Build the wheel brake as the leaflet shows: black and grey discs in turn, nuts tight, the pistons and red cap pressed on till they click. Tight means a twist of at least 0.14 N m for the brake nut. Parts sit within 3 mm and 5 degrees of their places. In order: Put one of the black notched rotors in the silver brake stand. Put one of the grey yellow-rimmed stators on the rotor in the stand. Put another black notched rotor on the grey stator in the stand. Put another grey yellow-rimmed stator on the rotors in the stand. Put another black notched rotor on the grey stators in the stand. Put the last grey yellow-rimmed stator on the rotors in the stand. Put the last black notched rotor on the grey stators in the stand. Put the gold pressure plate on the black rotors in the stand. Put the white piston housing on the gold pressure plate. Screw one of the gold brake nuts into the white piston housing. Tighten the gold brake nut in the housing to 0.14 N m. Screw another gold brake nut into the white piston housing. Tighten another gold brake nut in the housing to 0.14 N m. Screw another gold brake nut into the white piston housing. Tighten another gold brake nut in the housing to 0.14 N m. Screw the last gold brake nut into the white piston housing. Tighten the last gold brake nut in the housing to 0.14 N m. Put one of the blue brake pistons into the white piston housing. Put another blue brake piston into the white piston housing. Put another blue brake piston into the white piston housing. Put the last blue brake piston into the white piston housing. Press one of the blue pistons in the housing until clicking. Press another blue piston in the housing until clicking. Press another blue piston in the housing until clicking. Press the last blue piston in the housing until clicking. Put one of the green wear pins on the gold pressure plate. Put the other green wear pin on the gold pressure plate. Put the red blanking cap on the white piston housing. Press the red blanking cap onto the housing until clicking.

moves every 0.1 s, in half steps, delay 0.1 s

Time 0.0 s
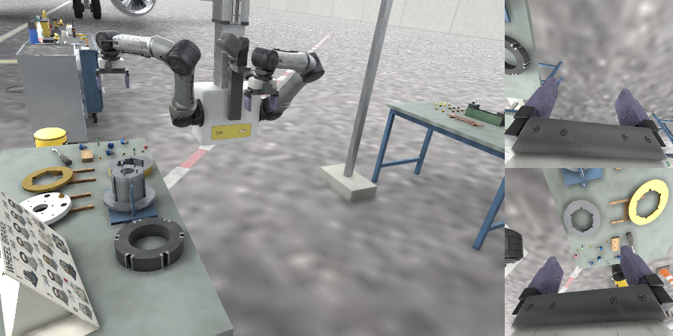C526 R366597606500600500409500458094e443557579 L516596566500600500591500542094e568565627

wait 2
R500500503503500500500
R500502506504502499500
R499502510507504499500
R497502514511506500500
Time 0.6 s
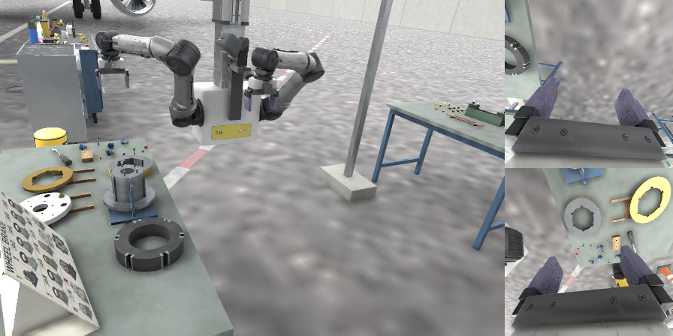C526 R366597607500600502409501459094e443558579 L516596566500600500591500542094e568565627

R497502520514508500500e487518476
R499502524516508498500e483522472
R499500527518510498500e483524472
R500498531521512498500e480528469
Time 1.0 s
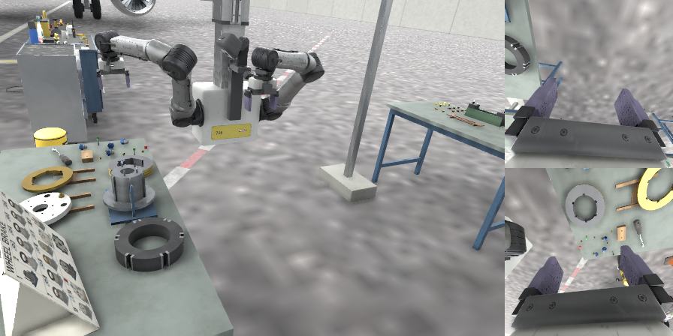C526 R365598611501599513407506464094e440561574 L516596566500600500591500542094e568565627

R503496534525514500500e479532465
R504494535528516500500e476536462
R507490538530518498500e470542462
R512484542533520498500e464546462
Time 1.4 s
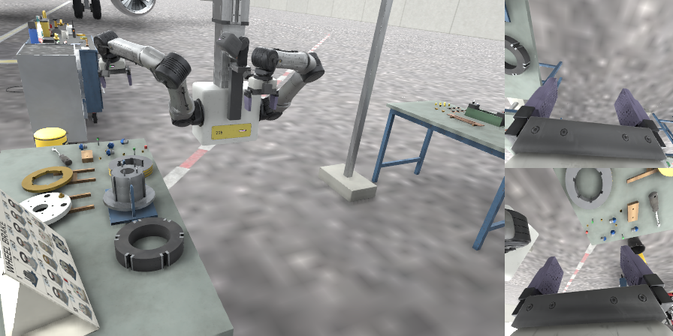C526 R366597618504596529404511475094e435568567 L516596566500600500591500542094e568565627

R516478544535524498500e463550461
R521474541537526497500e459554462
R527468538540526497500e456562462
R533460535541528498500e453566465
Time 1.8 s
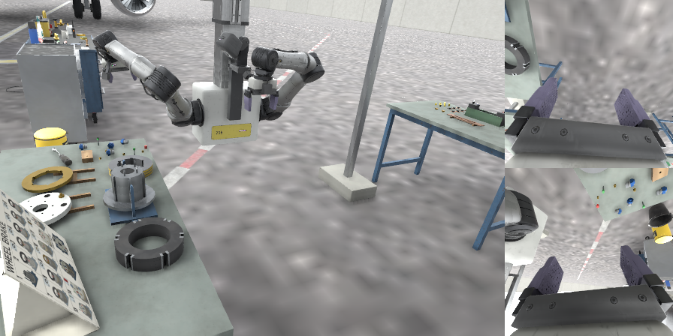C526 R370592628514583554401517499094e427578559 L516596566500600500591500542094e568565627

R541452529542532500500e449568469
R548448522544536498500e445572474
R558442512545538500500e440576478
R565440500547540501500e436578485
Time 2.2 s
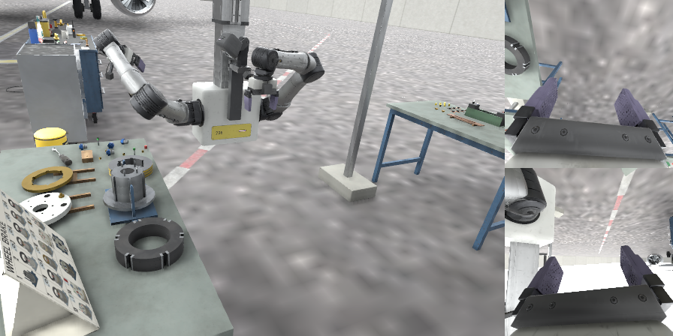C526 R378582633527565571404514524094e416593552 L516596566500600500591500542094e568565627

R573438485547544501500e432578492
R580440470545548503500e428578499
R585444451545550505500e424576509
R589452433544552507500e422576516
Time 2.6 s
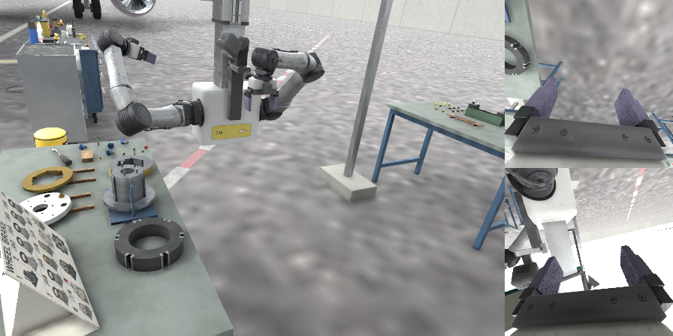C526 R396568629554538575420495560094e402610550 L516596566500600500591500542094e568565627

R594462416544556510500e422570525
R594474399543558514500e420564533
R593490381543558520500e421556540
R595512364543556525500e423546547
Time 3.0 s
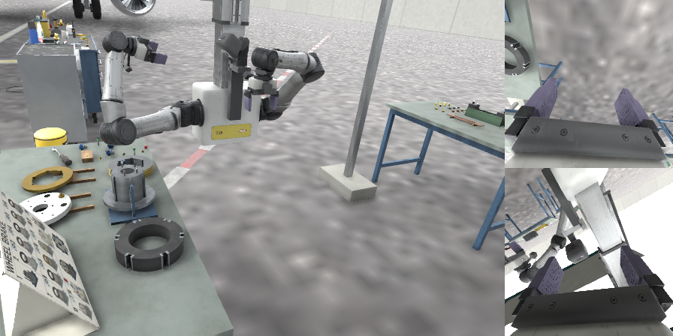C526 R414561613577523560447470579094e386625554 L516596566500600500591500542094e568565627

R597536357544544529500e428540550
R590548372541524527500e454526536
R583548405538500521500e477518517
R577540436540480511500e500512500
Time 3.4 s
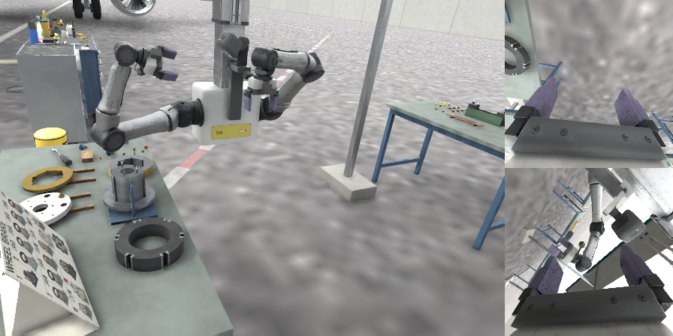C526 R435567584587525542482437575094e372634563 L516596566500600500591500542094e568565627

R573530457541470504500e520510486
R575522467545466500500e530510479
R576518468548468497500e528506480
R578518467549472493500e532508479
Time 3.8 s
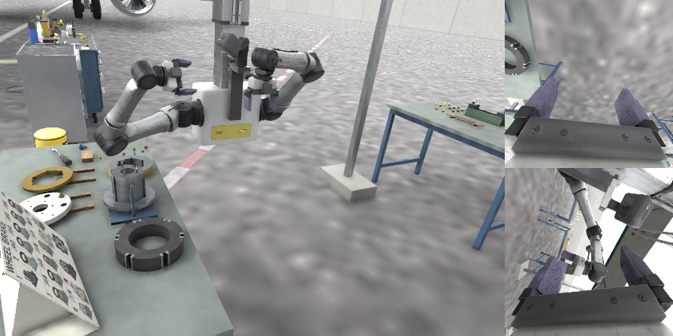C526 R453575572573509567472414543094e375636561 L516596566500600500591500542094e568565627

R579518463551478488500e530510481
R582518454551486480500e527510484
R576514449545502469500e518508490
R565510446537518463500e511506494
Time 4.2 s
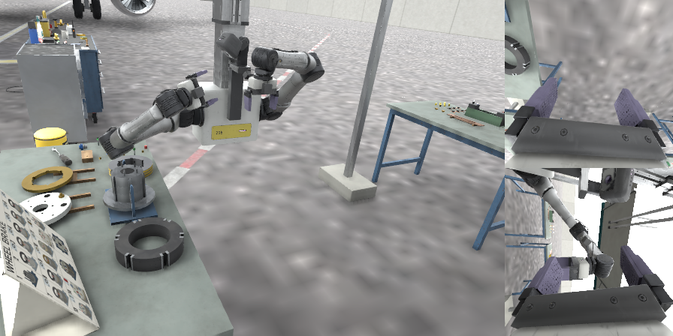C526 R471579563562474574457410504094e382638557 L516596566500600500591500542094e568565627

R551506446528532466500e499506501
R542506446521540470500e493504504
R538510442517548477500e492506506
R538514436515552484500e493502504
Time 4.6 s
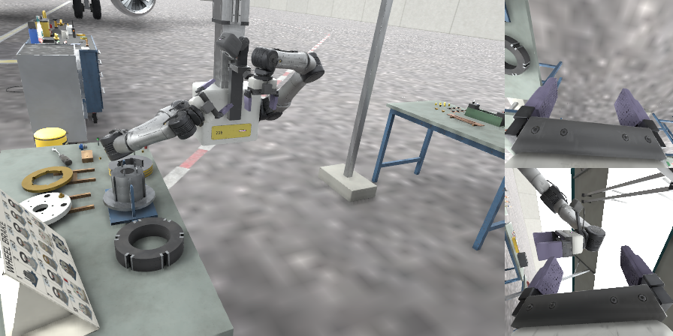C526 R481580553566448554438421499094e383640556 L516596566500600500591500542094e568565627

R543522428517556497500e494498503
R548528420524556513500e496494501
R548530420533548524500e503490497
R546528428538534529500e510488493
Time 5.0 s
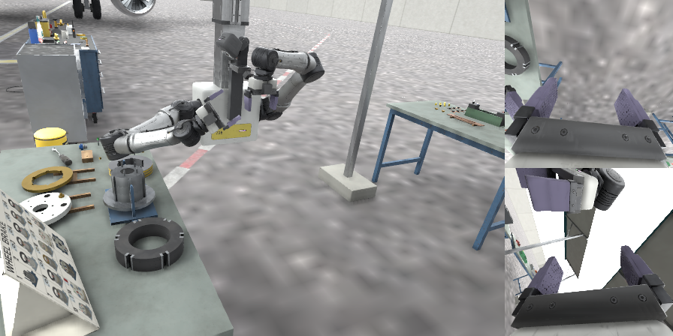C526 R492586535581443511442420513094e382640557 L516596566500600500591500542094e568565627

R545524437545524534500e517480489
R539516446553516532500
R534512455555510529500
R529506464558508526500
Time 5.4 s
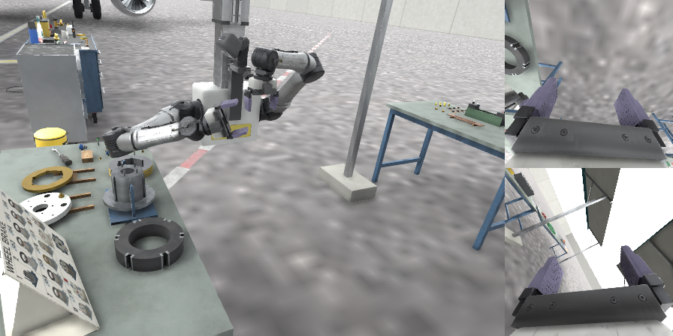C526 R500591523591463483461408494094e385636555 L516596566500600500591500542094e568565627

R527506473560510525500
R521506481560510525500
R517508489558510524500
R513510496555510524500e523460491
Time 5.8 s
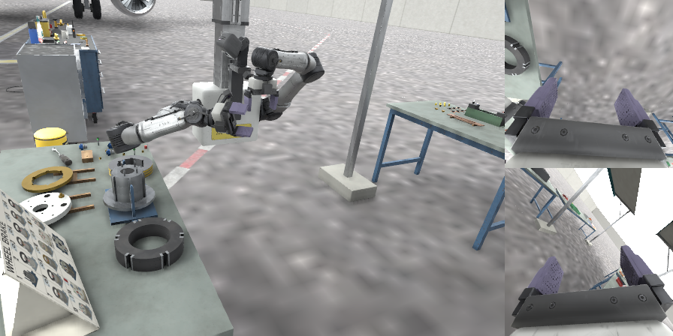C526 R507593517594497466479415451094e391630552 L516596566500600500591500542094e568565627

R507514501552512524500
R503516508550514524500
R499520513545514525500
R494522514541514527500
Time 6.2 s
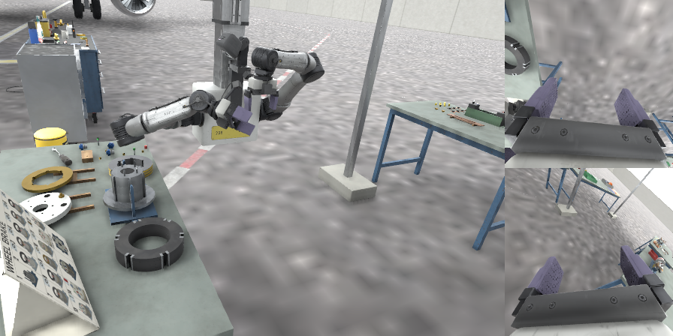C526 R508596518588527462486437423094e396622550 L516596566500600500591500542094e568565627

R490526516540514528500
R486532517537514531500
R483538517533512532500
R477544514529510534500
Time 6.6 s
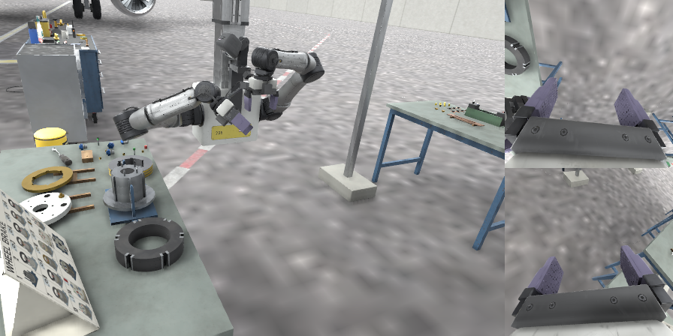C526 R506603521575556465489459409094e399616550 L516596566500600500591500542094e568565627

R472548514524510535500
R469554512523510537500
R468556510521506538500
R463558509520504539500
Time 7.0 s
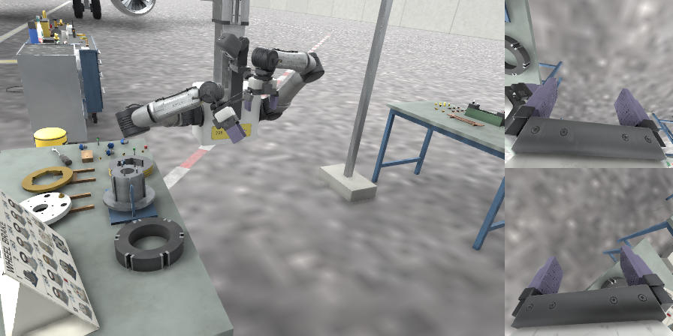C526 R499614524554579473491474404094e402613549 L516596566500600500591500542094e568565627

R460556509517504537500e506492500
R460554509517502534500e501492501
R462552507517500534500e503496500
R462548507514498531500e504500499
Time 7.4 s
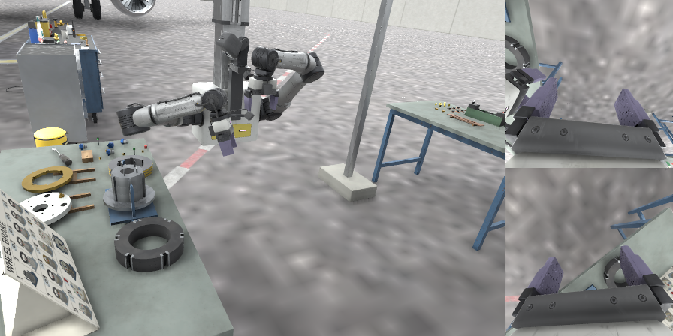C526 R491626526530594484495485401094e402611549 L516596566500600500591500542094e568565627

R465542507513498527500e501502499
R466536506513498524500e500500500
R470530504511498523500
R476524504510498518500
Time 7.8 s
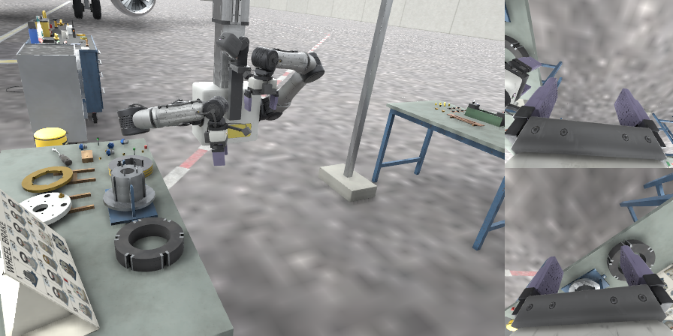C526 R484634527513599493498493400094e402612549 L516596566500600500591500542094e568565627

R482520504509498514500
R486514503506498511500
R490508501
R496504501501500504500
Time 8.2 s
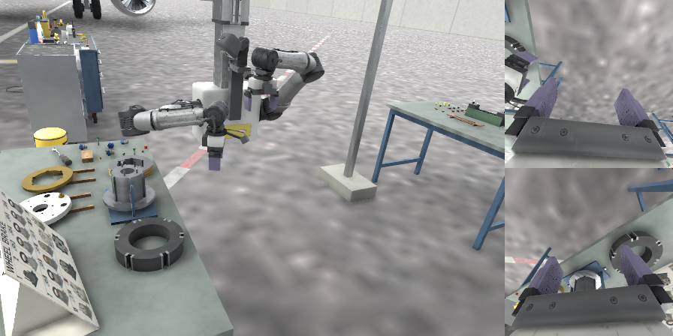C526 R480638528501600500500500400094e403612549 L516596566500600500591500542094e568565627

hold
R500500500500500500500
hold
hold
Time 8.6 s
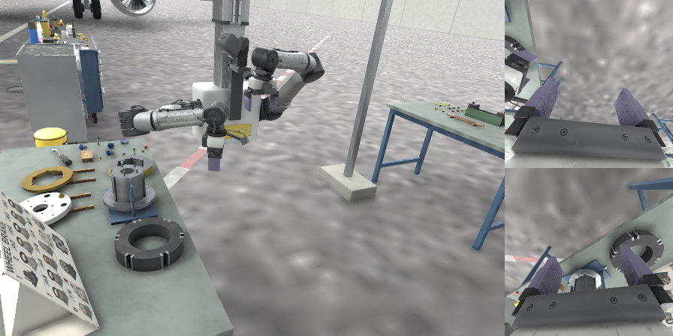C526 R479639528500600500500500400094e403613549 L516596566500600500591500542094e568565627

R500498500 L500498500
R500488500e499484501 L500488500e500488500
R500472500e499470501 L500472500e500472500
R500458500e500460500 L500458500e500460500
R500450500e501456501 L500450500e497456500
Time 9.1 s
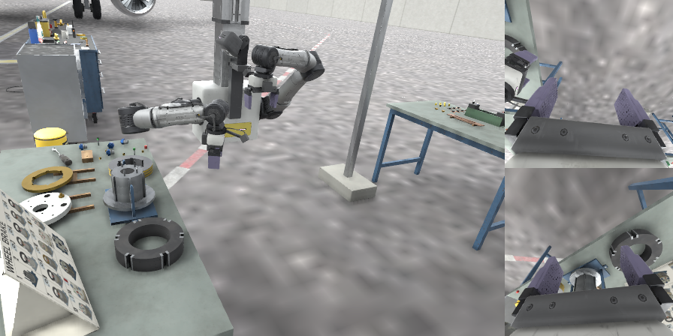C526 R479635528500600500500500400094e403609549 L516593566500600500591500542094e568562627

R500450500e501454501 L500450500e497456500
R500456500e500456500 L500456500e499458499
R500458500e500458500 L500458500e500458500
R500458500e500458500 L500458500e500458500
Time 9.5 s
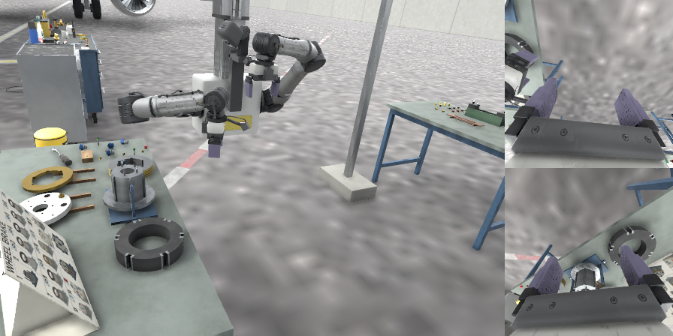C526 R479625528500600500500500400094e403599549 L516583566500600500591500542094e567553627

R500462500e500460500 L500462500e500460500
R500464500e500462500 L500464500e501462499
R500466500e500462500 L500466500e503460500
R500474500e497466500 L500472500e504462499
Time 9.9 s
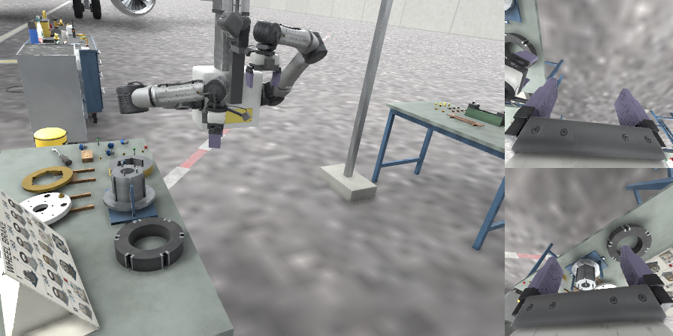C526 R479616528500600500500500400094e403591549 L516574566500600500591500542094e567544627

R500488500 Le503480500
hold
hold
hold
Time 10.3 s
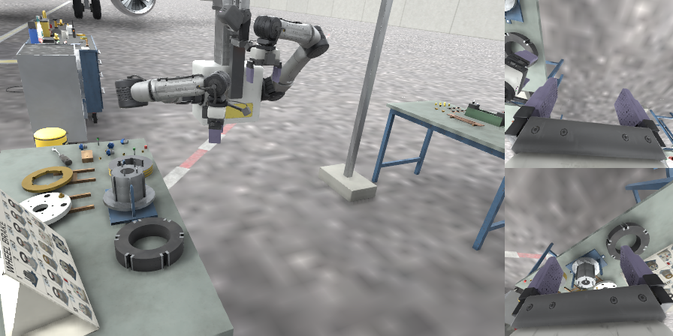C526 R479613528500600500500500400094e403586549 L516571566500600500591500542094e568539627

hold
hold
B500495495
B500486486
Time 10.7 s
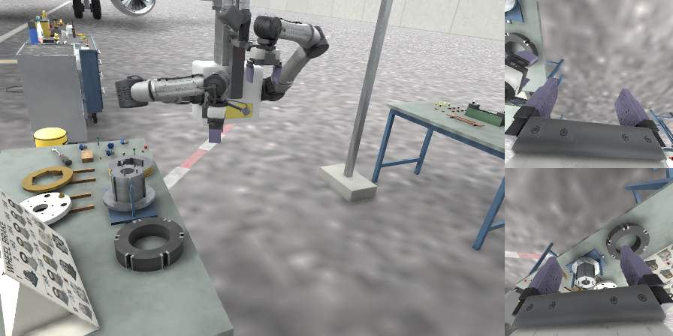C526 R479613528500600500500500400094e403586549 L516570566500600500591500542094e568539627

B500475476
B501465466
B502455456
B503447449
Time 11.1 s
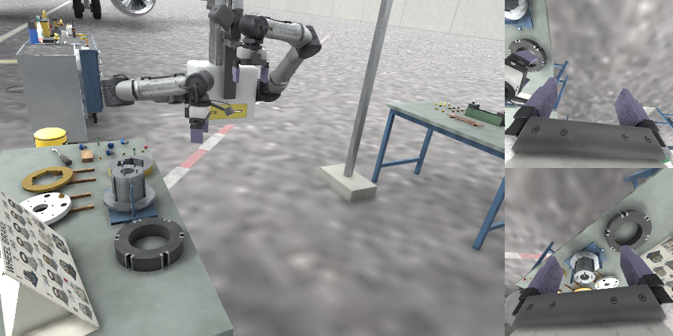C526 R461613524500600500494500400094e386586550 L501570559500600500593500536094e556539617

B506441443
B509438439
B512435437
B516436437
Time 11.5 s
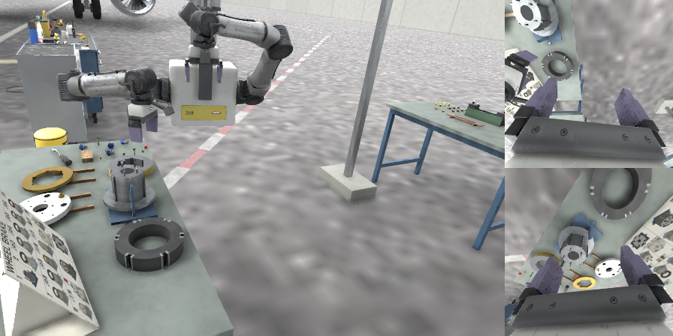C526 R414613517500600500477500403094e345586556 L459570545500600500598500520094e524539593

L500500500 B518438438
B519442441
B521449446
B520457453
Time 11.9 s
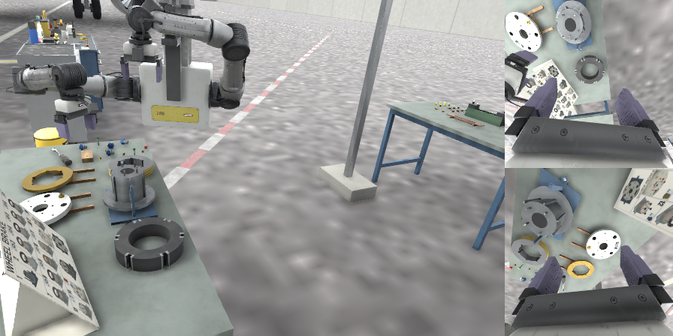C526 R362613514500600500459500409094e302586565 L412570533500600500600500501094e485539568

B517465462
B514474471
B510483480
B504492491
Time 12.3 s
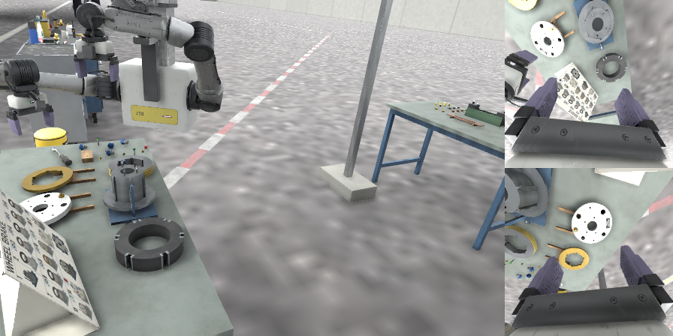C526 R333613514500600500449500414094e277586572 L384570527500600500600500490094e458539553

hold
hold
hold
hold
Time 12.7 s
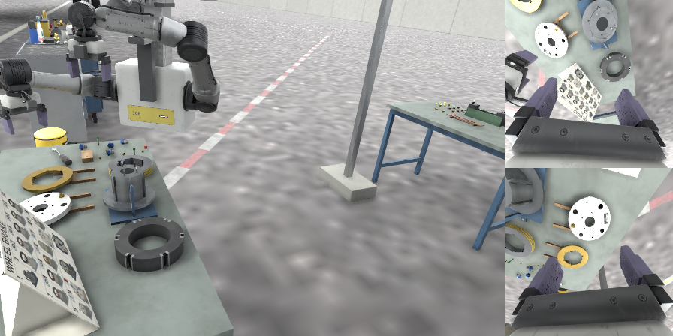C526 R327613515500600500447500415094e274586573 L379571527500600500599500488094e455539551

hold
hold
hold
hold
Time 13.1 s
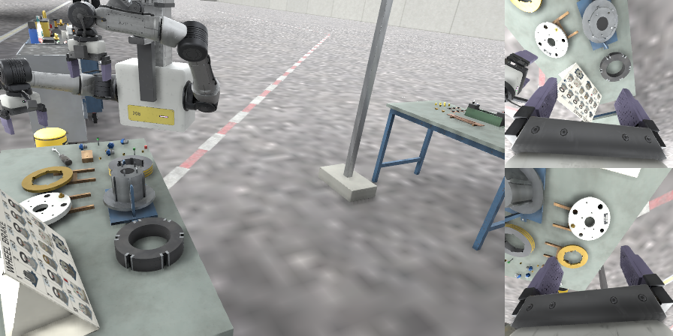C526 R327613515500600500447500415094e274586573 L379570527500600500599500488094e455539551

R508498494500498500500 L510514496500504500500
R521500490500494500495 L525532489500510500495
R539522480499488499500 L547560478499520501500
R554548471500484497491 L563582470499528501491
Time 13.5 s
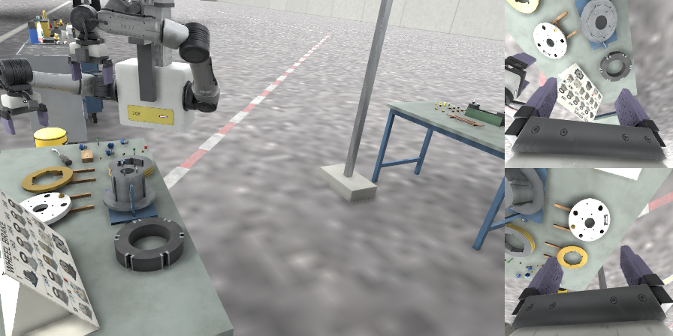C526 R329613514500600500449500414094e275586572 L381574526500600500599500484094e458541550

R561562467501484499500 L572594467499530501500e576546468
R562564466499482499488 L573596466499532501497e576550474
R561562467499482499500 L573596466499532501500e573556477
R561564467499482499496 L573598466500532500496e572562478
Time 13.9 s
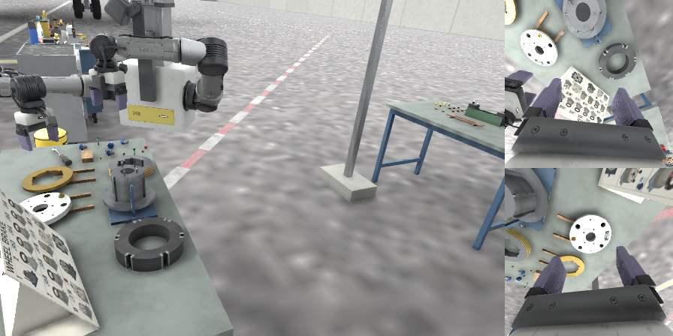C526 R342625507501600500460500408082e283591563 L396593519499600499593501462082e475551543

R562564466499482499500 L573598466500532500500e569560484
R563564467500482497496 L573598466499532501496
R563564467500482497500 L573598466499532501500
R562564466499482499496 L573598466499532501496
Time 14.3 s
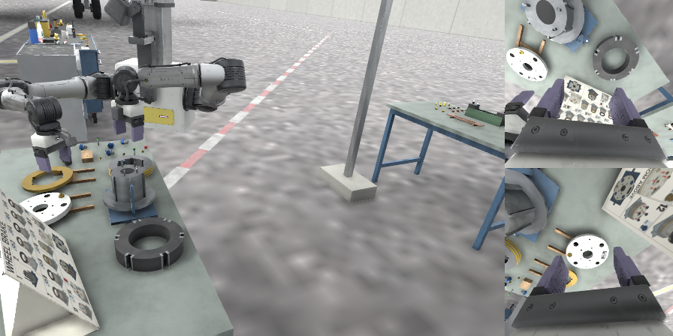C526 R355639500503600500473501404074e294598554 L412615511497600499581501441074e490565539

R562562466499482499500e559528468 L573596466499532501500e557560502
R562562466499482499497e561528470 L573598466497532500497e552556507
R562562466499482499500e563532473 L573598466497532500500e551558508
R561564467500482497496e566536476 L573598466499532501496e547558510
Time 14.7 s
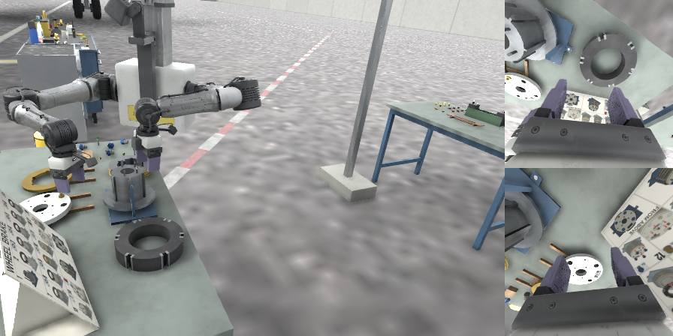C526 R369652492504600500486501401067e307605547 L428636504496600498564501423067e503579539

R562564466499482496500e571536480 L573598466499532501500e540556511
R563564467499482499496 L573598466499532501496e534554511
R563562467499482499500 L573596466499532501500
R562562466499482499497 L573594466499532501497
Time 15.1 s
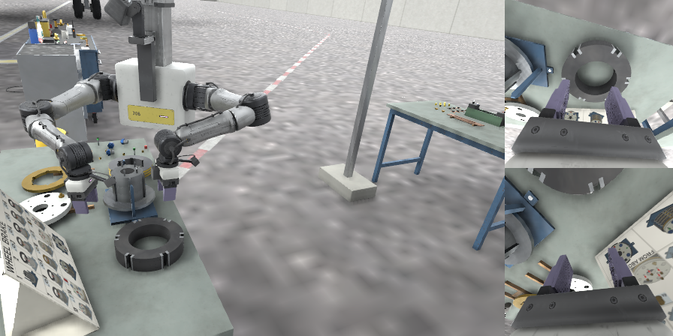C526 R383667485505600501500501400059e323613542 L444658496495600499543501410059e512591542

R558560467499482499500 L572594467497530500500
R555558470499484499500 L563588470497528500500
R538546479499488499500 L547568478499520501500e506530503
R521534487499494499500 L525546489499512501500
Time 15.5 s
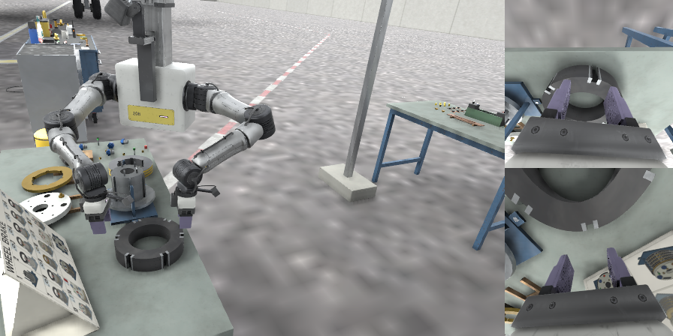C526 R394678479506600501512501401056e343621541 L458676490494600499524501403056e516603544

R506518494 L507522493
R500506497
R499500499
hold
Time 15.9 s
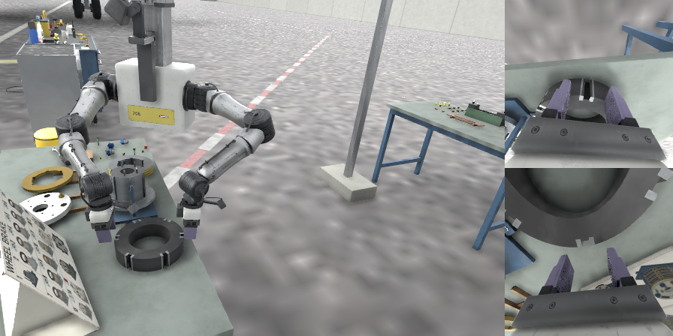C526 R398685476507600501516500401056e349624542 L463685488493600499516500401056e516605544

hold
hold
R499516501 L500516500
R501530501 L499530501
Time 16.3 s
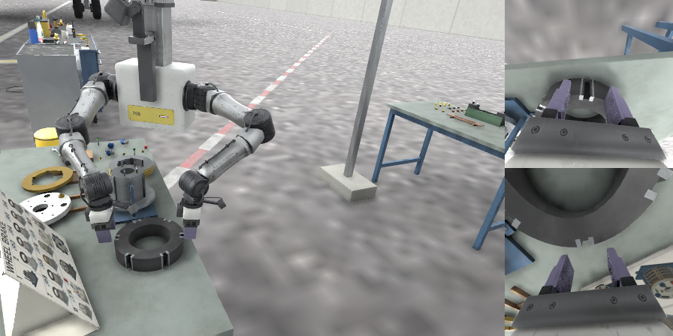C526 R398685476507600501516500401056e349624542 L463685488493600499516500401056e516605544

R507528504 L493528501
R513514504 L487516499
R516506501 L484506496
R516502501 L484500496
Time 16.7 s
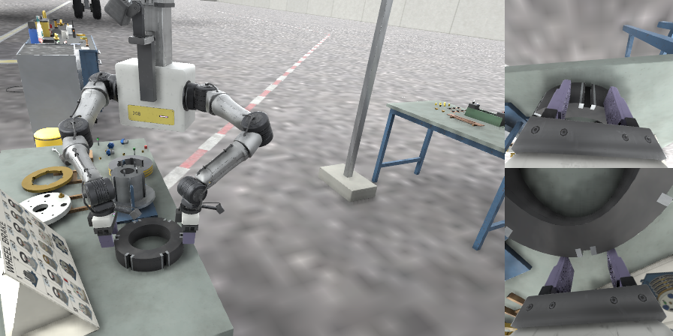C526 R400690477507600501516500401056e352627543 L462690488493600499517500401056e514608542

R517502503 L483500497
hold
R517502506
hold
hold
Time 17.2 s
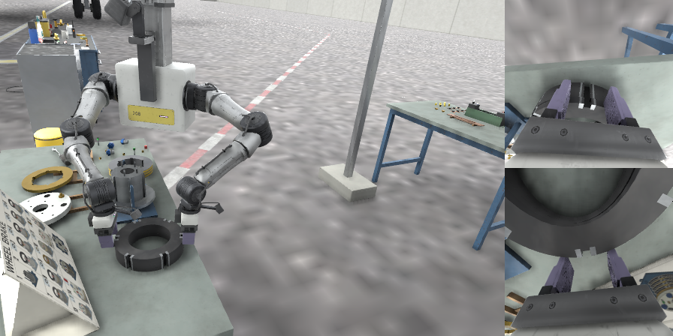C526 R400690477505600501516500401056e353626543 L462690487495600499517500401056e514608542

R517492506500498497500 L483492500
R517480506 L483480500
R518454504 L483452497
R518428501e482458490 L484426496
R517408506e472446489 L482406499e513454507
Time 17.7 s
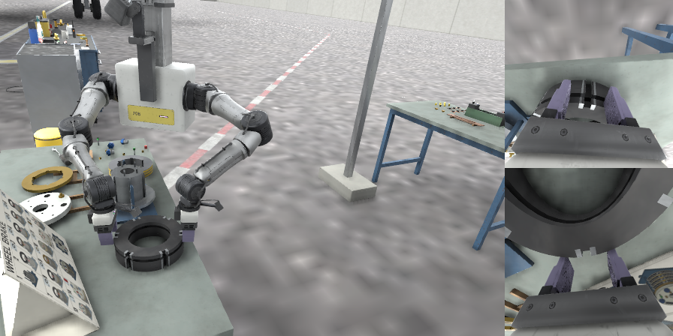C526 R399686477504600501516500401056e351624542 L461686488495600500517500401056e514606542

R511400517500500494500e456446490 L476398507499504507500e513448510
R499408541500502494500e431454493 L466406526500506506500
R488422564500504494500e409462501 L455420546500508506500
R478438582500506494500e398470509 L445436561500510506500
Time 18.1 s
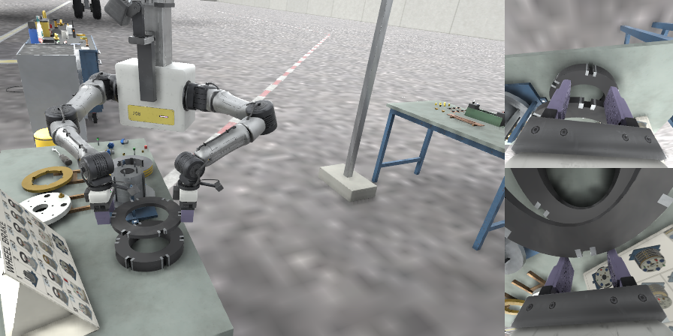C526 R398667480504600500515500401056e340613540 L460667490495600499516500401056e518597545

R474450589501506493500e401476515 L442448567499510504500
R474456592501506493500e407480520 L440456570499510504500
R472456594503508494500e420480522 L440456570500512506500
R472462594503508494500e424484526 L440460570500512506500
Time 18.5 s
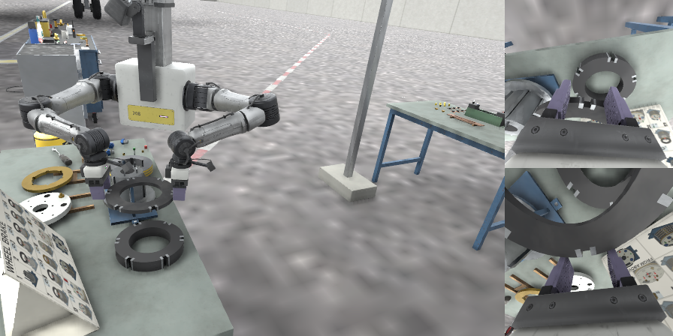C526 R388656498504600499509499400056e318607543 L451656504496600499510500401056e519591548

R472466594501508493500e427484529 L438464571499512507500
R471474595501506493500 L438472574499512507500
R470478596501506493500 L437476575500512506500
R470482596501508493500 L435480574500512506500
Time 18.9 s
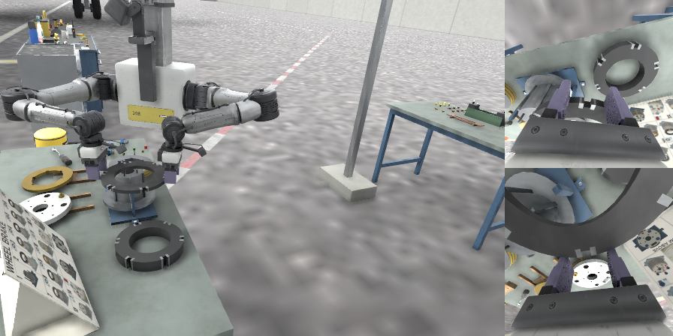C526 R380650515504600499503499400056e301604550 L442651517496600500504500400056e518587547

R470486596500508494500 L435486574499512507500
R471490595500508494500 L435490577500512508500
R472498591501506493500 L438498574501510507500
R479522578501506493500 L444522563501510507500
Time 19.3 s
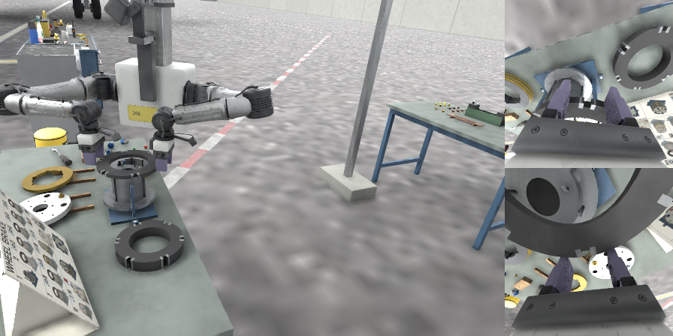C526 R368648538504600499495499400056e287603558 L431648535496600500496500400056e512584544

R486544559501504493500e469524528 L452542548500508508500e453516471
R499550535e485526516 L465548530500506508500e467522476
R510540515 L476540513e482524485
R517522503 L483522503
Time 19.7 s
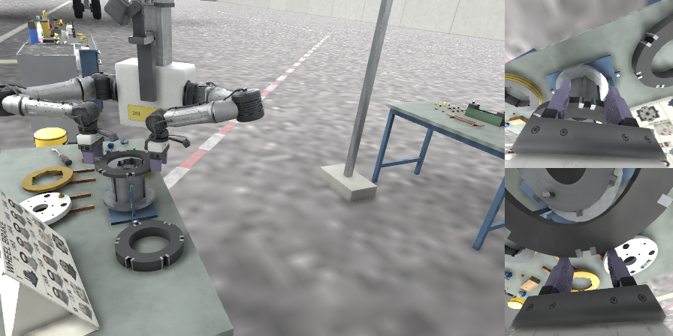C526 R361656551504600499491500400056e279607565 L424656546496600501492501400056e504586538

hold
hold
hold
R517510500499500493500 L483508503
R517522500 L484520502
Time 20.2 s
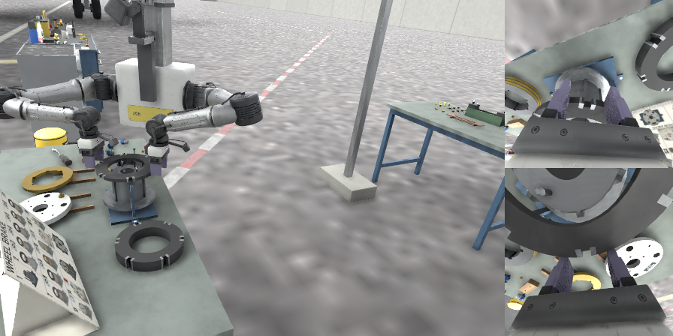C526 R361659551504600500491500400056e279609565 L424659546496600501492501400056e503588537

R517526500 L483524503
R517524500499498493500 L483524503499502507500
R517532497 L483532500
R517546497 L483546500
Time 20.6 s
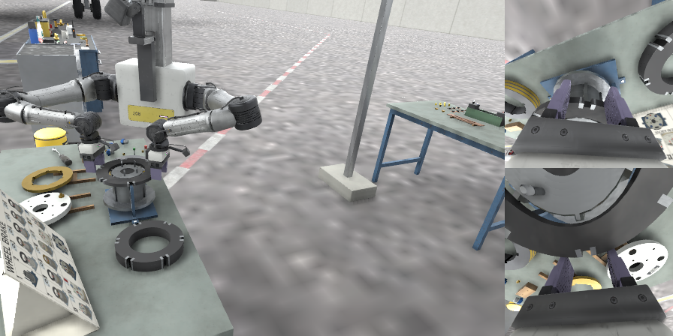C526 R361664551503600499491500400056e279613565 L424664546496600501492501400056e502592536

R517562500 L484562502
R517574500 L483572503e486548489
R517574500 L484572502e484548490
R516564498e506528500 L483564500e487546493
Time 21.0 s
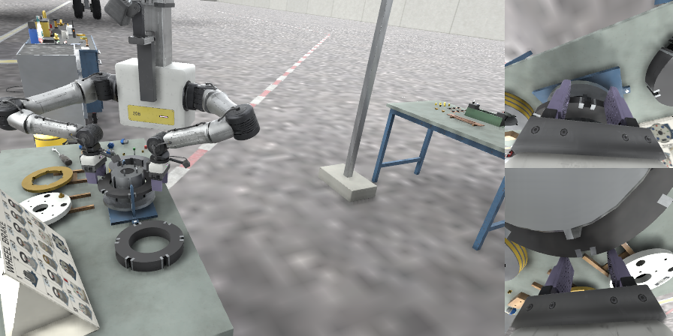C526 R361678551503600499491500400056e280621566 L424678546496600501492500400056e501601534

R517542500e508524500 L483542500e490534496
R516522498 L483522500e491520497
hold
hold
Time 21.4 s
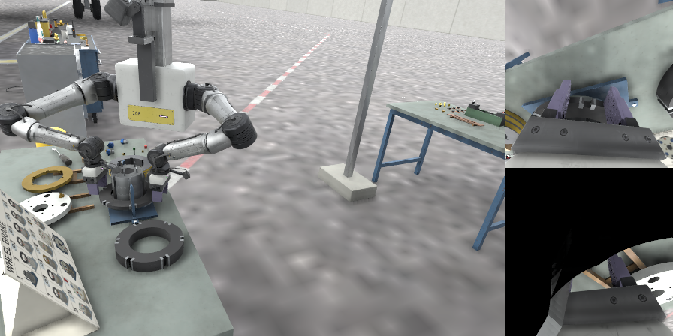C526 R361689551504600499491500400056e281626567 L424689546496600501492500400056e499608533

hold
R507498499 L494496500
R497494500 L504492499
R492474500 L510474499
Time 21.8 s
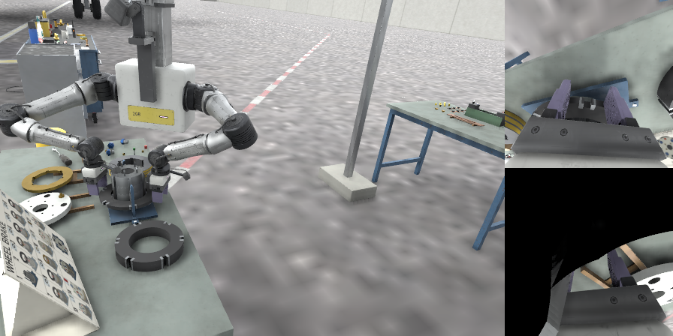C526 R361689551505600499491499400056e281626567 L424689546494600500491500400056e499608534

R489452500 L511452500
R493426501 L504426496
R497408500 L500406494e514436511
R499400499 L499400493e513430513
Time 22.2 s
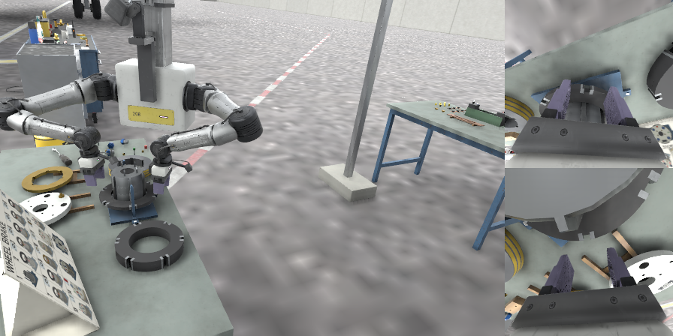C526 R360676552507600499492499400056e278621569 L426676546493600500491500400056e504602536

R500406500 L499406493e511438514
R501426501 L499426496e510452513
R501452501 L499450499
R500476500 L499476499
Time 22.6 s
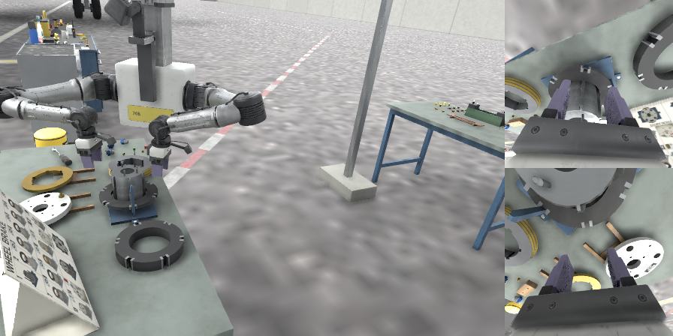C526 R360658552507600499492499400056e276610568 L425658544493600500491499400056e506588539

R500492500
L500500500
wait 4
L501500499
R501500499
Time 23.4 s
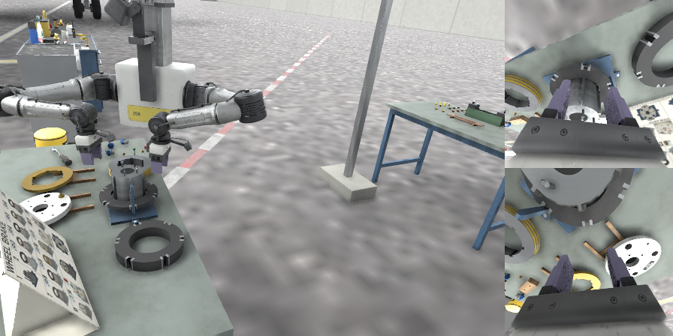C526 R360656552507600499492499400056e276608568 L425656544493600500491500400056e507587539

hold
hold
hold
R499500499 L499500499 B499503497
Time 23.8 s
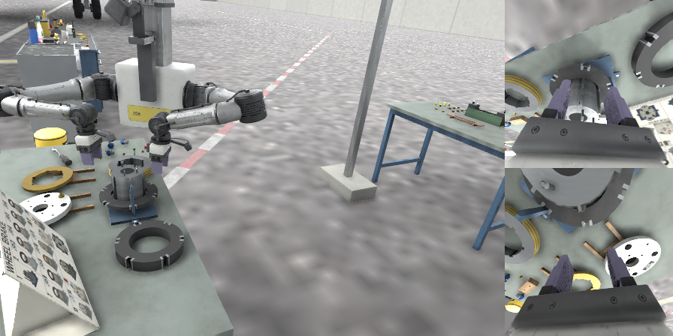C526 R360656551507600499492499400056e277608568 L425656544493600500491500400056e507587540

B495509487
B489517473
R504502504 B483526458
B478533447
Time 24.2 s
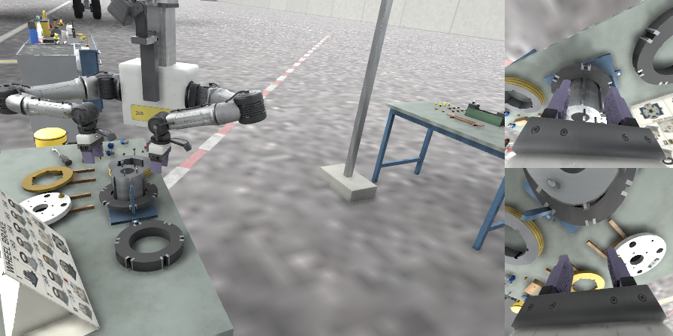C526 R360656554506600498488499401056e278608575 L425656544493600500487500401056e507587537

B472538438
B467541431
B463541427
B461539427
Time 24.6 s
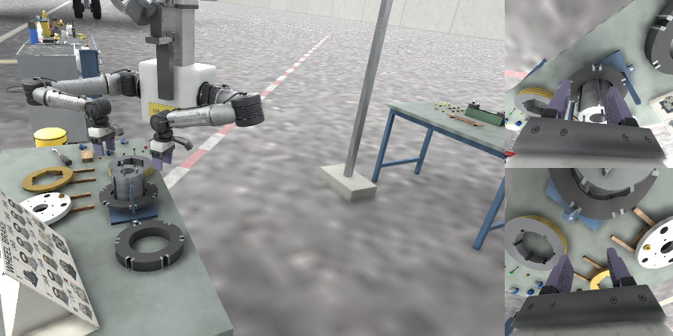C526 R365656576506600497467499405056e286608607 L426656552493600502467500406056e505587529

B461536430
B462530436
B466524444
B472518455
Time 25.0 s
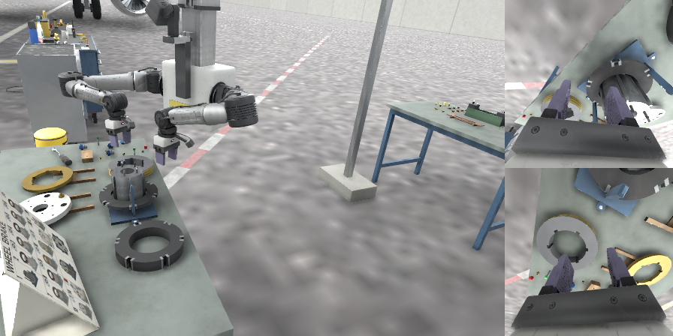C526 R371656597506600496451499413056e302608647 L428656563494600503450500413056e499587525

B480512468
B489506483
hold
hold
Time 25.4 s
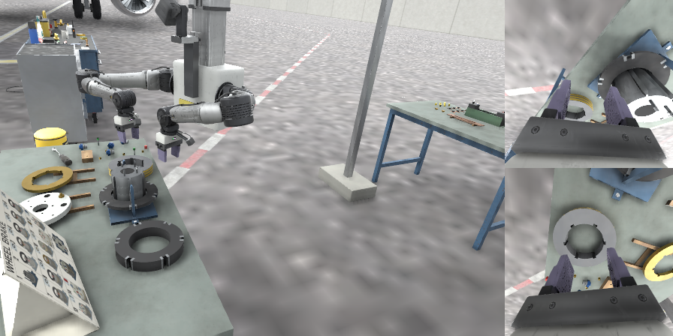C526 R376657610505600495442499419056e312608667 L428656570494600504441500419056e495587524

hold
L501500499
hold
hold
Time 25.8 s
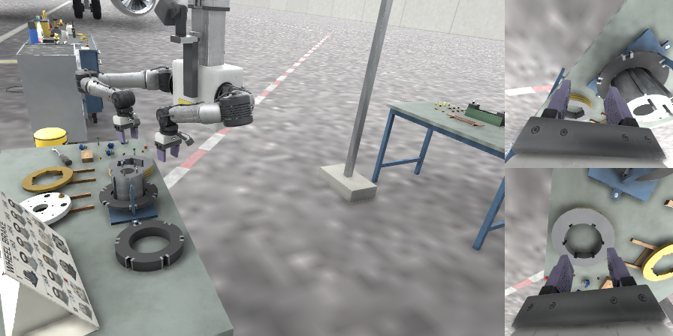C526 R375656610505600496442499419056e312608666 L428656570494600504441500419056e495587524

hold
R492498506 L489498509
R480502517 L479500521
R463524531500502500500 L459524538500502500500
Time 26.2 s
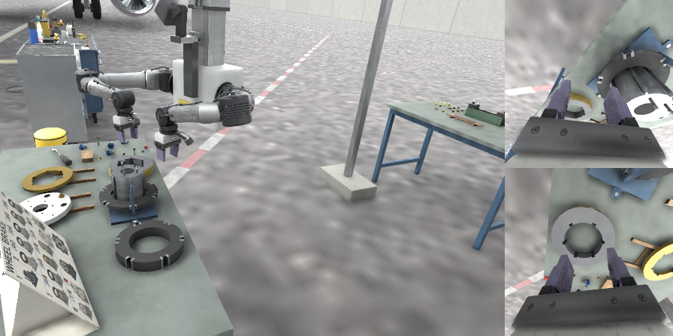C526 R374656610505600495442499419056e312608667 L426656571494600504441500419056e494587524

R451550544500504500500 L442552553500504500500
R444564554500504500500 L433566563
R441568557500504500500 L431568567500502500500e380544525
R444570560 L431570567500504500500e384544532
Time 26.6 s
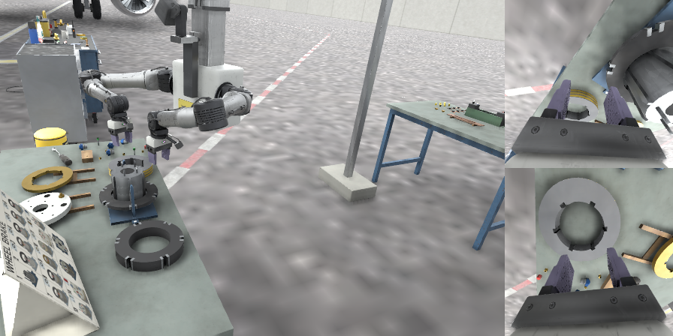C526 R363667620505600495440499420056e310612683 L414667583495600504440500420056e474592526

R448568561500504500500 L431568564
R451564561500504500500 L434566561500502500500
R458560557500504500500 L442562556500502500500
R471548538 L459548538501502501500
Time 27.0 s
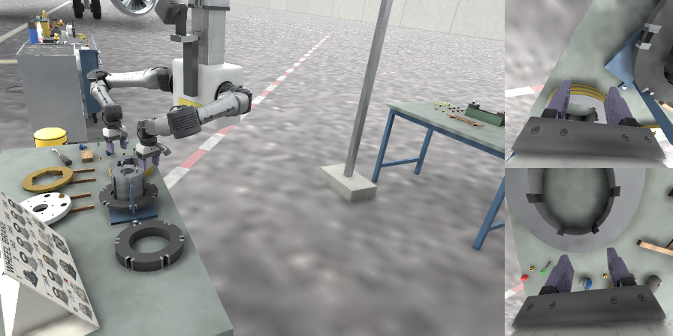C526 R352682633505600495438500422056e311616703 L399682596495600504438500422056e451603534

R483534520 L479534519501502501500
R494518506 L493518504
hold
hold
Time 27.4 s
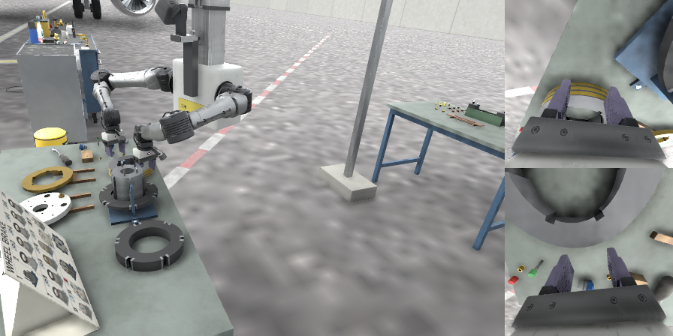C526 R349688637505600495437499422056e313617710 L395688601495600505437500422056e443611539

hold
R501516499 L500514497
R503530500501500499500 L500528500
R506526497 L497526506
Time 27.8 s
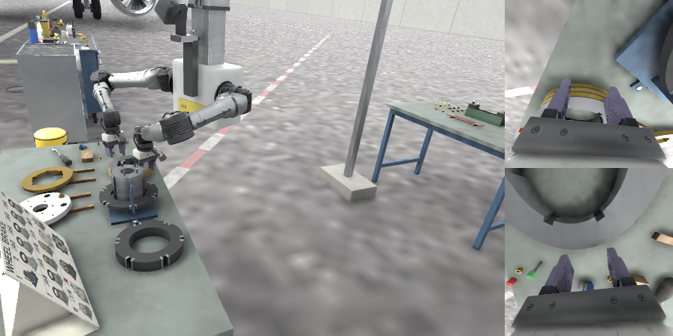C526 R349690638505600495437500422056e313618710 L394690600495600505437500422056e444611539

R510516493 L492516509
R513506490 L487506510
R513502490 L489502509
R513500490499500499500 L487502510
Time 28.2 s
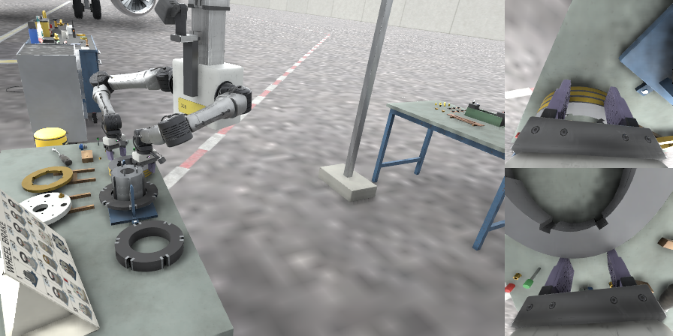C526 R350693637505600497437500422056e313620708 L394693602496600504436501423056e442614540

hold
hold
R513492490497498497500 L489492509
R513476490 L489476509501500504500
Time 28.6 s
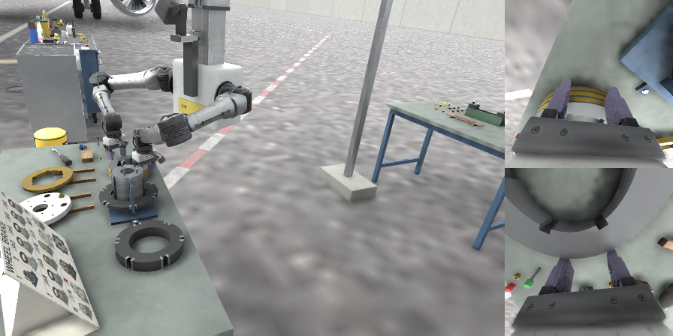C526 R350693637504600497437501422056e313620707 L394693602497600504436501423056e441614541

R513446490 L487446507
R513422490 L484420507
R513402484 L487400504e508436489
R517394474496496496500 L491390494
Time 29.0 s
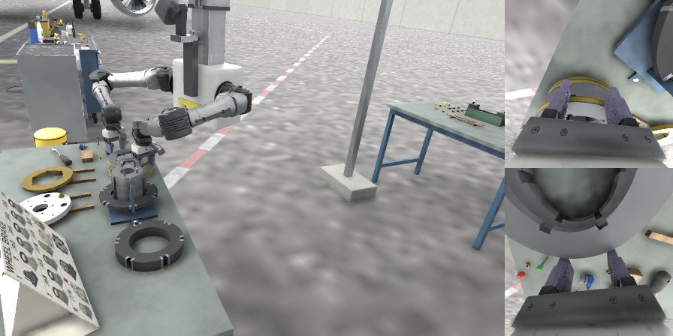C526 R350681637503600498437500422056e312617708 L394681601497600503436500423057e442608540

R522400449 L500398472503496506500
R529414425494494494500 L507412450504494504500
R535430405496492493500e487474400 L514428432506494506500e573456466
R536444395496490496500 L518442422504492507500e582466466
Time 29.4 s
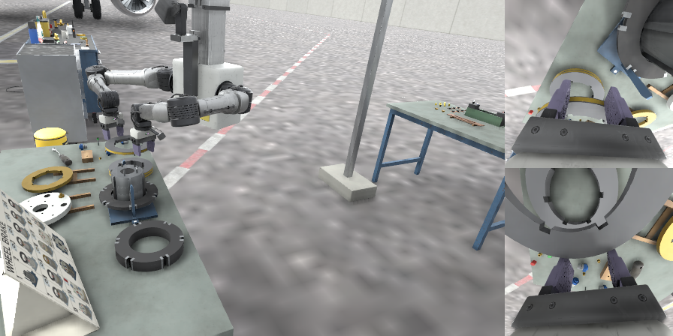C526 R352661626503600498439500421056e310610701 L397661592497600502438500422057e450594535

R537452391496490496500 L519450418504492507500e589474467
R539456389494492494500 L519454415504492504500e586480473
R539462387494490494500 L519462412504492504500e585486477
R539468384496490496500 L519468412503492506500
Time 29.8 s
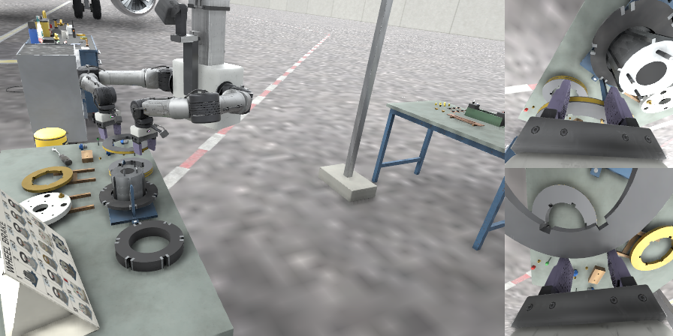C526 R358652605504600498443501418057e310605677 L404652573497600503442500419057e469588528

R542476384496490496500 L521474411503492506500
R543480382494490494500 L521478411503490506500
R542484384494490494500 L521486411503490506500
R542494387494490494500 L519494412503492506500
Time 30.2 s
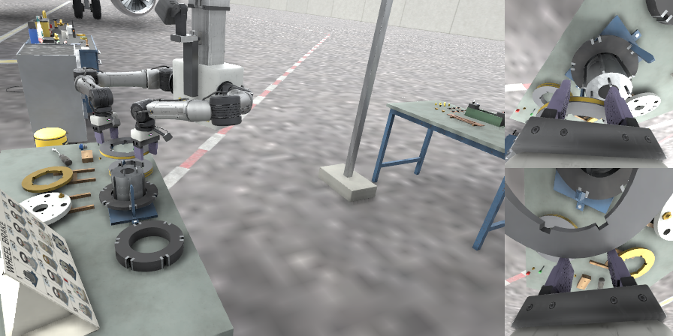C526 R363648581504600499447501415057e316603653 L411648552497600502446500416057e486587525

R540518399496492496500e546508416 L516516424503492506500e547516495
R536540418496492496500 L511540441e528518497
R528548449 L501548467501496507500e511526497
R521544476 L491544492e500526497
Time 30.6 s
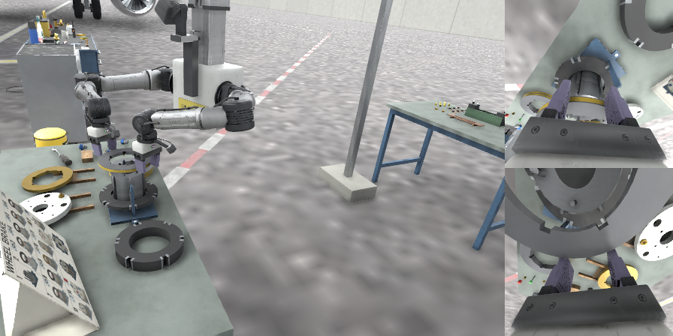C526 R368654563504600499451501413056e326605636 L417654535497600502450501414057e497590524

R515526490 L487524504503498506500
hold
L486496506
hold
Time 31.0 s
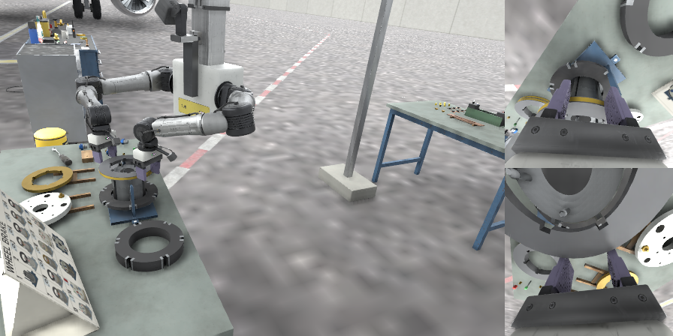C526 R368659562504600499451501413057e327609634 L417659535496600502450500413057e498594523

R517496494
R517498494 L486498509
R517506494 L489506509
R517516494496496496500 L487514510503498506500
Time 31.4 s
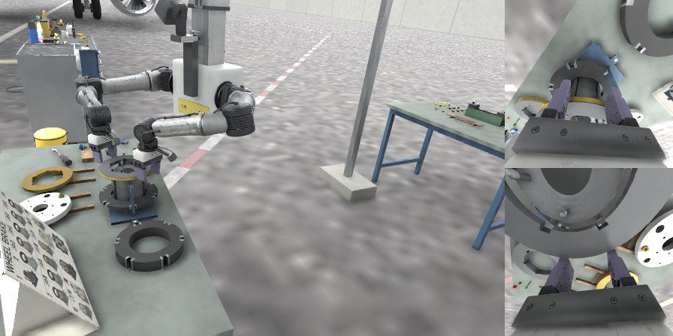C526 R368659562504600499451501413057e327609634 L417659535496600502450500413057e498594523

R518520496 L487518510
R517522494 L487522510
R516534493 L487534507
R516552493 L486550506
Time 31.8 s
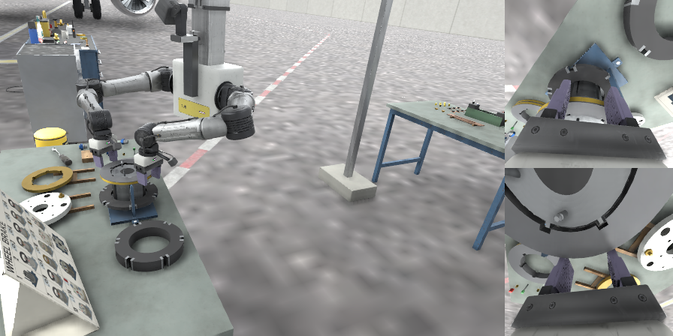C526 R368664562504600499452501413057e327611634 L417664535496600502451500413057e497596523

R517564494 L487562507
R517566494 L487566507e484532499
R517560494e510530496 L487560507
R517550494 L487548507
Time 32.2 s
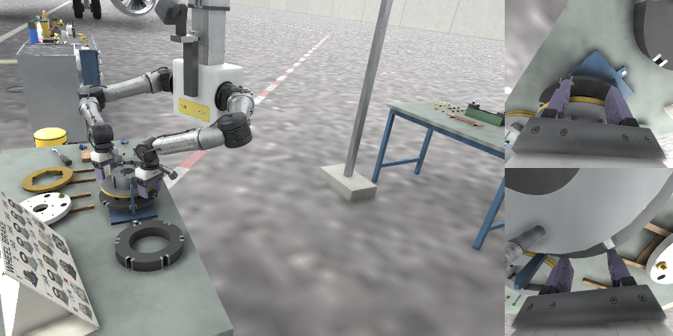C526 R368679562504600499452501413057e329619634 L417679535496600503451500413057e495603523

R516532493 L486532506
R517518494 L487516507
R516504493
L486498506
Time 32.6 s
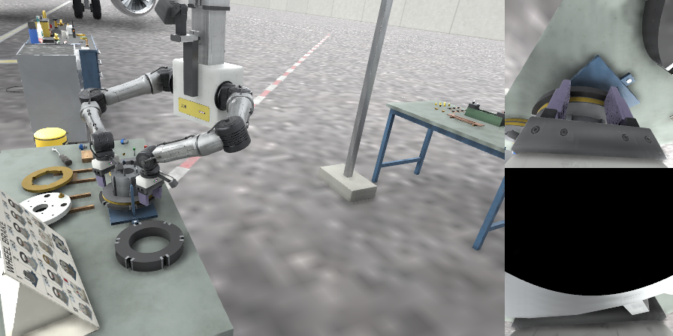C526 R368686562504600499452501413057e330623634 L417686535496600503451500413057e493607523

hold
hold
R507498499 L496498501
R500494503 L503494497
R494478506 L508478494
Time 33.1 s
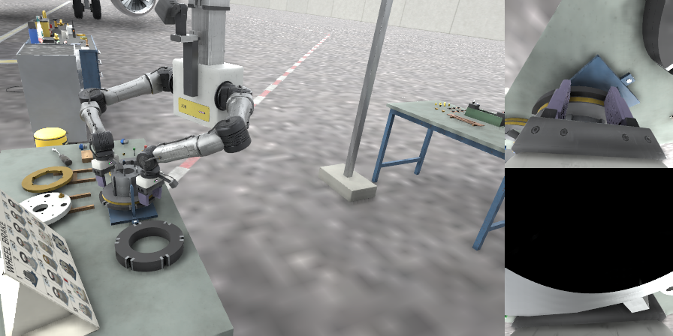C526 R368686562505600498452501412056e330623634 L417686535495600503451500413057e494607523

R492458506 L511458494
R492434503 L507434496
R497414500 L501416499
R499408499e492446500 L499408499e514450503
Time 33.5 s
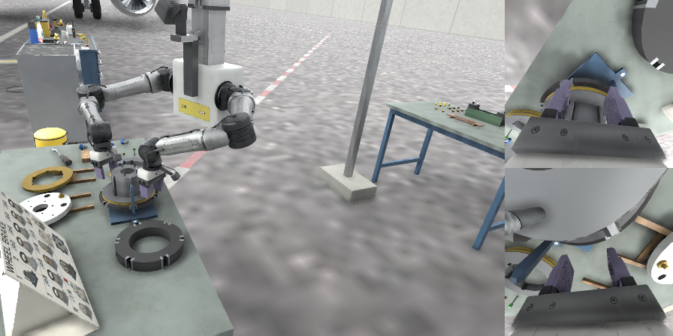C526 R367675563506600497453500412056e327619636 L419675534494600503451500413056e498603523

R500414500 L499412499
R499432501 L500432500
R500454503 L501456501
R501478501 L500480500
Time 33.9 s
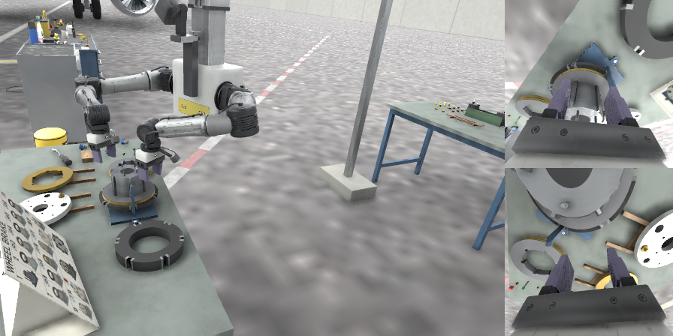C526 R367658563506600497453500412056e325609637 L419658534494600503451500413056e501594523

L500494500
hold
hold
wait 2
B504498504
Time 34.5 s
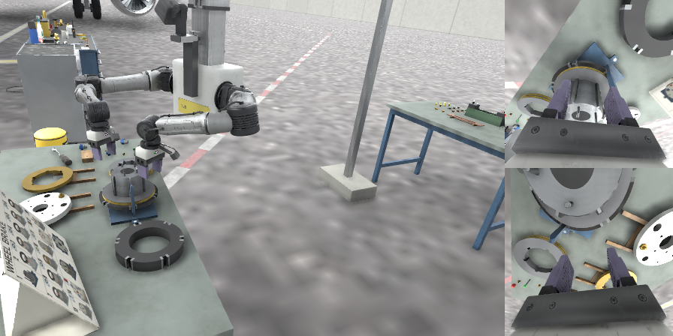C526 R367656563506600497453500412056e325608636 L419656534494600504451500413056e501593523

B513494516
B525487531
B537480546
B545474557
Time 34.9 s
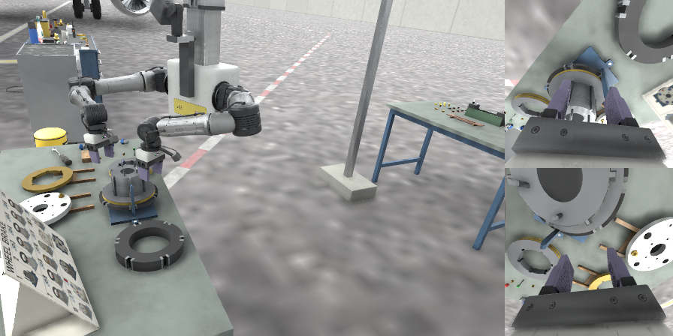C526 R366657555506600498458500409056e321608628 L420656529494600503457500410056e502593523

B549469562
B548468562
R500500500 B542468558
B533472549
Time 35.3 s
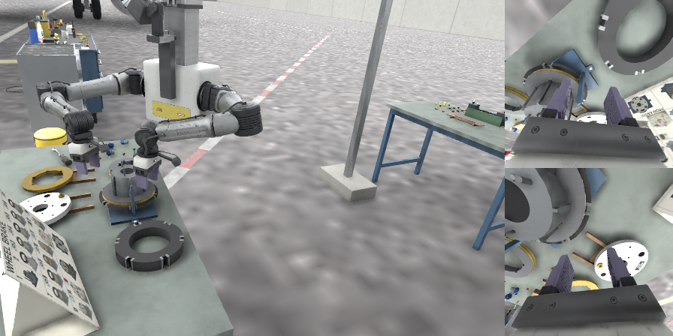C526 R364656530506600499476500403056e307608595 L421656514493600502474500403056e504593524

B523479535
B512488519
hold
hold
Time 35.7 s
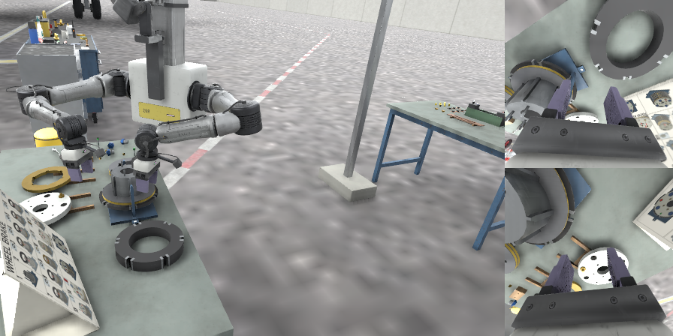C526 R363656520506600499485500401056e301608575 L422656510493600501483500401056e504593528

hold
hold
hold
hold
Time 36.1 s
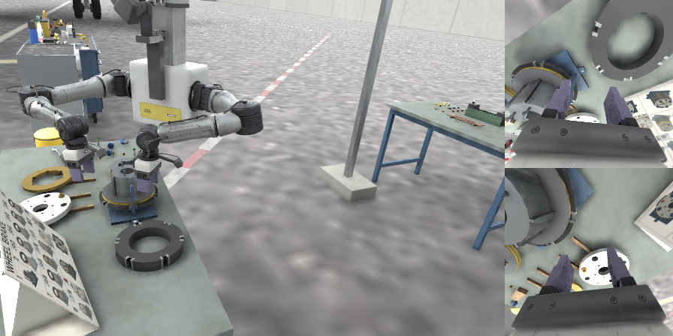C526 R364656520507600499485500401056e301608576 L423656510493600501483500402056e504593528

hold
R511498491500502500500 L511498489
R525502480 L527502473500502500500
R548524463500504500500 L549524450500506500500
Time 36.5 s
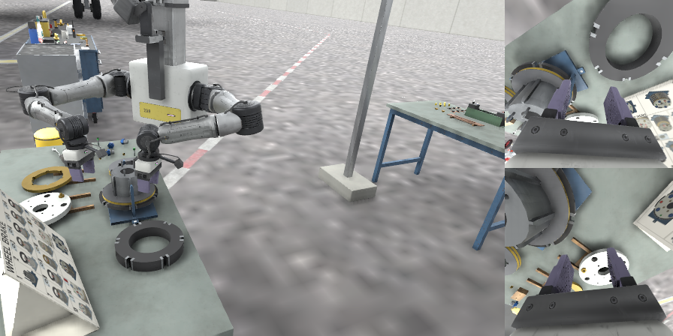C526 R365656519507600499484500401056e302608575 L425656508493600501482500402056e505593528

R563552450500508500500 L567550434500508500500
R572566444499508499500 L579564426500508500500
R575568442499508499500 L580568425500508500500e521526510
R573568440500510500500e602534463 L579568423499508499500
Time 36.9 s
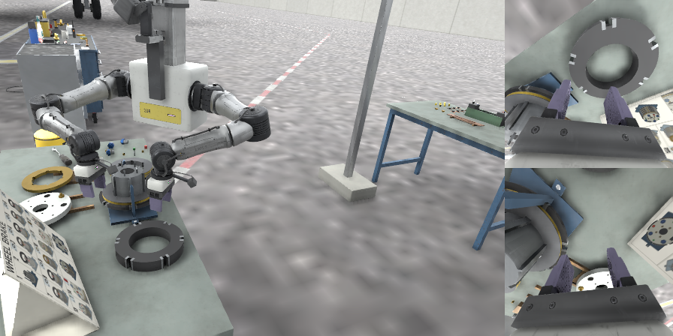C526 R379667508507600499479500402056e315613567 L439667494493600502477501403056e511599531

R573566440499510501500e610532468 L579566420499508499500
R572562442497508500500e613534477 L577564425499508499500
R568564449499506499500e613534485 L570562432500506500500
R548552463499506499500 L551552452500504500500
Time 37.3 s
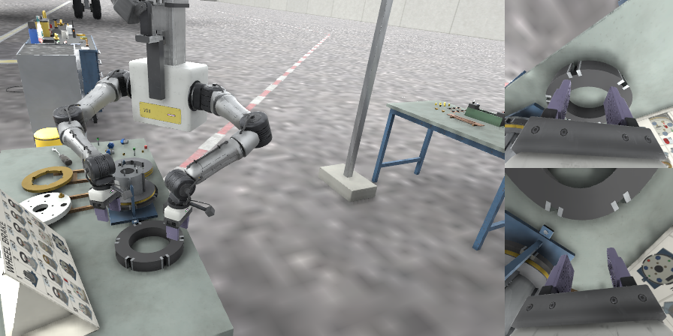C526 R393679497507600499473500404056e339621561 L454680479494600502472501404056e513605531

R527536479 L528538472
R507520490499502501500 L507520487497502500500
R501506496
R501500499
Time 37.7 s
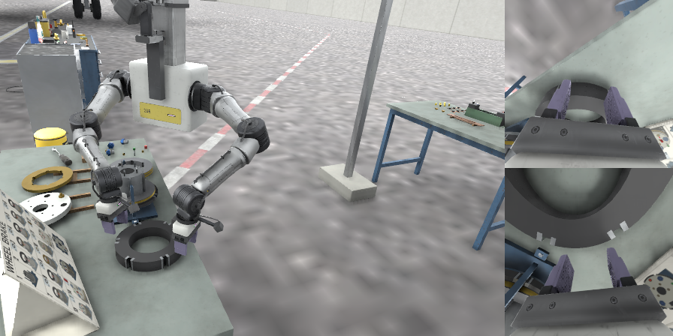C526 R400688492507600498470500405056e353625560 L462688472494600502469500405056e511610531

L500500500
hold
hold
L499500501
R499500501 L499500501
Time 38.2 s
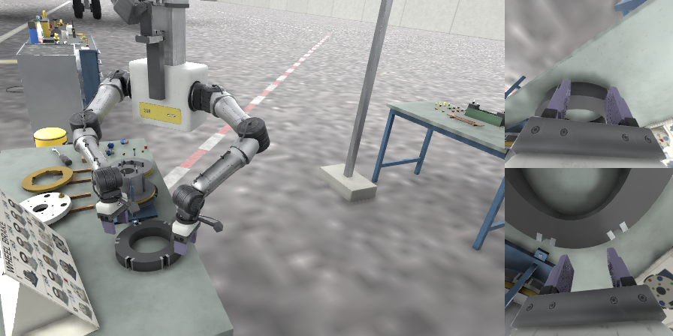C526 R400688492507600498470500404056e353625560 L462688472494600502469500405056e511610531

L499500501
hold
hold
hold
R500516500 L501516499
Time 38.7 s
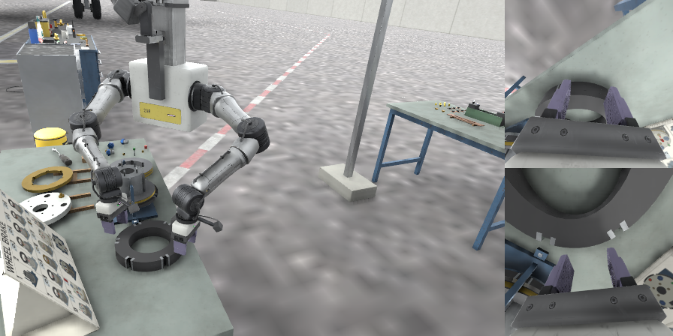C526 R400688492507600498470500405056e353626560 L462688472494600502469500405056e511610531

R500530500 L500530500501498501500
R506528500 L494526503
R511516497 L490514504
R514506494 L487506504
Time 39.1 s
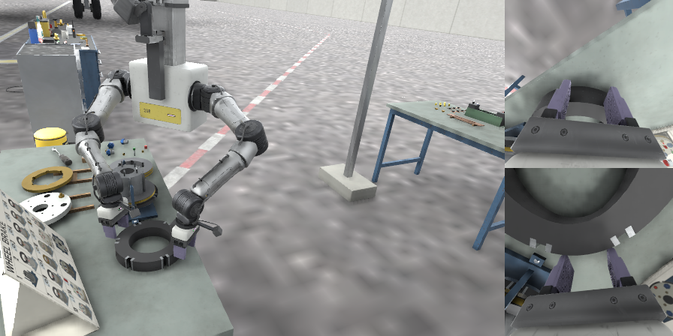C526 R400693492507600498470500404056e355628560 L461692473493600503470500405056e510612530

R516502496 L484504504
R517502497 L483502506
hold
hold
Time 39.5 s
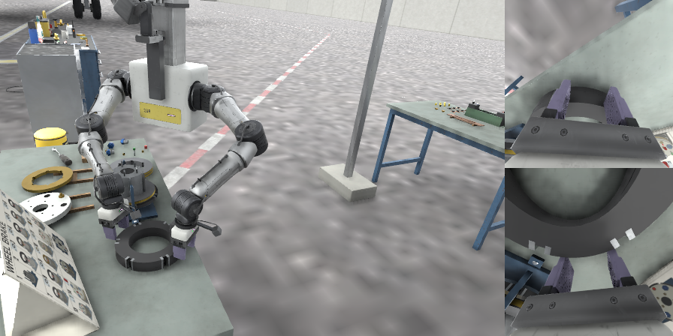C526 R401693491505600499471500404056e358628560 L461693473494600502471500404056e509612530

R517492500 L483494506
R517480500 L483482506503504503500
R517452497 L482454504
R517426494 L483428503
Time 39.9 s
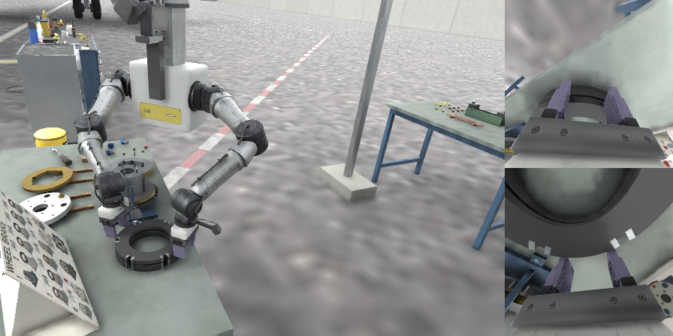C526 R401691492505600499471500404056e358628560 L461691473495600502471501404057e510612530

R516406496 L480406503
R513396507e465444490 L477398511
R503398528497504494500e436442496 L466400529501506504500
R493410547497506494500e422452502 L454410544500508506500
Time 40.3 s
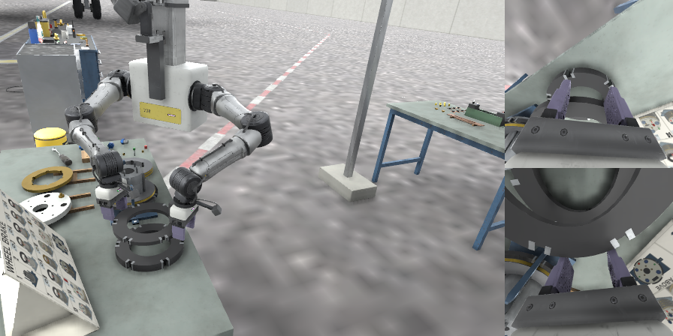C526 R400672493504600498470500405056e351618558 L460672474496600502471501404057e513604532

R482428567500508494500e408462513 L442428561501510507500
R478442579500508494500 L437444573503512506500e506468506
R475452585500508494500 L434454578503512506500
R474454586499508493500 L433454580503512506500
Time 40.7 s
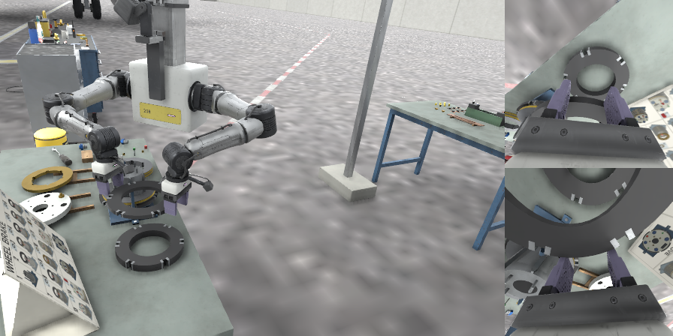C526 R393658508503600498465499406056e331609561 L451658486496600502465501406057e517597534

R474460589499510493500 L431460581503514506500
R474464589499510493500 L431464581503514506500
R471470589499508493500 L431472584503512506500
R471474589499508493500 L430476585501512507500e479480490
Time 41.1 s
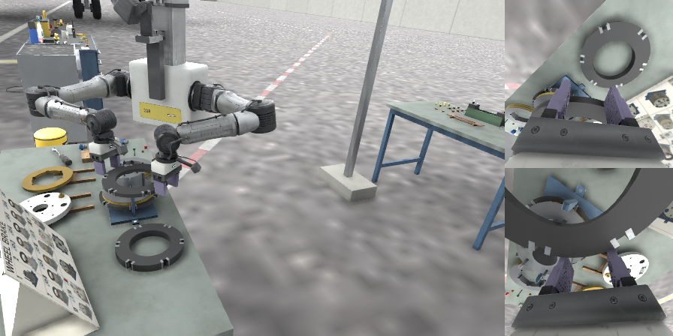C526 R383651528504600498458499409056e313606568 L440651502496600503459501409057e516593534

R470480591499510493500 L430480588501512507500
R470484591499510493500 L430484588503512506500
R470490591500510494500 L430490588503514506500
R471498586499508496500 L431498587503512506500
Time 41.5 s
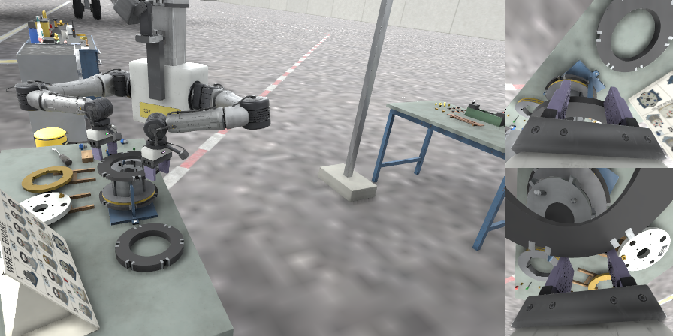C526 R375648546504600497453499412056e297604578 L430648516497600503454501411056e511590531

R476520572497508494500 L440520575504510507500
R485542552 L451542561503510508500e457516480
R497548528 L466550540e469518486
R507540507497502494500e493522510 L478542523e480522492
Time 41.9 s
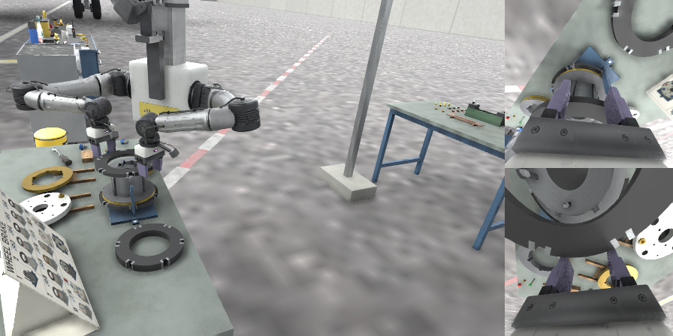C526 R366655564503600498448500415056e287607588 L420654531497600503448501415057e502591527

R513522496 L485522513
hold
R513496490496500493500
L485498510
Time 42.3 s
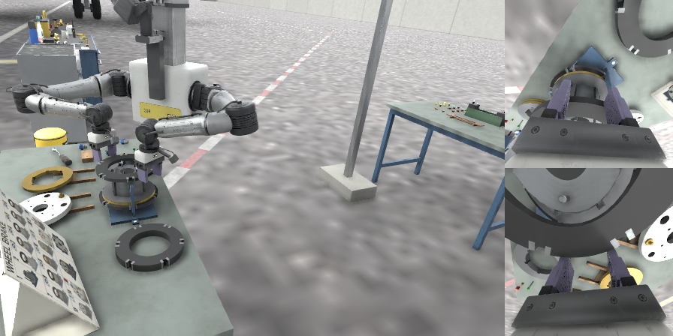C526 R366659565503600498447500415056e286610589 L419659532497600503447501415057e500593526

R513498490 L485500510
R513506490 L485508510
R513516490 L486518511
R514518491 L486520511
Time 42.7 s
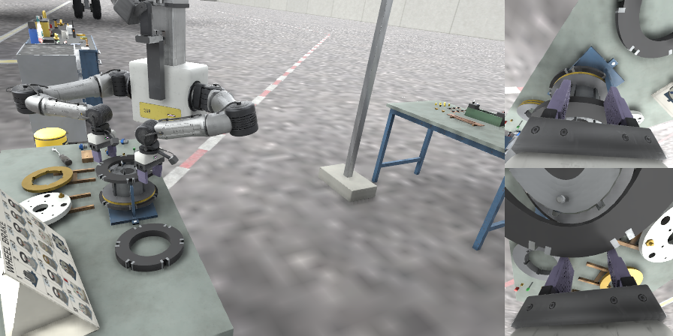C526 R366661565503600498447500415056e286611589 L419661532497600503448501415057e500594526

R514518491496500496500 L486520511
R513522490 L486524509
R513530490 L486530509
R513544490 L486546511
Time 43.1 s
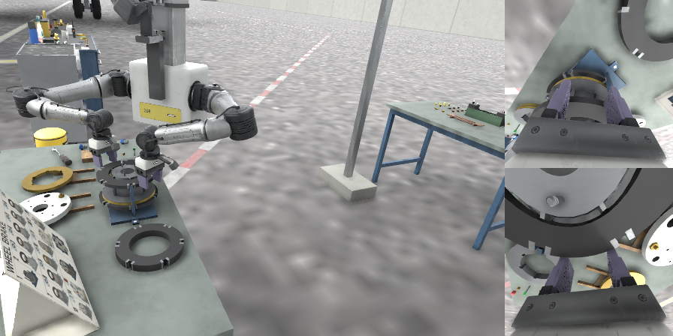C526 R366667565502600498447500415056e287614589 L419667532496600503448500415057e500597526

R513556490 L486558511
R514556491 L486558511e487532493
R514548491e507522499 L486550511e487526496
R513530490e504518501 L485532510
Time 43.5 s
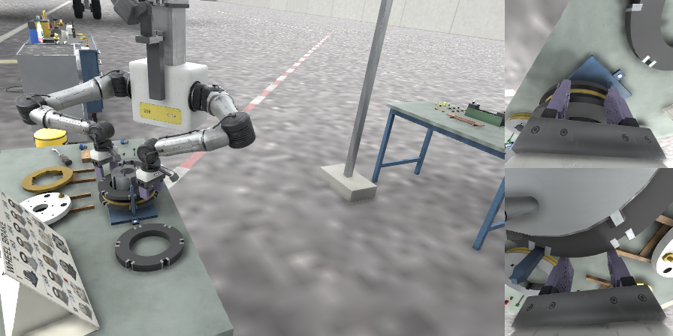C526 R366679565502600498448500415056e287622590 L419679532496600503448501415057e498604525

R511514489 L485516510
R513504490496500493500 L486506511
hold
hold
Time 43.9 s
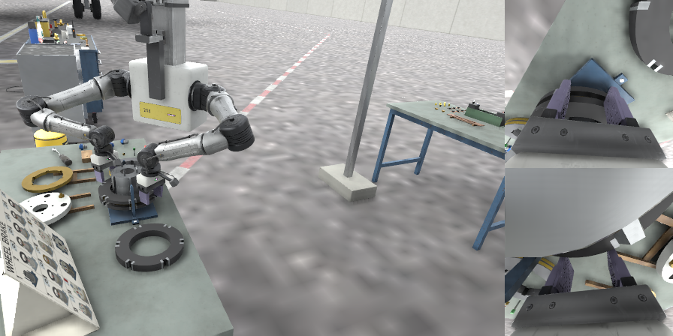C526 R366682565503600498448500415056e288624591 L419682532496600503448500415057e497606524

R504498496 L496498504
R497494500 L503494500
R493476504 L508478497
R490456507 L510456493
R493430504 L506430494
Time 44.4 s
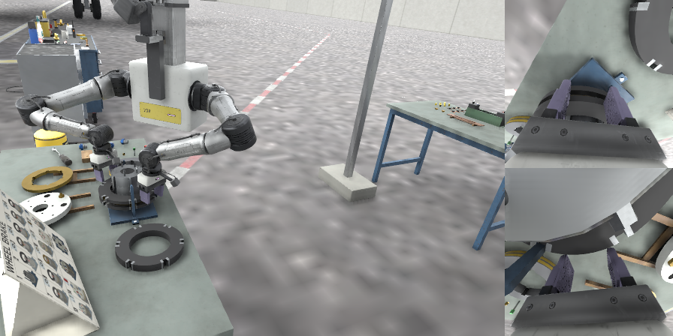C526 R365680565505600496448500415056e286623592 L420680532494600504447500415056e499605525

R497410500 L501410499
R499404499 L500404500e514444508
R500410500e497440494 L500410500e509448508
R500430503 L500428500e507464507
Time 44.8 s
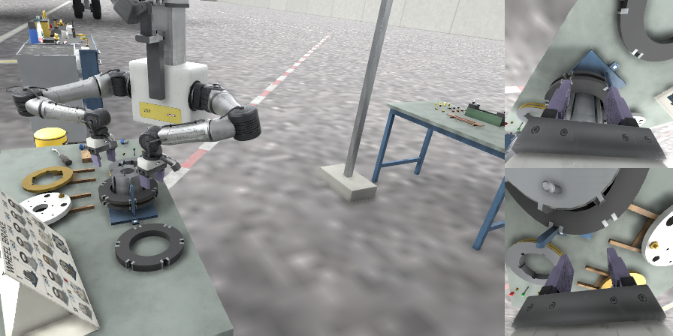C526 R364665566506600496448499415056e284613592 L421665531493600504447500415056e503596527

R499454501 L500452500e506476506
R500478500 L500478500
hold
L500500500
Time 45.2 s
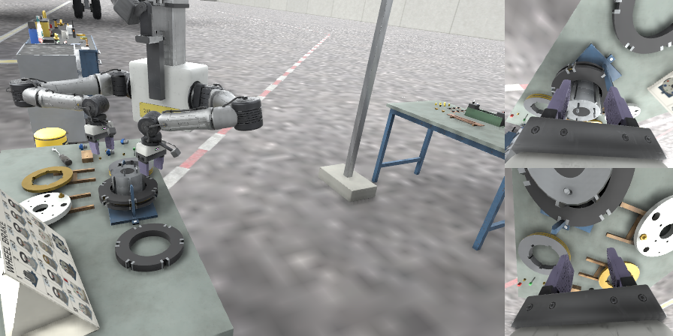C526 R364651566505600496448500415056e284606592 L421651531494600504447500416056e504590528

hold
B499501499
B495506490
B487514475
B477523458
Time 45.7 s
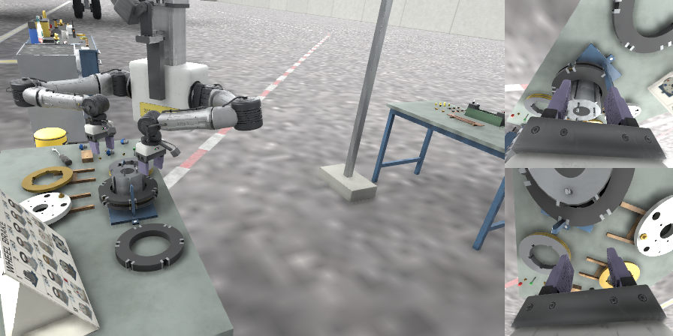C526 R364651567505600496447499415056e284606594 L420651531494600504446500416056e504590528

B469530445
B463534436
B460533434
B461529438
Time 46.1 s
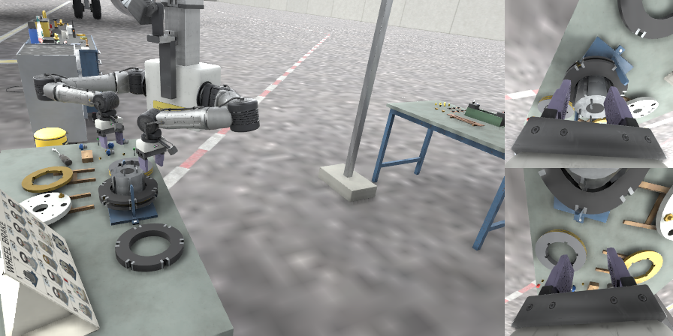C526 R369651583505600495434500425056e294606622 L419651540495600505433500425056e501590523

B466523447
B474516460
B485508477
hold
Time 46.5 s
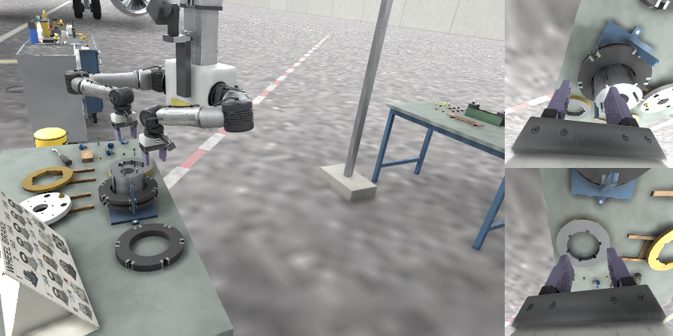C526 R376652603504600495423500436056e308606653 L419652551496600506422501437056e496590521

hold
hold
hold
hold
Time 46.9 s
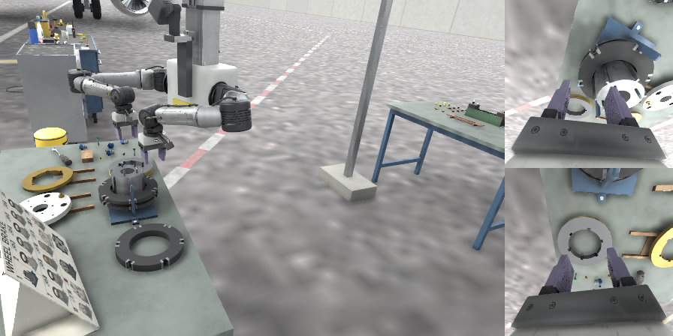C526 R376651603504600494422499437056e309606655 L418651552495600506421500438056e495590521

hold
hold
R490496504500496500500 L494496514500496500500
R480494514500492500500 L489494534500492500500
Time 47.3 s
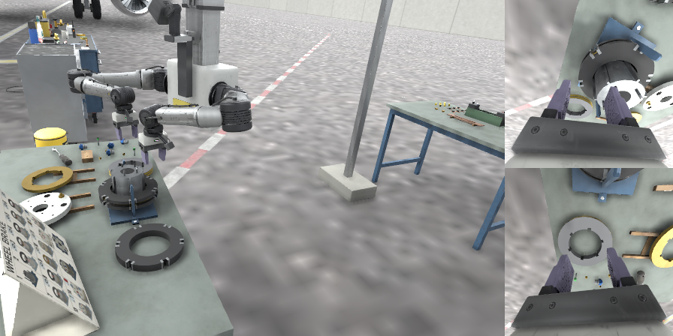C526 R376651603504600495422500437056e309606655 L418651552495600506421500438056e495590521

R459512527500488500500 L478512562500486500500
R444536537500482500500 L468536586500482500500
R439552544500478500500 L464554599500480500500
R440558547500478500500 L464560602500478500500e390526512
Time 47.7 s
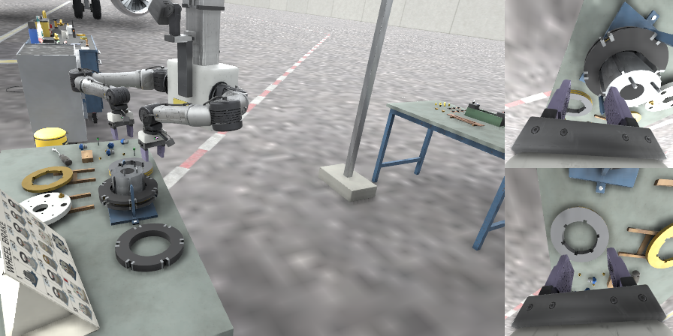C526 R370653607504600495427500432056e306608666 L415653561495600505426500432056e484591521

R444566548500478500500 L467566596500478500500
R447572551500480500500 L467570594500478500500
R454578553500480500500 L468578589501480499500
R458582554500480500500 L469582585500480500500
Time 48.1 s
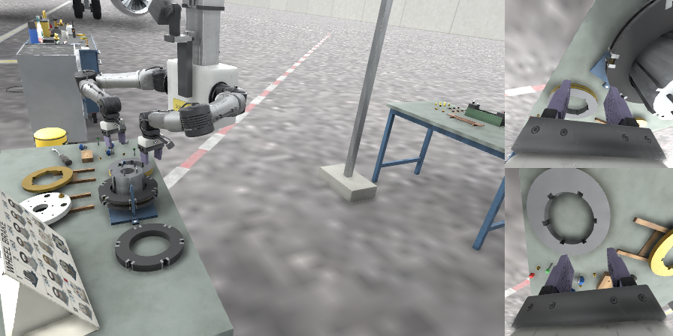C526 R356669619506600496441500419056e304614686 L406669585495600504440500420056e460599525

R462580553500482500500e508512566 L474580578500482500500
R465574547500486500500e509510554 L478574571500484500500
R475558531500490500500 L483558548500488500500
R487540518500494500500 L490540527
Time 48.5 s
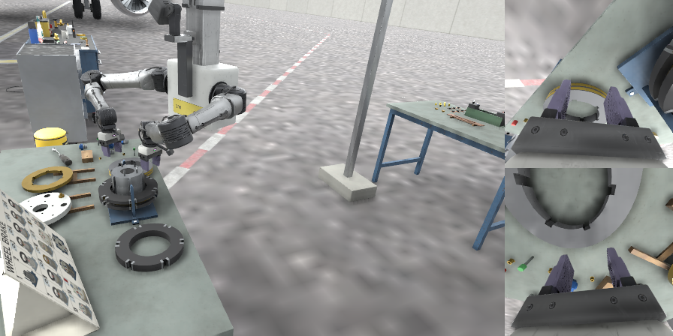C526 R347686630507600497452500412056e306618700 L400686603495600503451500413056e442615534

R496520504 L497520509500498500500
hold
hold
hold
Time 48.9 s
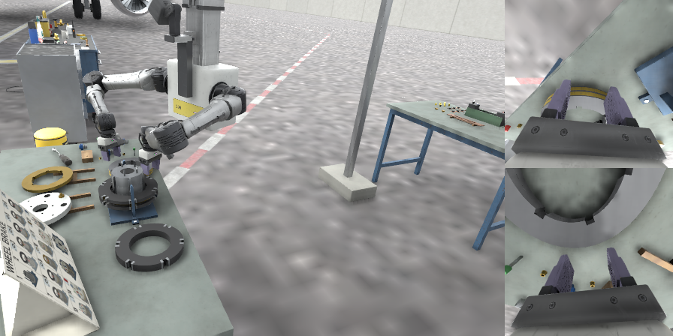C526 R345691632507600497455500411056e306619703 L398691606495600503454500411056e438620537

hold
L500500497
R501500499 L501500496
R500500497
hold
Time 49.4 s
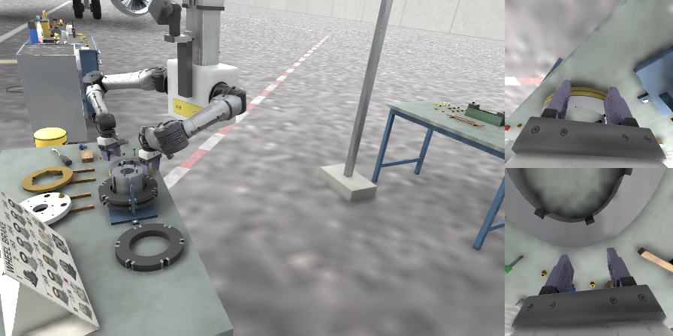C526 R345691632507600497454500411056e306619703 L398691606495600503454500411056e439620537

hold
hold
R501516501501498501500 L497514500500498503500
R503528503 L497528500
R508526500 L494526503
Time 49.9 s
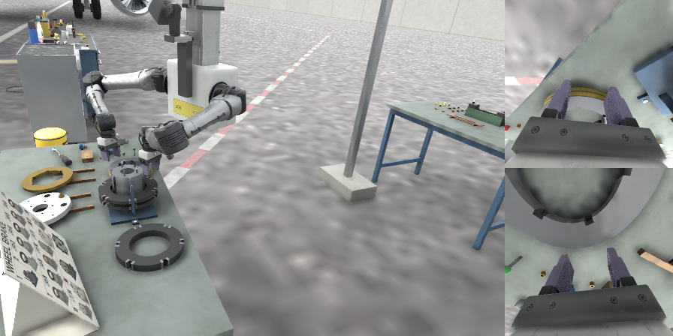C526 R345693632506600497455500411056e306620702 L398692606494600503454500411056e439621537

R511516497 L487514507
R511506494 L484506507
R514502491 L486502506
L487502507
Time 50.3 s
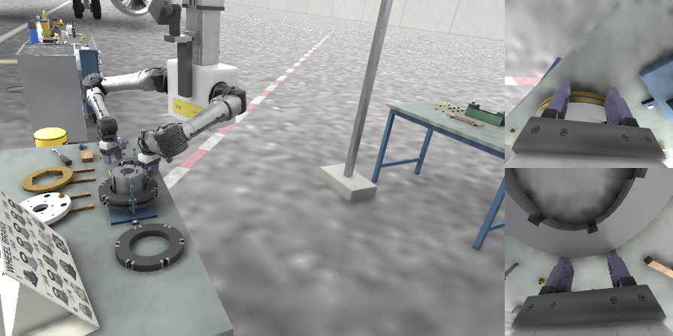C526 R347696632505600498455501411056e307622700 L397696606494600503455500411056e438623538

hold
hold
R514492491 L487492507
R514480491 L487480507e493484501
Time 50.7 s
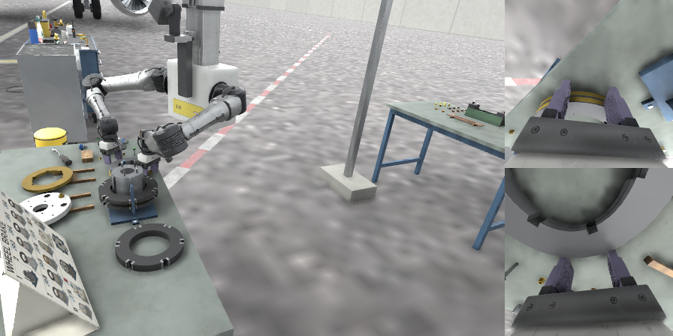C526 R347696632504600499455501411056e306622699 L397696606495600502455500411056e438623538

R514454491 L486454509e492468500
R513430490 L484428507e496452493
R513410490 L484408507
R515400484 L486396503
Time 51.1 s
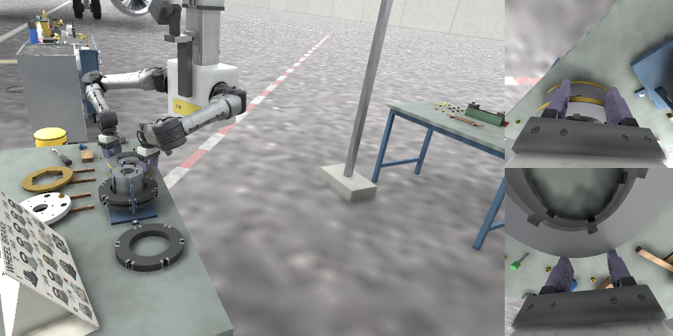C526 R347686632504600499455501411056e306619701 L397686606496600502455500410056e437617538

R521398470496498496500 L491396489
R525404452494496494500e490462459 L497402472504500507500
R531420429494496494500e490464428 L504416450504498507500
R533434412494494494500e494472404 L508432435504498507500
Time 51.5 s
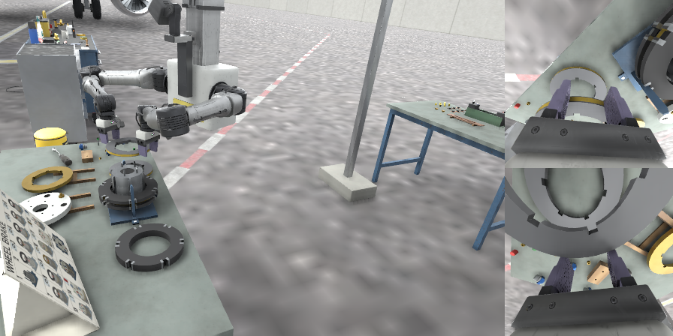C526 R348665626503600499456500410056e305611698 L399665601496600501457499410056e441603533

R538446402496494493500 L511444426503496506500
R539452398497492494500 L514452424504496504500
R540458396496492496500 L512456422504496507500
R540462394494492494500 L514462421504494507500
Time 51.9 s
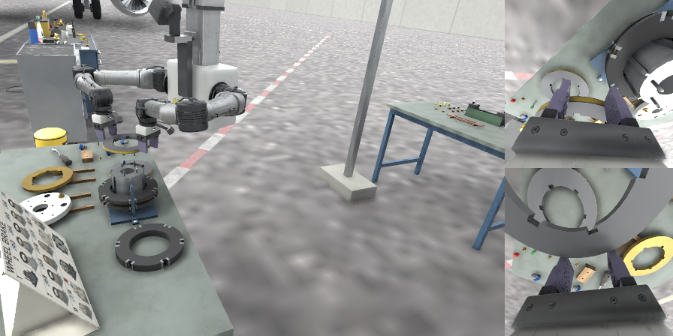C526 R352655609503600500460501409056e304605677 L404655586496600501460500409056e459595526

R542468392494492494500 L514468418503494506500e585482482
R543474391494492494500 L514472415503494506500
R543480391494492494500 L514478415503496508500
R545484389496492493500 L515484416503494508500
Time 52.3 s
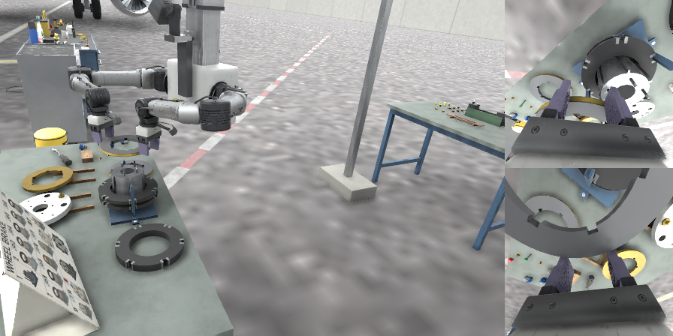C526 R358649585503600500464501407056e309602655 L411649565496600501465500406057e478591522

R546490391496492493500 L515488416501494507500
R545498395494492494500 L514496418501494507500
R542520409494494494500e545512426 L509520431501496507500
R536542429494494494500e539522443 L504542448501496507500e521516501
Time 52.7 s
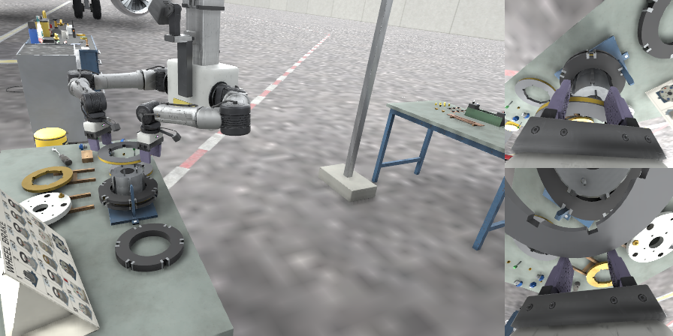C526 R363649564503600500469501405056e318602636 L417648546496600501469500405057e495593521

R529550456e525528466 L496548473e516522498
R524542479 L490540493
R520522491 L486522503
R520504494
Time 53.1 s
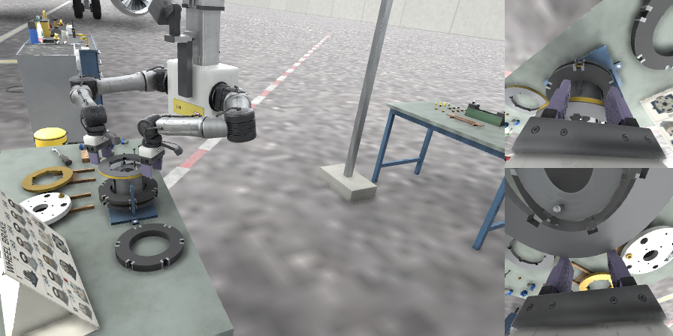C526 R365659557503600500471501404056e324607628 L419659540496600501471499404057e499598521

hold
hold
R520496494
R520498494 L484498507
R521508493497496494500 L489508509504498507500
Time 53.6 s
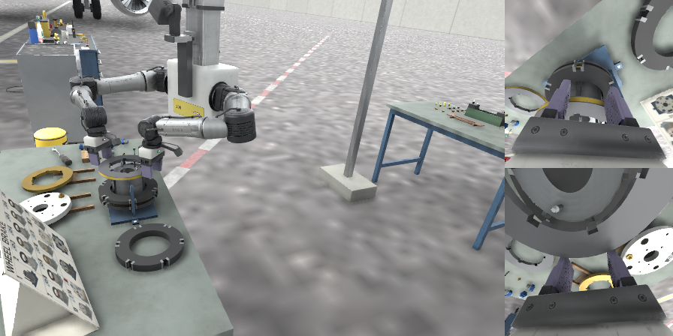C526 R365659557503600499470500404056e324608628 L419659540496600500471499404057e499598521

R523516491497494494500 L490516510
R523520491 L490520510503498506500
R521526493 L487524507
R520542494 L486540506
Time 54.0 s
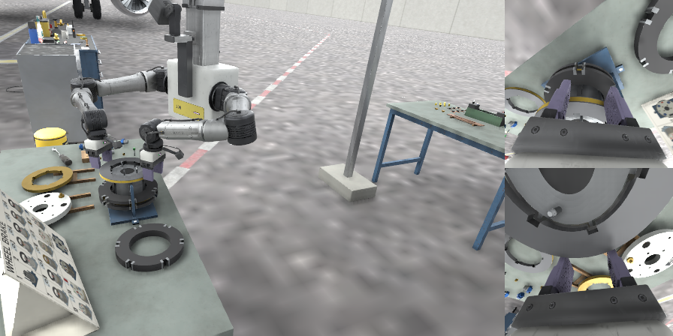C526 R366663557503600500472501404056e324610628 L420663541496600501473500404057e499600521

R520556494 L484554504
R521558496 L486558506
R521550496 L486550506e486524500
R520534494 L486532506
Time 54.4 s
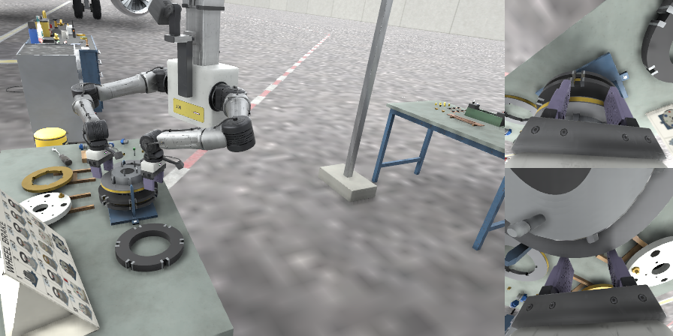C526 R366673557503600500472501404056e325616628 L420672541496600501473500404057e498606520

R518518493 L484514504
L484504504
hold
hold
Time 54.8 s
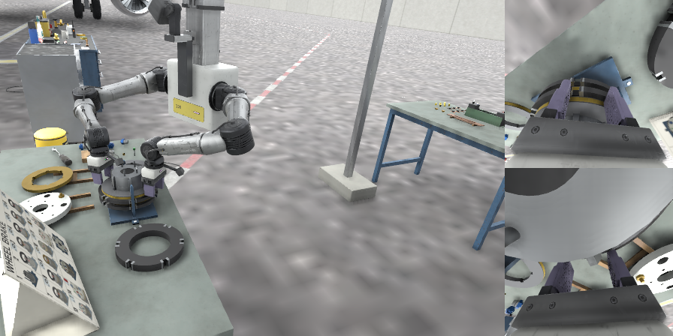C526 R366679556503600500472501404056e326619628 L420679541495600501473500404057e497608520

R510498499 L494496503
R499492501 L506492500
R494470503 L510470499
R490446501e486468511 L510446496
R494424500e487452507 L504424499
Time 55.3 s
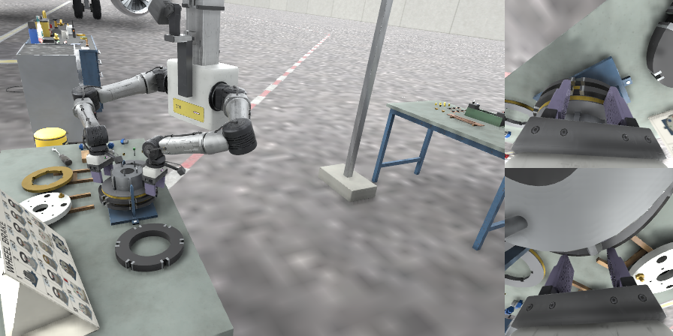C526 R365677557505600499473500404056e325618629 L421676540493600502472500404056e500607521

R496410501 L501410499
R499422501 L500422500
R500446500 L500446500e507470501
R500474500 L500474500e499480501
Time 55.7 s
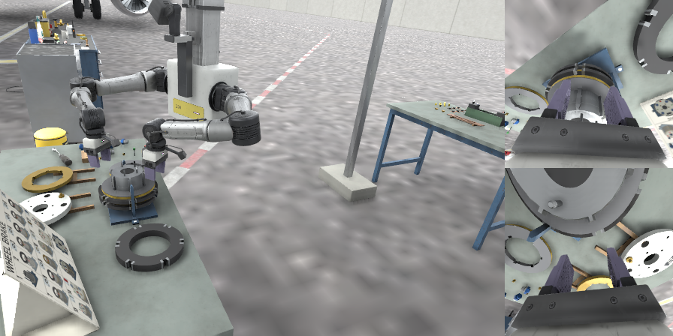C526 R364660557506600498473500404056e323608630 L422659540493600502472500404056e504599521

hold
hold
hold
hold
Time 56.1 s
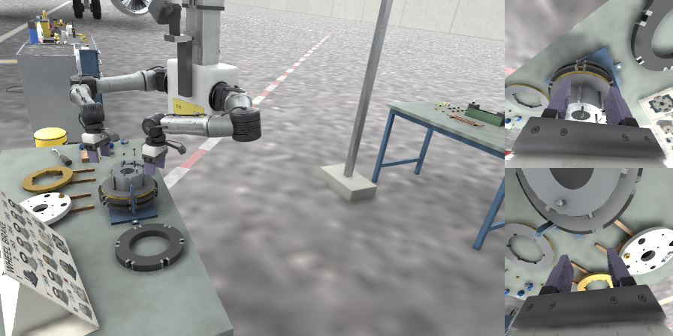C526 R364656557506600498473500404056e323606630 L422656540493600502472500404056e504597521

hold
R501500499 B503499504
B511495516
B522489533
B533482549
B540477560
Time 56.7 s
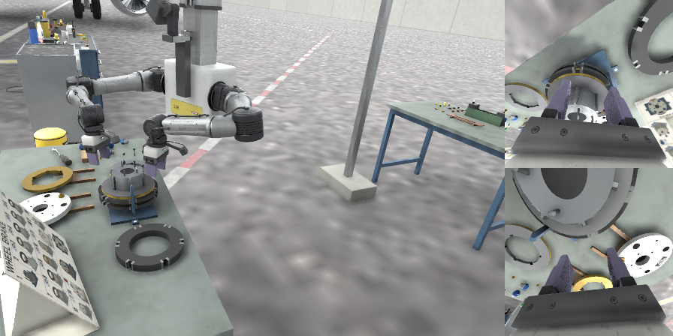C526 R366657553506600499476500403056e320607621 L423656538493600502475500403056e506597522

B542474565
B541472565
B536472560
B529475550
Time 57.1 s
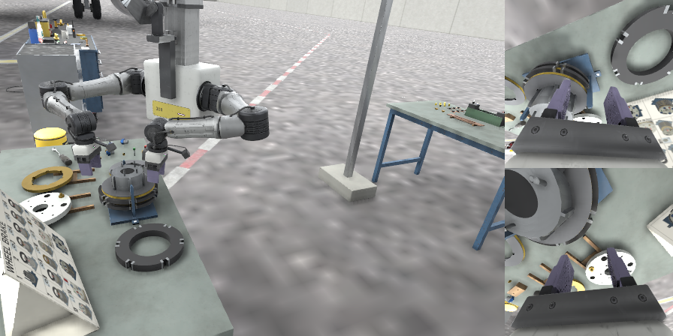C526 R367656528506600500496500400056e310606589 L427656526493600500496500400056e511597527

B519482536
B509491519
hold
hold
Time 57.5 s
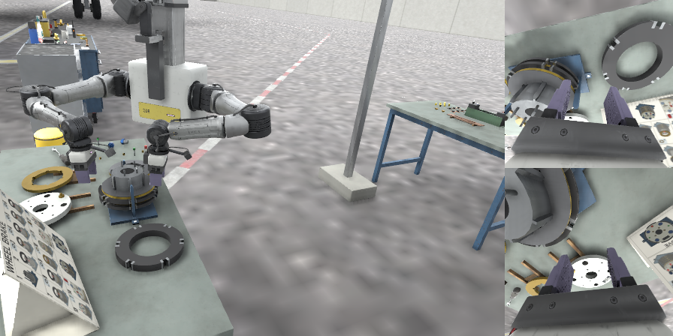C526 R370656517506600500508500400056e306606571 L429656521492600499507500400056e513597532

hold
L499500499
hold
hold
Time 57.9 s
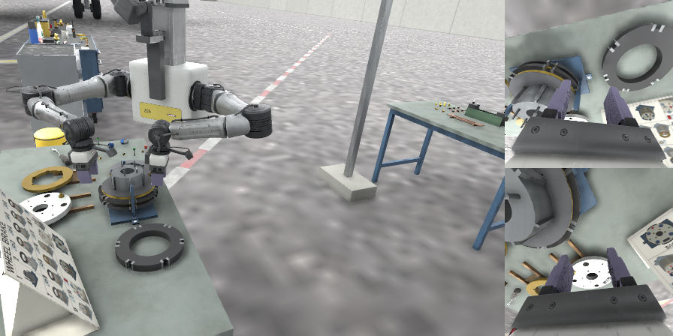C526 R370656518506600500508500400056e306607571 L430656521493600499507500400056e513597532

hold
hold
R501500499 L500500497
R508496494500502500500 L507496487500502500500
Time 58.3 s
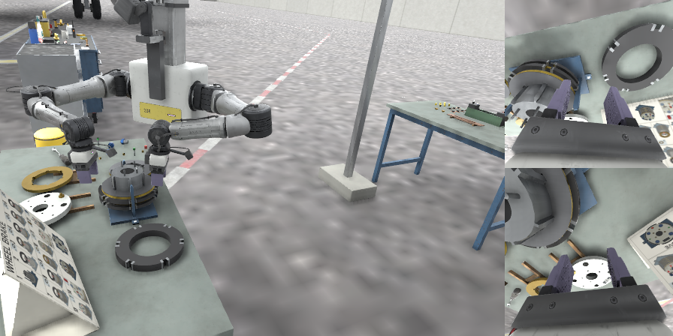C526 R370656517506600500508500400056e306607571 L430656521493600499507500400056e513597532

R515498487500506500500 L517498474500506500500
R530520476500512500500 L532520450500512500500
R542546466500518500500 L545544429500518500500
R551558460500520500500 L550558418500520500500
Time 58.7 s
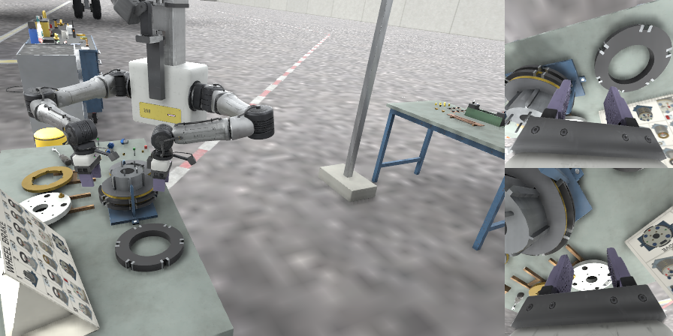C526 R375659514506600500501500400056e310607569 L435659513493600500501500400056e515598533

R552560459499522499500 L555562413500522500500
R551562457499522499500 L553562412499522499500e501522501
R551562457500522500500 L553562412499522499500
R553562457500520500500 L553562412499522499500
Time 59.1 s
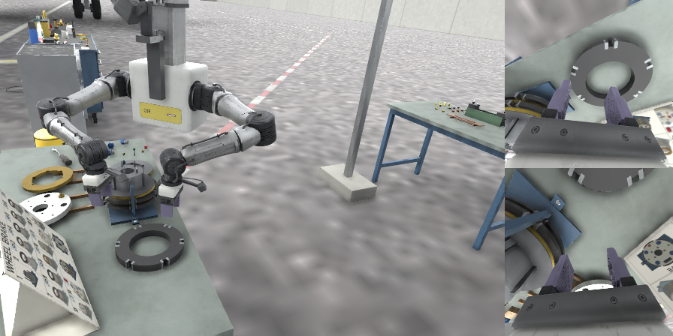C526 R386672505506600499485500401056e324615563 L446672495493600502484501401056e517604534

R553562457497520500500 L553562412500520500500
R549558459497520500500 L552558416500520500500
R544554464500520500500 L543554425497518500500
R531544474500514500500 L531544446497514500500
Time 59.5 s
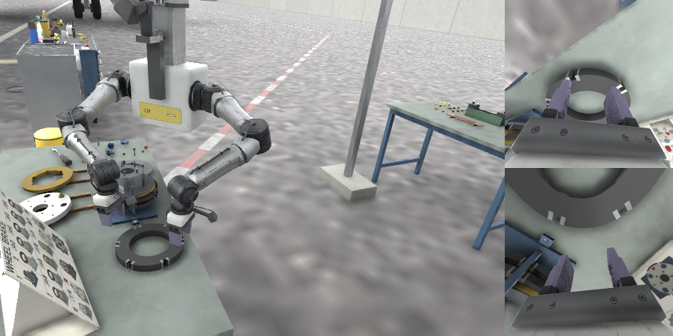C526 R397685496506600498470500405056e342624560 L458685476494600503469501405056e513611532

R517534486497506500500 L515534470499508499500
R504520493497502500500 L506520489e489504494
Re504496499
hold
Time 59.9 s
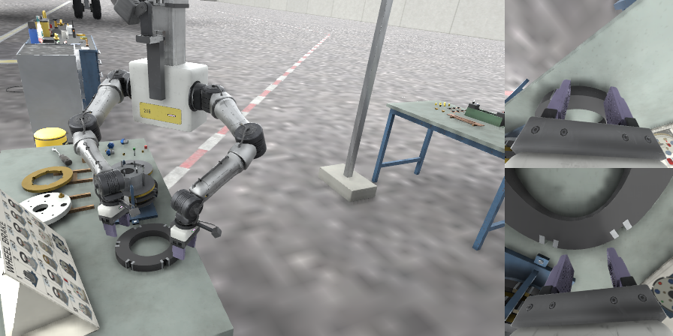C526 R401692493506600497465500406056e352628560 L461691471494600503464501407056e509615530

L500498497
hold
hold
hold
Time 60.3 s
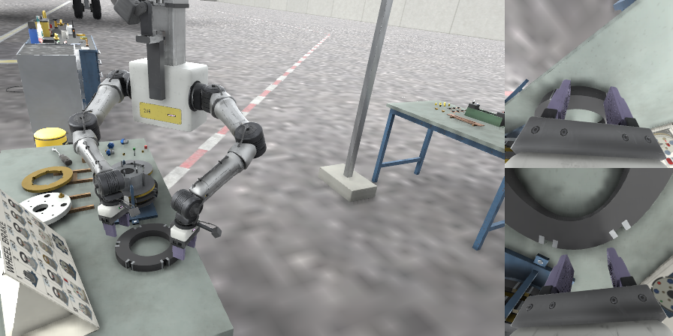C526 R401692493506600497466499406056e352627559 L461691470494600503465501406056e509615530

R499500501 L499500501
hold
hold
hold
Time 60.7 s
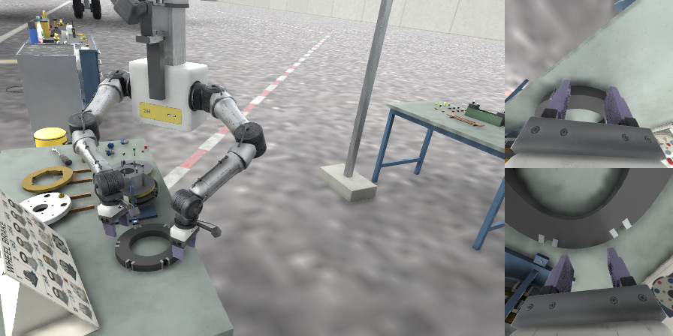C526 R400692493506600497466499406056e352627559 L461691471494600503465500406056e509615530

L500500500
hold
R499508501 L500508500
R499522504501502499500 L501524501500500503500
R503528503 L497528503
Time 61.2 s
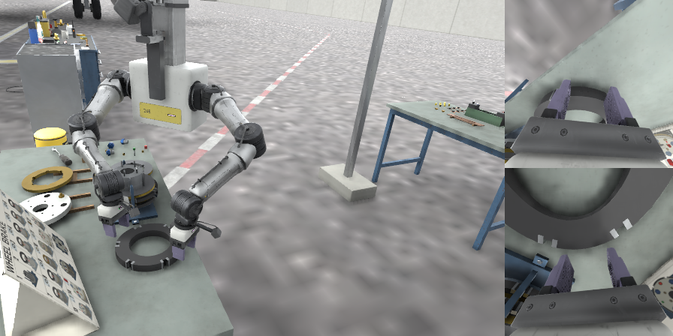C526 R400693493506600497465500406056e352627560 L461692471494600503465500406056e509615530

R510520499 L492522506
R513510496 L487510504
R514504494 L486504503
R516502496 L483502506
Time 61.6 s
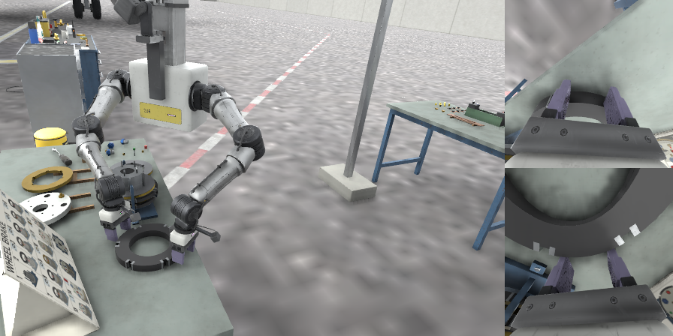C526 R401696493506600498465500406056e355630560 L460696471494600502466500406056e508617530

R516502496
hold
hold
R516492498 L482492507
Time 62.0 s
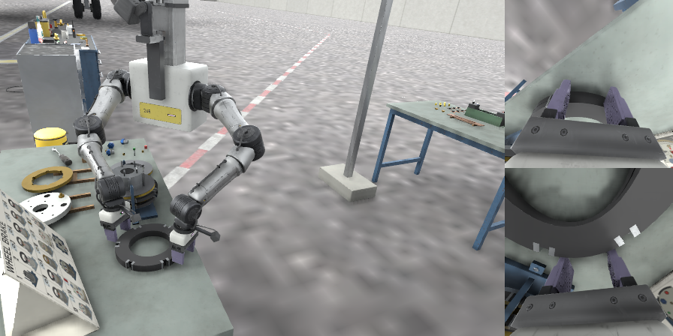C526 R401697493506600499465501406057e357630560 L460696471495600502466500406057e508617530

R516478498 L482480507
R517450497 L483452506
R517424494 L483426503
R517404494 L480404503e514452503
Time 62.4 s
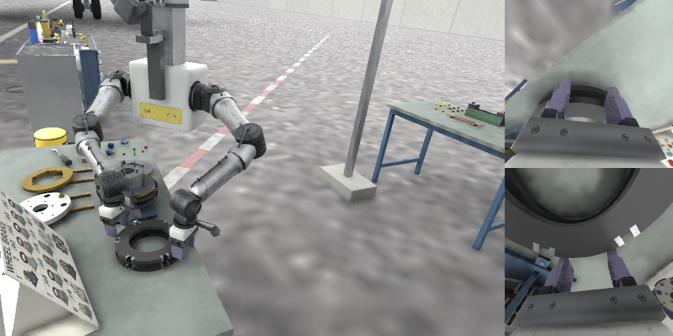C526 R401690493505600499465501406057e355628560 L460690472495600502466500406057e509615530

R513392501 L477394509503504506500
R506392520499502496500e453440493 L468396524503506506500
R497402540499504496500e432442500 L458406540501508504500
R488418561497506494500e418458509 L445420558501510504500e513460510
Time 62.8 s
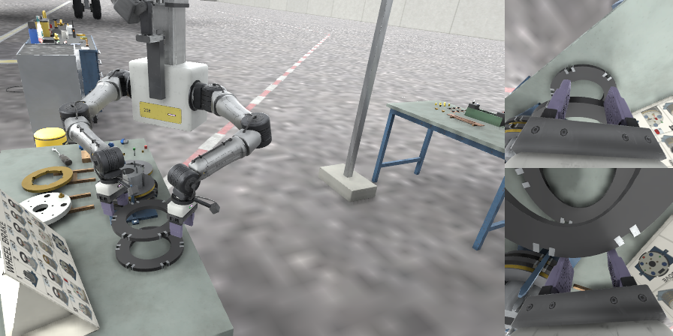C526 R400670496504600499464500407056e346616558 L458669474495600502465500406057e513605532

R481432577499508493500e410468518 L437434570503512506500
R477444584499510493500e412474523 L433448577503512506500
R475452588499508493500e417478527 L431456581503512506500
R474458589499508493500e422476530 L430458583501512507500
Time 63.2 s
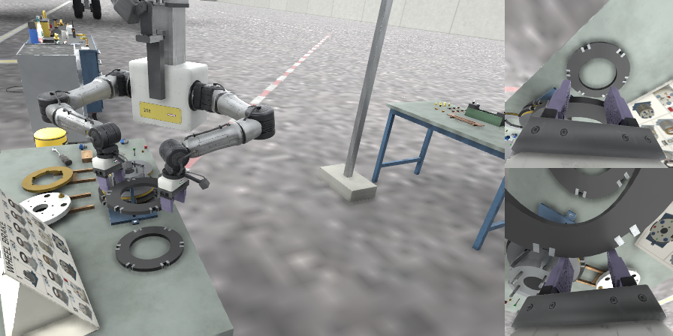C526 R392657513504600498458500409056e326608562 L449656487496600502459500409057e516598534

R474462589500508494500e428484533 L430464585503512506500
R472466591499508493500e430486537 L428468587504512507500
R472472591499510493500 L427474588504512507500
R471478592499510493500 L426480590503512506500
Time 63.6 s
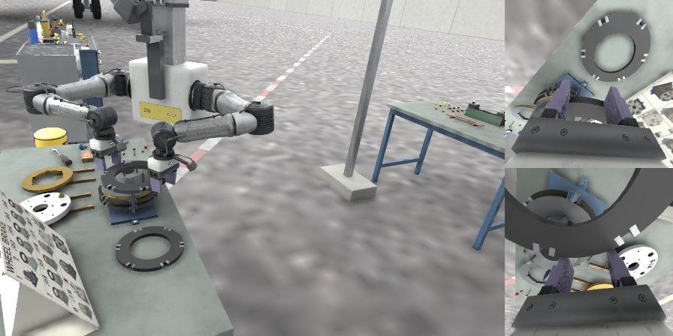C526 R382650533504600498452500412056e309604569 L438650503496600503453500412057e515595533

R471482592497508494500 L426484592503512506500
R470488591497508494500 L426490592503512508500
R472496588497508492500 L428498590504512507500e453494479
R478518574497506492500 L438520580504510507500e455500481
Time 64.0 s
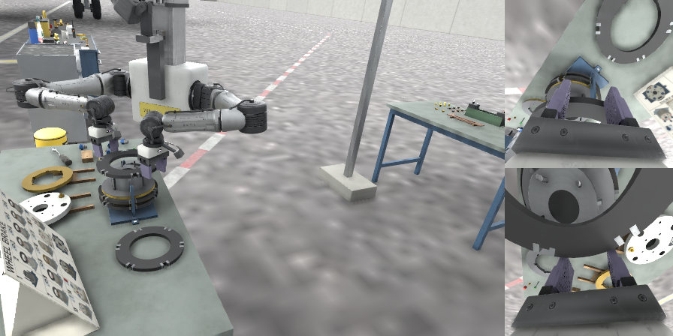C526 R372648555503600498446499416056e295602579 L425648521496600502446500416057e509593530

R485542555497504494500 L447542565504508507500
R499548530497502494500 L464550543504506507500
R509540508 L476542524
R514522494 L483524514
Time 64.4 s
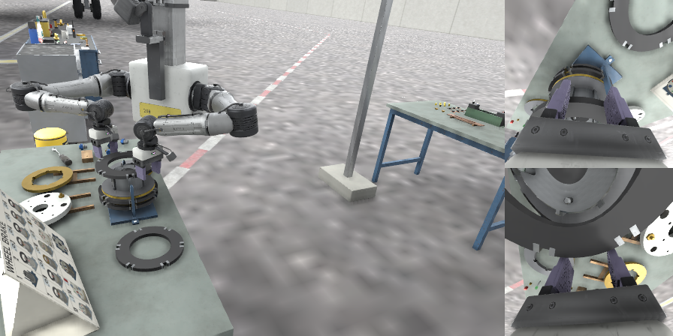C526 R367656566503600498442500418056e287608587 L419655530497600503443501418057e501595527

hold
R513496490
hold
hold
R514506489 L486508511
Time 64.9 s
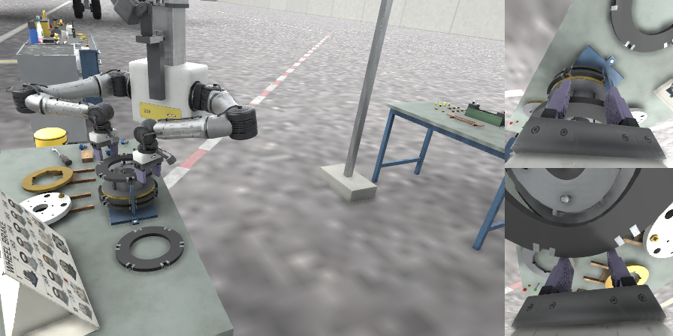C526 R367659567503600498442500418056e287610588 L418659530497600503443501418057e500597526

R514518489494498494500 L486520511501500507500
R513520490 L485524513
R514520491 L485522513
R513524490e506510497 L485526510503502508500
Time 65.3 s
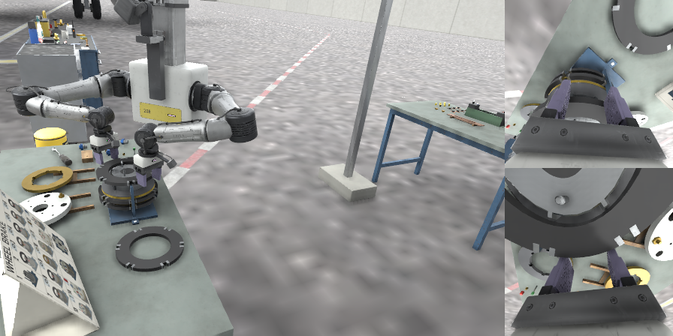C526 R367664567502600498443500418056e287612588 L419663531496600503443500418057e500599526

R514530489e506516497 L485534510
R514540489 L486542511
R514544491 L485546513
R513532490 L485534513
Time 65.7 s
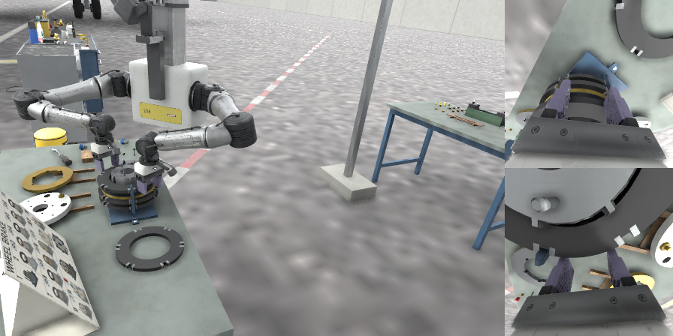C526 R367672566502600498443499418056e287616588 L419672530496600503443500418057e500604526

R513516490 L485518510
R514504489 L485506510
hold
hold
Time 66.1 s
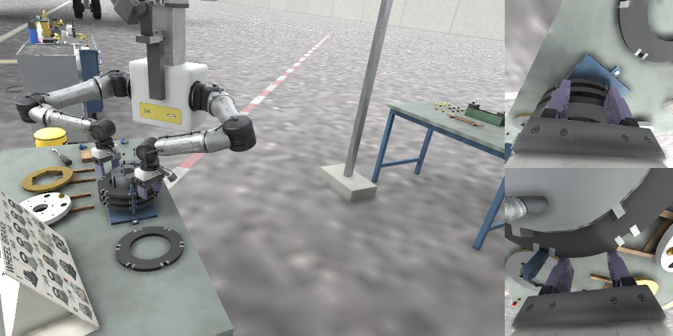C526 R367676566503600498443499418057e288619589 L419676531496600503443500418057e499607526

R504498496 L494498506
R499494501 L500494500
R493476504 L506476497
R490456507 L510456493e516472504
R493436504e492482509 L506434494e514458506
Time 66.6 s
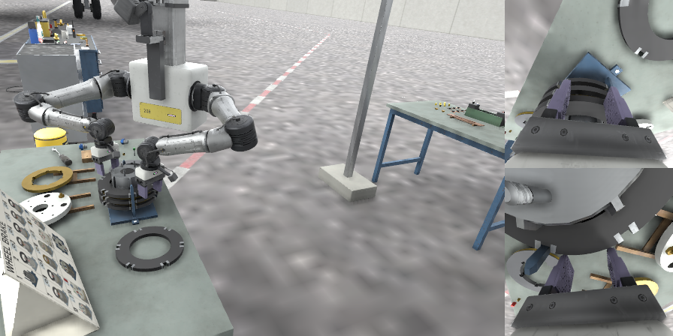C526 R366674567505600496443499418056e286619590 L419674530493600504443499418056e501606526

R499424501e493448499 L500422497
R500434500e497442494 L501434499
R499452499 L500454500
R500478503 L501478501
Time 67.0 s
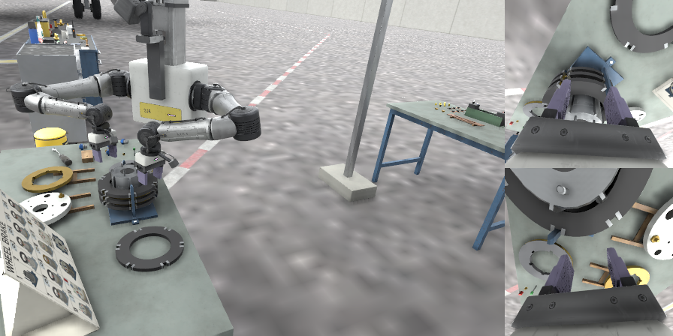C526 R366661567505600495443499418056e284609591 L420661530493600504443499418056e504597527

R501494501 L500492500
hold
hold
R500500500 B499501499
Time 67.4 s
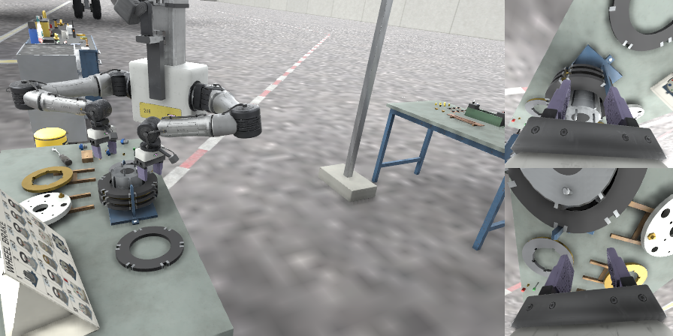C526 R366657567505600496443500418056e284607591 L420656530493600504443499418056e504596528

B495506492
B487514480
B477524467
B468533455
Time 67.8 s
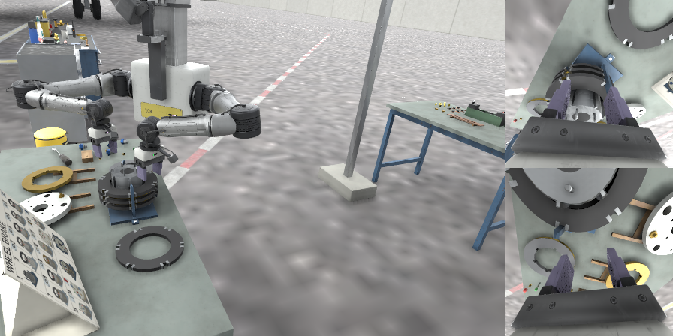C526 R366656570505600495441499419056e286607596 L419656530493600504440499420056e504596527

B460538446
B455540441
B454538441
B455534444
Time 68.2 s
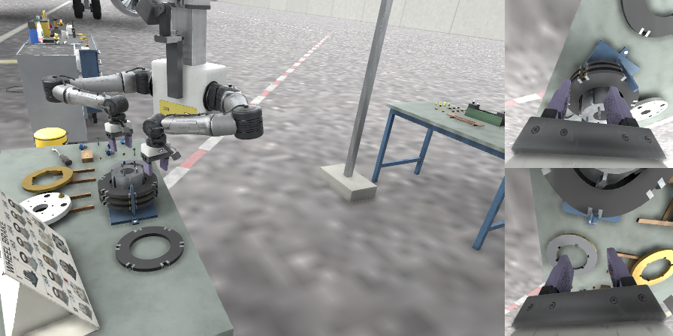C526 R375657586505600495431500428056e301607626 L423656540494600505430499428056e505596525

B459528451
B466520460
B477513472
B489506486
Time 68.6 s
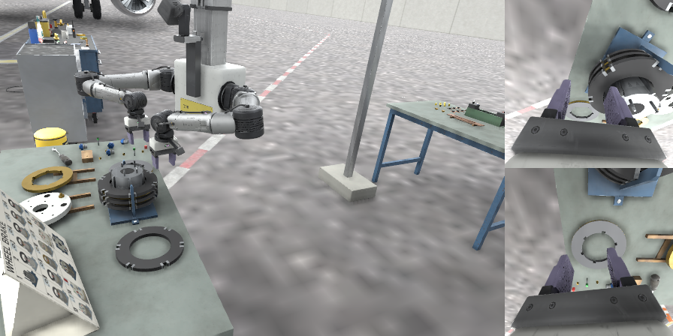C526 R388657609504600494419500441056e318607657 L427656555495600506419499442056e505596526

hold
hold
hold
hold
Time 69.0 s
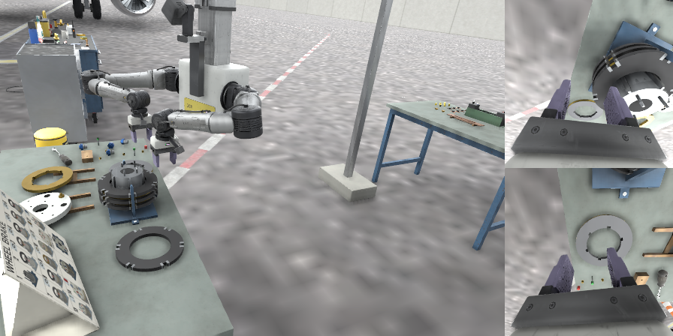C526 R389657611503600494418499443056e321607662 L427656557494600506417499444056e505596526

hold
hold
hold
R487496507500498500500 L490496513500498500500
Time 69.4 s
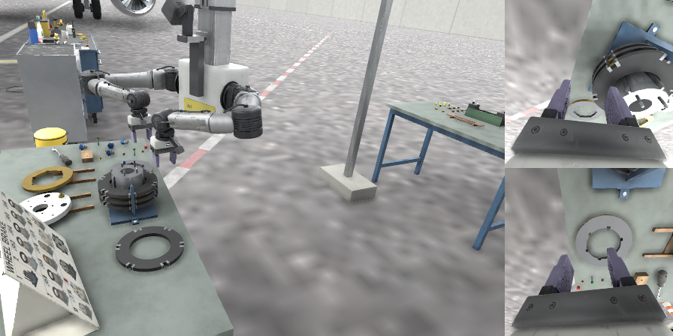C526 R389657611503600494418500443056e321607662 L427656557495600506418499443056e505596526

R472494517500496500500 L478494531500496500500
R446512531500492500500 L455512557500492500500
R425534544500488500500 L438536577501488499500
R414548553500486500500 L431548590500486497500e381520515
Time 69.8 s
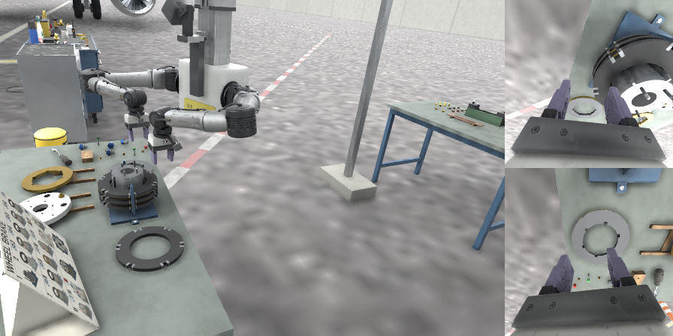C526 R383657615504600494420500440056e319608670 L422657563494600506419499441056e497596526

R414550559500486500500 L431550592499486499500
R417550561500486500500 L430550591500486500500
R420550561500486500500 L433552591500486500500
R428560558501488501500 L437558584500488500500
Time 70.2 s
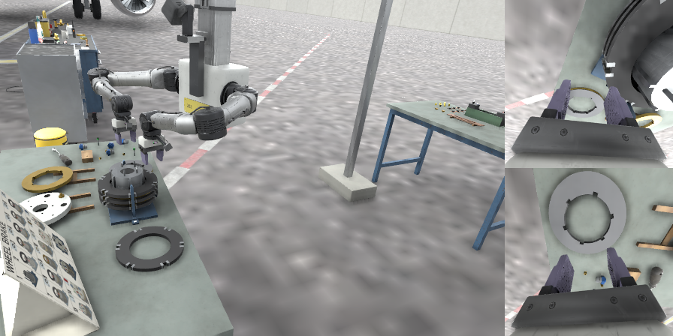C526 R365668627505600494427500432056e316612696 L407667583495600505426500433056e471603531

R441570551501490501500e512508571 L445570572500490500500
R459582536500492500500 L464582548500492500500
R476586521 L479588527e466554529
R492574509 L493574510500498500500
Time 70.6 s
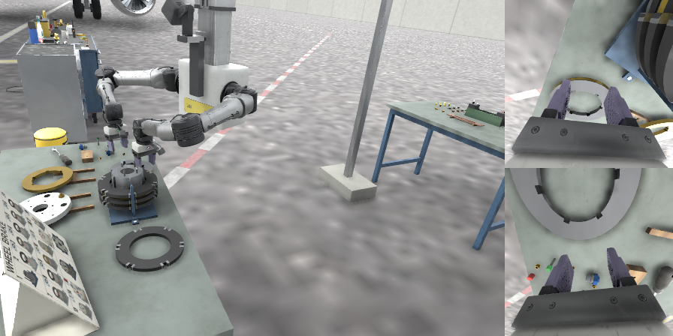C526 R352680637505600495432500427056e319614712 L395680598495600505431500427056e452614540

R499554501 L499552501
R499526499 L500528497
R499506499
hold
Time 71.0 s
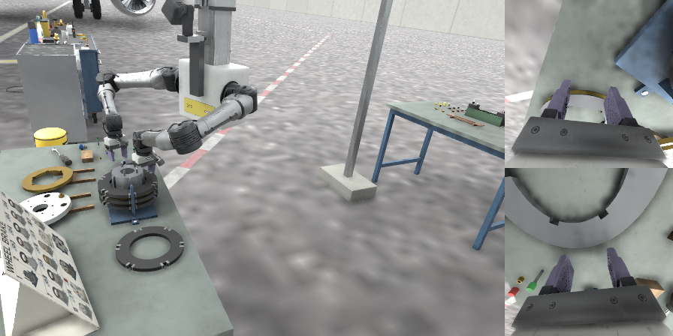C526 R350695639505600495433500426056e319619712 L394695600496600505433501426056e450622543

L500498500
hold
hold
R500516500500498500500 L500516500501500501500
R500530500 L500528500
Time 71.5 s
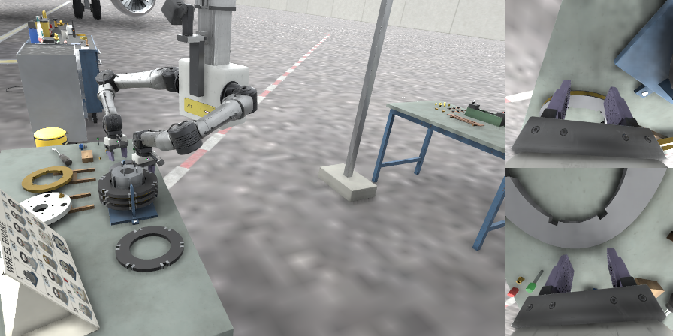C526 R350695639505600495433500426056e319619712 L394695600495600505432500426056e450622543

R506526497500498500500 L497526503500498500500
R510514493 L492514509
R510506490 L487506510
R513502490 L487502510
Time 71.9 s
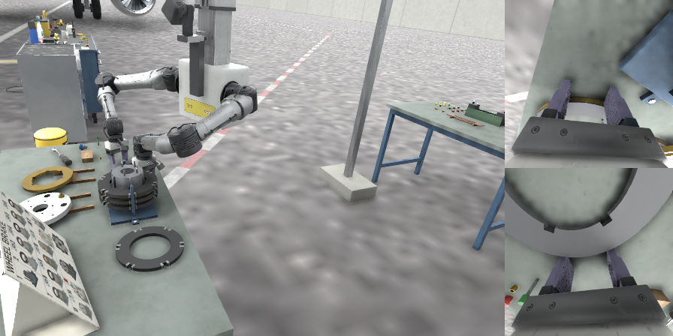C526 R351700638505600496433500426056e319621709 L393699600496600505433501426057e450625544

R515502490 L487502510
hold
hold
R515492490 L487492510
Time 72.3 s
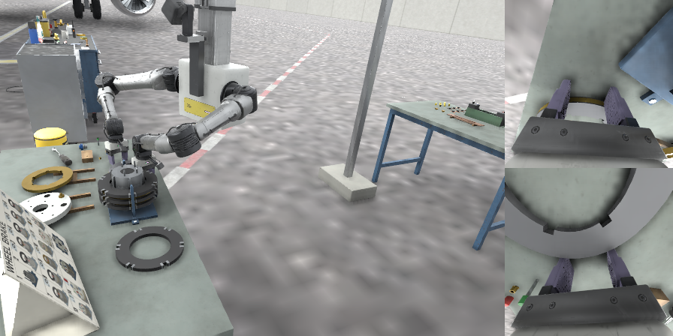C526 R351700638503600496432500426056e319621708 L393700601497600504433501426057e449625545

R515480490 L487480510503500506500
R514452491 L487452510
R513428490 L486424511e497456492
R513406487 L486404509e494438492
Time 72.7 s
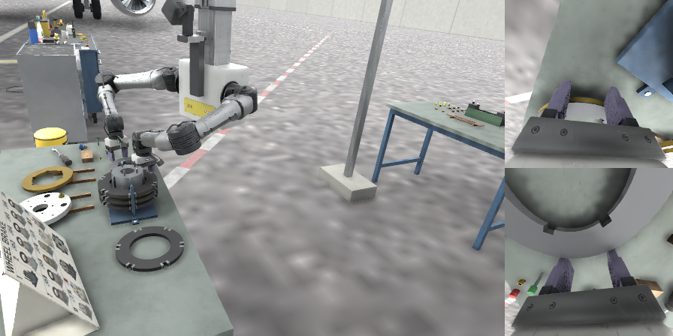C526 R351693638503600497432500426056e319620709 L393693601497600504433501426057e449623544

R514394486e497460506 L486394506
R518392473e494458489 L491390494503498506500
R522398457494494494500e493464468 L497394480
R528412435494492494500e488468441 L504408459506496506500
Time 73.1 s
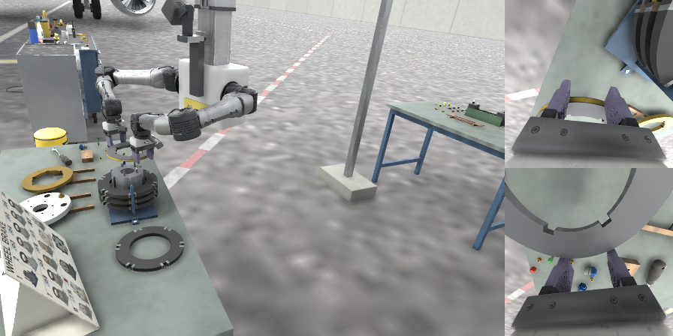C526 R351672636503600497433500426056e318611711 L394672598497600503433500426057e450608541

R532424416496490496500e488476412 L510422442506494506500
R535438402496490496500e489480400 L512436431504492504500
R537448397494490494500 L515446425503492506500
R537456394494488494500 L518456422504492507500
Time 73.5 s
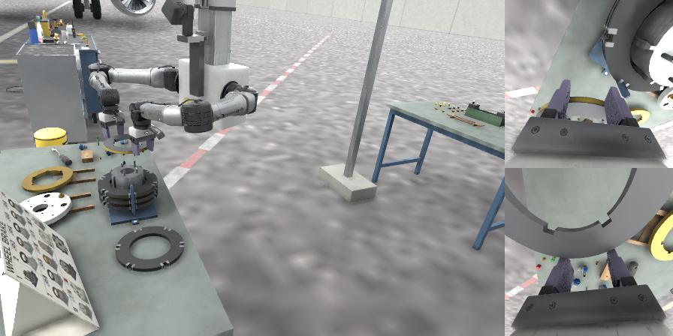C526 R355657619503600497435500424056e316605696 L399657584497600503436500424057e462598534

R539460392496488496500 L518458419504492507500
R542466389496488496500 L518464416504492504500
R540470388494488494500 L518470416504492504500
R540478388494488494500e529490397 L518478416503490506500
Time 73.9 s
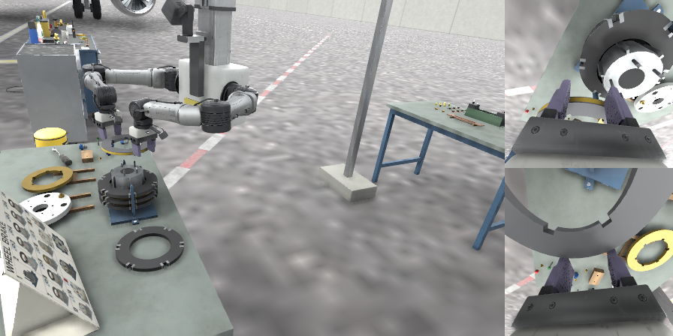C526 R360650598503600498439500421057e318602673 L405650564497600503439501421057e478595529

R542484387494488494500e535492399 L518484416503490506500
R542488387494488494500e543494396 L519488415503492506500
R543496391494488494500 L518496416504492507500
R540520405 L514518429503492506500
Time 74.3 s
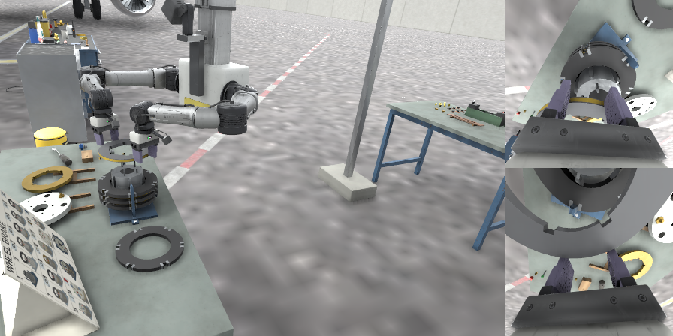C526 R365648576504600498443501418056e325600652 L412648544497600503443501418057e492594526

R535544425496492496500 L507542448503494506500
R528548455496492496500 L498548476
R522542477 L490542496
R517522489 L486524506
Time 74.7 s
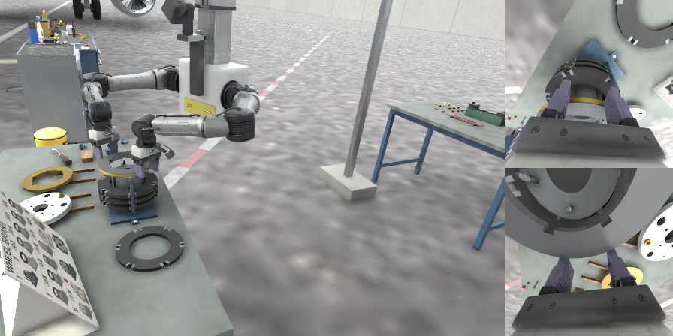C526 R368657563504600499446501416056e333605639 L416657534497600503446501416057e498599526

R517504491
hold
hold
R518496493
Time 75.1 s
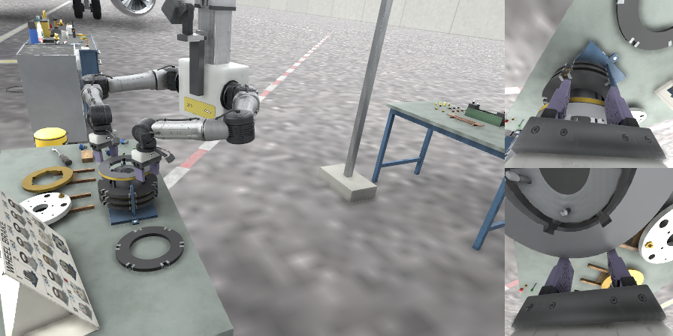C526 R368659563504600498446501416056e333607638 L416659533496600503446501416057e499601525

R520500494 L486498509
R521510496 L486508509
R521518496494496494500 L489518509
R521522496 L487522510
R520528494496496496500 L486528509501500504500
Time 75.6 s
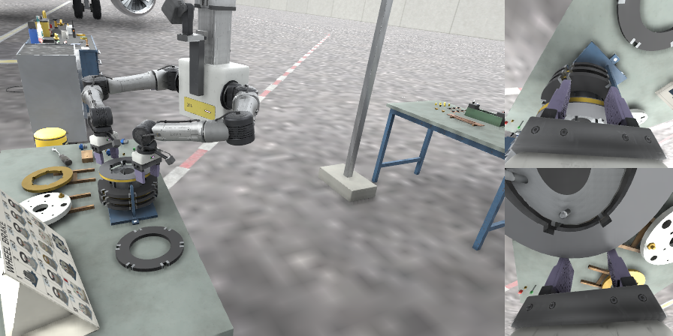C526 R369662563504600498445500416056e333609639 L417662533496600503446501416057e499602525

R518540493 L486540509
R518544493 L486542509
R517532494 L486530509
R518516493 L486516509
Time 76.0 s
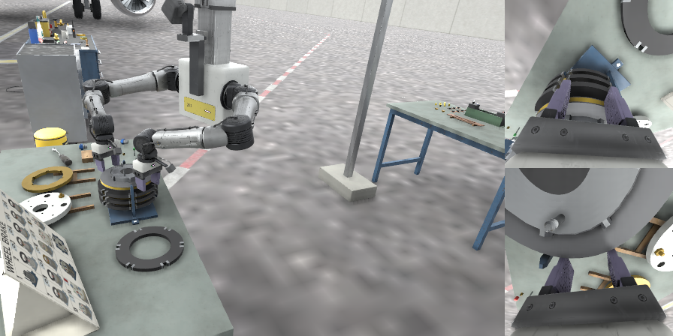C526 R369669564504600498445500416056e334614639 L417669534497600502445500416057e498607526

R517504491
hold
hold
R510498499 L494498503
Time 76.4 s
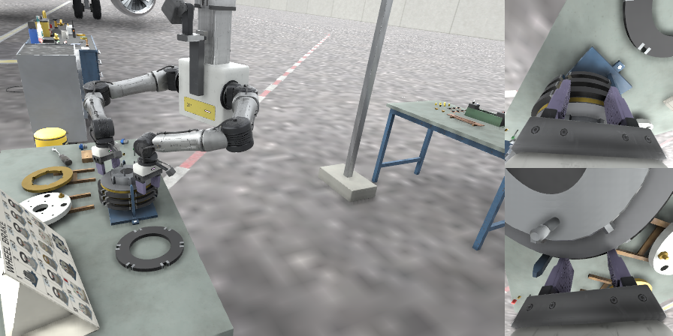C526 R369673564504600497445500416056e334615639 L417673533497600502445500416057e497608526

R503494503 L501494499
R497482506 L507482496
R492466506 L510466493
R493446504e490466510 L506446494e516470496
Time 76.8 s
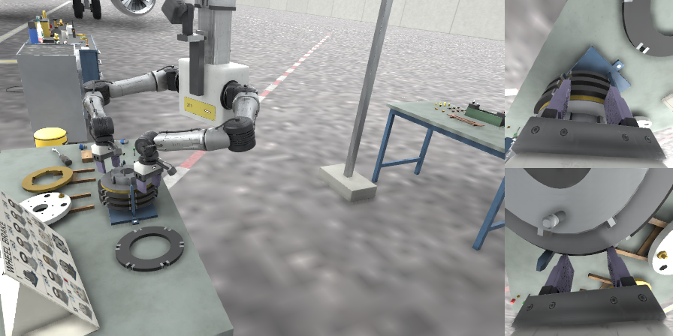C526 R369670565506600496446500416056e333614640 L418670533495600503445500416056e499608526

R497434503e493458504 L501434499e511460500
R497440500 L500442500
R500460500 L500460500
R501480501 L500480500
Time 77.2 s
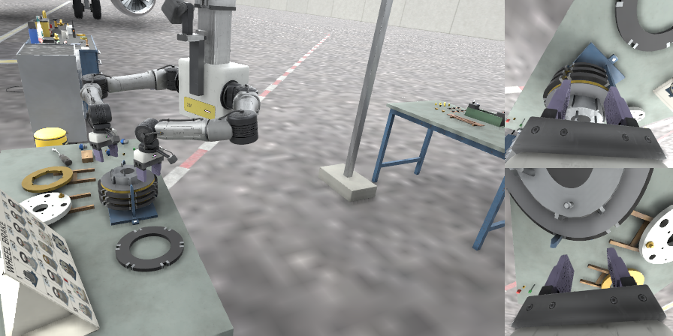C526 R368658565506600496447500415056e331607641 L418658532494600503446500416056e501601525

hold
hold
hold
L500500500 B503499502
B511495509
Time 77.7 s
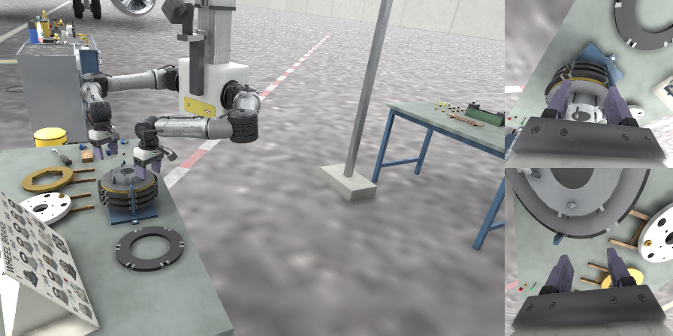C526 R368657565506600496447500415056e331606641 L418656532495600504446500416056e502600525

B521489518
B532483527
B541478534
B547474541
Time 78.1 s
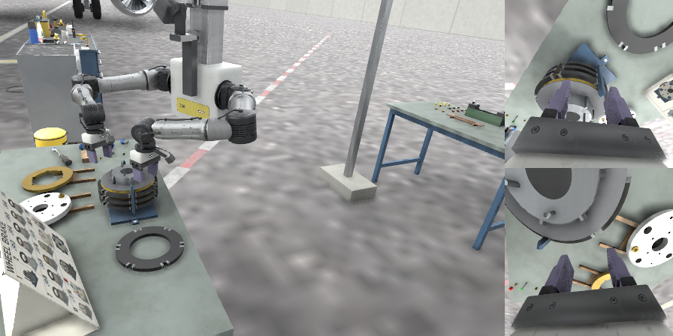C526 R364657555506600496452500412056e324606631 L416657525494600503451500413056e500600524

B551470545
B553466548
B552463547
B549463546
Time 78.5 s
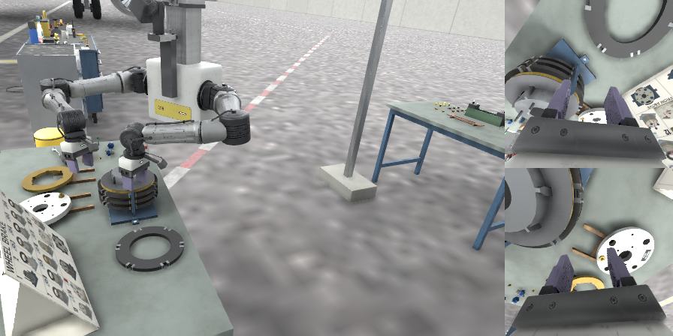C526 R355657532507600497465500406056e306606603 L411656510494600502464500407056e495600520

B544465543
B537468537
B528473530
B520480522
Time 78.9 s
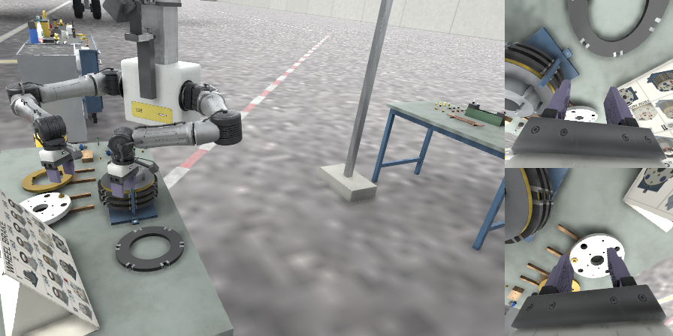C526 R348656514507600498476500403056e291606577 L406656499494600502475500403056e488600519

B512489512
hold
hold
hold
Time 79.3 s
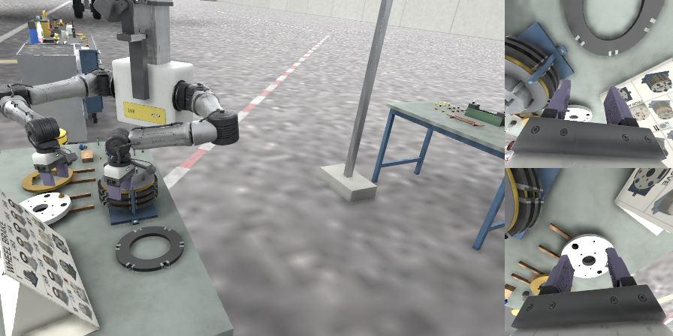C526 R347656509507600498480500402056e286606568 L405656496494600501478500402056e486600519

hold
hold
hold
hold
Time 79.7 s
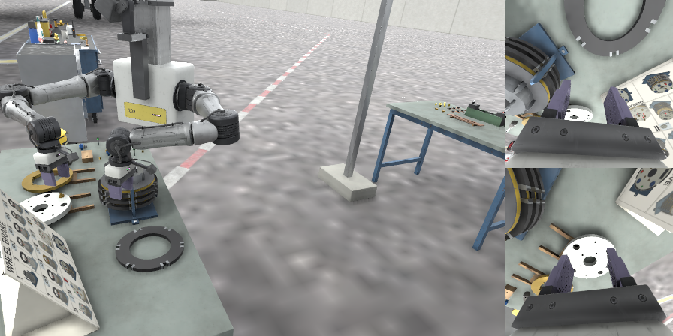C526 R347656510507600498479500402056e286606568 L405656496494600501478500402056e486600519

R514498497 L514498494
R530500490500502500500 L531500486500502500500
R555524481500506500500 L558522473500504500500
R576550477500506500500 L579548463500506500500
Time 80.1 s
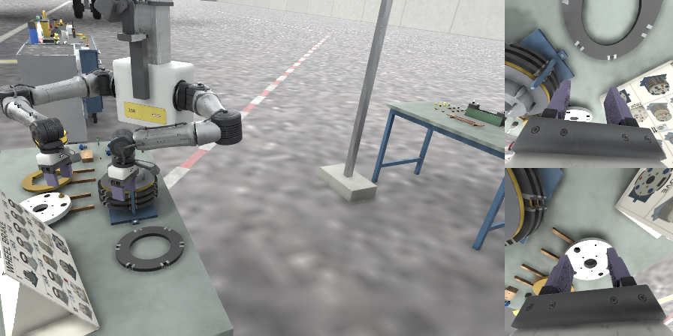C526 R351657508507600498478500402056e288606567 L410657494494600501477500403056e488600520

R589564475500506500500 L592564458500508500500
R590566474500508500500 L596566457500508500500e548520525
R590568471500508500500 L596566457500506500500
R590566471500508500500e593534471 L594564456500506500500
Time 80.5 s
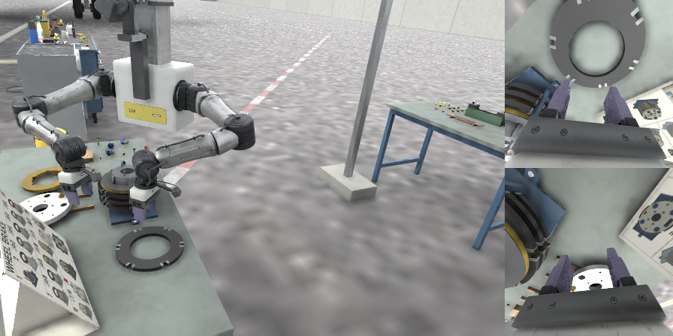C526 R370671503507600498473500404056e304614558 L429670485493600502472500404056e499605525

R590566474500508500500e596530477 L594566456500506500500
R589566473499508501500 L594566456499508499500
R586564473497506500500 L592564458499508499500
R579558477499506499500 L582558463500506500500
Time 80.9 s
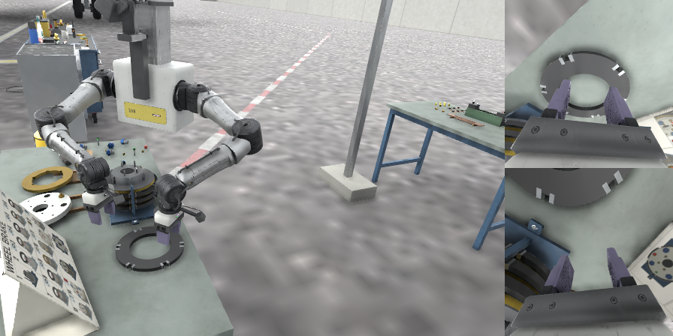C526 R390685497506600498467500405056e326622553 L450685476494600503467501406056e506611530

R555548484 L556548474
R530536490499502501500 L530536484499502499500
R508520494499502501500 L510518493
hold
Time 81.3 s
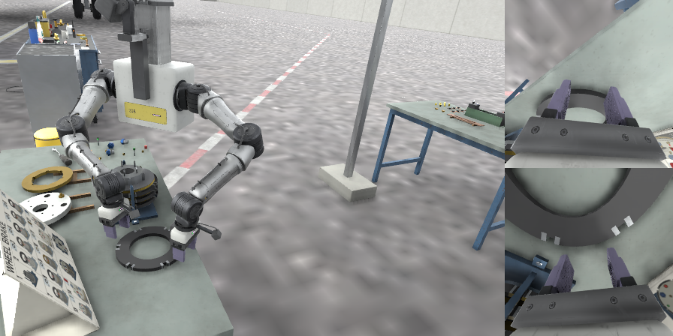C526 R400695494506600498465500406056e343629553 L461694471494600503464501407056e507616531

hold
L500500500
R499502499e496508499 L500504500e501510501
R499514499e500514500 L500516500501498501500
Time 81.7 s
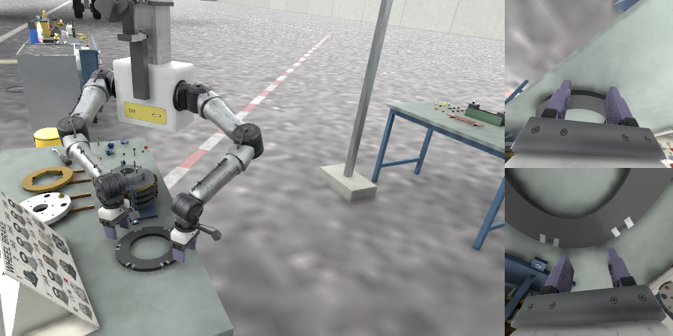C526 R400695494506600498465500406056e344629554 L461694471494600503464501407056e507616531

R500526500 L500528500500498503500
R507522499 L493524501
R513514496 L487516504
R514508494 L486508506
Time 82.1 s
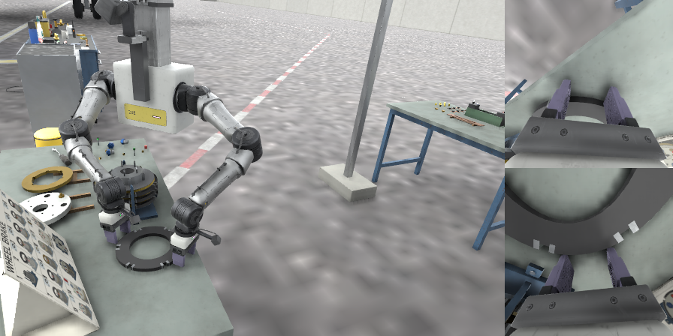C526 R401699493506600498465500407056e346632554 L461699471493600503465500406056e506619531

R514504494500500497500 L486504506
R516502496 L483504506
hold
hold
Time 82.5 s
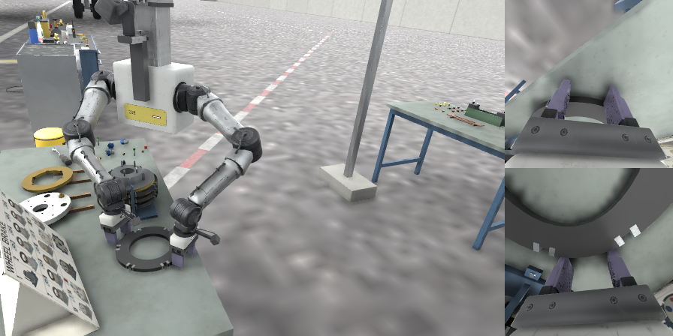C526 R401700493506600499465501406057e349633554 L460699471495600502466500406057e506620531

R517490497497500497500 L482494507
R517478497 L482480507
R517448497 L482450504
R518420496 L482424502e511464503
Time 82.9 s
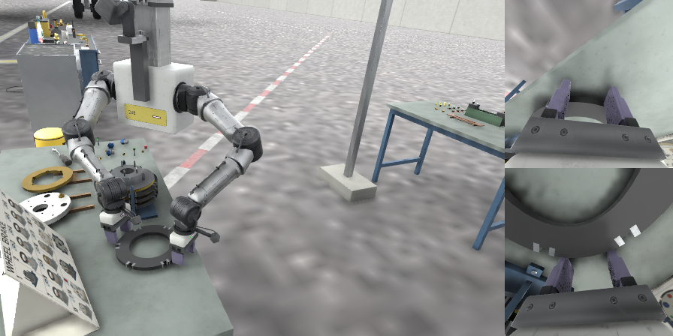C526 R401697493505600499466501406057e348632554 L460697472495600502466500406057e507619531

R517398494 L482402502
R514390500 L479392507503504506500
R509390517497502494500e459438488 L470392521503506506500
R500396534497504494500 L461398534
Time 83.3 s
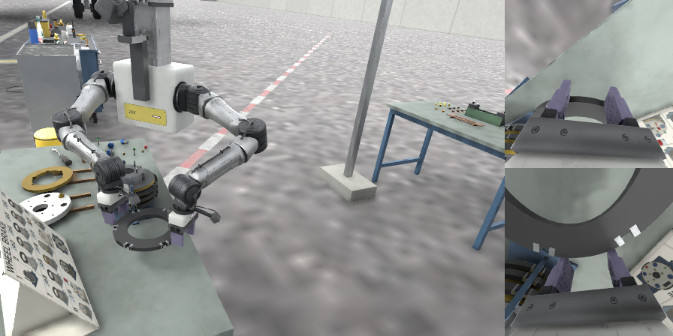C526 R401677493504600498465500406056e342622551 L460676472495600502466500406057e510611533

R489408554497506494500 L448412550503508506500
R482424572499508493500 L438428565503510506500
R477440584499508493500 L433442577503512506500
R475448588499508493500 L430452583503512506500
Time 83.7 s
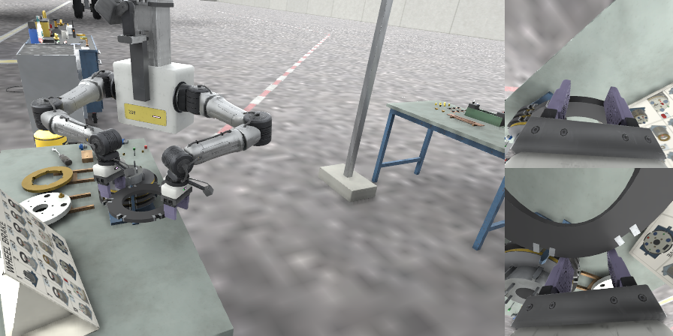C526 R394660507504600498461499408056e326612551 L452659482496600502461501408057e514605536

R474454592499508493500e425476519 L430458585503512506500e497476497
R474460592499508493500 L428462587501512507500
R471466592499508493500 L427468588501512507500
R471470592499508493500 L426472590504512507500
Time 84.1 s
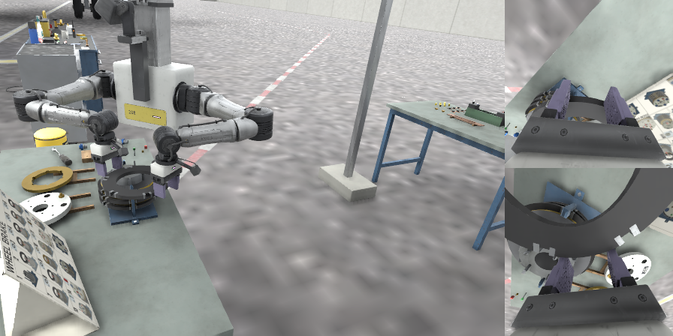C526 R385652527503600497454499411056e309607556 L441651499497600502455500411057e515601536

R471476595499508493500 L426480590504512507500
R470482594499508493500 L427486591504512507500
R470488594499508493500 L426490592504512507500
R471494589499508493500 L427498591504512507500e455492469
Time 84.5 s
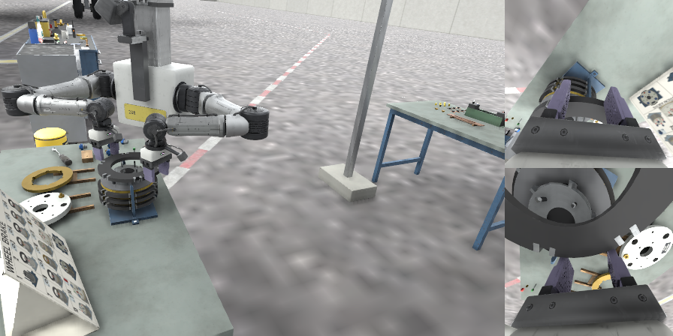C526 R375648549503600497448499415056e295605563 L429648516497600503448501414057e511599533

R478516577496506493500 L437520581504510507500e453500471
R485540558496504493500 L447542568504508507500
R497548531 L464550546504506507500
R507542507e497528506 L476544527
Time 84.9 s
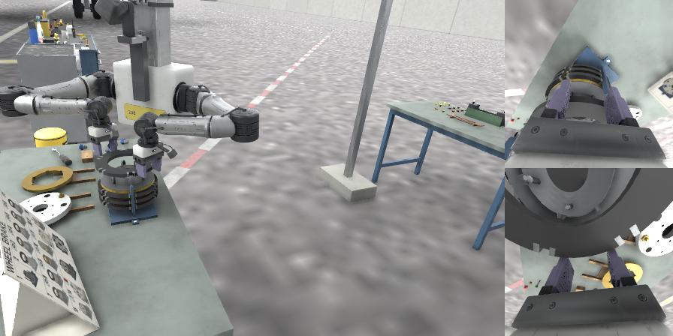C526 R367654565503600497443500418056e285608569 L419654530497600503443501418057e503600527

R513524496496500493500e501516501 L483524514
Re504504499 L485506510
R514496489496498493500
hold
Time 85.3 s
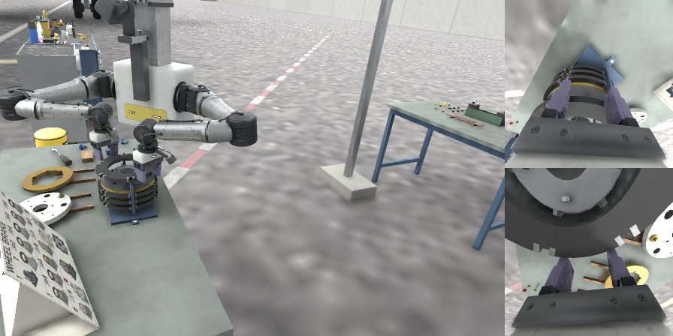C526 R367659567503600498442500418056e284612570 L419659531497600503443501418057e501603526

hold
R514506489 L487510510
R514518489 L486522511501502507500
R514522489494498494500 L486524511
R514520489 L485522510
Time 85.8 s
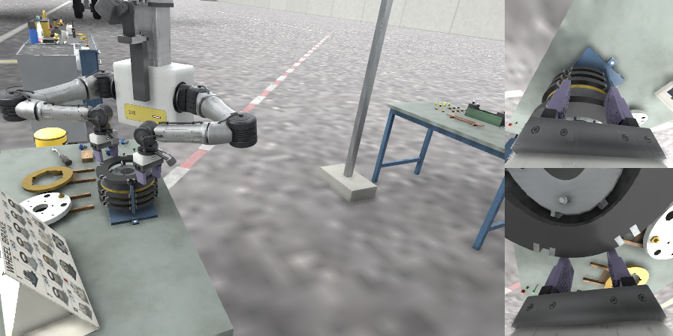C526 R367661566503600498443500418056e284613570 L419661530497600503443501418057e501604526

R514522489 L486524509
R514524489 L486526511
R513520490 L486522511
R513512490 L486516511
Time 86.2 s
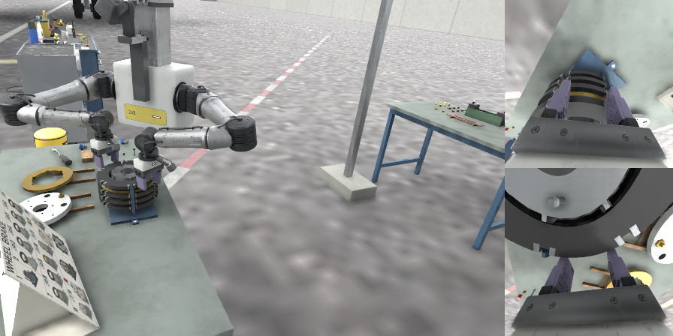C526 R367667566502600497443499418056e284617571 L419666530497600502443500418057e501607526

R514504489
R514498489
L486500511
hold
R513498490 L487500510
R504496496 L496498504
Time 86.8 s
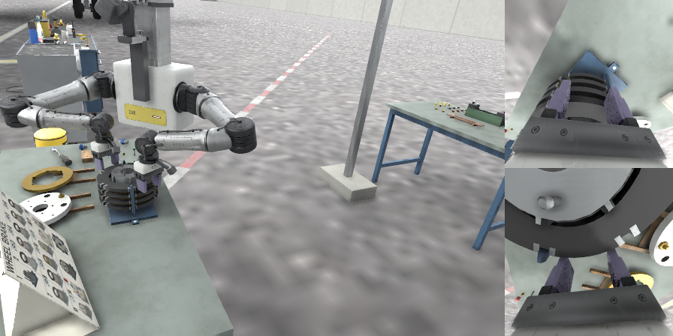C526 R367670566503600497443499418057e284618571 L419669530497600503443500418057e501609526

R496490501 L504494499
R492468506 L507468496
R489440506 L506440494
R483412500 L494410497
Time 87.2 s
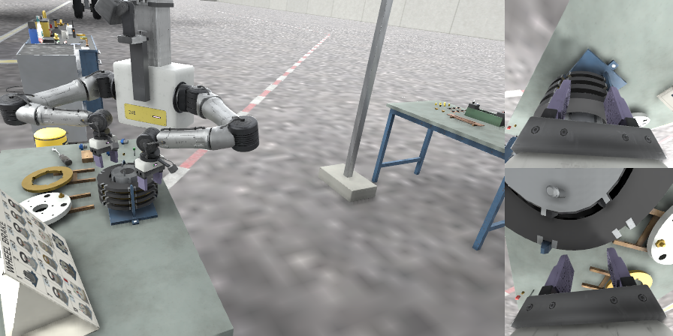C526 R366665567505600495443499418056e282617572 L420664530494600504442500418056e503607527

R472398495 L477396506501498501500e480442492
R433428485501498499500 L444428520501498499500
R395470478503496497500 L414472533503498497500
R374500477503498497500 L396502540503496497500
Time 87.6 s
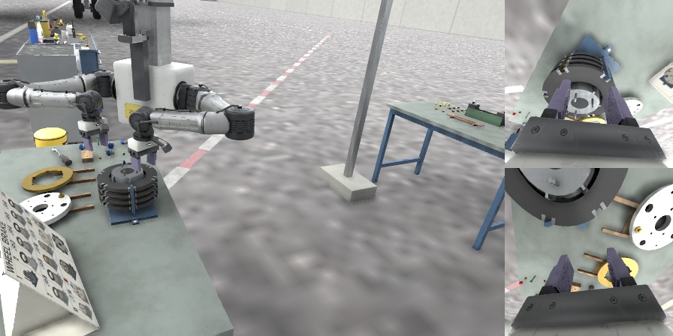C526 R359648565506600495444499417056e275604578 L414648531494600504443500418056e498597525

R371512477503498497500 L396514540503496497500e378496458
R375520478503496497500 L398518537503498497500
R377522482 L397520539503498497500
R376526495501498499500 L390526543501496499500
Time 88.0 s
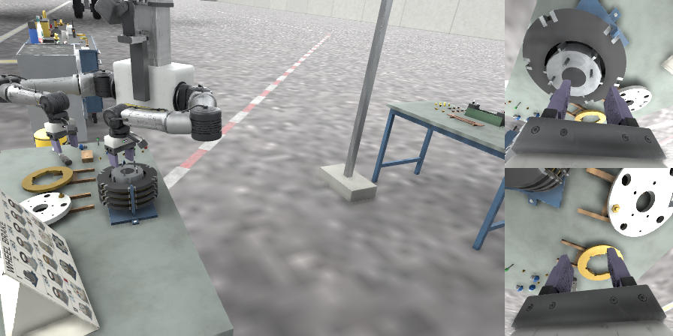C526 R328650560509600498446503416056e257606603 L389650541497600506445504417056e472597515

R377530511501496499500 L386532545500496497500
R386534528501496499500e474502606 L386536545501496496500e361520507
R394540542503496497500e482498606 L387540543503496497500e373522518
R403544556 L387544543503496497500e377528525
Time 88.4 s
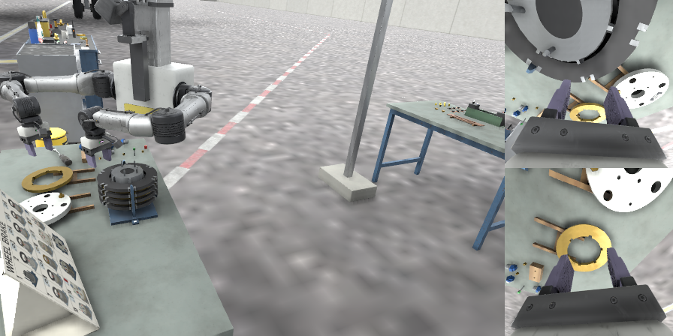C526 R302657563511599500448505415056e250608626 L364657550500600507448506415056e442601514

R411546570501498499500 L390548543501496499500
R417548581503496497500 L390550543501496499500
R421550585503496497500 L393552540503498497500
R428560581501498499500 L401558537501498499500
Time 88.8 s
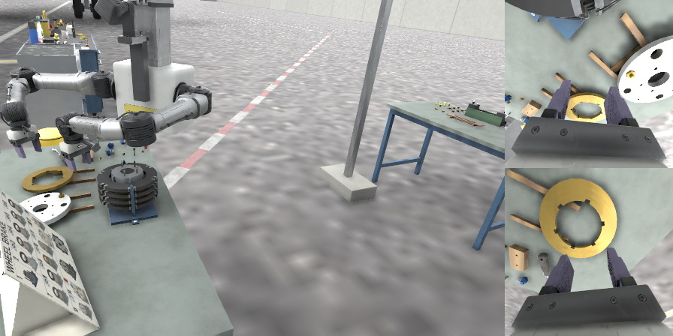C526 R283668579513599502451508413056e248609651 L340668560502600509450509414056e416608521

R435568571501498499500 L413566532501496499500e416540557
R452582554 L435576523
R469588534500498500500 L456580513
R487576516 L480568503
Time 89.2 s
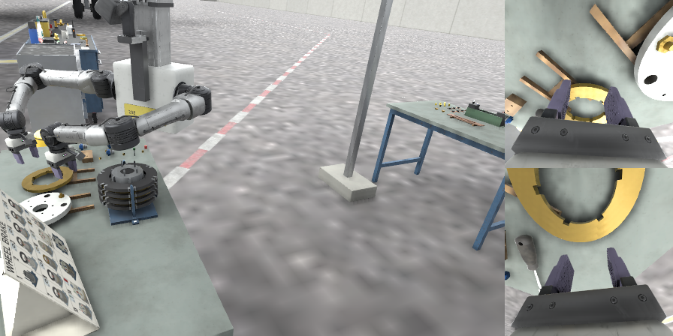C526 R270684593515599503452510413056e251607666 L322683567504599511452511413056e397618533

R497554506 L496548499
R500528500 L500524497
L500508497
L500502500500500500500
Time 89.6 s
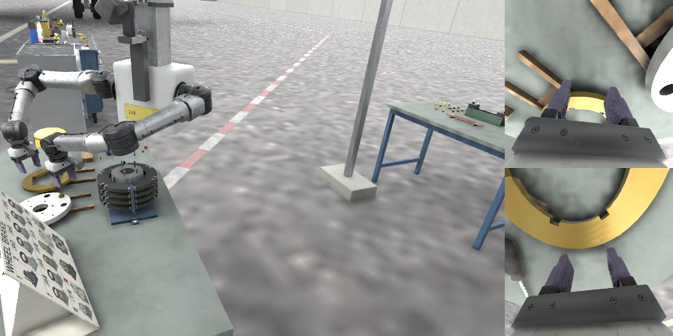C526 R269694594515599503453510412056e250609664 L321691567503599510452511413056e394625537

L501500499
hold
hold
hold
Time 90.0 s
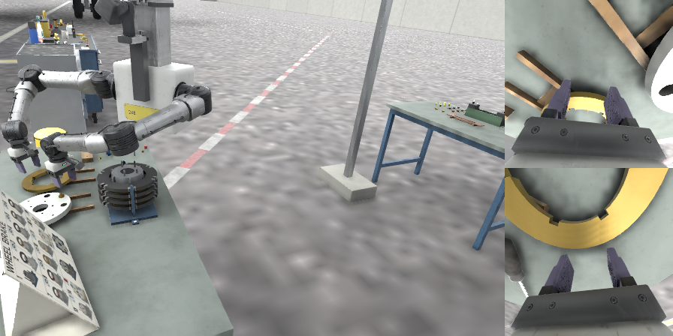C526 R269693594514599503453509412056e250609664 L321691567503599511452511413056e394625537

L501500499
hold
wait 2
R500512500501500499500 L499510499
R501524501 L497520497499498501500
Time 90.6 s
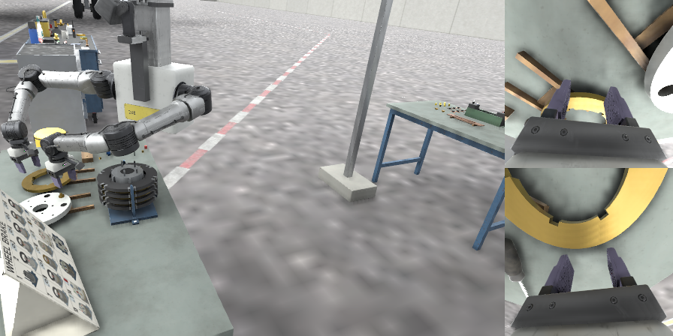C526 R269694594514599503453509413056e250609664 L321691567503599511452511413056e395625537

R504526501 L496522499
R508520500 L494518503
R510510496 L490512507
R511502494 L489504509
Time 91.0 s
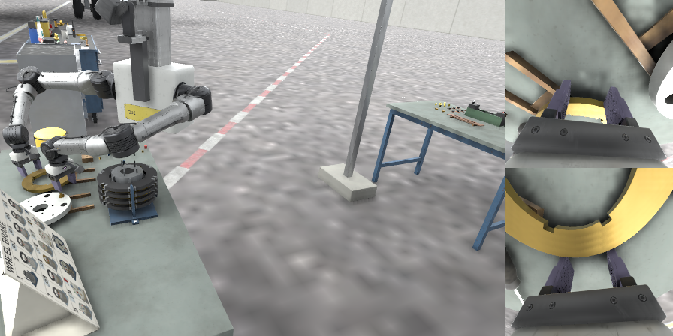C526 R270698594515599503453510413056e250611662 L320696567503599510453510412056e394627538

R516500493 L486502509
R518500493 L483502511
R520500491 L483502511
L483502511
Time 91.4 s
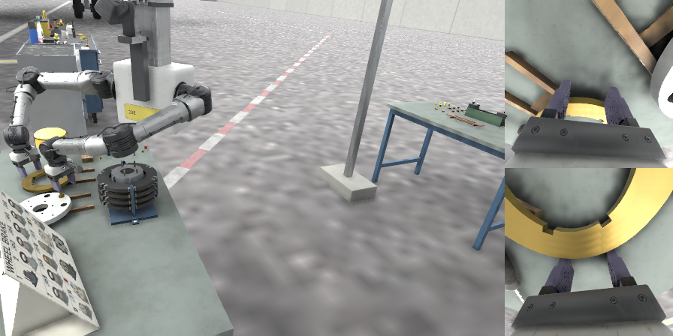C526 R270698594513599504452510413056e250611661 L320696567505599509452511413057e393628539

hold
hold
R520492491 L483492511
R524480490 L487480510
R537458480 L500460500501498507500e513472482
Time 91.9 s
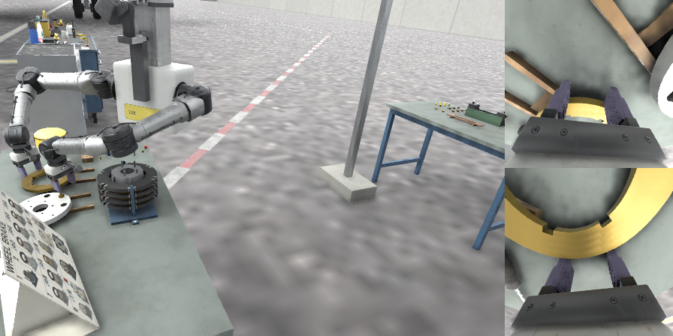C526 R270698594512599505451510413056e250611661 L320695567506599509452511413057e392628540

R555442467 L517444486e529460464
R576436451496498496500 L538436470e552460450
R593436443 L553434463501498510500e567460443
R600434441494498494500 L559434460e575456444
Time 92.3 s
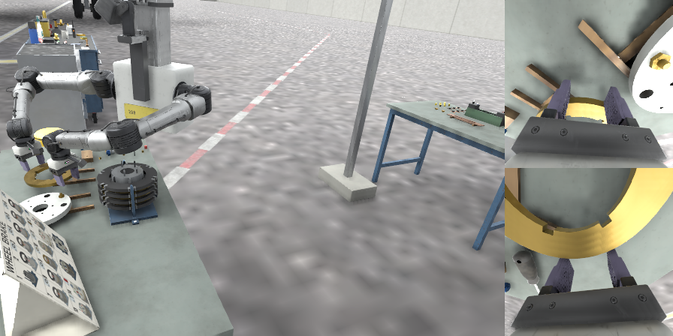C526 R277689590511599505451510414056e250611659 L327687562506600508451510413057e399621532

R600434444493498496500e494504432 L561434461503498508500
R599434446e494496424 L559432463501498510500
R600434444e498498414 L559434463
R603436447493498493500e504498408 L563438464504498510500
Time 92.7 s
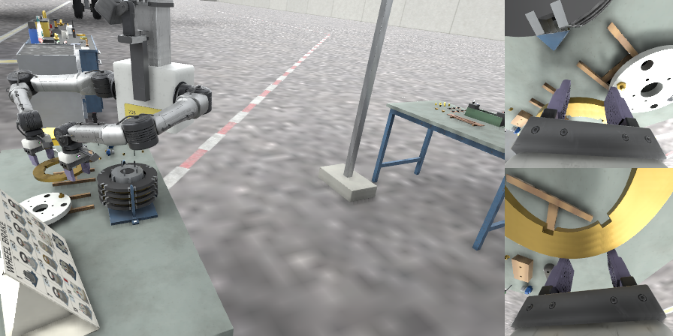C526 R297674578509600504449508414056e248611645 L346672550504600506450507414057e417611521

R607438451491498494500 L565438468503498511500
R610440457 L569440473
R611442461493498496500 L571442477503498508500
R614444464 L573446480501498510500
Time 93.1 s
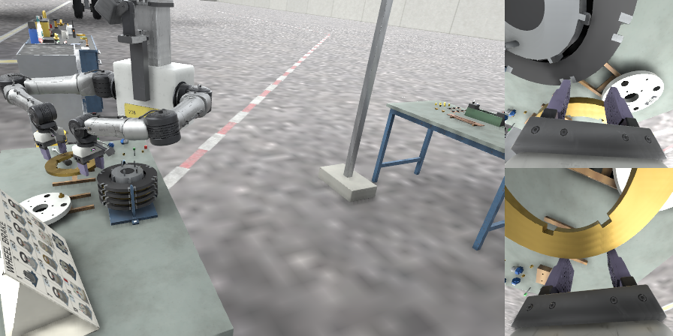C526 R316663570508600503448506415056e250611625 L364661542502600505448505415057e437603515

R616448468491496494500 L575450484503498511500
R619450474491496494500 L576452488e605474502
R621452477491496494500e560476382 L579454491504498510500e605472511
R623454478491496494500 L579456494503498511500
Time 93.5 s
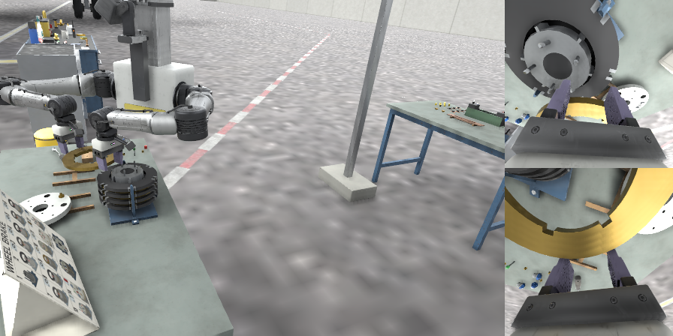C526 R334654566505600502447504415056e258608602 L382653537501600504447504415057e460597514

R623458481 L581460495501498510500
R622470482493496493500 L581472498501498510500
R616488482493496493500 L575490498
R597522484493496493500 L558522501504498510500
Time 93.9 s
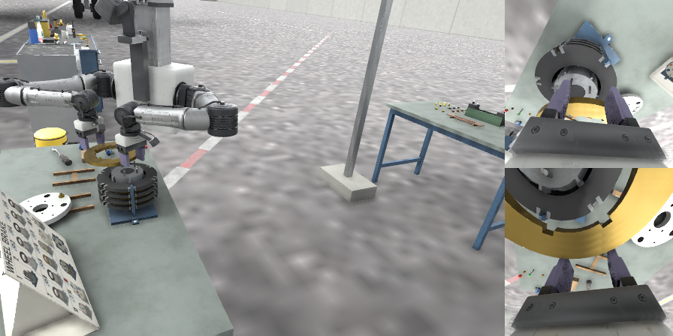C526 R356647564504600500445502416057e274603579 L404646534499600503446502416057e485594519

R573550485493494493500 L534550505504496510500
R547554490 L509556508
R528542491 L490546510
R520520489 L482524507
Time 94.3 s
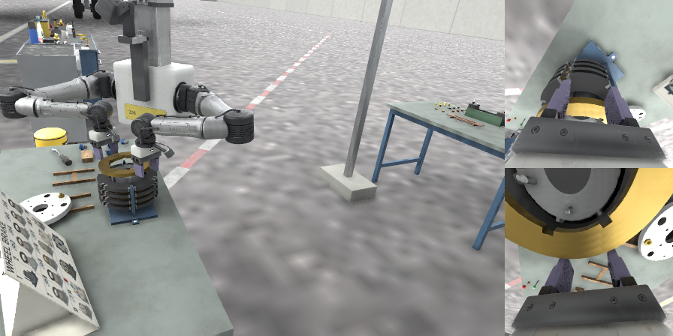C526 R369658564503600499445501416057e285609569 L416656533498600502445501416057e498600525

R520502489
hold
hold
hold
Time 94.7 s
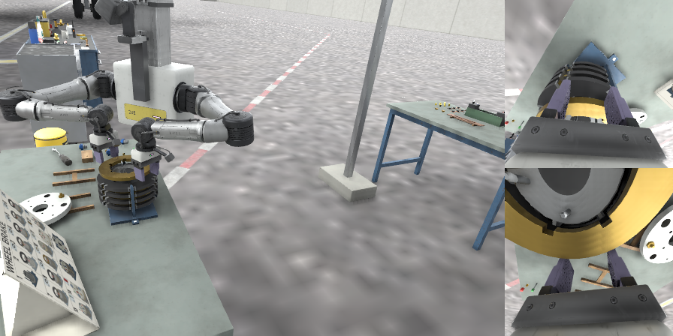C526 R369660563503600499445501416057e286612569 L416659533498600502445501416057e498602525

R520498491493494496500 L482504510503496511500e499502499
R521504493493494499500 L482512510503496514500e506508503
R523510491491494497500 L483516511503496514500e501512501
R520512491 L482516510
R518508490 L480512509
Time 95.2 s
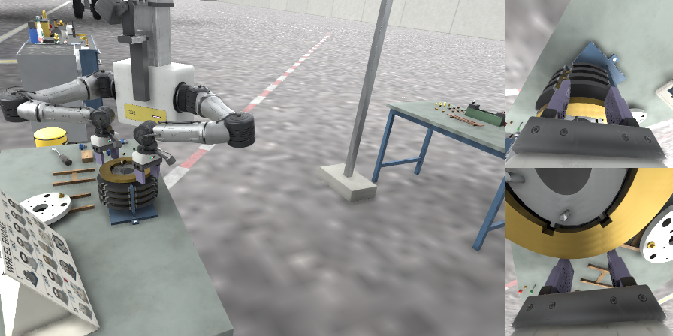C526 R369662564500600499445499416057e287613568 L417662533495600501445498416057e499604525

R518510490 L479512507
R520508489 L480508509
R520506491 L480506509
R518502490 L480502509
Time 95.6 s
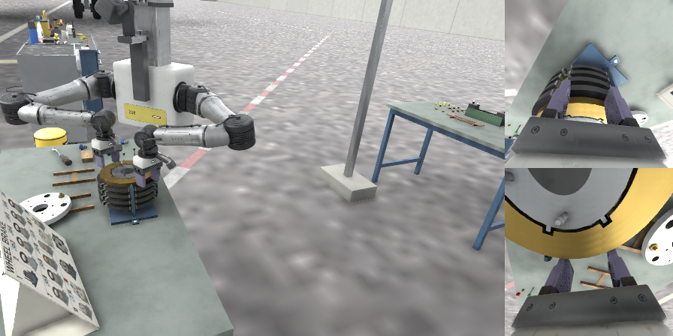C526 R369666564500600498445498416057e287615568 L417666533495600501445498416057e499606525

hold
hold
R510494496e497490500 L490496501
R500490500496494493500e490492507 L500490497
R493474504e485482510 L504472493
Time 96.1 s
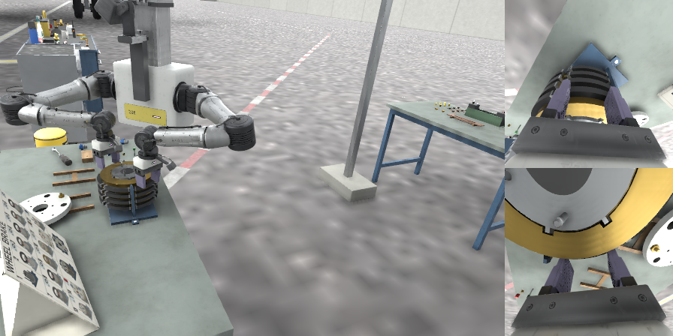C526 R369666564501600497445498416056e287615568 L417666533494600502445498416057e500606525

R486460500497496497505e479476513 L511450489
R464468471500498497500e466474526 L530430476500498500500
R443484438503500497511e454482539 L549416461500498497500
R426500416504502496500 L565412451500496497500
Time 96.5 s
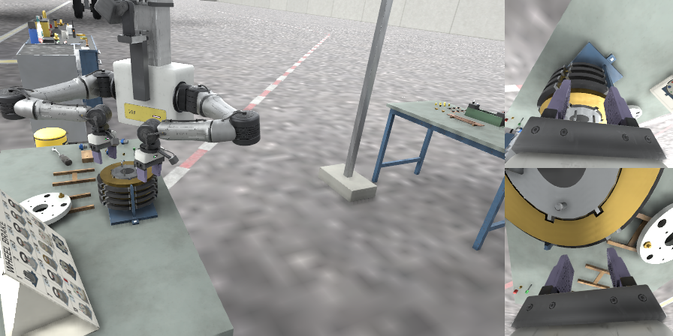C526 R365660562503600496447499415056e282610571 L420657530492600502447498416056e505601529

R419514409504502496518 L570416449500496494500
R416526406506500497500 L573424457
R415532407504500499508 L575430467499498496500
R415538410503502497500 L579442482499496496500
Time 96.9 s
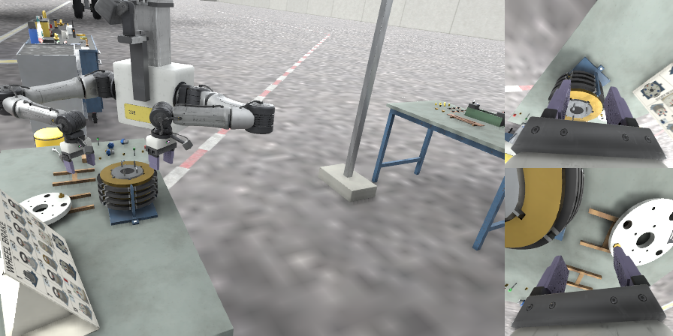C526 R348662542506600501447504416074e273611580 L435638520494600502448499414056e517595538

R415544416503502497506 L581450498500496494500
R415552419504502499500e503518500 L582458511500496494500
R416556420504502499505e510520493 L582466519500498494500
R420558424503500497500e517524486 L579470522499498496500
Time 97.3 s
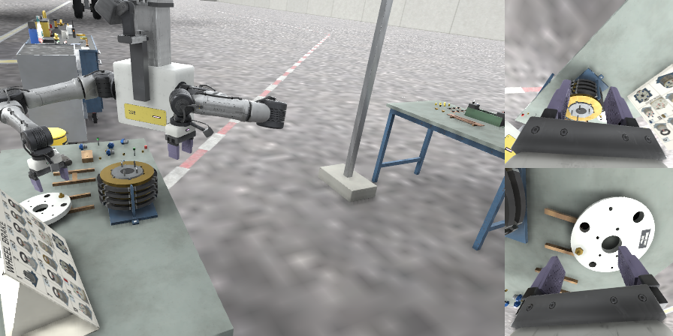C526 R330672524509600504446508416087e272615582 L452627519498600502451500413056e528595550

R427556431503500497500 L574472522499498496500
R447548451 L552480518
R470536471500502500500 L530490510500498497500
R487520487 L513496504
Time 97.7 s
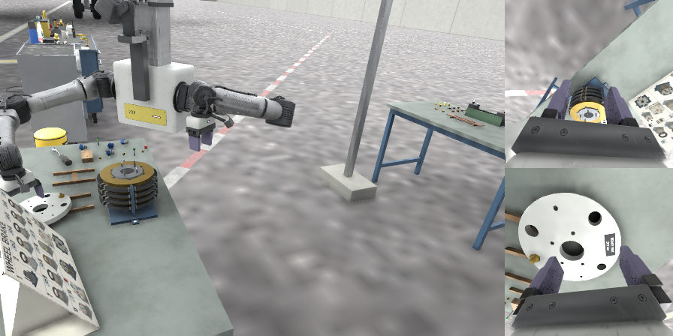C526 R315682510511599506446511417092e276620579 L467621524500600501452501412056e536598562

hold
hold
hold
hold
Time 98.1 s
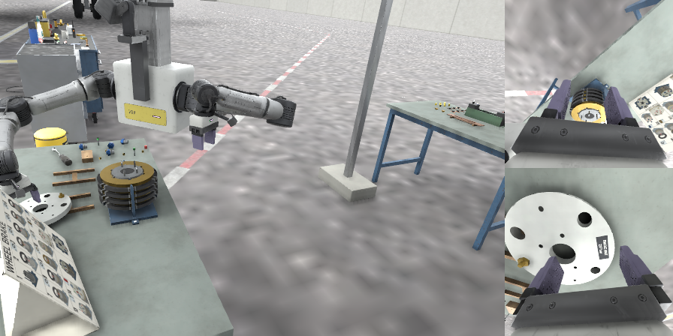C526 R313686508511599506445511417092e277622578 L469620525501600501452501412056e536598564

hold
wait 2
R500520500
R499538499501498501500
R499546501503498500500
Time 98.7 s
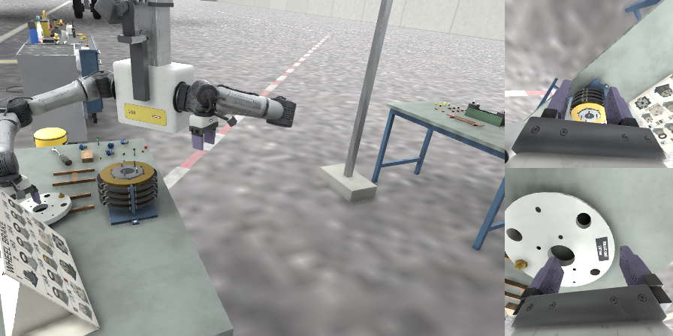C526 R312689508511599506445511417092e277623578 L469620524501600501452501412056e536598563

R499542501 L500500500
R499536501
R497526500
R500514500
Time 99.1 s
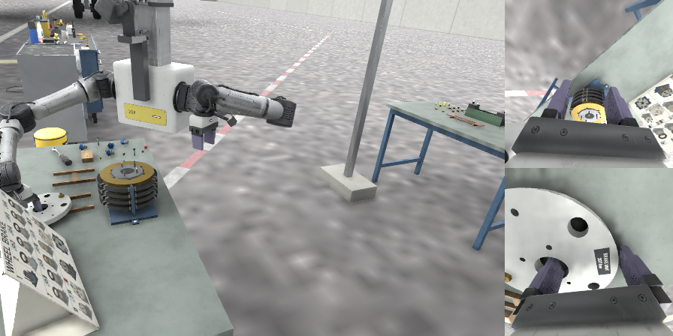C526 R312697508511599507446512417092e279628578 L469620524501600501452501412056e536598563

hold
hold
R500500500500500500477
hold
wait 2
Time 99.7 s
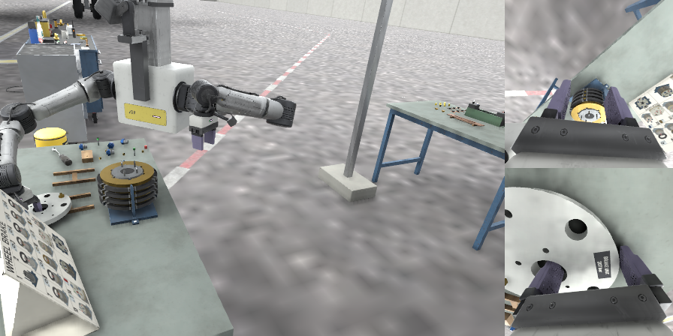C526 R312698508511599507446512417092e280629578 L469620524501600501452501412056e536598563

hold
hold
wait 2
R500488500
R500474500
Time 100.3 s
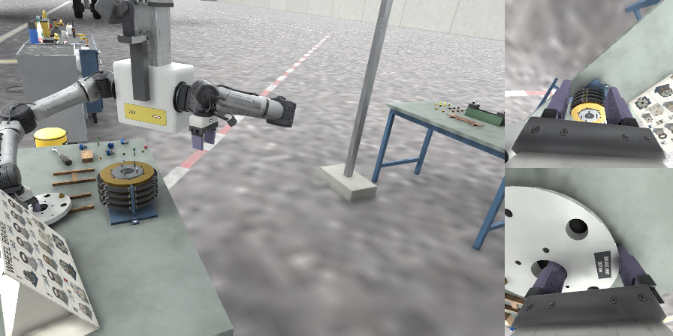C526 R312698508511599507446512417083e280629578 L469620524501600501452501412056e536598563

R501444499e489466500
R499414496e487452496 L499500499
R501384496503502497500
R511378503503504497500
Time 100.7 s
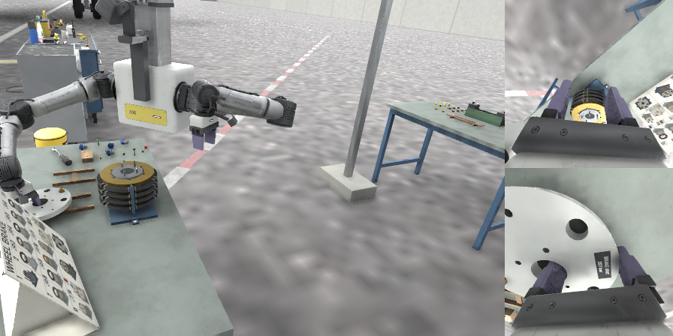C526 R312690508509599505446510417083e277623578 L469620525501600501452501412056e536598563

R531390514504508499500
R552408524504512499500
R572424532503516500500e501462493
R582436539501518501500e506470491
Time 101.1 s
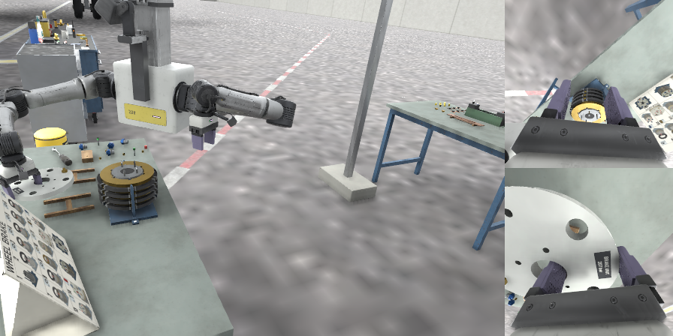C526 R319668511509600504440509420083e274613579 L469620525501600501452501412056e536598563

R585446542503518500500e513474484
R588450542503518500500e517472480
R591454542503518500500e525478474 Le499500501
R594456545503520500500e529476470
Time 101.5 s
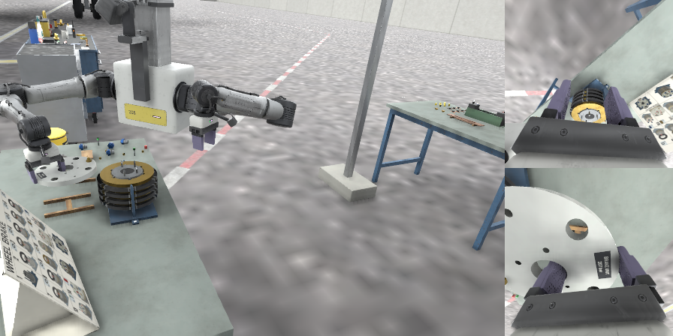C526 R337658520505600502429505430083e276607577 L469621525501600501452501412056e536599563

R594464545503520500500e537482466
R595472546503520500500e545486463
R596478545503520500500e551490460
R595482546503520500500e556486460
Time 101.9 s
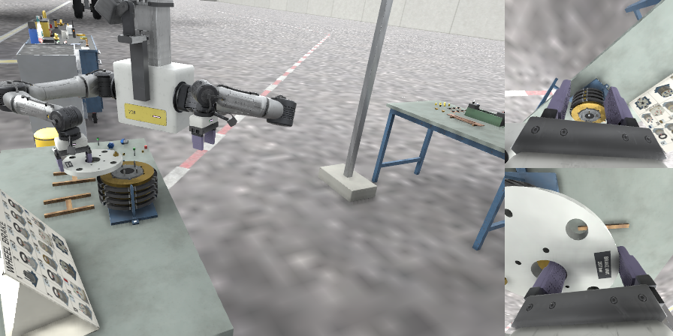C526 R357652530502600500418501442083e284603570 L469621525501600501452501412056e536597564

R594484545501520499500e561486461
R585486542501518499500e556494466
R557498528503510497500e542502477
R528508511503504494500e521510490
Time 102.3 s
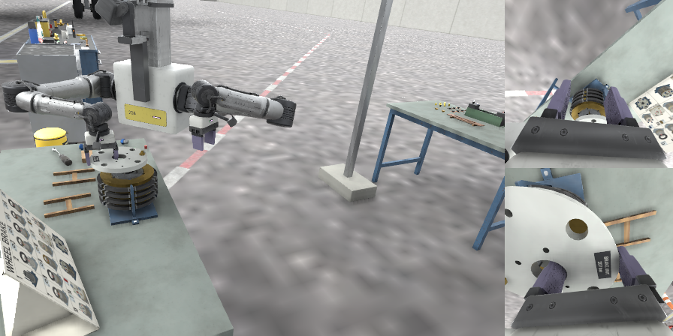C526 R376650540498600499410498457083e298601561 L469621525501600501452501412056e536598564

R507510501e504514499
Re496506501
Le500498500
R503492500503500491500e493502504
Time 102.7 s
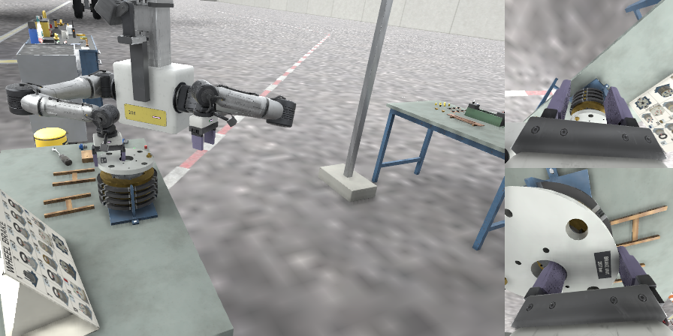C526 R379653542498600499409498458083e301602559 L469620525501600501452501412056e536597564

Re496498501
hold
R500492497
R501496499504498493500
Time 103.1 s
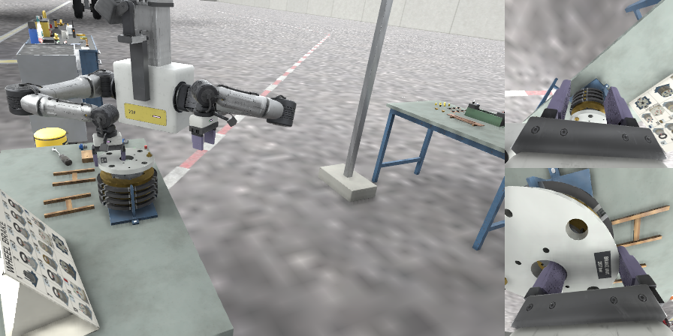C526 R380653542499600499409499458083e300602560 L469620525501600501452501412056e536597564

R499500501506498491500
R499504501504498493500
R500504500
R501504499
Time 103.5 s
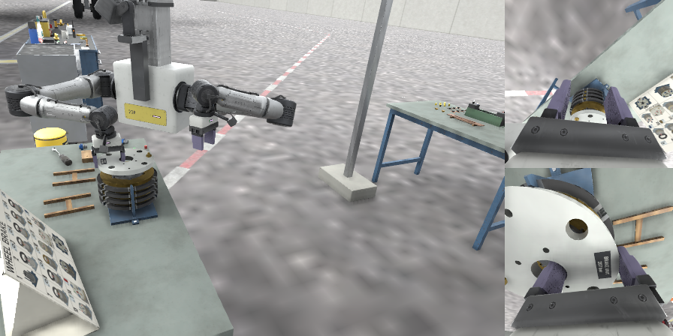C526 R379654542501600501410501457083e299604560 L469621525501600501452501412056e536597564

R501502499
R500502500503500494500
R500504500
R500504500
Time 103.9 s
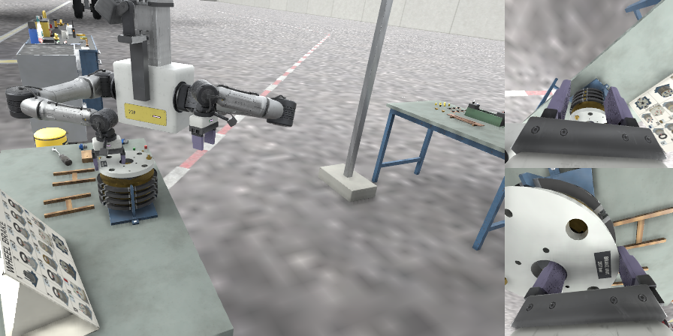C526 R379657542501600501410501457083e299606560 L469621525501600501452501412056e536597564

R501502499
R503504500
R501506501
R500504500
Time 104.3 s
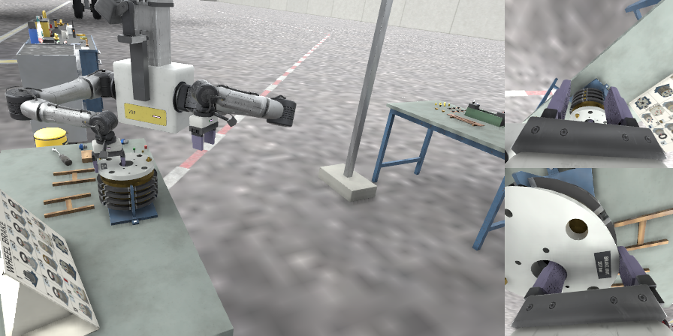C526 R379659542501600501410502457083e299607560 L469621525501600501452501412056e536597564

R500502500
R501502499
R503502500
R501502499
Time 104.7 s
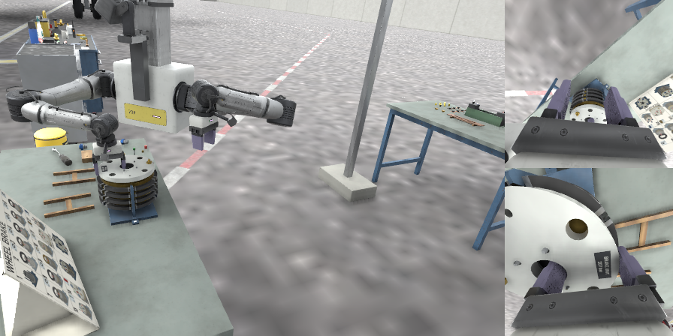C526 R379661542501600501410502457083e299609560 L469621525501600501452501412056e536597564

hold
R500498500
hold
hold
R500492500
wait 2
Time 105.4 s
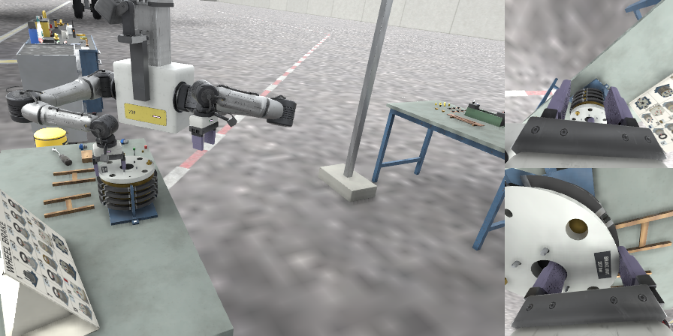C526 R379662542501600501410502457083e299609560 L469621525501600501452501412056e536597564

hold
R501500499500500500511
hold
hold
hold
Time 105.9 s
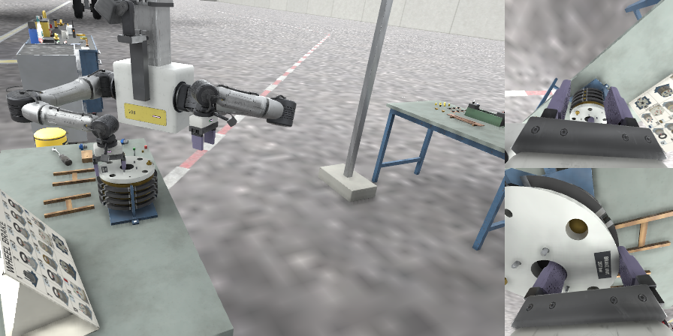C526 R379662542500600501410501457083e300609560 L469620525501600501452501412056e536597564

hold
hold
R499496501
R501482501
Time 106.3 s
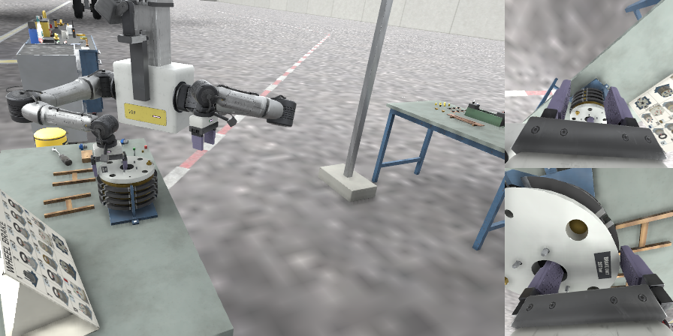C526 R379662542501600501410501457094e300609560 L469621525501600501452501412056e536597564

R501464501
R500444500
R500436500
R500444500
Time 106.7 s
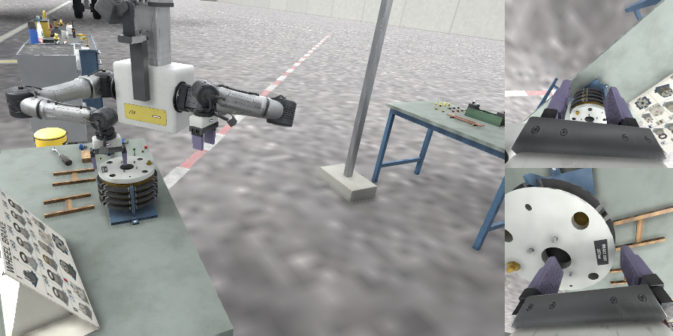C526 R380653542501600501410502457094e299605560 L469621525501600501452501412056e536597564

R500464500
R500484500
R500496500
hold
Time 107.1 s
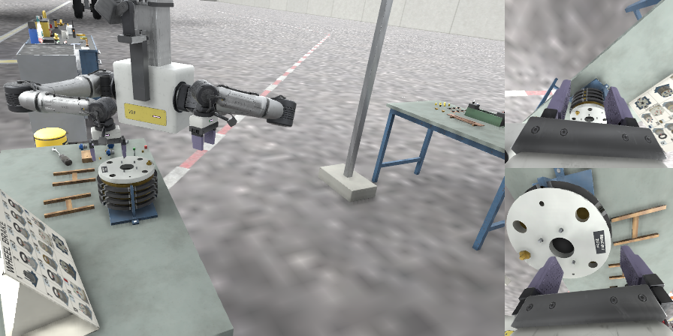C526 R379646542501600501410502457094e299600560 L469621524501600501452501412056e536597564

hold
B499501500
B495504498
B489511496
B483519494
B475526492
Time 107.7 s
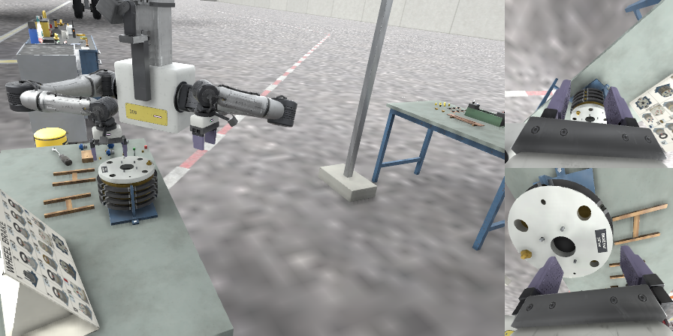C526 R380646543501600501410501457094e301600562 L470620525501600501452501412056e539597564

B469532489
B464538487
B460541486
B456544485
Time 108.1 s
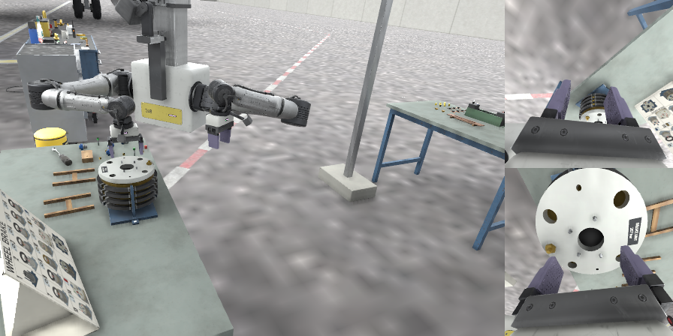C526 R395646552501600501408502460094e316600573 L484621531501600501449501414056e553597568

B453546484
B450546484
B449546483
B451545483
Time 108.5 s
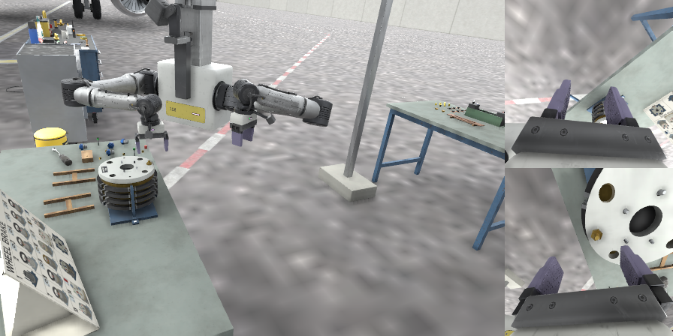C526 R417646566501600501406502465094e338600590 L505620540501600501445501416056e575597574

B452543484
B454539486
B458535487
B464530488
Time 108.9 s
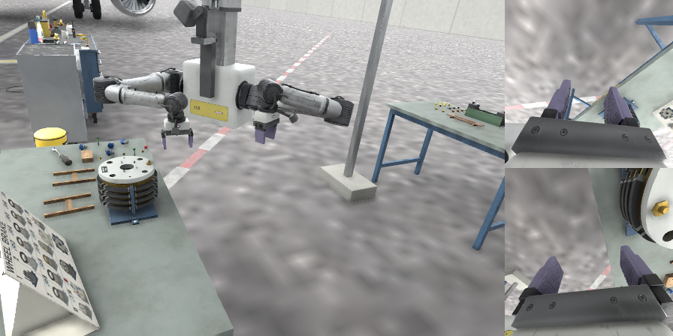C526 R439646579501600501405502469094e361600607 L525620549501600501441501419056e597597579

B469525490
B475519492
B483513495
B491508497
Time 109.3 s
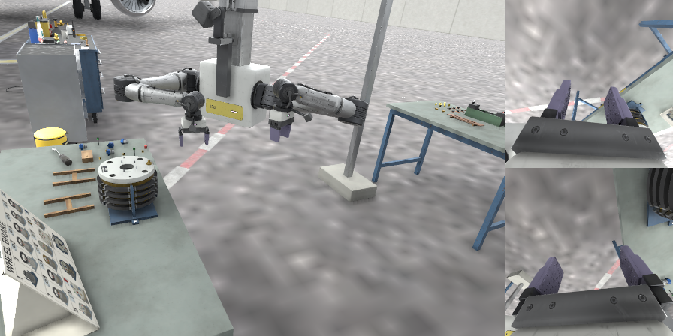C526 R452646588502600501404502472094e376600618 L538620556501600501439501421056e610597583

hold
hold
hold
hold
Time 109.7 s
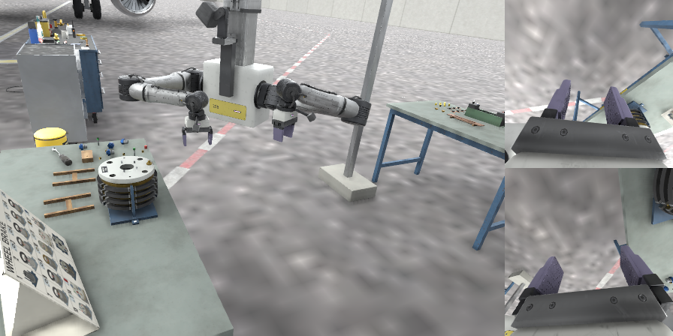C526 R454646589501600501404502473094e378600620 L540620556501600501438501421056e612597584

hold
hold
hold
R483494503500492500500
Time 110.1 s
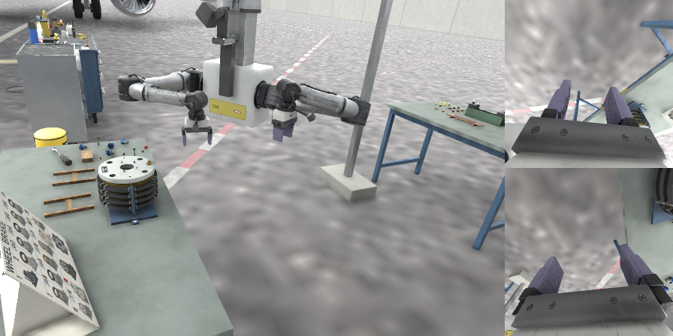C526 R454646589501600501404502473094e378600620 L540620556501600501438501421056e612597584

R462490505500482500490
R427506506500468500500
R398526509500454500483
R384538512500446500500
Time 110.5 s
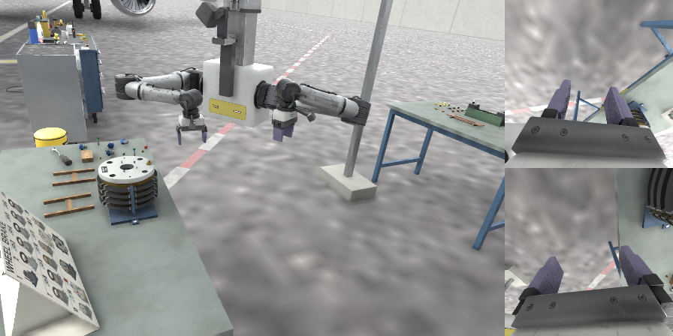C526 R446646590501600501408502460094e372601625 L540620556501600501438501421056e612597584

R381540515499444501475
R381540521499442501500e433514591
R384542529500442500486
R390544543500444500500
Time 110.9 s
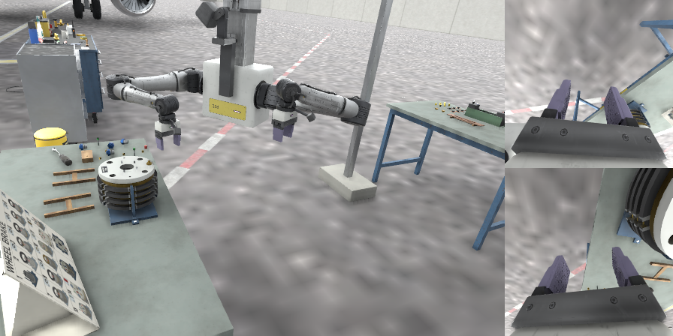C526 R420655593501600501432501426068e356606644 L540620556501600501438501421056e612598584

R400546559499446501493
R414548576499448501500
R426550590501450501495e467510613
R441548599500456500500e475506616
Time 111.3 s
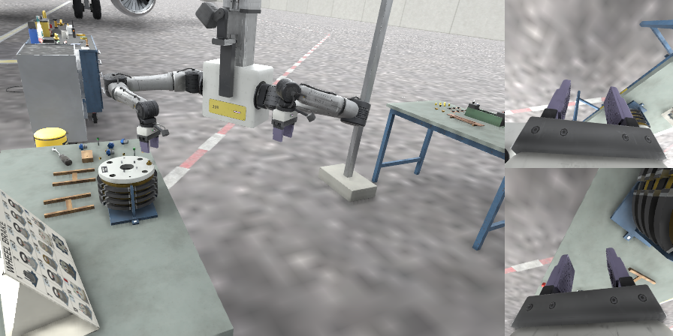C526 R398664605501600500467501406054e345610667 L539620556501600501438501421056e612598584

R451546606500460500495
R458546613500462500500
R461546613499464501495
R463546612499464501500
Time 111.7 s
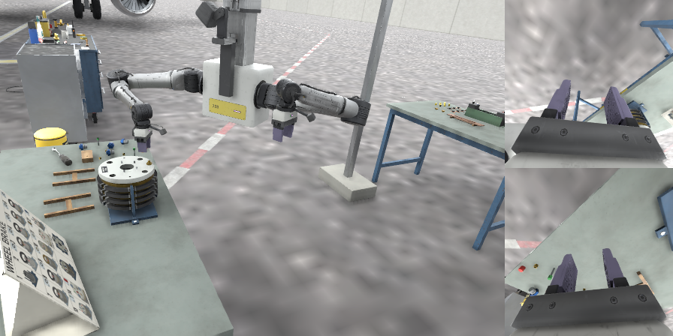C526 R386675628501600501498501400044e341612694 L539621556501600501438501421056e613597584

R463544612501464501495
R463544612501464501500
R463546612500464500495
R464544608500466500500
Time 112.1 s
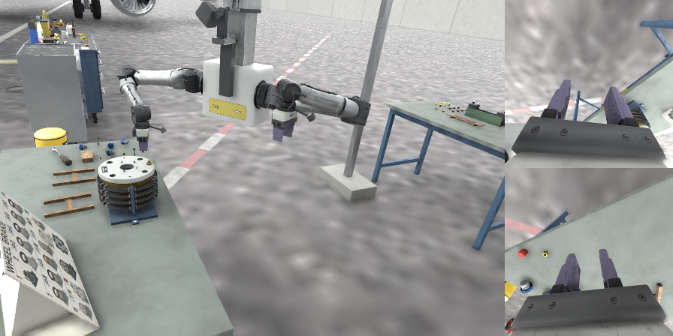C526 R379684650500600500522500402034e344611722 L540620556501600501438501421056e613597584

R465540598500468500500
R475534571500476500500
R485530541500486500500
R493518516
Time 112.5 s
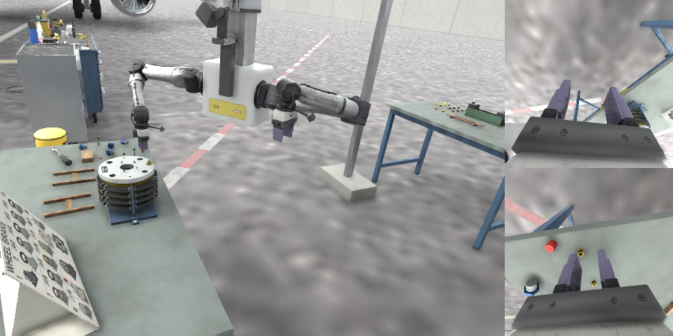C526 R371694673500600500546500411029e352606741 L540621557501600501438501421056e612597584

hold
hold
L500500500
hold
R500504497
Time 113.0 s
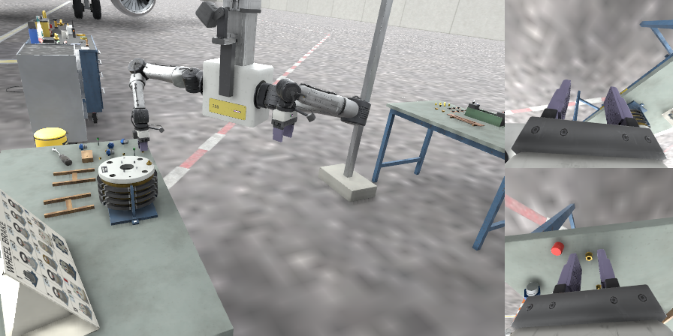C526 R370696675500600500548500413029e353605742 L540620556501600501438501421056e612597584

R499512499
R499518501501502501500
R500518500
R500514500
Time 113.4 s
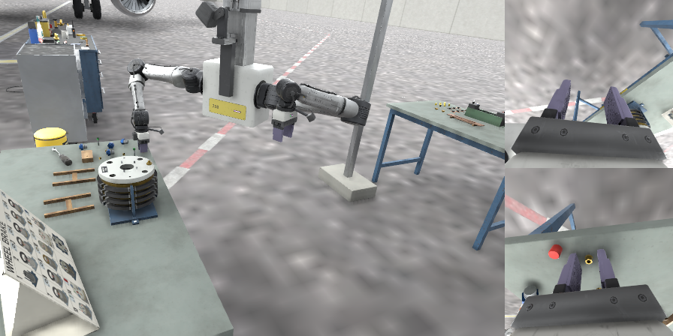C526 R370698675500600500548500412029e352606741 L539620556501600501438501421056e612597584

hold
hold
R500500500499500499471
hold
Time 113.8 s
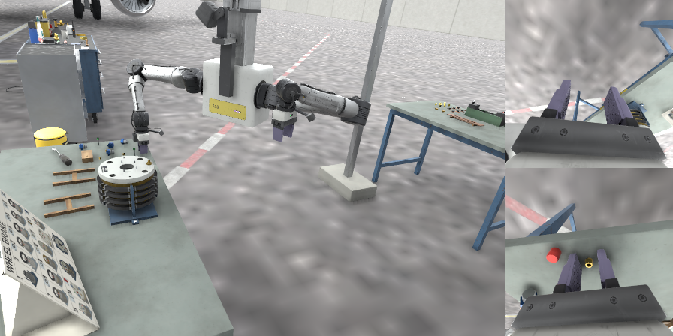C526 R370700675499600500548501412029e351607739 L540620556501600501438501421056e612597584

hold
hold
hold
hold
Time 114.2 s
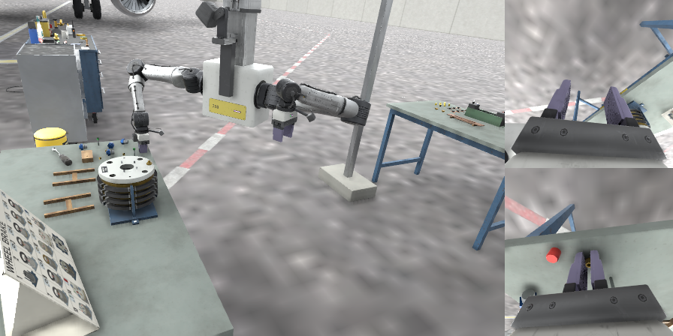C526 R370700675500600500548500412010e352607740 L540620556501600501438501421056e612597584

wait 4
R497500500
hold
hold
hold
R500480500
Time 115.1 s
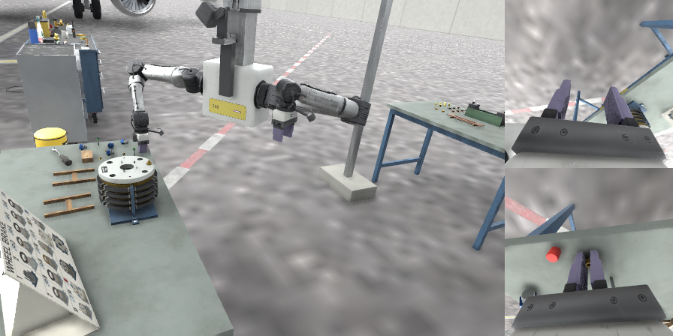C526 R370700675500600500548500412009e352607740 L540620556501600501438501421056e612597584

R501460496
R504438476501496501500
R510426448501488499500
R514430415501482499500
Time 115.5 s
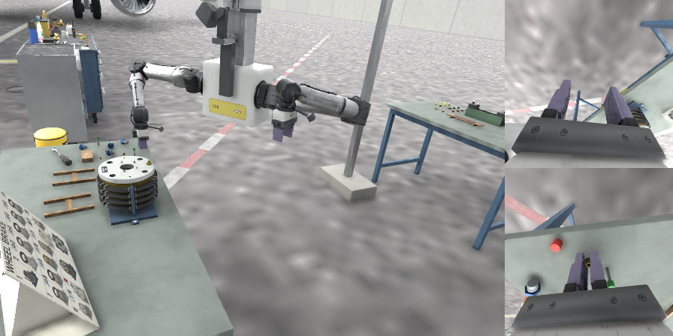C526 R370692673499600500549500413009e353605742 L540621557501600501438501421056e612597584

R518444391500478500500
R519450378500476500500e453520383
R520450377500476500500
R519448378500474500500
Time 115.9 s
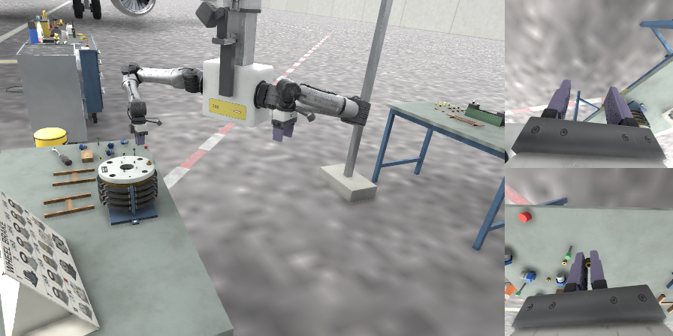C526 R374679652500600501562500421009e345609724 L540620556501600501438501421056e612597584

R522450381500474500500
R522452378500476500500
R522456378499476499500e499486373
R520458377497474500500e506480380
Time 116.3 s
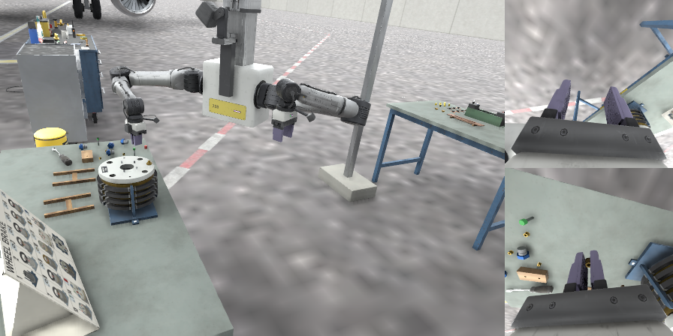C526 R378668625500600501575501434009e341609696 L539620556501600501438501421056e612597584

R520460377499474501500
R520462377500476500500
R522464375500476500500
R520466374499474501500
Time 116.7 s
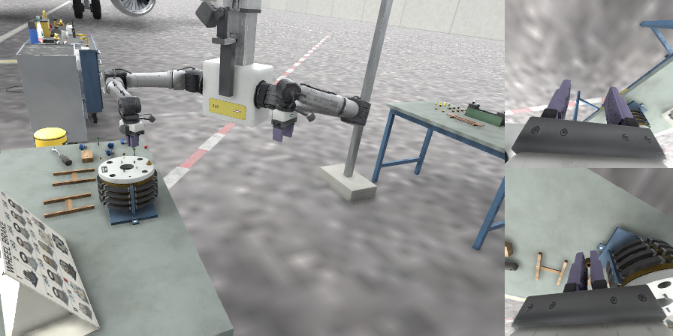C526 R383659598500600501587501450009e344605669 L539620556501600501438501421056e612597584

R520470374497474500500
R520472374497474500500e556484395 Le500502500
R520474374500474500500e566482399
R519474373499474501500e578484395
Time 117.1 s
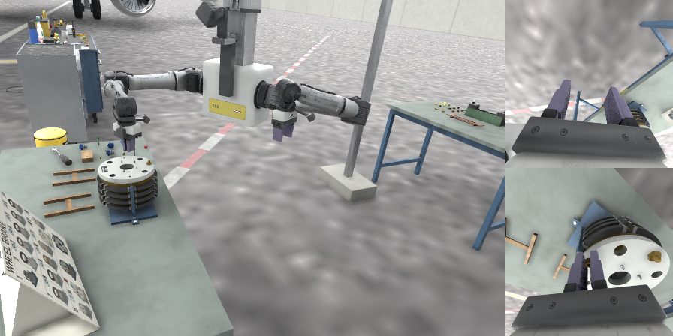C526 R388652571500600500595500468009e355603645 L539620556501600501438501421056e612597584

R519478375499474501500
R516496390499478501500
R514516409499482501500
R505534449499490501500
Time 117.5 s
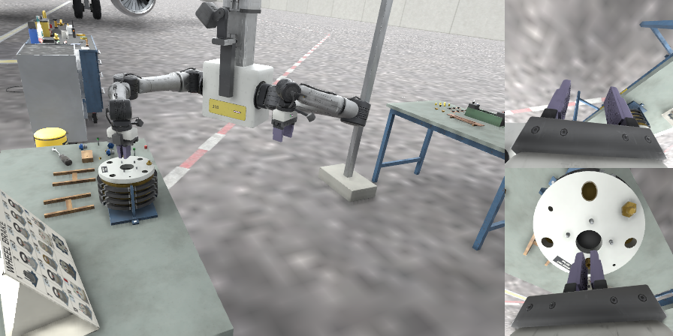C526 R393648544500600501599500486009e374601624 L540620556501600501438501421056e612598584

R498540484499496501500
R493528501
hold
R500502500
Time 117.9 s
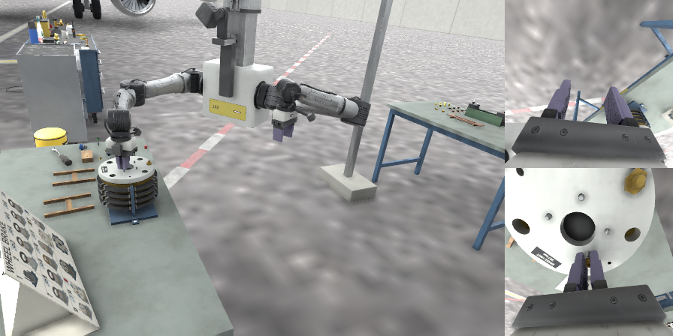C526 R394654538500600500600500491009e381605618 L539620557501600501438501421056e612598584

hold
hold
R499504501499500499500
R500508503
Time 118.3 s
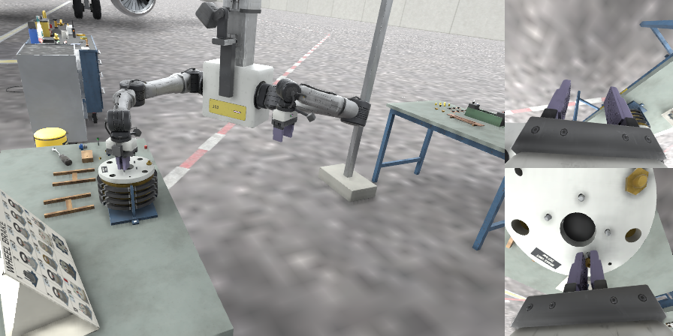C526 R394654538500600500600500491009e380605618 L540620556501600501438501421056e612598584

R500510503499498499500
R501510501
R500510500
R500510500
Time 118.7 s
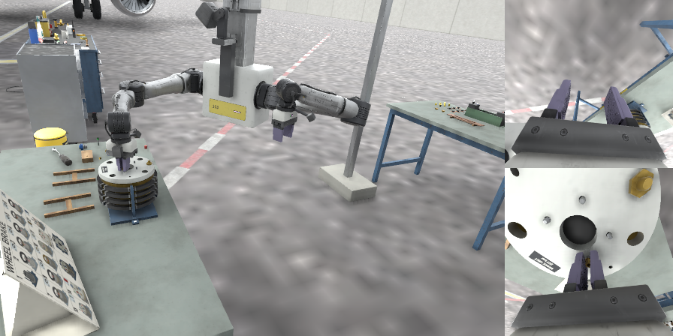C526 R394656538501600499600499492009e379606619 L540620556501600501438501421056e612598584

hold
R500506500
hold
hold
R500506500501548499500e503498497
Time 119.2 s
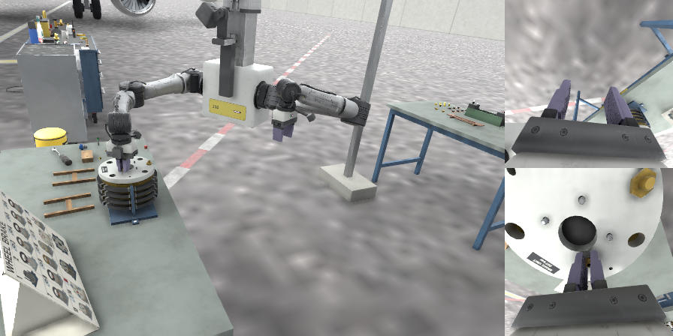C526 R394657538500600499600499492009e379607619 L539620556501600501438501421056e612598584

R500506500501594499500
R500504500501610499500
R500504500501610499500e501500499
R499504501501612499500
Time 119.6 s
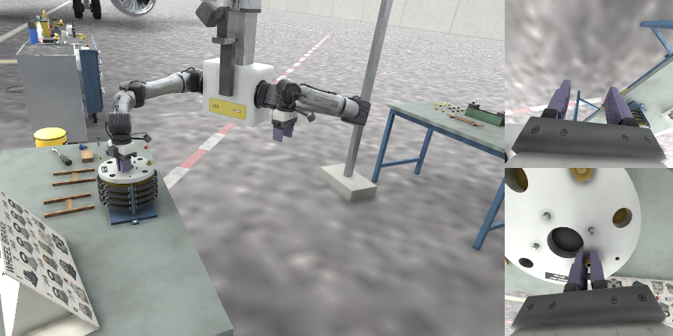C526 R394657538500600499581499442009e380607619 L540621556501600501438501421056e613597584

R499504501501614499500
R499504501501612499500e499498501
R499504501501612499500
R497504503501612499500
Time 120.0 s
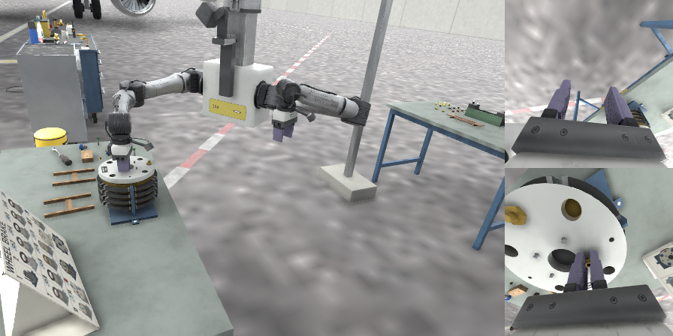C526 R394657538501600499511499401009e380606619 L540621556501600501438501421056e612598584

R497504503501612499500
R497502503501612499500e499500501
R499502504501612499500
R499502504501612499500
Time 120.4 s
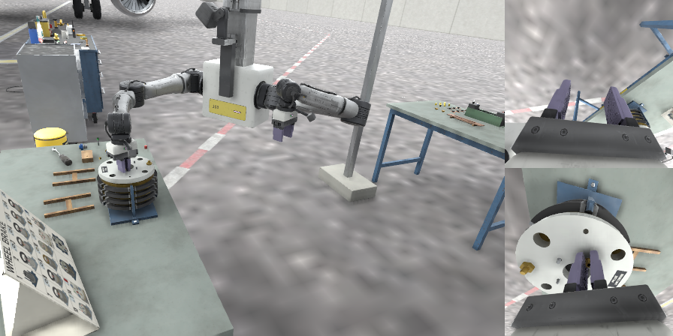C526 R394657538501600499434500425009e380606619 L540620556501600501438501421056e612598584

R499502504501612499500e499494499
R499502504503612497500
R499502504503612497500
R500502506501610499500
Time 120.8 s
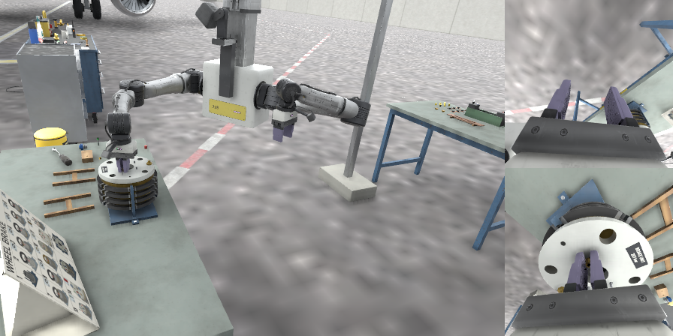C526 R394657538501600499400501509009e380606619 L540620556501600501438501421056e612598584

R500500506501612499500e497498500
R501500504503612497500
R501500504503612497500
R501500504503610497500e500494500
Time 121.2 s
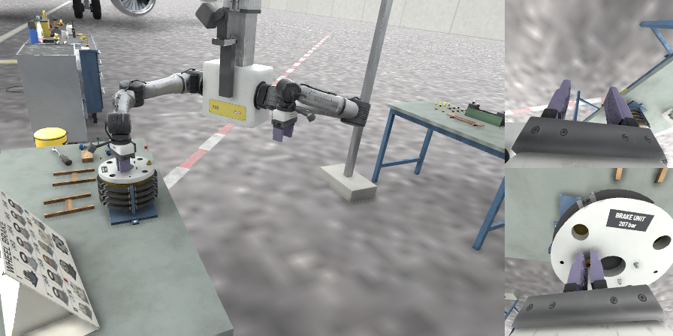C526 R393657538500600499440501580009e380606619 L539620556501600501438501421056e612598583

R501500504501610499500
R501500504501612499500
R503500503501612499500
R503500503501612499500e500496500
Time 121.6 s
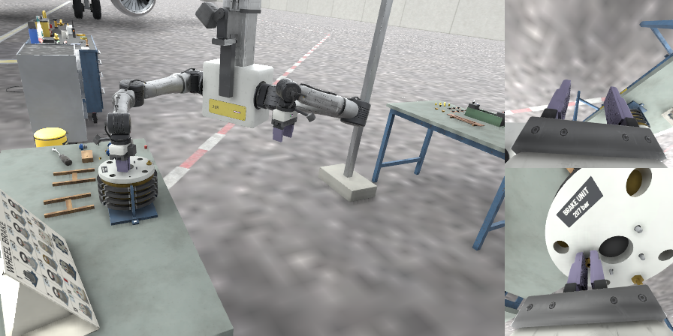C526 R393657538500600499518501598009e380605619 L539620556501600501438501421056e612598584

R501498501501604499510
R501498501501564499508
hold
R501498501499504499500
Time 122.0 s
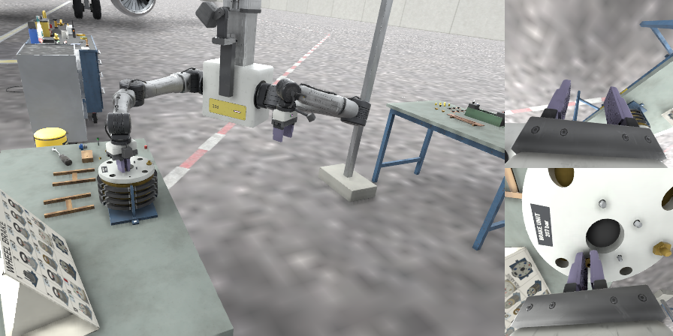C526 R393657538500600500570500571013e380605619 L540620556501600501438501421056e612598584

hold
hold
hold
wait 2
R500500500500452500500
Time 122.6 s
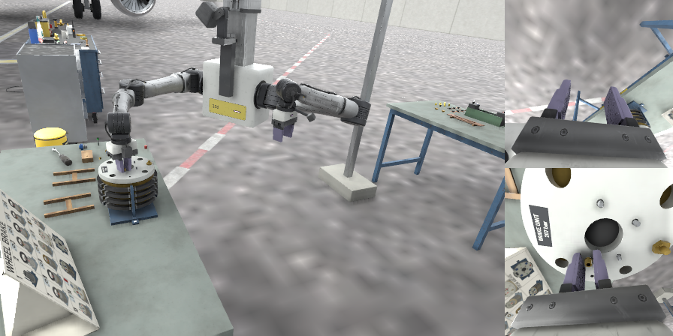C526 R394657538501600499571500571017e379605619 L540620556501600501438501421056e612598584

R500500500500402500500
R500500500499384501500e500498497
R500500500499384501500
R500500500499384501500
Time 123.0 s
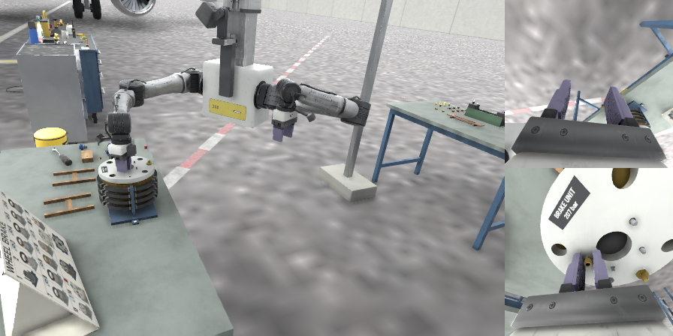C526 R394657538501600499521501598017e379605619 L540620556501600501438501421056e612598584

R500500500500384500500e501498499
R500500500500384500500
R500500500499384501500
R500502500499384501500
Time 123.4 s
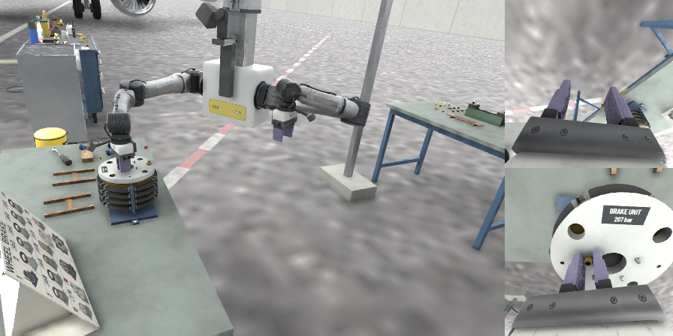C526 R394657538501600499430501572017e380605619 L540620556501600501438501421056e612598584

R500500500499384501500e500498500
R500500500500384500500
R500500500499384501500
R500502500499384501500e499498501
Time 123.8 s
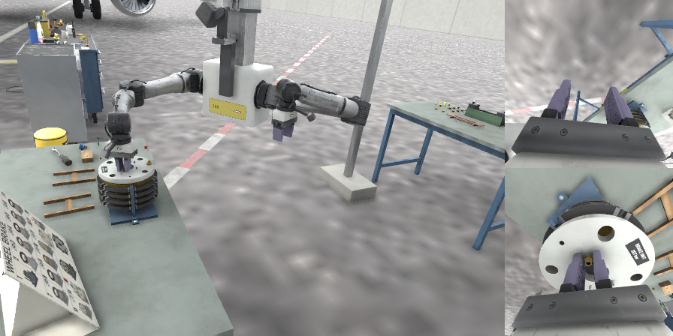C526 R394657538501600500400501493017e380606619 L539620556501600501438501421056e612597584

R500500500499384501500
R500498500500384500500
R500498500500384500500
R500500500499384501500e501498496
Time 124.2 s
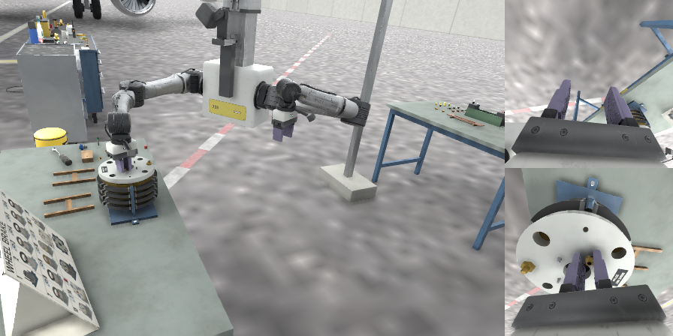C526 R394657538501600500441500419017e379606619 L540620556501600501438501421056e612598584

R500500500499384501500
R500502500499384501500
R500504500500384500500e501502499
R500498500500384500500
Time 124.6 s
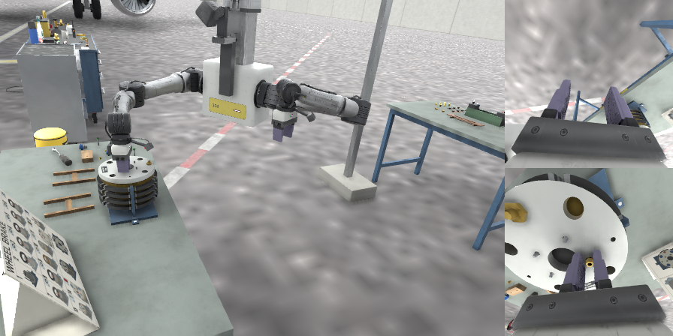C526 R394657538501600500524500403017e380607619 L540621556501600501438501421056e613597584

R500498500499384501500
R500500500499384501500e499500501
R500502500500392500491
R500500500499432499500
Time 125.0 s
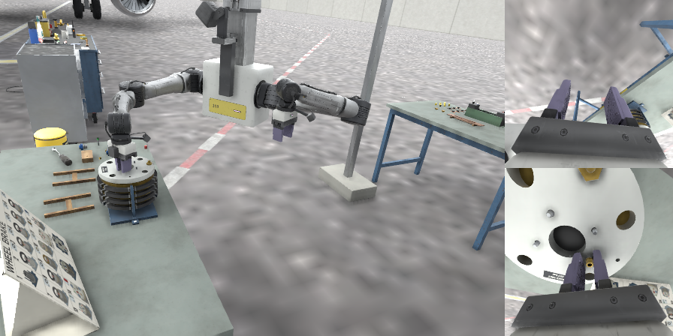C526 R394657538500600500590500456017e380607619 L539620556501600501438501421056e612597584

R500500500
hold
hold
hold
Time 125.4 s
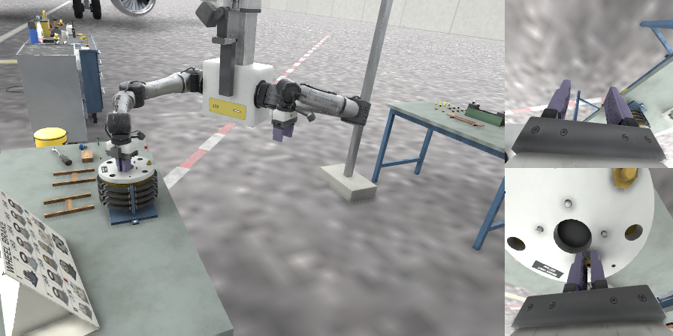C526 R394657538501600499597499474010e379607619 L540620556501600501438501421056e613597584

R500500500501500501497
R500500500501500501497
R500500500500508500500
R500500500500548500500e499492501
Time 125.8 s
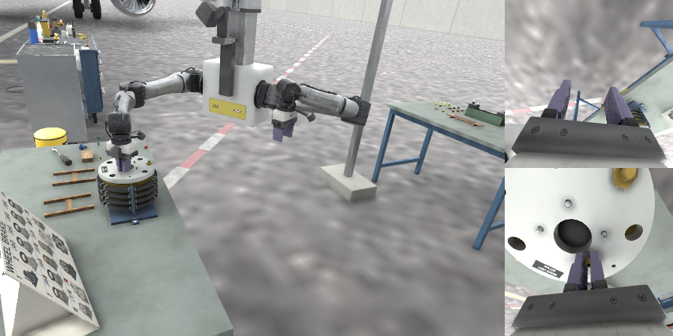C526 R394657538501600500597499474009e380607619 L540620556501600501438501421056e613597584

R500500500500592500500
R499500499500612500500
R497500500501616499500
R497500500501616499500e500500500
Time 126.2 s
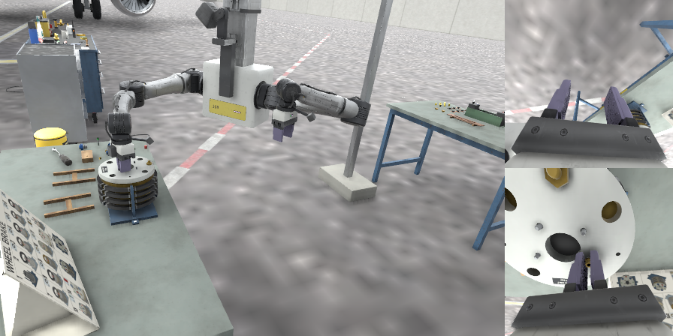C526 R394657538501600499559499419009e380606619 L540620556501600501438501421056e612598584

R497500500501616499500
R499500501500616500500e499496499
R497500503503616500500
R497500503503616500500
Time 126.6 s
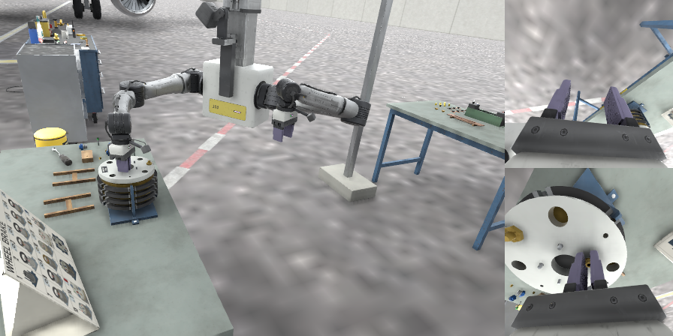C526 R394657538501600499487499401009e380606619 L540620556501600501438501421056e612598584

R497500503501616499500e499498501
R497500503501616499500
R499500504503616500500
R499500504503618500500e499494501
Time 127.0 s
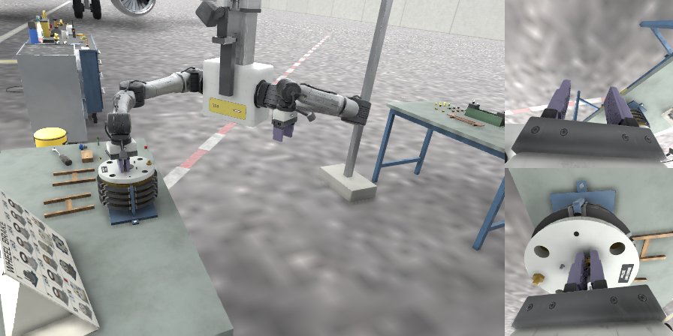C526 R394657538501600499416500446009e380606619 L540620556501600501438501421056e613597584

R499500504501618499500
R500500506501616499500
R500500506504616499500
R500500506503616497500e500496497
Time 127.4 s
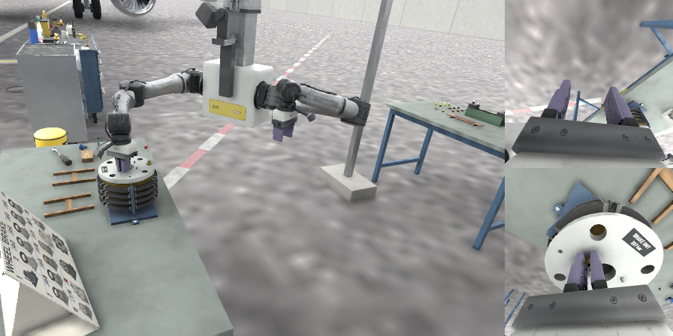C526 R393657538500600499409501540009e380606619 L540620556501600500438501421056e612598584

R501500504501616499500
R501500504501616499500
R501500504501616499500e499494499
R503500503501616499500
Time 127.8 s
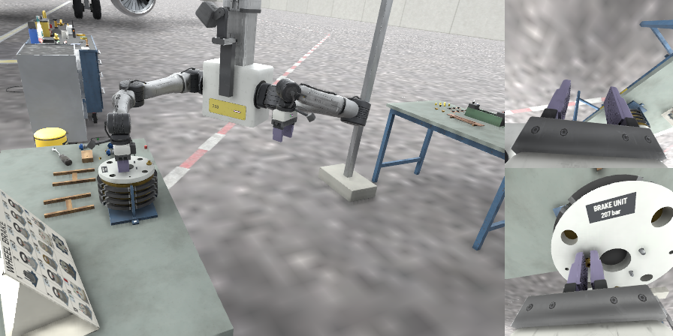C526 R393657538500600499472501596009e380606619 L539620556501600501438501421056e612597584

R503500503501616499500
R503500503501616499500
R503500503501608499508e500496500
R501500501501568499500
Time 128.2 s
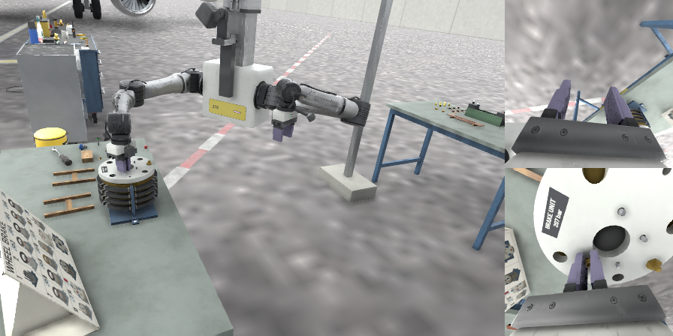C526 R393657538500600499555501583009e380606619 L539620556501600501438501421056e612598584

hold
hold
hold
hold
R500500500500452500500
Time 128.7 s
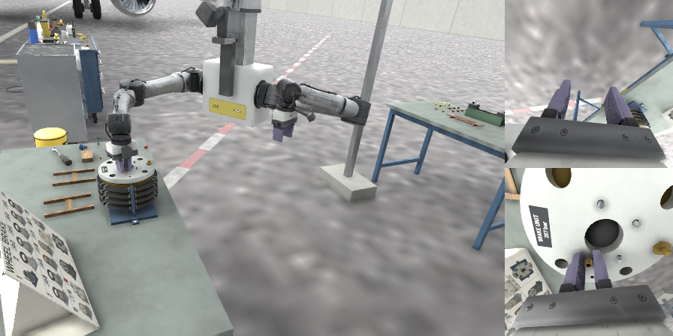C526 R394657538500600500571500571017e380605619 L540620556501600501438501421056e613597584

R500500500499404499500
R500500500499386499500e499500501
R500500500499384501500
R500500500499384501500
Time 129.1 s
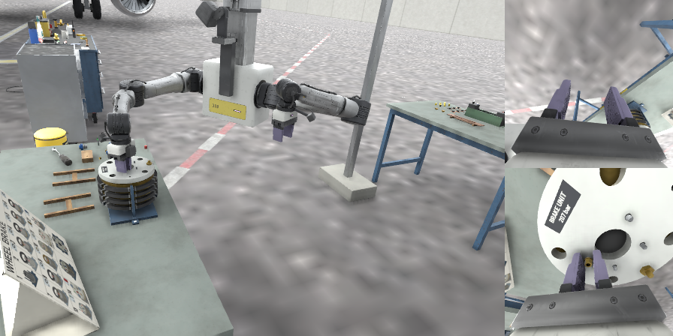C526 R394657538501600500522500598017e380605619 L540620556501600501438501421056e613597584

R501502501500384500500
R500500500500384500500e501496499
R500500500499382501500
R500498500499384501500
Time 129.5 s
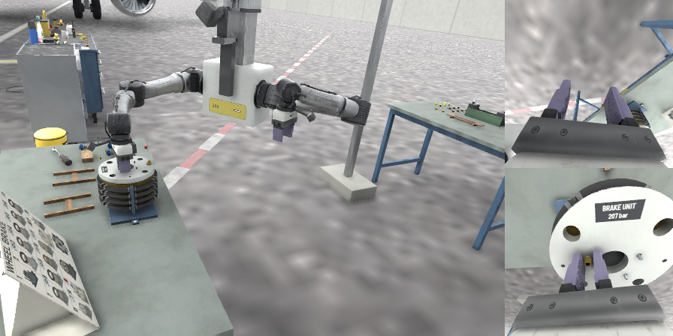C526 R394657539501600500448501585017e380606619 L540620556501600501438501421056e612597584

R500498500499384501500
R500500500500384500500e501496499
R500500500500384500500
R500500500499384501500
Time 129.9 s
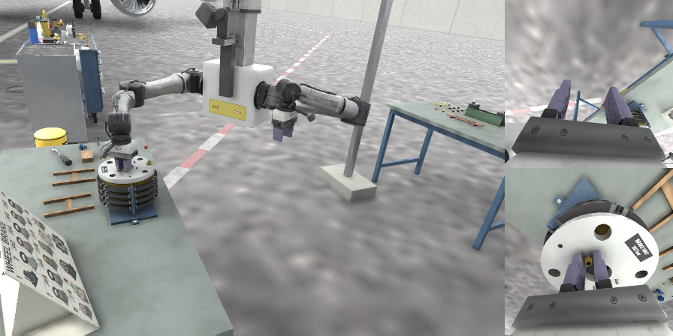C526 R394657538501600500400501504017e379606619 L540620556501600501438501421056e612598584

R500502500499384501500
R500500500500384500500e503498497
R501498499500384500500
R501500499499384501500
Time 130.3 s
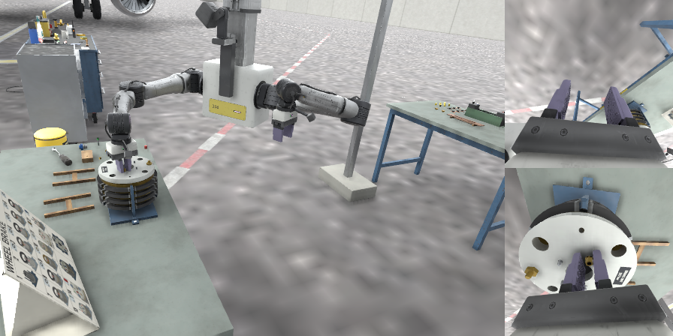C526 R394657539501600500433500426017e380606619 L540620556501600501438501421056e612597584

R500502500499384501500
R499500501500384500500e500496500
R500498500500384500500
R500498500497384500500
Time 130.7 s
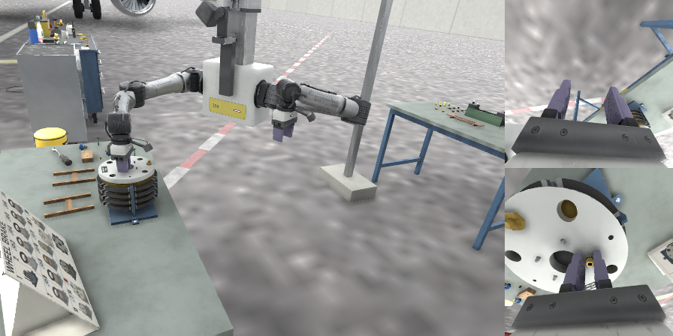C526 R394657538501600500513500401017e380606619 L540621557501600501438501421056e613597584

R500500500497384500500
R500502500500384500500e503498497
R500500500500392500490
R500498500499432501500
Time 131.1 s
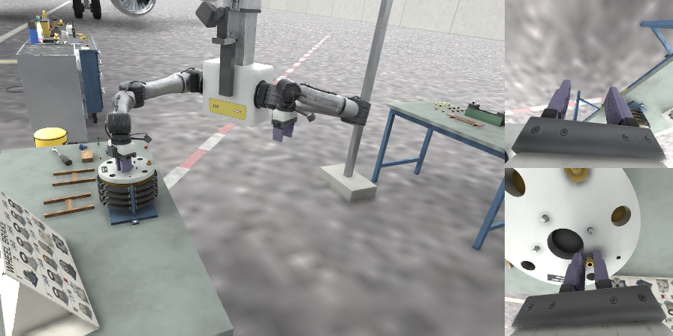C526 R394657538501600500585499447017e380607619 L540621557501600501438501421056e612597584

R500500500499476501500
R500500500500496500500
hold
hold
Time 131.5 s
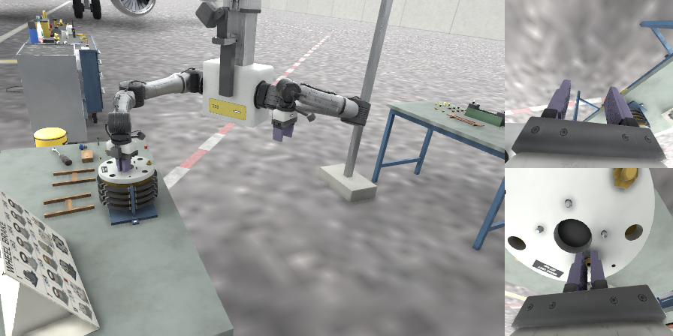C526 R394657538501600499597499475009e379607619 L540620556501600501438501421056e612598584

R500500500500508500497
R500500500500550500500
R500500500501592499500e501498499
R500500500501612499500
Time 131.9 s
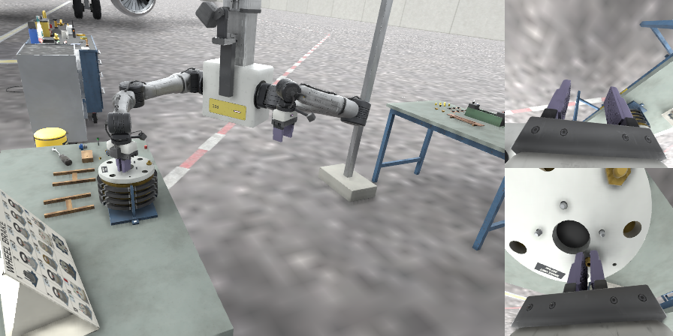C526 R394657538501600499592499460009e379607619 L540620556501600501438501421056e612598584

R497500500500616500500
R497500500500616500500e499494499
R499500501501616499500 L500500500
R499500501501616499500
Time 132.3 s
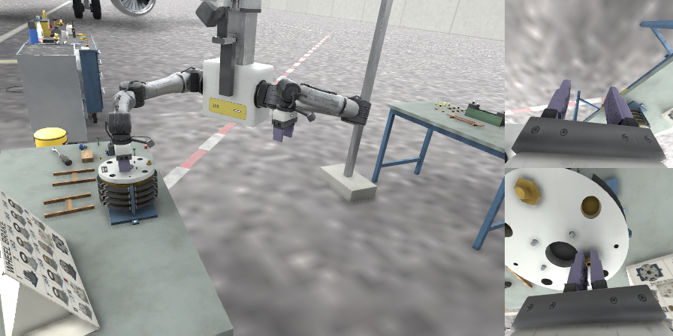C526 R394657538501600499540499409009e380606619 L540620556501600501438501421056e612598584

R497502503501616499500
R497502503501616499500e499498501
R497502503503616500500
R499502504503616500500
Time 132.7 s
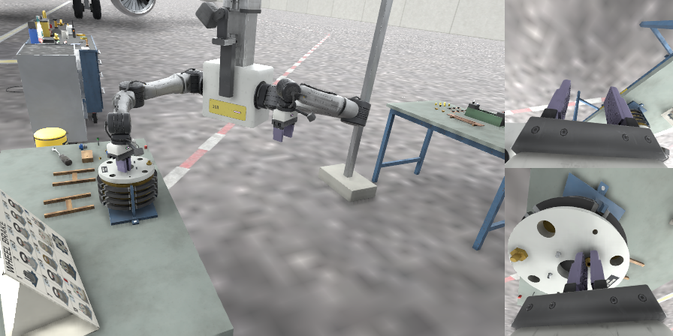C526 R394657538501600499456500410009e380606619 L540620556501600500438501421056e612598584

R499502504503616500500e500496500
R499502504501618499500
R499502504501618499500
R500502506503616497500
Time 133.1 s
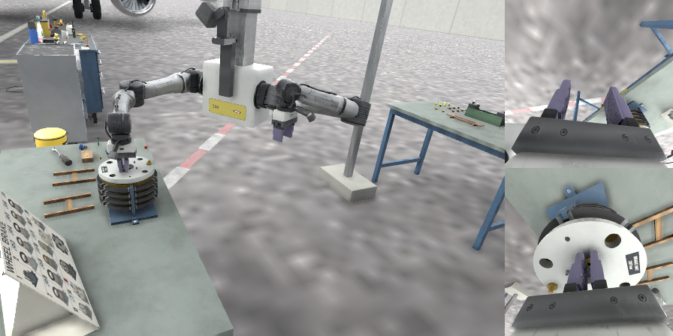C526 R394657538501600499401500487009e380606619 L540620556501600501438501421056e612598584

R500502506504616499500e501494499
R500502506503616500500
R501502504501616499500
R501502504501616499500
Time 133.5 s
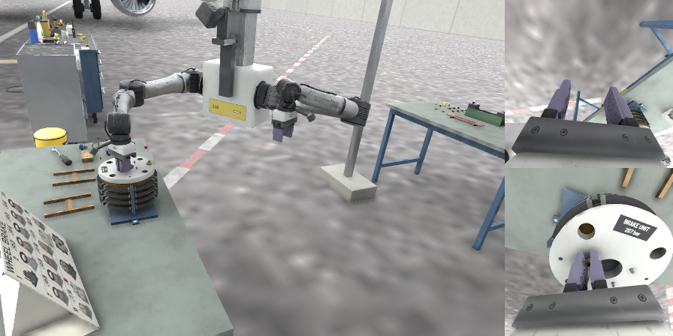C526 R393657538500600499427501568009e380605619 L540620556501600501438501421056e612598584

R501502504501616499500e499496501
R503502503501616499500
R503502503501616499500
R503502503501616499500e500498500
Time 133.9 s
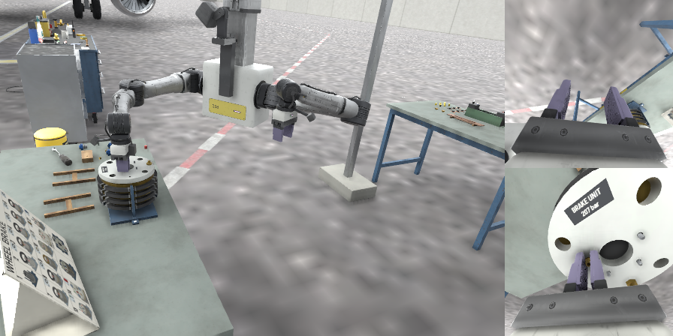C526 R393657538500600499505501600009e380605619 L539620556501600501438501421056e612598584

R503502503500608497508
R501502501500566497500
R501502501501524499500
hold
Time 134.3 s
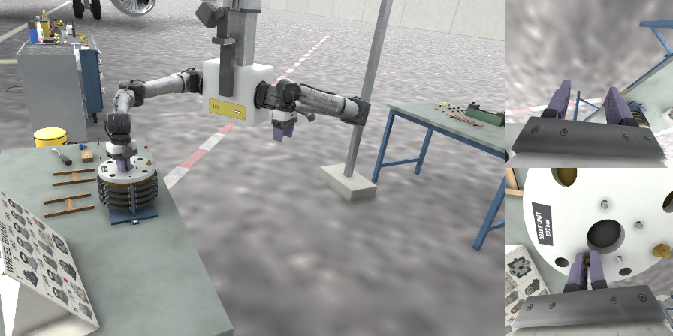C526 R393657538501600499569500572013e379605619 L539620556501600501438501421056e612598584

hold
hold
R500498500499450501500
R500498500499402501500e499496501
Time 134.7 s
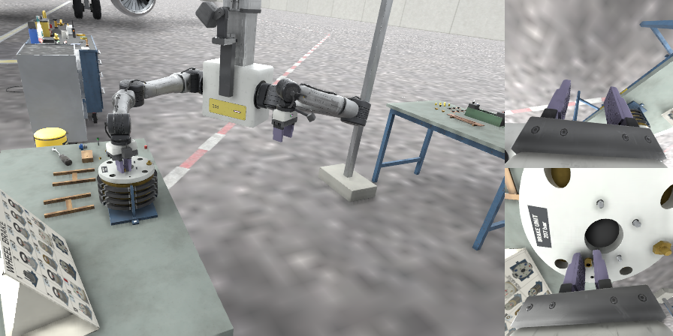C526 R394657538501600500571499571017e380605619 L540620556501600501438501421056e612598584

R500500500500386500500
R500500500500386500500
R500500500500384500500
R500500500499382501500e499496501
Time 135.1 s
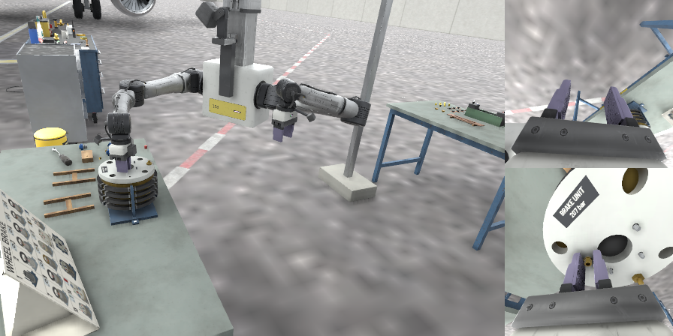C526 R394657538501600500500500600017e380606619 L540620556501600501438501421056e612598584

R501500499499384501500
R500500500500384500500
R500500500500384500500
R500500500500384500500e500498503
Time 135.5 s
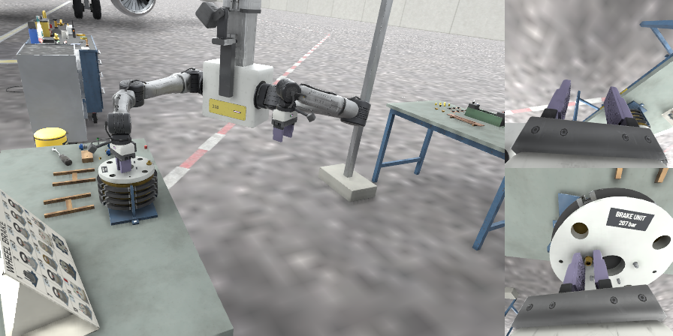C526 R394657538501600500423501564017e380606619 L540620556501600501438501421056e612598584

R500500500500384500500
R500500500499384501500
R500500500499384501500e499498501
R500500500500384500500
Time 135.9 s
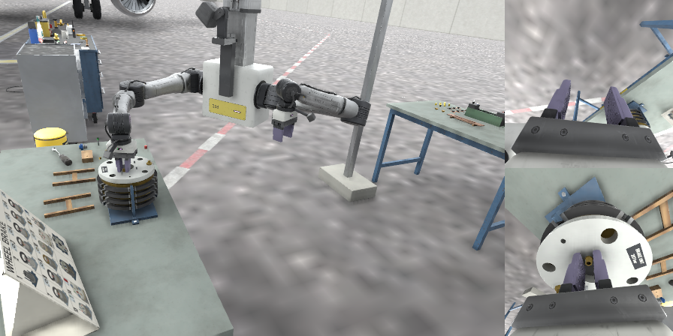C526 R394657538501600500402500482017e380606619 L540620556501600501438501421056e612598584

R500500500500384500500
R500500500500384500500e500498500
R500500500499384501500
R500498500497384500500
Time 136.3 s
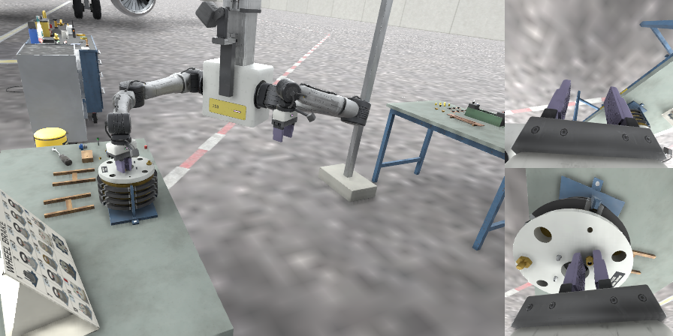C526 R394657538501600500450500413017e380606619 L540621556501600501438501421056e612598584

R500498500500384500500
R500500500500384500500e501496499
R501500499499384501500
R499500499499384501500
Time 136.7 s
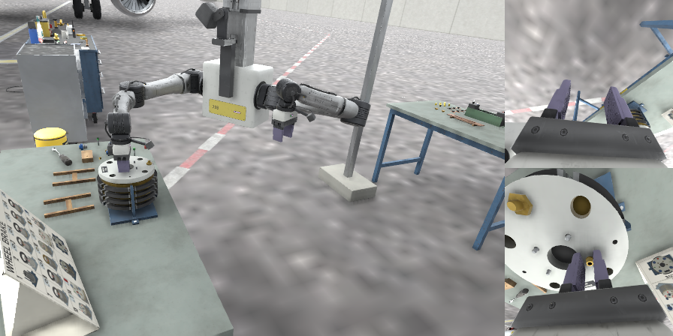C526 R394657538501600500535500406017e380606619 L540620556501600501438501421056e612598584

R500500500500384500500
R500500500499392499490e499498501
R500500500500432500500
R499500501500476500500
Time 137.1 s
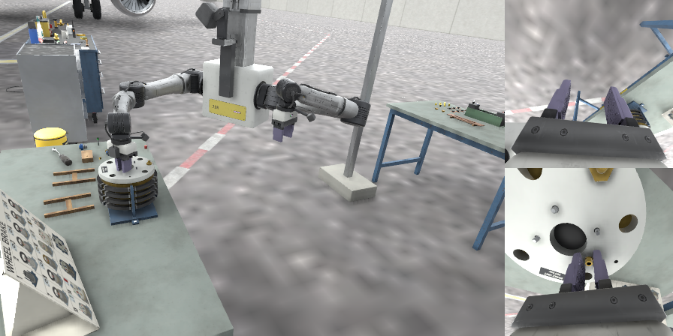C526 R394657538501600500593499464017e380607619 L540620556501600501438501421056e612598584

R500502500500496500500
hold
hold
R500500500500508500497
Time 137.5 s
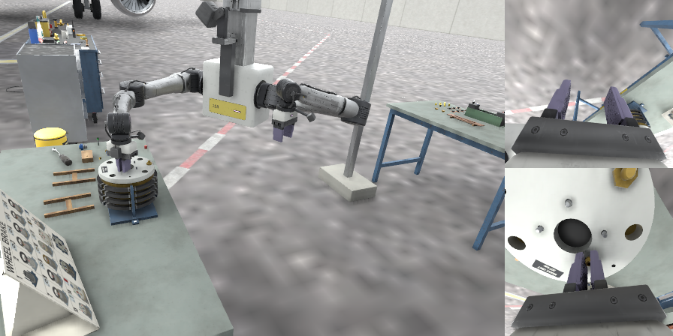C526 R394657538501600500597499475009e380606619 L540620556501600501438501421056e613597584

R500500500500548500500
R500500500500592500500
R500500500500614500500e499496501
R499500501501616499500
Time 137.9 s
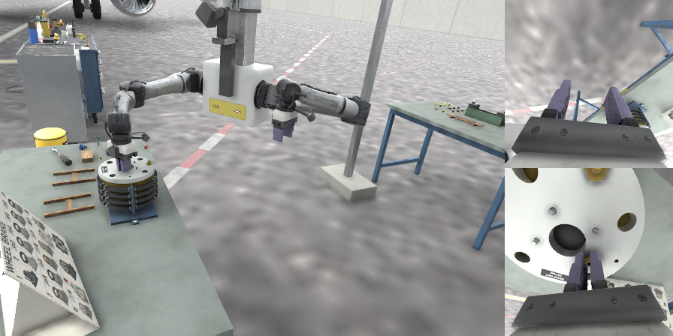C526 R394657538501600500582499443009e380607619 L540620556501600501438501421056e612597584

R499500501501616499500
R499500501501616499500e500498497
R499500501503616500500
R499500501503616500500
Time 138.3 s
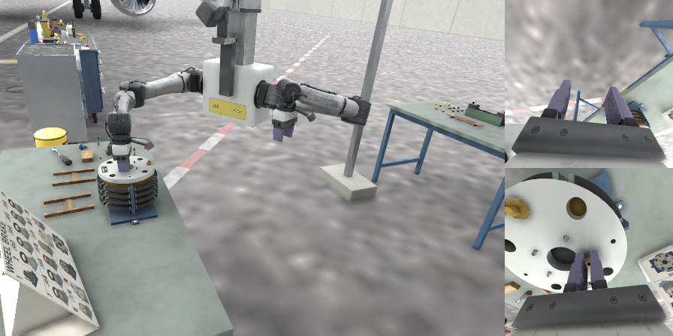C526 R394657538501600499509499400009e380606619 L540620556501600501438501421056e613597584

R497500503500616500500e496496501
R497500503500616500500
R499500504503616500500
R499500504504618499500
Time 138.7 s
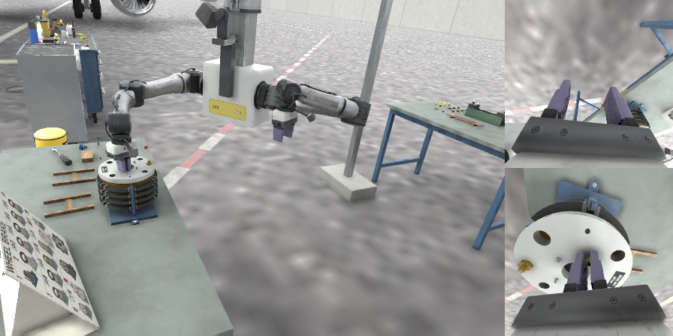C526 R394657538501600499438499422009e379606619 L540621556501600501438501421056e612598584

R499500504501618499500e499498501
R499500504501616499500
R499502504501616499500e500496497
R500502506501616499500
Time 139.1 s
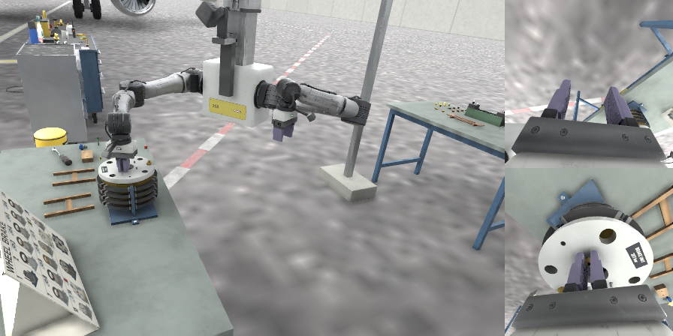C526 R394657538500600499400500498009e380606619 L540620556501600501438501421056e612597584

R501502504503616497500
R501502504503616497500e500496500
R501502504501616499500
R501502504501614499500
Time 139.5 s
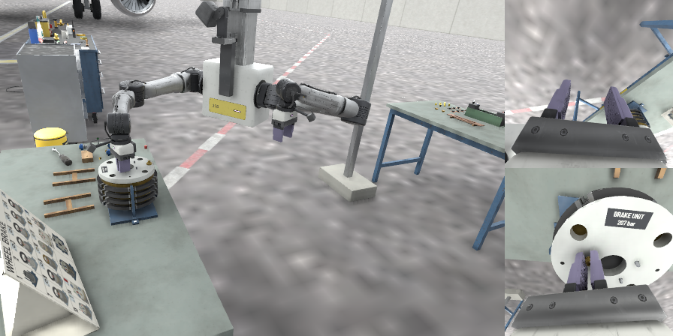C526 R393657538501600499434501576009e380606619 L540620556501600501438501421056e612598584

R501502504501616499500
R503502503501616499500e500494500
R503502503503616497500
R501502501501608499508
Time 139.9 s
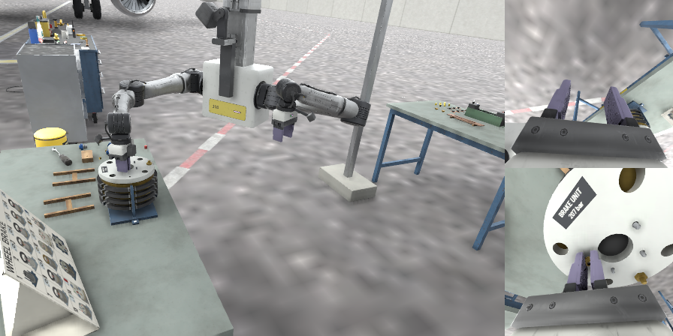C526 R393657538500600499526501597009e379605619 L540620556501600501438501421056e612598584

R501502501501568499500
hold
hold
hold
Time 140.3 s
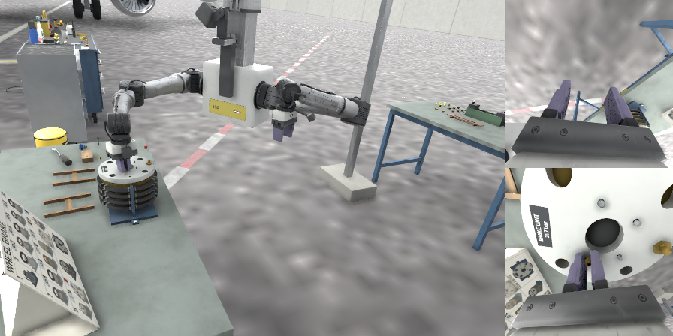C526 R394657538501600500571500571015e380606619 L540620556501600501438501421056e612598584

hold
hold
R500498500
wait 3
R500500500499452501500
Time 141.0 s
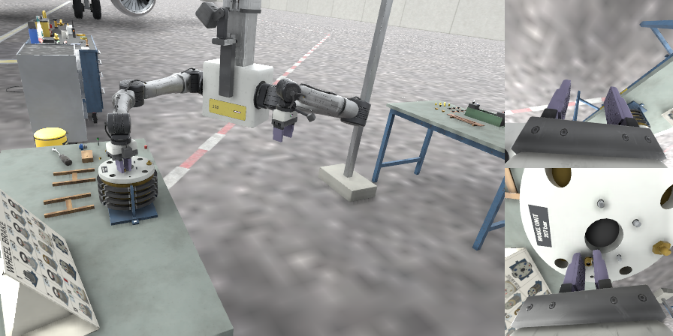C526 R394657538501600500570500571017e380606619 L540620556501600501438501421056e612598584

R500500500499404501500e499494501
R500502500500386500500
R500500500500384500500
R500502500500384500500
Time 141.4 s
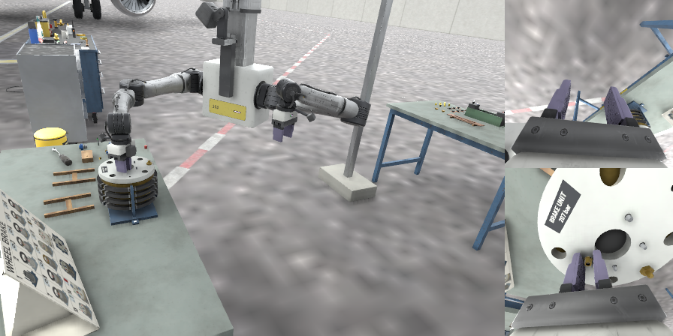C526 R394657538501600499521500598017e380605619 L540620556501600501438501421056e612598584

R500500500499384501500e500498500
R500500500499384501500
R500500500500384500500
R500502500500384500500
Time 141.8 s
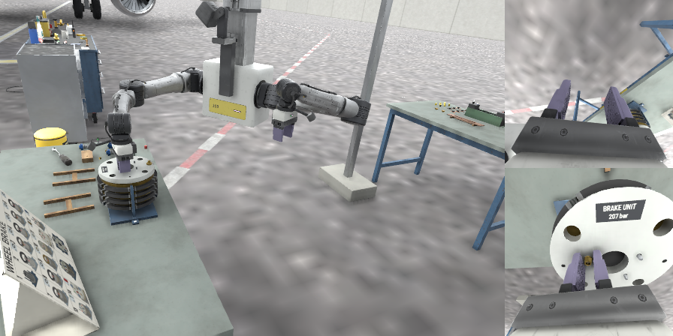C526 R394657538500600499439501579017e380606619 L540620556501600501438501421056e613597584

R500500500499384501500e499496501
R500500500499384501500
R500498500500384500500
R500500500500384500500
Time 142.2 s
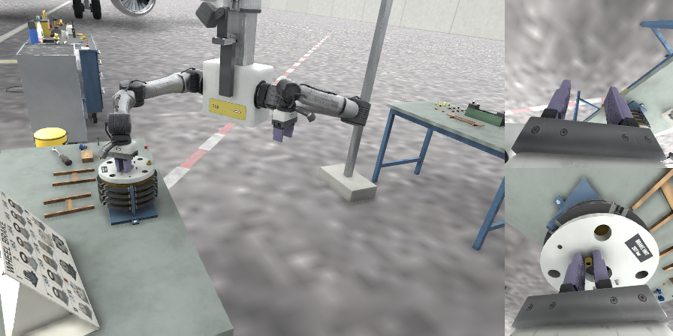C526 R394657538500600499400500504017e380606619 L540621556501600501438501421056e612598584

R500502500500384500500e500498503
R500502500499384501500
R500498500499384501500
R500500500500384500500e501498499
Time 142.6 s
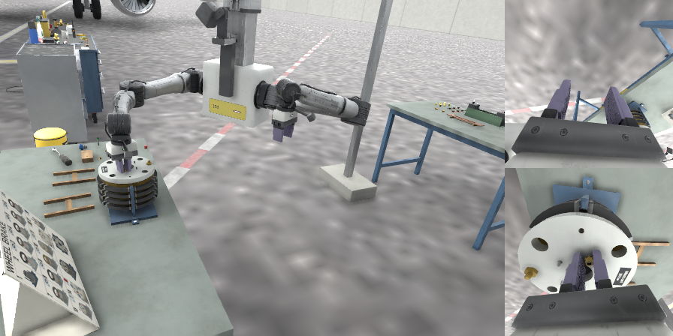C526 R394657538501600500433500426017e380606619 L540620556501600501438501421056e612598584

R500500500500384500500
R501500499497384500500
R500500500497384500500
R500502500499384501500e501498496
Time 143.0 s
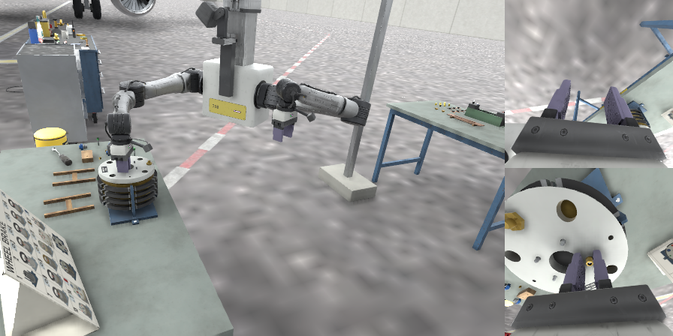C526 R394657538501600499513499401017e379607619 L540620556501600501438501421056e612597584

R500500500500384500500
R500500500500384500500
R500500500499392501490
R500500500499432501500e499496501
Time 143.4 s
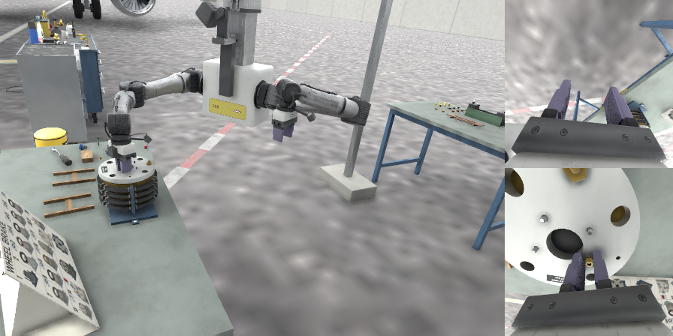C526 R394657538501600500584499446017e380607619 L540620556501600501438501421056e612597584

R500500500500476500500
hold
R500498500500500500500
hold
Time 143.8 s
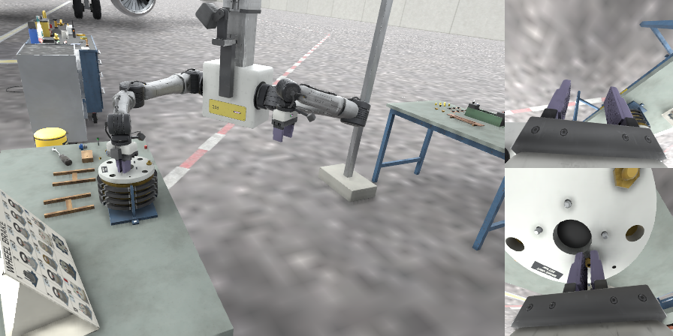C526 R394658538501600500597499474009e380607619 L540620556501600501438501421056e612598583

R500498500500508500497
R500498500500550500500
R500498500500592500500
R500498500501612499500e501496499
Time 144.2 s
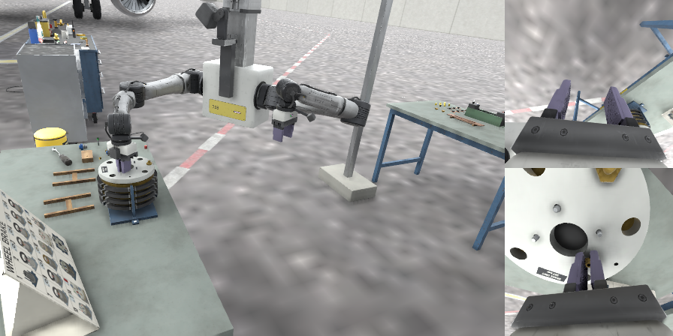C526 R394658538501600500587499451009e380607619 L540620556501600501438501421056e612598584

R499498501501616499500
R499500501500616500500
R499500501501616499500e500498497
R499500501501616499500
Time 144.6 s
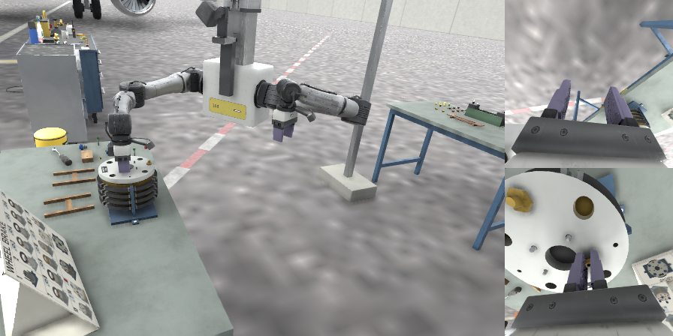C526 R394658538501600499520499402009e380607619 L540620556501600501438501421056e613597584

R497500503501616499500
R497500503503618500500e499498504
R497500503503616500500
R499500504503616500500
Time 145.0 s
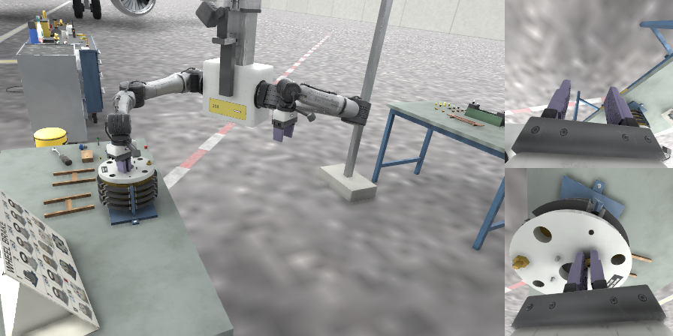C526 R394658538501600499437500422009e380607619 L540620556501600501438501421056e613597584

R499500504501616499500e499496499
R499500504501616499500
R499500504503616500500
R500500506504618499500e500498500
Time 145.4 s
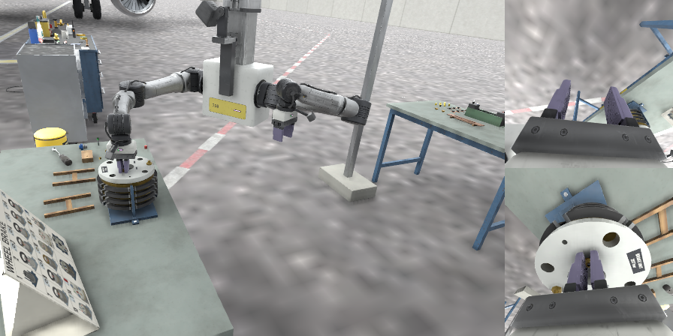C526 R394658538501600499401501487009e380606619 L540620556501600501438501421056e613597584

R500500506503616497500
R500500506501616499500
R501500504501616499500e499494501
R501500504501616499500
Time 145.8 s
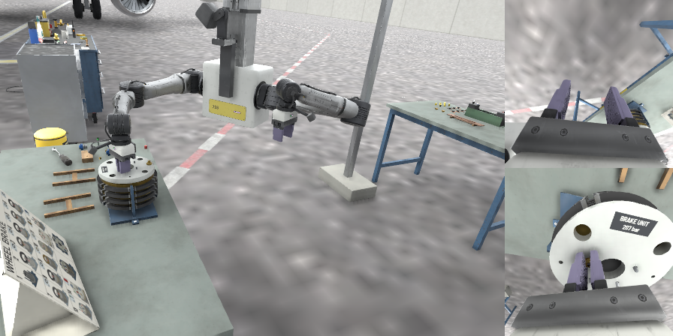C526 R393658538500600499434501575009e380607619 L540620556501600500438501421056e612598584

R501500504503616497500
R503500503503616497500
R503500503501616499500e500494500 Le501500501
R503500503501616499500
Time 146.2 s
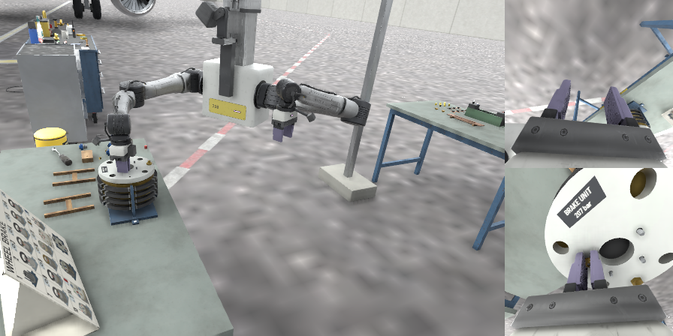C526 R393658538501600499504501600009e380606619 L540620556501600501438501421056e612597584

R501500501501608499508
R501500501501568499500
hold
hold
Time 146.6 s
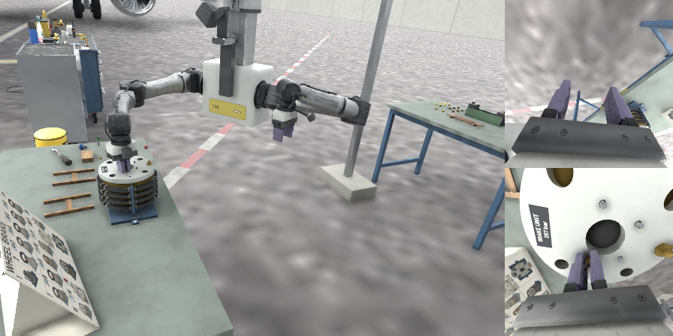C526 R393658538501600499571500571009e380606619 L540620556501600501438501421056e613597584

R501500501500500500500
hold
hold
hold
R500500500500452500500e500492500
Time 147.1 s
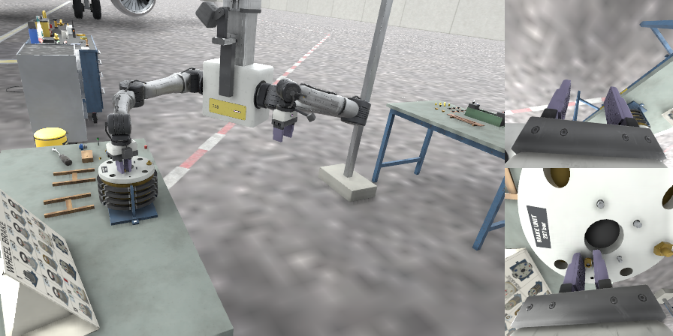C526 R394658538501600499571500571017e379606619 L540620556501600501438501421056e612597584

R500500500500402500500
R501498499499384501500
R500500500500384500500
R500500500500384500500e500500503
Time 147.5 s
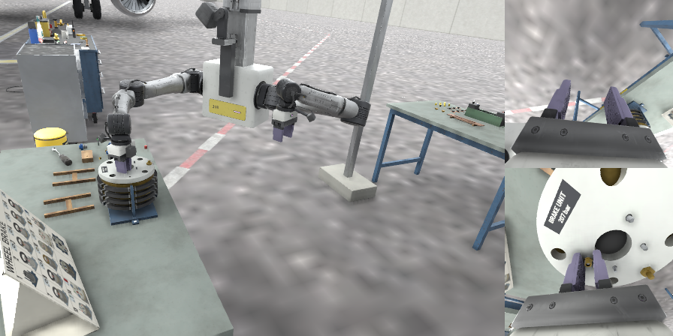C526 R394658538501600499521500598017e380606619 L540620556501600501438501421056e612598584

R500500500499384501500
R500500500499384501500
R500500500500384500500e501500499
R500500500500384500500
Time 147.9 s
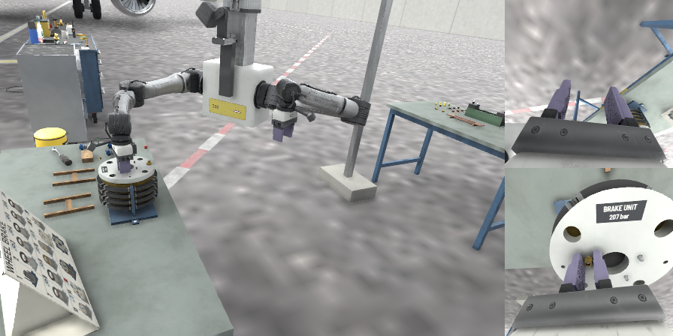C526 R394658538500600499439501579017e379606619 L540620556501600501438501421056e612597584

R500500500500384500500
R500500500500384500500e500500503
R500498500499384501500
R500500500499384501500
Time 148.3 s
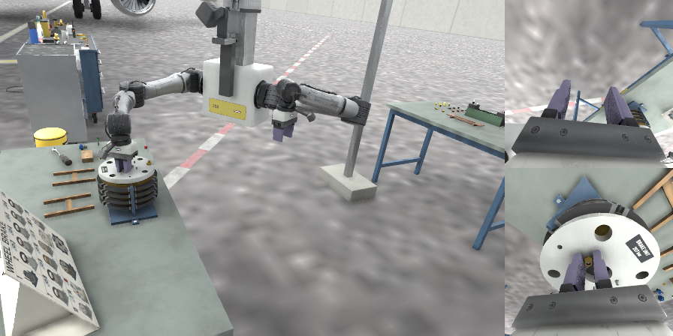C526 R394658538501600500400501504017e380606619 L540621556501600501438501421056e613597584

R500500500500384500500e501498499
R500500500500384500500
R499500499497384500500
R500500500497384500500
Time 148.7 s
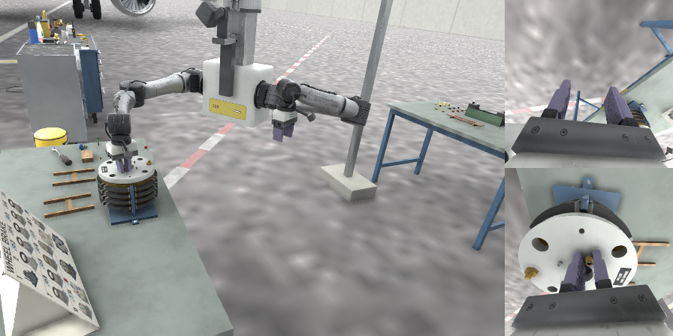C526 R394657538501600500433500426017e380606619 L540620556501600501438501421056e613597584

R500500500499384501500e501496496
R500500500500384500500
R500498500500384500500
R500500500499384501500
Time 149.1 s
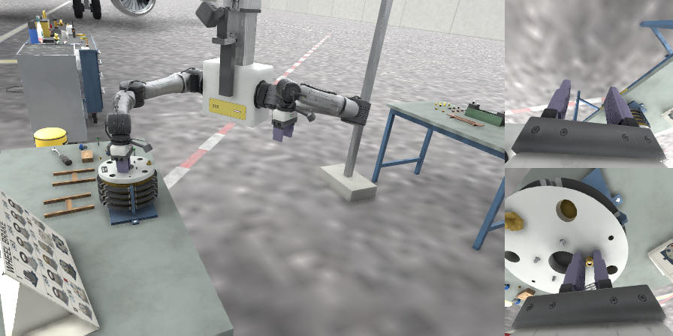C526 R394657538501600500514499401017e380607619 L540620556501600501438501421056e613597584

R500500500499384501500e500496500
R500500500499384501500
R500498500499392501483
R500500500500432500500
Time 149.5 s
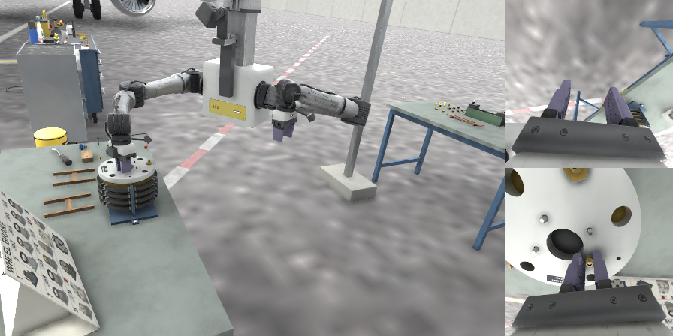C526 R394657538501600500585499447017e380607619 L540621556501600501438501421056e612598584

hold
hold
hold
hold
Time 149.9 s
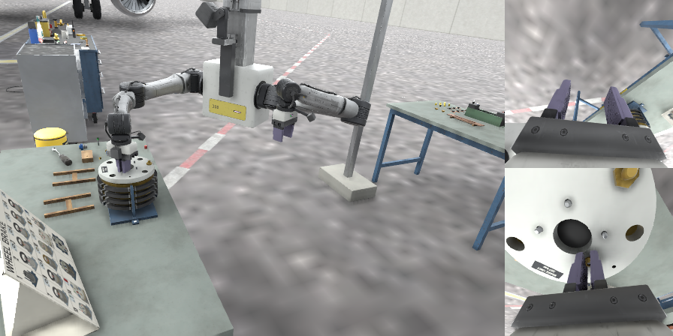C526 R394657538501600500597499474009e380607619 L540620556501600501438501421056e612598584

R500500500500508500500
R500500500500548500500e500496500
R500500500500592500500
R500500500501612499500e499496504
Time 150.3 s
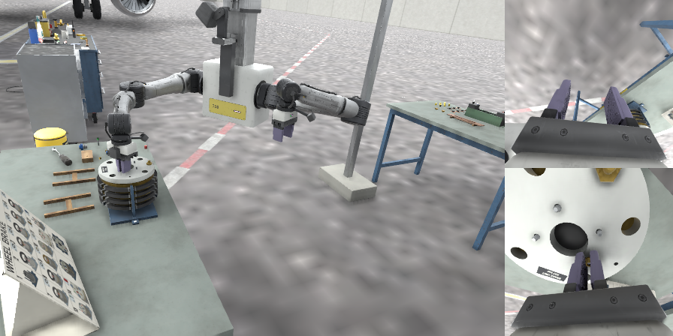C526 R394657538500600500587499451009e380607619 L540620556501600501438501421056e612597584

R499500501501616499500
R499500501501616499500
R499500501501616499500e500498500
R499500501501616499500
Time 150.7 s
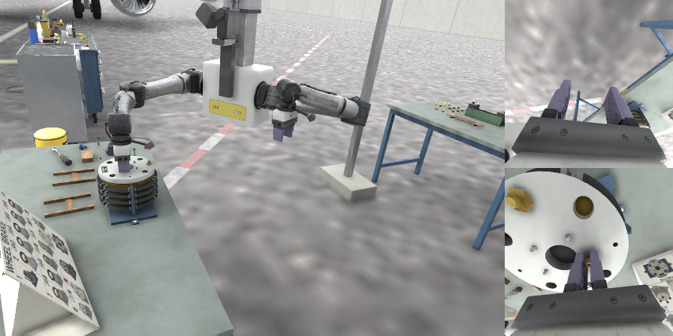C526 R394657538501600499519499402009e380607619 L540620556501600501438501421056e612598584

R499500501501616499500
R497500503501616499500e499498499
R497500503501616499500
R499500504503616500500
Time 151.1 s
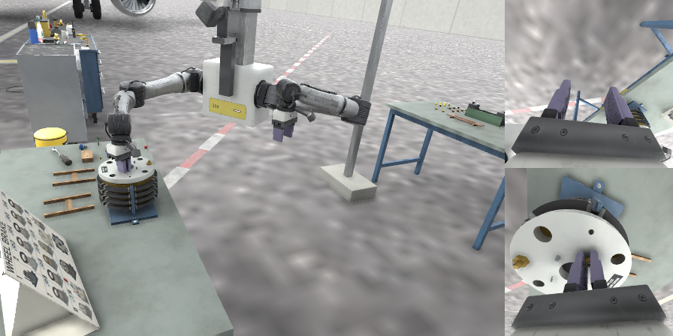C526 R394657538501600499437500422009e380606619 L540620556501600501438501421056e613597584

R499500504503616500500e500498500
R499500504501616499500
R499500504503616497500
R500502506503616497500e500496500
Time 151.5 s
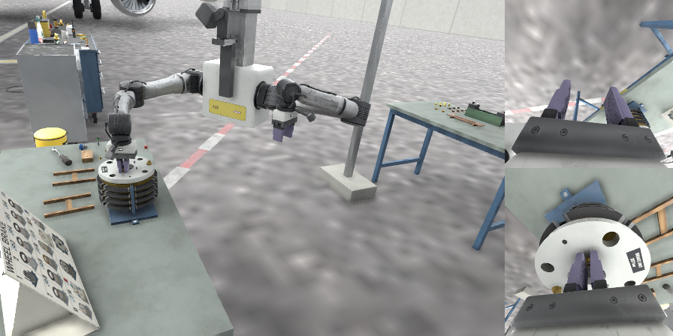C526 R394658538500600499400500498009e380606619 L540620556501600500438501421056e612598584

R500502506501616499500
R501502504501616499500
R501502504503616497500e500498500
R501502504503616497500
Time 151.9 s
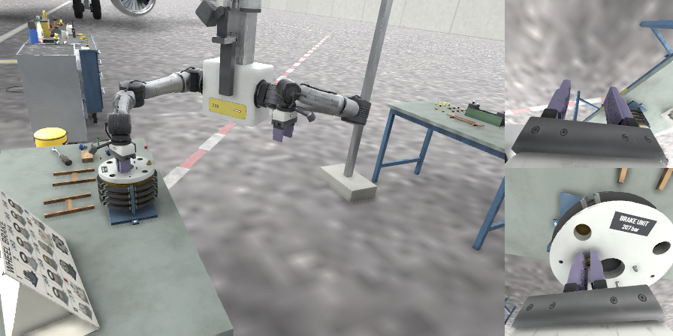C526 R393658538500600499434501575009e380606619 L540620556501600501438501421056e613597584

R501502504501616499500
R501502504501616499500
R503502503501616499500e499496504
R503502503501616499500
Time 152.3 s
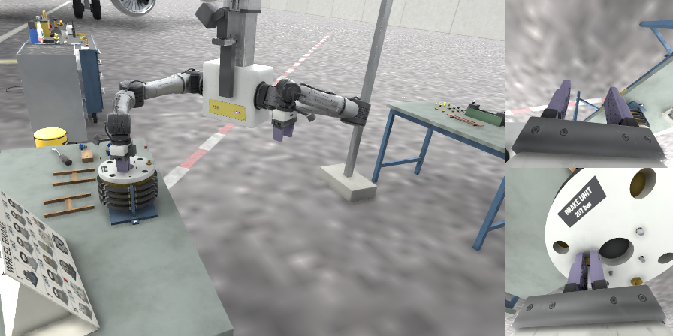C526 R393658538500600499515500599009e380606619 L540620556501600501438501421056e612598584

R501502501501608499510
R501502501501568499508
R501502501500526500500
hold
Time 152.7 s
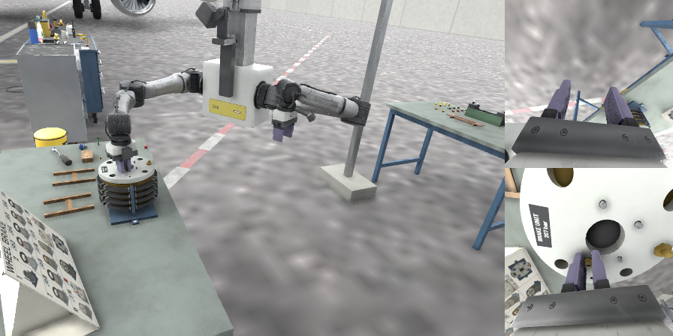C526 R394658538500600500570500571018e380606619 L540620556501600501438501421056e612598584

R500498500
hold
hold
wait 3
R500500500500460500500
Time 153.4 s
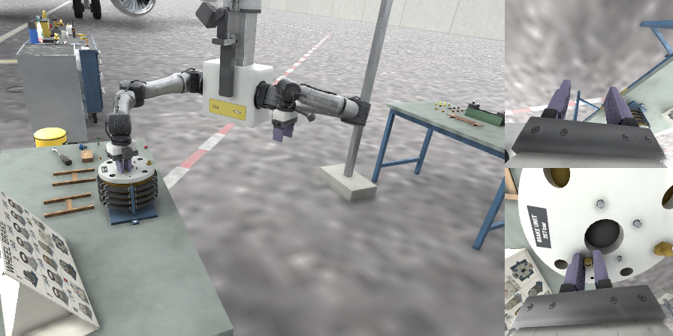C526 R394658538500600500571500571017e380606619 L540620556501600501438501421056e612598584

R500500500500422500500e500494500
R500500500500408500500
R500498500500408500500
R500502500500408500500
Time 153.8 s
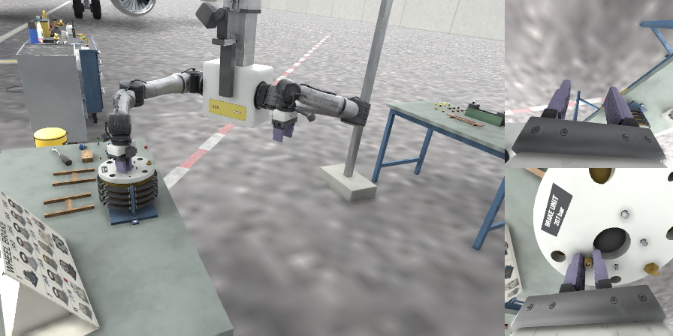C526 R394658538500600500532500595017e380605619 L540620556501600501438501421056e612598584

R500502500500414500483
R500500500500446500500
hold
hold
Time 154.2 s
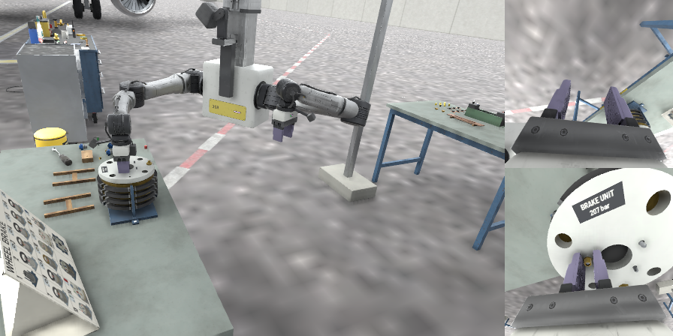C526 R394658538501600500475500597013e380607619 L540620556501600501438501421056e612598584

R499500501500500500500
hold
R499500501500506500500
R499500501500524500500e499492501
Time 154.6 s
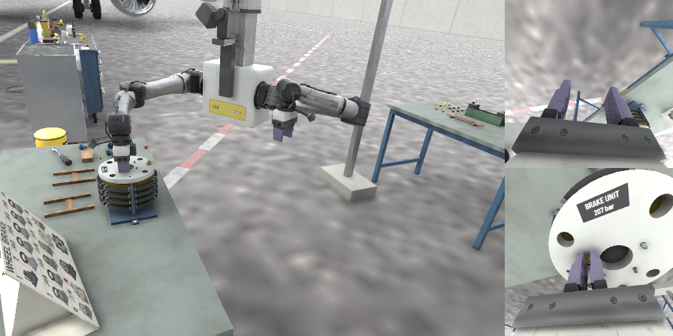C526 R394658538501600500473500596009e380607619 L540620556501600501438501421056e612598584

R499500501500544500500
R499500501500556500500
R499500501500558500500
R499500501500558500500
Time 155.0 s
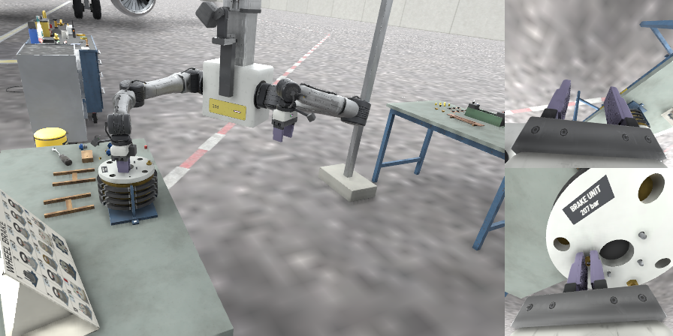C526 R394658538501600499499501600009e380606619 L540620556501600501438501421056e612597584

R500500503501556499500
R500500503501536499500
R500500503500514500500
hold
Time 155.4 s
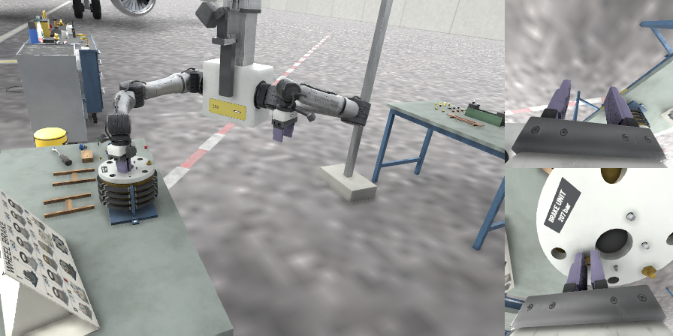C526 R394658538501600499533500594010e380606619 L540620556501600501438501421056e612597584

hold
R500500500500500500500
hold
hold
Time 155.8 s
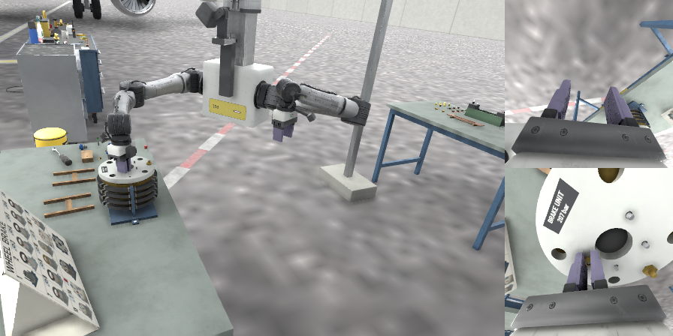C526 R394658538501600499534501594010e380606619 L540620556501600501438501421056e612597584

hold
R500500500500500500510
R500500500500500500508
hold
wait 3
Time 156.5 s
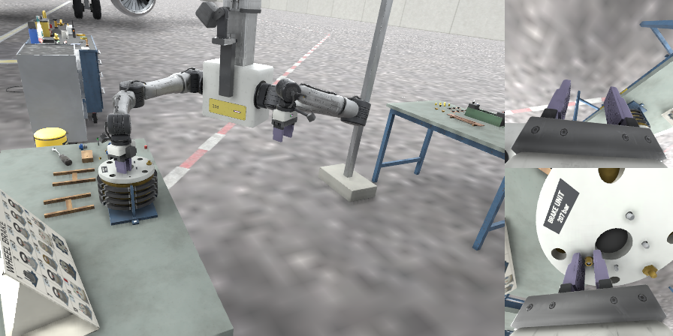C526 R394658538501600499534501594018e380606619 L540620556501600501438501421056e612597584

hold
R499480504500502500500
R493456510501500501500
R475448537500492500500
R455458568500482500503
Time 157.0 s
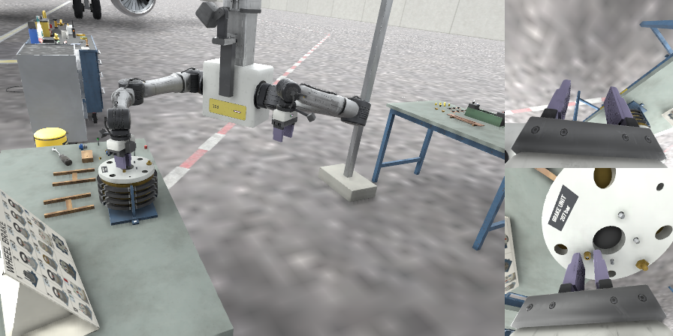C526 R393652540500600499534501594018e379604620 L540620556501600501438501421056e612597584

R438484597500474500500e411484584 L499502501
R433508608501470499500
R430522611503470500500
R430524611500470500500
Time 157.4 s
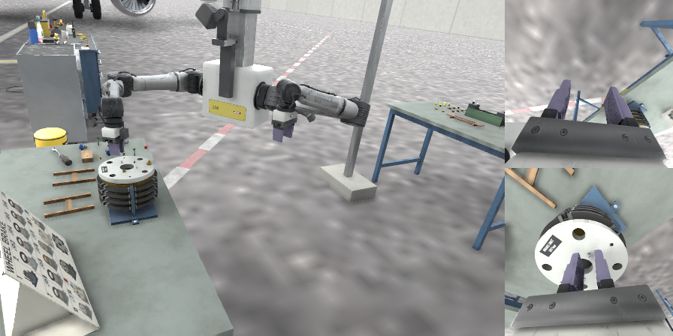C526 R381649557501600499518501598021e361601637 L540621556501600501438501421056e612598584

R430528611500470500500
R430530611503470500500e447510611
R431532609503470500500e458506611
R433536608500472500504
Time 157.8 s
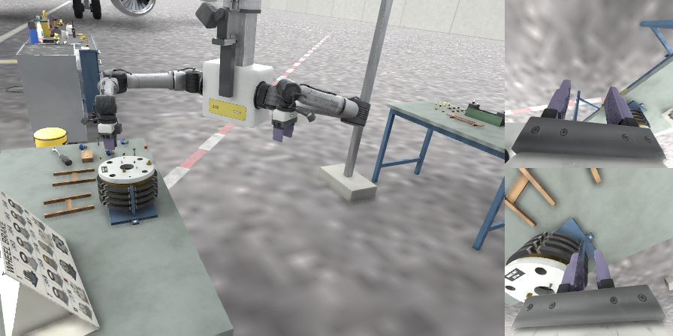C526 R364655584500600500492500600021e347604660 L540620556501600501438501421056e612598584

R434540607500472500500
R433540605501472501500
R434542604503472500500
R434546604500472500500
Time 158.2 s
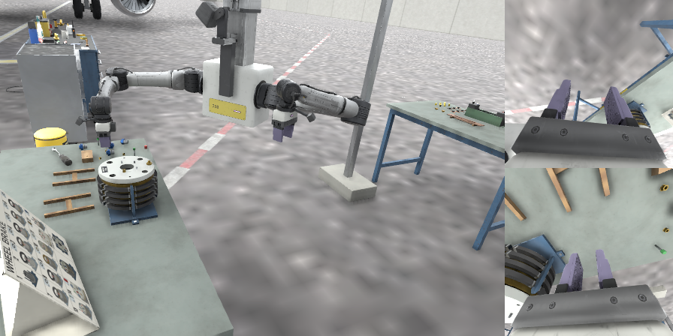C526 R350664607500600500471500596025e341607685 L540621556501600501438501421056e613597584

R436548602500472500500
R436550602500472500500
R436550599500472500500
R438554597501474501503
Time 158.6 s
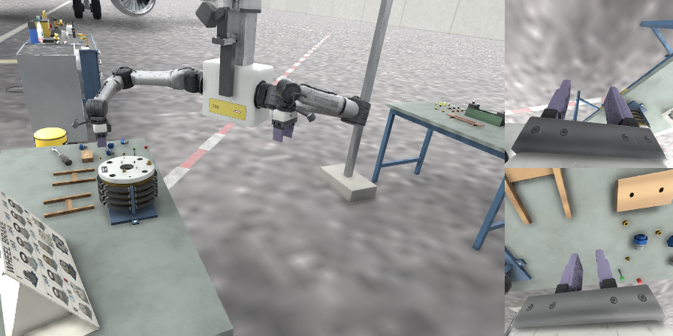C526 R335675629500600500452500588025e341609707 L540621556501600501438501421056e613597584

R450568580501478501500
R464582560500484500500
R479576533500490500500e500508500
R490558513
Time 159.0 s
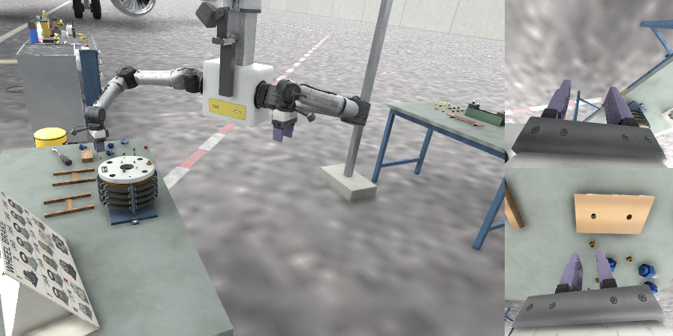C526 R325690645500600500439500579028e343611718 L540621556501600501438501421056e613597584

R496530501
R501512501
hold
hold
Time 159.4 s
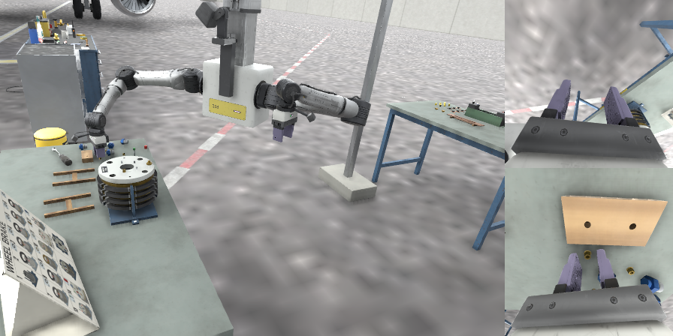C526 R325696646500600500439500579028e343612716 L540620556501600501438501421056e612597584

hold
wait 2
R499508499
R499516496500502500500
R499518496
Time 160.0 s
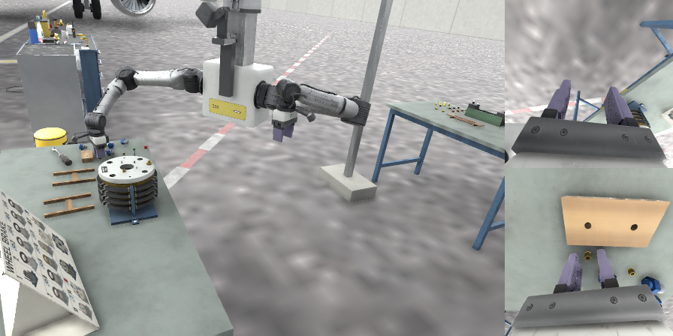C526 R325697646500600500439500579028e343612716 L540621556501600501438501421056e612597584

R499516499
R500510500
hold
R500500500
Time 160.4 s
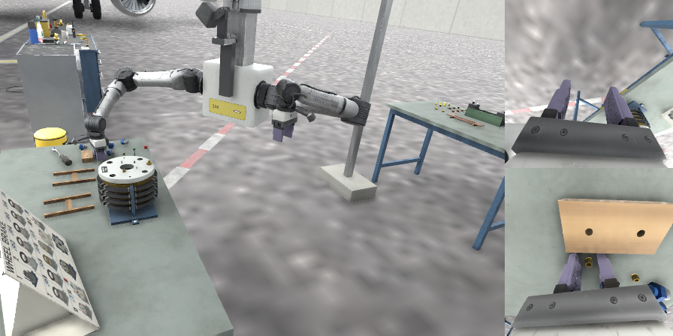C526 R325700645500600500439500579028e343614714 L540621556501600501438501421056e612597584

R500500500500500500472
hold
hold
hold
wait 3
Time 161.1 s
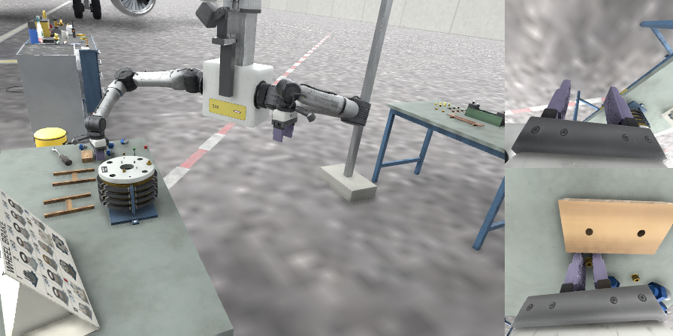C526 R325700645500600500439500579011e343614714 L540621556501600501438501421056e612597584

hold
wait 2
R500482500
R503460497
R513438482500488500500
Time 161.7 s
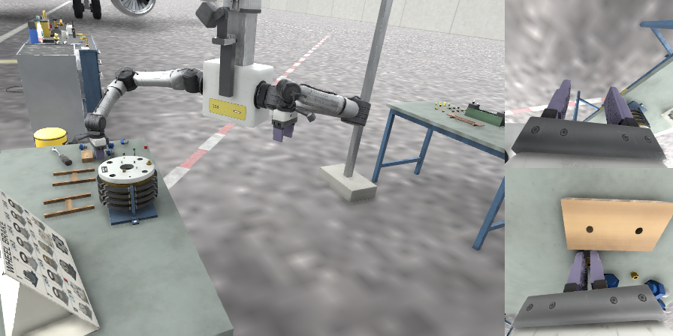C526 R325697645500600500439500579009e343613715 L540621556501600501438501421056e612598584

R528426457500474500500
R546432428500458500500
R562444406500446500500
R567452401500440500500e488492421
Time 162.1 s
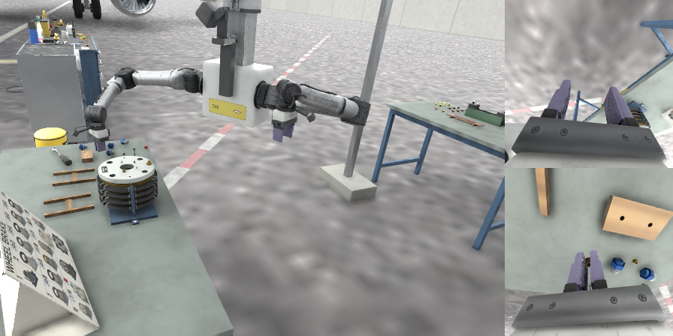C526 R332683634500600500422500563009e342611713 L540621556501600501438501421056e612597584

R569452399500440500500
R566452399500440500500
R569452399501440499500
R569452399500440500500
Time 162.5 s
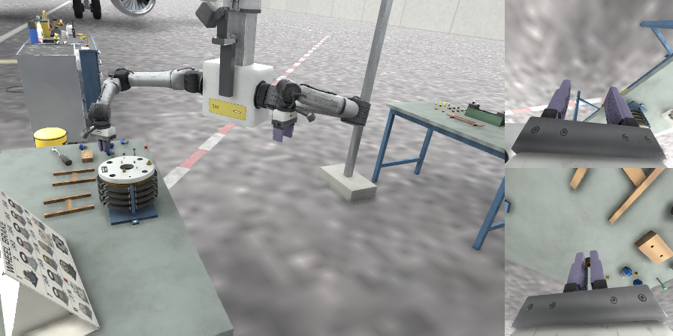C526 R347672612500600500402500522009e341609694 L540621556501600501438501421056e612597584

R566452399500440500500e512480400
R567452401500440500500
R566450399500440500500
R567452401499440499500
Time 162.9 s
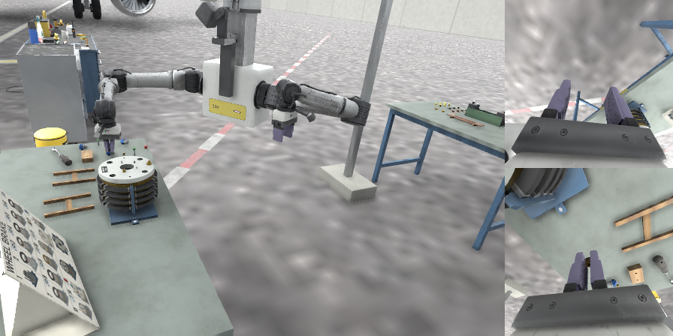C526 R362662590499600501403500476009e343606672 L540621556501600501438501421056e612598584

R569452399499440499500
R569452399500440500500e550478395
R566456402499442501500e556476401
R559476412499448501500e556486415
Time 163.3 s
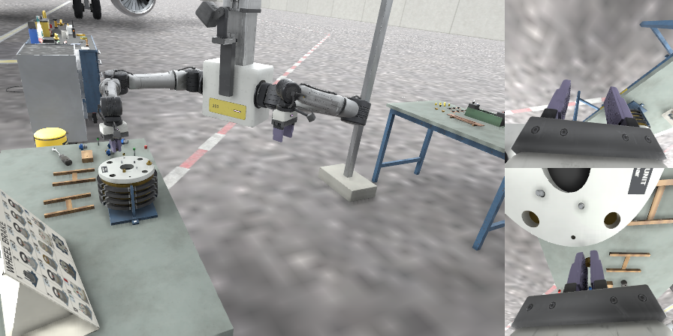C526 R377651568500600500423500436009e352602649 L540620556501600501438501421056e613597584

R549500430500456500500e552502428
R528520460500474500500e531512460
R507532487e510516487
R499526501
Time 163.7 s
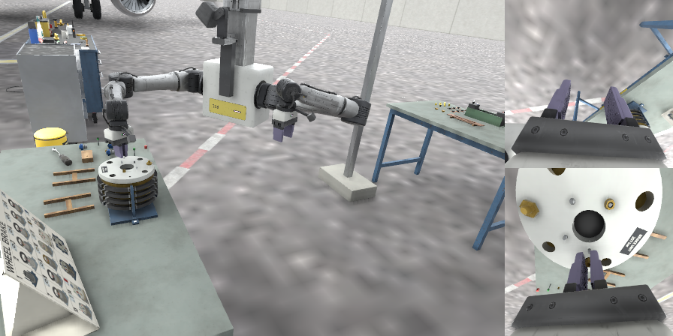C526 R386652556500600500443500418009e363602634 L540620556501600500438501421056e612597584

hold
hold
hold
R499504499
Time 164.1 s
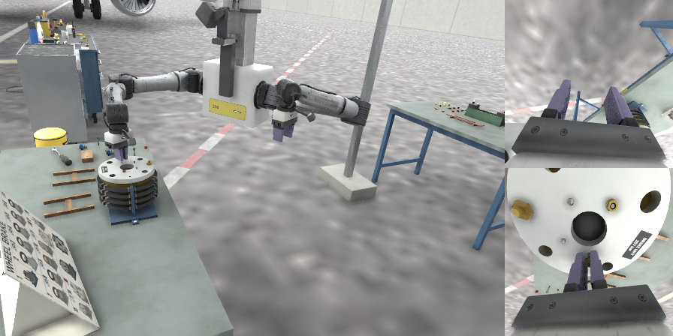C526 R386654556500600500442500418009e363603634 L540620556501600501438501421056e612598584

R497508500500502500500
R500510500
R500510500
R500510500
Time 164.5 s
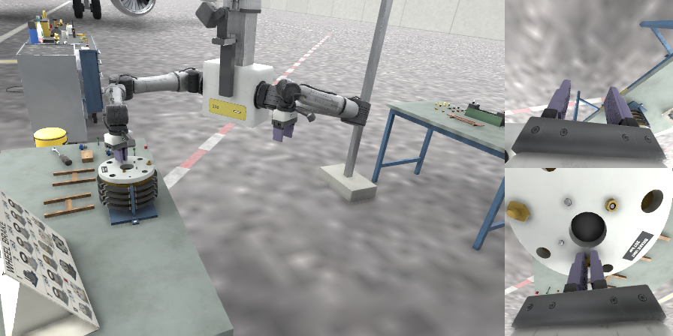C526 R385656556500600500442500419009e363604634 L540621556501600501438501421056e612598584

R500510500
hold
hold
R499504501500544500500
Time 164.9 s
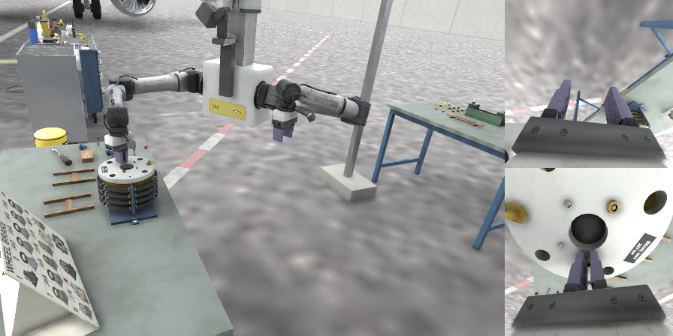C526 R385657556500600500442500419009e363605634 L540621556501600501438501421056e612598584

R499504501500590500500
R499504501500606500500e499496501
R499504501500606500500
R499504501500608500500
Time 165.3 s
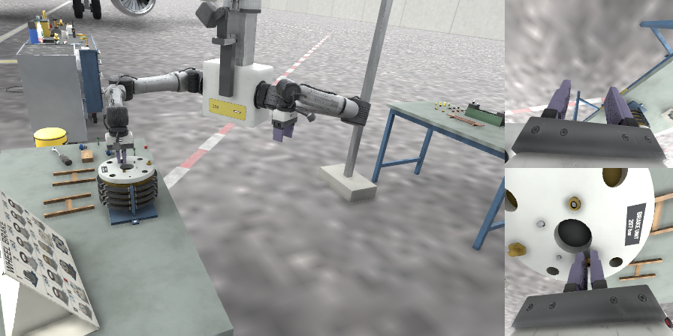C526 R385657556500600500405500467009e363605634 L540620556501600501438501421056e612598584

R500502500500608500500
R500502500500606500500e500498500
R500502500500606500500
R500502500500608500500
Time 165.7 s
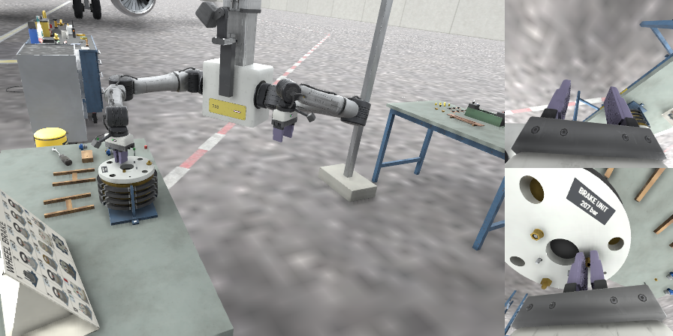C526 R385657556500600500411500545009e363605634 L540621556501600501438501421056e612597584

R500502500500606500500e499496501
R500502500500606500500
R500502500500606500500
R500502500500606500500e497500503
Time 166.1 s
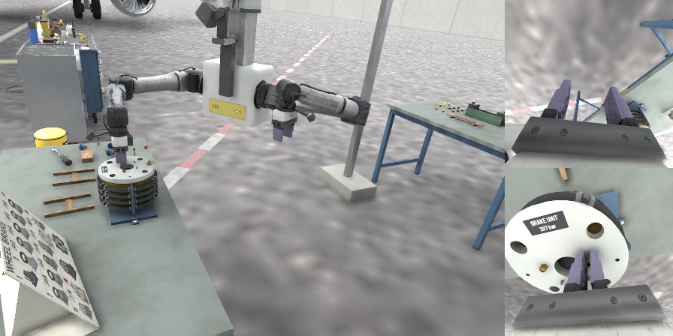C526 R385657556500600500471500596009e363604634 L540621556501600501438501421056e613597584

R500500500500606500500
R501500499500606500500
R501500499500600500510e499498501
R501500499500562500508
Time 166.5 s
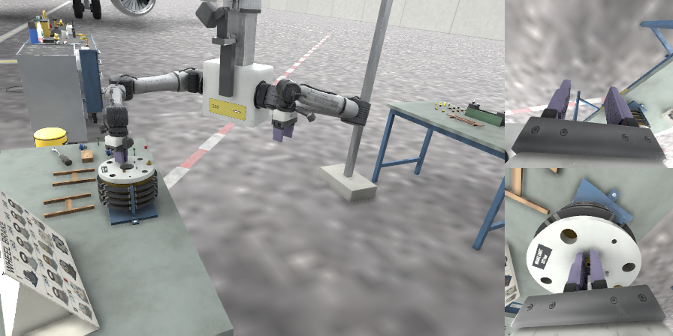C526 R385657556500600500547500588009e363604634 L540621556501600501438501421056e612598584

R501500499500522500500
hold
hold
hold
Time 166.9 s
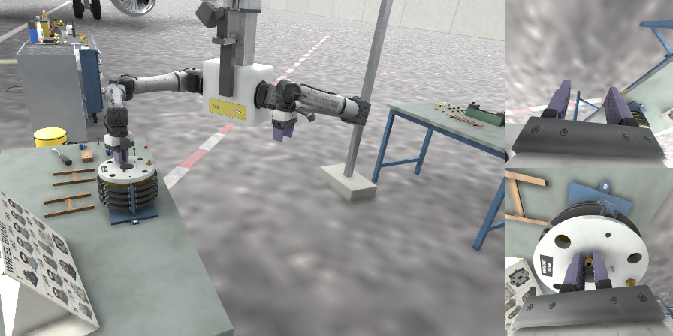C526 R385657556500600500563500578017e363604634 L540621556501600501438501421056e613597584

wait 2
R500500500500452500500
R500500500500404500500e497500503
R500500500500384500500
R500500500500384500500e499500501
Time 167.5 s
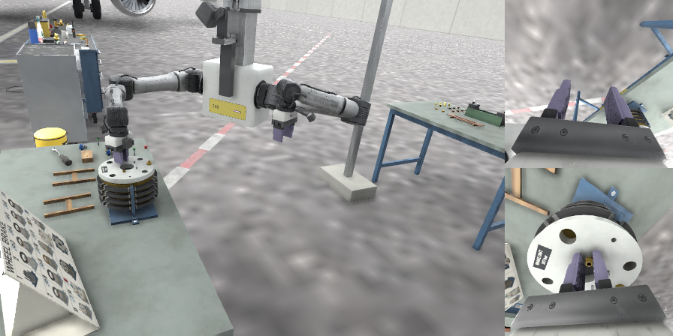C526 R385657556500600500532500595017e363604634 L540621556501600501438501421056e613597584

R500500500500384500500
R500500500500384500500e499498501
R500500500500384500500
R500500500500384500500 L500500500
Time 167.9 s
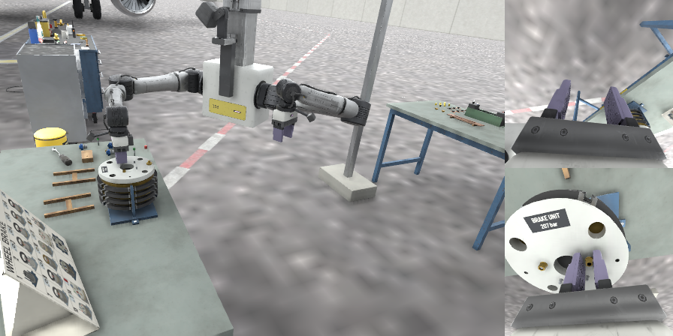C526 R385657556500600500448500585017e363604634 L540620556501600501438501421056e612597584

R500500500500384500500e499500501
R500500500500384500500
R499500499500382500500
R500500500500382500500e499496499
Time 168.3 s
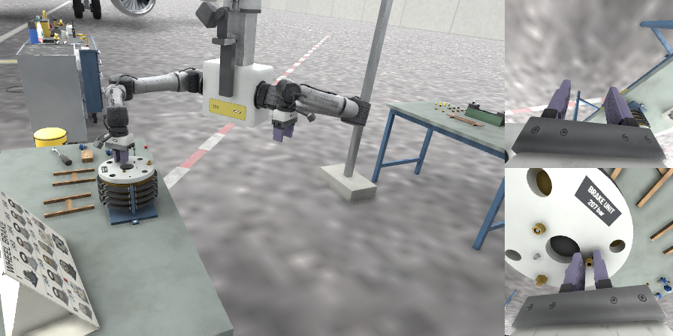C526 R385657556500600500401500515017e363605634 L540621556501600501438501421056e612598584

R500500500500384500500
R500500500499384501500
R500502500500384500500
R500500500500384500500e500498500
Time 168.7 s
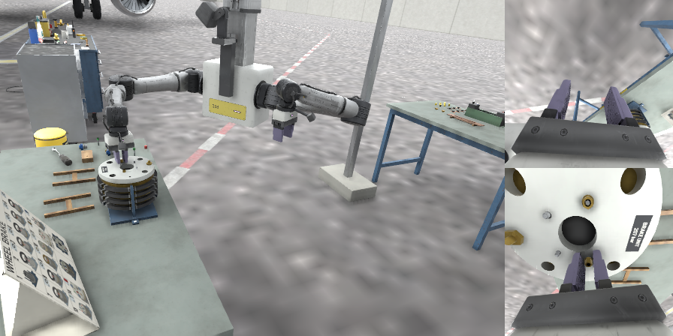C526 R385657556500600500425500434017e363605634 L540620556501600501438501421056e612597584

R500500500500384500500
R500498500499384501500
R500500500500384500500e500500500
R500500500500386500500
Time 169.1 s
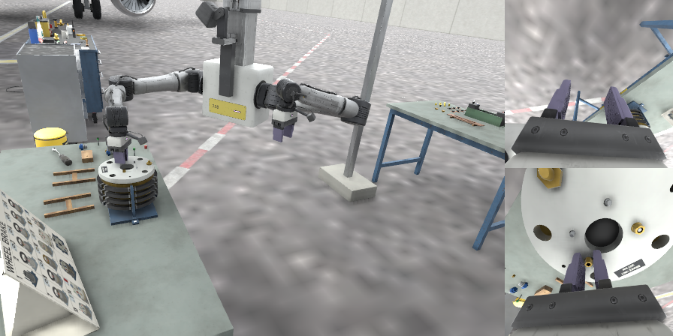C526 R385657556500600500492500400017e363605634 L540620556501600501438501421056e612597584

R500500500500384500500
R500500500500384500500e500498500
R500500500499384501500
R500498500499392501491
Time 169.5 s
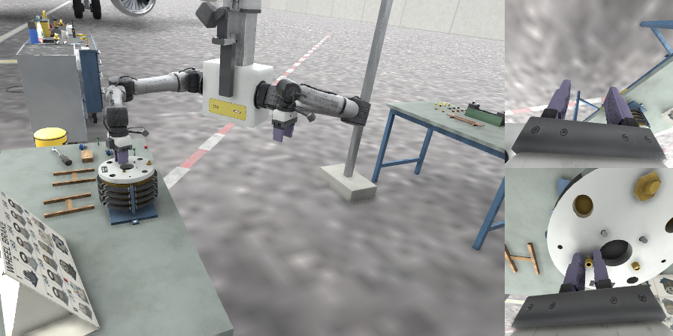C526 R385657556500600500578500438017e363605634 L540620556501600501438501421056e612597584

R499500501500432500500
R500500500
hold
hold
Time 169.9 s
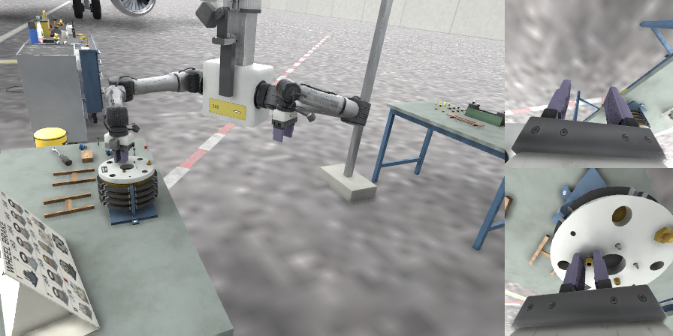C526 R385657556500600500599500485017e363606635 L540620556501600501438501421056e612597584

hold
R500500500500500500497
R500500500500500500497
R500500500500508500500
R500500500500548500500e501494496
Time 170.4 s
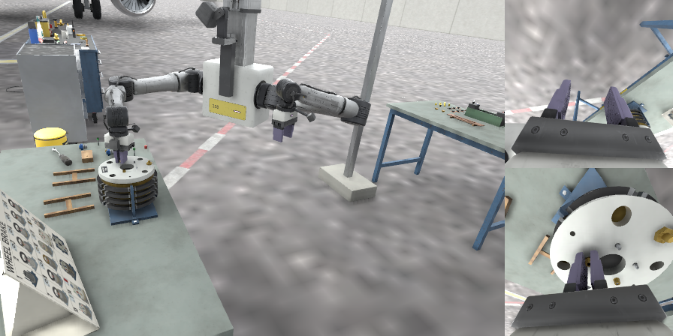C526 R385657556500600500599500484009e363606635 L540620556501600501438501421056e612597584

R500500500500592500500
R500500500500612500500
R500500500500616500500e501498496
R500500500500616500500
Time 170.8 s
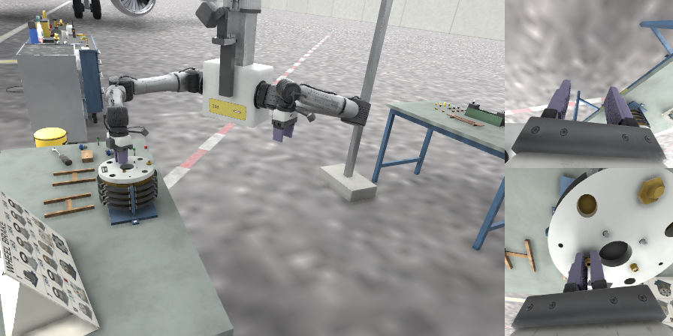C526 R385657556500600500567500426009e363606634 L540620556501600501438501421056e612598584

R500500500500616500500
R500500500500616500500e500498500
R500500500500616500500
R500500500500616500500e500496500
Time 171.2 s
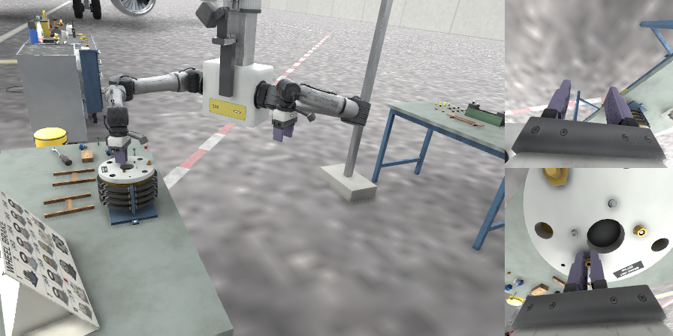C526 R385657556500600500487500401009e363605634 L540620556501600501438501421056e612597584

R500500500499616499500
R500500500499616499500
R500500500500616500500e501496496
R500500500500616500500
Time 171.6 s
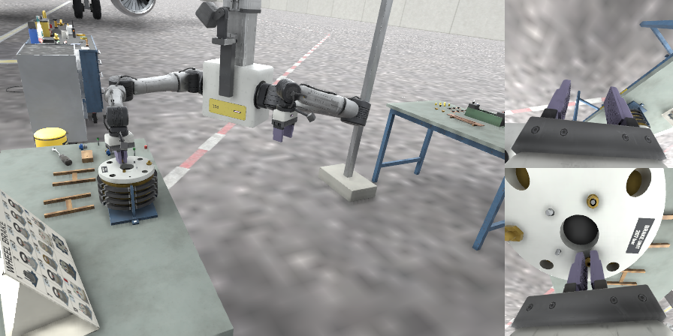C526 R385657556500600500415500447009e363605635 L540620556501600501438501421056e612598584

R500500500500616500500
R500500500501616499500e500496497
R500500500500616500500
R500500500500616500500
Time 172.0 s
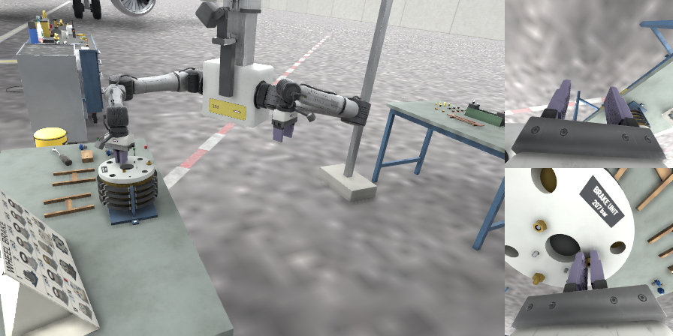C526 R385657556500600500405500530009e363604634 L540621556501600501438501421056e612597584

R500500500499616499500
R500500500499616499500e497496500
R500500500500616500500
R500500500500616500500
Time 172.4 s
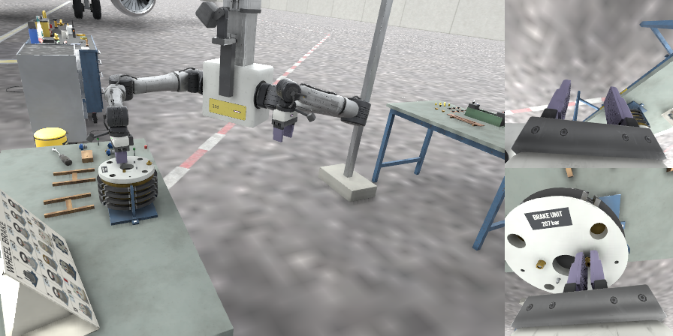C526 R385657556500600500462500592009e363604634 L540620556501600501438501421056e612597584

R500500500500616500500e499500501
R500500500500616500500
R500500500500608500508e499498501
R500500500499568499500
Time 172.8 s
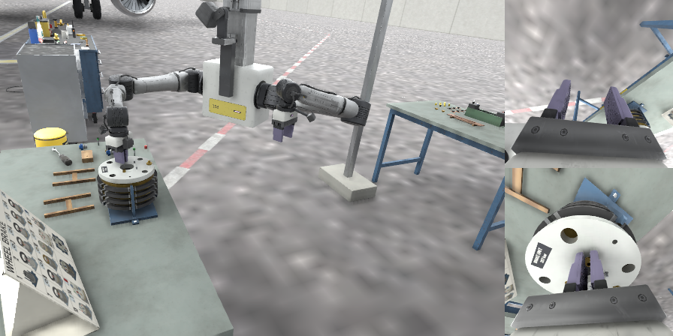C526 R385657556500600500536500593009e363604634 L540621556501600501438501421056e612598584

hold
R500500500500504500500
hold
hold
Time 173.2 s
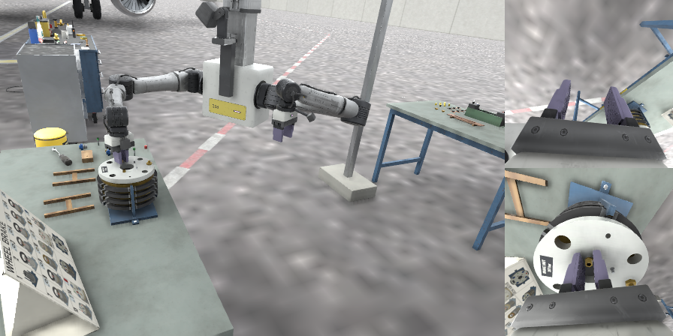C526 R385657556500600500563500578017e363604634 L540620556501600501438501421056e612597584

R500500500500452500500
R500500500500402500500e499498499
R500502500500386500500
R499500499500384500500
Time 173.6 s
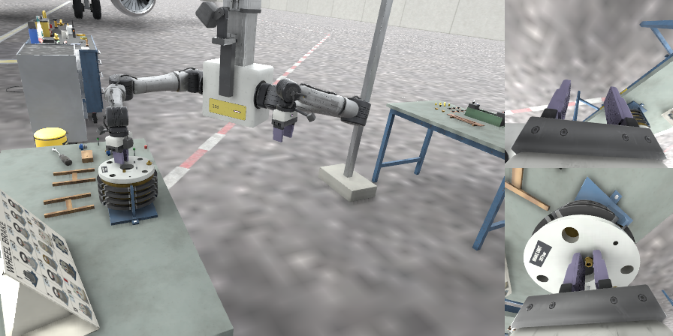C526 R385657556500600500521500598017e363604634 L540620556501600501438501421056e612597584

R500500500500384500500e499498499
R500500500500384500500
R500498500500384500500
R500500500500384500500e499498499
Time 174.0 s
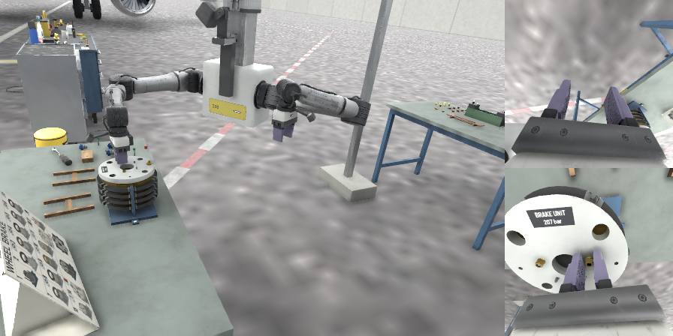C526 R385657556500600500439500579017e363604634 L540621556501600501438501421056e612597584

R500500500499384501500
R500500500499384501500
R500500500500384500500
R500500500501384501500e500496500
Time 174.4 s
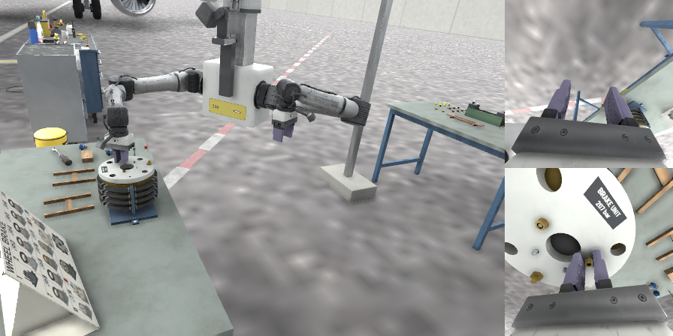C526 R385657556500600499400500504017e363605634 L540620556501600501438501421056e612598584

R500500500501384501500
R500498500500384500500
R500500500500384500500e499498501
R499500501500384500500
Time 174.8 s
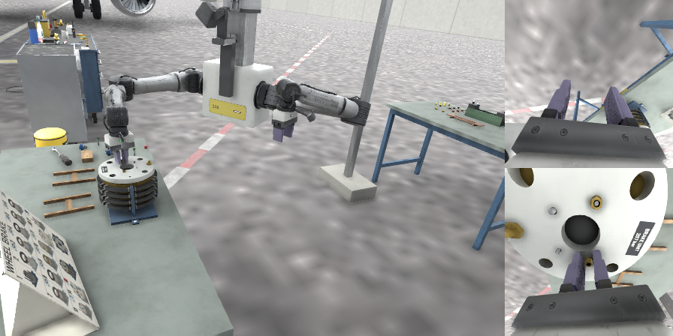C526 R385657556500600500432500426017e363605634 L540620556501600501438501421056e612598584

R500500500500384500500
R500500500500384500500
R500500500500384500500e500498500
R500500500500384500500
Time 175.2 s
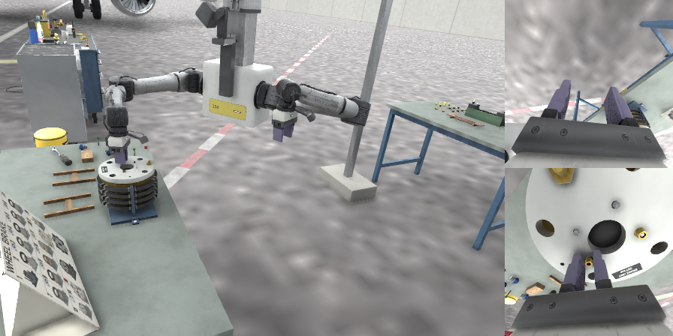C526 R385657556500600500513500401017e363606634 L540620556501600501438501421056e612598584

R500498500499384501500
R500500500500384500500e500498500
R500500500500384500500
R501500499500392500490
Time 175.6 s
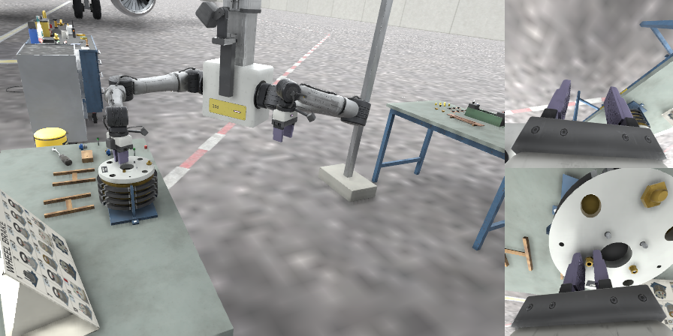C526 R385657556500600500584500446017e363605634 L540620556501600501438501421056e612597584

R500500500500432500500
R500500500500476500500
R500500500500496500500
R500500500
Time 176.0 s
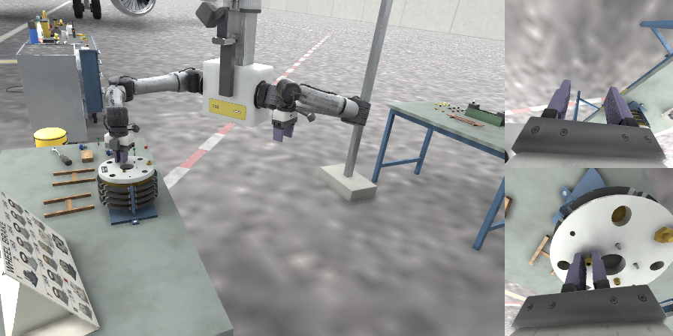C526 R385657556500600500599500485010e363606634 L540621556501600501438501421056e612597584

hold
R500500500500508500500
R500500500500548500497e500494500
R500500500500592500500
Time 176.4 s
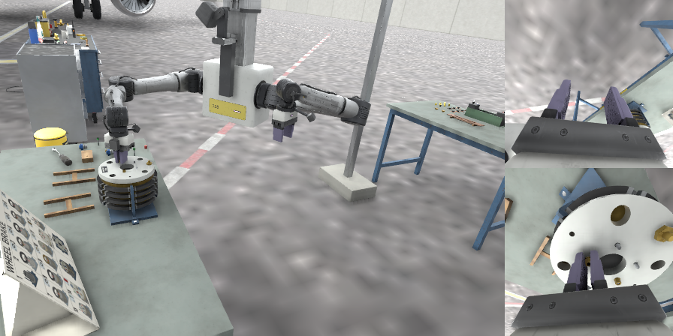C526 R385657556500600500598500478009e363606634 L540620556501600501438501421056e612597584

R500500500500612500500
R500500500500616500500e499496501
R500500500500616500500
R500500500500616500500
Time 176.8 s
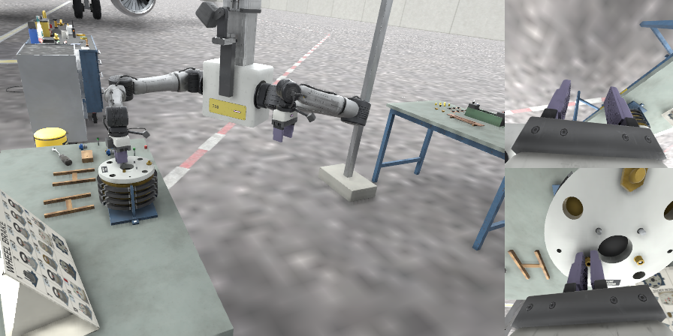C526 R385657556500600500559500419009e363605634 L540621556501600501438501421056e613597584

R500500500500618500500e499496501
R500500500500616500500
R500500500500616500500
R500500500500616500500
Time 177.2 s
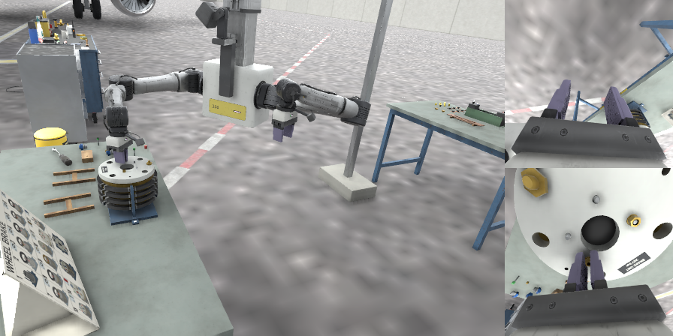C526 R385657556500600500476500403009e363605634 L540620556501600501438501421056e612598584

R500500500500616500500e500494497
R500500500500616500500
R500500500500616500500
R500500500500616500500
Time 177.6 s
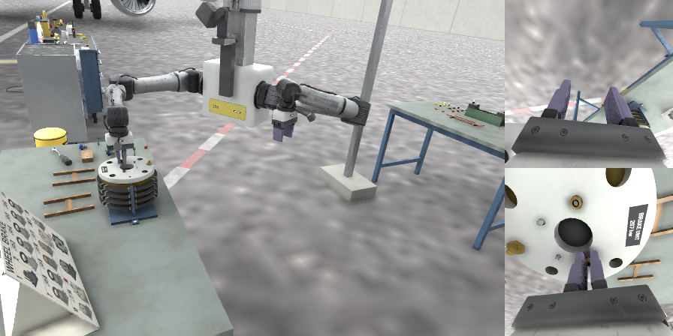C526 R385657556500600500406500466009e363604634 L540620556501600501438501421056e612598584

R500500500500616500500e499494499
R499500499500618500500
R499500499500616500500
R499500499500616500500
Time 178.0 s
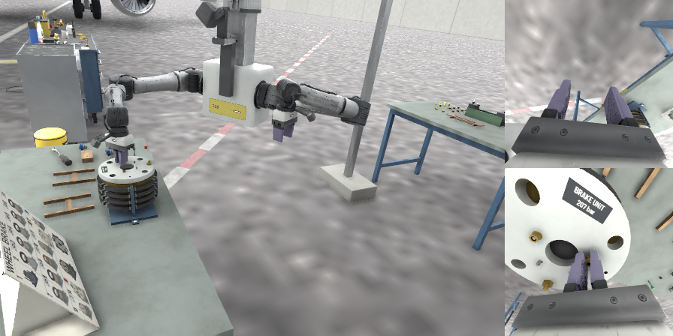C526 R385657556500600500414500550009e363604634 L540621556501600501438501421056e612597584

R499500499500616500500e499496499
R499500499500616500500
R499500499500616500500
R499500499500618500500e499498501
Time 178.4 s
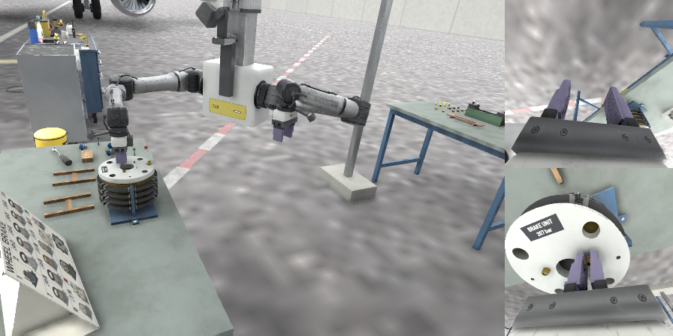C526 R385657556500600500482500598009e363604634 L540621556501600501438501421056e612597584

R499500499500618500500
R500500500500608500508
R500500500500566500500
R500500500500524500500
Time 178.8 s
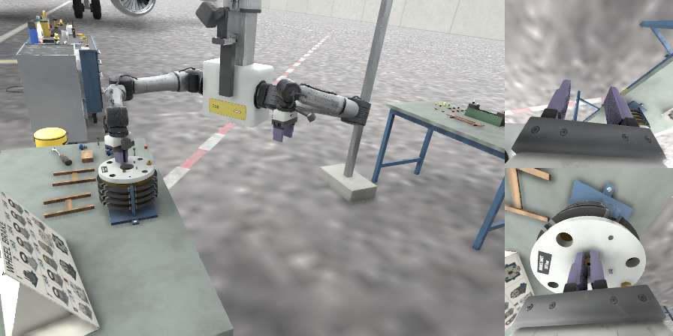C526 R385657556500600500559500581009e363604634 L540620556501600501438501421056e613597584

hold
hold
hold
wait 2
R500500500500452500500e499496501
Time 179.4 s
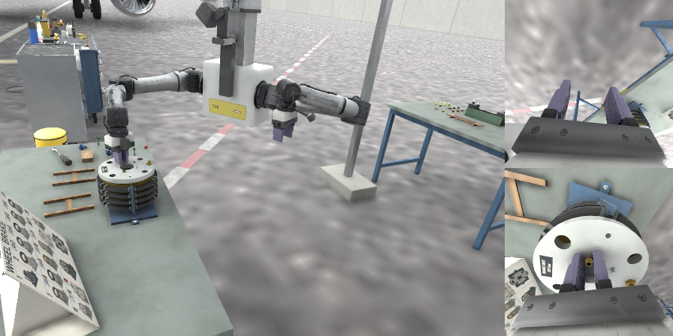C526 R385657556500600500563500578017e363605634 L540620556501600501438501421056e612597584

R500500500500404500500
R500500500500386500500e499498499
R500500500500384500500
R500500500500384500500
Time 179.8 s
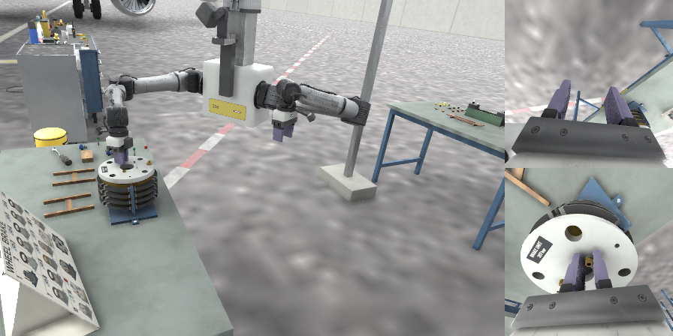C526 R385657556500600500522500598017e363604634 L540620556501600501438501421056e612598584

R500500500500384500500e499498499
R500500500500384500500
R500500500500382500500
R500502500500384500500e499498499
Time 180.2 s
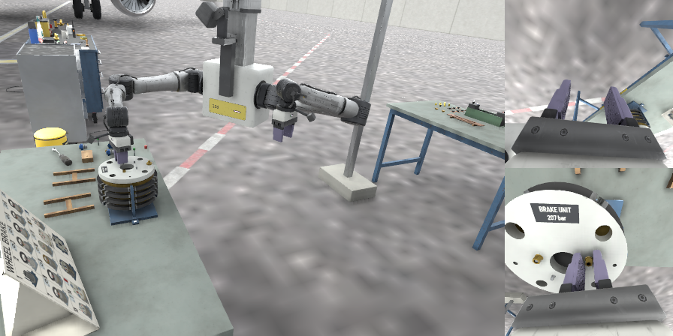C526 R385657556500600500439500579017e363604634 L540620556501600501438501421056e612597584

R500500500500384500500
R499498499500384500500
R500500500500384500500
R500500500500384500500e499496501
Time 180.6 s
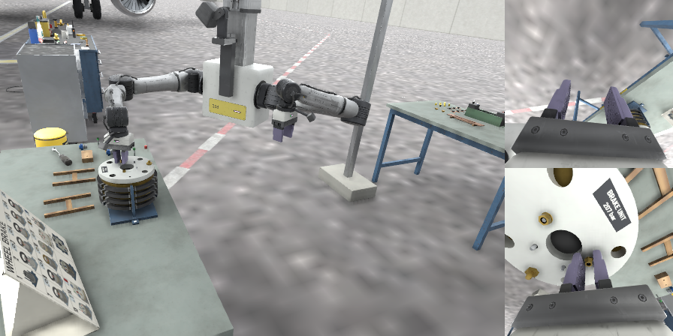C526 R385657556500600500400500493017e363605634 L540620556501600501438501421056e612597584

R500500500500384500500
R500498500500384500500
R500500500500384500500
R500502500499384501500e499496501
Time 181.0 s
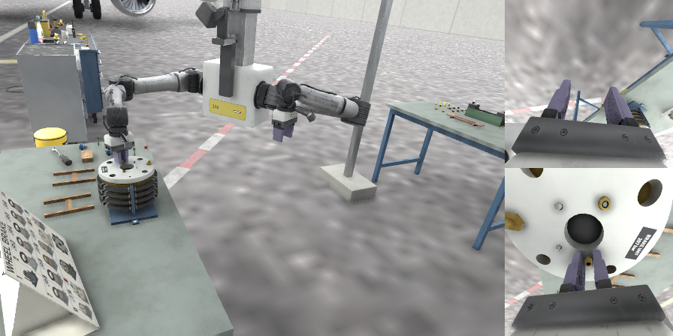C526 R385657556500600500441500419017e363605634 L540620556501600501438501421056e612598584

R500500500499384501500
R500498500500384500500
R500500500500384500500
R500502500500384500500e500500500
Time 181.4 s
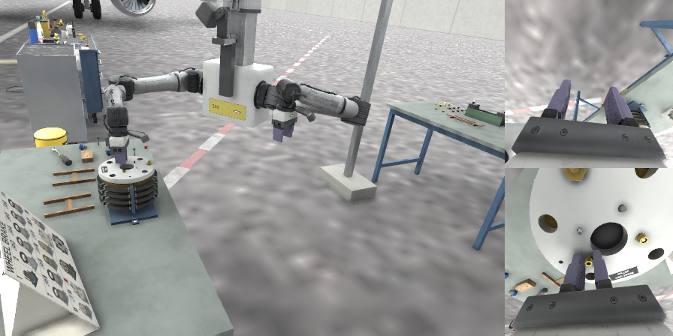C526 R385657556500600500524500403017e363605634 L540620556501600501438501421056e612597584

R500500500500384500500
R500498500500384500500
R500500500500392500490e500498500
R500500500500432500500
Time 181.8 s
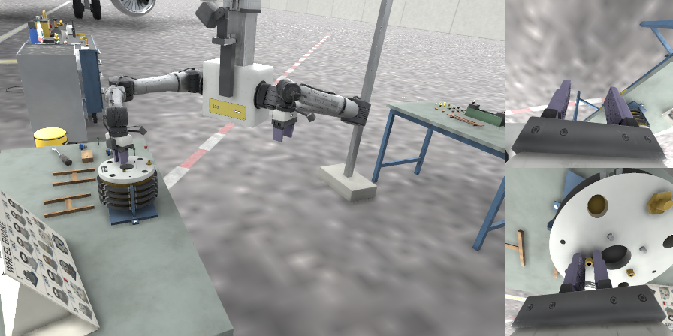C526 R385657556500600500584500446017e363606634 L540620556501600501438501421056e612597584

R500500500499476501500
hold
R500500500500500500500
hold
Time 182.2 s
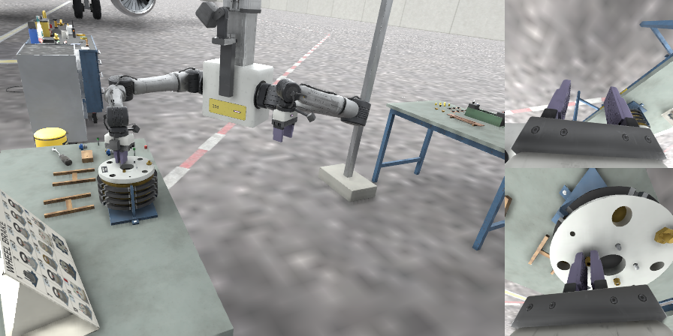C526 R385657556500600500599500485009e363605634 L540620556501600501438501421056e612598584

R500500500500508500497
R500500500500550500500
R500500500500592500500
R500500500500612500500e500498500
R500500500500616500500
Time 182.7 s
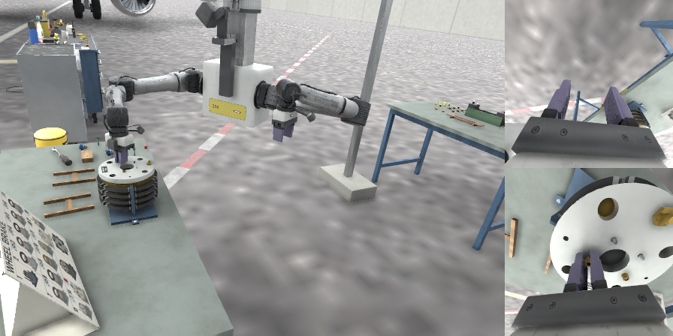C526 R385657556500600500587500451009e363606634 L540620556501600501438501421056e612598584

R500500500500616500500e500494500
R500502500500616500500
R500502500500616500500
R500502500499616499500e500500497
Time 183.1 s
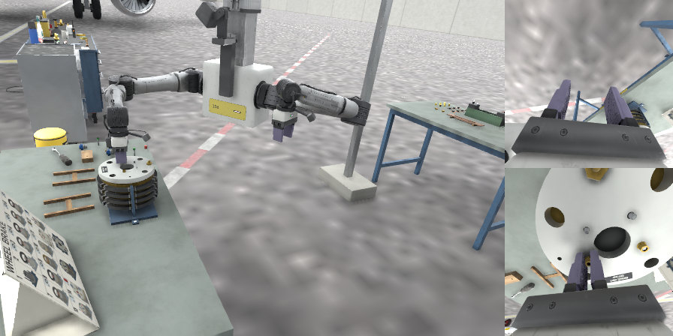C526 R385657556500600500519500402009e363605634 L540620556501600501438501421056e612598584

R500502500499616499500
R500502500500616500500
R500502500500616500500e501498496
R500502500500616500500
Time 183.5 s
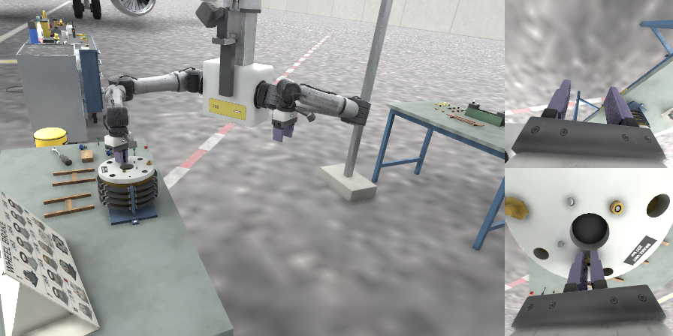C526 R385657556500600500437500422009e363605634 L540621556501600501438501421056e613597584

R500502500500616500500
R500502500500616500500e500500500
R500502500500616500500
R499502499499616499500
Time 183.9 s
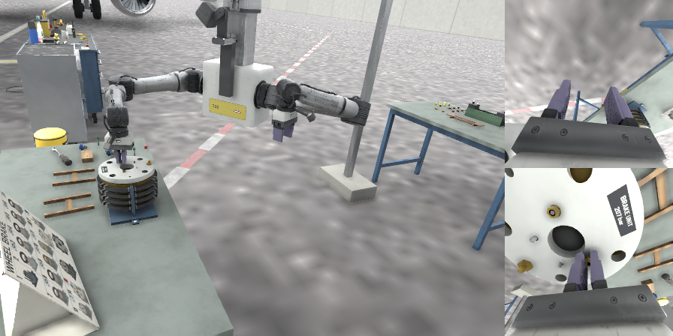C526 R385657556500600500400500498009e363605634 L540621556501600501438501421056e613597584

R499502499499616499500e499496499
R499502499500616500500
R499502499500616500500
R499502499500616500500
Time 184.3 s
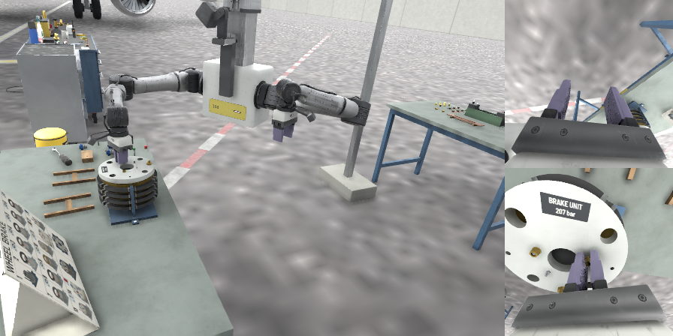C526 R385657556500600500434500575009e363604634 L540621556501600501438501421056e612598584

R499502499500616500500e500498500
R499502499500616500500
R499502499500618500500
R500502500500608500508e499498501
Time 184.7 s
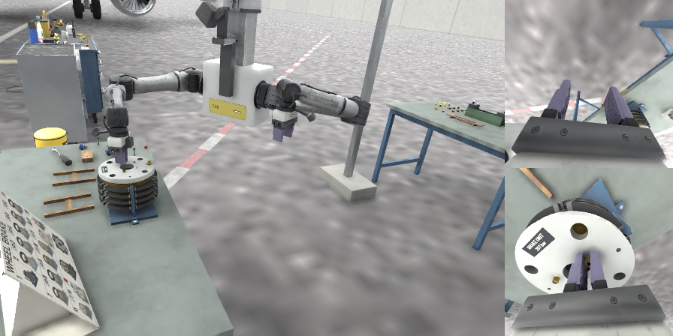C526 R385657556500600500515500599009e363604634 L540620556501600501438501421056e612597584

R500502500500568500500
R500502500500524500500
hold
hold
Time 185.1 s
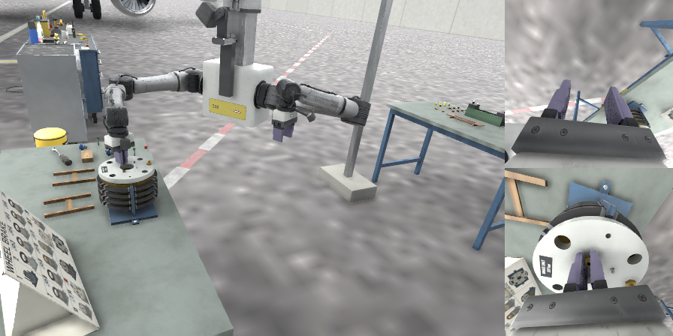C526 R385657556500600500563500578010e363604634 L540620556501600501438501421056e612597584

hold
hold
hold
R500500500500452500500
R500498500500404500500
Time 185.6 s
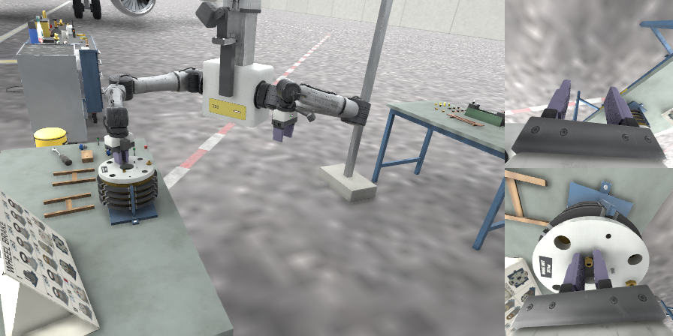C526 R385658556500600500562500578017e363604634 L540620556501600501438501421056e612597584

R500500500500386500500e499498501
R499500499500384500500
R499498499500384500500
R500500500500384500500e499500501
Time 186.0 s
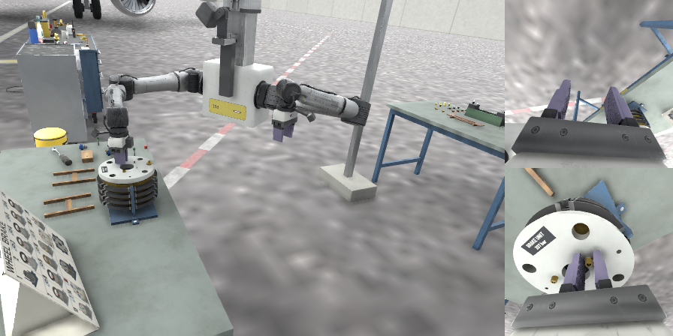C526 R385658556500600500500500600017e363604634 L540621556501600501438501421056e612598584

R500500500500384500500
R500500500500384500500
R500500500500384500500e499496501
R500500500500384500500
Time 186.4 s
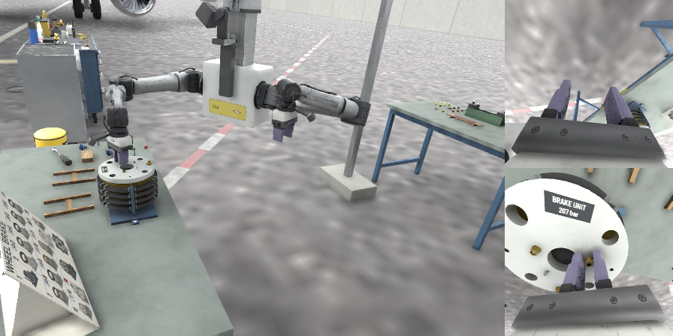C526 R385657556500600500417500555017e363605634 L540620556501600501438501421056e612598584

R500498500500384500500
R500500500500384500500
R500500500500384500500e500498500
R500500500500384500500
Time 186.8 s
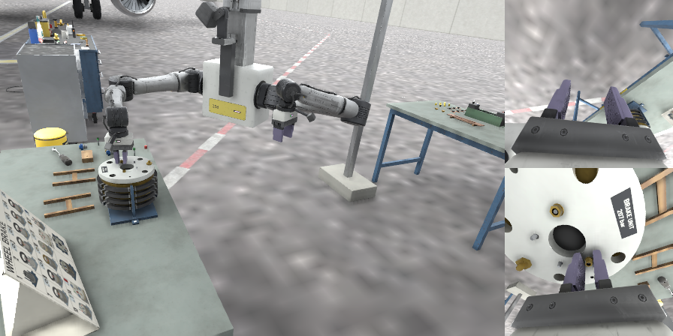C526 R385657556500600500404500472017e363605634 L540620556501600501438501421056e612598584

R500498500500384500500
R500500500500384500500e500500500
R500500500499384501500
R500500500499384501500
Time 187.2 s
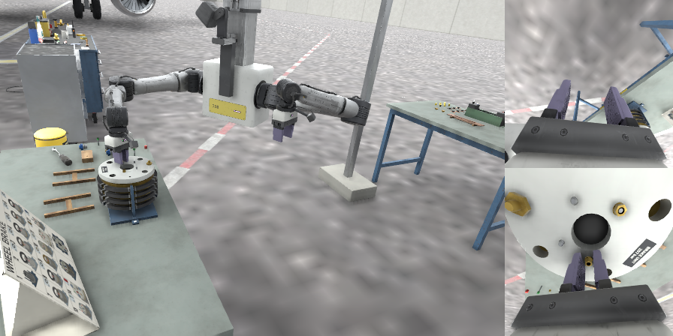C526 R385657556500600500460500408017e363605634 L540621556501600501438501421056e613597584

R500500500500384500500e500498500
R500500500500384500500
R500500500500384500500
R500502500500384500500e500500500
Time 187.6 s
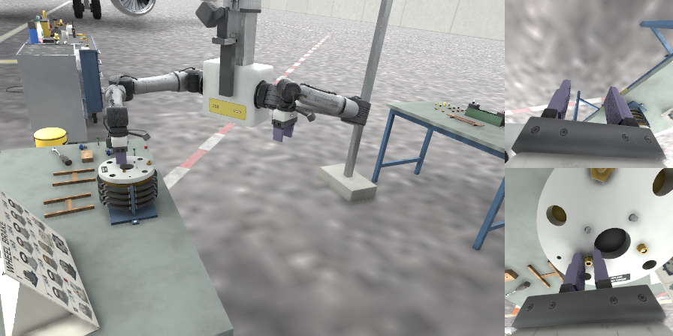C526 R385657556500600500544500410017e363605634 L540620556501600501438501421056e613597584

R500498500500384500500
R500498500499392501490
R500500500500432500500
R500500500500476500500
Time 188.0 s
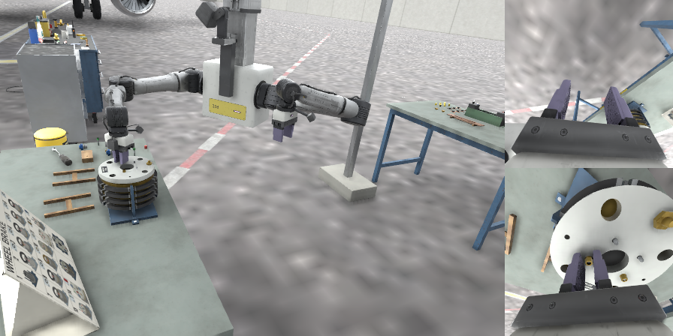C526 R385657556500600500594500465017e363606634 L540620556501600501438501421056e612597584

hold
hold
R500500500
R500500500500508500497
R500500500500548500500e500496500
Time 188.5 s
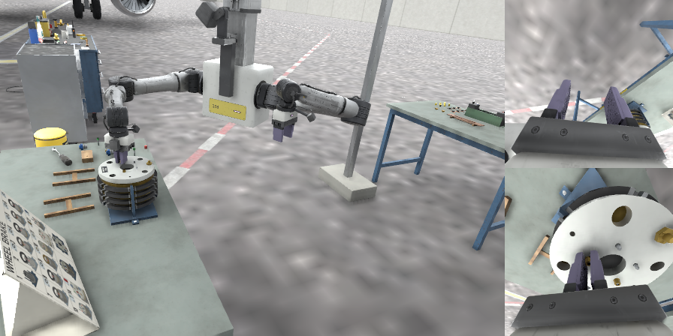C526 R385657556500600500599500485009e363606634 L540620556501600501438501421056e612597584

R500500500500592500500
R500500500500612500500e500496500
R500500500500616500500
R500500500500616500500
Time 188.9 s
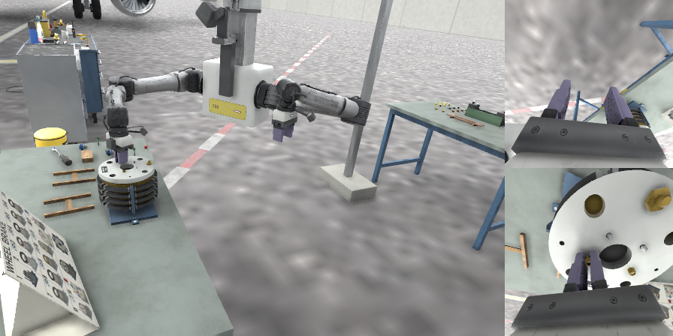C526 R385657556500600500575500434009e363605634 L540620556501600501438501421056e613597584

R500500500500616500500e500498500
R500500500500616500500
R500500500500616500500e500498500
R500500500500616500500
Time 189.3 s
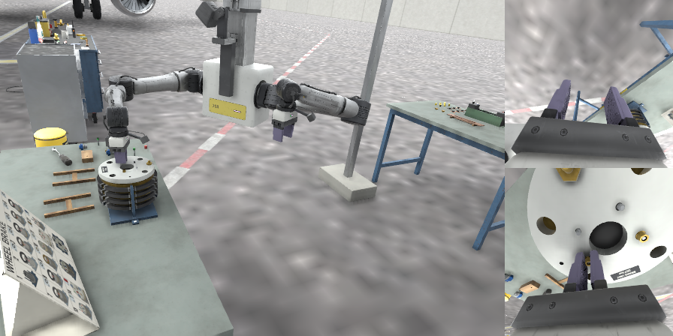C526 R385657556500600500498500400009e363605634 L540620556501600501438501421056e613597584

R500500500500616500500e499494501
R500500500500616500500
R500500500500616500500
R500500500500618500500
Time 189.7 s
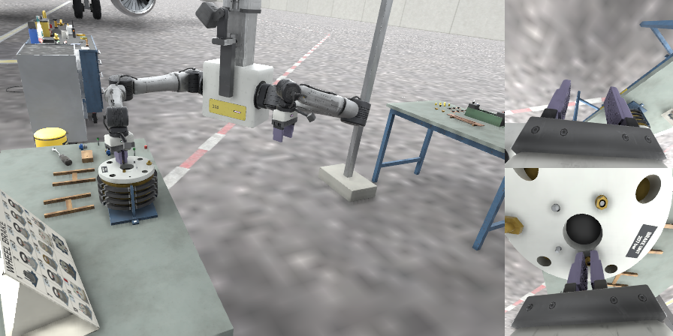C526 R385657556500600500422500437009e363605634 L540621556501600501438501421056e612598584

R499500499500616500500e500496500
R499500499500616500500
R499500499500616500500
R499500499500616500500e499496501
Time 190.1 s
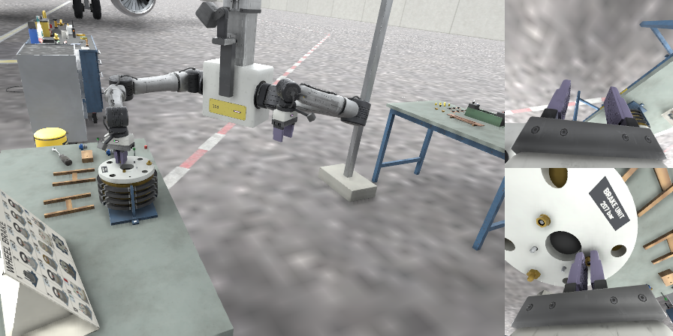C526 R385657556500600500402500520009e363605634 L540620556501600501438501421056e612597584

R499500499499616501500
R499500499499616501500
R499500499500618500500e500500500
R499500499500616500500
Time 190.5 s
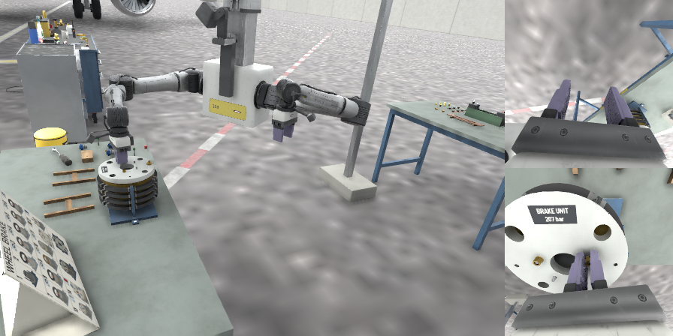C526 R385657556500600500452500588009e363605634 L540621556501600501438501421056e612598584

R499500499500616500500
R499500499500616500500e499496501
R499500499500608500508
R499500499500568500500
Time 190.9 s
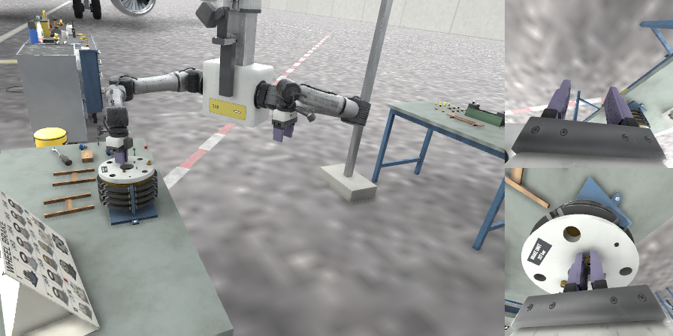C526 R385657556500600500537500593009e363604634 L540621556501600501438501421056e612597584

hold
R500500500499504501500
hold
R500500500
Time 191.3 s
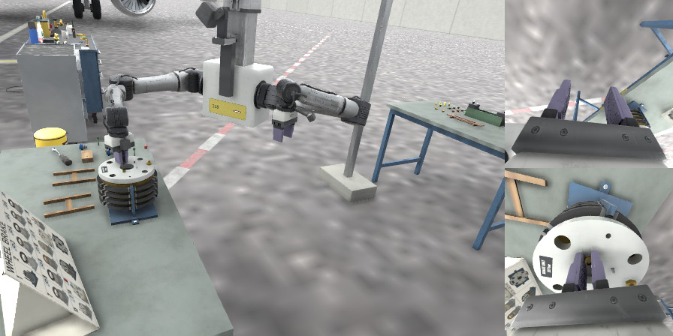C526 R385657556500600500563500578016e363604634 L540620556501600501438501421056e612597584

hold
hold
R500500500500450500500
R500500500500402500500e499498499
R500502500500386500500
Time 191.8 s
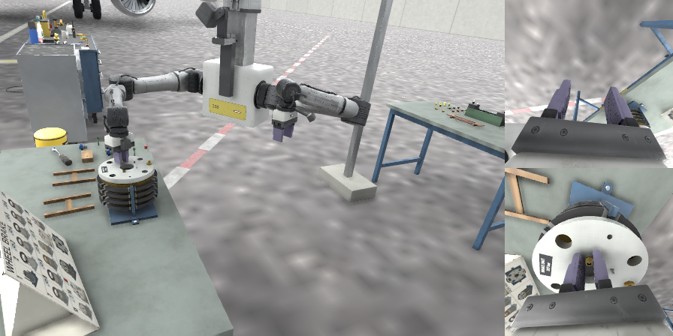C526 R385657556500600500551501586017e363605634 L540620556501600501438501421056e612597584

R500500500500386500500
R500500500500384500500e500498497
R500500500500384500500
R500500500500384500500
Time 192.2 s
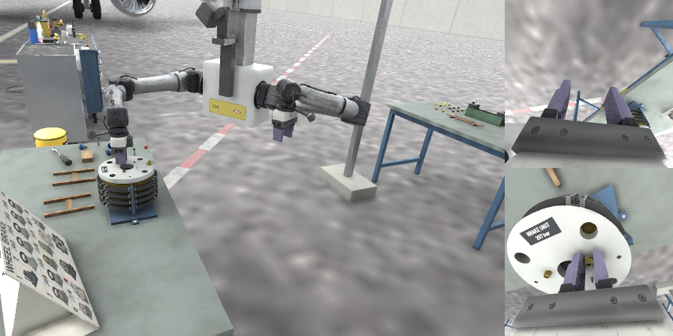C526 R385658556500600500468500595017e363604634 L540620556501600501438501421056e612597584

R500500500501384501500
R500500500501384501500e501498499
R500500500500384500500
R500498500500384500500
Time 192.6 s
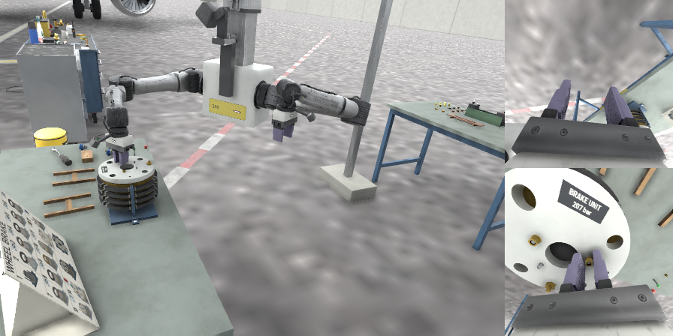C526 R385657556500600500411500546017e363605634 L540620556501600501438501421056e612598584

R500500500500384500500e500498500
R500500500500384500500
R500500500500384500500
R500502500500384500500e500500500
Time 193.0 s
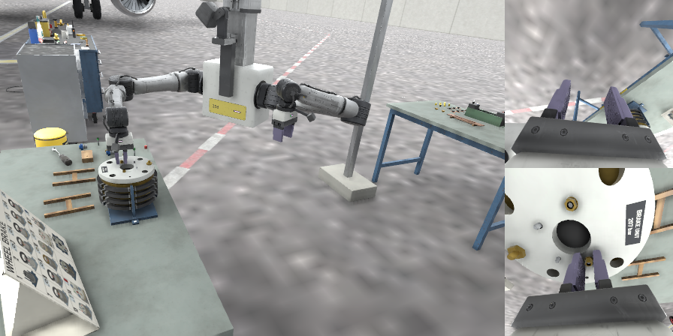C526 R385657556500600500412500452017e363605634 L540620556501600501438501421056e612597584

R500500500500384500500
R500498500499384501500
R500500500499384501500e499496501
R500500500500384500500
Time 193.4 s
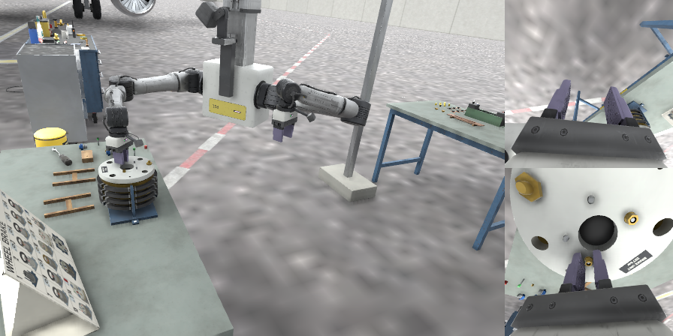C526 R385657556500600500481500402017e363606634 L540620556501600501438501421056e612598584

R500500500500384500500
R500502500500384500500
R500500500500384500500e500498500
R500500500500384500500
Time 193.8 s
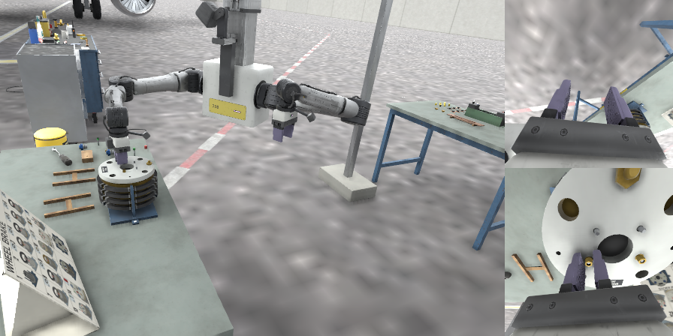C526 R385658556500600500563500422017e363606634 L540620556501600501438501421056e613597584

R500498500500392500490
R500500500500432500500
hold
hold
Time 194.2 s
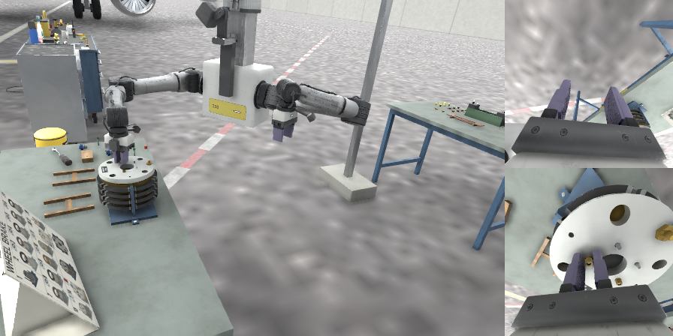C526 R385657556500600500598500481017e363606634 L540620556501600501438501421056e612597584

R500500500500500500500
hold
hold
hold
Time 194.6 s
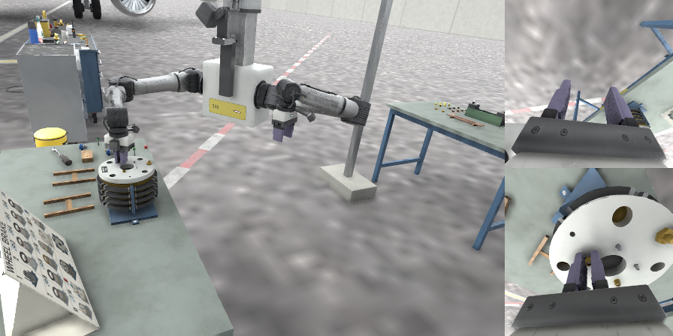C526 R385658556500600500599500485010e363606634 L540620556501600501438501421056e612597584

R500500500500508500500
R500500500500548500500e500494500
R500500500500592500497
R500500500500612500500
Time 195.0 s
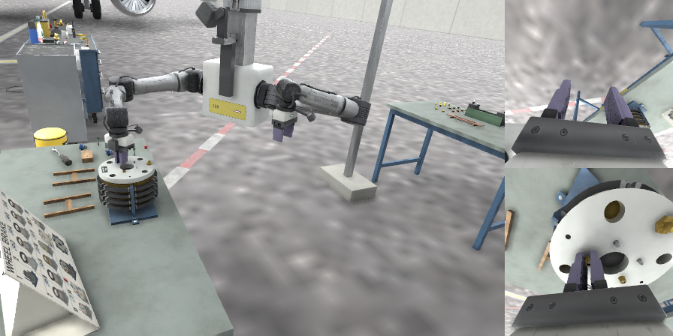C526 R385658556500600500595500470009e363606634 L540620556501600501438501421056e612597584

R500500500500616500500e499496501
R500500500500616500500
R500500500500616500500
R500500500500616500500e500498500
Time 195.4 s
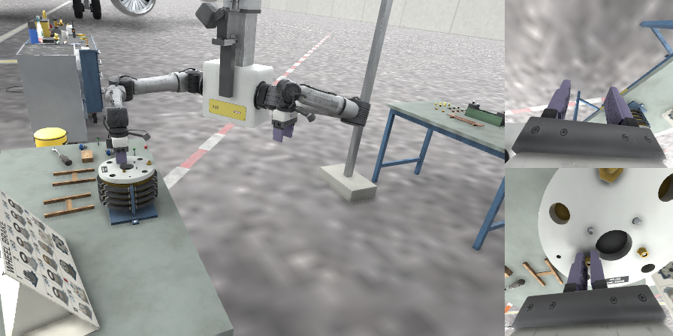C526 R385658556500600500530500405009e363605634 L540621556501600501438501421056e612598584

R500500500500616500500
R500500500500616500500
R500500500500618500500e501498496
R500500500500616500500
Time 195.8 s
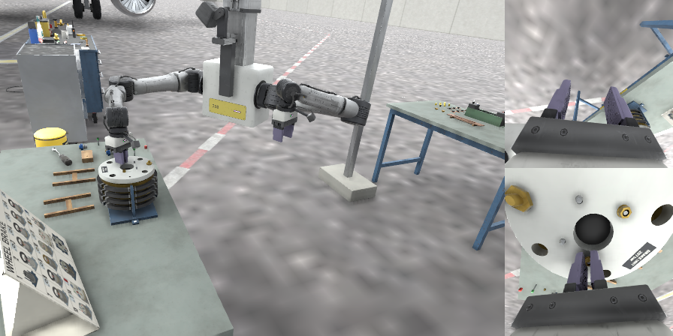C526 R385658556500600500446500416009e363606634 L540621556501600501438501421056e613597584

R500500500500616500500
R500500500500616500500e501498496
R499500499500616500500
R499500499500616500500
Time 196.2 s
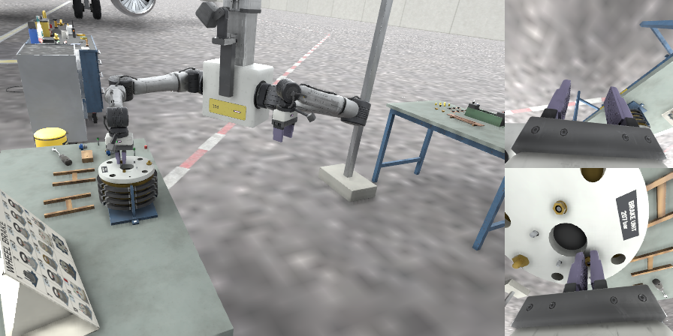C526 R385658556500600500401500487009e363605634 L540621556501600501438501421056e612598584

R499500499500616500500e500496500
R499500499500616500500
R499500499500616500500
R499500499500616500500e500498500
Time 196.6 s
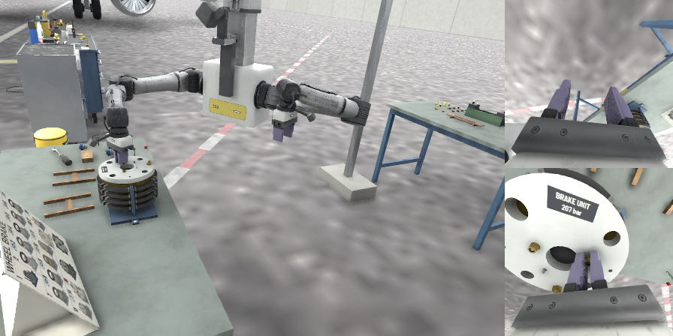C526 R385658556500600500426500567009e363605634 L540620556501600501438501421056e612597584

R499500499500616500500
R499500499500618500500
R499500499500618500500e499498501
R499500499500616500500
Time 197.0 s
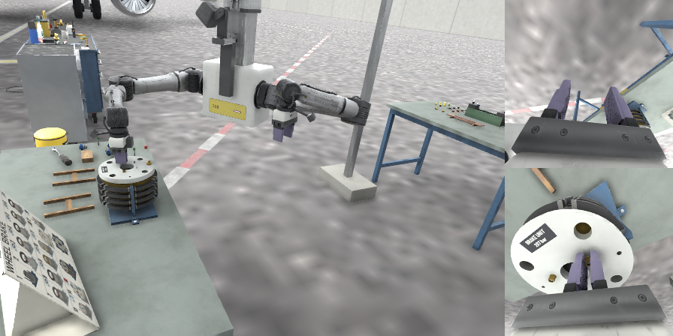C526 R385658556500600500505500600009e363605634 L540621556501600501438501421056e613597584

R499500499500608500508
R499500499500568500500
hold
hold
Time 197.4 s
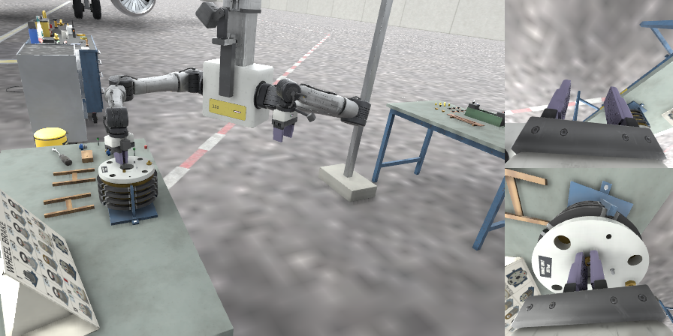C526 R385658556500600500563500578009e363605634 L540620556501600501438501421056e612598584

hold
hold
R501500501500500500500
hold
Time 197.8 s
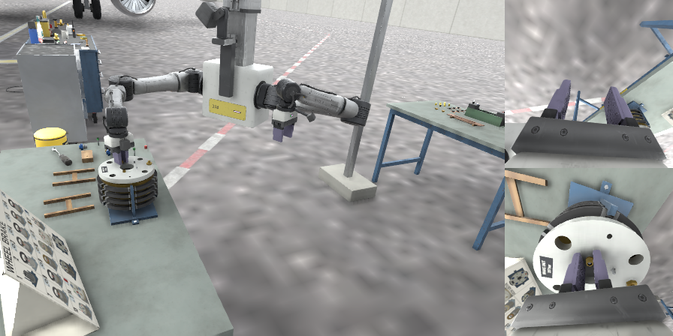C526 R385658556500600500563500578017e363605634 L540620556501600501438501421056e612598584

R500500500
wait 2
R500500500500456500500e500494500
R500500500500412500500
R500500500500398500500
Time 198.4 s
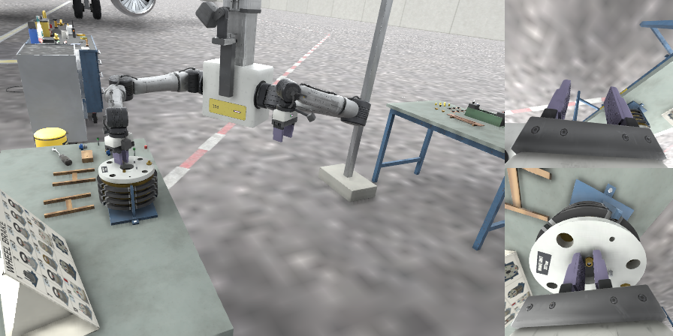C526 R385658556500600500544500590017e363605634 L540620556501600501438501421056e612598584

R500502500500396500500e499498501
R500500500500396500500
R500498500500396500500
R500500500500396500500
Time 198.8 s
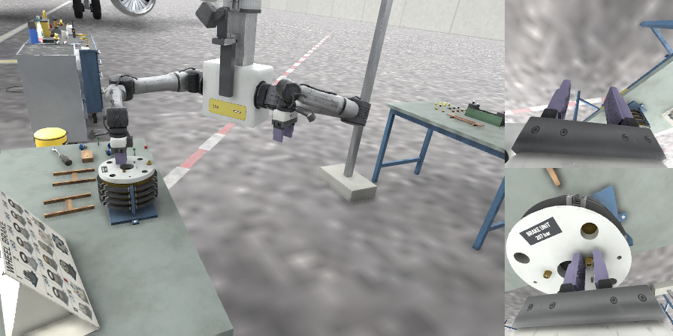C526 R385658556500600500477500597017e363604634 L540621556501600501438501421056e612598584

R500500500500396500500e499496501
R500500500500396500500
R500500500500396500500
R500502500500396500500
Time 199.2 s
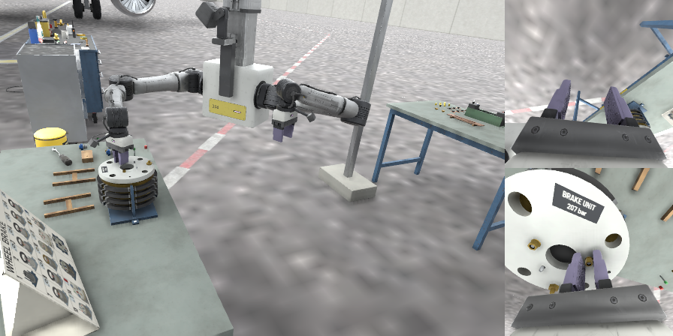C526 R385658556500600500410500544017e363605634 L540620556501600501438501421056e612598584

R500500500500396500500e500498500
R500500500500396500500
R500498500500396500500
R500500500500396500500e500500500
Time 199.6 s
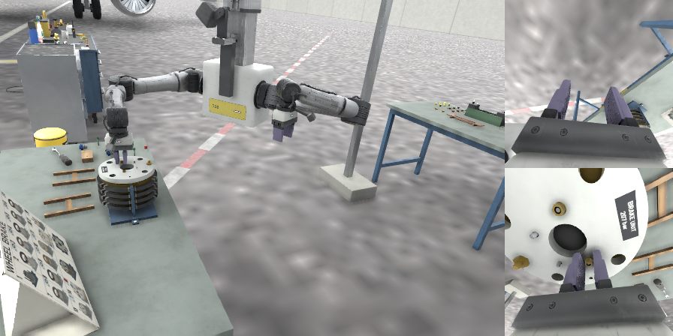C526 R385658556500600500405500468017e363605634 L540620556501600501438501421056e612597584

R500500500499402501483
R500500500499438501500
R500500500500478500500
R500500500
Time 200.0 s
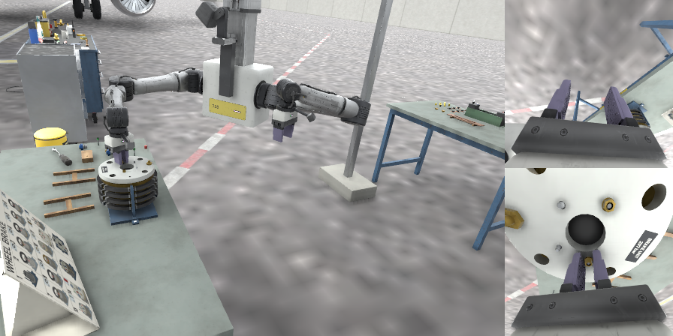C526 R385658556500600500437500422012e363605634 L540620556501600501438501421056e612597584

hold
hold
R500500500500508500500
R500500500500550500500
R500500500500592500500e500496500
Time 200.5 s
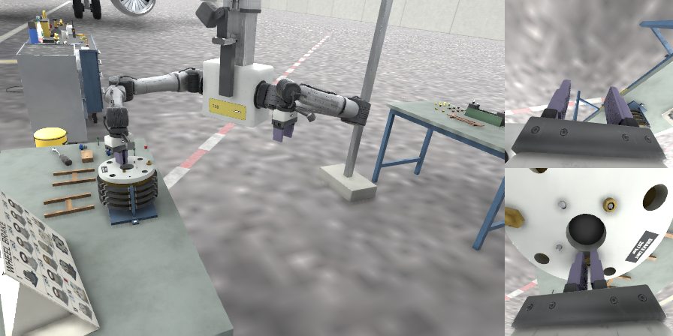C526 R385658556500600500436500423009e363605634 L540620556501600501438501421056e612597584

R500500500500612500500
R500500500500616500500
R500500500500616500500e500498500
R500500500500616500500
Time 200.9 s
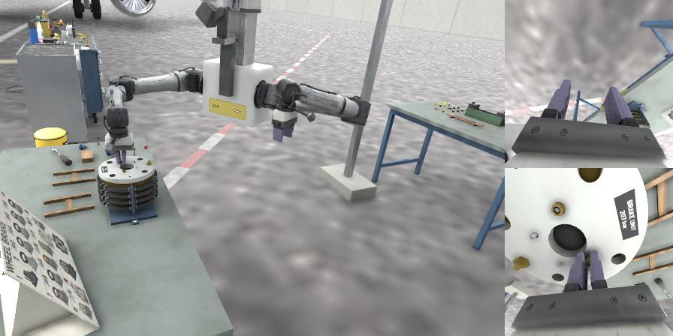C526 R385658556500600500401500490009e363606634 L540621556501600501438501421056e613597584

R500500500500616500500e500496500
R500500500500616500500
R500500500500616500500
R500500500499614499500e499496499
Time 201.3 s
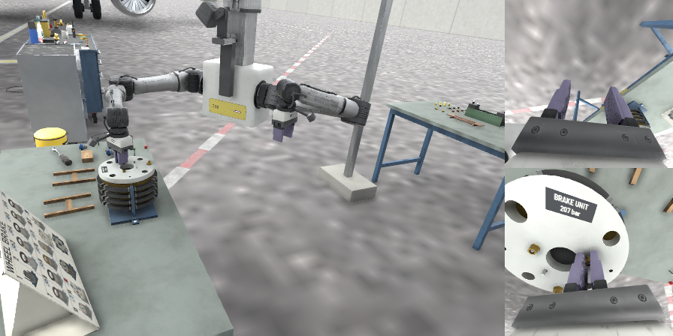C526 R385658556500600500428500569009e363605634 L540621556501600501438501421056e613597584

R500500500499592499500
R500500500500570500500
R500500500500562500500
R500500500500560500500
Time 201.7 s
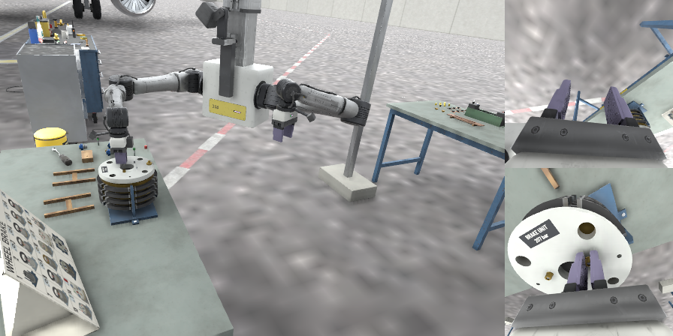C526 R385658556500600500489500599009e363605634 L540620556501600501438501421056e612598584

R500500500500560500500
R500500500500556500500e500496500
R499500499500536500500
hold
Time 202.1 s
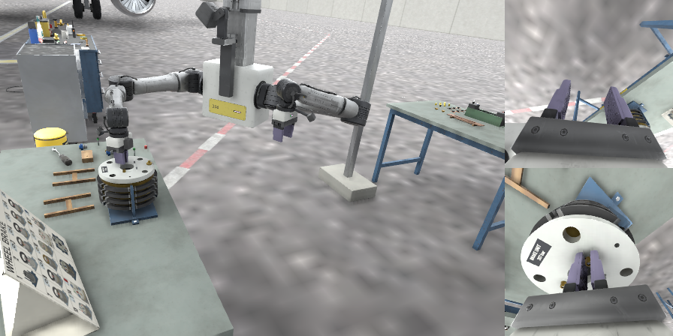C526 R385658556500600500531500595010e363605634 L540620556501600501438501421056e612598584

hold
hold
R500500500500502500510
R500500500500502500508
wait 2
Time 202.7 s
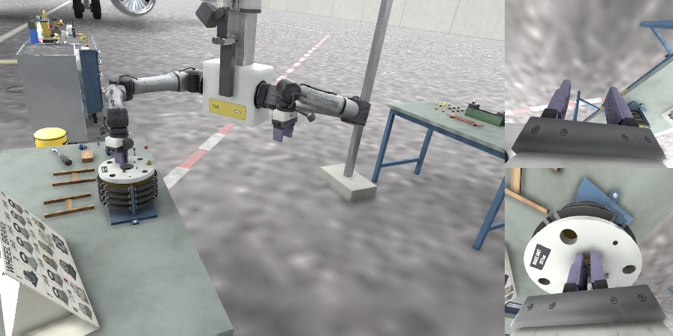C526 R385658556500600500537500593010e363605634 L540621556501600501438501421056e612597584

hold
hold
R499488501
R499466504500498500500
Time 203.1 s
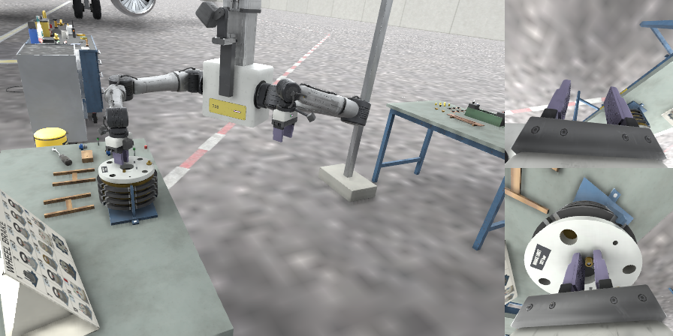C526 R385658556500600500537500593018e363605634 L540620556501600501438501421056e612597584

R492456526500484500500
R479460561500464500500
R468482592500448500503
R463512609500440500500e441498597
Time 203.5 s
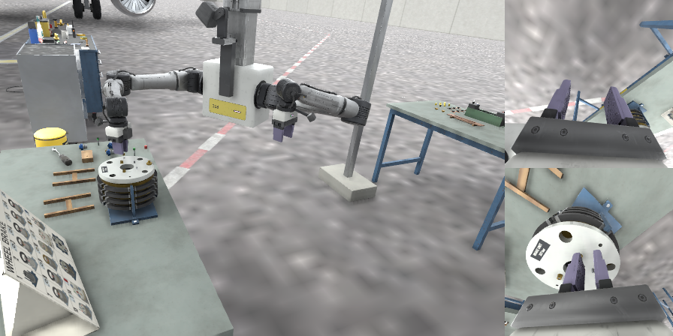C526 R382649565500600500520500598018e358601640 L540620556501600501438501421056e612597584

R463532615500436500500
R463538615501434499500
R461540613503434500500
R463544612501434501500
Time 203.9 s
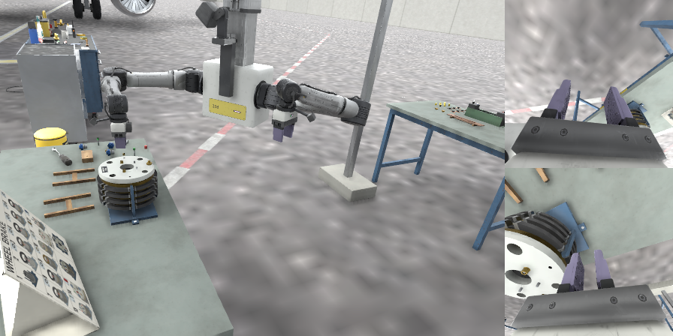C526 R375655586500600499478501598021e346602663 L540620556501600501438501421056e613598584

R464546611500436500503
R464548611501438499500
R464552608503438500500
R464554608501438501500
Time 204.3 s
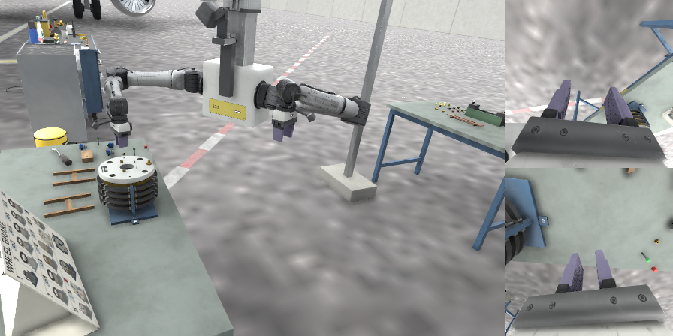C526 R366666613500600500431500572024e341607687 L540620556501600501438501421056e613597584

R464556605500438500500
R465558603501440499500
R465560603501440499503
R465562603500440500500
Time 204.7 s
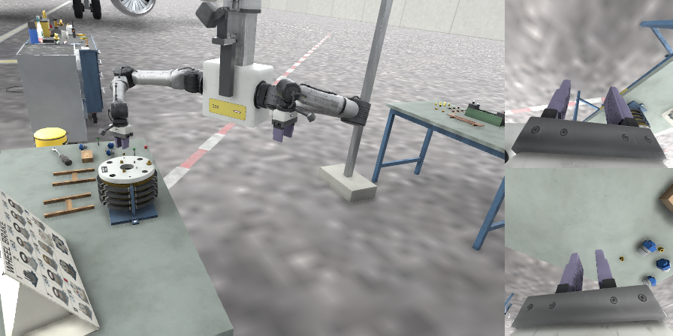C526 R358678636500600500406500534024e342609710 L540620556501600501438501421056e613597584

R467560602500442500504
R468558595501444501500
R474550575501454501500
R483540548500470500500
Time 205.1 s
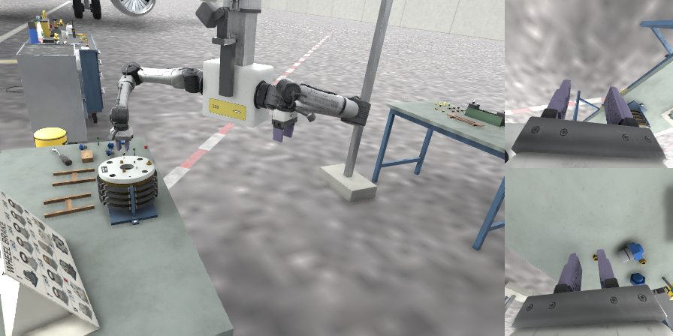C526 R351691658500600500400500492028e347609729 L540621556501600501438501421056e613597584

R492526523500486500500
R496512507
hold
hold
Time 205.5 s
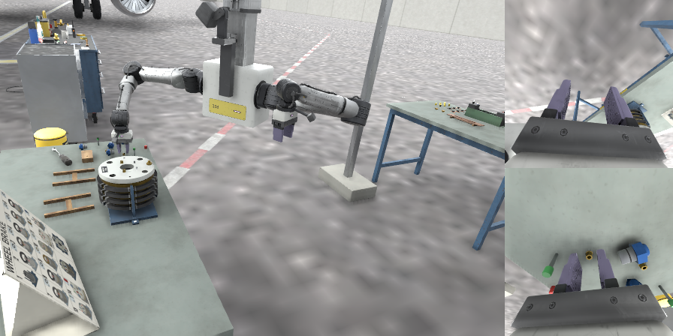C526 R349696662500600500402500482028e348609733 L540620556501600501438501421056e612597584

hold
R501508499
R500516500
R500520500
R500516500
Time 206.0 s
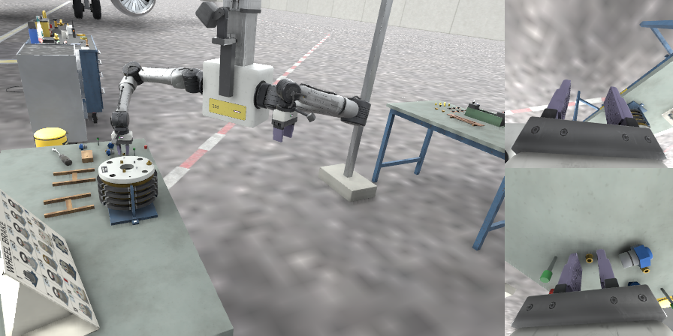C526 R349698662500600500402500482028e348609732 L540620556501600501438501421056e612597584

R500508500
hold
hold
R500500500500500500472
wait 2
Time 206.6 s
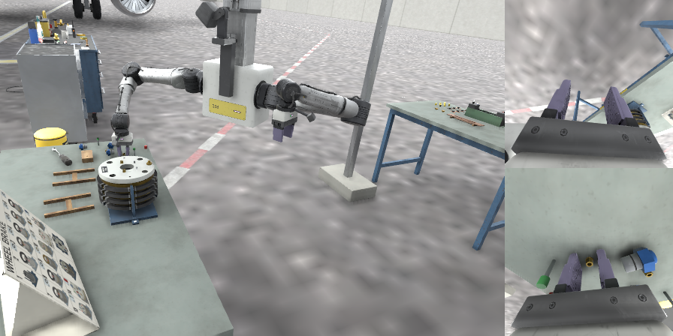C526 R349700662500600500402500482028e348610731 L540620556501600501438501421056e612597584

hold
hold
hold
hold
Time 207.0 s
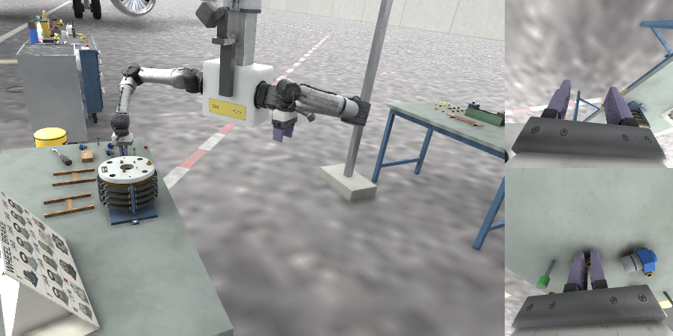C526 R349700662500600500402500482009e348610731 L540620556501600501438501421056e612597584

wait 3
R500484500
R500464497
R506440483500494500500
R517426463500484500500
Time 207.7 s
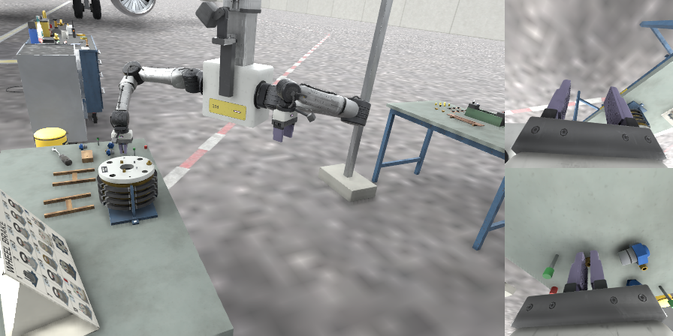C526 R349695661500600500402500482009e348609732 L540620556501600501438501421056e612597584

R531430432500470500500
R543444408500458500500e470502428
R547448395500454500500
R546448394500454500500
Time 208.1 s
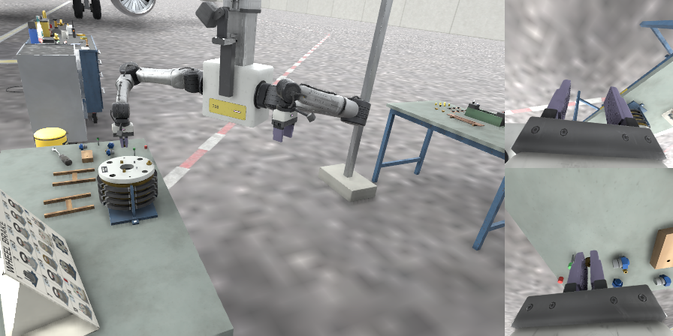C526 R357680646499600500409500458009e345608725 L540620556501600501438501421056e612597584

R547450398500454500500
R547452398500454500500
R549452396499454499500e492486388
R547454395499452499500e499480387
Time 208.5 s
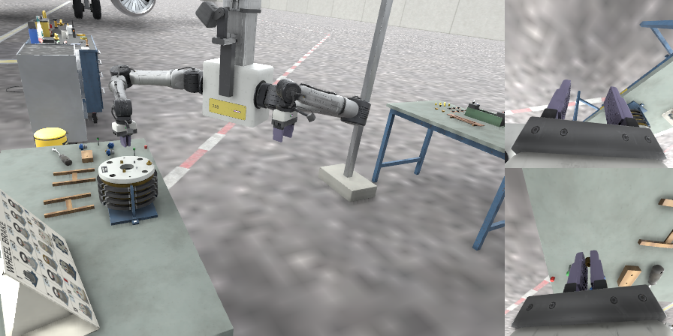C526 R367669623500600500429500429009e341608702 L540621556501600501438501421056e612597584

R547456395500452500500
R549458394500452500500
R549462394500452500500
R549464394500452500500
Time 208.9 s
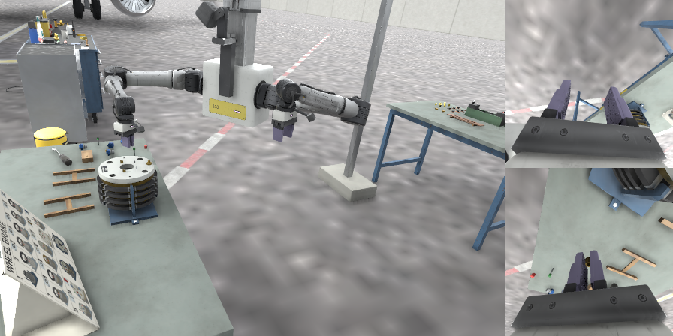C526 R378660600500600500460500409009e342604676 L540620556501600501438501421056e612597584

R550468392500452500500
R549470391497452500500e549480391
R550472389497452500500
R549472391500452500500
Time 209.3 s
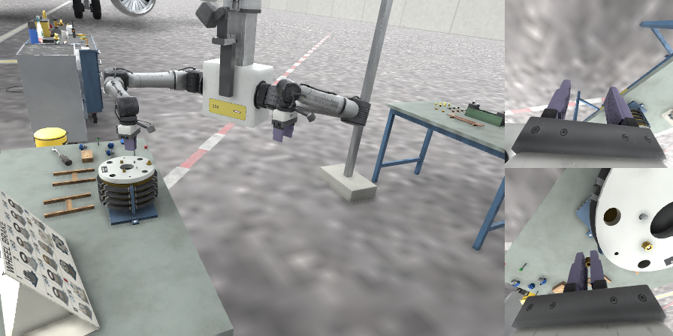C526 R389653576500600500495500400009e351601652 L540621556501600501438501421056e612598584

R550474392500450500500
R549478394499452501500
R542496406499458501500
R532518428499468501500
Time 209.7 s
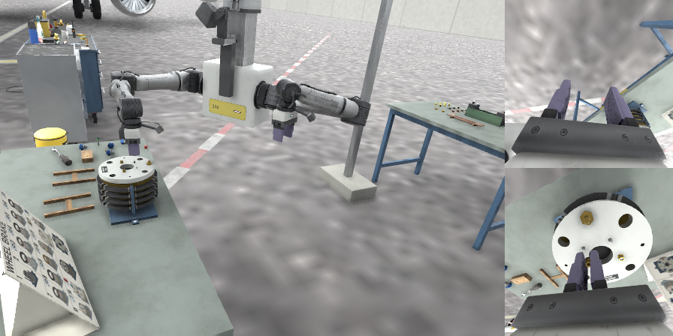C526 R400647553500600501531501405009e367599630 L540620556501600501438501421056e612598584

R517534460499482499500
R503536489e510516490
R496524501499500501500e497508503
R496508501e497502503
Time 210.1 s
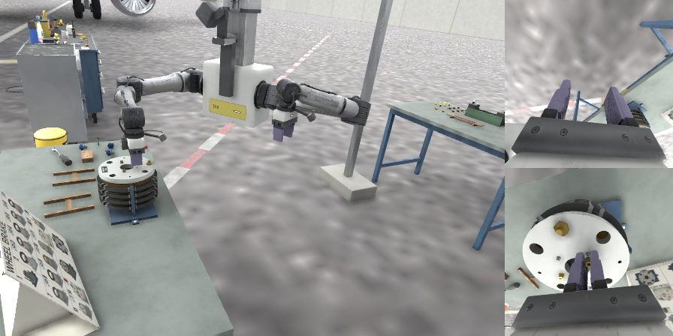C526 R403654546500600500542500409009e375603622 L540620556501600501438501421056e612597584

Re500498500
hold
hold
hold
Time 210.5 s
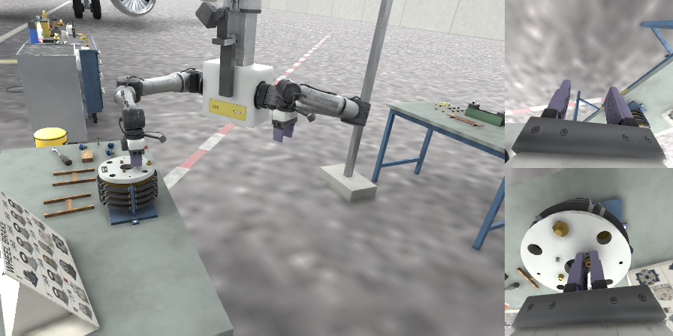C526 R403654546500600500542500409009e375603622 L540620556501600501438501421056e612598584

hold
R499504501
R500508503501500499500
R500510503
R500510500
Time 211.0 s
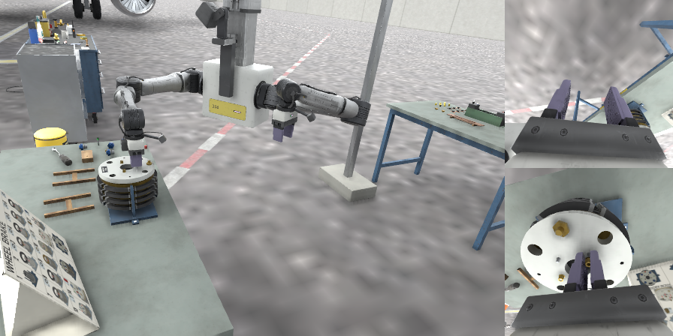C526 R403655546500600500542500409009e375603622 L540620556501600501438501421056e612598584

R500510500
R500510500
hold
hold
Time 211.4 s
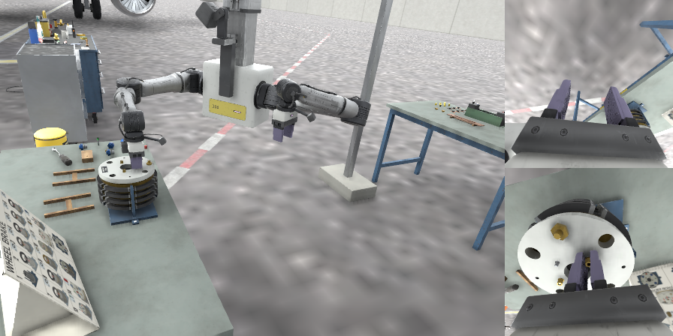C526 R403657546500600500542500409009e375604622 L540620556501600501438501421056e612598584

R499504501500546500500
R499504501500592500500
R499504501500610500500e499498499
R499504501500612500500
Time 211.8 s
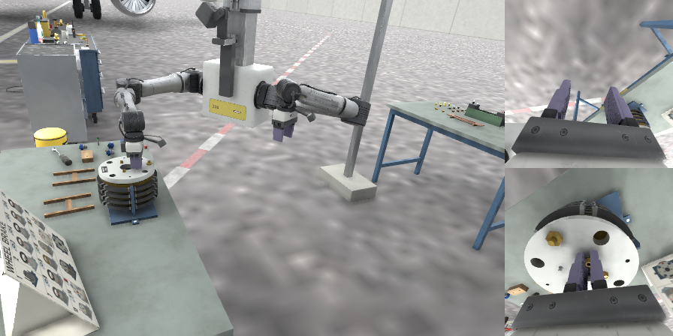C526 R403657546500600500511500401009e375605622 L540620556501600501438501421056e612598584

R499504501500612500500
R499504501500612500500e500496500 Le501500501
R499502501500612500500
R499502501500612500500
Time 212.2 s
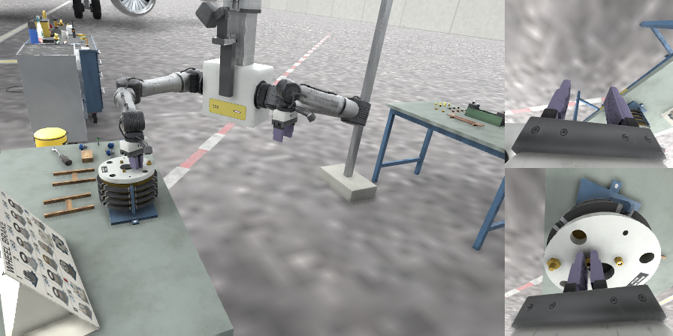C526 R403657546500600500442500419009e375604622 L540620556501600501438501421056e612597584

R499502501500612500500e500500500
R499502501500612500500
R500502503501612499500e501492499
R500502503501612499500
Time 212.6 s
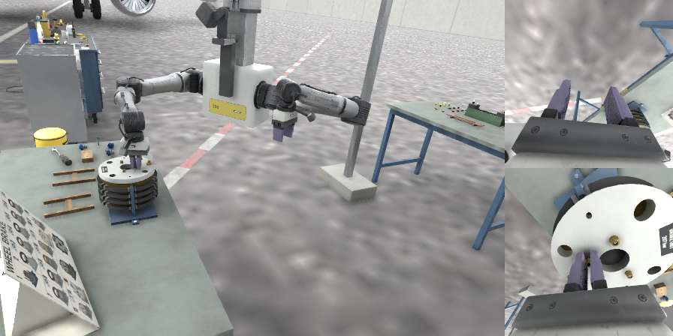C526 R403657546500600500400500500009e375604622 L540620556501600501438501421056e612597584

R500502503500610500500
R500502503500612500500
R500500503501612499500e500496500
R501500501501612499500
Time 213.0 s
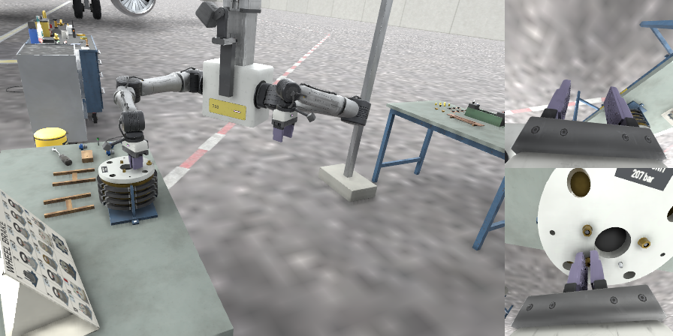C526 R403657546500600500433500574009e375603623 L540620556501600501438501421056e613597584

R501500501500610500500
R501500501500610500500e501494499
R501500501501612499500
R501500501500604500510
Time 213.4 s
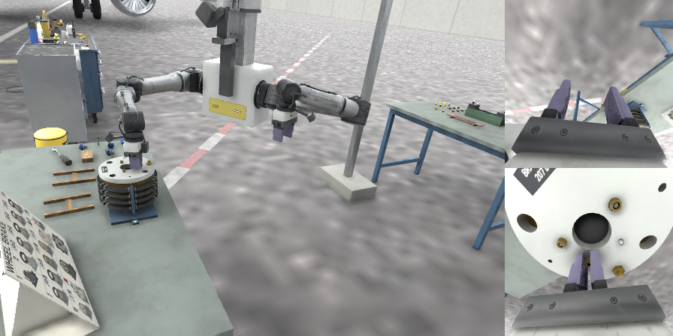C526 R403657546500600500510500599009e375602622 L540621556501600501438501421056e613597584

R500500500500564500508
R500500500500522500500
R500500500500504500500
hold
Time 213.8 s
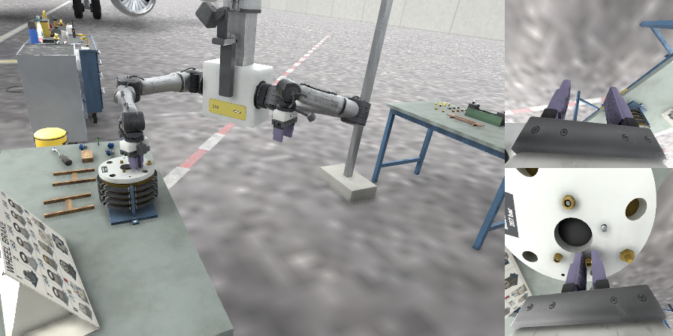C526 R403657546500600500557500583017e375602622 L540620556501600501438501421056e612597584

hold
R500500500500452500500e501494499
R500500500500402500500
R500498500500384500500
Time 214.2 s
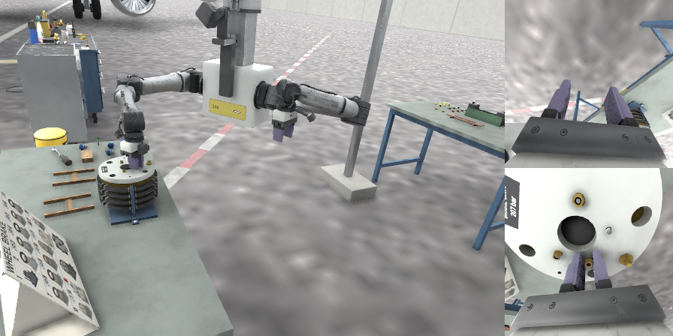C526 R403657546500600500535500594017e375601622 L540621556501600501438501421056e612598584

R500500500500384500500e500500500
R500500500500384500500
R500500500500384500500
R500500500500384500500
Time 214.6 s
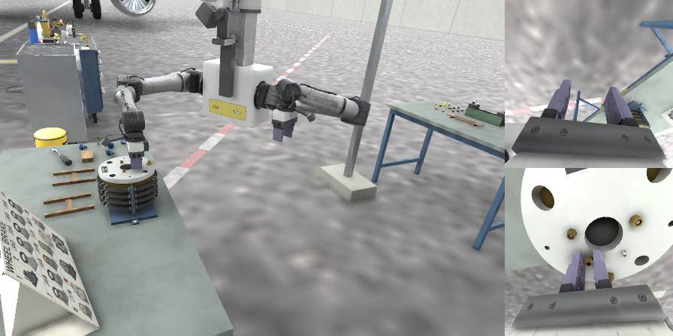C526 R403657546500600500460500592017e375602622 L540620556501600501438501421056e612598584

R500500500500386500500e500502500
R500500500500384500500
R500498500500384500500
R500500500500384500500e501498501
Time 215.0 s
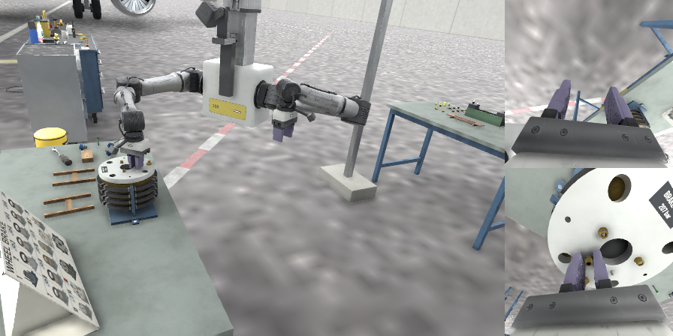C526 R403657546500600500402500518017e375603622 L540620556501600501438501421056e613597584

R500500500500384500500
R500500500500384500500
R500498500500384500500e500500500
R500500500500384500500
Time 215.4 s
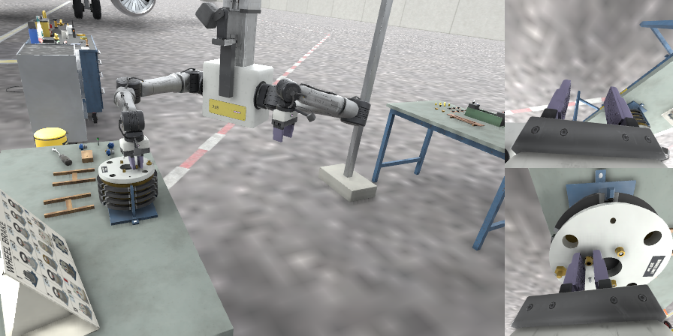C526 R403657546500600500416500446017e375604622 L540620556501600501438501421056e612598584

R500500500500384500500
R500502500500384500500e499504499
R500500500500384500500
R500500500500384500500e499498501
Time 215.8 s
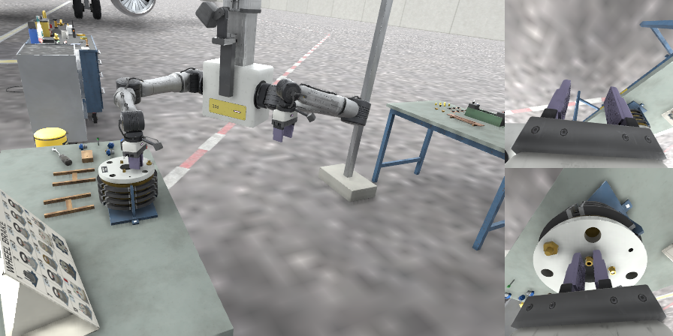C526 R403657546500600500499500400017e375604622 L540621556501600501438501421056e613597584

R500500500499384499500
R500498500499384499500
R500500500500384500500e500500500
R500500500499382501500
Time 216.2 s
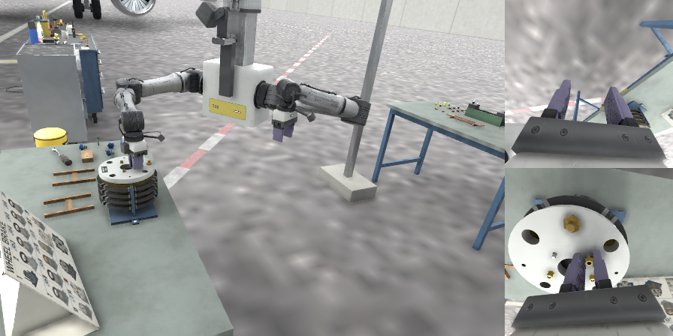C526 R403656546501600500568500427017e375605623 L540620556501600501438501421056e613597584

R500500500500392500491
R501500501500432500500
R500500500
hold
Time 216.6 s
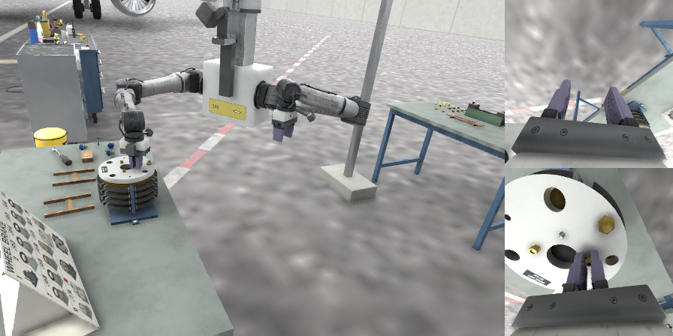C526 R403656546500600500600500492010e375605623 L540620556501600501438501421056e612597584

R500500500500500500497
hold
R500500500500508500497
R500500500500550500500e501492496
R500500500500592500500
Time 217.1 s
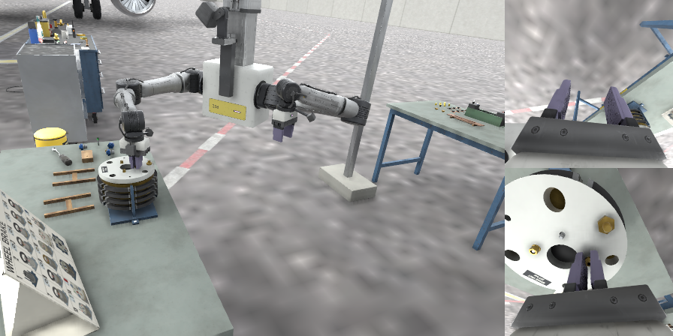C526 R403656546500600500599500486009e375605623 L540620556501600501438501421056e612597584

R500500500500612500500
R499500499500616500500e499498501
R499500499500616500500
R497500500500616500500
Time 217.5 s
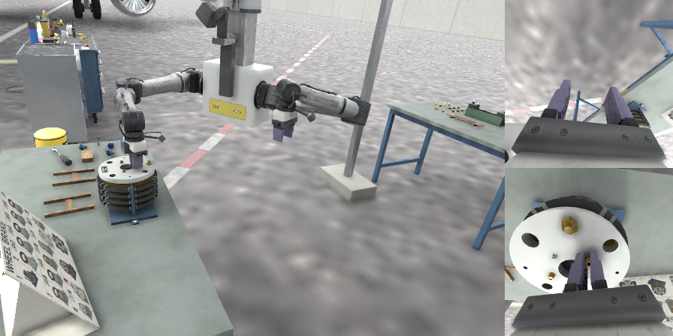C526 R403657546500600500556500417009e375604623 L540620556501600501438501421056e612597584

R499500501500616500500e500496500 Le500500500
R499500501501616501500
R499500501501616501500
R499500501500616500500e500494500 Le500500500
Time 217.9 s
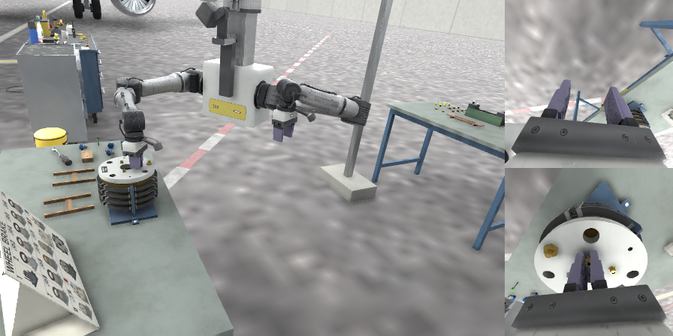C526 R403657546500600500473500404009e375604623 L540620556501600501438501421056e612597584

R499500501501616499500
R499500501501616499500
R499500501500618500500e500498500
R500500503501616501500
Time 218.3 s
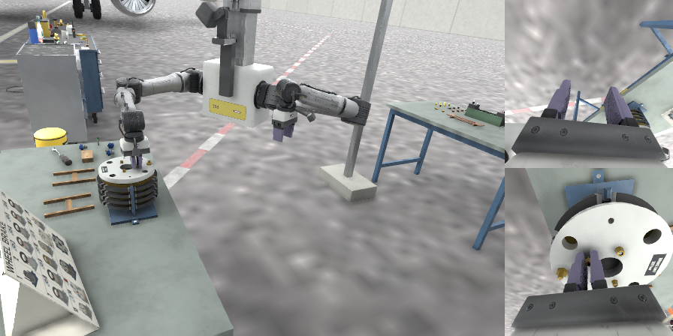C526 R403657546500600500409500459009e375604622 L540620556501600501438501421056e612597584

R500500503503616500500e501492501
R500500503501616499500
R500500503500616500500
R500500503500616500500e499494501
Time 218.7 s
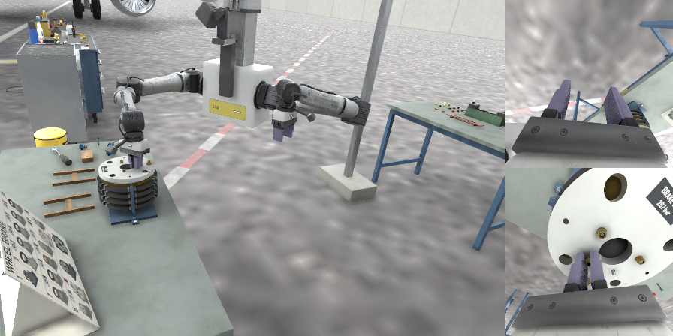C526 R403657546500600500410500543009e375603622 L540620556501600501438501421056e612598584

R500500503500616500500
R501500501501616499500
R501500501501616499500e501494499 Le500502500
R501500501500616500500
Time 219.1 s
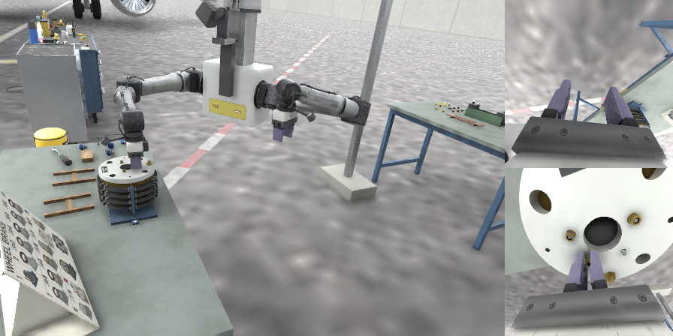C526 R403657546500600500476500597009e375603622 L540620556501600501438501421056e613597584

R501500501500616500500
R501500501500608500508e500496500
R501500501500568500500
hold
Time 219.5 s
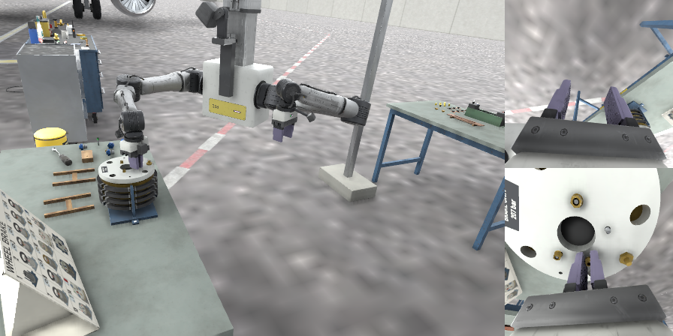C526 R403657546500600500553500585010e375601622 L540621556501600501438501421056e612597584

R500500500
hold
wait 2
R500500500500452500500
R500500500500404500500
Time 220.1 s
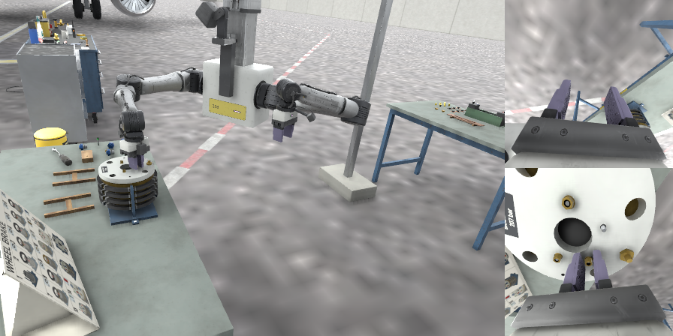C526 R403657546500600500556500583017e375601622 L540620556501600501438501421056e612597584

R500500500500386500500e501498499
R500500500500384500500
R500500500500384500500
R500500500500384500500
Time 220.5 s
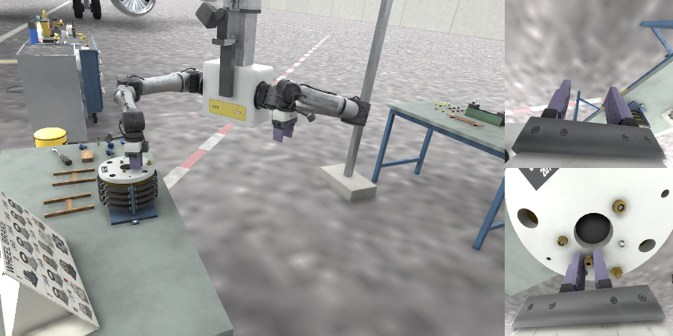C526 R403657546500600500482500598017e375602622 L540621556501600501438501421056e612598584

R500500500500384500500e500502500
R500500500500384500500
R500500500500384500500
R500502500500384500500e501502499
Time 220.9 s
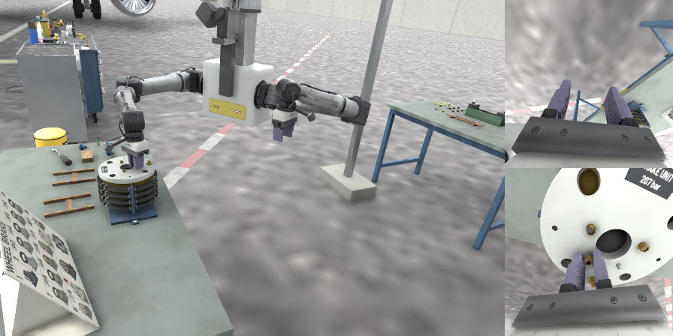C526 R403657546500600500413500549017e375603622 L540620556501600501438501421056e613597584

R500500500500384500500
R500500500500384500500
R500500500500384500500e497502500
R500500500500384500500
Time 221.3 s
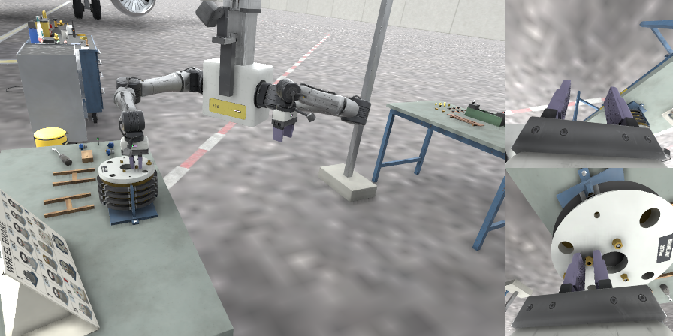C526 R403657546500600500406500465017e375604622 L540620556501600501438501421056e613597584

R500500500500384500500e499500499
R500500500500384500500
R500500500499384499500e499500499
R500500500500384500500
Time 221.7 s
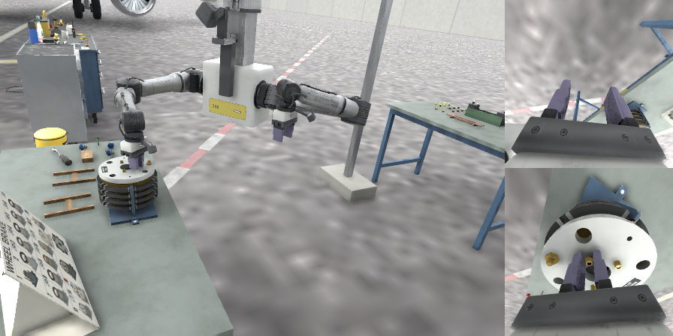C526 R403657546500600500467500406017e375604622 L540621556501600501438501421056e613597584

R500500500500384500500
R500500500500382500500e499500501
R500500500500384500500
R500498500500384500500
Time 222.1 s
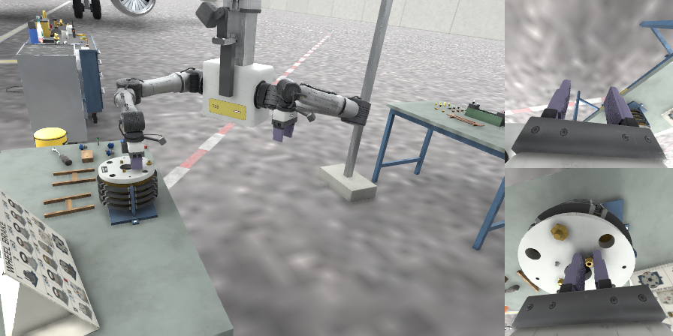C526 R403657546500600500551500414017e375605622 L540620556501600501438501421056e613597584

R500500500500384500500e499498501
R500500500499392499490
R500500500499432499500
R500502500500476500500
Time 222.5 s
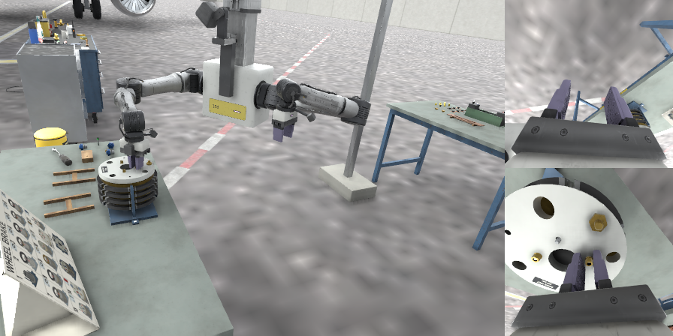C526 R403657546500600500598500482017e375604623 L540620556501600501438501421056e612597584

hold
hold
hold
R500500500500508500497
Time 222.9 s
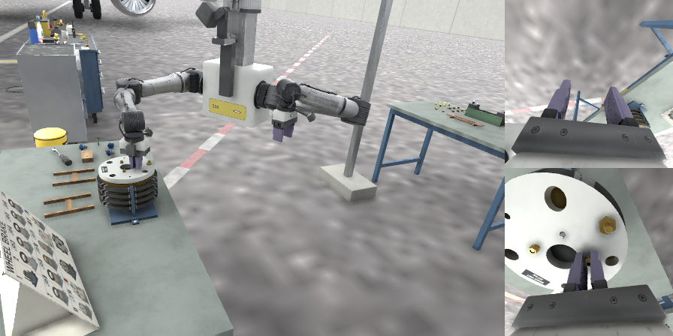C526 R403657546500600500600500492009e375605623 L540620556501600501438501421056e612597584

R500500500500548500500
R500500500500592500500e499494499
R500500500500612500500
R500500500500616500500
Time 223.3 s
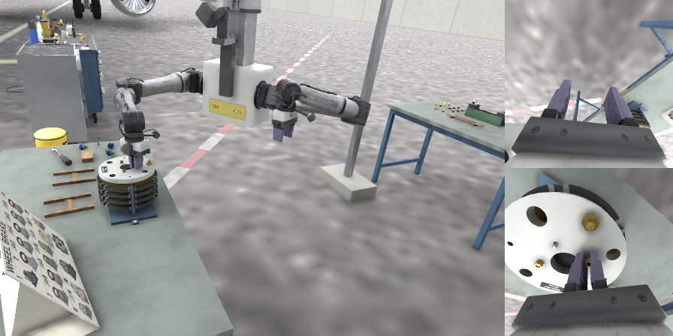C526 R403657546500600500586500449009e375604623 L540620556501600501438501421056e612597584

R500500500500618500500
R500500500500616500500e500496500
R499500501500616500500
R499500501500616500500e500494500 Le499498501
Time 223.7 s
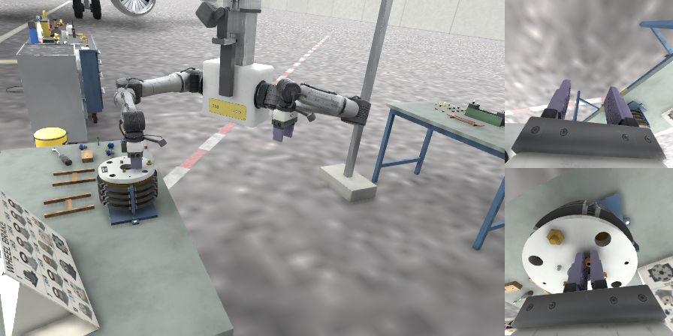C526 R403657546500600500516500401009e375605623 L540620556501600501438501421056e612597584

R499500501501616499500
R499500501501616499500
R499500501500618500500e499496499
R499500501501616501500 Le500504497
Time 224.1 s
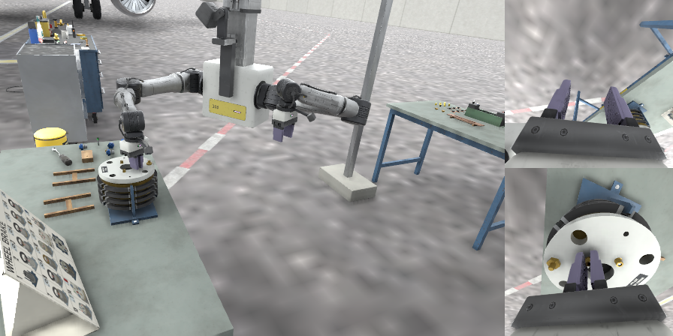C526 R403657546501600500435500424009e375604622 L540620556501600501438501421056e613597584

R499500501501616501500
R500500503500616500500e500496500
R500500503500616500500
R500500503501616499500
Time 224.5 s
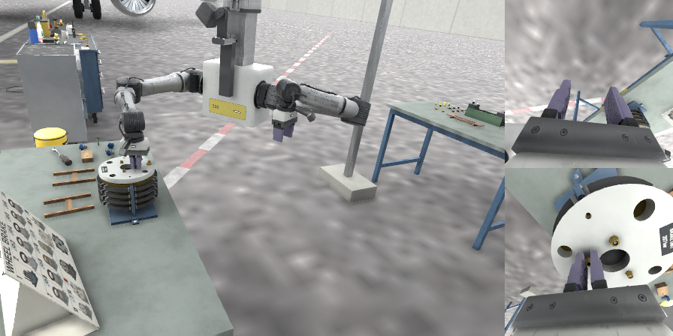C526 R403657546500600500400500502009e375603622 L540620556501600501438501421056e612598584

R500500503501616499500e501496499
R500500503500616500500
R500500503500616500500
R501500501501616499500e501494499 Le500502500
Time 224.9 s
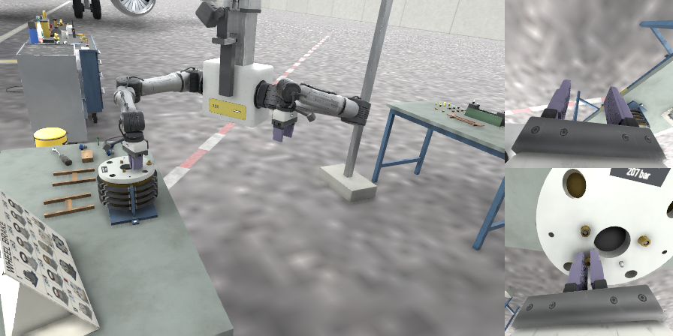C526 R403657546500600500437500577009e375603622 L540620556501600501438501421056e613597584

R501500501501616499500
R501500501500616500500
R501500501500616500500e500494500
R501500501501608499508
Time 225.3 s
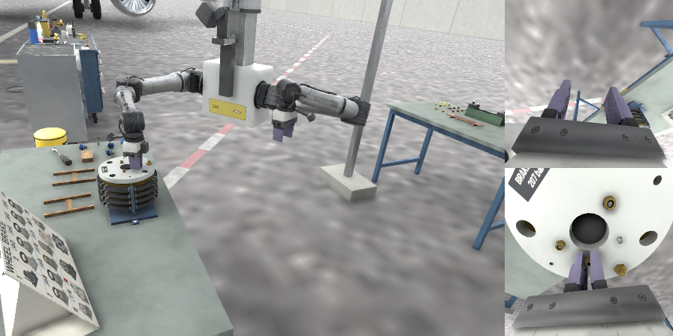C526 R403657546500600500508500600009e375602622 L540620556501600501438501421056e612598584

R501500501501568499500
R501500501500524500500
hold
R500500500
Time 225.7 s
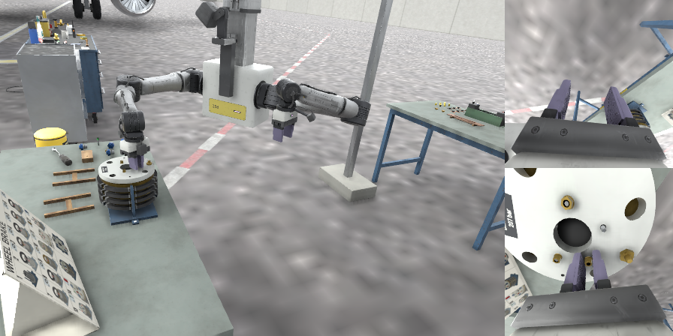C526 R403657546500600500557500582017e375602622 L540620556501600501438501421056e612598584

hold
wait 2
R500500500500452500500
R500500500500404500500e500502500
R500500500500386500500
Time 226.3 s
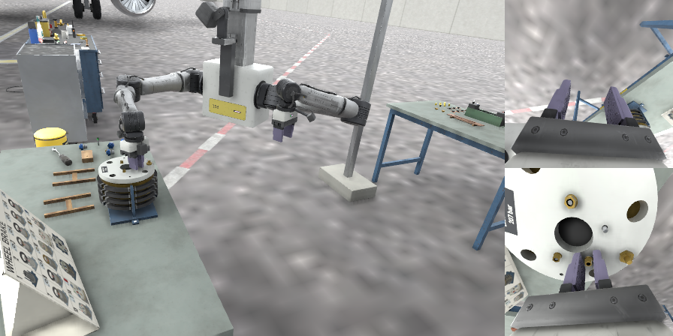C526 R403657546500600500553500585017e375602622 L540620556501600501438501421056e612598584

R500500500500384500500
R500502500500384500500e501502499
R500500500500384500500
R499498499500384500500
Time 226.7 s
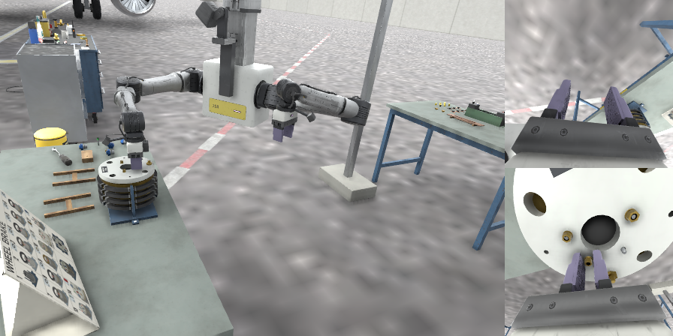C526 R403657546500600500471500596017e375603622 L540621556501600501438501421056e613597584

R500500500500384500500e501500499
R500500500500384500500
R500500500500384500500
R500500500500384500500e501500499
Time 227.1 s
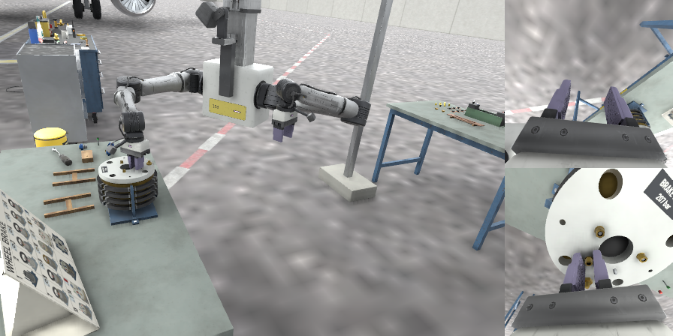C526 R403657546500600500404500529017e375603622 L540620556501600501438501421056e612598584

R500500500500384500500
R500500500500384500500
R500500500500384500500e497504503
R500500500500384500500
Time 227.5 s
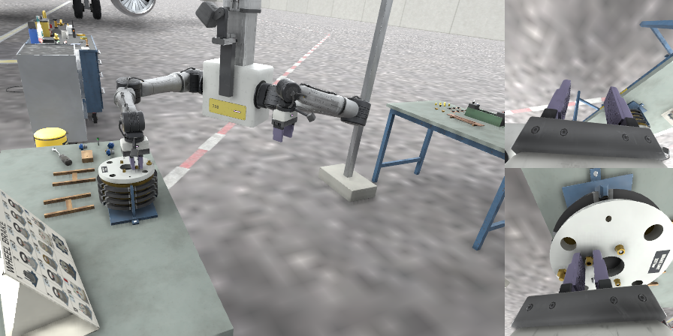C526 R403657546500600500416500445017e375604622 L540620556501600501438501421056e612597584

R500500500500384500500e499500499
R500502500500384500500
R500500500499384499500e497498500
R500500500500384500500
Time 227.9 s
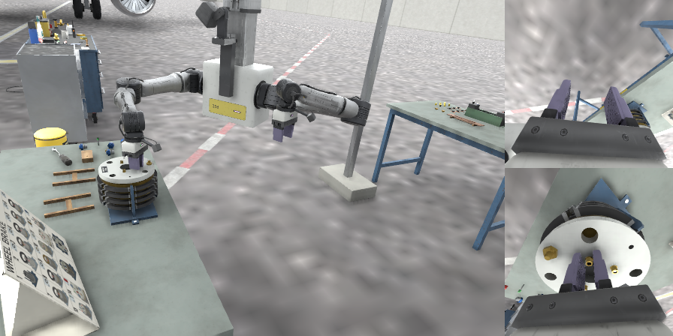C526 R403657546500600500488500401017e375604622 L540621556501600501438501421056e612598584

R500500500500384500500
R500500500500384500500e499500501
R500500500500384500500
R500498500500384500500
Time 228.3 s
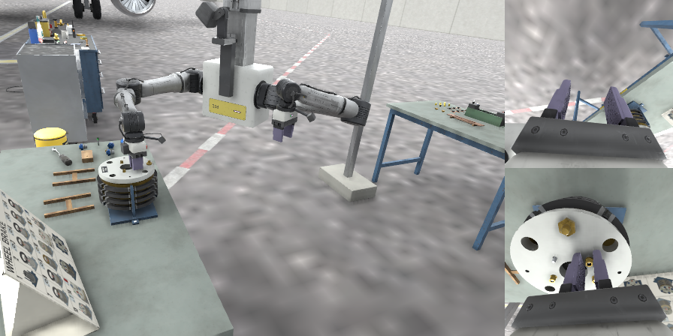C526 R403657546500600500560500420017e375605622 L540620556501600501438501421056e612598584

R500500500500392500490
R500500500500432500500e499494501
R500502500500476500500
hold
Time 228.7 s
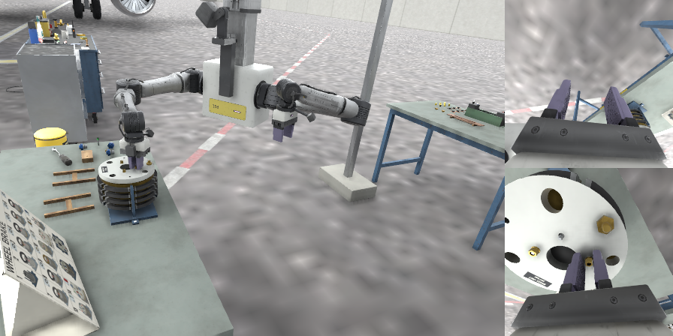C526 R403657546500600500600500491017e375605622 L540621556501600501438501421056e612598584

R500500500
hold
R500500500500508500500
R500500500500548500497
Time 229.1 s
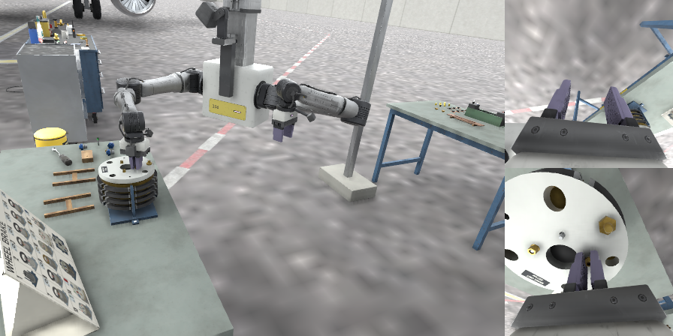C526 R403657546500600500600500492009e375604622 L540620556501600501438501421056e612598584

R500500500500592500500
R500500500500612500500
R500500500500616500500e499494501
R500500500500616500500
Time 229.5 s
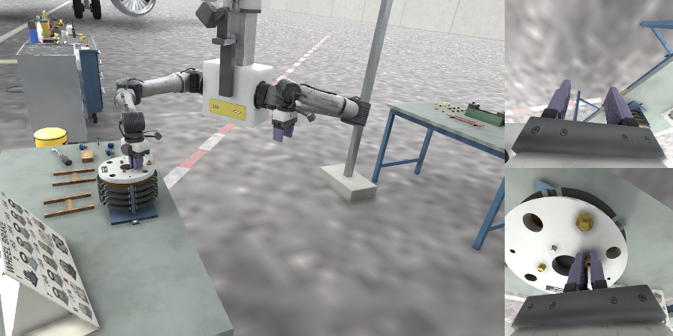C526 R403657546500600500580500440009e375605622 L540620556501600501438501421056e612598584

R500500500500616500500
R499500501500616500500e499498499
R499500501500616500500
R499500501500616500500
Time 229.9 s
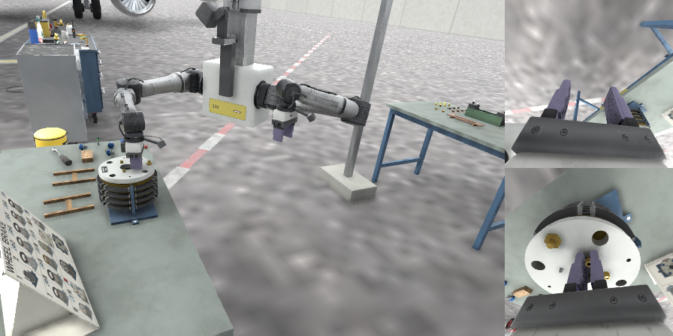C526 R403657546500600500516500401009e375604622 L540620556501600501438501421056e612598584

R499500501500616500500e500498497
R499500501500616500500
R499500501500616500500e500496497
R499500501501616499500
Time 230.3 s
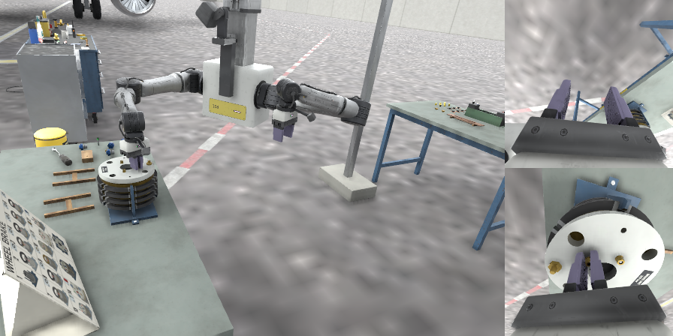C526 R403657546500600500427500432009e375604623 L540620556501600501438501421056e612598584

R499500501501616499500e501494499 Le501500501
R500500503501616501500
R500500503501616501500
R500500503500616500500e500494500
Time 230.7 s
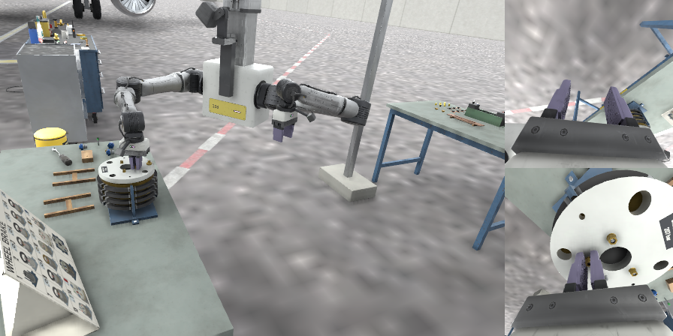C526 R403657546500600500400500502009e375603622 L540621556501600501438501421056e613597584

R500500503500616500500
R500500503501616499500
R501500501501616499500e500496503
R501500501500616500500
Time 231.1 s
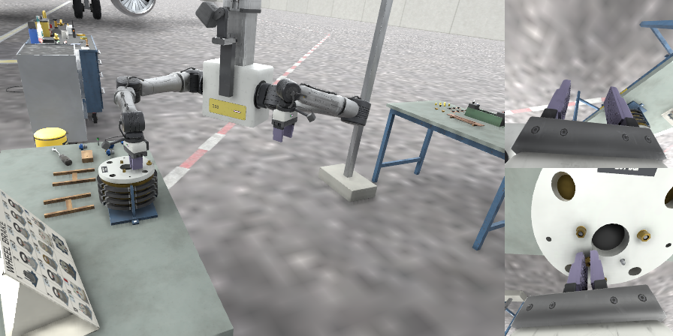C526 R403657546500600500446500584009e375603622 L540620556501600501438501421056e613597584

R501500501500616500500
R501500501500616500500e500496500
R501500501500608500508
R501500501501566499500
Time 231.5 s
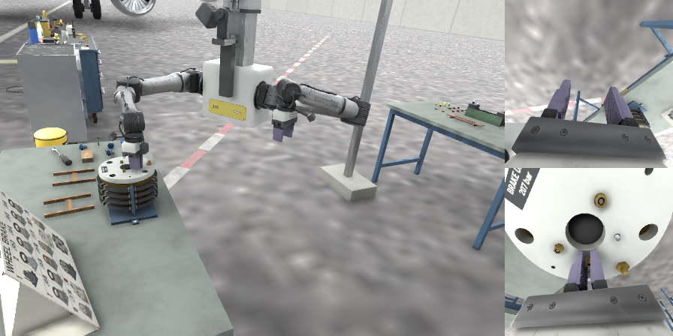C526 R403657546500600500530500595009e375602622 L540620556501600501438501421056e612598584

R500500500501524499500
R500500500500504500500
hold
hold
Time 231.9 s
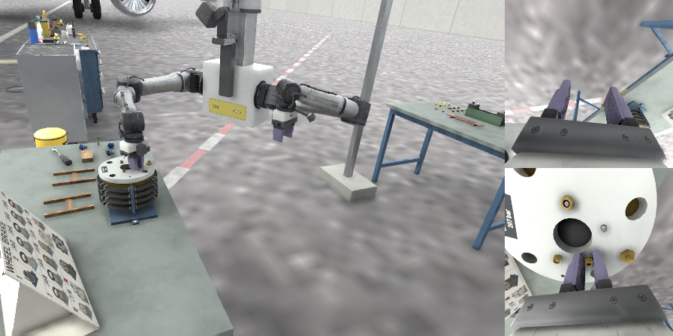C526 R403657546500600500557500582017e375602622 L540621556501600501438501421056e612597584

R500500500
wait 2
R500500500500452500500e501494499
R500500500500402500500
R500500500500384500500
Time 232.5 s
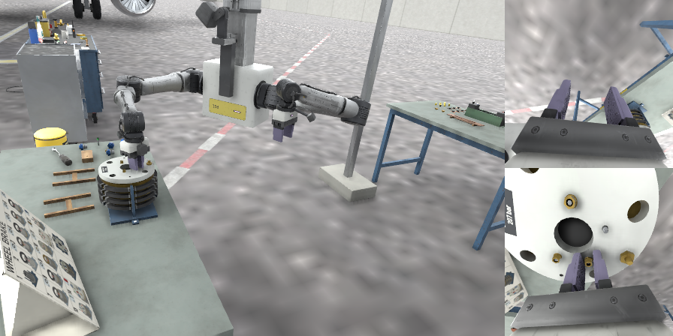C526 R403657546500600500545500589017e375602622 L540620556501600501438501421056e612597584

R500502500500384500500
R500500500500384500500e501500499
R500498500500384500500
R500498500500384500500
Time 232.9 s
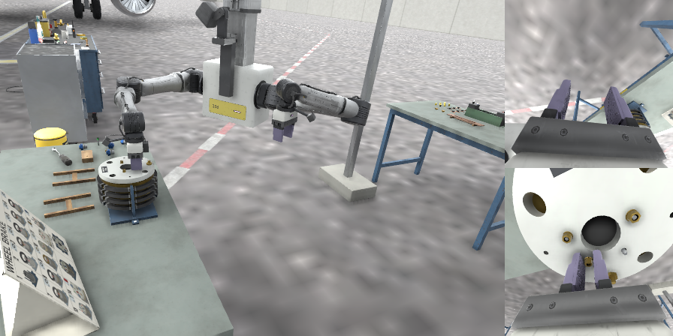C526 R403658546500600500460500592017e375603622 L540621556501600501438501421056e613597584

R499502501500386500500e499502501
R500500500500384500500
R500498500500384500500
R500500500500384500500e499502499
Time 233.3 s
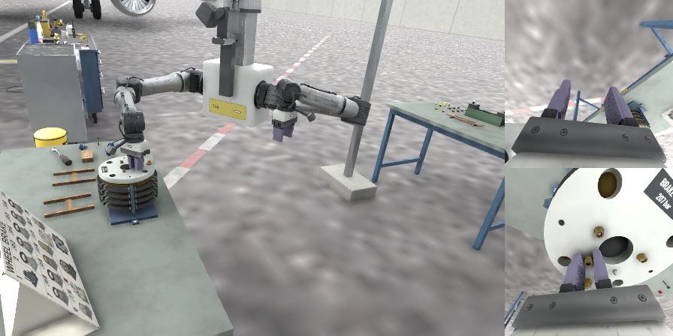C526 R403657546500600500404500529017e375603622 L540620556501600501438501421056e613597584

R500502500500384500500
R500500500500384500500
R500500500500384500500e500500500 Le500502500
R500500500500384500500
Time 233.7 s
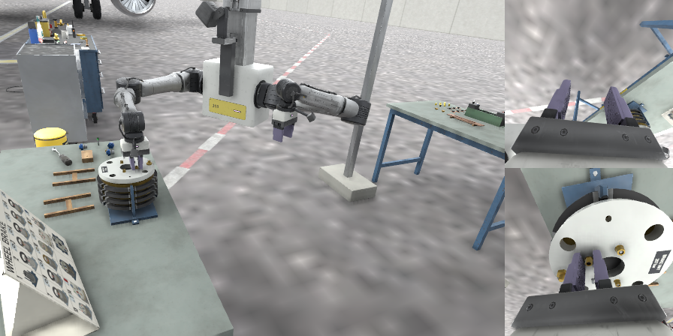C526 R403657546500600500416500445017e375604622 L540621556501600501438501421056e613597584

R500500500500384500500
R500500500500384500500e499500501
R500500500500384500500
R500500500500384500500
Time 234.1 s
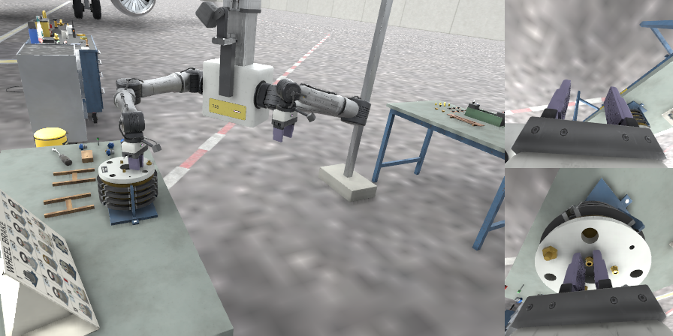C526 R403657546500600500488500401017e375605623 L540621556501600501438501421056e612597584

R500500500500384500500e499498501
R500500500500384500500
R500500500500384500500
R500500500500384500500e499498501
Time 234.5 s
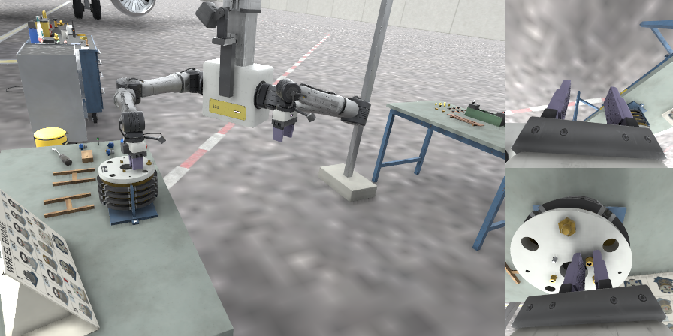C526 R403657546500600500568500427017e375605622 L540620556501600501438501421056e612597584

R500500500500392500490
R500500500500432500500
R501500499500476500500
hold
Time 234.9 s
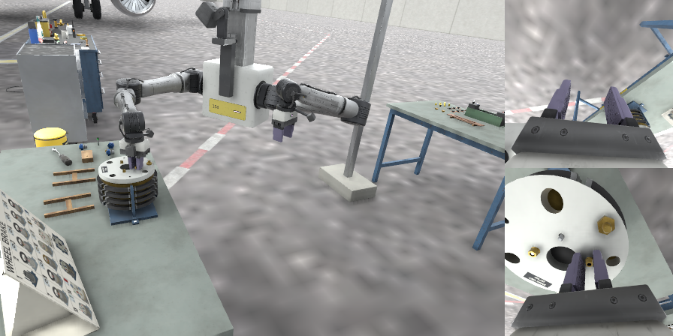C526 R403657546500600500600500491017e375605622 L540620556501600501438501421056e612597584

R500500500
hold
R500500500500508500497
R500500500500548500500
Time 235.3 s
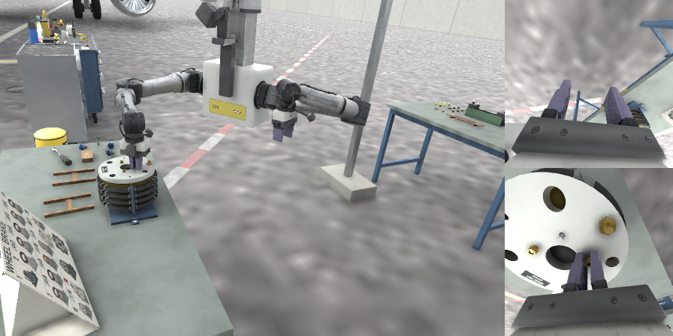C526 R403657546500600500600500492009e375605622 L540620556501600501438501421056e612597584

R500500500500592500500e500498500
R500500500500612500500
R500500500500616500500
R500500500500616500500e500496500
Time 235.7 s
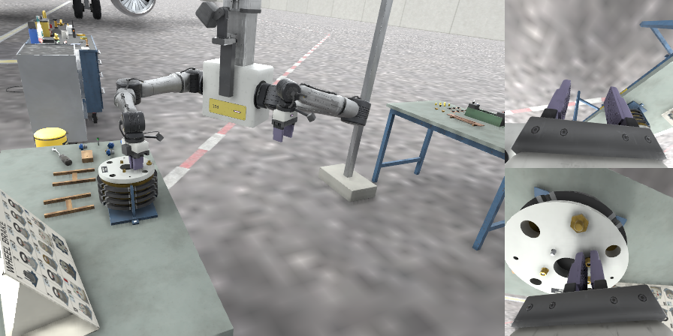C526 R403657546500600500573500431009e375605622 L540620556501600501438501421056e612597584

R500500500500616500500
R499500501500616500500
R499500501500616500500e497494500
R499500501500616500500
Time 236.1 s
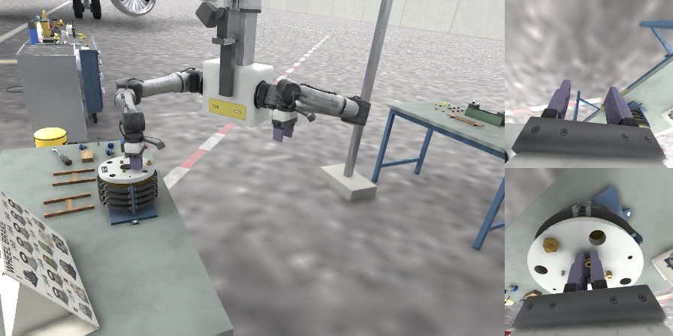C526 R403657546500600500494500400009e375605622 L540620556501600501438501421056e613597584

R499500501500616500500
R499500501500616500500e499498499
R499500501501616499500
R499500501501616499500e499496499
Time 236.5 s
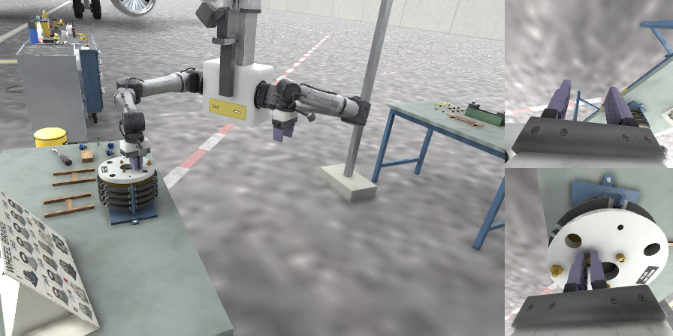C526 R403658546500600500420500440009e375604622 L540620556501600501438501421056e613597584

R500500503500616500500
R500500503501616501500
R500500503501616499500e500494500 Le500502500
R500500503500616500500
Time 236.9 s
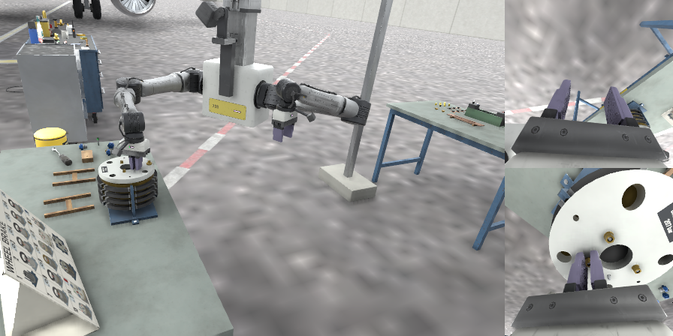C526 R403658546500600500403500523009e375604622 L540620556501600501438501421056e613597584

R500500503500616500500
R500500503501616499500e500496500
R501500501501616499500
R501500501500616500500
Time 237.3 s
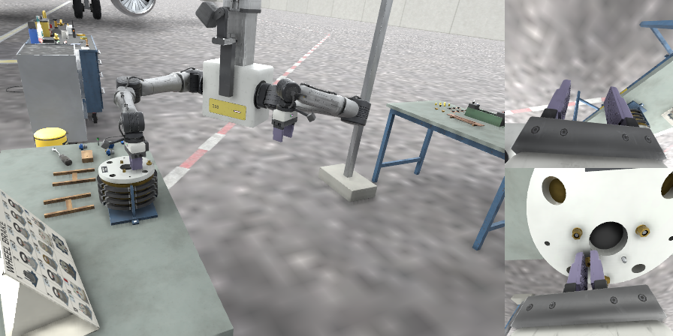C526 R403658546500600500455500589009e375603622 L540620556501600501438501421056e612597584

R501500501500616500500e500496500
R501500501501616499500
R501500501501608499508
R501500501500568500500e501494499
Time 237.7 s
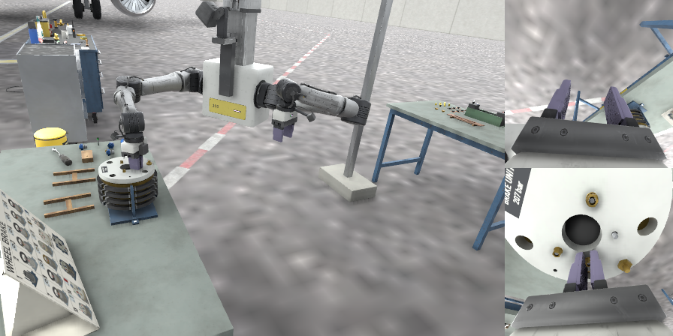C526 R403658546500600500539500592009e375603622 L540620556501600501438501421056e613597584

hold
hold
hold
R499500499500500500500
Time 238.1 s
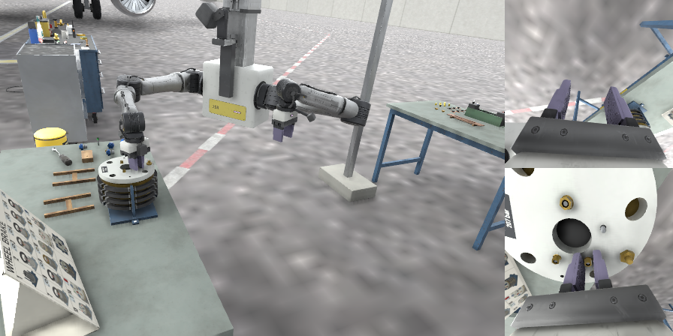C526 R403658546500600500557500582017e375602622 L540620556501600501438501421056e612598584

hold
hold
hold
R500500500500452500500
R500500500500402500500
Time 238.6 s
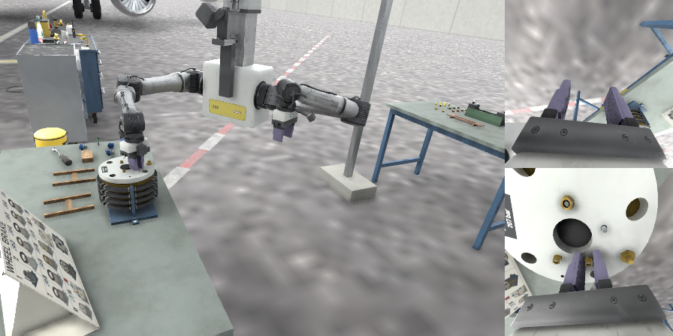C526 R403658546500600500557500582017e375602622 L540620556501600501438501421056e612598584

R500500500500386500500e500502500
R500500500500384500500
R500500500500384500500
R500502500500384500500e501500499
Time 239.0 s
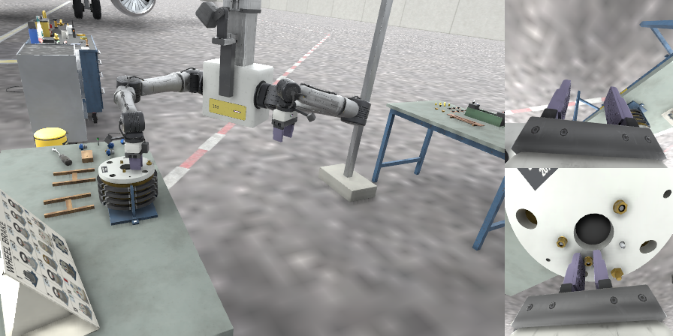C526 R403657546500600500481500598017e375603622 L540620556501600501438501421056e612597584

R500498500500384500500
R500498500500384500500
R500500500500384500500
R500500500500384500500e499502499
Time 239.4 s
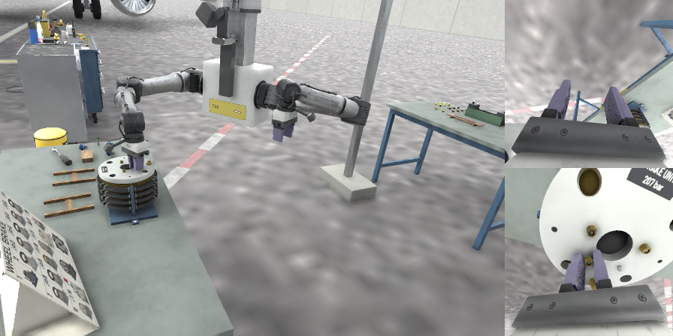C526 R403658546500600500413500549017e375604622 L540620556501600501438501421056e613597584

R500500500500384500500
R500500500500384500500e499500499
R500500500500384500500
R500500500500384500500e500500500
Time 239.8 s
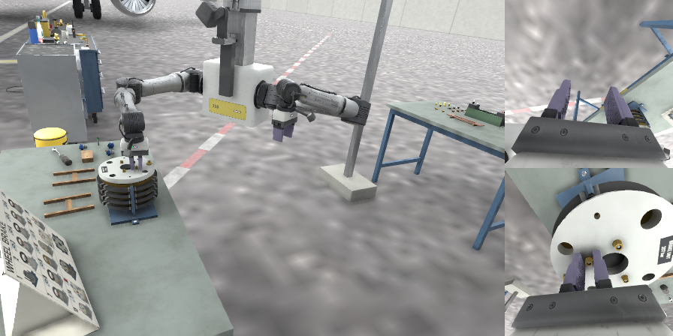C526 R403657546500600500406500465017e375604622 L540621556501600501438501421056e613597584

R500500500500384500500
R500500500500384500500
R500500500500384500500e499500501
R500500500500384500500
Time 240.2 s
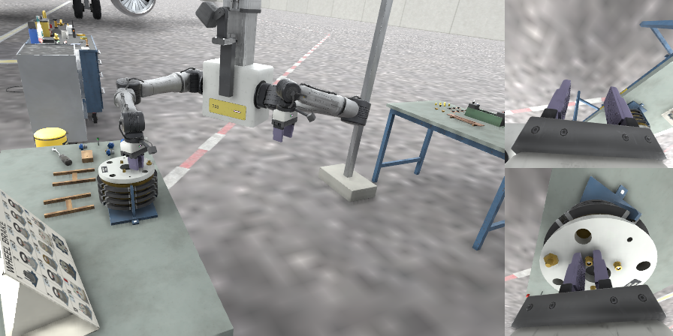C526 R403657546500600500467500406017e375605622 L540620556501600501438501421056e613597584

R500498500499384499500e497498503
R500500500500384500500
R500500500500384500500
R500502500500384500500e499498501
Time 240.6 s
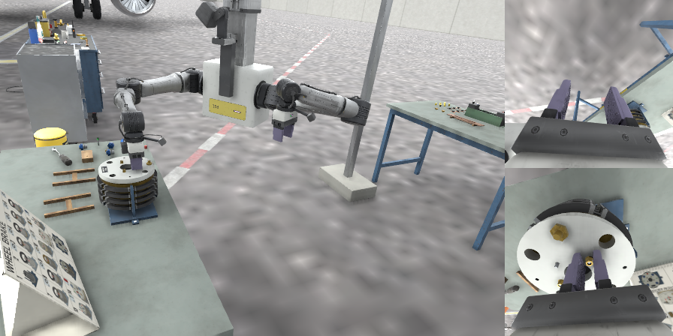C526 R403657546500600500551500414017e375605623 L540620556501600501438501421056e612597584

R500500500500384500500
R500498500500392500490
R500500500500432500500
R500500500500476500500
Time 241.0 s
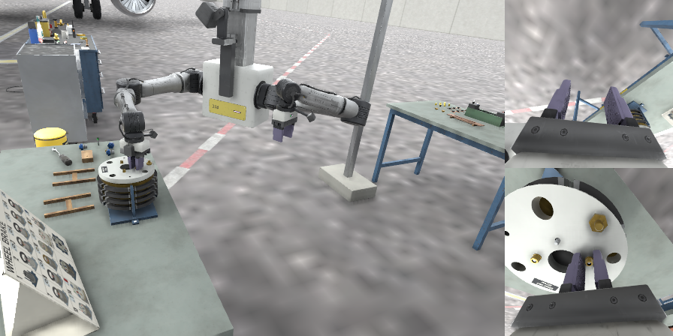C526 R403657546500600500598500481017e375605622 L540620556501600501438501421056e612598584

R500500500500496500500
hold
hold
R500500500500508500500
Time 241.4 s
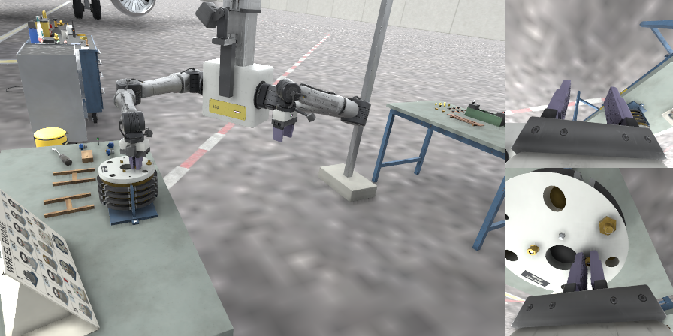C526 R403657546500600500600500492009e375605622 L540620556501600501438501421056e612598584

R500500500500548500497
R500500500500592500500e499492501
R500500500500612500500
R500500500500616500500
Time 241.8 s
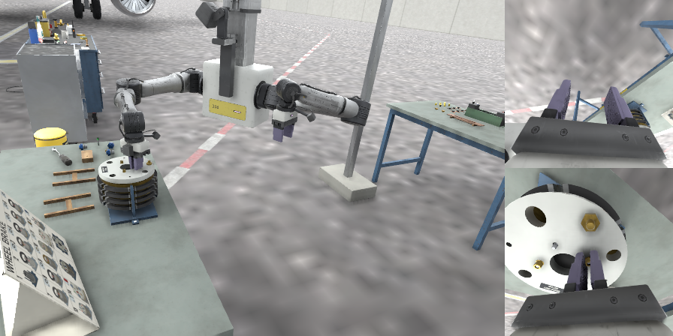C526 R403657546500600500586500449009e375605622 L540620556501600501438501421056e612597584

R500500500500616500500
R500500500500616500500e499494501
R499500501500616500500
R499500501500616500500
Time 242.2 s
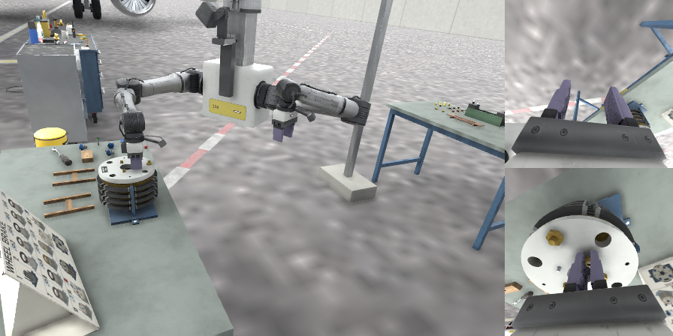C526 R403657546500600500516500401009e375605623 L540620556501600501438501421056e612597584

R499500501500618500500e500498497
R499500501501618499500
R499500501501616499500
R499500501501614501500e500496500
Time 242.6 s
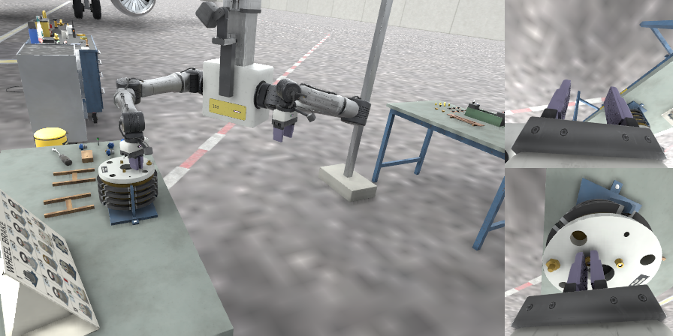C526 R403657546501600500434500425009e375604623 L540620556501600501438501421056e612597584

R499500501501616501500
R500500503500616500500e499496499
R500500503500616500500
R500500503501616499500e500494500 Le501500501
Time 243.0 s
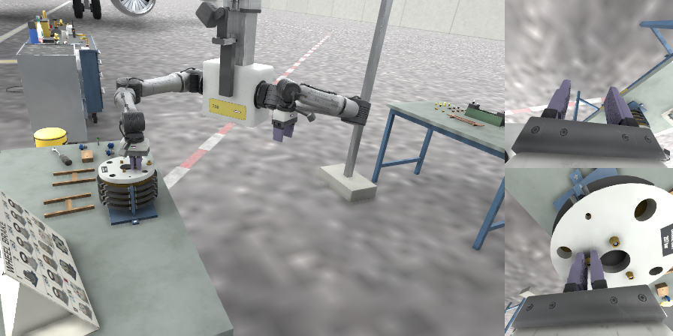C526 R403657546500600500400500501009e375604622 L540620556501600501438501421056e613597584

R500500503501616499500
R500500503501616499500
R500500503500616500500e500494500
R501500501500616500500
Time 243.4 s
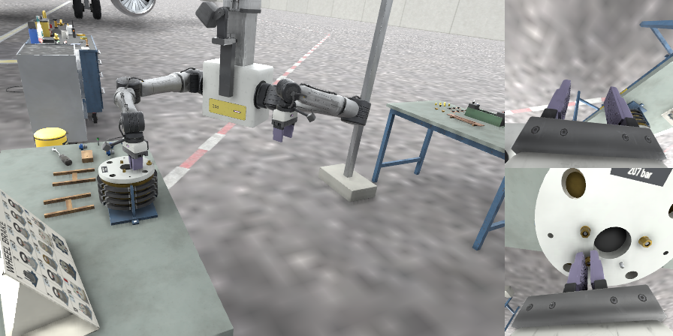C526 R403658546500600500437500578009e375604622 L540620556501600501438501421056e613597584

R501500501501616499500
R501500501501616499500e501494499 Le500502500
R501500501500616500500
R501500501500608500508
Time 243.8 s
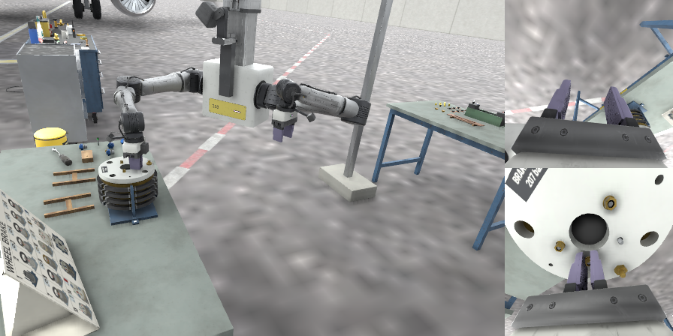C526 R403658546500600500519500598009e375603622 L540621556501600501438501421056e613597584

R501500501500568500500
R500500500500524500500
hold
R500500500
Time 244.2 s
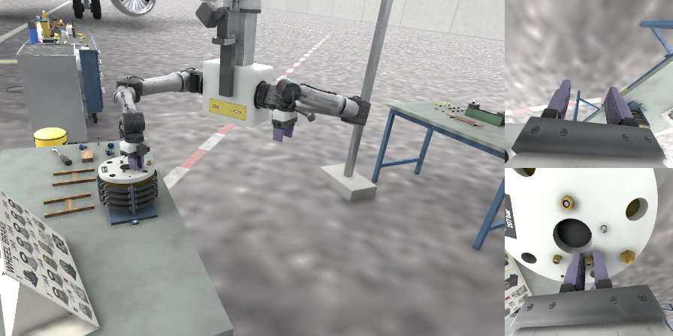C526 R403658546500600500557500582017e375603622 L540620556501600501438501421056e613597584

hold
R500500500500500500500
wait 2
R500500500500454500500e501494499
R500500500500406500500
R500500500500390500500
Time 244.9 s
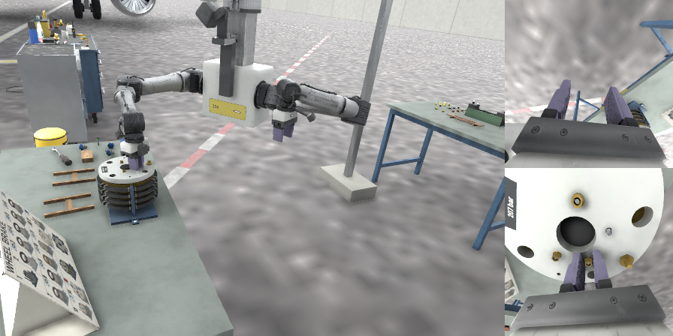C526 R403658546500600500545500589017e375602622 L540620556501600501438501421056e613597584

R500502500500390500500
R500500500500388500500e501500499
R500500500500388500500
R500498500500388500500
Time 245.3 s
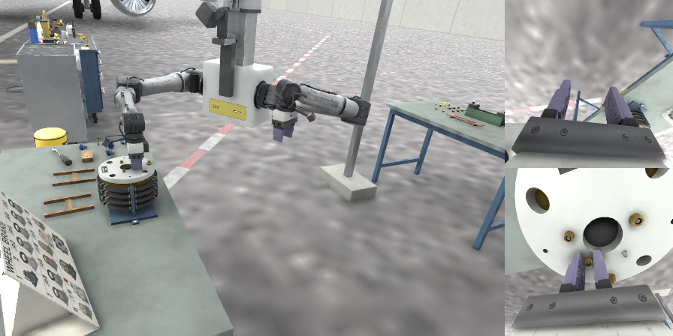C526 R403658546500600500464500593017e375603622 L540621556501600501438501421056e613597584

R500500500500388500500e500504500
R500500500500390500500
R500500500500398500483e499500501
R500500500500434500500
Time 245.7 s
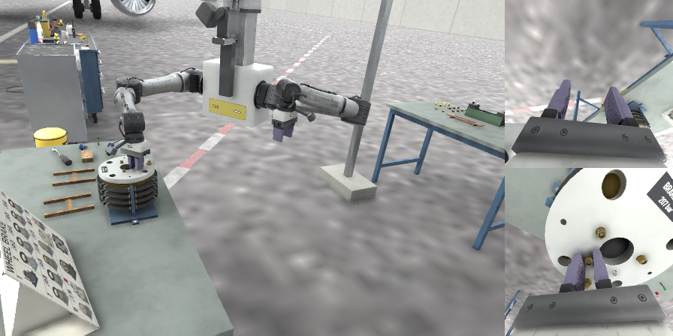C526 R403658546500600500404500527017e375604622 L540620556501600501438501421056e613597584

hold
hold
R500500500500500500500
hold
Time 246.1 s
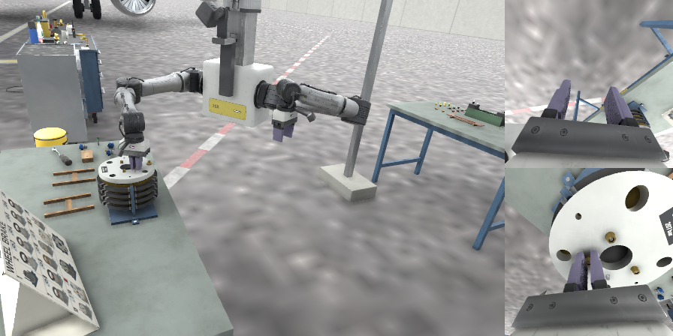C526 R403658546500600500400500508009e375604622 L540621556501600501438501421056e613597584

R500500500500508500500
R500500500500544500500
R500500500500584500500e500496500 Le500502500
R500500500500602500500
R500500500500606500500
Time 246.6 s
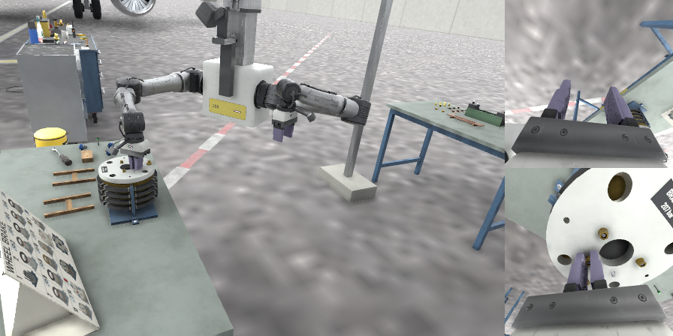C526 R403658546500600500408500539009e375604622 L540621556501600501438501421056e613597584

R500500500500606500500e501496499
R500500500500602500500
R499500501500586500500
R499500501500570500500e499498501
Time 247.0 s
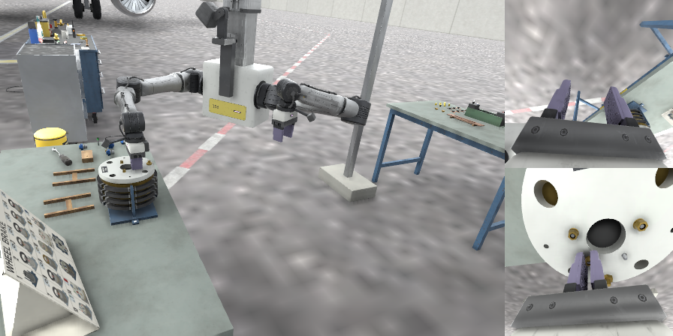C526 R403658546500600500462500593009e375603622 L540620556501600501438501421056e613597584

R499500501500562500500
R499500501501560499500
R499500501501560499500e501494499
R499500501501556501500
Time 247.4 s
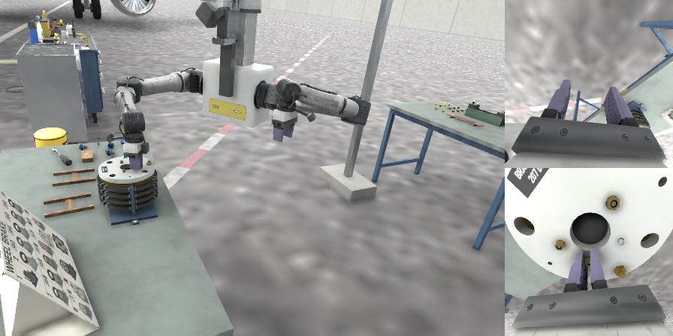C526 R403658546500600500510500600009e375603622 L540620556501600501438501421056e613597584

R499500501501536501500
R500500500500514500500
hold
hold
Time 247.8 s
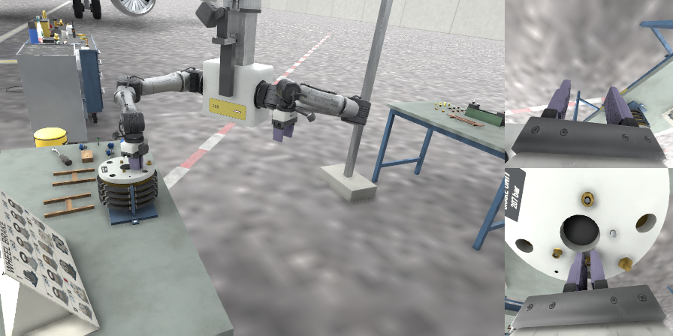C526 R403658546500600500535500594010e375602622 L540620556501600501438501421056e613597584

R500500500500502500510
R500500500500502500508
hold
R500500500500500500500
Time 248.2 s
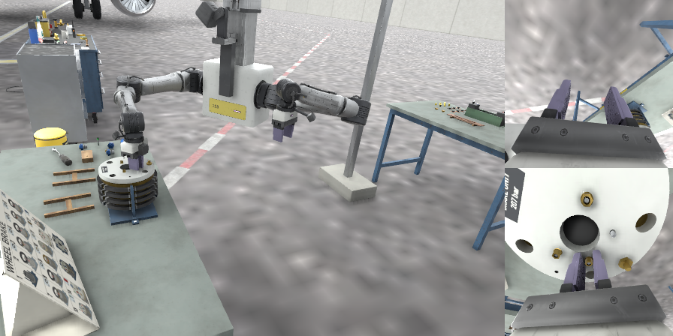C526 R403658546500600500536500593016e375602622 L540620556501600501438501421056e613597584

R500488503
R497464506
R483452526500496500500
R462456558500488500500
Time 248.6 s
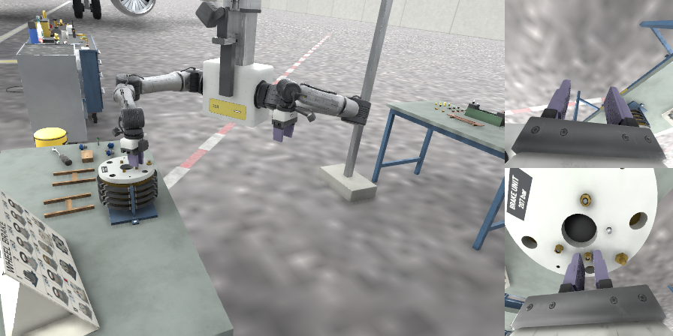C526 R402653547500600500535500594018e375601623 L540620556501600501438501421056e613597584

R444476588500482500500e426476578
R434502604500480500500
R433520608501480499500
R433526608503478500500
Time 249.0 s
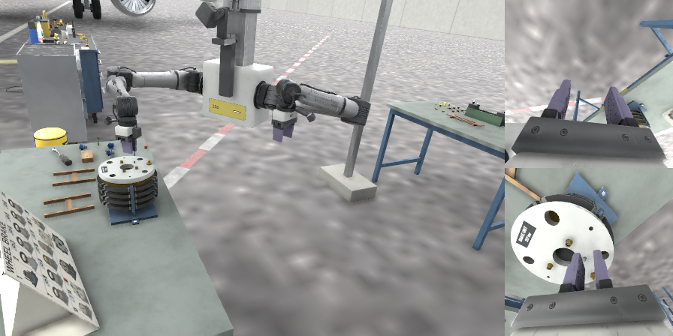C526 R392649563500600499525501597018e360596638 L539621556501600501438501421056e613597584

R431528609501478501500
R431530609500480500500e450508611
R433532608501480499500
R433532608501478499500
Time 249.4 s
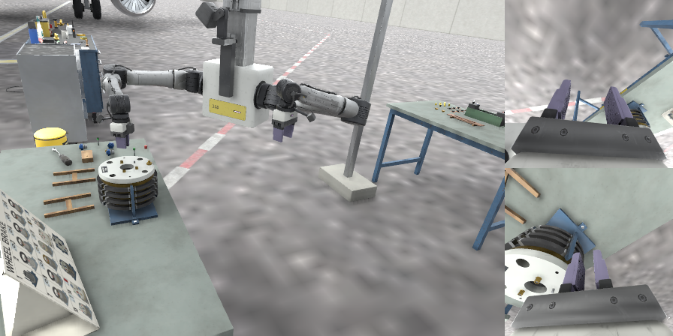C526 R377655586500600499509501600018e347599662 L540621556501600501438501421056e613597584

R433534605501478501500
R433536605501480501500
R434540604501480499500
R434542604500480500500
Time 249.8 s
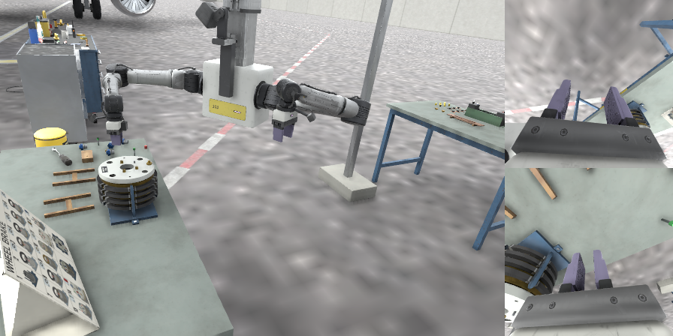C526 R362662609500600500493500600018e341603687 L540620556501600501438501421056e613597584

R434542604501480501500e506510607
R436544602500480500500e512504602
R436546602500480500500
R436546602500480500500
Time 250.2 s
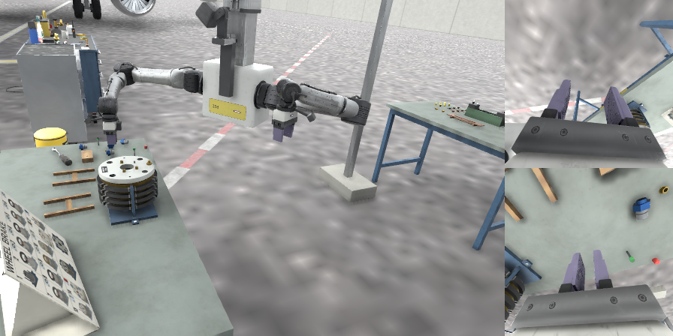C526 R346673635500600500476500597018e342606711 L540621556501600501438501421056e613597584

R436548602501480501500
R436548602501482501500
R438550597500482500500
R444556588500482500500
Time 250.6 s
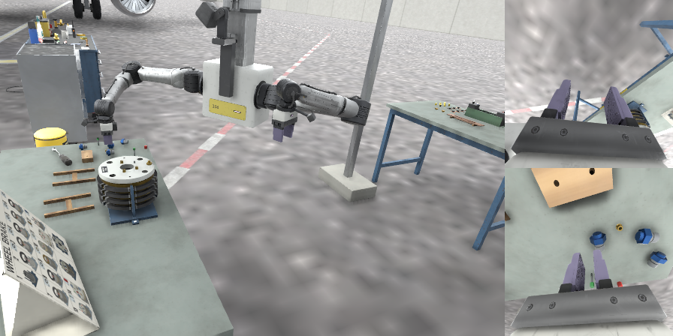C526 R334682654500600500464500593018e347607730 L540620556501600501438501421056e613597584

R458558565500486500500
R479552533
R493536510
R500516500
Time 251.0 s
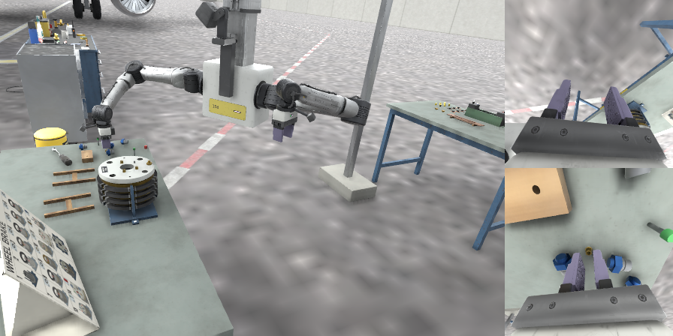C526 R324694669500600500455500589018e350608735 L540621556501600501438501421056e613597584

hold
R500500500
hold
R499504499
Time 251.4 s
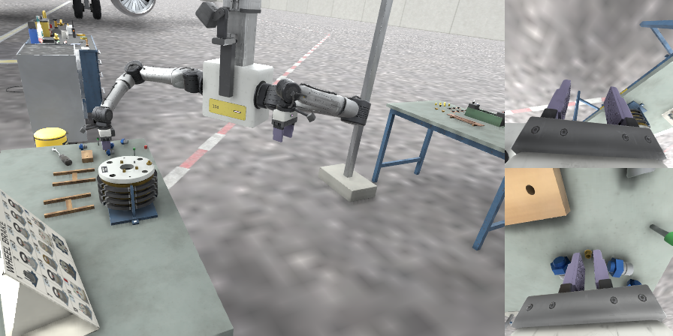C526 R324696669500600500455500589018e349608735 L540620556501600501438501421056e613597584

R497512497501504501500
R496518499
R497518500500502500500
R500514500
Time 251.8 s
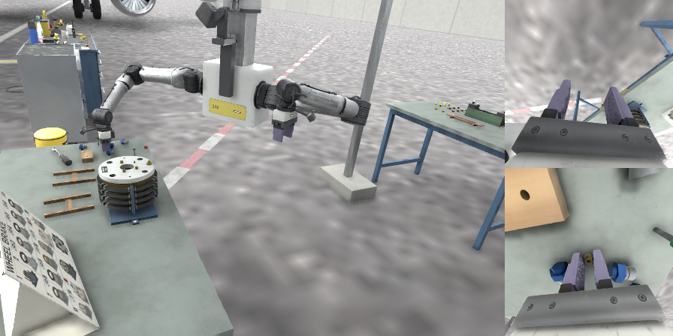C526 R324699669500600501457499590018e348608733 L540620556501600501438501421056e613597584

hold
hold
R500500500500500500482
hold
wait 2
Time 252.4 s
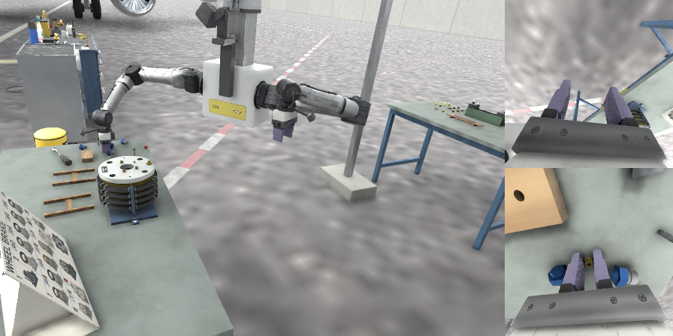C526 R324700669500600500457500590018e348609732 L540620556501600501438501421056e613597584

hold
hold
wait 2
R500482500
R500460500
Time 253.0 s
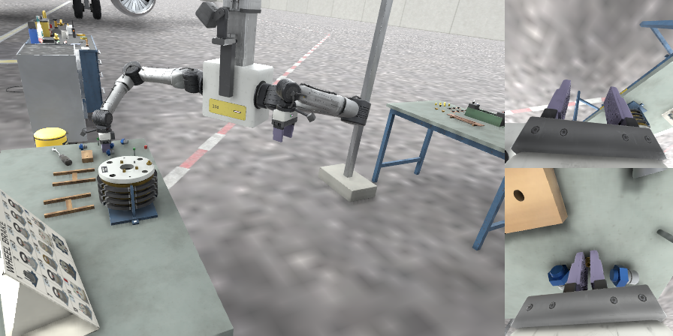C526 R324700669500600500457500590009e348609732 L540620556501600501438501421056e613597584

R503432494
R508412486500494500500
R529416456500478500500
R549434425500464500500
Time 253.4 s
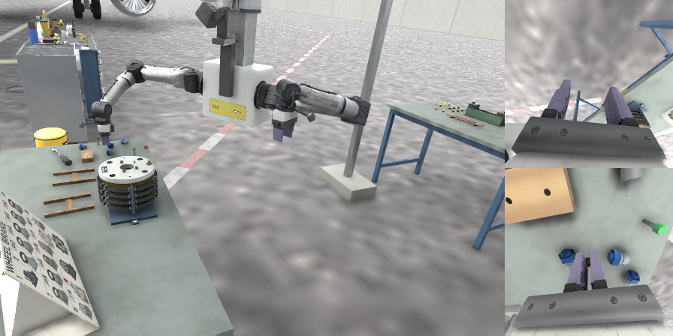C526 R325686667499600500455500589009e350607737 L540621556501600501438501421056e613597584

R562448403500456500500
R566456399501454499500
R564460401501454499500e468494418
R564460401500454500500e471488413
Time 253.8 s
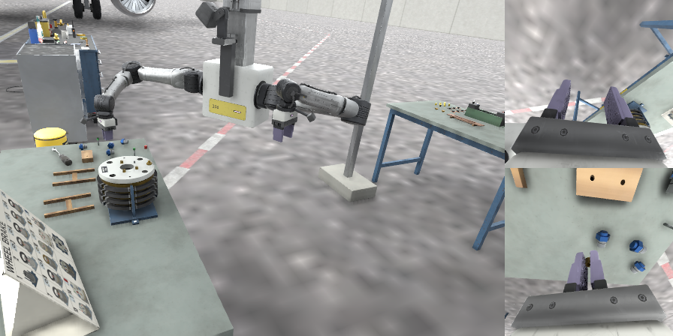C526 R337674649499600500430499572009e346607727 L540620556501600501438501421056e613597584

R566462399500454500500e475486405
R566464399500452500500
R566466399499452499500
R566468399499452499500
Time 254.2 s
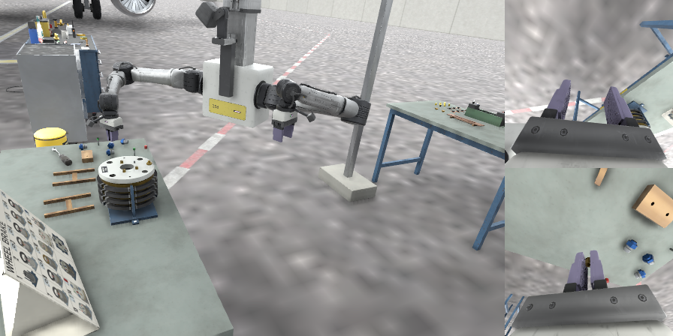C526 R351665627499600500410499543009e341604706 L540620556501600501438501421056e613597584

R567470398500452500500
R567474398500452500500e511482381
R567476398500452500500
R567478398500452500500
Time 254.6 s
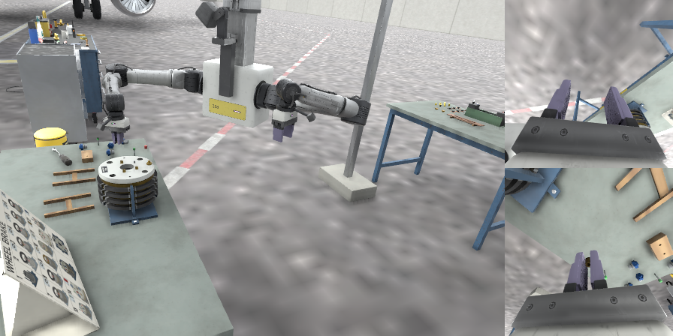C526 R366659605500600500400500507009e341602682 L540620556501600501438501421056e613597584

R569482396500452500500
R569484396499452499500
R569486396499452499500e550488392
R567486398500452500500
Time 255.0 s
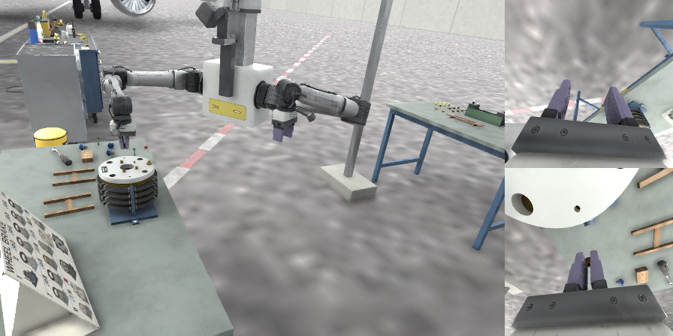C526 R381655582500600501404500471009e349600657 L540620556501600501438501421056e613597584

R562484403499454501500
R556490415497460500500
R538504445499474499500
R517518474500488500500
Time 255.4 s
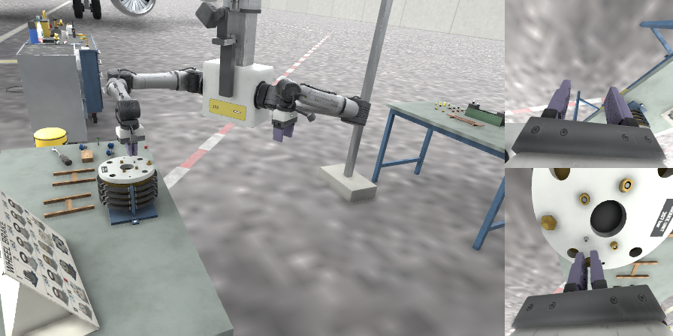C526 R395652561500600500420500440009e362599636 L540620556501600501438501421056e612597584

hold
R499506501
hold
R500500500500500500500
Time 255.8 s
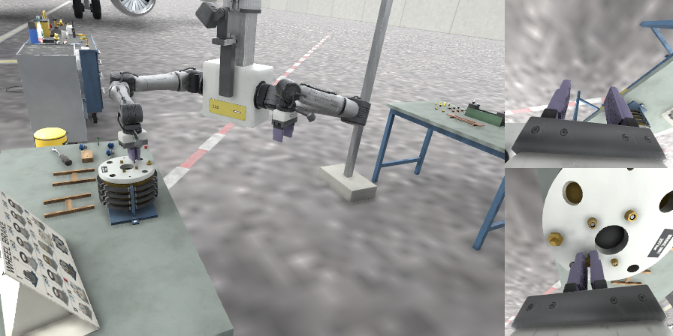C526 R397654558500600500423500436009e365601632 L540620556501600501438501421056e612597584

R500500500
R499504499
R497508500500502500500
R497510500
R500510500
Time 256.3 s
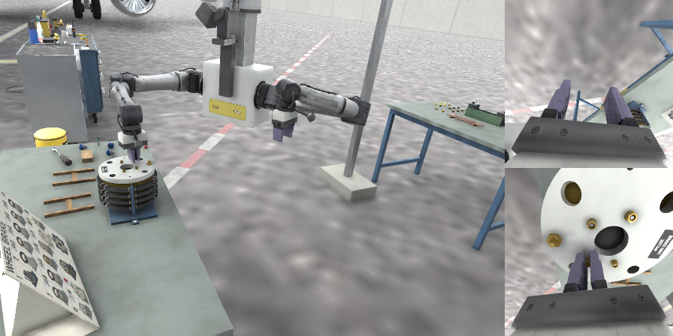C526 R397655558500600500423500436009e365601632 L540620556501600501438501421056e612597584

R500510500
R500510500
hold
hold
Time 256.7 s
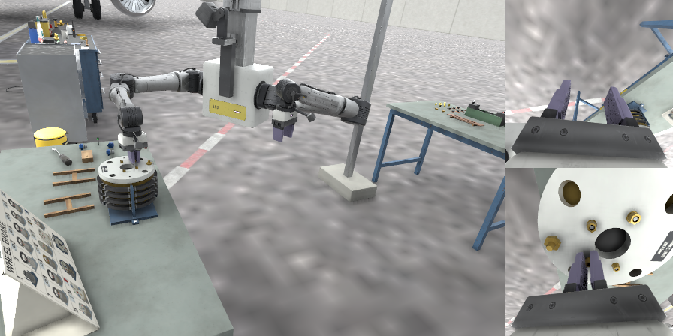C526 R397657558500600500423500437009e365602632 L540620556501600501438501421056e613597584

R499504499500544500500e501494499
R497504500500590500500
R499504499500606500500
R500504500500608500500
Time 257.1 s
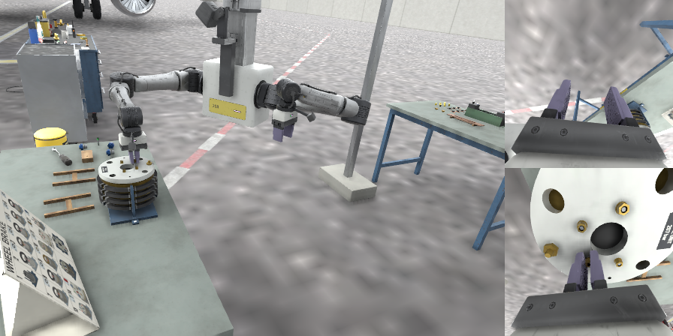C526 R397657558500600500407500464009e365601632 L540620556501600501438501421056e613597584

R500504500500608500500e501496499
R500504500500608500500
R500502500500608500500
R500502500500608500500e500498500
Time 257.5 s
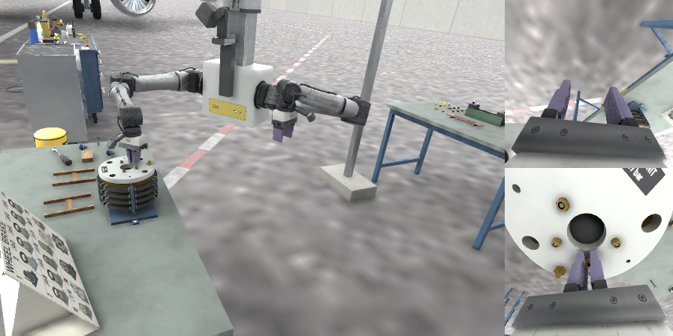C526 R397657558500600500409500542009e365601632 L540621556501600501438501421056e613597584

R500502500500608500500
R500502500500608500500e501494499
R500502500500606500500
R500500500500606500500
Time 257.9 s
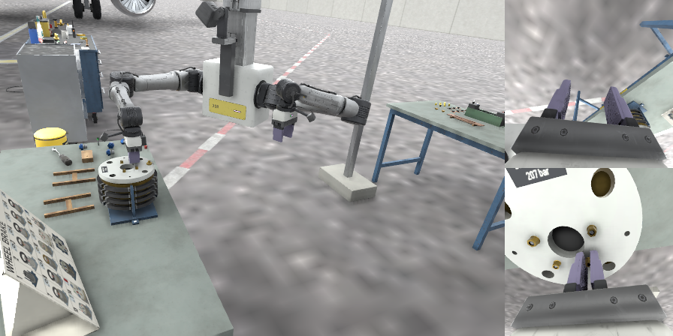C526 R397657558500600500458500591009e365600632 L540621556501600501438501421056e613597584

R500500500500606500500e500496500
R500500500500600500510
R500500500500562500508
R500500500500522500500
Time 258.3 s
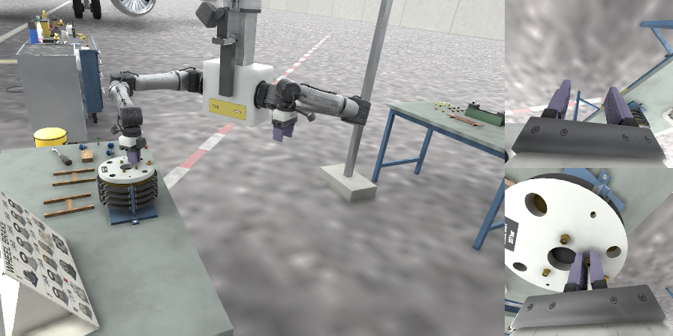C526 R397657558500600500535500594009e365599632 L540620556501600501438501421056e613597584

hold
hold
hold
R500500500500450500500e501494499
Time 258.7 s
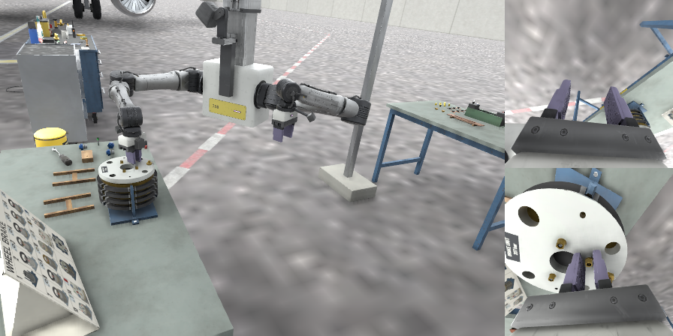C526 R397657558500600500552500586017e365600632 L540620556501600501438501421056e613597584

R500500500500402500500
R499500499500386500500
R500500500500386500500
R500500500500384500500e500502500
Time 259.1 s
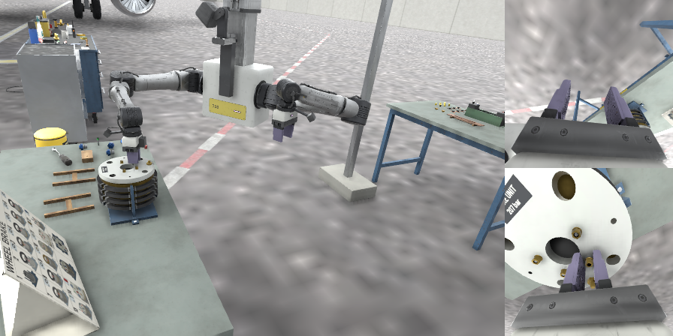C526 R397657558500600500497500600017e365600632 L540620556501600501438501421056e613597584

R500500500500384500500
R500500500500384500500
R500500500500382500500e500504500
R500500500500384500500
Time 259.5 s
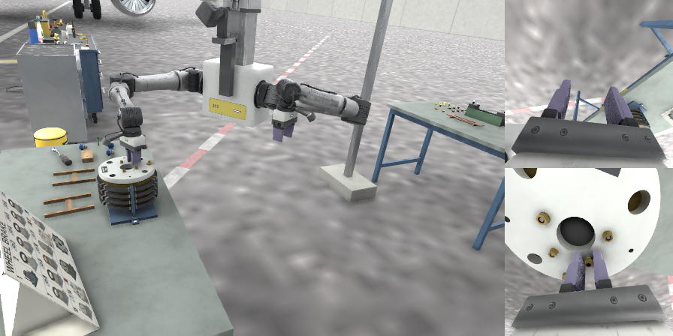C526 R397657558500600500415500553017e365601632 L540621556501600501438501421056e613597584

R500500500500384500500e500502500
R500500500500384500500
R500500500500384500500e500502500
R500500500500384500500
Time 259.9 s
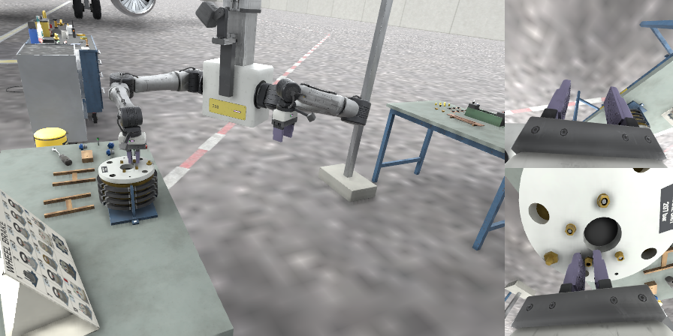C526 R397657558500600500405500469017e364602633 L540620556501600501438501421056e613597584

R500500500500384500500e501496499
R500502500500384500500
R500500500499384501500
R500500500500384500500
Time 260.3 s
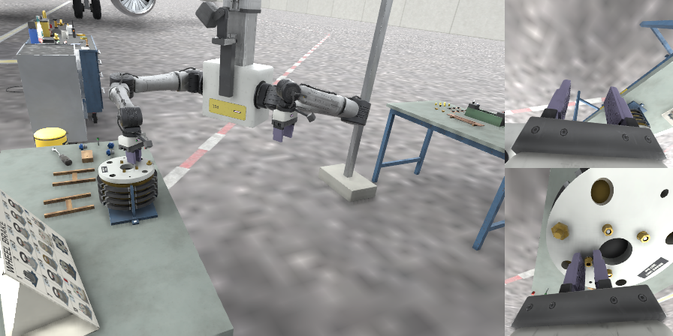C526 R397657558500600500452500412017e365602632 L540621556501600501438501421056e613597584

R500500500500384500500e500502500
R500500500500384500500
R500498500500384500500e501496499
R500500500500384500500
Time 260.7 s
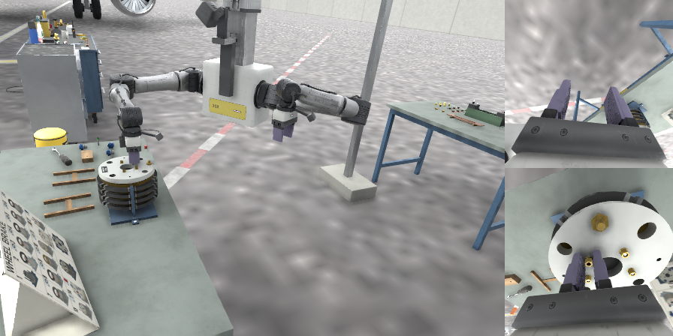C526 R397657558500600500547500412017e364603633 L540620556501600501438501421056e613597584

R500498500499384501500
R500500500500384500500e500502500
R500500500500392500491
R500502500500432500500
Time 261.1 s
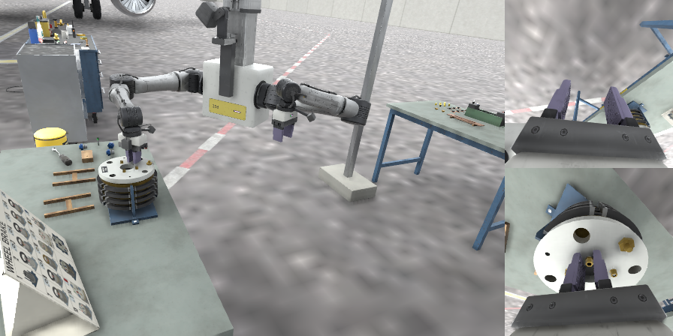C526 R397657558500600500598500478017e364603633 L540620556501600501438501421056e613597584

R500502500500476500500
hold
hold
hold
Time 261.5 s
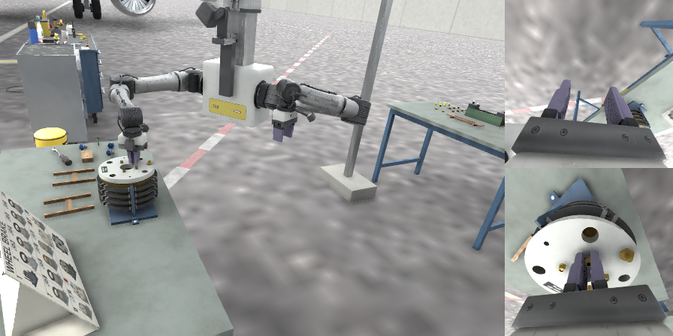C526 R397657558500600500600500499010e364604633 L540621556501600501438501421056e613597584

R500500500500500500497
R500500500500500500497
R500500500500508500500
R499500499500550500500e501496499
R499500499500592500500
R499500499500612500500e501496499
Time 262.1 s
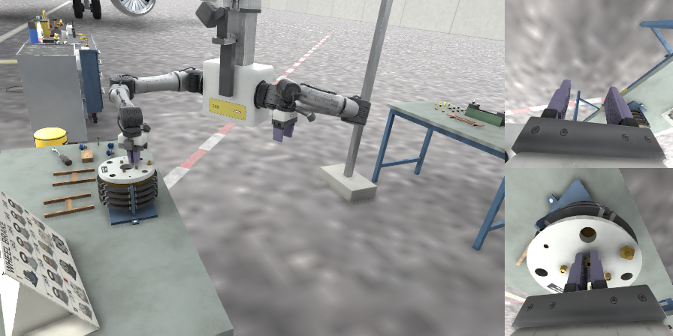C526 R397657558500600500599500483009e364603633 L540620556501600501438501421056e613597584

R500500500500616500500
R500500500500616500500
R500500500500616500500e501496499
R500500500500616500500
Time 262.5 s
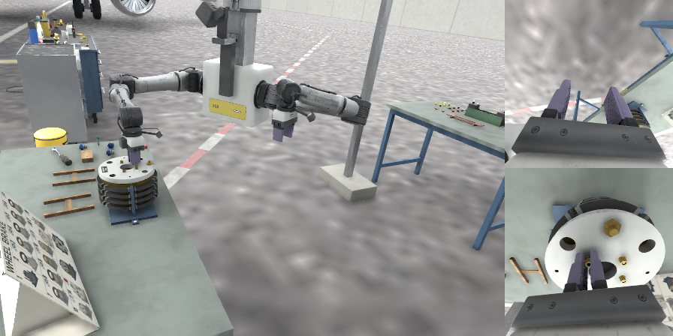C526 R397657558500600500552500415009e364603633 L540621556501600501438501421056e613597584

R499500499500616500500
R500500500500616500500e501496499
R499500499500616500500
R499500499500616500500e501496499
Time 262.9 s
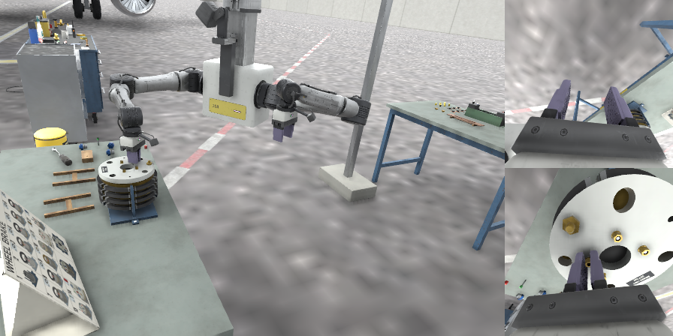C526 R397657558500600500478500402009e364602633 L540621556501600501438501421056e613597584

R499500499500616500500
R499500499500616500500e501494499
R499500499500616500500
R499500499500616500500
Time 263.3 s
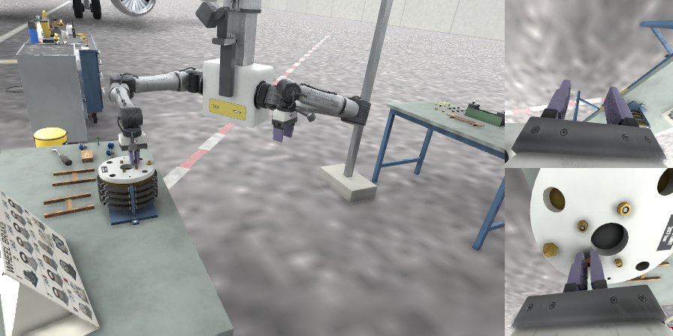C526 R397657558500600500407500463009e365602632 L540621556501600501438501421056e613597584

R499500499500618500500e501494499
R499500499499616501500
R499500499499616501500
R499500499500616500500
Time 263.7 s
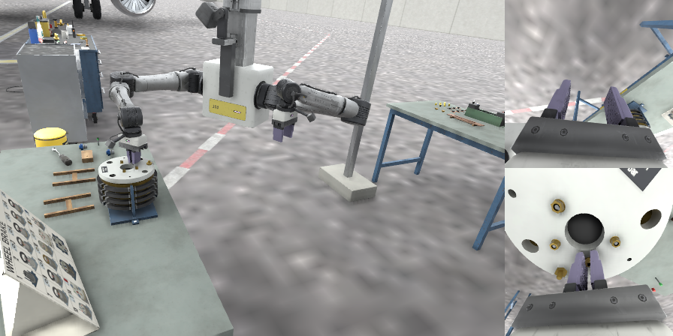C526 R397657558500600500412500548009e365601632 L540621556501600501438501421056e612597584

R499500499500616500500e501494499
R499500499500616500500
R499500499499616501500
R499500499499616501500e501492499
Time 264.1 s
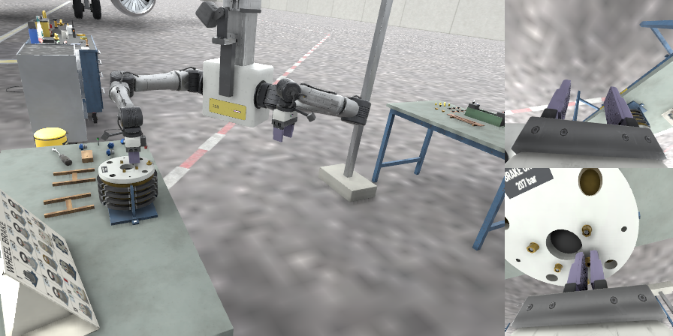C526 R397657558500600500480500598009e365600632 L540620556501600501438501421056e613597584

R499500499500608500508
R499500499500568500500
R499500499499526501500
hold
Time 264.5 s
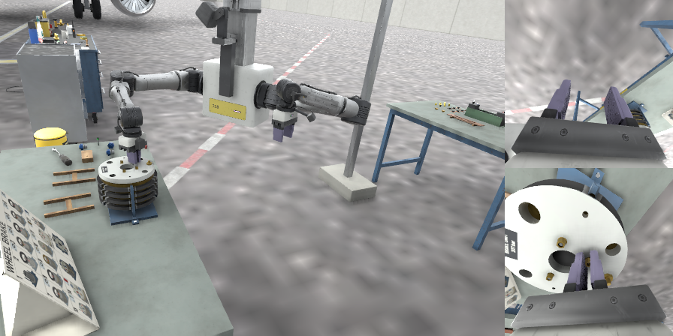C526 R397657558500600501550500587009e365599632 L540621556501600501438501421056e613597584

hold
hold
hold
hold
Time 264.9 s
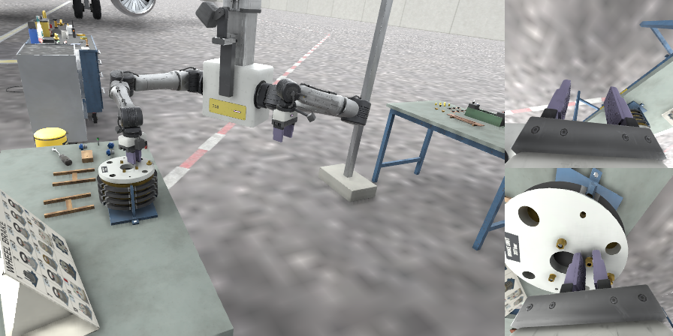C526 R397657558499600500552500585015e365599632 L540620556501600501438501421056e613597584

hold
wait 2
R500500500501450499500
R500500500501402499500e500504500
R500500500500386500500
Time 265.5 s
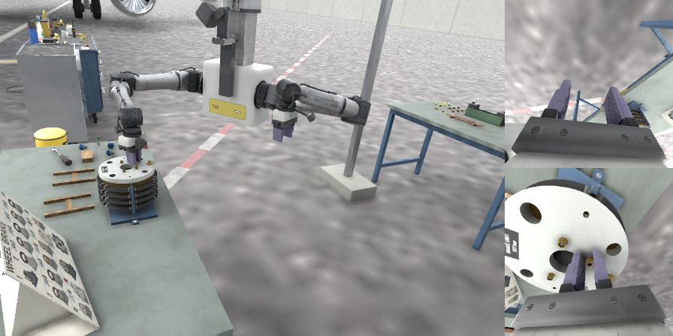C526 R397657558499600500548500588017e365600632 L540620556501600501438501421056e613597584

R500498500500384500500
R501500501500384500500e500498500
R500500500500384500500
R500500500500384500500
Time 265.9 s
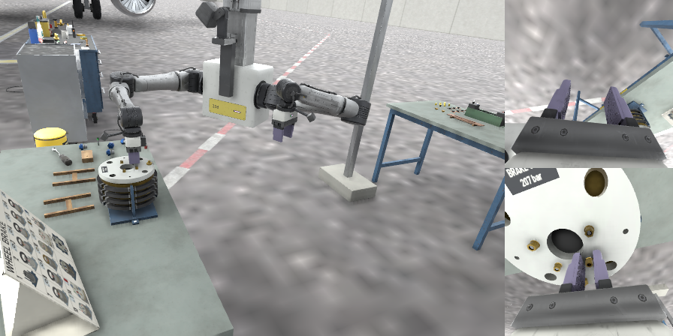C526 R397657558500600500455500589017e365600632 L540621556501600501438501421056e613597584

R500500500500384500500
R500500500500384500500e500498500
R500500500500384500500
R500498500500384500500
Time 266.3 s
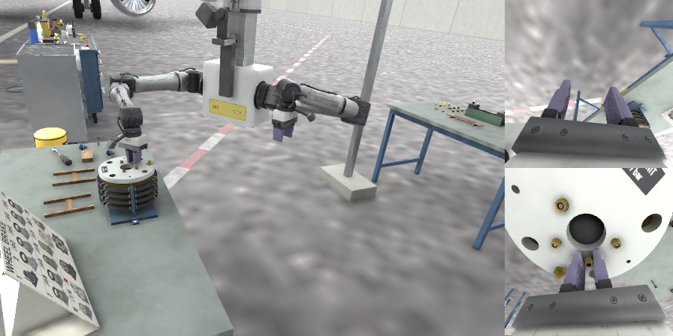C526 R397657558500600500403500523017e365601632 L540620556501600501438501421056e612597584

R500500500501384501500
R500500500501384501500e501502499
R500502500500384500500
R500500500500384500500e500498500
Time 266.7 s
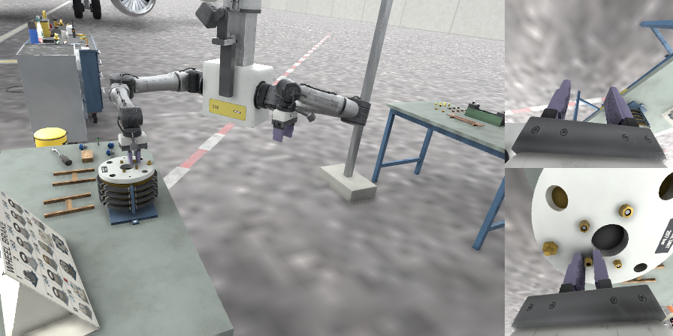C526 R397657558500600500420500440017e365602632 L540620556501600501438501421056e612597584

R500500500500384500500
R500498500500384500500
R500500500500386500500e500500500
R500500500500384500500
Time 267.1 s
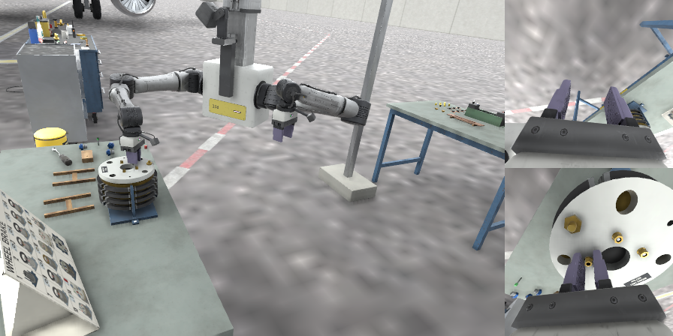C526 R397657558500600500494500400017e364603633 L540621556501600501438501421056e613597584

R500498500500384500500
R500500500500384500500e500502500
R500500500500384500500
R500500500500384500500e500500500
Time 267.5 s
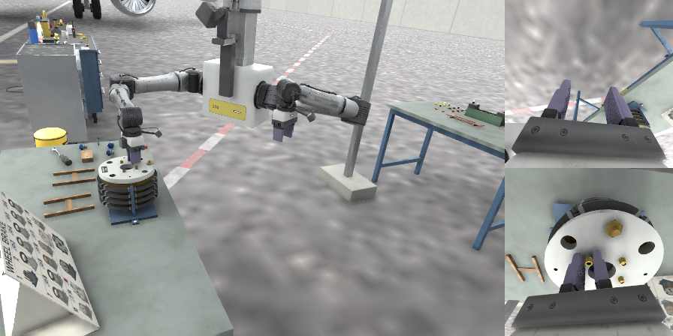C526 R397657558500600500573500431017e364603633 L540620556501600501438501421056e613597584

R500500500500392500490
R500500500500432500500
R500500500500476500500
R500500500
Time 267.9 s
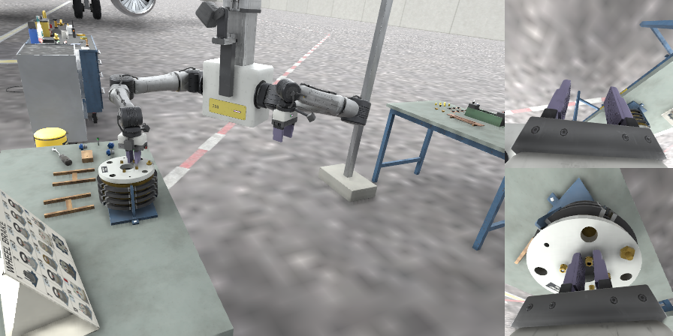C526 R397657558500600500600500497017e364604633 L540620556501600501438501421056e613597584

hold
hold
R500500500500508500497
R500500500500548500500e501496499
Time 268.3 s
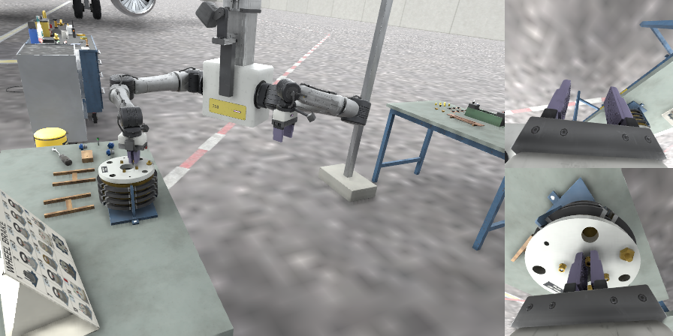C526 R397657558500600500600500498009e364604633 L540620556501600501438501421056e613597584

R500500500500592500500
R500500500500612500500e501494499
R500500500500616500500
R500500500500616500500
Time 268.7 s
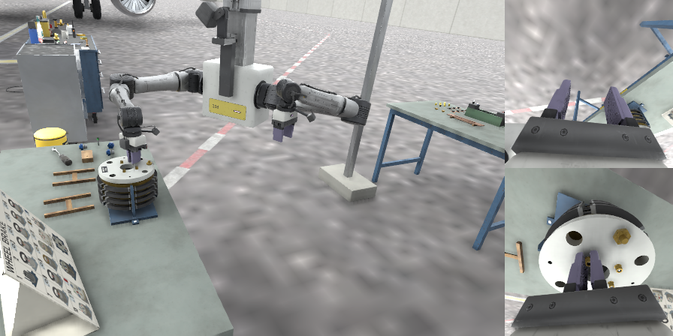C526 R397657558500600500577500436009e364603633 L540621556501600501438501421056e613597584

R500500500500616500500e500498500
R500500500500616500500
R500500500500616500500e501492499
R500500500500616500500
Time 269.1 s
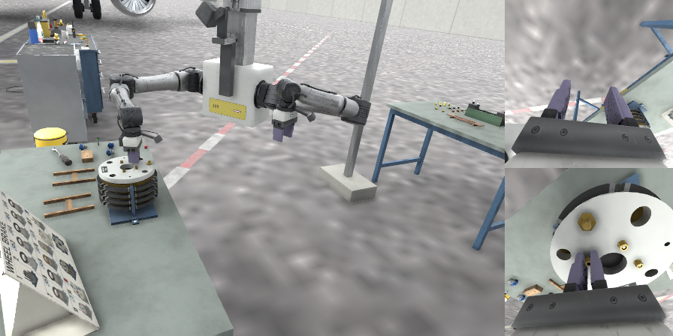C526 R397657558500600500500500400009e364603633 L540620556501600501438501421056e613597584

R500500500500616500500
R500500500500616500500
R499500499500616500500e501494499
R499500499500616500500
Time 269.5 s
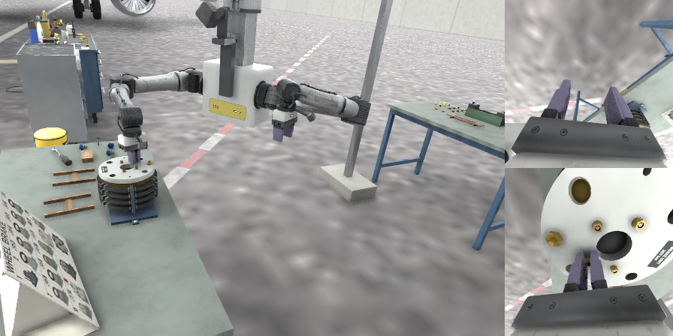C526 R397657558500600500431500427009e364603633 L540620556501600501438501421056e613597584

R499500499500616500500
R499500499500616500500e501494499
R499500499500618500500
R499500499500616500500
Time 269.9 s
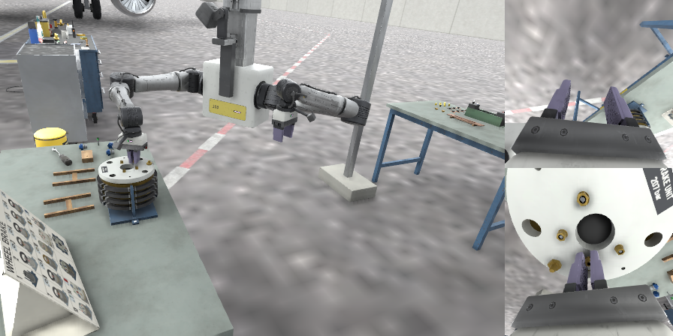C526 R397657558500600500401500517009e365601632 L540621556501600501438501421056e612597584

R499500499500616500500
R499500499500616500500e501492499
R499500499500616500500
R499500499500618500500
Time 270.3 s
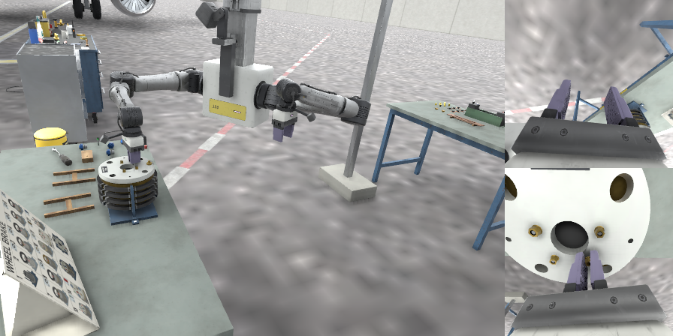C526 R397657558500600500450500586009e365601632 L540620556501600501438501421056e612597584

R499500499500618500500e500498500
R499500499499616501500
R499500499499608501508e501492499
R499500499500568500500
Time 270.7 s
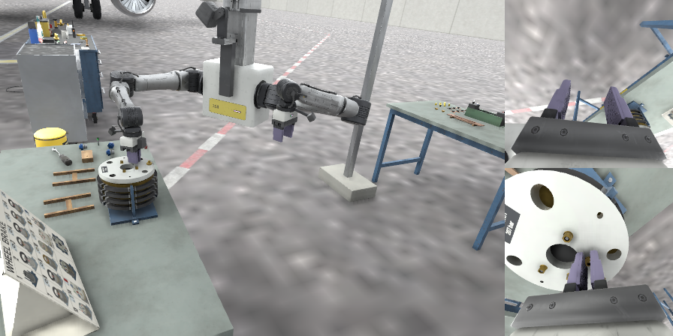C526 R397657558500600500533500594009e365600632 L540621556501600501438501421056e613597584

R499500499500524500500
hold
R501502501
hold
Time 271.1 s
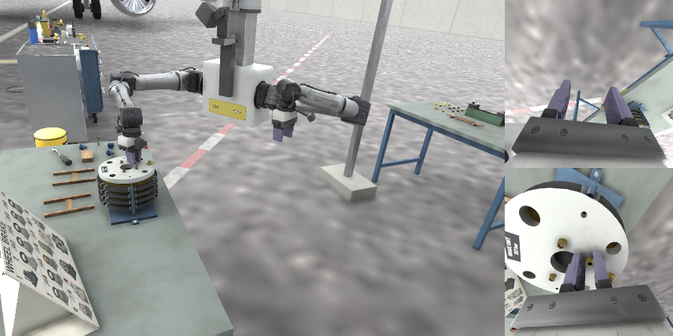C526 R397657558500600500552500586017e365599632 L540620556501600501438501421056e613597584

hold
hold
R500500500500452500500
R500500500500404500500
R500500500500386500500e500500500
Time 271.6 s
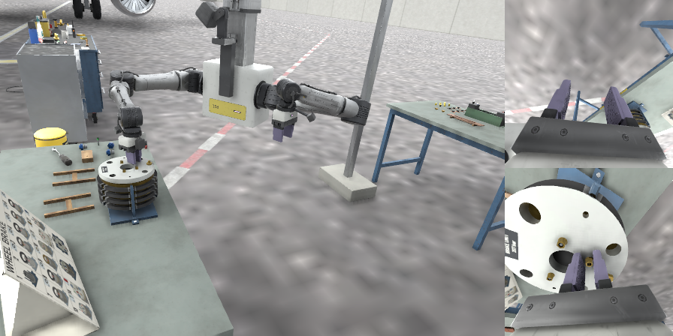C526 R397657558500600500539500592017e365600632 L540620556501600501438501421056e613597584

R500498500500384500500
R500498500500382500500
R500500500500382500500e499504501
R500500500501384501500
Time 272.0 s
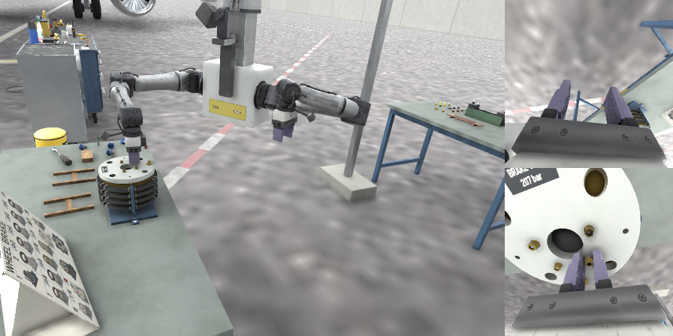C526 R397657558500600500465500594017e365601632 L540620556501600501438501421056e612597584

R500500500501384501500
R500500500500384500500e500500500
R500500500500384500500
R500500500500386500500
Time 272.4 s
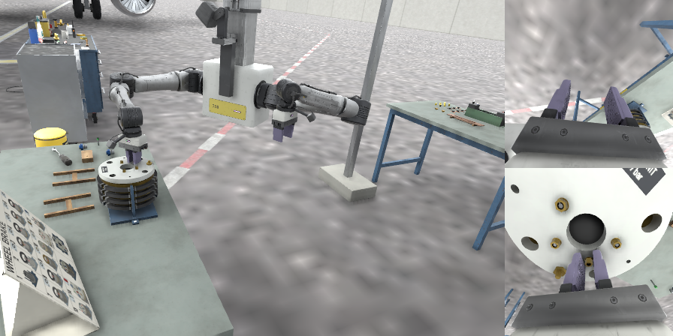C526 R397657558500600500406500533017e365601632 L540621556501600501438501421056e613597584

R500500500500384500500
R500500500500384500500e500498500
R500500500501384501500
R500498500500384500500
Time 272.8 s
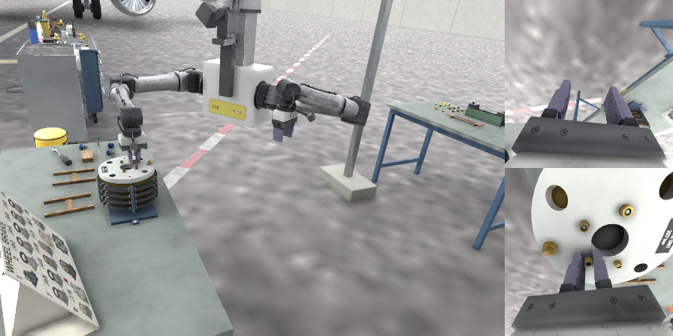C526 R397657558500600500420500440017e364602633 L540620556501600501438501421056e613597584

R500500500500384500500e499504501
R500500500500384500500
R501500499500384500500e503496497
R500500500500384500500
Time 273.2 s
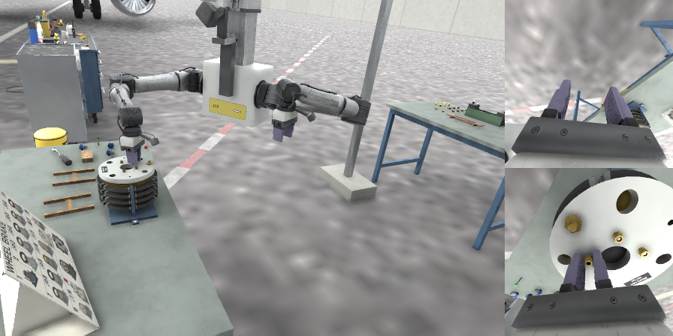C526 R397657558500600500494500400017e364603633 L540620556501600501438501421056e613597584

R500498500500384500500
R499500501500384500500
R500502500500384500500e500500500
R500500500500384500500
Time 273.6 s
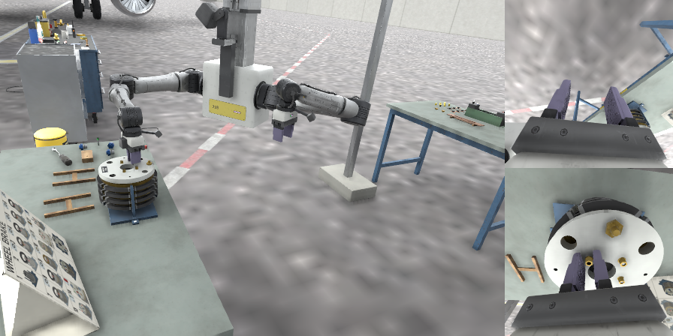C526 R397657558500600500573500431017e364604633 L540620556501600501438501421056e612598584

R500498500500392500490
R500500500500434500500
R500500500500476500500
hold
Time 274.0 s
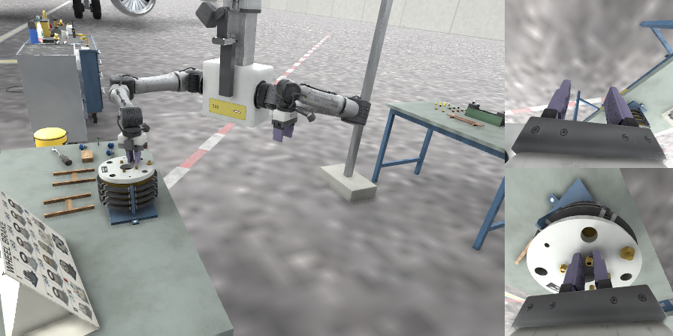C526 R397657558500600500600500496016e364604633 L540621556501600501438501421056e613597584

hold
hold
R499500499499508501497
R499500499499548501500e501494499
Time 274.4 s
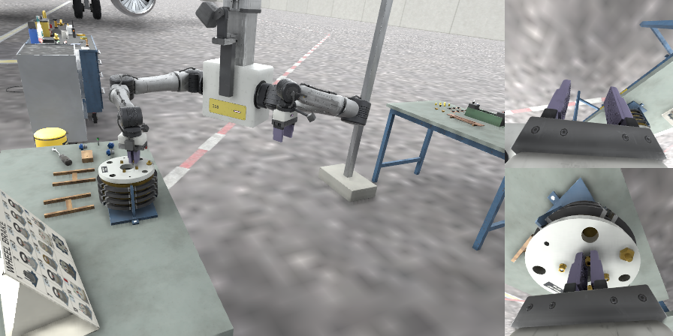C526 R397657558500600500600500498009e364604633 L540620556501600501438501421056e613597584

R499500499500592500500
R499500499500612500500e501496499
R499500499500616500500
R499500499500616500500e501494499
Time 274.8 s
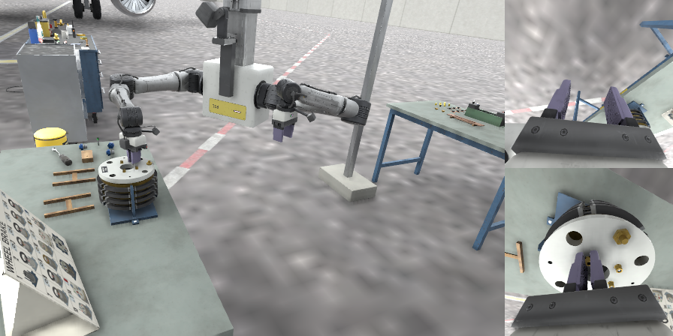C526 R397657558500600500577500436009e364603633 L540621556501600501438501421056e613597584

R499500499500618500500
R499500499499616501500
R499500499499616501500e500498500
R499500499500616500500
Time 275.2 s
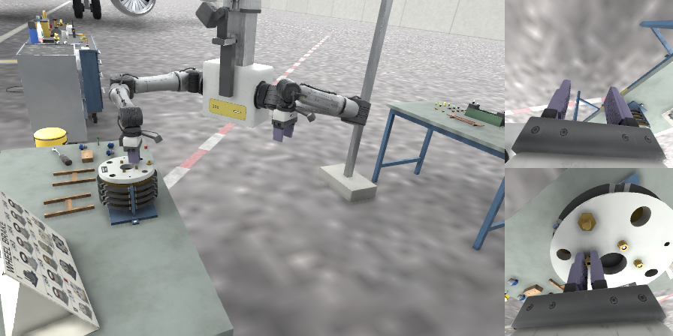C526 R397657558500600500500500400009e364603633 L540620556501600501438501421056e613597584

R499500499500616500500e501494499
R499500499500616500500
R499500499500616500500
R499500499500616500500e501496499
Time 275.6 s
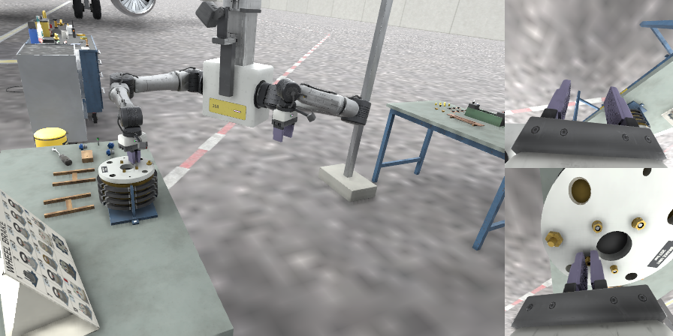C526 R397657558500600500424500435009e365602632 L540620556501600501438501421056e613597584

R499500499500616500500
R499500499500616500500
R499500499500616500500e500498500
R499500499499618501500
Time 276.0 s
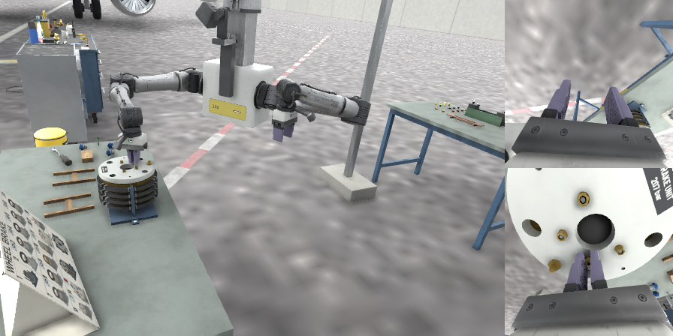C526 R397657558500600500401500517009e365602632 L540620556501600501438501421056e613597584

R499502499499616501500e501492499
R499502499500616500500
R499502499500616500500
R499502499500616500500e501494499
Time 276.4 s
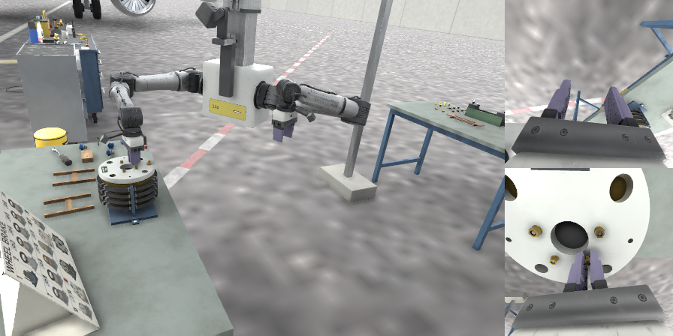C526 R397657558500600500450500587009e365601632 L540621556501600501438501421056e613597584

R499502499499616501500
R499502499499616501500
R499502499500608500508
R499502499500568500500
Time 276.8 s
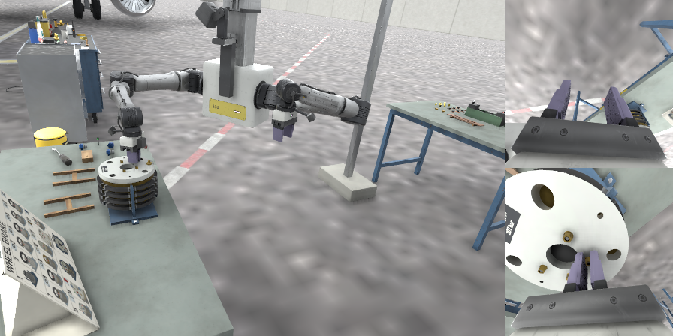C526 R397657558500600500533500594009e365600632 L540621556501600501438501421056e613597584

R499502499499526501500
hold
hold
hold
hold
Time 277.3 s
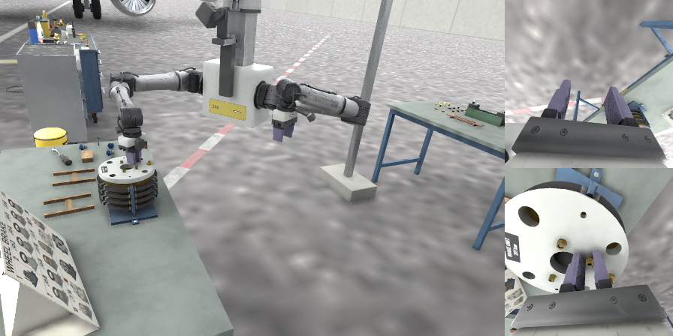C526 R397657558499600500552500585017e365600632 L540620556501600501438501421056e613597584

R500498500500450500500e500496500
R500498500501402499500
R500500500501386499500e500502500
R500502500500384500500
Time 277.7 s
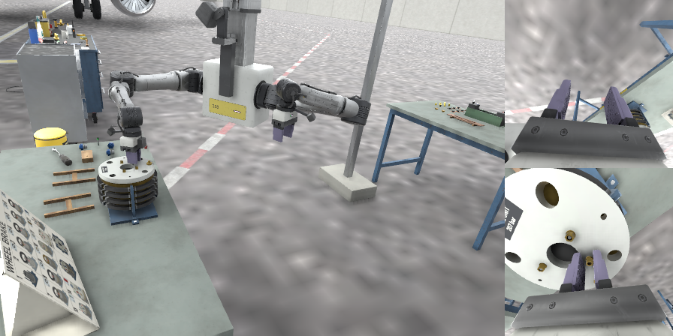C526 R397657558500600500508500600017e365600632 L540620556501600501438501421056e613597584

R500500500500384500500
R501500501500384500500e500498500
R500500500500384500500
R500498500500384500500
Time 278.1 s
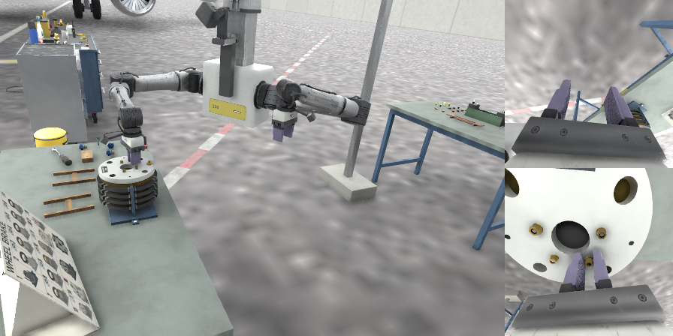C526 R397657558500600500429500570017e365601632 L540621556501600501438501421056e613597584

R500500500500384500500
R500500500500384500500e500500500
R500502500500384500500
R500500500500384500500
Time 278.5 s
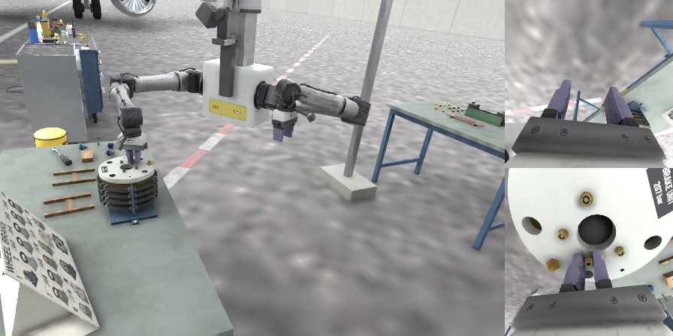C526 R397657558500600500400500491017e365602633 L540621556501600501438501421056e612597584

R500500500500384500500e500500500
R500500500501384501500
R500500500500384500500
R500502500500384500500e500504500
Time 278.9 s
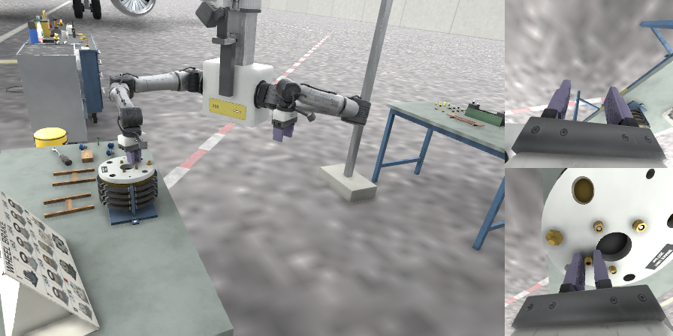C526 R397657558500600500443500418017e365602632 L540620556501600501438501421056e613597584

R500500500500384500500
R500498500500384500500
R500500500500384500500e500500500
R500500500500384500500
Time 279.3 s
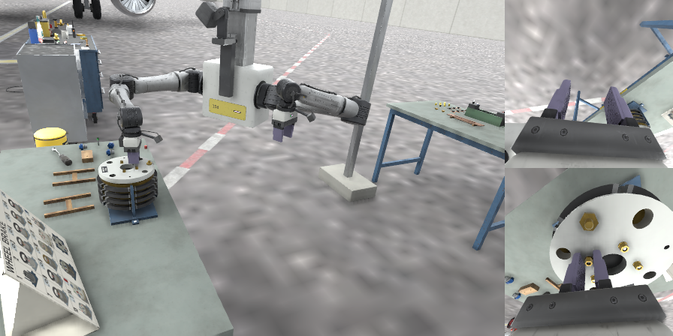C526 R397657558500600500526500404017e364603633 L540620556501600501438501421056e613597584

R500500500500384500500
R500500500500384500500e501500499
R500500500500384500500
R500500500500390500490
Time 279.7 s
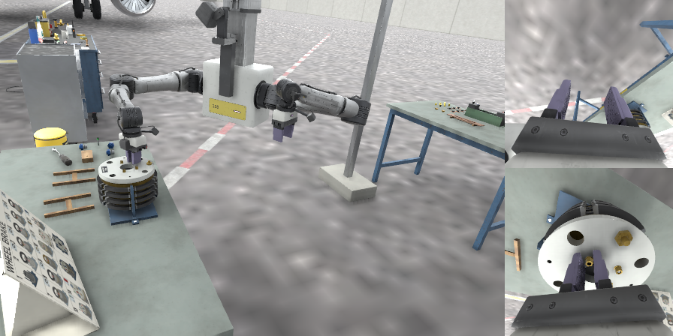C526 R397657558500600500591500458017e365603632 L540621556501600501438501421056e613597584

R500500500500432500500
R500500500500476500500
hold
hold
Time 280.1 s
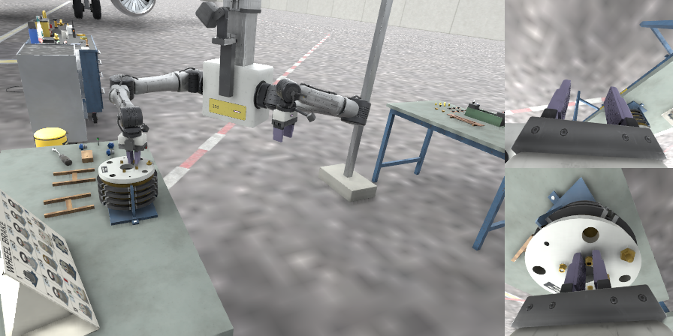C526 R397657558500600500600500498011e364604633 L540620556501600501438501421056e613597584

hold
R500500500500508500500e500492503
R500500500500548500497e500494500
R500500500500592500500
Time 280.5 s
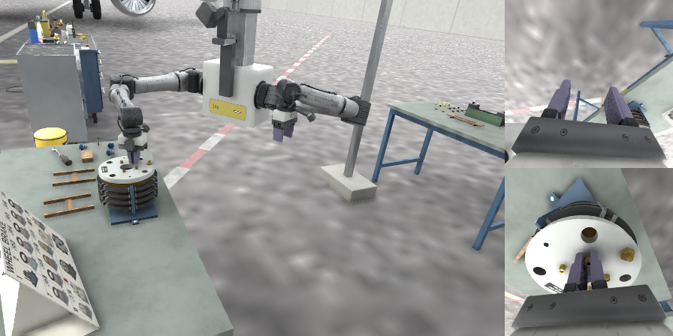C526 R397657558500600500600500492009e365603632 L540621556501600501438501421056e613597584

R500500500500612500500e501496499
R500500500500616500500
R500500500499616501500
R500500500499616501500e500498500
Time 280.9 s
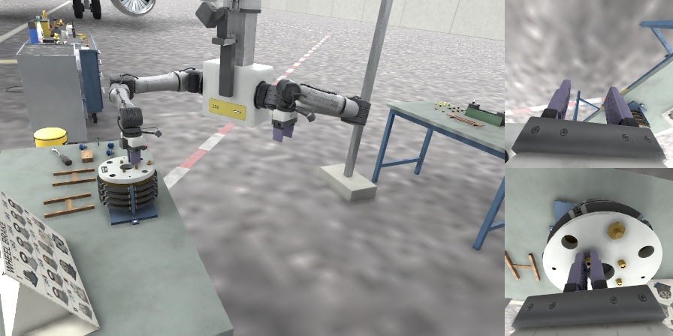C526 R397657558500600500561500421009e365603632 L540621556501600501438501421056e613597584

R500500500500616500500
R500500500500616500500e501494499
R500500500500616500500
R500500500500616500500
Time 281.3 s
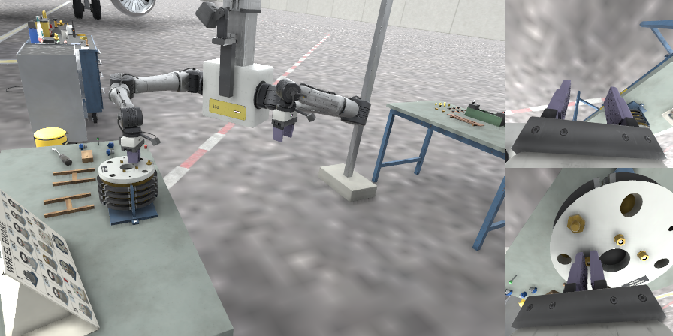C526 R397657558500600500479500402009e365602632 L540620556501600501438501421056e613597584

R499500499500616500500e501496499
R499500499500616500500
R499500499499616501500
R499500499499618501500e500498500
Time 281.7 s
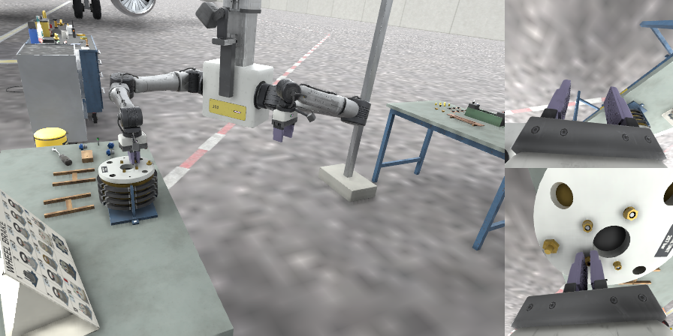C526 R397657558500600500411500454009e365602632 L540621556501600501438501421056e613597584

R499500499499616499500
R499500499499616499500e500492500
R499500499500616500500
R499500499500616500500
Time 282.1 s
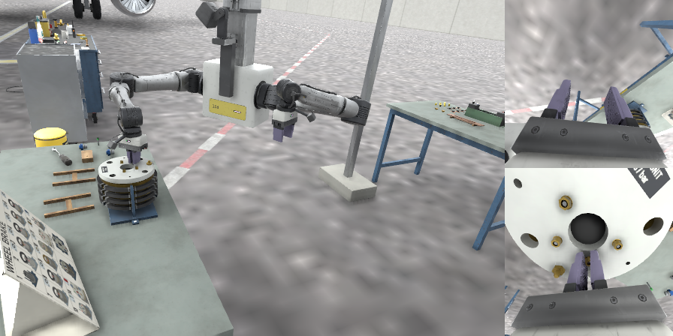C526 R397657558500600500404500528009e365601632 L540621556501600501438501421056e613597584

R499500499500616500500
R499500499500616500500e501492499
R499502499499616501500
R499502499499616501500
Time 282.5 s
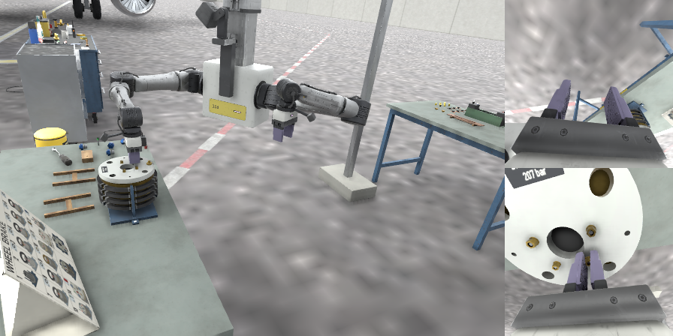C526 R397657558500600500460500591009e365601632 L540620556501600501438501421056e612597584

R499502499500616500500
R499502499500608500508e501496499
R499502499500568500500
R499500499500526500500
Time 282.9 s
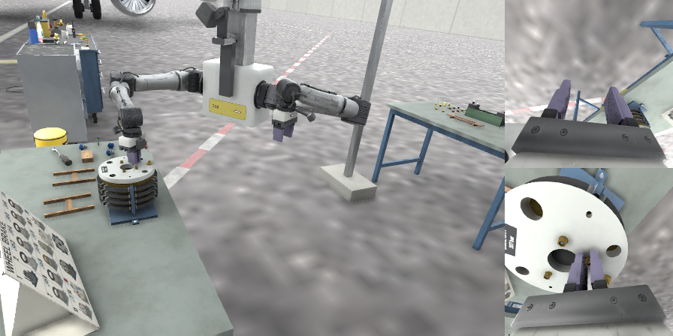C526 R397657558500600500542500591009e365600632 L540620556501600501438501421056e613597584

hold
R500500500
hold
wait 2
R500500500500450500500
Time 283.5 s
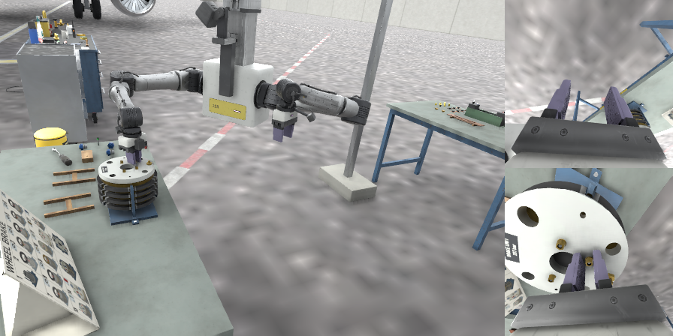C526 R397657558500600500552500585017e365600632 L540620556501600501438501421056e613597584

R500500500500402500500e500502500
R500500500500386500500
R500500500500384500500
R500500500500384500500e500500500
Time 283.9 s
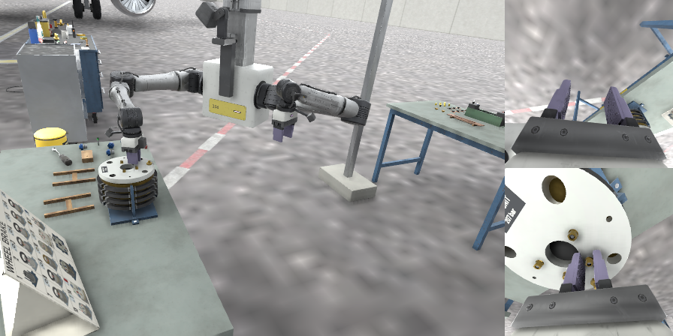C526 R397657558500600500497500600017e365601632 L540621556501600501438501421056e613597584

R500500500500384500500
R500500500500384500500
R500502500500384500500e500500500
R500500500500384500500
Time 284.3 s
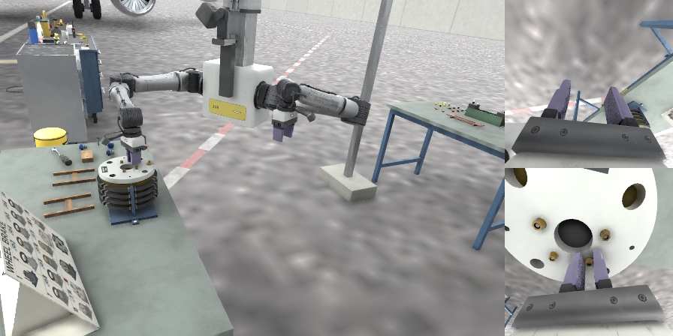C526 R397657558500600500422500562017e365602632 L540620556501600501438501421056e612597584

R500498500500384500500
R500502500501384501500
R500500500500384500500e501498499
R500500500500384500500
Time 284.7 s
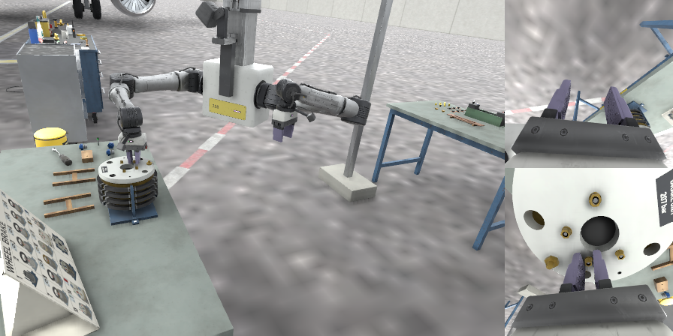C526 R397657558500600500400500490017e365602632 L540621556501600501438501421056e613597584

R500498500500384500500
R500500500500384500500
R500502500500384500500e500502500
R500500500500384500500
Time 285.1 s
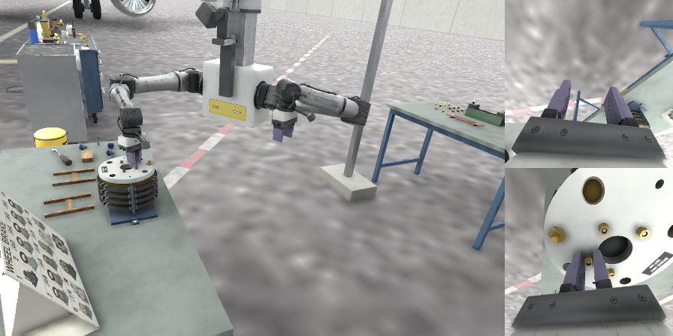C526 R397657558500600500443500418017e364603633 L540620556501600501438501421056e612597584

R500498500500384500500
R500500500500384500500e501500499
R500500500500384500500
R500500500500384500500
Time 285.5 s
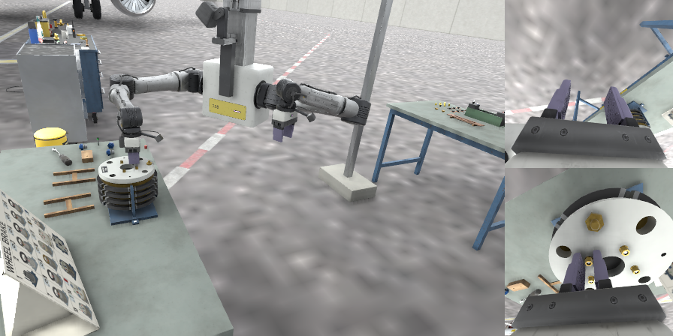C526 R397657558500600500537500407017e365603632 L540621556501600501438501421056e613597584

R500500500500384500500e501498499
R500500500500384500500
R500500500500392500490
R500500500500432500500
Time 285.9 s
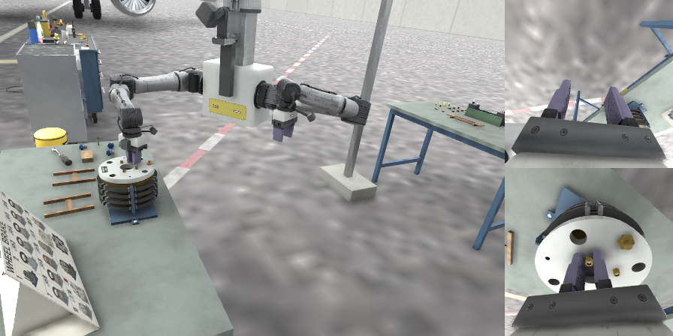C526 R397657558500600500595500468017e365603632 L540620556501600501438501421056e613597584

hold
R500500500500496500500
hold
hold
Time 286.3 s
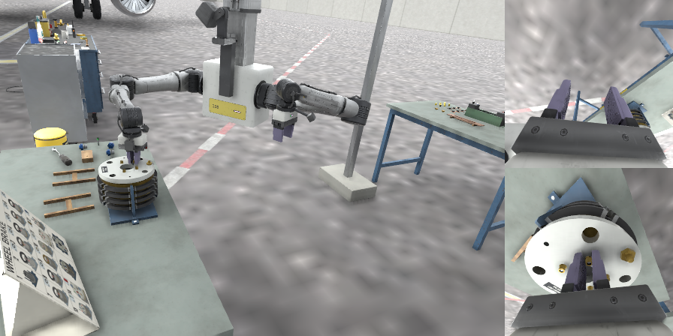C526 R397657558500600500600500499010e365604632 L540620556501600501438501421056e613597584

R500502500500510500500
R500502500500550500497e499496501
R500502500500592500500
R500502500500612500500e500494500 Le499498501
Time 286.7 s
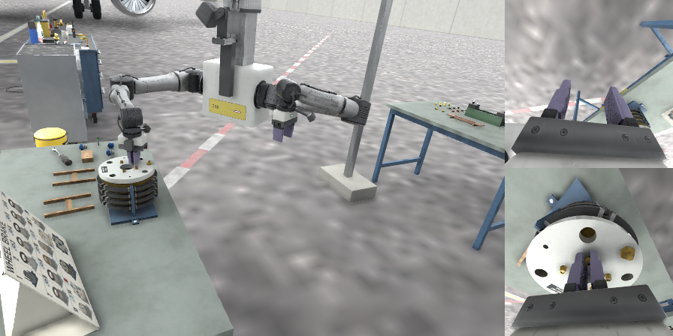C526 R397657558500600500599500483009e365604632 L540620556501600501438501421056e613597584

R500502500499616501500
R500502500499616501500
R500502500500616500500e500500500
R500502500500616500500 Le500506497
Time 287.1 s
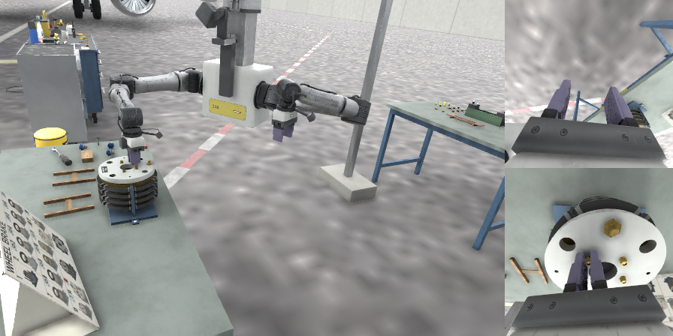C526 R397657558500600500552500414009e365603632 L540620556501600501438501421056e613597584

R500502500500616500500
R500502500500616500500e501494499
R500502500500616500500
R500502500500616500500
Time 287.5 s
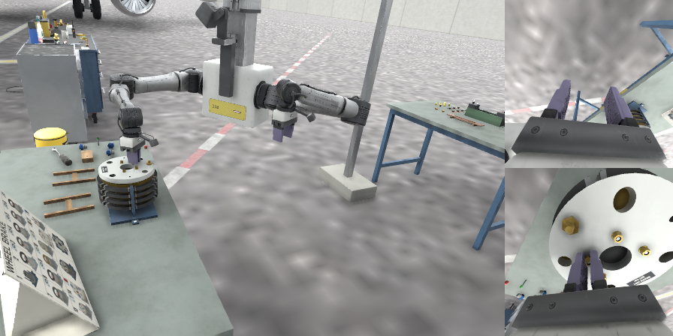C526 R397657558500600500468500405009e365603632 L540620556501600501438501421056e613597584

R500502500500616500500
R499502499499616501500e501494499
R499502499499616501500
R499502499500616500500
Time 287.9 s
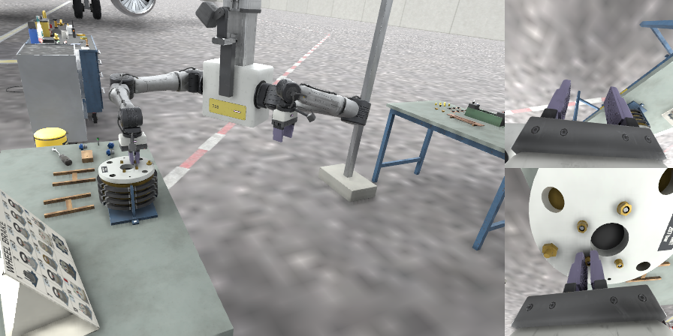C526 R397657558500600500407500464009e365602632 L540621556501600501438501421056e613597584

R499502499499616499500e499500501
R499502499499616501500
R499502499499616501500e501492499
R499502499500616500500
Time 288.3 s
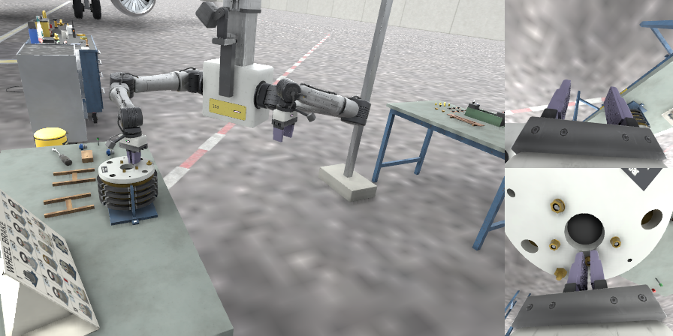C526 R397658558500600500412500548009e365602632 L540620556501600501438501421056e613597584

R499502499500616500500
R499502499500618500500
R499502499499616501500e501492499
R499502499499616501500
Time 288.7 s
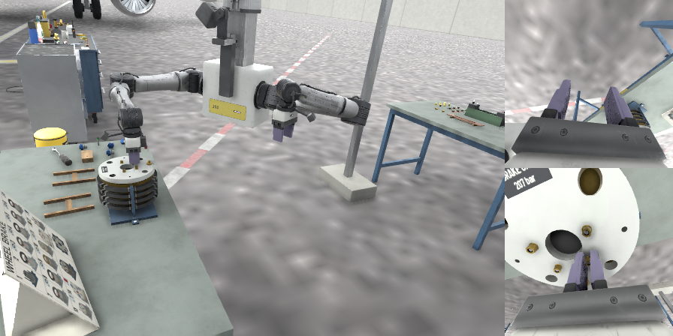C526 R397658558500600501470499595009e365601632 L540620556501600501438501421056e612597584

R499502499499608501508
R497502500500568500500
hold
R497502500499504501500
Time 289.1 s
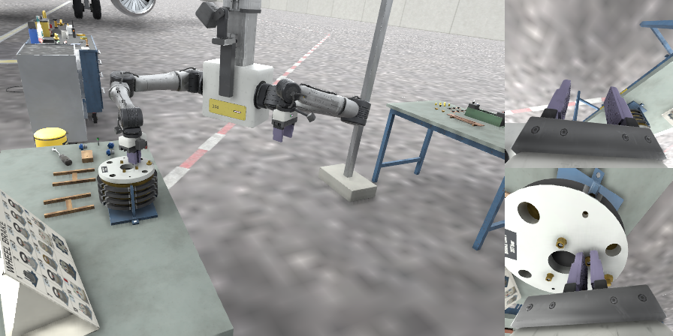C526 R397658558500600500547500588009e365600632 L540621556501600501438501421056e612597584

hold
hold
R501498499500454500500
R501498499501406499500e501500499
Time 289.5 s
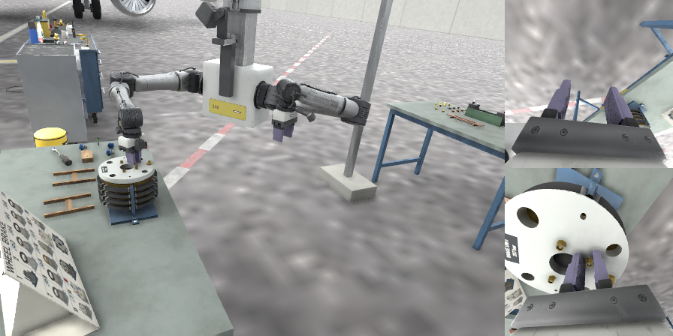C526 R397658558499600500552500586017e365601632 L540620556501600501438501421056e612597584

R500500500501390499500
R500500500500390500500
R499500501500388500500e499502501
R500500500500388500500
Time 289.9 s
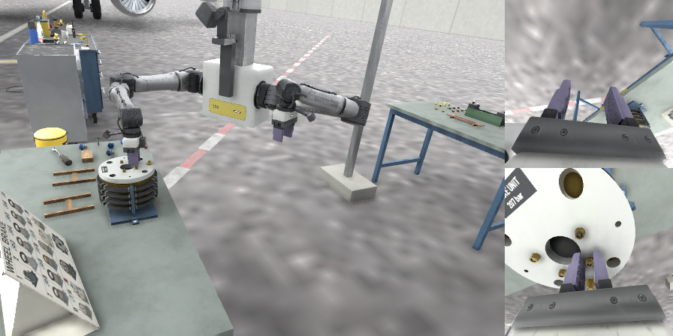C526 R397658558500600500479500598017e365601632 L540620556501600501438501421056e612597584

R500500500500388500500e500500500
R500500500500388500500
R500500500500388500500
R500500500500390500500e500500500
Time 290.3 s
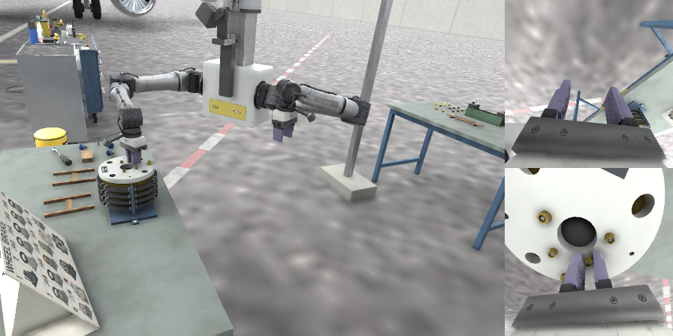C526 R397658558500600500413500549017e365602632 L540621556501600501438501421056e612597584

R500500500500390500500
R500500500500388500500
R500500500500388500500e500502500
R500500500501388501500
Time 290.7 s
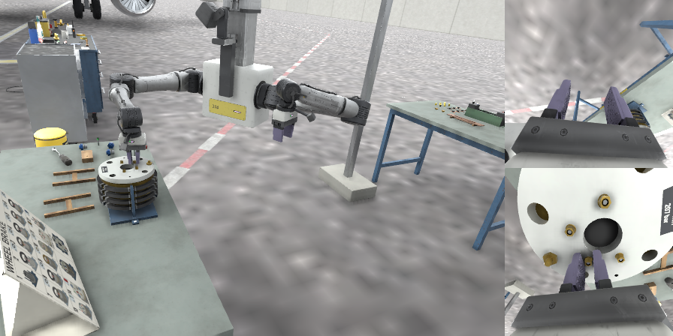C526 R397658558500600500405500469017e364603633 L540620556501600501438501421056e612597584

R500500500501388501500
R500502500500390500500e500500500
R500500500500390500500
R500498500500388500500
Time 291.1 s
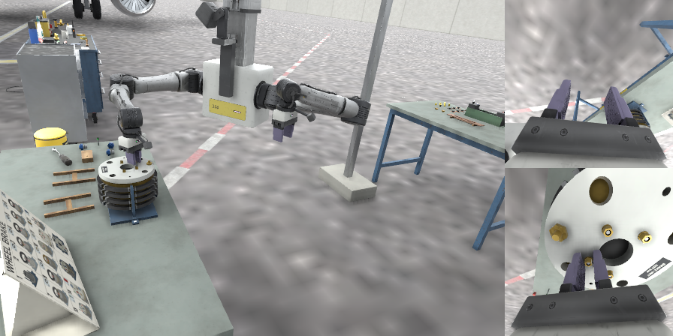C526 R397658558500600500460500408017e365603632 L540620556501600501438501421056e612597584

R500500500500388500500e500500500
R500498500500396500483
R500498500500436500500
R500500500500478500500
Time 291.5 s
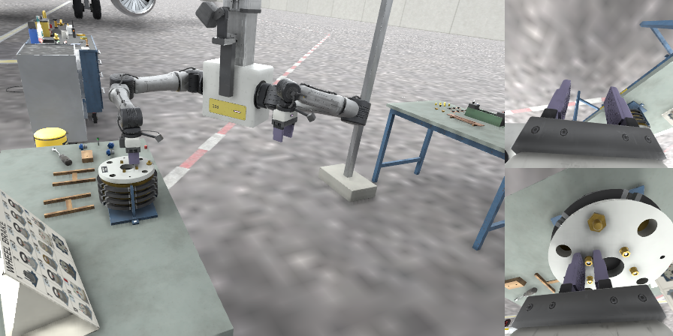C526 R397658558500600500531500405017e365603632 L540620556501600501438501421056e613597584

R500500500500496500500
hold
hold
R500500500500508500500
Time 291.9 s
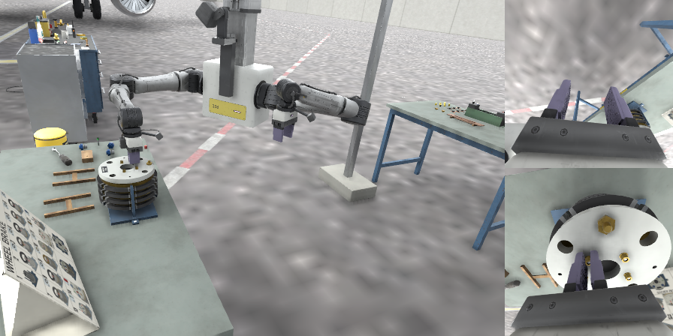C526 R397657558500600500549500413009e365603632 L540620556501600501438501421056e613597584

R500500500500548500500
R500500500500592500500e501496499
R500500500500610500500
R500500500500614500500
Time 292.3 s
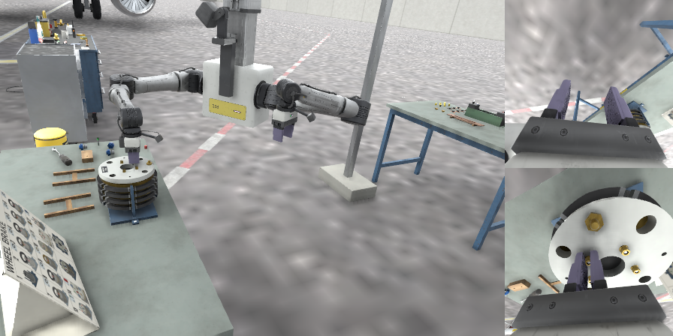C526 R397657558500600500515500401009e365603632 L540621556501600501438501421056e613597584

R501500499500614500500e501498499
R501500499500614500500
R501502499500614500500e501496499
R500502497499616501500
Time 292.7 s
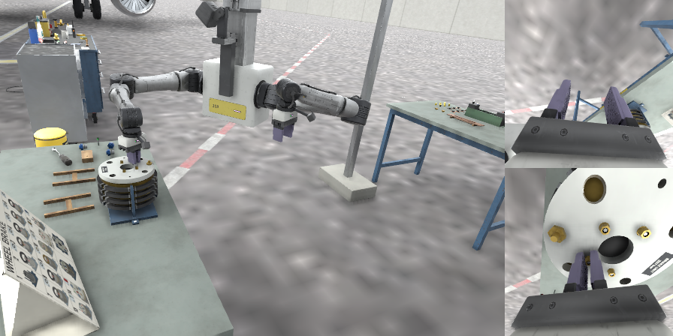C526 R397658558500600500436500423009e365603632 L540620556501600501438501421056e613597584

R500502497499616501500e500494500 Le499500501
R500502497499614501500
R500502497499614501500
R500502497499610501500e501496499
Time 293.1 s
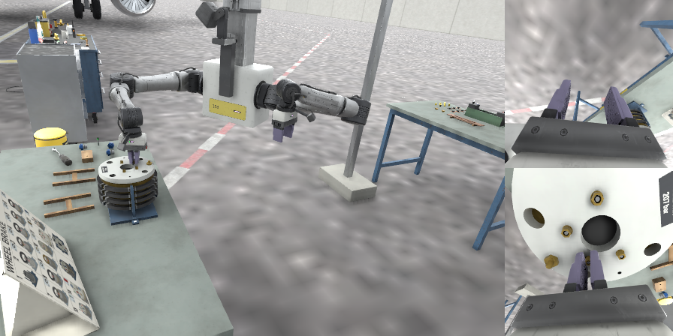C526 R397658558500600501400500499009e365602632 L540621556501600501438501421056e613597584

R499502499497592500500 Le499506496
R497502497497570500500
R497502497500560500500
R497500497500560500500
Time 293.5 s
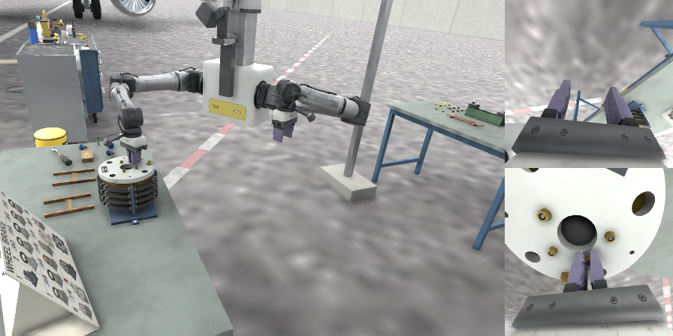C526 R397658558500600500422500563009e365602632 L540621556501600501438501421056e612598584

R499500499500560500500e501492499
R499500499500558500500
R499500499500538500500
hold
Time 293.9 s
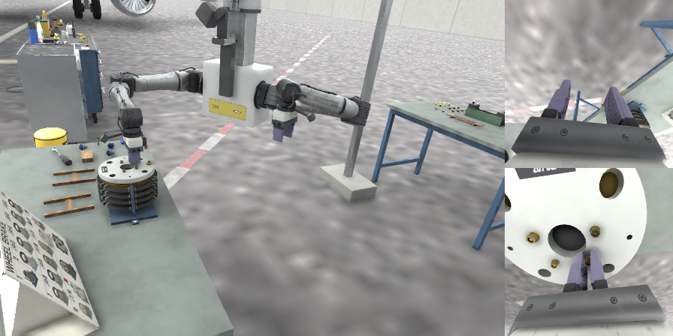C526 R397658558500600500455500589010e365601632 L540620556501600501438501421056e612598584

hold
R500500500499502501510
R500500500499502501508
R500500500500500500500
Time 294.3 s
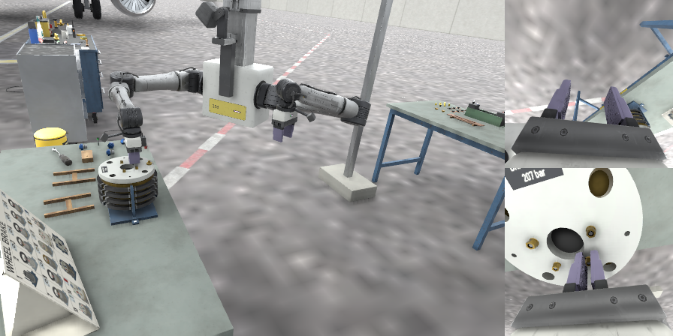C526 R397658558500600500460500592010e365601632 L540620556501600501438501421056e612598584

hold
hold
hold
R500498500
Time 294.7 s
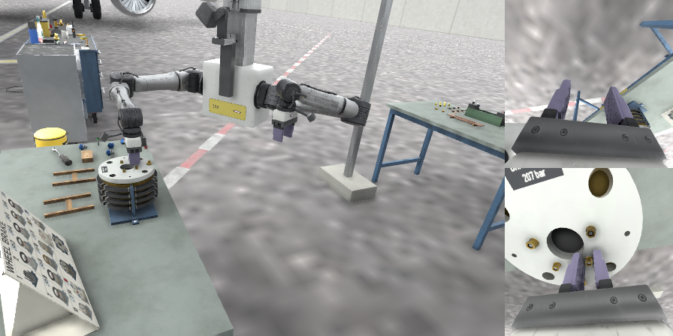C526 R397658558500600500460500592018e365601632 L540620556501600501438501421056e612598584

R500478500
R500454500
R499446499
R500454500
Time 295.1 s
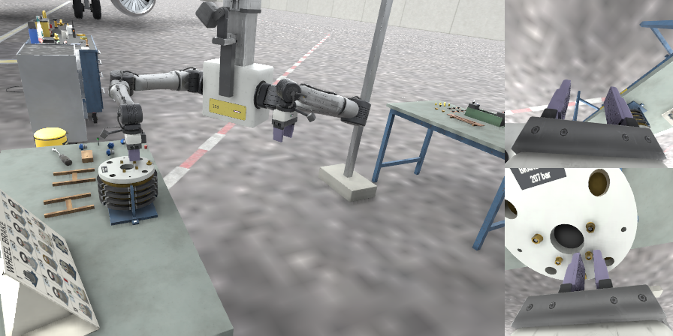C526 R397653558500600500460500592018e365598633 L540620556501600501438501421056e612598584

R500472500
hold
hold
hold
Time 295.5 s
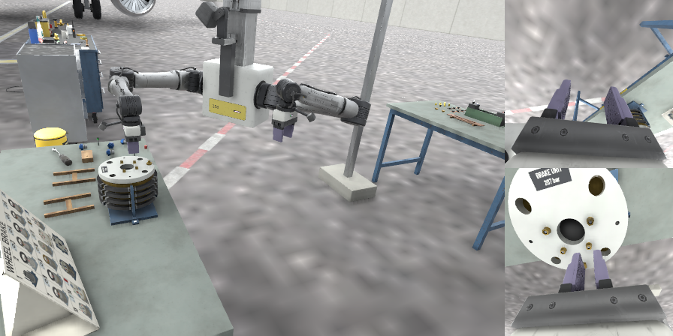C526 R397646558500600500460500592018e365596633 L540620556501600501438501421056e612598584

B499500504
R501500501 B496502516
B492506534
B489509549
B487511560
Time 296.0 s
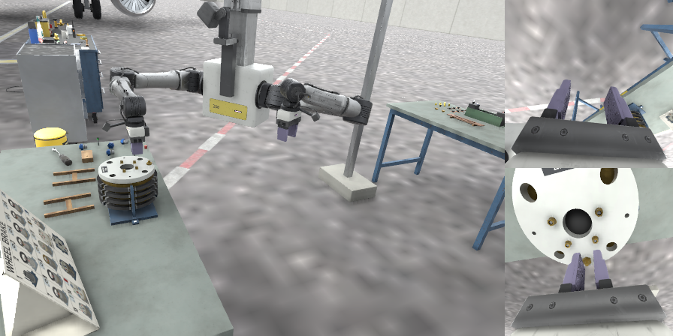C526 R404646555500600500456500590018e368596628 L546621560501600501442501418056e619598591

L501500501 B486513565
B486514564
B488513558
B492510548
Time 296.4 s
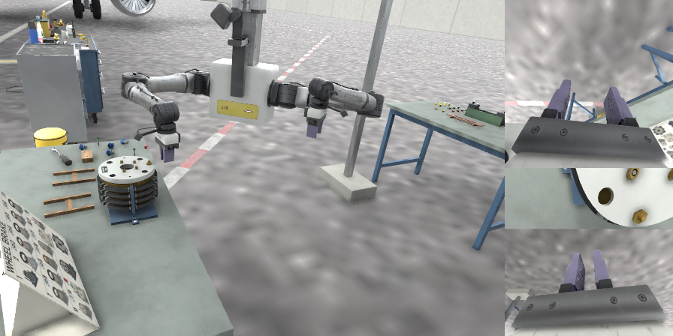C526 R437646544500600500440500580018e387596609 L576620576501600501459501409056e640598619

B495507533
B498503515
hold
R496500499
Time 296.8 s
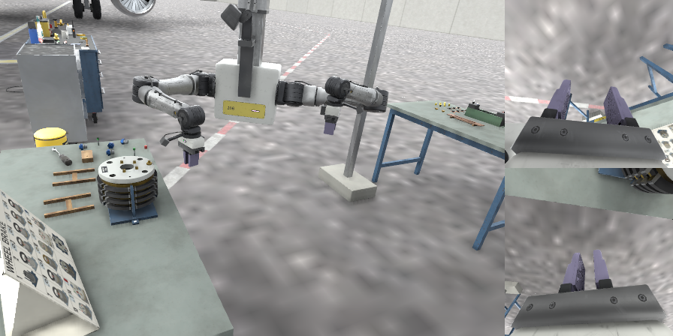C526 R456646540500600500432500573018e400596599 L591620586501600501469501405056e650598637

hold
hold
hold
hold
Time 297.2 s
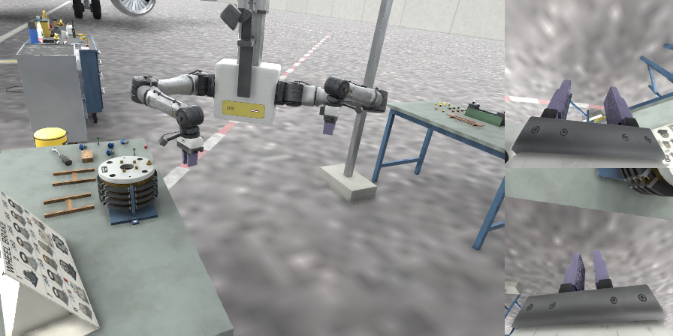C526 R455646539500600500432500573018e399596599 L590621586501600501468501405056e649598636

hold
R487492513499494499500
R472488528496486499503
R447500554493476499500
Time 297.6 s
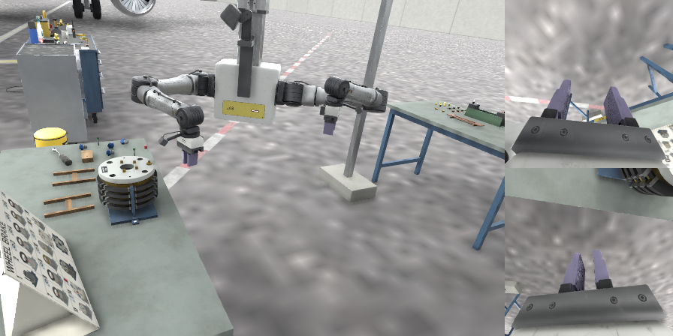C526 R454646540500600499431501572018e398595600 L590620586501600501468501405056e649598636

R426518575493466499504
R416528588491460497500
R414528590493458496506e400514598
R413528591493458496500e407512608
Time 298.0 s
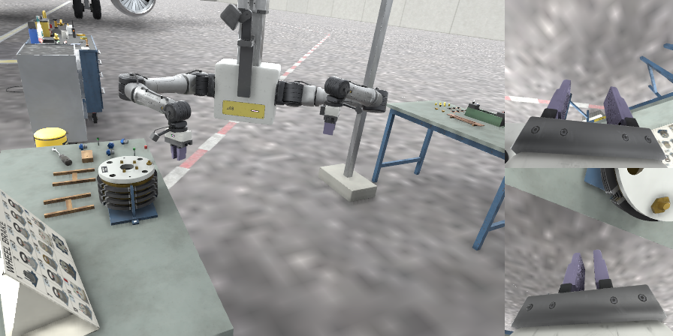C526 R442647553502600494418505557018e379598614 L590620586501600501468501405056e649598636

R413528591491458497508
R414530593491458497500
R416528591490458496505
R416528591490458496500
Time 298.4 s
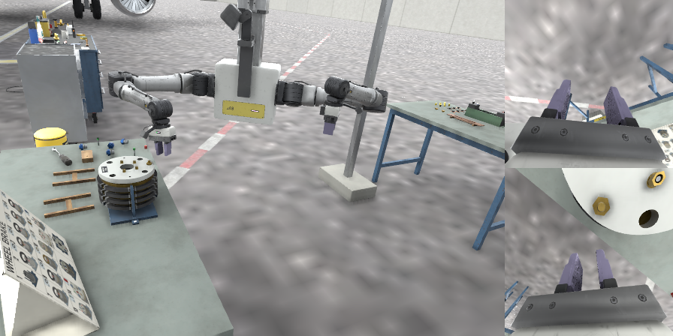C526 R421654575508599488403511524026e360601639 L590620586501600501468501405056e649598636

R416528594491458497500
R419528597491458497500
R421528597491458497504
R423528598491458497500
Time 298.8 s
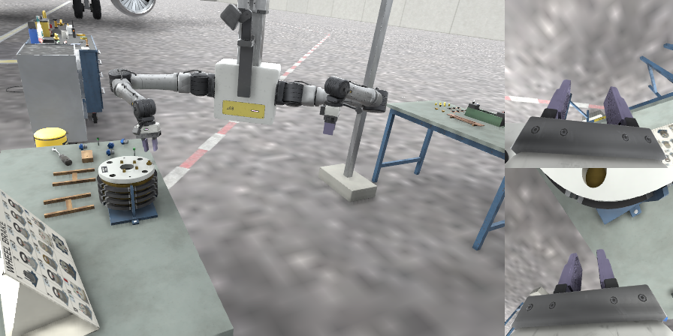C526 R402660595515598484401514491027e351605670 L590620586501600501468501405056e649598636

R423528598491458497500
R424528600491458497500e524500636
R426528601490458496503e531502626
R429528604490458496500e536500617
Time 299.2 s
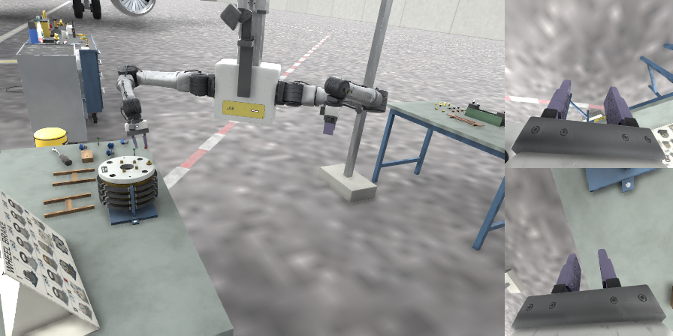C526 R385666617523596484409515460031e352605701 L590621586501600501468501405056e649598636

R430528605490458499500e540494604
R431528607490456499500e543494593
R431528607491456497504e542498578
R434528607491458497500e541502569
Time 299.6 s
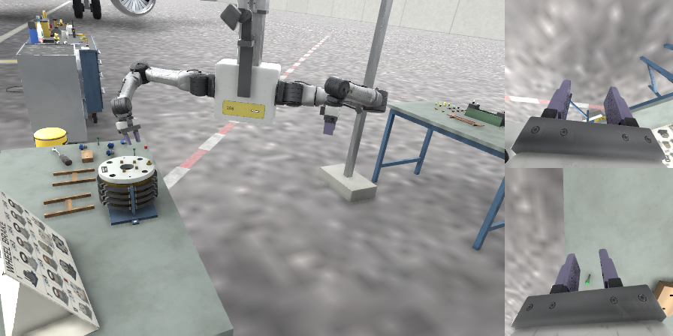C526 R372672637529594484424513436034e361605725 L590621586501600501468501405056e649598636

R436526608491458497500e539506558
R437526609491458497500
R436528611490458499504
R436528611490458499500
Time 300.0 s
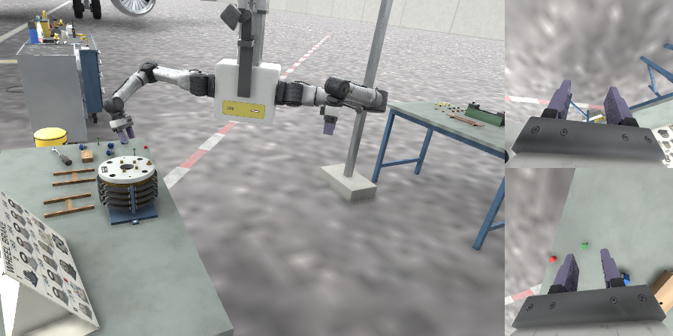C526 R355678664537592489451509413038e369606738 L590621586501600501468501405056e649598636

R436526608491458497500e519510521
R437526604491458497500e511518511
R441526597491462497500 Le500500500
R458526571493472499500e497512497
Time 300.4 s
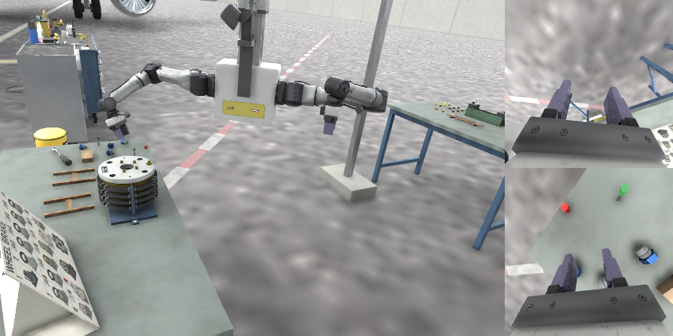C526 R341684687542590494480503402042e374608743 L590620586501600501468501405056e649597636

R476524541497484500500
R487514516500492500500
R496506501
hold
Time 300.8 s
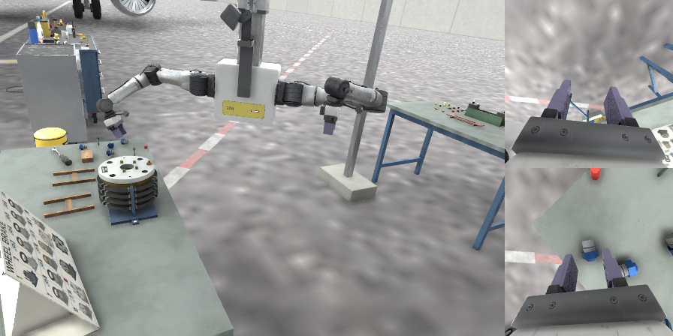C526 R335689698544590497494500400042e373610743 L590620586501600501468501405056e649598636

hold
R500514500501498501500
R501526501
R501530499
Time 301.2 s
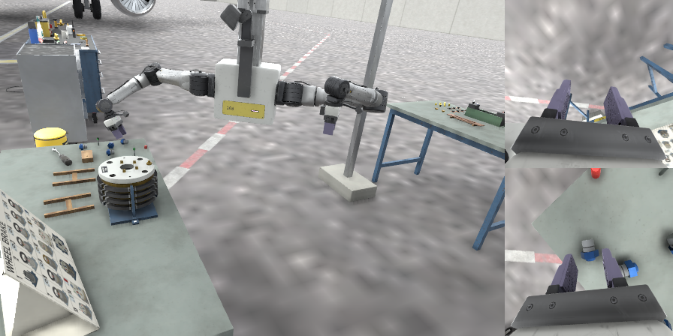C526 R335690698544590498495500400042e373610742 L590621586501600501468501405056e649598636

R501530499
R500526500
R500520500
hold
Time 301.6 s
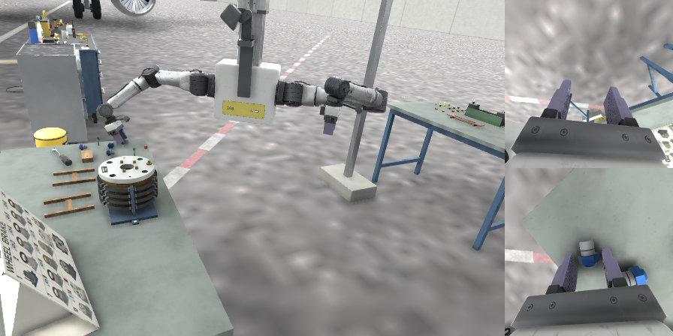C526 R335696698544590498495500400042e372613740 L590620586501600501468501405056e649598636

hold
R500500500500498500477
hold
R500500500500500500500
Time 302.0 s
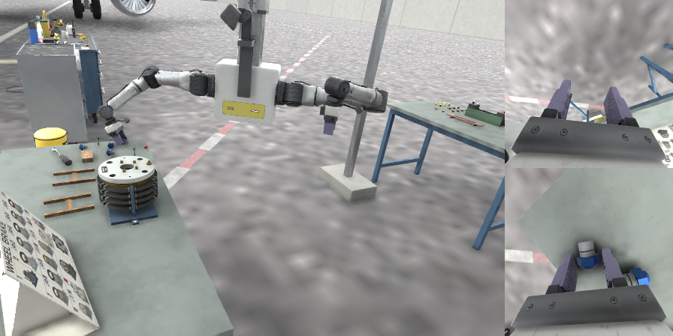C526 R335698698544590498496500400042e371613740 L590621586501600501468501405056e649598636

hold
hold
hold
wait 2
R500482500
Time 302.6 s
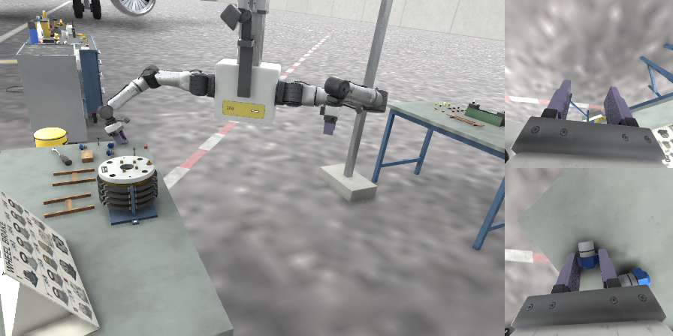C526 R335698698544590498496500400032e371613740 L590620586501600501468501405056e649598636

R503464491500500503500
R511456457500500511500
R522458421502500521500
R529458397502500527500e493480493
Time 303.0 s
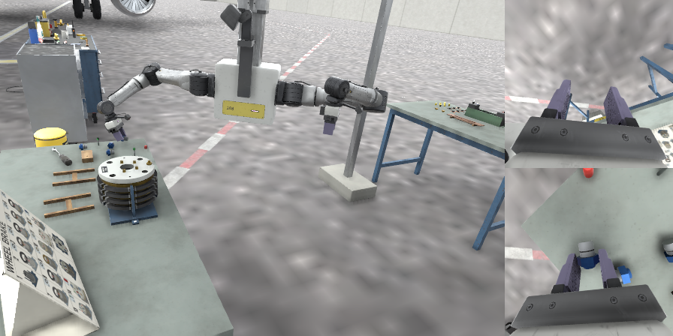C526 R337690692538593499496500400032e372610742 L590621586501600501468501405056e649598636

R530454387502502530500e486488483
R532454385502502530500e476484470
R532454385502500530500e467488456
R532454385502500530500e463492449
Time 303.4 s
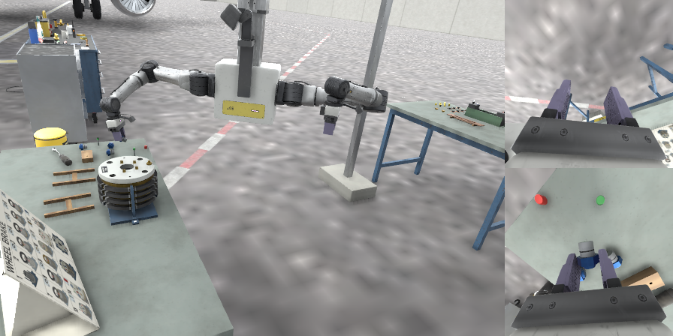C526 R344681668516599500495501400032e369606738 L590621586501600501468501405056e649598636

R532454385502502530500e459498437
R533454387502502530500e456502423
R532454385502500530500e454504407
R530456384502500530500
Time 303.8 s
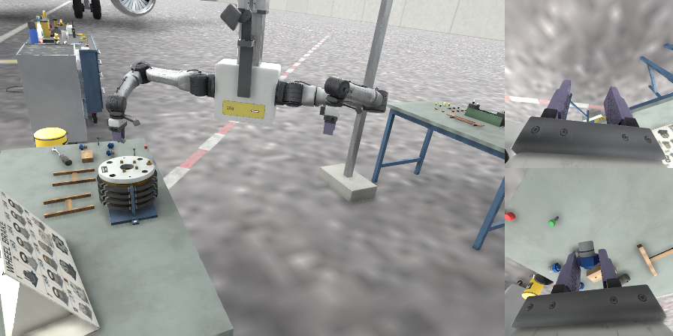C526 R351671643493600502494501400032e360605724 L590621586501600501468501405056e649598636

R530458384502502530500
R533460384502502530500
R533460384502500530500
R533460384502500533500
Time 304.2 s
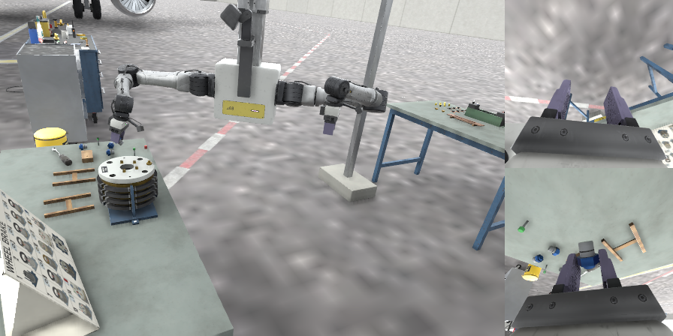C526 R358661617471596503493501400032e352605698 L590621586501600501468501405056e649598636

R532460382502500533500
R533462381503500531500e510494350
R533464381503502531500e522488353
R535464382502500533500e537490357
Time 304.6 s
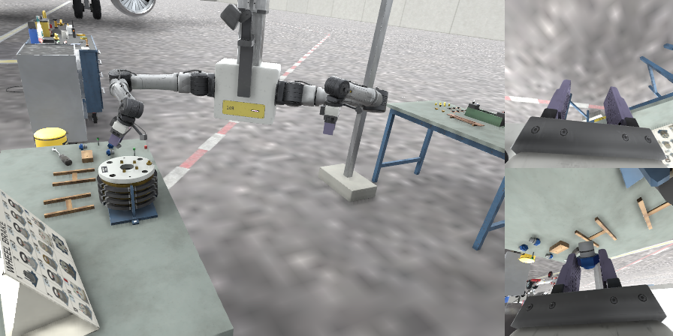C526 R366653592449586505493501400032e351605666 L590620586501600501468501405056e649597636

R535466382502500533500e547490367
R536468381502500533500e563472365
R537470380502500533500e576446372
R536466381500500531500e590438378
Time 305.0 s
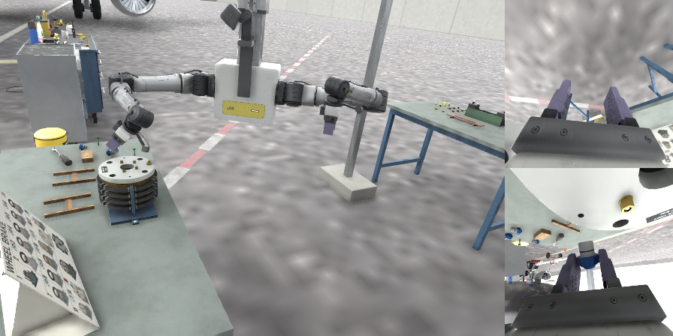C526 R374646566430571507492501400032e362601636 L590621586501600501468501405056e649598636

R533464381502500530500e600460385
R533466381503500531500e608486393
R536478387503498531500e612502406
R528514412502498524500e594528427
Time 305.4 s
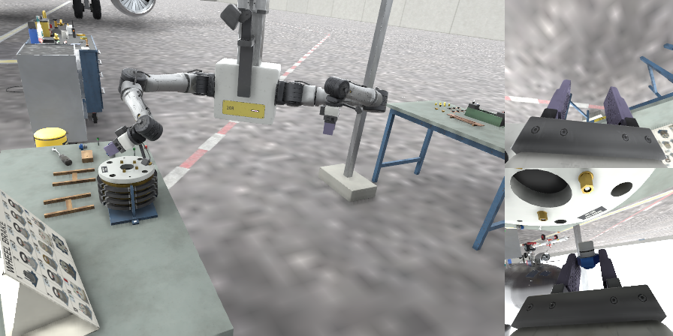C526 R381638540415552508490501400032e384593610 L590621586501600501468501405056e649597636

R515550445500498514500e565548451
R504562476501498507500e535544476
R497550494e513528493
R496528501
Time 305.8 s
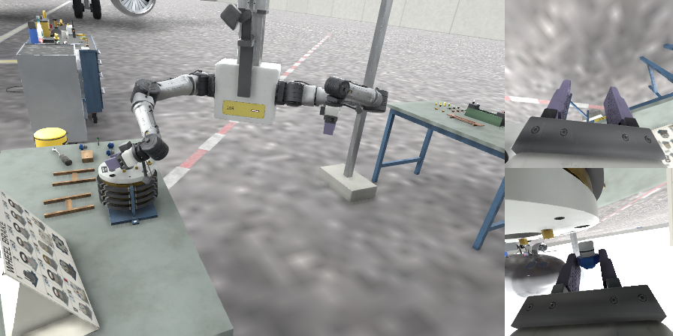C526 R385647529410543508491500400032e400600599 L590621586501600501468501405056e649597636

hold
hold
hold
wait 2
R499506501
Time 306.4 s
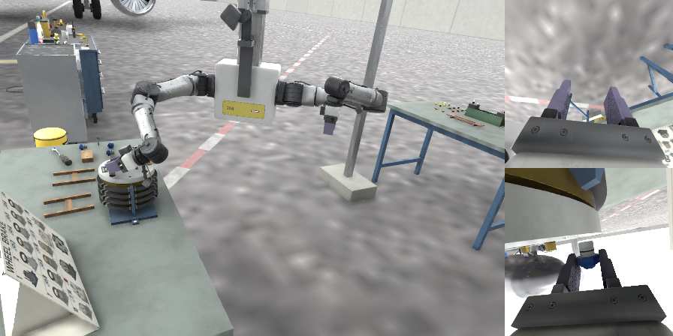C526 R385649530410544508492500400032e400602598 L590620586501600501468501405056e649598636

R499510501499502499500
R499512501
R500510500
R500510500
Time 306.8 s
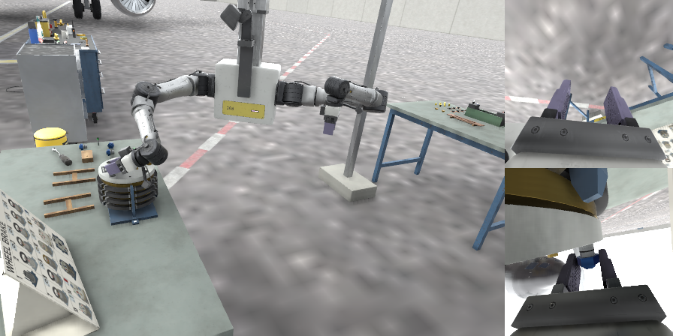C526 R384651530411544508491500400032e400603598 L590621586501600501468501405056e649598636

R500512500
R500512500
R500512500
hold
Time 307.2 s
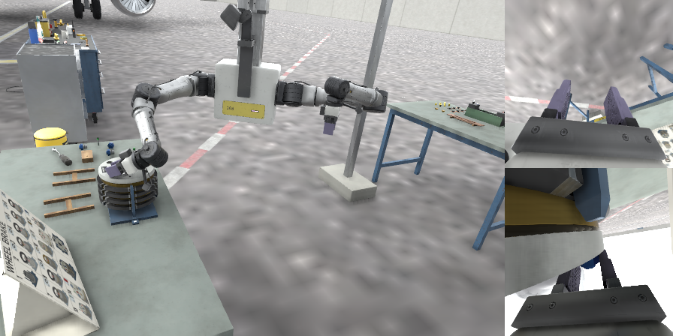C526 R385654530411544508491500400032e400604598 L590621586501600501468501405056e649598636

hold
hold
R500500500500500500511
hold
hold
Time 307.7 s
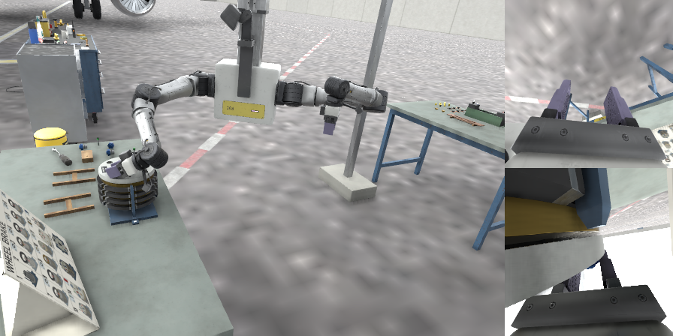C526 R385654530411544508491500400033e400605598 L590621586501600501468501405056e649598636

hold
hold
hold
R500488503
R499466504
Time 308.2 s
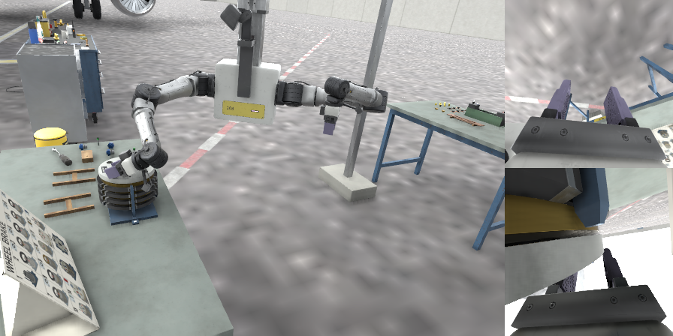C526 R384654530411544508491500400043e400605598 L590621586501600501468501405056e649598636

R492444517500498494500
R479428541503496486500
R464444571504494476500
R454484598505492469500e392464593
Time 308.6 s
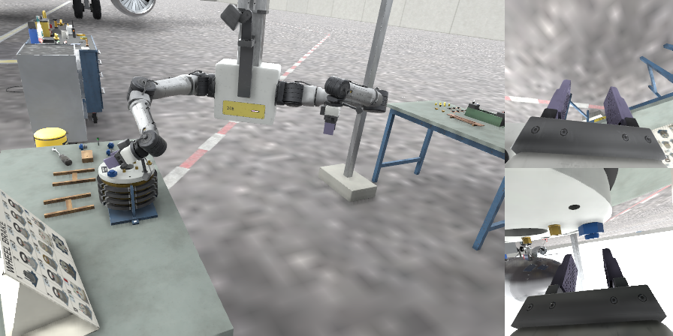C526 R383643534413549507493501400043e393597603 L590620586501600501468501405056e649598636

R448516612507490465503
R448532615507490465500
R450538613505490463500
R450538613507490462500
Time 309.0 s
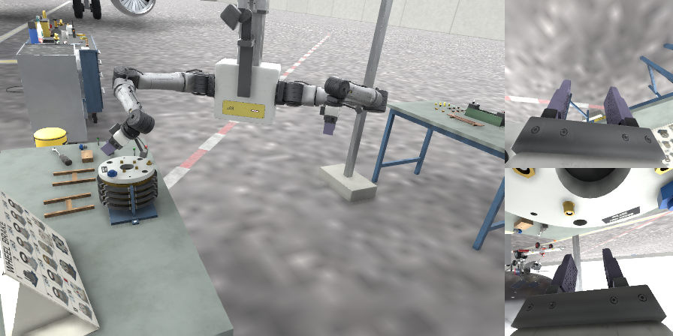C526 R372644556427568504501506400046e369593625 L590621586501600501468501405056e649598636

R450538613507490462500
R451540612507490465500
R453542611507490465500
R454544609507490465500
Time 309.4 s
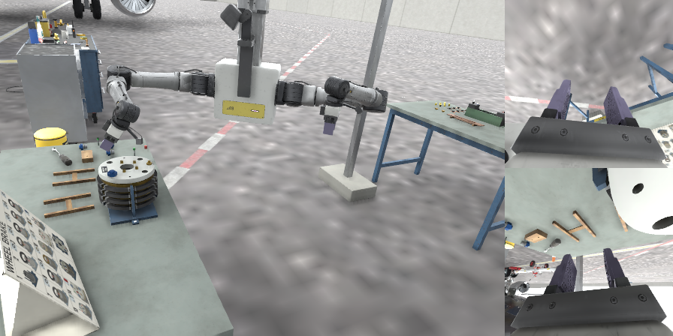C526 R361652581448585502511509401046e354599654 L590621586501600501468501405056e649598636

R454544609507490465503
R453546608507490465500
R454548606505490466500
R454550606505490466500
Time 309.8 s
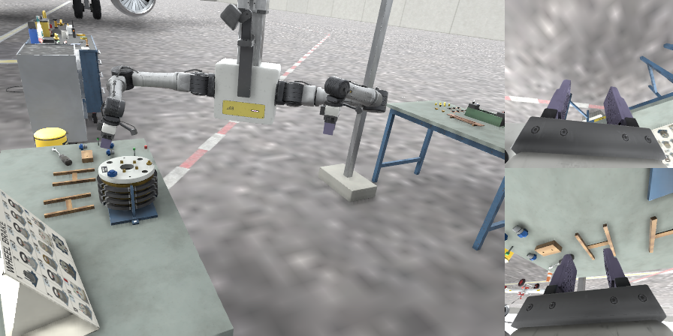C526 R351662605472596504522510403046e350605682 L590621586501600501468501405056e649598636

R455550608505490466504e516522597
R455552608505490466500e519522586
R455552605505490466500e519520569
R455552605505490466500e517516554
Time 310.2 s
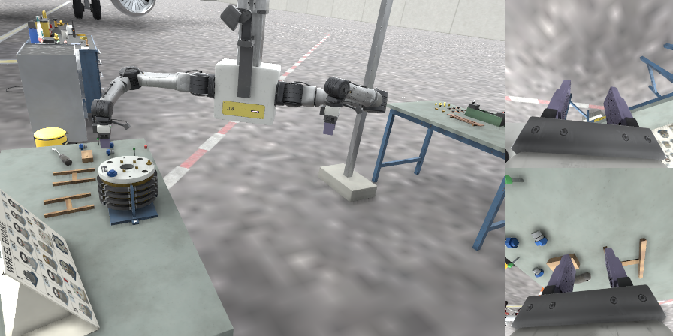C526 R341673628497600506531507405050e353609704 L590621586501600501468501405056e649598636

R455550602507490467500
R458548599505490469500
R465542581503490475500
R479536552503494483500
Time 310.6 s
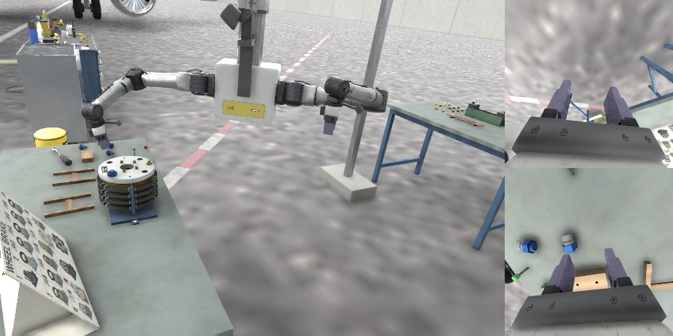C526 R333683648519598511538503408050e356611713 L590621586501600501468501405056e649597636

R490524524
R496510507501498499500
R499502501
hold
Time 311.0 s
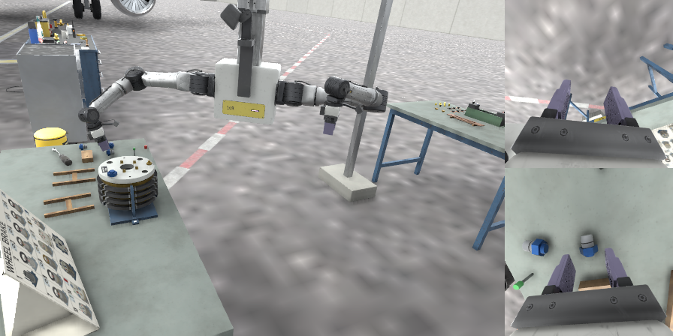C526 R328690658529595513542500409050e356611713 L590620586501600501468501405056e649597636

hold
R501514499
R503526500501500499500
R501532501
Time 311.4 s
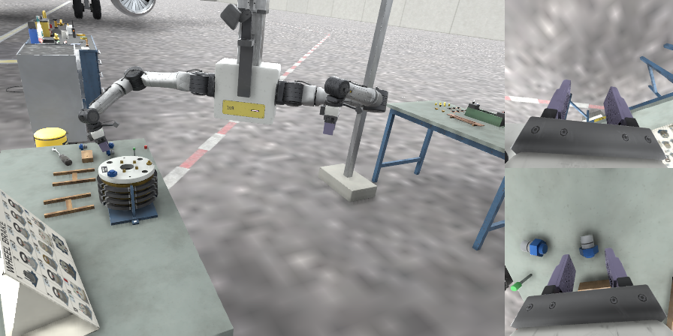C526 R328692658529595514542500409050e356611713 L590621586501600501468501405056e649597636

R500530500
R500524500
R500518500
R500510500
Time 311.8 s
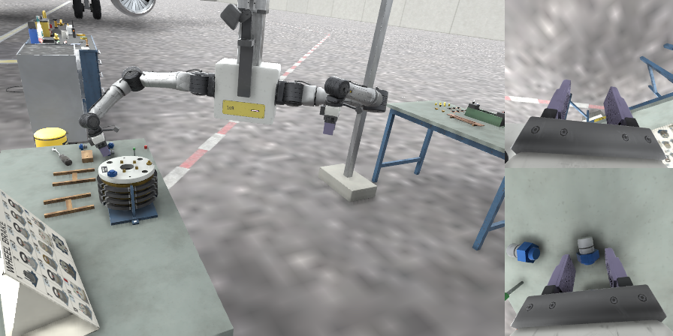C526 R329697658530594514542500409050e355611709 L590620586501600501468501405056e649597636

R500504500
hold
R500500500500500500469
hold
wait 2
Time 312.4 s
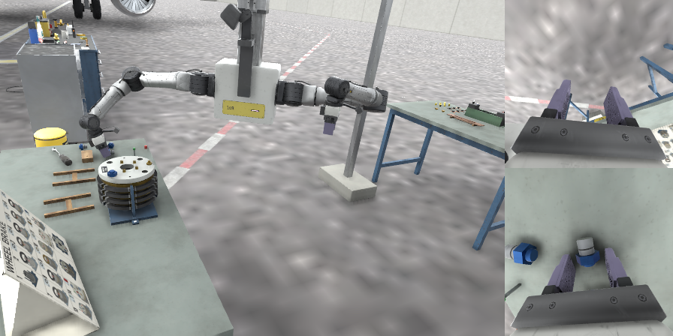C526 R329698658530594514542500409050e354611708 L590621586501600501468501405056e649597636

hold
hold
hold
hold
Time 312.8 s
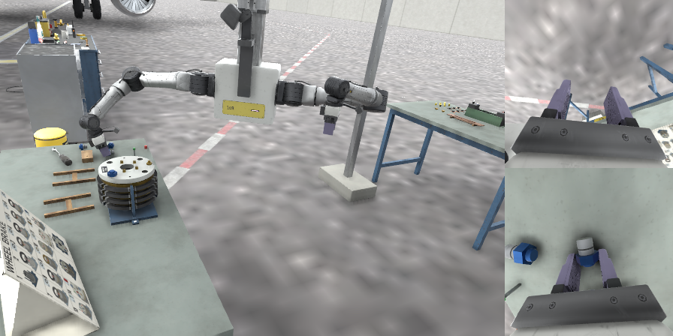C526 R329698658530594514542500409032e354611708 L590621586501600501468501405056e649597636

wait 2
R500480500
R501458499
R506428491500502503500
R515408479500502508500
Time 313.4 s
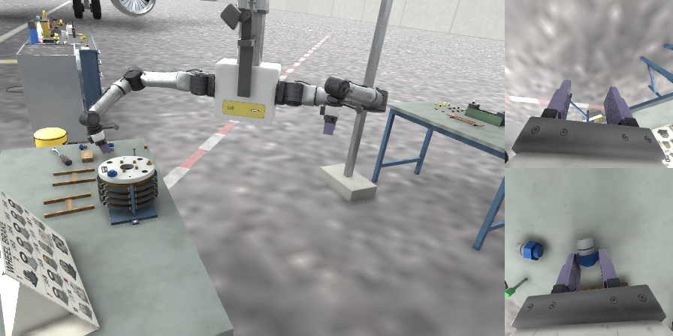C526 R329692658529595514542500409032e355611711 L590620586501600501468501405056e649597636

R535416447497504520500e510500527
R555436419495508531500
R566448402493510535500
R569452399493510535500
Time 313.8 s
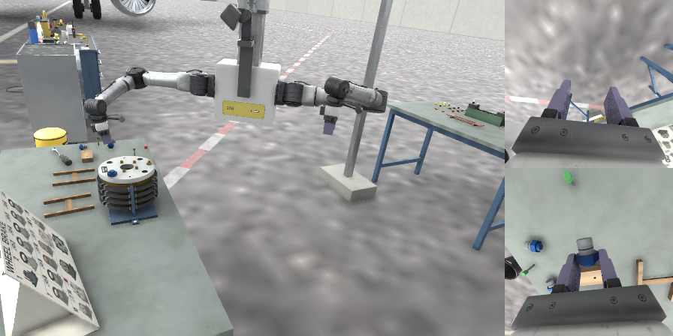C526 R338675645512599510537505407032e357610716 L590621586501600501468501405056e649598636

R566452399495510537500
R566450399493510538500
R567452401493510538500
R567454401492510537500
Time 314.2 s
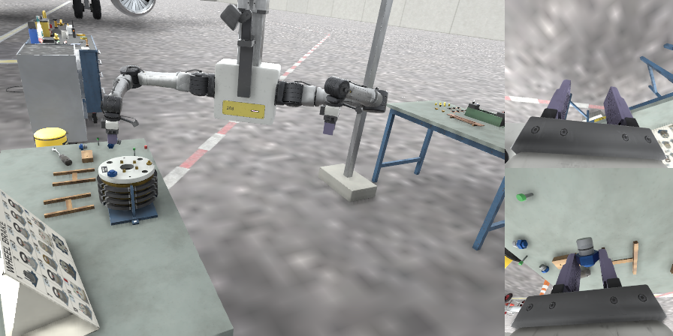C526 R351666625488599506529509405032e353607703 L590621586501600501468501405056e649598636

R567456401492510537500
R569456399493510538500e496476359 Le499500501
R569458399493510538500
R567458398493510538500
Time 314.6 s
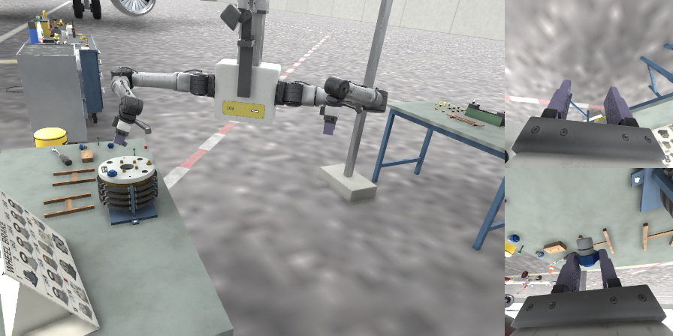C526 R367655601457590502518511402032e350604677 L590621586501600501468501405056e649598636

R570464401493512538500
R571464399493510538500e560468340
R573466398495510540500e581442341
R573468398495510540500e604420349
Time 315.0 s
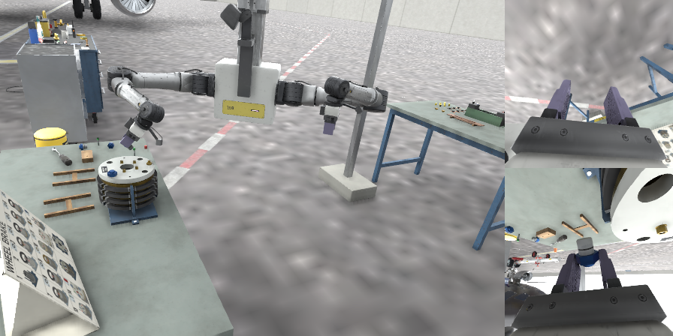C526 R383647579433574502507510401032e359597642 L590620586501600501468501405056e649597636

R573466398492510540500e624424361
R574464399492510540500e636442376
R576466398493508538500e642466390
R574476402493508538500e635498409
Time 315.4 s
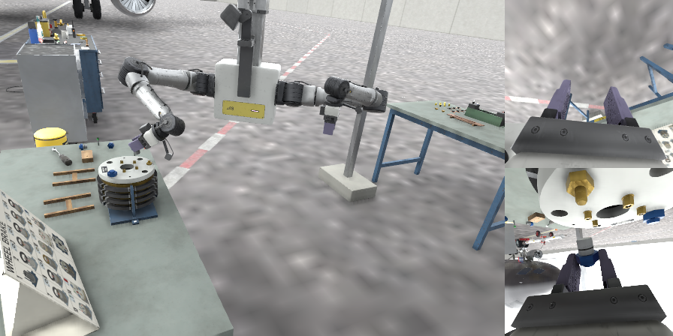C526 R399640557414551506496505400032e385582612 L590621586501600501468501405056e649598636

R559510423495506531500e610532429
R538548450497504520500e579548451
R517556477499500510500e541546473
R504548493e517536486
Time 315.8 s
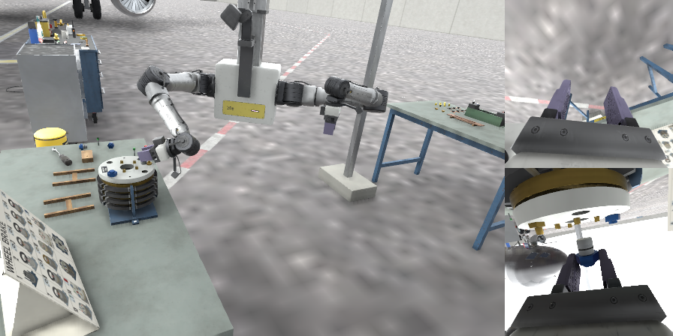C526 R410643542406533508491500400032e409587596 L590620586501600501468501405056e649598636

R499528499
R499508501501500499500
hold
hold
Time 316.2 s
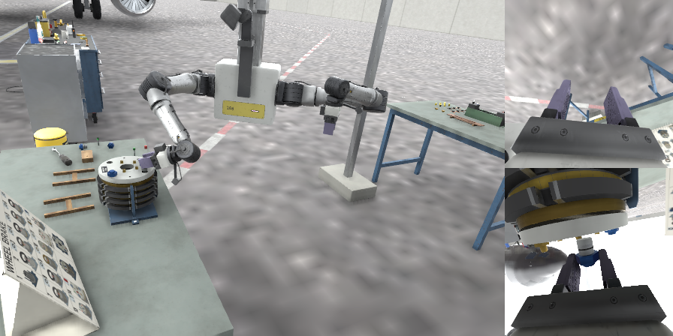C526 R410648542406532508492500400032e411591594 L590621586501600501468501405056e649598636

R500502500
R500504500
R500506500499500499500
R500510500
R500512500
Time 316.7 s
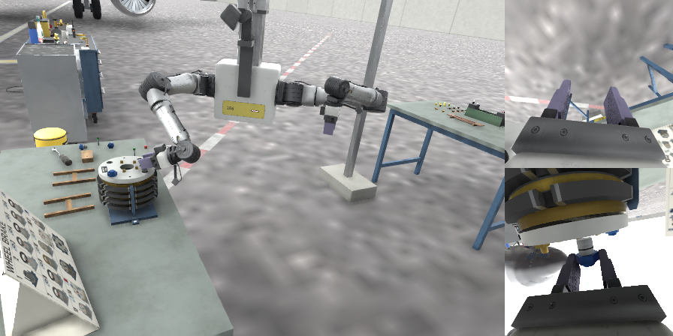C526 R410649542406533508491500400032e411592594 L590620586501600501468501405056e649598636

R501512501
R500510500
R500510500
R500510500
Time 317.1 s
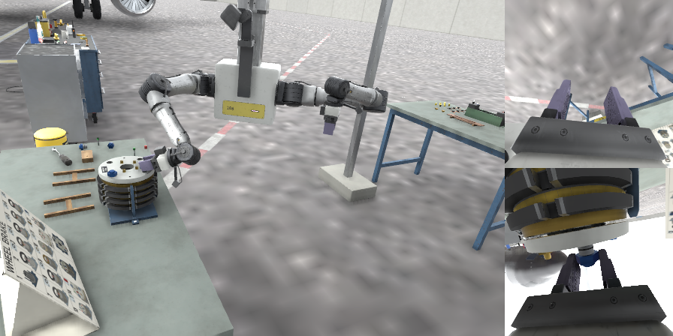C526 R410651542406533508491500400032e411593594 L590621586501600501468501405056e649598636

R500510500
R500510500
hold
hold
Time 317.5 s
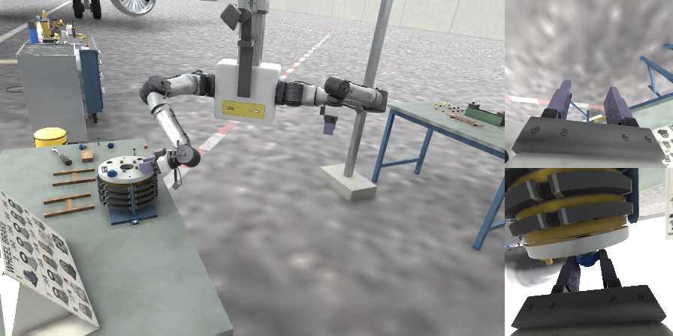C526 R410653542406533508491499400032e412595594 L590621586501600501468501405056e649598636

hold
R499500499501500499511
hold
hold
hold
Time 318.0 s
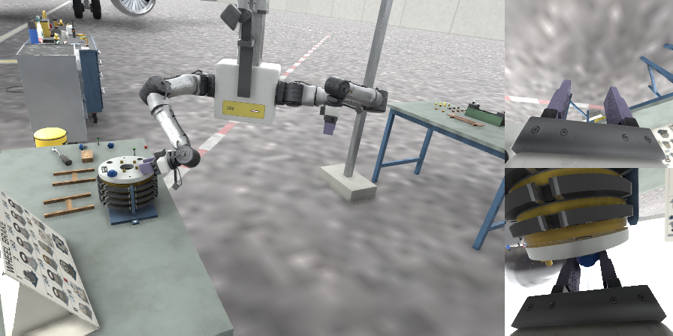C526 R410654542406534508491500400032e412595594 L590621586501600501468501405056e649598636

hold
hold
hold
hold
hold
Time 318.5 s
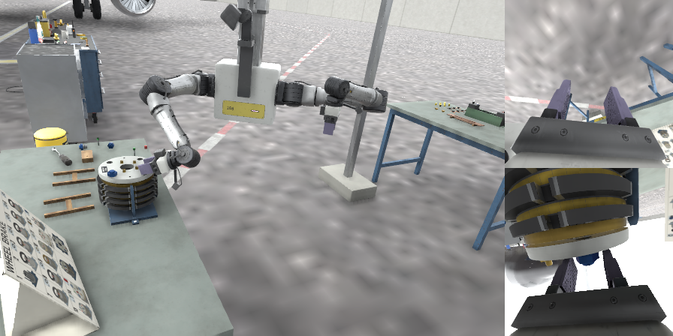C526 R410654542406534508491500400043e412595594 L590621586501600501468501405056e649598636

hold
R501488501
R501464501
R500450500
R499448499
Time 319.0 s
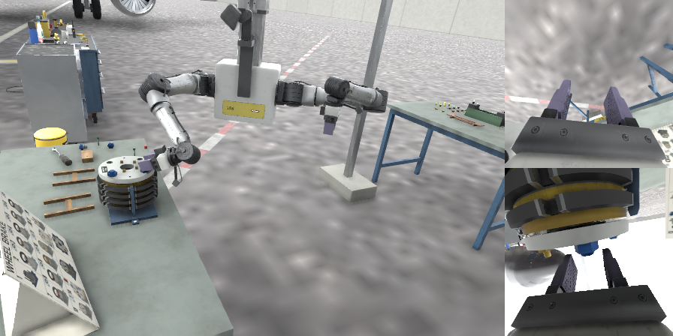C526 R410650542406534508492500400043e411593594 L590621586501600501468501405056e649598636

R500462500
R500482500
hold
hold
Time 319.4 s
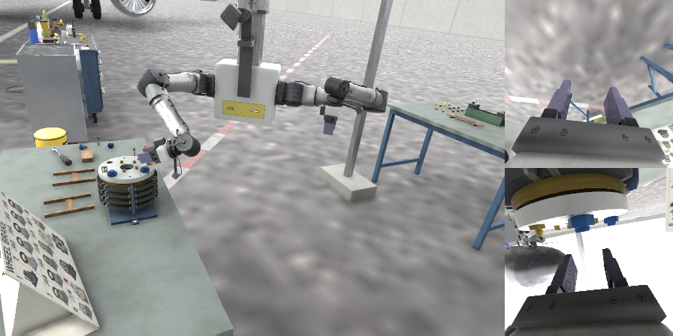C526 R410642542406534508492500400043e410588595 L590621586501600501468501405056e649598636

B501499496
B503496483
B505491466
B508488451
B511486441
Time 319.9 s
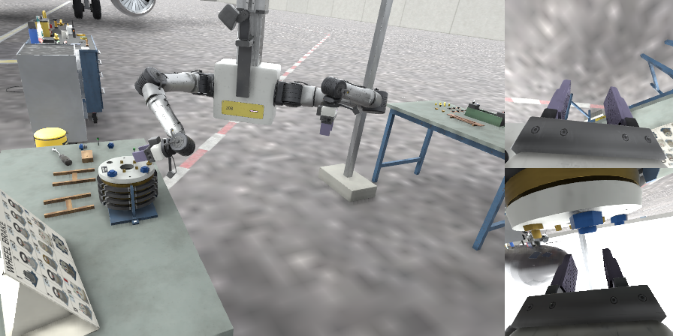C526 R402643546407534513487500401043e404588599 L584620581501600501464501407056e645598628

B512485435
B513485435
B512487440
B510490451
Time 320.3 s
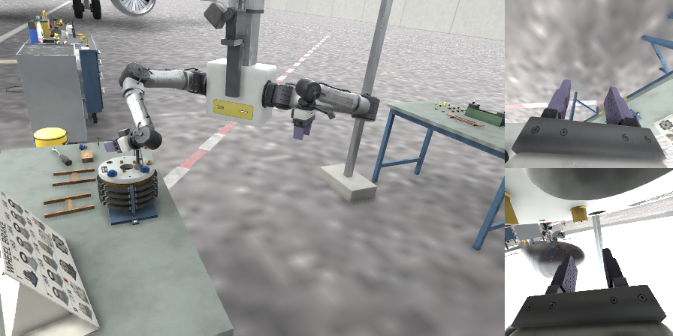C526 R370642564411534530468500405043e382588616 L555620564501600501447501415056e625598598

B508494466
B504497483
hold
hold
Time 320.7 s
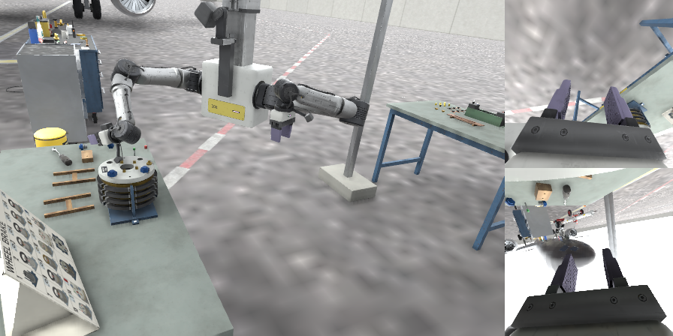C526 R353642576415534540458500409043e372588627 L537620555501600501438501422056e611598582

hold
hold
hold
hold
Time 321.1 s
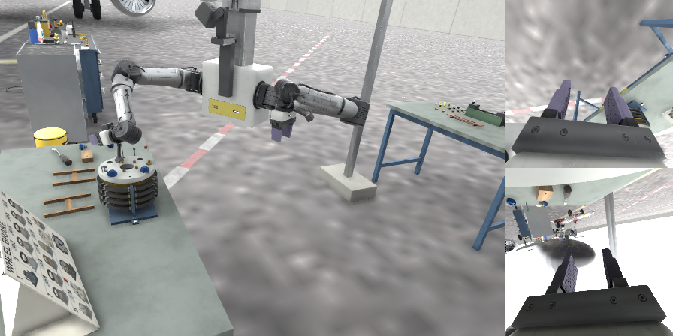C526 R354642576415534540458500409043e372588626 L538620556501600501438501422056e611598583

hold
hold
R496496516497504497500
R489496537491510494500e476482527
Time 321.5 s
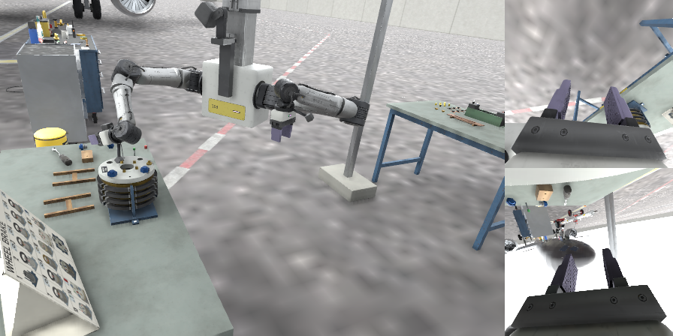C526 R354642576415534540458500409043e372588627 L538620556501600501438501422056e611598583

R479516569483518489500e452490551
R474540595477524483503e433506574
R471552609476528482500e426518590
R470552613473530482500e427520602
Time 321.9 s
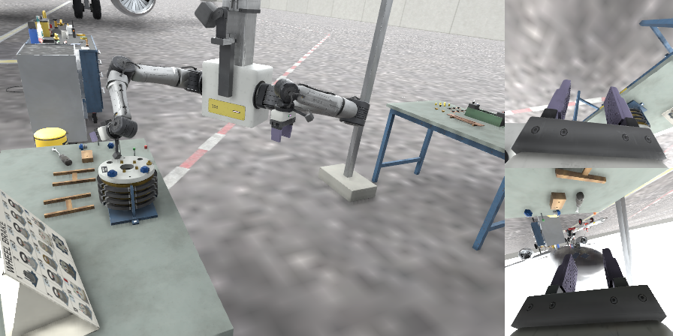C526 R350646590423545545447494415043e362587637 L538621556501600501438501422056e611598583

R470554613472530480500e433520611
R468554612474530480500
R470554611474530480500
R471556609474532480500
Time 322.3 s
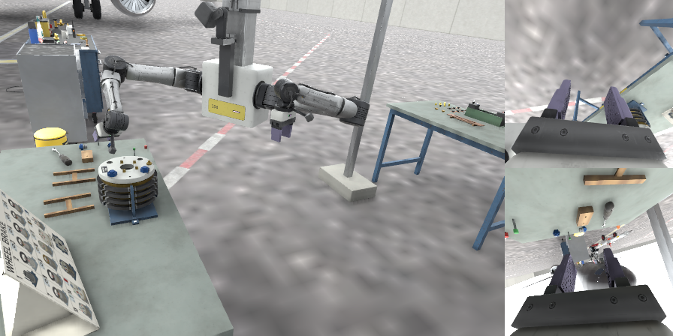C526 R343658614441565549428487431046e347591661 L538620556501600501438501422056e611598583

R471554609472530480500
R471552609472530480503
R470552611474530480500
R471554609474530480504
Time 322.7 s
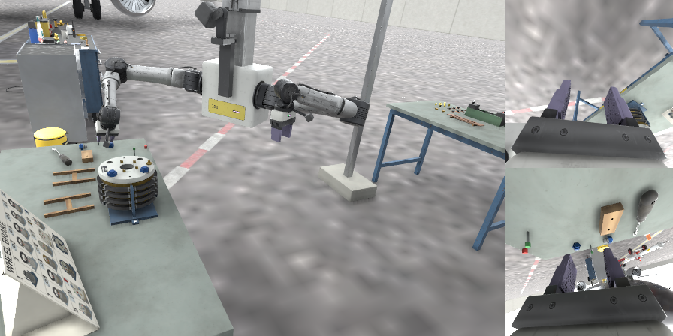C526 R337669638463582545413487453046e340598691 L538620556501600501438501422056e611598583

R471552609473530482500
R471550606473530482500
R472548602473528482500
R474546592476524485500
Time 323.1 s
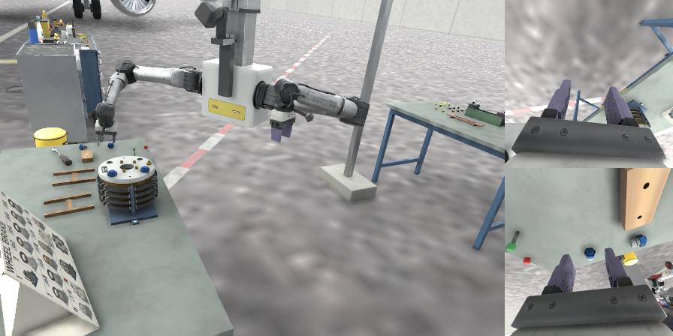C526 R330681662485593533403493476050e343605721 L538621556501600501438501422056e611598583

R479540567483518489500
R489530537490510493500
R494516514
R497506503500502500500
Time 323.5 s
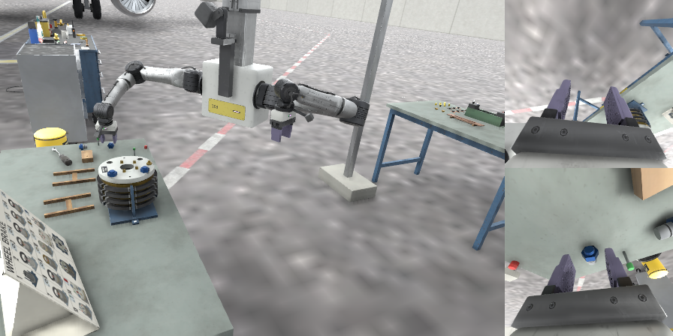C526 R326690677498598521400500490050e349608737 L538621556501600501438501422056e611598583

R500500500
R501500499500500500500
R500502500
R500514500
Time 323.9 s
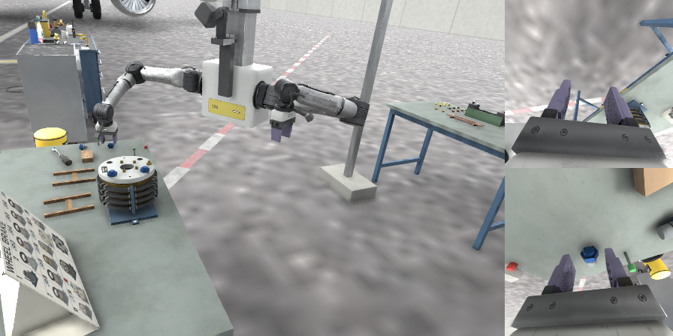C526 R326690677498598521400500491050e350608737 L538621556501600501438501422056e611598583

R501524499
R501530499500498500500
R501528501
R501524501
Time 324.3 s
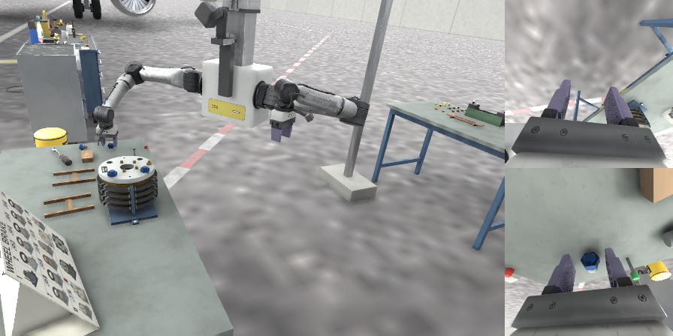C526 R326695677498598521400500490050e348608735 L538620556501600501438501422056e611598583

R500518500
R500510500
R500504500
hold
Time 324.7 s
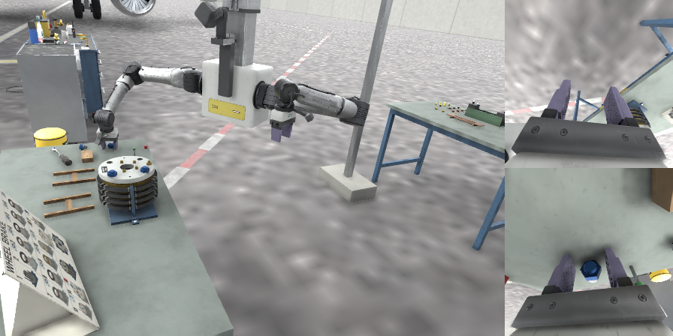C526 R326699677498598521401500490050e348609733 L538621556501600501438501422056e611598583

R500500500500500500469
hold
hold
hold
hold
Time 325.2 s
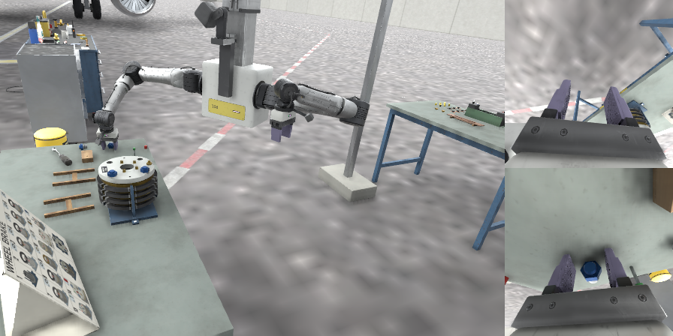C526 R326699677498598521401500490045e348609733 L538620556501600501438501422056e611598583

hold
hold
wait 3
R500482500
R503464491499500499500
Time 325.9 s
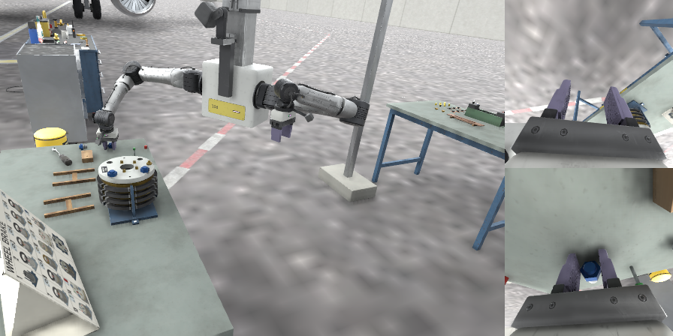C526 R326699677498598521401500490032e348609733 L538621556501600501438501422056e611598583

R515452459487498496500
R529448419473496493500
R539444395465494490500
R542442387460492489500
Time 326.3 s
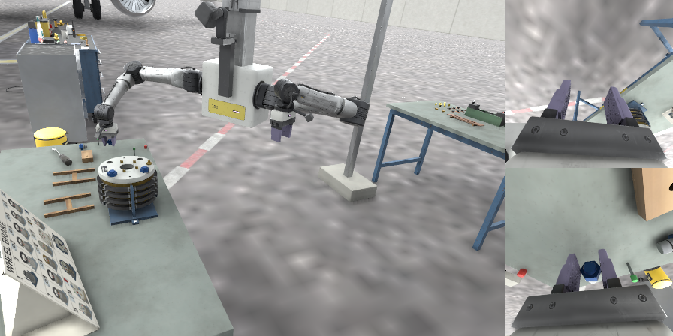C526 R328691671500599514401501489032e348608735 L538621556501600501438501422056e611598583

R543442385460492489500
R543442385460494489500
R543442382457494489500
R544442381457492489500
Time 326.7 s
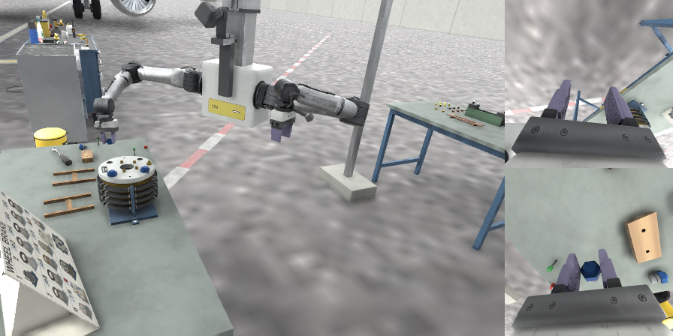C526 R339677644509598482402506482032e346606729 L538621556501600501438501422056e611598583

R546444382457492489500
R544444381457494489500
R544448381457494489500
R544450381457492489500e484494436
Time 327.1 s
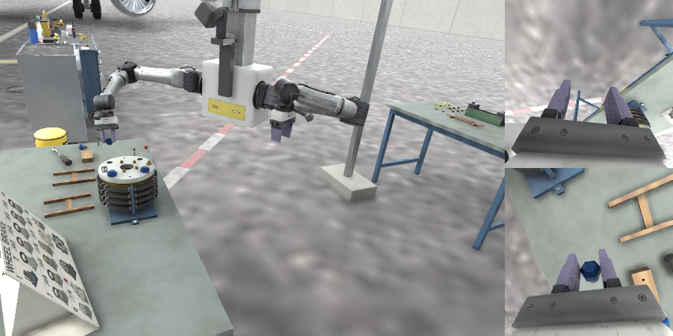C526 R349665618518587454403507475032e343605719 L538621556501600501438501422056e611598583

R546452379456492488500e488496429
R544454378456492488500e490500422
R546458379456494488500
R546458379456494488500
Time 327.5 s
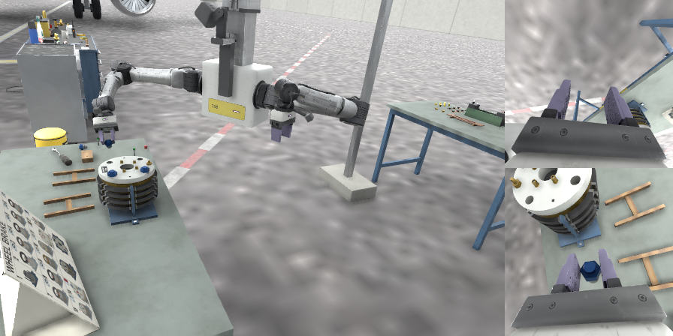C526 R359654592529566430406506467032e340604704 L538621556501600501438501422056e611598583

R546460379455492489500
R546462379456494490500
R543472388460494489500
R538484405465494490500
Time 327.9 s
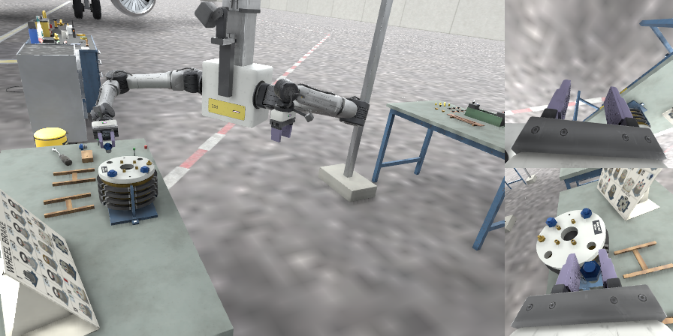C526 R369645566538538415408503460032e341613685 L538621556501600501438501422056e611598583

R521510445477498494500
R506530483
R497526500
R497512503500500500500
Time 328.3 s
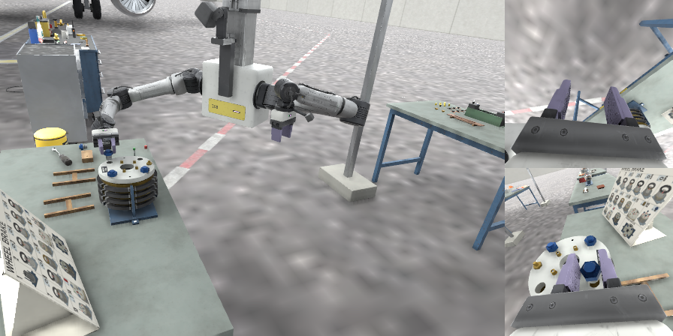C526 R375645553541521411409500458032e345629675 L538620556501600501438501422056e611598583

R499502499
hold
R500500500
R500502500
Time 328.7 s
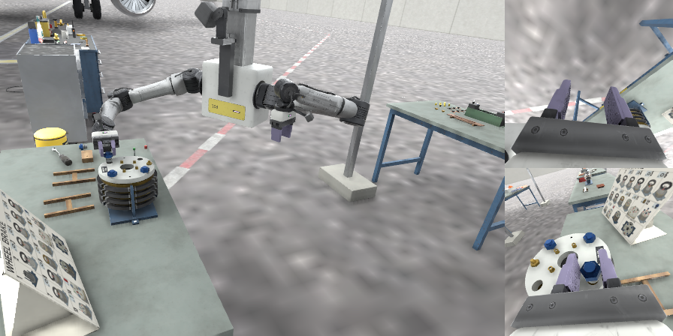C526 R374647553542521411409500458032e346631675 L538620556501600501438501422056e611598583

R501504499
R501506499
R501510499
R500512500
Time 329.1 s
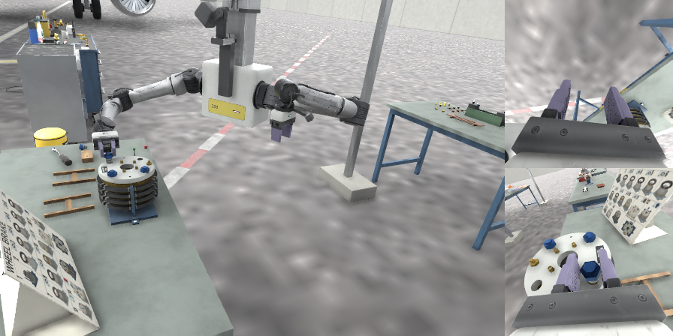C526 R374648553541521411409500458032e346631675 L538620556501600501438501422056e611598583

R500512500e500502500
R500514500
R500500500
hold
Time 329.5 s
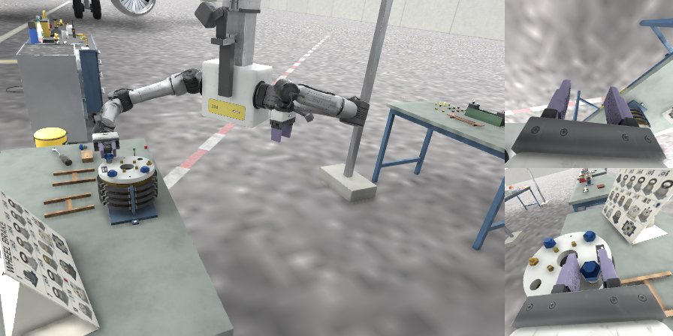C526 R375648553542520411410500457032e346632675 L538621556501600501438501422056e611598583

hold
hold
hold
hold
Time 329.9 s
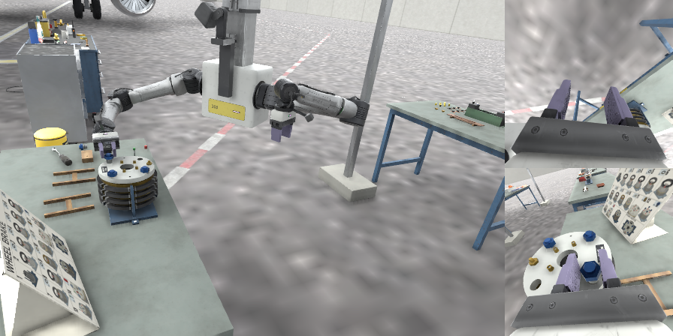C526 R375648553541521411409500458032e346631675 L538620556501600501438501422056e611598583

R500496500
R500492500
hold
hold
R500500500
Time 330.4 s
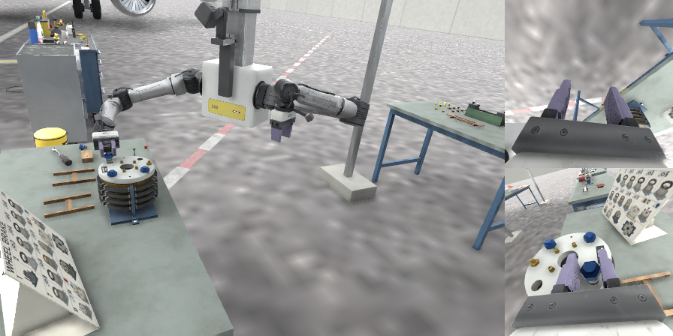C526 R375647553541521411409500458032e346630675 L538620556501600501438501422056e611598583

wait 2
R500498500499500499500
R499500501
R499506501499498499500
R500508500
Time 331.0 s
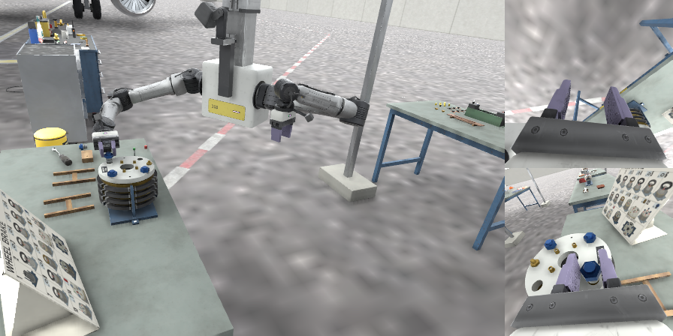C526 R375647553542520411409500458032e346631675 L538620556501600501438501422056e611598583

R501510499
R500510500
R500510500
R500510500
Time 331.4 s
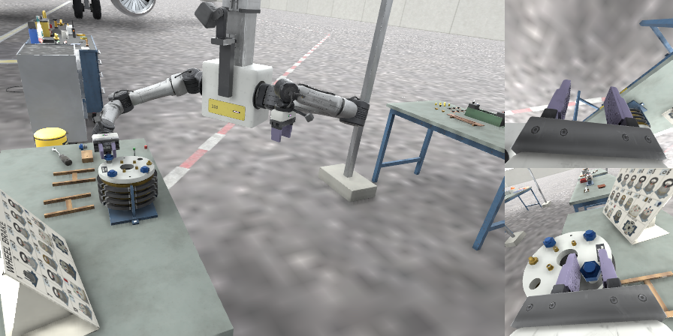C526 R374649553542520412410501457032e347634675 L538620556501600501438501422056e611598583

R500510500
R500510500
R500510500
R500510500
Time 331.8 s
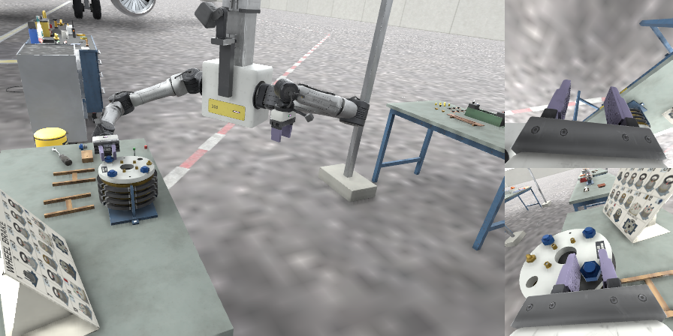C526 R375652553542520412410501457032e347635675 L538620556501600501438501422056e611598583

hold
hold
R500502500500500500511
hold
hold
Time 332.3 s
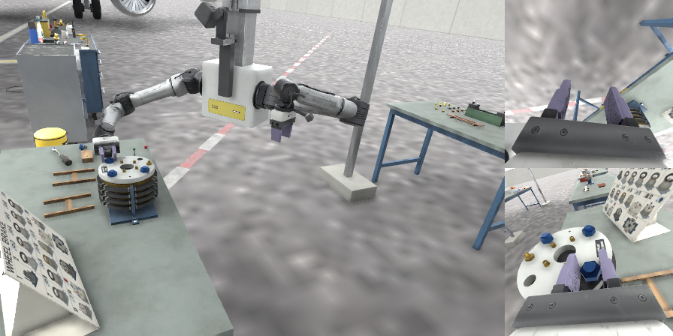C526 R375653553542519412410500457032e348637675 L538621556501600501438501422056e611598583

hold
hold
hold
R499496501
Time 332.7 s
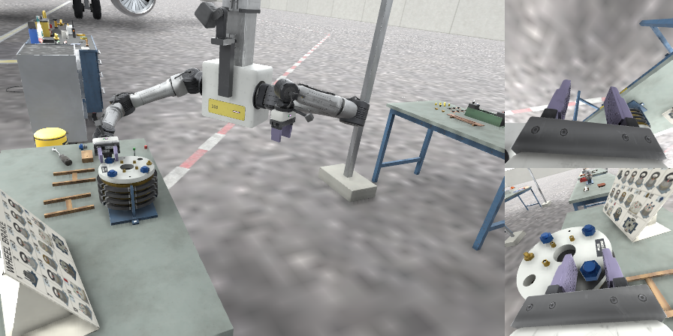C526 R375653553542520412410500457043e348637675 L538621556501600501438501422056e611598583

R494480509500498503500
R486466520503494508500
R462480550507482518500
R441502582509472528500
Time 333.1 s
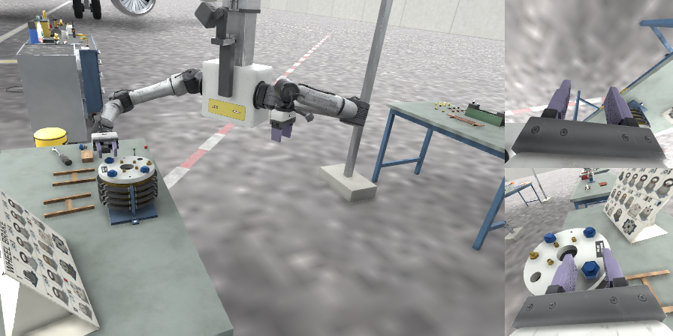C526 R372648557545523413412497453043e346633677 L538620556501600501438501422056e611598583

R430520602512466534500
R427526605513464535503e488472558
R426528604513464535500e489468551
R424526605512464537500e492470548
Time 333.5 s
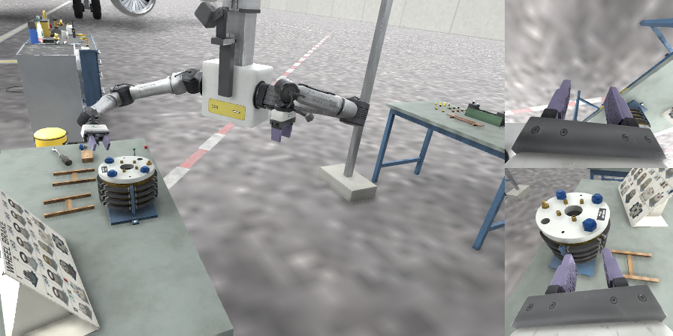C526 R359652575555540427426483435043e343629690 L538621556501600501438501422056e611598583

R423530607513462535500e495474540
R423532607513462535503e496476535
R423536604513464535500e497480531
R423538604513464535500e499480530
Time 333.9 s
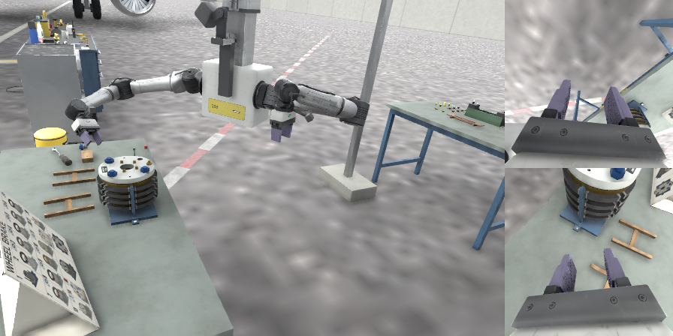C526 R340659601559563450456473414047e342623700 L538621556501600501438501422056e611598583

R423540604512464537500
R422542605512464537500
R422544605513466535503
R421546602513466535500
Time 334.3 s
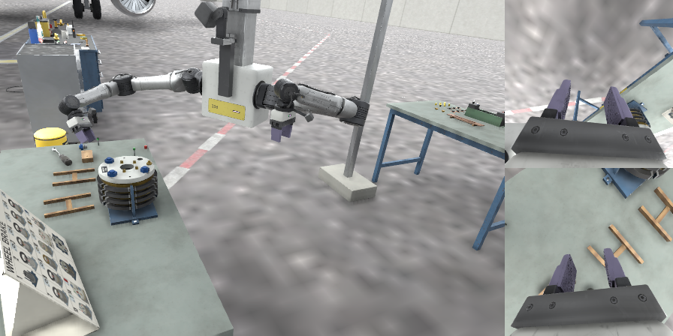C526 R323667624550581470488473405050e342619706 L538621556501600501438501422056e611598583

R421548600513464535500
R421550600513464535500
R421550600513466535500
R421550600513466535500
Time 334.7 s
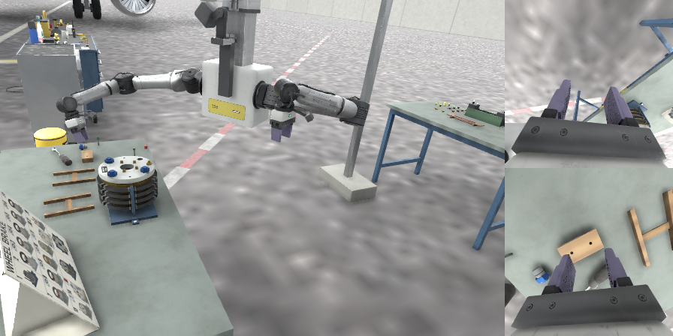C526 R306678645532594489519482403050e342618712 L538620556501600501438501422056e611598583

R421548597512468534500
R428546587510470532500e503492520
R450538563507478524500
R471530536504486513500
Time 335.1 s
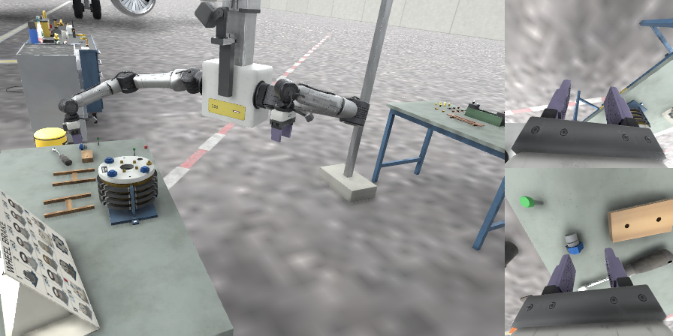C526 R290687665510599502542497410050e343617717 L538620556501600501438501422056e611598583

R486520514503494506500
hold
hold
hold
hold
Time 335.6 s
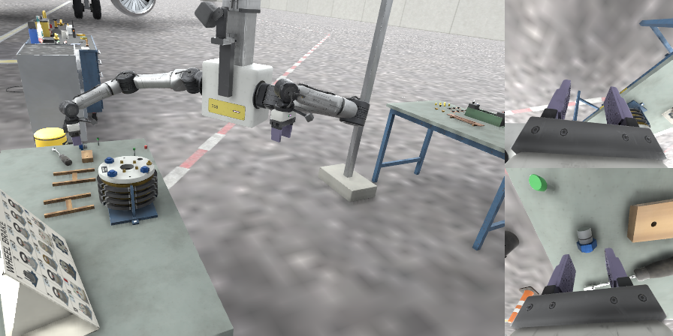C526 R288691668507600503546500411050e343618717 L538620556501600501438501422056e611597583

hold
R503500500
hold
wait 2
R500514500
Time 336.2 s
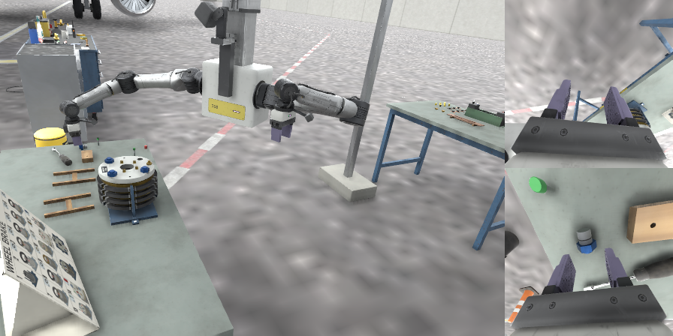C526 R288691668507600504546500411050e343618717 L538621556501600501438501422056e611597583

R499528501
R500534500
R500530500499500501500
R499526501
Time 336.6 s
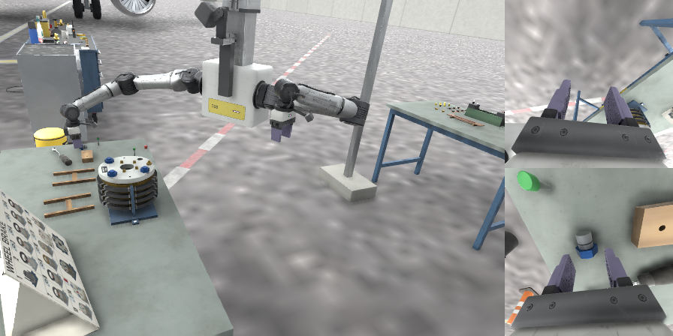C526 R288695668507600504546500411050e343620715 L538621556501600501438501422056e611597583

R499520501
R500510500
hold
hold
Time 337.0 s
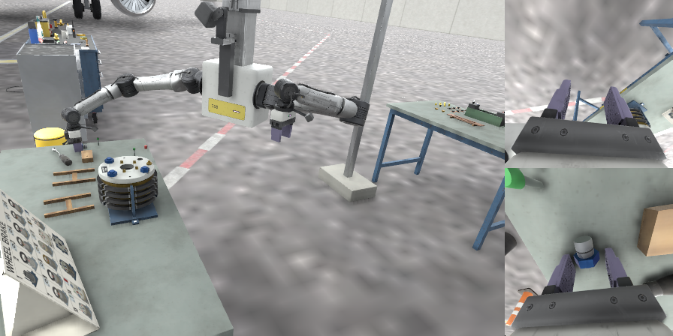C526 R288700668506600503546500411050e343622714 L538621556501600501438501422056e611597583

R500500500500500500469
hold
hold
hold
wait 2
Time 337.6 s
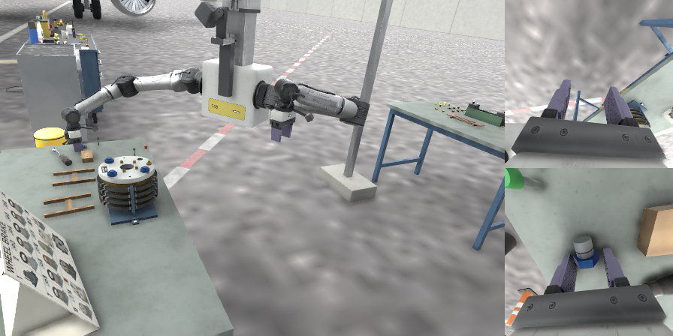C526 R288700668506600503546500411041e343622714 L538620556501600501438501422056e611597583

hold
hold
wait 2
R500482500
R504466496499500501500
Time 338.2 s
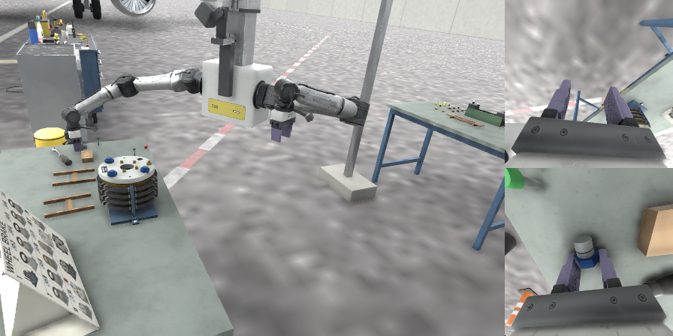C526 R288699668506600503546500411032e343622714 L538621556501600501438501422056e611597583

R527456473493498510500
R553454446486494517500
R572452427480492523500
R580450419476492524500
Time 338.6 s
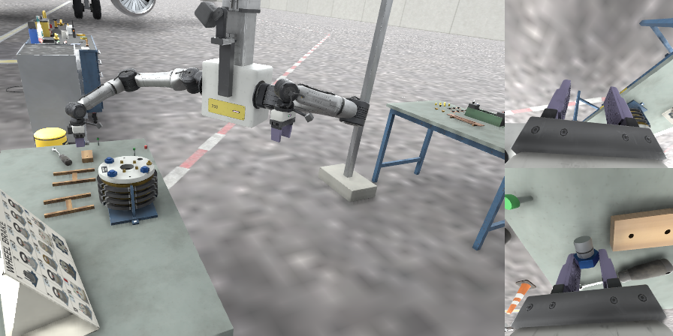C526 R294691662499600498548499412032e344616721 L538621556501600501438501422056e611597583

R581448417476492524500
R581448417476492524500
R580448416478492526500
R580448416476490527500
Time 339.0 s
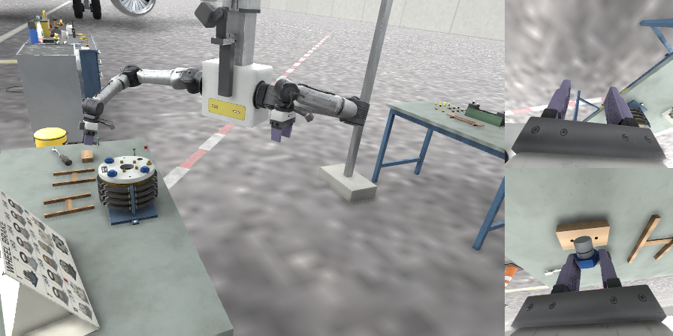C526 R311680645481596480554494416032e346611728 L538621556501600501438501422056e611597583

R583450416476490527500
R583452419476492524500
R584454417476492524500
R584456417476492527500e487524448
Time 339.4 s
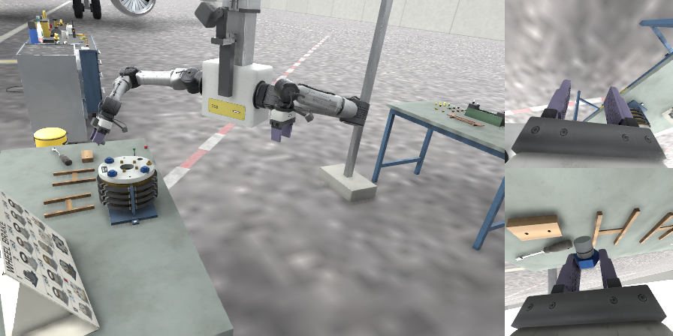C526 R329669627464585462561491421032e345613724 L538621556501600501438501422056e611597583

R586456416476490527500
R586456416476490527500
R587460417476492527500
R589460416475492528500
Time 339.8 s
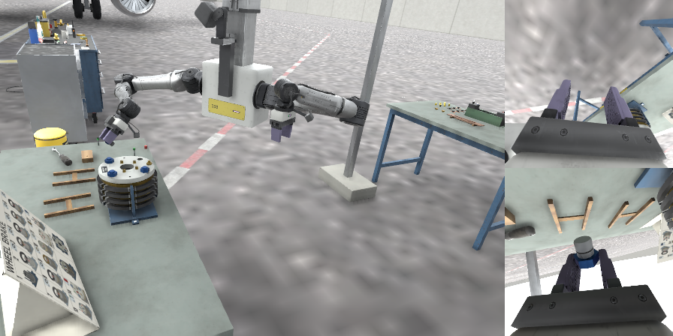C526 R351658607450566443569490428032e342620710 L538621556501600501438501422056e611597583

R591462416476490530500
R590464417478490528500
R591464419476492527500
R591464419475492528500
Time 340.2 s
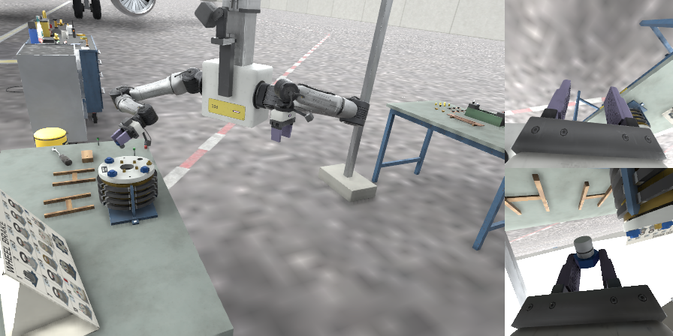C526 R370650589443543430575493435032e344631687 L538620556501600501438501422056e611597583

R593466417475490528500e540532385
R591468419476490527500e546524391
R583478427479492524500e549522405
R572494442482494521500e545522426
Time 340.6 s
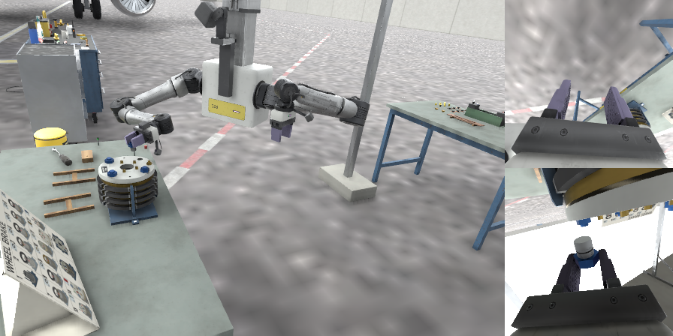C526 R391643571442517420580498441032e353639662 L538620556501600501438501422056e611597583

R542516466489496514500e529520462
R513528490e511516494
R499522501e500508506
hold
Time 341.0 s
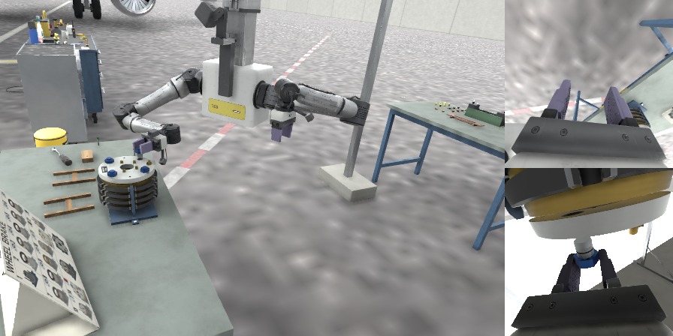C526 R398646565443507418582500443032e360643652 L538620556501600501438501422056e611597583

hold
hold
R499502501
R497504503499498499500
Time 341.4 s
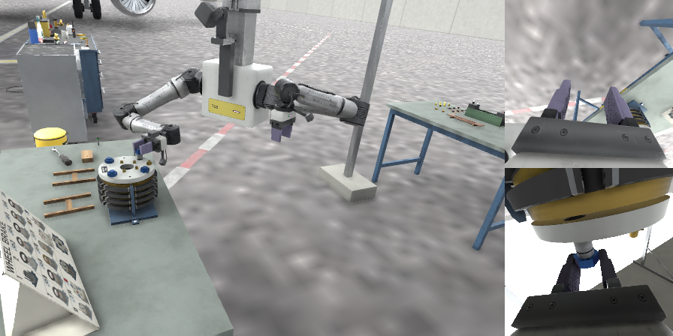C526 R398646565443507418582500443032e360644653 L538620556501600501438501422056e611597583

R499508501
R500508500
R500510500
R500510500
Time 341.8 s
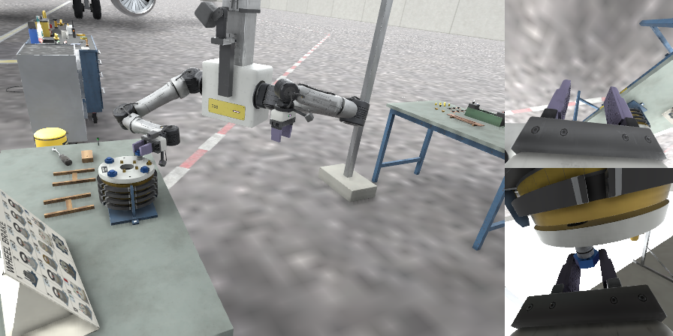C526 R398648565444507418582499443032e360644654 L538621556501600501438501422056e611597583

R500512500
R499512499
R500510500
R500510500
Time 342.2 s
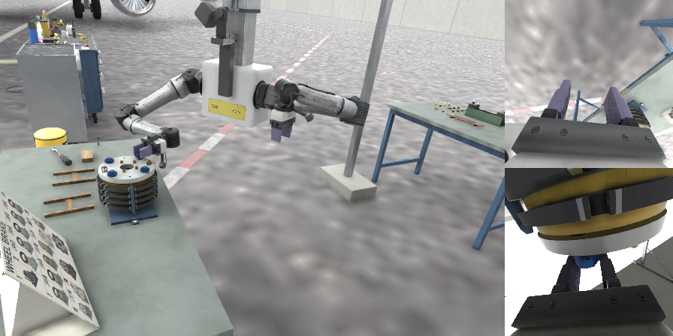C526 R398650565444507418582500443032e360645654 L538621556501600501438501422056e611597583

R500510500
R500510500
R500508500
R500506500
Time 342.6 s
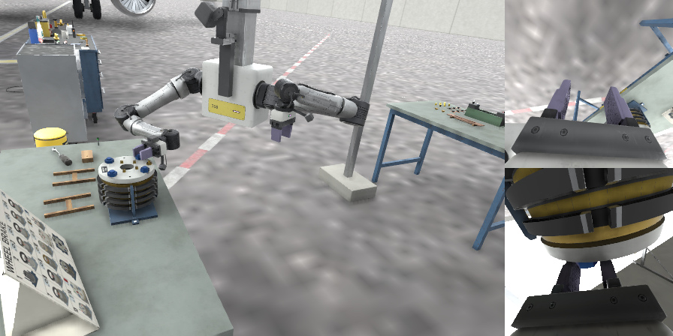C526 R398652565444507418582500443032e360646655 L538621556501600501438501422056e611597583

hold
R500502500501500499500
hold
hold
R500502500500500500511
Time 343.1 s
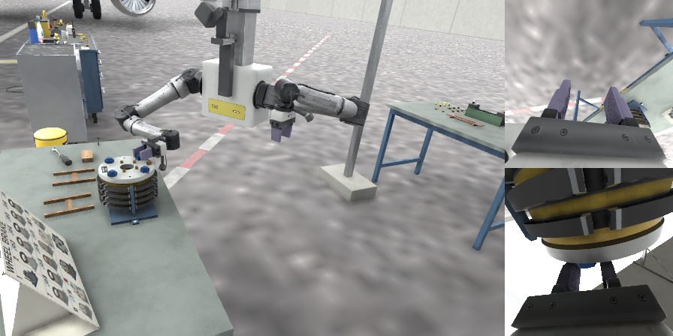C526 R398653565444507418582499443032e361647655 L538621556501600501438501422056e611597583

hold
hold
hold
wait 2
R500496500
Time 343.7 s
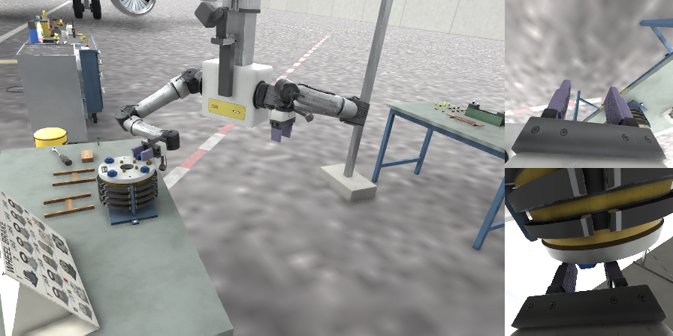C526 R398653565444507418582499443043e361647655 L538621556501600501438501422056e611598583

R500480500501500499500
R500464500506500497493
R499472499521500484500
R499492499538502470486
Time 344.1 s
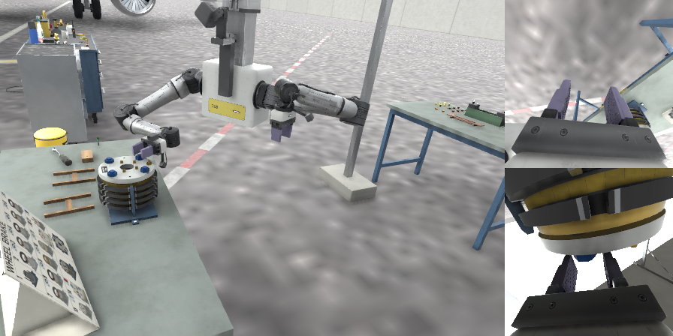C526 R398649565444509418582499443043e360645654 L538620556501600501438501422056e611597583

R500500500548504463500
R500502500552504461483
R503502500553502460500
R504500501553502460493
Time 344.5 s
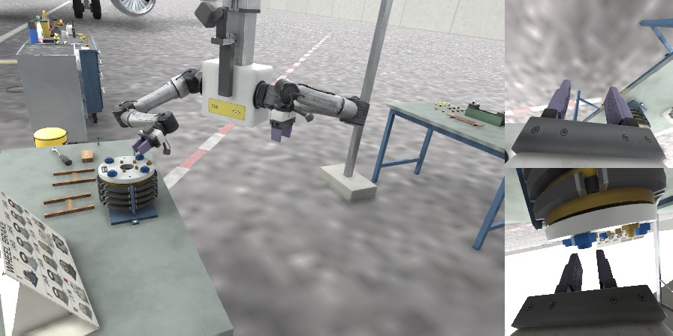C526 R398648565449549429581498441022e360640650 L538621556501600501438501422056e611597583

R504500504552502461500
R506498506552502461494e510476470
R506498506552502459500e501452470
R506496506552504459492e494436475
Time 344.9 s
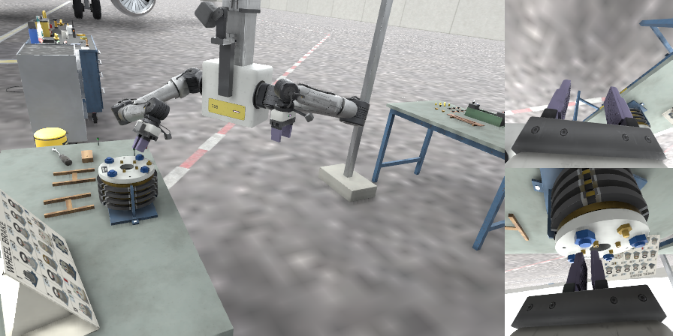C526 R398648566468584457579499439008e362635644 L538621556501600501438501422056e611597583

R504494507551504463500e496430476
R506496506545502466500e498434479
R504506504532502476500e501458484
R503518506518500487500
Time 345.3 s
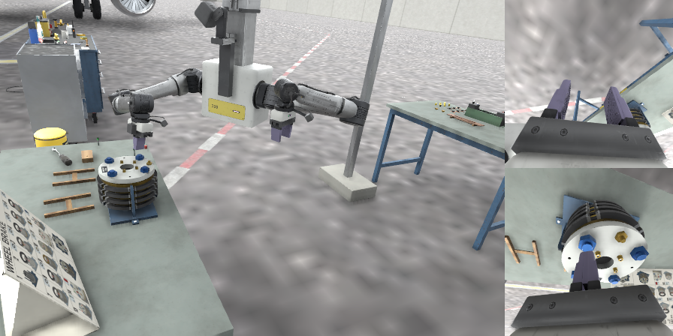C526 R399647567491599488578500437000e361621638 L538620556501600501438501422056e611597583

R503524503507500493500e499498501
R501524501e496494504
hold
R500504500
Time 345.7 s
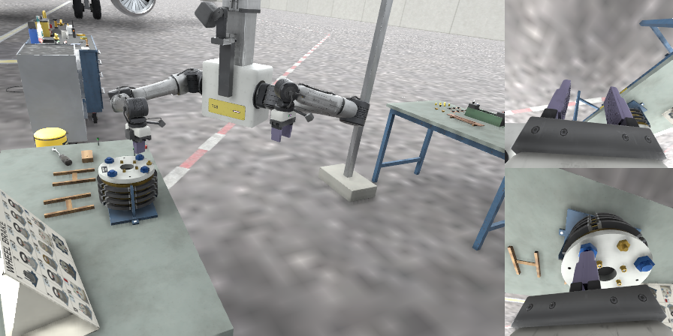C526 R400651567501600500577500436000e361619638 L538620556501600501438501422056e611597583

hold
hold
R500510500
R500518500
R500520500
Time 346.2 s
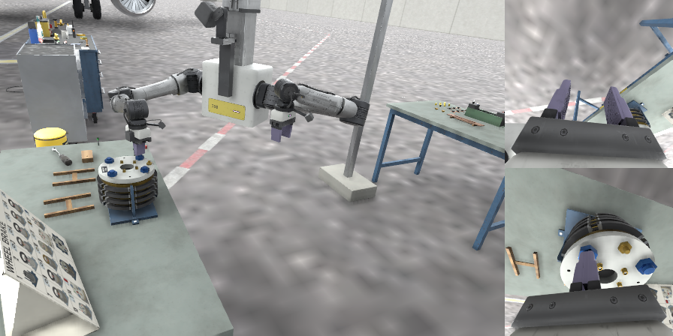C526 R400653567500600500577500436000e361619638 L538621556501600501438501422056e611597583

R500518500
R500524500
R500530500
hold
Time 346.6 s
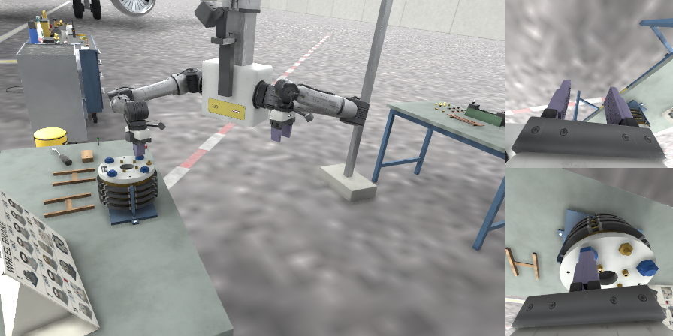C526 R400654567501600500577499436000e361620638 L538621556501600501438501422056e611597583

hold
R500512500
R501496496
R511486472500502500500
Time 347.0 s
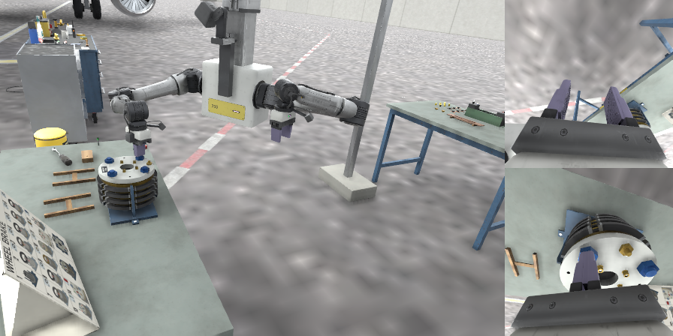C526 R400654567500600500577500436000e361620638 L538621556501600501438501422056e611598583

R524482445500506500500
R536488423499508501500
R542496412499508501500
R542500415500508500500
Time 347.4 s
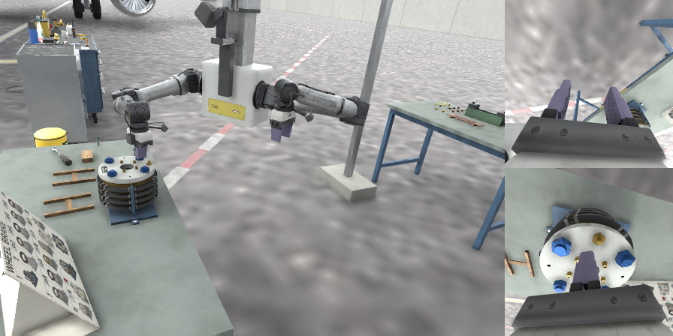C526 R406651555500600500574500433000e368618629 L538620556501600501438501422056e611597583

R535500428500508500500
R521510453
R508520480
R500522497
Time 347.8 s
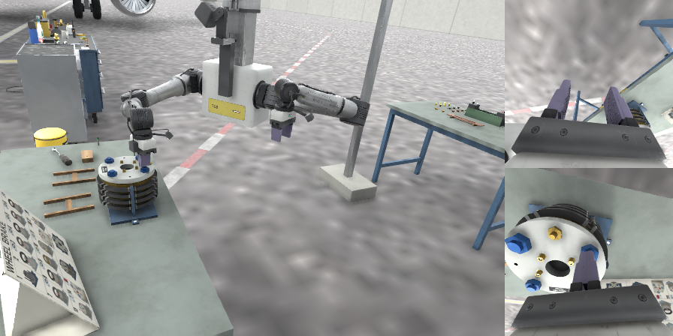C526 R412653541500600501571500430000e383616617 L538620556501600500438501422056e611597583

R500518500
R500524500
R501530501
R501536501
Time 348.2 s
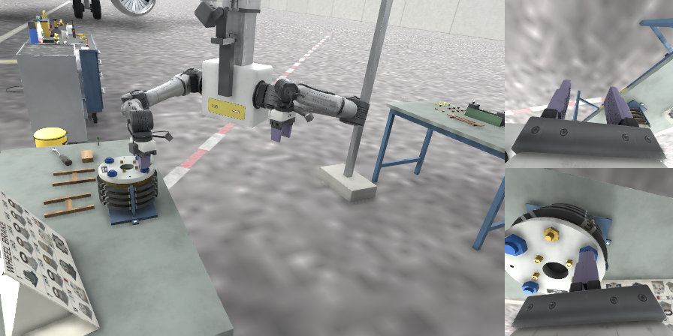C526 R412654541500600500571500430000e383617617 L538620556501600501438501422056e611597583

R501540501
hold
hold
R500520500
R497502500500502500500
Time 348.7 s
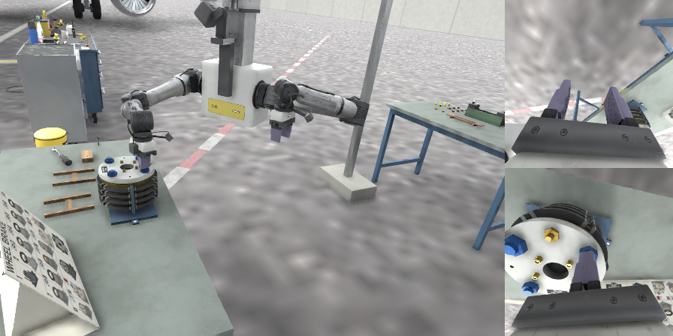C526 R412654541500600501571500430000e383617617 L538621556501600501438501422056e611597583

R480490492497510500500
R456480479494518500500
R428480465492528500500e497476497
R411490457490534501500e503474494
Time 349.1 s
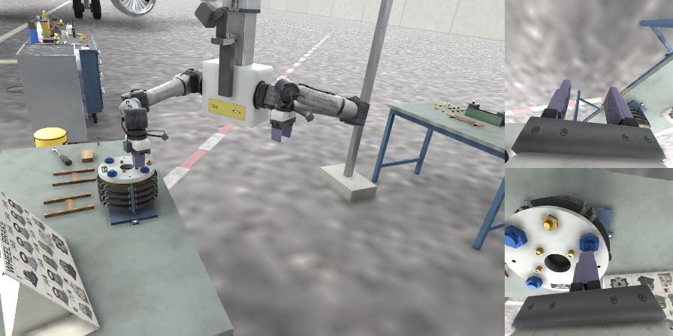C526 R406651538500600498564499424000e383616617 L538620556501600501438501422056e611598583

R409496458492536503500
R421500464493532501500
R450510476494520500500
R479522490496508501500
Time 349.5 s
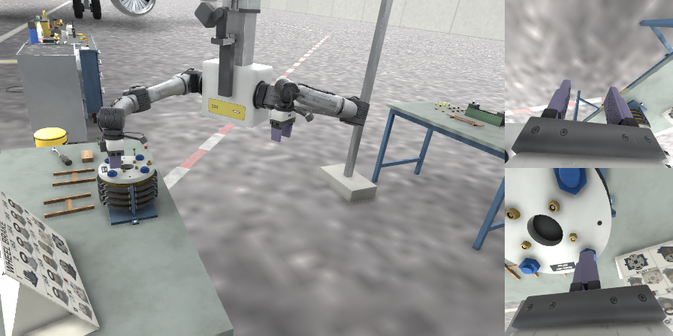C526 R387651530499600493544494410000e386611615 L538620556501600501438501422056e611597583

R496526499
R500520500
R500524500
R500530500
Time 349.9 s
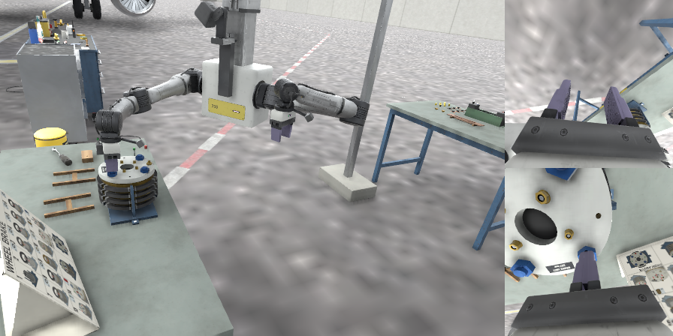C526 R386654529498600492542493410000e386612615 L538620556501600501438501422056e611597583

R500536500
R501542501
hold
hold
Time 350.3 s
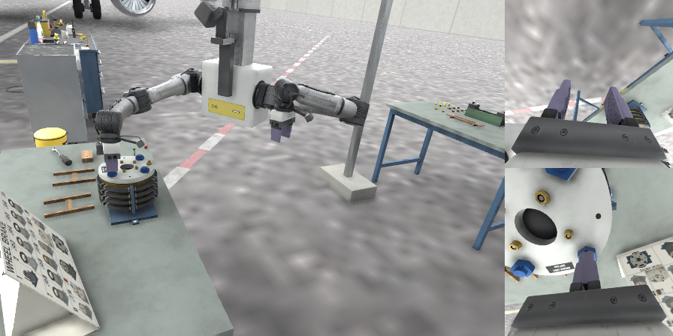C526 R386654529498600492542494410000e387612615 L538621556501600501438501422056e611597583

R500540500
hold
R500538500
R500522500
R499504504
R490492521500500500500
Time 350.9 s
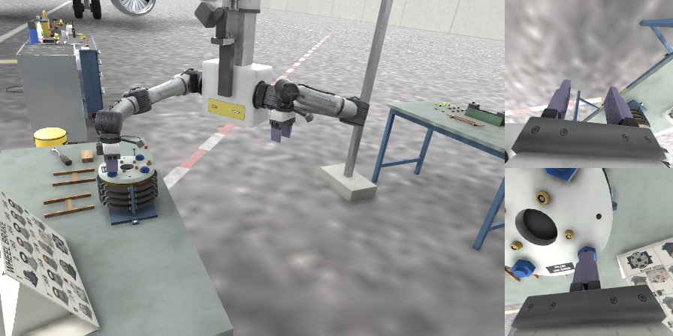C526 R386654529498600492542494410000e387613615 L538621556501600501438501422056e611598583

R478484545503500500500
R465486572507500499500
R457494589508500497500
R457500592508500497500e420508575
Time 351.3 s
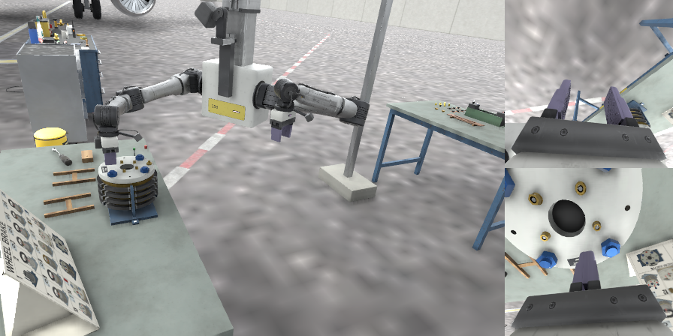C526 R382651538498600495542496409000e376614622 L538620556501600501438501422056e611598583

R464502582508500497500
R478510551
R492520520
R501522504
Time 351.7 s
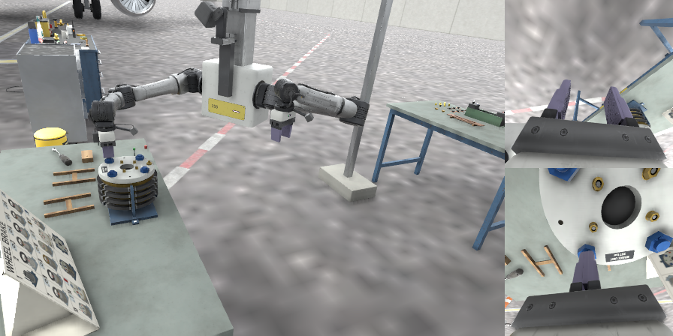C526 R374653555500600500542500409000e363616635 L538621556501600501438501422056e611597583

R500520500
R500526500
R501532501
R500536500
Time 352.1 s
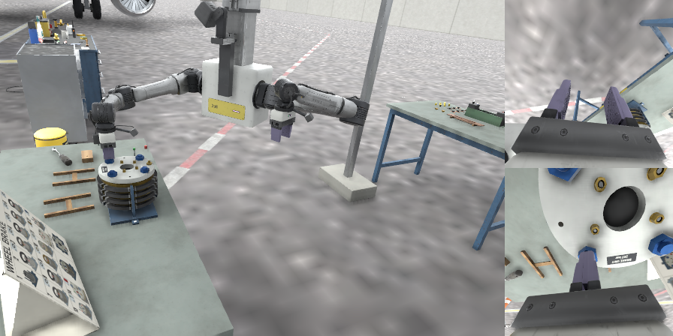C526 R374654555500600500542500409000e363617636 L538621556501600501438501422056e611597583

R500540500
R500542500
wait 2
R500520500
R499500504
R489486523
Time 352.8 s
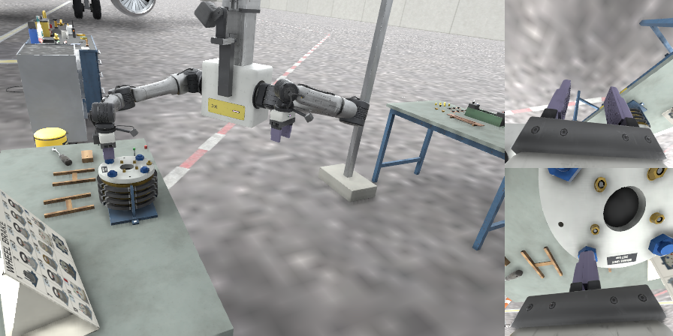C526 R374654555500600500542500409000e363617636 L538621556501600501438501422056e611598583

R475480548500500500510
R458496579500500500507
R447518602500500500509
R444532614
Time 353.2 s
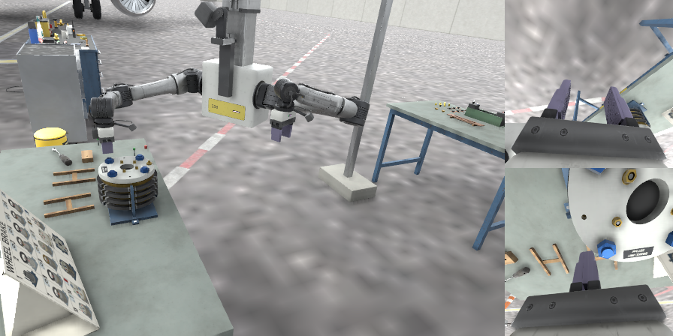C526 R369652565500600500542500409000e356617645 L538620556501600501438501422056e611598583

R444532614500500500508e451508615
R443532612e460504618
R441532614501500499509e468502620
R444532614e477496618
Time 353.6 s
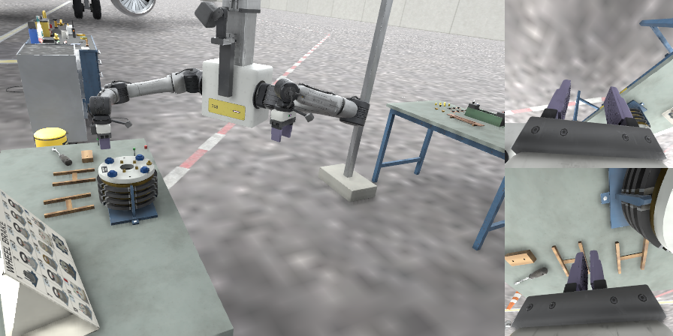C526 R356659590499600500542500409010e345620670 L538620556501600501438501422056e611597583

R443530612
R443532612500500500500
R443532612500500500505
R443532612
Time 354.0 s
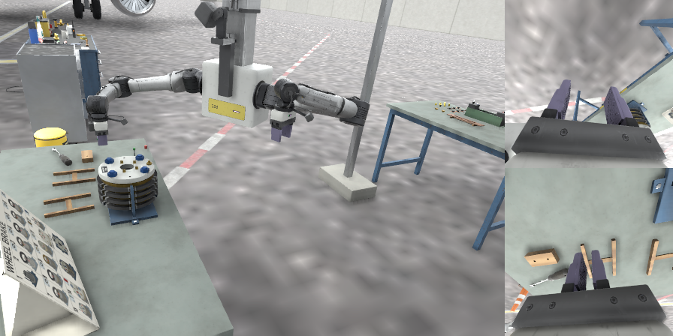C526 R344665614500600500542500409013e341619696 L538620556501600501438501422056e611598583

R444530611500500500503
R444530611
R443532612500500500503
R443532615
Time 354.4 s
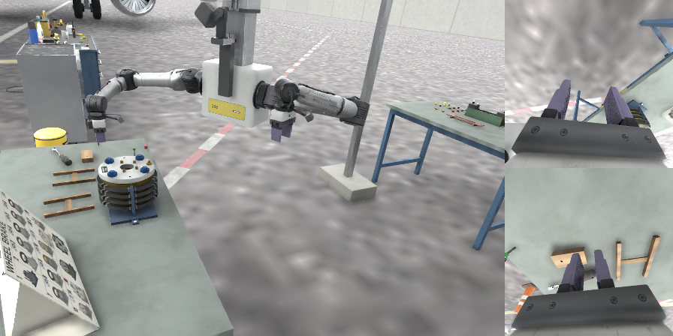C526 R333671636500600500542500409021e343613719 L538620556501600501438501422056e611598583

R444530614500500500503
R444530611
R443530609
R444530608
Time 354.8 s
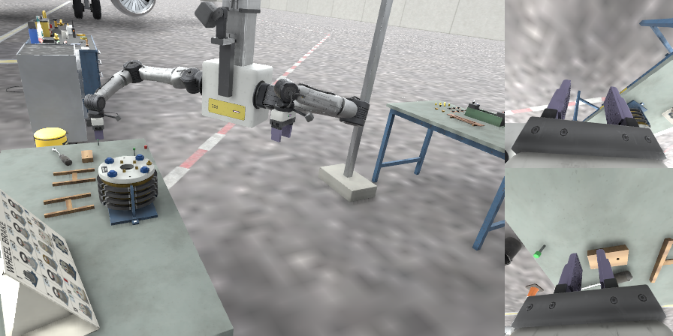C526 R319679663500600500542500409027e348606735 L538620556501600501438501422056e611598583

R450528599500500500503
R465528572
R479526541
R492516517
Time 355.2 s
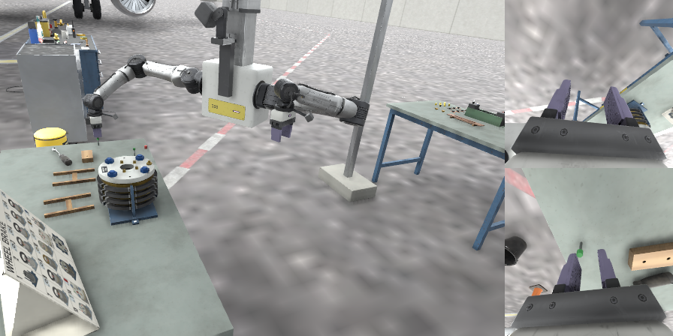C526 R309684683500600500542500409030e352601741 L538621556501600501438501422056e611598583

hold
hold
hold
R500514500
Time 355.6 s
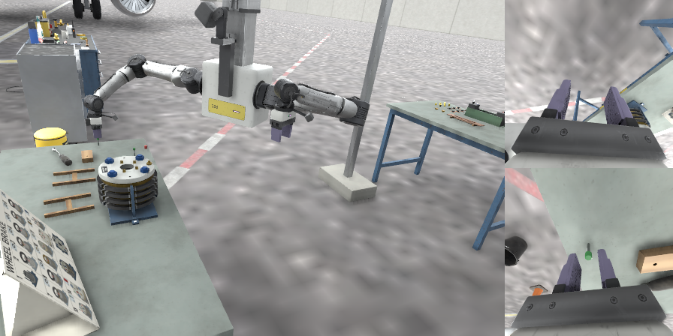C526 R307687686500600500542500409030e352601742 L538620556501600501438501422056e611598583

R499526501501500501500
R499528501
R500522500
R500514500
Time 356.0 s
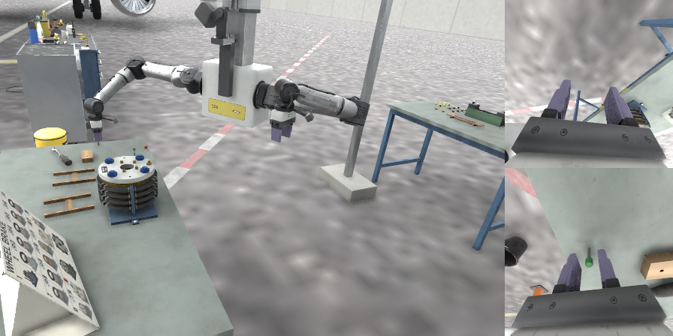C526 R307692687500600501542501409030e351602740 L538620556501600501438501422056e611598583

hold
R500500500
R500498500500500500470
hold
hold
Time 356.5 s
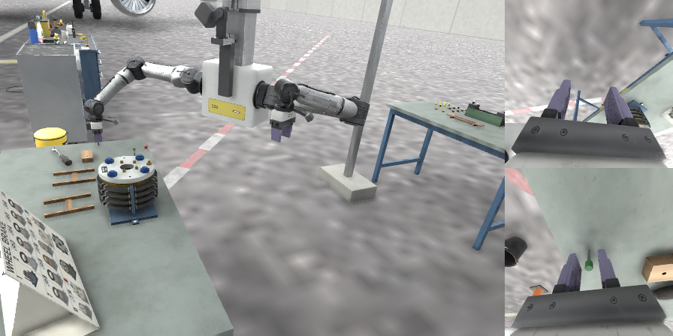C526 R307693687500600500542501409030e351603740 L538620556501600501438501422056e611598583

hold
hold
hold
hold
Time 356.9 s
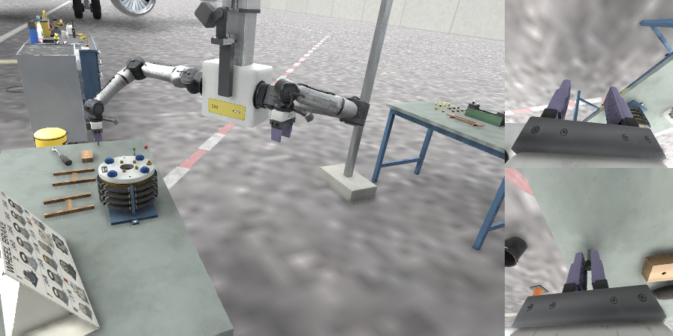C526 R307693687500600500542501409011e351603740 L538620556501600501438501422056e611598583

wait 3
R500482500
R501460496
R514442474
R531434449
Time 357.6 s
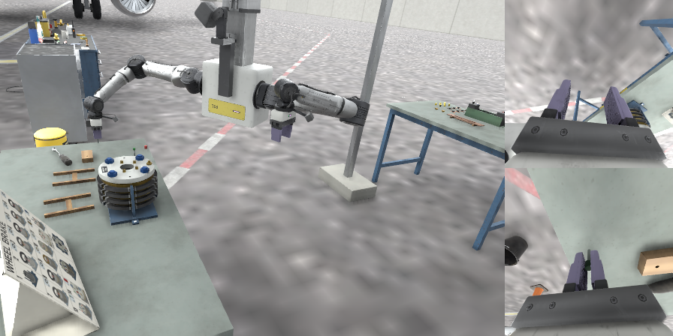C526 R307687686500600500542501409010e351601741 L538621556501600501438501422056e611598583

R548442420
R559454401
R564460392
R564460389
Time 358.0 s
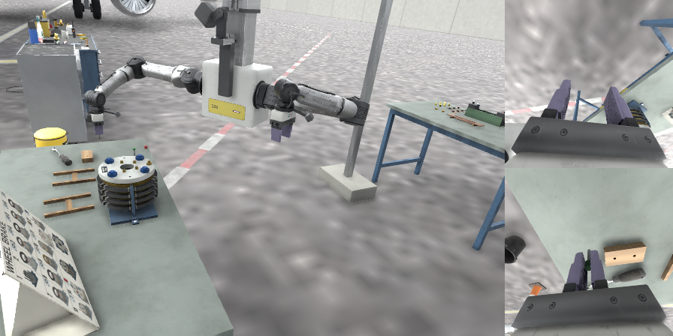C526 R318675668499600501542501409010e351602739 L538621556501600501438501422056e611598583

R563460391
R564462392e471534429
R564462392
R566460391
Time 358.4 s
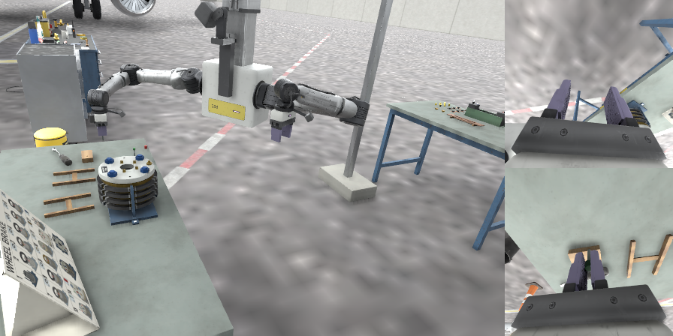C526 R332666644499600501542501409010e345609726 L538621556501600501438501422056e611598583

R564466392
R566466391
R566466391
R566468391
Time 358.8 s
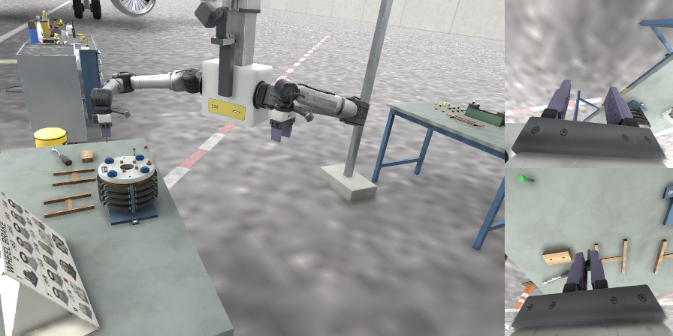C526 R347659620499600501542501409010e341616705 L538621556501600501438501422056e611598583

R564470389e506508383
R564472389e515498377
R566472391e523498380
R567474389
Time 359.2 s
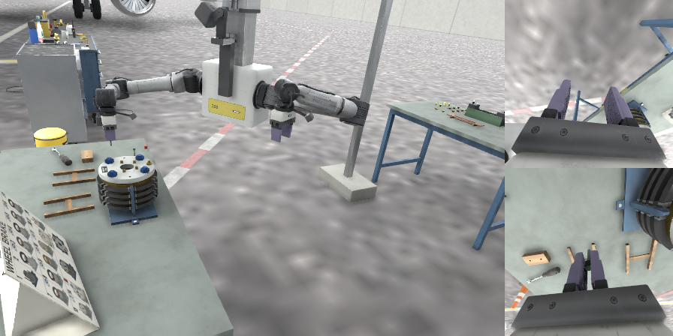C526 R361652596500600501542501409010e342618678 L538621556501600501438501422056e611597583

R567476389499500499500
R567476389
R567478389
R566480388
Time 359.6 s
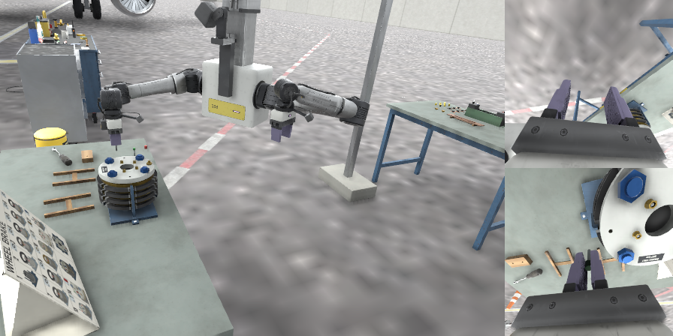C526 R376646572500600501542500409010e352617652 L538621556501600501438501422056e611598583

R566480388
R566480388
R567480389
R564484392
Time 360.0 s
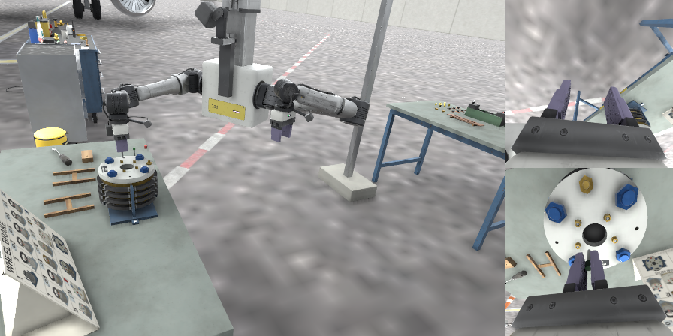C526 R389643551501600501542501409010e369613628 L538621556501600501438501422056e611598583

R555508408
R541534430
R520546463
R503544489
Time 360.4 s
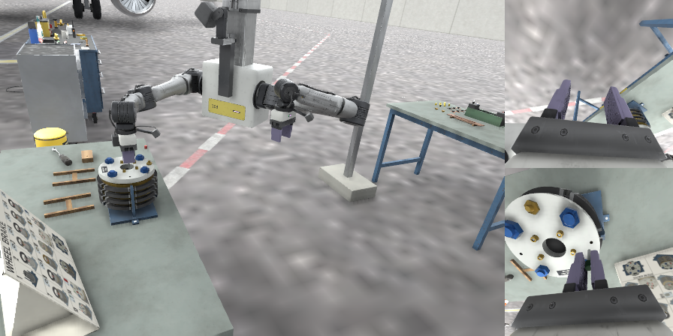C526 R401644531501600501542501409010e392608611 L538620556501600501438501422056e611598583

R494528500
hold
hold
hold
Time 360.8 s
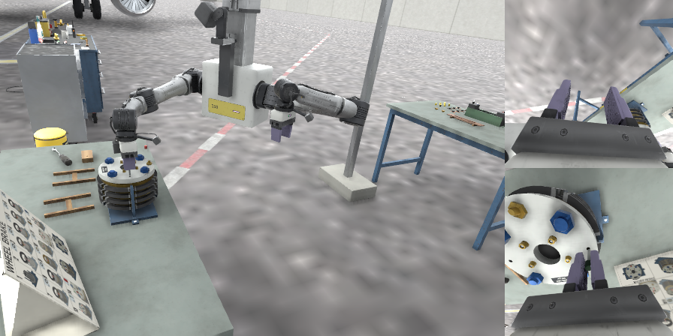C526 R402650529500600500542500409010e395611610 L538621556501600501438501422056e611598583

hold
hold
R499500501
R499500501
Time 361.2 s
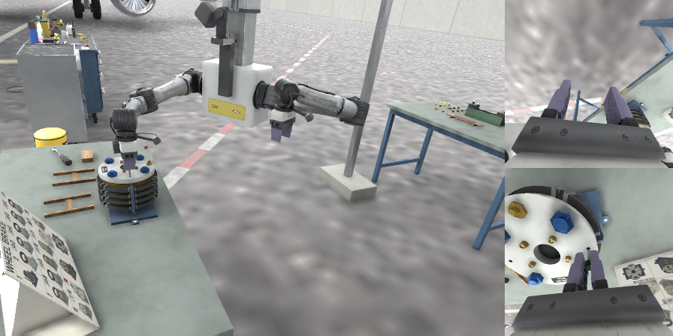C526 R402650529500600500542500409010e395611610 L538621556501600501438501422056e611598583

hold
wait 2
R500502500
R500504500500498500500
R500506500
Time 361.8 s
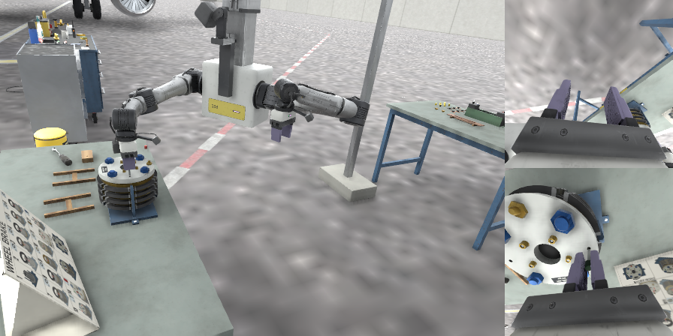C526 R402650530500600500542500409010e394611611 L538620556501600501438501422056e611598583

R500510500
R500512500499500501500
R500510500
R500510500
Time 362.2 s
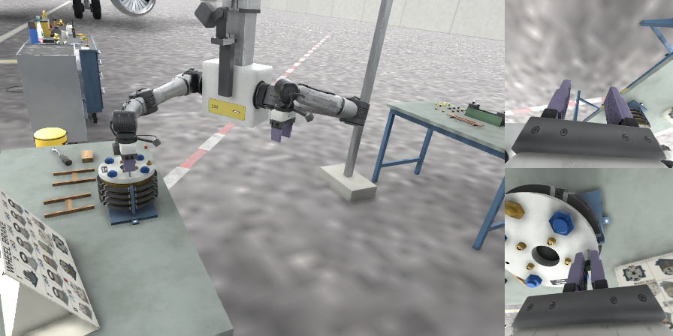C526 R402652530500600500543500410010e394612611 L538620556501600501438501422056e611598583

R500512500
R500512500
R500510500
R500510500
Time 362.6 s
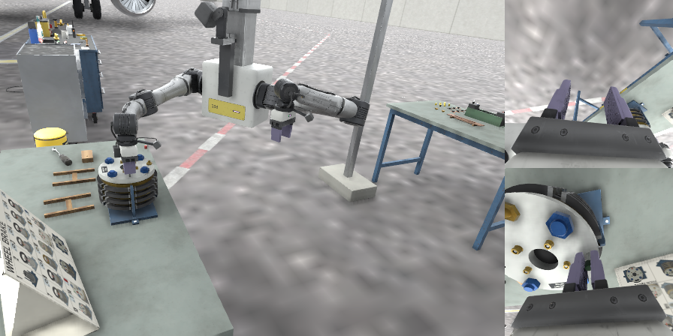C526 R402654530500600500543500410010e394614611 L538620556501600501438501422056e611598583

R500512500e497498503
R500510500
hold
hold
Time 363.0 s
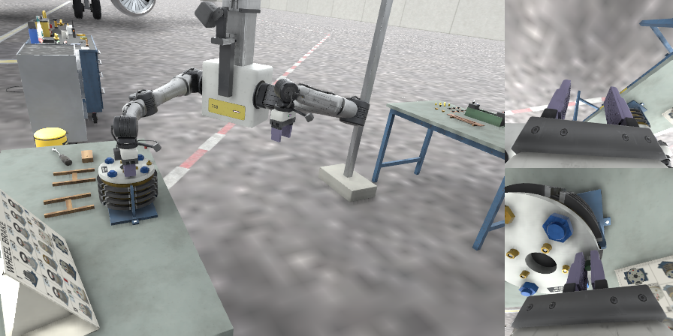C526 R402656530500600500543500410010e394614611 L538620556501600501438501422056e611597583

R500502500500500500511
hold
hold
hold
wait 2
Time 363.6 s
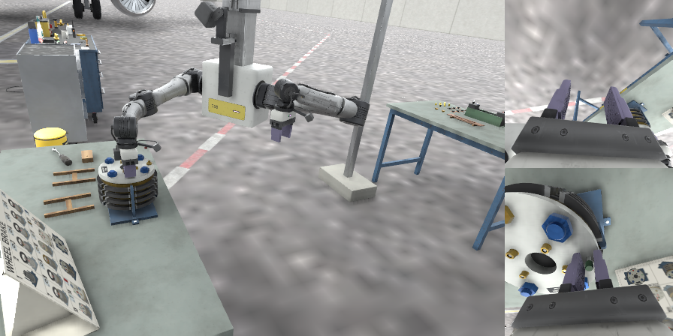C526 R402657530500600500543500410021e394614611 L538621556501600501438501422056e611597583

R500486500
R500464503
R494444520
R486430545
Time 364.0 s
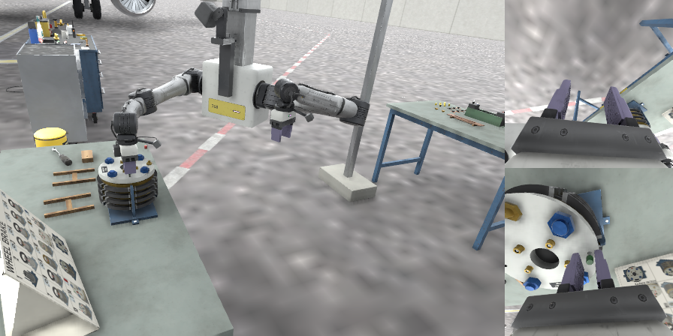C526 R402653530500600500543500410021e393612611 L538620556501600501438501422056e611597583

R475442577
R470480602
R467512616501500499503
R465526620
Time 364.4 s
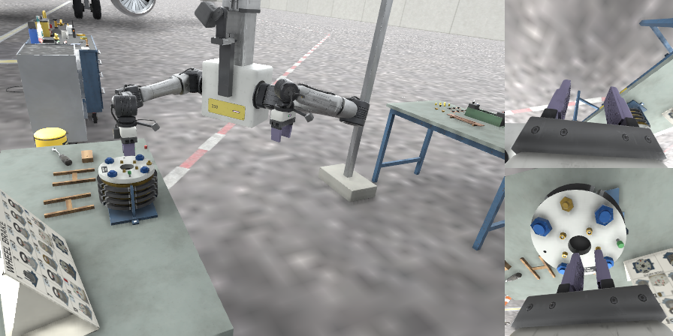C526 R396643548499600499543499410021e375612622 L538620556501600501438501422056e611597583

R465528620e417528598
R465530618
R465532618501502499503
R468536618
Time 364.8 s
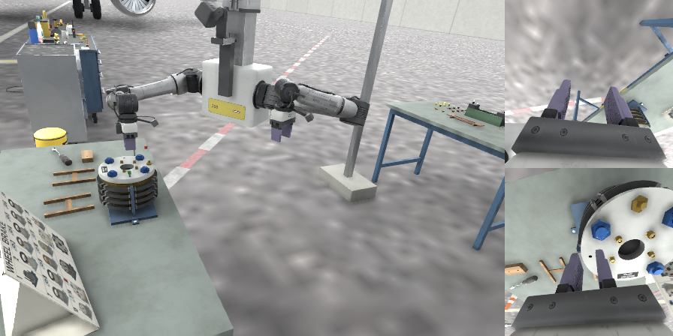C526 R389649573500600499543499410025e357619643 L538620556501600501438501422056e611597583

R468538618
R467538616
R465540615
R467544616
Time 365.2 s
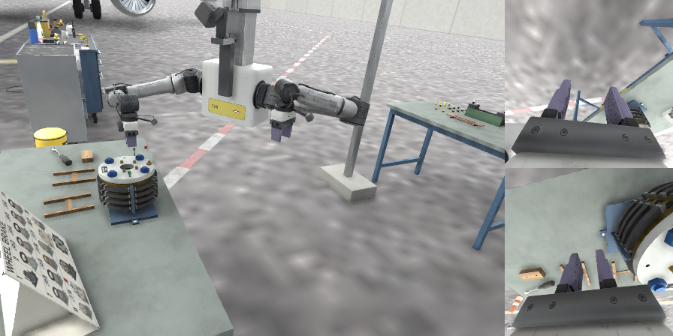C526 R382657598500600499542499409025e346623667 L538620556501600501438501422056e611597583

R468546615503500500503
R468546612
R468548609
R468550609
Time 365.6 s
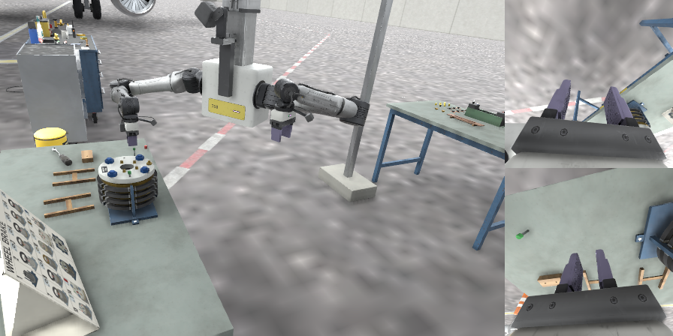C526 R374667623500600500542500409025e342623694 L538620556501600501438501422056e611597583

R471550609
R468550609
R470548605
R471546601
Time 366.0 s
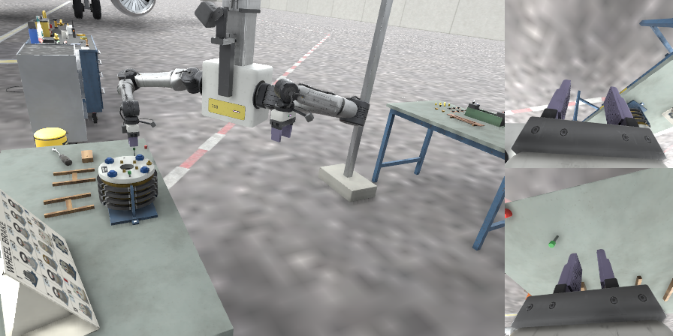C526 R367678647500600500542500409028e344616720 L538620556501600501438501422056e611597583

R478540582500500500503
R485534552
R492524526
hold
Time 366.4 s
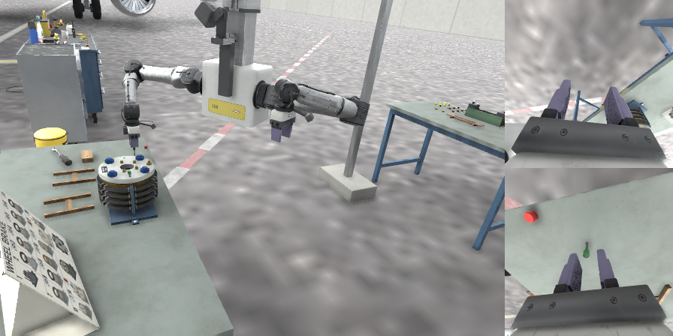C526 R363686662500600500542500409028e348607735 L538621556501600501438501422056e611597583

R500502500
hold
hold
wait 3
R497514500
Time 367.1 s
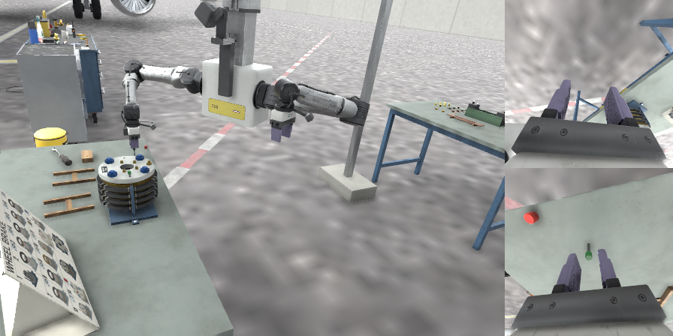C526 R363687662500600500542500409031e349607735 L538621556501600501438501422056e611597583

R497526500
R500528500
R500522500
R500512500
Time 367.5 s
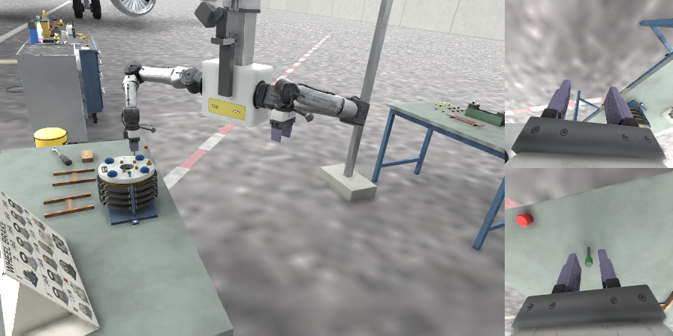C526 R363692662500600500542500409031e348608734 L538620556501600501438501422056e611597583

R500504500
hold
R500500500500500500469
hold
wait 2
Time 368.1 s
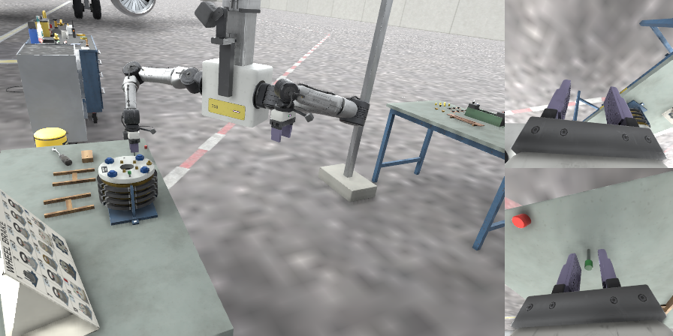C526 R363693662500600500542500409031e348609733 L538621556501600501438501422056e611597583

hold
hold
hold
hold
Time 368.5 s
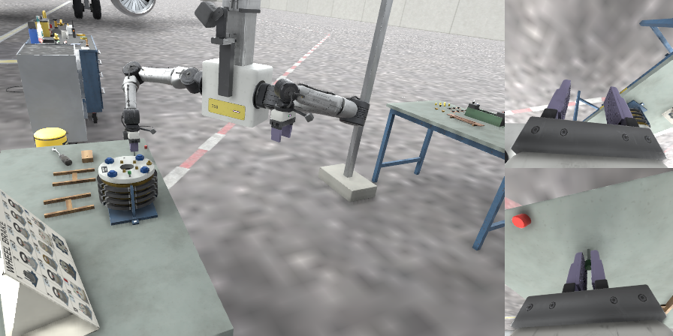C526 R363693662500600500542500409010e348609733 L538621556501600501438501422056e611597583

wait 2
R500482500
R503462491
R510450456
R516446418
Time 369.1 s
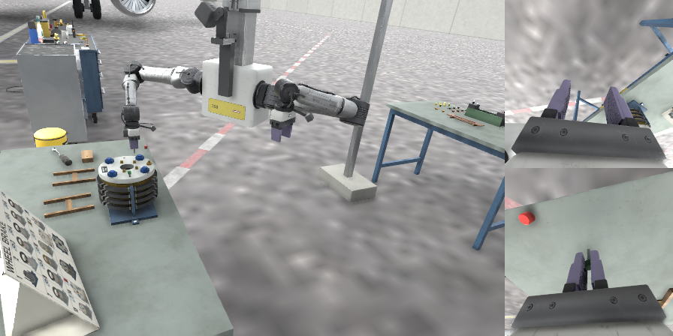C526 R363688661500600500542500409010e348608734 L538621556501600501438501422056e611597583

R522444392
R525442384e474546398
R525442384e478538386
R523440385e485532381
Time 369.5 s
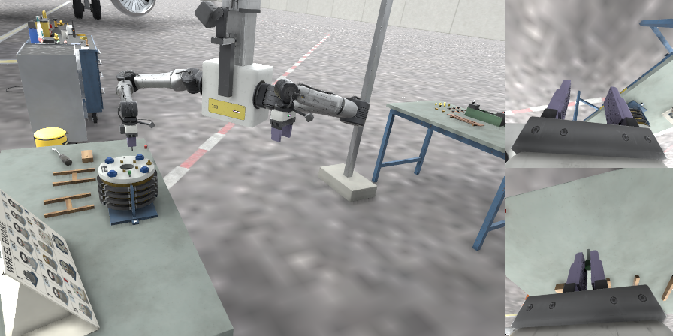C526 R368675638500600500542500409010e343617718 L538620556501600501438501422056e611597583

R526440385e492524377
R526440385
R525442384
R525442384
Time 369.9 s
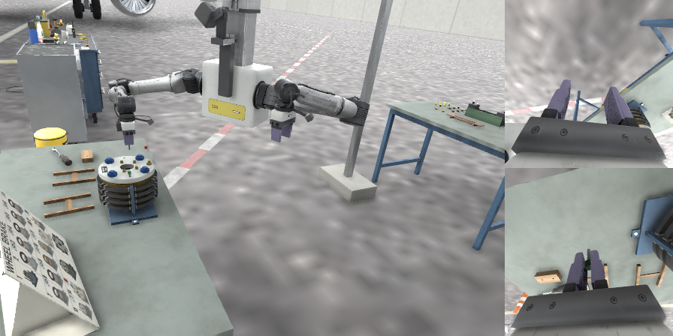C526 R374662613500600500542500409010e342622691 L538620556501600501438501422056e611598583

R526440385
R526440385
R525442384e535454385
R523448388e539446395
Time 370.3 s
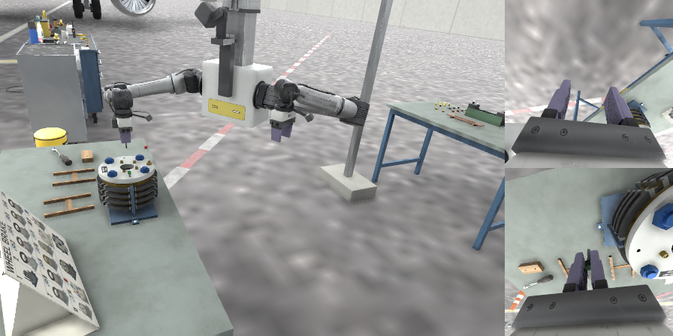C526 R380649587500600501542500409010e347621664 L538621556501600501438501422056e611598583

R519472404e540468413
R516506424e536496438
R510530459e522512466
R503538489e506516494
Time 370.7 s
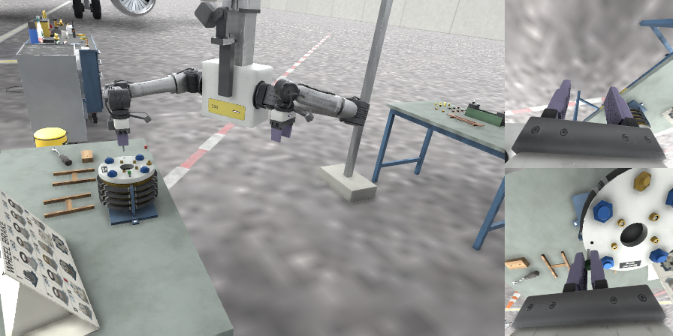C526 R384645568500600500542500409010e355614644 L538620556501600501438501422056e611598583

R497530503
R497512503
hold
hold
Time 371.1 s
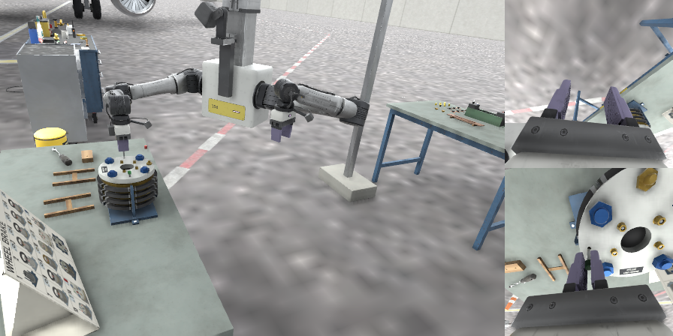C526 R384650568500600500542500409010e356616644 L538621556501600501438501422056e611598583

hold
hold
R499504499
R499508499
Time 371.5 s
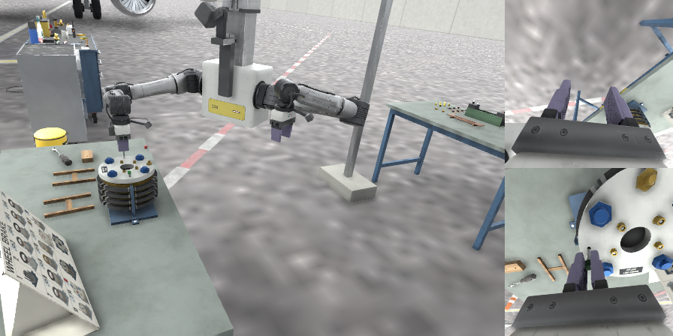C526 R384650568500600500542500409010e356616644 L538621556501600501438501422056e611598583

R500510500499498499500
R500510500
R500510500500500500500
R500512500
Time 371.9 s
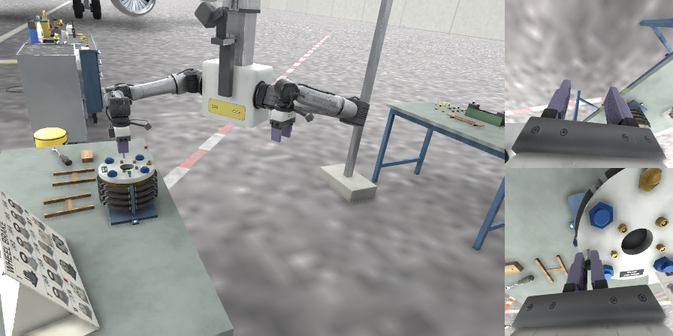C526 R384652568500600499543499410010e356617644 L538621556501600501438501422056e611598583

R500512500
R500512500
R499510501
R500510500
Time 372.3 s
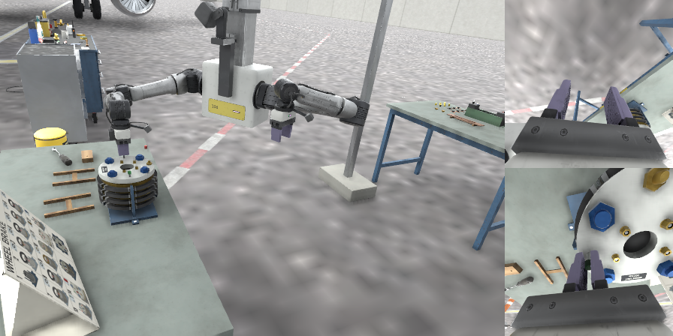C526 R384654568500600500543500410010e356618644 L538621556501600501438501422056e611598583

R500510500
R500510500
R500506500
hold
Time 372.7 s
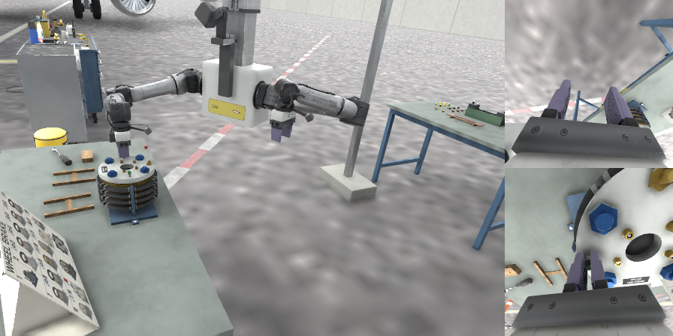C526 R384656568500600500543500410010e356619644 L538621556501600501438501422056e611598583

R500502500
hold
R500502500500500500511
hold
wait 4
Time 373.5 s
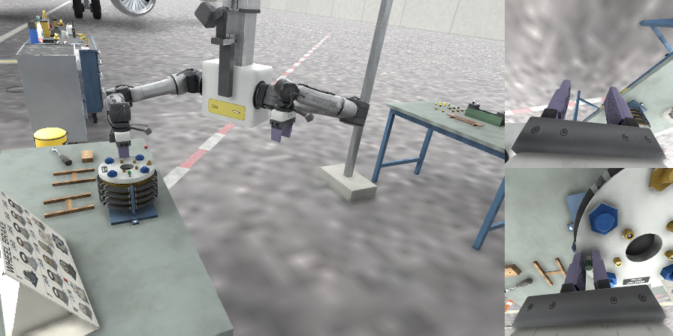C526 R384657568500600500543500410019e356620644 L538621556501600501438501422056e611598583

hold
R500482500
R500458503
R495458531
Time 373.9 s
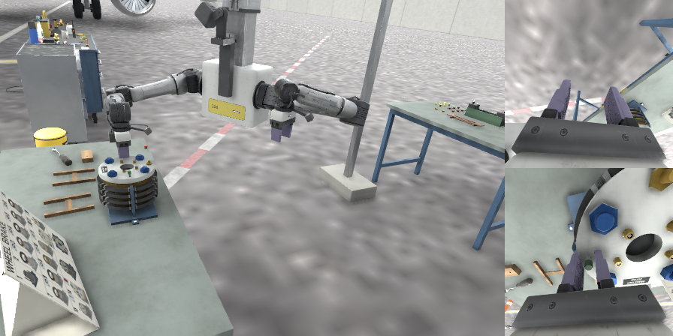C526 R384656568500600500543500410021e356619644 L538621556501600501438501422056e611598583

R486480574500500500503
R482512606
R481536619501500499504
R482548620
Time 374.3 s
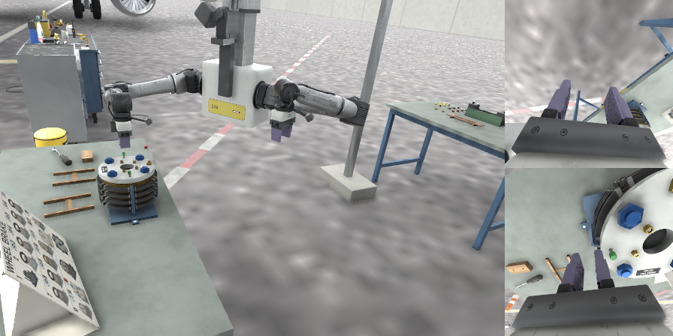C526 R381651581500600499543499410024e350618656 L538620556501600501438501422056e611598583

R482550620e467508619
R482552623
R482550623501500501503
R485550623
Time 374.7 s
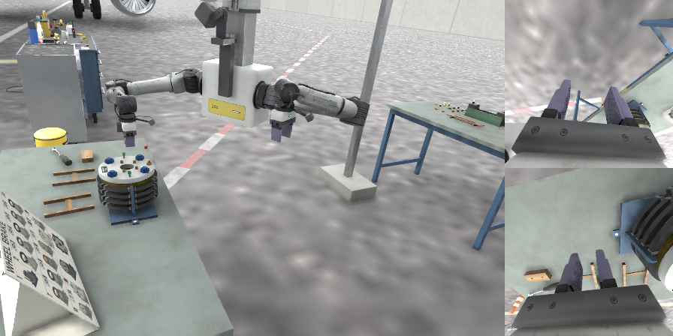C526 R377661607500600499543499410025e342621681 L538620556501600501438501422056e611598583

R487550622
R488548623
R488546623501502499503
R490546622
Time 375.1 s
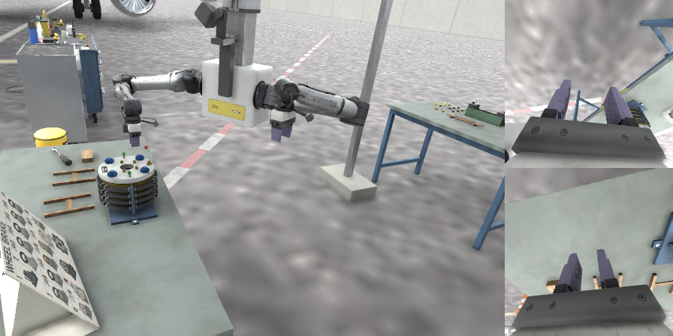C526 R374671631500600500543500410028e342618709 L538620556501600501438501422056e611598583

R492546622
R492546622
R492546622
R492544619
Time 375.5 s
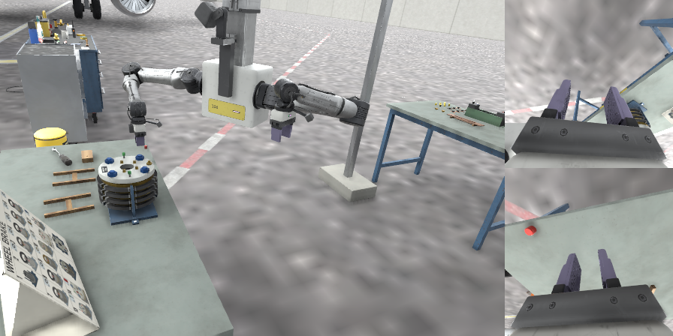C526 R372682661500600500542500409031e348608734 L538620556501600501438501422056e611598583

R494542615500500500503
R494538589e531460545
R496532555
R499520524
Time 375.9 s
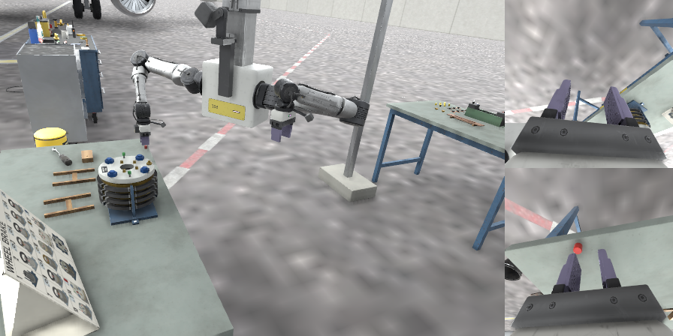C526 R371692685500600500542500409032e356595748 L538621556501600501438501422056e611598583

R500508508
hold
R500500500
hold
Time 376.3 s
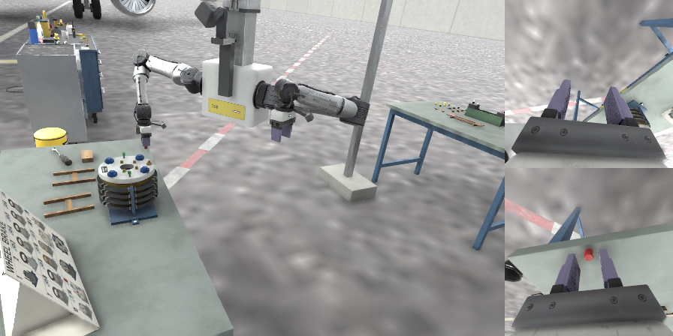C526 R370694688500600500542500409034e357595749 L538621556501600501438501422056e611597583

hold
hold
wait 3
R500500497
hold
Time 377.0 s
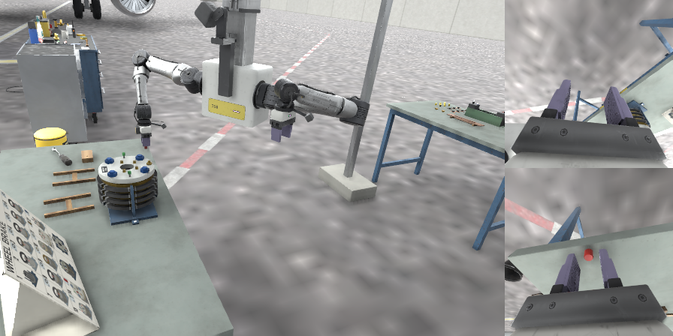C526 R370694688500600500542500409034e357595749 L538621556501600501438501422056e611597583

hold
R500512503
R500522503500498500500
R501524501
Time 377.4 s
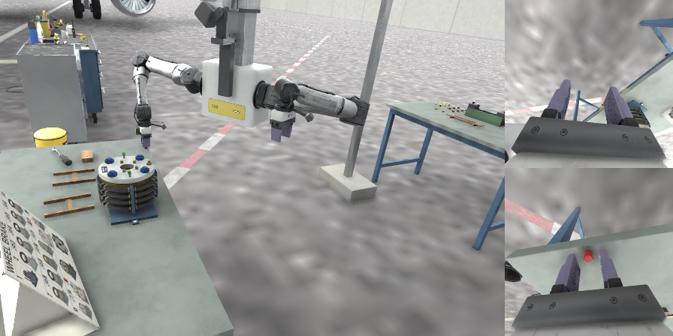C526 R370696688500600500542500409034e356596748 L538621556501600501438501422056e611597583

R500518500
R500510500
hold
hold
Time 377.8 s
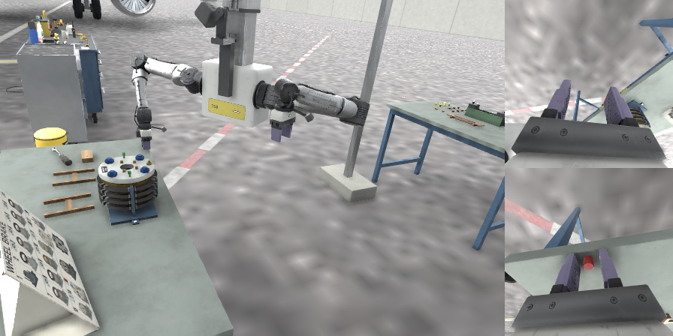C526 R370699688500600500543500410034e355598746 L538621556501600501438501422056e611597583

R500500500500500500475
hold
hold
hold
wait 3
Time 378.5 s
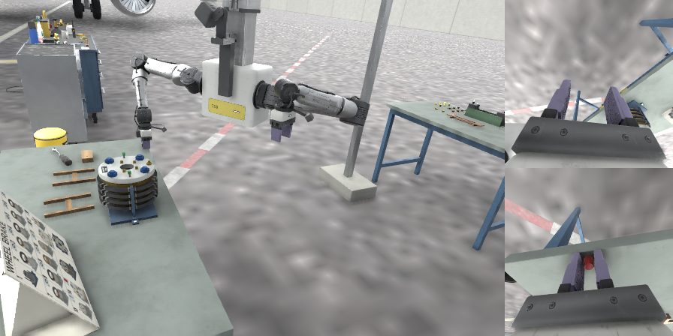C526 R370699688500600500543500410020e355598746 L538621556501600501438501422056e611597583

hold
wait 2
R500482500
R501462490
R505454455
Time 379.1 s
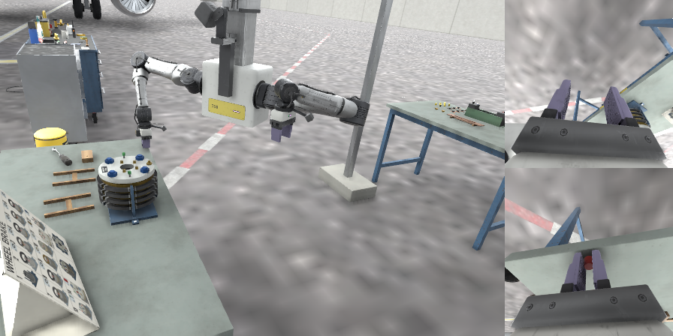C526 R371697688500600500543500410015e355597747 L538620556501600501438501422056e611597583

R511454415
R516450387
R518448380
R516448381
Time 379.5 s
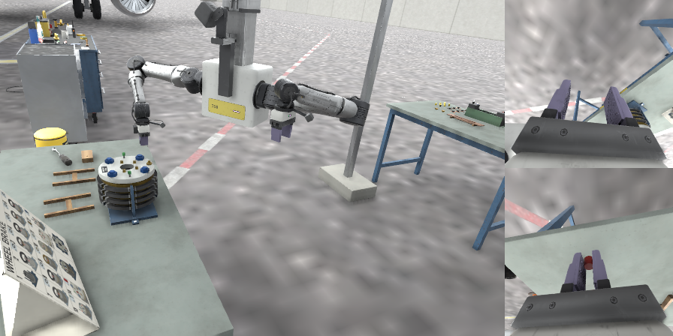C526 R373686669500600500543500410015e351602741 L538620556501600501438501422056e611597583

R516448381
R518448380
R519448378e474544379
R520450380e481530371
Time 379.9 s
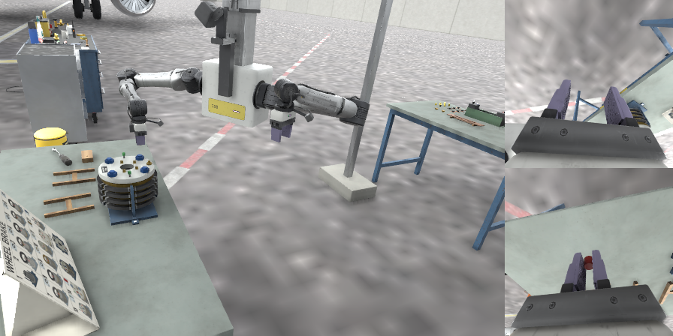C526 R377676646500600500543500410015e344616719 L538621556501600501438501422056e611597583

R522450381
R526450382
R532450382
R536452384
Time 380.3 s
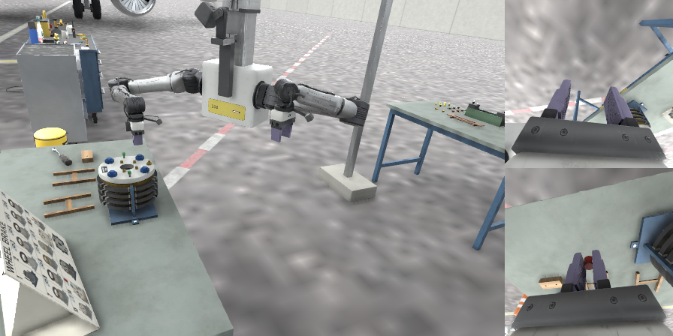C526 R383663617500600500543500410015e341621691 L538620556501600501438501422056e611598583

R543452385
R547452387
R553454389
R557456391
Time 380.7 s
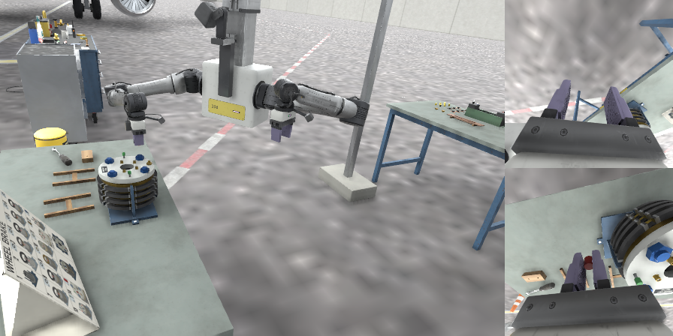C526 R392652592500600501543500410015e347621662 L538621556501600501438501422056e611598583

R561458392e556458392
R561458392e562444398
R557464396e567452406
R549500416
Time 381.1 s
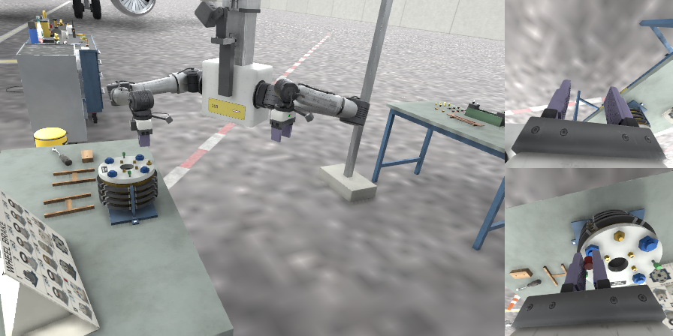C526 R406643568500600501543501410015e360612638 L538621556501600501438501422056e611597583

R535536442
R517552472
R503546491
R496528501
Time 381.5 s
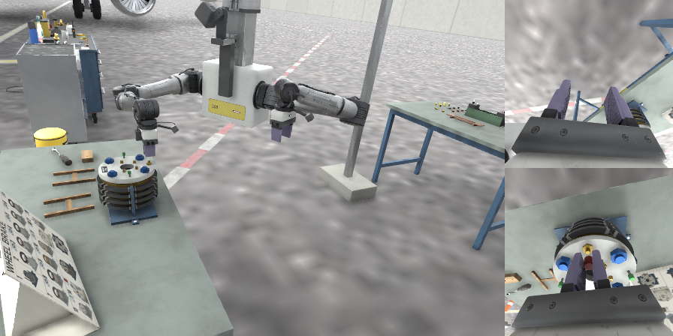C526 R413649557500600500543500410015e370613627 L538620556501600501438501422056e611598583

hold
hold
hold
R500502500
R499506501500502500500
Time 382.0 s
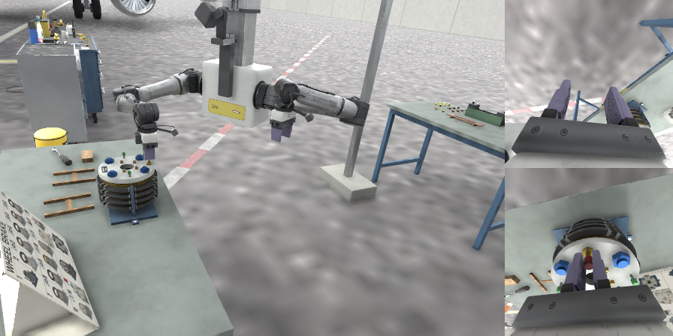C526 R412652557500600500543500410015e370615627 L538620556501600501438501422056e611598583

R499508501
R499510501
R500510500
R500510500
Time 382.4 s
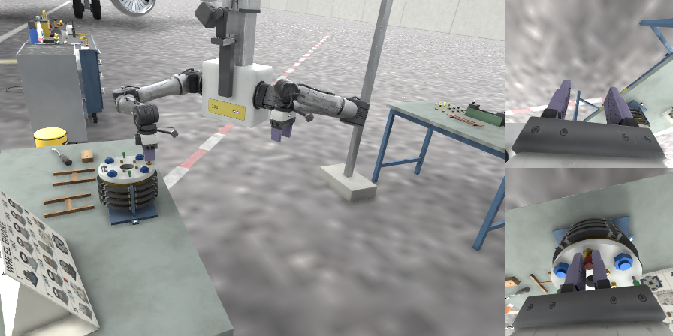C526 R412654558500600500542500409015e370615627 L538621556501600501438501422056e611598583

R500510500
R500510500
R500508500
hold
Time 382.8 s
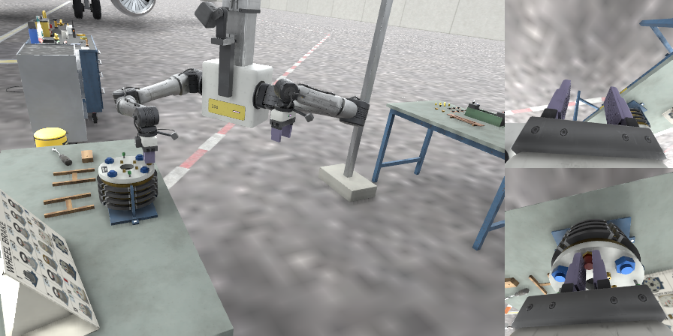C526 R412655558500600500542500409015e370617627 L538621556501600501438501422056e611598583

hold
R500506500
R500510500
R500514500
R500516500
hold
R499518501
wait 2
R500520500
R500524500
hold
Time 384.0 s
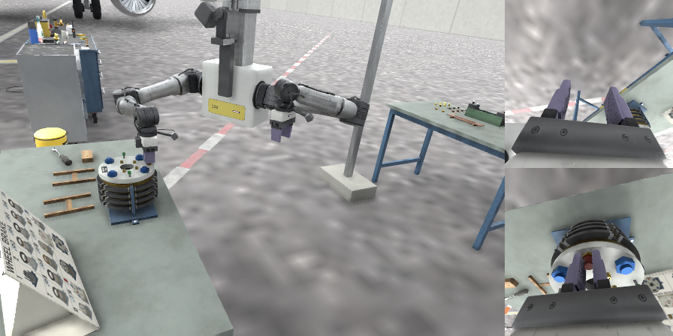C526 R412656558500600500542500409015e370617628 L538621556501600501438501422056e611598583

hold
hold
R499512501
R499502501500500500510
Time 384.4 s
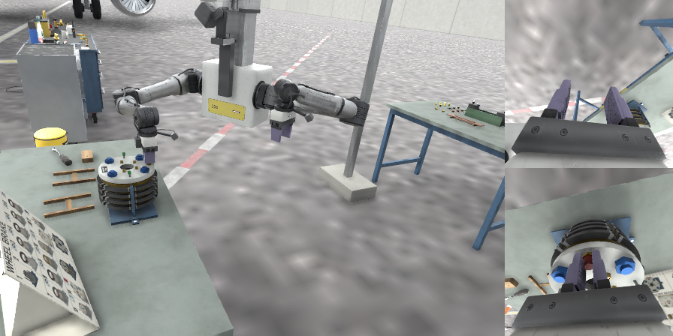C526 R412656558500600500542500409015e370617628 L538621556501600501438501422056e611598583

R499500501
hold
hold
hold
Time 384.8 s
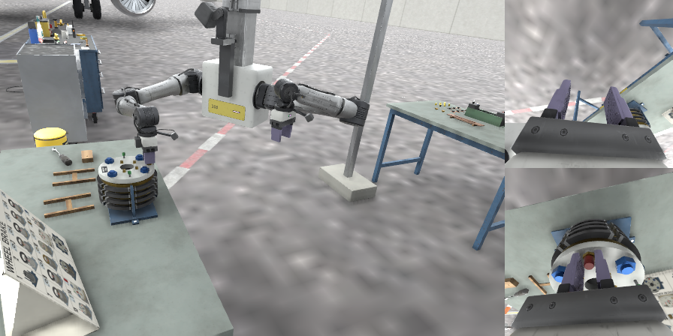C526 R412656558500600500542500409024e370617628 L538620556501600501438501422056e611598583

R501500499
R501498499
R500488500
R500476500500500500475
R499476499
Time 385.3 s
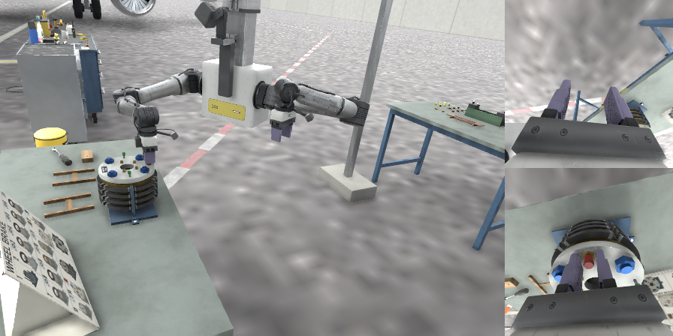C526 R412655558500600500542500409025e370616628 L538620556501600501438501422056e611598583

R500484497
hold
hold
R500500500
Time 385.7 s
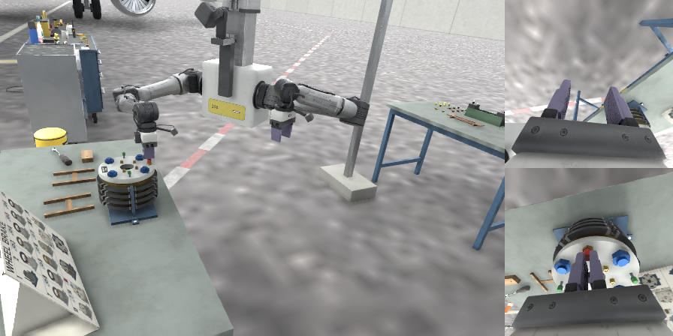C526 R412651557500600500542500409003e370615627 L538620556501600501438501422056e611598583

hold
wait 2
R500508500
R500516500
R500518500
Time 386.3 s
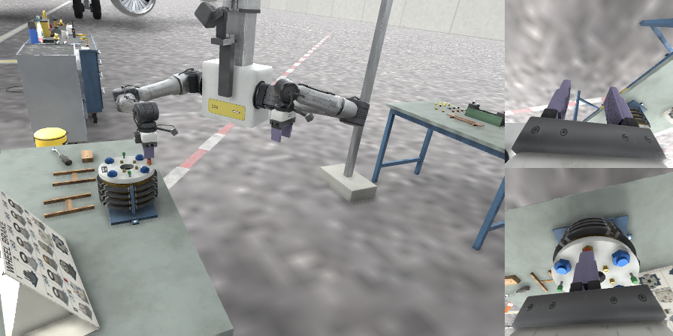C526 R412651557500600500542500409000e370615627 L538620556501600501438501422056e611598583

R500516500
R499520501
R500526503
R500530503
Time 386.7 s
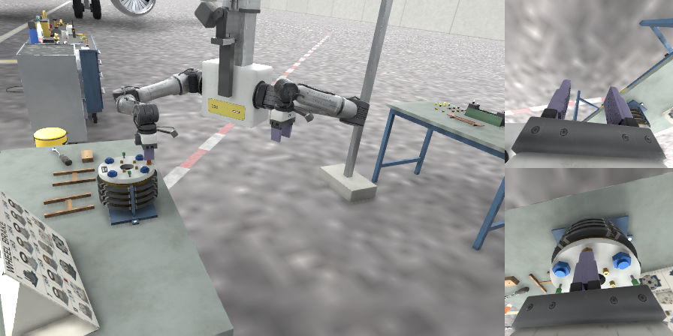C526 R412653557500600499542499409000e370616627 L538620556501600501438501422056e611598583

R500532503
R500534503
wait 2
R500514503
R500492503e500486497
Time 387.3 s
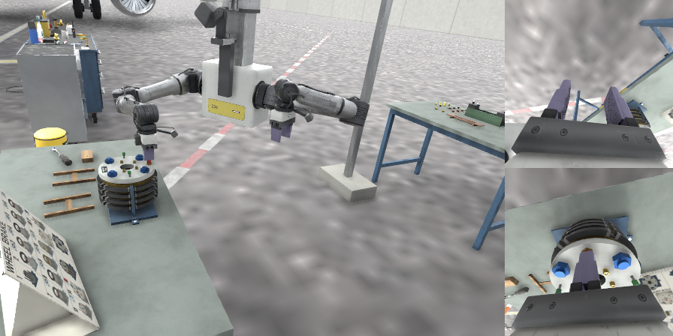C526 R412653557500600499542499409000e370616627 L538621556501600501438501422056e611598583

R499462501
R499430501500500500510
R496418507500500500506
R489420520500500500510
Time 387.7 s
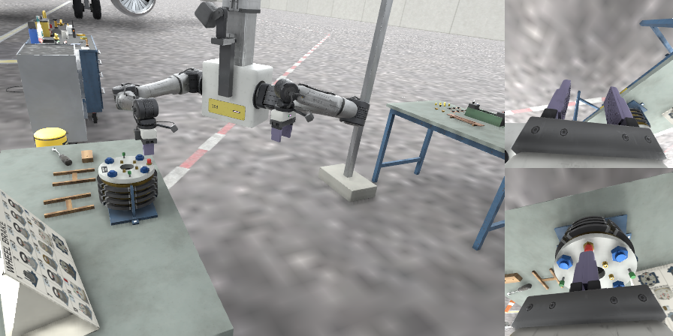C526 R412648557500600500542500409000e370611627 L538621556501600501438501422056e611598583

R475436545e465446536 Le500500500
R465454570500500500513e449450554
R455466582e441468571
R455474585501500499515e444468577
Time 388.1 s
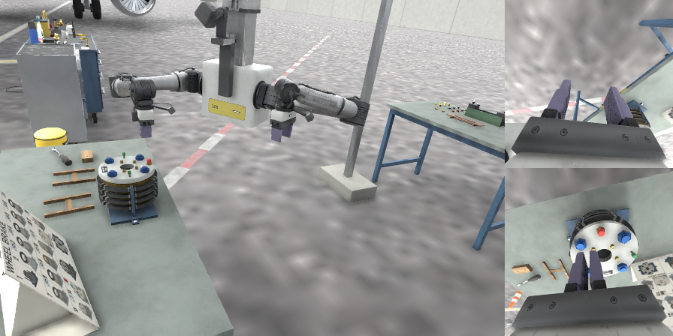C526 R407631567500600500542500409012e363601634 L538620556501600501438501422056e611598583

R457476587e447470582
R458478582500500500503
R467482565
R478488543
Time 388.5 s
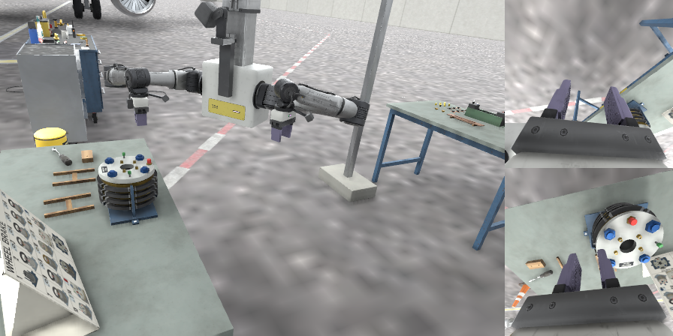C526 R397625585500600499542499409030e352596651 L538621556501600501438501422056e611598583

R489494520
hold
hold
hold
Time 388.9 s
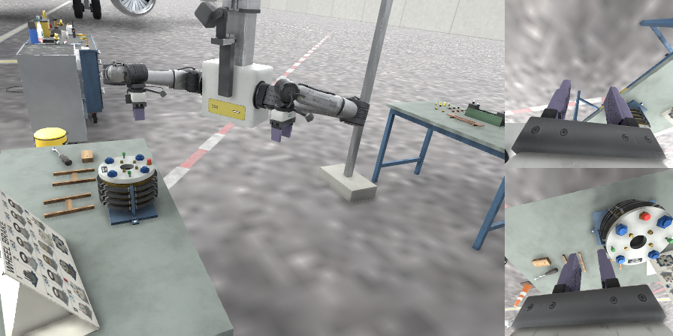C526 R394624591500600499542499409030e349595656 L538620556501600501438501422056e611598583

hold
hold
hold
hold
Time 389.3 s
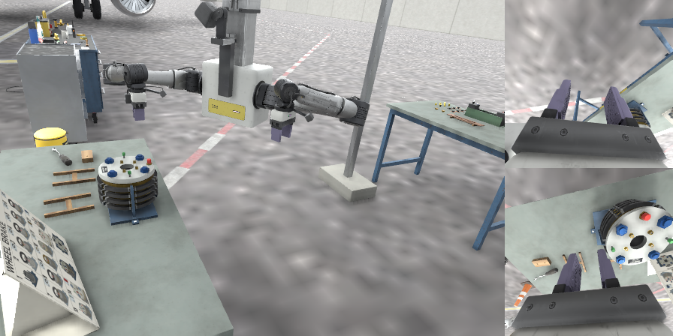C526 R394624590500600500542500409030e349595656 L538620556501600501438501422056e611598583

hold
hold
hold
hold
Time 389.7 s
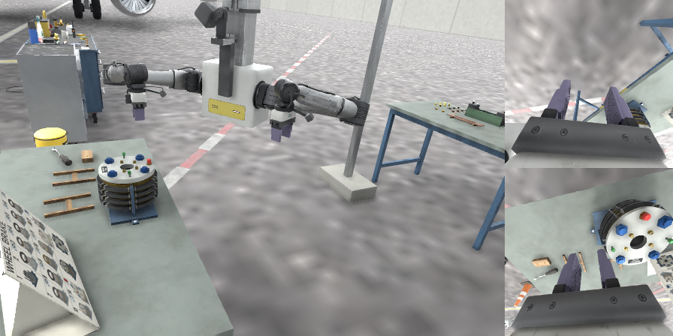C526 R394624590500600500542500409030e349595656 L538620556501600501438501422056e611598583

done
